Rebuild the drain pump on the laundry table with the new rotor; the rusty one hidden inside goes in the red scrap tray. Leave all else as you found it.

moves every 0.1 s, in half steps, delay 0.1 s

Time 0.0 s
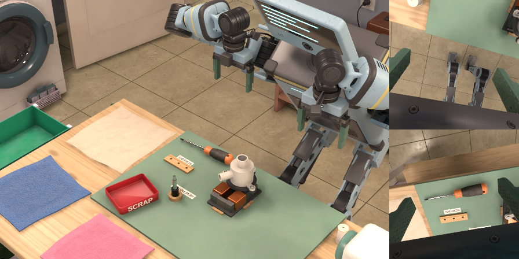C537 R526779673501600500577500436110e487754731 L580765587499600499423500564110e648747592

hold
R500498500 L500496500
R501490502e494508487 L501490502e501492502
R501480502e493510478 L501480502e502480503
R500472500e494500480 L501472502e502472506
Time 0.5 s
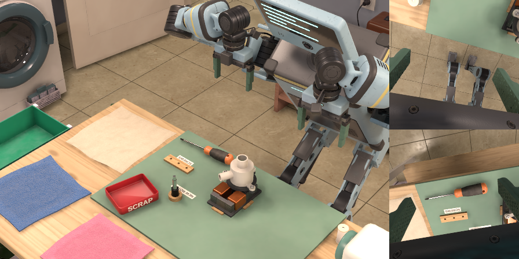C537 R526778673501600500577500436110e486754730 L580763587499600499423500564110e648746593

R500464500e499488484 L501464502e500466507
R501456502e503476491 L500456500e498460508
R500450500e507462496 L500448500498500501500e498454511
R500452500e507458503 L500452500e498456511
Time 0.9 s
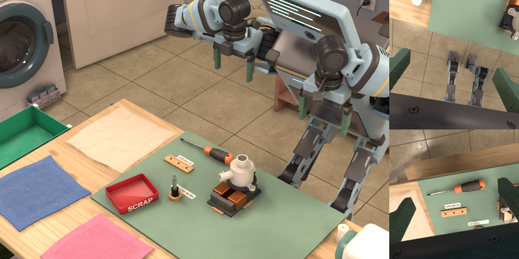C537 R526769673501600500577500436110e486752726 L580754588499600499423500564110e648739594

R500458500498500501500e506460506 L500458500e498460508
R500462500e505462504 L500462500e499462506
R502460499e505458504 L500460500e500460507
R500462500e505458504 L500462500e500460507
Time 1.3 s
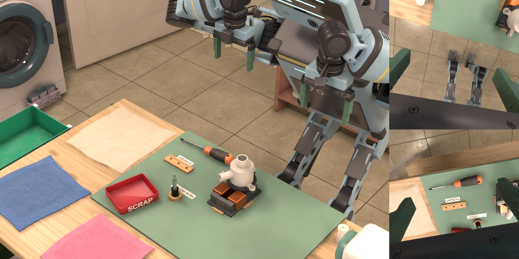C537 R526759673500600500577500436110e487743727 L580745588499600498423500564110e647730596

R500460500e505460504 L500462500e500460507
R500460500e505460504 L500460500e500460507
R500458500e505458504 L500458500e498458508
R500460500e505458504 L500458500e498458508
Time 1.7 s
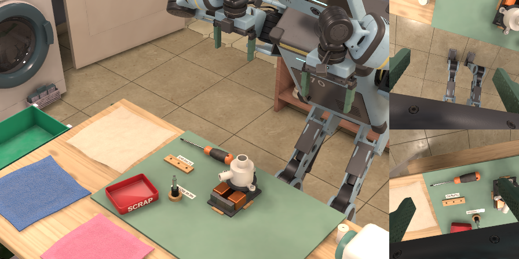C537 R526750673500600500577500436110e489734728 L580736588499600498423500564110e647721598

R500460500e505460504 L500460500e500460507
R500462500e505460504 L500462500e501462504
R500458500e505458504 L500458500e500458507
R500454500e507456503 L500454500e498456508
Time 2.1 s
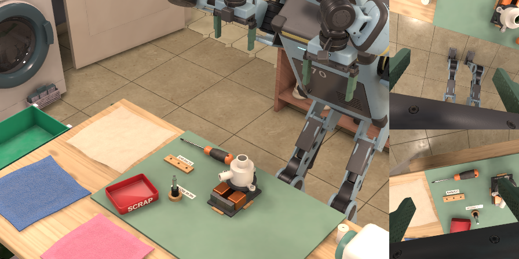C537 R526742673500600500577500436110e490725729 L580727588499600498423500564110e647712599

R501454502e507456503 L500454500e498456508
R501454502e506454506 L501454502e500456507
R500454500498500501500e508452505 L501452502498500501500e501454509
R500456500e508454505 L500454500e499456510
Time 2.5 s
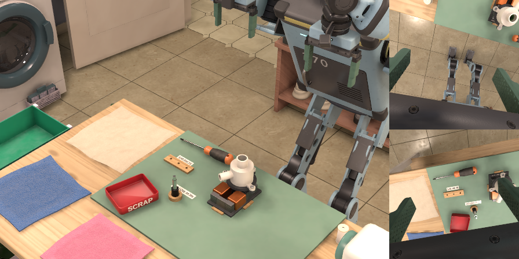C537 R526731673500600499577500436110e491715730 L580717588499600498423500564110e647702601

R503458501e508458505 L500458500e499458510
R501458502e509458506 L501458502e499458510
R500460500e509458506 L501460502e499458510
R500458500e512456507 L500458500e497458514
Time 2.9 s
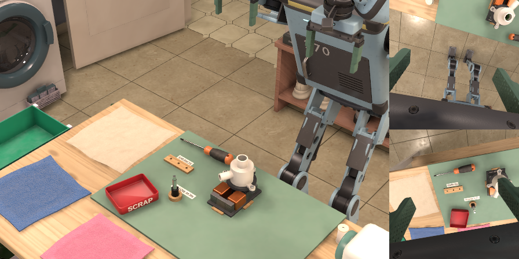C537 R527722673500600499577500436110e493706731 L580707588498600498423500564110e647692604

R500460500e512458507 L500462500e495460515
R500468500e512464507 L499468498e495466515
R499474498e512468507 L498474497e495468515
R498480497502500499500e514470510 L496482498502500499500e497470517
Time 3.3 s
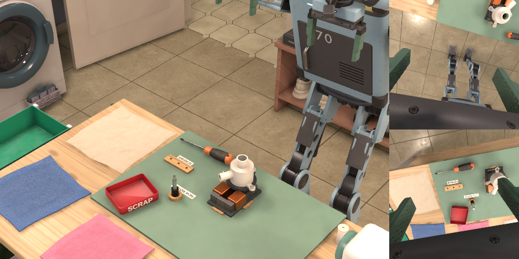C537 R527714673500600499577500436110e495697732 L580699588498600498423500564110e646684607

R498490497e510480508 L496494498e494480513
R497500495502500499500 L497502495502500499500
L498512494
L499498498
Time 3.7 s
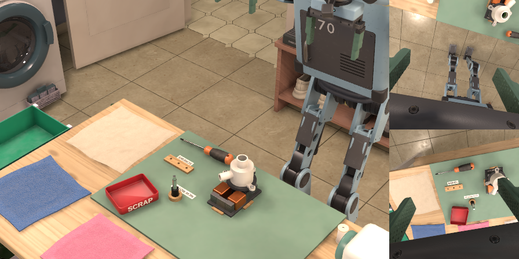C537 R526714672501600501577500436110e497693734 L580699587500600500423500564110e645680609

R502492503
hold
hold
B507499499
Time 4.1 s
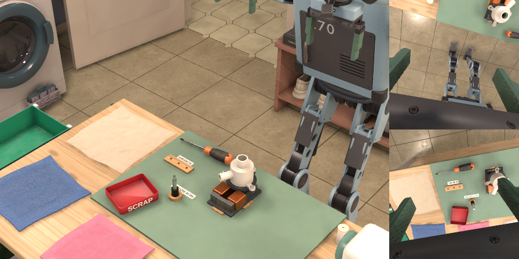C537 R526713673501600500577500436110e497693733 L580698587499600499423500564110e644680609

B519497497
B534495495
B546493493
B555492491
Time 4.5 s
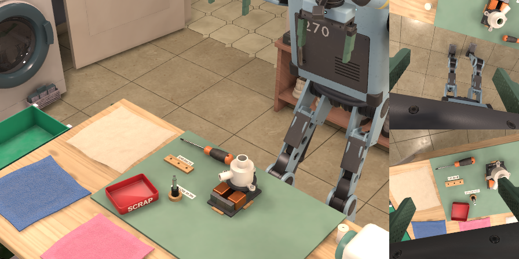C537 R519712668500600500576500435110e492693730 L572698582499600499424500565110e638680604

B559491490
B558491491
B554492492
B546494493
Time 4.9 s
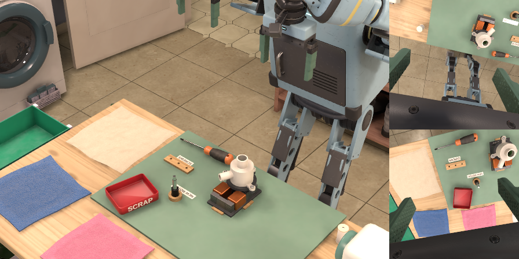C537 R497713653501600500574500433110e473693717 L547699565499600499426500567110e616680587

B535495494
B521497496
hold
hold
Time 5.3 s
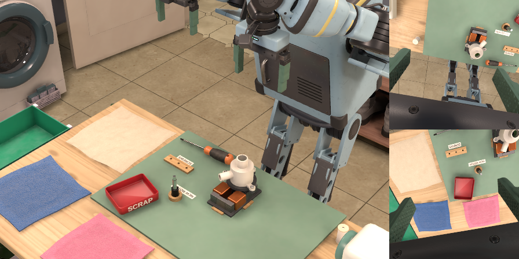C537 R485713645501600501573500432110e461693708 L534699557500600500427500568110e602680576

hold
hold
hold
R495502496
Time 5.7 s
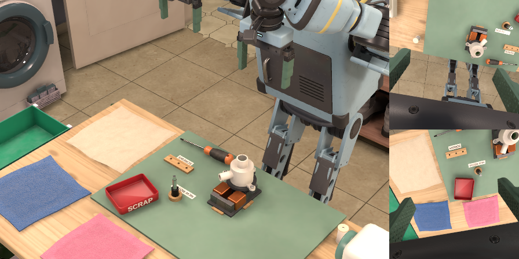C537 R487713646500600500573500432110e462693709 L536698558499600499427500568110e602680577

hold
hold
hold
hold
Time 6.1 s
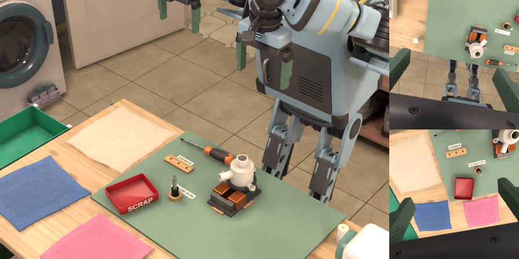C537 R487713646500600500573500432110e461693709 L536698558499600499427500568110e602680576

R503522501500508500460e499496510
R508546502500518500460e496496524
R513570506500528500460e495496532
R514586507500536500460e493504529
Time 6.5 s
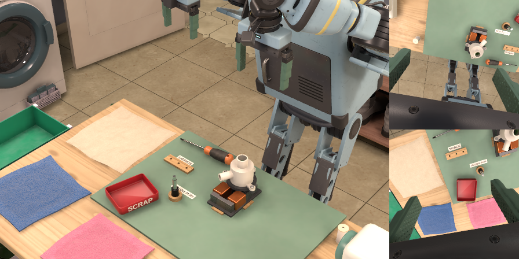C537 R488719646500600500567500425086e461693711 L536698558499600499427500568110e602680576

R517596508500540500473
R518598505498540501500
R516600506500540500500
R517600508499540498500
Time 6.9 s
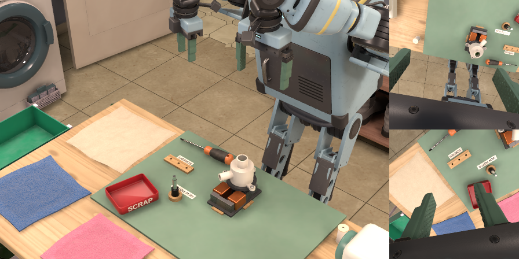C537 R492741648500600501542501409052e459696715 L536698558499600499427500568110e602680576

R519600507499540498500
R519598507500540500500
R518598505498540501500
R518600505498540501500
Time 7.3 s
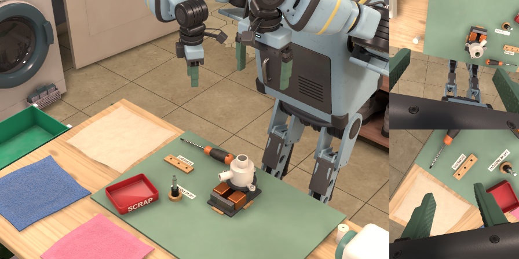C537 R496762650500600501513501401052e456705714 L536698558499600499427500568110e602680576

R519600507500542500500
R519598507500542500500
R517598508500540500500e497544485
R519600507499540498500e501546483
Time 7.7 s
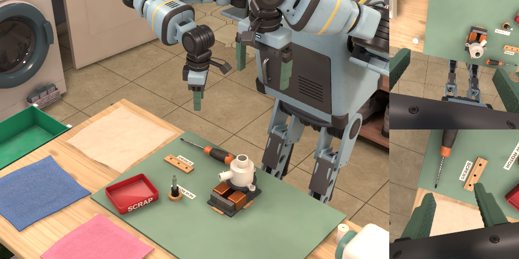C537 R500784651500600501482501402052e455716711 L536698558499600499427500568110e602680576

R518600505497540499500
R518598505498540501500
R516596506500538500500
R516590506500536500500
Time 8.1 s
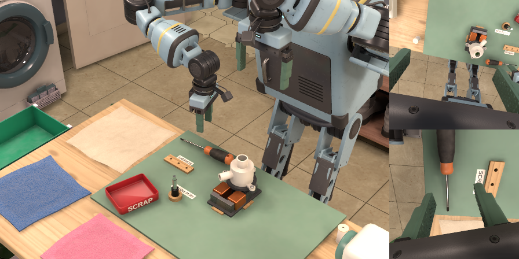C537 R504806652500600501454501411052e455727707 L536698558499600499427500568110e602680576

R513570506500530500500
R509548503498520501500
R506524501498510501500
R502508499
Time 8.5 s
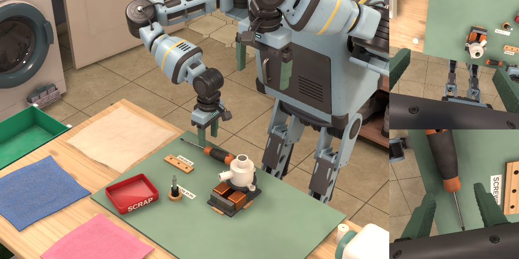C537 R507820654500600501438500422052e457738705 L536698558499600499427500568110e602680576

hold
hold
R501516502e501504497
R499534503e504514495
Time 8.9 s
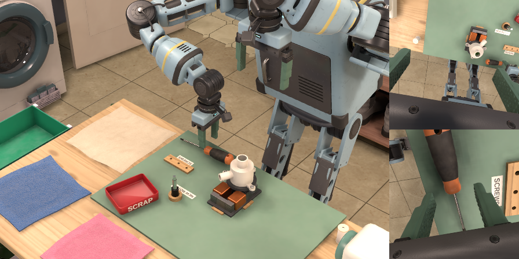C537 R507820653500600500437500422052e457739705 L536698558499600499427500568110e602680576

R499544503502500499500e505522497
R501540502e505522497
R502534503e505518497
R501528504
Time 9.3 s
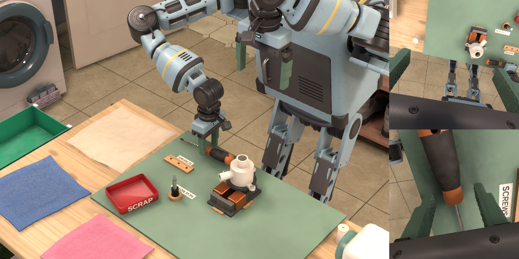C537 R507829654500600501437501422052e458743704 L536698558499600499427500568110e602680576

R500516500
hold
hold
hold
R500500500500500500494
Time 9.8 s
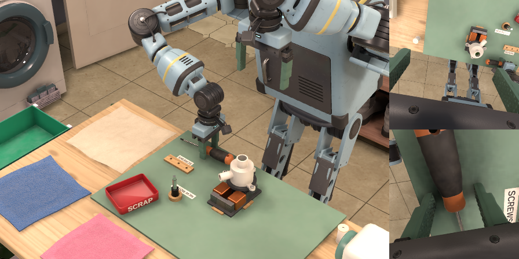C537 R507832654500600501437501422052e459745703 L536698558499600499427500568110e602680576

hold
R500500500500500500494
hold
R500500500500500500494
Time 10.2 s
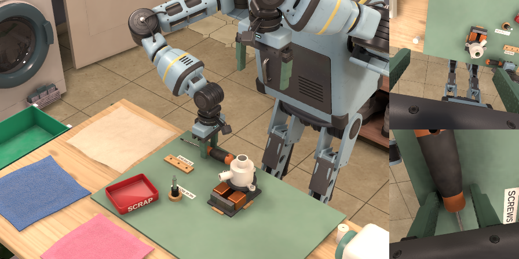C537 R507832654500600501437501422042e459745703 L536698558499600499427500568110e602680576

hold
R500500500500500500494
hold
R500500500500500500494
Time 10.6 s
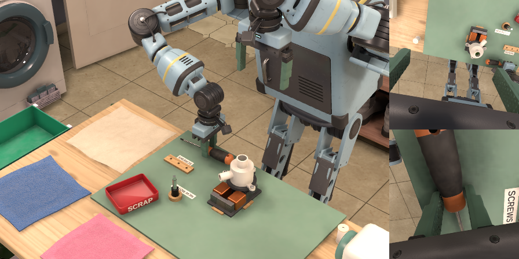C537 R507832654500600501437501422030e459745703 L536698558499600499427500568110e602680576

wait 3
R500500500500500500494
hold
hold
R500482500 L499514517501500502460e516498495
R500464500 L499530539503498505460e536496489
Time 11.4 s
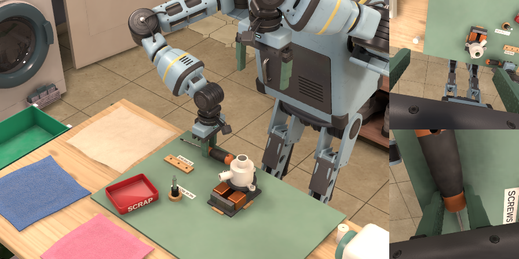C537 R507832654500600501437501422028e459745703 L536699558499600499427500568110e602680576

R501446497 L499546560505498508460e549492487
R503434498499500498500 L499556572508498509461e550500484
R507430493490500488500 L498564580508498509500e540512481
R513436487482500476500 L496568582508498509500e530520480
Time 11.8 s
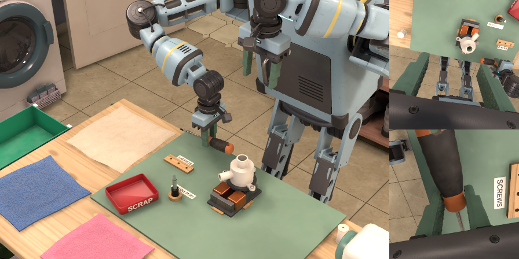C537 R508819653502600499437501422028e457739705 L536709572494600503426493567057e611679574

R517444482473500463500 L495566584509498511500e523524480
R520448480466500455500 L495562584509498511500e514528481
R524452482464500452500 L496568582509498511500e508528483
R522446479461500451500 L496562582509498511500
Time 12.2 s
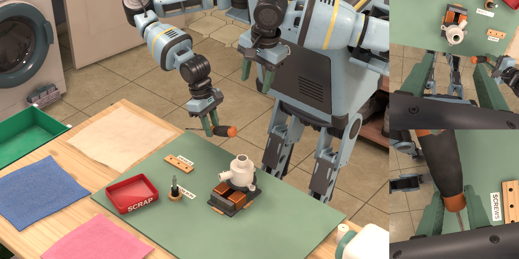C537 R511807650529593478437501422028e454736720 L535724589487599509426484565054e616684569

R522446479463500450500 L498566580508498509500
R522444479463500450500 L498566580508498509500
R522442479462500453500 L496564582509498511500
R518446481464500456500 L496564582509498511500
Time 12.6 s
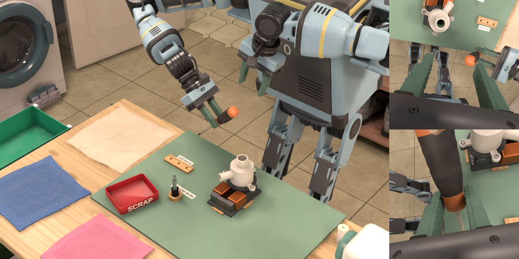C537 R516795645558567455437501422028e455739736 L534738607479597514426475562054e616689567

R513456487473500465500 L496564582508498509500e476510499
R508468490482500476500 L493562581508498509500e467504505
R506484494490500488500 L482556579507498507500
L470548572506498506500
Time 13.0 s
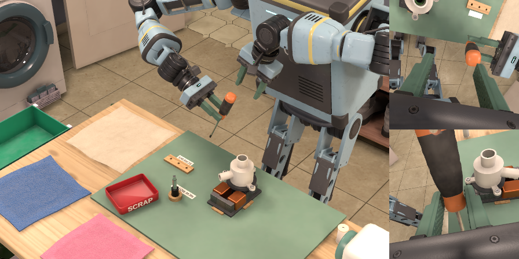C537 R519787642570544444437501422028e457745743 L533752625472594520427466559054e610691567

L467532555
L469516537
L480506518
hold
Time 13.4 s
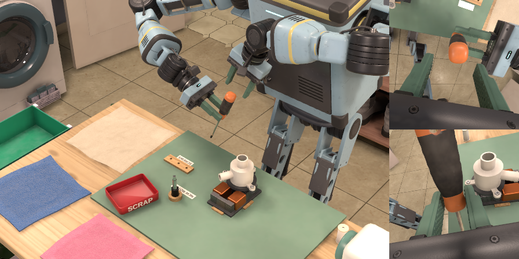C537 R519787642571543443437501422028e458746744 L526758635471593521427464558054e598692571

hold
R500498500
L500502500
L492518503
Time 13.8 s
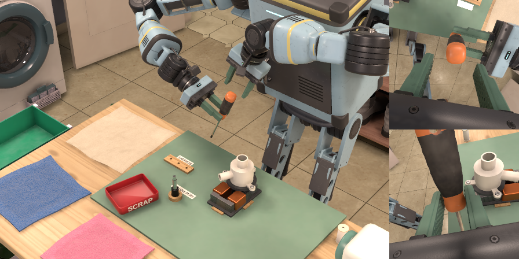C537 R519787642571543444437501422028e458746744 L526759635471593521427464558054e597692571

L484538505e476510506
L479552509
L479556511
L482554512
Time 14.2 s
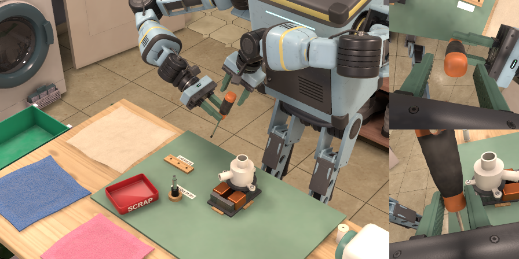C537 R519787642571543444437501422028e457746744 L523767637471593521427464558054e592695572

L486548512
L488540508
L490530507
L496516505
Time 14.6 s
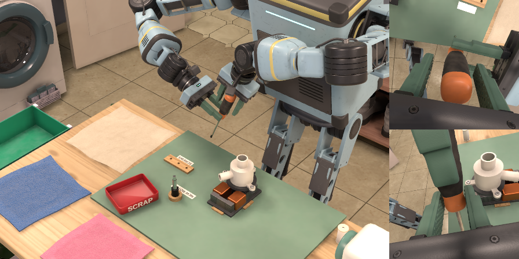C537 R519786642571543444437501422028e457746744 L519777639471593521427464558054e586700574

L498504501
hold
hold
L500500500500500500460
L500500500500500500460
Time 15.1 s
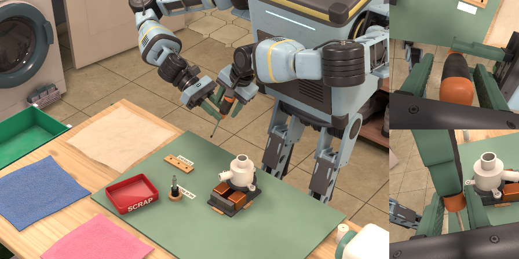C537 R519786642571543444437501422028e457746744 L519778639471593521427464558053e585702574

L500500500500500500460
L502500499499500498468
hold
hold
R498500501500500500540
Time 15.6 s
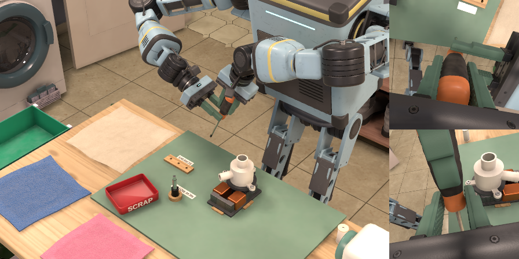C537 R519787642571543444437501422028e457747744 L519778639471593521427464558030e585702574

R498500501500500500540
R498500501500500500540
R501500502500500500540
R501500502500500500532
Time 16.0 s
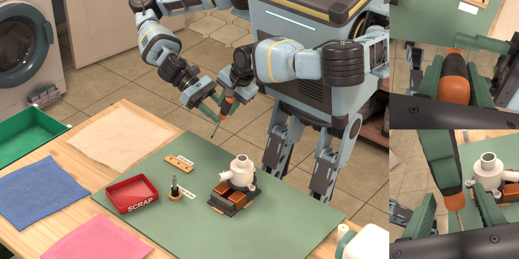C537 R519786642571543443437501422058e457747744 L519779639471594521427465559030e585702574

hold
hold
hold
R497500502
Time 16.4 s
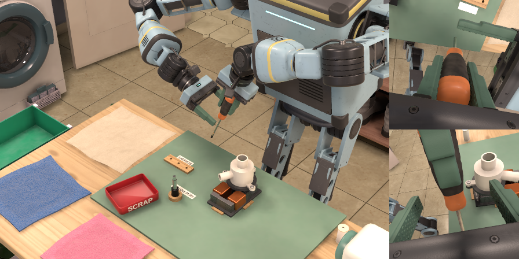C537 R519786642571542443437501422090e457746744 L519778639471594521427465559030e584702574

R484490513
R466480525
R445472536
R428468535e508466549
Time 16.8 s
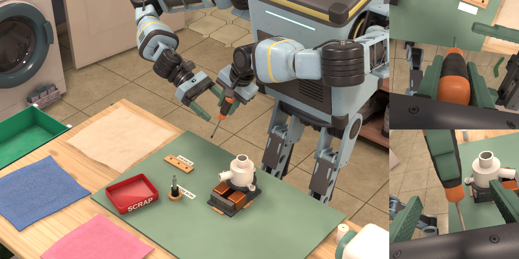C537 R514784645571543443437501422090e458745748 L519778639471593521427465559030e585702574

R421480504501502497500
R426498467501504497500 L499498498
R443510456499504498500 L496496486494506494500
R462506463 L493488471488512489500
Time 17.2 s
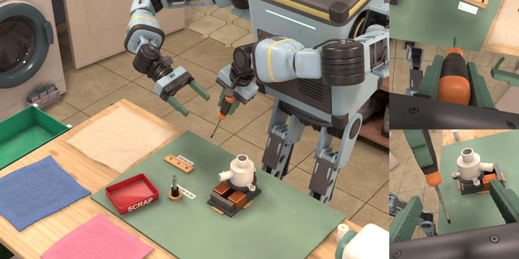C537 R498781645570542442436501423090e459741752 L519778639472594520427465559030e585701575

R481504482 L499482455485514488500
R494502494 L504480440485514488500
L505480427486512485500
L504484426486512485500
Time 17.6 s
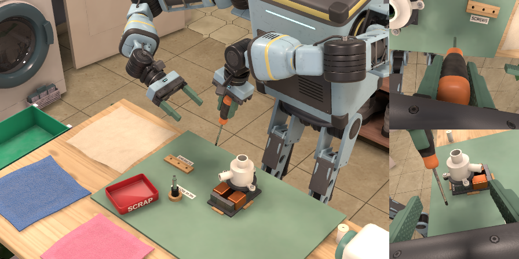C537 R494781641570541441435501424090e458743748 L519774628483598512431479569030e585699575

L502492430486514485500e507490500
L503500438486514485500
L499510458486514485500
L495518477488514486500
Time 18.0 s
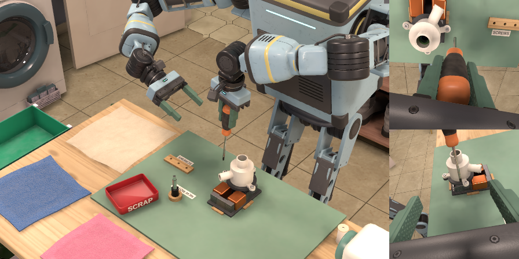C537 R494781641570541441435501424090e458743748 L519773614494600503437494577030e587698574

L495512492492508491500
L497504499498502497500
L500498500
hold
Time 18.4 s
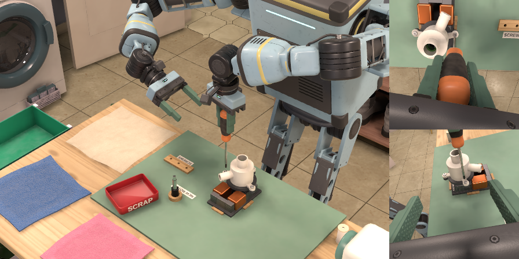C537 R494781641570541441435501424090e458743748 L518775612500600499441501581030e583699577

hold
hold
L501512497
L501522494
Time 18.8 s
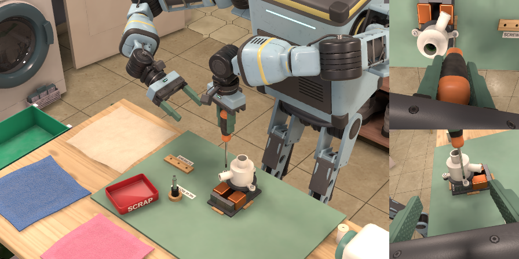C537 R494781641570541441435501424090e458743748 L518775612500600499441501581030e583699577

L501522497
L499514498
L500508500
hold
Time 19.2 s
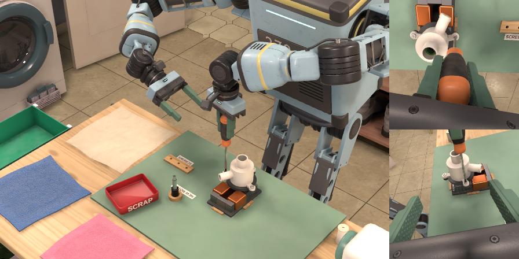C537 R494781641570541441435501424090e458743748 L518779611500600499441501581030e583701576

hold
L503504501500454500500
L503504501499406498500e497480509
L504504499499386498500
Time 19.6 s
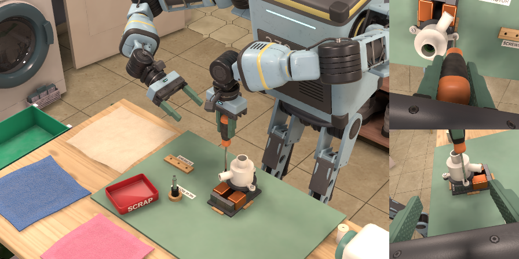C537 R494782641570541441435501424090e458743748 L518779611500600499424500565030e583701576

L506504501499384498500
L505504504498384501500e497474514
L505504504497386499500
L502504503499386498500e493472519
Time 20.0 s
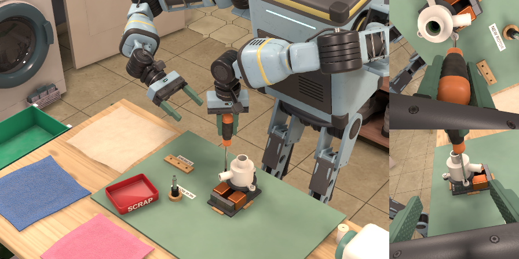C537 R494781641570541441435501424090e458743748 L519779612500600499401500486030e582696579

L502504503500384500500
L503504505500384500500e490468525
L502504506499384498500
L499506506499386498500
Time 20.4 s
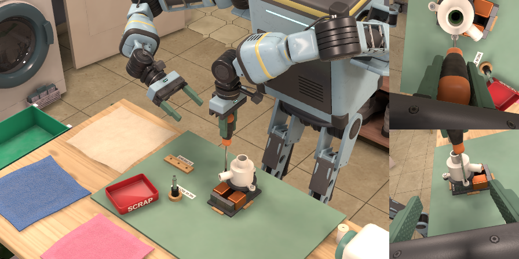C537 R494782641570541441435501424090e458743748 L520779612500600500445499416030e581689583

L499506506499386498500
L499506506500384500500e485470536
L498506504500384500500
L498506504499384498500
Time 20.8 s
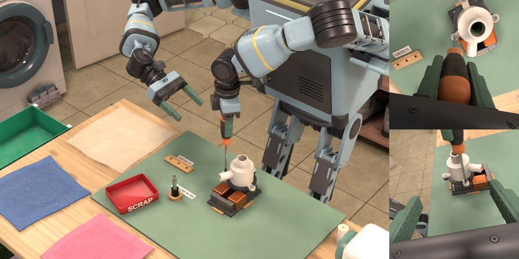C537 R494781641570541441435501424090e458743748 L519779613500600499527499404030e579683589

L498506504499384498500
L497506502499386498500
L498506501499386498500
L497506499499384498500e481476551
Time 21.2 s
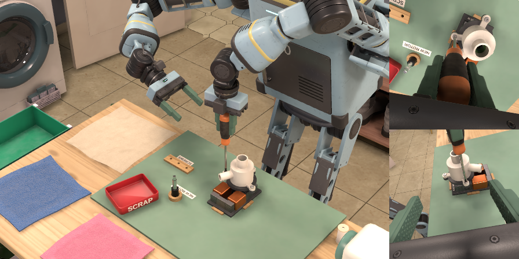C537 R494782641570541441435501424090e458743748 L518779613500600499590500456030e577677597

L497504499499392498500
L500498500499432498500
L501490502500482500500e507498493
L504488502502544499500e522524438
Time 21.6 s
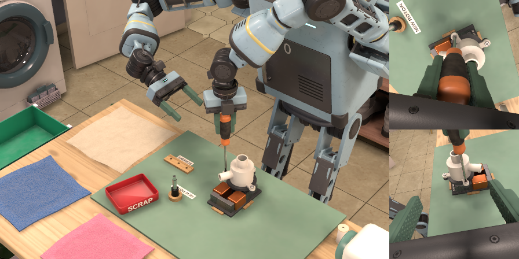C537 R494782641570541441435501424090e458743748 L517779613500600499599501516030e574673606

Re499502503 L504492499502590499500e525546414
L502496496501610502500e520544432
L503500501501614502500
L504500502500614500500
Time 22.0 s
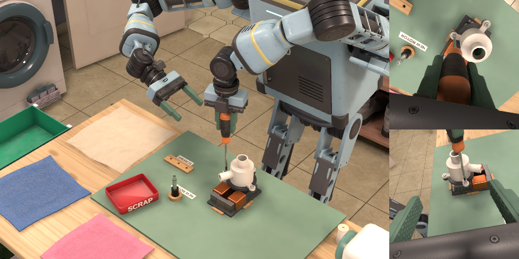C537 R494781641569542441435501424090e458743748 L518777613500600499588499453030e578680593

L504500499500614500500
L503498498503616501500
L503500498503616501500e510528472
L502500496500614500500
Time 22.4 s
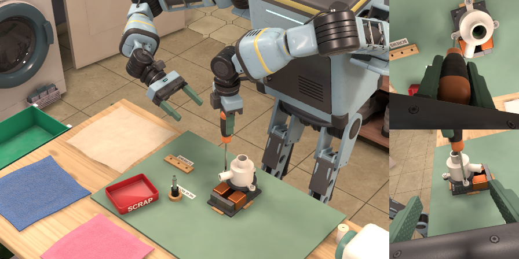C537 R494781641570541441435501424090e458743748 L519777613500600499521499402030e581687585

L502500496500614500500
L502498496500616500500
L501500494502616499500e505528482
L499500496502614499500
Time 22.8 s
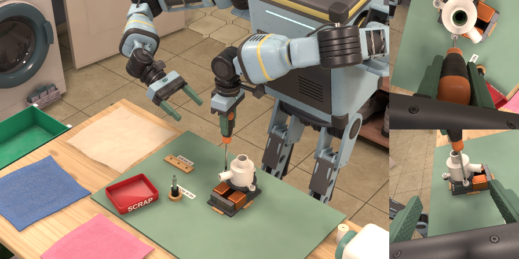C537 R494781641570541441435501424090e458743748 L520777612500600499440499420030e583693580

L497500495501614502500
L498502497501616502500e504522488
L498500497500616500500
L496498498500616500500
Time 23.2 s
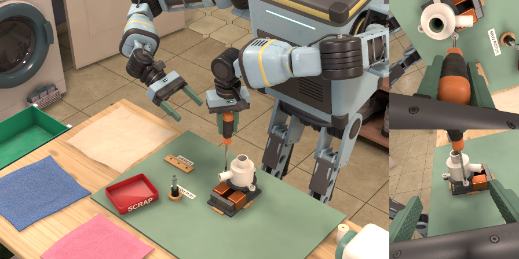C537 R494781641570541441435501424090e458743748 L519777611500600499400500494030e583699576

L496500498500616500500
L494500499500614500500e498514497
L494500502500614500500
L495502503500616500500
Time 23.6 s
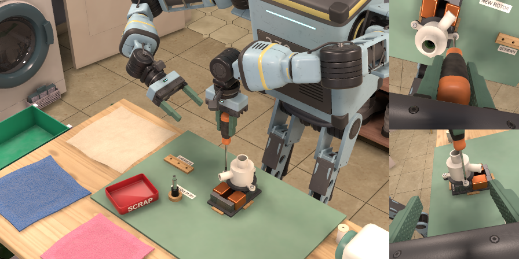C537 R494781641570541441435501424090e458743748 L518777611500600499430501571030e584703575

L497504502502608499500
L498506501500568500500
L500506500500524500500
L500506500500504500500
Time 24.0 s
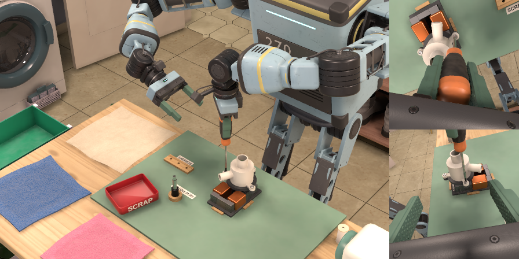C537 R494781641570541441435501424090e458743748 L518778611500600499484501599030e583707574

L500508500
hold
hold
L502504499497452499500e498488504
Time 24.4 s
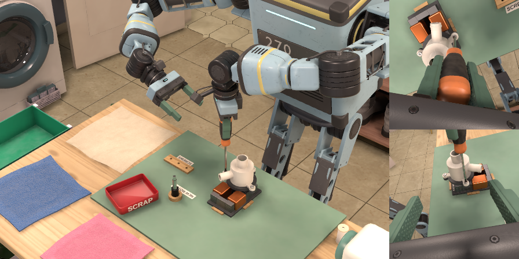C537 R494781641570541441435501424090e458743748 L517779612500600500486500599030e583708574

L503504498497404499500
L504504499499386498500e499480506
L506504498499384498500
L506504501497382499500
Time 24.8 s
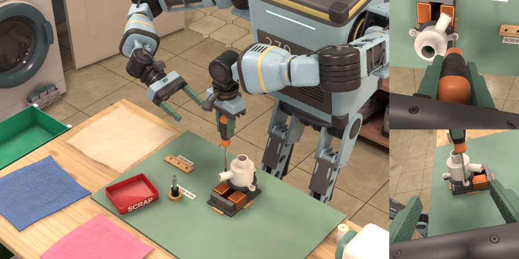C537 R494782641570541441435501424090e458744748 L518779611500600499428500569030e583705575

L506504501499382498500
L506504501500382500500e499476510
L507504503500384500500
L505504504499384498500
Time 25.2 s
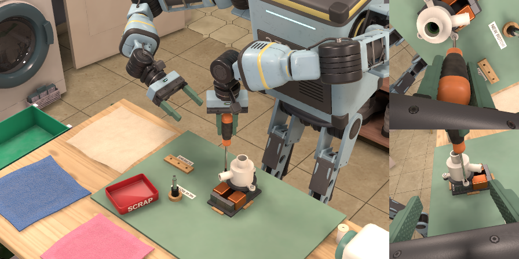C537 R494781641570541441435501424090e458743748 L519779611500600499400500490030e583701576

L503504505499382498500
L504504507499382498500e494474516
L504504507500384500500e493470519
L502504506500384500500e491472520
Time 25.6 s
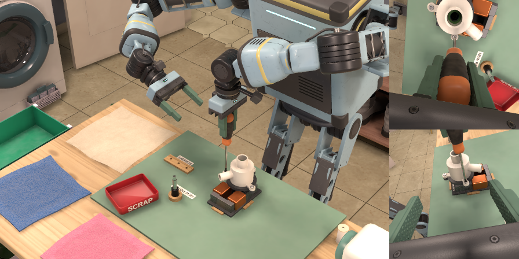C537 R494781641570541441435501424090e458743748 L520779612500600499443499418030e582696579

L500504507499384498500
L497504507499384498500
L499504506500382500500e490472525
L498504504500382500500
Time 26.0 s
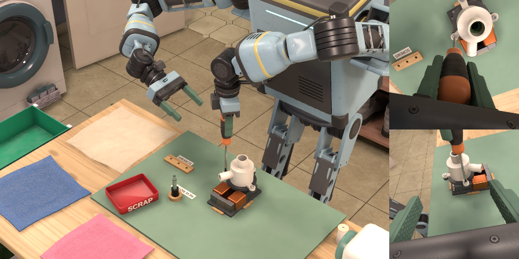C537 R494781641570541441435501424090e458743748 L519779613500600498525498403030e581690583

L498504504500384500500
L495504503502384499500e486472533
L497504502502384499500
L497504502500384500500
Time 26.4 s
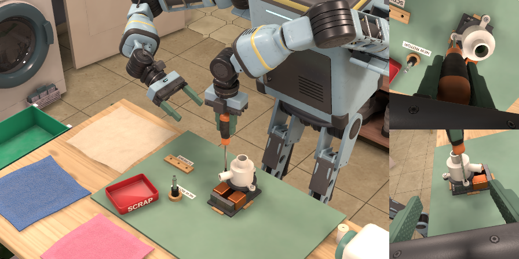C537 R494782641570541441435501424090e458743748 L518779614500600499590500457030e579683589

L497504502500392500500
L498496501502432499500
L498488501502482499500
L502486503502544499500
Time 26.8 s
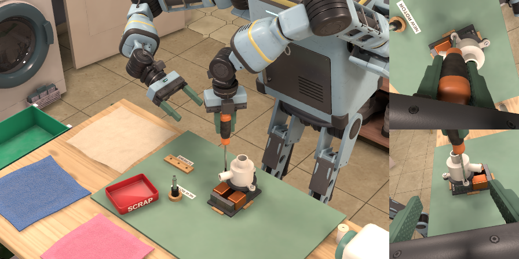C537 R494782641570541441435501424090e458744748 L518778614500600498599500516030e577678596

L504492502502590499500
L506500501502612499500
L503500498501614502500
L503500498501614502500
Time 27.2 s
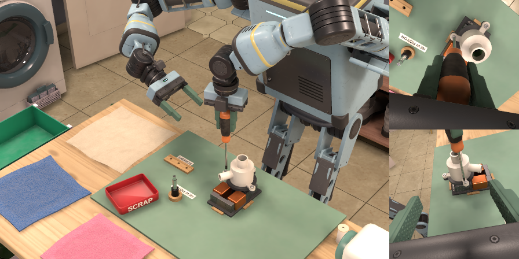C537 R494781641570541441435501424090e458744748 L518777614501600499588499452030e579682591

L506498498501616502500e512526471
L506500498502616499500
L505500497500614500500
L501500494500614500500e509528477
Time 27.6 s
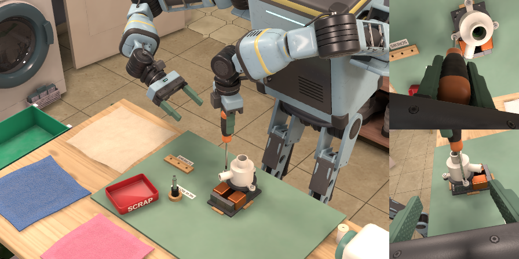C537 R494781641570541441435501424090e458744748 L519777614500600499521499402030e581688584

L501498494502616499500
L499500496502616499500
L501502494503614501500e506522484
L498500494501614502500
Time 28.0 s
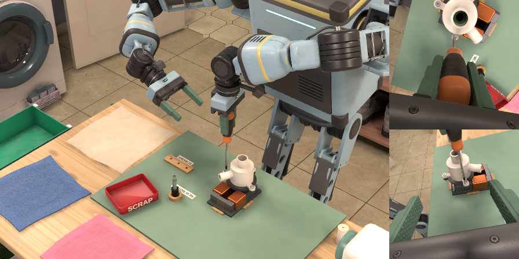C537 R494782641570541441435501424090e458743748 L520777613501600499440500420030e583695579

L498498497500616500500
L498500497500616500500
L495500496502616499500
L495500496502616499500e498520494
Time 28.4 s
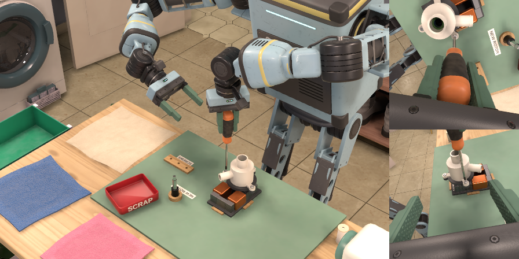C537 R494781641570541441435501424090e458743748 L519777611500600499400500494030e584700576

L494500499500616500500
L494498502501614502500
L497500502500614500500e498518497
L496502501500616500500
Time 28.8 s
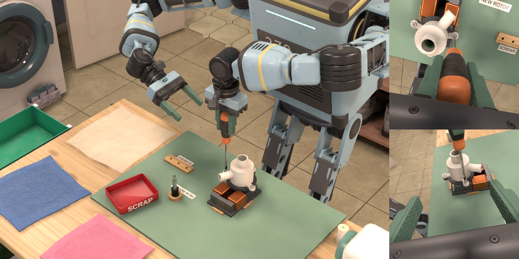C537 R494781641570541441435501424090e458743748 L518777611500600499430500572030e583705574

L495504503502608499500
L497508502502568499500
L498506501
L501506502498504501500
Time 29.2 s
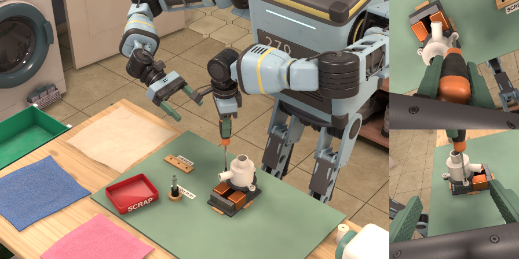C537 R494782641570541441435501424090e458743748 L517778612500600499484501599030e583709574

L501506502
L502506499500500500500
hold
hold
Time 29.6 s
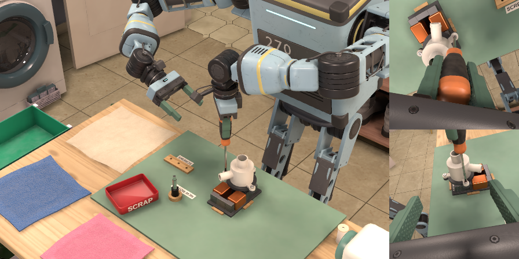C537 R494781641570541441435501424090e458743748 L517779612500600499486501599030e583709574

hold
L502504499499452498500e498488504
L503504498499404498500
L505504497500386500500
L506504498500384500500e502482503
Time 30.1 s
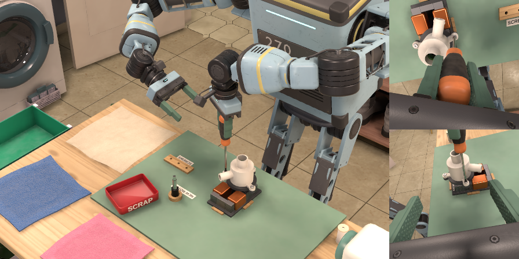C537 R494782641570541441435501424090e458743748 L518779612500600499454501589030e583707574

L506504498500382500500
L506504501499382498500
L507504503499384498500e498480508
L507504503499384498500
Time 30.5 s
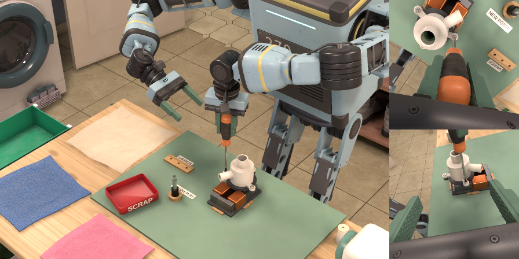C537 R494781641570541441435501424090e458743748 L519779611500600499403500523030e583704575

L506504506500382500500
L506504506500382500500e495478510
L504504507500384500500e494474513
L502504506500384500500e493478514
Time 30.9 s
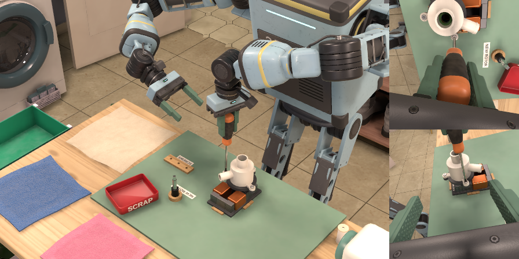C537 R494781641570541441435501424090e458743748 L519779612500600499414499450030e583698577

L500504507499382498500
L500504507502382499500e490474521
L499504506502384499500
L497504507500384500500
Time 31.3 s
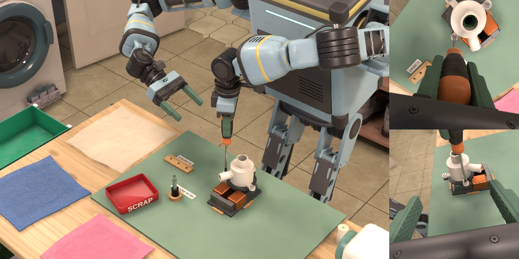C537 R494781641570541441435501424090e458743748 L520779613500600498493498400030e582693580

L497504507500384500500
L496504505500384500500e487474528
L495504503502384499500
L495504503500382500500
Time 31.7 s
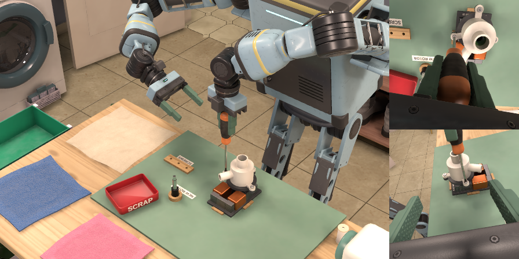C537 R494782641570541441435501424090e458743748 L519779614500600498571499430030e580687586

L497504502500382500500e485472536
L496502501500392500500
L498496501502432499500
L501488502503482501500
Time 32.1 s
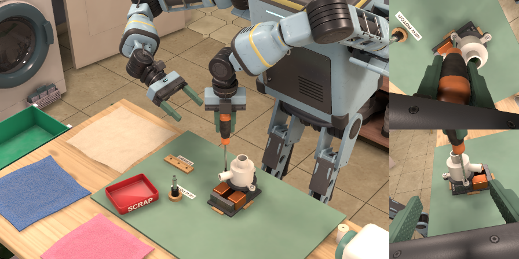C537 R494782641570541441435501424090e458744748 L518779614500600498600500506030e577681593

L502486503503542501500
L503492501500590500500
L504500499500612500500
L504500499502616499500
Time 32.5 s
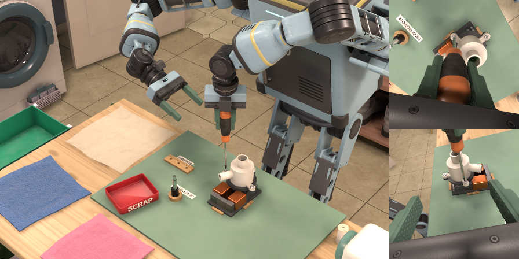C537 R494781641570541441435501424090e458744748 L518777614500600499599500483030e579682590

L506500498503614501500e509528473
L505500497501614502500
L505498497501614502500
L505500497502616499500
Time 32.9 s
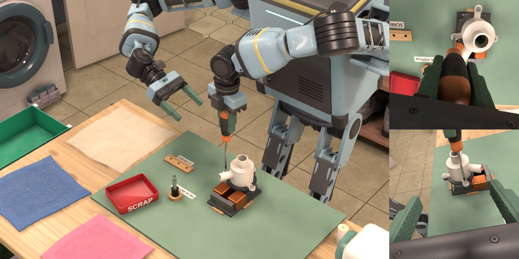C537 R494781641569541441435501424090e458743748 L519777614500600499551499414030e581688584

L502500496500616500500
L501500494500614500500e506522484
L501500494500614500500
L498500494502616499500
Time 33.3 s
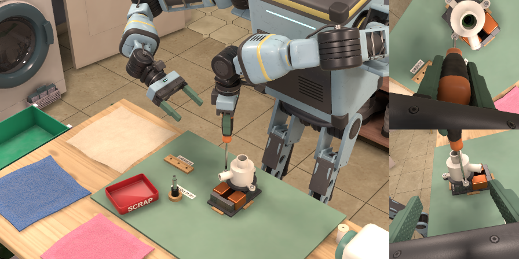C537 R494781641570541441435501424090e458743748 L520777613500600499468499405030e583694579

L497500495502616499500
L497500495501616502500e502522489
L497500495501616502500
L496498498502614499500
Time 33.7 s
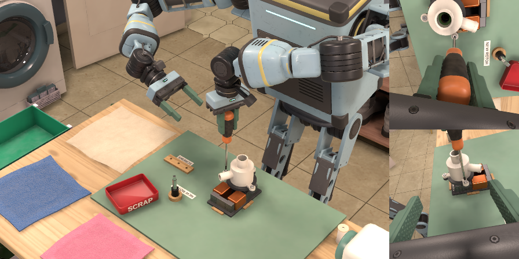C537 R494781641570541441435501424090e458743748 L519777612500600499407499463030e584700576

L496498498500614500500e498516497
L494500499500616500500
L494500502500616500500
L494502502502616499500
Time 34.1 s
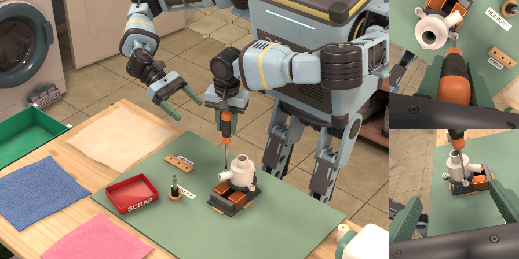C537 R494781641569541441435501424090e458743748 L518777611500600499411500546030e584704574

L495502503500616500500e496514498
L497504502500608500500
L498504501500568500500
L498506501
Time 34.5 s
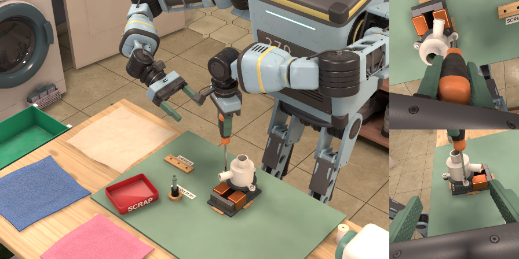C537 R494782641570541441435501424090e458744748 L517778612500600499475501597030e583708574

L500508500500504500500
L501508502
hold
hold
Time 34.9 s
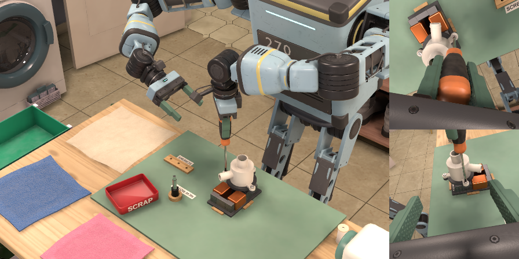C537 R494781641570541441435501424090e458744748 L517779612500600499486501599030e582710574

L501504497500452500500
L502504496500404500500e502486503
L505504497500384500500
L506504498497382499500
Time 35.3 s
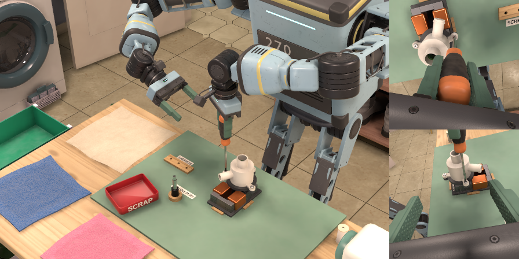C537 R494781641570541441435501424090e458743748 L517779612500600499454501589030e583708574

L507504500499384498500e499484503
L507504500500384500500
L508504502500384500500
L507504503500384500500e498480508
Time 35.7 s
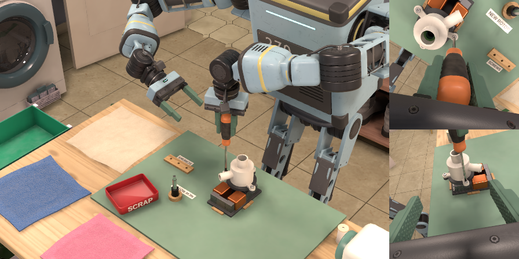C537 R494782641570541441435501424090e458744748 L519779611500600499402500522030e583704574

L505504504499384498500
L504504507499384498500
L504504507500384500500e496478512
L503504508500384500500e494476513
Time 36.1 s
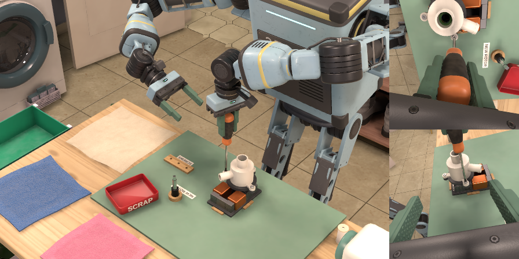C537 R494781641570541441435501424090e458743748 L520779612500600498420499440030e583700576

L502504506502384499500e493478514
L500504507502386499500
L500504507500386500500
L497504507500384500500e488476522
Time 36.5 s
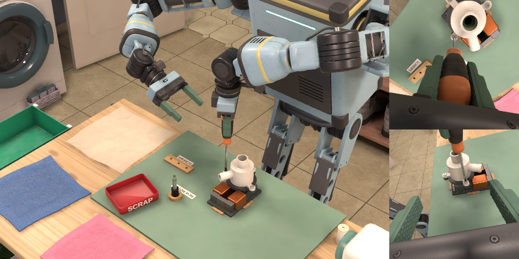C537 R494781641570541441435501424090e458744748 L520779613500600498493498400030e582695579

L496504505502384499500
L496504505502384499500
L496504505500384500500e489472527
L495504503500384500500
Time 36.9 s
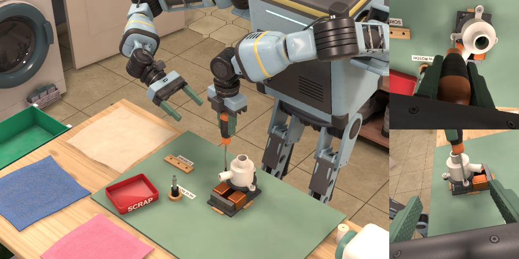C537 R494781641570541441435501424090e458743748 L519779614500600498572499430030e580689584

L494504502500384500500
L496502501500392500500
L497496499503434501500
L500488500503484501500
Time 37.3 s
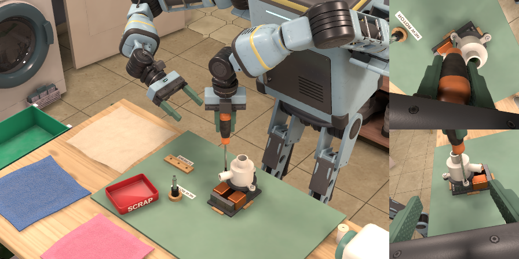C537 R494781641570541441435501424090e458744748 L518779614500600498600500507030e578683590

L502486503502544499500e509500492
L504492502500590500500
L506498501500612500500
L506500498502614499500
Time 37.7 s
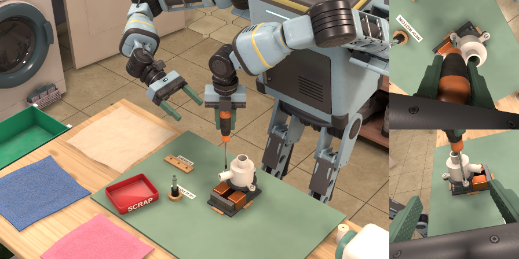C537 R494781641569541441435501424090e458743748 L518777614500600499599500483030e579684588

L503500498503614501500
L503500498501616502500
L505500497500616500500e509524480
L505500497500614500500
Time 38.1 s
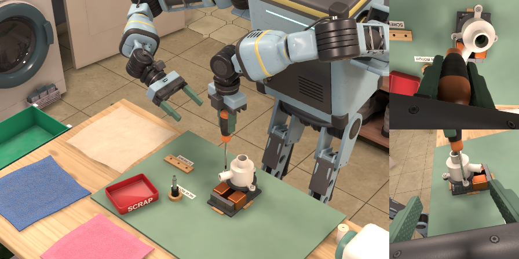C537 R494781641570541441435501424090e458743748 L519777614500600499551499414030e581691582

L504500495500614500500
L501500494502616499500
L500498493502616499500e505524485
L498500494500616500500
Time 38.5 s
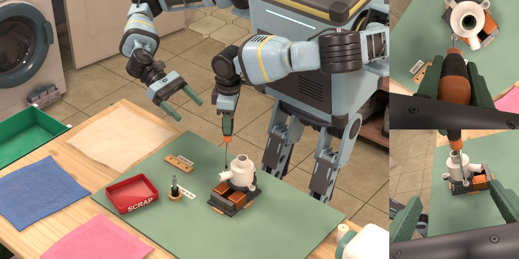C537 R494781641570541441435501424090e458743748 L520777613500600499468499405030e583697578

L499500496501616502500
L497498495503614501500e503518491
L497500495502614499500
L493500497500616500500
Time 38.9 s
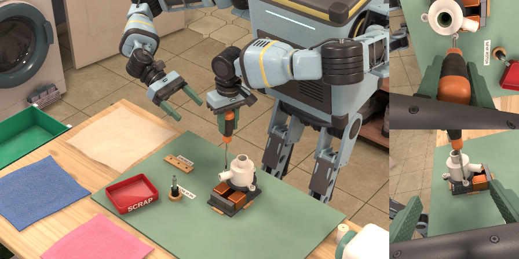C537 R494781641570541441435501424090e458743748 L520777612500600499407500462030e584701575

L494500499500616500500
L494500499500616500500e496516498
L494500499500616500500
L494498502500616500500
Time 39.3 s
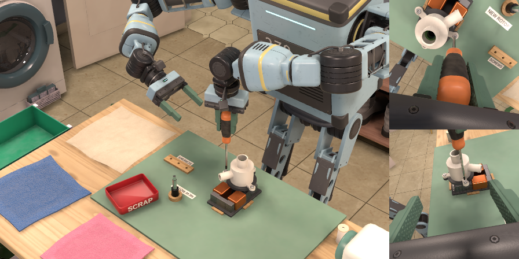C537 R494781641570541441435501424090e458744748 L518777611500600499411501546030e584706574

L495502503500614500500e496514501
L496504505502608499500
L498506504502568499500
L500508500500524500500
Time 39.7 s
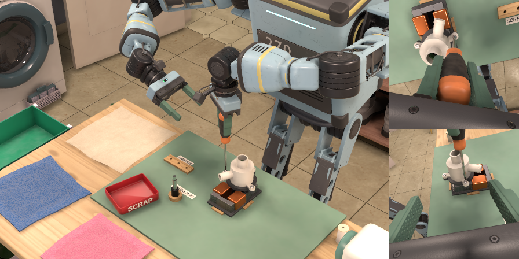C537 R494781641569541441435501424090e458743748 L517777612500600499475501597030e583709574

L500506500
L500508500
L500506500500500500500
hold
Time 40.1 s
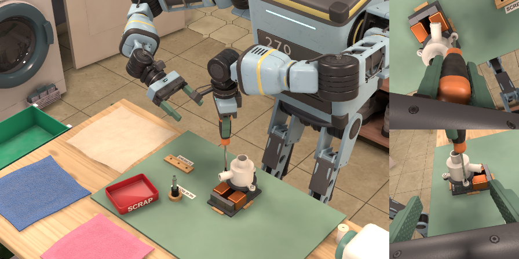C537 R494781641570541441435501424090e458743748 L517779612500600499486501599030e582710574

hold
L502504499500452500500
L505504497500404500500e503488501
L505504497500386500500
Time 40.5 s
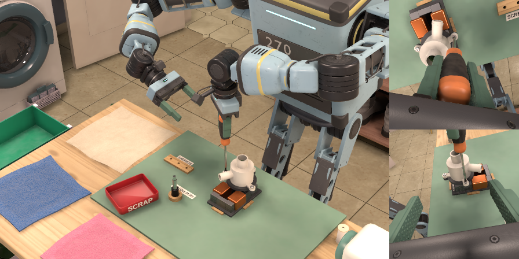C537 R494781641570541441435501424090e458743748 L517779612500600499463501593030e582710574

L506504498500384500500
L506504498499382498500e502482503
L507504500500382500500
L507504503500382500500
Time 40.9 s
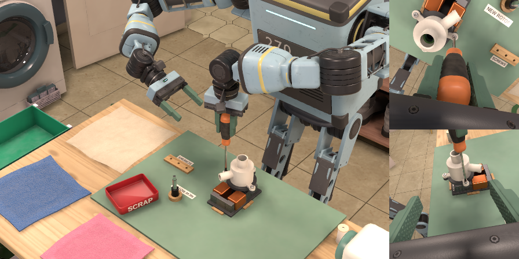C537 R494781641570541441435501424090e458743748 L518779611500600499406500533030e583707574

L507504503500382500500
L505504504500384500500e498478508
L504504507500384500500
L503504508499382498500
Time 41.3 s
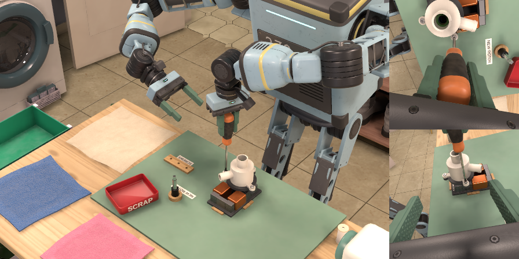C537 R494781641570541441435501424090e458743748 L519779612500600499413499450030e584703575

L503504508500382500500
L502504506500384500500e494476513
L500504507500384500500
L498504508500382500500
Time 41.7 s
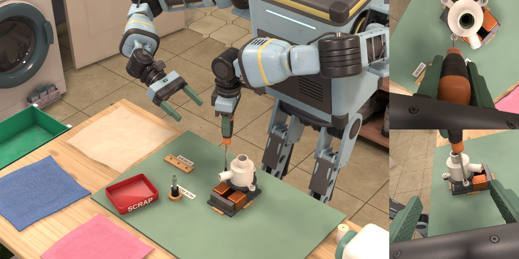C537 R494782641570541441435501424090e458743748 L520778613500600498482498402030e583698577

L497504507500382500500e492476517
L496504505503382501500
L496504505501382502500
L496504505500384500500e489472524
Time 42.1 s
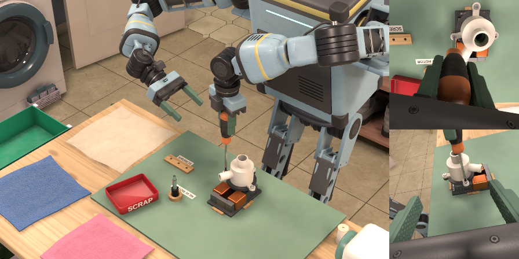C537 R494782641570541441435501424090e458743748 L519778614500600499563499423030e581693581

L495504503500384500500
L494504502500382500500
L496502501500390500500
L497496499503430501500
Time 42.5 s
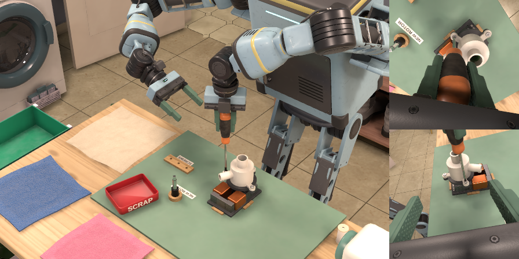C537 R494781641570541441435501424090e458744748 L518778614500600498600500497030e579687586

L499488503503482501500
L502486503502544499500
L504492502500590500500e510514482
L504500499501610502500e509522477
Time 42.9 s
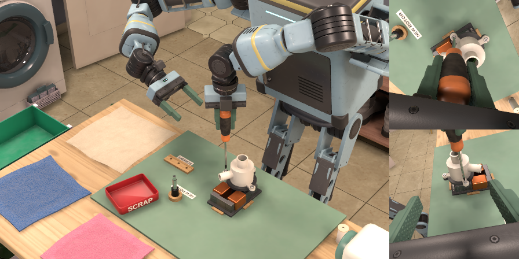C537 R494781641570541441435501424090e458744748 L518777614500600499600499493030e579685587

L506500498501614502500
L506500498502616499500
L505498497500616500500
L504500495500614500500
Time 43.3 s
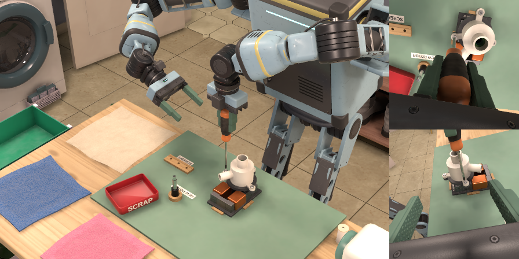C537 R494781641570541441435501424090e458744748 L519776614500600499560499420030e581691582

L504500495500614500500e508524483
L504500495500616500500
L501500494502616499500
L501502494502616499500e504522488
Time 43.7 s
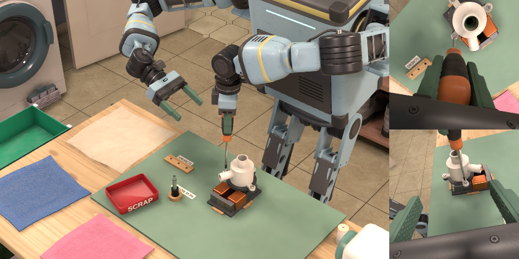C537 R494781641570541441435501424090e458743748 L520776613500600499479499402030e583696578

L498498494501614502500
L497498495501616502500
L497500495500616500500
L495500496500616500500e498518494
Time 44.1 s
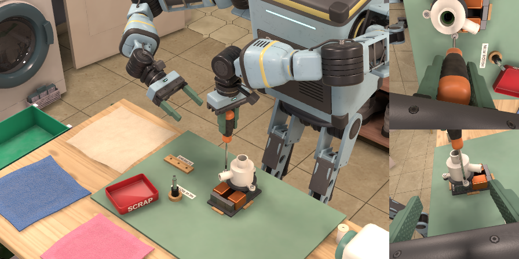C537 R494781641570541441435501424090e458743748 L520776612500600499418499443030e584702575

L495500496500614500500
L494500499502614499500
L494498499500616500500e497514499
L496500501500616500500
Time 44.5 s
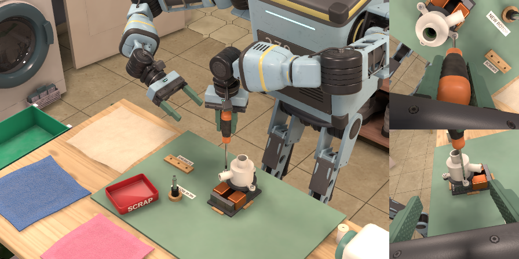C537 R494781641570541441435501424090e458744748 L518777611500600499407500536030e584706574

L494500502500616500500
L495504503502616499500
L496504505500608500500e496512501
L497504502500568500500
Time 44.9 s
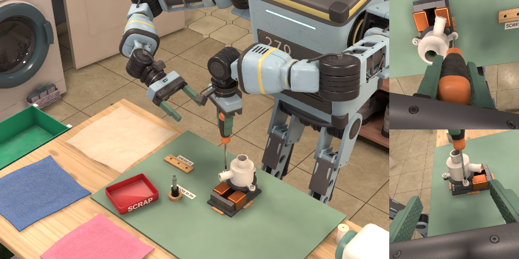C537 R494782641570541441435501424090e458743748 L517777612500600499466501594030e583710573

L498506501
L500508500500504500500
L500508500
hold
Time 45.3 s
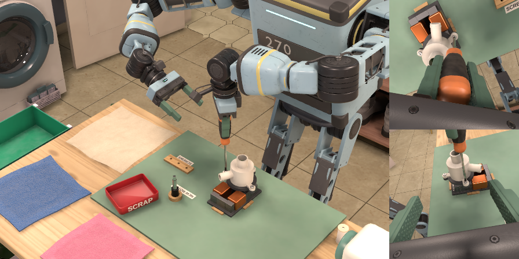C537 R494781641570541441435501424090e458743748 L517778612500600499486501599030e582711573

hold
L502504499500452500500
L505504497498404501500
L505504497498384501500e503484501
L505504497500382500500
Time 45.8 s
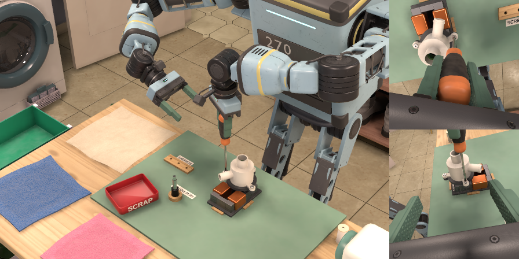C537 R494782641570541441435501424090e458743748 L517778612500600499454501589030e583710573

L506504498500382500500
L507504500500384500500e504484502
L508504502500384500500
L507504503500382500500
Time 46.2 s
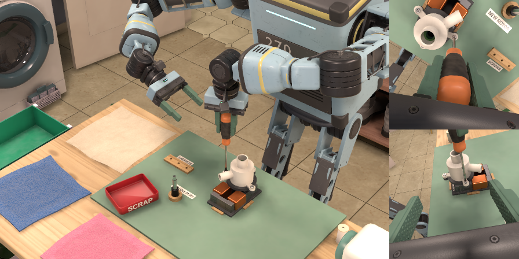C537 R494782641570541441435501424090e458743748 L518778611500600499406500533030e584707574

L505504504500382500500e499482506
L506504506500384500500
L504504507500384500500
L503504508500382500500e495480510
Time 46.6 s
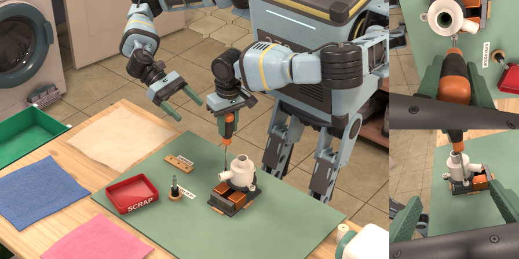C537 R494782641570541441435501424090e458743748 L520778612500600499419499441030e584703575

L500504507502382499500e493474514
L500504507502384499500
L498504508500384500500
L498504508500384500500
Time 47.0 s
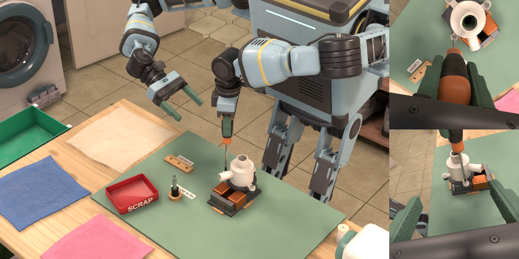C537 R494782641570541441435501424090e458743748 L520778613500600499493499400030e583698577

L497504507500384500500
L496504505502382499500e490478518
L495504503503382501500
L495504503500384500500
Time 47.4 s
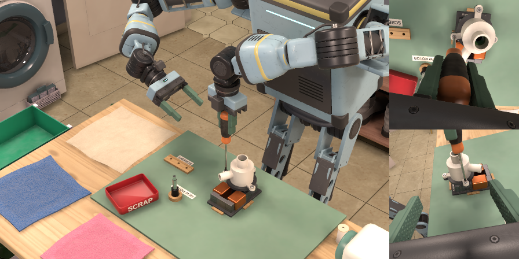C537 R494781641570541441435501424090e458743748 L519778614500600498571499430030e581693581

L495504503500384500500
L496502501500390500500
L497494499501430502500
L498488501503482501500
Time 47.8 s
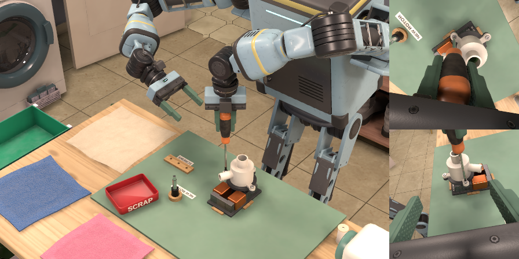C537 R494781641570541441435501424090e458743748 L518778614500600498600500506030e579688585

L501486502502544499500e506502494
L506494501500590500500e506516484
L506500501500610500500
L506500498502614499500
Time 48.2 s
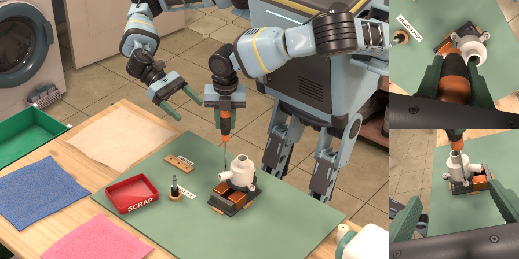C537 R494781641570541441435501424090e458743748 L518776614500600499599500483030e580688584

L506498498502616499500
L506500498501616502500e510522482
L505500497501616502500
L504498495500614500500
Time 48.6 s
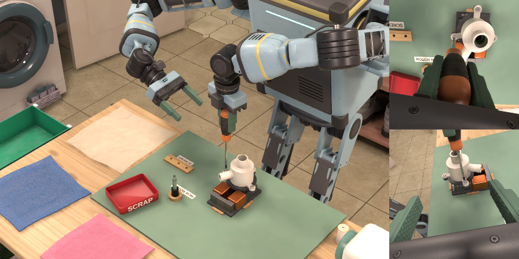C537 R494781641570541441435501424090e458743748 L519776614500600499551499414030e582694579

L503500493500614500500
L501500494502616499500e504522488
L500500493502616499500
L498500494500616500500
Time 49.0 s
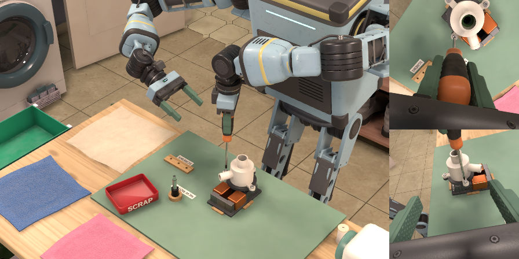C537 R494781641570541441435501424090e458743748 L520776613500600499468499405030e584700576

L497500495501616502500e503518493
L497500495500614500500
L495498496500614500500
L496502498502616499500
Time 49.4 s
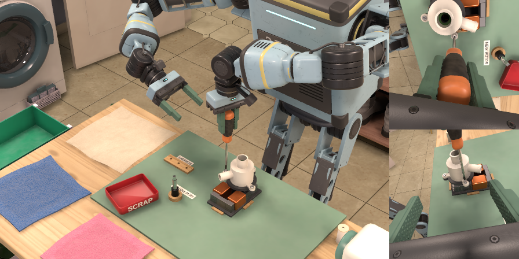C537 R494781641569541441435501424090e458743748 L519776612500600499407499462030e584704574

L494500499502616499500e498516497
L494498499500616500500
L494498502500616500500
L494500502500616500500
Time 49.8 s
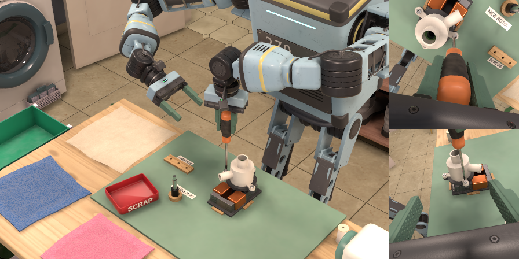C537 R494781641570541441435501424090e458743748 L518776611500600499411501546030e584708573

L495502503500616500500e496512501
L495504503502608499500
L498506504502566499500
L498508501500524500500
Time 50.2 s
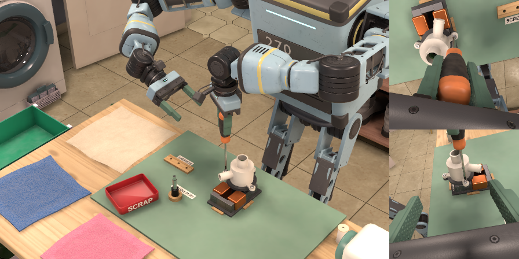C537 R494781641570541441435501424090e458743748 L517777612500600499475501597030e583711573

L500506500
L502508499
hold
hold
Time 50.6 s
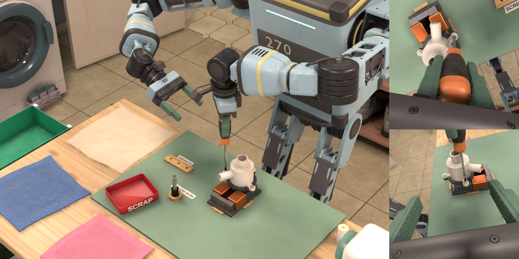C537 R494781641570541441435501424090e458743748 L517778612500600499486501599030e583712573

L501504497500452500500
L502504496500404500500e500488500
L505504497498386501500
L506504498498384501500
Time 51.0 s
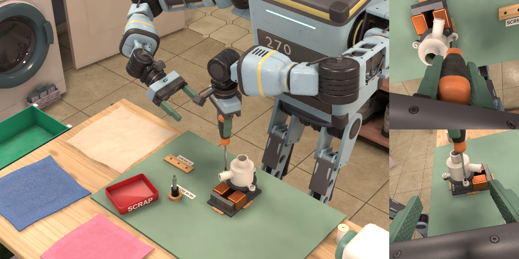C537 R494782641570541441435501424090e458743748 L517778612500600499454501589030e583711573

L506504498500382500500
L506504498500382500500e504484502
L507504500500382500500
L507504503500382500500
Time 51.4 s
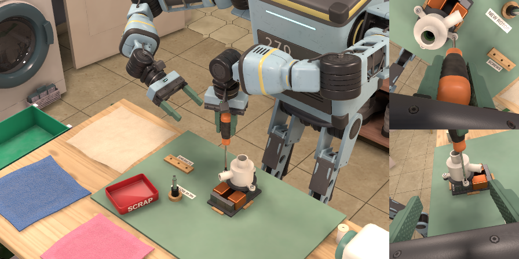C537 R494781641570541441435501424090e458743748 L518778611500600499403500523030e584708573

L506504506500384500500e499482506
L504504507500384500500e497478507
L504504507500384500500e495482508
L503504508500382500500e495484508
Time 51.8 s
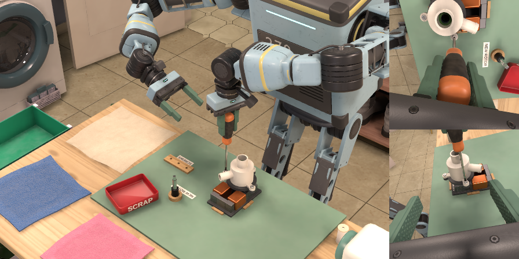C537 R494782641570541441435501424090e458744748 L520778612500600499419499441030e584704574

L502504506500382500500e495482510
L500504507502384499500
L498504508500384500500
L497504507500384500500e491478515
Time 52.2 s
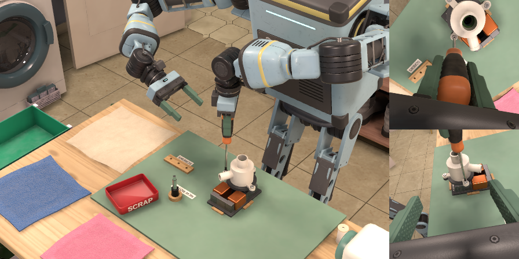C537 R494781641570541441435501424090e458743748 L520778613500600498482498402030e583700576

L496504505500384500500
L496504505501382502500
L495504503501382502500e492476517
L495504503500384500500
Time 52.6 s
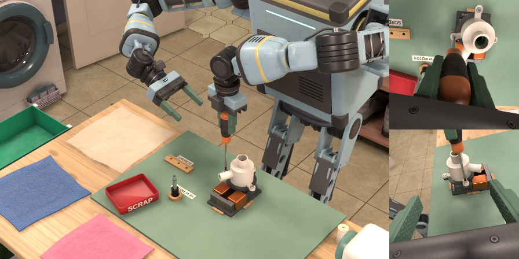C537 R494781641570541441435501424090e458743748 L519778614500600498563498422030e581695579

L494504502500384500500
L494502502500392500500
L496494501500430500500
L498488501503482501500
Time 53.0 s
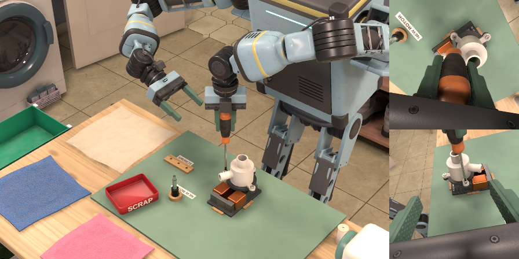C537 R494781641570541441435501424090e458744748 L518778614500600498600500506030e579690584

L503486501503544501500
L506494501500590500500
L507498500500610500500e506520484
L504500499500614500500
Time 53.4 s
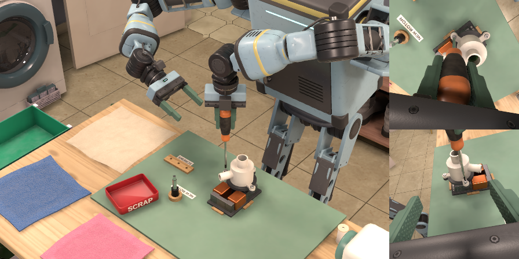C537 R494781641570541441435501424090e458743748 L518776614500600499599500483030e581691582

L506500498501616502500
L506500498502616499500
L504498495502616499500
L503500493500614500500e507518488
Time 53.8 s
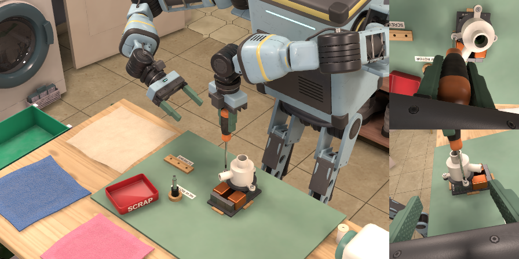C537 R494781641570541441435501424090e458743748 L519776614500600499551499414030e582697578

L504500495500614500500
L501498494500616500500
L500502493502616499500
L498500494502616499500e503518491
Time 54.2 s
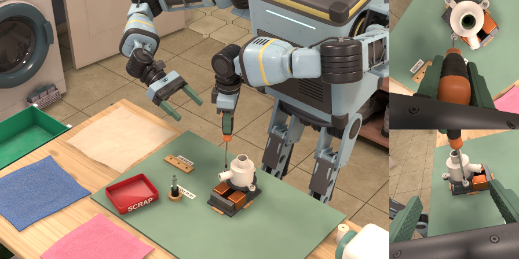C537 R494781641570541441435501424090e458743748 L520776613500600499468499405030e584701575

L497500495502614499500
L495500496500614500500
L495500496501616502500
L496498498503616501500e501512497
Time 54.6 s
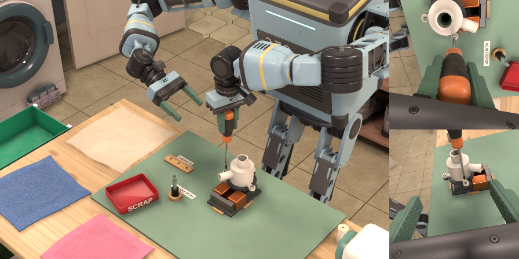C537 R494781641570541441435501424090e458744748 L519776612500600499407500462030e584706574

L496500498502616499500
L493498500500616500500
L494502502500616500500
L494500502500616500500
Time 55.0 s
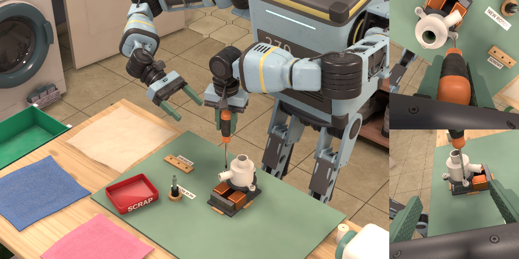C537 R494781641570541441435501424090e458743748 L518776611500600499407500536030e584709573

L495502503500616500500e494508502
L496504505500606500500
L498504504500566500500
L500506500500526500500
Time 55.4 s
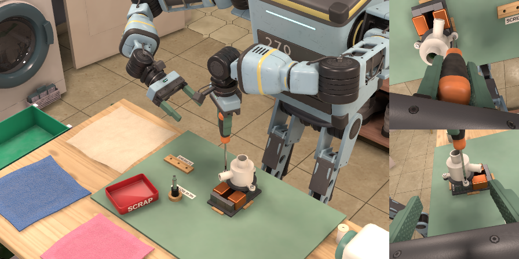C537 R494782641570541441435501424090e458744748 L517777612500600499475501597030e583712573

L500508500
L500508500
hold
hold
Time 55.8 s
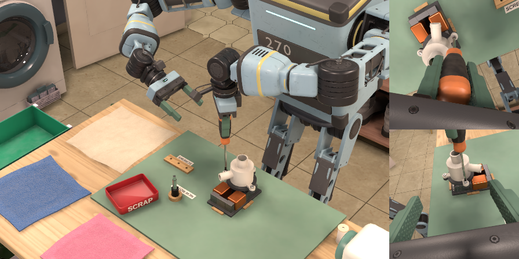C537 R494781641570541441435501424090e458743748 L517778612500600499486501599030e582713573

L501504497500452500500
L504504495500404500500
L505504497500384500500e504486499
L506504498498382501500
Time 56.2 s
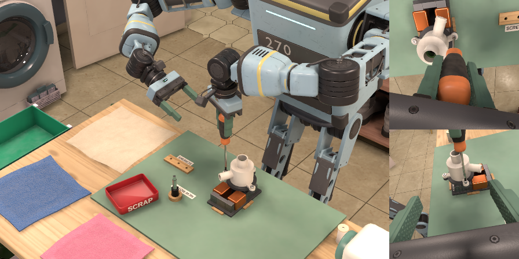C537 R494781641570541441435501424090e458743748 L517778612500600499445501583030e583713573

L506504498498382501500
L507504500500384500500
L507504500500384500500e504486502
L507504503500382500500
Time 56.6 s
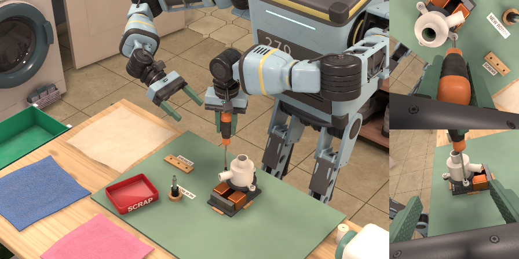C537 R494782641570541441435501424090e458744748 L519778611500600499401500512030e584710573

L505504504500382500500
L506504506500384500500e498484504
L504504507500384500500e499480506
L503504508500384500500e497482507
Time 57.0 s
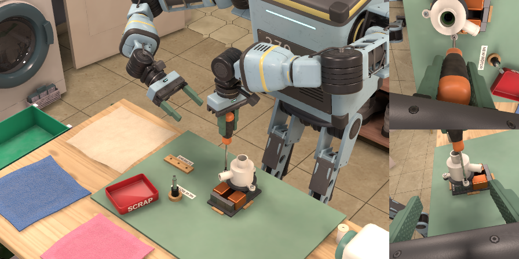C537 R494782641570541441435501424090e458743748 L520778612500600499426499432030e584706574

L503504508500384500500e495484508
L500504507500384500500e494484509
L498504508500384500500
L497504507502384499500
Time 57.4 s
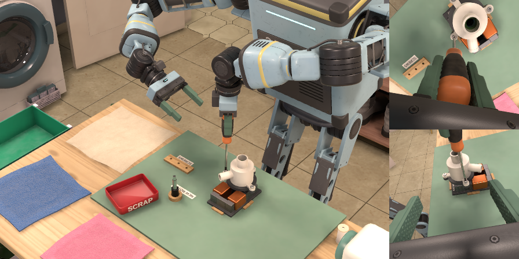C537 R494782641570541441435501424090e458744748 L520778613500600498504498400030e583702575

L496504505503384501500e494478513
L496504505501384502500
L494504506500384500500
L493504504500384500500
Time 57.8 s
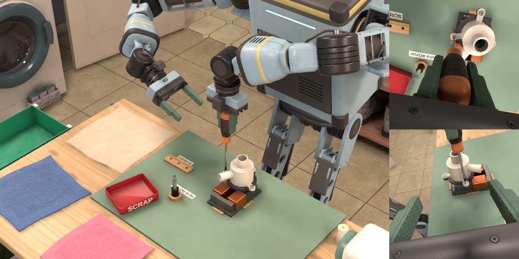C537 R494781641570541441435501424090e458743748 L519778614500600498578499438030e582697578

L494504502500384500500
L496502501501392502500
L497494499501432502500
L498488501502482499500
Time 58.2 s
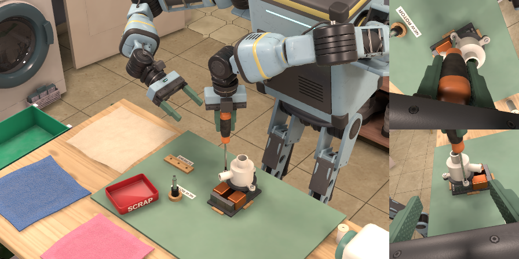C537 R494782641570541441435501424090e458743748 L518778614500600498600500506030e580693582

L501486502502542499500
L506494501500590500500e507512488
L507500500501612502500
L506498498501616502500
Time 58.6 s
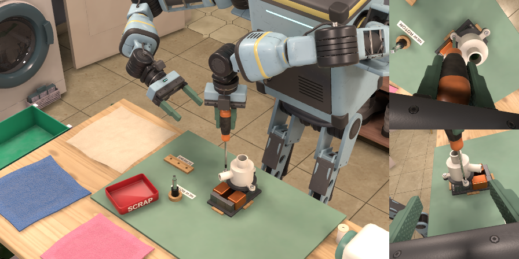C537 R494781641570541441435501424090e458743748 L518776615500600499596499473030e581693581

L506500498502616499500
L505500497500614500500
L504500495500614500500e505518490
L502498496500616500500
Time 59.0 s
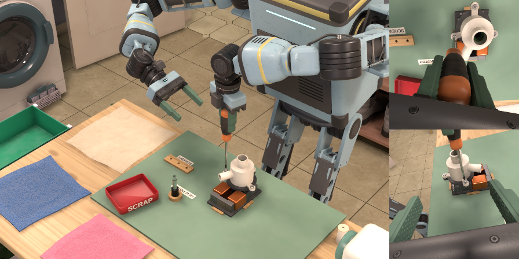C537 R494781641570541441435501424090e458743748 L519776614500600499542499409030e583699577

L501498494500616500500
L501500494502616499500
L501500494502614499500e503518491
L498500494500614500500
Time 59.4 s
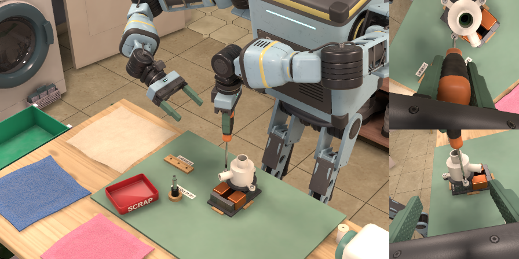C537 R494781641570541441435501424090e458743748 L520776613500600499458499409030e584703574

L498500494500616500500
L497498495502616499500e502514496
L495500496502616499500
L493500497501616502500
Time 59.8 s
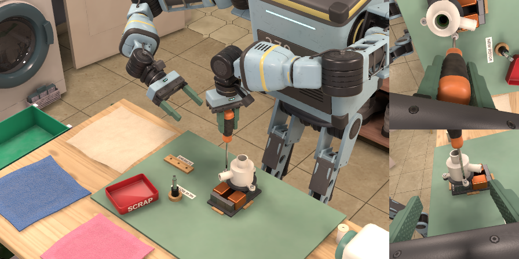C537 R494781641569541441435501424090e458743748 L519776612501600499404500472030e584707573

L494502499500616500500
L494500499500616500500e496510501
L494498502502614499500
L495500503502614499500
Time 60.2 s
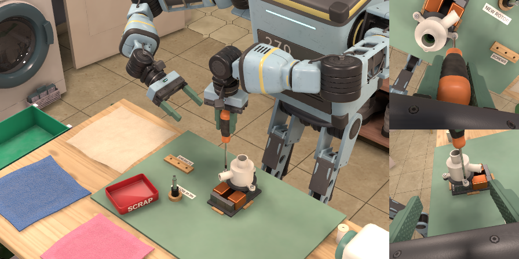C537 R494781641570541441435501424090e458743748 L518776611500600499417501555030e584710573

L495502503500616500500
L495504503500608500500
L498506504500568500500e496504501
L499506503
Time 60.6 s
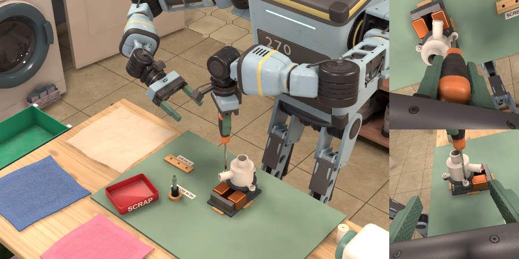C537 R494781641570541441435501424090e458743748 L517777612500600499481501598030e583714573

L500506500500504500500
L500506500
hold
hold
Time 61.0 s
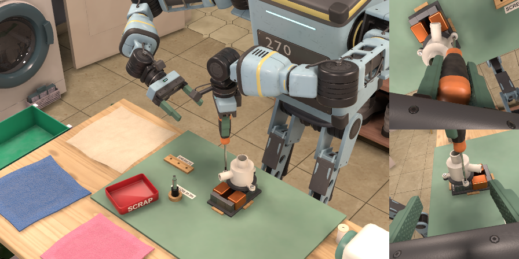C537 R494781641570541441435501424090e458743748 L517778612500600499486501599030e582714573

L502504496500452500500
L504504495500404500500
L505504497500386500500
L505504497500384500500e504486499
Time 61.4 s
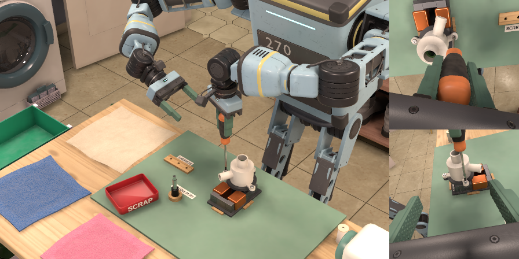C537 R494781641570541441435501424090e458744748 L517778612500600499445501583030e583713573

L506504498500382500500
L507504500498382501500
L508504502500382500500
L507504503500382500500e502486503
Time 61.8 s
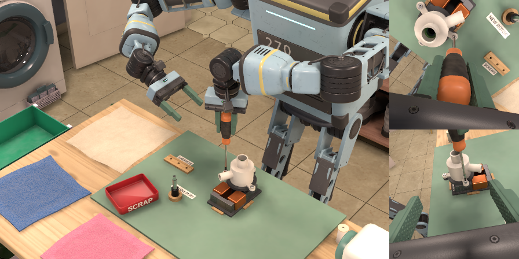C537 R494782641570541441435501424090e458744748 L519778611500600499401500512030e584711573

L505504504500382500500
L506504506500384500500
L504502507500384500500e498484504
L503502508500384500500e495482508
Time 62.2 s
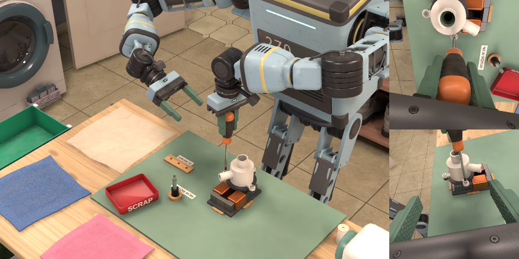C537 R494782641570541441435501424090e458743748 L520778612500600499426499432030e584708573

L502502506500384500500e495484508
L500502507500384500500
L499502506502384499500
L497502507500384500500e493480512
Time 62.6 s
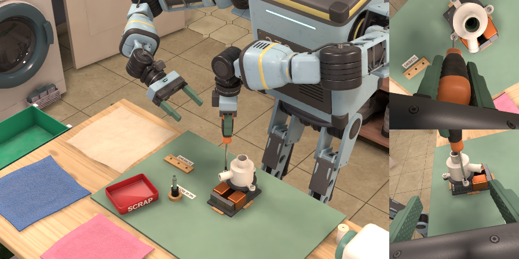C537 R494782641570541441435501424090e458743748 L520778613500600498504498400030e583704575

L497502507500384500500
L494502506500384500500
L495502503500386500500e492480513
L494502502501386502500
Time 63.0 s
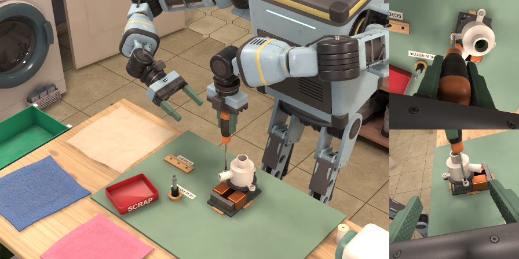C537 R494781641570541441435501424090e458743748 L519778614500600498579499438030e582700577

L494502502501384502500
L493500500500392500500
L496494501500432500500
L498486501500484500500
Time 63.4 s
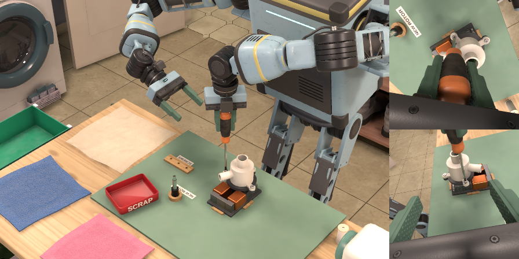C537 R494781641570541441435501424090e458743748 L518778614500600498599500513030e580695580

L503486501503544501500e507498496
L504492499503590501500
L506498501500612500500
L506500498500616500500
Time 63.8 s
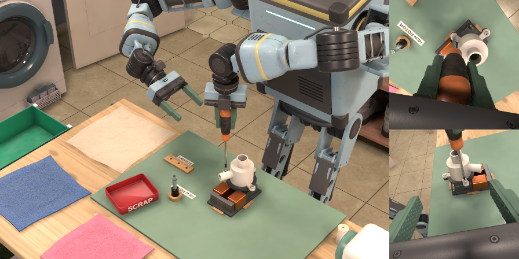C537 R494781641570541441435501424090e458744748 L518776615500600499596500473030e581695579

L506500498500614500500
L505500497500614500500
L504498495500616500500e508516490
L504498495502616499500
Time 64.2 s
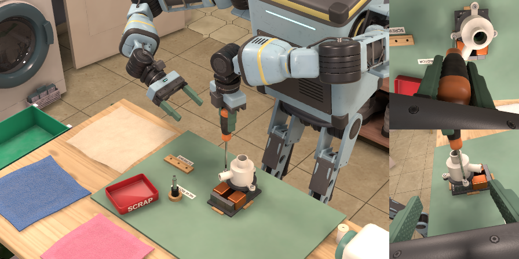C537 R494781641570541441435501424090e458743748 L519776614500600499542499409030e583701576

L504500495502616499500
L501502494502616499500
L500500493500614500500e505514492
L498498494501614502500
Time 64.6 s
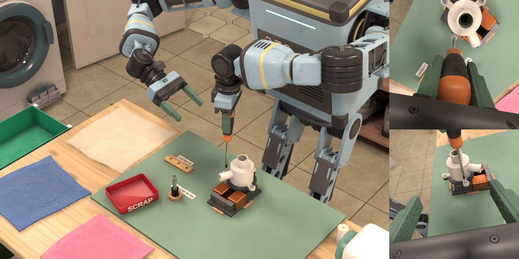C537 R494782641570541441435501424090e458743748 L520776613500600499458499409030e584705574

L497500495502616499500
L495500496500616500500
L495500496500616500500e499512498
L495498496500616500500
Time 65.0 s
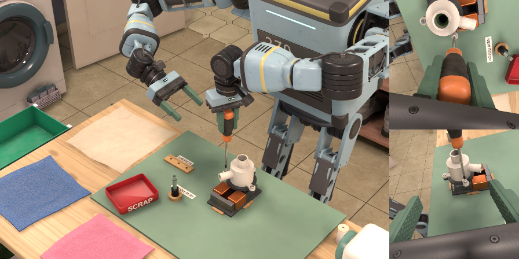C537 R494781641570541441435501424090e458743748 L519776612500600499404500473030e584709573

L494498499502616499500
L494502502502616499500
L494500502500616500500e496508501
L494500502500614500500
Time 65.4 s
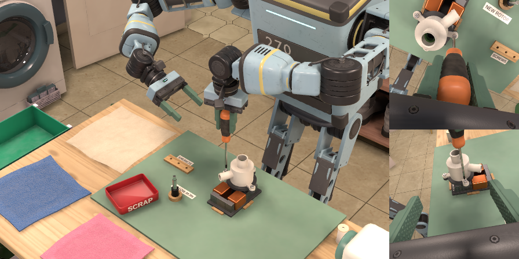C537 R494782641570541441435501424090e458743748 L518776612500600499417501556030e584712572

L495502503500614500500
L496504505502608499500
L498504504500568500500
L500506500500524500500
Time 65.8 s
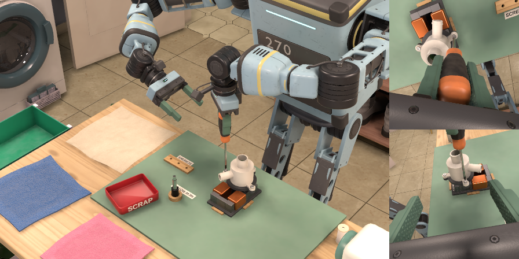C537 R494781641570541441435501424090e458743748 L517777612500600499481501598030e583714573

L500508500500504500500
L500508500
L500504500
hold
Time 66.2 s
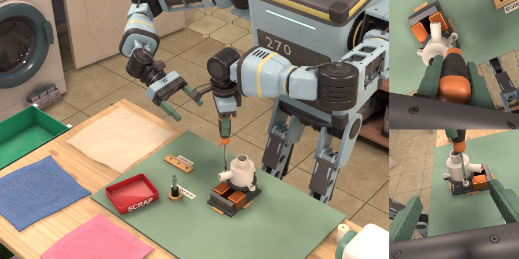C537 R494781641570541441435501424090e458743748 L517778612500600499486501599030e582716573

hold
L500492500
L501484502500498500500
L507480514500486500500
L520486530500474500500e501480502
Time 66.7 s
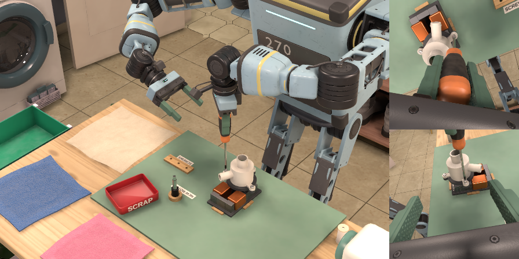C537 R494782641570541441435501424090e458743748 L517776613500600499484501599030e583715573

L541488538500470500500
L561492532500468500500
L571500511500468500500
L571508487500468500500
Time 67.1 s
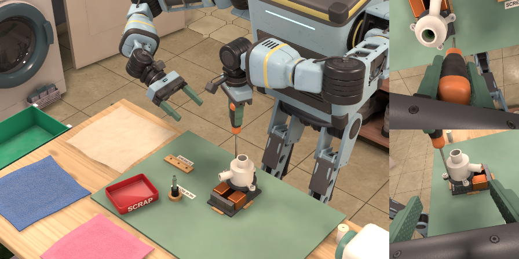C537 R494781641570541441435501424090e458744748 L527774619500600499462501592030e585711571

L554512477502466499500
L532512476502468499500
L515506486500482500500
hold
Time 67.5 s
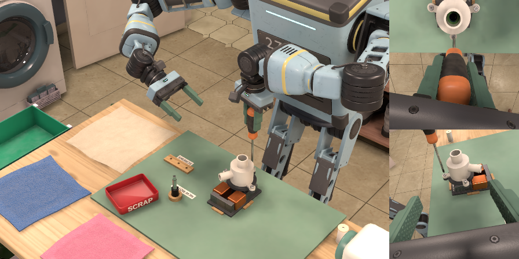C537 R494781641570541441435501424090e458744748 L537777615500600499441500581030e595712566

L500498500499500498500
hold
L499500498500500500500
L500502500
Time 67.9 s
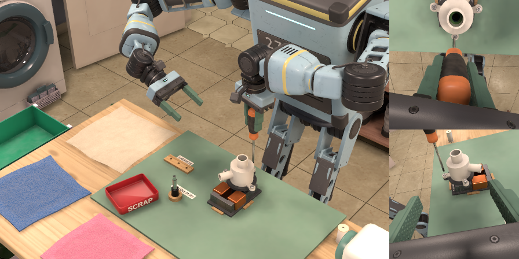C537 R494781641570541441435501424090e458744748 L538777615501600499441501581030e596712566

L501508502
L501514504502500499500
L501516504
L501514502
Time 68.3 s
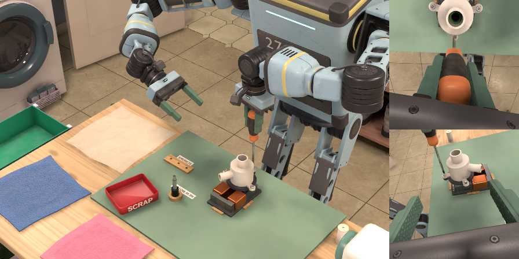C537 R494781641570541441435501424090e458744748 L538779615501600500441501581030e596713566

hold
hold
hold
L502504499500454500500e501492502
L503504498500410500500
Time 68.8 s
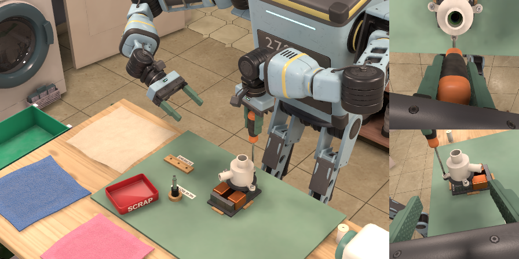C537 R494782641570541441435501424090e458744748 L538780615500600499441501581030e596714566

L506504498500392500500
L506504498500390500500e504492499
L507504500499390498500
L507504503499390498500
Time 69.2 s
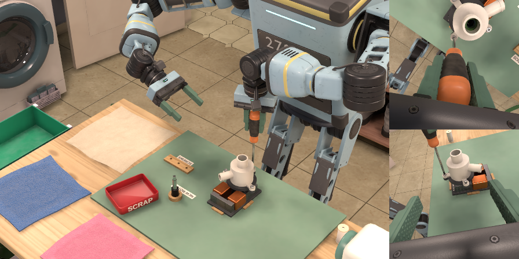C537 R494782641570541441435501424090e458743748 L539780615500600499402500521030e596711566

L508504505499390498500
L508504505500390500500e501490502
L506504506500390500500e499486503
L504504507502390499500e496488505
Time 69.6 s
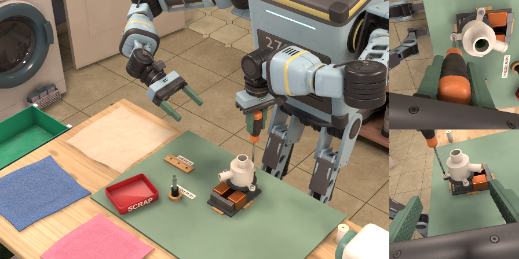C537 R494782641570541441435501424090e458743748 L540780615500600499418499443030e597709566

L503504508501390497500
L500504507502390499500
L500504507502390499500
L500504507502390499500e493490504
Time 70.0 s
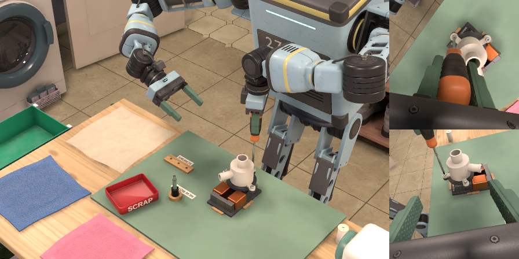C537 R494781641570541441435501424090e458743748 L540779616500600499485499401030e596707567

L498504508502390499500
L497504507502390499500
L494504506502390499500
L494504506502388499500e493488507
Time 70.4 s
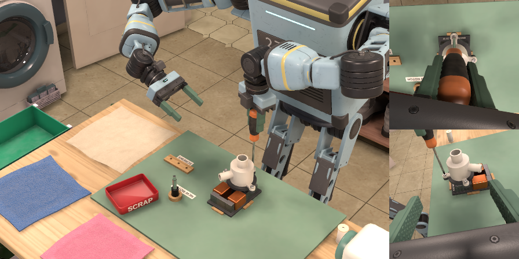C537 R494782641570541441435501424090e458744748 L539779618500600498561499421030e594705568

L495504503500390500500e494484509
L495502503503398501500
L497494502503434501500
L499488503503484501500
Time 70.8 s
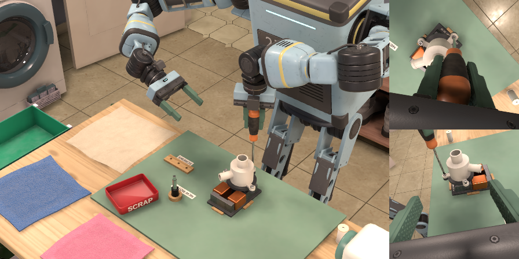C537 R494781641570541441435501424090e458743748 L538779618501600498599499489030e593702570

L502486503503544501500
L504494499500590500500
L506500498500610500500e506510494
L507500496500614500500
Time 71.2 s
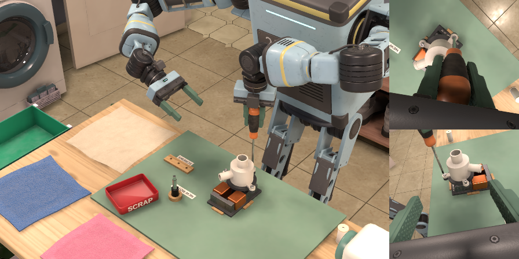C537 R494781641570541441435501424090e458743748 L539778618500600499594500465030e594702569

L507498496500616500500
L505500497502616499500
L504500495503614501500e507512493
L503500493501614502500
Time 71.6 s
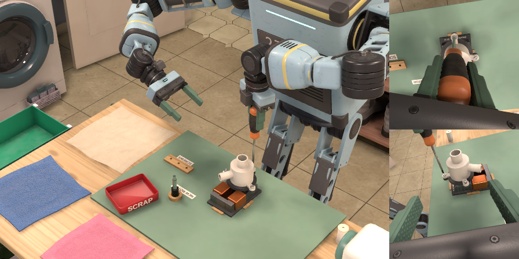C537 R494781641570541441435501424090e458743748 L540778618501600499535499406030e595706567

L501498494501616502500
L498498494500616500500
L497500492500616500500e503510498
L497500495500616500500e503506498
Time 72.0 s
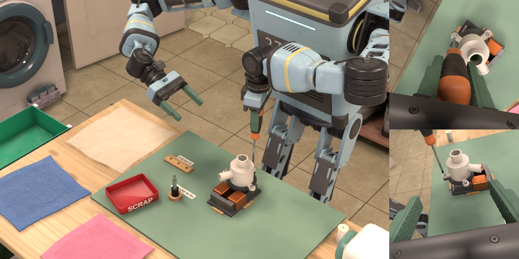C537 R494781641570541441435501424090e458744748 L540778616500600499452500412030e597709566

L497500495500616500500
L497502495502614499500
L494498494502614499500e499508498
L493498497501616502500e498502501
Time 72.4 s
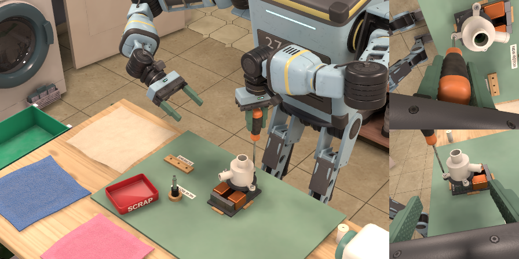C537 R494782641570541441435501424090e458743748 L539778615500600499402500479030e597711565

L494500502501616502500
L492500503500616500500
L494500502500616500500
L495500503500616500500
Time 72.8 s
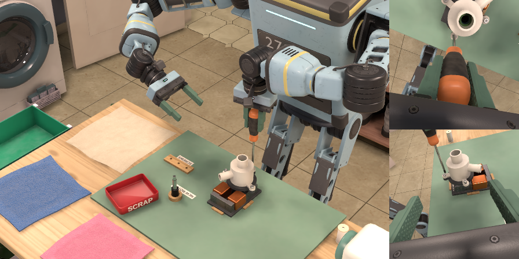C537 R494781641570541441435501424090e458743748 L538778615500600499421501561030e596713566

L496502505500616500500e492506503
L497504507500608500500
L498504504500568500500
L498506501
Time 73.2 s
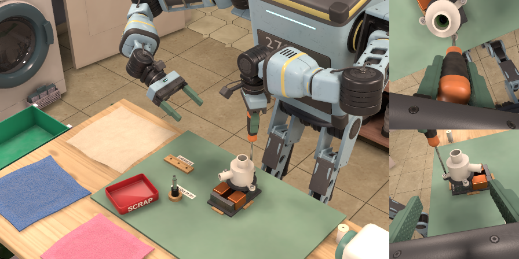C537 R494781641570541441435501424090e458743748 L537778616500600499493501600030e595715566

L500510500
L500514500
hold
hold
L502504499
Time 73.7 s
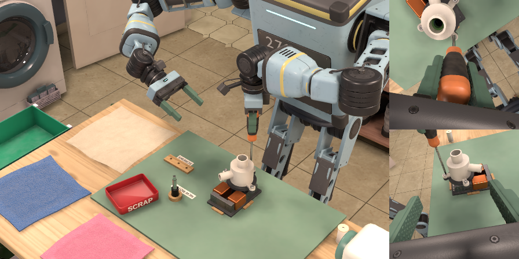C537 R494781641570541441435501424090e458743748 L537778616500600499504501600030e594715566

L502496499501494502500
L501494497500462500500
L501492494500428500500e504486499
L503494493500414500500e507486500
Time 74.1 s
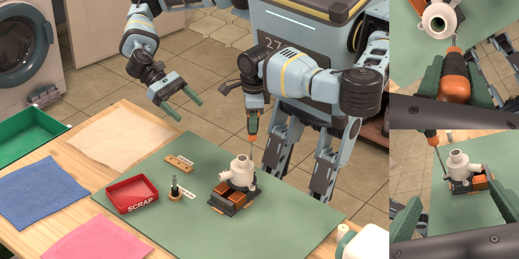C537 R494782641570541441435501424090e458743748 L537778616500600499492501600030e595715566

L504496495500418500500
L502498496500448500500
hold
L500498500500496500500
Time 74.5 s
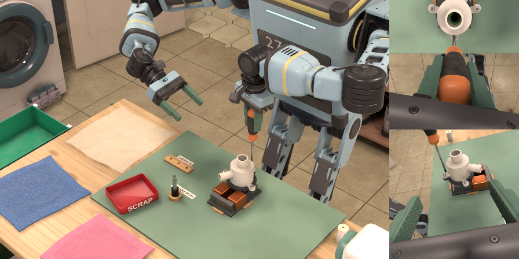C537 R494781641570541441435501424090e458743748 L537777615500600499442501582030e596713566

hold
hold
L503504505
L505508511
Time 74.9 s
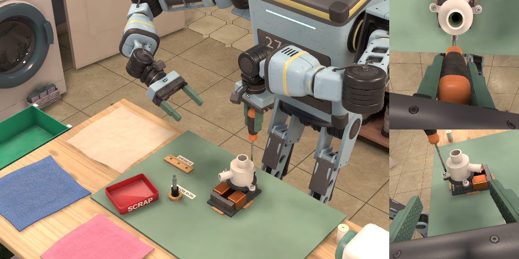C537 R494781641570541441435501424090e458743748 L537777615500600499441501580030e596713566

L504510509
L502510503
L500508500
hold
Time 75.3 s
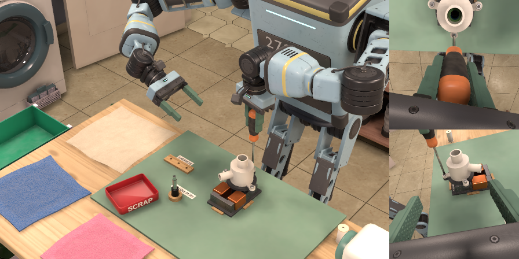C537 R494781641570541441435501424090e458743748 L538779616500600499441501580030e596714566

hold
L499504498500456500500
L501504497500410500500e500492500
L502504499500392500500
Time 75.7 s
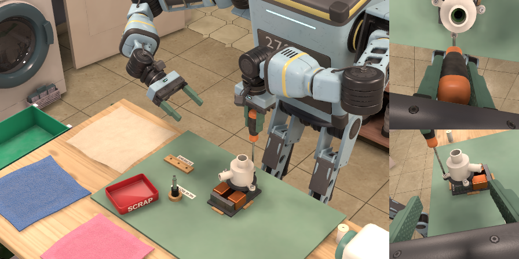C537 R494782641570541441435501424090e458743748 L538779616501600500425501566030e595714566

L502504499498390501500
L502504499498390501500
L502502499500390500500e499488503
L500502500499390498500
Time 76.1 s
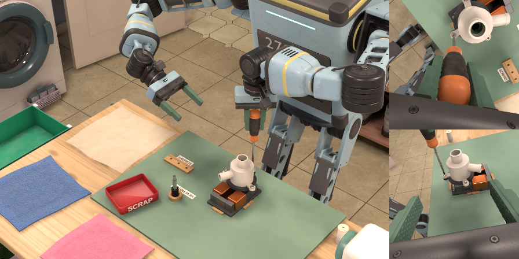C537 R494781641570541441435501424090e458744748 L539779616500600500401500490030e596713566

L500502500499392498500
L500502500499392498500
L503502501498390501500e502486503
L503502501498390501500
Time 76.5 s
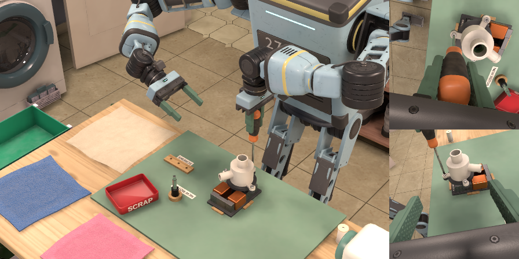C537 R494781641570541441435501424090e458744748 L538779616501600500439500421030e595711566

L500502500500392500500
L500502500499392498500
L500502500499390498500e496488505
L500502500499390498500
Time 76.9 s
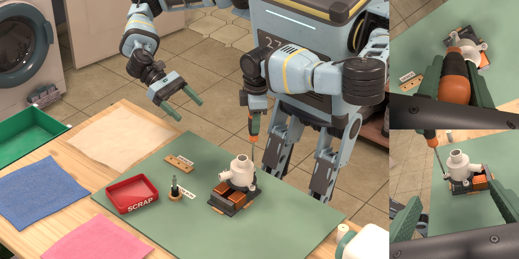C537 R494782641570541441435501424090e458743748 L539779616500600500516500401030e596708567

L500502500499392498500
L501502502499392498500e496486505
L501502502500390500500
L501502502499390498500
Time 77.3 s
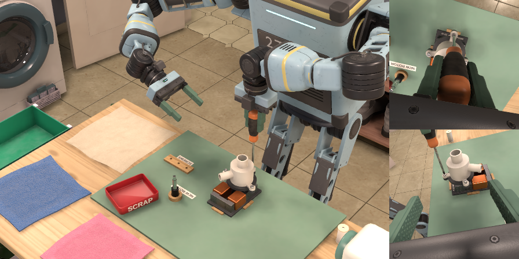C537 R494782641570541441435501424090e458743748 L539779616500600500583500444030e595706567

L498500501499398498500
L500492500500436500500
L500486500500486500500
L500486500500544500500e503494501
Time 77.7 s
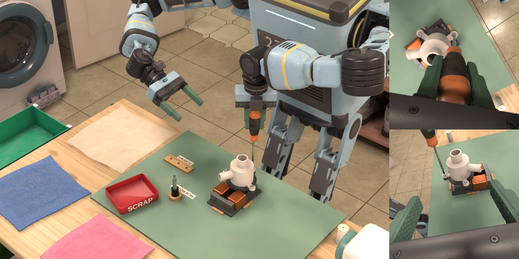C537 R494782641570541441435501424090e458743748 L539778616500600499600500499030e595704568

L500494500500590500500e501504497
L500498500500612500500
L502500499500616500500
L501498497500616500500e504512495
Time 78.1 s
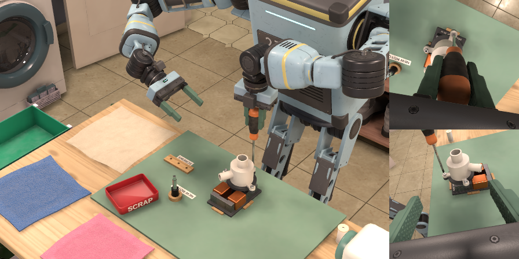C537 R494782641570541441435501424090e458744748 L539777616500600499578499437030e595705568

L501500497502614499500
L499498498503614501500
L500500500501616502500e503508498
L500500500500616500500
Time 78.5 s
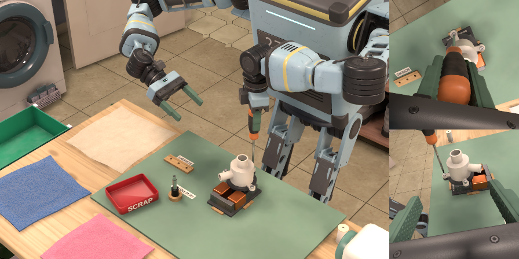C537 R494781641570541441435501424090e458743748 L539777616500600500504500400030e596708566

L500498500500616500500
L500500500502616499500
L499500498500616500500
L497500499501614502500e499506498
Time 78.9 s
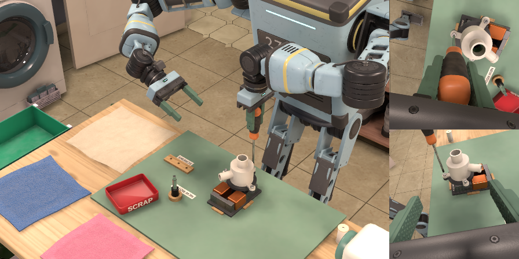C537 R494782641570541441435501424090e458743748 L539777616500600499426500433030e596710566

L498500501501614502500
L500500500500616500500
L500498500500616500500
L498498501502616499500e498506501
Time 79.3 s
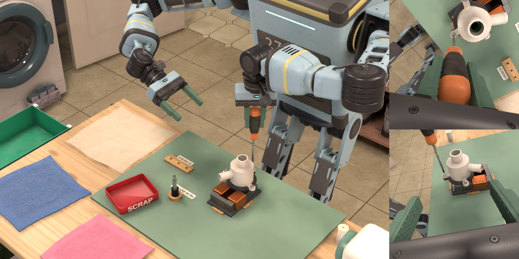C537 R494781641570541441435501424090e458744748 L538777616500600499401500512030e596712565

L500500500500616500500
L500500500500616500500
L500502500500614500500
L498500501500614500500e497504499
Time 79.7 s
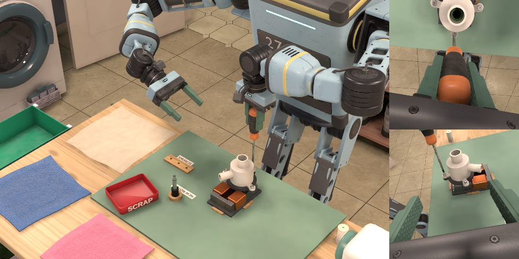C537 R494782641570541441435501424090e458743748 L538777616500600499445501583030e596715565

L501504502500608500500
L501506502500568500500
L500506500500526500500
L500506500
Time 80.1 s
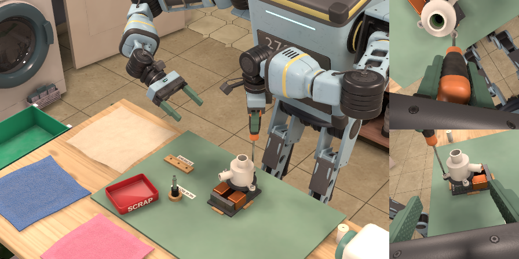C537 R494781641570541441435501424090e458744748 L538778616500600499503501600030e596716565

L500508500
hold
hold
L500502500500452500500
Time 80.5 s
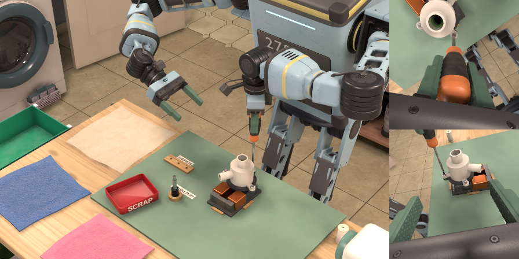C537 R494781641570541441435501424090e458743748 L538779616500600499504501600030e596717565

L500502500500404500500e499492503
L499504498500384500500
L500504500500384500500
L500502500500384500500
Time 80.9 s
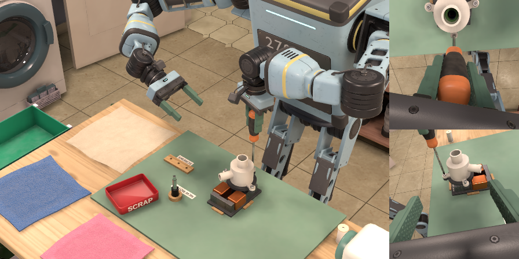C537 R494781641570541441435501424090e458743748 L538779616500600500441501581030e596716565

L502502499500384500500e500492500
L502504499500384500500
L502504499498384501500
L500504500499384498500e499492503
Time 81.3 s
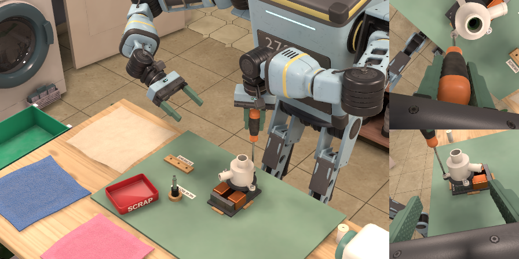C537 R494782641570541441435501424090e458744748 L538779616500600500400500508030e596715565

L500504500499384498500
L503504501499384498500
L503502501498384501500
L503504501498386501500e498490501
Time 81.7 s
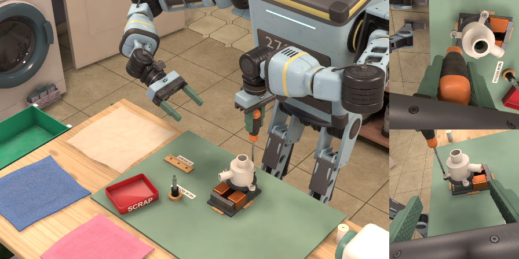C537 R494782641570541441435501424090e458743748 L539779616500600500429500429030e596713566

L500504500499386498500
L500504500499384498500
L501504502499384498500e498488504
L501504502500384500500
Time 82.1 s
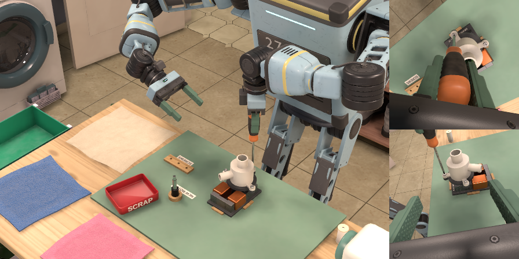C537 R494781641570541441435501424090e458744748 L539779616500600499508499400030e596711566

L501504502500384500500
L501502502499384498500
L498502501499386498500e495490503
L498504501499386498500
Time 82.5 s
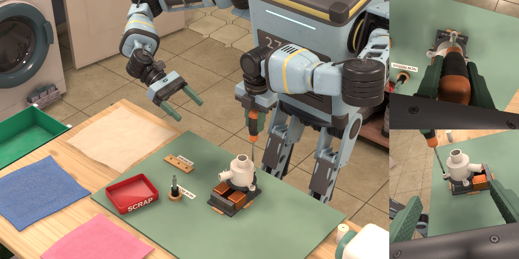C537 R494782641570541441435501424090e458743748 L539779616500600499574500433030e595709566

L500502500500392500500e498486504
L500494500500432500500
L500486500500482500500
L500486500500544500500
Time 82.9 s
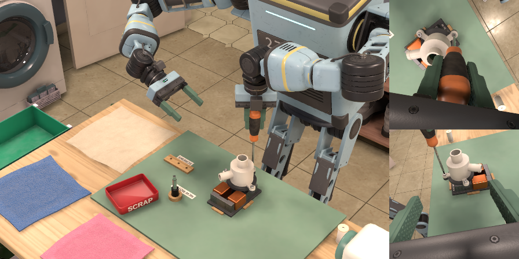C537 R494782641570541441435501424090e458744748 L539778617500600499600500498030e595706567

L500494500502592499500
L502498499502612499500
L502500499501614502500e503508498
L502500499501614502500
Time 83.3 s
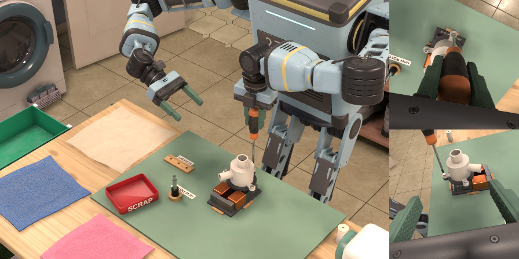C537 R494781641570541441435501424090e458744748 L539777616501600500578499437030e595708567

L500500500500616500500
L500500500500616500500
L499498498501616502500
L501498497501616502500e503506498
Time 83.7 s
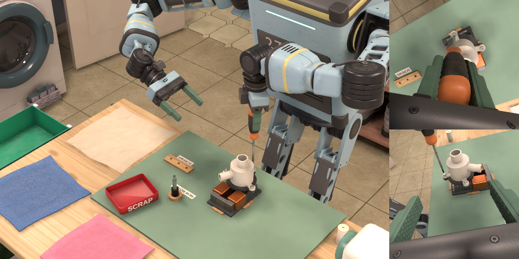C537 R494781641570541441435501424090e458743748 L539777616500600499503499400030e596710566

L502500499500614500500
L500500500500614500500
L497500499502616499500
L497500499502616499500e500506500
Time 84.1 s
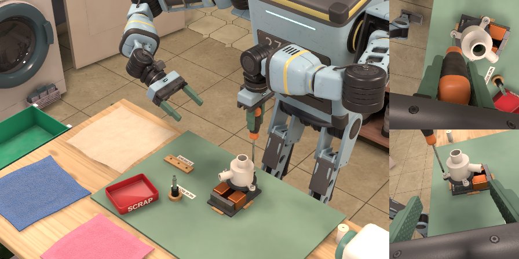C537 R494781641570541441435501424090e458744748 L539777616500600499426500432030e596713565

L500500500500616500500
L500498500500616500500
L500500500500616500500
L497500499501616502500e499504498
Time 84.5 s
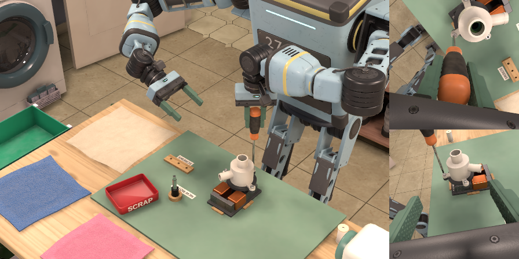C537 R494781641570541441435501424090e458743748 L539777616501600499401501512030e596715565

L498500501502614499500
L500498500500614500500
L498498501500616500500
L501504502500616500500e498506501
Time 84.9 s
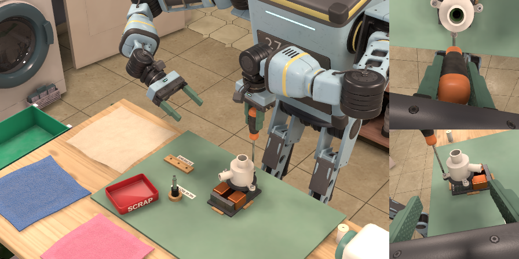C537 R494781641570541441435501424090e458744748 L538777616500600499444501583030e596716565

L499504503500608500500
L500504500500568500500
L500506500502524499500
L500508500
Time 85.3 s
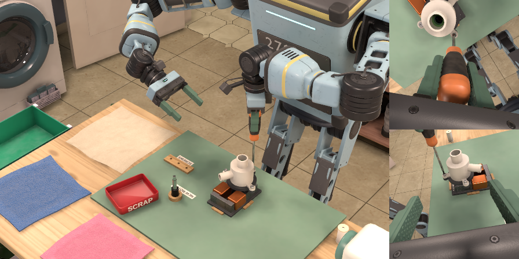C537 R494781641570541441435501424090e458743748 L538778616500600499504501600030e595718565

L500508500
L503508501
hold
hold
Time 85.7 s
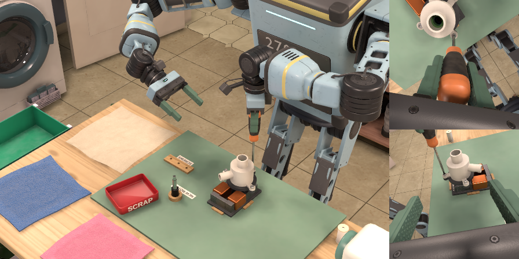C537 R494781641570541441435501424090e458743748 L538778616500600499504501600030e595718565

hold
L500506500499452498500
L499504498499404498500
L501504497500386500500e501492502
L502504499500384500500
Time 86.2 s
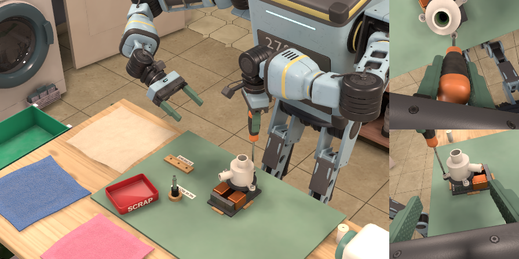C537 R494782641570541441435501424090e458744748 L538778616500600499470501596030e595718565

L502504499500382500500
L502504499500382500500
L502504499500382500500e502492499
L503504501500384500500
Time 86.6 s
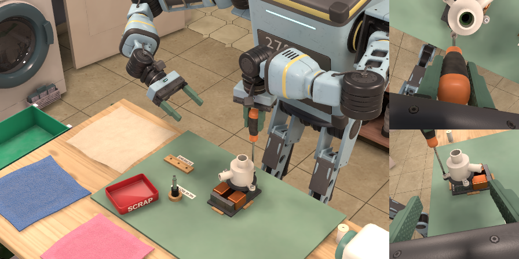C537 R494781641570541441435501424090e458743748 L538778616500600499413501549030e596717565

L503504501500384500500
L503504501500382500500
L501504502500382500500e501492502
L501504502500384500500
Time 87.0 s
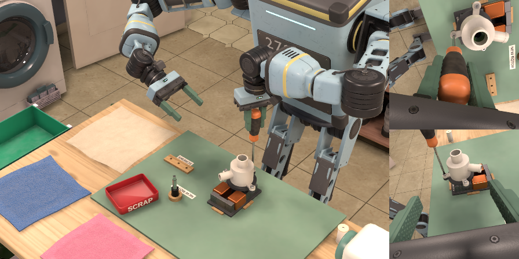C537 R494781641570541441435501424090e458744748 L539778616500600499410500456030e596715565

L501504502500384500500
L499504503500382500500e498492501
L499504503500382500500
L499504503500384500500
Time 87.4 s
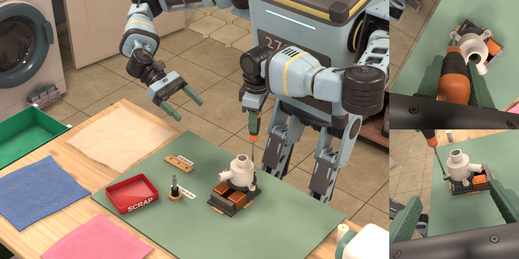C537 R494782641570541441435501424090e458743748 L539778616501600499475499403030e596713566

L499504503498384501500
L499504503498382501500e498490504
L498504501500382500500
L498504501500384500500
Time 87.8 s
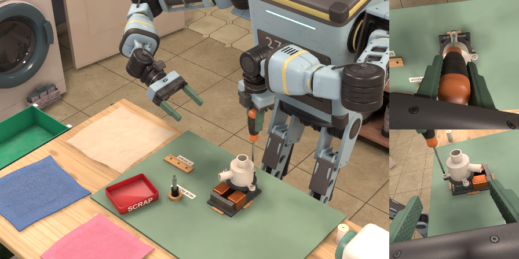C537 R494781641570541441435501424090e458743748 L539778617500600499557499418030e595712566

L498504501500384500500e497490502
L498502501500390500500
L498494501500430500500
L500486500500482500500
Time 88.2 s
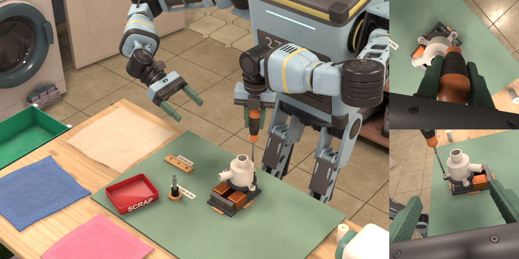C537 R494782641570541441435501424090e458744748 L538778617500600499599500488030e595709566

L500488500500544500500
L502494499500590500500
L502500499500612500500e503508498
L502500499500616500500
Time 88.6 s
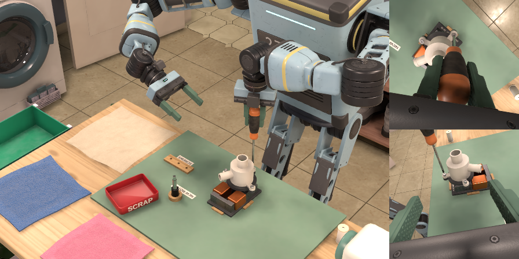C537 R494781641570541441435501424090e458743748 L539776617500600499594499466030e595710566

L502500499500616500500
L502500499502614499500
L499498498503614501500e502506496
L499498498501616502500
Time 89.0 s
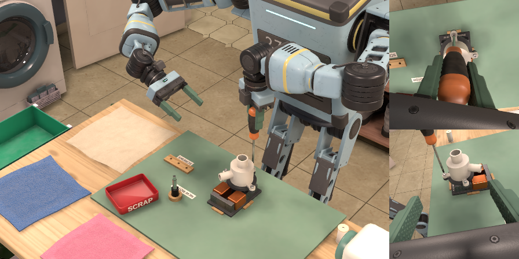C537 R494782641570541441435501424090e458743748 L539776617501600499535499406030e596712566

L501500497500616500500
L501498497500616500500
L499500498502616499500e502508499
L499500498501616502500
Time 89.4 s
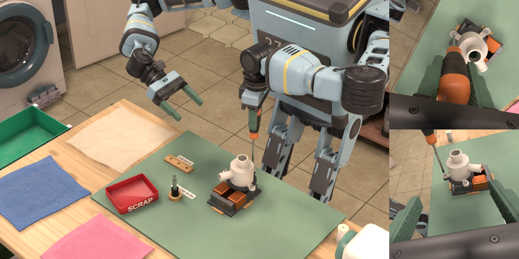C537 R494781641570541441435501424090e458743748 L539776616500600499451499413030e596714565

L499500498501614502500
L500502500500614500500
L497500499500616500500e496502501
L497498499500616500500
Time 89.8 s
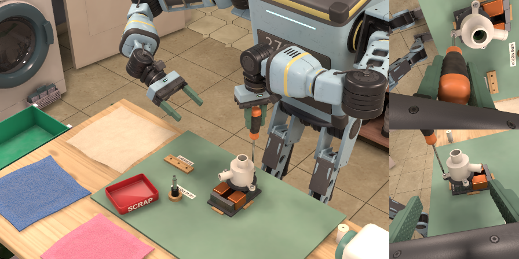C537 R494781641570541441435501424090e458743748 L539776616500600499402500480030e596716565

R500500500 L498498501500616500500
L498498501500616500500
L498500501502616499500
L498500501502616499500e498502501
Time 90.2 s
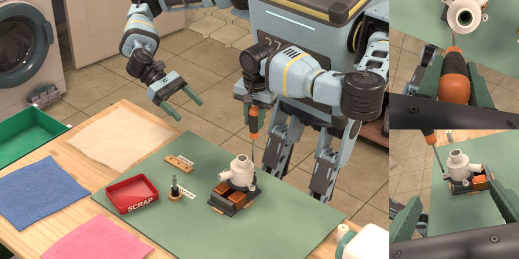C537 R494781641570541441435501424090e458744748 L538776616500600499421500562030e596717565

L499502503500616500500
L499504503500606500500
L501506502500566500500
L500506500500524500500
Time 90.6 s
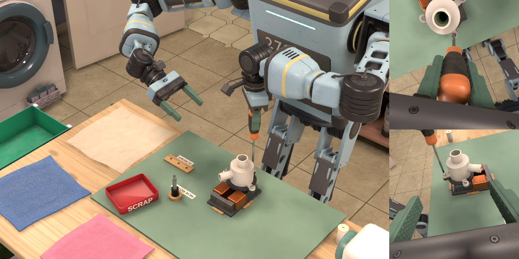C537 R494781641570541441435501424090e458743748 L538777616501600499493501600030e595719565

L500506500
L500508500
L500506500500500500500
hold
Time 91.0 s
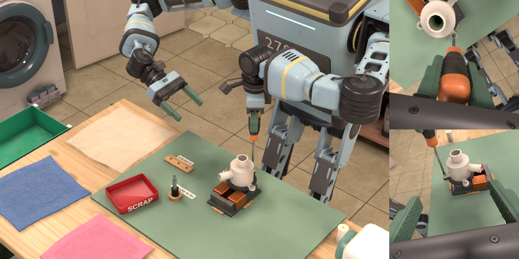C537 R494781641570541441435501424090e458743748 L538778616500600499504501600030e595720565

hold
L500504500500452500500
L501504497500404500500e501494502
L501504497500386500500
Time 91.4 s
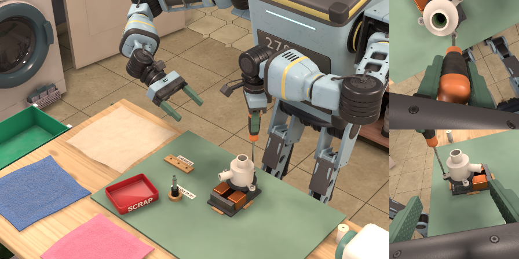C537 R494782641570541441435501424090e458744748 L538778616500600499481501598030e595720565

L502504499500384500500
L502504499500384500500
L502504499500384500500e502494499
L502504499500382500500
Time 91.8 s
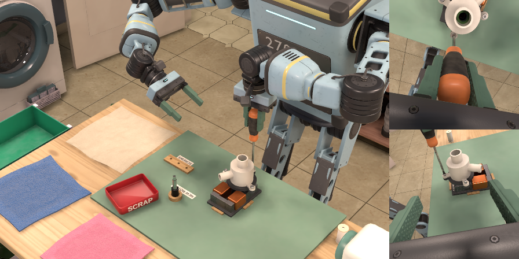C537 R494782641570541441435501424090e458743748 L538778616500600499413501550030e596719565

L503504501500382500500
L503504501500384500500
L503504501500384500500e503494501
L501504502500382500500
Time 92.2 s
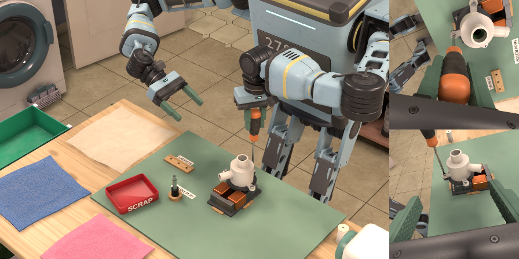C537 R494781641570541441435501424090e458743748 L539778616500600499406500467030e596718565

L502504503500382500500
L502504503500384500500
L501504502500384500500e500492500
L499504503500382500500
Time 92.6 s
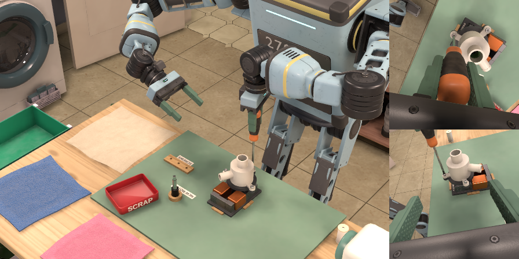C537 R494782641570541441435501424090e458743748 L539778616500600499454499411030e596717565

L499504503500382500500
L499504503500384500500
L499504503500384500500e498490501
L499504503500384500500
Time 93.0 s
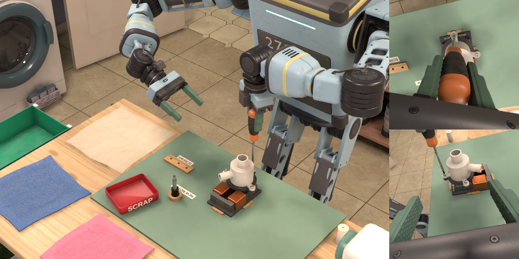C537 R494781641570541441435501424090e458743748 L539778617501600499548499412030e596715565

L499504503500384500500
L497504502500382500500
L497502502500390500500
L498494501500432500500
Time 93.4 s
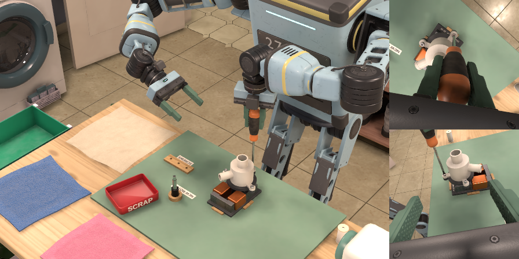C537 R494781641570541441435501424090e458744748 L538778617501600499598499479030e595713566

L500486500500482500500
L500486500500542500500e503490501
L502494499500590500500e503498501
L502500499500612500500
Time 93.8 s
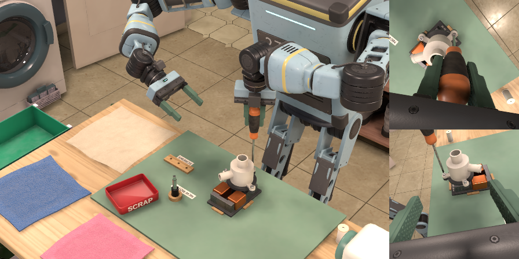C537 R494781641570541441435501424090e458743748 L538776617500600499597499476030e595712566

L502500499501616502500
L502500499502616499500
L502500499500614500500e502506499
L502500499500614500500
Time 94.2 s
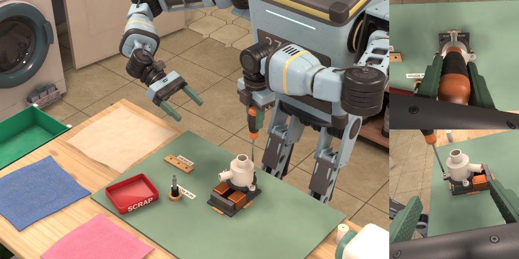C537 R494781641570541441435501424090e458743748 L539776617501600499545499411030e596714565

L502500499500616500500
L501500497502616499500
L498500497503616501500e502504496
L498498497501616502500
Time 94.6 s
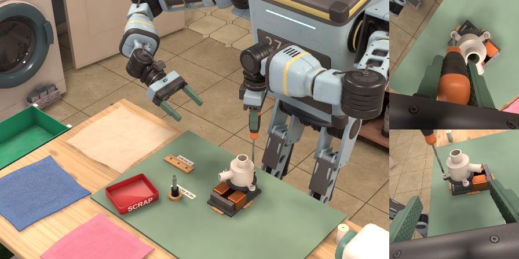C537 R494781641570541441435501424090e458743748 L539776616501600499461500408030e596716565

L499498498500616500500
L499498498500614500500
L499502498500614500500
L497500499500616500500e500504500
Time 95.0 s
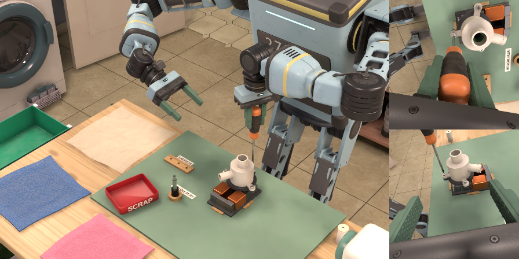C537 R494781641570541441435501424090e458744748 L539776616500600499405500469030e596717565

L498498501502616499500
L498498501502616499500
L498500501502616499500e498504501
L498500501500616500500
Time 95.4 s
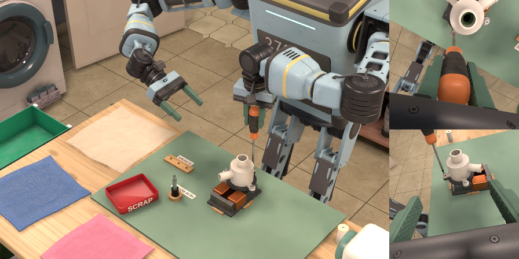C537 R494782641570541441435501424090e458743748 L538776616500600500415501553030e596719565

L498500501500616500500
L499504503500616500500
L499504503501606502500
L498504501500568500500e500500500
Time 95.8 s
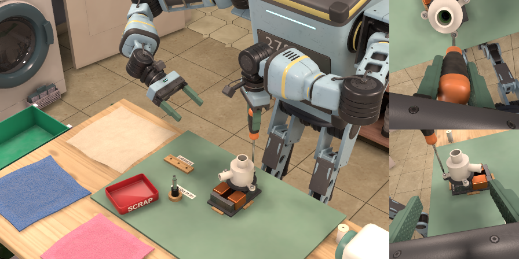C537 R494782641570541441435501424090e458743748 L538776616500600499484501599030e595720565

L500506500
L500506500500504500500
L500508500
L500506500
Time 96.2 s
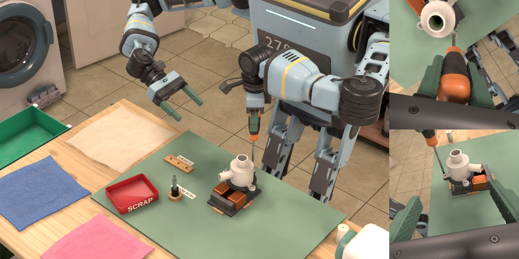C537 R494781641570541441435501424090e458743748 L538778616500600499504501600030e595721565

L500504500
hold
hold
L501504497500452500500
L501504497500404500500
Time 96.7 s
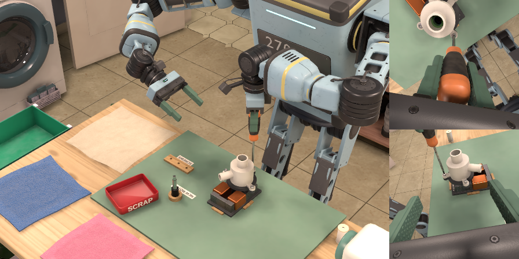C537 R494782641570541441435501424090e458743748 L538778616500600499500501600030e595721565

L501504497500384500500e502496499
L502504499500382500500
L502504499498382501500
L502504499500384500500
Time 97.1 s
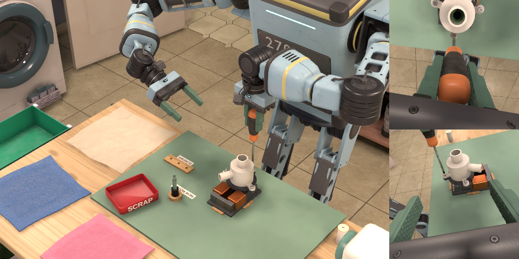C537 R494782641570541441435501424090e458743748 L538778616500600499426501567030e596721565

L502504499500384500500e503496498
L503504501500382500500
L503504501500382500500
L503504501500382500500
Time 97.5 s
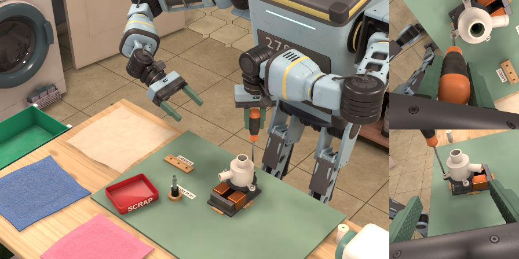C537 R494782641570541441435501424090e458744748 L538778616500600499401500487030e596720565

L503504501500382500500e502494499
L502504503500382500500
L502504503500382500500
L502504503500384500500
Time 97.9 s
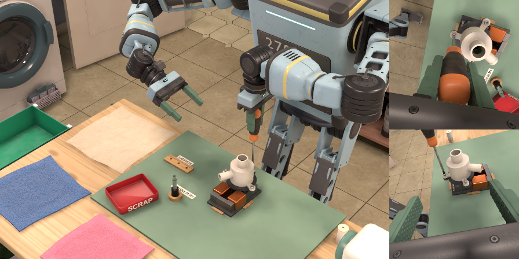C537 R494782641570541441435501424090e458744748 L539778616500600499445500416030e596719565

L499504503500384500500
L499504503500382500500e499492503
L499504503500382500500
L499504503500382500500
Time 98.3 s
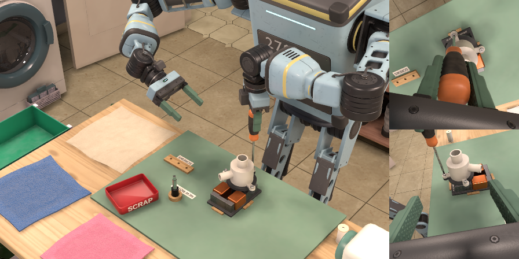C537 R494781641570541441435501424090e458743748 L539778617500600499528499404030e596718565

L498504504500384500500
L497504502500384500500e497494502
L498504501500384500500
L498502501500390500500
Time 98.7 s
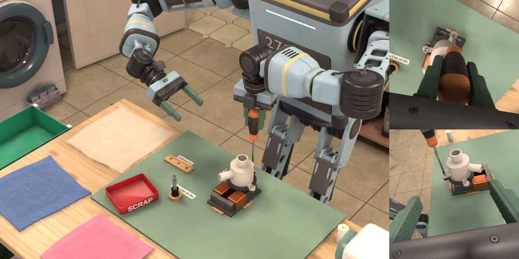C537 R494781641570541441435501424090e458743748 L539778617501600499591499459030e595716565

L498494501500430500500
L498486501500482500500
L500486500500544500500
L503494501500590500500
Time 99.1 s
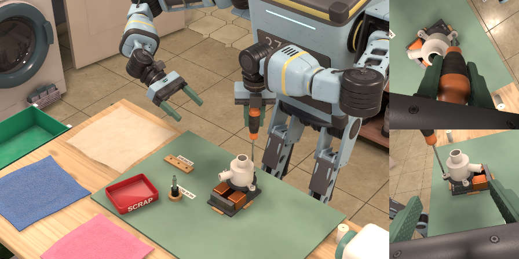C537 R494781641570541441435501424090e458743748 L538776617500600499600500493030e595715566

L503500501501612502500e503504498
L502500499501616502500
L502500496500614500500
L501500497500614500500
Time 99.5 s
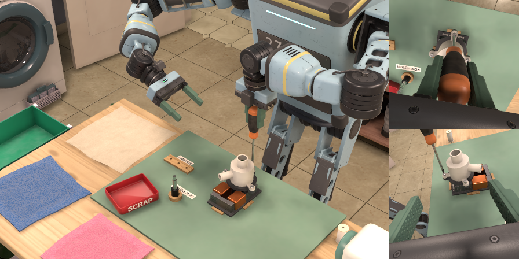C537 R494781641570541441435501424090e458743748 L539776617500600499563500422030e596716565

L501500497500616500500
L501498497500616500500e502502499
L501498497502616499500
L501500497502616499500
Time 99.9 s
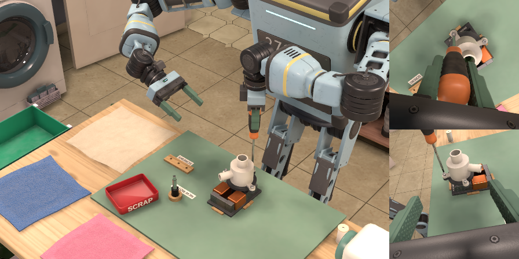C537 R494781641570541441435501424090e458743748 L539776616500600499482499402030e596718565

L499500498501614502500
L499500498501614502500e500502500
L499500498500616500500
L497500499500616500500
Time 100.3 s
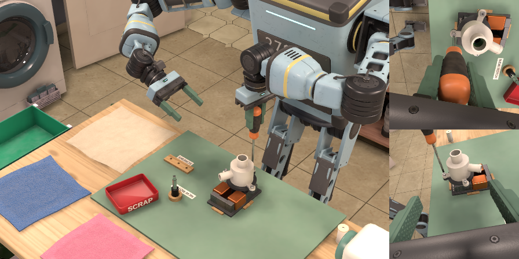C537 R494781641570541441435501424090e458743748 L539776616500600500414500450030e596719565

L497498499500616500500
L498498501500616500500
L498500501502616499500e498500501
L498500501502616499500
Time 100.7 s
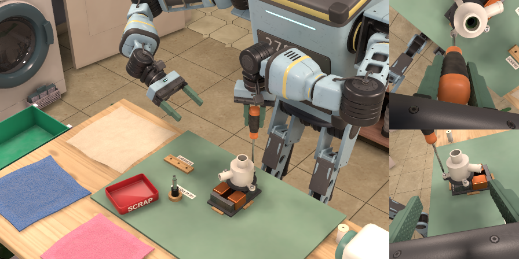C537 R494781641570541441435501424090e458743748 L538776616500600499406500533030e596721565

L498500501500614500500
L498500501500614500500
L498502501500616500500
L498504501500608500500e498502501
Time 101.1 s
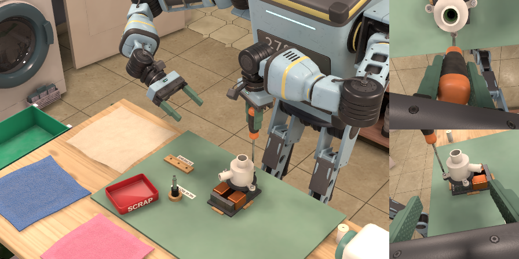C537 R494781641570541441435501424090e458743748 L538776616500600499464501593030e595722565

L499506503500568500500
L499504503500526500500
L501508502
L500508500
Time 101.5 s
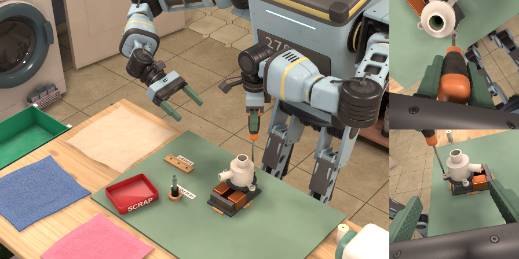C537 R494781641570541441435501424090e458743748 L538777616500600499505501600030e595722565

hold
hold
L501504497500452500500
L501504497500404500500
L501504497500384500500
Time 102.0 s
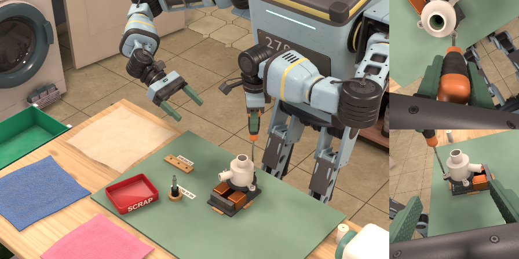C537 R494781641570541441435501424090e458743748 L538778616501600499491501600030e595723565

L503504498500382500500e503496498
L503504498500382500500
L503504498500382500500
L502504499500382500500
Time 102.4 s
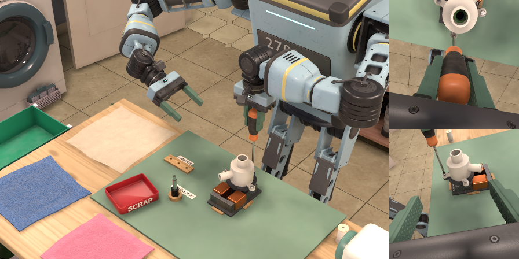C537 R494782641570541441435501424090e458744748 L538777616500600499419501559030e596722565

L503504501500382500500
L503504501500384500500e503494501
L503504501500384500500
L501504502500382500500
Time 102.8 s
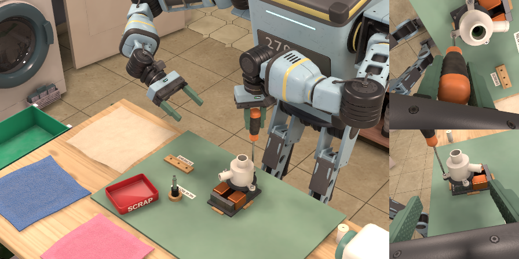C537 R494781641570541441435501424090e458743748 L539777616500600499403500477030e596722565

L502504503500382500500
L502504503500382500500
L501504502500382500500e500494500
L499504503500382500500
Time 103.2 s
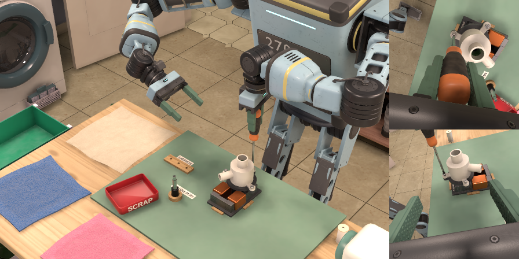C537 R494782641570541441435501424090e458743748 L539777616500600499454499411030e596721565

L499504503500384500500
L499504503500384500500
L499504503500382500500e498496501
L499504503500382500500
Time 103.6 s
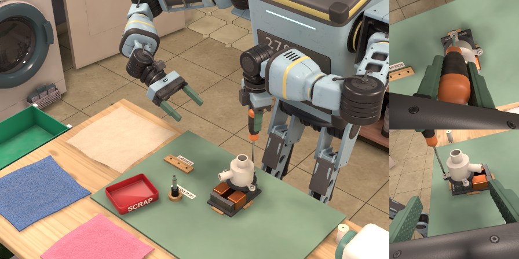C537 R494781641570541441435501424090e458743748 L539777617500600499538499407030e596720565

L498504501500382500500
L497504502500382500500
L497502502500390500500e497494502
L498494501500430500500
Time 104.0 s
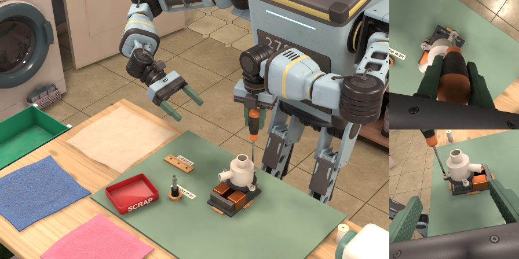C537 R494781641570541441435501424090e458743748 L539777617500600499595499469030e595719565

L500486500500482500500
L500486500500544500500
L502494499501590502500
L502500499501610502500
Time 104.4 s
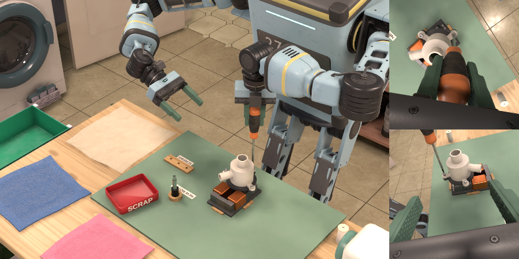C537 R494781641570541441435501424090e458743748 L538776617500600499600499493030e595718565

L503500498500616500500
L502500499500616500500e500500500
L502500499500614500500
L501498497500614500500
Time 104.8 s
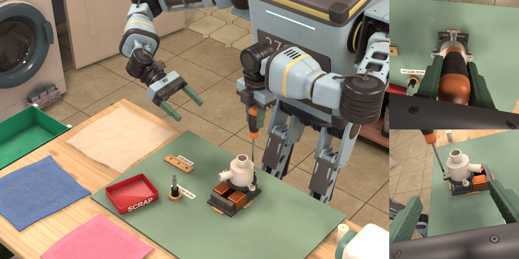C537 R494781641570541441435501424090e458743748 L539775617500600499563499422030e596719565

L501498497500616500500
L501500497502616499500
L501500497502616499500
L498500497500616500500e502500499
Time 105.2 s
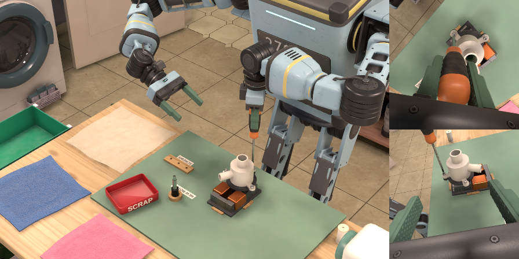C537 R494781641570541441435501424090e458743748 L539775616500600499471499404030e596721565

L499500498501616502500
L497500499501616502500
L497500499500614500500
L497498499500614500500
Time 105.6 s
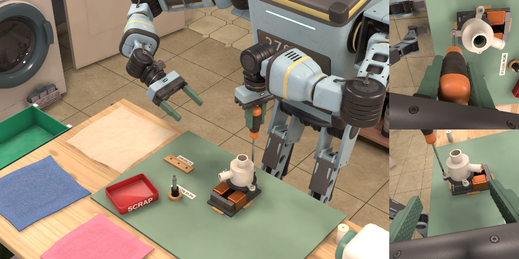C537 R494781641570541441435501424090e458743748 L539776616500600500409500460030e596722564

L498498501502616499500e498498501
L498500501500616500500
L498500501500616500500
L498500501500616500500
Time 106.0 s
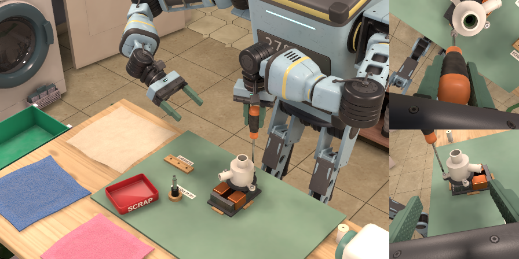C537 R494781641570541441435501424090e458743748 L538775616500600499410500543030e596722565

L498500501500616500500
L498502501500616500500
L499504503502608499500e498500501
L499506503502568499500
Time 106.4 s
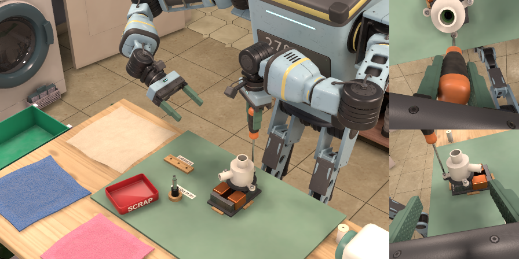C537 R494781641570541441435501424090e458743748 L538776616500600499474501597030e595724565

L500506500500524500500
L500508500
L500506500
L500504500
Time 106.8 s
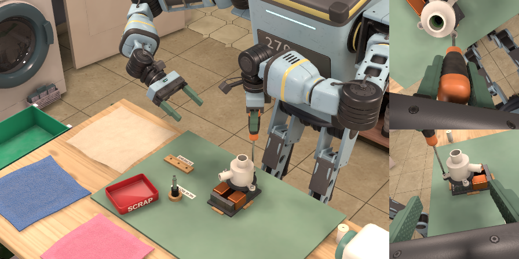C537 R494781641570541441435501424090e458743748 L538777616500600500504500600030e595724565

hold
hold
L499504498500452500500
L501504497500404500500
L501504497498386501500
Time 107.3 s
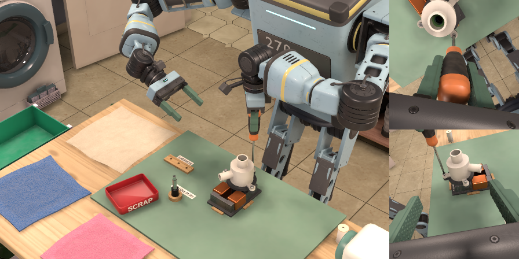C537 R494782641570541441435501424090e458743748 L538777616500600499491501600030e595724565

L502504499498384501500
L502504499500382500500e503496498
L503504498500382500500
L503504498500382500500
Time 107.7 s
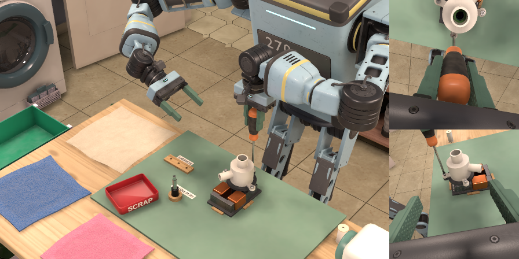C537 R494782641570541441435501424090e458743748 L538777616500600499419501559030e596724565

L503504501500382500500
L503504501500382500500
L503504501500384500500e502496499
L503504501500384500500
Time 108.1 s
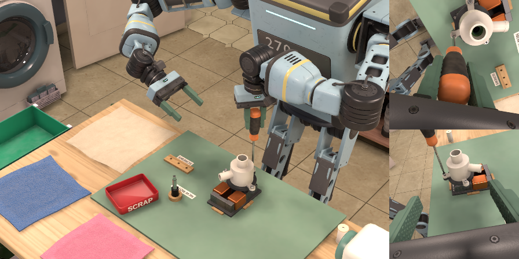C537 R494781641570541441435501424090e458743748 L539777616500600499403500477030e596724565

L501504502500382500500
L502504503500382500500
L501504504500382500500
L499504503500382500500e498496501
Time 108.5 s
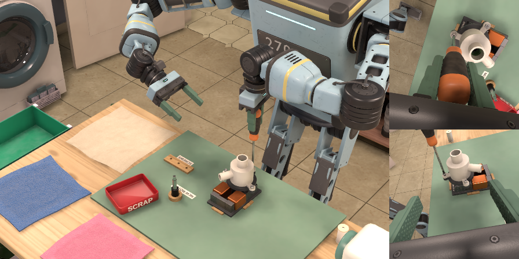C537 R494781641570541441435501424090e458744748 L539777616500600499454500411030e596724564

L499504503500382500500
L499504503500382500500
L499504503500384500500
L498504501500384500500
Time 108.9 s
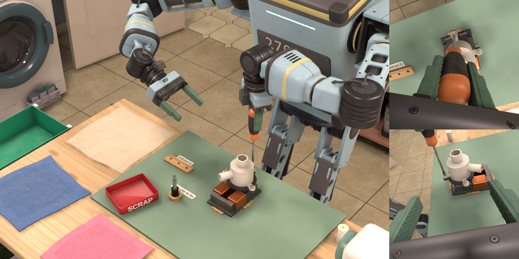C537 R494781641570541441435501424090e458744748 L539777617500600499538499408030e596723565

L498504501500382500500e498494501
L498504501500382500500
L498502501500390500500
L498494501500430500500
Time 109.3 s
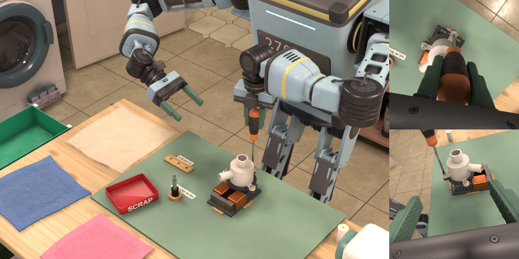C537 R494781641570541441435501424090e458744748 L539777617500600499595500469030e595722565

L498486501500480500500
L500486500500538500500
L502494499500584500500
L503500501500602500500
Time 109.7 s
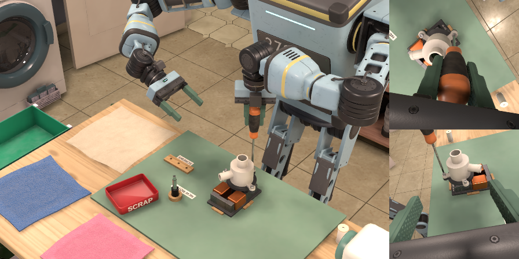C537 R494781641570541441435501424090e458744748 L538775617500600499599500486030e595721565

L502500499500606500500
L502500499500606500500e504500499
L502500499501606502500
L502500499503606501500
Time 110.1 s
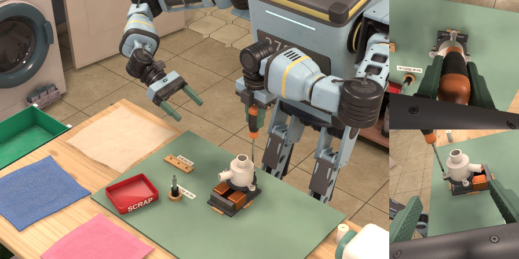C537 R494781641570541441435501424090e458743748 L539775617500600499561499420030e595722565

L501500497502606499500
L499498496500606500500
L501500497500606500500e502498499
L501500497500606500500
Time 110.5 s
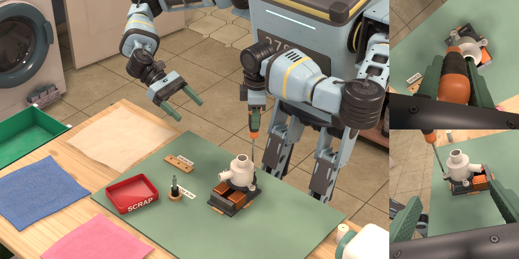C537 R494781641570541441435501424090e458743748 L539775616500600500486500401030e596723565

L499498498500606500500
L499500498500606500500
L497500499500606500500
L497502499503606501500
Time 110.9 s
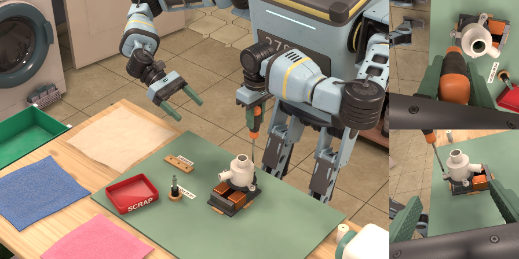C537 R494781641570541441435501424090e458743748 L539775616500600499420500441030e596724565

L497504499502600499500
L500506500500562500500
L500506500500522500500e500496500
L500506500500504500500
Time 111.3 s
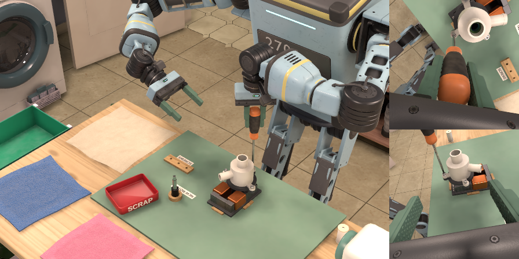C537 R494781641570541441435501424090e458743748 L538776616500600499400500502030e596725565

L500506500
hold
hold
L502504499500454500500
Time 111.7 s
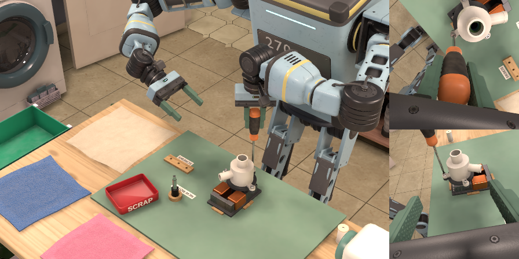C537 R494781641570541441435501424090e458743748 L538777616500600499400500504030e596725565

L503504498500408500500
L504504499500390500500
L503504501500390500500
L504504502499390498500e500496500
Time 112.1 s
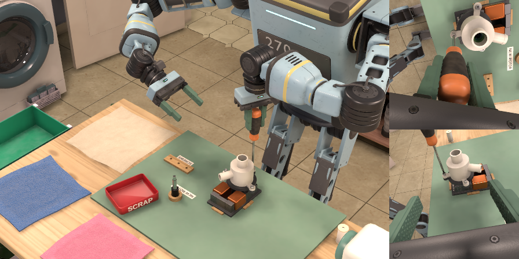C537 R494781641570541441435501424090e458743748 L539777616500600500412500453030e597725564

L502504503499388498500
L502504503499388498500
L502504503500388500500
L501504502500388500500
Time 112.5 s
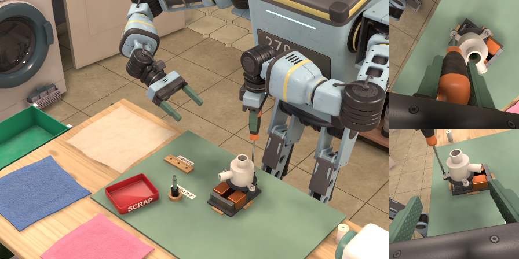C537 R494781641570541441435501424090e458743748 L539777616500600499473499404030e596725564

L499504503500388500500e497498499
L499504503499388498500
L499504503500388500500
L498504501500388500500
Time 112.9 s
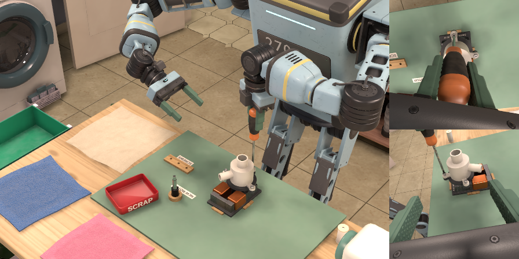C537 R494782641570541441435501424090e458744748 L539777617500600499553499415030e596724565

L498504501502388499500e497498502
L497504502502390499500
L497504502500396500500
L498504501500434500500
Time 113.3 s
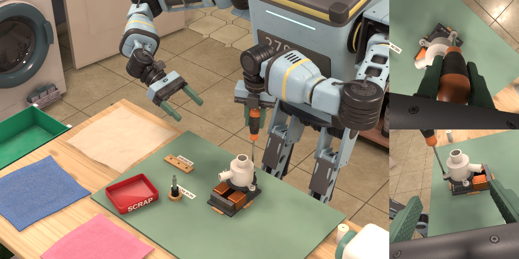C537 R494781641570541441435501424090e458744748 L539777617500600499596500471030e595724565

L500504500500474500500
hold
hold
L500494500
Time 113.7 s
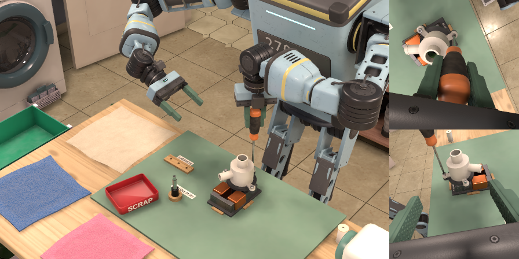C537 R494781641570541441435501424090e458744748 L538777617500600499600500510030e595724565

L500486500500508500500
L505486497500546500500
L510492493500588500500
L514494488500608500500
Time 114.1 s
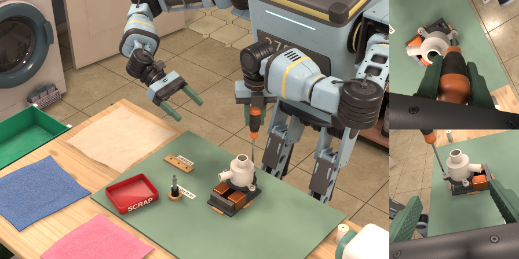C537 R494781641570541441435501424090e458743748 L539775617500600499600500495030e596723565

L517494486500610500500e522496493
L518494484502612499500e525496491
L520494480500612500500e529498490
L517496475500610500500e529502490
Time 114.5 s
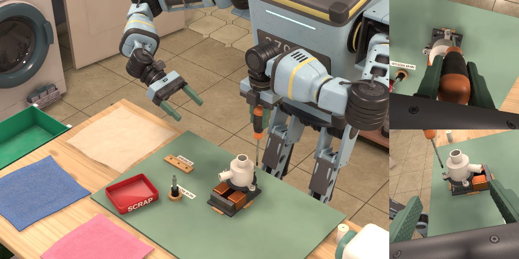C537 R494781641570541441435501424090e458743748 L542774614500600499565500424030e600723563

L513494468500606500500
L507496467500604500500
L501498466500604500500
L498500463500602500500
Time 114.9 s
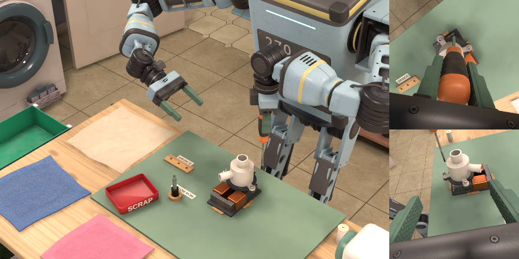C537 R494781641570541441435501424090e458743748 L545773608500600499491499400030e606724561

L494502466500602500500
L489502469500602500500
L483504473500604500500e500500500
L479506478500608500500e494498502
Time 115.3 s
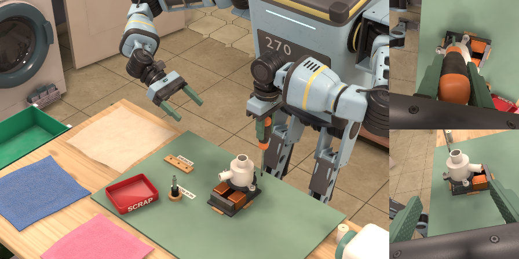C537 R494781641570541441435501424090e458743748 L544773600500600499425499434030e609725560

L477506484500610500500e489502502
L480506487500612500500e488504503
L482506490500612500500e488504503
L484504494500612500500e489502502
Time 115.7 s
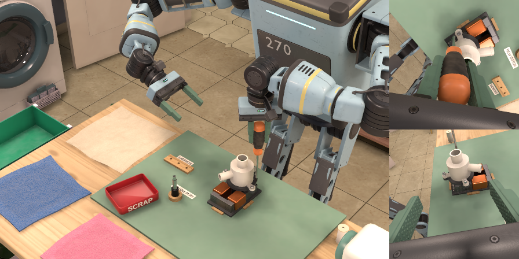C537 R494782641570541441435501424090e458743748 L539775596500600499400500510030e608726561

L488504496500612500500e489504502
L492502498500590500500e494502502
L496500501500548500500
hold
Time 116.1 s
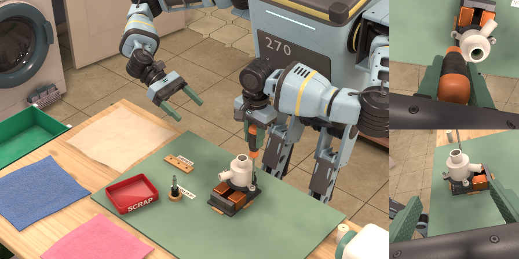C537 R494781641570541441435501424090e458743748 L536776595500600499436501577030e606726561

hold
hold
L501506502
L501514502
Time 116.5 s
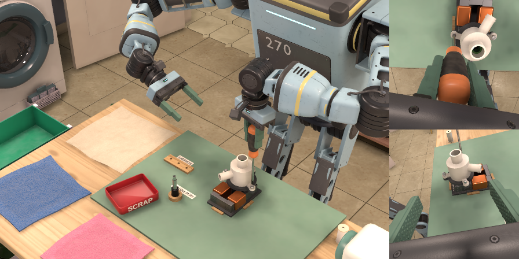C537 R494781641570541441435501424090e458743748 L536776595500600499441501581030e605726561

L501516502
L500512500
hold
L500504500
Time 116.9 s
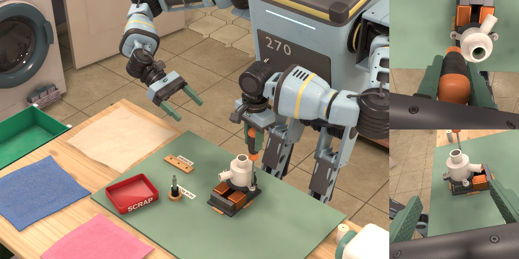C537 R494781641570541441435501424090e458743748 L536778596500600499441500581030e605728561

hold
hold
L501504497500452500500
L502504496500404500500
L503504498500386500500
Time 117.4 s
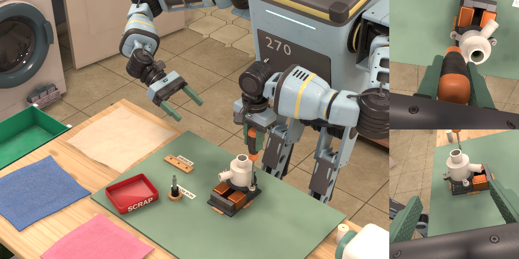C537 R494782641570541441435501424090e458743748 L536778596500600500424500564030e605728561

L503504498500384500500
L504504499500384500500e504498499
L504504499500384500500
L503504501500384500500
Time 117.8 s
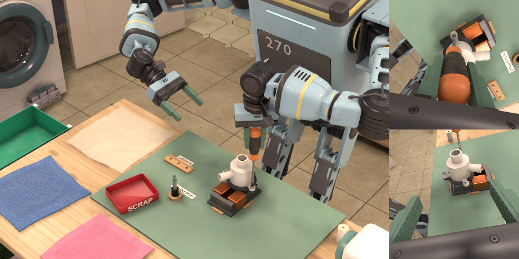C537 R494781641570541441435501424090e458743748 L537778595500600500401500485030e606728561

L503504501499382498500
L504504502499382498500
L504504502500384500500
L502504503500384500500e500498500
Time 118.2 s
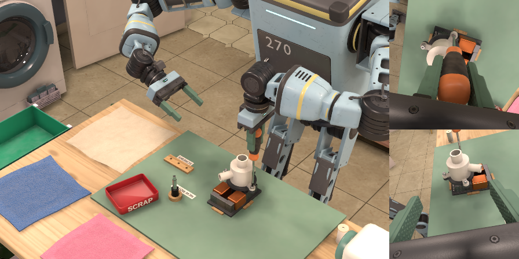C537 R494782641570541441435501424090e458743748 L537778596500600500447499415030e607729561

L501504502499384498500
L499504503499384498500
L499504503500384500500
L499504503500384500500
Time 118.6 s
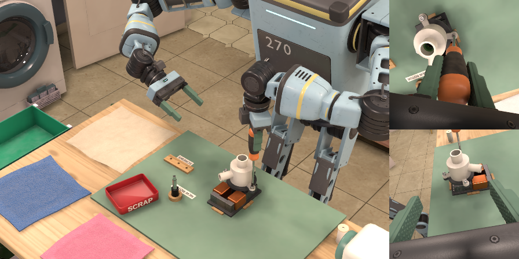C537 R494782641570541441435501424090e458743748 L537778596500600500519500402030e606729561

L499504503500384500500e497500499
L498504501500384500500
L498504501500384500500
L497504499500382500500
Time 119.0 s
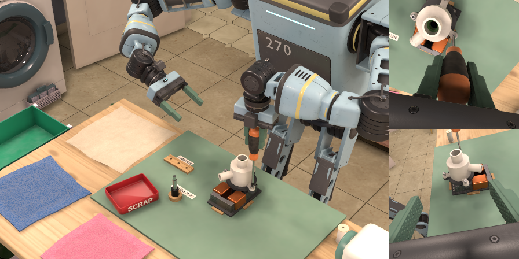C537 R494782641570541441435501424090e458744748 L537778597499600499592500460030e606729561

L497502499502390499500
L497494499502432499500
L498486501500482500500
L501486502500542500500
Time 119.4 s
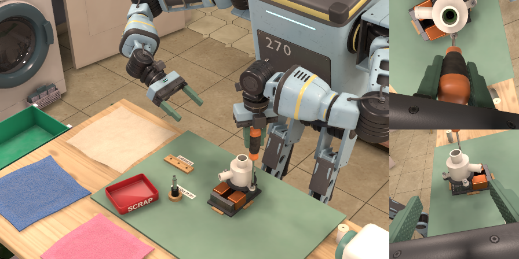C537 R494782641570541441435501424090e458744748 L537778597500600500598500520030e605730561

L503494501500590500500e502490499
L504500499500612500500
L503500498500616500500
L503500498500616500500
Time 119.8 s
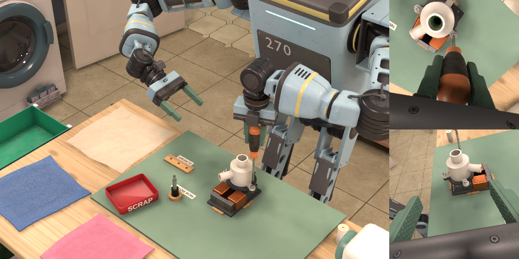C537 R494781641570541441435501424090e458744748 L537776597500600500590500457030e606729561

L502498499500614500500
L502498499500614500500
L501500497501616502500e504494499
L499500496501616502500
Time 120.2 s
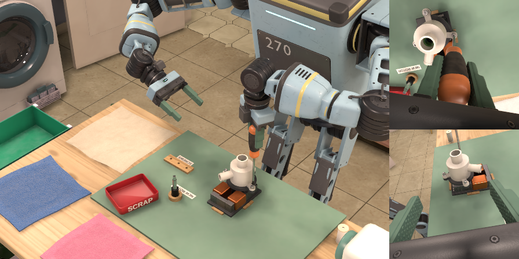C537 R494781641570541441435501424090e458743748 L538776596500600499526499403030e606729561

L499500496500616500500
L501500497500616500500
L499500498500616500500
L499500498500614500500
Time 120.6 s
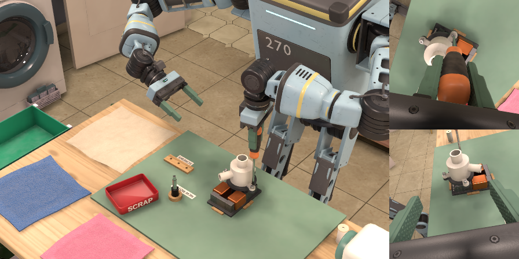C537 R494781641570541441435501424090e458743748 L538776596500600500443500418030e606728561

L497500499500614500500
L497498499501616502500e500494500
L497498499500616500500
L497498499500616500500
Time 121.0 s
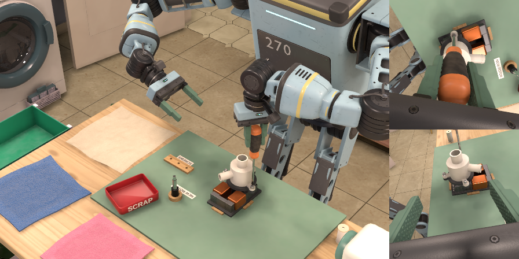C537 R494781641570541441435501424090e458743748 L537776595500600500402500479030e606728561

L496500501500616500500
L496500501500616500500
L498500501500616500500
L499502503500616500500
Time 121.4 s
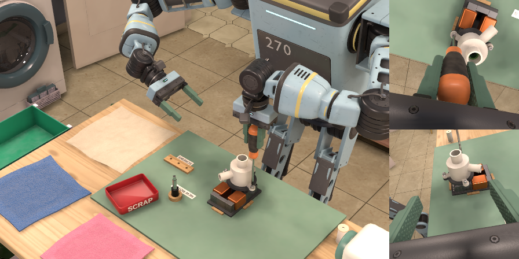C537 R494781641570541441435501424090e458743748 L536776595500600499427500569030e606728561

L499504503500608500500e498496501
L499506503500568500500
L498506501
L500508500
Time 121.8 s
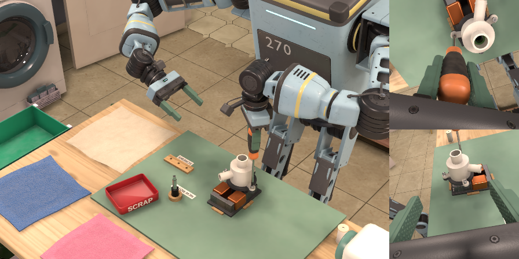C537 R494781641570541441435501424090e458743748 L536777596500600499481501598030e605728561

L500506500500500500500
L500504500
L500504500
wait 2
L501504497500452500500
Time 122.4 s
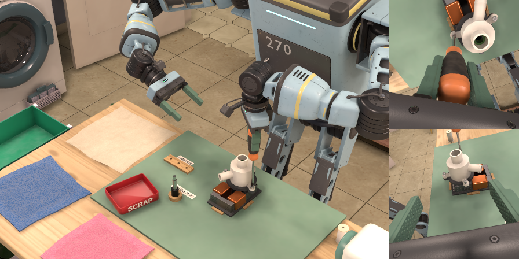C537 R494781641570541441435501424090e458743748 L536778596500600500481500598030e605729561

L501504497500404500500
L502504496500384500500
L503504498500384500500
L503504498500384500500e503500498
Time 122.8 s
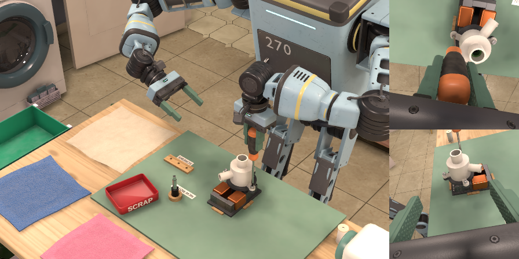C537 R494782641570541441435501424090e458743748 L536778595500600500425500566030e606729561

L503504498500382500500
L504504499500382500500
L503504501499382498500
L503504501499382498500
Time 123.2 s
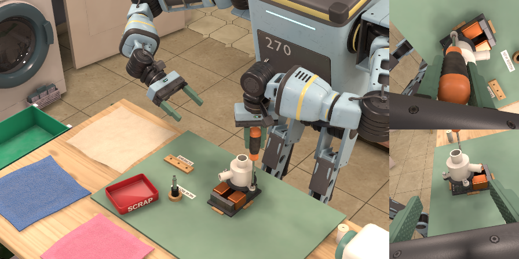C537 R494781641570541441435501424090e458744748 L537778595499600500401499486030e606730561

L503504501500382500500
L503504501500382500500e503500501
L504504502500382500500
L502504503499384498500
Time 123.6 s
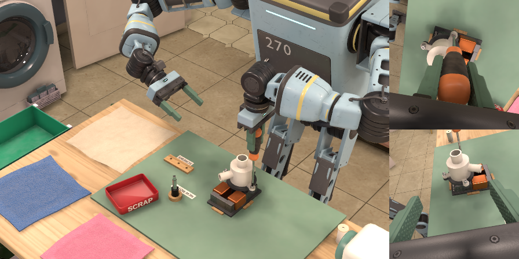C537 R494781641570541441435501424090e458743748 L537778596500600500447500416030e607730561

L501504502499384498500
L499504503500382500500
L501504502500382500500e500500500
L499504503500384500500
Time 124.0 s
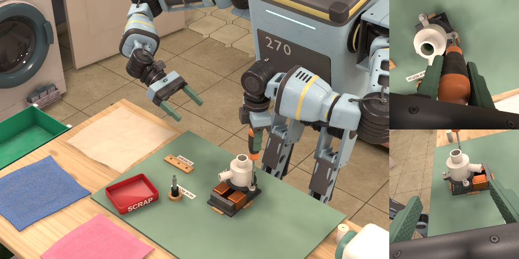C537 R494782641570541441435501424090e458743748 L537778596499600500530500404030e606731561

L499504503500384500500
L498504501500382500500
L498504501500382500500
L497504499500384500500
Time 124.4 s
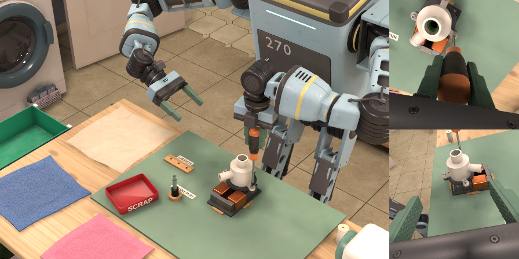C537 R494781641570541441435501424090e458743748 L537778597499600499592500460030e606731561

L497502499500392500500e496500501
L497494499500430500500
L500486500500482500500
L500486500500542500500
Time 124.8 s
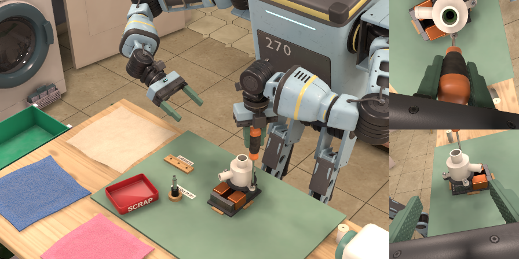C537 R494782641570541441435501424090e458744748 L537777597500600499598501521030e605732561

L503494501500590500500
L503500501500612500500
L503500498500614500500
L503500498500614500500
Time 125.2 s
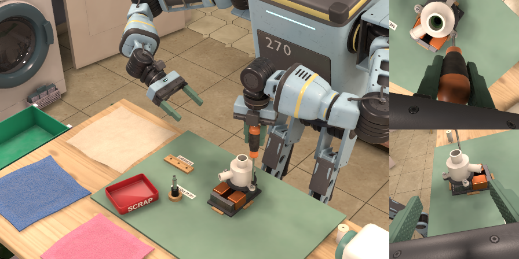C537 R494781641570541441435501424090e458743748 L537776597500600500590500457030e605731561

L502500499500616500500
L502498499500616500500e502492499
L501498497500616500500
L501500497500616500500
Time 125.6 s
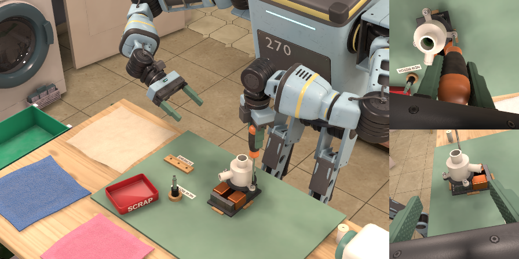C537 R494781641570541441435501424090e458744748 L538776596500600499526499403030e606730561

L501500497500616500500
L499500496500614500500
L498498497500614500500
L499500498500616500500
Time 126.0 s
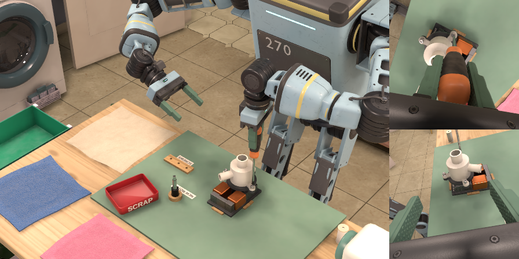C537 R494781641570541441435501424090e458744748 L538776596500600499444499417030e606730561

L497500499500616500500e500492500
L497500499502616499500
L497498499502616499500
L497500499500616500500
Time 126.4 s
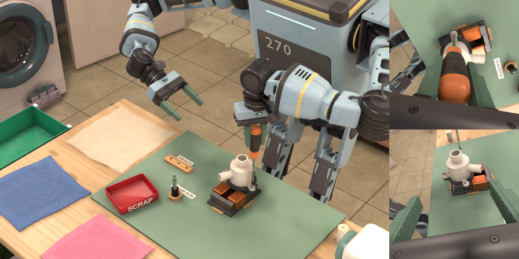C537 R494781641570541441435501424090e458743748 L537776595500600500401500489030e606729561

L496498501501616502500
L497498502500616500500
L498500501500614500500
L499502503500614500500
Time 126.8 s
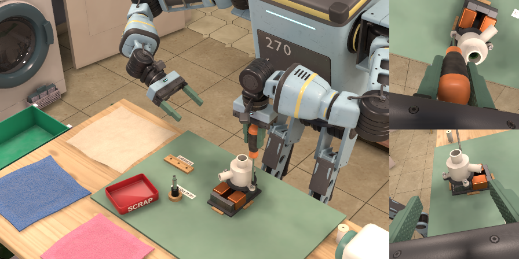C537 R494781641570541441435501424090e458743748 L536776595500600499427500569030e605729561

L499504503500608500500e498496501
L499506503500568500500
L498506501500526500500
L500508500
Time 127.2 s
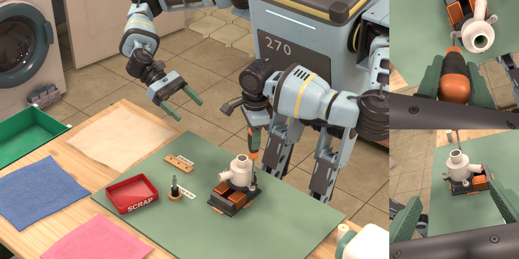C537 R494781641570541441435501424090e458743748 L536777596500600499481500598030e605729561

L500506500
L500504500
hold
hold
L501504497500452500500
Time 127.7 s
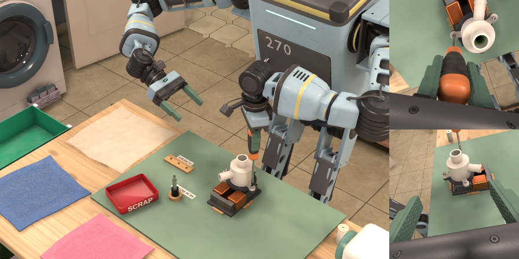C537 R494781641570541441435501424090e458743748 L536778596500600499482501598030e605730561

L501504497500404500500
L502504496500384500500
L503504498500382500500
L503504498500382500500e503500498
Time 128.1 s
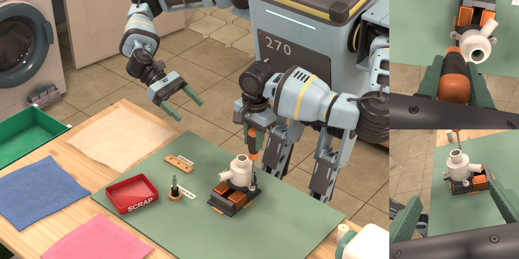C537 R494782641570541441435501424090e458743748 L536778596500600500425500566030e605731561

L503504498500384500500
L504504499500384500500
L503504501500382500500
L503504501500382500500
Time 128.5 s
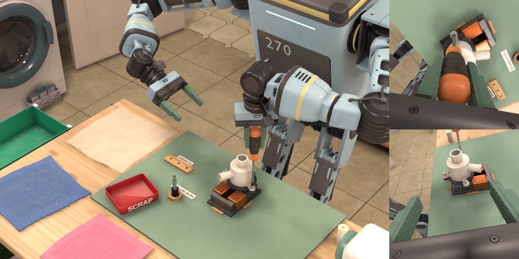C537 R494782641570541441435501424090e458744748 L537778595500600500401499486030e606731561

L503504501500382500500
L503504501500382500500
L502504503500382500500e500500500
L502504503499382498500
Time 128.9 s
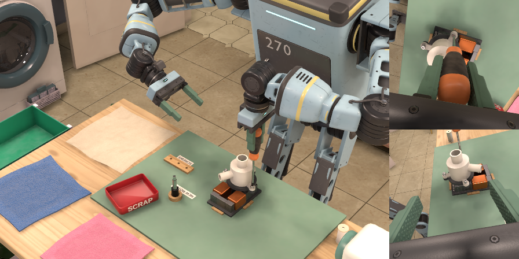C537 R494781641570541441435501424090e458744748 L537778596499600500446500416030e606732561

L501504502500384500500
L501504502500384500500
L499504503500382500500
L499504503500382500500
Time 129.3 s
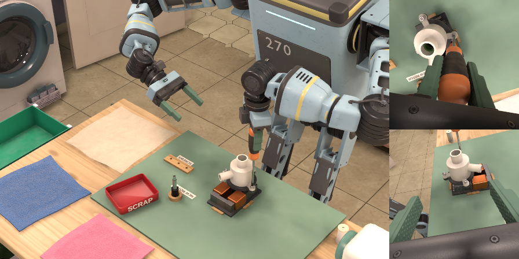C537 R494781641570541441435501424090e458744748 L538778596499600499529500404030e606732561

L498504501500382500500e498502501
L498504501500382500500
L498504501500382500500
L498504501500384500500
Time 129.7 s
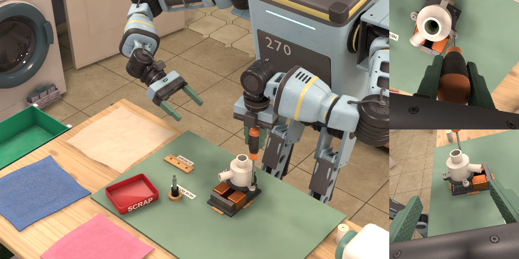C537 R494781641570541441435501424090e458743748 L537778597499600499592500460030e606733561

L497502499500392500500
L497494499500430500500
L500486500500482500500
L500486500500544500500
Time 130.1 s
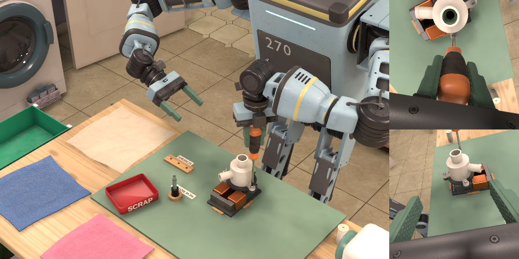C537 R494782641570541441435501424090e458744748 L537777597499600499598501521030e605734562

L503494501500590500500
L503500501500610500500e503490498
L503500498500614500500
L503500498500616500500
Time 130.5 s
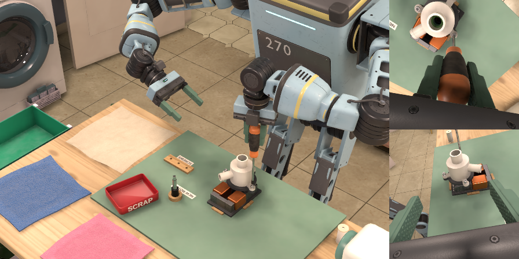C537 R494781641570541441435501424090e458744748 L537776597500600499590500457030e605733561

L502498499500616500500
L501498497500616500500
L501500497500614500500
L501500497500614500500
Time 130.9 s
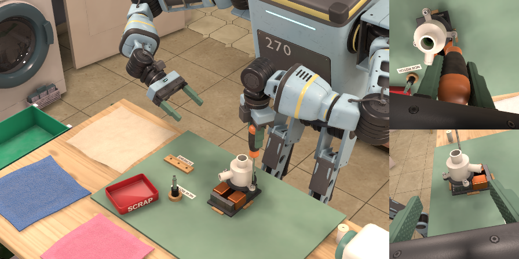C537 R494781641570541441435501424090e458744748 L538776596500600499526499403030e606732561

L501500497500616500500
L499498496501616502500
L498500497501616502500e502492499
L499500498500616500500
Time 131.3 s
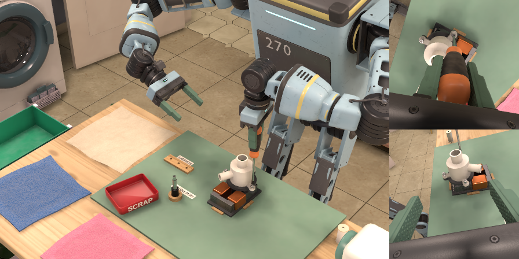C537 R494781641570541441435501424090e458744748 L537776596499600500444499417030e606732561

L499500498500616500500
L497500499500616500500
L497500499500614500500
L498498501500616500500
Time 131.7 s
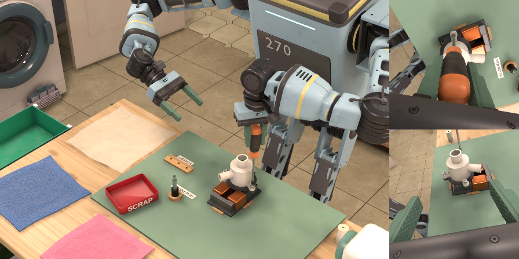C537 R494781641570541441435501424090e458744748 L537776595499600500401499490030e606731561

L498498501500616500500
L497500502500616500500
L497500502500616500500e497492502
L498502501500614500500
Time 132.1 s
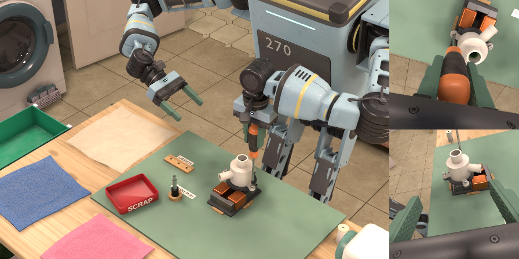C537 R494781641570541441435501424090e458744748 L536776596500600500427500569030e606731561

L498502501500606500500
L499508503500568500500
L498506501500526500500
L500506500
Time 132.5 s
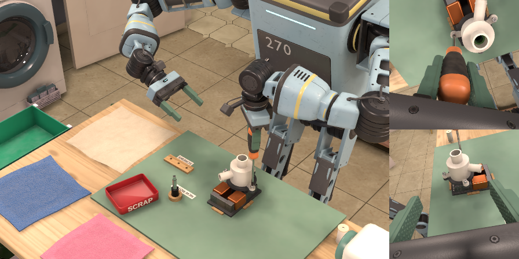C537 R494782641570541441435501424090e458743748 L536777596500600500481500598030e605730561

L500508500
hold
hold
hold
L502504499500452500500
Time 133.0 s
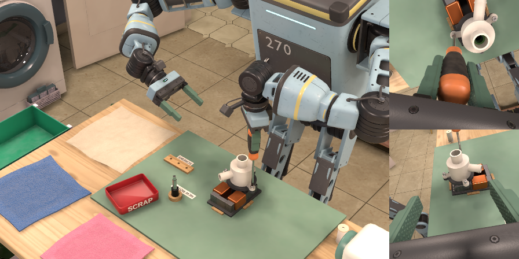C537 R494781641570541441435501424090e458743748 L536778596500600500482500598030e605731562

L502504499500404500500
L503504498500384500500
L503504498500384500500
L503504498500384500500
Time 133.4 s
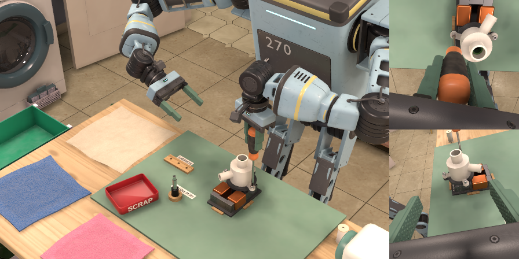C537 R494782641570541441435501424090e458743748 L536778596500600500433500574030e606732561

L503504498500382500500e502500499
L503504498500382500500
L503504501500382500500
L503504501499382498500
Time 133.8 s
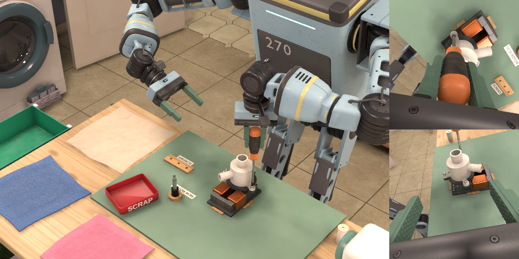C537 R494782641570541441435501424090e458744748 L537778595499600500400499497030e606732561

L503504501500382500500
L503504501500382500500
L504504502500382500500e502500499
L502504503500382500500
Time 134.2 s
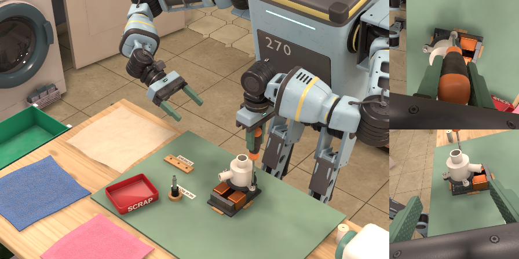C537 R494781641570541441435501424090e458743748 L537778596500600500437499422030e606733561

L501504502500384500500
L499504503500384500500
L499504503500382500500
L499504503500382500500
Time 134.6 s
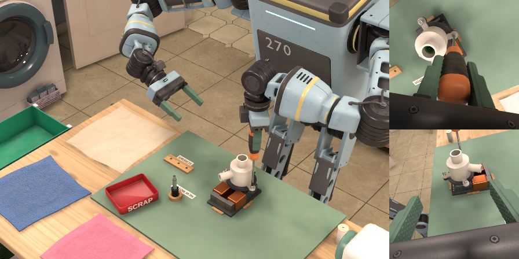C537 R494781641570541441435501424090e458744748 L538778596499600499518500402030e606734561

L498504501500382500500
L498504501500382500500
L497504499500382500500e498502501
L497504499500382500500
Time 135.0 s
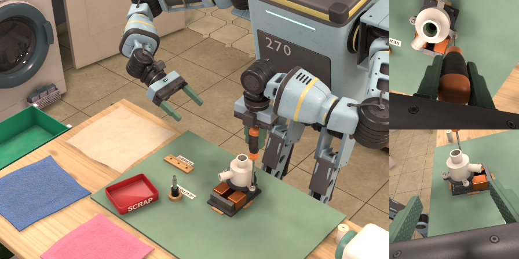C537 R494781641570541441435501424090e458744748 L537778597499600499587500450030e605735562

L497502499500390500500
L497494499500432500500
L500486500500482500500
L501486502500542500500
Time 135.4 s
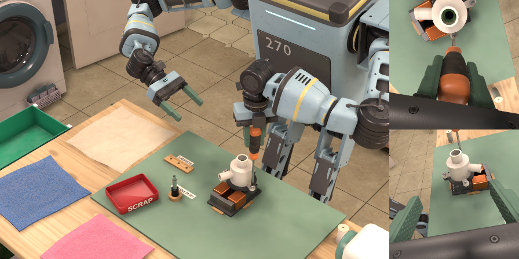C537 R494782641570541441435501424090e458744748 L537777597500600500598500520030e605736562

L503494501500590500500
L503500498500612500500
L503500498500614500500
L502500499500614500500
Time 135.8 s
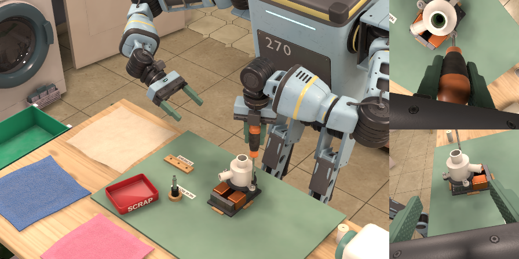C537 R494781641570541441435501424090e458744748 L537776597500600500594500466030e605735562

L502500499500616500500
L502500499500616500500
L502498499500616500500e504490499
L501498497500616500500
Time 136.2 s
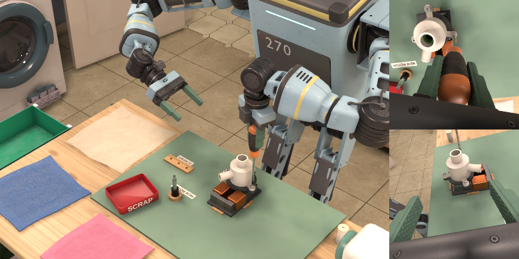C537 R494781641570541441435501424090e458744748 L538776596500600499536499407030e605734562

L499498496501614502500
L501502497500614500500
L499500498500616500500
L499498498500616500500
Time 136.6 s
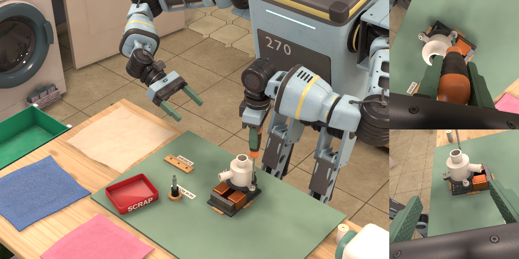C537 R494782641570541441435501424090e458743748 L538776596500600499453499412030e606733561

L498500497500616500500
L496500498500616500500
L497500499500616500500
L498498501500616500500
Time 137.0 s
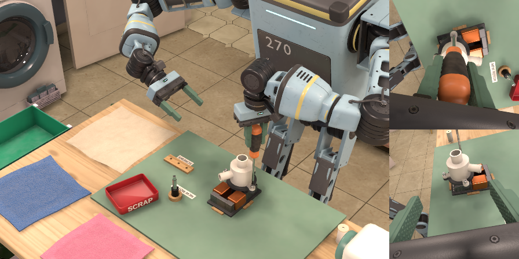C537 R494781641570541441435501424090e458743748 L537776595500600499402499479030e606732562

L498498501500616500500
L497500502500614500500e497490499
L497500502500614500500
L497500502500616500500
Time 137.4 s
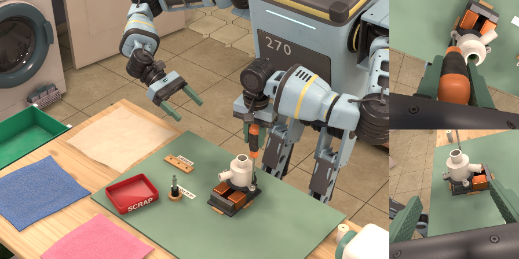C537 R494781641570541441435501424090e458743748 L537776596500600499420500560030e606731561

L498504501500608500500
L498506501500568500500
L500506500
L500506500500504500500
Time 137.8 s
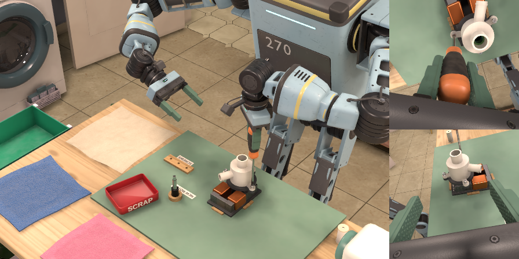C537 R494781641570541441435501424090e458743748 L536777596500600500480500598030e605731562

L500508500
L500506500
hold
hold
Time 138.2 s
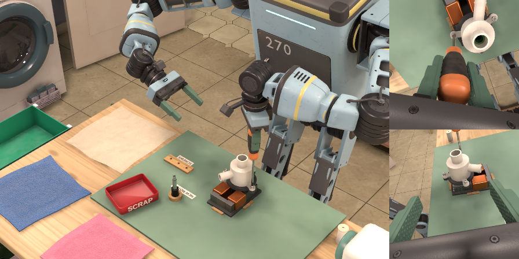C537 R494781641570541441435501424090e458743748 L536778596500600500482500598030e605732562

L502504499500452500500
L501504497500404500500
L501504497500386500500
L503504498500384500500
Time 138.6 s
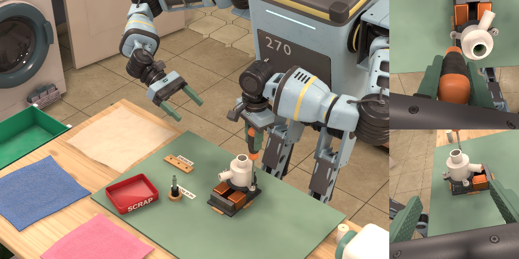C537 R494782641570541441435501424090e458743748 L536778596500600500441500581030e605732562

L503504498500382500500
L503504498500382500500e503500498
L503504501499382498500
L503504501499382498500
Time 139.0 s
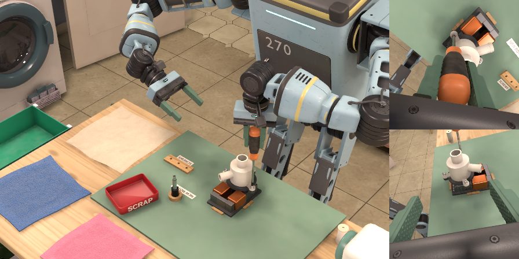C537 R494782641570541441435501424090e458743748 L537778595500600500400500508030e606733561

L503504501500382500500
L504504499500382500500
L504504502500384500500
L504504502500384500500
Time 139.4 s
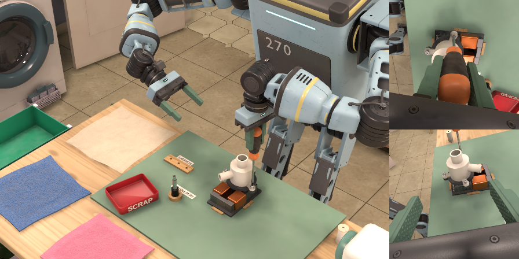C537 R494781641570541441435501424090e458744748 L537778596500600500429500429030e606734561

L502504503499382498500
L501504502499382498500
L499504503500382500500e498502501
L499504503500382500500
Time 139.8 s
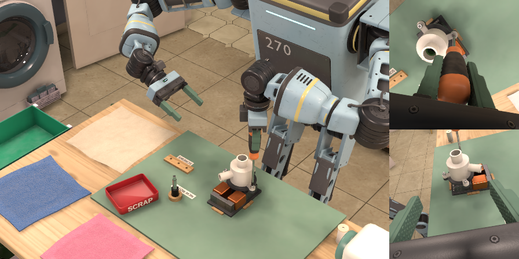C537 R494781641570541441435501424090e458744748 L537778596500600500508500400030e606736562

L499504503500382500500
L499504503500382500500
L498504501500382500500
L498504501500384500500
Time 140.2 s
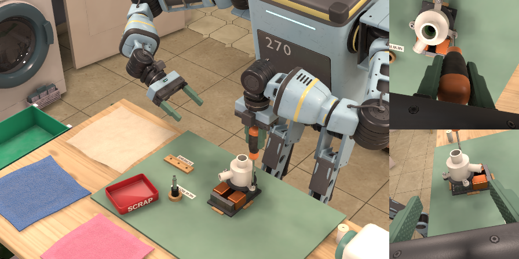C537 R494781641570541441435501424090e458743748 L537778597499600499581500441030e605736562

L497504499500384500500
L497502499500390500500e497502502
L497494499500430500500
L500486500500482500500e498474497
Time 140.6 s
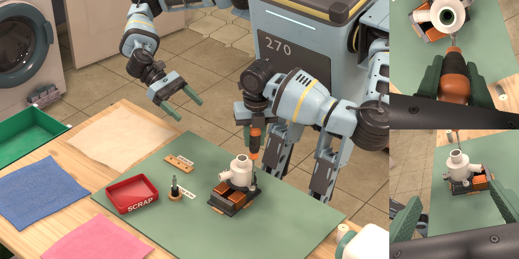C537 R494781641570541441435501424090e458743748 L537777597500600500599501517030e605738562

L501486502500544500500e501466494
L503494501500590500500e503478498
L503498501500610500500
L503500498500614500500
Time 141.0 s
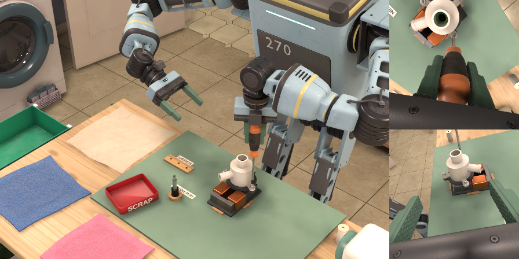C537 R494781641569541441435501424090e458743748 L537775597500600500597500477030e605733562

L503502498500616500500
L502500499500616500500
L502498499500616500500
L501498497500616500500
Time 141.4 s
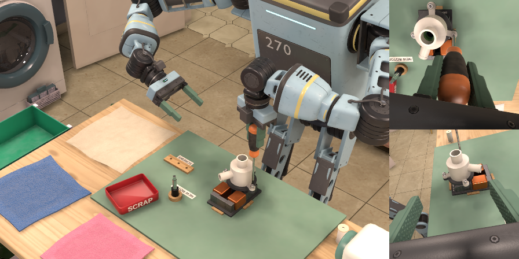C537 R494781641570541441435501424090e458743748 L537776596500600499546500411030e606733562

L501500497500614500500
L501500497500614500500
L501500497501616502500
L498500497501616502500e503492498
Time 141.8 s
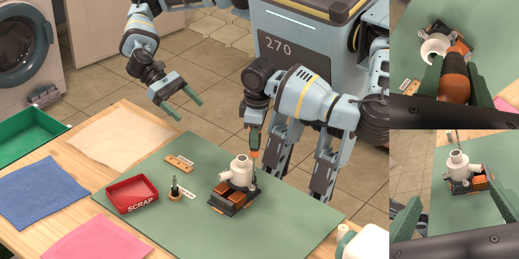C537 R494781641570541441435501424090e458743748 L538776596500600499463499407030e606732561

L498500497500616500500
L496498498500616500500
L497498499500616500500
L497498499500614500500
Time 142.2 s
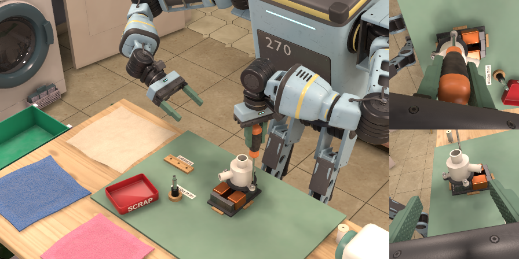C537 R494781641570541441435501424090e458743748 L537776595500600500405500469030e606731561

L497500499500614500500
L498500501500616500500
L498500501500616500500
L497500502500616500500
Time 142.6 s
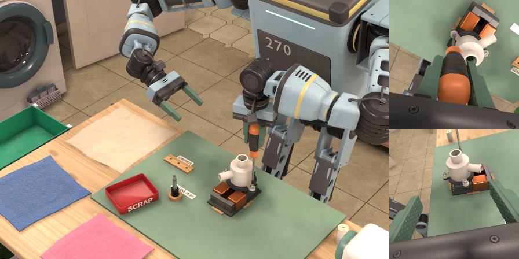C537 R494781641570541441435501424090e458743748 L537776595500600500414500551030e606731561

L497502502500616500500
L499504503500608500500e498494501
L499504503500568500500
L500504500
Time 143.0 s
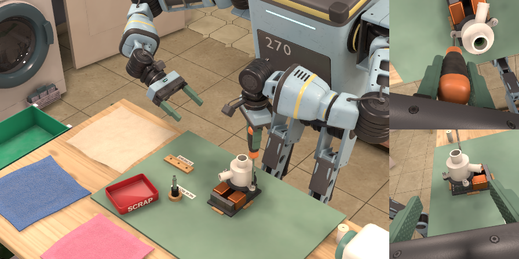C537 R494781641570541441435501424090e458743748 L536776596500600499477501597030e605731562

L500508500500504500500
L500508500
hold
L500504500
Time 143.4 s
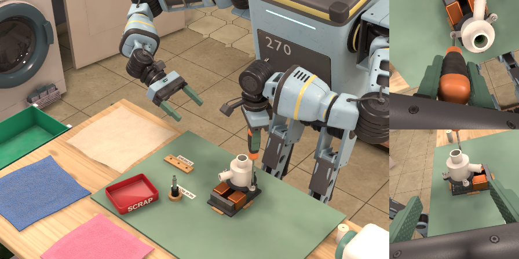C537 R494781641570541441435501424090e458743748 L536777596500600500482500598030e605731562

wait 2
L501504497500452500500
L501504497500404500500
L502504496500384500500
L503504498500382500500
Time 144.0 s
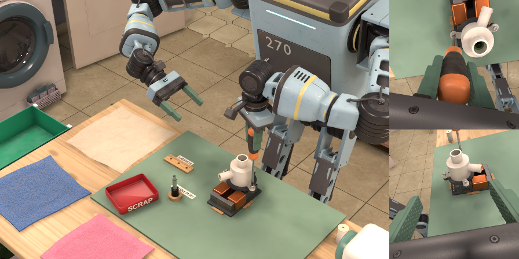C537 R494782641570541441435501424090e458743748 L536777596500600500450500587030e605732562

L503504498500382500500
L503504498499382498500e502500499
L503504501499382498500
L504504499500384500500
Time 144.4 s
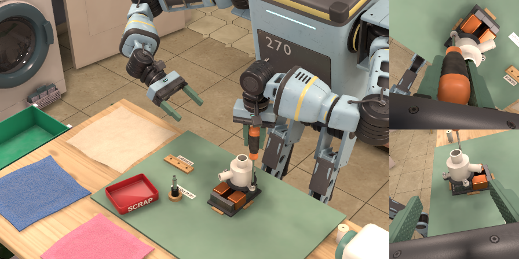C537 R494782641570541441435501424090e458743748 L537777595500600500402500518030e606732561

L504504499500384500500
L503504501500382500500
L504504502499382498500
L502504503499382498500
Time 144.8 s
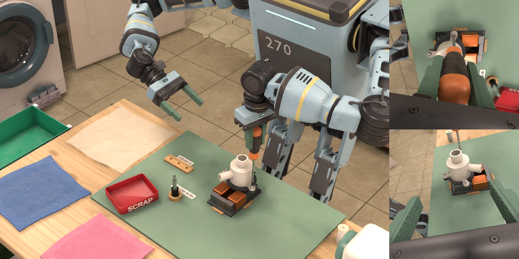C537 R494781641570541441435501424090e458743748 L537777596500600500422500437030e606733561

L502504503500382500500e500500500
L501504502500382500500
L501504502500382500500
L499504503500384500500
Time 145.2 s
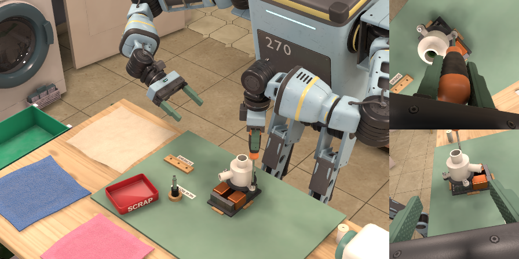C537 R494781641570541441435501424090e458743748 L538777596499600500497500400030e606734561

L499504503499384498500
L499504503500382500500
L498504501500382500500
L498504501500382500500
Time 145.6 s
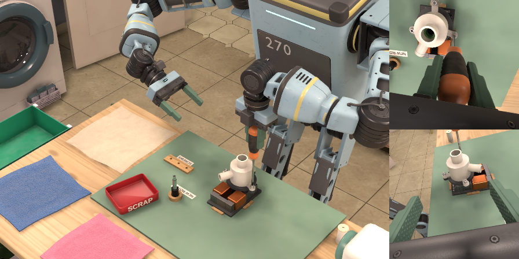C537 R494781641570541441435501424090e458743748 L537777597500600499574500433030e606735562

L497504499500382500500e497502502
L497502499500390500500
L498494501500430500500
L500486500500482500500
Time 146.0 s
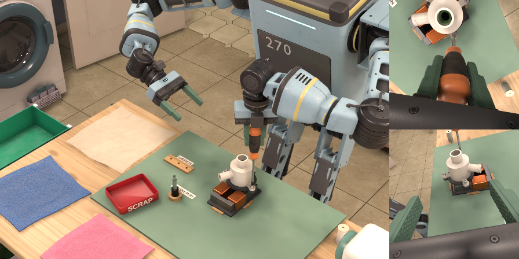C537 R494781641570541441435501424090e458743748 L537777597500600500599500511030e605736562

L500486500500544500500
L503494501500592500500
L503500501500612500500
L503500498500614500500
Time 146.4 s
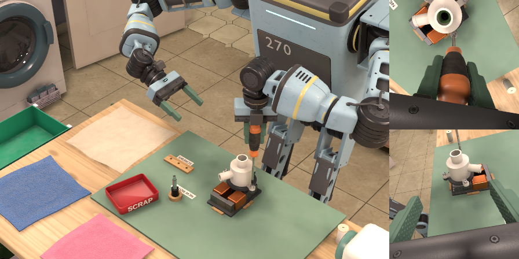C537 R494781641570541441435501424090e458743748 L537775597500600500599500487030e605735562

L503498498500614500500
L502498499500616500500
L502500499500616500500
L501500497500614500500
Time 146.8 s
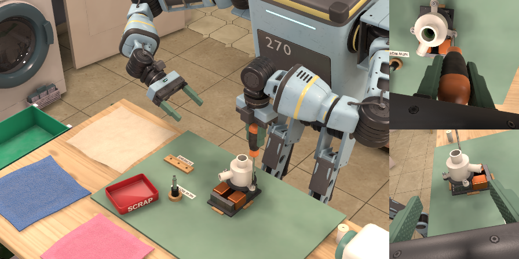C537 R494781641570541441435501424090e458743748 L537775596500600499555500417030e605734562

L501500497500616500500
L501500497500616500500
L501500497500616500500e503490498
L498498497501616502500
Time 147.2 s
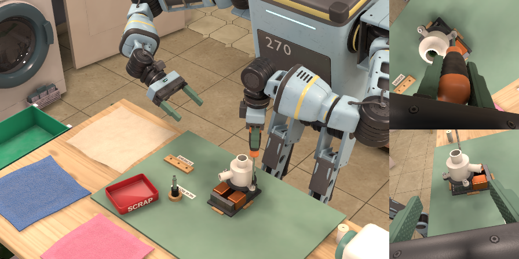C537 R494781641570541441435501424090e458743748 L538775596500600499472499404030e606734562

L496498498501614502500
L499500498500614500500
L499500498499616498500
L497500499500616500500
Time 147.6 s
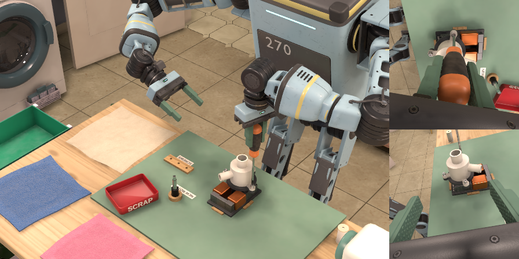C537 R494781641570541441435501424090e458743748 L537775595499600500409499458030e606733561

L496500501500616500500
L498500501500616500500
L498498501500616500500
L497500502500616500500
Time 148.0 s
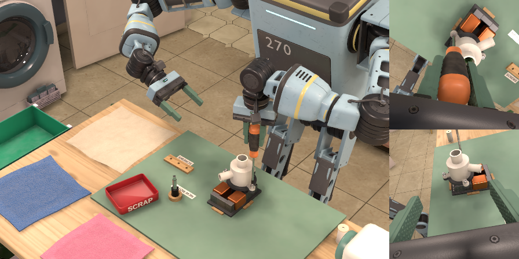C537 R494781641570541441435501424090e458743748 L537775595500600499409500542030e606732562

L497502502500614500500
L499504503500606500500
L499504503500568500500
L500506500500526500500
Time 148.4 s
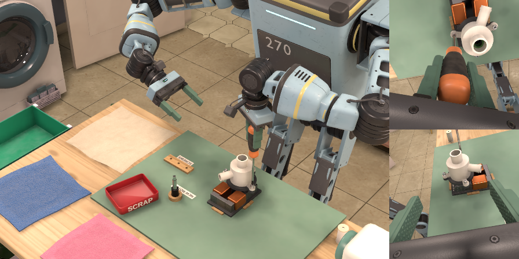C537 R494781641570541441435501424090e458743748 L536776596500600500470500595030e605732562

L500508500
L500508500
hold
hold
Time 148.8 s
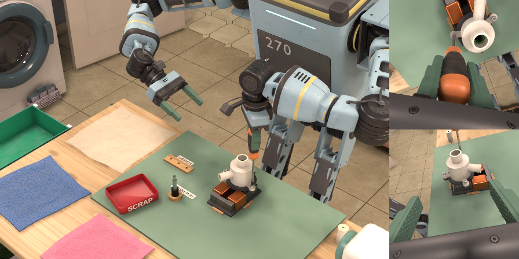C537 R494781641570541441435501424090e458743748 L536777596500600500482500598030e605733562

L502504499500452500500e502496499
L501504497500404500500
L501504497500384500500
L503504498500384500500
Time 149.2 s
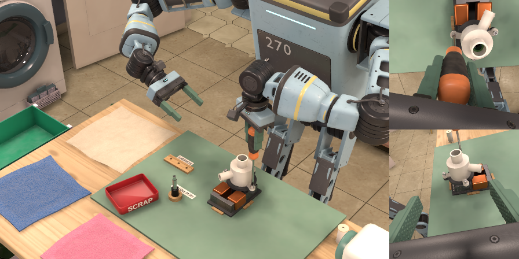C537 R494782641570541441435501424090e458743748 L536777596500600500441500581030e605732562

L503504498500384500500
L503504498500382500500
L504504499500382500500
L503504501500382500500
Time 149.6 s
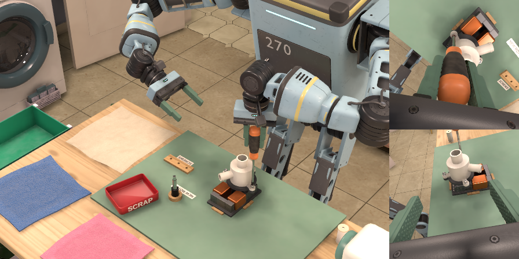C537 R494782641570541441435501424090e458743748 L537777595500600500400500508030e606734562

L503504501499382498500
L503504501500382500500e502500499
L503504501500382500500
L503504501500382500500
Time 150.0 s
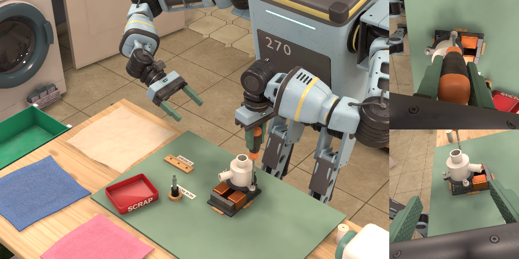C537 R494782641570541441435501424090e458743748 L537777596500600500429499429030e606734562

L502504503500384500500
L502504503500384500500
L499504503499382498500
L499504503502382499500
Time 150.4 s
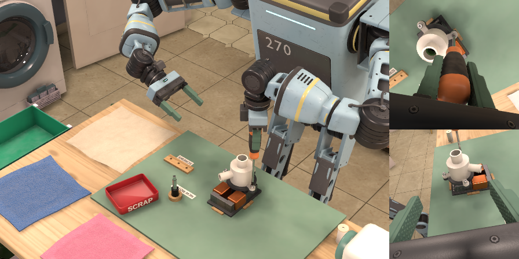C537 R494781641570541441435501424090e458743748 L538777596499600499507500400030e606736562

L499504503500382500500
L499504503500382500500
L498504501500382500500e497502502
L498504501500382500500
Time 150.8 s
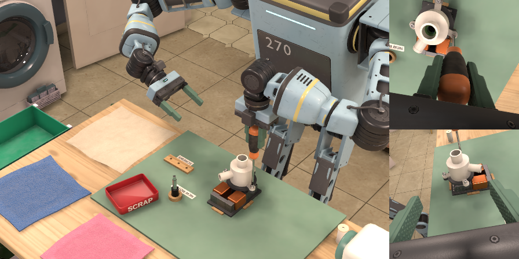C537 R494781641570541441435501424090e458743748 L537777597499600499581500441030e605737562

L497504499500384500500
L497502499500392500500
L497494499500430500500e497494499
L500486500500480500500e499474496
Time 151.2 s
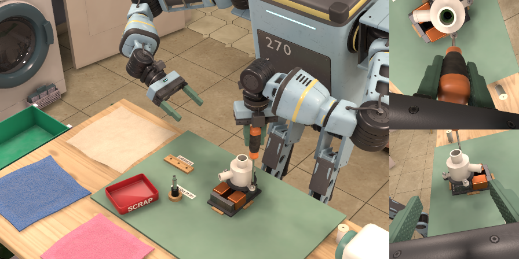C537 R494782641570541441435501424090e458743748 L537777597499600499599501517030e605738563

L502486499500542500500e502468496
L503494501500590500500e503480498
L503498501500612500500
L503500501500616500500
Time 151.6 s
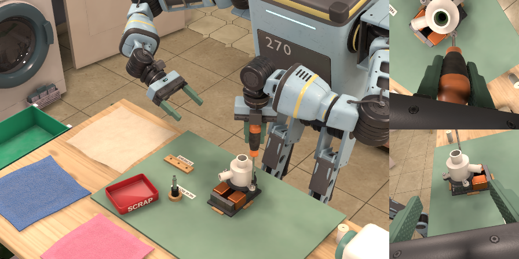C537 R494781641570541441435501424090e458743748 L537775597500600499597500477030e605733562

L502500499500616500500
L502500499500614500500
L502500496500614500500
L502498496500616500500
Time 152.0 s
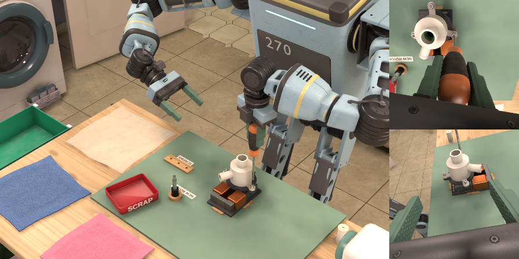C537 R494781641570541441435501424090e458743748 L537775597500600499546500411030e605733562

L501498497500616500500
L499500498500616500500
L498500497500616500500
L498500497500616500500
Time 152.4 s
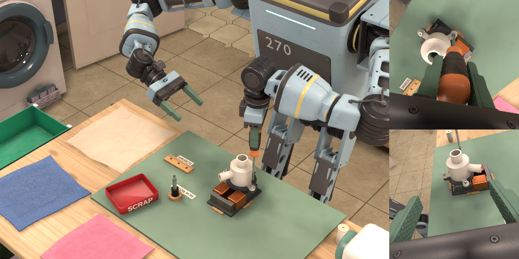C537 R494781641570541441435501424090e458743748 L537775596500600499462499407030e606733561

L499500498500616500500e502492499
L499500498500614500500
L499498498500614500500
L497498499502616499500
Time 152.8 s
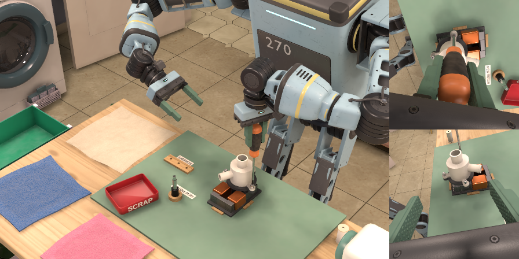C537 R494781641570541441435501424090e458743748 L537775595500600499405499468030e606732561

L496498501500616500500
L496500501500616500500
L498500501500616500500
L498500501500616500500
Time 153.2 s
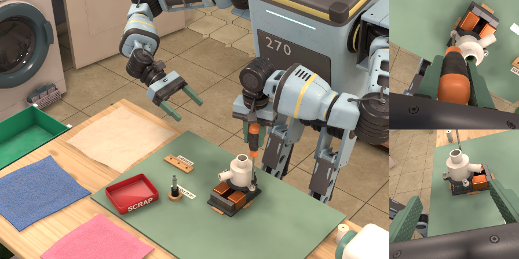C537 R494781641570541441435501424090e458743748 L536775595500600499414500552030e605731561

L497502502500616500500
L498504504500608500500
L499504503500568500500
L500506500
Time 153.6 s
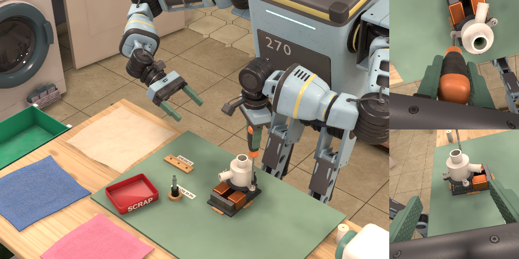C537 R494781641570541441435501424090e458743748 L536776596500600499477501597030e605732562

L500508500
L500508500500500500500
hold
hold
L502504499500452500500e503496498
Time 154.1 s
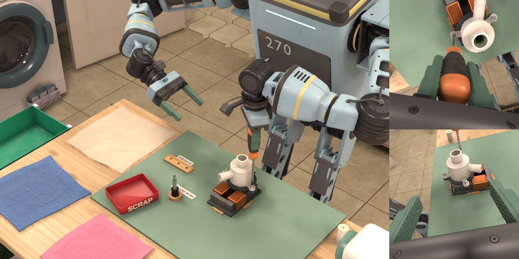C537 R494781641570541441435501424090e458743748 L536777596500600500482500598030e605732562

L502504496500404500500
L502504496500386500500
L503504498500384500500
L503504498500382500500
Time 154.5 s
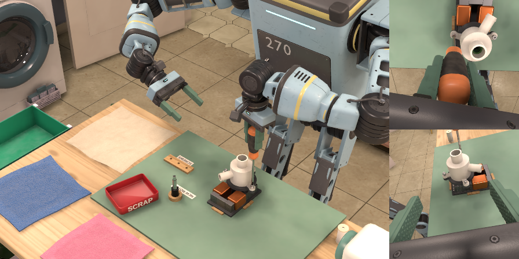C537 R494782641570541441435501424090e458743748 L536777596500600500433500574030e605732561

L503504498500382500500
L504504499500382500500
L503504501500382500500
L503504501499382498500e502500499
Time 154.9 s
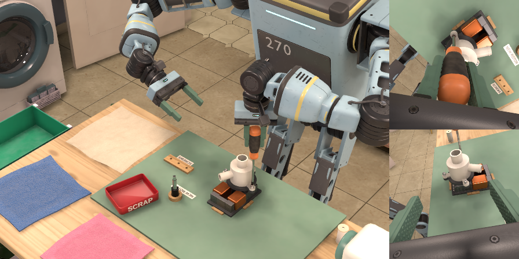C537 R494781641570541441435501424090e458743748 L537777595499600500400499497030e606733561

L503504501499382498500
L504504502500382500500
L504504502500384500500
L502504503500384500500
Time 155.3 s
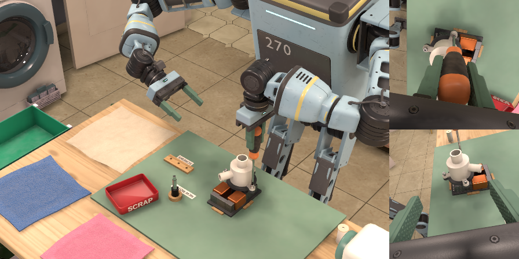C537 R494782641570541441435501424090e458743748 L537777596500600500438499422030e606734561

L501504502500382500500
L499504503500382500500
L499504503500382500500
L499504503500382500500e498502501
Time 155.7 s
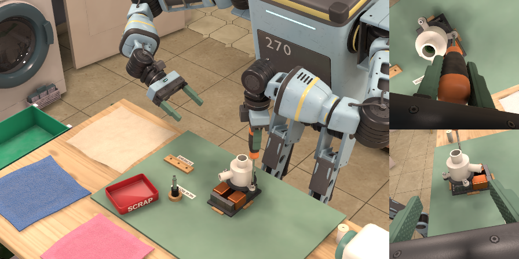C537 R494781641570541441435501424090e458743748 L538777596499600500519500402030e606735562

L498504501500382500500
L498504501500384500500
L498504501500384500500
L497504499500382500500
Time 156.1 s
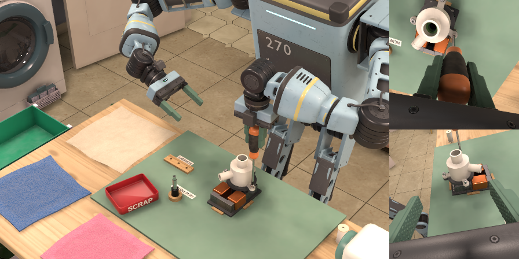C537 R494781641570541441435501424090e458743748 L537777597499600500587500450030e605736562

L497502499500390500500
L497494499500430500500e497490499
L500486500500480500500e499470496
L501486502500540500500e502468496
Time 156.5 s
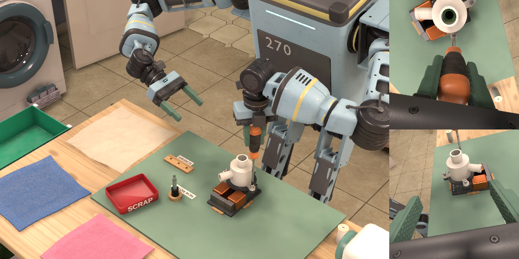C537 R494782641570541441435501424090e458744748 L537777597500600500599501517030e605736562

L503494501500584500500e503482498
L502498499500602500500
L503502498500606500500
L502500499500606500500
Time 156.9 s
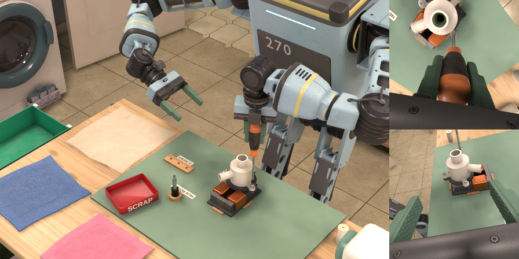C537 R494781641570541441435501424090e458743748 L537775597500600500596500471030e605732562

L502498499500606500500
L502498499500606500500
L502500499500606500500
L501500497500606500500
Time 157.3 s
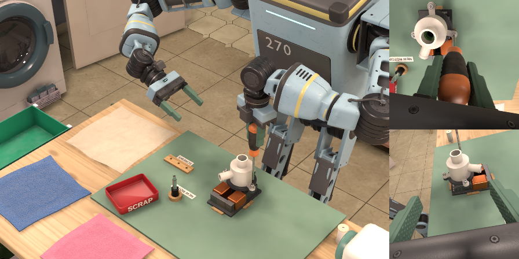C537 R494781641570541441435501424090e458743748 L537775596500600500546500411030e606732561

L501500497500606500500
L501498497501606502500e503492498
L501500497501606502500
L498500497500606500500
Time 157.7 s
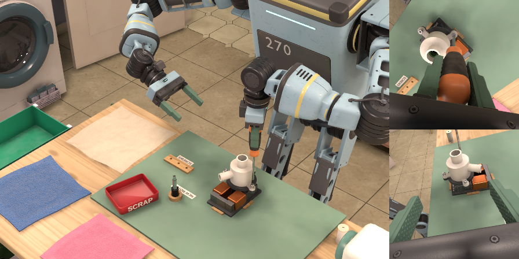C537 R494781641570541441435501424090e458744748 L538775596500600500469499405030e606731561

L499500498500606500500
L497500499500606500500
L497504499500598500500
L499506498500562500500
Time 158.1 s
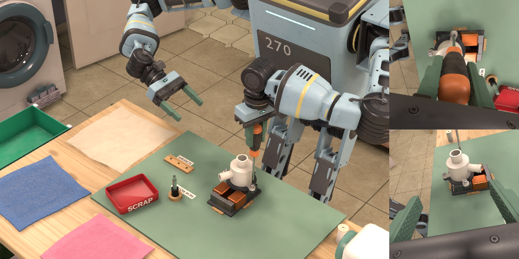C537 R494781641570541441435501424090e458744748 L537775595500600500411499455030e606731561

L500506500500524500500
L500506500
L500508500
hold
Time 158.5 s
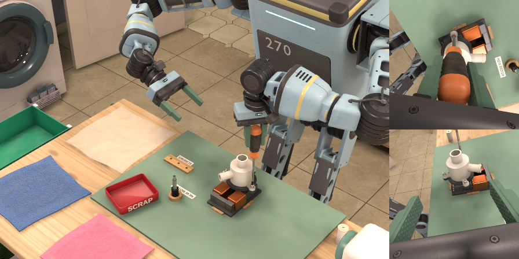C537 R494781641570541441435501424090e458744748 L537777595500600500402500482030e606732561

hold
L502504499500456500500
L503504501500412500500
L503504501500394500500e503498501
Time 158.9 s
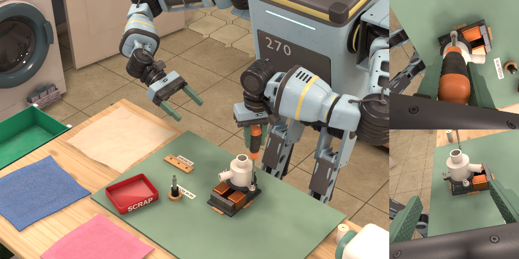C537 R494781641570541441435501424090e458744748 L537777595499600500405499470030e606732561

L503504501500392500500
L503504501499392498500
L502504503499392498500
L502504503500392500500
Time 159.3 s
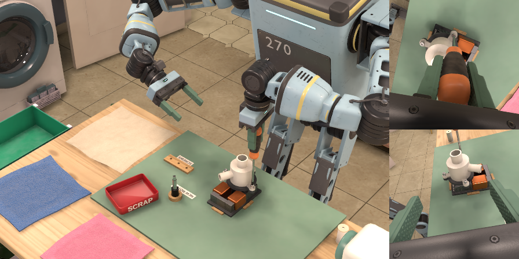C537 R494781641570541441435501424090e458743748 L537777596499600500454499411030e606732561

L501504502500392500500
L499504503502392499500
L499504503502394499500
L499504503499394498500e497500499
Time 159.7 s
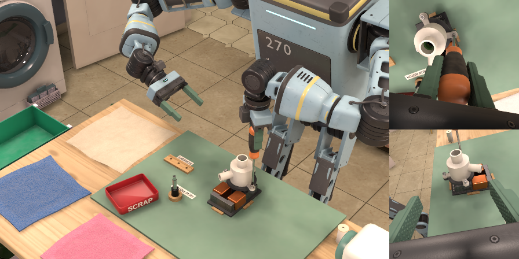C537 R494781641570541441435501424090e458743748 L538777596499600500531500405030e606734561

L499504503499400498500
L499504503500436500500
L500504500500476500500
hold
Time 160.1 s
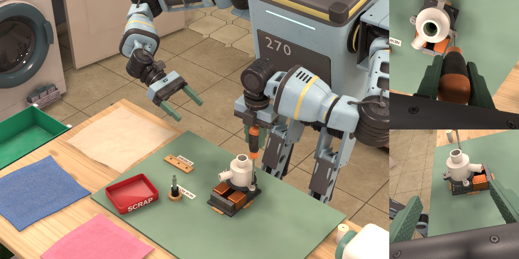C537 R494782641570541441435501424090e458744748 L537777597499600499583500444030e606734562

hold
R500500500499500498460 L500494500
R500500500499500498460 L502486499500508500500
R500500500500500500460 L509482492500546500500
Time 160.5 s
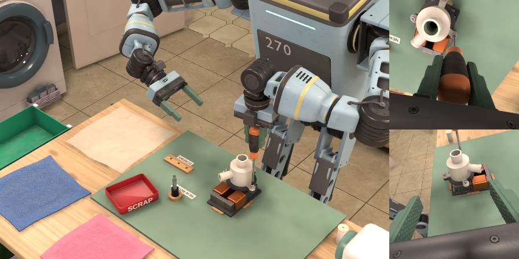C537 R494781641570541441435501424083e458744748 L537777597500600499584500445030e606734562

R502502499501500502460 L520486482500586500500
R511510491507498510470 L530488473500604500500
R518518481513494520500 L537488469500606500500
R528526470521492532500 L545490466500604500500
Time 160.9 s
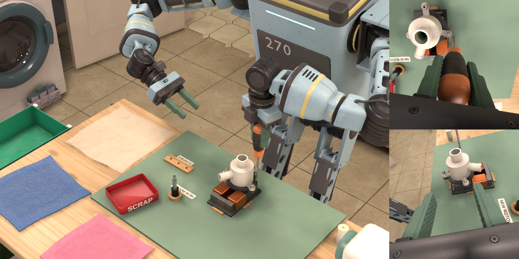C537 R495782640569544442436501423050e457743747 L541774593500600499545500410030e610732560

R534534464528490539500 L550492463500604500500
R536536460528488544500e484460396 L551492462500604500500
R534536461530488545500 L551494462502602499500
R533534462530488545500 L550494463501600497500e561490498
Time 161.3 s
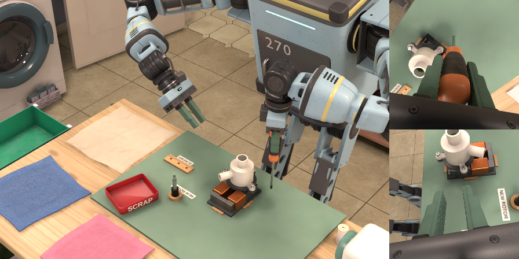C537 R501789633558570458442499418024e454738729 L551772585499600499469499405030e623731558

R531534463530490545500 L551496464499600498500e560490501
R531532463527490545500 L549494466500602500500e560494504
R531534468527490542500 L547496467500602500500e558498505
R533534466522490534500 L546494468500602500500e555496507
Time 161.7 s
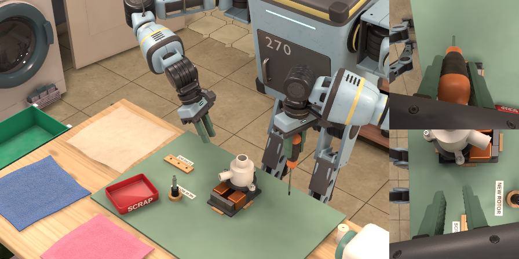C537 R508797625533592480450500413024e457729702 L562771577500600500412500452030e636730558

R538544463512494518500 L541496471500602500500e548496507
R540546462 L534494475500604500500e540496507
R535542473 L525496484500608500500e528498506
R523528480 L517496489500600500500e519498504
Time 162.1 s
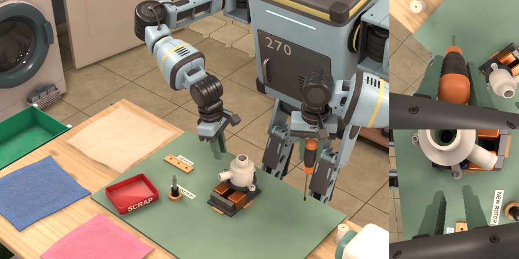C537 R515804618519598492454502411024e466730682 L570770571499600500401500516030e647729560

R512516490 L510498493501560497500
L503498498499520498500
L498500501500504500500
L498500501
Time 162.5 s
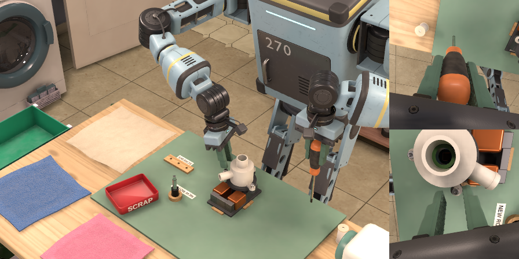C537 R519810614519598492454501411024e468733679 L574769569500600499426500567030e649729560

hold
R500504500
R498518501
R497530502
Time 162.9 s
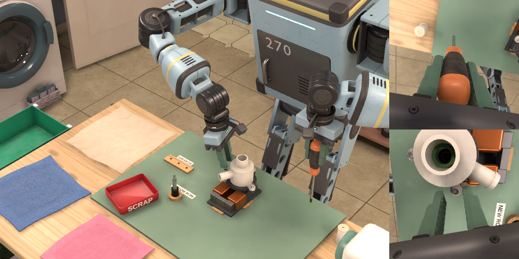C537 R519810614519598492454501411024e468733679 L573769569500600500426500567030e649729560

R496534501
R497528499500502500500
R500516500
hold
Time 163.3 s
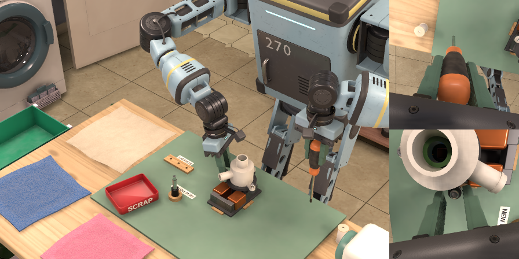C537 R518816614519598492454502411024e469737679 L573769569500600500426500567030e649729560

hold
R500500500500500500484
hold
hold
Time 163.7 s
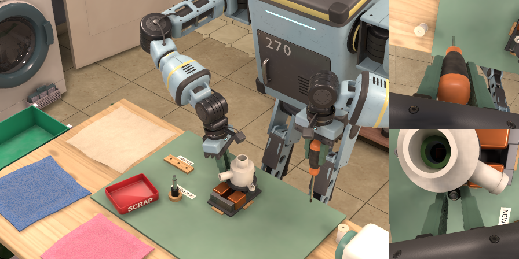C537 R518817614519598492453501412012e469737679 L573769569500600500426500567030e649729560

hold
R500498500
R500496500500500500497
R500492500
R500488500
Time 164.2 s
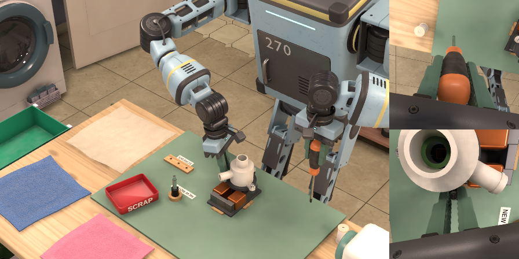C537 R518816614519598492453501412010e469737679 L573769569500600500426500567030e649729560

R500488500
R500492500
hold
hold
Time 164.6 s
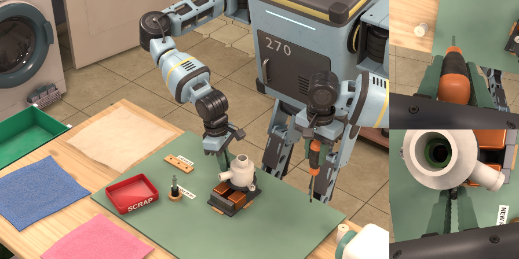C537 R518814614519598492453501412010e468736679 L573769569500600500426500567030e649729560

R498498501
R497484502
R491466504
R475452514
R457448526
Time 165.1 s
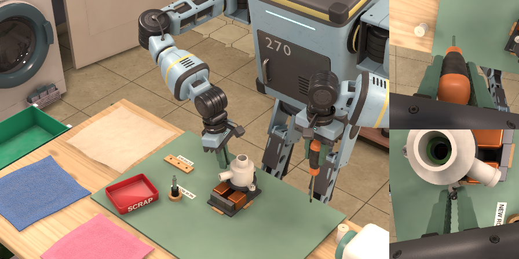C537 R517811615519598491453501412010e467733680 L573769569500600500426500567030e649729560

R438472540
R427504553
R424524559
R424526559e472502573
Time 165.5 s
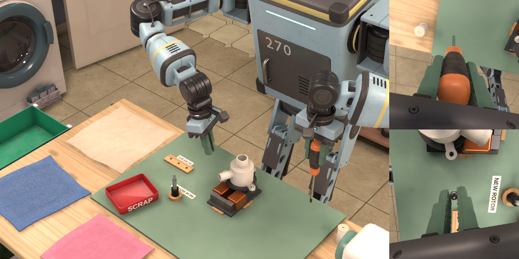C537 R505805623519598491453501412010e460730692 L573769569500600500426500567030e649729560

R424528559
R425526556
R424530559501500502500
R427532557
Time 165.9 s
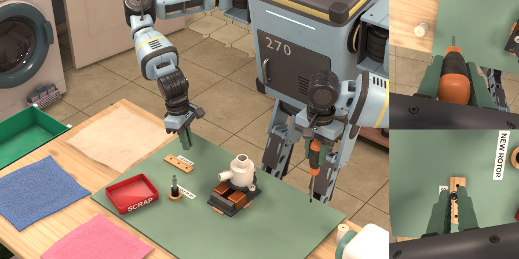C537 R489811636519598491453501412010e455731708 L573769569500600500426500567030e649729560

R444546546
R460556531
R479554516
R493540504e503512493
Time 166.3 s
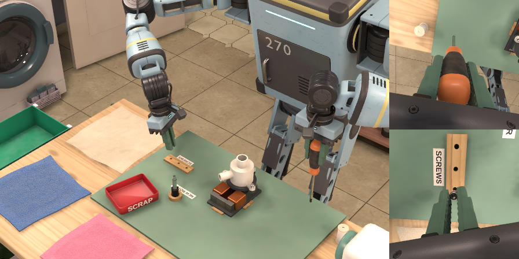C537 R477820646519598492453501412010e454735719 L573769569500600500426500567030e649729560

R500522500
hold
hold
hold
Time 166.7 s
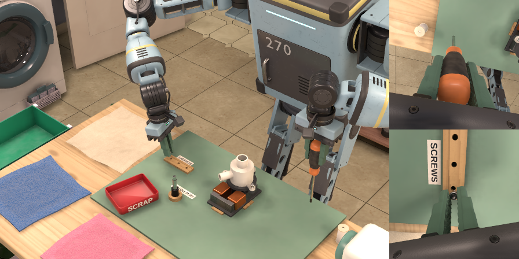C537 R476826647518598492453501412010e454737718 L573769569500600500426500567030e649729560

R504504499
R507510500
R507514500499500498500
R502514499
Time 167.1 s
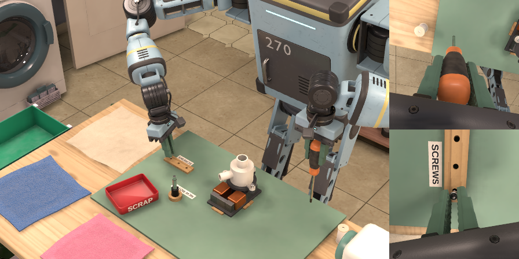C537 R477827647518598492453501412010e454738718 L573769569500600500426500567030e649729560

hold
hold
R500500500
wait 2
R500506500
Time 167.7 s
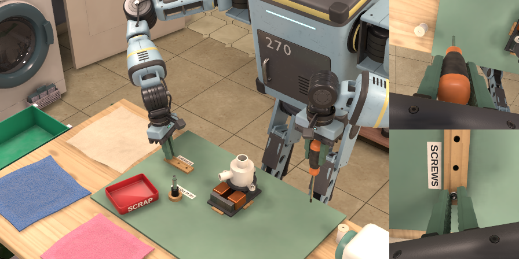C537 R477829647519598491453501412010e455739718 L573769569500600500426500567030e649729560

R500510500
R500508500
hold
hold
R500502500500500500514
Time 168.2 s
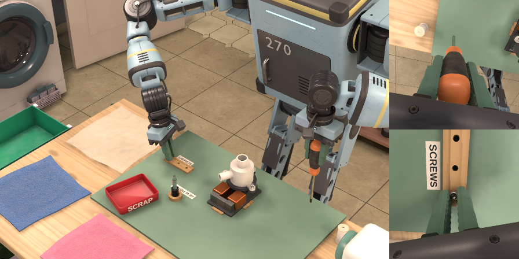C537 R477830647519598491453501412010e455739717 L573769569500600500426500567030e649729560

hold
R500500500
hold
R500490500
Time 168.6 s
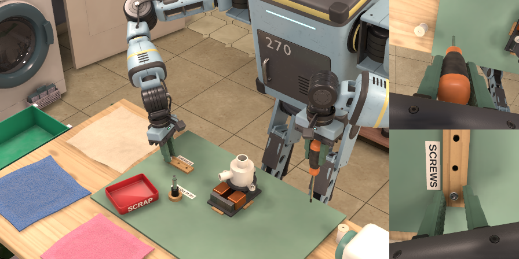C537 R477830647519598491453501412024e455739717 L573769569500600500426500567030e649729560

R500472500
R514458496501492502500
R538454489501478504500
R566458483499466506500
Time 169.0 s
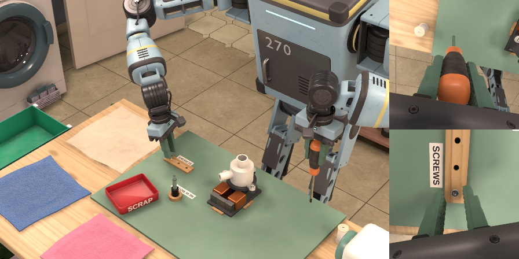C537 R478825646519598492455501411024e454737718 L573769569500600500426500567030e649729560

R582464480499456506500
R593470478500452507500e512482435
R595470477498450508500e516480425
R596470478498450508500
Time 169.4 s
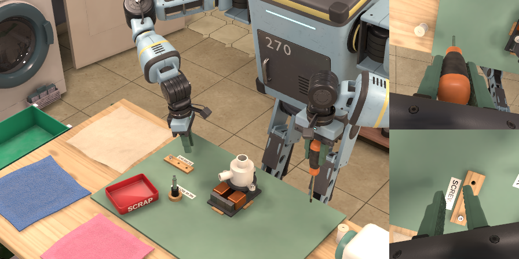C537 R495817642516599496484499401024e456733708 L573769569500600500426500567030e649729560

R596470478498450508500
R593468475498450508500
R595470477498450508500
R594474472498448508500
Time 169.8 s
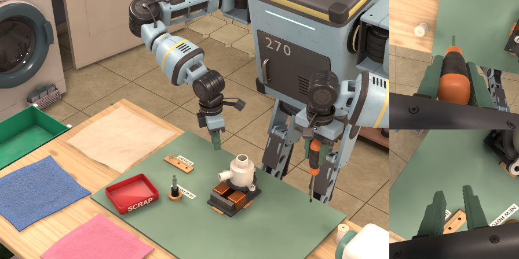C537 R515810636510599500522498403024e461730690 L573769569500600500426500567030e649729560

R590482463498446508500
R576496452499450506500e566492419
R558510446499456506500
R539516450499466506500
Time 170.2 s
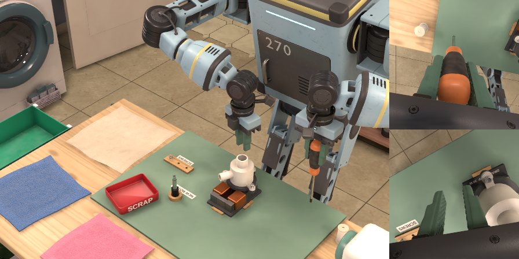C537 R533807628504600502558499419024e474728671 L573769569500600500426500567030e649729560

R525518462499476503500
R514510474498486501500
R505504490498494501500
hold
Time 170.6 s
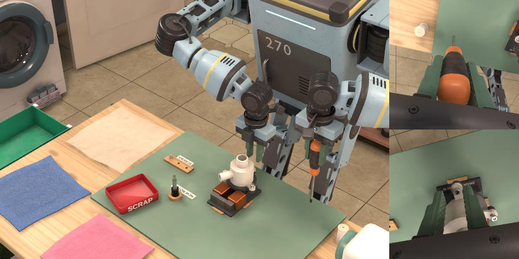C537 R540810619501600502573501432024e483730663 L573769569500600500426500567030e649729560

hold
R500500500
R498510497
R494524494
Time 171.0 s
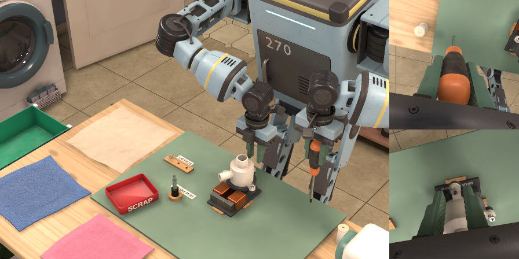C537 R540810619500600501573500432024e483730663 L573769569500600500426500567030e649729560

R491532494
R491530494
R494522494
R497510499
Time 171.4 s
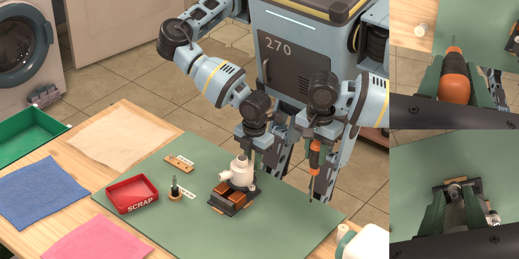C537 R538816618500600501573501432024e483733663 L573769569500600500426500567030e649729560

R500502500
R500500500
hold
R500500500501500502484
hold
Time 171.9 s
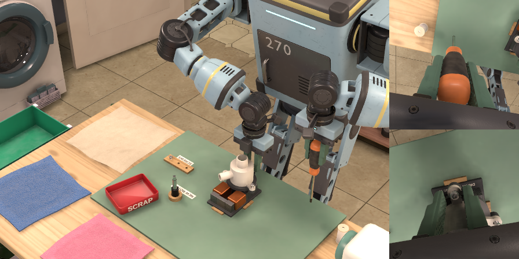C537 R538817618500600501573500432024e483734663 L573769569500600500426500567030e649729560

hold
hold
R500498500
R500494500499500498497
R500490500
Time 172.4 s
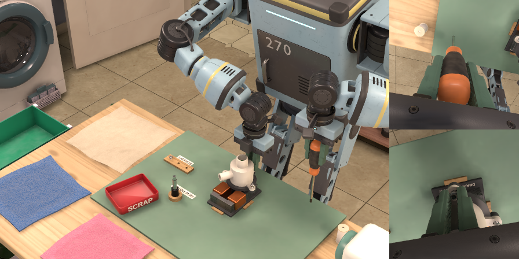C537 R538817618500600502573501432010e484734662 L573769569500600500426500567030e649729560

R500488500
R500490500
R500494500
hold
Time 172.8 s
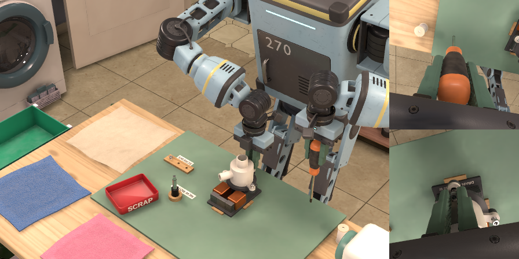C537 R538815618500600501573500432010e483733663 L573769569500600500426500567030e649729560

hold
hold
R502484503
R502468511501502502500
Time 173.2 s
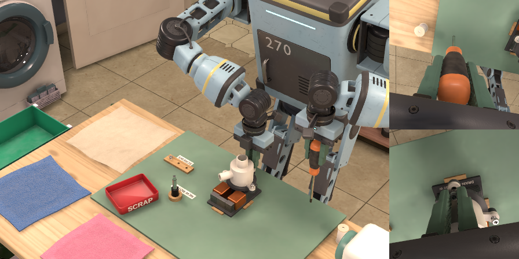C537 R538814618500600501573501432010e483732663 L573769569500600500426500567030e649729560

R493460529499514503500
R478464550500528500500
R454476561500542500500
R431490559500552500500
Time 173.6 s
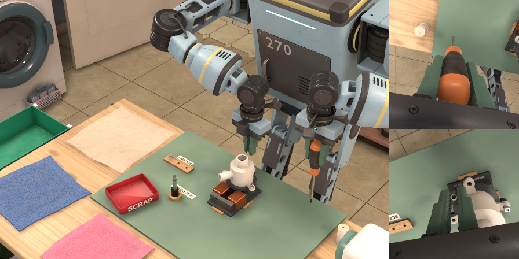C537 R535806625500600501563501422010e478727667 L573769569500600500426500567030e649729560

R417506545500554500500
R408516527500554500500
R404520517500554500500e457502566
R403522516501552502500
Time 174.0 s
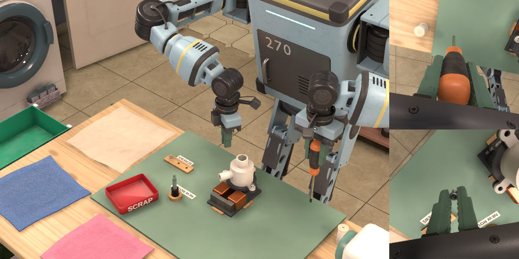C537 R517808634500600501526501404010e466727682 L573769569500600500426500567030e649729560

R403522516501552502500
R404522517500552500500
R404522517500554500500
R408526517500552500500
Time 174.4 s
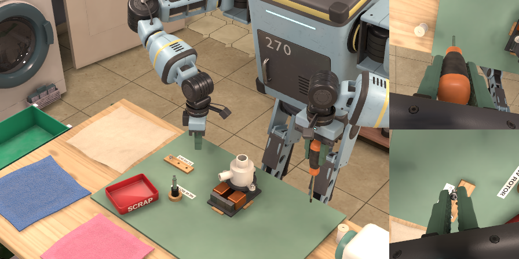C537 R499812638500600501492501400010e459728696 L573769569500600500426500567030e649729560

R427538512501540502500
R452552507499524503500
R476550504498510501500e501520502
R494540502
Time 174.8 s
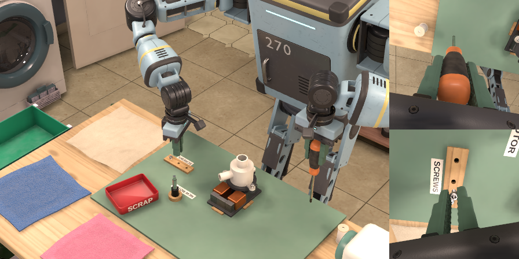C537 R482822641500600501462501408010e457733704 L573769569500600500426500567030e649729560

R500520500500500500500
hold
hold
R500500500
R500502500
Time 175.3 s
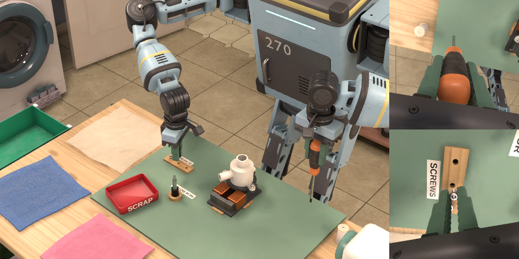C537 R482825641500600501461501408010e457735703 L573769569500600500426500567030e649729560

R503506501
R504512499
R504516499
R503514501
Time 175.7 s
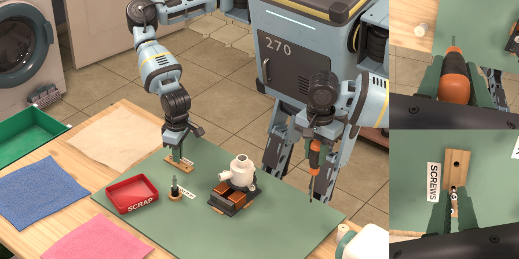C537 R483827641500600501461501408010e457736703 L573769569500600500426500567030e649729560

R502508499
hold
hold
R501500502
hold
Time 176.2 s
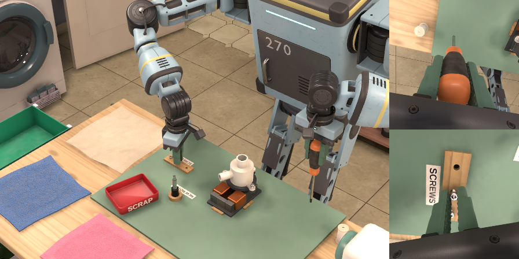C537 R483829641500600501461501408010e458737702 L573769569500600500426500567030e649729560

R500506500
R500510500
R500508500
hold
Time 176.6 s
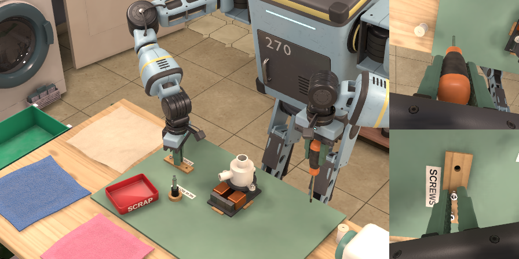C537 R483830641500600501461501408010e458738702 L573769569500600500426500567030e649729560

hold
R500502500500500500514
hold
hold
hold
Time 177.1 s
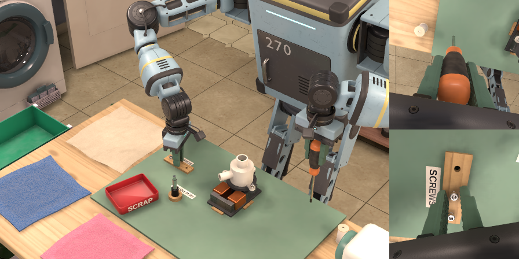C537 R483830641500600501461501408024e458738702 L573769569500600500426500567030e649729560

R498496501
R498480501
R503462498
R517448486500506500500
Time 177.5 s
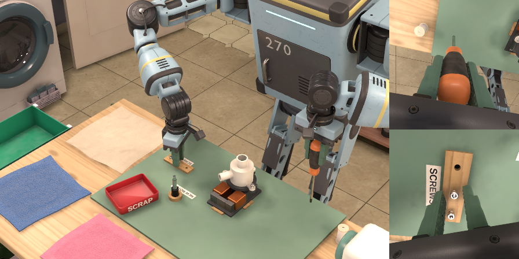C537 R483829641500600501461501408024e457737702 L573769569500600500426500567030e649729560

R532440472500510500500
R548436459500514500500
R557434451500516500500e518468447
R563436450502518499500e522468443
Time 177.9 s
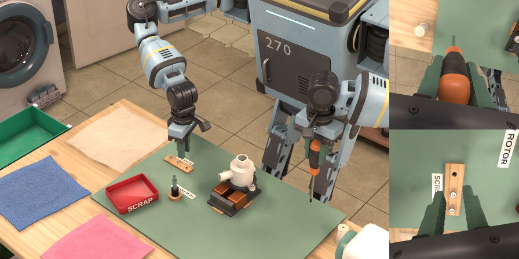C537 R489816635500600501455501411024e458732698 L573769569500600500426500567030e649729560

R562436448500518500500e527470442
R562438448500518500500
R562436448500518500500
R566444447499518498500
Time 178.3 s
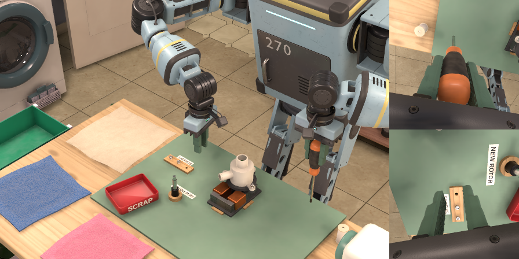C537 R502802624500600501444501417024e464725685 L573769569500600500426500567030e649729560

R570454442499518498500
R575470439500518500500
R579484439500518500500
R581496438500518500500
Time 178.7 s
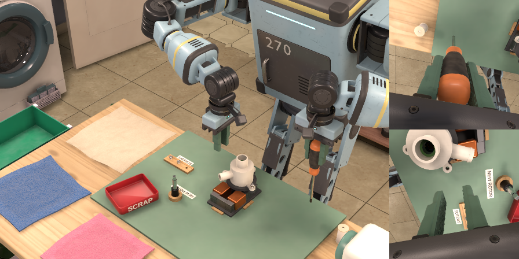C537 R517792611500600501433501426024e474722672 L573769569500600500426500567030e649729560

R579504439500518500500
R572524446500518500500
R560546456500520500500
R534566475497520499500
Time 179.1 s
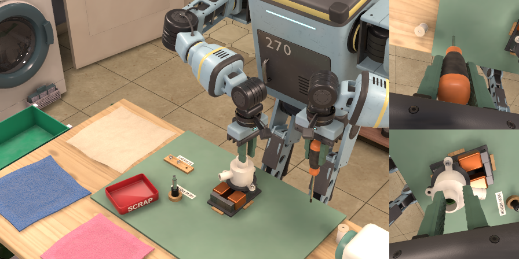C537 R533794598500600502423501436024e489724658 L573769569500600500426500567030e649729560

R510570493497516499500e516532492
R498560504498510501500
R498542504500506500500
R499522503
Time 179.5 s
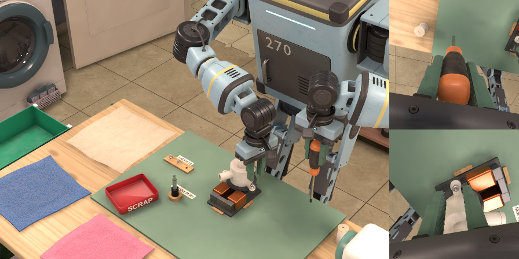C537 R537807595500600501416501445024e495731654 L573769569500600500426500567030e649729560

hold
hold
hold
R495514503
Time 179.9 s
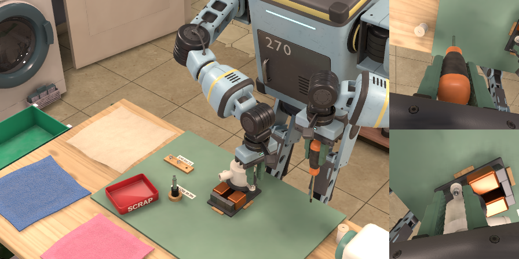C537 R537810595500600502416501446024e495733654 L573769569500600500426500567030e649729560

R493528507498500501500
R492532510
R494526509
R498516504
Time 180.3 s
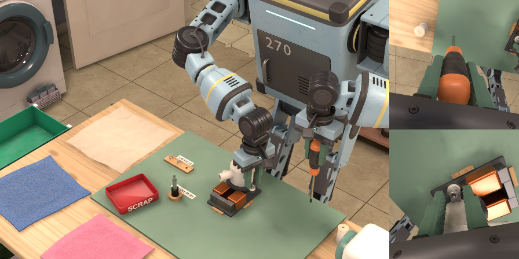C537 R536816597500600501416500446024e495735655 L573769569500600500426500567030e649729560

hold
R500500500
hold
R500500500500500500484
R500500500
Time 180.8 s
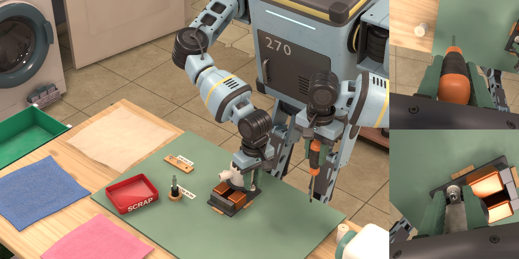C537 R536817597500600501416500446024e494737655 L573769569500600500426500567030e649729560

hold
hold
hold
R500496500500500500497
R500492500
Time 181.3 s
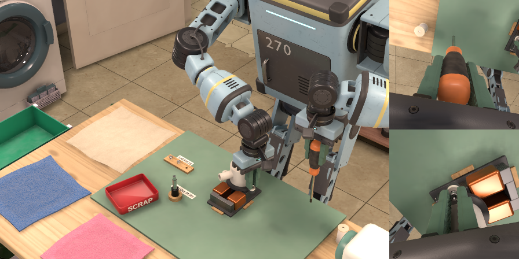C537 R536817597500600501416500446010e494737655 L573769569500600500426500567030e649729560

R500488500
R500488500
R500492500
hold
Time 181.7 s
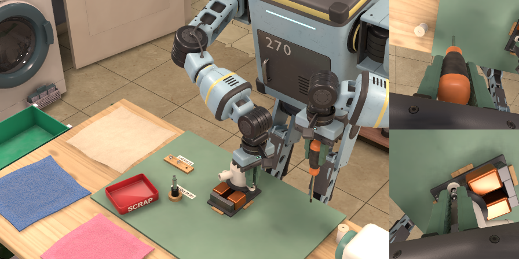C537 R536815597500600501416500446010e494735655 L573769569500600500426500567030e649729560

hold
R502482496
R505458492
R507432488500498500500
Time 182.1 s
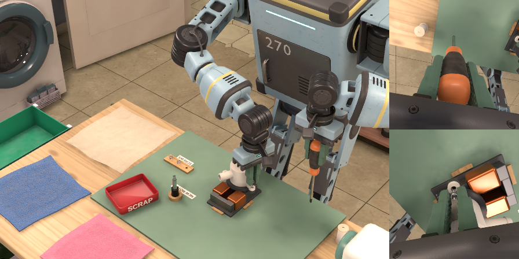C537 R536812597500600501416501446010e494734655 L573769569500600500426500567030e649729560

R503416491500492500500
R484416508500488500500
R458430527500486500500
R434460548500486500500
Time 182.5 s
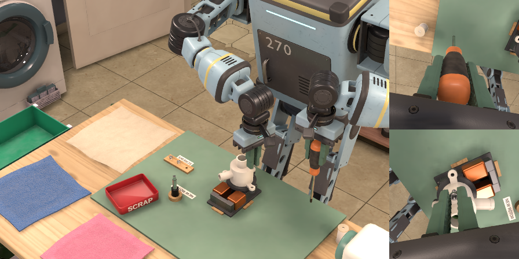C537 R534795597500600501419500441010e492725656 L574769569500600500426500567030e649729560

R421486561503486501500
R414502566503488501500
R414508566500488500500
R420524564500488500500
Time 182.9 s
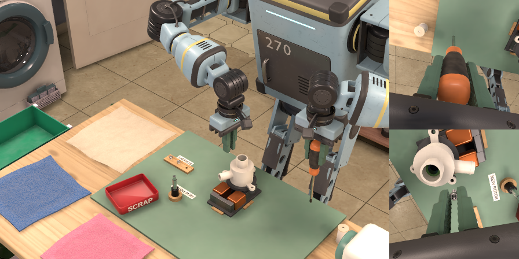C537 R518792610500600501425500433010e477721668 L573769569500600500426500567030e649729560

R425542561500488500500
R430558558502488499500e457518562
R432564554503488501500
R434566553501488502500
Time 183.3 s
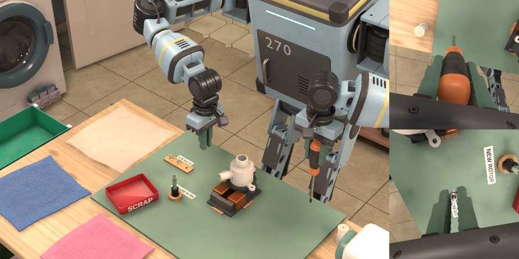C537 R502802623500600501432501427010e465724684 L573769569500600500426500567030e649729560

R436566552500488500500
R446572542500490500500
R462576530500494500500
R481566515
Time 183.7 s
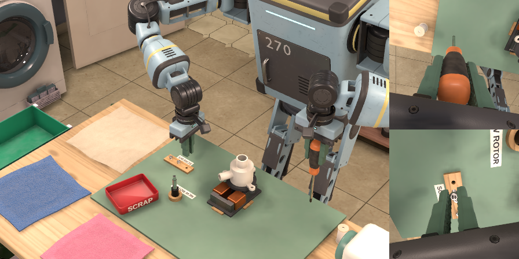C537 R490817634500600501438501422010e459731695 L573769569500600500426500567030e649729560

R494546506
R500524500
hold
hold
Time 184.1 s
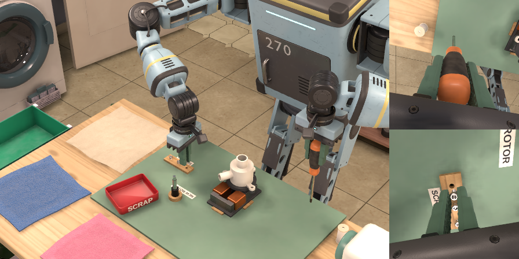C537 R488825635500600501438501421010e459737696 L573769569500600500426500567030e649729560

R500500500500498500500
hold
hold
R503506501
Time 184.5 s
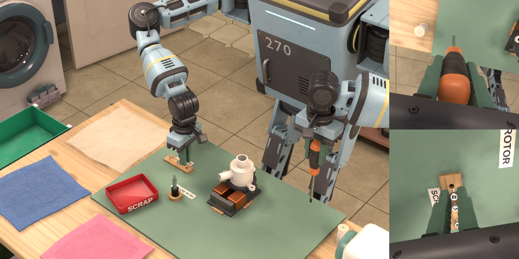C537 R488825635500600501439501421010e459737696 L573769569500600500426500567030e649729560

R506512501
R506514501
R503514501
hold
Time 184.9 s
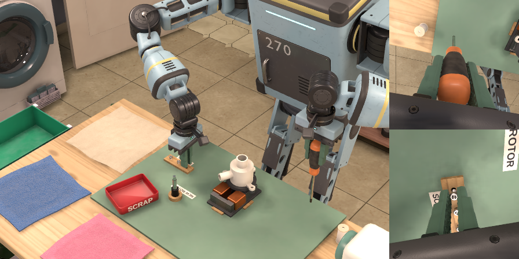C537 R489828635500600501439501421010e460738696 L573769569500600500426500567030e649729560

hold
R500500500
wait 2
R500506500
R500510500
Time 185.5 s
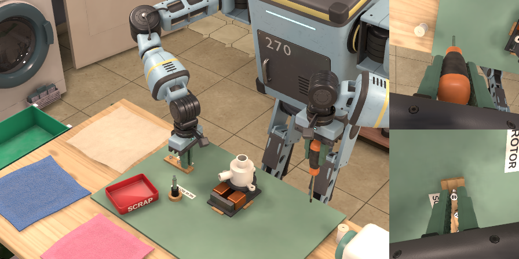C537 R489829635500600501439501421010e460739696 L573769569500600500426500567030e649729560

hold
hold
hold
R500500500500500500514
hold
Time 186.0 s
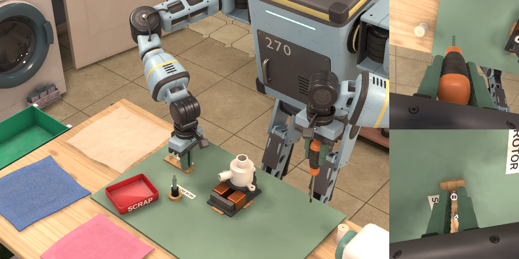C537 R489830635500600501439501421010e460739695 L573769569500600500426500567030e649729560

hold
hold
R500490500 L495500510
R500474500 L486500530
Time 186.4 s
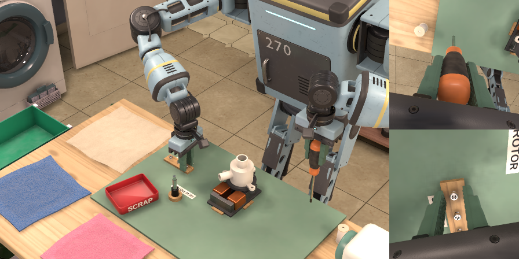C537 R489830635500600501439501421024e460739695 L573769569500600500426500567030e649729560

R503454505496500493500e488470522 L473498554
R510440512486502483500 L461498576
R519430518476502470500 L454498587
R527428527470500458500 L453500593
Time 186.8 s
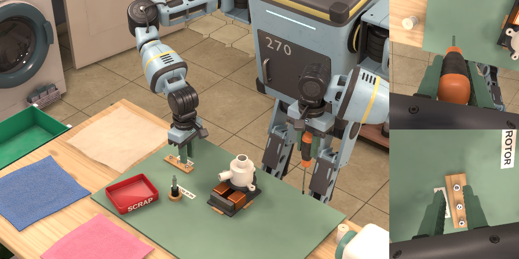C537 R490821636506600496439501421024e458734701 L568769580500600499426500567030e641729559

R531424530464500452500 L451498594501500502500
R534422533463500450500 L451498594
R534420533463500450500 L449500590e402498507
R532418531463502450500 L444504587502500503500e402498514
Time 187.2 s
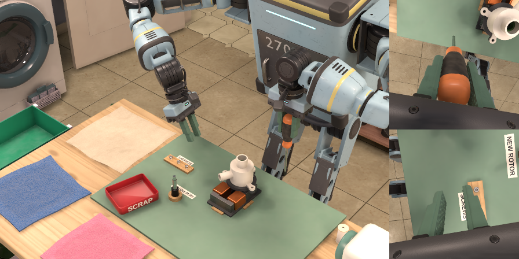C537 R497804642537589472438501421024e453734727 L558769600500600500426500567030e621730558

R532418531464502449500 L437508582508498509500
R530418531466500451500 L427512579514496517500
R524430525469500460500 L422516575518496520500
R516448518476500470500 L419518570519494521500
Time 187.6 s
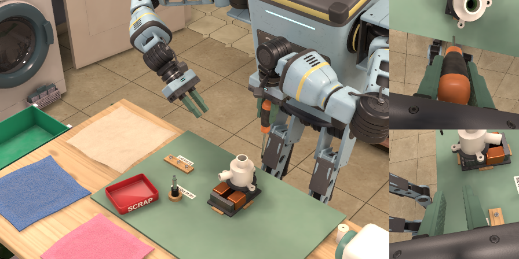C537 R504786649563560450438501422024e457736749 L544771619493600505425492566030e602732562

R510468512484500479500 L417518566517494522500
L418518565517494522500
L431516555515496519500
R500500500 L448512541512498514500
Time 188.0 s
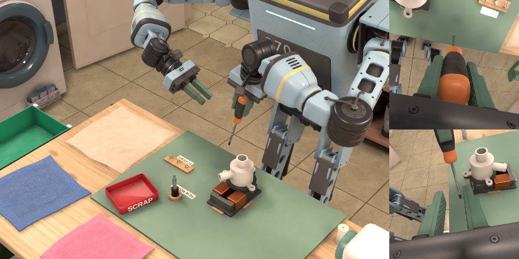C537 R506779652570543443437501422024e459738756 L527775634478596517426472561030e590740569

L468506524507498510500
L487502509
L498500501501500502500
hold
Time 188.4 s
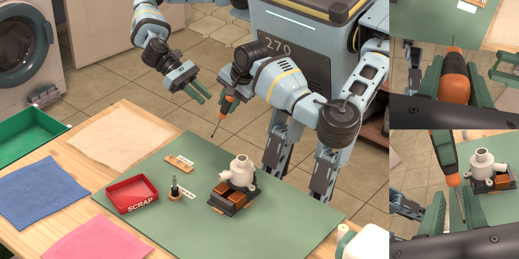C537 R506779652571543444437501422024e459738756 L519777640471593521427464558030e586743572

hold
hold
R515508490500500500528
R527516480502500499500e491506472
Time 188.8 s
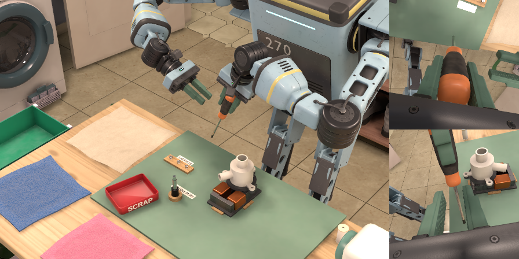C537 R506779652571543444437501422024e459738756 L520777640471593522427464558030e586743572

R536520474e490508463
R535520473
R534522475
R531518478
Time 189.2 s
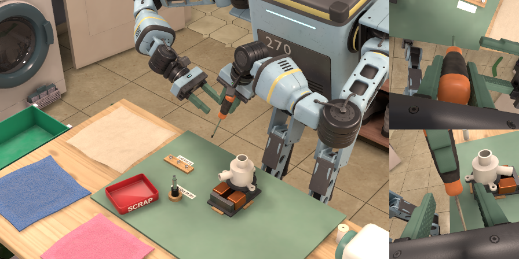C537 R513783647571543444437502422052e458740749 L520777640471593522427464558030e586743572

R526514481
R521512484502500499500
R511506491
R503502498
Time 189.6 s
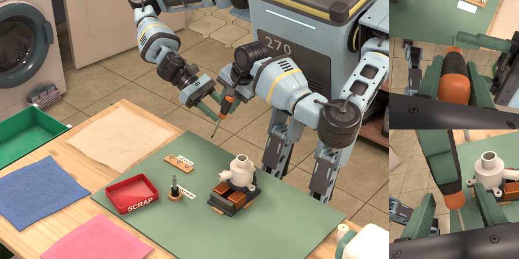C537 R519786642571543444437502422052e457743743 L520777640471593522427464558030e587743572

hold
hold
R500500500500500500494
hold
R500500500500500500494
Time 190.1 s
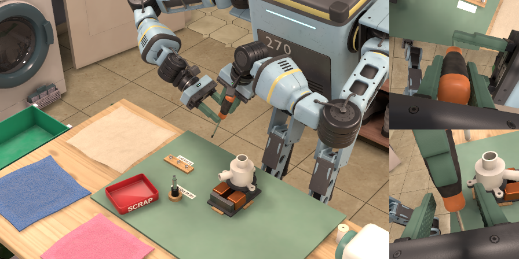C537 R519786642571543444437503422046e456743742 L520777640471593522427464558030e587743572

hold
R500500500500500500494
hold
R500500500500500500494
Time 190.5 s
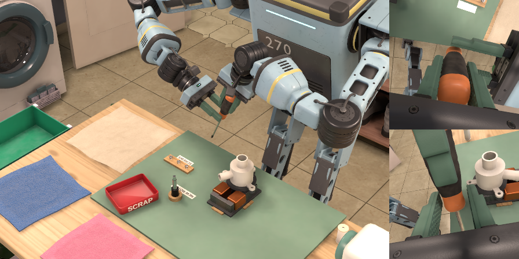C537 R519786642571543444437503422034e456743742 L520777640471593522427464558030e587743572

hold
R500500500500500500494
hold
R500500500500500500494
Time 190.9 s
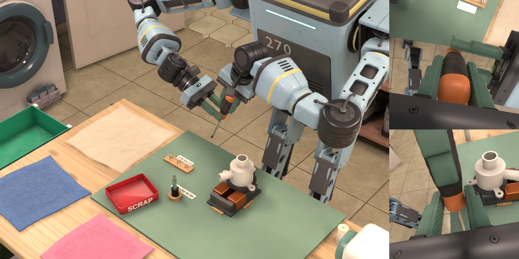C537 R519786642571543444437503422028e456743742 L519777640471593522427464558030e587743572

hold
hold
L500500500500500500524
hold
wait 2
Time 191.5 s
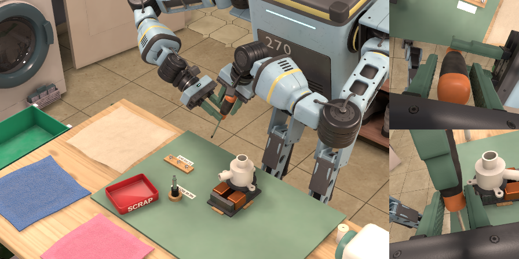C537 R519787642571543444437503422028e457743742 L519777640471593522427464558051e586743572

hold
L500500500
L503490498
L510470493
L516448487
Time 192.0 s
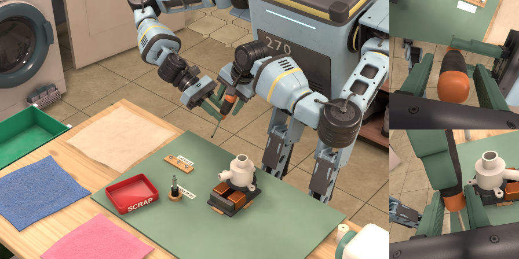C537 R519787642571543445437503422028e456743742 L520776640471593522427464558054e587743572

L522428483
L526434471499500498500
L526466459496502493500
R497508502503500505500 L521512448490504488500
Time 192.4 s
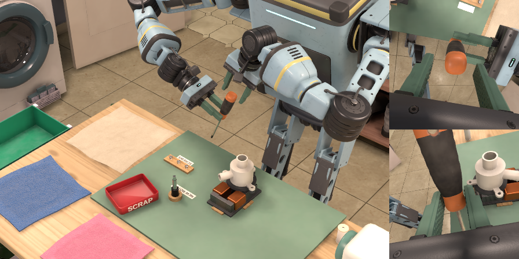C537 R519786642571543444437503422028e457743742 L525763635471594521427465558054e590735569

R493522504511500517500 L513556439486504483500
R488540510521500529500 L511584436484504479500
R484554515531500540500 L510592434484506479500
R480562520536498548500e486442438 L510588434484506479500
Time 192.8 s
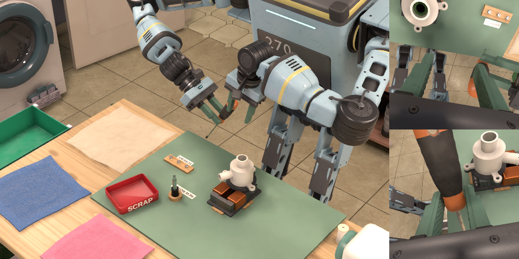C537 R518791643566555449437502422028e455738739 L528773623483598513425478563054e594737566

R476564523538498551500 L509584437484504482500
R472564523538500551500 L510572446486504485500
R474562522538500551500 L507554460490502488500
R475560524538500551500 L504534476493502493500
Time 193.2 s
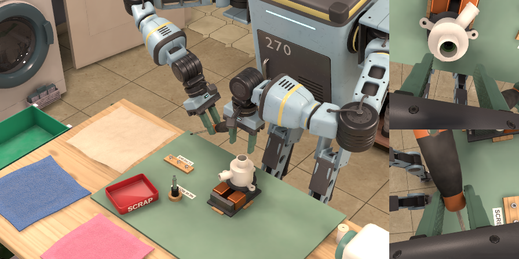C537 R512807649536589473438502422028e453729724 L530792609498600501426497567054e596741566

R475556521538500551500e519490390 L501514490
R479558519531500544500e524502401
R487564513520500527500e522522431
R495562510510500512500
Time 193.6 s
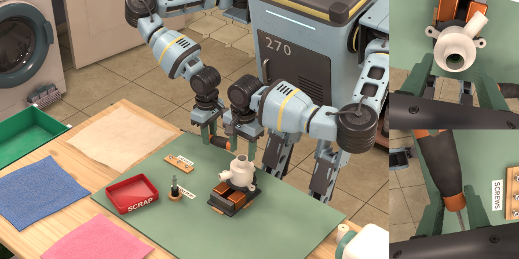C537 R507820653504600498438501422028e456728703 L530795606500600499426500568054e596743567

R497550507505500504500
R499536503
R503526501
R502518499
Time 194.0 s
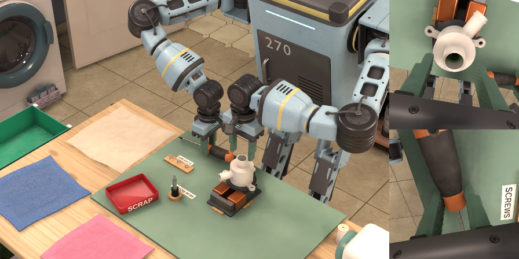C537 R507829654500600502438501422028e459734697 L530795607499600499426500568054e596743567

R500508500
hold
hold
R500502500500500500540
R500502500500500500540
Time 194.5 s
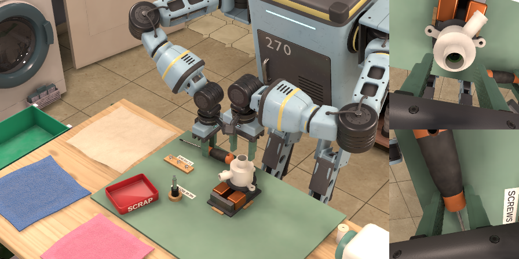C537 R507831654500600502438501422027e459736697 L530795607499600499426500568054e596743567

R500502500500500500540
R500500500500500500534
L500500500
hold
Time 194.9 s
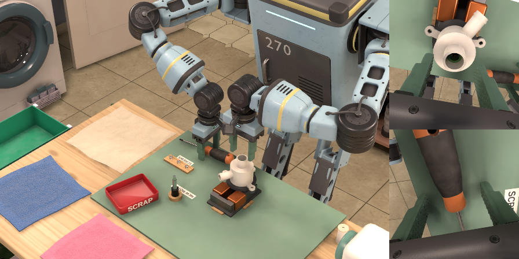C537 R507832654500600502438501422067e459736697 L530795607499600499426500568054e596743567

R500496500 L500502500
R500480500 L500510500
R500458500 L500520500
R500440493494502494500 L501526502
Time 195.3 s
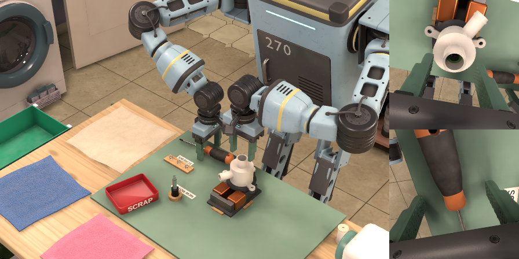C537 R507830654500600502438501422080e459735697 L530796606499600499426500568054e596743567

R500432486488502486500e483458540 L501526502
R501442473476504470500e478474569 L500524500
R505454461463504457500e477498594 L498520501
R505460456457504449500e482516600 L498514501
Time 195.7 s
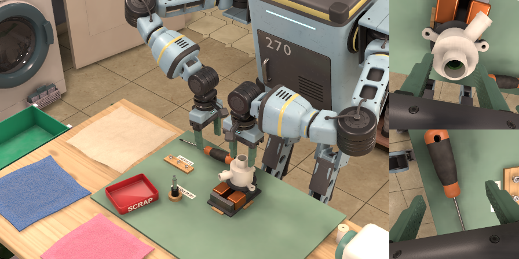C537 R507817651511599491436501423080e455728706 L530801607499600499426500568054e596746567

R504458455456504447500e490524590
R503456453457506449500
R502454456458506451500
R500454457457506452500
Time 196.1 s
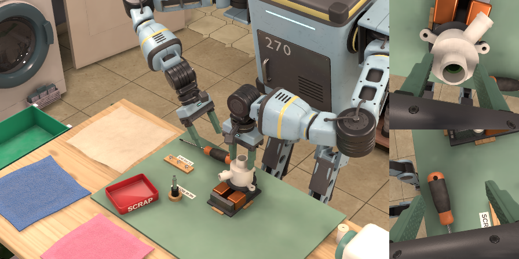C537 R508808641545580461433500425080e453732725 L530803607499600499426500568054e596747567

R500456460458506454500
R498464468466506462500
R499472477477504472500
R501484487486500483500
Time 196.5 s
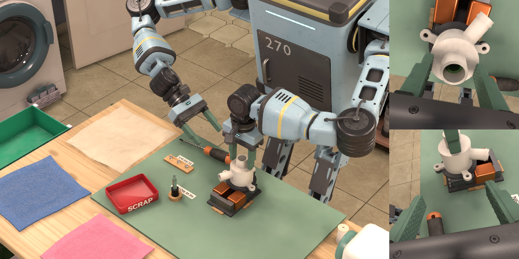C537 R508799632563548439430500429080e456747736 L530803607499600499426500568054e596747567

hold
R502500499
hold
hold
hold
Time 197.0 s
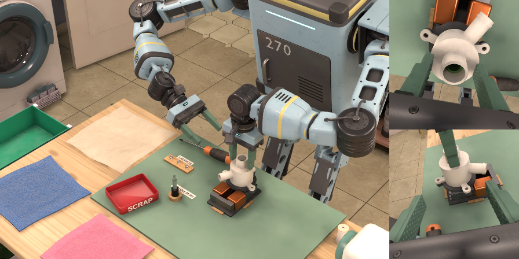C537 R508797631566540436430501429080e458751737 L530803607499600499426500568054e596747567

hold
R501500502
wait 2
L500500500500500500495
hold
L500500500500500500495
hold
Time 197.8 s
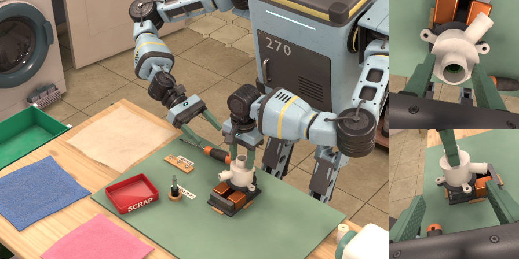C537 R508797631566540436430501429080e458751737 L530803607499600499426500568049e596747567

L500500500500500500495
hold
L500500500500500500495
hold
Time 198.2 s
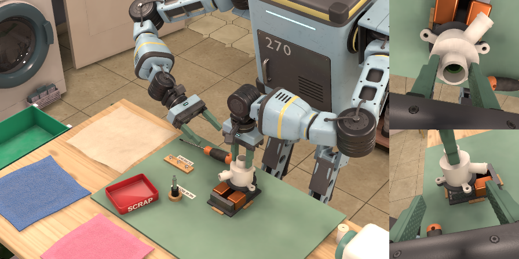C537 R508797631566540436430501429080e458751737 L530803607499600499426500568039e596747567

L500500500500500500495
hold
L500500500500500500495
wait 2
L500496500
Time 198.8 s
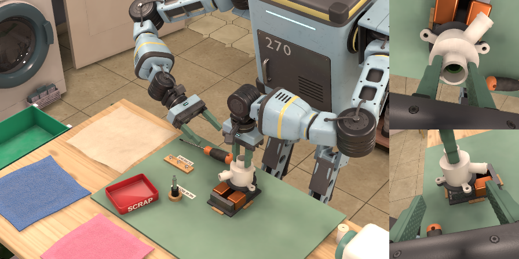C537 R508797631566540436430501429080e458751737 L530803607499600499426500568031e596747567

L500492500
L500488500
L500486500
L500490500
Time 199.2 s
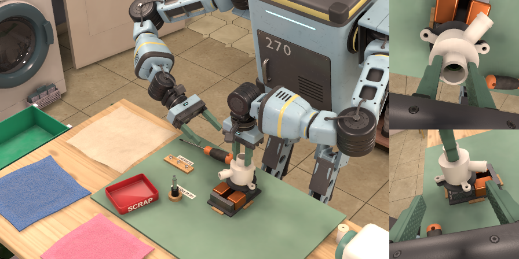C537 R508797631566540436430501429080e458751737 L530801607499600499426500568031e596746567

hold
L500498500
hold
hold
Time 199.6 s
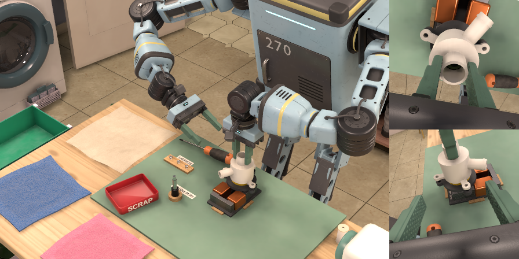C537 R508797631566540436430501429080e458751737 L530800607499600499426500568031e596745567

hold
L500480500
L500456500
L499432498
L501422494
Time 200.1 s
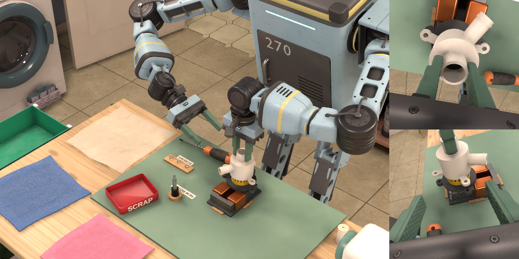C537 R508797631566540436430501429080e458751737 L530795607499600499426500568031e596743567

L505434463
L508458428
L511482404
R502500499 L513494396
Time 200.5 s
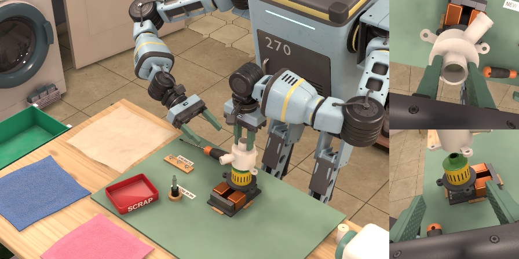C537 R508797631566540436430501429080e458751737 L530782599499600499426500568031e599736564

L515500395
L513502396
L513510396
L512524401
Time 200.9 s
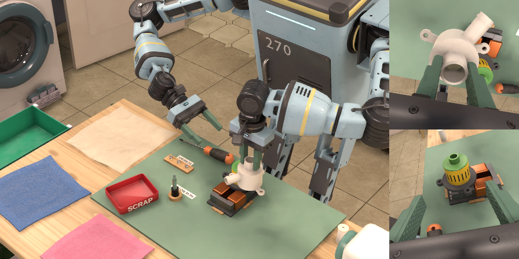C537 R508797631566540436430501429080e458751737 L533781579499600500426500568031e609734561

L509554422
L507582448
L505600475499500498500
L502602492
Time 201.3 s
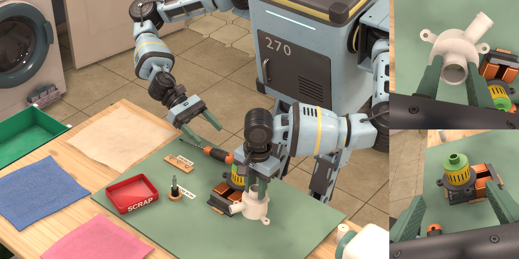C537 R508797631566540436430501429080e458751737 L535792559500600500426500568031e613738560

L500590500
L499574503
L499552503
L500536500
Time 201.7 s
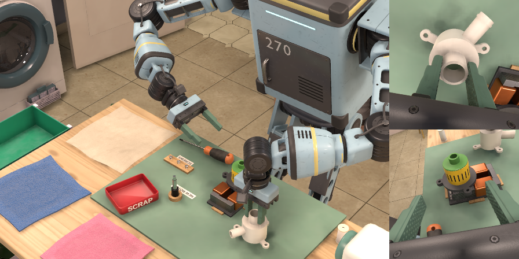C537 R508797631566540436430501429080e458751737 L535812558500600499426501568031e612747562

L500516500
hold
hold
L500504500500498500540
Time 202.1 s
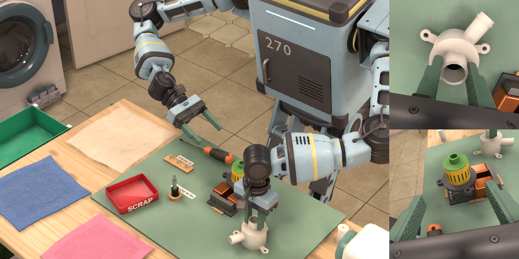C537 R508797631566540436430501429080e458751737 L535816558500600499426500568031e611749563

L500504500500498500540
L500502500500500500540
L500498500
hold
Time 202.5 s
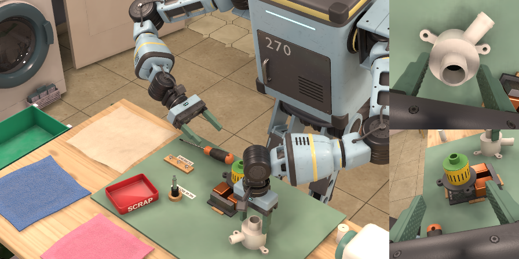C537 R508797631566540436430501429080e458751737 L535817558500600499426500567064e611749563

hold
L500498500
L500482500
L500460500
L500436500
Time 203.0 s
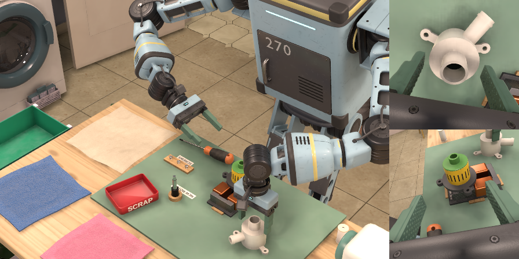C537 R508797631566540436430501429080e458751737 L535815558500600499426500567075e612748563

L498426508
L494440542e498468494
L491462578
L487482597
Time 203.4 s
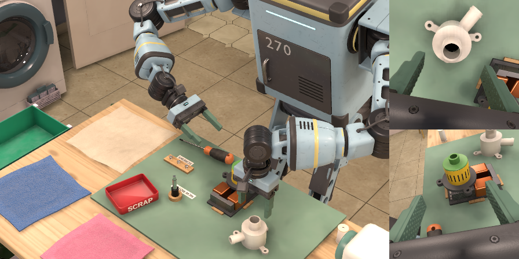C537 R508797631566540436430501429080e458751737 L535801562500600499426500567075e612742561

L487496601
L486500602
L486500602
L487502601
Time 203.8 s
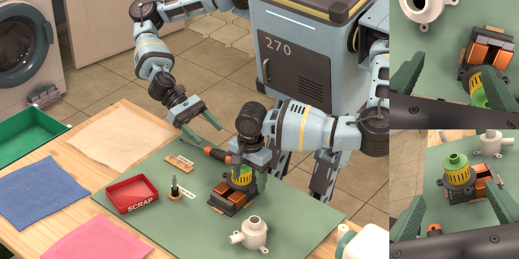C537 R508797631566540436430501429080e458751737 L532799583500600499426501567075e607743563

L489502593
L490500573501500502500
L493500552
L497500528
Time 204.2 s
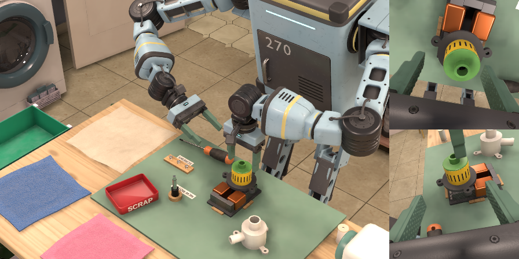C537 R508797631566540436430501429080e458751737 L530799603500600499426500567075e598745566

hold
hold
hold
L500518500
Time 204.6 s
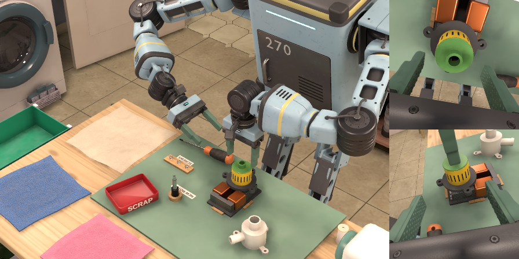C537 R508797631566540436430501429080e458751737 L530799607499600499426500567075e596745567

L500536500
L500544500
L500542500
L500536500
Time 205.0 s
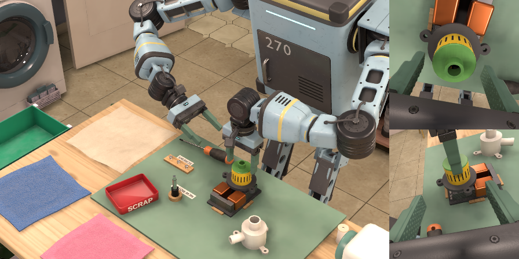C537 R508797631566540436430501429080e458751737 L530806607500600500426500567075e597748568

L500528500
L500516500
hold
hold
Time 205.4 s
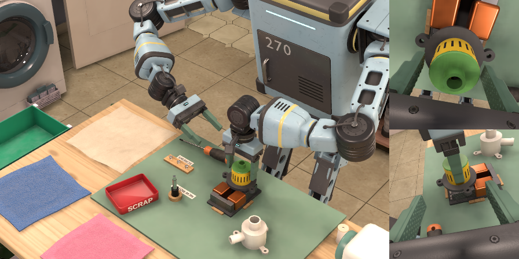C537 R508797631566540436430501429080e458751737 L530812607499600499426500567075e597751569

hold
L500500500500500500497
hold
L500500500500500500497
hold
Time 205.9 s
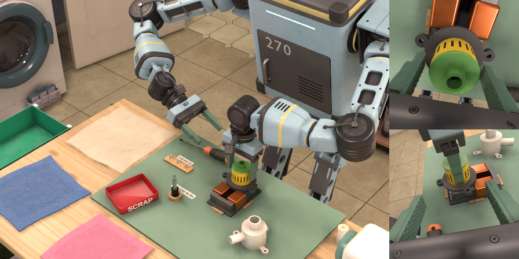C537 R508797631566540436430501429080e458751737 L530812607499600499426500567070e597751569

L500500500500500500497
hold
L500500500500500500497
hold
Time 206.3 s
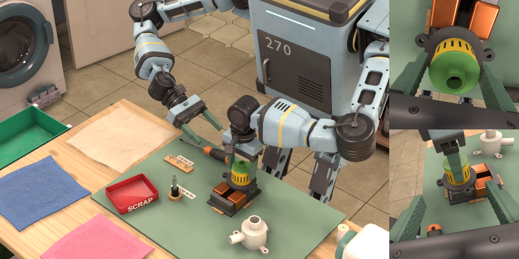C537 R508797631566540436430501429080e458751737 L530812607499600499426500567064e597751569

L500500500500500500497
hold
L500500500500500500497
hold
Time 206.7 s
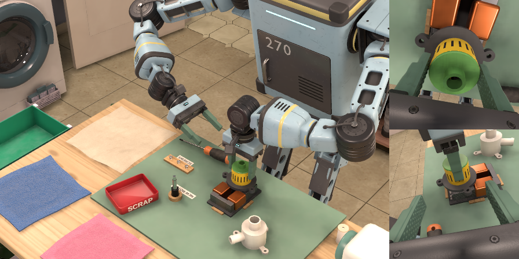C537 R508797631566540436430501429080e458751737 L530812607499600499426500567058e597751569

L500500500500500500497
hold
L500500500500500500497
hold
L500498500
L500494500
L500488500
L500486500
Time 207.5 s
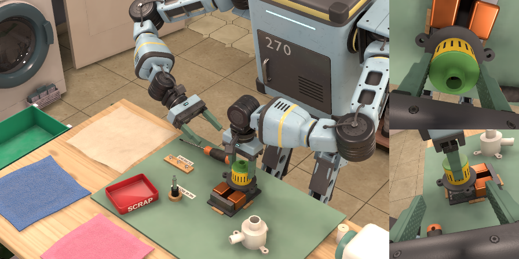C537 R508797631566540436430501429080e458751737 L530811607499600499426500567057e597751569

L500488500
hold
hold
hold
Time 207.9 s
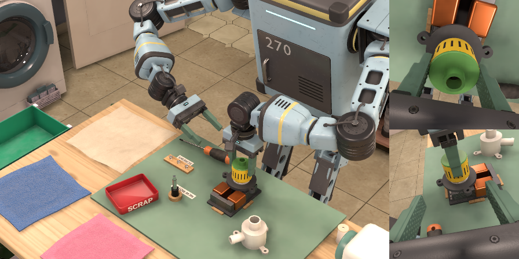C537 R508797631566540436430501429080e458751737 L530809607499600499426500567057e597750568

L499480498
L501458497
L506440494
L515436486
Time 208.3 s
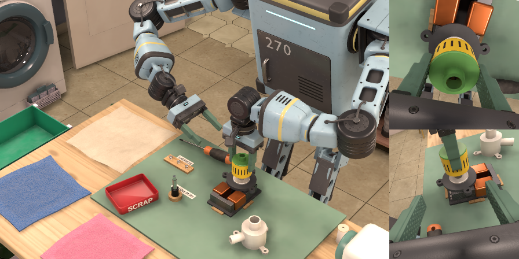C537 R508797631566540436430501429080e458751737 L530803606499600499426500567057e597748568

L534454461
L558482438
L569498426
L571502425
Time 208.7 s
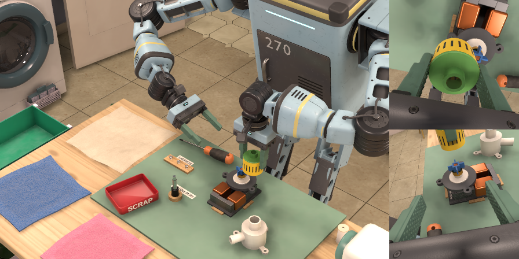C537 R508797631566540436430501429080e458751737 L539795596499600499426500567057e606743563

L567506427
L565514431499500498500
L556538440
L543566453
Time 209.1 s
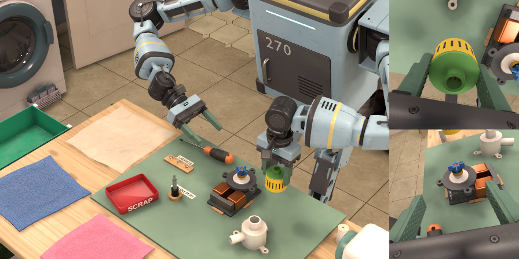C537 R508797631566540436430501429080e458751737 L553798581499600499426500567057e626741559

L525586472
L511592488
L503582498
L500566500
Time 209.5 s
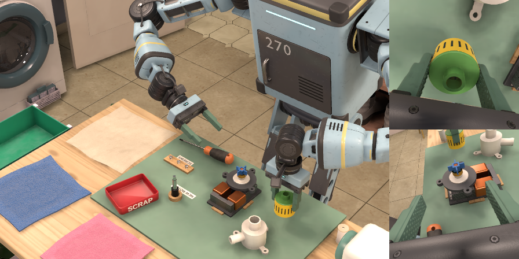C537 R508797631566540436430501429080e458751737 L558816575500600500426500567057e633747561

L500546500
L501532502
L499516503
L498504501
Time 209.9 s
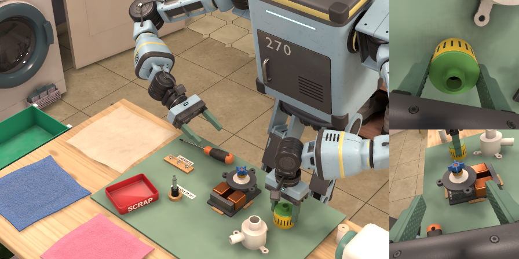C537 R508797631566540436430501429080e458751737 L558825575500600499426500567057e632752562

hold
hold
L500502500500500500518
hold
hold
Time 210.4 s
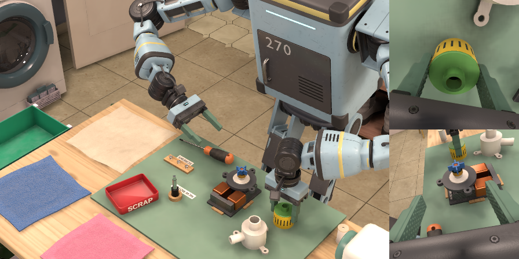C537 R508797631566540436430501429080e458751737 L558825576500600499426500567064e632752562

hold
L500490500
L500474500
L499452498
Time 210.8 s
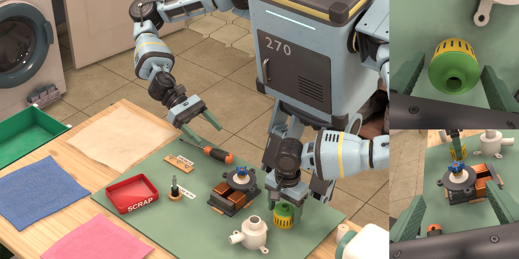C537 R508797631566540436430501429080e458751737 L558825576500600499426500567075e632752562

L499432498500504500500
L493424507500516500500
L479428523500534500500
L459450543502544499500e451476494
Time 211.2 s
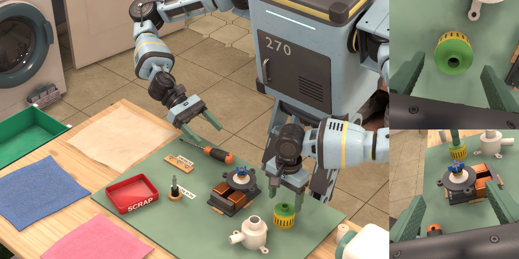C537 R508797631566540436430501429080e458751737 L557812576499600499430500571075e633747561

L442476562502548499500
L434494571500548500500
L433500573500546500500
L433500570500544500500
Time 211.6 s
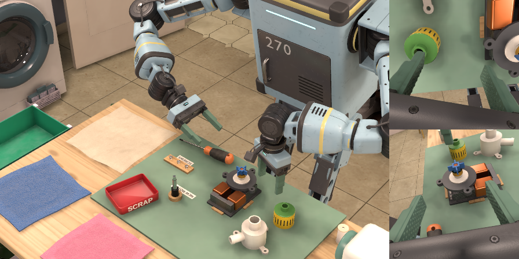C537 R508797631566540436430501429080e458751737 L548805586500600500454500589075e618744561

L436500570500542500500
L444500560500536500500
L457500545501528502500
L475500528501516502500
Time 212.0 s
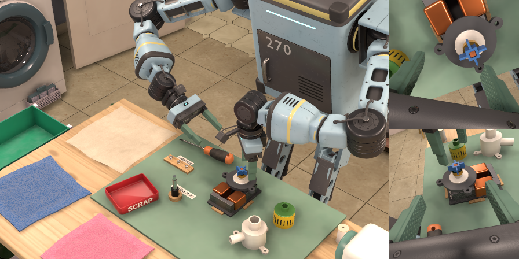C537 R508797631566540436430501429080e458751737 L533805603500600499488501599075e600746566

L490500511500506500500
hold
hold
L502516499500500500466
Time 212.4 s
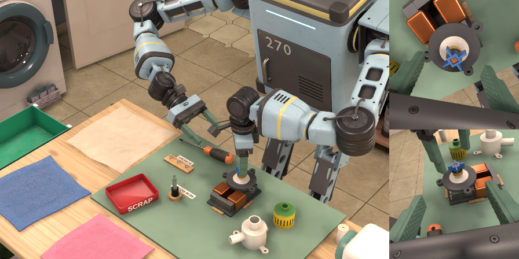C537 R508797631566540436430501429080e458751737 L529805607500600499496501600075e596746568

L502530499
L500534500
L500526500
L500516500
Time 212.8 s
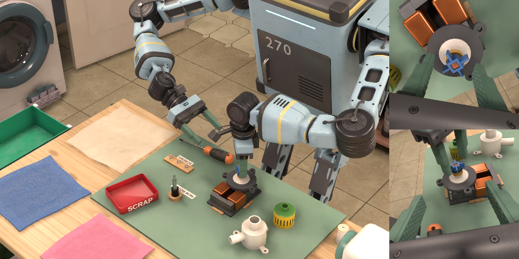C537 R508797631566540436430501429080e458751737 L530810606500600499496501600044e596748568

hold
hold
hold
R500500500500502500460 L500500500500500500460
R500500500500502500460
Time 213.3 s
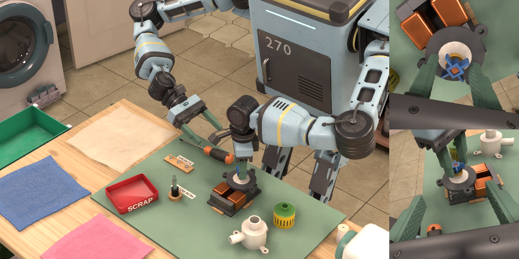C537 R508797631566540436430501429080e458751737 L530812606500600499496501600041e596749568

R500500500500500500460
hold
hold
R500500500500500500462
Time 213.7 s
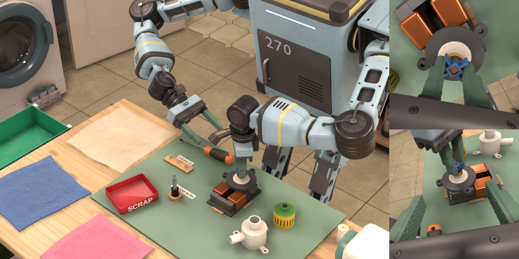C537 R508797631565540436429501429074e458751737 L530812606500600499496501600023e596749568

hold
hold
hold
hold
R507508493 L500500500500492500500
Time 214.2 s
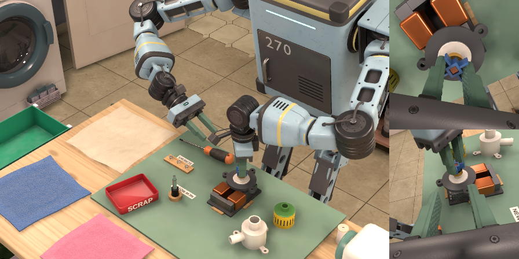C537 R508797631565540436429501429036e458751737 L530812606500600499496501600023e596749568

R518520481497500499500 L500500500500478500500
R531530468495500496500 L500500500500460500500
R538538459496500493500 L500500500500444500500
R544542457497500495500 L500500500500434500500
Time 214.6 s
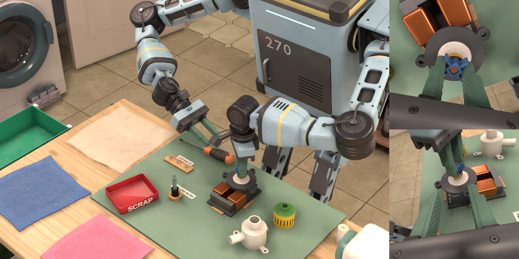C537 R511800627566538435430501429036e459756733 L530812607500600499480501598022e597750569

R545542456495500496500 L500500500500434500500
R544540454495500496500 L502500499500442500500
R546538453497500495500 L500500500500456500500
R544532454 L500500500500472500500
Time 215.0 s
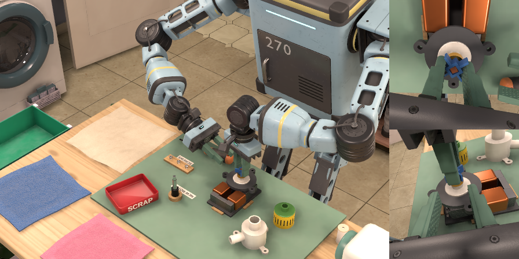C537 R521810617568533434430501429036e464767723 L530812607500600499438500578022e597753569

R541524461e520520454
R531520470e515512464
R518516484e511512481
R508516495e508512495
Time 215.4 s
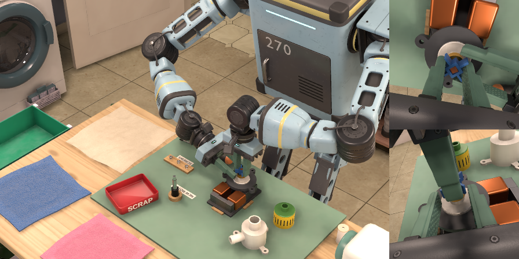C537 R529815609568532434430501428036e469772713 L530812607500600500428500570022e597753569

R502518499e507510500
R498520501500500500500e506508501
R498520504e504506502
hold
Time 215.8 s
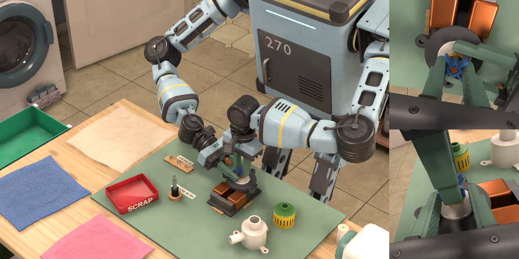C537 R530816607568530433430500428036e471775712 L530812607500600499429500570022e598753569

hold
R498524504 L499492498
R498526504 L499486498
R496530505 L499480498
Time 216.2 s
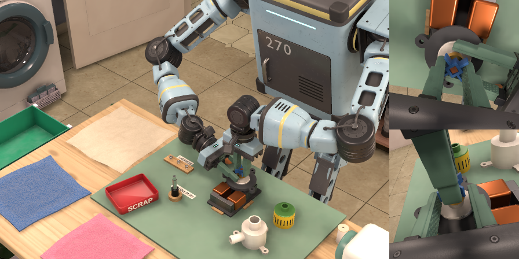C537 R531816607569529433430500428036e472776713 L530812607500600499429500570022e597753569

R497532507 L499478498
L499474498
L499476498
L498480497
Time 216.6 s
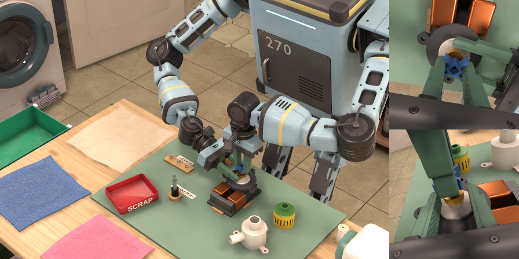C537 R531816607569528433430500428036e472776713 L530808607500600500429500570022e597752569

R496532505 L498486497
hold
L499498498
hold
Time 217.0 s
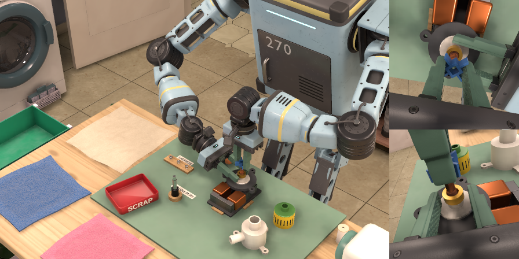C537 R530816607569527433430500428036e472777713 L530805607500600500429500570022e597750568

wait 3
L498498497
L497498495
hold
hold
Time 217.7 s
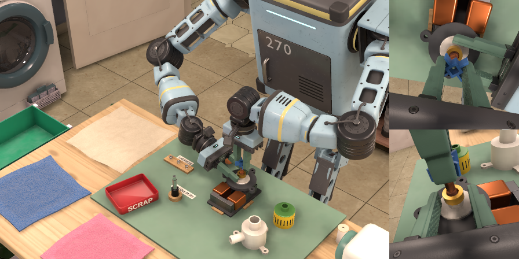C537 R531816607569527433430500428036e472777713 L530805606500600500429500570022e597750568

hold
R496522505 L510490493
R496512505 L524480489
R498502504 L547484481500498500500
R499494503 L569494474
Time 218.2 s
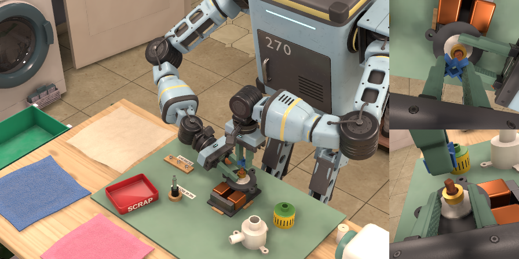C537 R530816608569529433430501428036e471776713 L532803605500600499429500570022e599749567

L586500470500498500500
R497496499 L592502469500498500500
L595506469
L592516469501498497500
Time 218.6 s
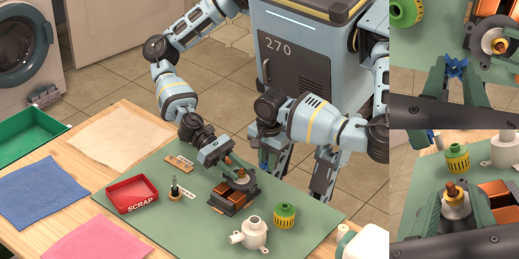C537 R530815608568531434430501429036e470773712 L549802599499600499427500569022e617747562

L578540473501496497500
L562564478
L537584488
L516594495
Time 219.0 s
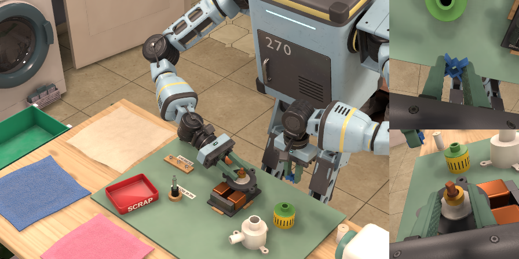C537 R530815608568531434430501428036e469773712 L566809593500600500426500567022e636748561

L504584499
L500568500
L500548500
L501534502
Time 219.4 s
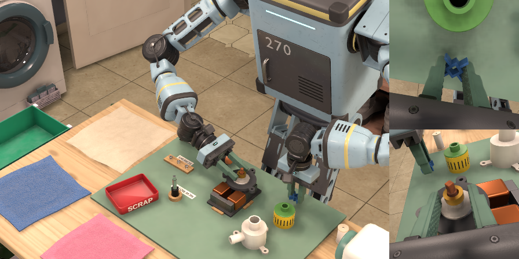C537 R530815608568531434430501429036e469773712 L568827592500600500426501568022e638755564

hold
L500506500
hold
hold
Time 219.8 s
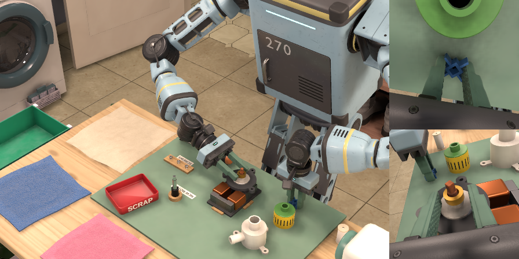C537 R530815608568531434430501428036e469773712 L568831592500600499426501567022e638757565

hold
hold
L502502503
hold
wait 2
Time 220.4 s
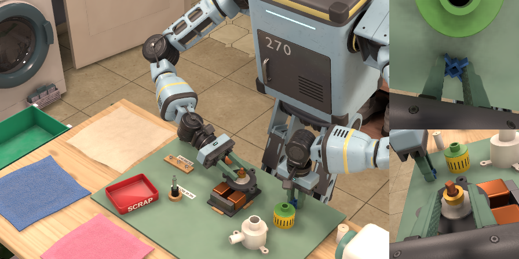C537 R530815608568531434430501428036e470773712 L568831592500600499426500568022e638757565

R500500500500500500525 L500500500500500500519
hold
hold
hold
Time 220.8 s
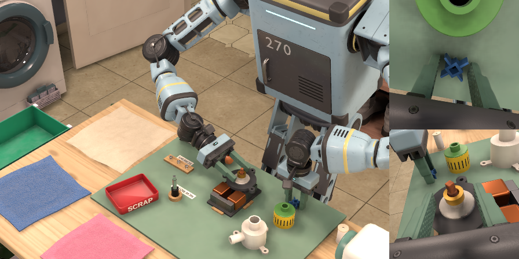C537 R530815608568531434430501428058e469773712 L568831592500600499426501568041e638757565

L500492500
L500474500
L500450500
L500428500
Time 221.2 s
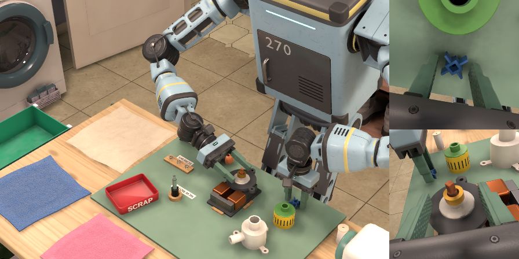C537 R530815608568531434430501428061e469773712 L568829592500600499426500568041e638756564

L492414503
L483408506e480460484
L459424515
L428456525
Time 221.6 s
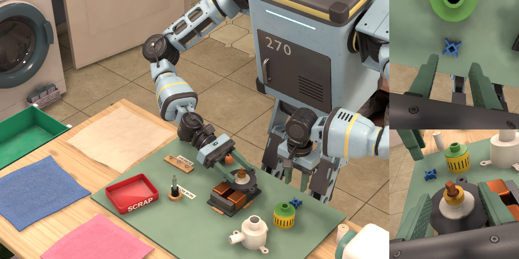C537 R530815608568531434430501428061e469773712 L567811593500600499426500567041e637749562

L408484531
L400496534
L402500533
L405500533501500502500
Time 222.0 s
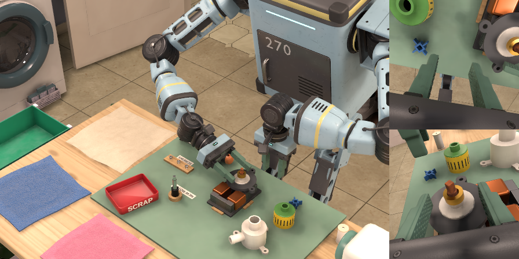C537 R530815608568531434430501429061e469773712 L549805600500600499426501568041e616750562

L419500529
L440502522
L464502514
L484500505
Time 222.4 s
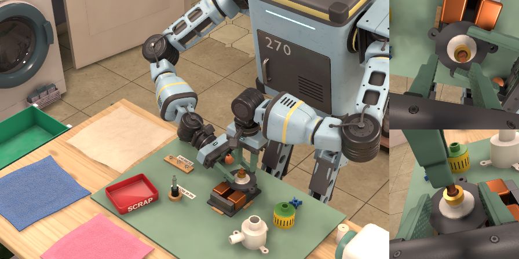C537 R530815608568531434430501428061e469773712 L531805606500600500426500568041e599751568

hold
hold
hold
hold
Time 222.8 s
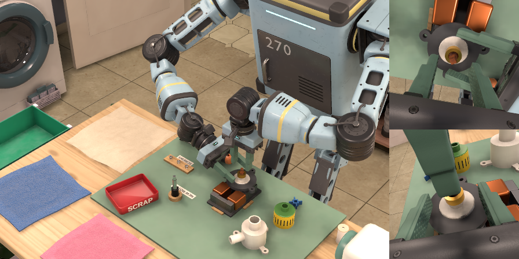C537 R530815608568531434430501428061e469773712 L529805607500600500426500568041e597751569

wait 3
L502514499
L502528499
L502534499
L500530500
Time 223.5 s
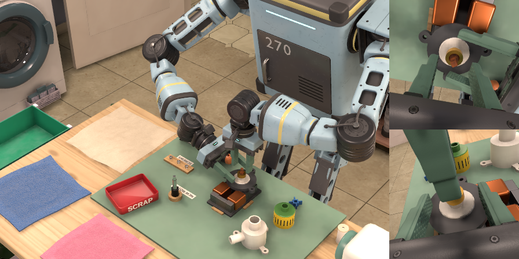C537 R530815608568531434430501428061e469773712 L530808607500600500426500568041e597752569

L501526502
L500522500
L500512500
L500504500
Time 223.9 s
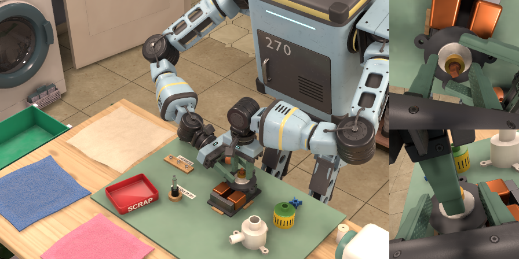C537 R530815608568531434430501428061e469773712 L530814607500600500426500568041e598755570

hold
hold
L500500500500500500496
hold
L500500500500500500496
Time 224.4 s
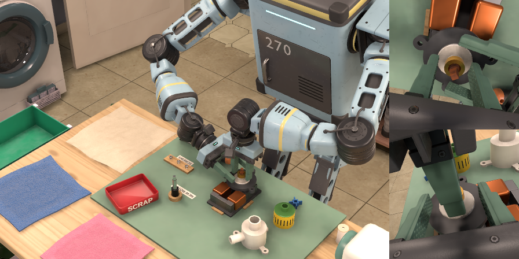C537 R530815608568531434430501428061e469773712 L530814607500600500426500568037e598755570

hold
L500500500500500500496
hold
L500500500500500500496
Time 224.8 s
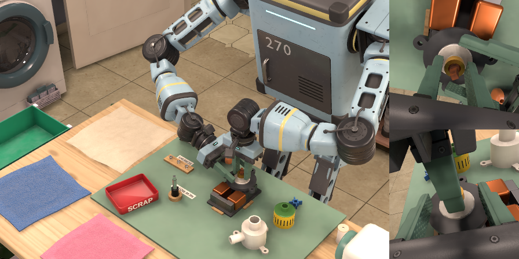C537 R530815608568531434430501428061e469773712 L530814607500600500426500568029e598755570

hold
L500500500500500500496
hold
hold
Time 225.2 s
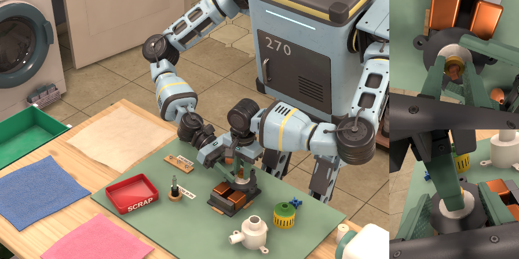C537 R530815608568531434430501428061e469773712 L530814607500600500426500568024e598755570

hold
L500498500500500500496
L500494500
L500490500
L500486500
L500486500
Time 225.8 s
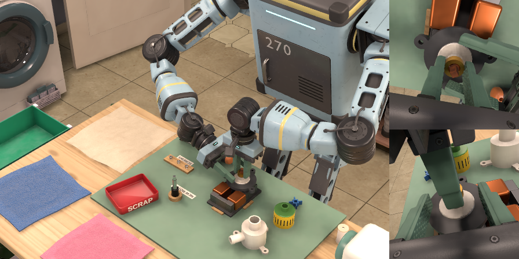C537 R530815608568531434430501428061e469773712 L530813607500600500426500568024e598755570

hold
hold
hold
L500480500
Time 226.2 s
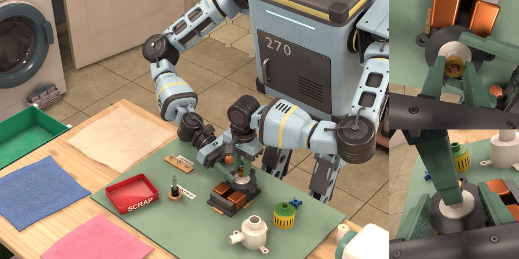C537 R530815608568531434430501428061e469773712 L530812607500600500426500568024e598754569

L503460498
L520452487
L541460475
L565478460
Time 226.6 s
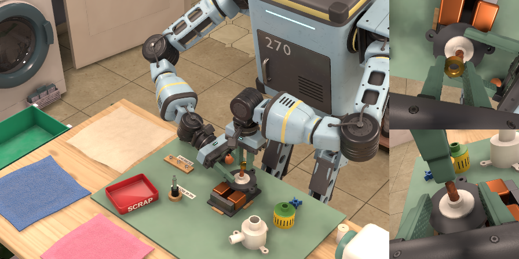C537 R530815608568531434430501428061e469773712 L533804605499600500426500568024e599751568

L579500453
L576532455
L561560462499500498500
L536584479
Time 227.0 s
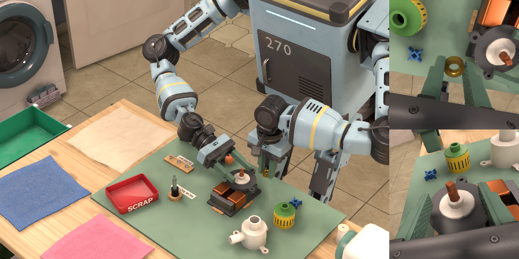C537 R530815608568531434430501428061e469773712 L548807595500600500426500568024e616749562

L515594490
L503586498
L500570500
L501550502
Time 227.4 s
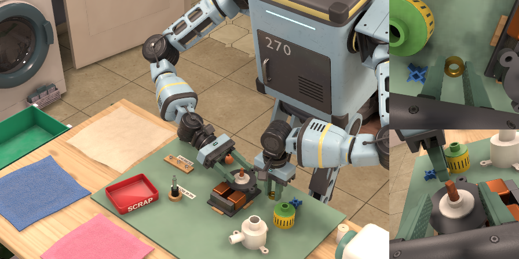C537 R530815608568531434430501429061e469773712 L551823593500600499426501568024e622756564

L501534502
L500516500
hold
hold
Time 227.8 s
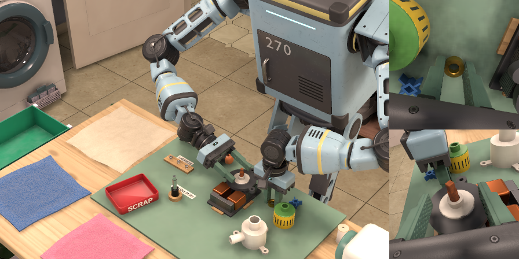C537 R530815608568531434430501428061e469773712 L551831593500600499426500568024e622760566

L500502500500500500518
hold
hold
hold
L498490501
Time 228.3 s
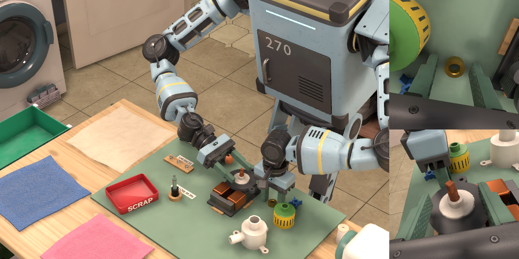C537 R530815608568531434430501428061e469773712 L552831593500600499426500568042e622760566

L499474498
L499454498
L500436500
L497420502
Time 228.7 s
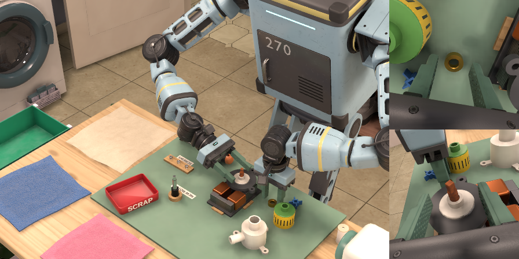C537 R530815608568531434430501428061e469773712 L551826593500600499426500568042e622758565

L491410504
L472422516
L445448533
L427474543
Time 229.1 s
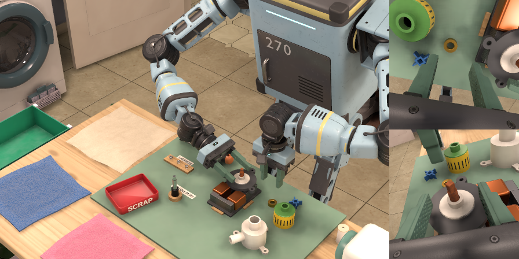C537 R530815608568531434430501428061e469773712 L549809595500600499426500568042e619751562

L422490546
L431498540
L449502531
L472502519501500502500
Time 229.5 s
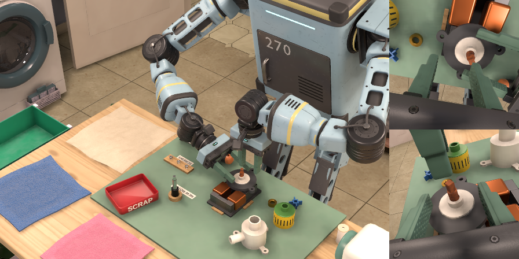C537 R530815608568531434430501429061e469773712 L533805604500600499426501568042e601751567

L488500508
hold
hold
hold
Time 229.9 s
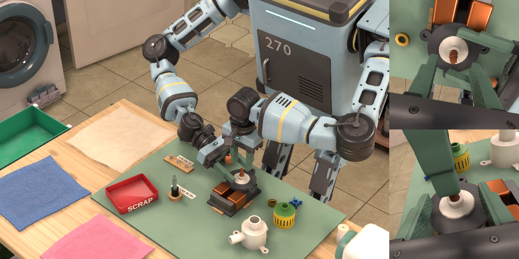C537 R530815608568531434430501428061e469773712 L529805607500600500426500568042e597751569

L502518499500500500496
L502536499
L502542499
L500538500
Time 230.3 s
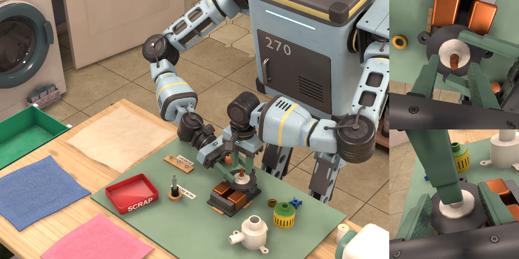C537 R530815608568531434430501428061e469773712 L530810606500600500426500568038e598753569

L500534500
L500528500
L500516500
hold
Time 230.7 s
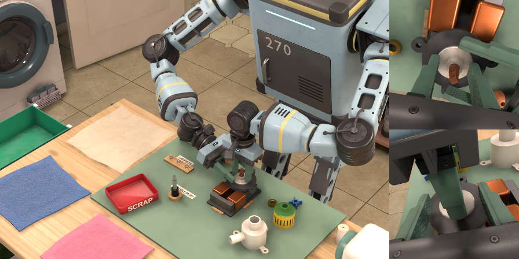C537 R530815608568531434430501428061e469773712 L530817606500600500426500568038e598756570

hold
R500506500 L501500502500500500462
R500512500
R500514500 L500500500
R500512500
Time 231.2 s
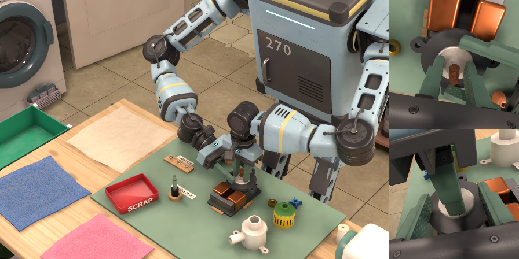C537 R530817608568531434430501428061e470774712 L530817607500600500426500568020e598757571

R500514500
R500518500
hold
R499520503
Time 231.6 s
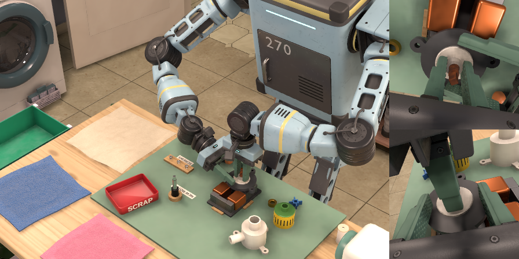C537 R530817607568530433430501428061e471775713 L530817607500600500426500568020e598757571

hold
hold
hold
hold
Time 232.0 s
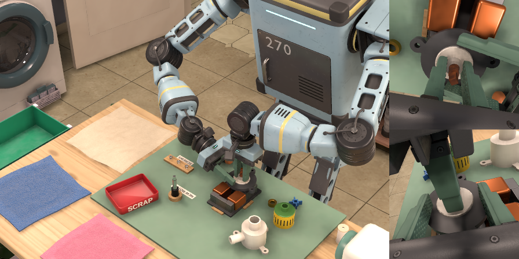C537 R530817607569529433430501428061e472776713 L530817607500600500426500568020e598757571

L499498498
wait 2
R498522504 L499492498
R498526504 L499486498
R498528504 L499482498
R499530506 L498478497
L498478497
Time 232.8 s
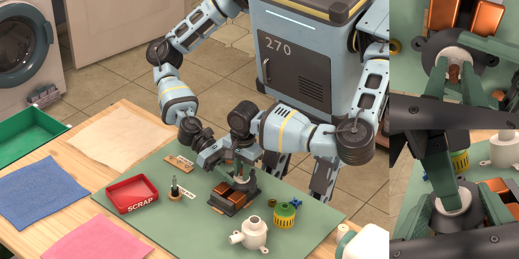C537 R530817607569528433430500428061e472777713 L530816607500600500426500568020e598756570

R499532506 L499486498
L499490498
L499488498
hold
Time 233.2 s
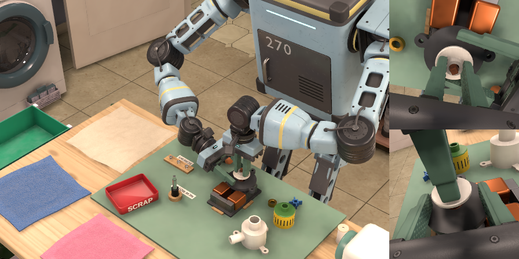C537 R530817607569528433430500428061e473777713 L530812607500600500426500568020e598755570

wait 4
L498500497
hold
hold
hold
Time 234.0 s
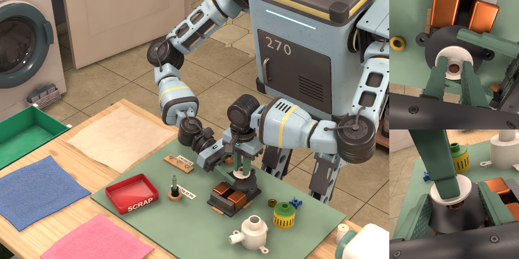C537 R530817607569527433430500428061e473777713 L530811607500600500426500568020e598754570

L498482497
L499462496500502500500
L505448485500508500500
L511450469500518500500
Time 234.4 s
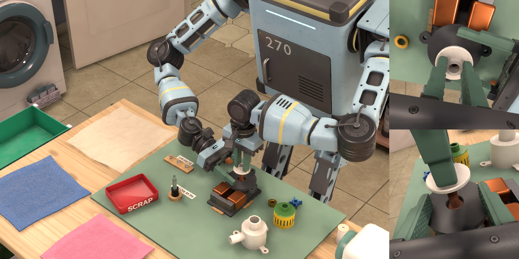C537 R530817607569527433430500428061e473777713 L530806606500600500427500569020e598752569

L522468443500536500500
R498530504 L531490420500552500500
R499522503507492507500 L534508413502558499500
R502512503507484507500 L532520417499558498500
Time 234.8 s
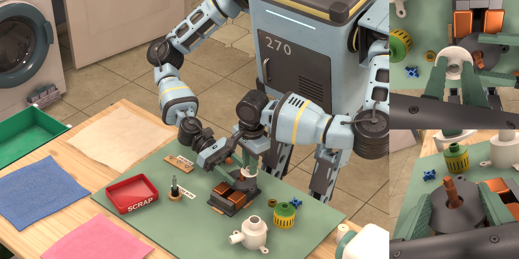C537 R530817607569528434431500428061e473777713 L535800593499600500451500587020e605746564

R503502501506482506500 L527542432499544498500
R503496501505482504500 L521562448500528500500
R502494499 L513582472500514500500
R500496500501496502500 L505590490
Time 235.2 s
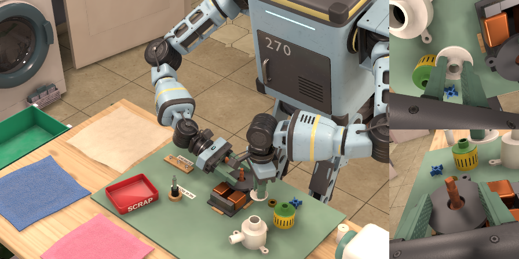C537 R530817607576531443440501420061e471775709 L540810579500600500477500597020e615747562

L502580499
L500562500
L500546500
L501534502
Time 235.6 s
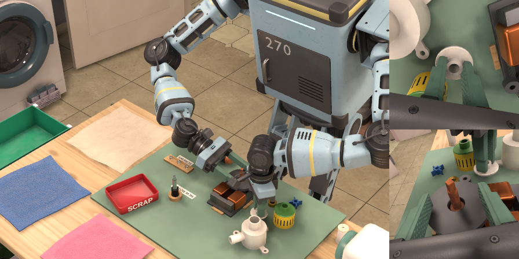C537 R530816607577532444441501419061e471774708 L540826579500600499478501598020e615754564

L501518502
hold
hold
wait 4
R502502499
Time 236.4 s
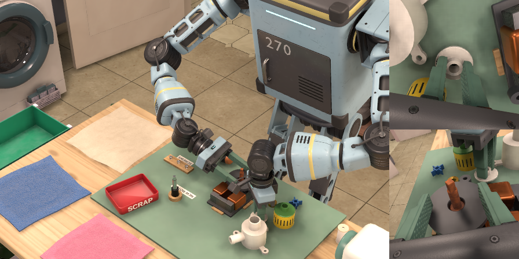C537 R530816607577532444441501419061e471774708 L540829579500600499478501598020e614755565

hold
R500502500
hold
R498502501500500500460 L500504500500500500540
R500502500500500500460 L500504500500500500540
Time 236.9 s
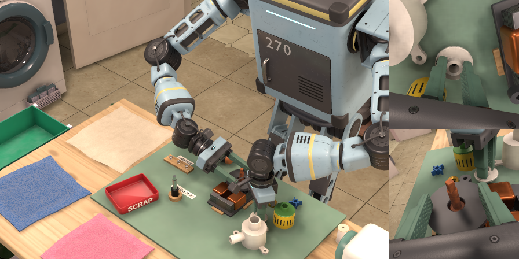C537 R531817607577532444441501419061e471774708 L540829579500600499478501598020e614756565

R500500500500500500460 L500502500500500500540
R500500500500500500460
R500500500500500500471
hold
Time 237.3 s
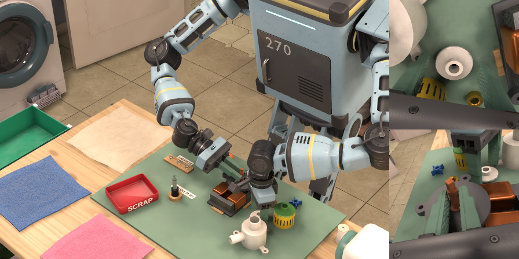C537 R531817607577532444441501419012e471774708 L540829579500600499478501598064e614756565

hold
hold
L500490500
L500472500
L500446500
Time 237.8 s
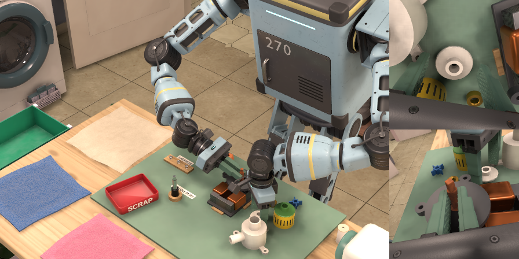C537 R531817607577532444441501419011e471774708 L540828579500600499478501598064e615755565

L500422500
L496420512501508509500
L488436529503518522500
L483462547502528537500
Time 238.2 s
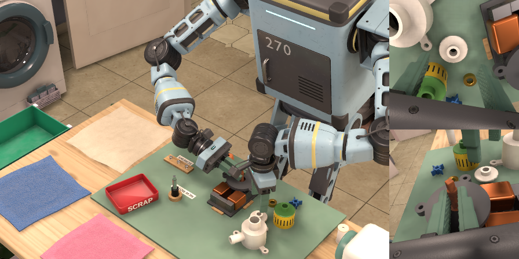C537 R531817607577532444441501419011e471774708 L540813580497600499480500598064e617749562

L476482559502536547500
L474494567503542553500
L474496570504544554500
L474500567503540553500
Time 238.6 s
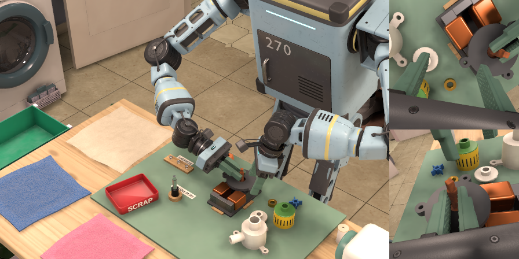C537 R531817607577532444441501419011e471774708 L536808592466594506507496600064e627751562

L474508562503536548500
L475524550503526534500
L475540531501512516500e484516505
L478544514501504504500e471502500
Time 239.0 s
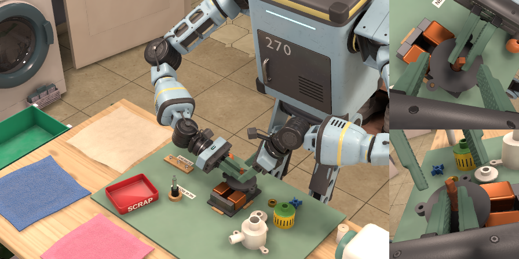C537 R531817607577532444441501419011e471774708 L530810605441578521533500594064e634757564

L488534503e480498499
L497526502e487498499
L498522501e490498499
L498526501e489504502
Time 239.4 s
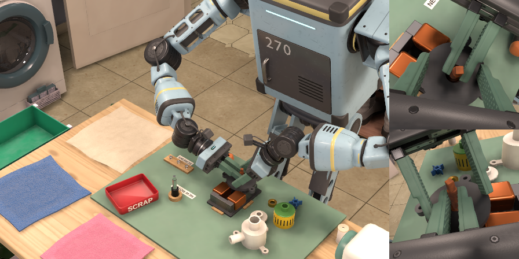C537 R531817607577532444441501419011e471774708 L527817607439576522535501594063e630757564

L498528501e492508503
hold
hold
R500492500
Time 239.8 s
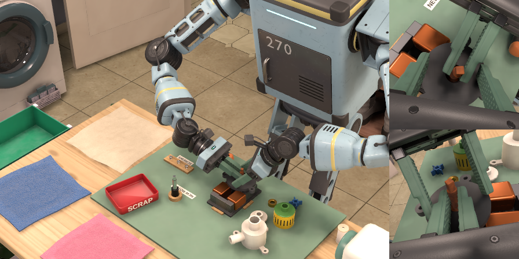C537 R531817607576532444441501420011e472774708 L527817607438575523535501594063e629756564

R500484500
R500476500
R501472497
R501472497
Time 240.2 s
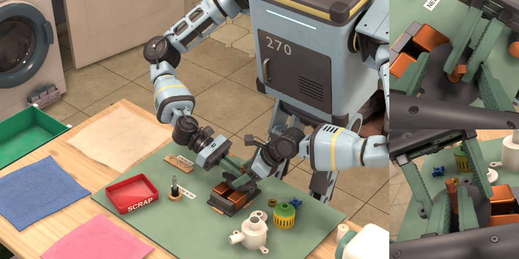C537 R531814608576533444441501420011e470772708 L527817607438575523535501594063e629756564

R500472500
R500472500
R499474498
R499474498
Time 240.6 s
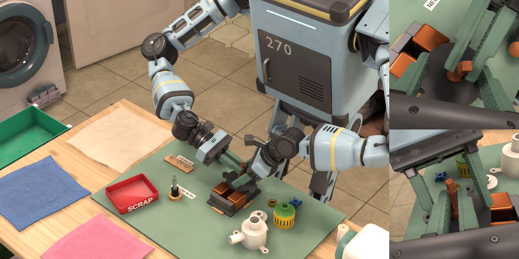C537 R531810607576533444441501420011e468770708 L527817607438575523535501594063e629756564

R499472498
R499472498
R499474498
R497480499e490484499
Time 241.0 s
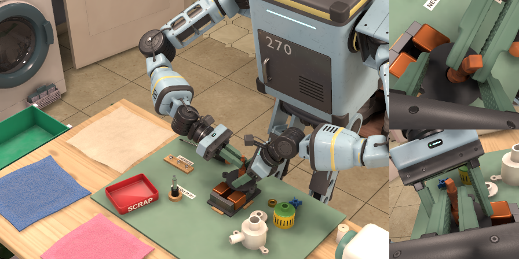C537 R531804607577532444441501419011e467767708 L527817607438575523535501594063e629756564

R497484499e491484497
R494490499
R496498498
hold
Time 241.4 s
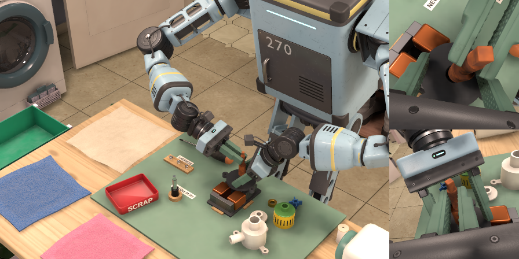C537 R531801607577532444441501419011e465764708 L527817607438575523535501594063e629756564

hold
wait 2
R494500499
R493498497
hold
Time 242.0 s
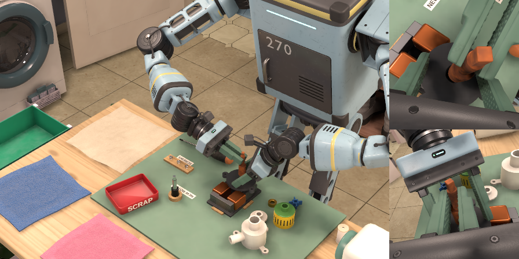C537 R531801607577532444441501419011e465764708 L527817607438575523535501594063e629756564

hold
hold
L501508502e491492497
R496498501 L505490497498498494500e491472489
R486486507 L518476476499490484500e500458486
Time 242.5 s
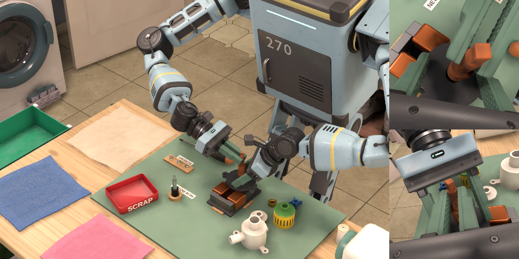C537 R530801607577532444441501419011e465764708 L527817607439576522535501594064e629755563

R475470516 L533466452498480475500e509450485
R457456526 L548476431498472463500
R439454528502498503500 L555488416498466456500
R426472515511492524500 L559490407497464452500
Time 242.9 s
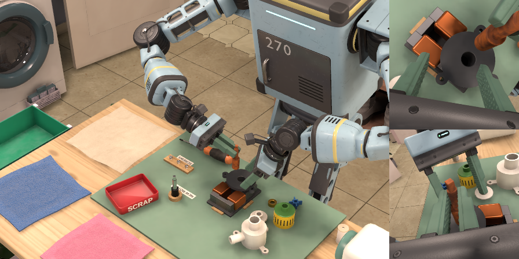C537 R525795610576532444441501420011e462760712 L533811598450586514522497597064e630746560

R418494499521488546500 L561492407497464452500
R409510488527486559500 L561490410498464453500
R404516484529486562500 L559490418499466455500
R401514483527486564500e507410433 L545492437498472463500
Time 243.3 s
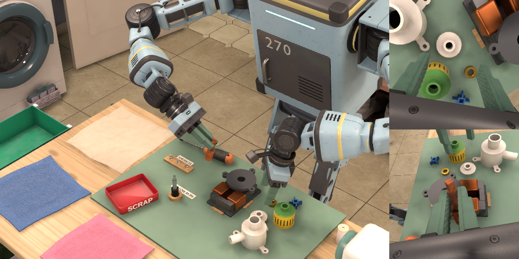C537 R507792612567559455448496415011e457742709 L546809578480598502494496600064e630738559

R398512483526486562500e516420430 L531494456498480475500
R396510484526486562500 L516498477498490487500
R396512484528486561500 L507502493
R397508481528484561500
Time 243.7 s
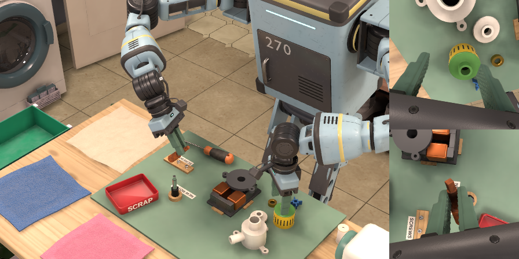C537 R485794608537590477460493409011e459725695 L553807568499600500478500598064e628735558

R400508482526484562500
R407514486526484562500
R419524489524486558500
R435548488517490541500
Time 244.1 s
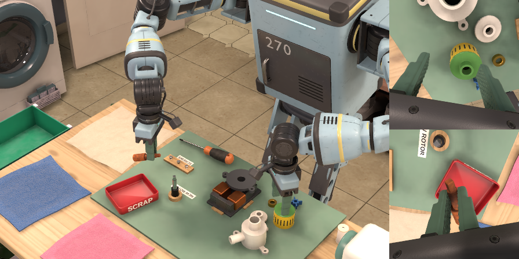C537 R463796605495600499473497404011e468718679 L553807567499600499478501598064e628735558

R452574488510494522500
R475592495504496509500
R494594499
R503578501
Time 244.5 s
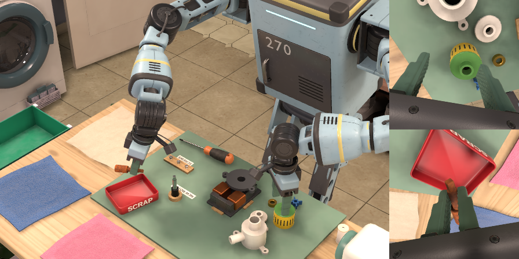C537 R452806604474596507478501403011e475727670 L553807568499600499478501598064e628735558

R503556501
R503528501
R503512501
hold
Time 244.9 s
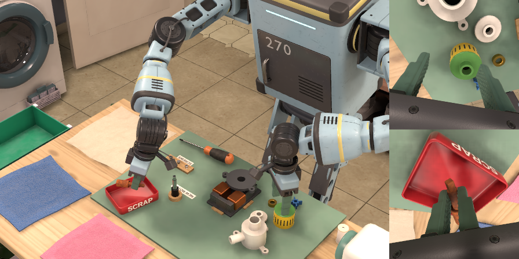C537 R452821604474596507478501402011e478735668 L553807568499600499478501598064e628735558

hold
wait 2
R503500501 L501502502
R504500502
R503500501
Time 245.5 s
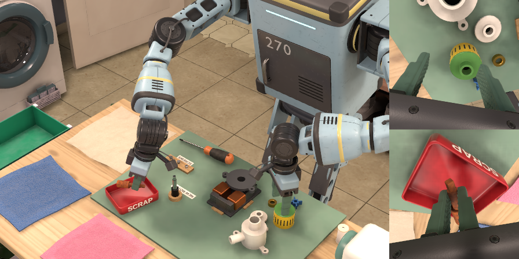C537 R452821604474596507479501402011e478735668 L553807568499600499478501598064e628735558

hold
hold
hold
R501516502
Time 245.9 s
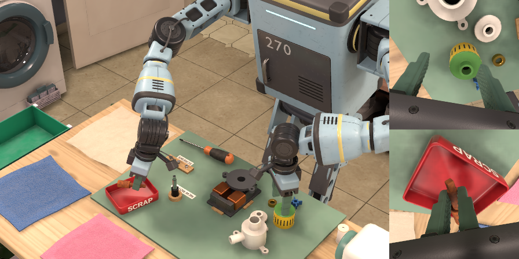C537 R452821604474596507479501402011e477735668 L553807568499600499478501598064e628735558

R501530502
R501536502
R498530501500502500500
R499524503
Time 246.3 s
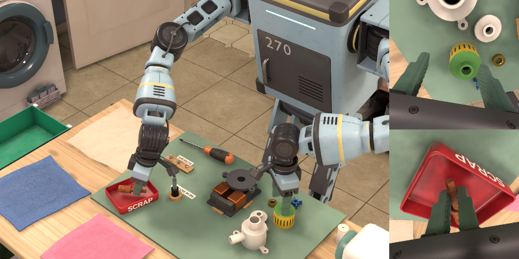C537 R453827604474596507478501402011e479738668 L553807568499600499478501598064e628735558

R501518502
R500510500
hold
hold
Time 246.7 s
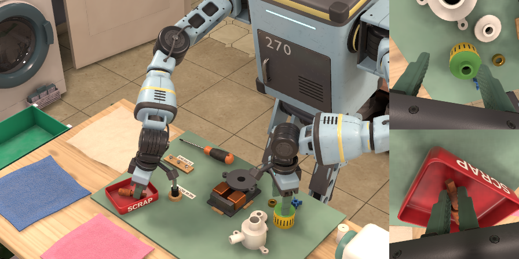C537 R452830604474596507478501403011e480741667 L553807568499600499478501598064e628735558

R503502501499500498517
hold
hold
hold
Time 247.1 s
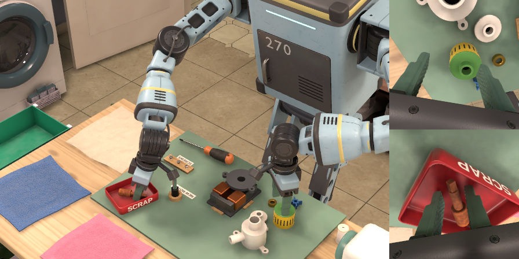C537 R453830604474596507478501403028e480741667 L553807568499600499478501598064e628735558

R500496500
R500482500
R500460500
R509436499499496496500e479446509
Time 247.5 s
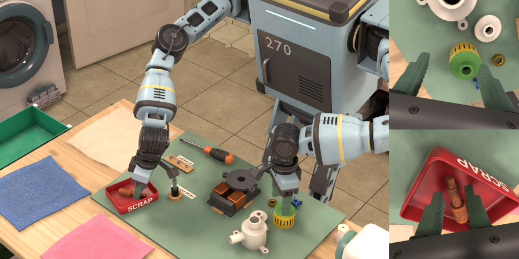C537 R453828604474596506478501402028e479740668 L553807568499600499478501598064e628735558

R523420499501490490500
R548418500501482483500
R570430502499476477500
R587460501498476475500
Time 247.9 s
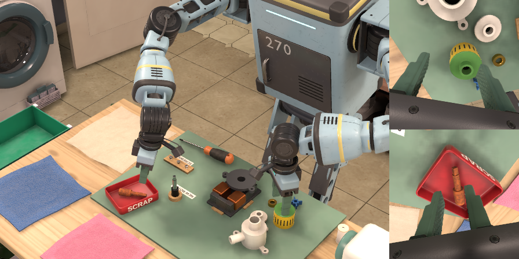C537 R460811604483598504487502401028e474728671 L553807568499600499478501598064e628735558

R592490502498478475500
R578506502500484481500
R555504500500488486500
R529504500
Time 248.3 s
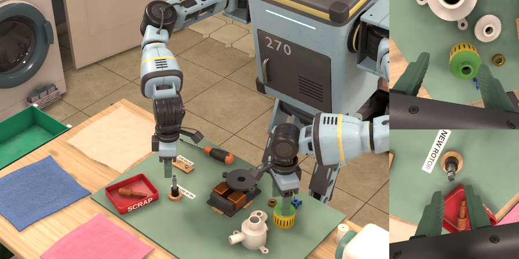C537 R478808604498600501502501400028e472725674 L553807568499600499478500598064e628735558

hold
R500500500
R500500500
R500502500
R500514500500496500500
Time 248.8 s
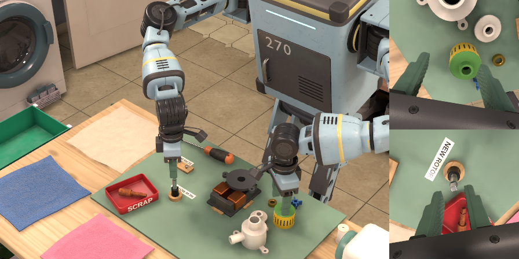C537 R480809604500600501504501400028e472725674 L553807568499600499478501598064e628735558

R503526501500490500500
R503530501500488500500
R502526499500490500500
R501516502500494500500
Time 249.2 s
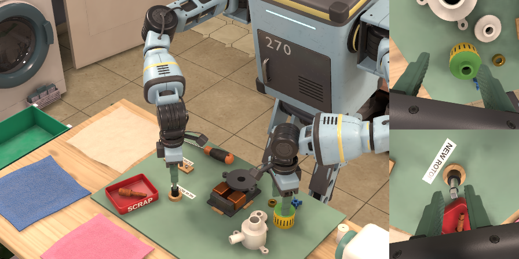C537 R480813604500600501510501400028e472728673 L553807568499600499478501598064e628735558

hold
hold
hold
R499500498500500500472
hold
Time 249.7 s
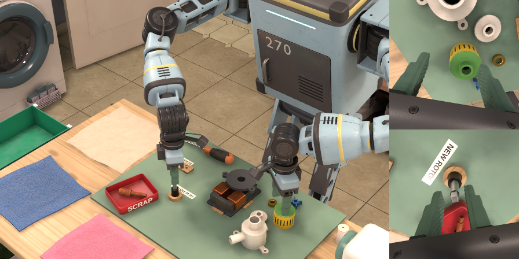C537 R480815604500600501512501401028e472729673 L553807568499600499478501598064e628735558

hold
hold
R501498502
R500484500
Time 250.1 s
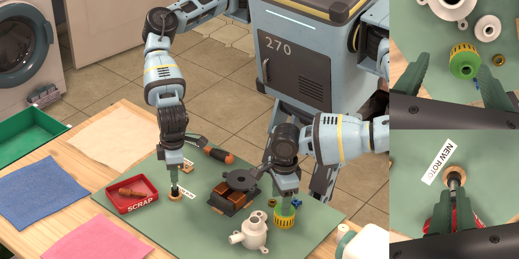C537 R480815604500600501512501401007e473729673 L553807568499600499478501598064e628735558

R500464500
R502444499
R507432500
R528430503500502500500e498450504
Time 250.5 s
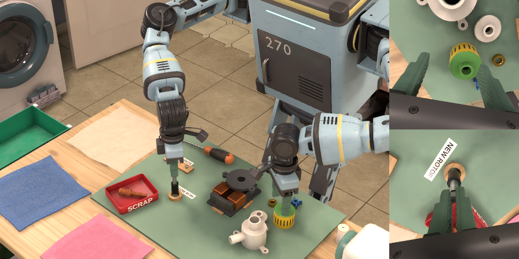C537 R481808604500600501512501401007e471725674 L553807568499600499478501598064e628735558

R557438506500504500500
R582464509
R595486507500504500500
R601498508500506500500
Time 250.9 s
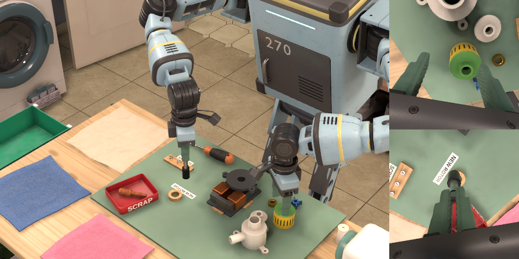C537 R491796605500600501510501401007e472716674 L553807568499600499478501598064e628735558

R601498508502506499500
R602500510502504499500
R599502509500504500500
R588504510499504498500e535490470
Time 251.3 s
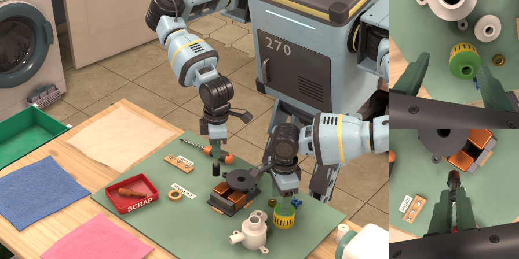C537 R513795607500600501506501400007e478714668 L553807568499600499478501598064e628735558

R572508508499504498500e533494474
R544516505
R518524502
R504518499
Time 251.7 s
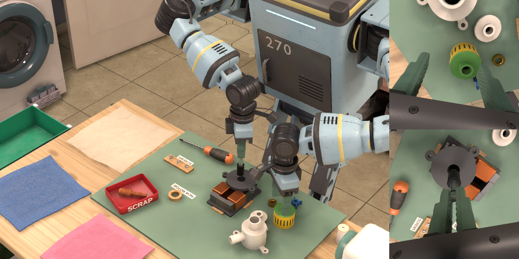C537 R529797608500600501504501400007e484713663 L553807568499600499478501598064e628735558

hold
hold
hold
R498508501
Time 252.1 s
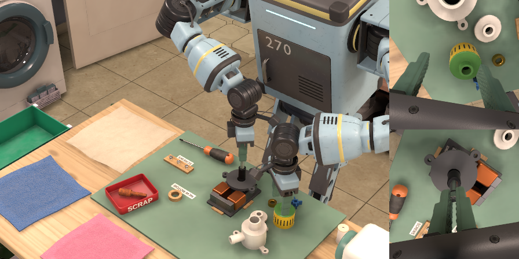C537 R529800608500600501504501400007e485715662 L553807568499600499478501598064e628735558

R498516501
R498518501
R499516498
R500516500
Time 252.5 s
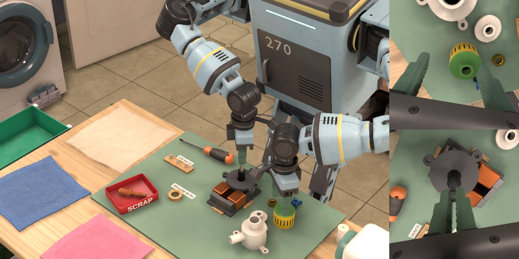C537 R529803608500600501504501400007e485716662 L553807568499600499478501598064e628735558

R501516502
hold
R502502499
hold
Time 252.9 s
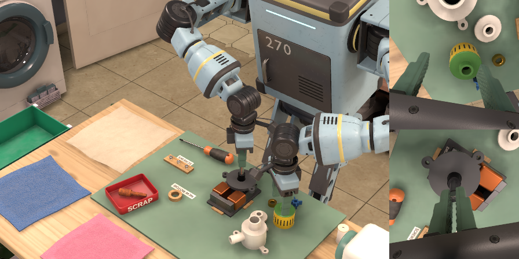C537 R529805608500600501504501400007e485718661 L553807568499600499478501598064e628735558

R500500500
R500502500
R500508500
R500514500
R500518500
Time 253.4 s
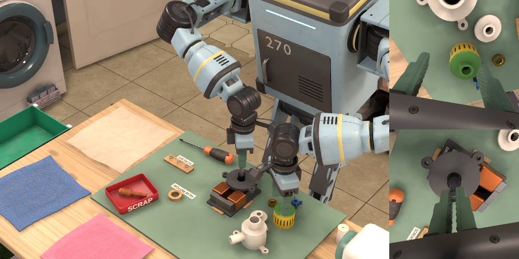C537 R529806608500600501504501400007e485719661 L553807568499600499478501598064e628735558

R500518500
R500518500
R500518500
R500518500
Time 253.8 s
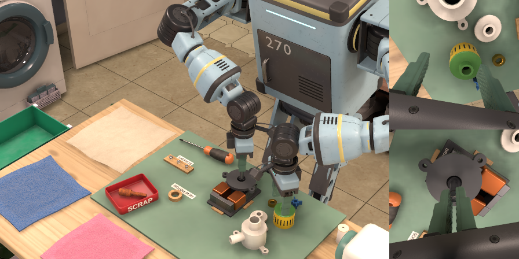C537 R529810608500600501504501400007e486721661 L553807568499600499478501598064e628735558

R500516500
hold
R500502500
hold
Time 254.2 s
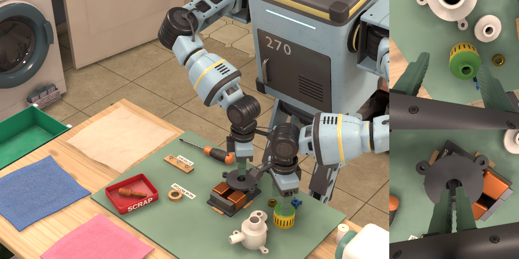C537 R529813608500600501504501400007e486723660 L553807568499600499478501598064e628735558

hold
R500504500500500500517 L500500500500500500474
hold
hold
hold
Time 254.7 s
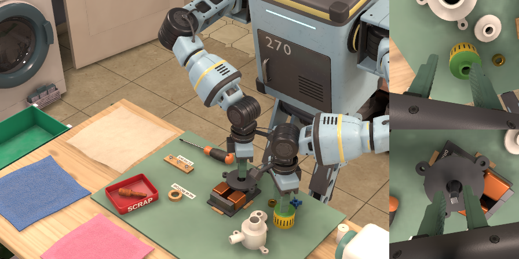C537 R529814608500600501504501400024e486723660 L553807568499600499478501598038e628735558

R498488501
R498472501
R494464506497506492500
R488468515493514478500
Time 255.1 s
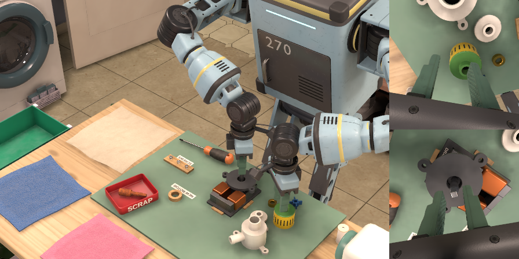C537 R529810608501600500504500400024e485722661 L553807568499600499478501598038e628735558

R478478524487524465500
R473484532483530456500
R468488535483530452500e412530610 L491500508
R468486535482530450500e423538617 L475500521
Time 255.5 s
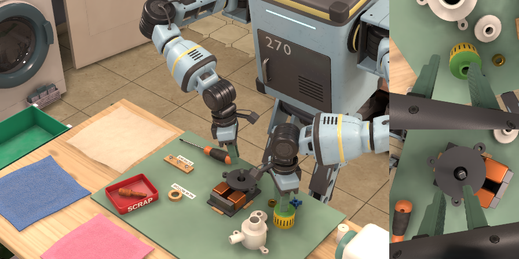C537 R524805614526596487484492402024e471723675 L553807568499600499478501598038e628735558

R467486534482532450500 L458506535
R467484534482532450500 L441512545
R467484534482532450500 L446536545
R466482532482532450500 L466564529e453528512
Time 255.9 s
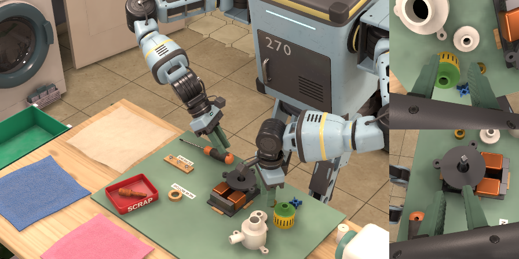C537 R518802622553577465457489410024e457732702 L543809576499600499478501598038e619737559

R466482532483530452500 L488572510
R465482530482528454500 L497558502
R470486527484524460500 L500536500
R475490521489520469500
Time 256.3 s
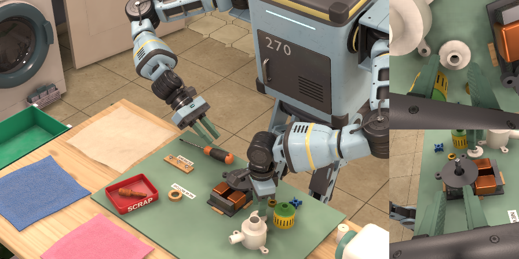C537 R510798628564550442435496424024e455746728 L540823578500600499478501598038e612743561

R486492512492512481500 L500502500
R495496503
R500500500499500498500
hold
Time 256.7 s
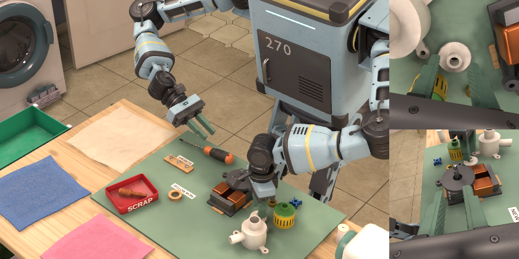C537 R507796631565540435429500429024e458752738 L540824578499600499478501598038e612744562

hold
L500510500
L502520499
L503524501
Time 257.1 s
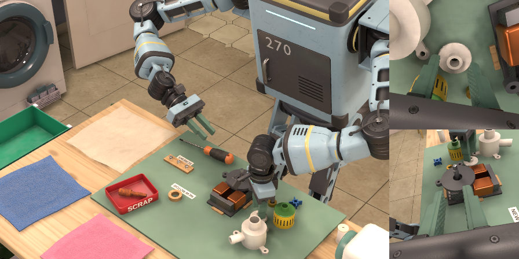C537 R507796631565540435430500429024e458752738 L540825578499600499478501598038e612744562

L500518500
L500510500
L500504500
hold
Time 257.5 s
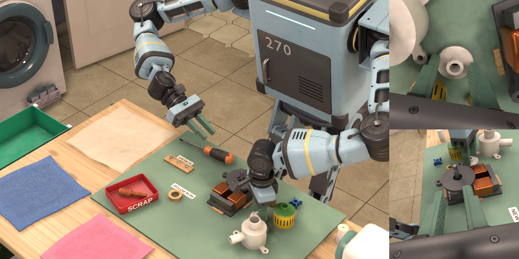C537 R507796631565540436430500429024e458752738 L541828578499600499478501598038e611746562

hold
L500500500500500500462
hold
hold
hold
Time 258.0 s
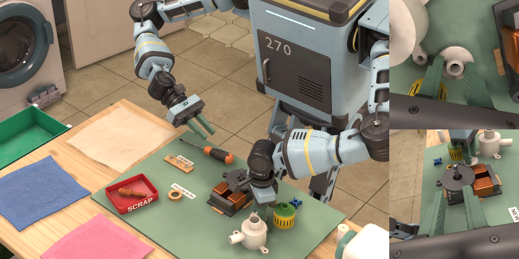C537 R507796631565540436430500429024e458752738 L541828578499600499478501598021e611746562

L500496500
L500480500
L500460500
L500438500
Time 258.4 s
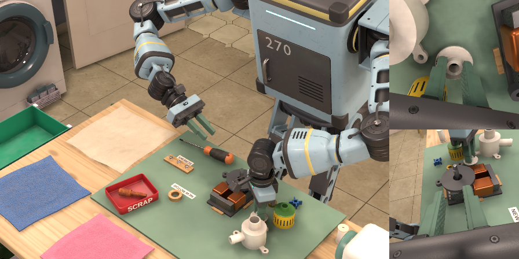C537 R507796631565540436430500429024e458752738 L541827578499600499478501598020e612745562

L498422501
L494412509
L491412523502496499500
L482432543502476499500
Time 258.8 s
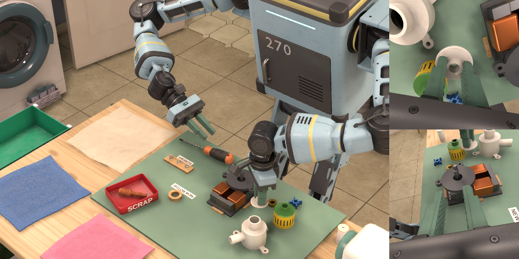C537 R507796631565540436430500429024e458752738 L540811579499600499478501598020e613738560

L474458562500454500500
L467482581500442500500
R500500500 L463494586500442500500
L468502578500448500500e439506520
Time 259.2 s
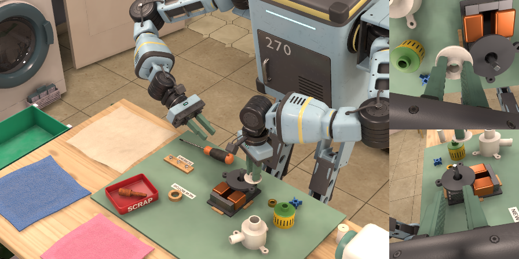C537 R507796631565540436430500429024e458752738 L535800592499600499451500587020e606735562

L474506562500456500500
L485514539501474502500
L493520519503490501500
L499514506
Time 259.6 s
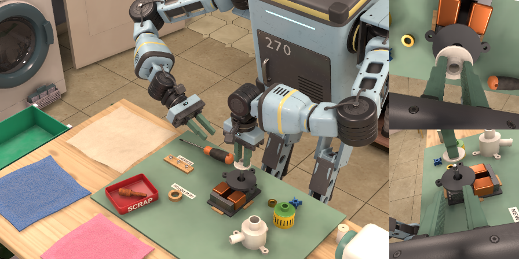C537 R507796631565540436430500429024e458752738 L530802606499600499427500568020e595737566

L498506501500500500500
hold
hold
L503508501
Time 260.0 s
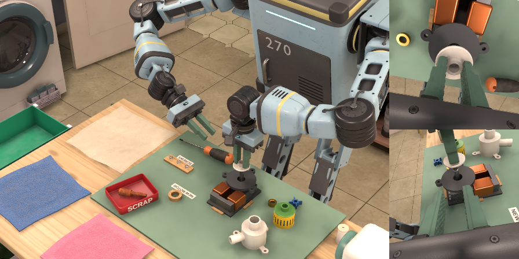C537 R507796631565540436430500429024e458752738 L529804606499600500426500567020e595738566

L504518502
L503524501
L500522500
L500522500
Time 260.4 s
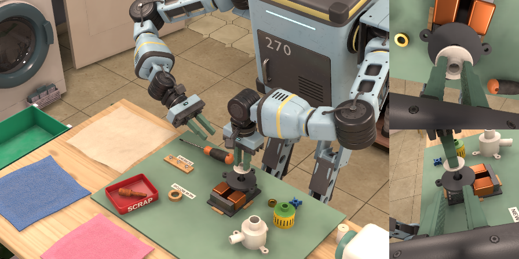C537 R507796631565540436430500429024e458752738 L530807607499600500426500568020e595740566

L500520500
L500512500
L500504500
hold
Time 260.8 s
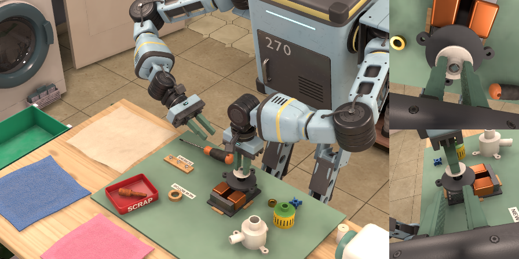C537 R507796631565540436430500429024e458752738 L530811607499600500426500568020e595742567

hold
L502520499
L502534499
L504542499
L499522498
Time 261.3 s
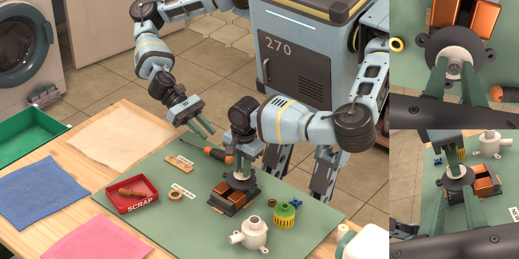C537 R507797631565540436430501429024e458752738 L530814607500600500426500568020e595744567

L502520499
L502524499
L502528499
L502536499
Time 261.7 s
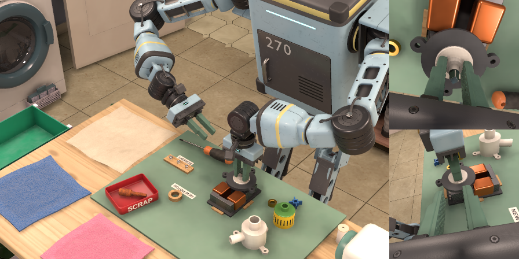C537 R508796631565540436430500429024e458752738 L530817607499600499426500568020e595745568

hold
hold
L502526499
L502518499
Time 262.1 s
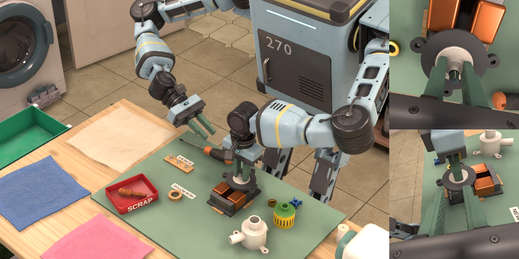C537 R508797631565540436430500429024e458752738 L530817607499600499426500568020e594745568

L502512499
L502504499
hold
hold
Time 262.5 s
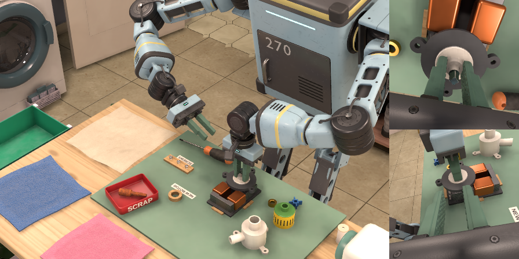C537 R507797631565540436430500429024e458752738 L530817607499600499426500568020e594745568

hold
hold
L502504499500500500522
hold
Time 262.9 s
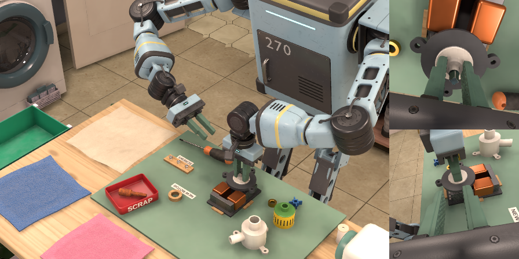C537 R507796631565540436430500429024e458752738 L530817607499600499426500568020e594745568

hold
hold
L498500504
L498486504
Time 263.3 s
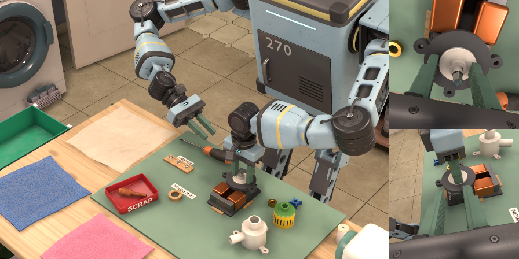C537 R508796631565540436430500429024e458752738 L530817606500600499426500568041e595745568

L501466502
L512448492
L530444480
L555464464
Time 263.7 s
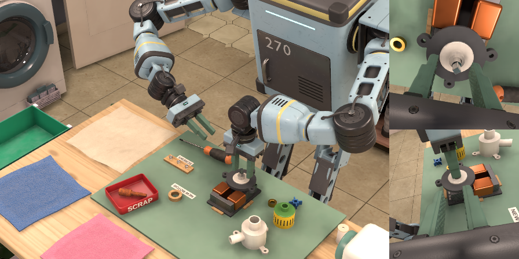C537 R507796631565540435430500429024e458752738 L531811606499600499426500568042e596742566

L575490451
L581518449
L573538455
L546566472
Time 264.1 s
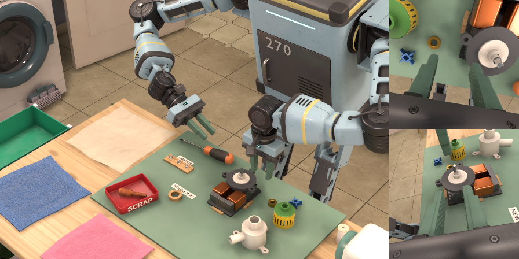C537 R507796631565540436430500429024e458752738 L545807597499600499426500568042e612739560

L518584488e513532506
L505576497
L500552500
L501528502
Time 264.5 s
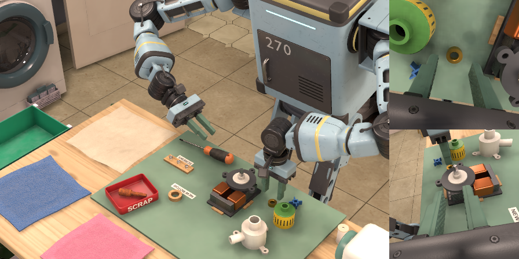C537 R507796631565540435430500429024e458752738 L551822592500600499426500568042e618745561

hold
hold
hold
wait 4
L500510500
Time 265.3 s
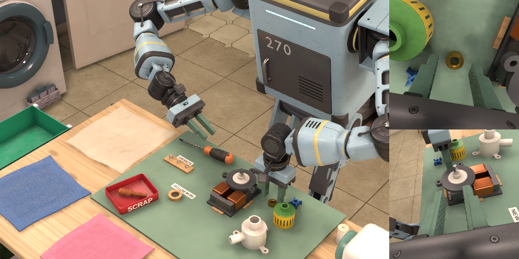C537 R507796631565540436430500429024e458752738 L551826593499600499426500568042e618746561

L498522501
L499526503
L501522502
L501514502
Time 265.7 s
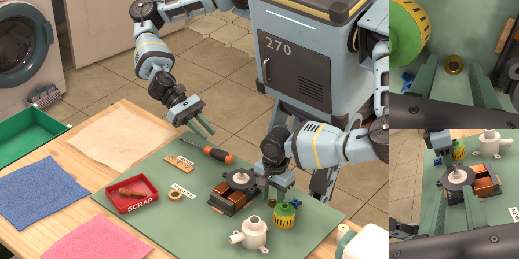C537 R507796631565540436430500429024e458752738 L551830593499600499426500568042e617748562

hold
L500500500
hold
L502500499500500500496
hold
L500500500
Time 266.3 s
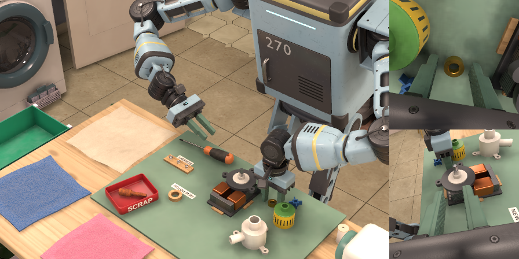C537 R507796631565540436430500429024e458752738 L551831593500600499426500568042e617749562

L498500501500500500496
hold
L500500500500500500496
hold
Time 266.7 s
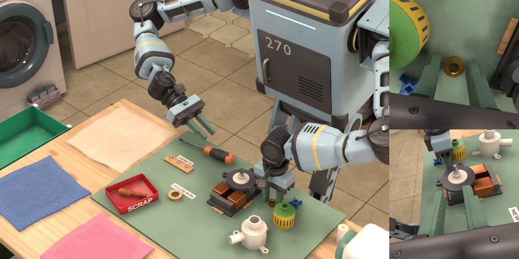C537 R507796631565540436430500429024e458752738 L551831593499600499426500568034e617749562

L500500500500500500496
L500500500
L500500500500500500496
hold
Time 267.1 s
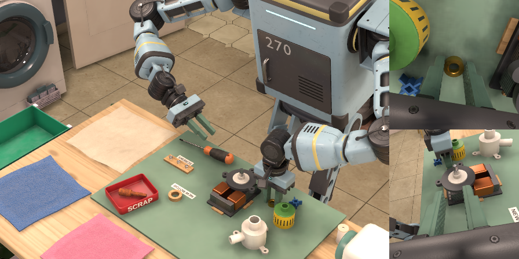C537 R507796631565540436430500429024e458752738 L551831593499600499426500568026e617749562

L500500500500500500496
L500496500
L500478500
L500456500
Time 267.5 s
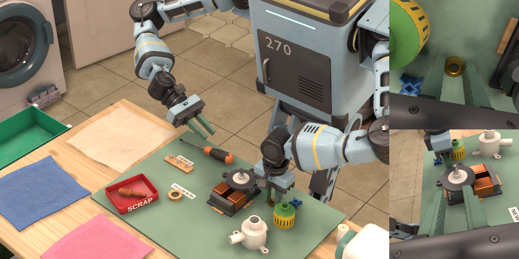C537 R507796631565540436430500429024e458752738 L551830593500600499426500568024e617749562

L500430500
L497412502
L486404507
L469410518
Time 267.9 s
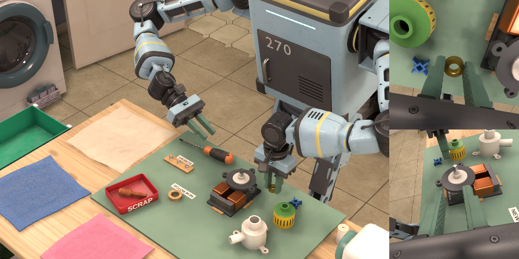C537 R507796631565540436430500429024e458752738 L551817593499600499426500568024e619742560

L441436534
L421468547e408486517
L417490549
L427502543
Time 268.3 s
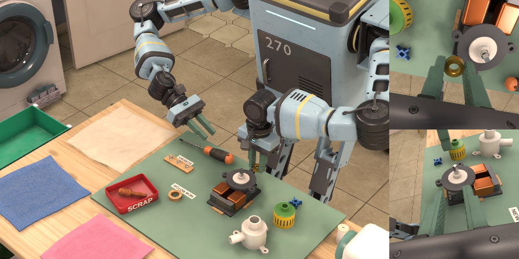C537 R507797631565540436430500429024e458752738 L538803601500600499427500568024e606737562

L454516528
L482526512
L497520502
hold
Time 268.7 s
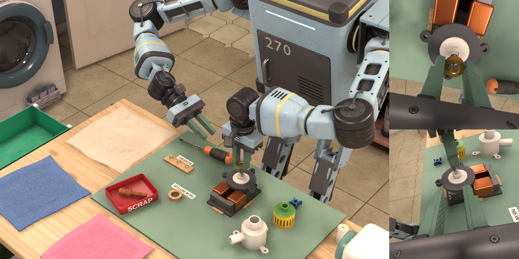C537 R507796631565540436430500429024e458752738 L529806606500600499426500568024e594739566

hold
hold
L500512500
L501526502
L501530502
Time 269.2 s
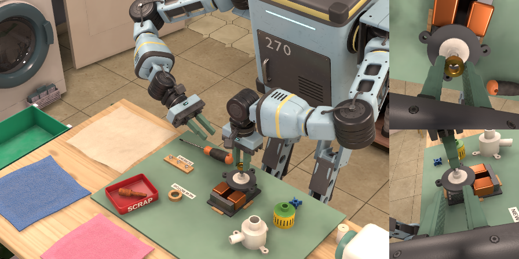C537 R507796631565540436430500429024e458752738 L529807606499600499426500568024e594740567

L500528500
L500524500
L501518502
L500508500
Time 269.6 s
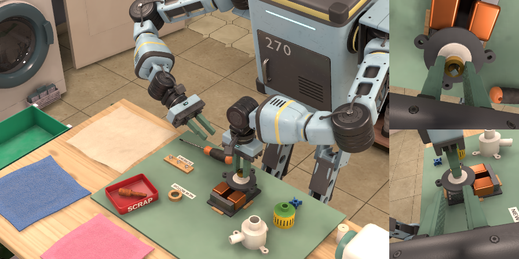C537 R507796631565540436430500429024e458752738 L529813607500600499426500568024e594743567

hold
hold
L500502500500500500518
hold
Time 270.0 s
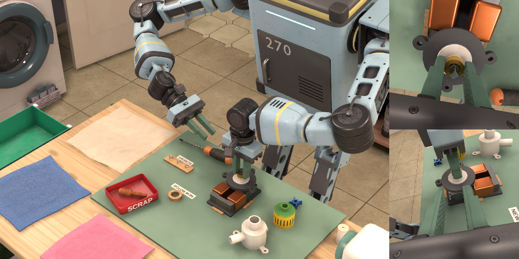C537 R507796631565540436430500429024e458752738 L529814607500600499426500568024e594744568

hold
hold
L500496500
L500480500
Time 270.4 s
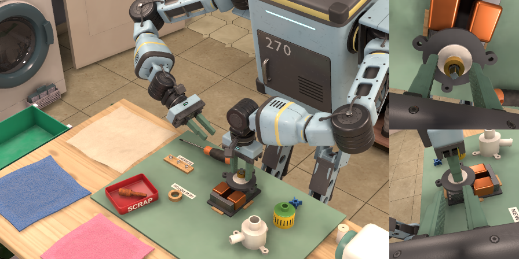C537 R507796631565540436430500429024e458752738 L529815607500600499426500568042e594744568

L503464498
L523458492
L548464483
L575478472
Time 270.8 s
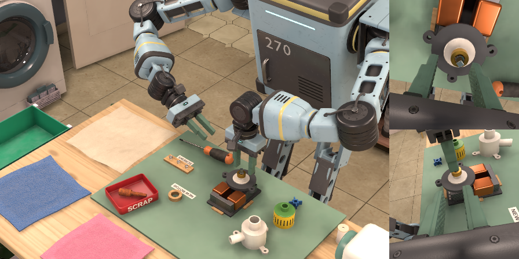C537 R507796631565540436430500429024e458752738 L533807605499600499427500568042e596740566

L592492466
L597500463
L597502463
L595514467e602490491
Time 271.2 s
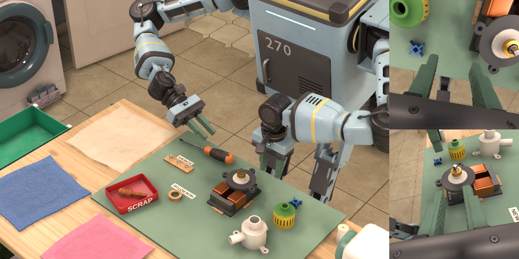C537 R507796631565540436430500429024e458752738 L552805598499600499426500568042e615738560

L586530470
L556558480
L527580490
L509574496
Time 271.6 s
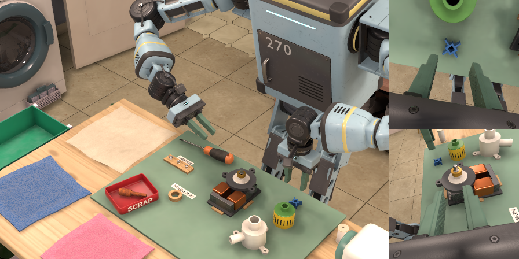C537 R508796631565540436430500429024e458752738 L568815592499600500426500568042e634738559

L502552499
L500526500
L500508500
hold
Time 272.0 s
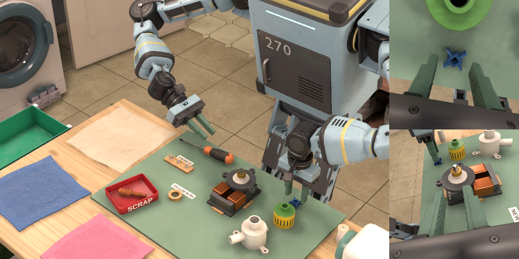C537 R507796631565540436430500429024e458752738 L568824592500600499427500568042e634744560

hold
L500514500
L501530502500498500500
L501534504
L499528503
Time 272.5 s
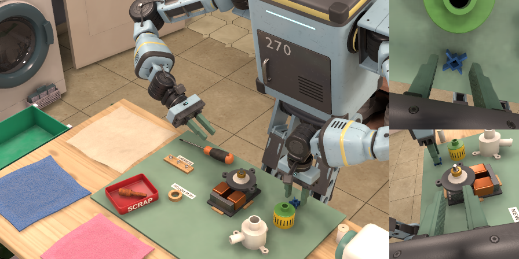C537 R507796631565540436430500429024e458752738 L568826592499600499426500568042e633746560

L500516500
hold
hold
hold
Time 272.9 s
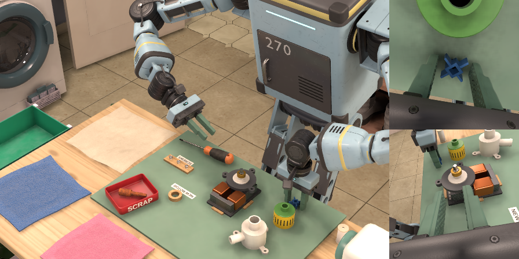C537 R507796631565540436430500429024e458752738 L568831592500600499426500567042e633748561

L500500500500500500460
L500500500500500500460
L500500500500500500463
hold
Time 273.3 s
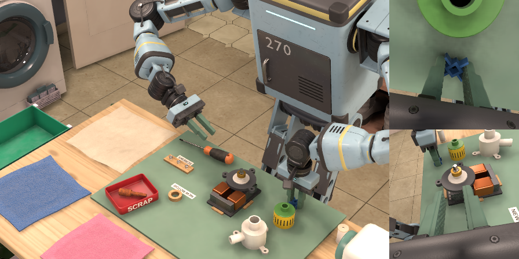C537 R507796631565540436430500429024e458752738 L568831592500600499426500567023e633748561

L500496500
L500480500
L500460500
L498440501
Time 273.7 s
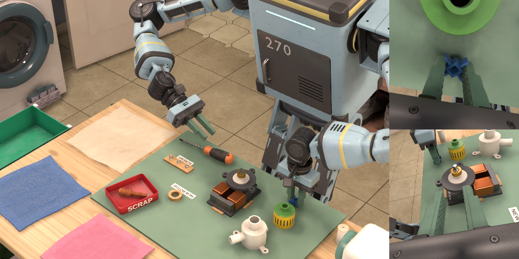C537 R507796631565540436430500429024e458752738 L568828592499600499426500567023e633747561

L497422499e505458492
L492412503e499452491
L481412508
L454430518
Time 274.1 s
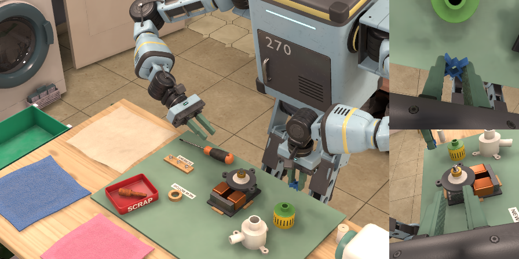C537 R507796631565540436430500429024e458752738 L567811593499600499426500567022e634739559

L427452524502498499500
L412478529
L406494532500498500500
L406500535
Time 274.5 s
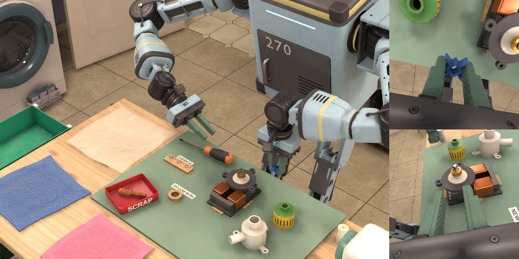C537 R507797631565540436430500429024e458752738 L551803598500600500425500566022e620735559

L409500533498498501500
L419506529
L433510522501498502500
L461520513e465506516
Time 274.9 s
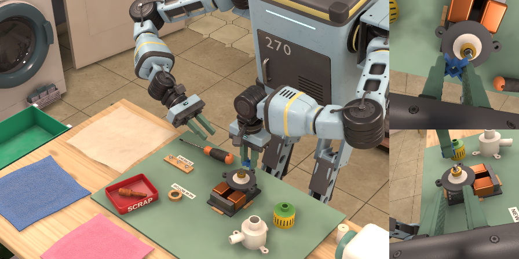C537 R507796631565540436430500429024e458752738 L533803605500600499424501565022e599738564

L486524504
L498516501
L500506500
hold
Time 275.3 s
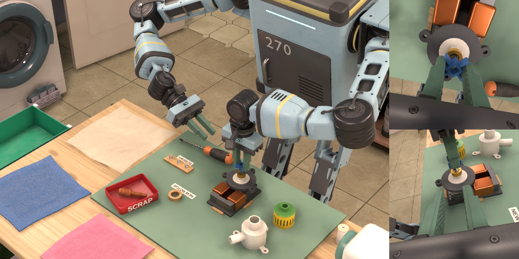C537 R507796631565540436430500429024e458752738 L529807606500600500424500565022e594739567

hold
L500510500
L501518502
L501520502
L501520502
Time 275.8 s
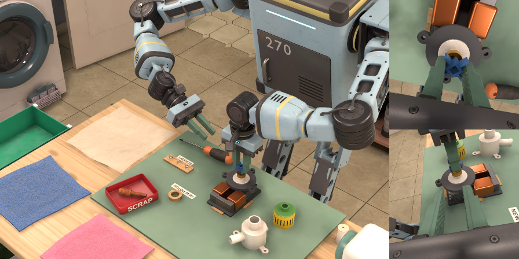C537 R507796631565540436430500429024e458752738 L529809607499600500424500565022e594740567

hold
hold
hold
L502510499
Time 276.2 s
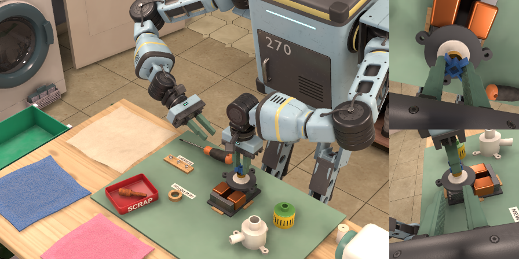C537 R508797631565540436430501429024e458752738 L529810607499600500424500565022e594741567

hold
L502516499
L502522499
L502528499499502498500
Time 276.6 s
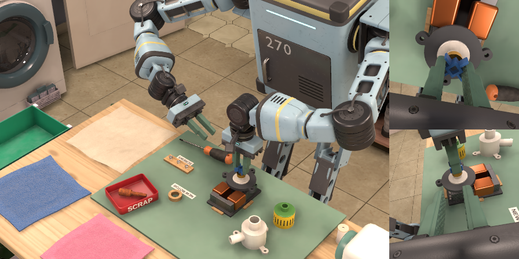C537 R508796631565540436430500429024e458752738 L529811607499600500424500565022e594741567

L502530499
L502530499
L502534499
L502536499
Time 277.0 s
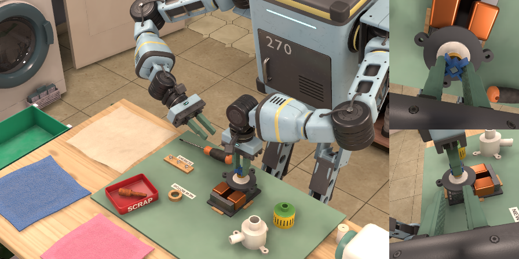C537 R508796631565540436430500429024e458752738 L529812607500600499424500566022e594742568

hold
hold
L502528499
L502520499
L502512499
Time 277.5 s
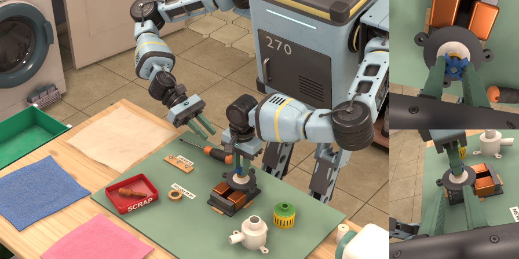C537 R508797631565540436430501429024e458752738 L529812607500600499425501566022e594742568

L502504499
hold
hold
hold
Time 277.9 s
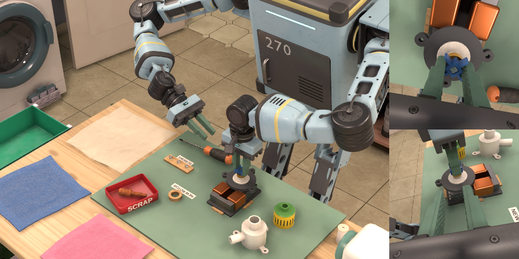C537 R507796631565540436430500429024e458752738 L529812607500600499425500566022e594742567

hold
L502504499500500500540
L502504499500500500540
L500502500500500500540
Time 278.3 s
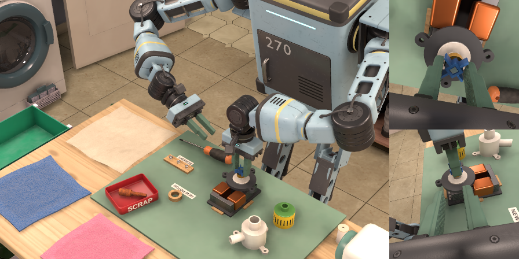C537 R507796631565540436430500429024e458752738 L529812607500600499424500566035e594742567

L500500500500500500533
hold
hold
L501498502
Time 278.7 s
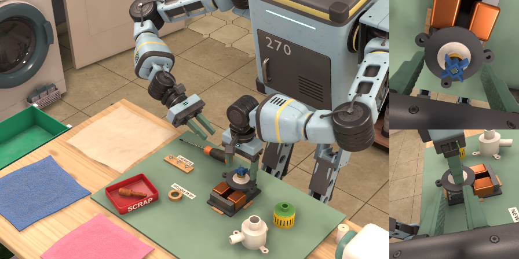C537 R507796631565540436430500429024e458752738 L529812606499600499425500566075e594742567

L501482502
L504466495
L523468473
L547480451
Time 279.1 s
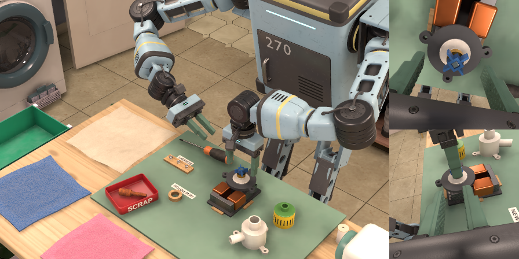C537 R507796631565540436430500429024e458752738 L530807606499600499425500566075e595740567

L563490432500502500500
L570498424
L571502422
L571502422499502498500
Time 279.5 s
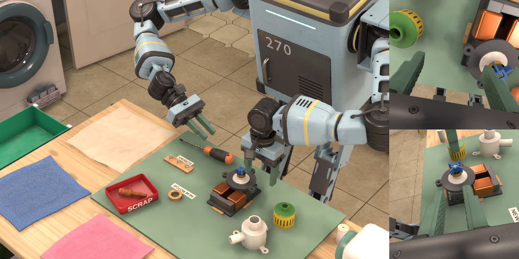C537 R507796631565540436430500429024e458752738 L544805591499600499425500566075e611737561

L567512427
L560524435502502499500
L539536460502502499500
L515540486
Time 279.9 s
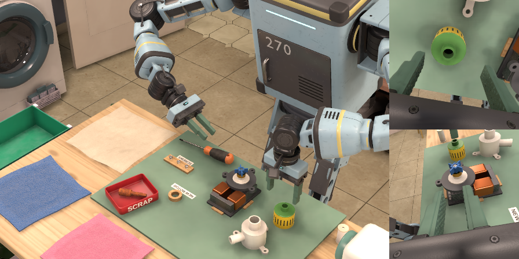C537 R507796631565540436430500429024e458752738 L557808576500600500426500567075e629736559

L500528500
hold
hold
hold
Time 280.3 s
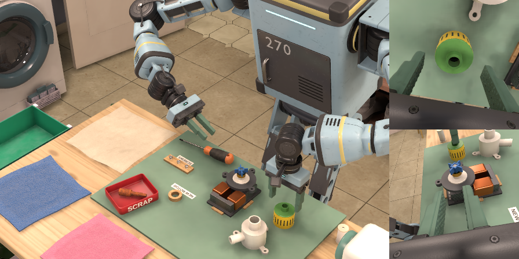C537 R507796631565540436430500429024e458752738 L558813575500600500426500568075e631738559

L500518500e494502499
L500536500e493510500
L501544502e492518503
L501542502
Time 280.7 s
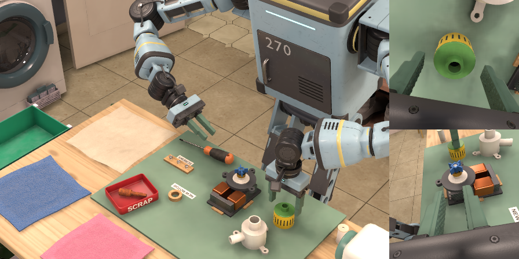C537 R507797631565540436430500429024e458752738 L558818575500600500426500568075e630739559

L501538502
L501530502
L501516502
hold
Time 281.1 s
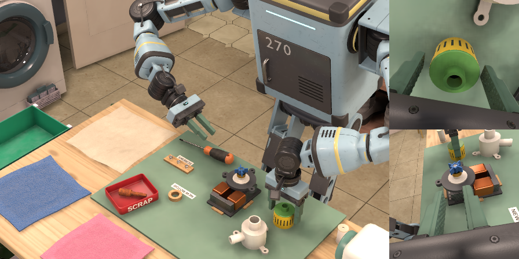C537 R507796631565540436430500429024e458752738 L558825576500600500426500568075e629743560

hold
L500500500500500500497
hold
L500500500500500500497
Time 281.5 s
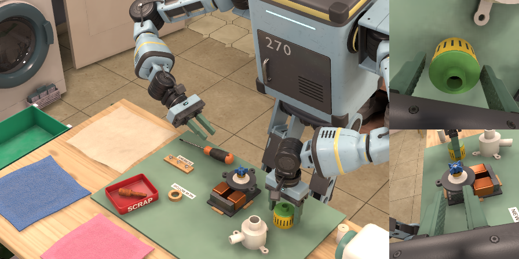C537 R507796631565540436430500429024e458752738 L558825576500600500426500568072e629743560

hold
L500500500500500500497
hold
L499500498500500500497
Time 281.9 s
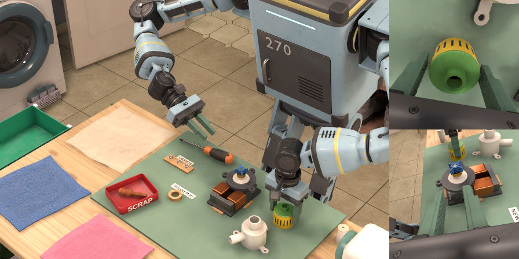C537 R507796631565540436430500429024e458752738 L558825576500600500426500568066e629743560

hold
L500500500500500500497
hold
L500500500500500500497
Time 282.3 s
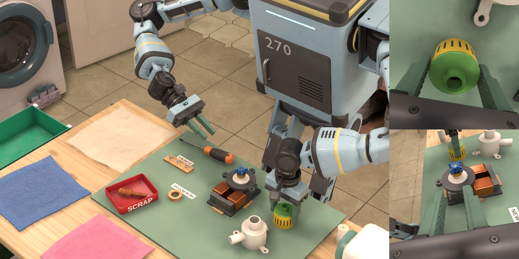C537 R507796631565540436430500429024e458752738 L558825575500600500426500568060e629743560

hold
L500500500500500500497
hold
L500496500
L500480500
L500460500
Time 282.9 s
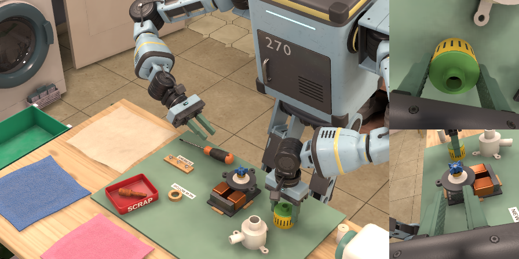C537 R507796631565540436430500429024e458752738 L558825575500600500426500568057e629743560

L500438500500500500497
L498422501
L493410507
L487412516
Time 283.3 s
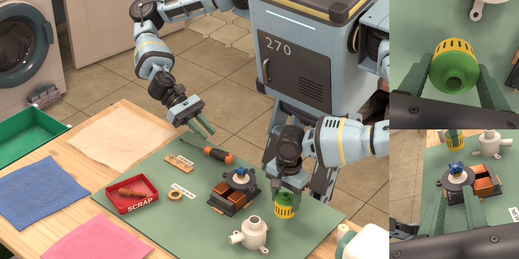C537 R507796631565540436430500429024e458752738 L558812575499600499426500568057e631738559

L468430535e465468497
L448452556e435478499
L437476568e418492506
L432494571e411504510
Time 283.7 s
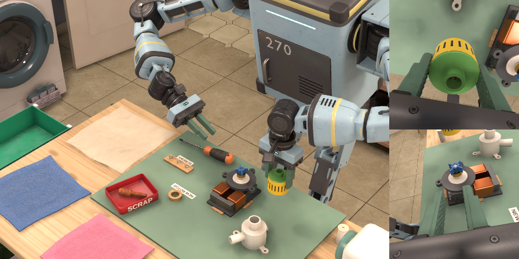C537 R508796631565540436430500429024e458752738 L551797583500600499426500568057e624731558

L430500572e408506517
L433502573
L439500564
L451506553
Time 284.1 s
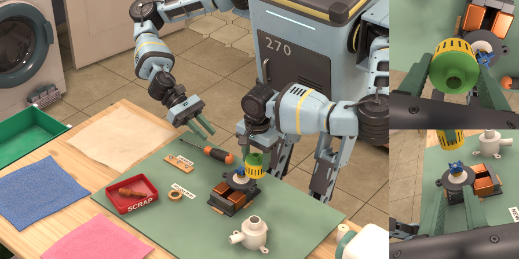C537 R507796631565540436430500429024e458752738 L537796599500600499426501568057e604732562

L470516534
L487522513
L497516502
hold
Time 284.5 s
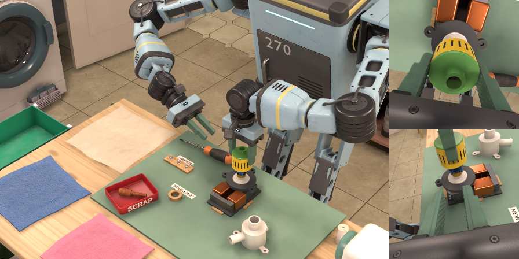C537 R507796631565540436430500429024e458752738 L529799607500600499426501568057e594735566

L500502500
hold
hold
hold
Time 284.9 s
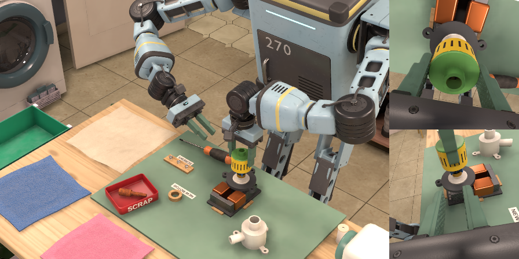C537 R507796631565540436430500429024e458752738 L529800606500600499426500568057e594735566

hold
L502500499
hold
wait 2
L501512502
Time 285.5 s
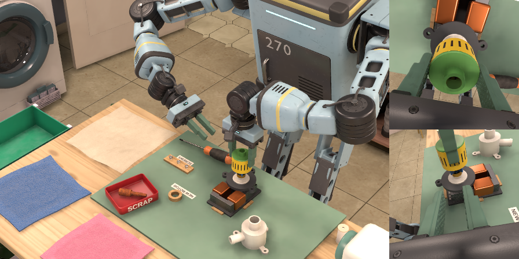C537 R507796631565540436430500429024e458752738 L529800606500600499426500568057e595735566

L501526502
L501532502
L500532500
L500530500
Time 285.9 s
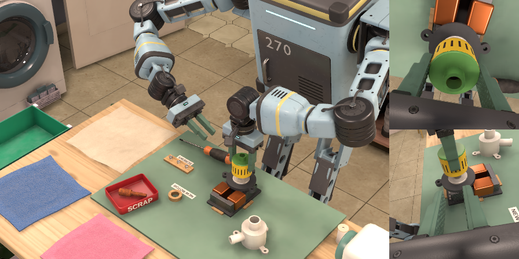C537 R507796631565540436430500429024e458752738 L530806607500600499426500568057e594738566

L500528500
L500522500
L501518502
hold
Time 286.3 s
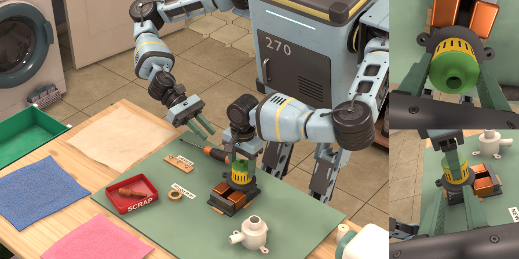C537 R507796631565540436430500429024e458752738 L530811606500600499426500568057e594741567

L500504500
hold
hold
L500500500500500500518
hold
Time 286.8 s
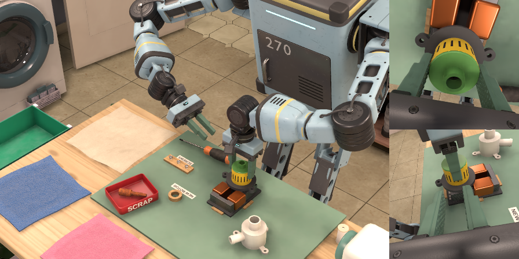C537 R507796631565540436430500429024e458752738 L530812607500600499426500568059e594741567

hold
hold
L500490500
L500472500
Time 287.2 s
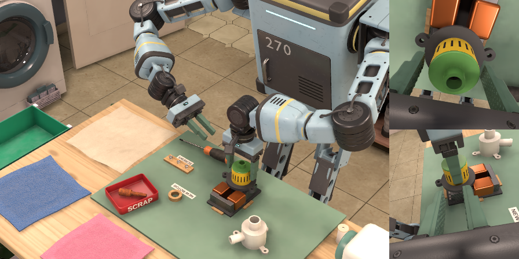C537 R507796631565540436430500429024e458752738 L530812607500600499426500568075e594742567

L501452490
L504440476
L505450449
L510476420
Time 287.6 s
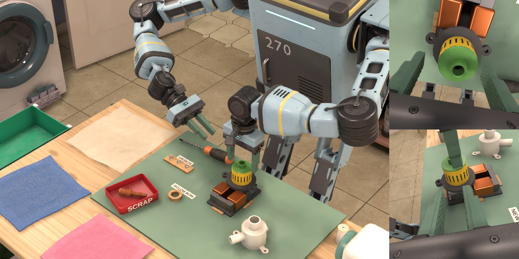C537 R507796631565540436430500429024e458752738 L530801603499600499427500568075e596737565

L514496398
L514500390
L513500391
L514500393
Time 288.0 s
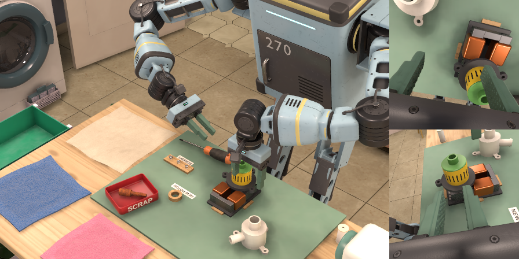C537 R507796631565540436430500429024e458752738 L532800584500600500426500568075e606734562

L513508396
L513520403
L509534430
L504544466e498512501
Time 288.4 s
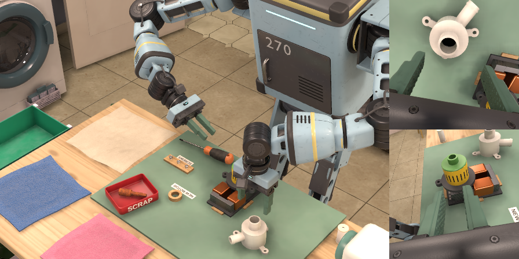C537 R507796631565540436430500429024e458752738 L535802560500600500426500568075e611734560

L501538494
hold
hold
L500500500
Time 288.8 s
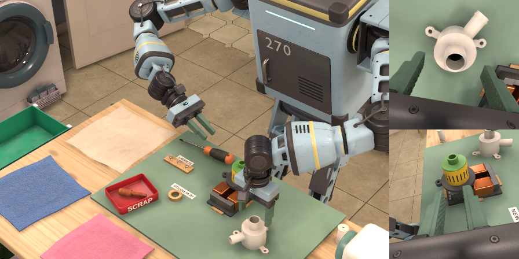C537 R507796631565540436430500429024e458752738 L535808558500600500426500568075e611736560

hold
L500510500500500500478
L498526501
L499536503
L499536503
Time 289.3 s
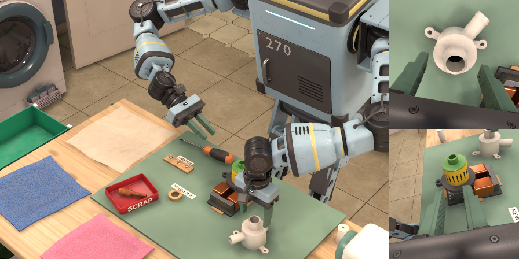C537 R507796631565540436430500429024e458752738 L535811558500600499426500568059e611738561

L498524501
hold
L500502500
hold
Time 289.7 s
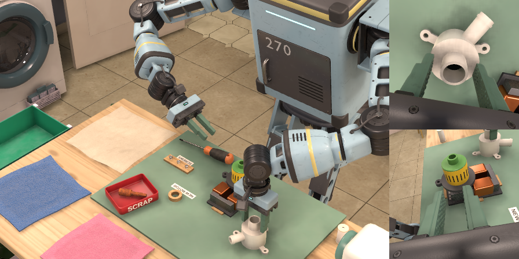C537 R507796631565540436430500429024e458752738 L535816558500600500426500568053e610740561

hold
L500500500500500500495
hold
L500500500500500500495
hold
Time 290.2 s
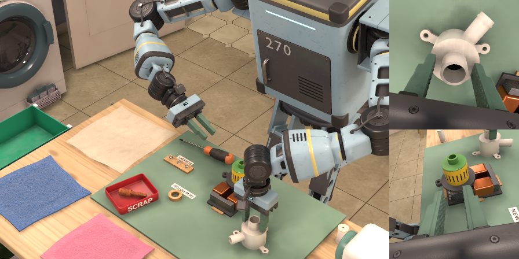C537 R507796631565540436430500429024e458752738 L535816558500600499426500568048e610740561

L500500500500500500495
hold
L500500500500500500495
hold
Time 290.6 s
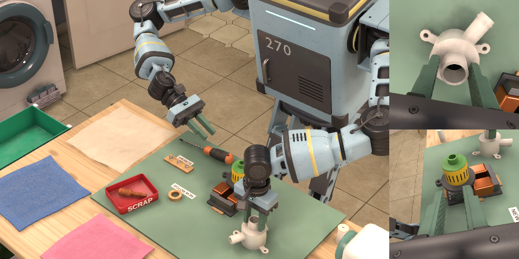C537 R507796631565540436430500429024e458752738 L535816558500600499426500568038e610740561

L500500500500500500495
hold
L500500500500500500495
hold
L500488500
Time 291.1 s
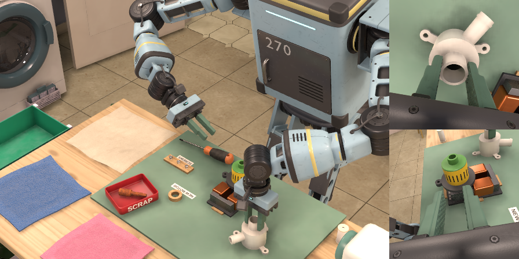C537 R507796631565540436430500429024e458752738 L535816558500600499426500568031e610740561

L500470500
L499444498
L500424500
L498408501
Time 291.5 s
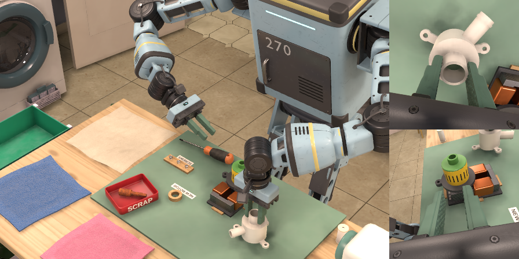C537 R507796631565540436430500429024e458752738 L535807558499600499426500568031e611737561

L499400503
L499404520
L495418547
L490444573
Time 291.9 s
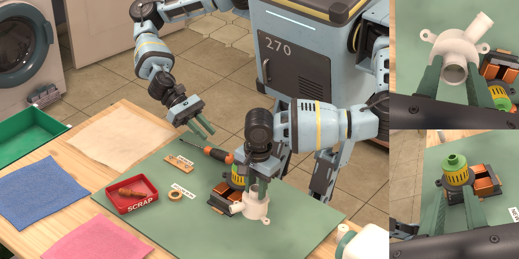C537 R507796631565540436430500429024e458752738 L535787561499600499426500568031e613728559

L488472591
L486492600e471490507
L486500602e463492510
L487500604
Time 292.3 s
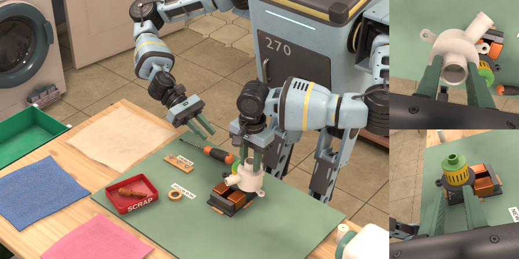C537 R507796631565540436430500429024e458752738 L533782581500600499426500568031e608724560

L487500604
L486508593
L490520576
L494530549
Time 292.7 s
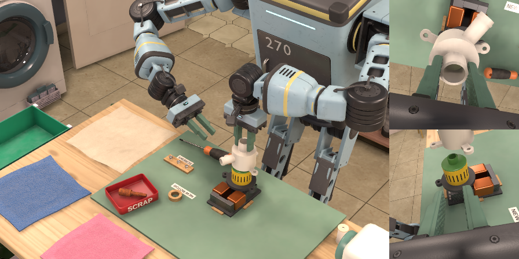C537 R507796631565540436430500429024e458752738 L530783602500600499426501568031e598724563

L497534521
L501526504
L500512500
hold
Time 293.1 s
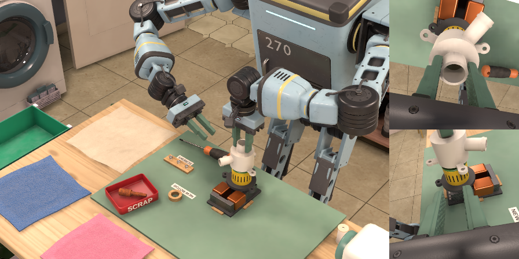C537 R507796631565540436430500429024e458752738 L530789606500600499426500568031e595728565

hold
L500508500
L501518502
L499522503
L500518500
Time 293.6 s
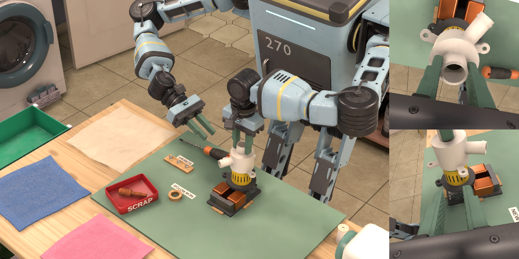C537 R507796631565540436430500429024e458752738 L530791607500600500426500568031e595729565

L500512500
hold
L500500500
hold
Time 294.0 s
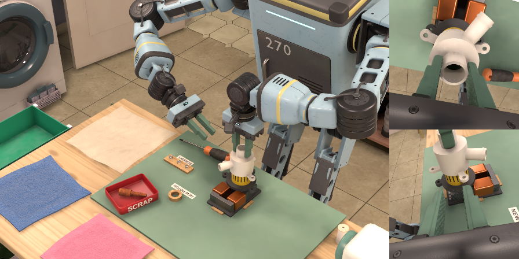C537 R507796631565540436430500429024e458752738 L530794607500600499426500568031e594731565

L500502500
L500514500
L500528500
L500534500
L500534500
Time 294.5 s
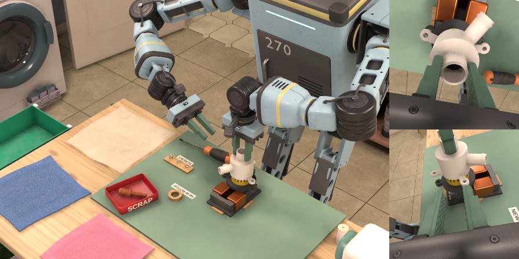C537 R507796631565540436430500429024e458752738 L529798607500600499426500568031e594732566

L500530500
L500520500
L500510500
hold
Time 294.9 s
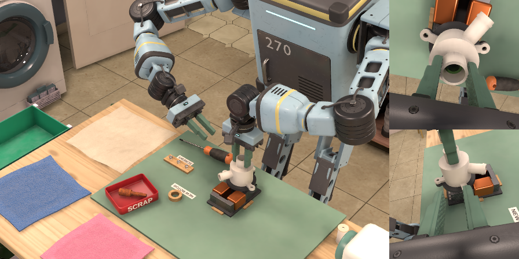C537 R507796631565540436430500429024e458752738 L529803607500600499426500568031e594736566

hold
L500502500500500500522
hold
hold
hold
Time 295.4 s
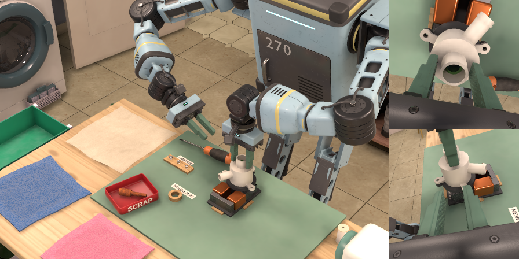C537 R507797631565540436430500429024e458752738 L529803607500600499426500568049e594736566

R500502500501500502500 L500496500
R494510502509498511500 L500478500
R487520502519498521500 L505460497500502500500
R479532501529496534500 L531462482500512500500
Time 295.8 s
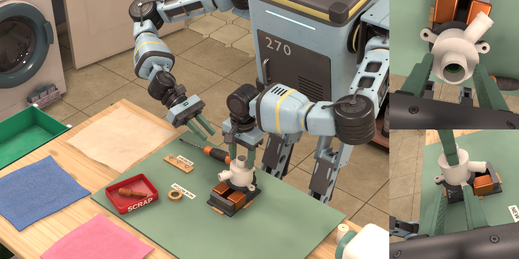C537 R507797631564544437430500429024e457750737 L529802607500600499426500568053e594735566

R474540505537494543500e481420434 L564476466500524500500
R467542505541494548500e487418422 L586488456500534500500
R466542506542494549500 L594496450500538500500
R465542509543494551500 L597500451500538500500e608486479
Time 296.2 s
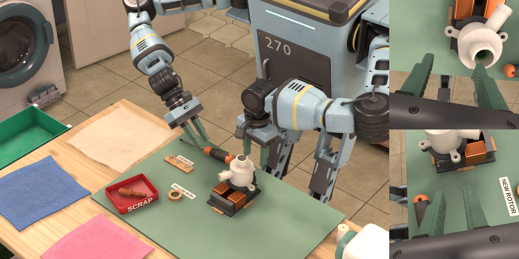C537 R502805632550574454433499426024e454735724 L541795600499600499438500579053e607731561

R465538509543494551500 L597502451499538498500e611486487
R467532507542494549500 L594500450499538498500e612490496
R469528508541496548500 L588500452500536500500e609492506
R474534508531496537500 L572502465502528499500
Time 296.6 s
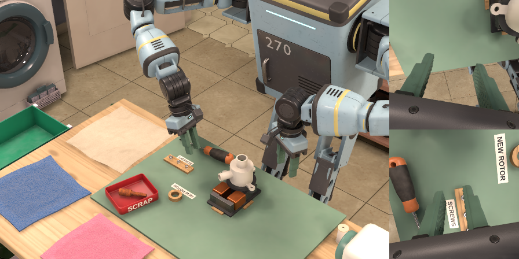C537 R494813634520597484437500422024e456724704 L562796589499600499463501593053e631728558

R478536503520496523500 L551500476499520498500
R485540503509498511500 L524500489499510498500
R494536502 L505500497
R501522502
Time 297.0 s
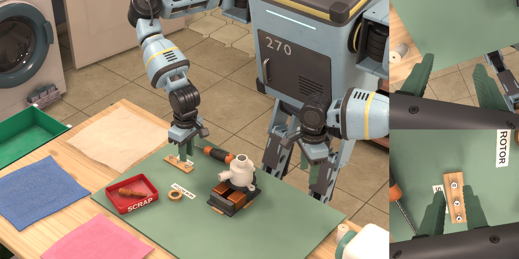C537 R489821635500600501439501421024e461724692 L573796584499600499478501598053e646728559

hold
hold
hold
R500514500 L500500500
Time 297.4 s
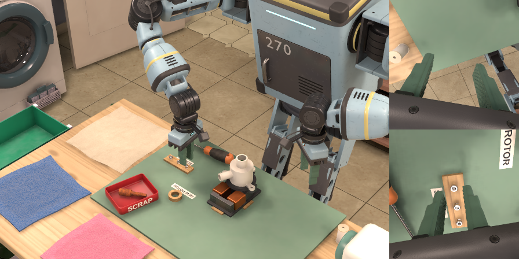C537 R489824635500600501439501421024e461726691 L573796584500600499478501598053e646728559

R498526501500502500500
R499530503
R500524500
R500514500
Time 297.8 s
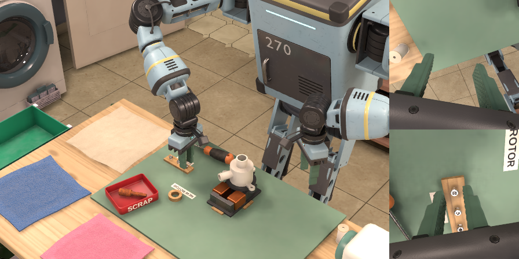C537 R489828635500600501438501421024e461729691 L573796583500600499478501598053e646728559

hold
hold
hold
hold
R500500500500500500484
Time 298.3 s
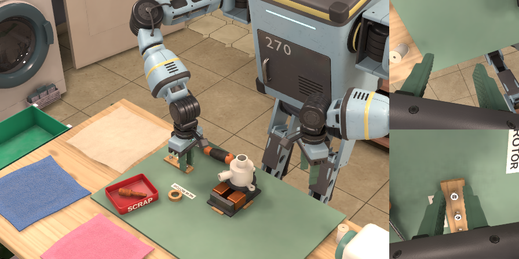C537 R489830635500600501438501421024e461730690 L573796584500600499478501598053e646728559

hold
hold
hold
R500492500
R500478500500500500497
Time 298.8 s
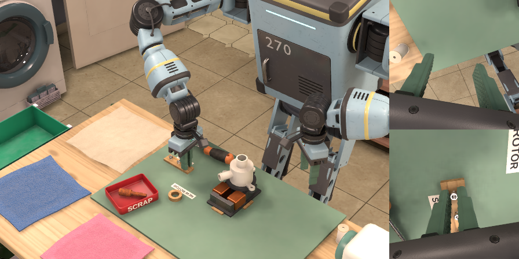C537 R489830635500600501438501421010e461730690 L573796584500600499478501598053e646728559

R503458498
R507438496
R518426484500502500500e505452492
R539426468500508500500
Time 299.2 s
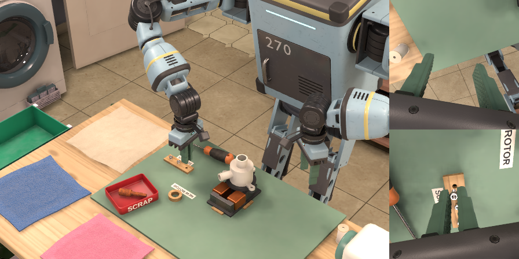C537 R490821635500600501439501421010e461725692 L573796584500600499478501598053e646728559

R553430456500512500500
R558432453502512499500
R558434450502512499500
R561436451500512500500
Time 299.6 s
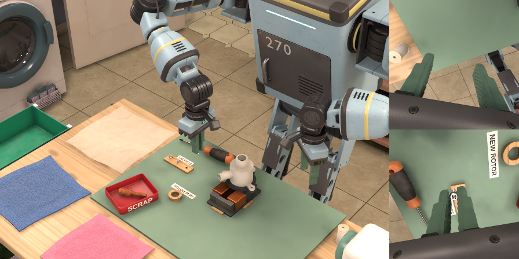C537 R499806626501600501433501426010e465717685 L573796583500600499478501598053e646728559

R564444448500510500500
R568454444500510500500
R573470440500512500500e557486437
R578486440500512500500e564496434
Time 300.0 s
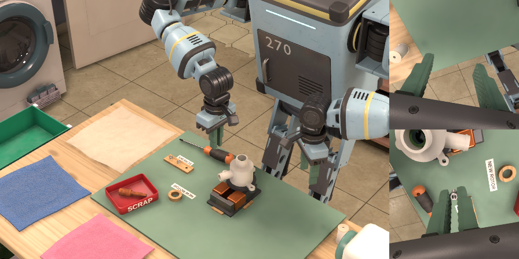C537 R513793614500600501427501432010e473712673 L573796584500600499478501598053e646728559

R579498439500512500500e568508436
R580500436500512500500
R570520447500512500500
R553550461498514501500
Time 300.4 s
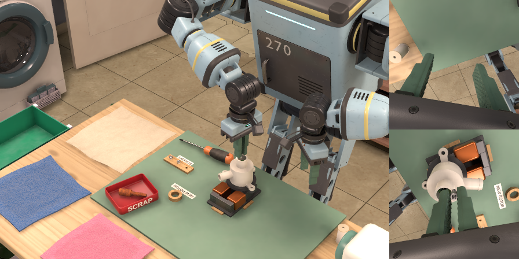C537 R530792600500600502421501439010e489713659 L573796584500600499478501598053e646728559

R529572479497512499500
R508582497499510498500
R494572509
R492554513
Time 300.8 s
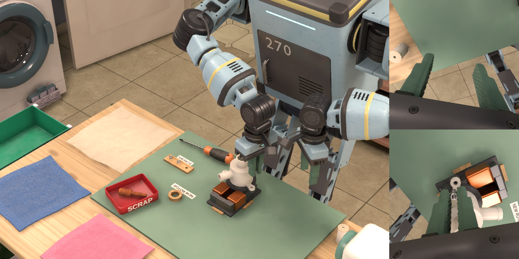C537 R537805595500600502416501446010e497722653 L573796583500600499478501598053e646728559

R494532509
R498514504
hold
hold
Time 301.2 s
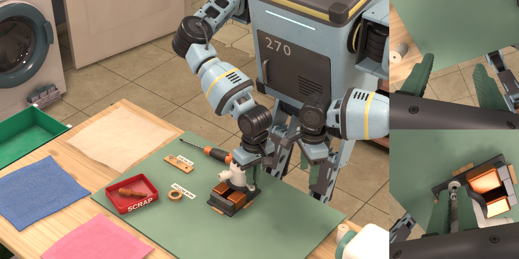C537 R536813597500600501416501446010e496727653 L573796584500600499478501598053e646728559

R498504501
R498510501498502501500
R498512501
R500510500500500500500
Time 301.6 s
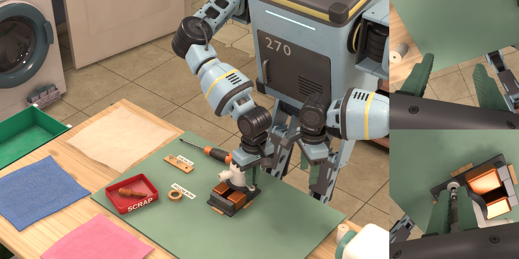C537 R535815597500600501415500447010e496727653 L573796584500600499478501598053e646728559

R500506500
hold
hold
R500506500
R500510500
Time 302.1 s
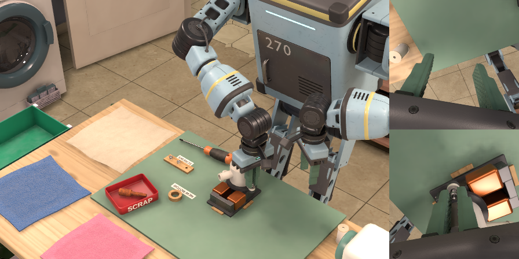C537 R535816597500600501415501447010e496728653 L573796584500600499478501598053e646728559

hold
R500502500
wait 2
R500502500500500500514
hold
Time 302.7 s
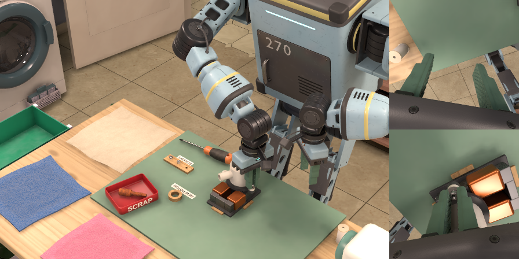C537 R536817597500600501415501447010e496729653 L573796584500600499478501598053e646728559

hold
hold
R502490496
R505474492
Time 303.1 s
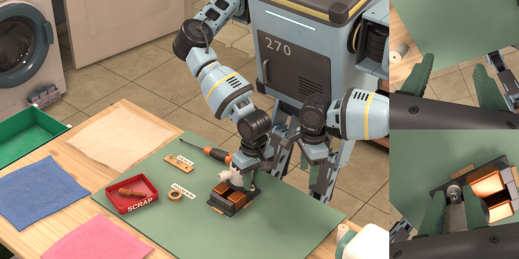C537 R535817597500600501415501447024e496729653 L573796584500600499478501598053e646728559

R506450491500498500500
R508430490500492500500
R498414494500486500500
R487408506501482502500
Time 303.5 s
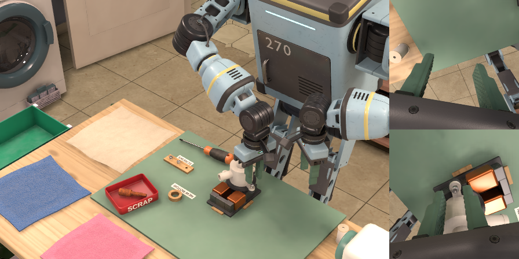C537 R537807595500600501417500445024e496723653 L573796583500600499478501598053e646728559

R466426525501480502500e464446528
R439458545502478499500e441460545
R420484560502478499500
R416498565500480500500
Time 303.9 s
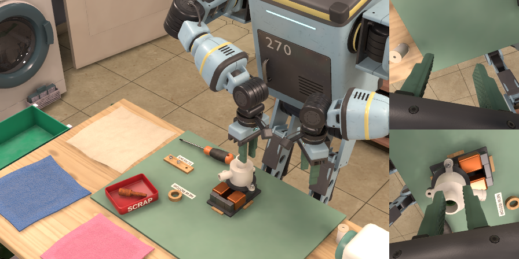C537 R530792600500600501426500433024e489713659 L573796583500600499478501598053e646728559

R418508565500482500500
R420518564500482500500
R422532560500480500500
R427546560503480501500
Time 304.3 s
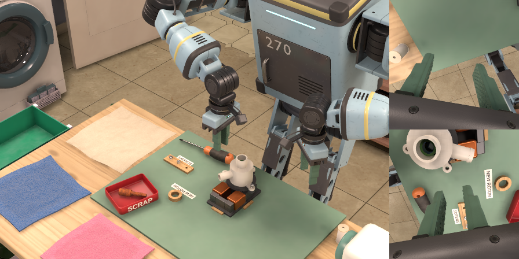C537 R512793615500600500436500423024e473711674 L573796584500600499478501598053e646728559

R430554558503482501500e460520555
R432558556500482500500e464520555
R433558555500482500500
R432558556500482500500
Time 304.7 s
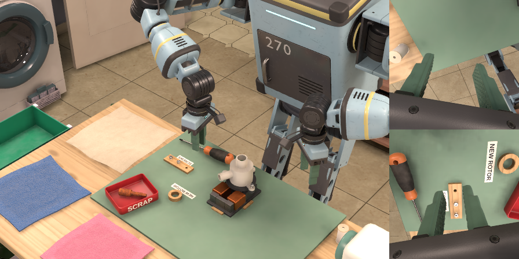C537 R497804628500600501448501414024e463716687 L573796583500600499478501598053e646728559

R437558550500482500500
R448556541501486502500
R465550527501490502500
R484544513
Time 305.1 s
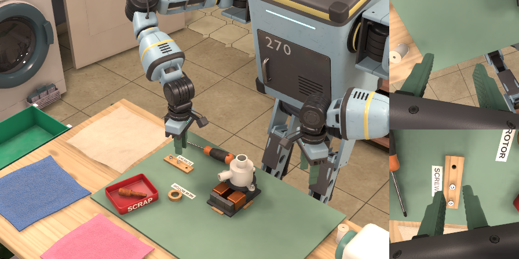C537 R484817639500600501459501409024e458722698 L573796584500600499478501598053e646728559

R497530502
R500514500
hold
hold
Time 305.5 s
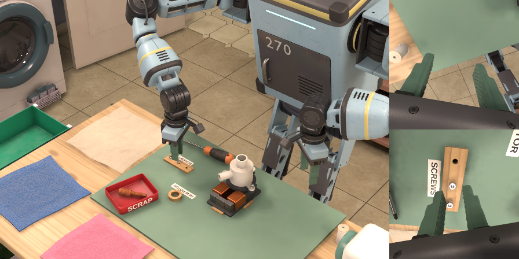C537 R482823641500600501461501408024e458726699 L573796583500600499478501598053e646728559

R503514501
R504526499
R504530502
R501524502499500498500
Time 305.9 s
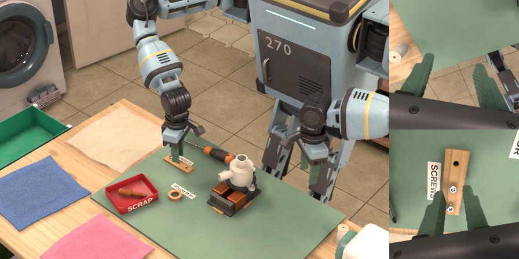C537 R483826641500600501461501408024e458728698 L573796584500600499478501598053e646728559

R501516502e501504494
hold
hold
hold
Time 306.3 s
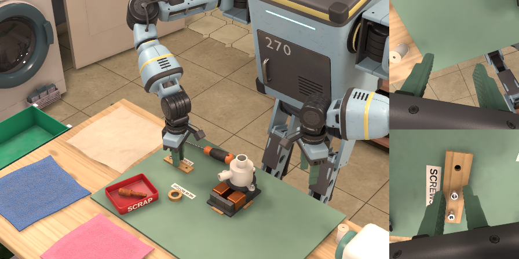C537 R483830641501600501461501408024e458729697 L573796584500600499478501598053e646728559

R500500500500500500484
hold
hold
hold
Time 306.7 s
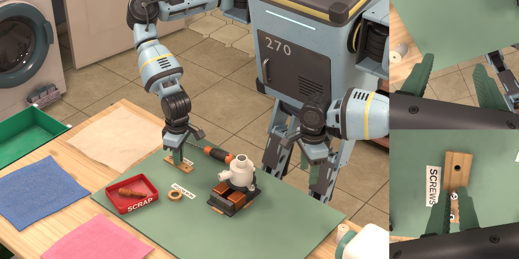C537 R483830641500600501461501408010e458729697 L573796584500600499478501598053e646728559

R500498500
R500486500500500500497
R502468499
R509448499
R523436495500494500500
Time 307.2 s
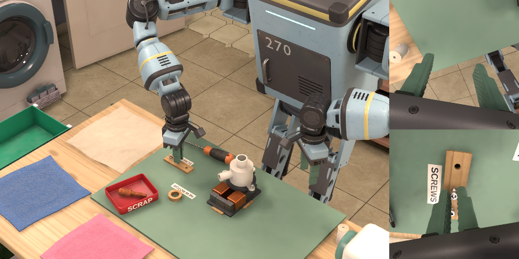C537 R483826641500600501461501408010e458727698 L573796583500600499478501598053e646728559

R551444491500472500500
R579458486502452499500
R593468485503446501500
R596474483500446500500e530480440
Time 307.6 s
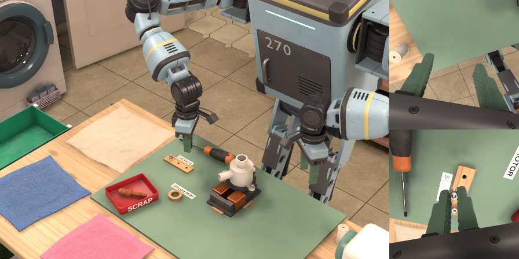C537 R493815639501600501480501402010e459721695 L573796584500600499478501598053e646728559

R599476483500446500500
R600476485500446500500
R599474483499446498500
R596476478501444497500
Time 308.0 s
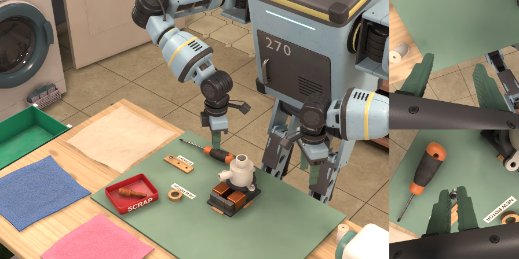C537 R514809635500600501520501402010e467717681 L573796584500600499478501598053e646728559

R591484464502444499500
R581494449500444500500
R561510439499450498500
R537526440499460498500e548524457
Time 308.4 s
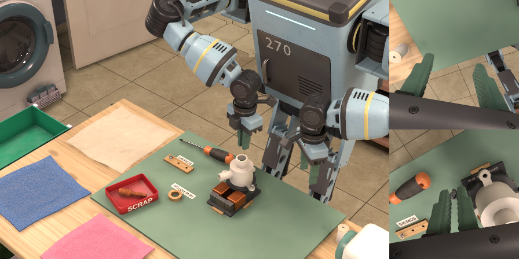C537 R534806627500600501559501419010e478718667 L573796584500600499478501598053e646728559

R513534458500478500500
R499534479
R496522493
hold
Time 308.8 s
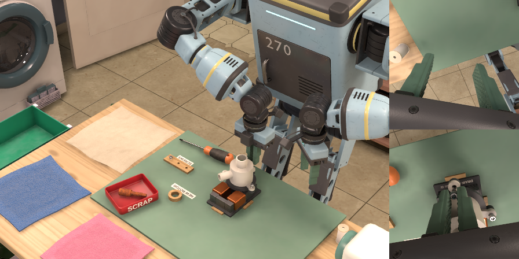C537 R538812618500600502573501432010e485723661 L573796583500600499478501598053e646728559

hold
hold
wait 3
R498500501
hold
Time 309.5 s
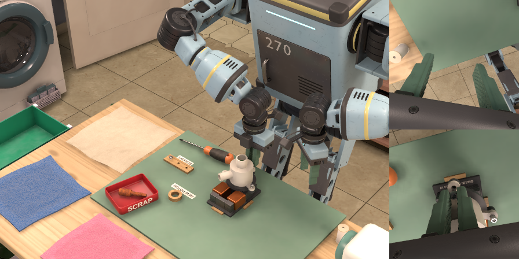C537 R538813618500600501573501432010e485724661 L573796584500600499478501598053e646728559

hold
hold
R499504498
R499510498
R500514500
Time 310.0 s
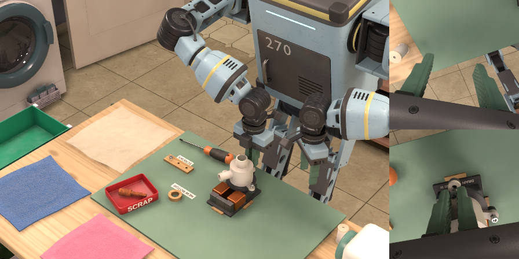C537 R537813617500600501573501432010e485724661 L573796584500600499478501598053e646728559

R500512500
R500508500
hold
hold
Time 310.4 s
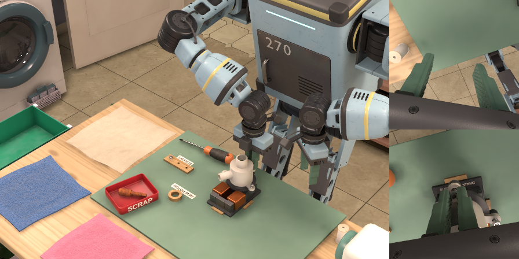C537 R537816618500600501573501432010e485725660 L573796584500600499478501598053e646728559

hold
R500504500
R500508500
R500508500
hold
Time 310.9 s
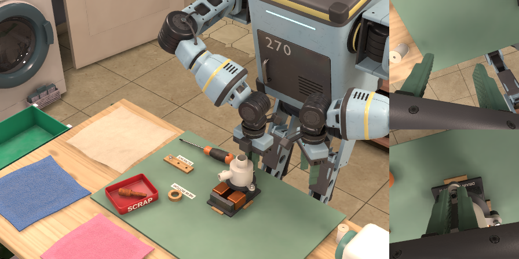C537 R537817618500600501573501432010e486726660 L573796584500600499478501598053e646728559

hold
hold
R500502500500498500514
hold
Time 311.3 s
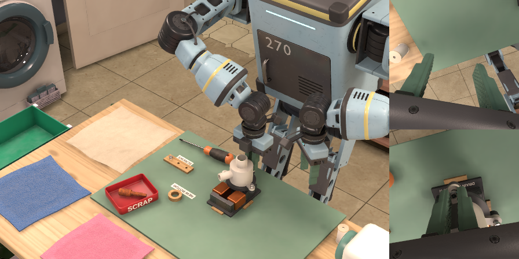C537 R537817618500600501573501432010e486726660 L573796584500600499478501598053e646728559

hold
hold
R500498500
R504484502
R507466510500502500500
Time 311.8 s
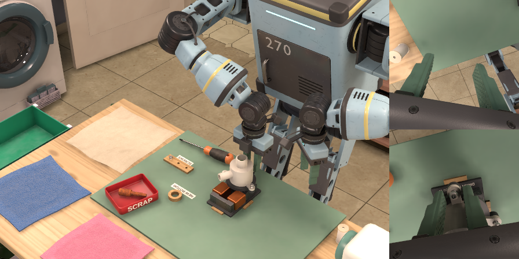C537 R537817618500600501574501432024e486726660 L573796584500600499478501598053e646728559

R494454530499514498500
R477452553499530496500
R451466563503544493500
R429484563503552491500e429480578
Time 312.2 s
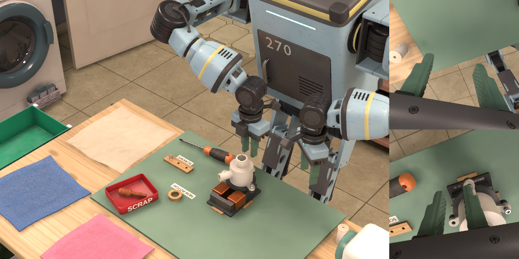C537 R535807626502600501562499422024e480720665 L573796583500600499478501598053e646728559

R411502551503556491500
R403514537502556492500
R402522528502554492500
R399524525502554492500
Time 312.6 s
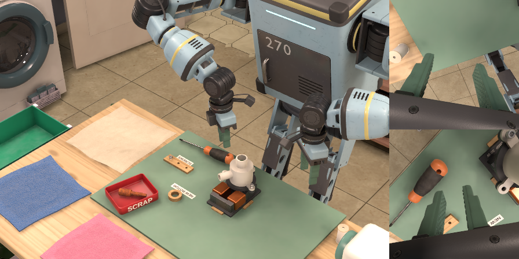C537 R516808636509600500525497403024e465718683 L573796584500600499478501598053e646728559

R398524523502554492500
R397524524502554492500e470512582
R398522526502552492500e475510576
R401522524502552492500e481514570
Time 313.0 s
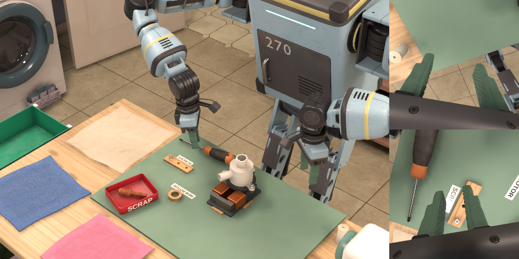C537 R494813642515599496484498401024e457722702 L573796583500600499478501598053e646728559

R413528521502546492500e487520556
R429528515501538494500e493518540
R459536510501522497500e498520518
R485536503e502518499
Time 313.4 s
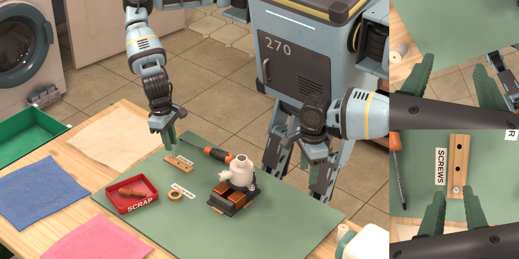C537 R477819646519598492454501411024e454726715 L573796584500600499478501598053e646728559

R497524499
hold
hold
hold
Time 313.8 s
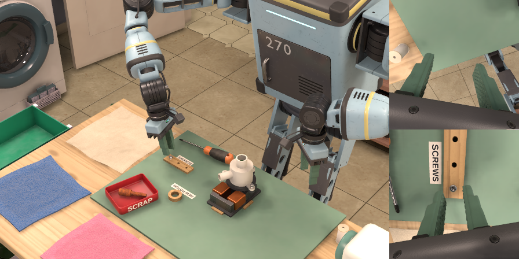C537 R476823647518598491453501412024e454728715 L573796584500600499478501598053e646727559

hold
R502514499
R504528499
R506532501499500498500
R503526501
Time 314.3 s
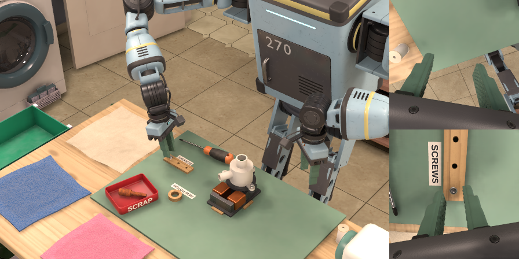C537 R477826646518598492453501412024e454730714 L573796584500600499478501598053e646728559

R501516502
hold
R500500500
hold
R500500500500500500484
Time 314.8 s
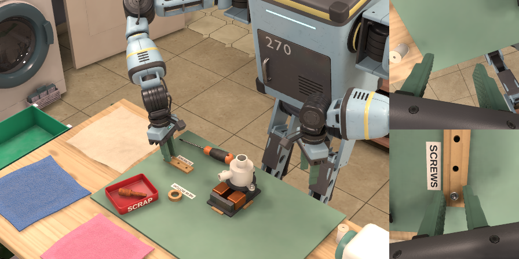C537 R477830647519598491453501412024e454732713 L573796584500600499478501598053e646727559

hold
hold
hold
R500498500
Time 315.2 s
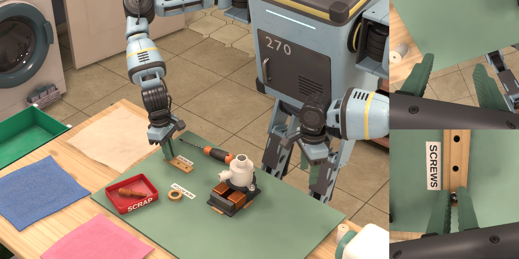C537 R477830647519598491453501412010e454732713 L573796584500600499478501598053e646727559

R500484500500500500497
R500468500
R506448494
R519434485
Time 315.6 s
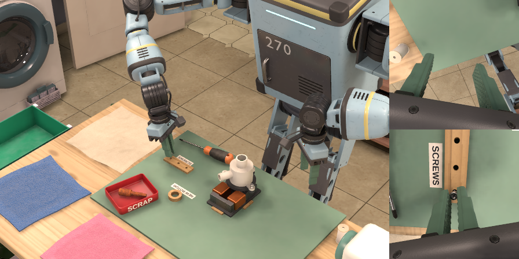C537 R477825647519598491453501412010e454731714 L573796584500600499478501598053e646727559

R540438467e505464471
R563452450e511472443
R573462440e515480431
R576466441
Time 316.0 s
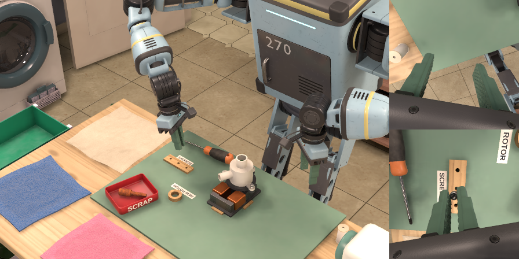C537 R487813638519598491453501412010e455724709 L573796584500600499478501598053e646727559

R578466440
R578466440
R578470440
R576478441e540490426
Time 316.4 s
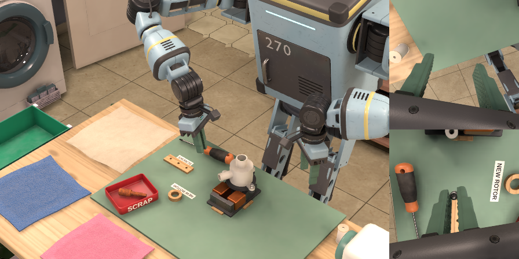C537 R503806625518598491453501412010e460721693 L573796584500600499478501598053e646728559

R567508449e540504433
R554536462
R535546480
R517538489
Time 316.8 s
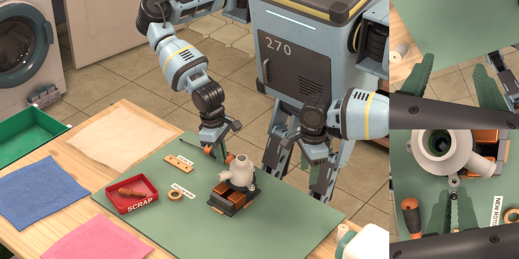C537 R516808615518598491453501412010e468722679 L573796583500600499478501598053e646728559

R507522496
hold
hold
R499506503
R499512503
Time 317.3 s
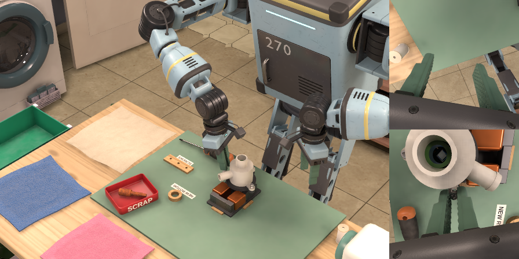C537 R518813614518598491453501411010e470726676 L573796584500600499478501598053e646728559

R498514501
R499512498
hold
R500502500
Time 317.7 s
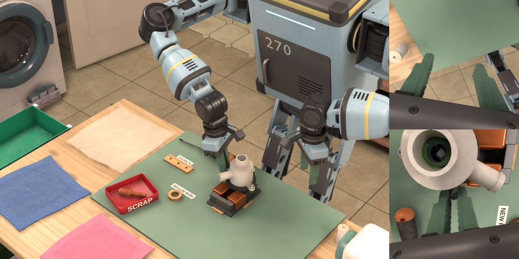C537 R518815614519598491453501411010e470727676 L573796584500600499478501598053e646728559

hold
hold
R500506500
R500510500
hold
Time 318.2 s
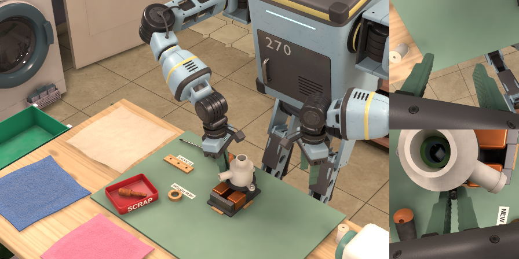C537 R518817614518598491453501411010e470728676 L573796584500600499478501598053e646728559

hold
R500502500500500500520
hold
hold
hold
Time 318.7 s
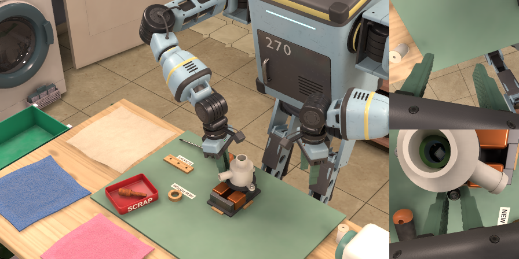C537 R518817614518598491453501411024e470728676 L573796584500600499478501598053e646728559

R500498500
R497484502
R490468507
R483458525502504503500
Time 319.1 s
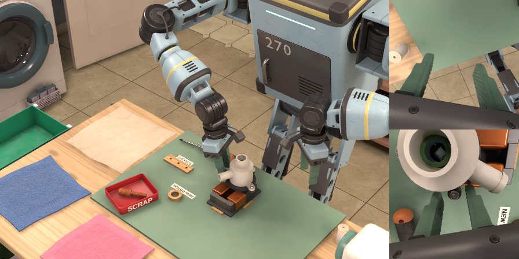C537 R518817614518598491454501411030e470728676 L573796584500600499478501598053e646728559

R478460547504506507500
R475482571505508508500e476462540
R473508587508512512500
R475524593508512512500
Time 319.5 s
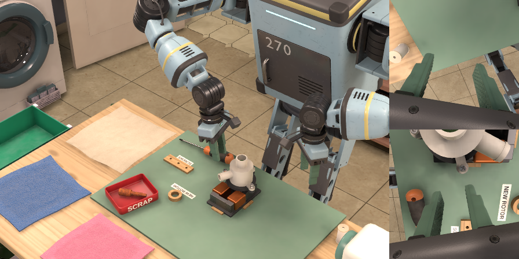C537 R513809624514599493450501413030e465720683 L573796583500600499478501598053e646728559

R476532592508512512500
R479536588509512511500
R481532581509510511500
R485526565507508510500
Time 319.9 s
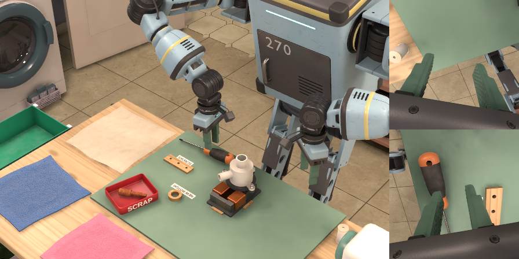C537 R509815644505600498442501419030e461719692 L573796584500600499478501598053e646728559

R489518545504506507500e487524528
R495508522e490524521
R497502507
hold
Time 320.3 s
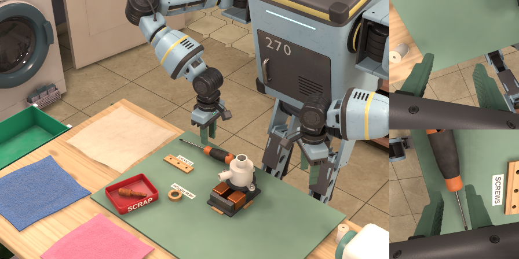C537 R507819654501600501438501421030e458723697 L573796584500600499478501598053e646728559

hold
R502520499500500500522
R502538499
R503546501
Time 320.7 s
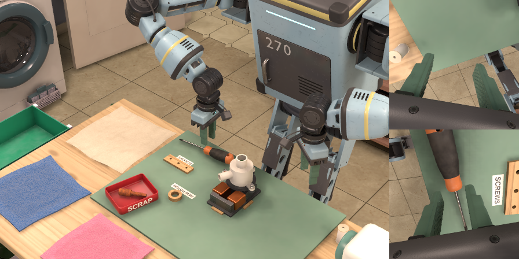C537 R506820654500600501438501421034e458725697 L573796583500600499478501598053e646728559

R502542499
R502538499
R500530500e503528501
R500516500e501520504
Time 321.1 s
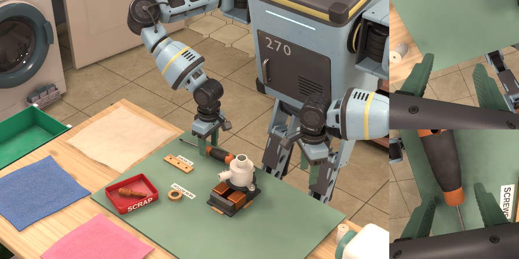C537 R507829654500600501438501421052e459731695 L573796583500600499478501598053e646728559

hold
hold
hold
R501500502500500500494
hold
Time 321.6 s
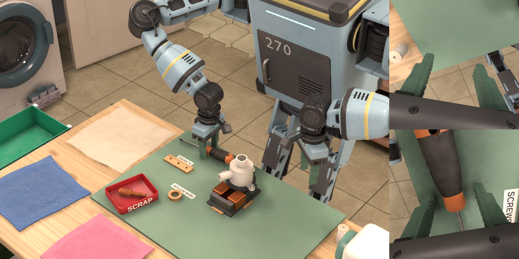C537 R507831654500600501438501421052e459734696 L573796583500600499478501598053e646728559

R500500500500500500494
R500500500500500500494
hold
R500500500500500500494
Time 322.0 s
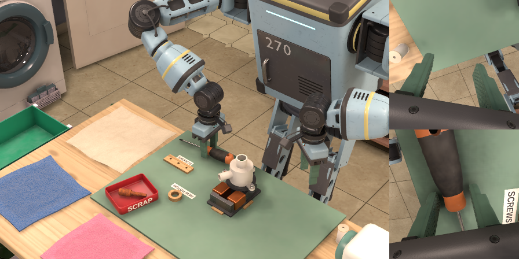C537 R507831654500600501438501421040e459734696 L573796584500600499478501598053e646728559

hold
R500500500500500500494
hold
R500500500500500500494
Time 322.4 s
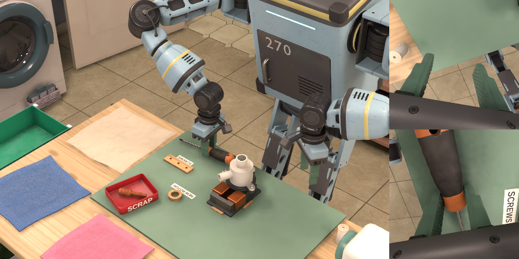C537 R507831654500600501438501421028e459734696 L573796584500600499478501598053e646728559

hold
R500500500500500500494
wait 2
R500484500 L485486514504494502500
R500466500 L471472533508486505500
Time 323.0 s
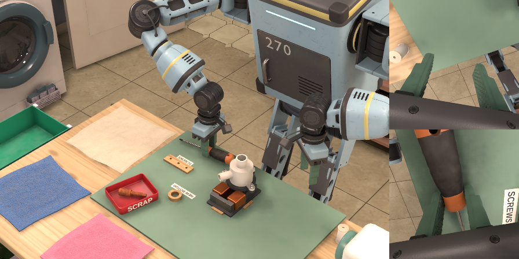C537 R507831654500600501438501421028e459734696 L573796584500600499478501598053e646728559

R499446498 L456456550509480506500
R502434496499500498500 L445446562513474508500e450480492
R506430491491500489500 L440442565514472510500e443476494
R513436487482500476500 L438442567514470510500e441478498
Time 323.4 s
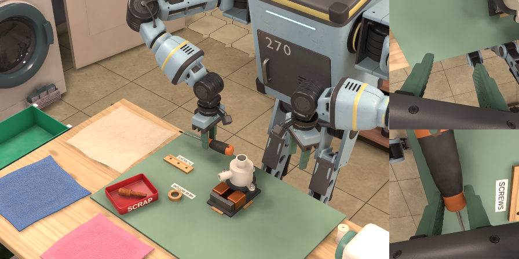C537 R507821654501600500438501421028e458727698 L565787594495600506464493593053e638725558

R518444484473500463500 L438440569514470510500e440480499
R520448482466500455500 L438438569514470510500e439476502
R522452483464502449500 L439442568515470509500e436478504
R522444479463502450500 L438438567515472509500e436474508
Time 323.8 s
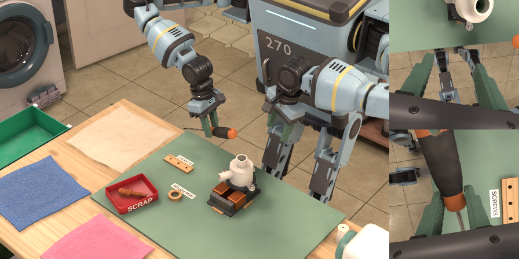C537 R511809650525595482438501421028e454725715 L552774608485598514446480582053e624720558

R524444477463500450500 L438440567517470511500e437474513
R524442477461500451500 L437442568515470512500e434472517
R520444480465502454500 L434456567513476508500e425476520
R517446482467502457500 L434470564509484506500e422478527
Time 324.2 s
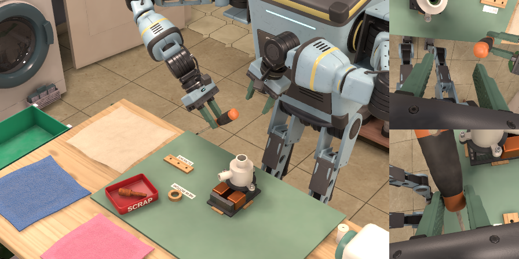C537 R516796645556571457438501422028e453730733 L538761623474595520431468565053e610714561

R512456485473500465500 L446488552505490504500e433490525
R508468490479500475500 L461502535e451498520
R507484496488500486500 L480508518
hold
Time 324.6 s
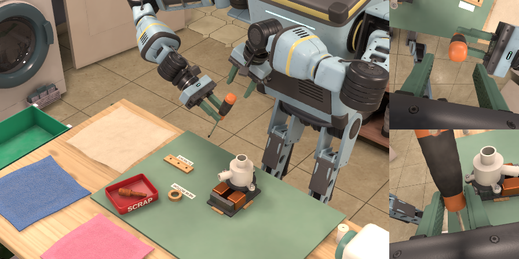C537 R518787642570545444437501422028e456740742 L527758635470593521427464558053e595711566

L502502499
hold
hold
hold
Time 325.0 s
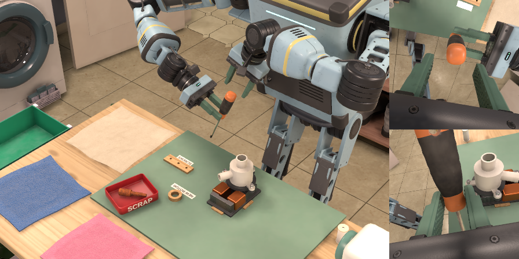C537 R518786642571542443437501422028e456741742 L526758635470593522427463558053e594711566

L493518504
L484538508499502498500
L479552511
L477556513
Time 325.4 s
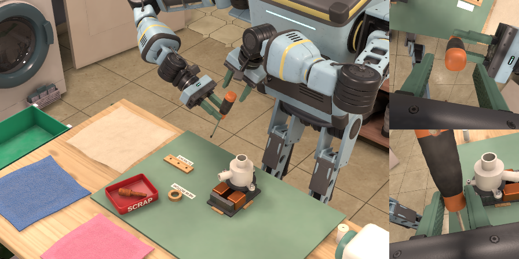C537 R519786642571543443437501422028e456741742 L524764637471593521427464558053e592714567

L482554512
L486548512500500500500
L489538509
L491530508
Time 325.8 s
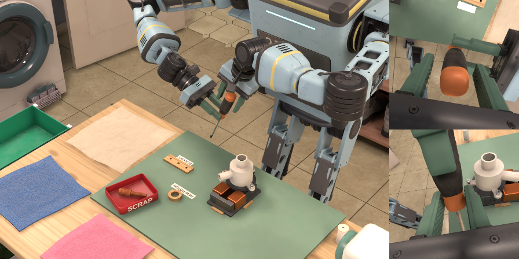C537 R518786642571543443437501422028e456741742 L520775639471593521427464559053e587720569

L495516503
hold
L500500500
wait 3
L500500500500500500460
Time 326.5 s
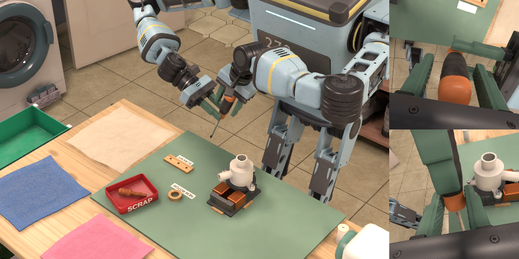C537 R518786642571543443437501422028e456741742 L519778640471593521427464559053e586723570

L500500500500500500460
L500500500500500500460
L500500500500500500464
hold
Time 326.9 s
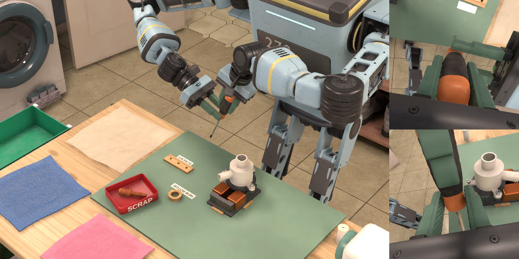C537 R518786642571543443437501422028e456741742 L519778640471593521427464558030e586723570

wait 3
R500500500500500500540
R500500500500500500540
R500500500500500500540
R500500500500500500540
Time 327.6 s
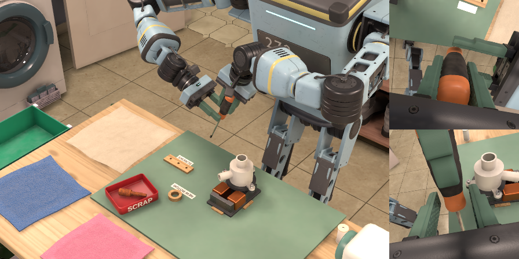C537 R518786642571543443437501422046e456741742 L519778640471593521427464558030e586723570

R500500500500500500530
hold
hold
hold
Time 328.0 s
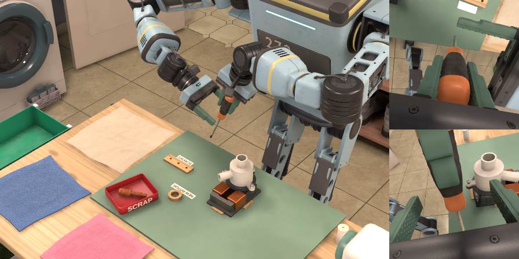C537 R518786642571543443437501422090e456741742 L519778640471593521427464559030e586723570

R491494508
R474486519
R454476532
R435468540
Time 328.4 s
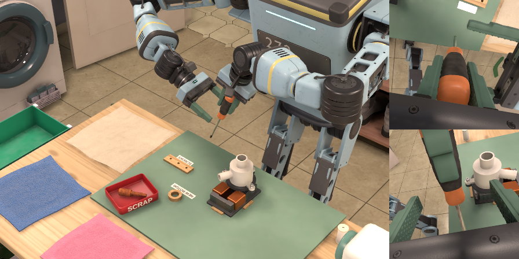C537 R515784645571543443437501422090e456740745 L519778640471593521427464559030e586723570

R423472521
R423490484499504498500
R432504458 L499498496505478492500
R451508458501504497500e491506465 L497496492514438481500e493490504
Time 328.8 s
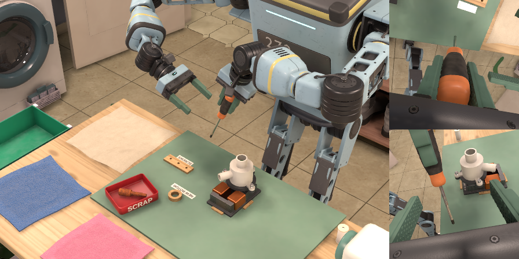C537 R499780646570542442436501423090e458738753 L519778640471594521426465557030e586723570

R473506473e494502476 L495492489520410475500e493488504
R488502489e498500489 L499490484520402472500e497490502
L500488478521400474500e500492500
L500488471520400475500e503490498
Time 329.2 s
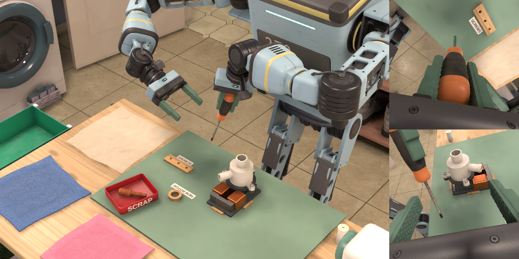C537 R493781641570541441435502424090e457739747 L519776637477596517403477494030e584721571

L501490466515398476500e506490498
L503488465514398477500e508488497
L503488465515398479500e509484496
L502492463513396480500
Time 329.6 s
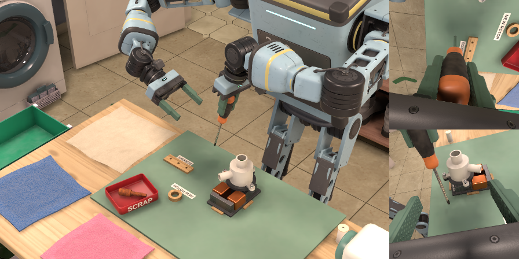C537 R493781641569541441435501424090e457738747 L519774630482598513432497426030e585718570

L502488463510396482500
L502490463509396480500
L503492465508396483500
L500494464506396484500e506480501
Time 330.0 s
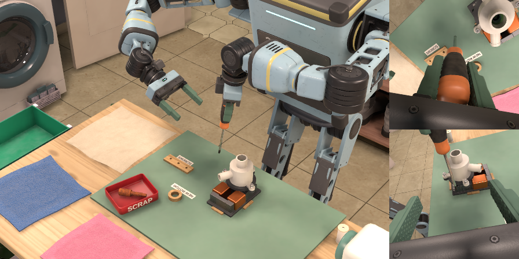C537 R493781641569541441435501424090e457739747 L519772622488599509504509401030e587716570

L501496466505396485500
L500500471503396486500
L500508478501394487500
L497510485500394488500
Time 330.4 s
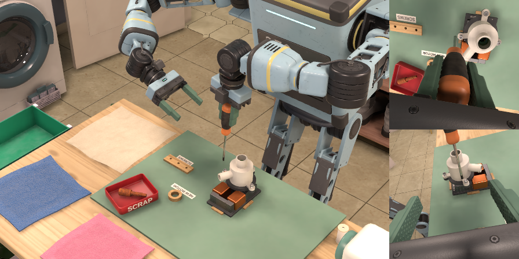C537 R493781641569541441435502424090e457739747 L519772615493600504574508433030e588712570

L495510489498394489500
R500500500 L494510494496396491500e481484515
L496506498497418492500e483484514
L498500501498460497500
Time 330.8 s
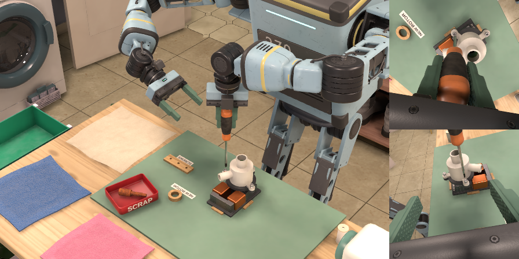C537 R493781641569541441435501424090e457739747 L518774613499600499600501504030e585710572

L500500500
L500498500500500500500
hold
L497504499
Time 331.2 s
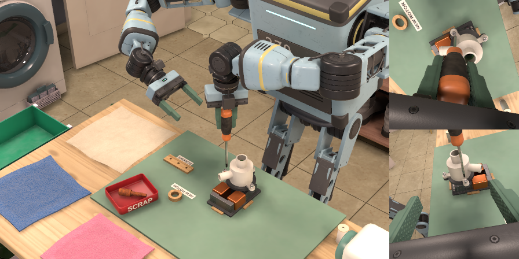C537 R493781641569541441435501424090e457739747 L518774613500600499599500514030e583709573

L493512500
L494516502
L497516502
L500510500
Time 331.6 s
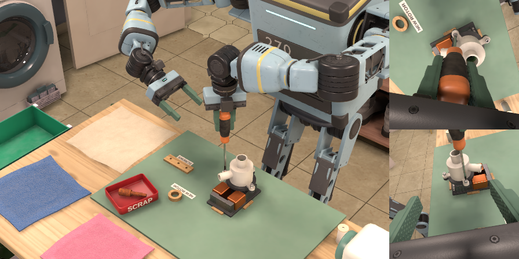C537 R493781641569541441435501424090e457739747 L517777613500600499599500513030e583710574

L500504500
hold
hold
L500502500500546500500
L501502502501594502500
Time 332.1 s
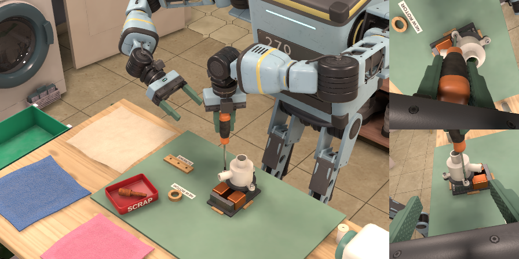C537 R493781641569541441435501424090e457739747 L517777613500600499599500513030e582711574

L504502502501614502500
L504502502500616500500
L503502501500616500500
L504502499500616500500
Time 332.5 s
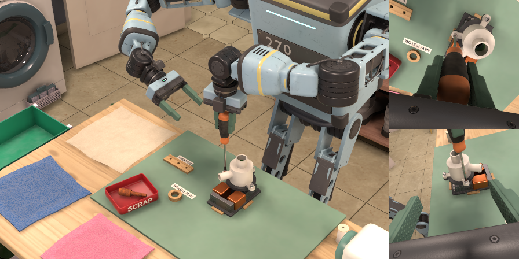C537 R493781641569541441435502424090e457739747 L518777613500600499581500441030e583714573

L504502499500616500500e504506495
L503502498500616500500
L503502498500616500500
L503502498500616500500
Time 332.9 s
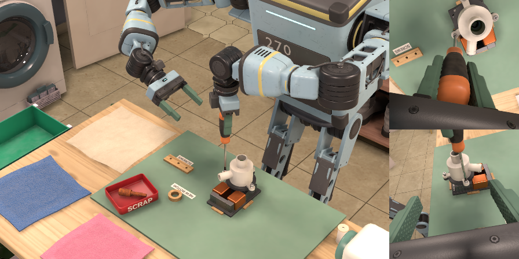C537 R493781641569541441435502424090e457739747 L518777613500600499508499400030e583715572

L502502496500616500500
L502502496500616500500e503504498
L501502494500616500500
L499502496500614500500
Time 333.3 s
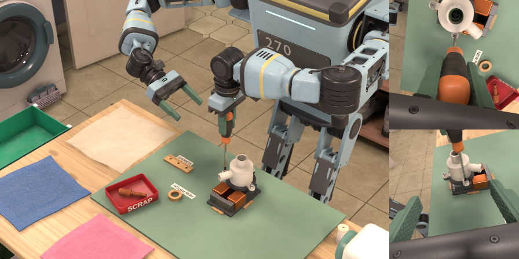C537 R493781641569541441435501424090e457739747 L519778613499600499437499422030e584717571

L499502496500614500500
L499502496498616501500
L498502497498616501500
L498502497497616499500e497500502
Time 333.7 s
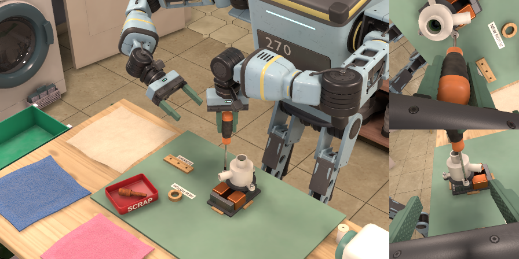C537 R493781641569541441435501424090e457739747 L519778612499600500400499508030e585719571

L495502496497616499500
L495502496500614500500
L496502498500614500500
L497502499498608501500
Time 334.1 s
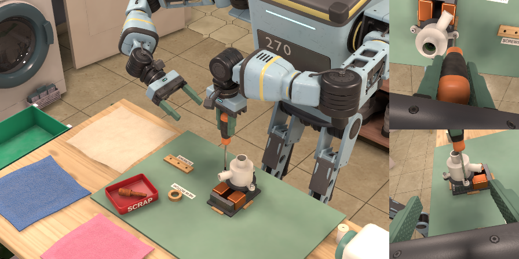C537 R493781641569541441435501424090e457739747 L518778612500600500441500581030e584720571

L497494499498568501500
L499486498497516499500
L500486500497456499500e499482503
L503492501500410500500e503486501
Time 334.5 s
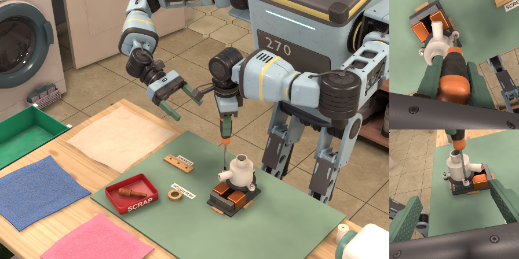C537 R493781641569541441435502424090e457739747 L518776611500600499486501599030e584720571

L504498502501390502500e503492498
L503500501500386500500
L503500501500384500500
L503498501500384500500
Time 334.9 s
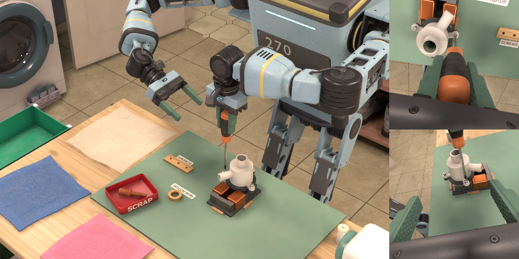C537 R493781641569541441435502424090e457739747 L518776612500600499423500563030e584718571

L504500502500384500500
L502500503500384500500e501488502
L501498504501384502500
L501498504501386502500
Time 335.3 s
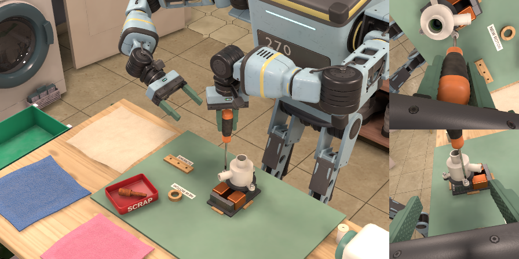C537 R493781641569541441435501424090e457739747 L519776612500600499402500482030e584716571

L501500504500386500500
L499500503500384500500e496488505
L498498504500384500500
L498498504500384500500
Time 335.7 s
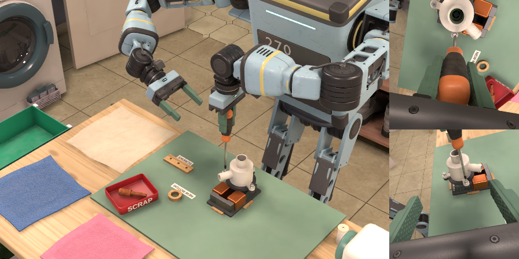C537 R493781641569541441435501424090e457739747 L519776613499600499450499414030e584715572

L497500502500384500500
L496500501500384500500e496486505
L496498501500384500500
L496498501500384500500
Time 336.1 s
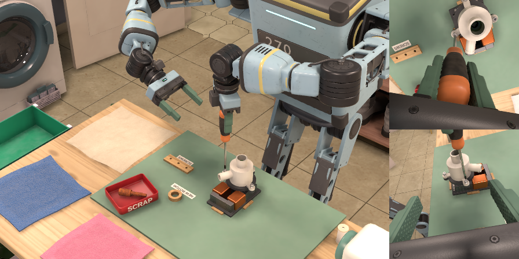C537 R493781641569541441435502424090e457739747 L518776613500600499533499406030e583712573

L497500499500386500500
L497500499500386500500
L496502498500384500500e498484504
L498504497500392500500
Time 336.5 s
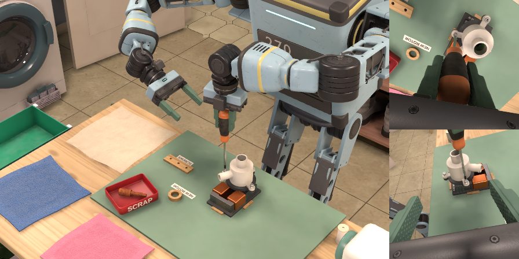C537 R493781641569541441435501424090e457739747 L518776613500600499589500453030e583710573

L499504498500432500500
L500504500500476500500
L501508502
L500508500500500500500
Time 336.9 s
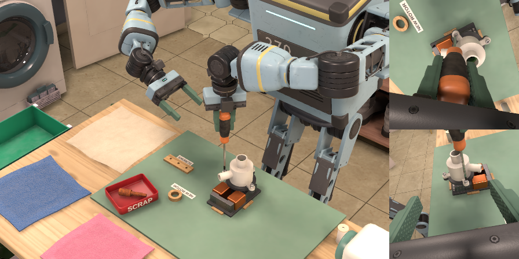C537 R493781641569541441435501424090e457739747 L517777613499600499599501515030e582709574

L500504500
hold
hold
hold
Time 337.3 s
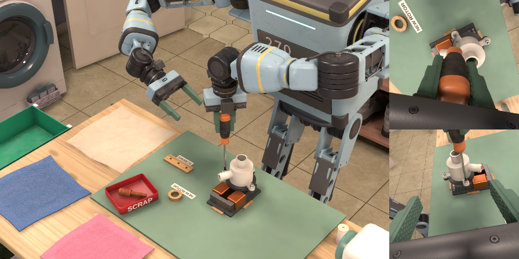C537 R493781641569541441435501424090e457739747 L517778613500600499599500515030e582709574

L500504500500548500500
L501504502500596500500
L504504502500614500500
L504504502501616502500
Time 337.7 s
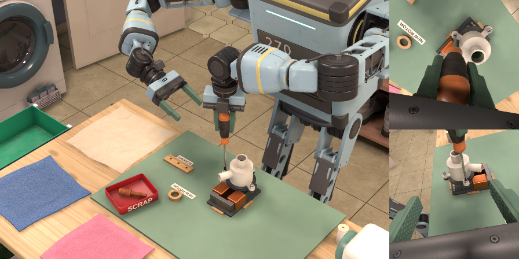C537 R493781641569541441435501424090e457739747 L517778613500600499596500471030e582710574

L503504501500618500500
L503504501500618500500e502508496
L503504498500616500500
L503504498500616500500
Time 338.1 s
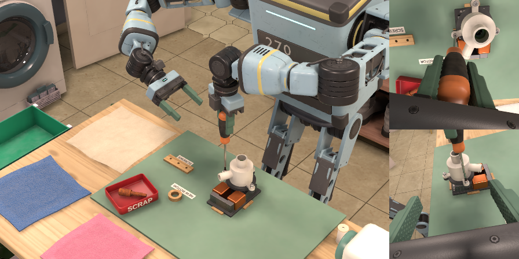C537 R493781641569541441435502424090e457739747 L518778614500600499540499408030e583713573

L505504497500616500500
L504504495500618500500
L502504496500618500500
L502504496500616500500e502506499
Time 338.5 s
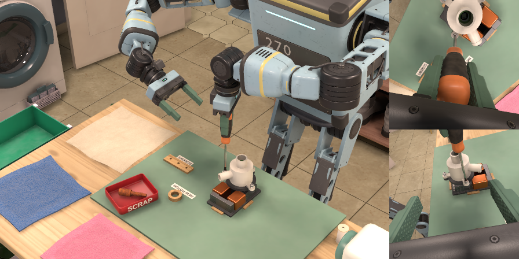C537 R493781641569541441435501424090e457739747 L519778613499600499456499410030e584715572

L501504494500616500500
L501504494500618500500
L499504496499618498500
L499504496499616498500
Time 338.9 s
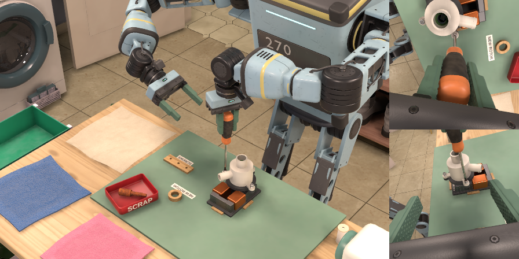C537 R493781641569541441435501424090e457739747 L519778612499600500403499475030e584717571

L498504497500616500500
L498504497500616500500e500504500
L498504497500616500500
L496504498500618500500
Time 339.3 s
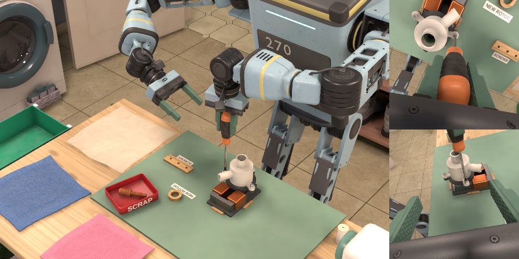C537 R493781641569541441435501424090e457739747 L518778612499600500418500557030e584718571

L496504498498618501500
L497502499498608501500
L497494499498568501500
L499486498500518500500
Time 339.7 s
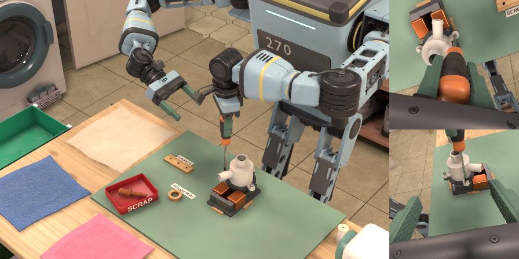C537 R493781641569541441435502424090e457739747 L518778612499600500484500599030e584720571

L501486497500456500500
L502494499500408500500e501486502
L503498501500388500500
L504498502500386500500
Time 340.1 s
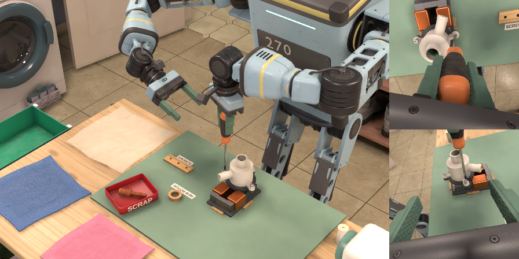C537 R493781641569541441435501424090e457739747 L518776611499600499455500589030e584718571

L506500501500386500500
L503500501500384500500e500488500
L501500502500384500500
L502500503500384500500
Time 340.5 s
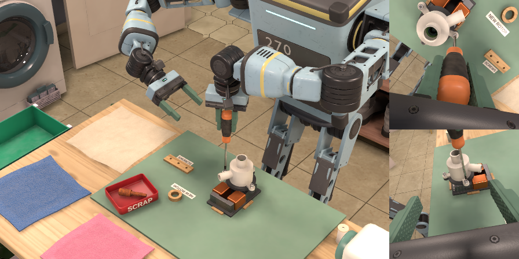C537 R493781641569541441435502424090e457739747 L519776612499600499401500514030e584716571

L503498505500386500500
L501498504500386500500
L498498504500384500500e498488504
L498500504500384500500
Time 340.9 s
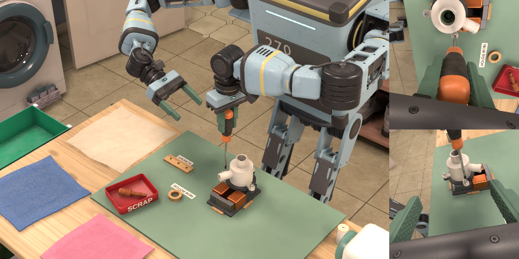C537 R493781641569541441435501424090e457739747 L519776613500600499425499434030e584715572

L498500504500384500500
L498500504500384500500e498488504
L497498502500384500500
L497498502500384500500
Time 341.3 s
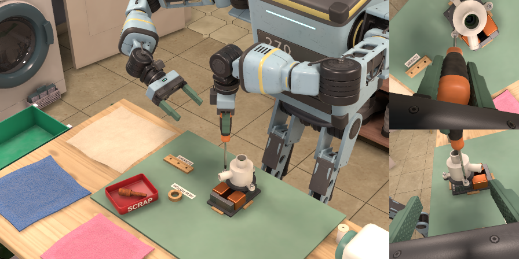C537 R493781641569541441435501424090e457739747 L518776613500600499501499400030e583712573

L497500499500384500500
L497500499500386500500e498482504
L497500499500386500500
L497500499500384500500
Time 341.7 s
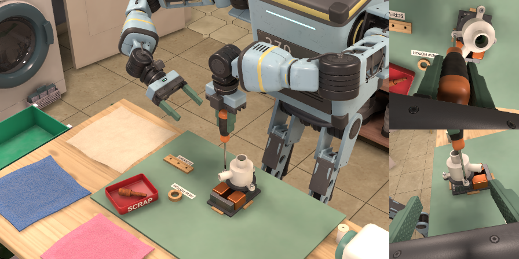C537 R493781641569541441435502424090e457739747 L518776613500600499577500436030e583709573

L496500498500384500500
L498504497500392500500
L499506498500432500500
L500506500
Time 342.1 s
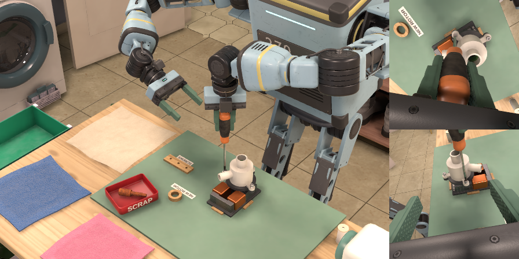C537 R493781641569541441435501424090e457739747 L517777613499600499599501510030e583707574

L500506500
L500506500500500500500
hold
L500504500
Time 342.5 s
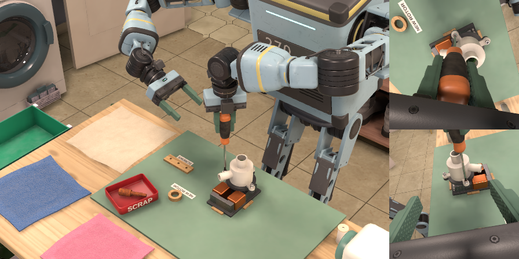C537 R493781641569541441435501424090e457739747 L517778613500600499599500515030e582707574

L500504500500500500500
hold
L500504500500508500500
L501504502500548500500
L501504502500592500500
L504504502501612502500e504510495
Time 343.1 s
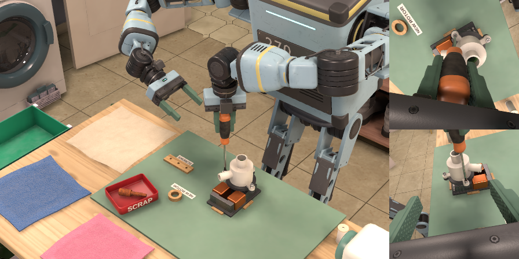C537 R493781641569541441435501424090e457739747 L517778613500600499600500500030e582708574

L503504501501616502500
L503504501500618500500
L503504501500618500500
L504504499500616500500
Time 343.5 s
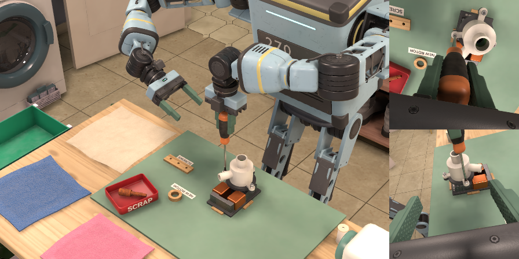C537 R493781641569541441435501424090e457739747 L518778613500600499567499426030e582710573

L503504498500616500500
L505502497502618499500
L504504495502618499500e507508496
L502504496500616500500
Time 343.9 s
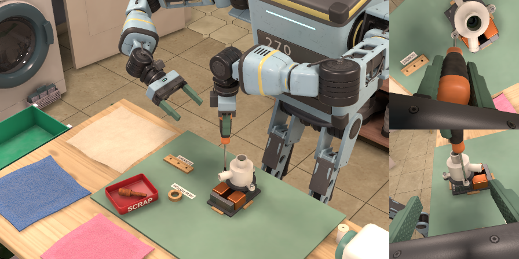C537 R493781641569541441435501424090e457739747 L519778613500600499487499401030e583713572

L502504496500616500500
L502504496500616500500
L501504494500616500500
L499504496499616498500
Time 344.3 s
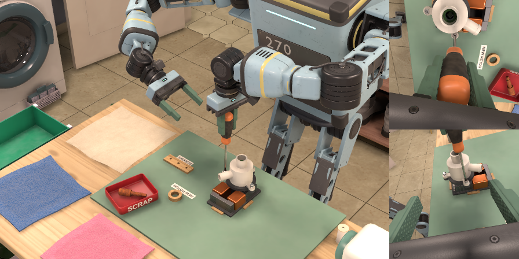C537 R493781641569541441435502424090e457739747 L519778613499600499416499446030e584715572

L499502496499614498500e498504501
L498504497500616500500
L498504497500616500500
L498504497498616501500
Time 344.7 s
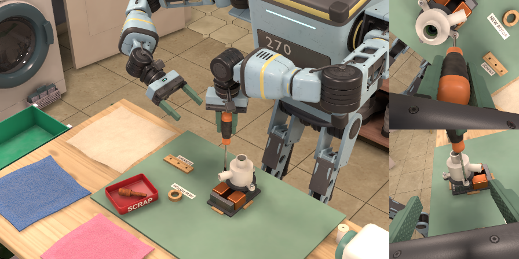C537 R493781641569541441435501424090e457739747 L519778612499600500404499529030e584717571

L496504498498616501500
L496504498499614498500
L496502498499606498500e494500502
L497494499498568501500
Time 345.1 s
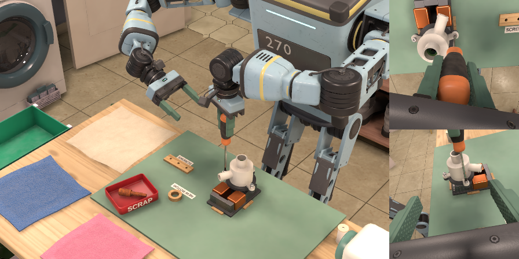C537 R493781641569541441435501424090e457739747 L518778612500600500460500591030e584719571

L500486500498518501500
L502484499498456501500
L503494501500408500500
L503500501500388500500
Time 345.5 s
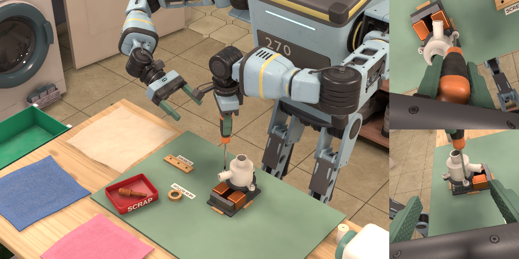C537 R493781641569541441435501424090e457739747 L518776612499600499474501597030e584717571

L503500501500386500500e501488502
L503498501502386499500
L504498502502384499500
L504500502500384500500
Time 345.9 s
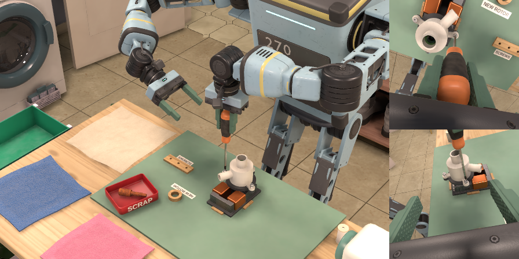C537 R493781641569541441435501424090e457739747 L518776612499600499416500554030e584715571

L502500503500384500500e501488502
L499500503500384500500
L499500503500386500500
L501500504500386500500
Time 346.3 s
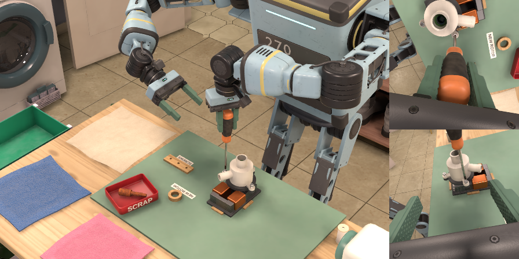C537 R493781641569541441435501424090e457739747 L519776612500600499408499461030e584714572

L501498504500384500500e498484504
L498498504500384500500
L498500504500384500500
L497500502500384500500
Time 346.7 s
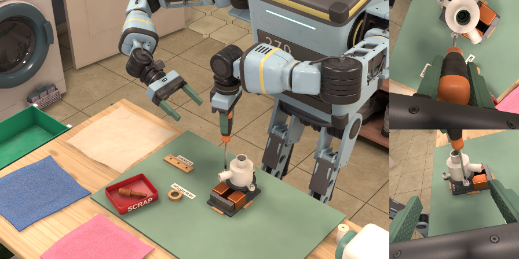C537 R493781641569541441435501424090e457739747 L519776613500600499469499405030e584711572

L497498502500384500500
L496498501500384500500e495482508
L497500499500386500500
L497498499500386500500
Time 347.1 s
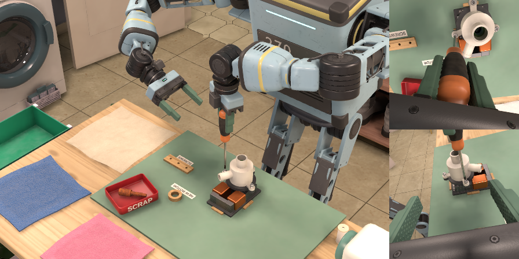C537 R493781641569541441435501424090e457739747 L518776614499600499553500415030e583709574

L497500499500384500500
L496502498500384500500
L498504497500392500500e497482507
L499506498500432500500
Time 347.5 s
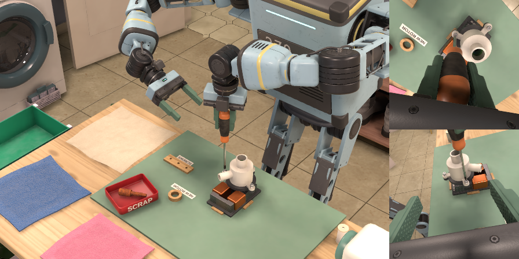C537 R493781641569541441435501424090e457739747 L517776613499600499599501484030e583706575

L500506500
L500506500500496500500
L500506500
L500506500
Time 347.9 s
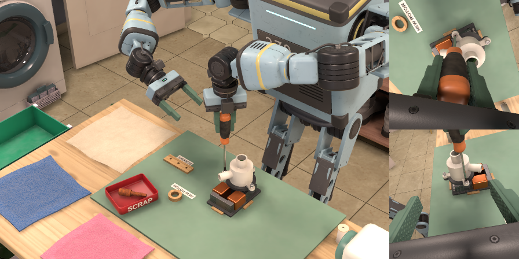C537 R493781641569541441435501424090e457739747 L517778613500600499599501515030e582705575

hold
hold
L500504500500548500500
L501504502500596500500
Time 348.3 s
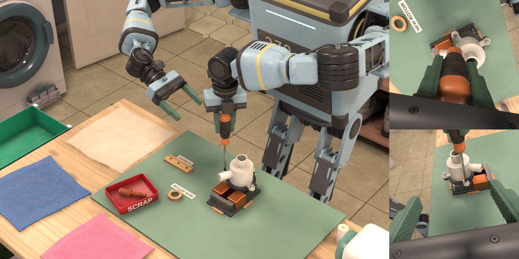C537 R493781641569541441435501424090e457739747 L517778613500600499599500511030e582705575

L503504501500616500500
L503504501501618502500
L503504501500618500500
L503504501500618500500
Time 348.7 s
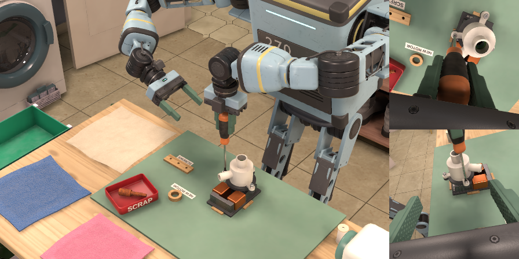C537 R493781641569541441435501424090e457739747 L518778613500600499575500433030e582708574

L504504499500616500500e504510495
L505504497500616500500
L505504497500618500500
L503504498500618500500
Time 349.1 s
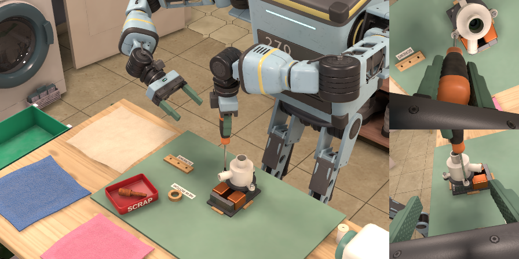C537 R493781641569541441435501424090e457739747 L519778613499600499498499400030e583711573

L502504496500618500500
L502504496500618500500e502508496
L501504494500616500500
L501504494500616500500
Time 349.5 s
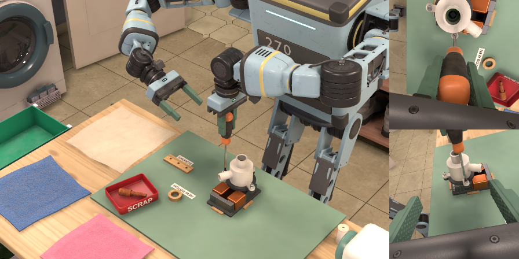C537 R493781641569541441435502424090e457739747 L519778613499600499423499437030e584713572

L499504496500618500500
L499504496499618498500
L498504497497618499500e498506501
L498504497498618501500
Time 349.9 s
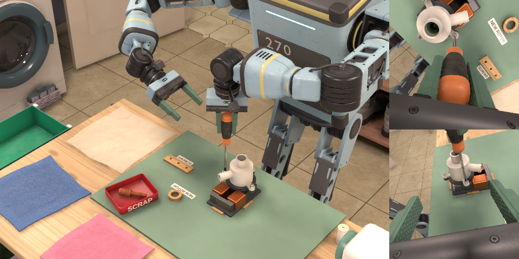C537 R493781641569541441435501424090e457739747 L519778612499600500402500517030e584716571

L498504497500618500500
L496504498500616500500
L496504498498616501500
L497502499498610501500e497502502
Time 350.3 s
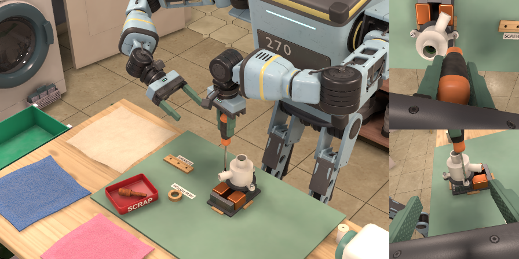C537 R493781641569541441435501424090e457739747 L518778612500600500449500586030e584717571

L497494499498570501500
L499486498497518499500
L502486499498456501500
L503494501500410500500
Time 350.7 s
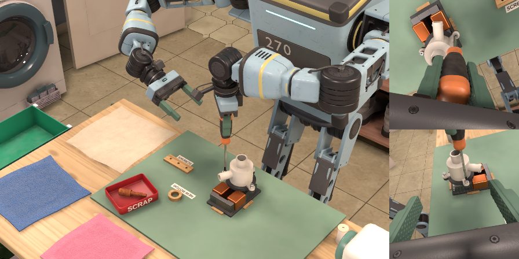C537 R493781641569541441435501424090e457739747 L518776611500600499482501598030e584717572

L503498501500388500500
L503500501500384500500e503488501
L504500502501386502500
L504498502500386500500
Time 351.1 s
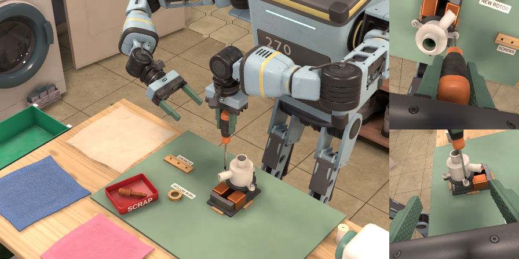C537 R493781641569541441435501424090e457739747 L518776612499600499416500554030e584715572

L504500502502384499500
L501500502500384500500e500486500
L501500502500384500500
L501498504500384500500
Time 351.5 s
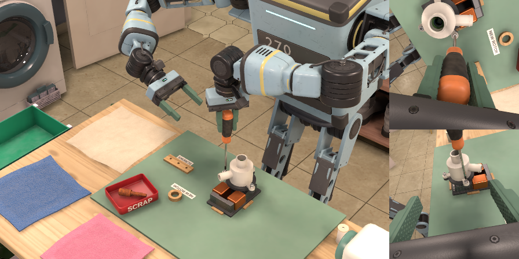C537 R493781641569541441435502424090e457739747 L519777612500600499404499471030e584713572

L499496506500386500500
L499500506500386500500e499484506
L499500503500384500500
L498498501500384500500
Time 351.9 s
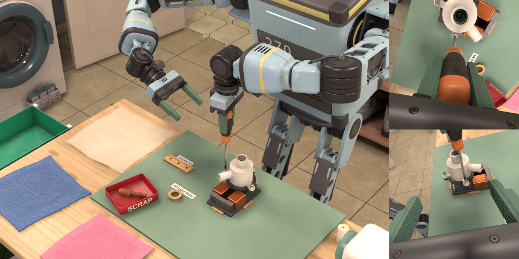C537 R493781641569541441435501424090e457739747 L519776613500600499459499409030e584711573

L497502502500384500500
L497500502500384500500
L496498501500384500500e497480507
L497498499500384500500
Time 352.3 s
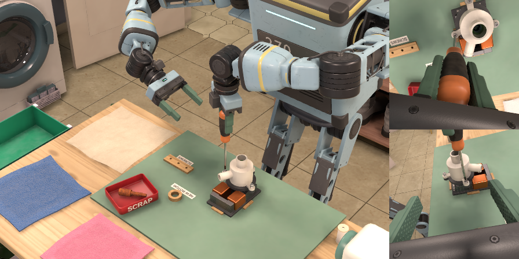C537 R493781641569541441435501424090e457739747 L518776613500600500543500410030e583708573

L497498499500386500500
L497500499500386500500
L497502499499384498500
L496504498499392498500e495482510
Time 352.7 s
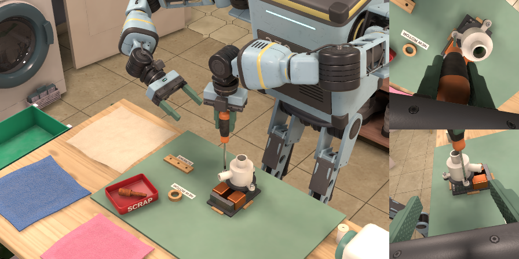C537 R493781641569541441435501424090e457739747 L518776613499600499596500474030e583705575

L499506498500432500500
L500506500
L502508499500496500500
L500506500
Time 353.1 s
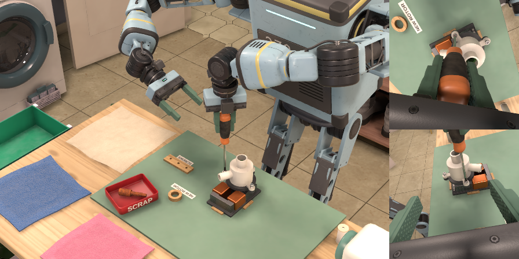C537 R493781641569541441435502424090e457739747 L517778613500600499599500515030e582703576

L500504500
hold
hold
L501504502500548500500
L501504502500596500500
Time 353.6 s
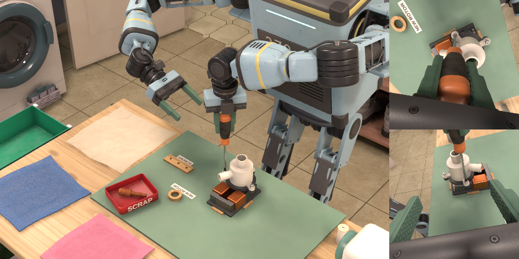C537 R493781641569541441435501424090e457739747 L517778613500600499599500511030e582703576

L503504501500614500500
L503504501501616502500
L504504499501618502500
L504504499500618500500e503512493
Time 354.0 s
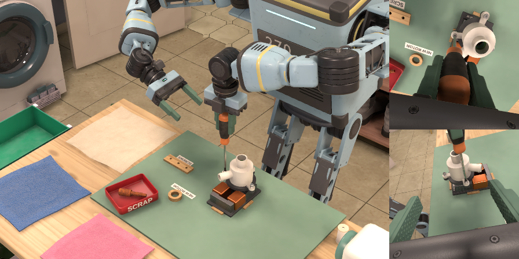C537 R493781641569541441435501424090e457739747 L518778613500600499575500434030e582707575

L503504501500618500500
L504504499500618500500
L503504498500618500500
L502502496500616500500
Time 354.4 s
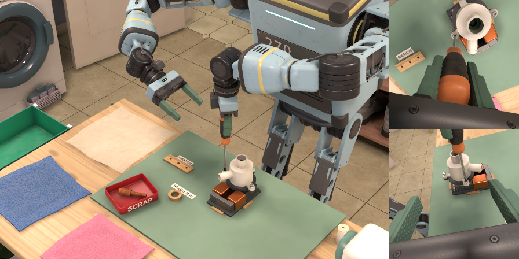C537 R493781641569541441435501424090e457739747 L519778613499600499498499400030e583709573

L502502496500616500500e504510495
L502504496500618500500
L502504496500616500500
L501504494500616500500
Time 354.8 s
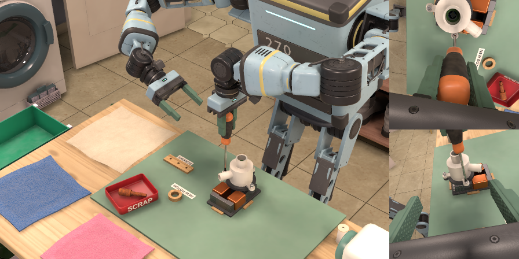C537 R493781641569541441435501424090e457739747 L519778613499600499430499429030e584712572

L499502496499616498500e500508500
L498502497499616498500
L498502497497616499500
L498502497500616500500
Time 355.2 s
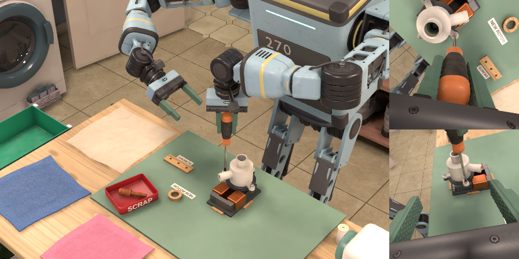C537 R493781641569541441435501424090e457739747 L519778612499600500402499518030e584714572

L498504497500616500500e497506499
L496504498498616501500
L497504499497616499500
L497502499497608499500
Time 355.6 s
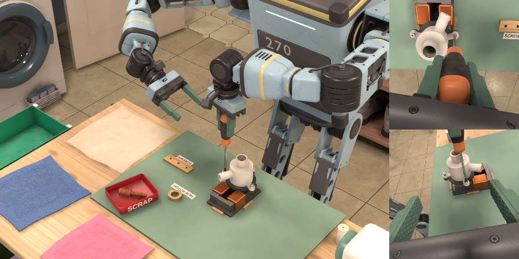C537 R493781641569541441435502424090e457739747 L518778612499600500450500587030e584716571

L499494498500568500500
L499486498500516500500
L501486497497456499500
L503494501500410500500e501484502
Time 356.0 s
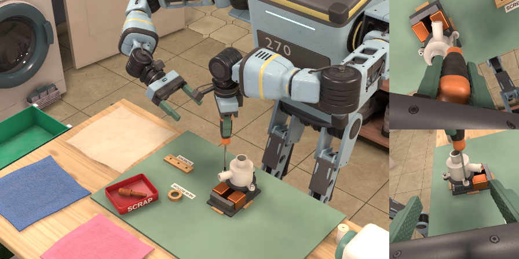C537 R493781641569541441435501424090e457739747 L518777612499600499482501598030e584717571

L504498502500388500500
L503498501500384500500
L503500501500386500500
L503500501500386500500
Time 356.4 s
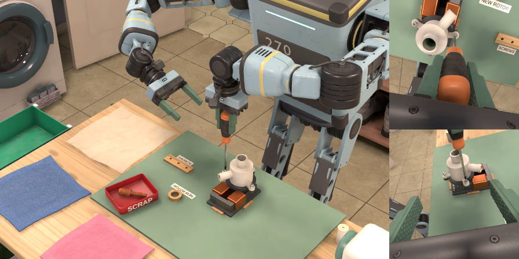C537 R493781641569541441435501424090e457739747 L518776612500600499422500563030e584714572

L502498503500384500500e501486502
L502498503501384502500
L502500503500384500500
L502500503500384500500
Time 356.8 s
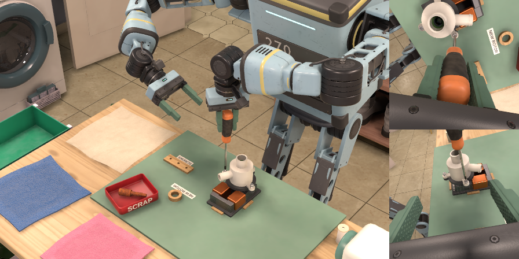C537 R493781641569541441435501424090e457739747 L519776612499600499404499471030e584712572

L499498506500384500500e497482507
L498498504500386500500
L498500504500386500500
L499502503500384500500
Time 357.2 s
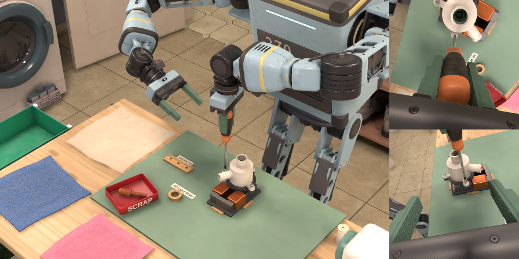C537 R493781641569541441435501424090e457739747 L519776613500600499459499409030e584709573

L498498501500384500500e497482507
L497498502500384500500
L496498501500384500500
L496500501500384500500
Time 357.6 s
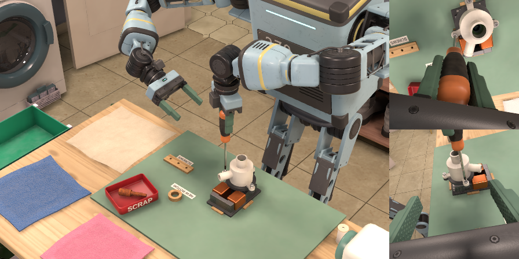C537 R493781641569541441435501424090e457739747 L518776613500600499543499410030e583706574

L497500499500384500500e495480508
L497500499500386500500
L496502498500386500500
L498502497500392500500
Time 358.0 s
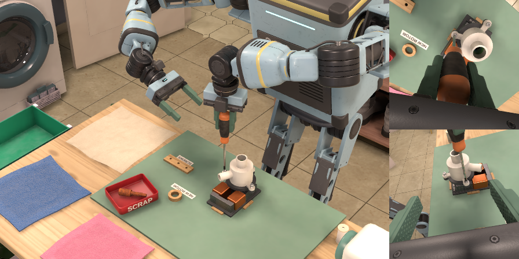C537 R493781641569541441435502424090e457739747 L518777613499600499596500474030e582703576

L499506498500432500500
L500506500500476500500
L500510500
L500512500
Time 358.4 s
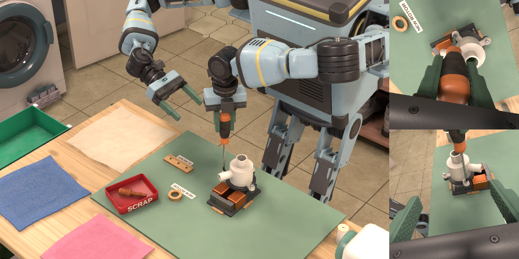C537 R493781641569541441435501424090e457739747 L517777613499600499599501515030e582701577

L500514500
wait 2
L502506499
L503500501
L503496501
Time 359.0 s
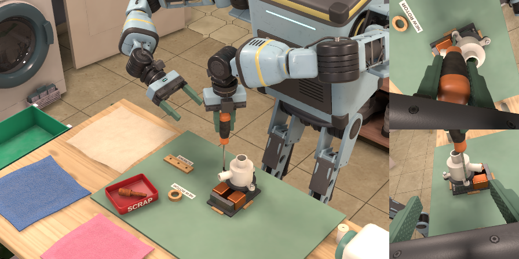C537 R493781641569541441435502424090e457739747 L517777613499600499599501515030e582701577

hold
L502498499500500500500
L500502500
L500506500
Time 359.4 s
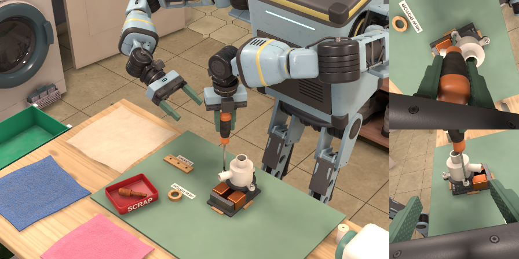C537 R493781641569541441435501424090e457739747 L518777613499600499599501515030e582701576

L500508500
L500508500
hold
hold
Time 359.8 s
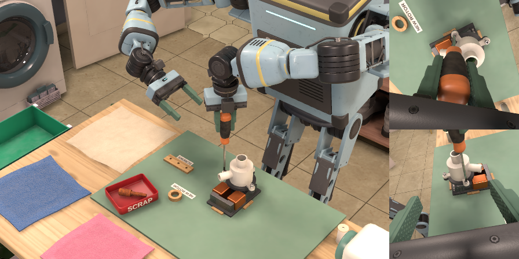C537 R493781641569541441435501424090e457739747 L517777613499600499599501515030e582701576

L500500500
L500494500
hold
hold
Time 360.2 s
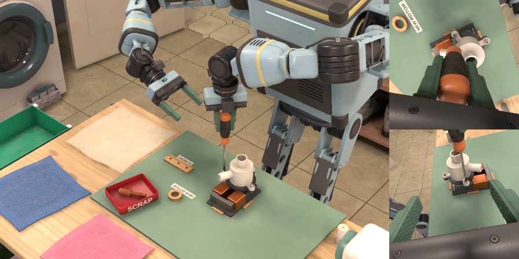C537 R493781641569541441435502424090e457739747 L517777613499600499599501515030e582701576

L500502500
L500506500
L500508500
L500508500
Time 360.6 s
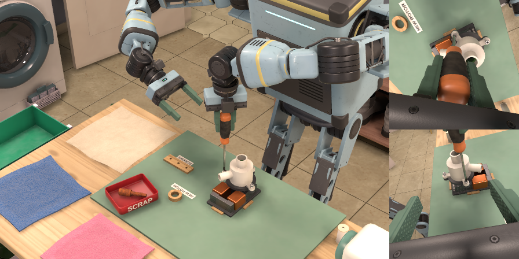C537 R493781641569541441435501424090e457739747 L517777613499600499599501515030e582701576

hold
hold
hold
L500508500500542500500
L501508502500586500500e499514496
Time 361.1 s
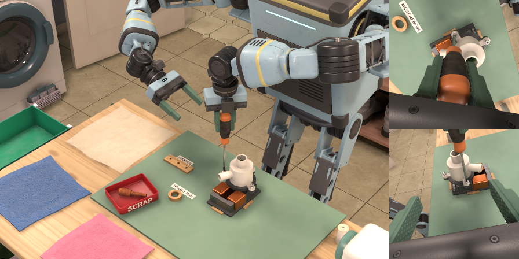C537 R493781641569541441435501424090e457739747 L517777613499600499599501515030e582701576

L503508501500604500500e501516494
L503508501500606500500e503518493
L503508501500606500500e503518493
L504508499500606500500e503516493
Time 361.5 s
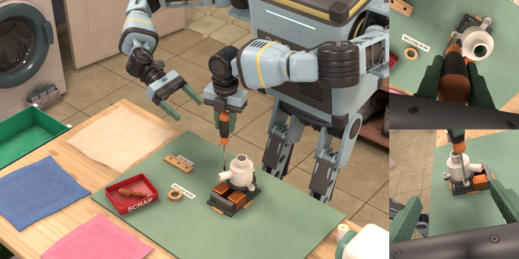C537 R493781641569541441435501424090e457739747 L518777613500600499590500456030e582704575

L504508499500608500500
L503508498500600500500
L502508499500562500500
L502508499500524500500
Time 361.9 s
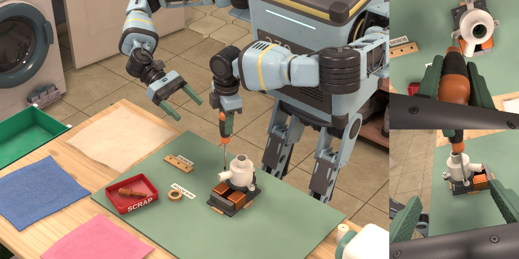C537 R493781641569541441435502424090e457739747 L518777613499600499525499403030e583707574

hold
hold
L500500500
L500494500
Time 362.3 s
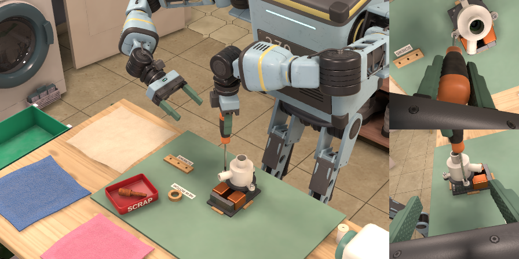C537 R493781641569541441435501424090e457739747 L519777613499600499515499401030e583707574

hold
hold
L501502502
L500506500
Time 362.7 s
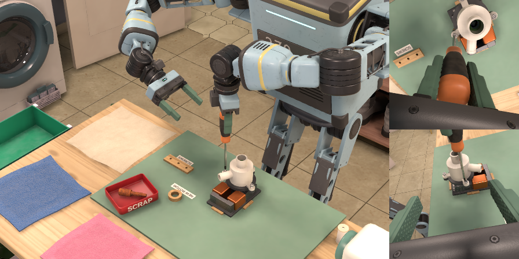C537 R493781641569541441435501424090e457739747 L519776613499600499515499401030e583707574

L500508500
L500508500
hold
L500508500
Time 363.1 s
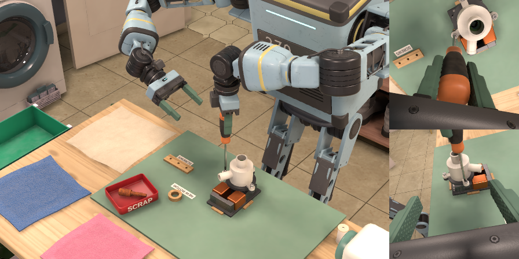C537 R493781641569541441435501424090e457739747 L519777613499600499515499401030e583707574

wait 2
L500498500
L500490500500492500500
L500488500500456500500
L498492501500418500500
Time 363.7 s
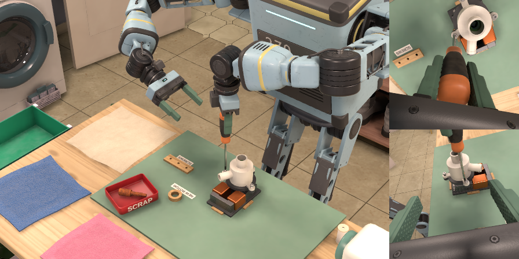C537 R493781641569541441435502424090e457739747 L519777613500600499517499401030e583707574

L497496499500400500500e497482507
L496496498500396500500
L496496498500396500500
L496498498500396500500
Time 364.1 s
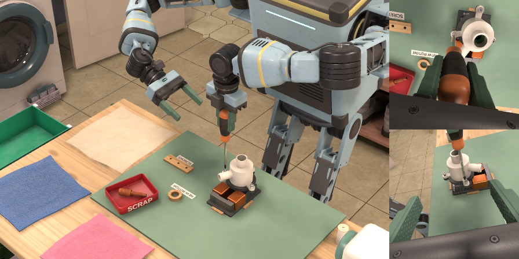C537 R493781641569541441435502424090e457739747 L518775613500600499576500435030e583703575

L499498498500396500500e499476510
L499498498500402500500
L499498498500438500500
hold
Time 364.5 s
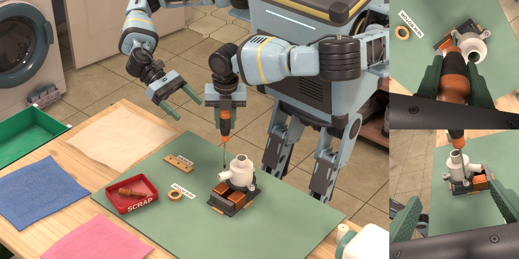C537 R493781641569541441435501424090e457739747 L518775613499600499600501505030e583699577

hold
L500500500500500500500
hold
hold
L503508501
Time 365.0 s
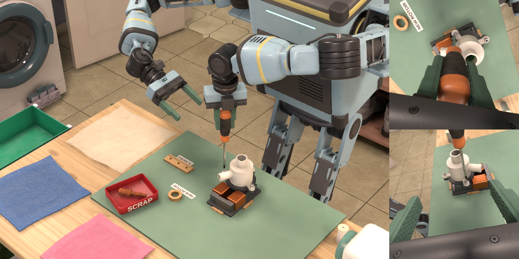C537 R493781641569541441435501424090e457739747 L517775613499600499599501515030e582699577

L503514501
L503516501
L501512502
L498508501
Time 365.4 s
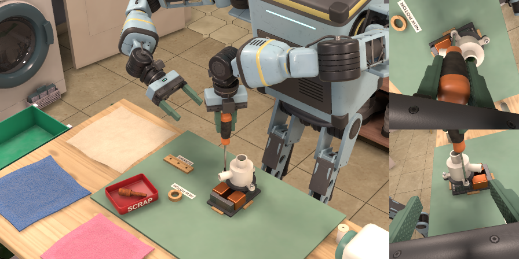C537 R493781641569541441435501424090e457739747 L518778613500600499599501514030e582700577

hold
hold
hold
L500504500501548502500
L502504499501596502500
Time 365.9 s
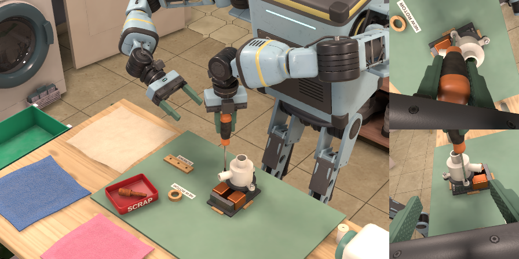C537 R493781641569541441435501424090e457739747 L518778613500600499599500514030e582700577

L502504499501614502500
L502504499500616500500
L502504499500616500500e501514494
L502504499500616500500
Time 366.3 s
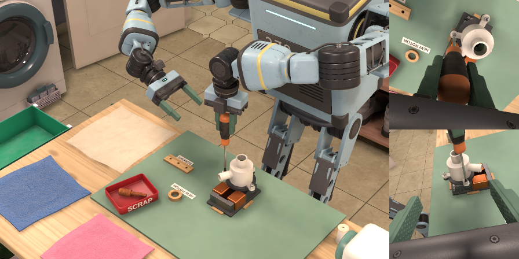C537 R493781641569541441435501424090e457739747 L518778613500600499581500441030e583704575

L502504499500618500500
L501504497500618500500
L501504497500616500500
L501504497500616500500
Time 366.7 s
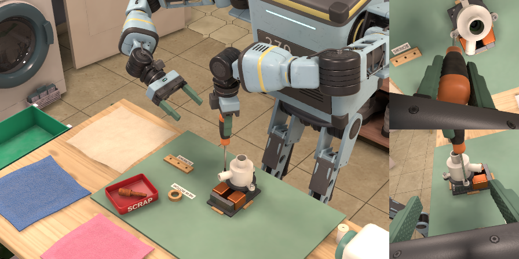C537 R493781641569541441435501424090e457739747 L518778613500600499508499400030e583708574

L501504497500618500500e502512496
L499502496500618500500
L498502497500616500500
L498504497500616500500
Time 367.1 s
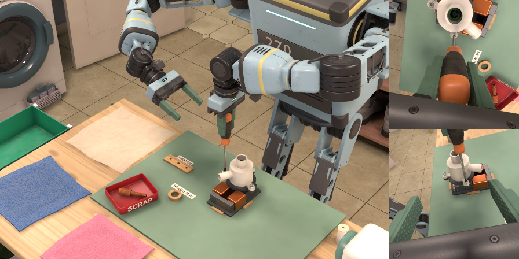C537 R493781641569541441435501424090e457739747 L518778612499600499429499429030e583710573

L499504498500616500500
L499504498500616500500e501508497
L499504498500616500500
L499504498500616500500
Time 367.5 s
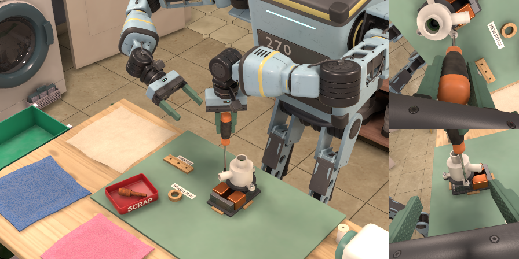C537 R493781641569541441435501424090e457739747 L518778612500600499400500507030e583713572

L499504498498618501500
L499502498498618501500
L499502498500616500500e500504500
L499502498500608500500
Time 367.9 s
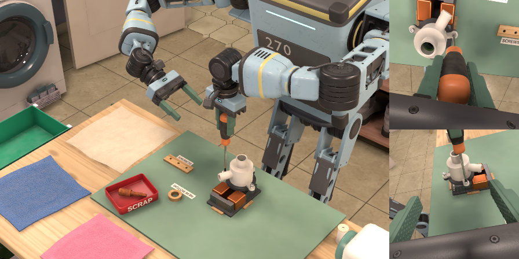C537 R493781641569541441435501424090e457739747 L518778612500600499441500581030e583716572

L500494500498568501500
L500486500498516501500
L499486498498456501500
L500494500500410500500
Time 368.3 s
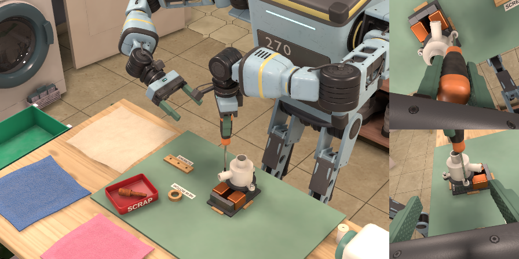C537 R493781641569541441435502424090e457739747 L518777612499600499487501599030e583715572

L500498500502390499500e499488503
L500498500500386500500
L502500499500384500500
L503500501500384500500
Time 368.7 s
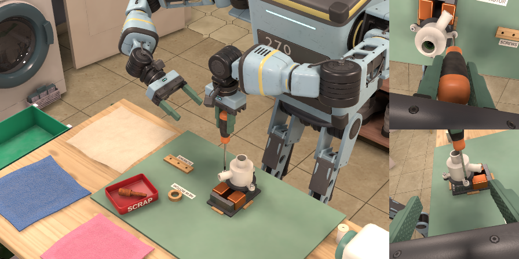C537 R493781641569541441435501424090e457739747 L518776612499600499423500564030e583713572

L503498501500384500500e501486502
L501500502500384500500
L500500500500386500500
L500498500500386500500e501484502
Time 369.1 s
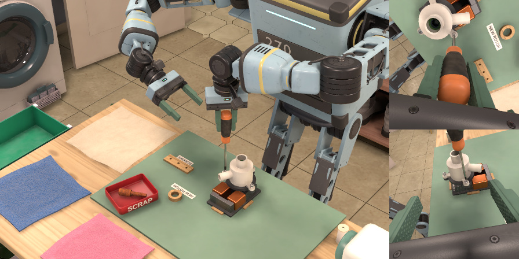C537 R493781641569541441435501424090e457739747 L518776612500600499402500482030e584711573

L501498502500384500500
L501500502500384500500
L501498502500384500500
L501500502500384500500e499480506
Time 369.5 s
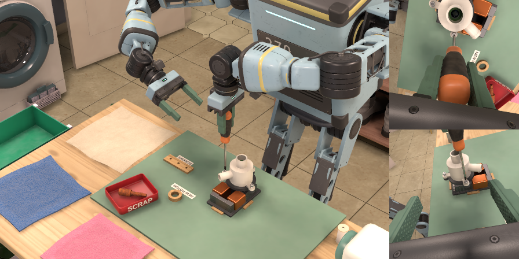C537 R493781641569541441435501424090e457739747 L518776612500600499449499414030e583708573

L499500503500384500500
L498498501500384500500
L498498501500384500500
L500500500500386500500
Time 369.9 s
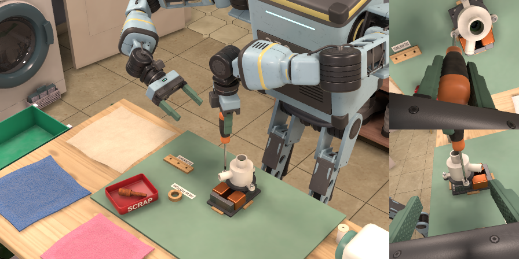C537 R493781641569541441435501424090e457739747 L518776613500600499533500405030e583705574

L500500500500386500500e498476511
L498500501500384500500
L498500501500384500500
L500506500499392498500
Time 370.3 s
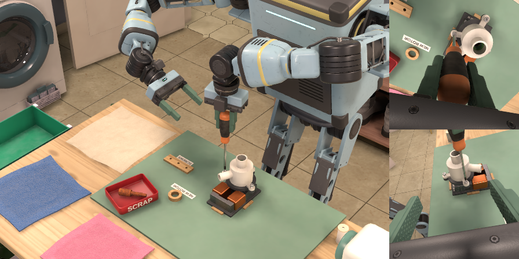C537 R493781641569541441435501424090e457739747 L518776613499600499593501463030e583700576

L500504500500432500500
L500506500500476500500
L500508500
L498508501500500500500
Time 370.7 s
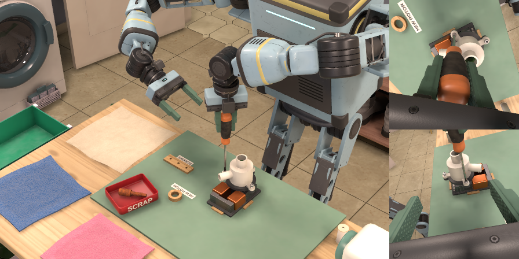C537 R493781641569541441435501424090e457739747 L518777613499600499599501514030e582698577

hold
hold
hold
L500504500500548500500
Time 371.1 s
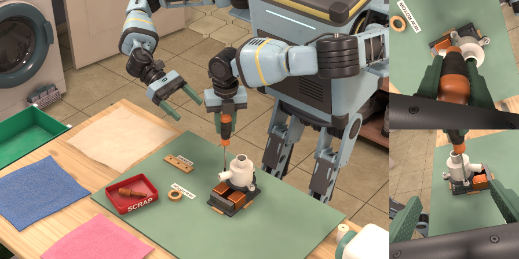C537 R493781641569541441435501424090e457739747 L518778613500600499599500514030e582699578

L502504499500596500500
L502504499501616502500
L502504499501616502500e505518490
L502504499500618500500
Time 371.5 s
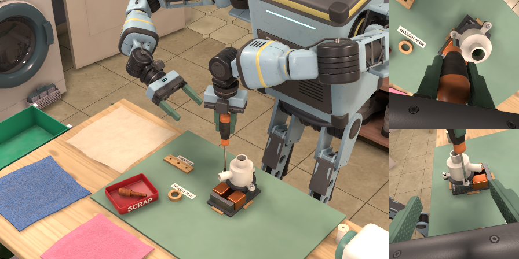C537 R493781641569541441435502424090e457739747 L518778613500600499592500460030e582702576

L502504499500618500500
L501504497500618500500
L501502497500616500500
L501502497500616500500e504514495
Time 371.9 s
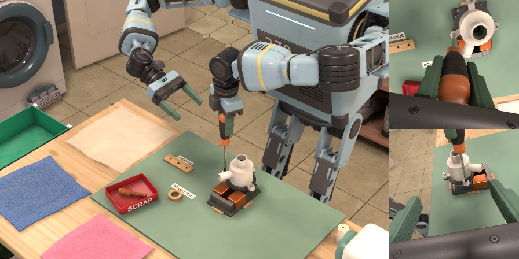C537 R493781641569541441435501424090e457739747 L518778613500600499529499404030e583706574

L501502497500618500500
L501504497500618500500
L501504497500616500500
L501504497500616500500e499510496
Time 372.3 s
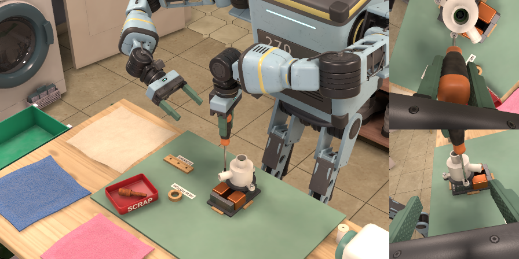C537 R493781641569541441435501424090e457739747 L518778613500600499455499411030e583709573

L499504498500616500500
L499502498500614500500
L499502498500614500500
L499502498500616500500
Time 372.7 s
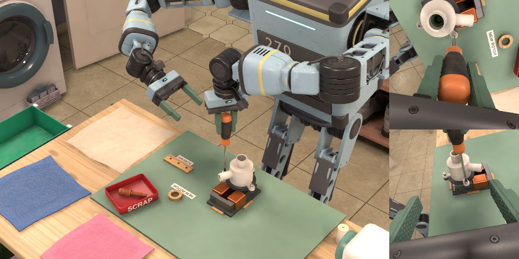C537 R493781641569541441435501424090e457739747 L518778612500600499401500486030e583712572

L499502498498616501500e500508500
L499502498498616501500
L499502498498616501500
L497502499500616500500
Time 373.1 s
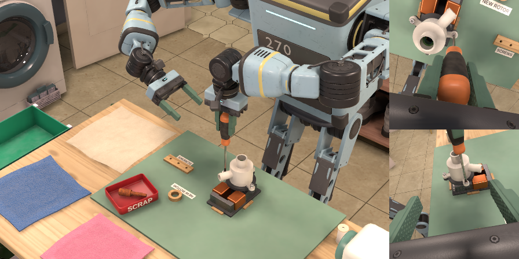C537 R493781641569541441435501424090e457739747 L518778612499600499425500567030e583714572

L497502499498608501500e498504501
L500494500498568501500
L500486500498516501500
L500486500498456501500
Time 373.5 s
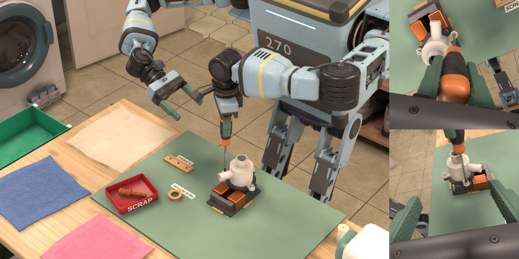C537 R493781641569541441435501424090e457739747 L518778612500600500488500599030e583715572

L500494500500410500500
L500498500500388500500e499488503
L500498500500384500500
L502498499500386500500
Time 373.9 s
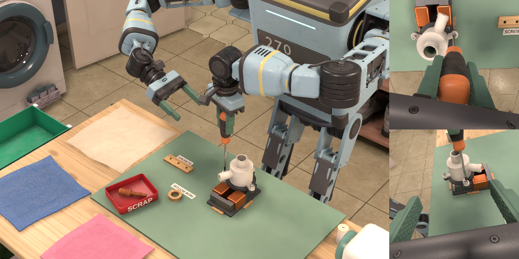C537 R493781641569541441435501424090e457739747 L518777612499600499438500578030e583713572

L503500501502386499500e501488502
L502500499500384500500
L500498500500384500500
L501500502500384500500e501484502
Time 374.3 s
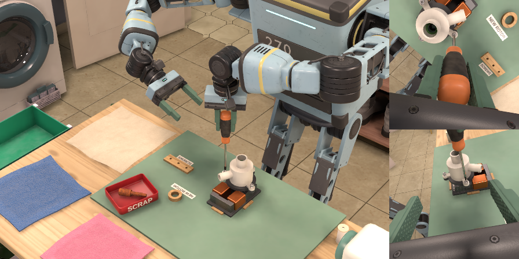C537 R493781641569541441435501424090e457739747 L518776612500600499400500504030e584711573

L501500502500384500500
L501500502500386500500
L501498502500386500500
L501500502500384500500e499480506
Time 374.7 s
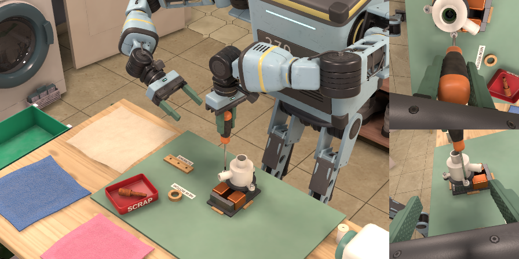C537 R493781641569541441435501424090e457739747 L518776612500600499432499427030e583708573

L501498502500384500500
L498498501500384500500
L498498501500384500500
L500500500500384500500
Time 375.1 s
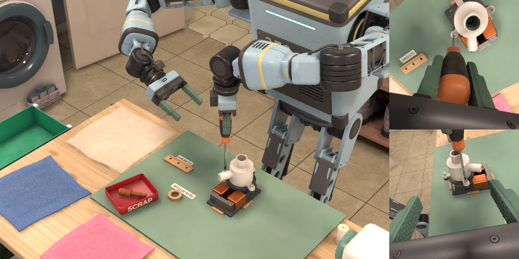C537 R493781641569541441435501424090e457739747 L518776613500600500512500401030e583704574

L499500503500386500500e496476512
L499498503499386498500
L498498501499384498500
L500504500500384500500
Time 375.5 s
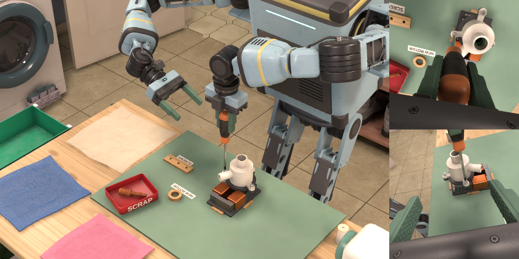C537 R493781641569541441435501424090e457739747 L518776613499600499576500435030e583699577

L497504499500392500500
L500504500500432500500
L500504500
L500508500
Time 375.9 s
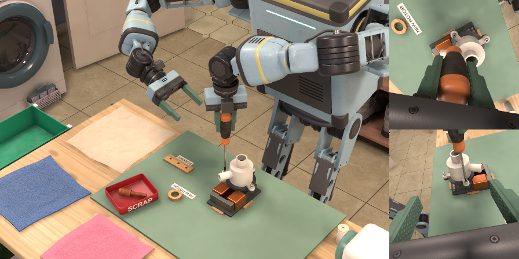C537 R493781641569541441435501424090e457739747 L518777613500600499599501513030e582697578

L500508500500500500500
L500504500
hold
hold
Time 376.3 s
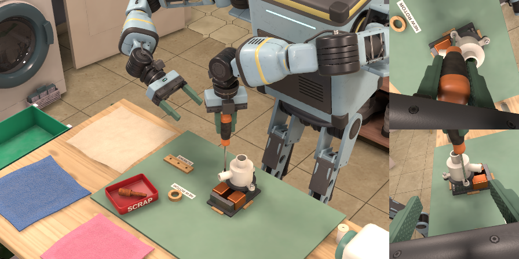C537 R493781641569541441435501424090e457739747 L518778613500600499599501514030e582697579

L500504500500544500500
L500502500500588500500e502514492
L502502499500604500500
L502502499500606500500
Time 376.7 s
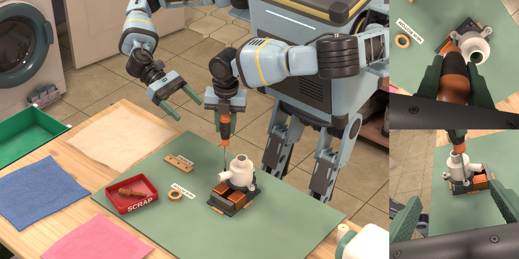C537 R493781641569541441435502424090e457739747 L518778613500600499596500474030e582699578

L502502499500608500500
L501502497500608500500
L501502497500606500500e503516493
L501502497500606500500
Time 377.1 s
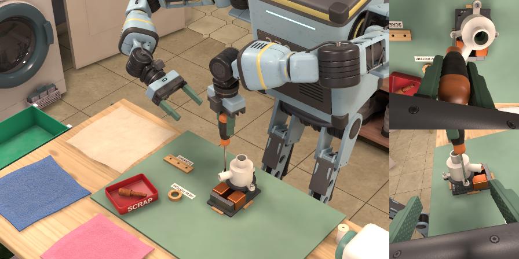C537 R493781641569541441435501424090e457739747 L518778613500600499549499413030e582703575

L501502497500606500500
L501502497500606500500
L499502498500606500500e501512497
L499502498500606500500
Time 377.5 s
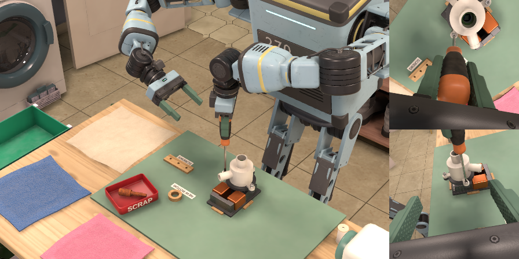C537 R493781641569541441435501424090e457739747 L518778612500600499472499404030e583707574

L499502498500606500500
L499502498500606500500
L499502498498606501500
L499502498498598501500e501506497
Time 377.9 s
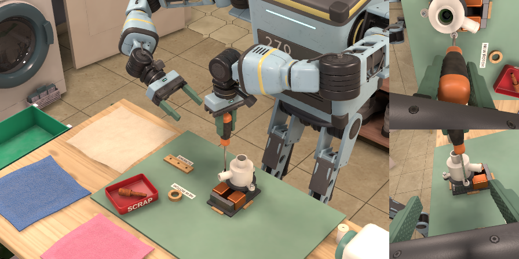C537 R493781641569541441435502424090e457739747 L518778612500600499412500452030e583710573

L501502497500562500500
hold
hold
L500502500498500501500
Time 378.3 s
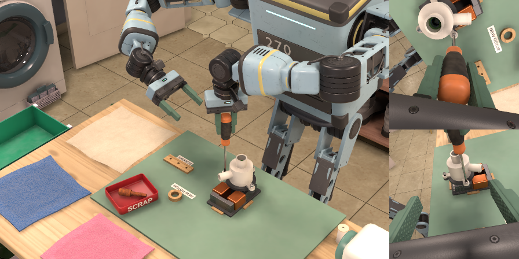C537 R493781641569541441435501424090e457739747 L518778612500600500401500488030e583711573

hold
hold
L499502498500544500500
L499502498500586500500
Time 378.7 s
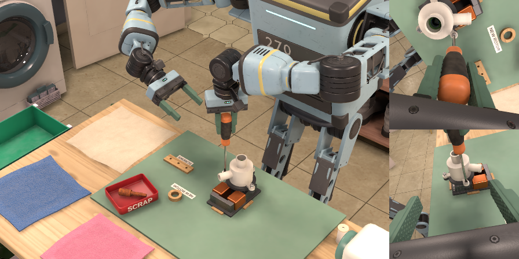C537 R493781641569541441435501424090e457739747 L518778612500600499400500492030e583711573

L500502500500602500500
L500502500498598501500
L500502500498564501500e498500501
L499502498500526500500
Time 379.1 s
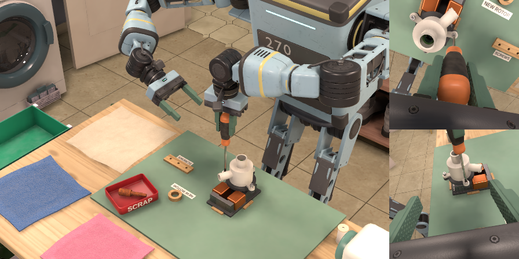C537 R493781641569541441435501424090e457739747 L518778612500600500418500557030e583713572

hold
hold
L498502501498546501500
L498502501498590501500
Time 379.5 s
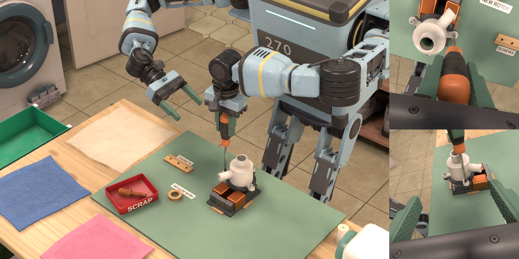C537 R493781641569541441435501424090e457739747 L518778612500600500423500563030e583713572

L498502501498608501500
L497502499499602503500
L497502499498566504500
L499502498498528504500
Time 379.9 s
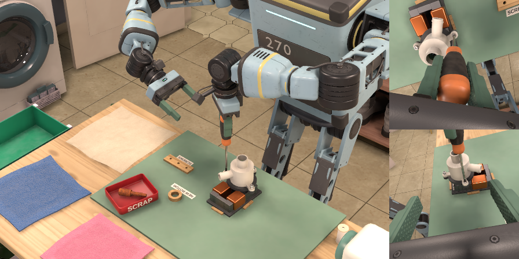C537 R493781641569541441435501424090e457739747 L518778613501600500481500598030e583715572

hold
L499502498498508501500
hold
hold
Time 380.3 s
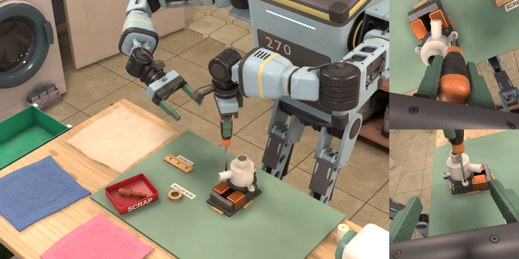C537 R493781641569541441435501424090e457739747 L518778612500600500485500599030e583716572

L497502499497500502500
L497502499497494502500
L499492498498494501500e501488502
L499484498499488503500e503484501
L501484502498456501500e503482501
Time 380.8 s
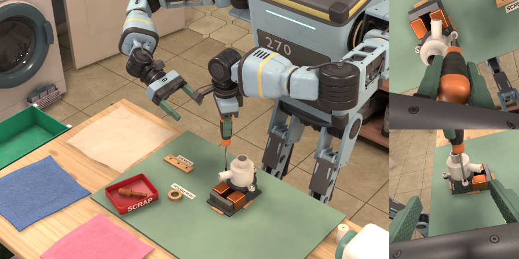C537 R493781641569541441435501424090e457739747 L518778613501600500483500598030e583715572

L504492507500420500500e501486502
L507492510500402500500
L508492512500398500500
L509494513500398500500
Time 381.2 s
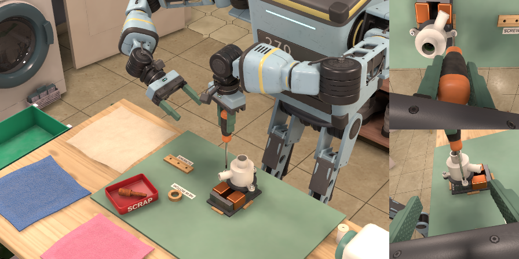C537 R493781641569541441435501424090e457739747 L519776614500600499437500578030e584711573

L510492515500400500500
L514492517500400500500e502476503
L518492520500398500500e503474505
L521492517500398500500e507476503
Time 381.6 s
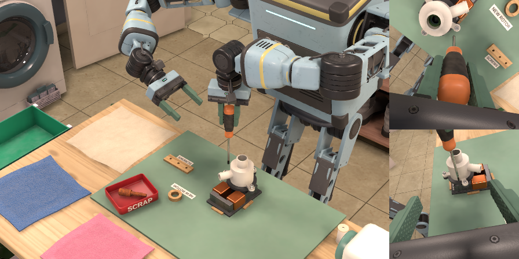C537 R493781641569541441435502424090e457739747 L521774617500600499401500514030e584708573

L524492515500398500500e510476501
L527496511500398500500e512478497
L530496509500398500500e515478497
L532498505502398499500e519478497
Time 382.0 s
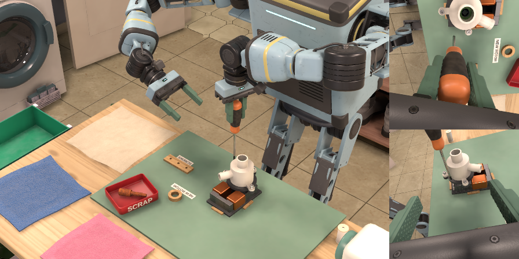C537 R493781641569541441435502424090e457739747 L526773620499600499419499442030e586703573

L531498504500398500500
L529502498500398500500
L526502495500398500500
L522502490500398500500e519480497
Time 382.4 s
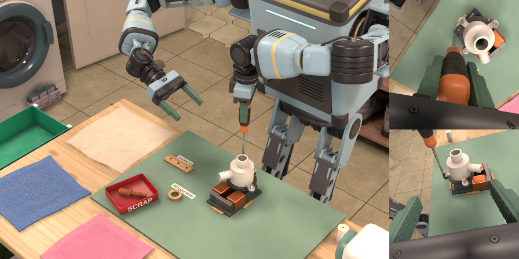C537 R493781641569541441435502424090e457739747 L533773621500600499482499402030e590698573

L518502488500398500500e516476502
L514502488500398500500e514476503
L511500488499398498500e511482502
L510500489499398498500e509478506
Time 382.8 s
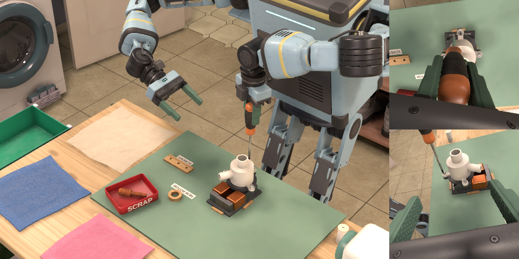C537 R493781641569541441435502424090e457739747 L537774618499600499555500416030e594694572

L508502490500400500500e509478506
L506502494500400500500e507478507
L504500495500404500500e504478509
L501498497500440500500
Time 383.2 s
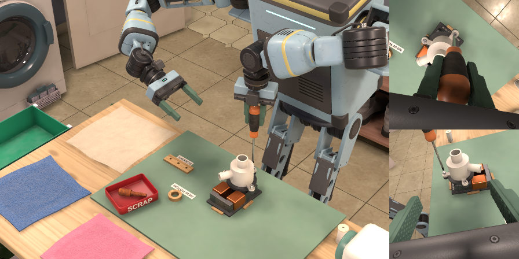C537 R493781641569541441435502424090e457739747 L539774616500600499597500477030e595690573

hold
L499498498500496500500
hold
hold
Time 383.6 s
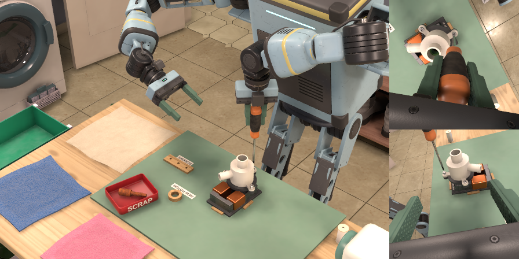C537 R493781641569541441435501424090e457739747 L539774616500600499600500504030e596688574

L501506502
L501514502
L502516499
L502512499
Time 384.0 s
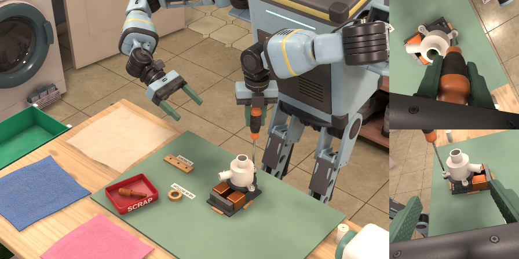C537 R493781641569541441435501424090e457739747 L539776616500600499600500504030e595688574

L500506500
hold
hold
L500504500498548501500
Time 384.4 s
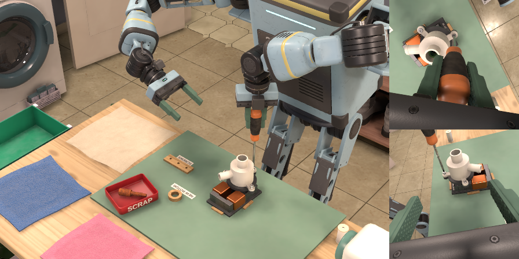C537 R493781641569541441435501424090e457739747 L539777616500600500600500504030e595689574

L503504501498598501500
L503504501500616500500
L502504499500618500500e502522489
L502504499500618500500
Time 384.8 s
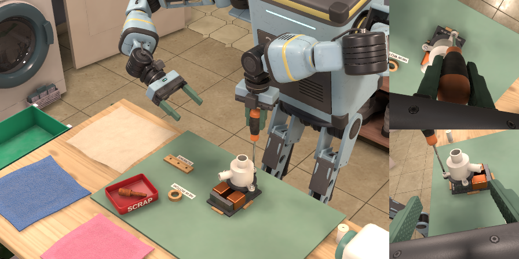C537 R493781641569541441435502424090e457739747 L539777616500600499581500441030e595693572

L502502499500618500500
L501502497500618500500e505520490
L501502497500618500500
L501502497500618500500
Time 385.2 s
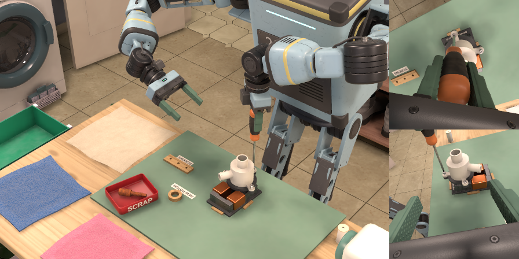C537 R493781641569541441435501424090e457739747 L540777616500600499506499400030e596697570

L501502497500618500500e502518492
L501502497500616500500
L499502498500616500500
L499502498500618500500e501514497
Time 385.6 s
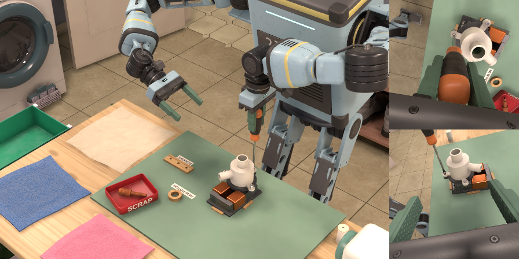C537 R493781641569541441435502424090e457739747 L540777615500600499436499423030e597701568

L498502497500618500500
L499502498500616500500
L499502498500616500500e498514497
L497502499498618501500
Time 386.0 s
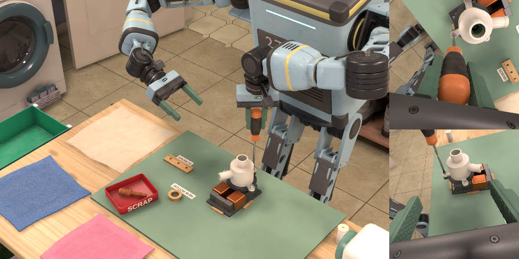C537 R493781641569541441435502424090e457739747 L539777615499600499401500511030e597705567

L497502499498618501500
L498502501498616501500e497510499
L498502501500616500500
L498502501499616498500
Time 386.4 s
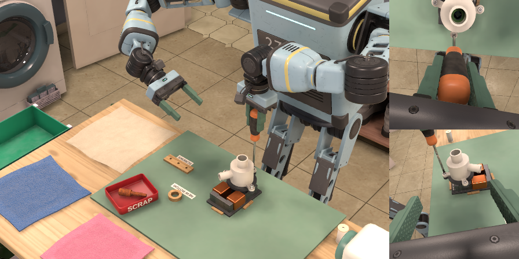C537 R493781641569541441435501424090e457739747 L539777615499600499444500583030e597707566

L498502501500608500500e497508499
L500494500498570501500
L500486500498518501500
L501486497500456500500
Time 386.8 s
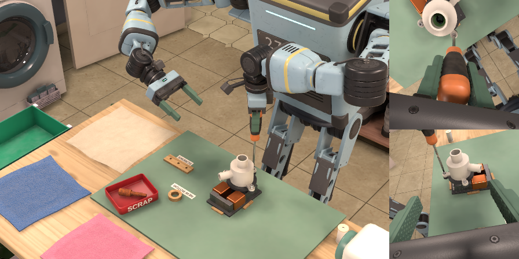C537 R493781641569541441435502424090e457739747 L539777615499600499504501600030e597709566

L502494499500408500500
L502498499500388500500e501484504
L500498500500386500500
L500498500500386500500
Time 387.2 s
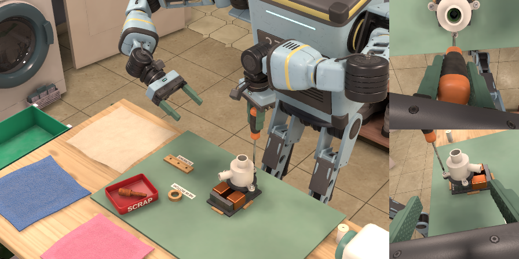C537 R493781641569541441435501424090e457739747 L539775615499600499441501581030e597706566

L502500499500386500500e501484504
L502500499500384500500
L503498501500384500500
L503500501500384500500e501482504
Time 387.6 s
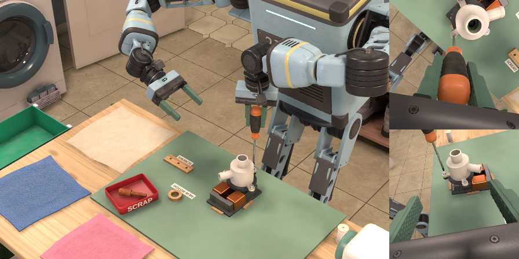C537 R493781641569541441435501424090e457739747 L539775615500600499400500508030e597703567

L501498502501386502500
L502500503501386502500
L501498502500384500500e498478508
L501498502500384500500
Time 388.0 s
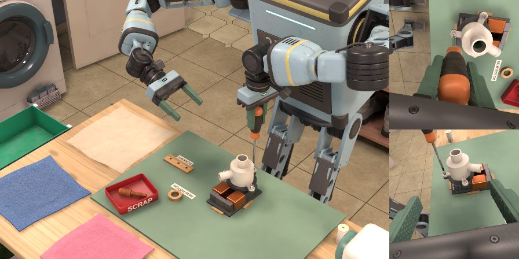C537 R493781641569541441435501424090e457739747 L540775615499600499428499430030e597700568

L501500502500384500500
L499500503500384500500e495480510
L499500503500384500500
L498498501500386500500e498476511
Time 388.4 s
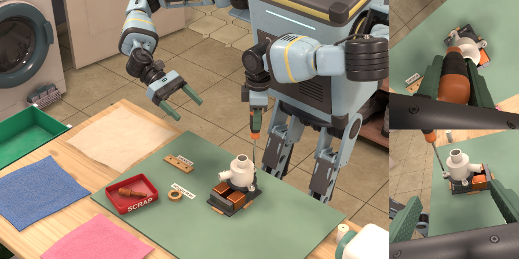C537 R493781641569541441435501424090e457739747 L540775616499600499507499400030e597696570

L499500503500386500500
L498498501500384500500e495474515
L498500501500384500500
L498500501500384500500e493472519
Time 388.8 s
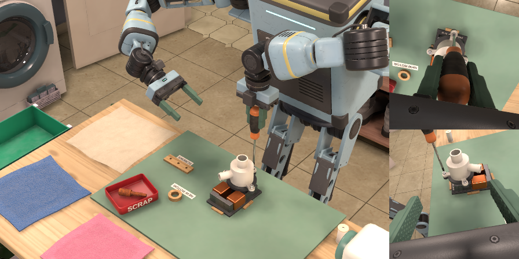C537 R493781641569541441435501424090e457739747 L539775616499600499580500440030e596691573

L498504501500392500500
L500504500500432500500
L500506500
L500508500500496500500
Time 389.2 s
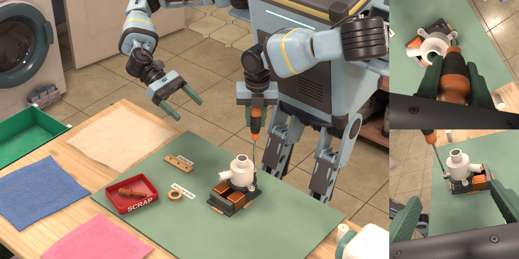C537 R493781641569541441435501424090e457739747 L539776616499600499600501499030e595686576

L500508500
L500504500
hold
hold
L502504499500548500500
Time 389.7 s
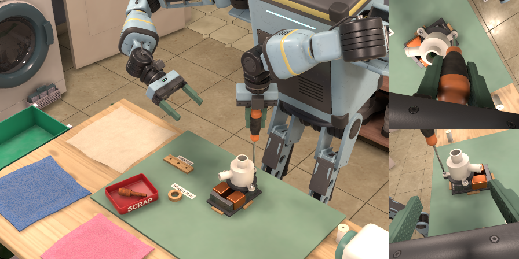C537 R493781641569541441435501424090e457739747 L539777616499600499600501499030e594686576

L502504499500596500500
L502504499500616500500e505524485
L502504499500618500500
L503504498500618500500
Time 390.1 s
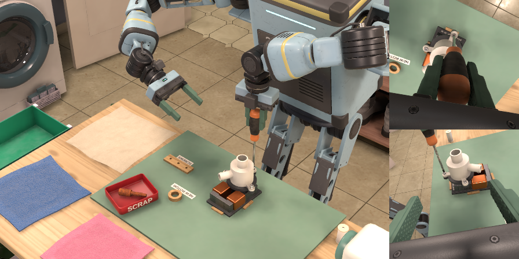C537 R493781641569541441435501424090e457739747 L539777616500600499578500438030e595690574

L502504496500616500500
L502504496500616500500e505518490
L501504497500618500500
L501504497500618500500
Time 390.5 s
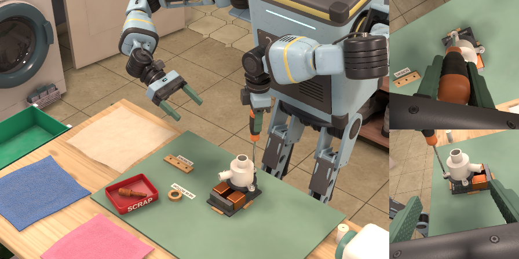C537 R493781641569541441435502424090e457739747 L540777616499600499504499400030e596695571

L501502497500618500500
L501502497500618500500e503520491
L499502498500616500500
L498502497500616500500e501516494
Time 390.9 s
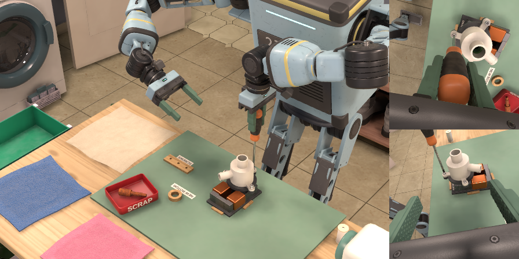C537 R493781641569541441435502424090e457739747 L540777615499600499426499433030e597699569

L498502497500616500500
L499502498500616500500
L499502498500616500500e498514497
L497502499500616500500
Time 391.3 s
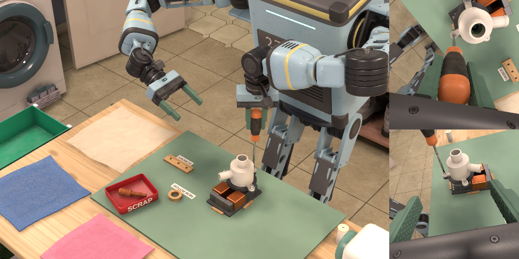C537 R493781641569541441435501424090e457739747 L539777615499600499401500512030e597703567

L497502499498616501500
L498502501498616501500e497512499
L498502501498616501500
L498502501500616500500
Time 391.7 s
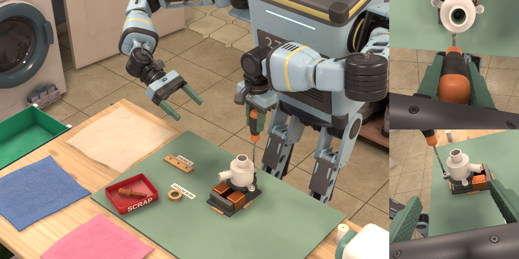C537 R493781641569541441435501424090e457739747 L539777615499600499445500584030e597706567

L498502501500608500500e497510499
L500494500498568501500
L500486500498516501500
L499486498498456501500
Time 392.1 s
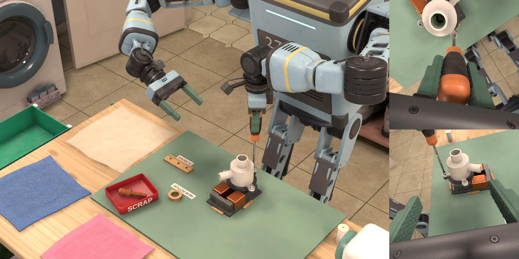C537 R493781641569541441435501424090e457739747 L539777615499600499504501600030e597708566

L502494499500410500500
L502498499502388499500e501482504
L502498499502384499500
L502498499500386500500
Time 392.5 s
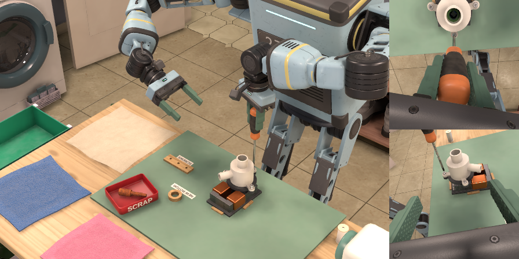C537 R493781641569541441435502424090e457739747 L539775615500600499441500581030e597705567

L502500499500386500500e501484504
L502500499500384500500
L503498501500384500500
L504500502500384500500e498480508
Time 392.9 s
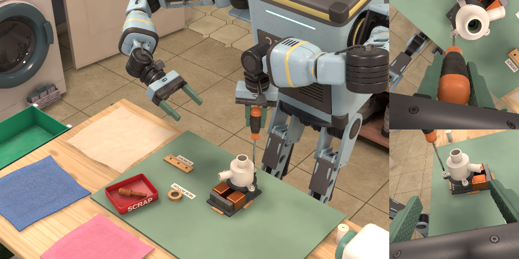C537 R493781641569541441435501424090e457739747 L539775615500600499400500508030e597702568

L501500502500384500500
L501498502500386500500
L501498502500386500500e498480508
L501498502500384500500
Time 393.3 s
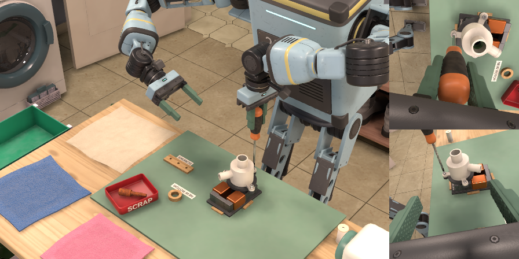C537 R493781641569541441435501424090e457739747 L540775615500600499428499430030e597698569

L501500502500384500500
L499500503500384500500e496476512
L499500503500384500500
L499498503500384500500
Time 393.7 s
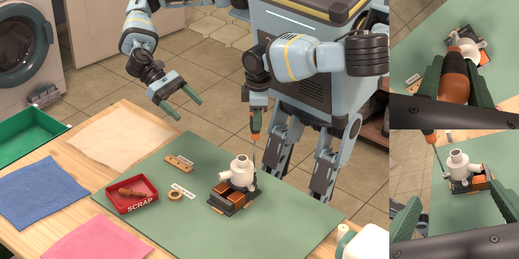C537 R493781641569541441435501424090e457739747 L540776616500600499507499400030e596693571

L499498503500386500500e494476516
L498500501500386500500
L498500501500384500500e493470522
L498502501500384500500
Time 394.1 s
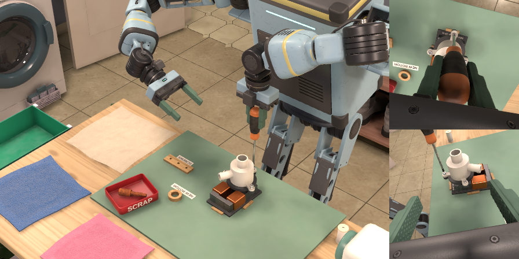C537 R493781641569541441435501424090e457739747 L539776616499600499580500440030e596688574

L497502502499392498500
L498506501499432498500
L499506498500476500500
L500506500
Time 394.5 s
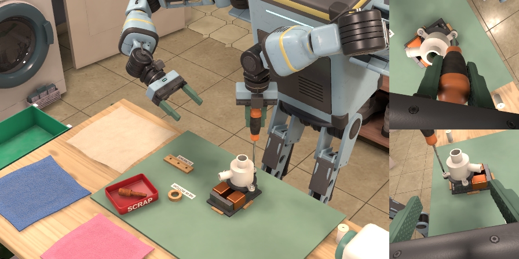C537 R493781641569541441435502424090e457739747 L539777616500600499600500499030e594683578

L500508500
hold
hold
hold
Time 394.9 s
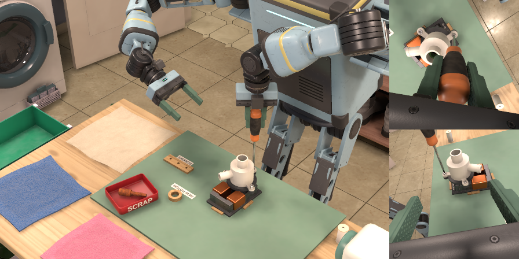C537 R493781641569541441435501424090e457739747 L539777616500600499600500499030e593683578

hold
L503506501501548502500
L503504501501596502500
L502504499500614500500e507524481
L503504498502616499500
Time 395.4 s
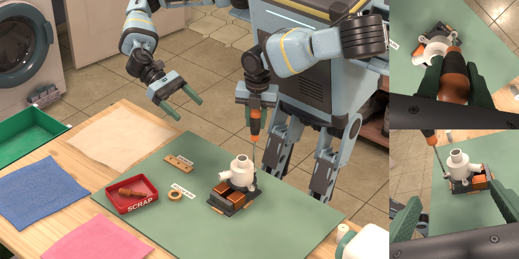C537 R493781641569541441435502424090e457739747 L539777616500600498594500466030e594686576

L503504498502618499500
L503504498500618500500
L502504496500618500500e504522488
L501504497500618500500
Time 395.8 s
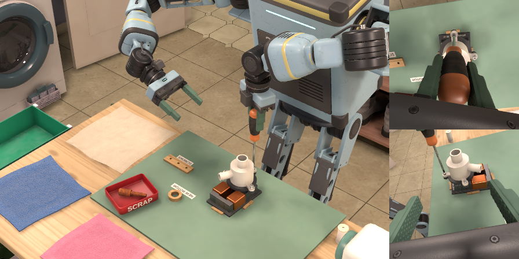C537 R493781641569541441435501424090e457739747 L540777616499600499536499407030e595692572

L501502497500618500500
L501502497500618500500
L499502496500618500500e503520491
L501502497500616500500
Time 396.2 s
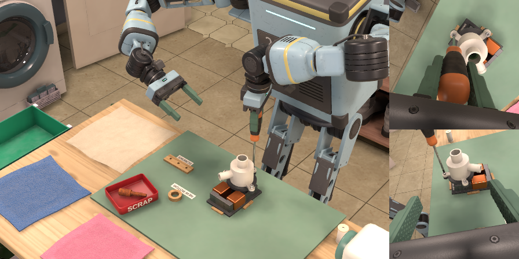C537 R493781641569541441435501424090e457739747 L540777615499600499451499413030e596697570

L499502498500616500500
L499502498499616498500e498516494
L498502497499616498500
L499502498500616500500
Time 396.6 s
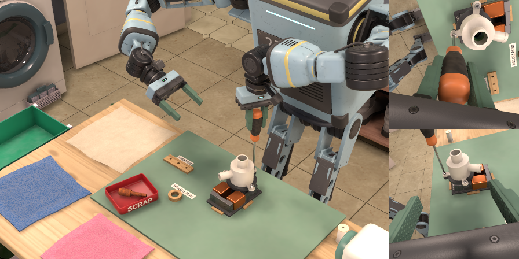C537 R493781641569541441435501424090e457739747 L539777615499600500402499480030e597700568

L499502498500616500500e499512498
L497502499498616501500
L498502501497614499500
L498502501497614499500
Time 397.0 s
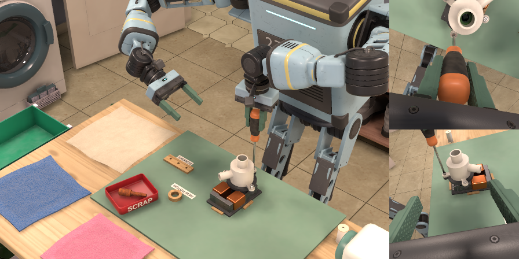C537 R493781641569541441435501424090e457739747 L539777615499600500422500562030e597703567

L498502501498616501500e496512498
L499502498500608500500
L499494498500568500500
L500486500498518501500
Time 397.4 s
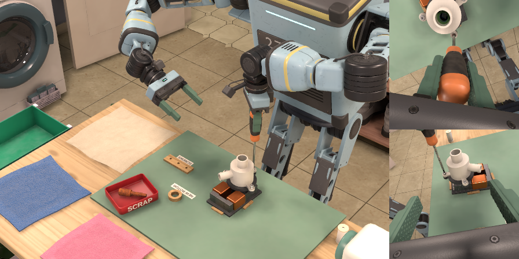C537 R493781641569541441435502424090e457739747 L539777615500600500493500600030e596707566

L500486500498456501500e502480506
L500494500500408500500e502480506
L501498497500388500500
L502500499500386500500
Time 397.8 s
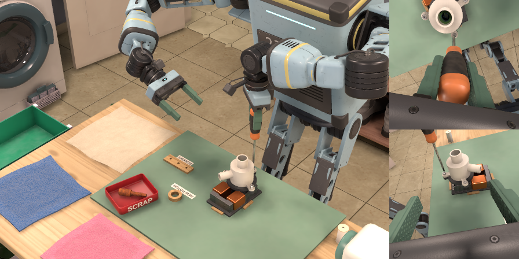C537 R493781641569541441435501424090e457739747 L539775615499600499470501595030e597704567

L502500499500386500500e501482504
L503500501500384500500
L503498501500384500500e500478507
L503498501500384500500
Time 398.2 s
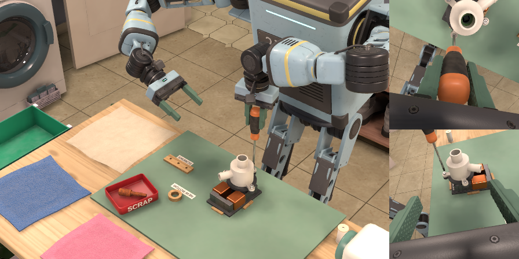C537 R493781641569541441435502424090e457739747 L539775615500600499408500540030e597701568

L502498499501386502500
L503500501501386502500e503482505
L503500501500384500500
L502498503500384500500e496476512
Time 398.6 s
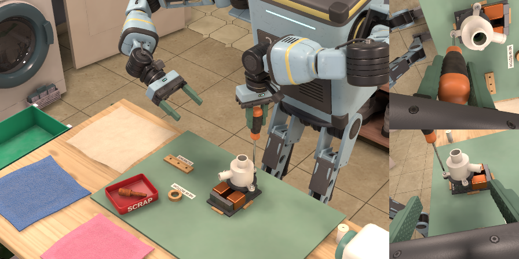C537 R493781641569541441435501424090e457739747 L540775615499600499410499457030e597697569

L499498503500384500500
L499498503500384500500e495472515
L499500503500384500500
L499500503500386500500
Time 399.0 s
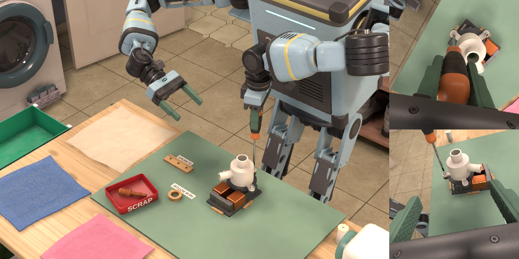C537 R493781641569541441435501424090e457739747 L540775615500600499475499403030e596692572

L499500503500386500500
L499498503500384500500e495472518
L498498501500384500500
L498500501500384500500e492468524
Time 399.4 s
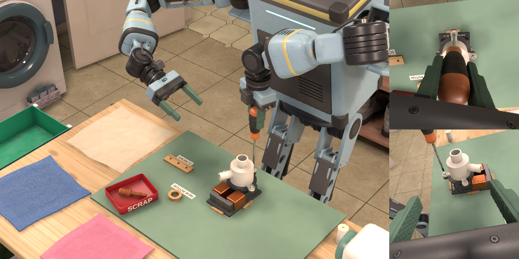C537 R493781641569541441435502424090e457739747 L540775616499600499557500418030e595687575

L498502501500384500500
L498504501500392500500
L498506501500434500500
L499506498500476500500
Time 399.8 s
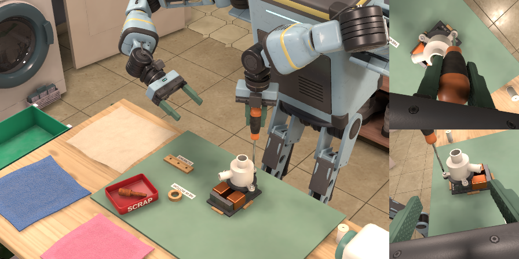C537 R493781641569541441435501424090e457739747 L539776616499600499599500488030e594681580

L500506500
L500506500
L500504500
hold
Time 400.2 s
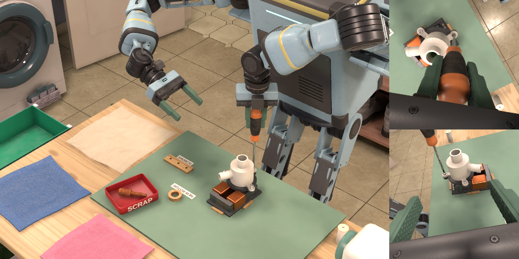C537 R493781641569541441435501424090e457739747 L539777616500600499600500499030e593681580

hold
L501504502500548500500
L503504501500596500500e503522483
L503504498500614500500
L503504498502616499500
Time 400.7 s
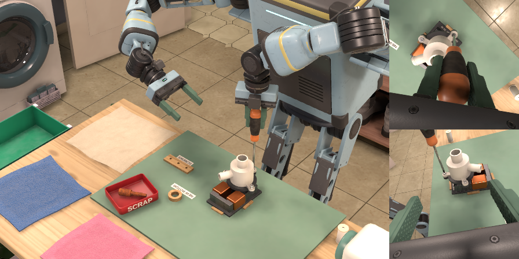C537 R493781641569541441435501424090e457739747 L539777616500600498594500466030e593683579

L503504498502618499500
L503502498500618500500e507528481
L503502498500618500500
L501502497500618500500
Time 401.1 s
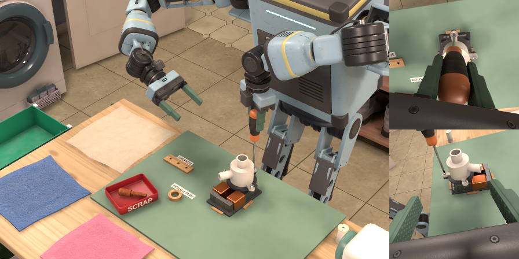C537 R493781641569541441435502424090e457739747 L540777616499600499535499406030e595689574

L501502497500616500500e504524488
L499502496500616500500
L499502496500616500500
L499502496500616500500e500520493
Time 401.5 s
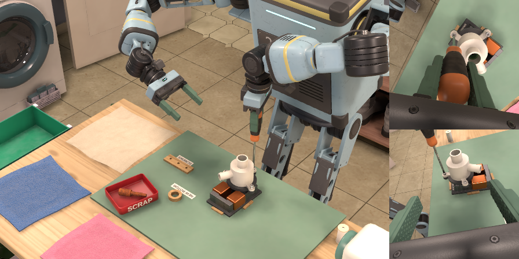C537 R493781641569541441435501424090e457739747 L540777615499600499451499413030e596694571

L499502498500616500500
L499502498499616498500
L499502498499616498500e498518494
L499502498500614500500
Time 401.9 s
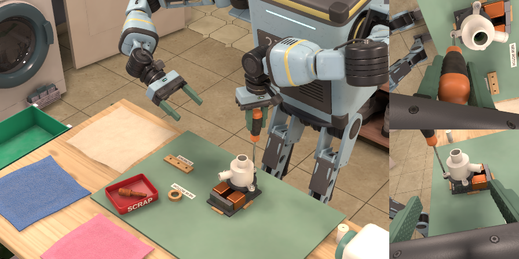C537 R493781641569541441435502424090e457739747 L539777615499600499405499470030e597699569

L499502498500614500500
L497502499498616501500e496514498
L497502499498616501500
L498502501497616499500
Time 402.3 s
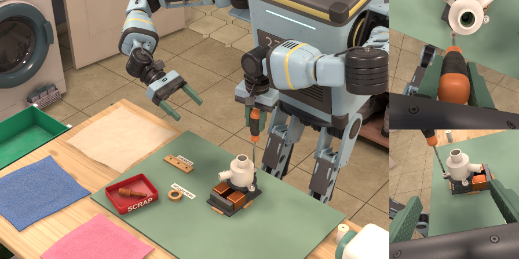C537 R493781641569541441435501424090e457739747 L539777615499600500421500562030e597702568

L498502501498616501500e496512498
L498502501498608501500
L500494500498568501500
L499486498498518501500
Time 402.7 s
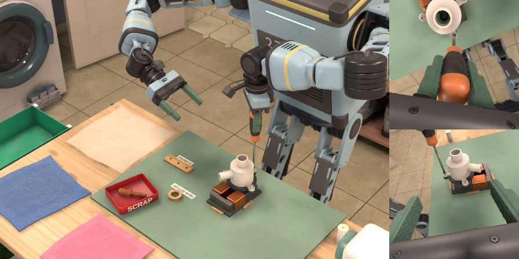C537 R493781641569541441435502424090e457739747 L539777615500600500494500600030e596705567

L499486498500456500500e502482506
L500494500500408500500e500480507
L502498499500388500500
L502500499500386500500e501486504
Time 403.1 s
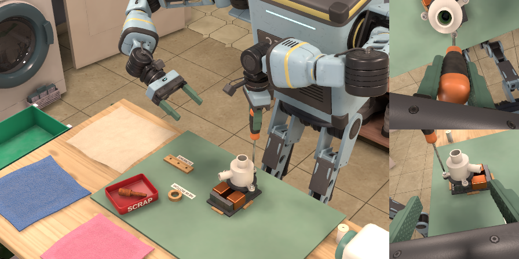C537 R493781641569541441435501424090e457739747 L539775615499600499470501595030e597703568

L502498499500384500500
L502500499500384500500e500478507
L502500499502384499500
L503498501501386502500
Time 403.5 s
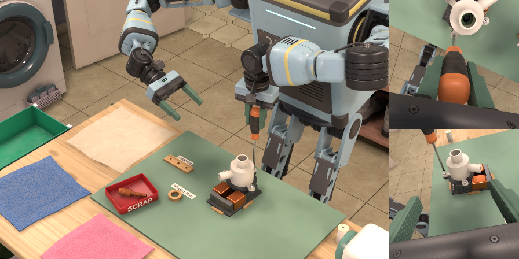C537 R493781641569541441435502424090e457739747 L539776615500600499408500539030e597699569

L503498501500386500500e502480506
L503500501500384500500
L501500502500384500500e498476511
L502498503500384500500
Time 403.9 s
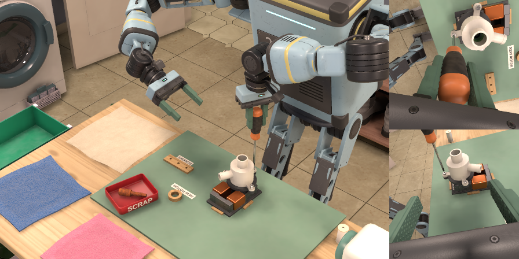C537 R493781641569541441435502424090e457739747 L540776615500600499410499456030e597696570

L502498503500384500500
L501500502500386500500e495474515
L499500503500386500500
L499498503500384500500
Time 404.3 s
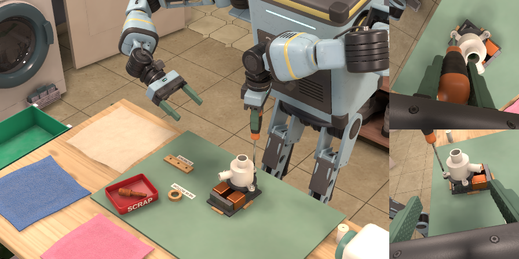C537 R493781641569541441435502424090e457739747 L540775615500600499475499403030e596690573

L499498503500384500500e493474519
L499500503500384500500
L498500501500384500500e489470527
L498498501500386500500
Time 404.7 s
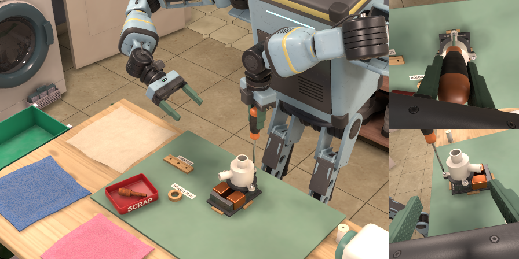C537 R493781641569541441435501424090e457739747 L540776616499600499557500418030e595685576

L498500501500386500500
L498504501500392500500
L498506501500432500500
L498506501500476500500
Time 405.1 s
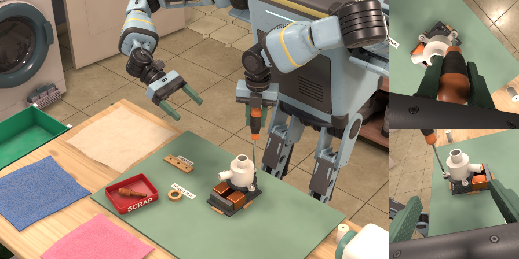C537 R493781641569541441435501424090e457739747 L539776616499600499599501488030e593678582

L500508500e494496506
L500508500e493498507
L500504500500500500500e497504499
Le499504498
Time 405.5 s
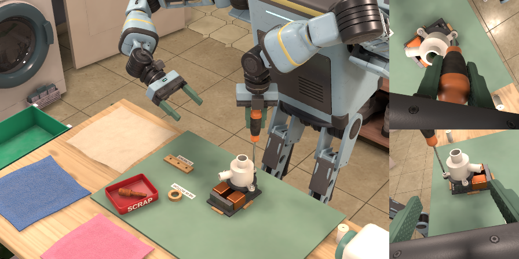C537 R493781641569541441435501424090e457739747 L539777616499600499600501499030e592677583

hold
hold
L501504502500548500500
L503504501500596500500
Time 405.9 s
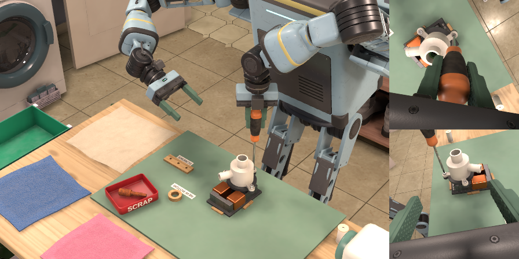C537 R493781641569541441435502424090e457739747 L539777616499600499600501499030e592677583

L503502498502616499500
L502502496502616499500
L503502498500616500500e508532476
L503502498500618500500
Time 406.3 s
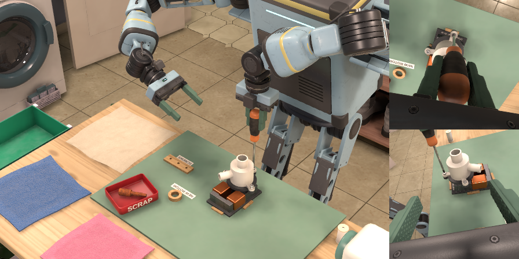C537 R493781641569541441435502424090e457739747 L539777616500600499571500430030e594684577

L502502496500618500500e505528482
L502502496500618500500
L501502497500616500500e505526485
L501502497500616500500
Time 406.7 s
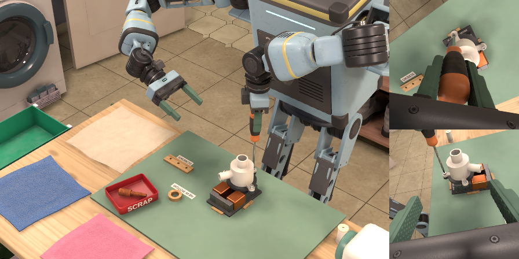C537 R493781641569541441435501424090e457739747 L540777615499600499493499400030e596690573

L499502496500618500500e502524489
L498502497499616498500
L498502497499616498500
L498502497500616500500e502520492
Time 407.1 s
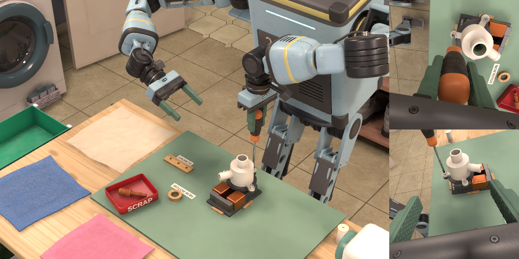C537 R493781641569541441435502424090e457739747 L540777615499600499419499441030e596695571

L498502497500616500500
L499502498498616501500
L499502498498614501500e499514496
L497502499498614501500
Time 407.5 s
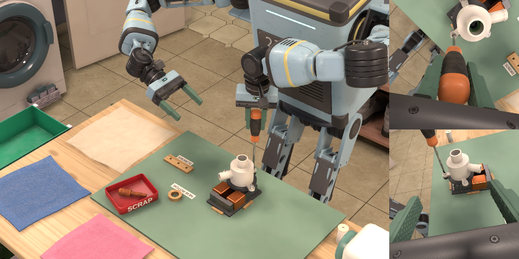C537 R493781641569541441435501424090e457739747 L539777615499600500403500523030e597699569

L497502499497616499500
L497502499498616501500e498514497
L499502498500616500500
L498500501498608501500
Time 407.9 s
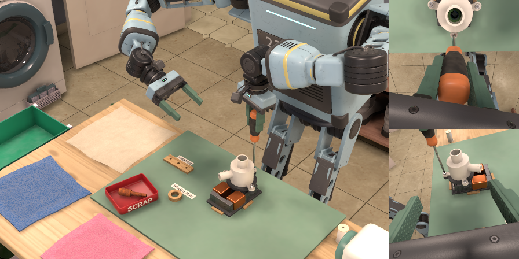C537 R493781641569541441435501424090e457739747 L539778615500600500454500589030e596702568

L500494500498568501500
L499486498498516501500
L499486498498456501500e502478506
L500494500500410500500e500478507
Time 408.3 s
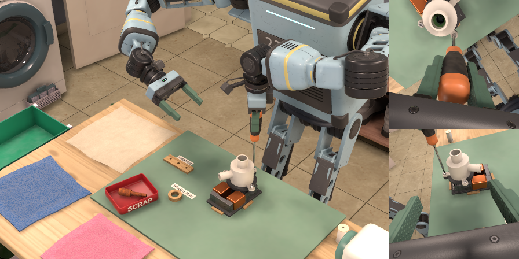C537 R493781641569541441435501424090e457739747 L539776615499600499502501600030e597704567

L502498499500388500500
L503500498500384500500
L503500498500386500500e502478506
L502498499500386500500
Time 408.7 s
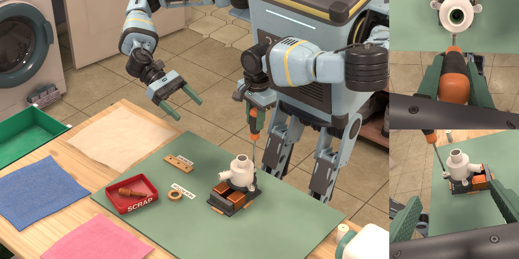C537 R493781641569541441435501424090e457739747 L539776615499600499433501574030e597701568

L501498502500384500500
L501498502501384502500e502480506
L503500501501384502500
L503500501500384500500e499476510
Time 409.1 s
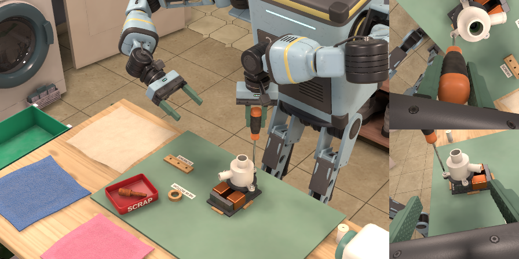C537 R493781641569541441435501424090e457739747 L539776615499600499400499498030e597696570

L501498502500386500500
L501498502500386500500e499474513
L501500502500384500500
L501498502500384500500
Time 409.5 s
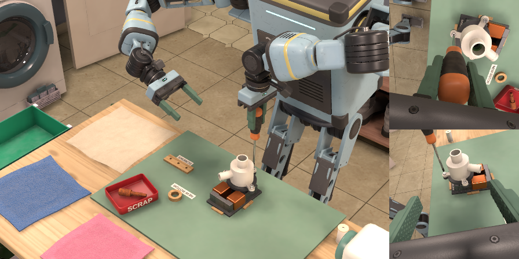C537 R493781641569541441435501424090e457739747 L540776615500600499437499423030e596691572

L502500503500384500500e495472518
L501500504500384500500
L498498504500384500500e495466522
L497498502500386500500
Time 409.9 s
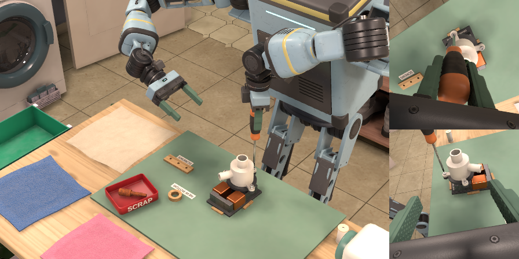C537 R493781641569541441435502424090e457739747 L540776616500600499518499402030e595686576

L498498501500386500500
L499502503500384500500e491468527
L498502501500384500500
L498504501500392500500
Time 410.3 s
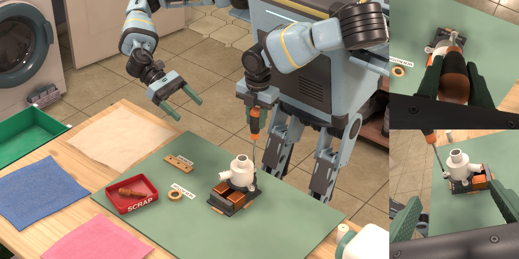C537 R493781641569541441435502424090e457739747 L539776616499600499586500450030e594679581

L497504499500432500500
L500506500
L500506500
L500506500500500500500
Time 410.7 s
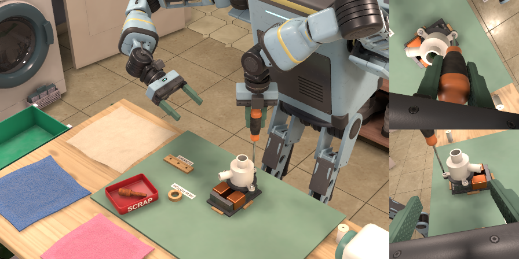C537 R493781641569541441435501424090e457739747 L539777616499600499600501499030e592675585

L501506502
hold
hold
hold
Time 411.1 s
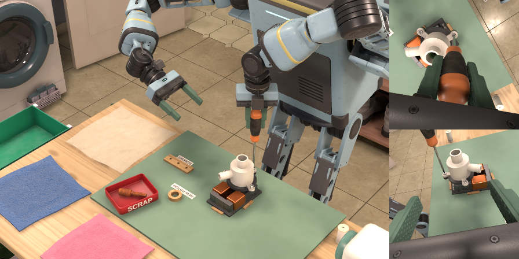C537 R493781641569541441435501424090e457739747 L539777616499600499600501499030e591675586

L500504500500548500500
L503504501500596500500e505528475
L503504498502616499500
L503502498502616499500
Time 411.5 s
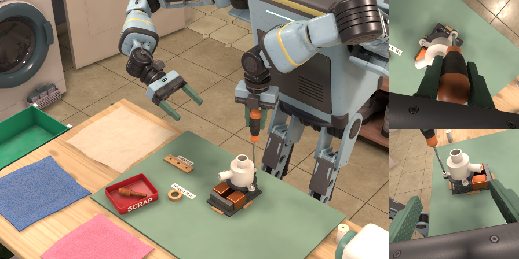C537 R493781641569541441435501424090e457739747 L539777616499600498590500456030e592678583

L502502496502616499500
L503502498500616500500e510530475
L502502496500616500500
L501502497500616500500e505526482
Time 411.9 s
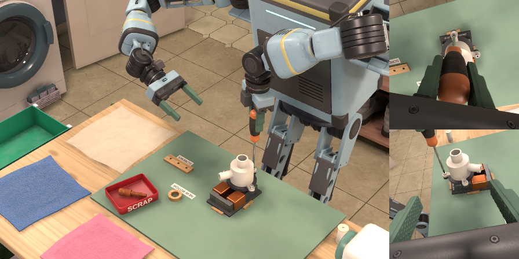C537 R493781641569541441435502424090e457739747 L540778616499600499525499403030e594685577

L499502496500616500500
L501502497500616500500
L499502496500616500500e503526486
L499502496500616500500
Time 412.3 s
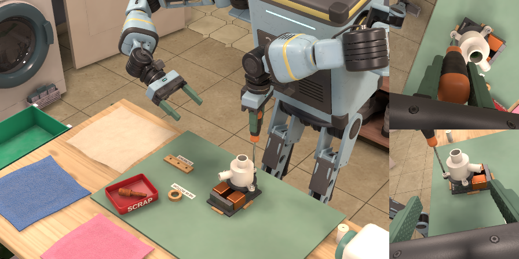C537 R493781641569541441435501424090e457739747 L540778615499600499442499418030e596691573

L498502497499616498500
L499502498498616501500e500520493
L499502498498614501500
L498502497500614500500
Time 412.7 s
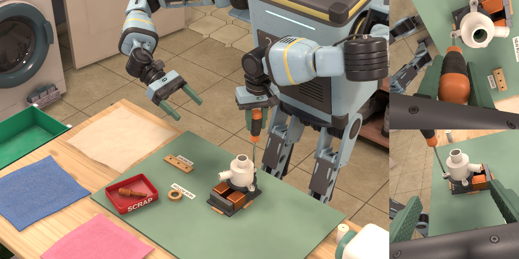C537 R493781641569541441435501424090e457739747 L539778615499600499400499491030e596696570

L496502498499616498500e497518495
L497502499497616499500
L498502501498616501500e498514497
L499502498498616501500
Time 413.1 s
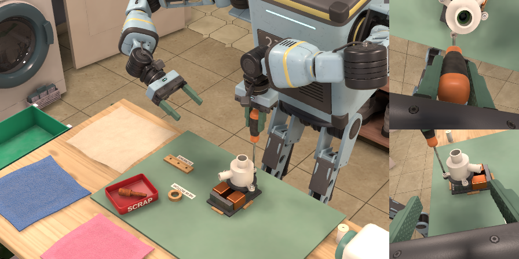C537 R493781641569541441435501424090e457739747 L539778615500600499428500570030e596700569

L498502501498616501500
L498500501498608501500e498510497
L500494500498568501500
L499486498498516501500
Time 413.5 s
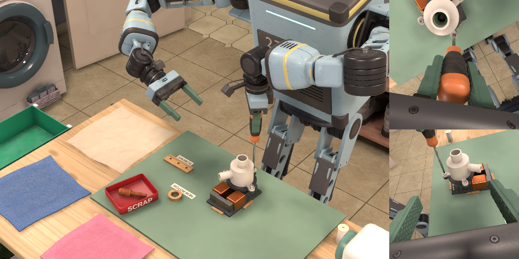C537 R493781641569541441435502424090e457739747 L539778615500600500500500600030e596703568

L499484498498456501500
L501494497500408500500e502482506
L501500497502388499500
L502498499502386499500e502480506
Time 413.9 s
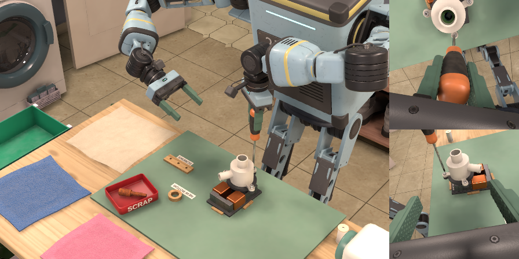C537 R493781641569541441435501424090e457739747 L539776615499600499470501595030e596701568

L503500501500384500500
L503500501500384500500
L503498501501386502500e501478509
L502500499500386500500
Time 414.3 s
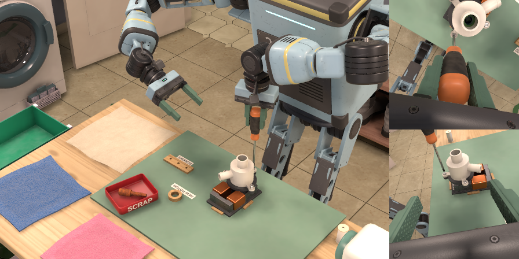C537 R493781641569541441435501424090e457739747 L539776615500600499404500529030e597697569

L503498501500384500500
L503498501500384500500e499476513
L501498502500384500500
L501500502500384500500e497470517
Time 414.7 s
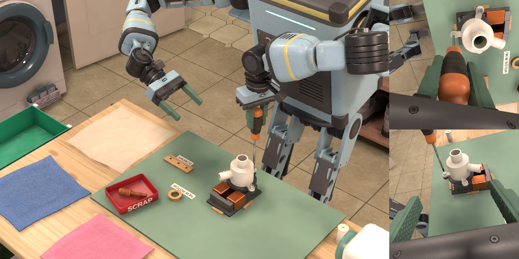C537 R493781641569541441435501424090e457739747 L540776615500600499415499447030e597692572

L502502503500384500500
L501498504500386500500
L499498503500386500500
L501500502500384500500e494468523
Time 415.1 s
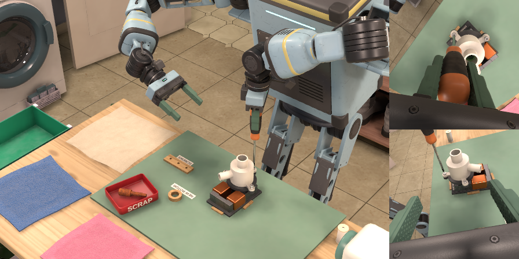C537 R493781641569541441435501424090e457739747 L540776615500600499485499401030e596687575

L499500503500384500500
L499498503500384500500
L499498503500384500500
L498500501500386500500e487464535
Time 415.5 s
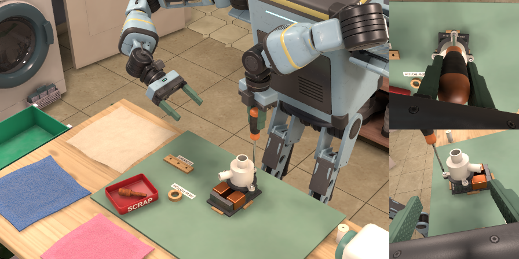C537 R493781641569541441435501424090e457739747 L540776616499600499566500425030e594680580

L498502501499386498500
L496502501499392498500
L498506501500432500500
L500506500
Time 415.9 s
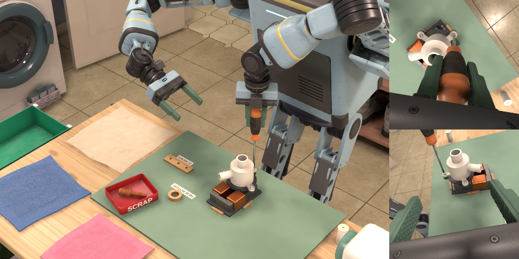C537 R493781641569541441435502424090e457739747 L539776616500600499600500495030e592673587

L502508499500496500500
L500508500
hold
hold
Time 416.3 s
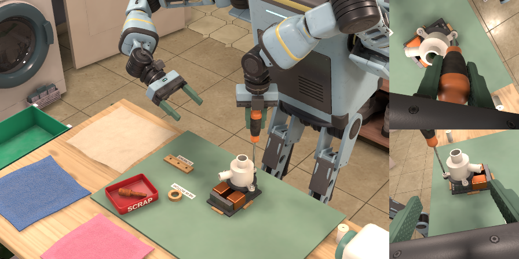C537 R493781641569541441435501424090e457739747 L539778616499600499600501500030e591673589

hold
hold
L502504499502548499500
L502504499500596500500
L503504498502616499500
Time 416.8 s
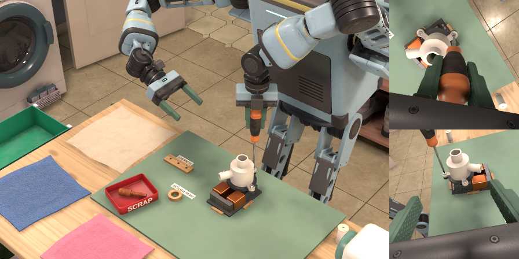C537 R493781641569541441435501424090e457739747 L539778616500600498599500486030e591674587

L503504498502618499500e514534462
L503502498500618500500
L503502498500618500500
L502502496500616500500e510530475
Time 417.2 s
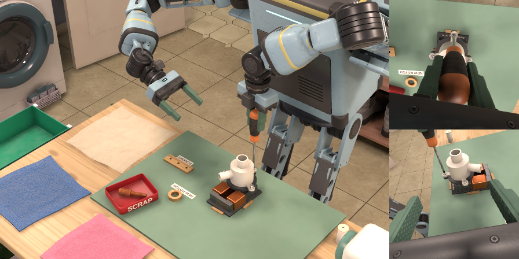C537 R493781641569541441435502424090e457739747 L539778616499600499563499423030e593681580

L501502494502616499500
L499502496500616500500
L501502497500616500500e505528482
L501502497500616500500
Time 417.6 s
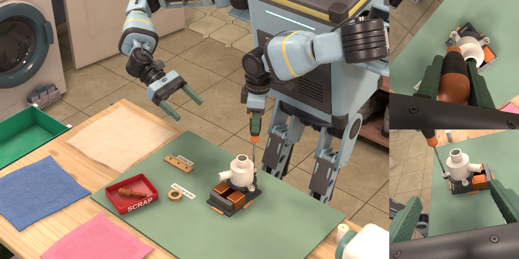C537 R493781641569541441435501424090e457739747 L540778615499600499471499404030e595688575

L498502497500616500500e503526486
L498502497499616498500
L498502497498616501500e502522489
L499502498498616501500
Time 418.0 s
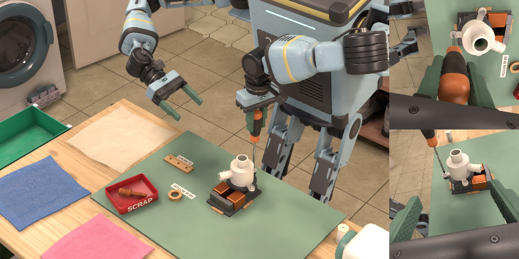C537 R493781641569541441435501424090e457739747 L539778615499600500413499450030e596693572

L497502499498616501500e498518494
L496502498499614498500
L497502499499614498500
L497502499498616501500e500518493
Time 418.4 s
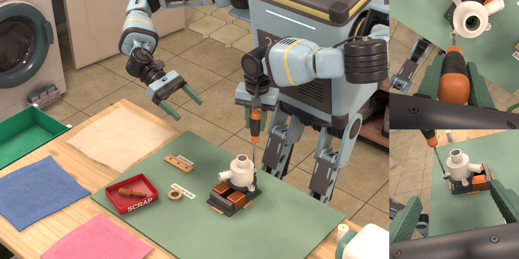C537 R493781641569541441435501424090e457739747 L539778615500600500410500543030e596697570

L500502500498616501500
L498502501498616501500e498512497
L498500501498608501500
L497494499498568501500
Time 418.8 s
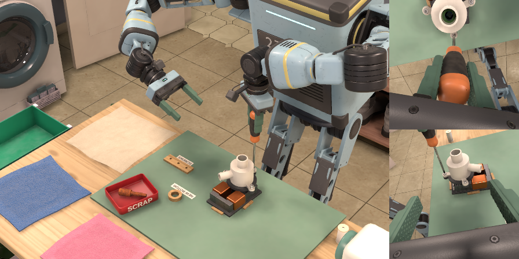C537 R493781641569541441435501424090e457739747 L539778615500600500474500597030e596701568

L499486498498516501500
L499486498498456501500e503480505
L502494499500410500500e502480506
L502498499500388500500
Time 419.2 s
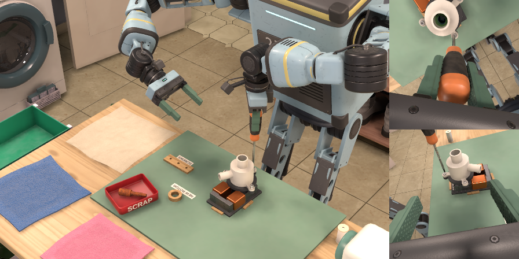C537 R493781641569541441435501424090e457739747 L539776615499600499490501599030e596701568

L502500499500384500500e500480507
L502498499501386502500
L502498499501386502500e503478508
L504500499502384499500
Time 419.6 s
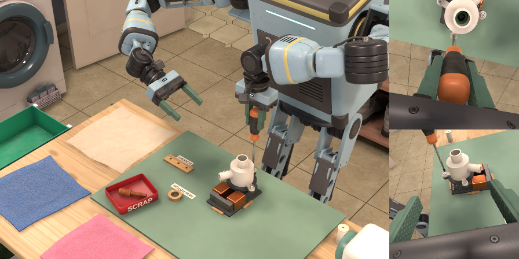C537 R493781641569541441435501424090e457739747 L539776615499600499419500558030e596697570

L503498501502384499500e499478510
L501500502500384500500
L501498502500384500500e497474514
L503498501500386500500
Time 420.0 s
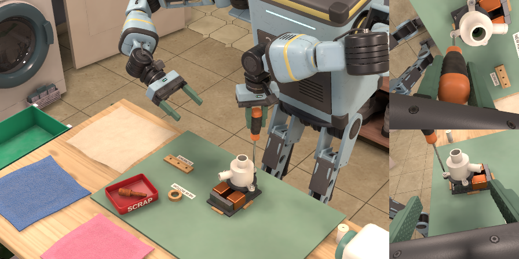C537 R493781641569541441435502424090e457739747 L539776615500600499403499476030e596692572

L503500501500386500500e497472517
L502500503500384500500
L501498504500384500500
L499498503500384500500e495468522
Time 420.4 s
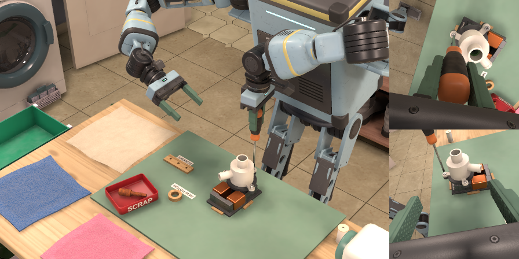C537 R493781641569541441435502424090e457739747 L540776615500600499455499411030e596686575

L499500503500384500500
L499500503500386500500
L499500503500386500500e491466530
L498498501500384500500
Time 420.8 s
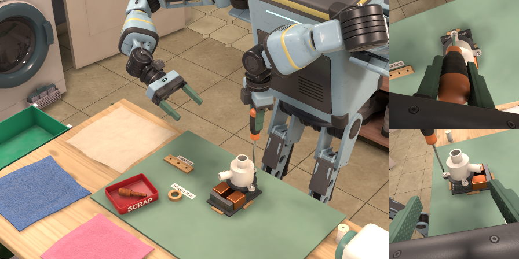C537 R493781641569541441435501424090e457739747 L540776616499600499538500408030e594680580

L498498501500384500500
L497502502500384500500
L498504501499392498500
L498506501499434498500
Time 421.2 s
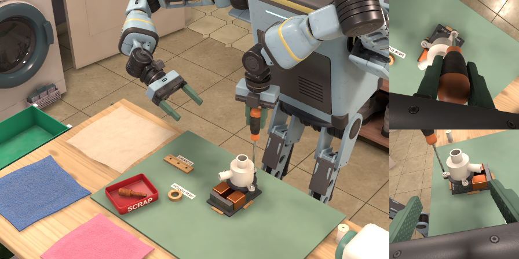C537 R493781641569541441435501424090e457739747 L539776616499600499595501470030e592673588

L498506501500476500500
L500506500e501508490
L502506499e502514484
Le501512487
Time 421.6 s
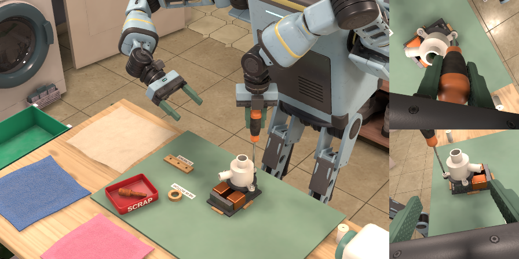C537 R493781641569541441435501424090e457739747 L539778616499600499600500499030e590671590

L500504500
hold
hold
L503504501500546500500
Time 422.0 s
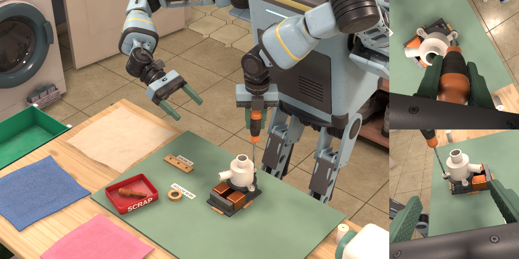C537 R493781641569541441435501424090e457739747 L539778616499600499600501499030e590673589

L503502501500592500500
L503502498502610499500
L502502496502610499500
L503502498500610500500e511532469
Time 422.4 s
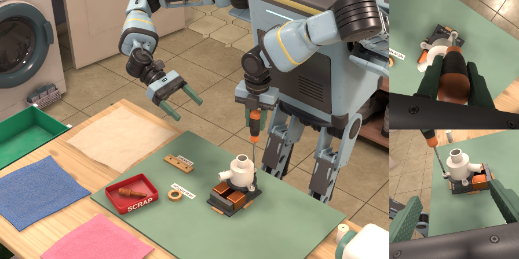C537 R493781641569541441435502424090e457739747 L539778616499600499586500449030e592677583

L503502498500610500500
L501502497500610500500e508530476
L501502497500612500500
L501502497500612500500e505526482
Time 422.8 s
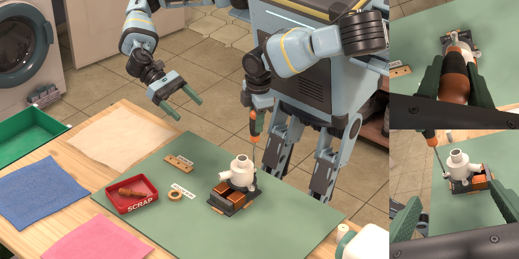C537 R493781641569541441435501424090e457739747 L540778616499600499521499402030e594684577

L501502497500610500500
L499502496500610500500
L499502496500610500500e504520488
L498502497500608500500
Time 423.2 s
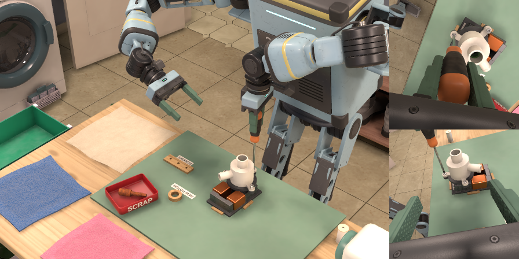C537 R493781641569541441435501424090e457739747 L540778615499600499442499418030e595690573

L499502498498610501500
L499502498498610501500
L498500497500602500500e502518492
L498494497499564498500
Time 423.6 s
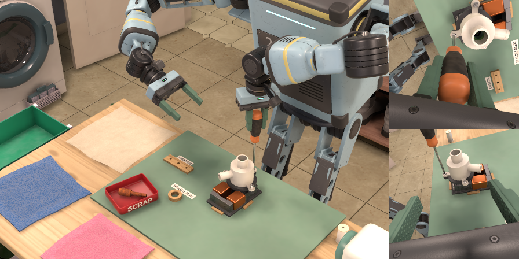C537 R493781641569541441435501424090e457739747 L539778615499600499401499486030e596695571

L500486500497516499500
L501486502497460499500
L501492502500416500500
L500498500501396502500e500476512
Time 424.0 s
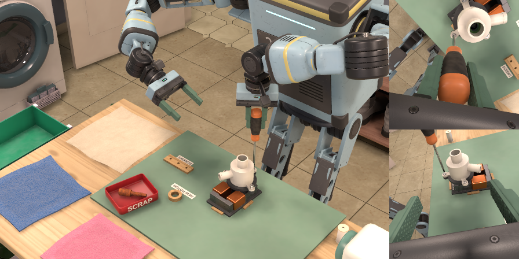C537 R493781641569541441435501424090e457739747 L539776615500600499400500501030e596694571

L503500501500394500500
L504500502500394500500
L502500503500392500500e495476515
L499500503500392500500
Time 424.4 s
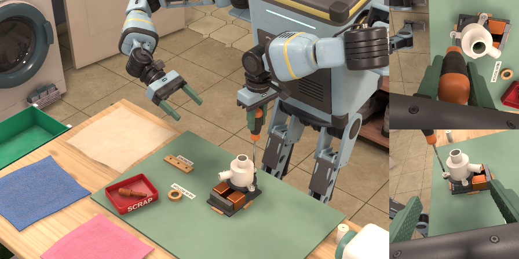C537 R493781641569541441435501424090e457739747 L540776615500600499428499430030e596690573

L499504503500400500500
L501506502500438500500e495486510
L500506500500478500500
L500506500
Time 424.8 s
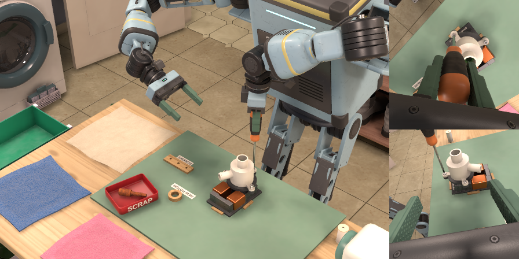C537 R493781641569541441435502424090e457739747 L540777615499600499487499401030e595685576

L500506500
L500504500
hold
hold
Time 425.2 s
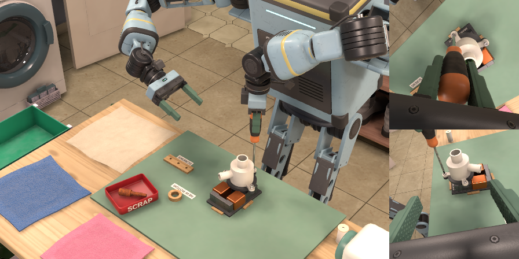C537 R493781641569541441435501424090e457739747 L540778615499600499489499401030e594686576

L502502499500540500500
L501504497500580500500
L499504498500594500500e501522487
L499504498500596500500
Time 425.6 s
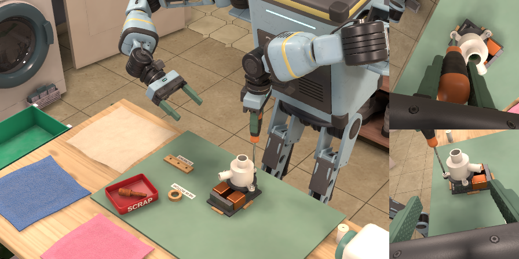C537 R493781641569541441435501424090e457739747 L540778615499600499453499412030e595688574

L499504498500596500500
L499504498500596500500e501520490
L499502498500598500500
L499502498500592500500
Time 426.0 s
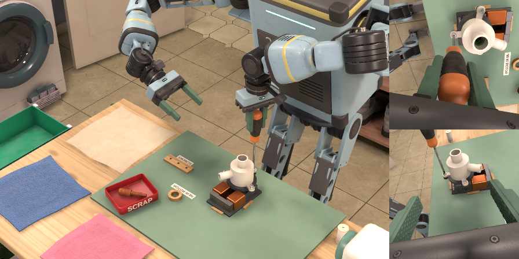C537 R493781641569541441435502424090e457739747 L539778615499600499407499463030e595692572

L499502498500558500500
hold
hold
hold
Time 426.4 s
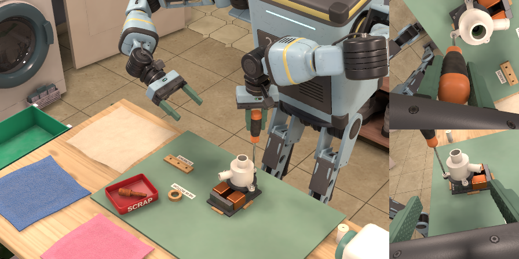C537 R493781641569541441435501424090e457739747 L539778615499600499400499496030e596695571

L500504500500546500500e499506498
L498504501500590500500
L498504501500606500500
L498504501500600500500e498516494
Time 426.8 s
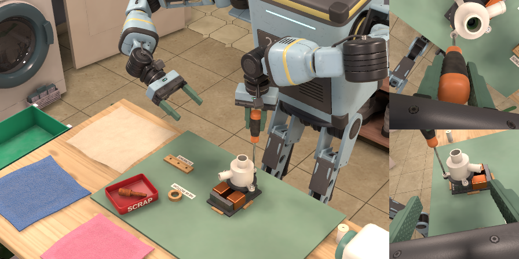C537 R493781641569541441435501424090e457739747 L539778615500600499407500536030e596696570

L500504500500566500500
L500504500500528500500
hold
hold
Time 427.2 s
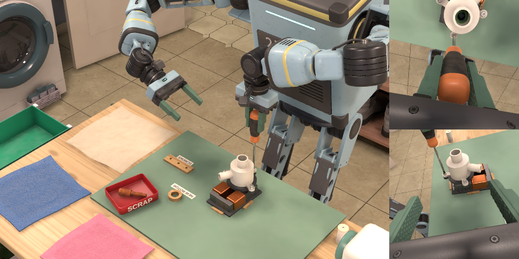C537 R493781641569541441435501424090e457739747 L539778615500600499426500567030e596698569

L500504500500500500500
L500502500500494500500
L500494500500492500500
L500484500500488500500
L505482497500456500500
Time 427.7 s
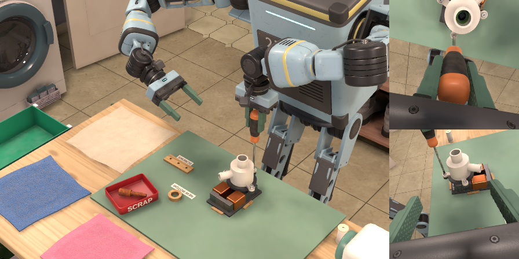C537 R493781641569541441435502424090e457739747 L539778615500600499423500564030e596698569

L511488491500416500500e515476505
L516490485500396500500e521474503
L520488482500394500500e525472502
L522490476500394500500e529476500
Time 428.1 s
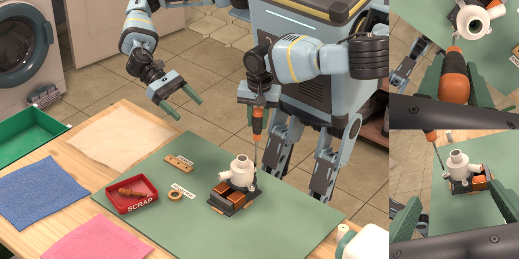C537 R493781641569541441435501424090e457738747 L541775613499600499402499517030e599694570

L518488469500394500500e532476501
L512492464500394500500e529480500
L504494459500394500500e523482502
L496498457500392500500e514486503
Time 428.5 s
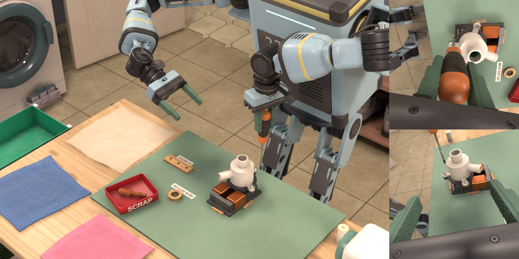C537 R493781641569541441435501424090e457739747 L545773607499600499419499442030e606689570

L489500462499392498500e503488505
L481500467499394498500e492486510
L477504476500394500500e483486514
L476506485500394500500e479484516
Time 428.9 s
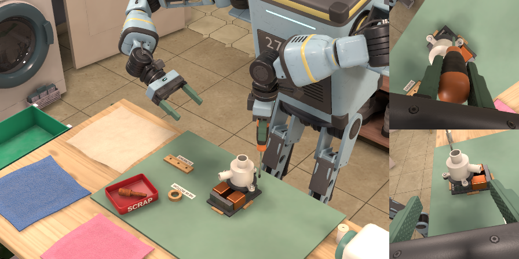C537 R493781641569541441435501424090e457738747 L542772598500600499486499401030e607686571

L477502491498394501500e478476521
L481502493498394501500e478474524
L488504496500400500500
L491496497500438500500
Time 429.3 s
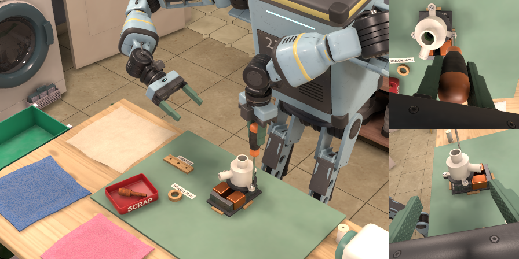C537 R493782641569541441435502424090e457739747 L538774596500600499561499421030e602682575

L497500499500478500500
hold
L500498500500500500500
hold
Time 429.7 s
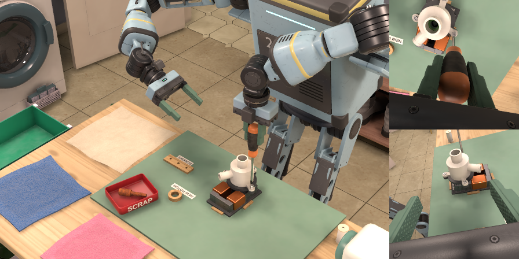C537 R493781641569541441435501424090e457739747 L537774595499600499580500441030e601680577

L500490500
L504482502e510504493
L517488508e520508487
L534500519e524502489
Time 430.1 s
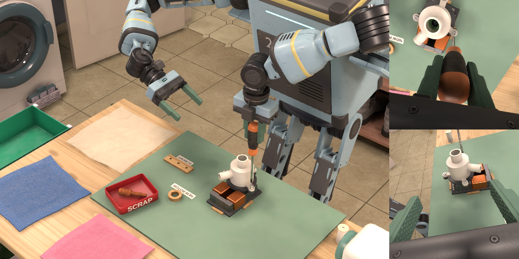C537 R493781641569541441435501424090e457739747 L537772596499600499580500441030e602680576

L536502541e516488502
L532506563
L509508573
L487512568
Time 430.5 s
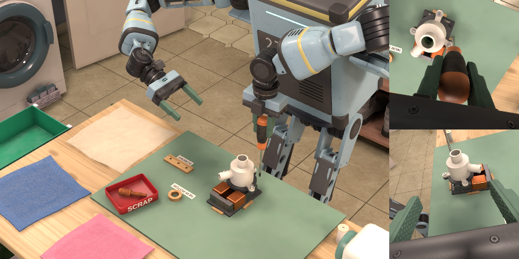C537 R493781641569541441435501424090e457739747 L544772604499600499580500440030e604679576

L475512550
L475510531500498500500
L485506514
hold
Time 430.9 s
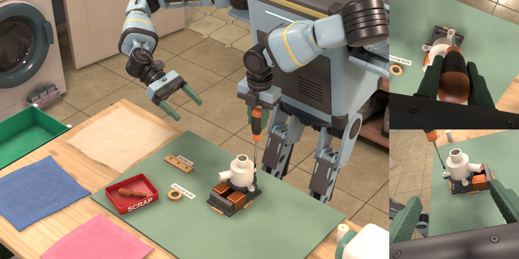C537 R493781641569541441435502424090e457739747 L541775614500600499580499441030e595678581

hold
hold
L500490500
L503482498
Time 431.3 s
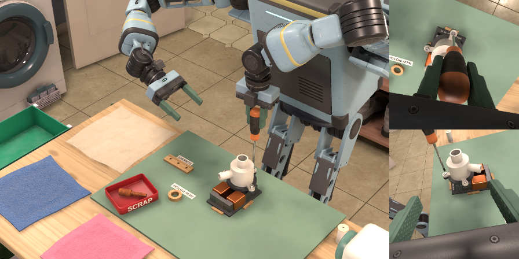C537 R493781641569541441435501424090e457739747 L540775615500600499581500441030e594678581

L514484488
L527492475
L528496451
L518496433
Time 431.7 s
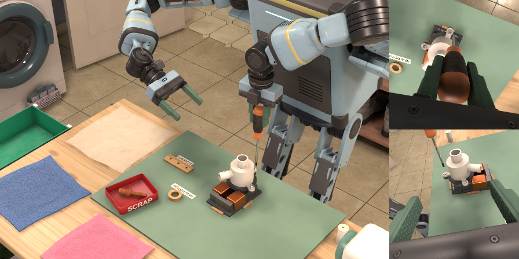C537 R493781641569541441435501424090e457739747 L542773613500600499581500441030e599677580

L495500429
L471504438
L463506457
L468504476
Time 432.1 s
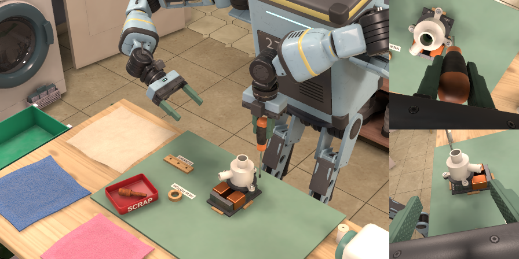C537 R493781641569542441435501424090e457739747 L542772599500600499581500441030e605681574

L482502490
L494500499e494494506
hold
hold
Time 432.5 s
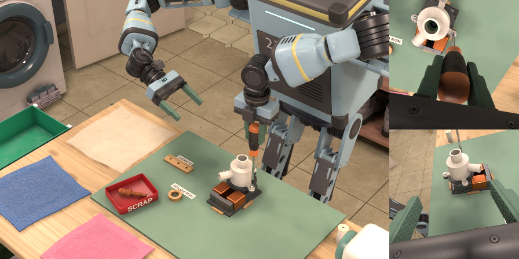C537 R493781641569541441435501424090e457739747 L537773596500600499581500441030e602683574

hold
hold
L501504502
L499512503
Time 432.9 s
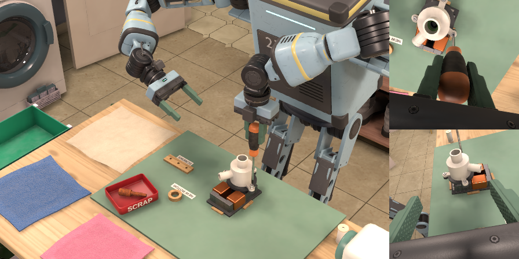C537 R493781641569541441435502424090e457739747 L537773596500600499581500441030e602682575

L499516503
L498512501
L500506500
hold
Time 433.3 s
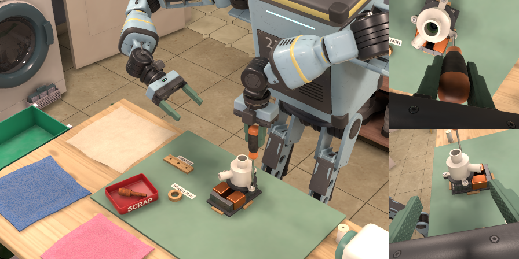C537 R493781641569541441435501424090e457739747 L537776596500600499581500441030e601683575

hold
L502504499500548500500
L503504498500594500500
L504504495500612500500
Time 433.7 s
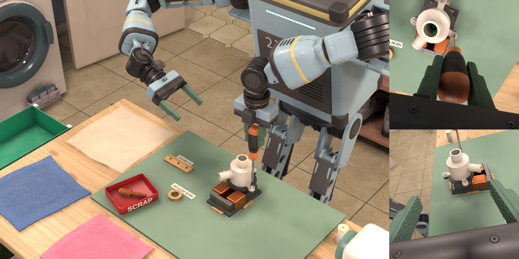C537 R493781641569541441435501424090e457739747 L537776596500600499572499431030e601684574

L503504493502614499500e511528481
L501504494502614499500
L501504494500614500500
L499504496500614500500e506526487
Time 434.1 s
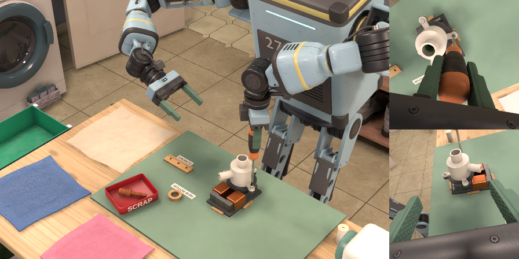C537 R493781641569541441435502424090e457739747 L538776595500600499498499400030e603690570

L498504494500614500500
L497504495500616500500e503520491
L497504495500614500500
L496504498500614500500
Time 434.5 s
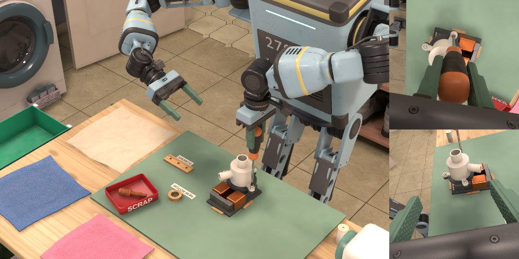C537 R493781641569541441435501424090e457739747 L537776594500600499423499436030e604695567

L496502498500614500500e500520493
L496502498500614500500
L496502501500614500500e499516496
L496504501500614500500
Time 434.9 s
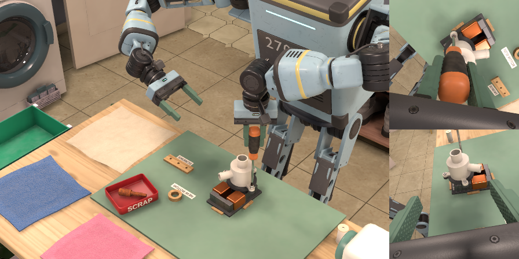C537 R493781641569541441435502424090e457739747 L536776594500600499401500514030e605700565

L497504502500614500500
L497502502500614500500e499512496
L498502504500606500500
L498494501500566500500
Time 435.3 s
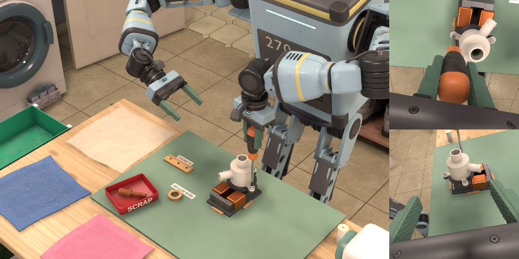C537 R493781641569541441435502424090e457739747 L536776595500600499446500584030e604703565

L500486500500516500500
L501486497500456500500
L502494496500410500500e499484506
L503500498500388500500
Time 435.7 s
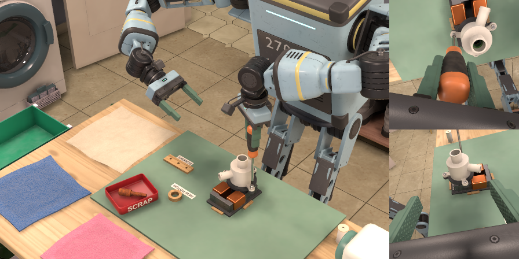C537 R493781641569541441435501424090e457739747 L535774595500600499459501591030e605703565

L503498498500386500500e502480506
L504498499500386500500
L504498499500384500500
L506500501500384500500e500480507
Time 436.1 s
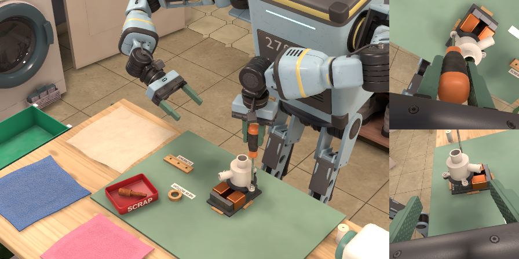C537 R493781641569541441435501424090e457739747 L536774594500600499405500530030e605699566

L504500499500384500500
L504498502500384500500e499476510
L504500502500386500500
L502498503498386501500
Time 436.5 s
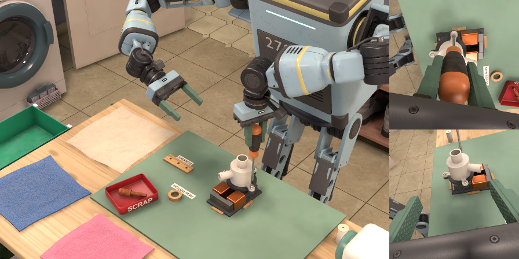C537 R493781641569541441435501424090e457739747 L537774594500600499415500447030e605695567

L503500505500384500500e494474513
L502498506500384500500
L501498504500384500500
L499498506500384500500e490472518
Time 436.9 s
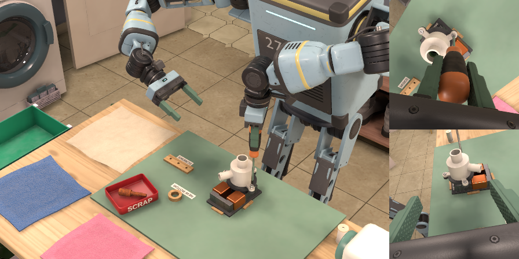C537 R493781641569541441435502424090e457739747 L538774595500600499485499401030e604689570

L499500506500386500500
L498500504500386500500
L498500504500384500500e486468526
L497500502500384500500
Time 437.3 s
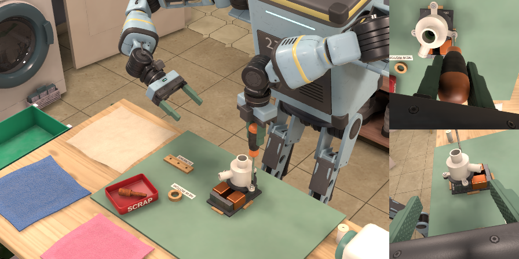C537 R493781641569541441435501424090e457739747 L537774596499600499565500424030e602684574

L495498503500384500500
L496502501500386500500
L496504501499394498500
L497504499500432500500
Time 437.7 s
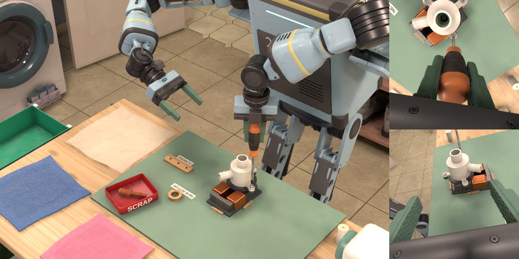C537 R493781641569541441435501424090e457739747 L537774596499600499600501501030e599677580

L498506501500474500500
L500506500e499510491
L502508499e503514486
Le502512489
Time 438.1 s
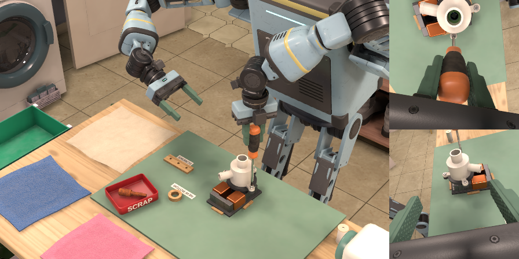C537 R493781641569541441435501424090e457739747 L536776596499600498595501531030e597676582

hold
hold
Re501500502 L503504501502548499500e519548456
L504504499500596500500e528568441
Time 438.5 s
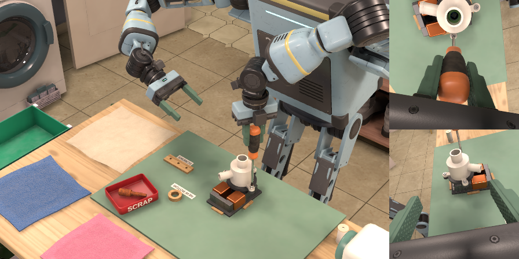C537 R493781641569541441435501424090e457739747 L536776596499600499595501531030e597677581

L505502497503614501500
L505502497503616501500
L503502498500618500500
L503502498500618500500e507526486
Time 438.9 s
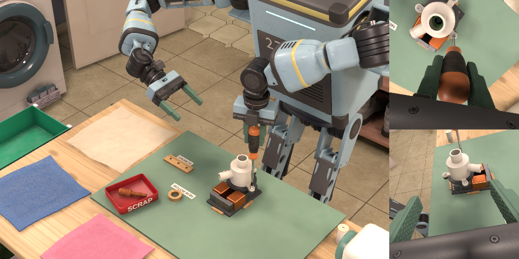C537 R493781641569542441435501424090e457739747 L537776596499600499590500456030e602688571

L504502495500616500500
L503502493500616500500
L501502494500616500500e507522488
L500502493500616500500
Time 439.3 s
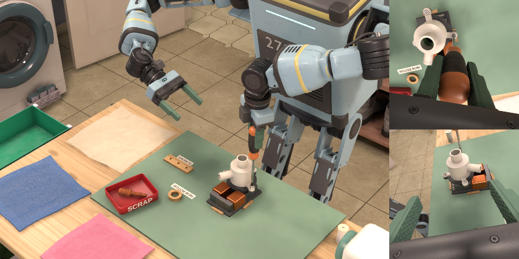C537 R493781641569541441435501424090e457739747 L538776596500600499524499403030e604694568

L498502494500616500500
L497502495500616500500e505516492
L497502495498614501500
L495502496498614501500
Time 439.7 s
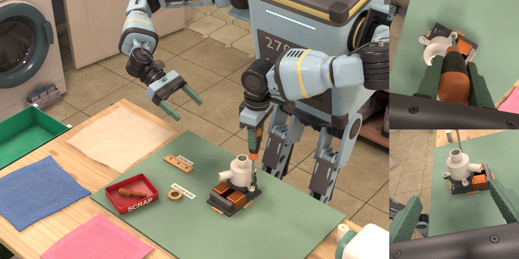C537 R493781641569541441435501424090e457739747 L537776594500600499442499419030e605698566

L495502496500616500500
L495502496500616500500e498514497
L494502499498616501500
L496502501498616501500
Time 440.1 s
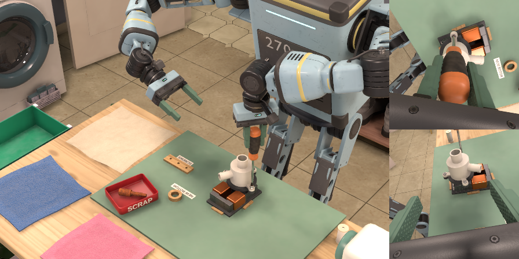C537 R493781641569541441435501424090e457739747 L537776594500600500402500481030e605702565

L496502501498616501500e496512498
L496502501498614501500
L495502503498614501500
L497500502498608501500e494512499
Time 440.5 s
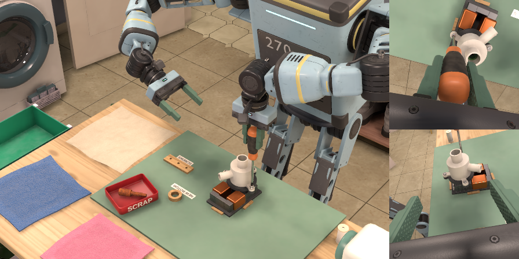C537 R493781641569541441435502424090e457739747 L536776594500600499428500570030e605705564

L498494501498568501500
L500486500498518501500
L499484498498456501500
L501494497500408500500e501482504
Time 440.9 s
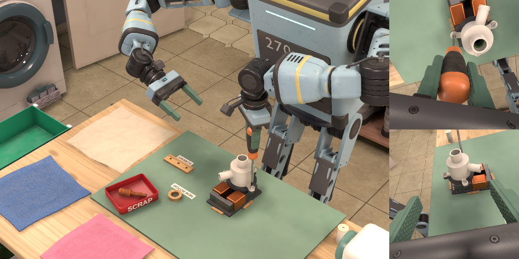C537 R493781641569541441435501424090e457739747 L535775595499600499471501596030e605706564

L502500496502388499500
L503498498500386500500
L503498498500386500500e505482504
L504500499501386502500
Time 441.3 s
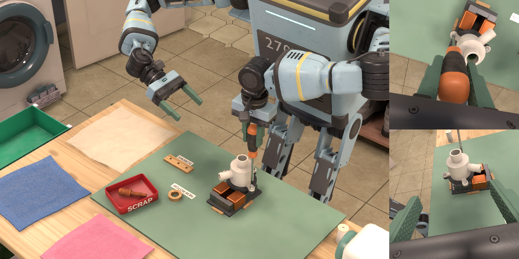C537 R493781641569541441435501424090e457739747 L536774594500600499419500558030e605703564

L506498501501384502500
L506502501500384500500e501484504
L506498501500384500500
L504498502500384500500e498478508
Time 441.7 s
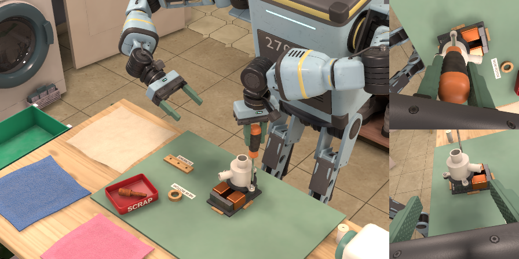C537 R493781641569541441435502424090e457739747 L537774594499600499406499466030e606700565

L502498503500384500500
L503500505500386500500e495478510
L503500505500386500500
L501498504500384500500e496474512
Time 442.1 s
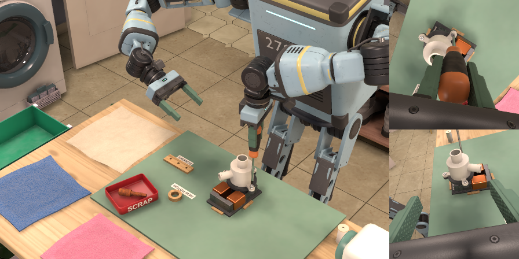C537 R493781641569541441435501424090e457739747 L538774595500600499464499407030e605695567

L499500506500384500500
L497498507500384500500
L498500504500384500500e491474515
L497500502500384500500
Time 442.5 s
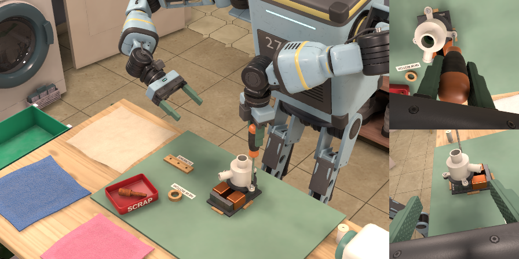C537 R493781641569541441435501424090e457739747 L537774596500600499548499412030e604690570

L497498502500386500500
L495498503500386500500e488470522
L495502503500384500500
L496504501500392500500
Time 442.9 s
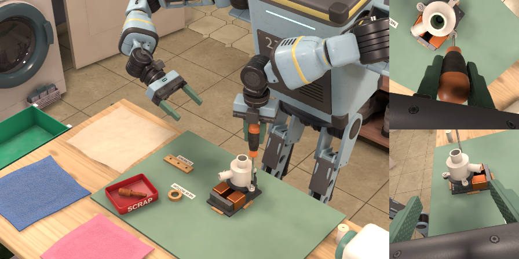C537 R493781641569541441435501424090e457739747 L537774596500600499598500479030e601684574

L497508499500432500500
L499504498e499504498
L500506500500496500500e502516489
L500508500e502514489
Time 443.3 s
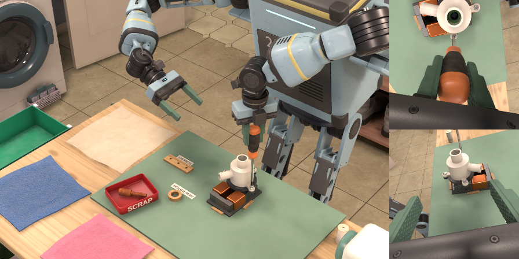C537 R493781641569541441435501424090e457739747 L536776596499600499595501530030e599682576

Le500510493
hold
hold
hold
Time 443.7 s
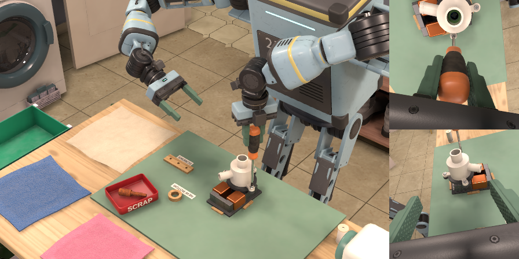C537 R493781641569541441435501424090e457739747 L536776596500600499595501531030e600684575

L503502501501548502500
L504504499500596500500
L504504499500616500500
L505502497500618500500e512526482
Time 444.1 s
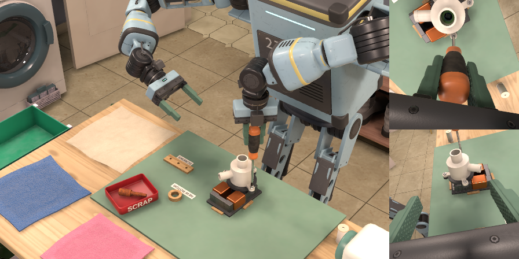C537 R493781641569541441435501424090e457739747 L536776596500600499600500498030e601686573

L505502497501616502500
L504502495500616500500
L502502496500616500500e507526486
L501502494500616500500
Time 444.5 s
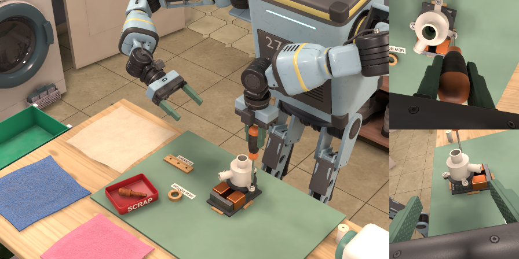C537 R493781641569541441435501424090e457739747 L537776596500600499563499422030e603692569

L501502494500616500500e510518489
L500502493500616500500
L498502494500616500500
L498502494500616500500e505518492
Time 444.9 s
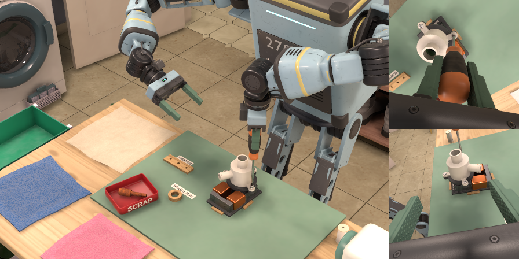C537 R493781641569541441435501424090e457739747 L538776595500600499481499402030e605697567

L497502495498616501500
L495502496498616501500
L495502496500614500500e497518495
L495502496500614500500
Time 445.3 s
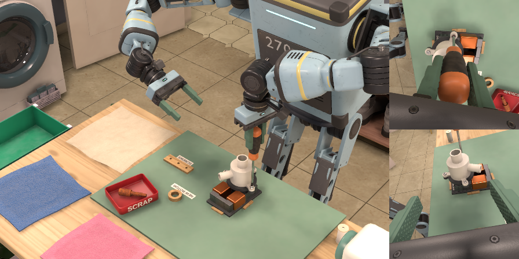C537 R493781641569541441435501424090e457739747 L537776594500600499413499451030e605701565

L494502499498616501500e498512497
L496502501498616501500
L496502501498616501500
L496502501500616500500e496512498
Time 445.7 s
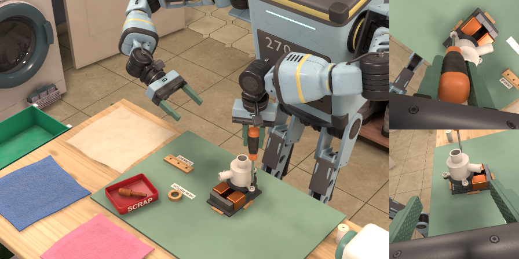C537 R493781641569541441435501424090e457739747 L536776594500600499406500533030e605704564

L497502502500616500500
L498500504498608501500
L498494501498568501500
L499486498500516500500e502488503
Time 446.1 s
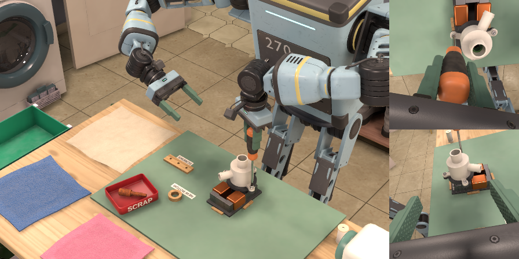C537 R493781641569541441435501424090e457739747 L535776595500600499462501593030e604707563

L499486498498456501500e503478505
L501492497498410501500e502482503
L503500498502388499500e501490502
L503498498500384500500
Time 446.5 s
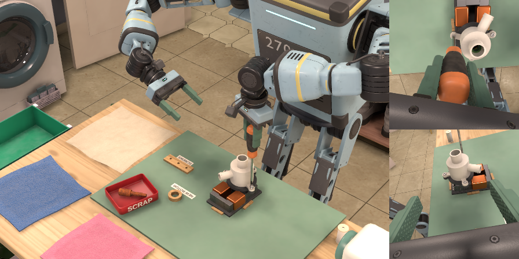C537 R493781641569541441435502424090e457739747 L535775594499600499442501581030e605705564

L503496498500384500500
L506502498500386500500e505482504
L504500499500386500500
L504498502500384500500
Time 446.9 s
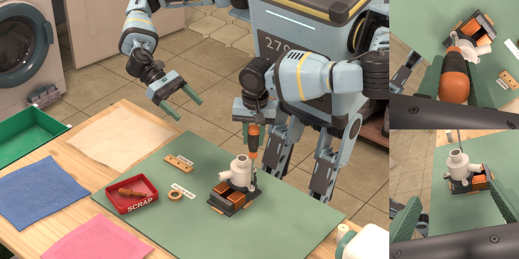C537 R493781641569541441435501424090e457739747 L536775594500600499400500509030e605702565

L505500504500384500500e501484504
L506500501500386500500
L504498502500386500500e500478507
L503498505500384500500
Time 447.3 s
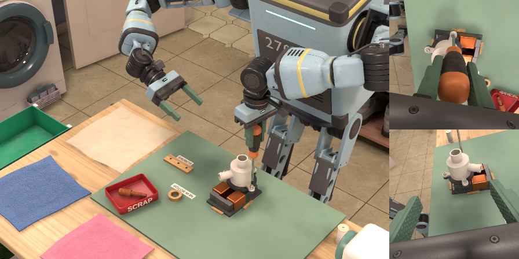C537 R493781641569541441435502424090e457739747 L537775594500600499428499430030e605698566

L502498506498384501500
L501500504500384500500e498474511
L499500506500384500500
L499498506500384500500
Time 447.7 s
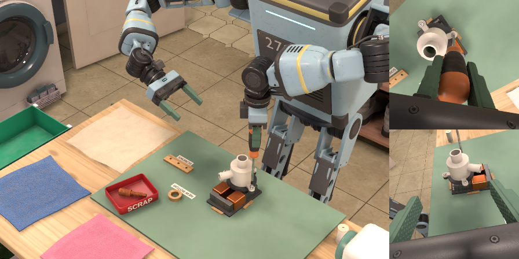C537 R493781641569541441435501424090e457739747 L538775595500600499507499400030e605694568

L499500506500384500500e491474515
L497498502500386500500
L495500503500386500500
L495500503500384500500
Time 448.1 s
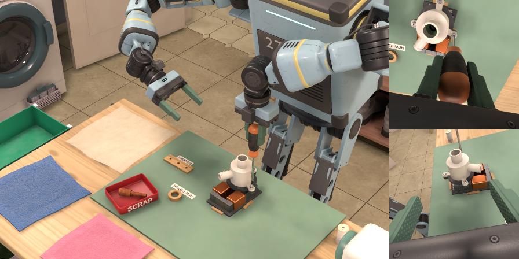C537 R493781641569541441435501424090e457739747 L537774596499600499580500440030e603688571

L497502502500384500500e485470524
L496504501500392500500
L497504499500432500500
L500508500
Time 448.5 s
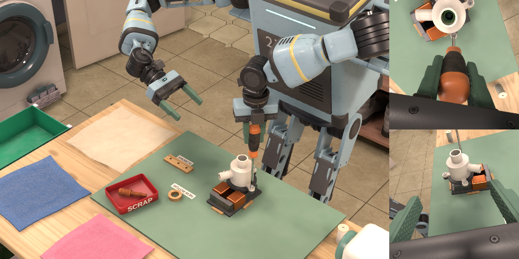C537 R493781641569541441435501424090e457738747 L536775596499600499598501520030e600682575

L499506498500496500500
L500506500
hold
hold
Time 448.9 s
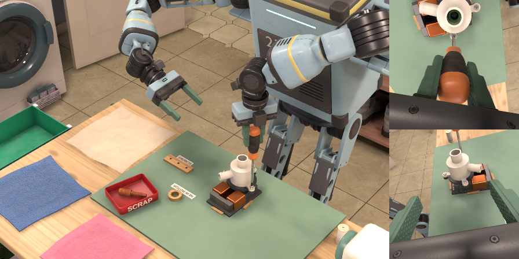C537 R493781641569541441435502424090e457739747 L536776596500600499595501531030e599683576

L503502501500548500500
L504502499500596500500
L505502497502614499500
L505502497502616499500e513526480
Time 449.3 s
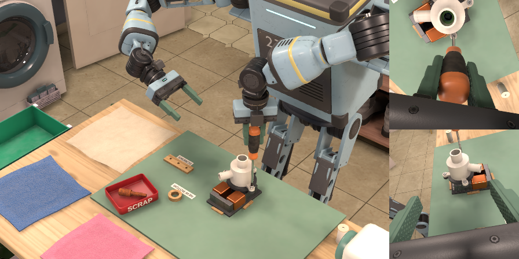C537 R493781641569541441435501424090e457739747 L536776597500600498600500497030e600685574

L505502497500616500500
L505502497500616500500
L504502495500618500500
L503502493500616500500e508522487
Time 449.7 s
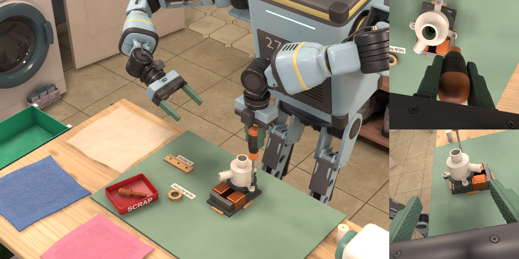C537 R493781641569541441435501424090e457739747 L537776596500600499563499422030e603691570

L500502493500616500500
L498502494500616500500
L498502494500616500500e503522491
L498502494498616501500
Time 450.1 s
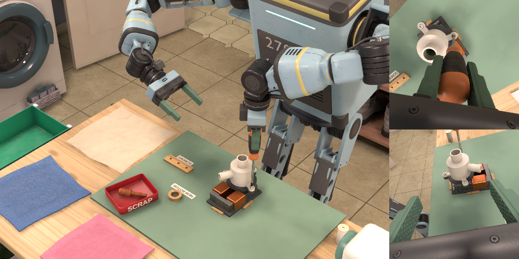C537 R493781641569541441435501424090e457739747 L538776595500600499481499402030e604696567

L497502495498614501500e503516493
L497502495500614500500
L495502496500616500500e499516496
L493502497500616500500
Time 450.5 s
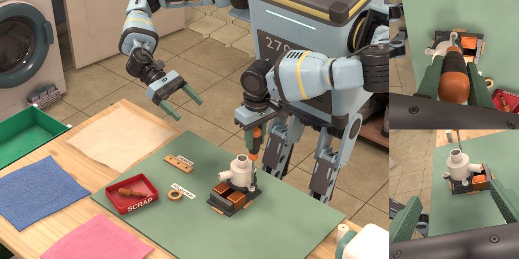C537 R493781641569541441435501424090e457739747 L537777594500600499413500450030e605700565

L494502499498616501500
L494502499498616501500e498514497
L496502501498616501500
L494502502498614501500
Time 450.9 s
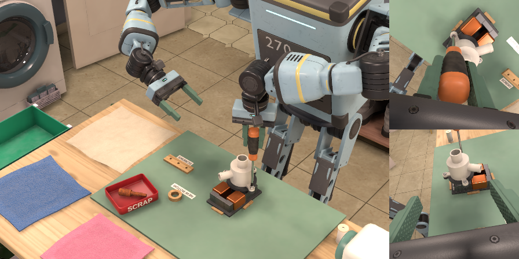C537 R493781641569541441435501424090e457739747 L536777594500600499406500534030e605704564

L497502502498616501500e496510498
L497500502500608500500
L498494501498568501500
L500486500498516501500
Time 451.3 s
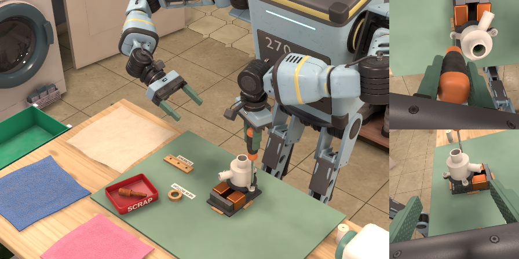C537 R493781641569541441435502424090e457739747 L535777595500600499462501593030e604706564

L501486497498456501500
L501494497500410500500e501484504
L502498496503388501500
L503498498501384502500e505482504
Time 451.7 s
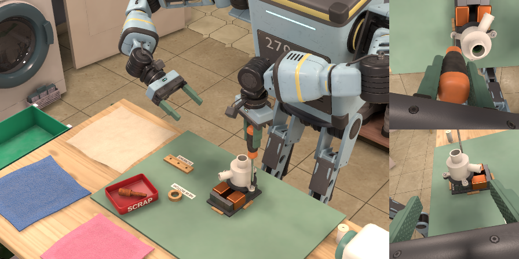C537 R493781641569541441435501424090e457739747 L535775594500600499442501581030e604705564

L505500497500386500500
L504498499500386500500e499484506
L504500499500384500500
L506500501500384500500e502480506
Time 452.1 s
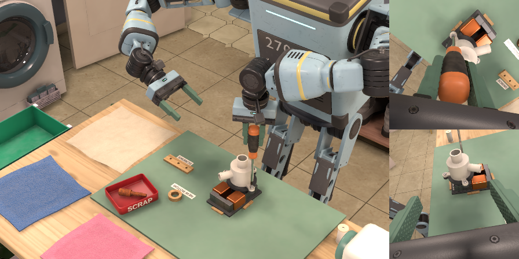C537 R493781641569541441435501424090e457739747 L536775594499600499400500509030e605701565

L506498501500384500500
L505498504500386500500e500478507
L503500505500386500500
L501498504500384500500e497478509
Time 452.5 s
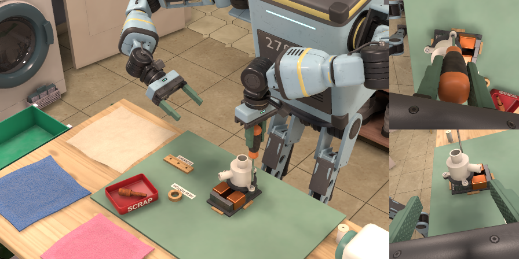C537 R493781641569541441435502424090e457739747 L537775594500600499428499430030e605697566

L501498504500384500500
L502500506500384500500
L502500506500384500500e494474513
L499498506500384500500
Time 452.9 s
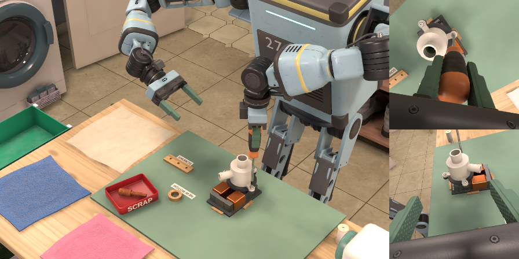C537 R493781641569541441435501424090e457739747 L538775595500600499507499400030e604693568

L498498504500386500500
L498500504500386500500e489472519
L497500502500384500500
L495498503500384500500
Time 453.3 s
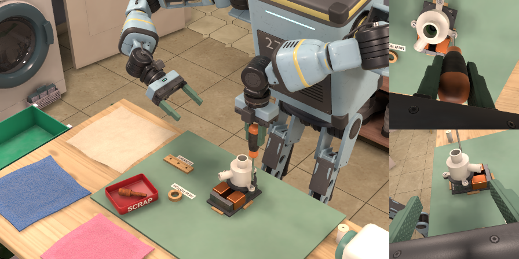C537 R493781641569541441435501424090e457739747 L537775596500600499580500440030e603687572

L495502503500384500500
L496504501499392498500
L497506499499432498500
L497506499500476500500
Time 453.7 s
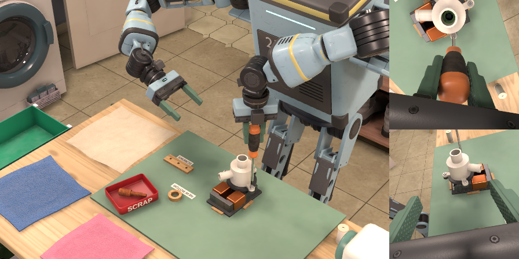C537 R493781641569541441435502424090e457739747 L536775596500600499598501520030e600682576

L500506500e502512492
L502508499e503520486
hold
hold
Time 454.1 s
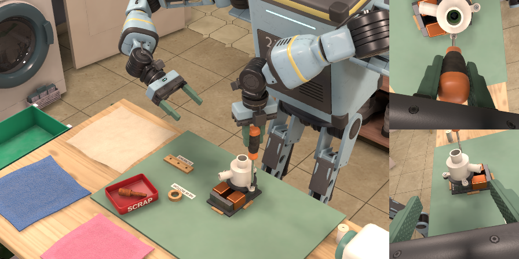C537 R493781641569541441435501424090e457739747 L536777596500600499595501531030e599683575

hold
L503502501500548500500
L504502499500596500500
L506502498501614502500
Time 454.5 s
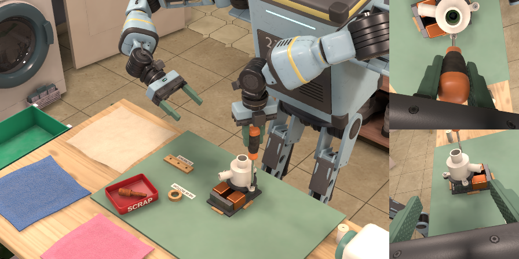C537 R493781641569541441435501424090e457739747 L536777596500600499598500518030e600684574

L505502497501616502500
L505502497500618500500e509524485
L502502496500616500500
L502502496500616500500
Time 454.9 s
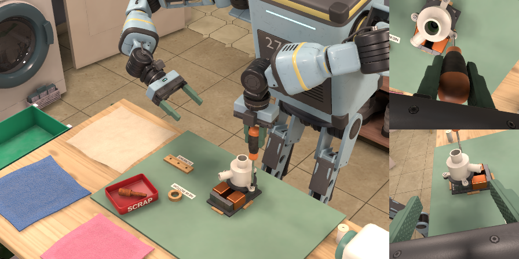C537 R493781641569541441435501424090e457739747 L537777596500600499578500437030e603690570

L501502494500616500500e508522487
L501502494500616500500
L500502493500616500500
L498502494500616500500e506518491
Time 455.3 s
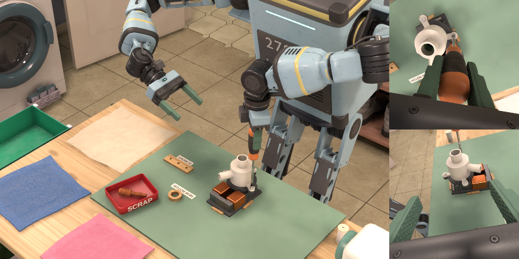C537 R493781641569541441435501424090e457739747 L538777595500600499503499400030e604695567

L498502494500616500500
L497502495498614501500
L497502495500614500500e501516494
L495502496500616500500
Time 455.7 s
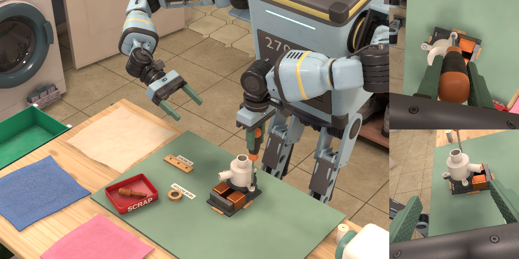C537 R493781641569541441435501424090e457739747 L537777594500600499426500433030e605700565

L494502499498616501500
L494502499498616501500e498514497
L494502499500616500500
L494502502500616500500e496512498
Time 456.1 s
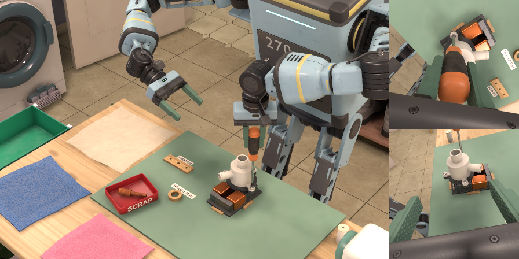C537 R493781641569541441435501424090e457739747 L536777594500600499401500513030e605703564

L495502503498616501500
L496502505498616501500
L498500504501608502500e499508498
L498494501501568502500
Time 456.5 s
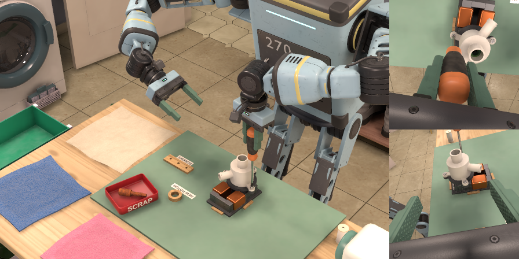C537 R493781641569541441435501424090e457739747 L535777595500600499445501584030e604707564

L500486500500516500500
L499484498498456501500
L501492497498408501500
L503500498500388500500e502484503
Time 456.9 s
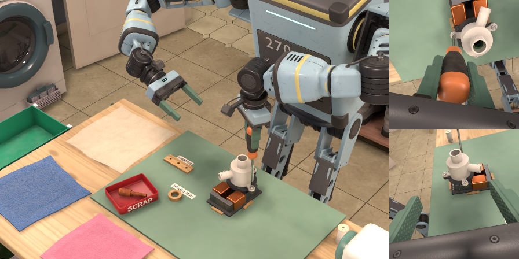C537 R493781641569541441435501424090e457739747 L535775595499600499459501591030e604705564

L505500497502386499500
L503498498500386500500
L503500498500384500500e503482505
L504500499500384500500
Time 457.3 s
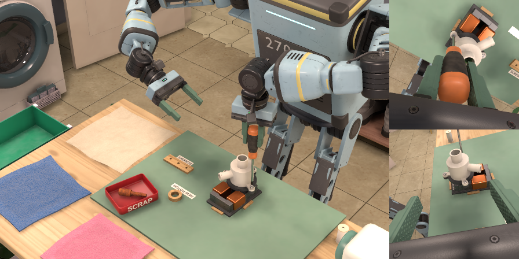C537 R493781641569541441435501424090e457739747 L536775594500600499405500530030e605703564

L506498501500386500500
L507500503500386500500e501482504
L504498502500384500500
L503498505500384500500
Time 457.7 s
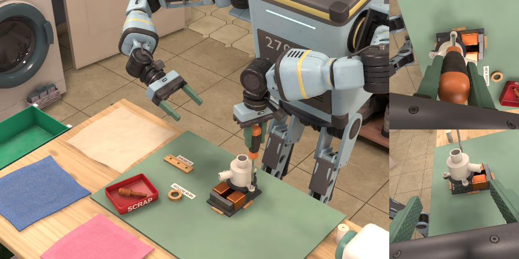C537 R493781641569541441435502424090e457739747 L537775594500600499415499447030e605699565

L503498505498384501500e498476511
L503500505500384500500
L501498504500384500500
L499502506500386500500e492476513
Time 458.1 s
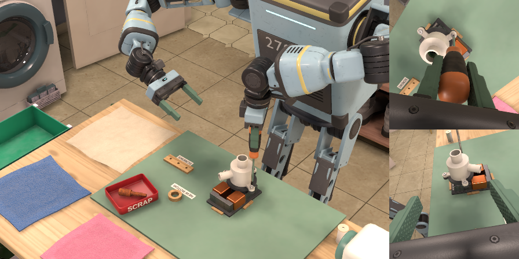C537 R493781641569541441435501424090e457739747 L538775595499600499485499401030e605694567

L499500506500386500500
L499498506500384500500
L498498504500384500500e489470519
L495498503500384500500
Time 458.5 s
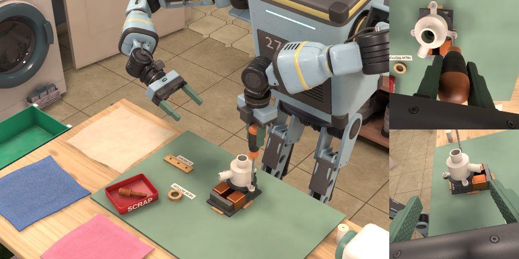C537 R493781641569541441435501424090e457739747 L537775596499600499566500425030e603690570

L494500502500384500500
L494502502500386500500
L496504501500392500500
L497504499500432500500
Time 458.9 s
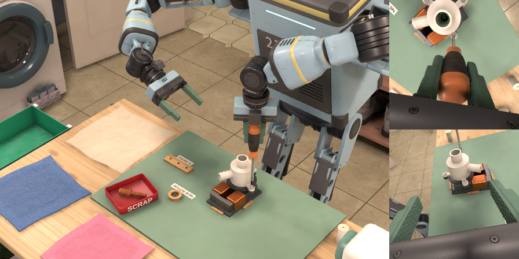C537 R493781641569541441435501424090e457739747 L536775596499600499600501501030e601684574

L500506500500476500500
L500506500e500512493
L500508500500500500500e501520487
hold
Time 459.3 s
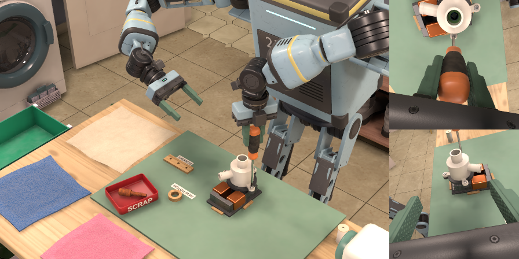C537 R493781641569541441435501424090e457739747 L536776596500600499595501530030e599683575

hold
hold
hold
L503502501500548500500
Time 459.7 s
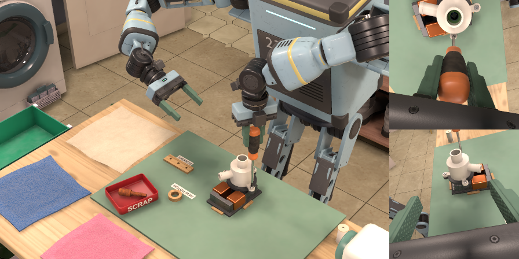C537 R493781641569541441435501424090e457739747 L536777596500600499595501531030e600685574

L504502499500596500500
L506502498501614502500
L505502497501616502500
L505502497500618500500e507526486
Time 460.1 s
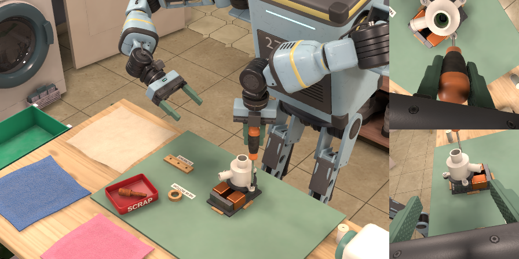C537 R493781641569541441435501424090e457739747 L537777596500600499597500476030e601689571

L502502496500618500500
L504502495500616500500
L503502493500616500500e508518490
L501502494500616500500
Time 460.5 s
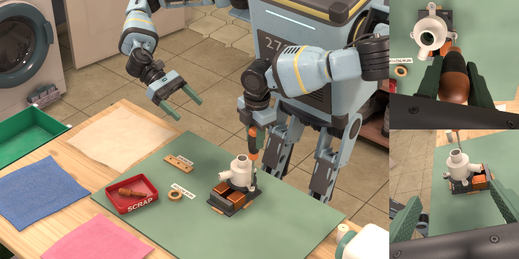C537 R493781641569541441435501424090e457739747 L537777596500600499545499411030e604694568

L498502494500616500500
L498502494498616501500
L498502494498616501500e503516493
L497502495500616500500
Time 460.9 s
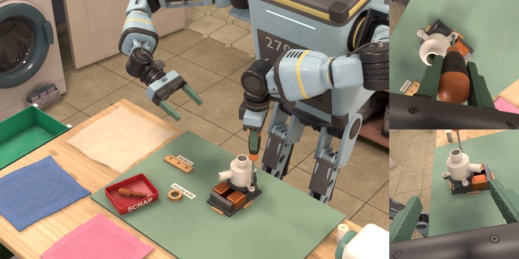C537 R493781641569541441435501424090e457739747 L538777595500600499461499408030e605699566

L495502496500614500500
L495502496498614501500e499514496
L493502497498616501500
L494502499498616501500
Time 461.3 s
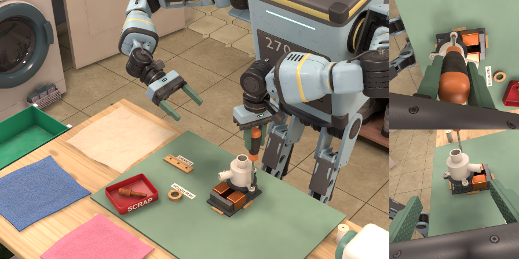C537 R493781641569541441435501424090e457739747 L537777594500600499405500470030e605702564

L494502499498616501500e497512499
L494502502500616500500
L494502502500616500500
L495502503498616501500e496510498
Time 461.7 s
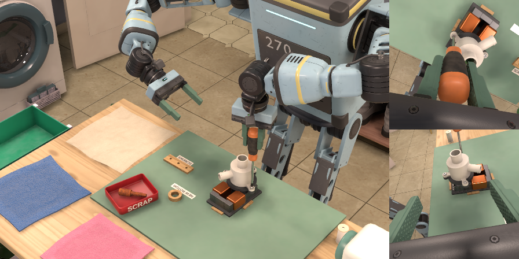C537 R493781641569541441435501424090e457739747 L536777594500600499415500553030e605705564

L498500504499608503500
L498494501499568503500
L499486498500516500500
L499486498500456500500
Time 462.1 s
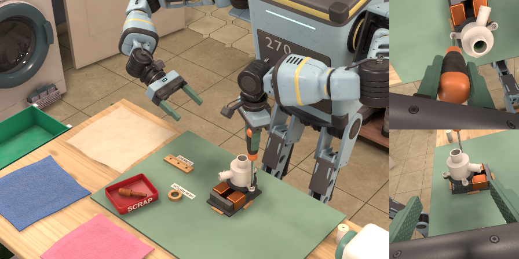C537 R493781641569541441435501424090e457739747 L535777595500600499471501596030e604708563

L502494499500410500500e502482503
L502498496500388500500
L505498497500384500500
L505498497500384500500e503482505
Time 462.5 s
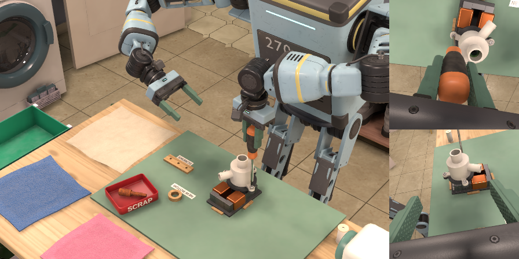C537 R493781641569541441435502424090e457739747 L535775594500600499426500567030e605705564

L504500499500386500500
L504498499500386500500
L506502501500384500500e502484503
L504498502500384500500
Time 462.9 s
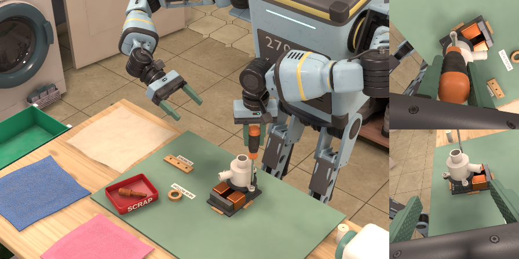C537 R493781641569541441435501424090e457739747 L536775594500600499401500487030e605702565

L505498504500384500500
L503498505500384500500e498478508
L503500505500386500500
L501498504500386500500
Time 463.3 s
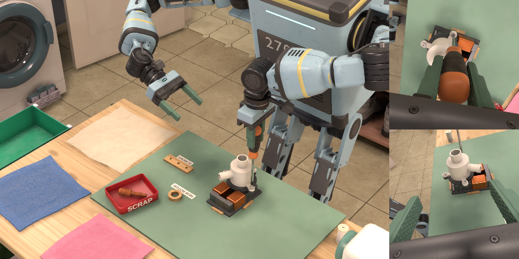C537 R493781641569541441435501424090e457739747 L537775594500600499446499416030e605698566

L502500503500384500500e493478512
L501500504500384500500
L499500506500384500500
L497498507500384500500e488472518
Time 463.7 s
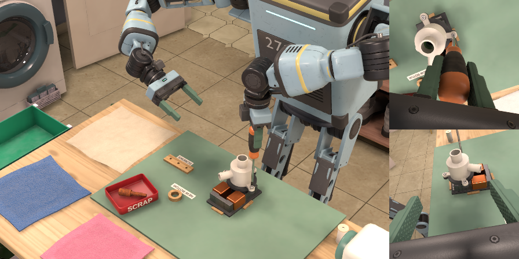C537 R493781641569541441435501424090e457739747 L538775595499600499528499404030e604693568

L498498504500384500500
L497498502500386500500
L497500502500386500500
L495502503500384500500e484472523
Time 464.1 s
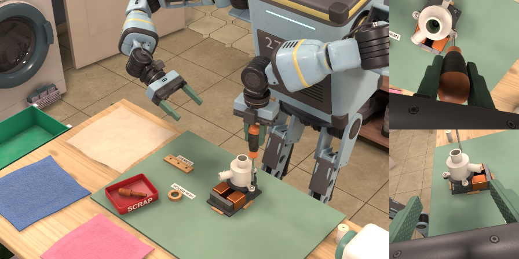C537 R493781641569541441435501424090e457739747 L537775596499600499591500459030e602688571

L494504502500392500500
L496504501500432500500
L500506500
L502508499500496500500
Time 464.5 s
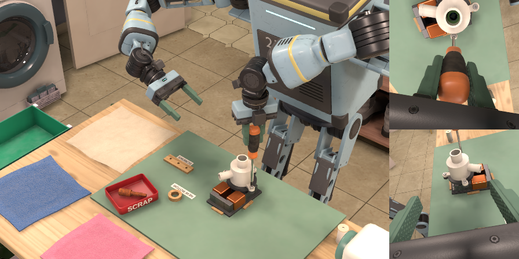C537 R493781641569541441435501424090e457739747 L536776597499600499596501529030e600683575

L500508500
L498504501
hold
hold
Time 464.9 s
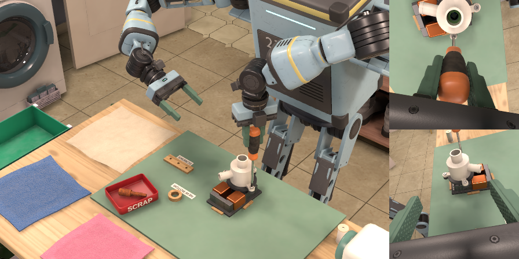C537 R493781641569541441435501424090e457739747 L536777596499600499595501531030e599683575

hold
L503502501502548499500
L504502499500596500500
L506502498501614502500e515528479
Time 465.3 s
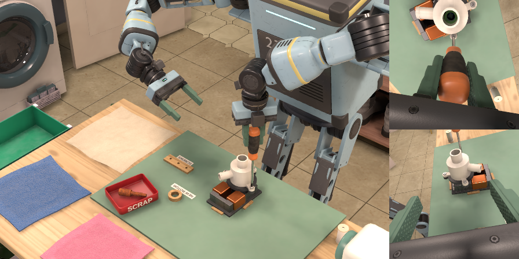C537 R493781641569541441435502424090e457739747 L536777597500600499600500508030e599684575

L505502497503616501500
L505502497500618500500
L504502495500618500500e512522485
L504502495500618500500
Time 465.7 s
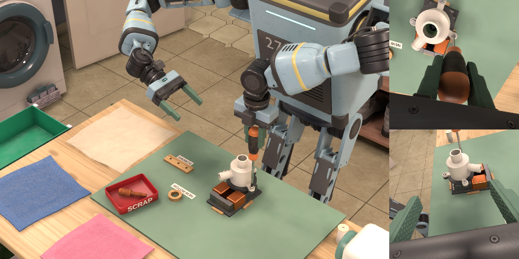C537 R493781641569541441435501424090e457739747 L537777596500600499571500429030e602690570

L501502494500616500500
L501502494500614500500
L500502493500616500500e507522488
L498502494500616500500
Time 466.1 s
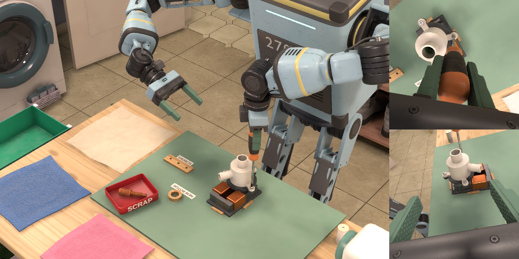C537 R493781641569541441435502424090e457739747 L538777595500600499492499400030e604695567

L497502495500616500500e505516492
L497502495500616500500
L497502495500616500500
L495502496501614502500e501518494
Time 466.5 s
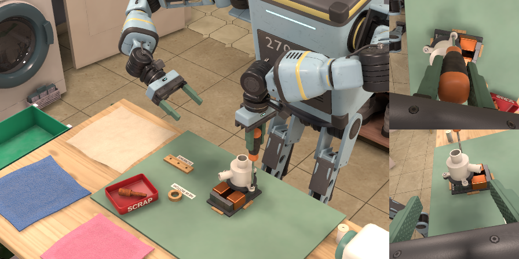C537 R493781641569541441435501424090e457739747 L537777594500600499419500442030e605699566

L495502496498614501500
L494502499498616501500
L493502500498616501500e498512497
L494502502498616501500
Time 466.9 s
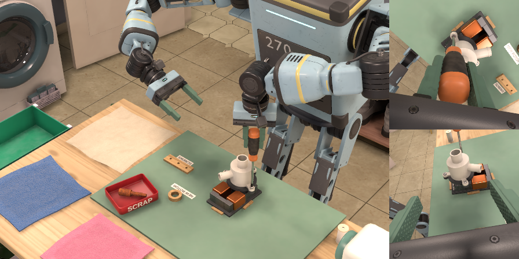C537 R493781641569541441435501424090e457739747 L536777594500600499403500523030e605703564

L495502503498616501500
L495502503500616500500e498512497
L497500502500608500500
L498494501500568500500
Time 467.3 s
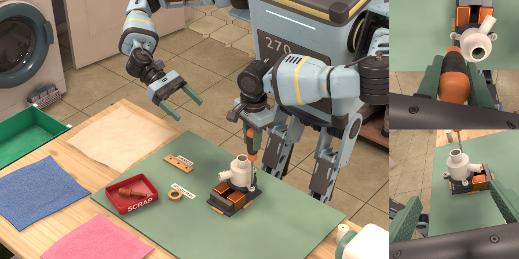C537 R493781641569541441435502424090e457739747 L535777595500600499454501589030e604706564

L500486500499516503500
L501486497498456501500
L502492496500410500500e501482504
L502498496500388500500e499482506
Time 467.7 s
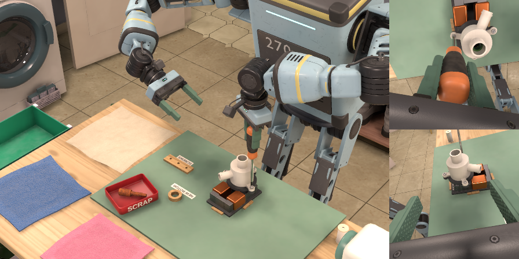C537 R493781641569541441435501424090e457739747 L535775594500600499451501587030e604706564

L503500498500384500500
L504500499500384500500e505482504
L506500498501386502500
L504498499500386500500
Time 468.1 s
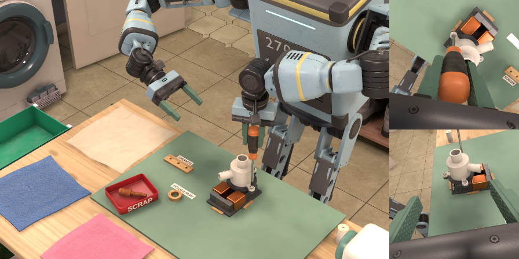C537 R493781641569541441435501424090e457739747 L536775594500600499402500519030e605702565

L506500501500384500500e501484504
L504498502500384500500
L505498504500386500500e500478507
L505500504500384500500
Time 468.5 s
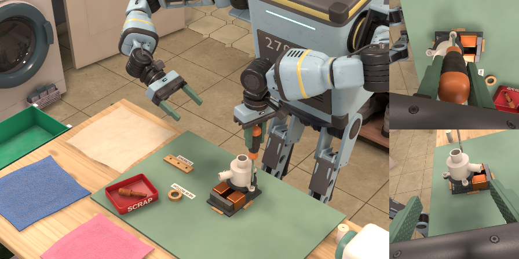C537 R493781641569541441435502424090e457739747 L537775594500600499421499438030e605699565

L502500503500384500500e497478509
L501500504500384500500
L499498506500384500500e494472513
L502498506500386500500
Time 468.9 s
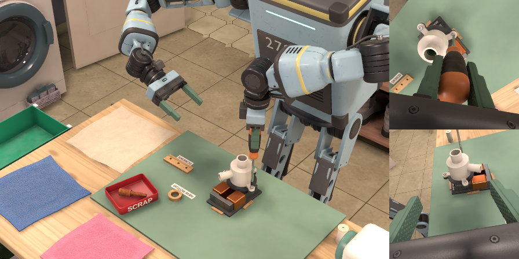C537 R493781641569541441435501424090e457739747 L538775595500600499496499400030e605694567

L499498506500386500500
L499500506500384500500
L496500505500384500500e489470519
L495498503500384500500
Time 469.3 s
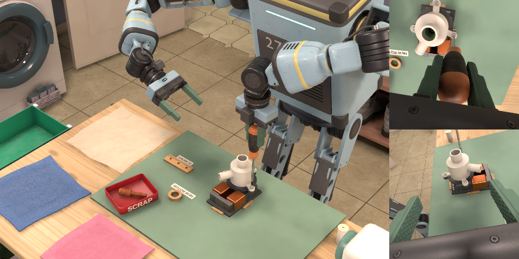C537 R493781641569541441435501424090e457739747 L537775596500600500573500432030e603690570

L495498503499384498500
L497502502499386498500
L496504501500394500500
L497506499500432500500
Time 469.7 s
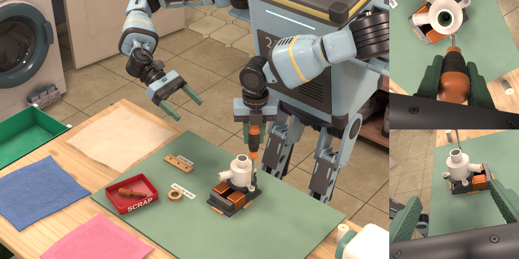C537 R493781641569541441435501424090e457739747 L536776597500600499599500511030e600683575

L499506498500474500500
L500506500e502512492
L500506500e503520486
hold
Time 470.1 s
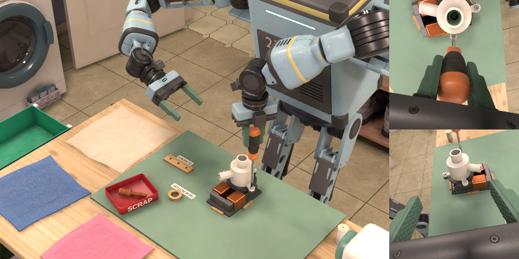C537 R493781641569541441435501424090e457739747 L536777596500600499595501531030e599683576

L500502500
hold
hold
L503502501500548500500
L506502501500596500500
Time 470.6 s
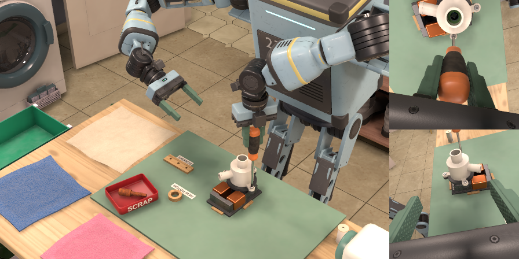C537 R493781641569541441435501424090e457739747 L536777596500600499595501531030e599684575

L506502498500614500500
L505502497500614500500
L505502497500614500500e512522485
L504502495500616500500
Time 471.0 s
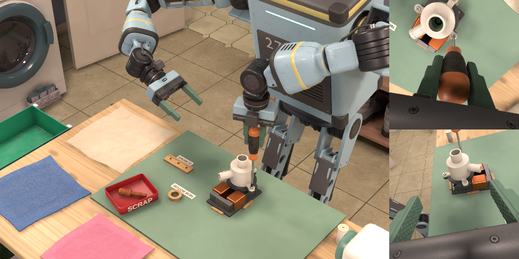C537 R493781641569541441435501424090e457739747 L537777596500600499590500456030e602690570

L503502493500616500500
L501502494500614500500
L501502494500614500500e506518491
L500502493500614500500
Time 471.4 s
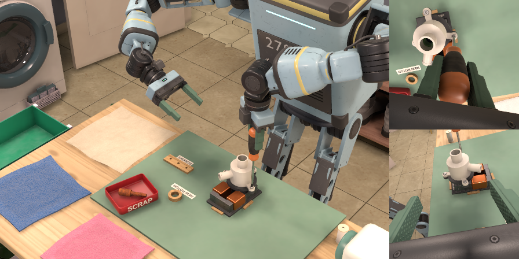C537 R493781641569541441435502424090e457739747 L538777596500600499526499403030e604695567

L498502494500614500500
L497502495500614500500e502520492
L497502495498614501500
L495502496498614501500
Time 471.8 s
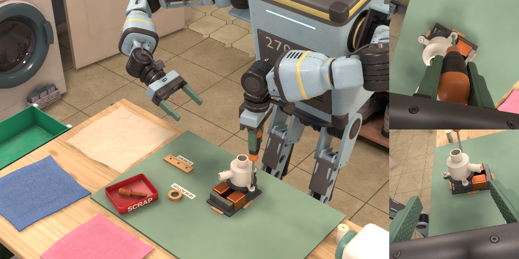C537 R493781641569541441435502424090e457739747 L537777594500600499444499417030e605699566

L495502496500614500500e499514496
L493502497500614500500
L494502499500616500500
L494502499498616501500e496514498
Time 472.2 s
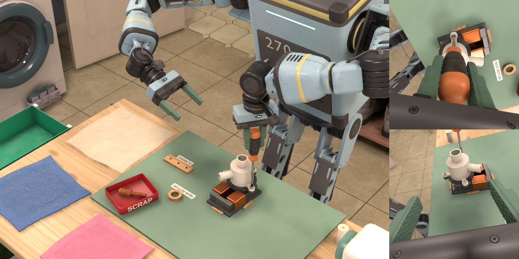C537 R493781641569541441435501424090e457739747 L536777594500600499401500487030e605703564

L496502501498614501500
L494500502498606501500
L496494501500568500500e498500501
L497486499500518500500
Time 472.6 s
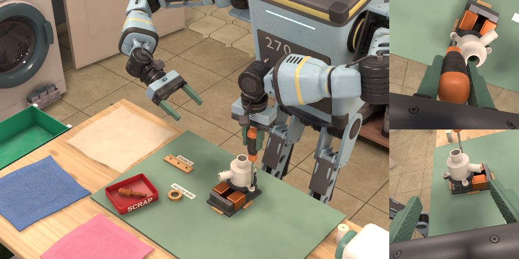C537 R493781641569541441435501424090e457739747 L536777594500600499419500558030e604706564

L502486499498460501500
L504494499498416501500
L503498498500396500500e504484502
L503498498501394502500
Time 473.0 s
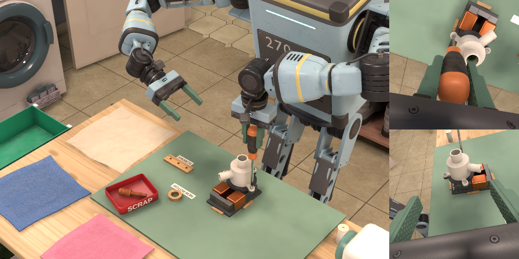C537 R493781641569541441435502424090e457739747 L536775594500600499412500548030e605704564

L504500499500394500500
L506498501500394500500e503482505
L506498501500394500500
L505498504500394500500
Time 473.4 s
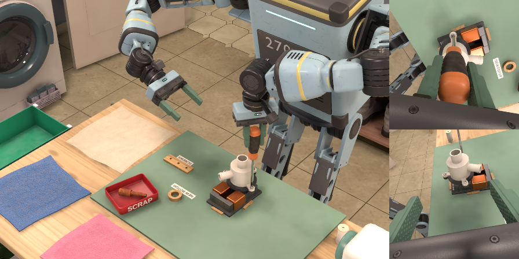C537 R493781641569541441435501424090e457739747 L537775594500600499404499471030e605701565

L503500505500394500500e499482506
L502500503500394500500
L502500503500394500500
L503498505500394500500e497480509
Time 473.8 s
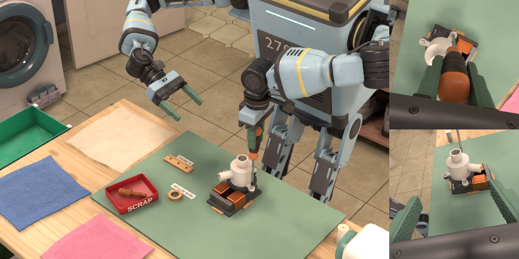C537 R493781641569541441435502424090e457739747 L537775595500600499454499411030e605697566

L502498506500394500500
L499500506500394500500e493478512
L498502504500394500500
L498504504500402500500
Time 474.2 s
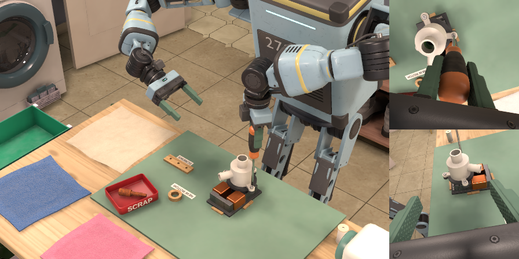C537 R493781641569541441435501424090e457739747 L538776596500600499530499405030e604693568

L499506503500438500500e492486510
L501506502
L500506500498496501500
L500510500
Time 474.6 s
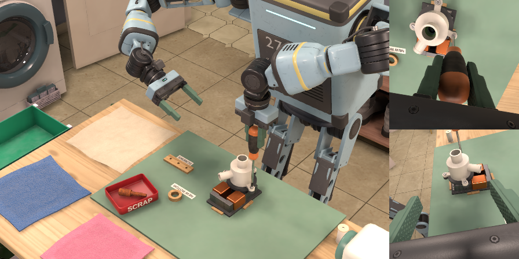C537 R493781641569541441435501424090e457739747 L537776596499600499571500429030e603690570

L500504500500500500500
hold
hold
L501502497500540500500
L502502496500580500500
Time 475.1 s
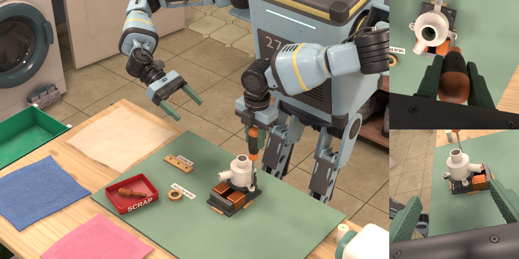C537 R493781641569541441435502424090e457739747 L537777596499600499571500429030e602690570

L502502496500596500500
L502502496500596500500e505520490
L501502494500596500500
L499502496500598500500
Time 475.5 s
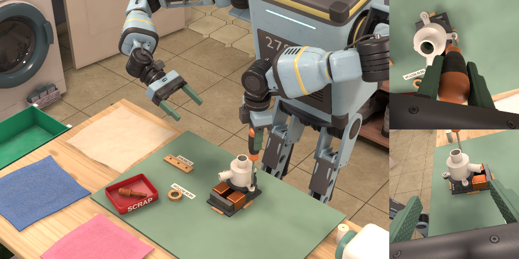C537 R493781641569541441435501424090e457739747 L538777596500600499515499401030e604694568

L498502494500598500500e503516493
L498502494500590500500
L498502497500556500500
L499502498500522500500
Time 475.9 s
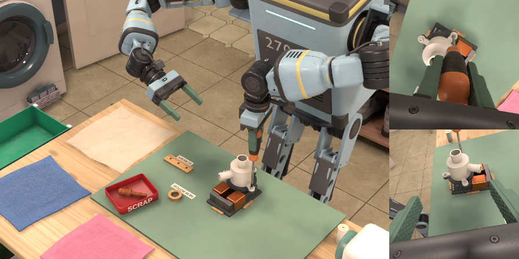C537 R493781641569541441435501424090e457739747 L538777595500600499448499415030e605698566

hold
hold
L499502498498546501500
L496502498500588500500e499512496
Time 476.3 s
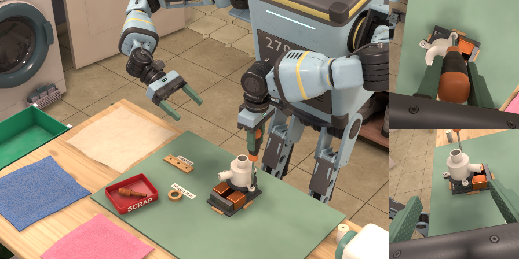C537 R493781641569541441435501424090e457739747 L537777594500600499441500420030e605699566

L495502496500606500500
L496502498500602500500
L497502499500566500500
hold
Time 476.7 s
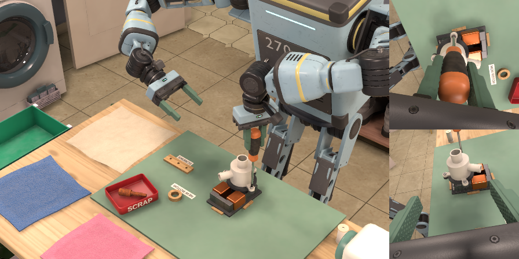C537 R493781641569541441435501424090e457739747 L537777594500600499403500474030e605702565

L500502500498508501500
hold
hold
L497502499500546500500e498500501
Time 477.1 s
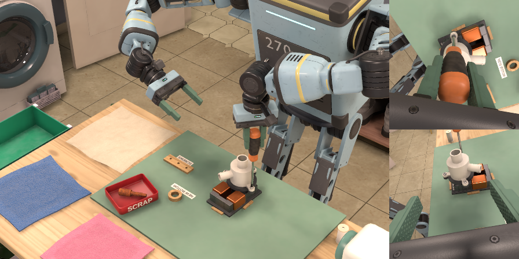C537 R493781641569541441435501424090e457739747 L537777594500600499401500484030e605702565

L494502499500590500500
L494502502500608500500
L494502502500604500500e498512497
L497502502501568502500
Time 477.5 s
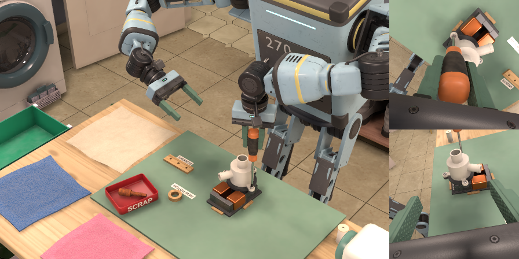C537 R493781641569541441435501424090e457739747 L536777594500600499406501533030e604704564

L498502501501530502500
hold
hold
L500502500500500500500
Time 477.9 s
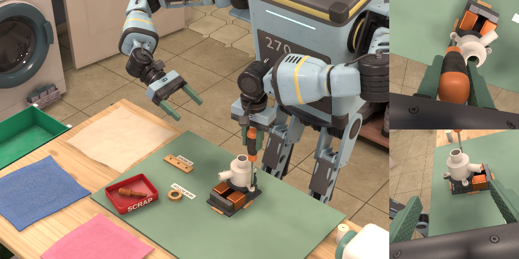C537 R493781641569541441435501424090e457739747 L535777594500600499418501557030e604705564

L500500500498494501500
L500492500
L503482501501496502500
L518472505
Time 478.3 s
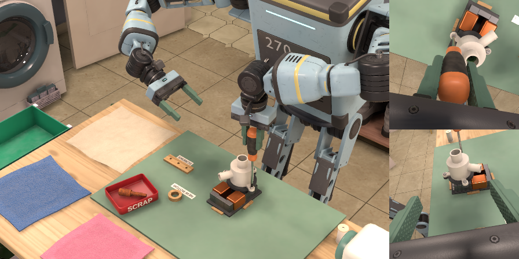C537 R493781641569541441435502424090e457739747 L536777594500600499417501556030e604704564

R504500502 L536470515501500502500
R516498513 L547468539501502502500
R531494525500498500500 L547470565502504503500e522470505
R543492536499496503500 L531478585503504505500
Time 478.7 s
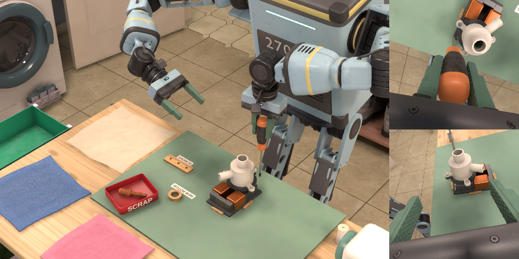C537 R496781643569541441435502424090e457739748 L543770600498600500417499556030e610701563

R550492544 L509488590506502506500
R544492538500498500500 L478500584506502506500
R532494527502496499500 L454508573505504508500
R516498513 L439512564507504510500
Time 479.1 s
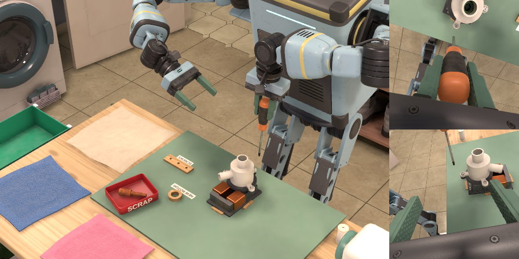C537 R505779651570542443436501423090e459737755 L543769619494600503419493558030e605697566

L435514557509502511500e438512522
L436514552510502512500e447512521
L439516549510504515500e453518519
L442516547511504517500e459524515
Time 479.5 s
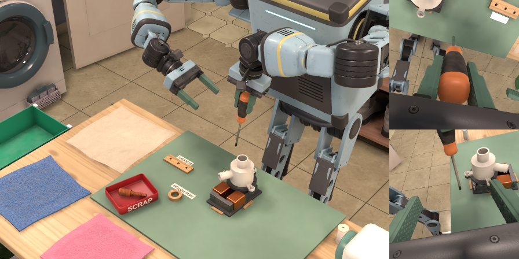C537 R507779652571542444437501422090e459736756 L531772629487599509421484559030e591700571

L446518542511502517500e469528508
L464518528512502518500e489528498
R500498500 L481512515512502518500e510524489
L496508505508502512500e514516488
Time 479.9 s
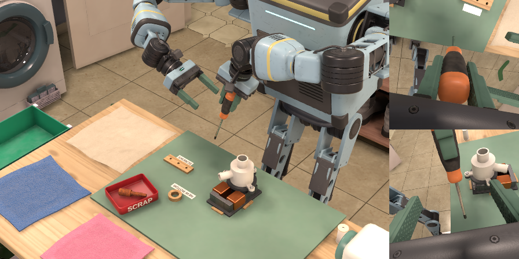C537 R506779652571542444437501422090e459736756 L520776639473595518426468559030e585705573

L500502500503502505500e507506496
L500502500
hold
hold
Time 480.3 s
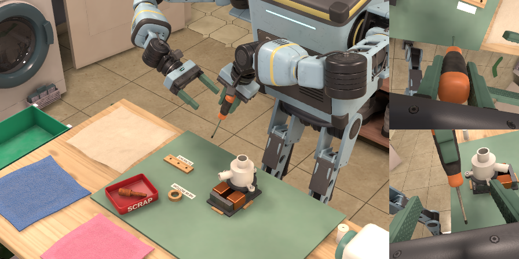C537 R507779652571542444437502422090e459736756 L519777639470593521427463558030e586708572

hold
R513508491500500500462
R526516481
R533520474502502499500
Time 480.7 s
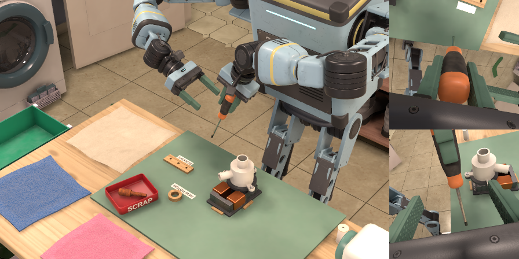C537 R509780651571542444437501422079e459737756 L520777639470593521428464558030e586708572

R534522471e488510460
R533522474
R530518476
R525514479502500499500
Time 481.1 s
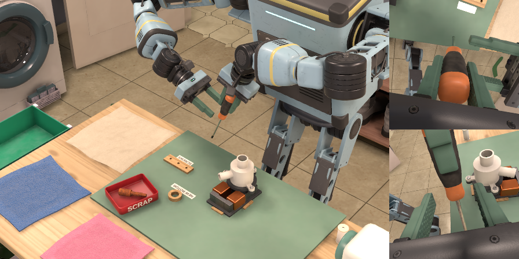C537 R515784645571542443437502423052e457740747 L520777639470593521428464558030e586708572

R519512485
R511506491
R503502498
hold
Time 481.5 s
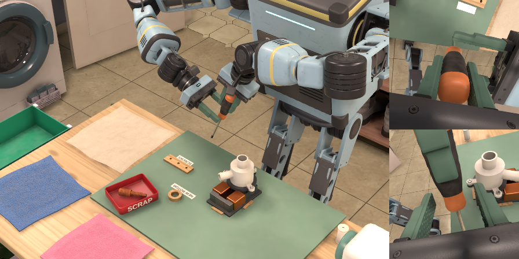C537 R519786642571542444437503423052e456741742 L520777639470593521428464558030e586708572

hold
R500500500500500500494
hold
R500500500500500500494
hold
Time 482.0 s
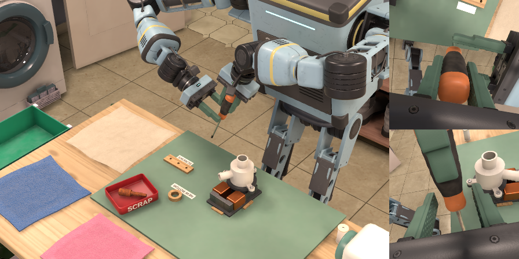C537 R519786642571542444437503423046e456741742 L520777639470593521428464558030e586708572

R500500500500500500494
hold
R500500500500500500494
hold
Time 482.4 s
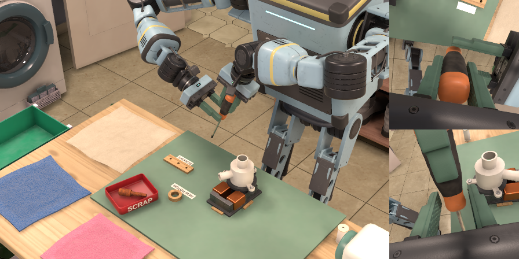C537 R519786642571542444437503423036e456741742 L520777639470593521428464558030e586708572

R500500500500500500494
hold
R500500500500500500494
hold
R500500500500500500494
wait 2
L500500500500500500524
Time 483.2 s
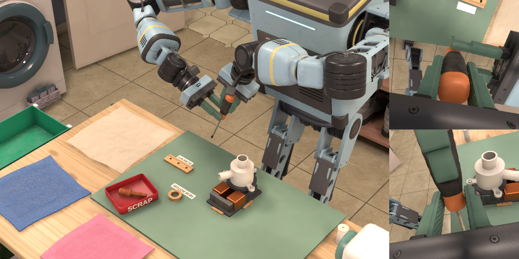C537 R519786642571542444437503423028e456741742 L520777639470593521428464558030e586708572

hold
hold
hold
L503490498
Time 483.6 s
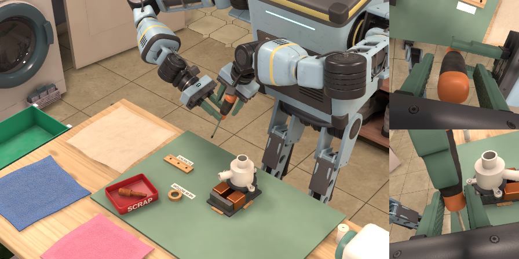C537 R519786642571543444437503423028e456741742 L519777639470593521428464558054e586708572

L508474495
L516454487
L521436484
L528428477499500498500e545456492
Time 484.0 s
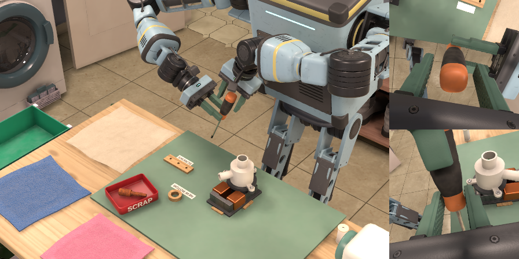C537 R519786642571542444437503423028e456741742 L521771638470593521428464559054e589705571

L539430468497500495500
R499508503504500507500 L548452452493502490500
R494524506513500516500 L560492435489504483500
R489538509521498529500 L567514423484506479500
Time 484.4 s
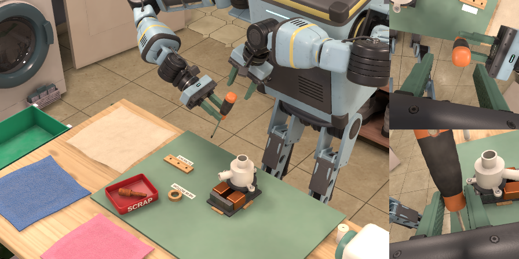C537 R519787642570545444437503423028e456740742 L529757631473595519427468560054e600697568

R484554515531498540500 L569520419483506478500e552494488
R478562521536498548500 L566520421483504478500e548494490
R475564524538498551500 L563518425481504479500
R475564524538498551500 L556516435485504481500
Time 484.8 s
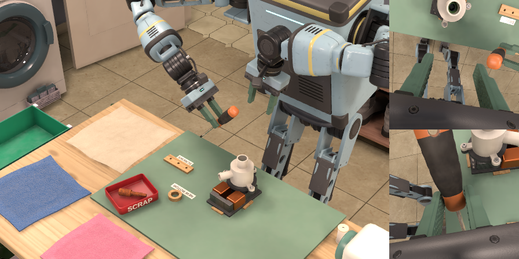C537 R516798646555572458437503422028e453729732 L543761614489599508425486565054e612697564

R475562524538498551500 L542510451488502486500
R474558522537498553500e515480395 L526506471493502493500
R475556521537498553500e524486387
R479558519530500542500e527504399 L501502497499500498500
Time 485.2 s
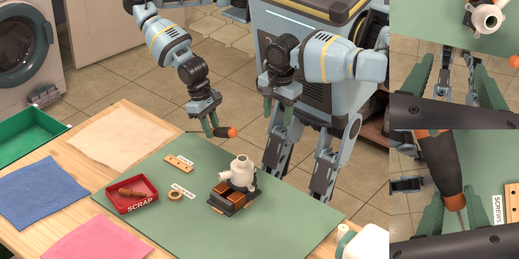C537 R510812651523596484438502421028e454723712 L553763603499600499426500567054e619698563

R487564513520500527500e523530433
R492562510512500514500e512554471
R498546504e505550497
R502538503
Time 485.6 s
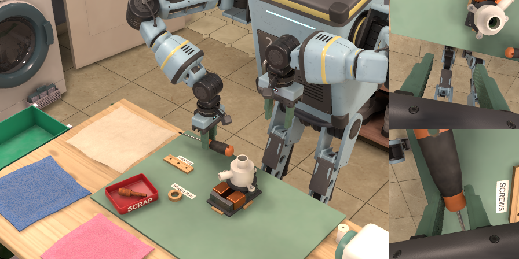C537 R507825654501600501439501421028e459728697 L553763602500600499426500567054e618698563

R502528499
R500518500
R501508502
hold
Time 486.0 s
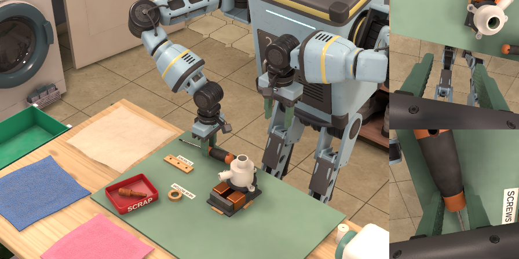C537 R507831654501600501439501421028e459734696 L553763602500600499426500567054e618698563

hold
hold
R501502502500500500525
hold
hold
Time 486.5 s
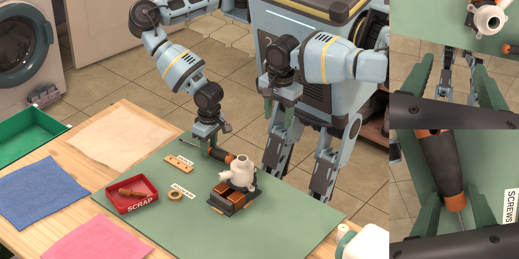C537 R507832654500600501439501421044e459734696 L553763602500600499426500567054e618698563

hold
R500496500
R500482500
R497462499
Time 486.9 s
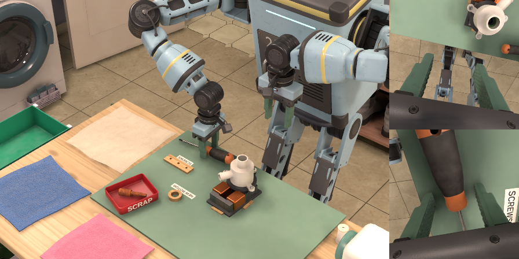C537 R507831655500600501439501421052e459734696 L553763602500600499426500567054e618698563

R497438499499500498500
R496420498498498497500
R490408499495494489500e482440550
R486404500490488480500e480440575
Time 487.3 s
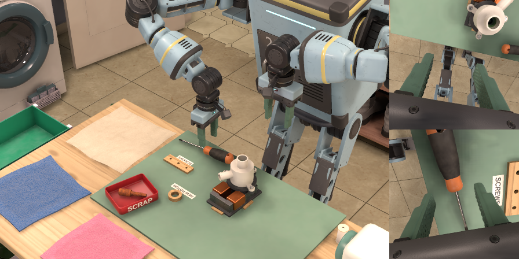C537 R506816654503600499440501420052e457726700 L553763602500600499426500567054e618698563

R483404499486488478500e483452587
R483408499486488478500e488464584
R487428499489490483500
R490450499492494488500
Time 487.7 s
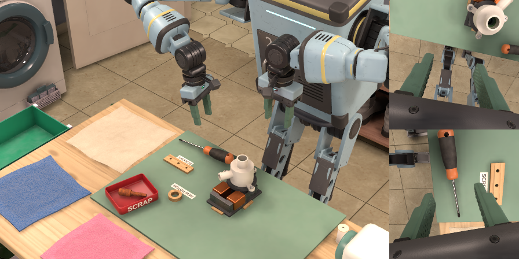C537 R503798654517598491446501416052e454716718 L553763602500600499426500567054e618698563

R494472499
hold
hold
hold
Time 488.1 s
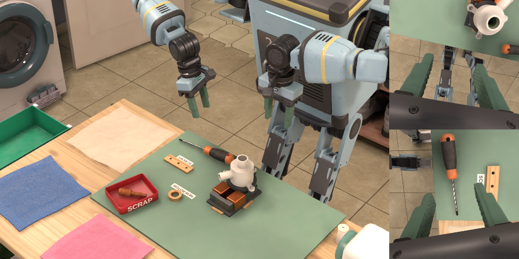C537 R502791654522597487448501414052e454714724 L553763602500600499426500567054e618698563

hold
hold
hold
hold
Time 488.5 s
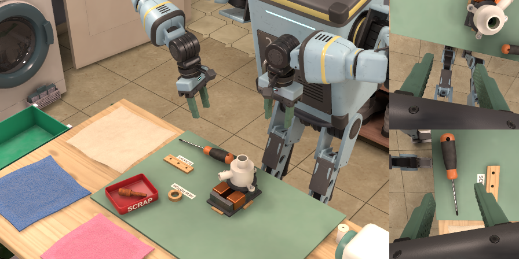C537 R502791654522597488448501414052e454714724 L553763602500600499426500567054e618698563

hold
hold
hold
hold
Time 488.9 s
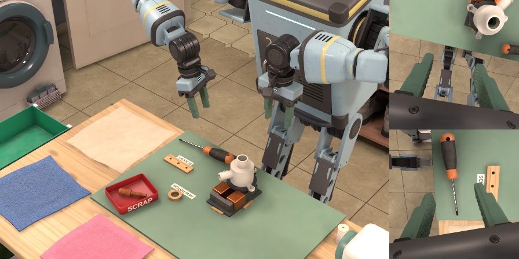C537 R502791654522597488448501414052e454714724 L553763602500600499426500567054e618698563

done
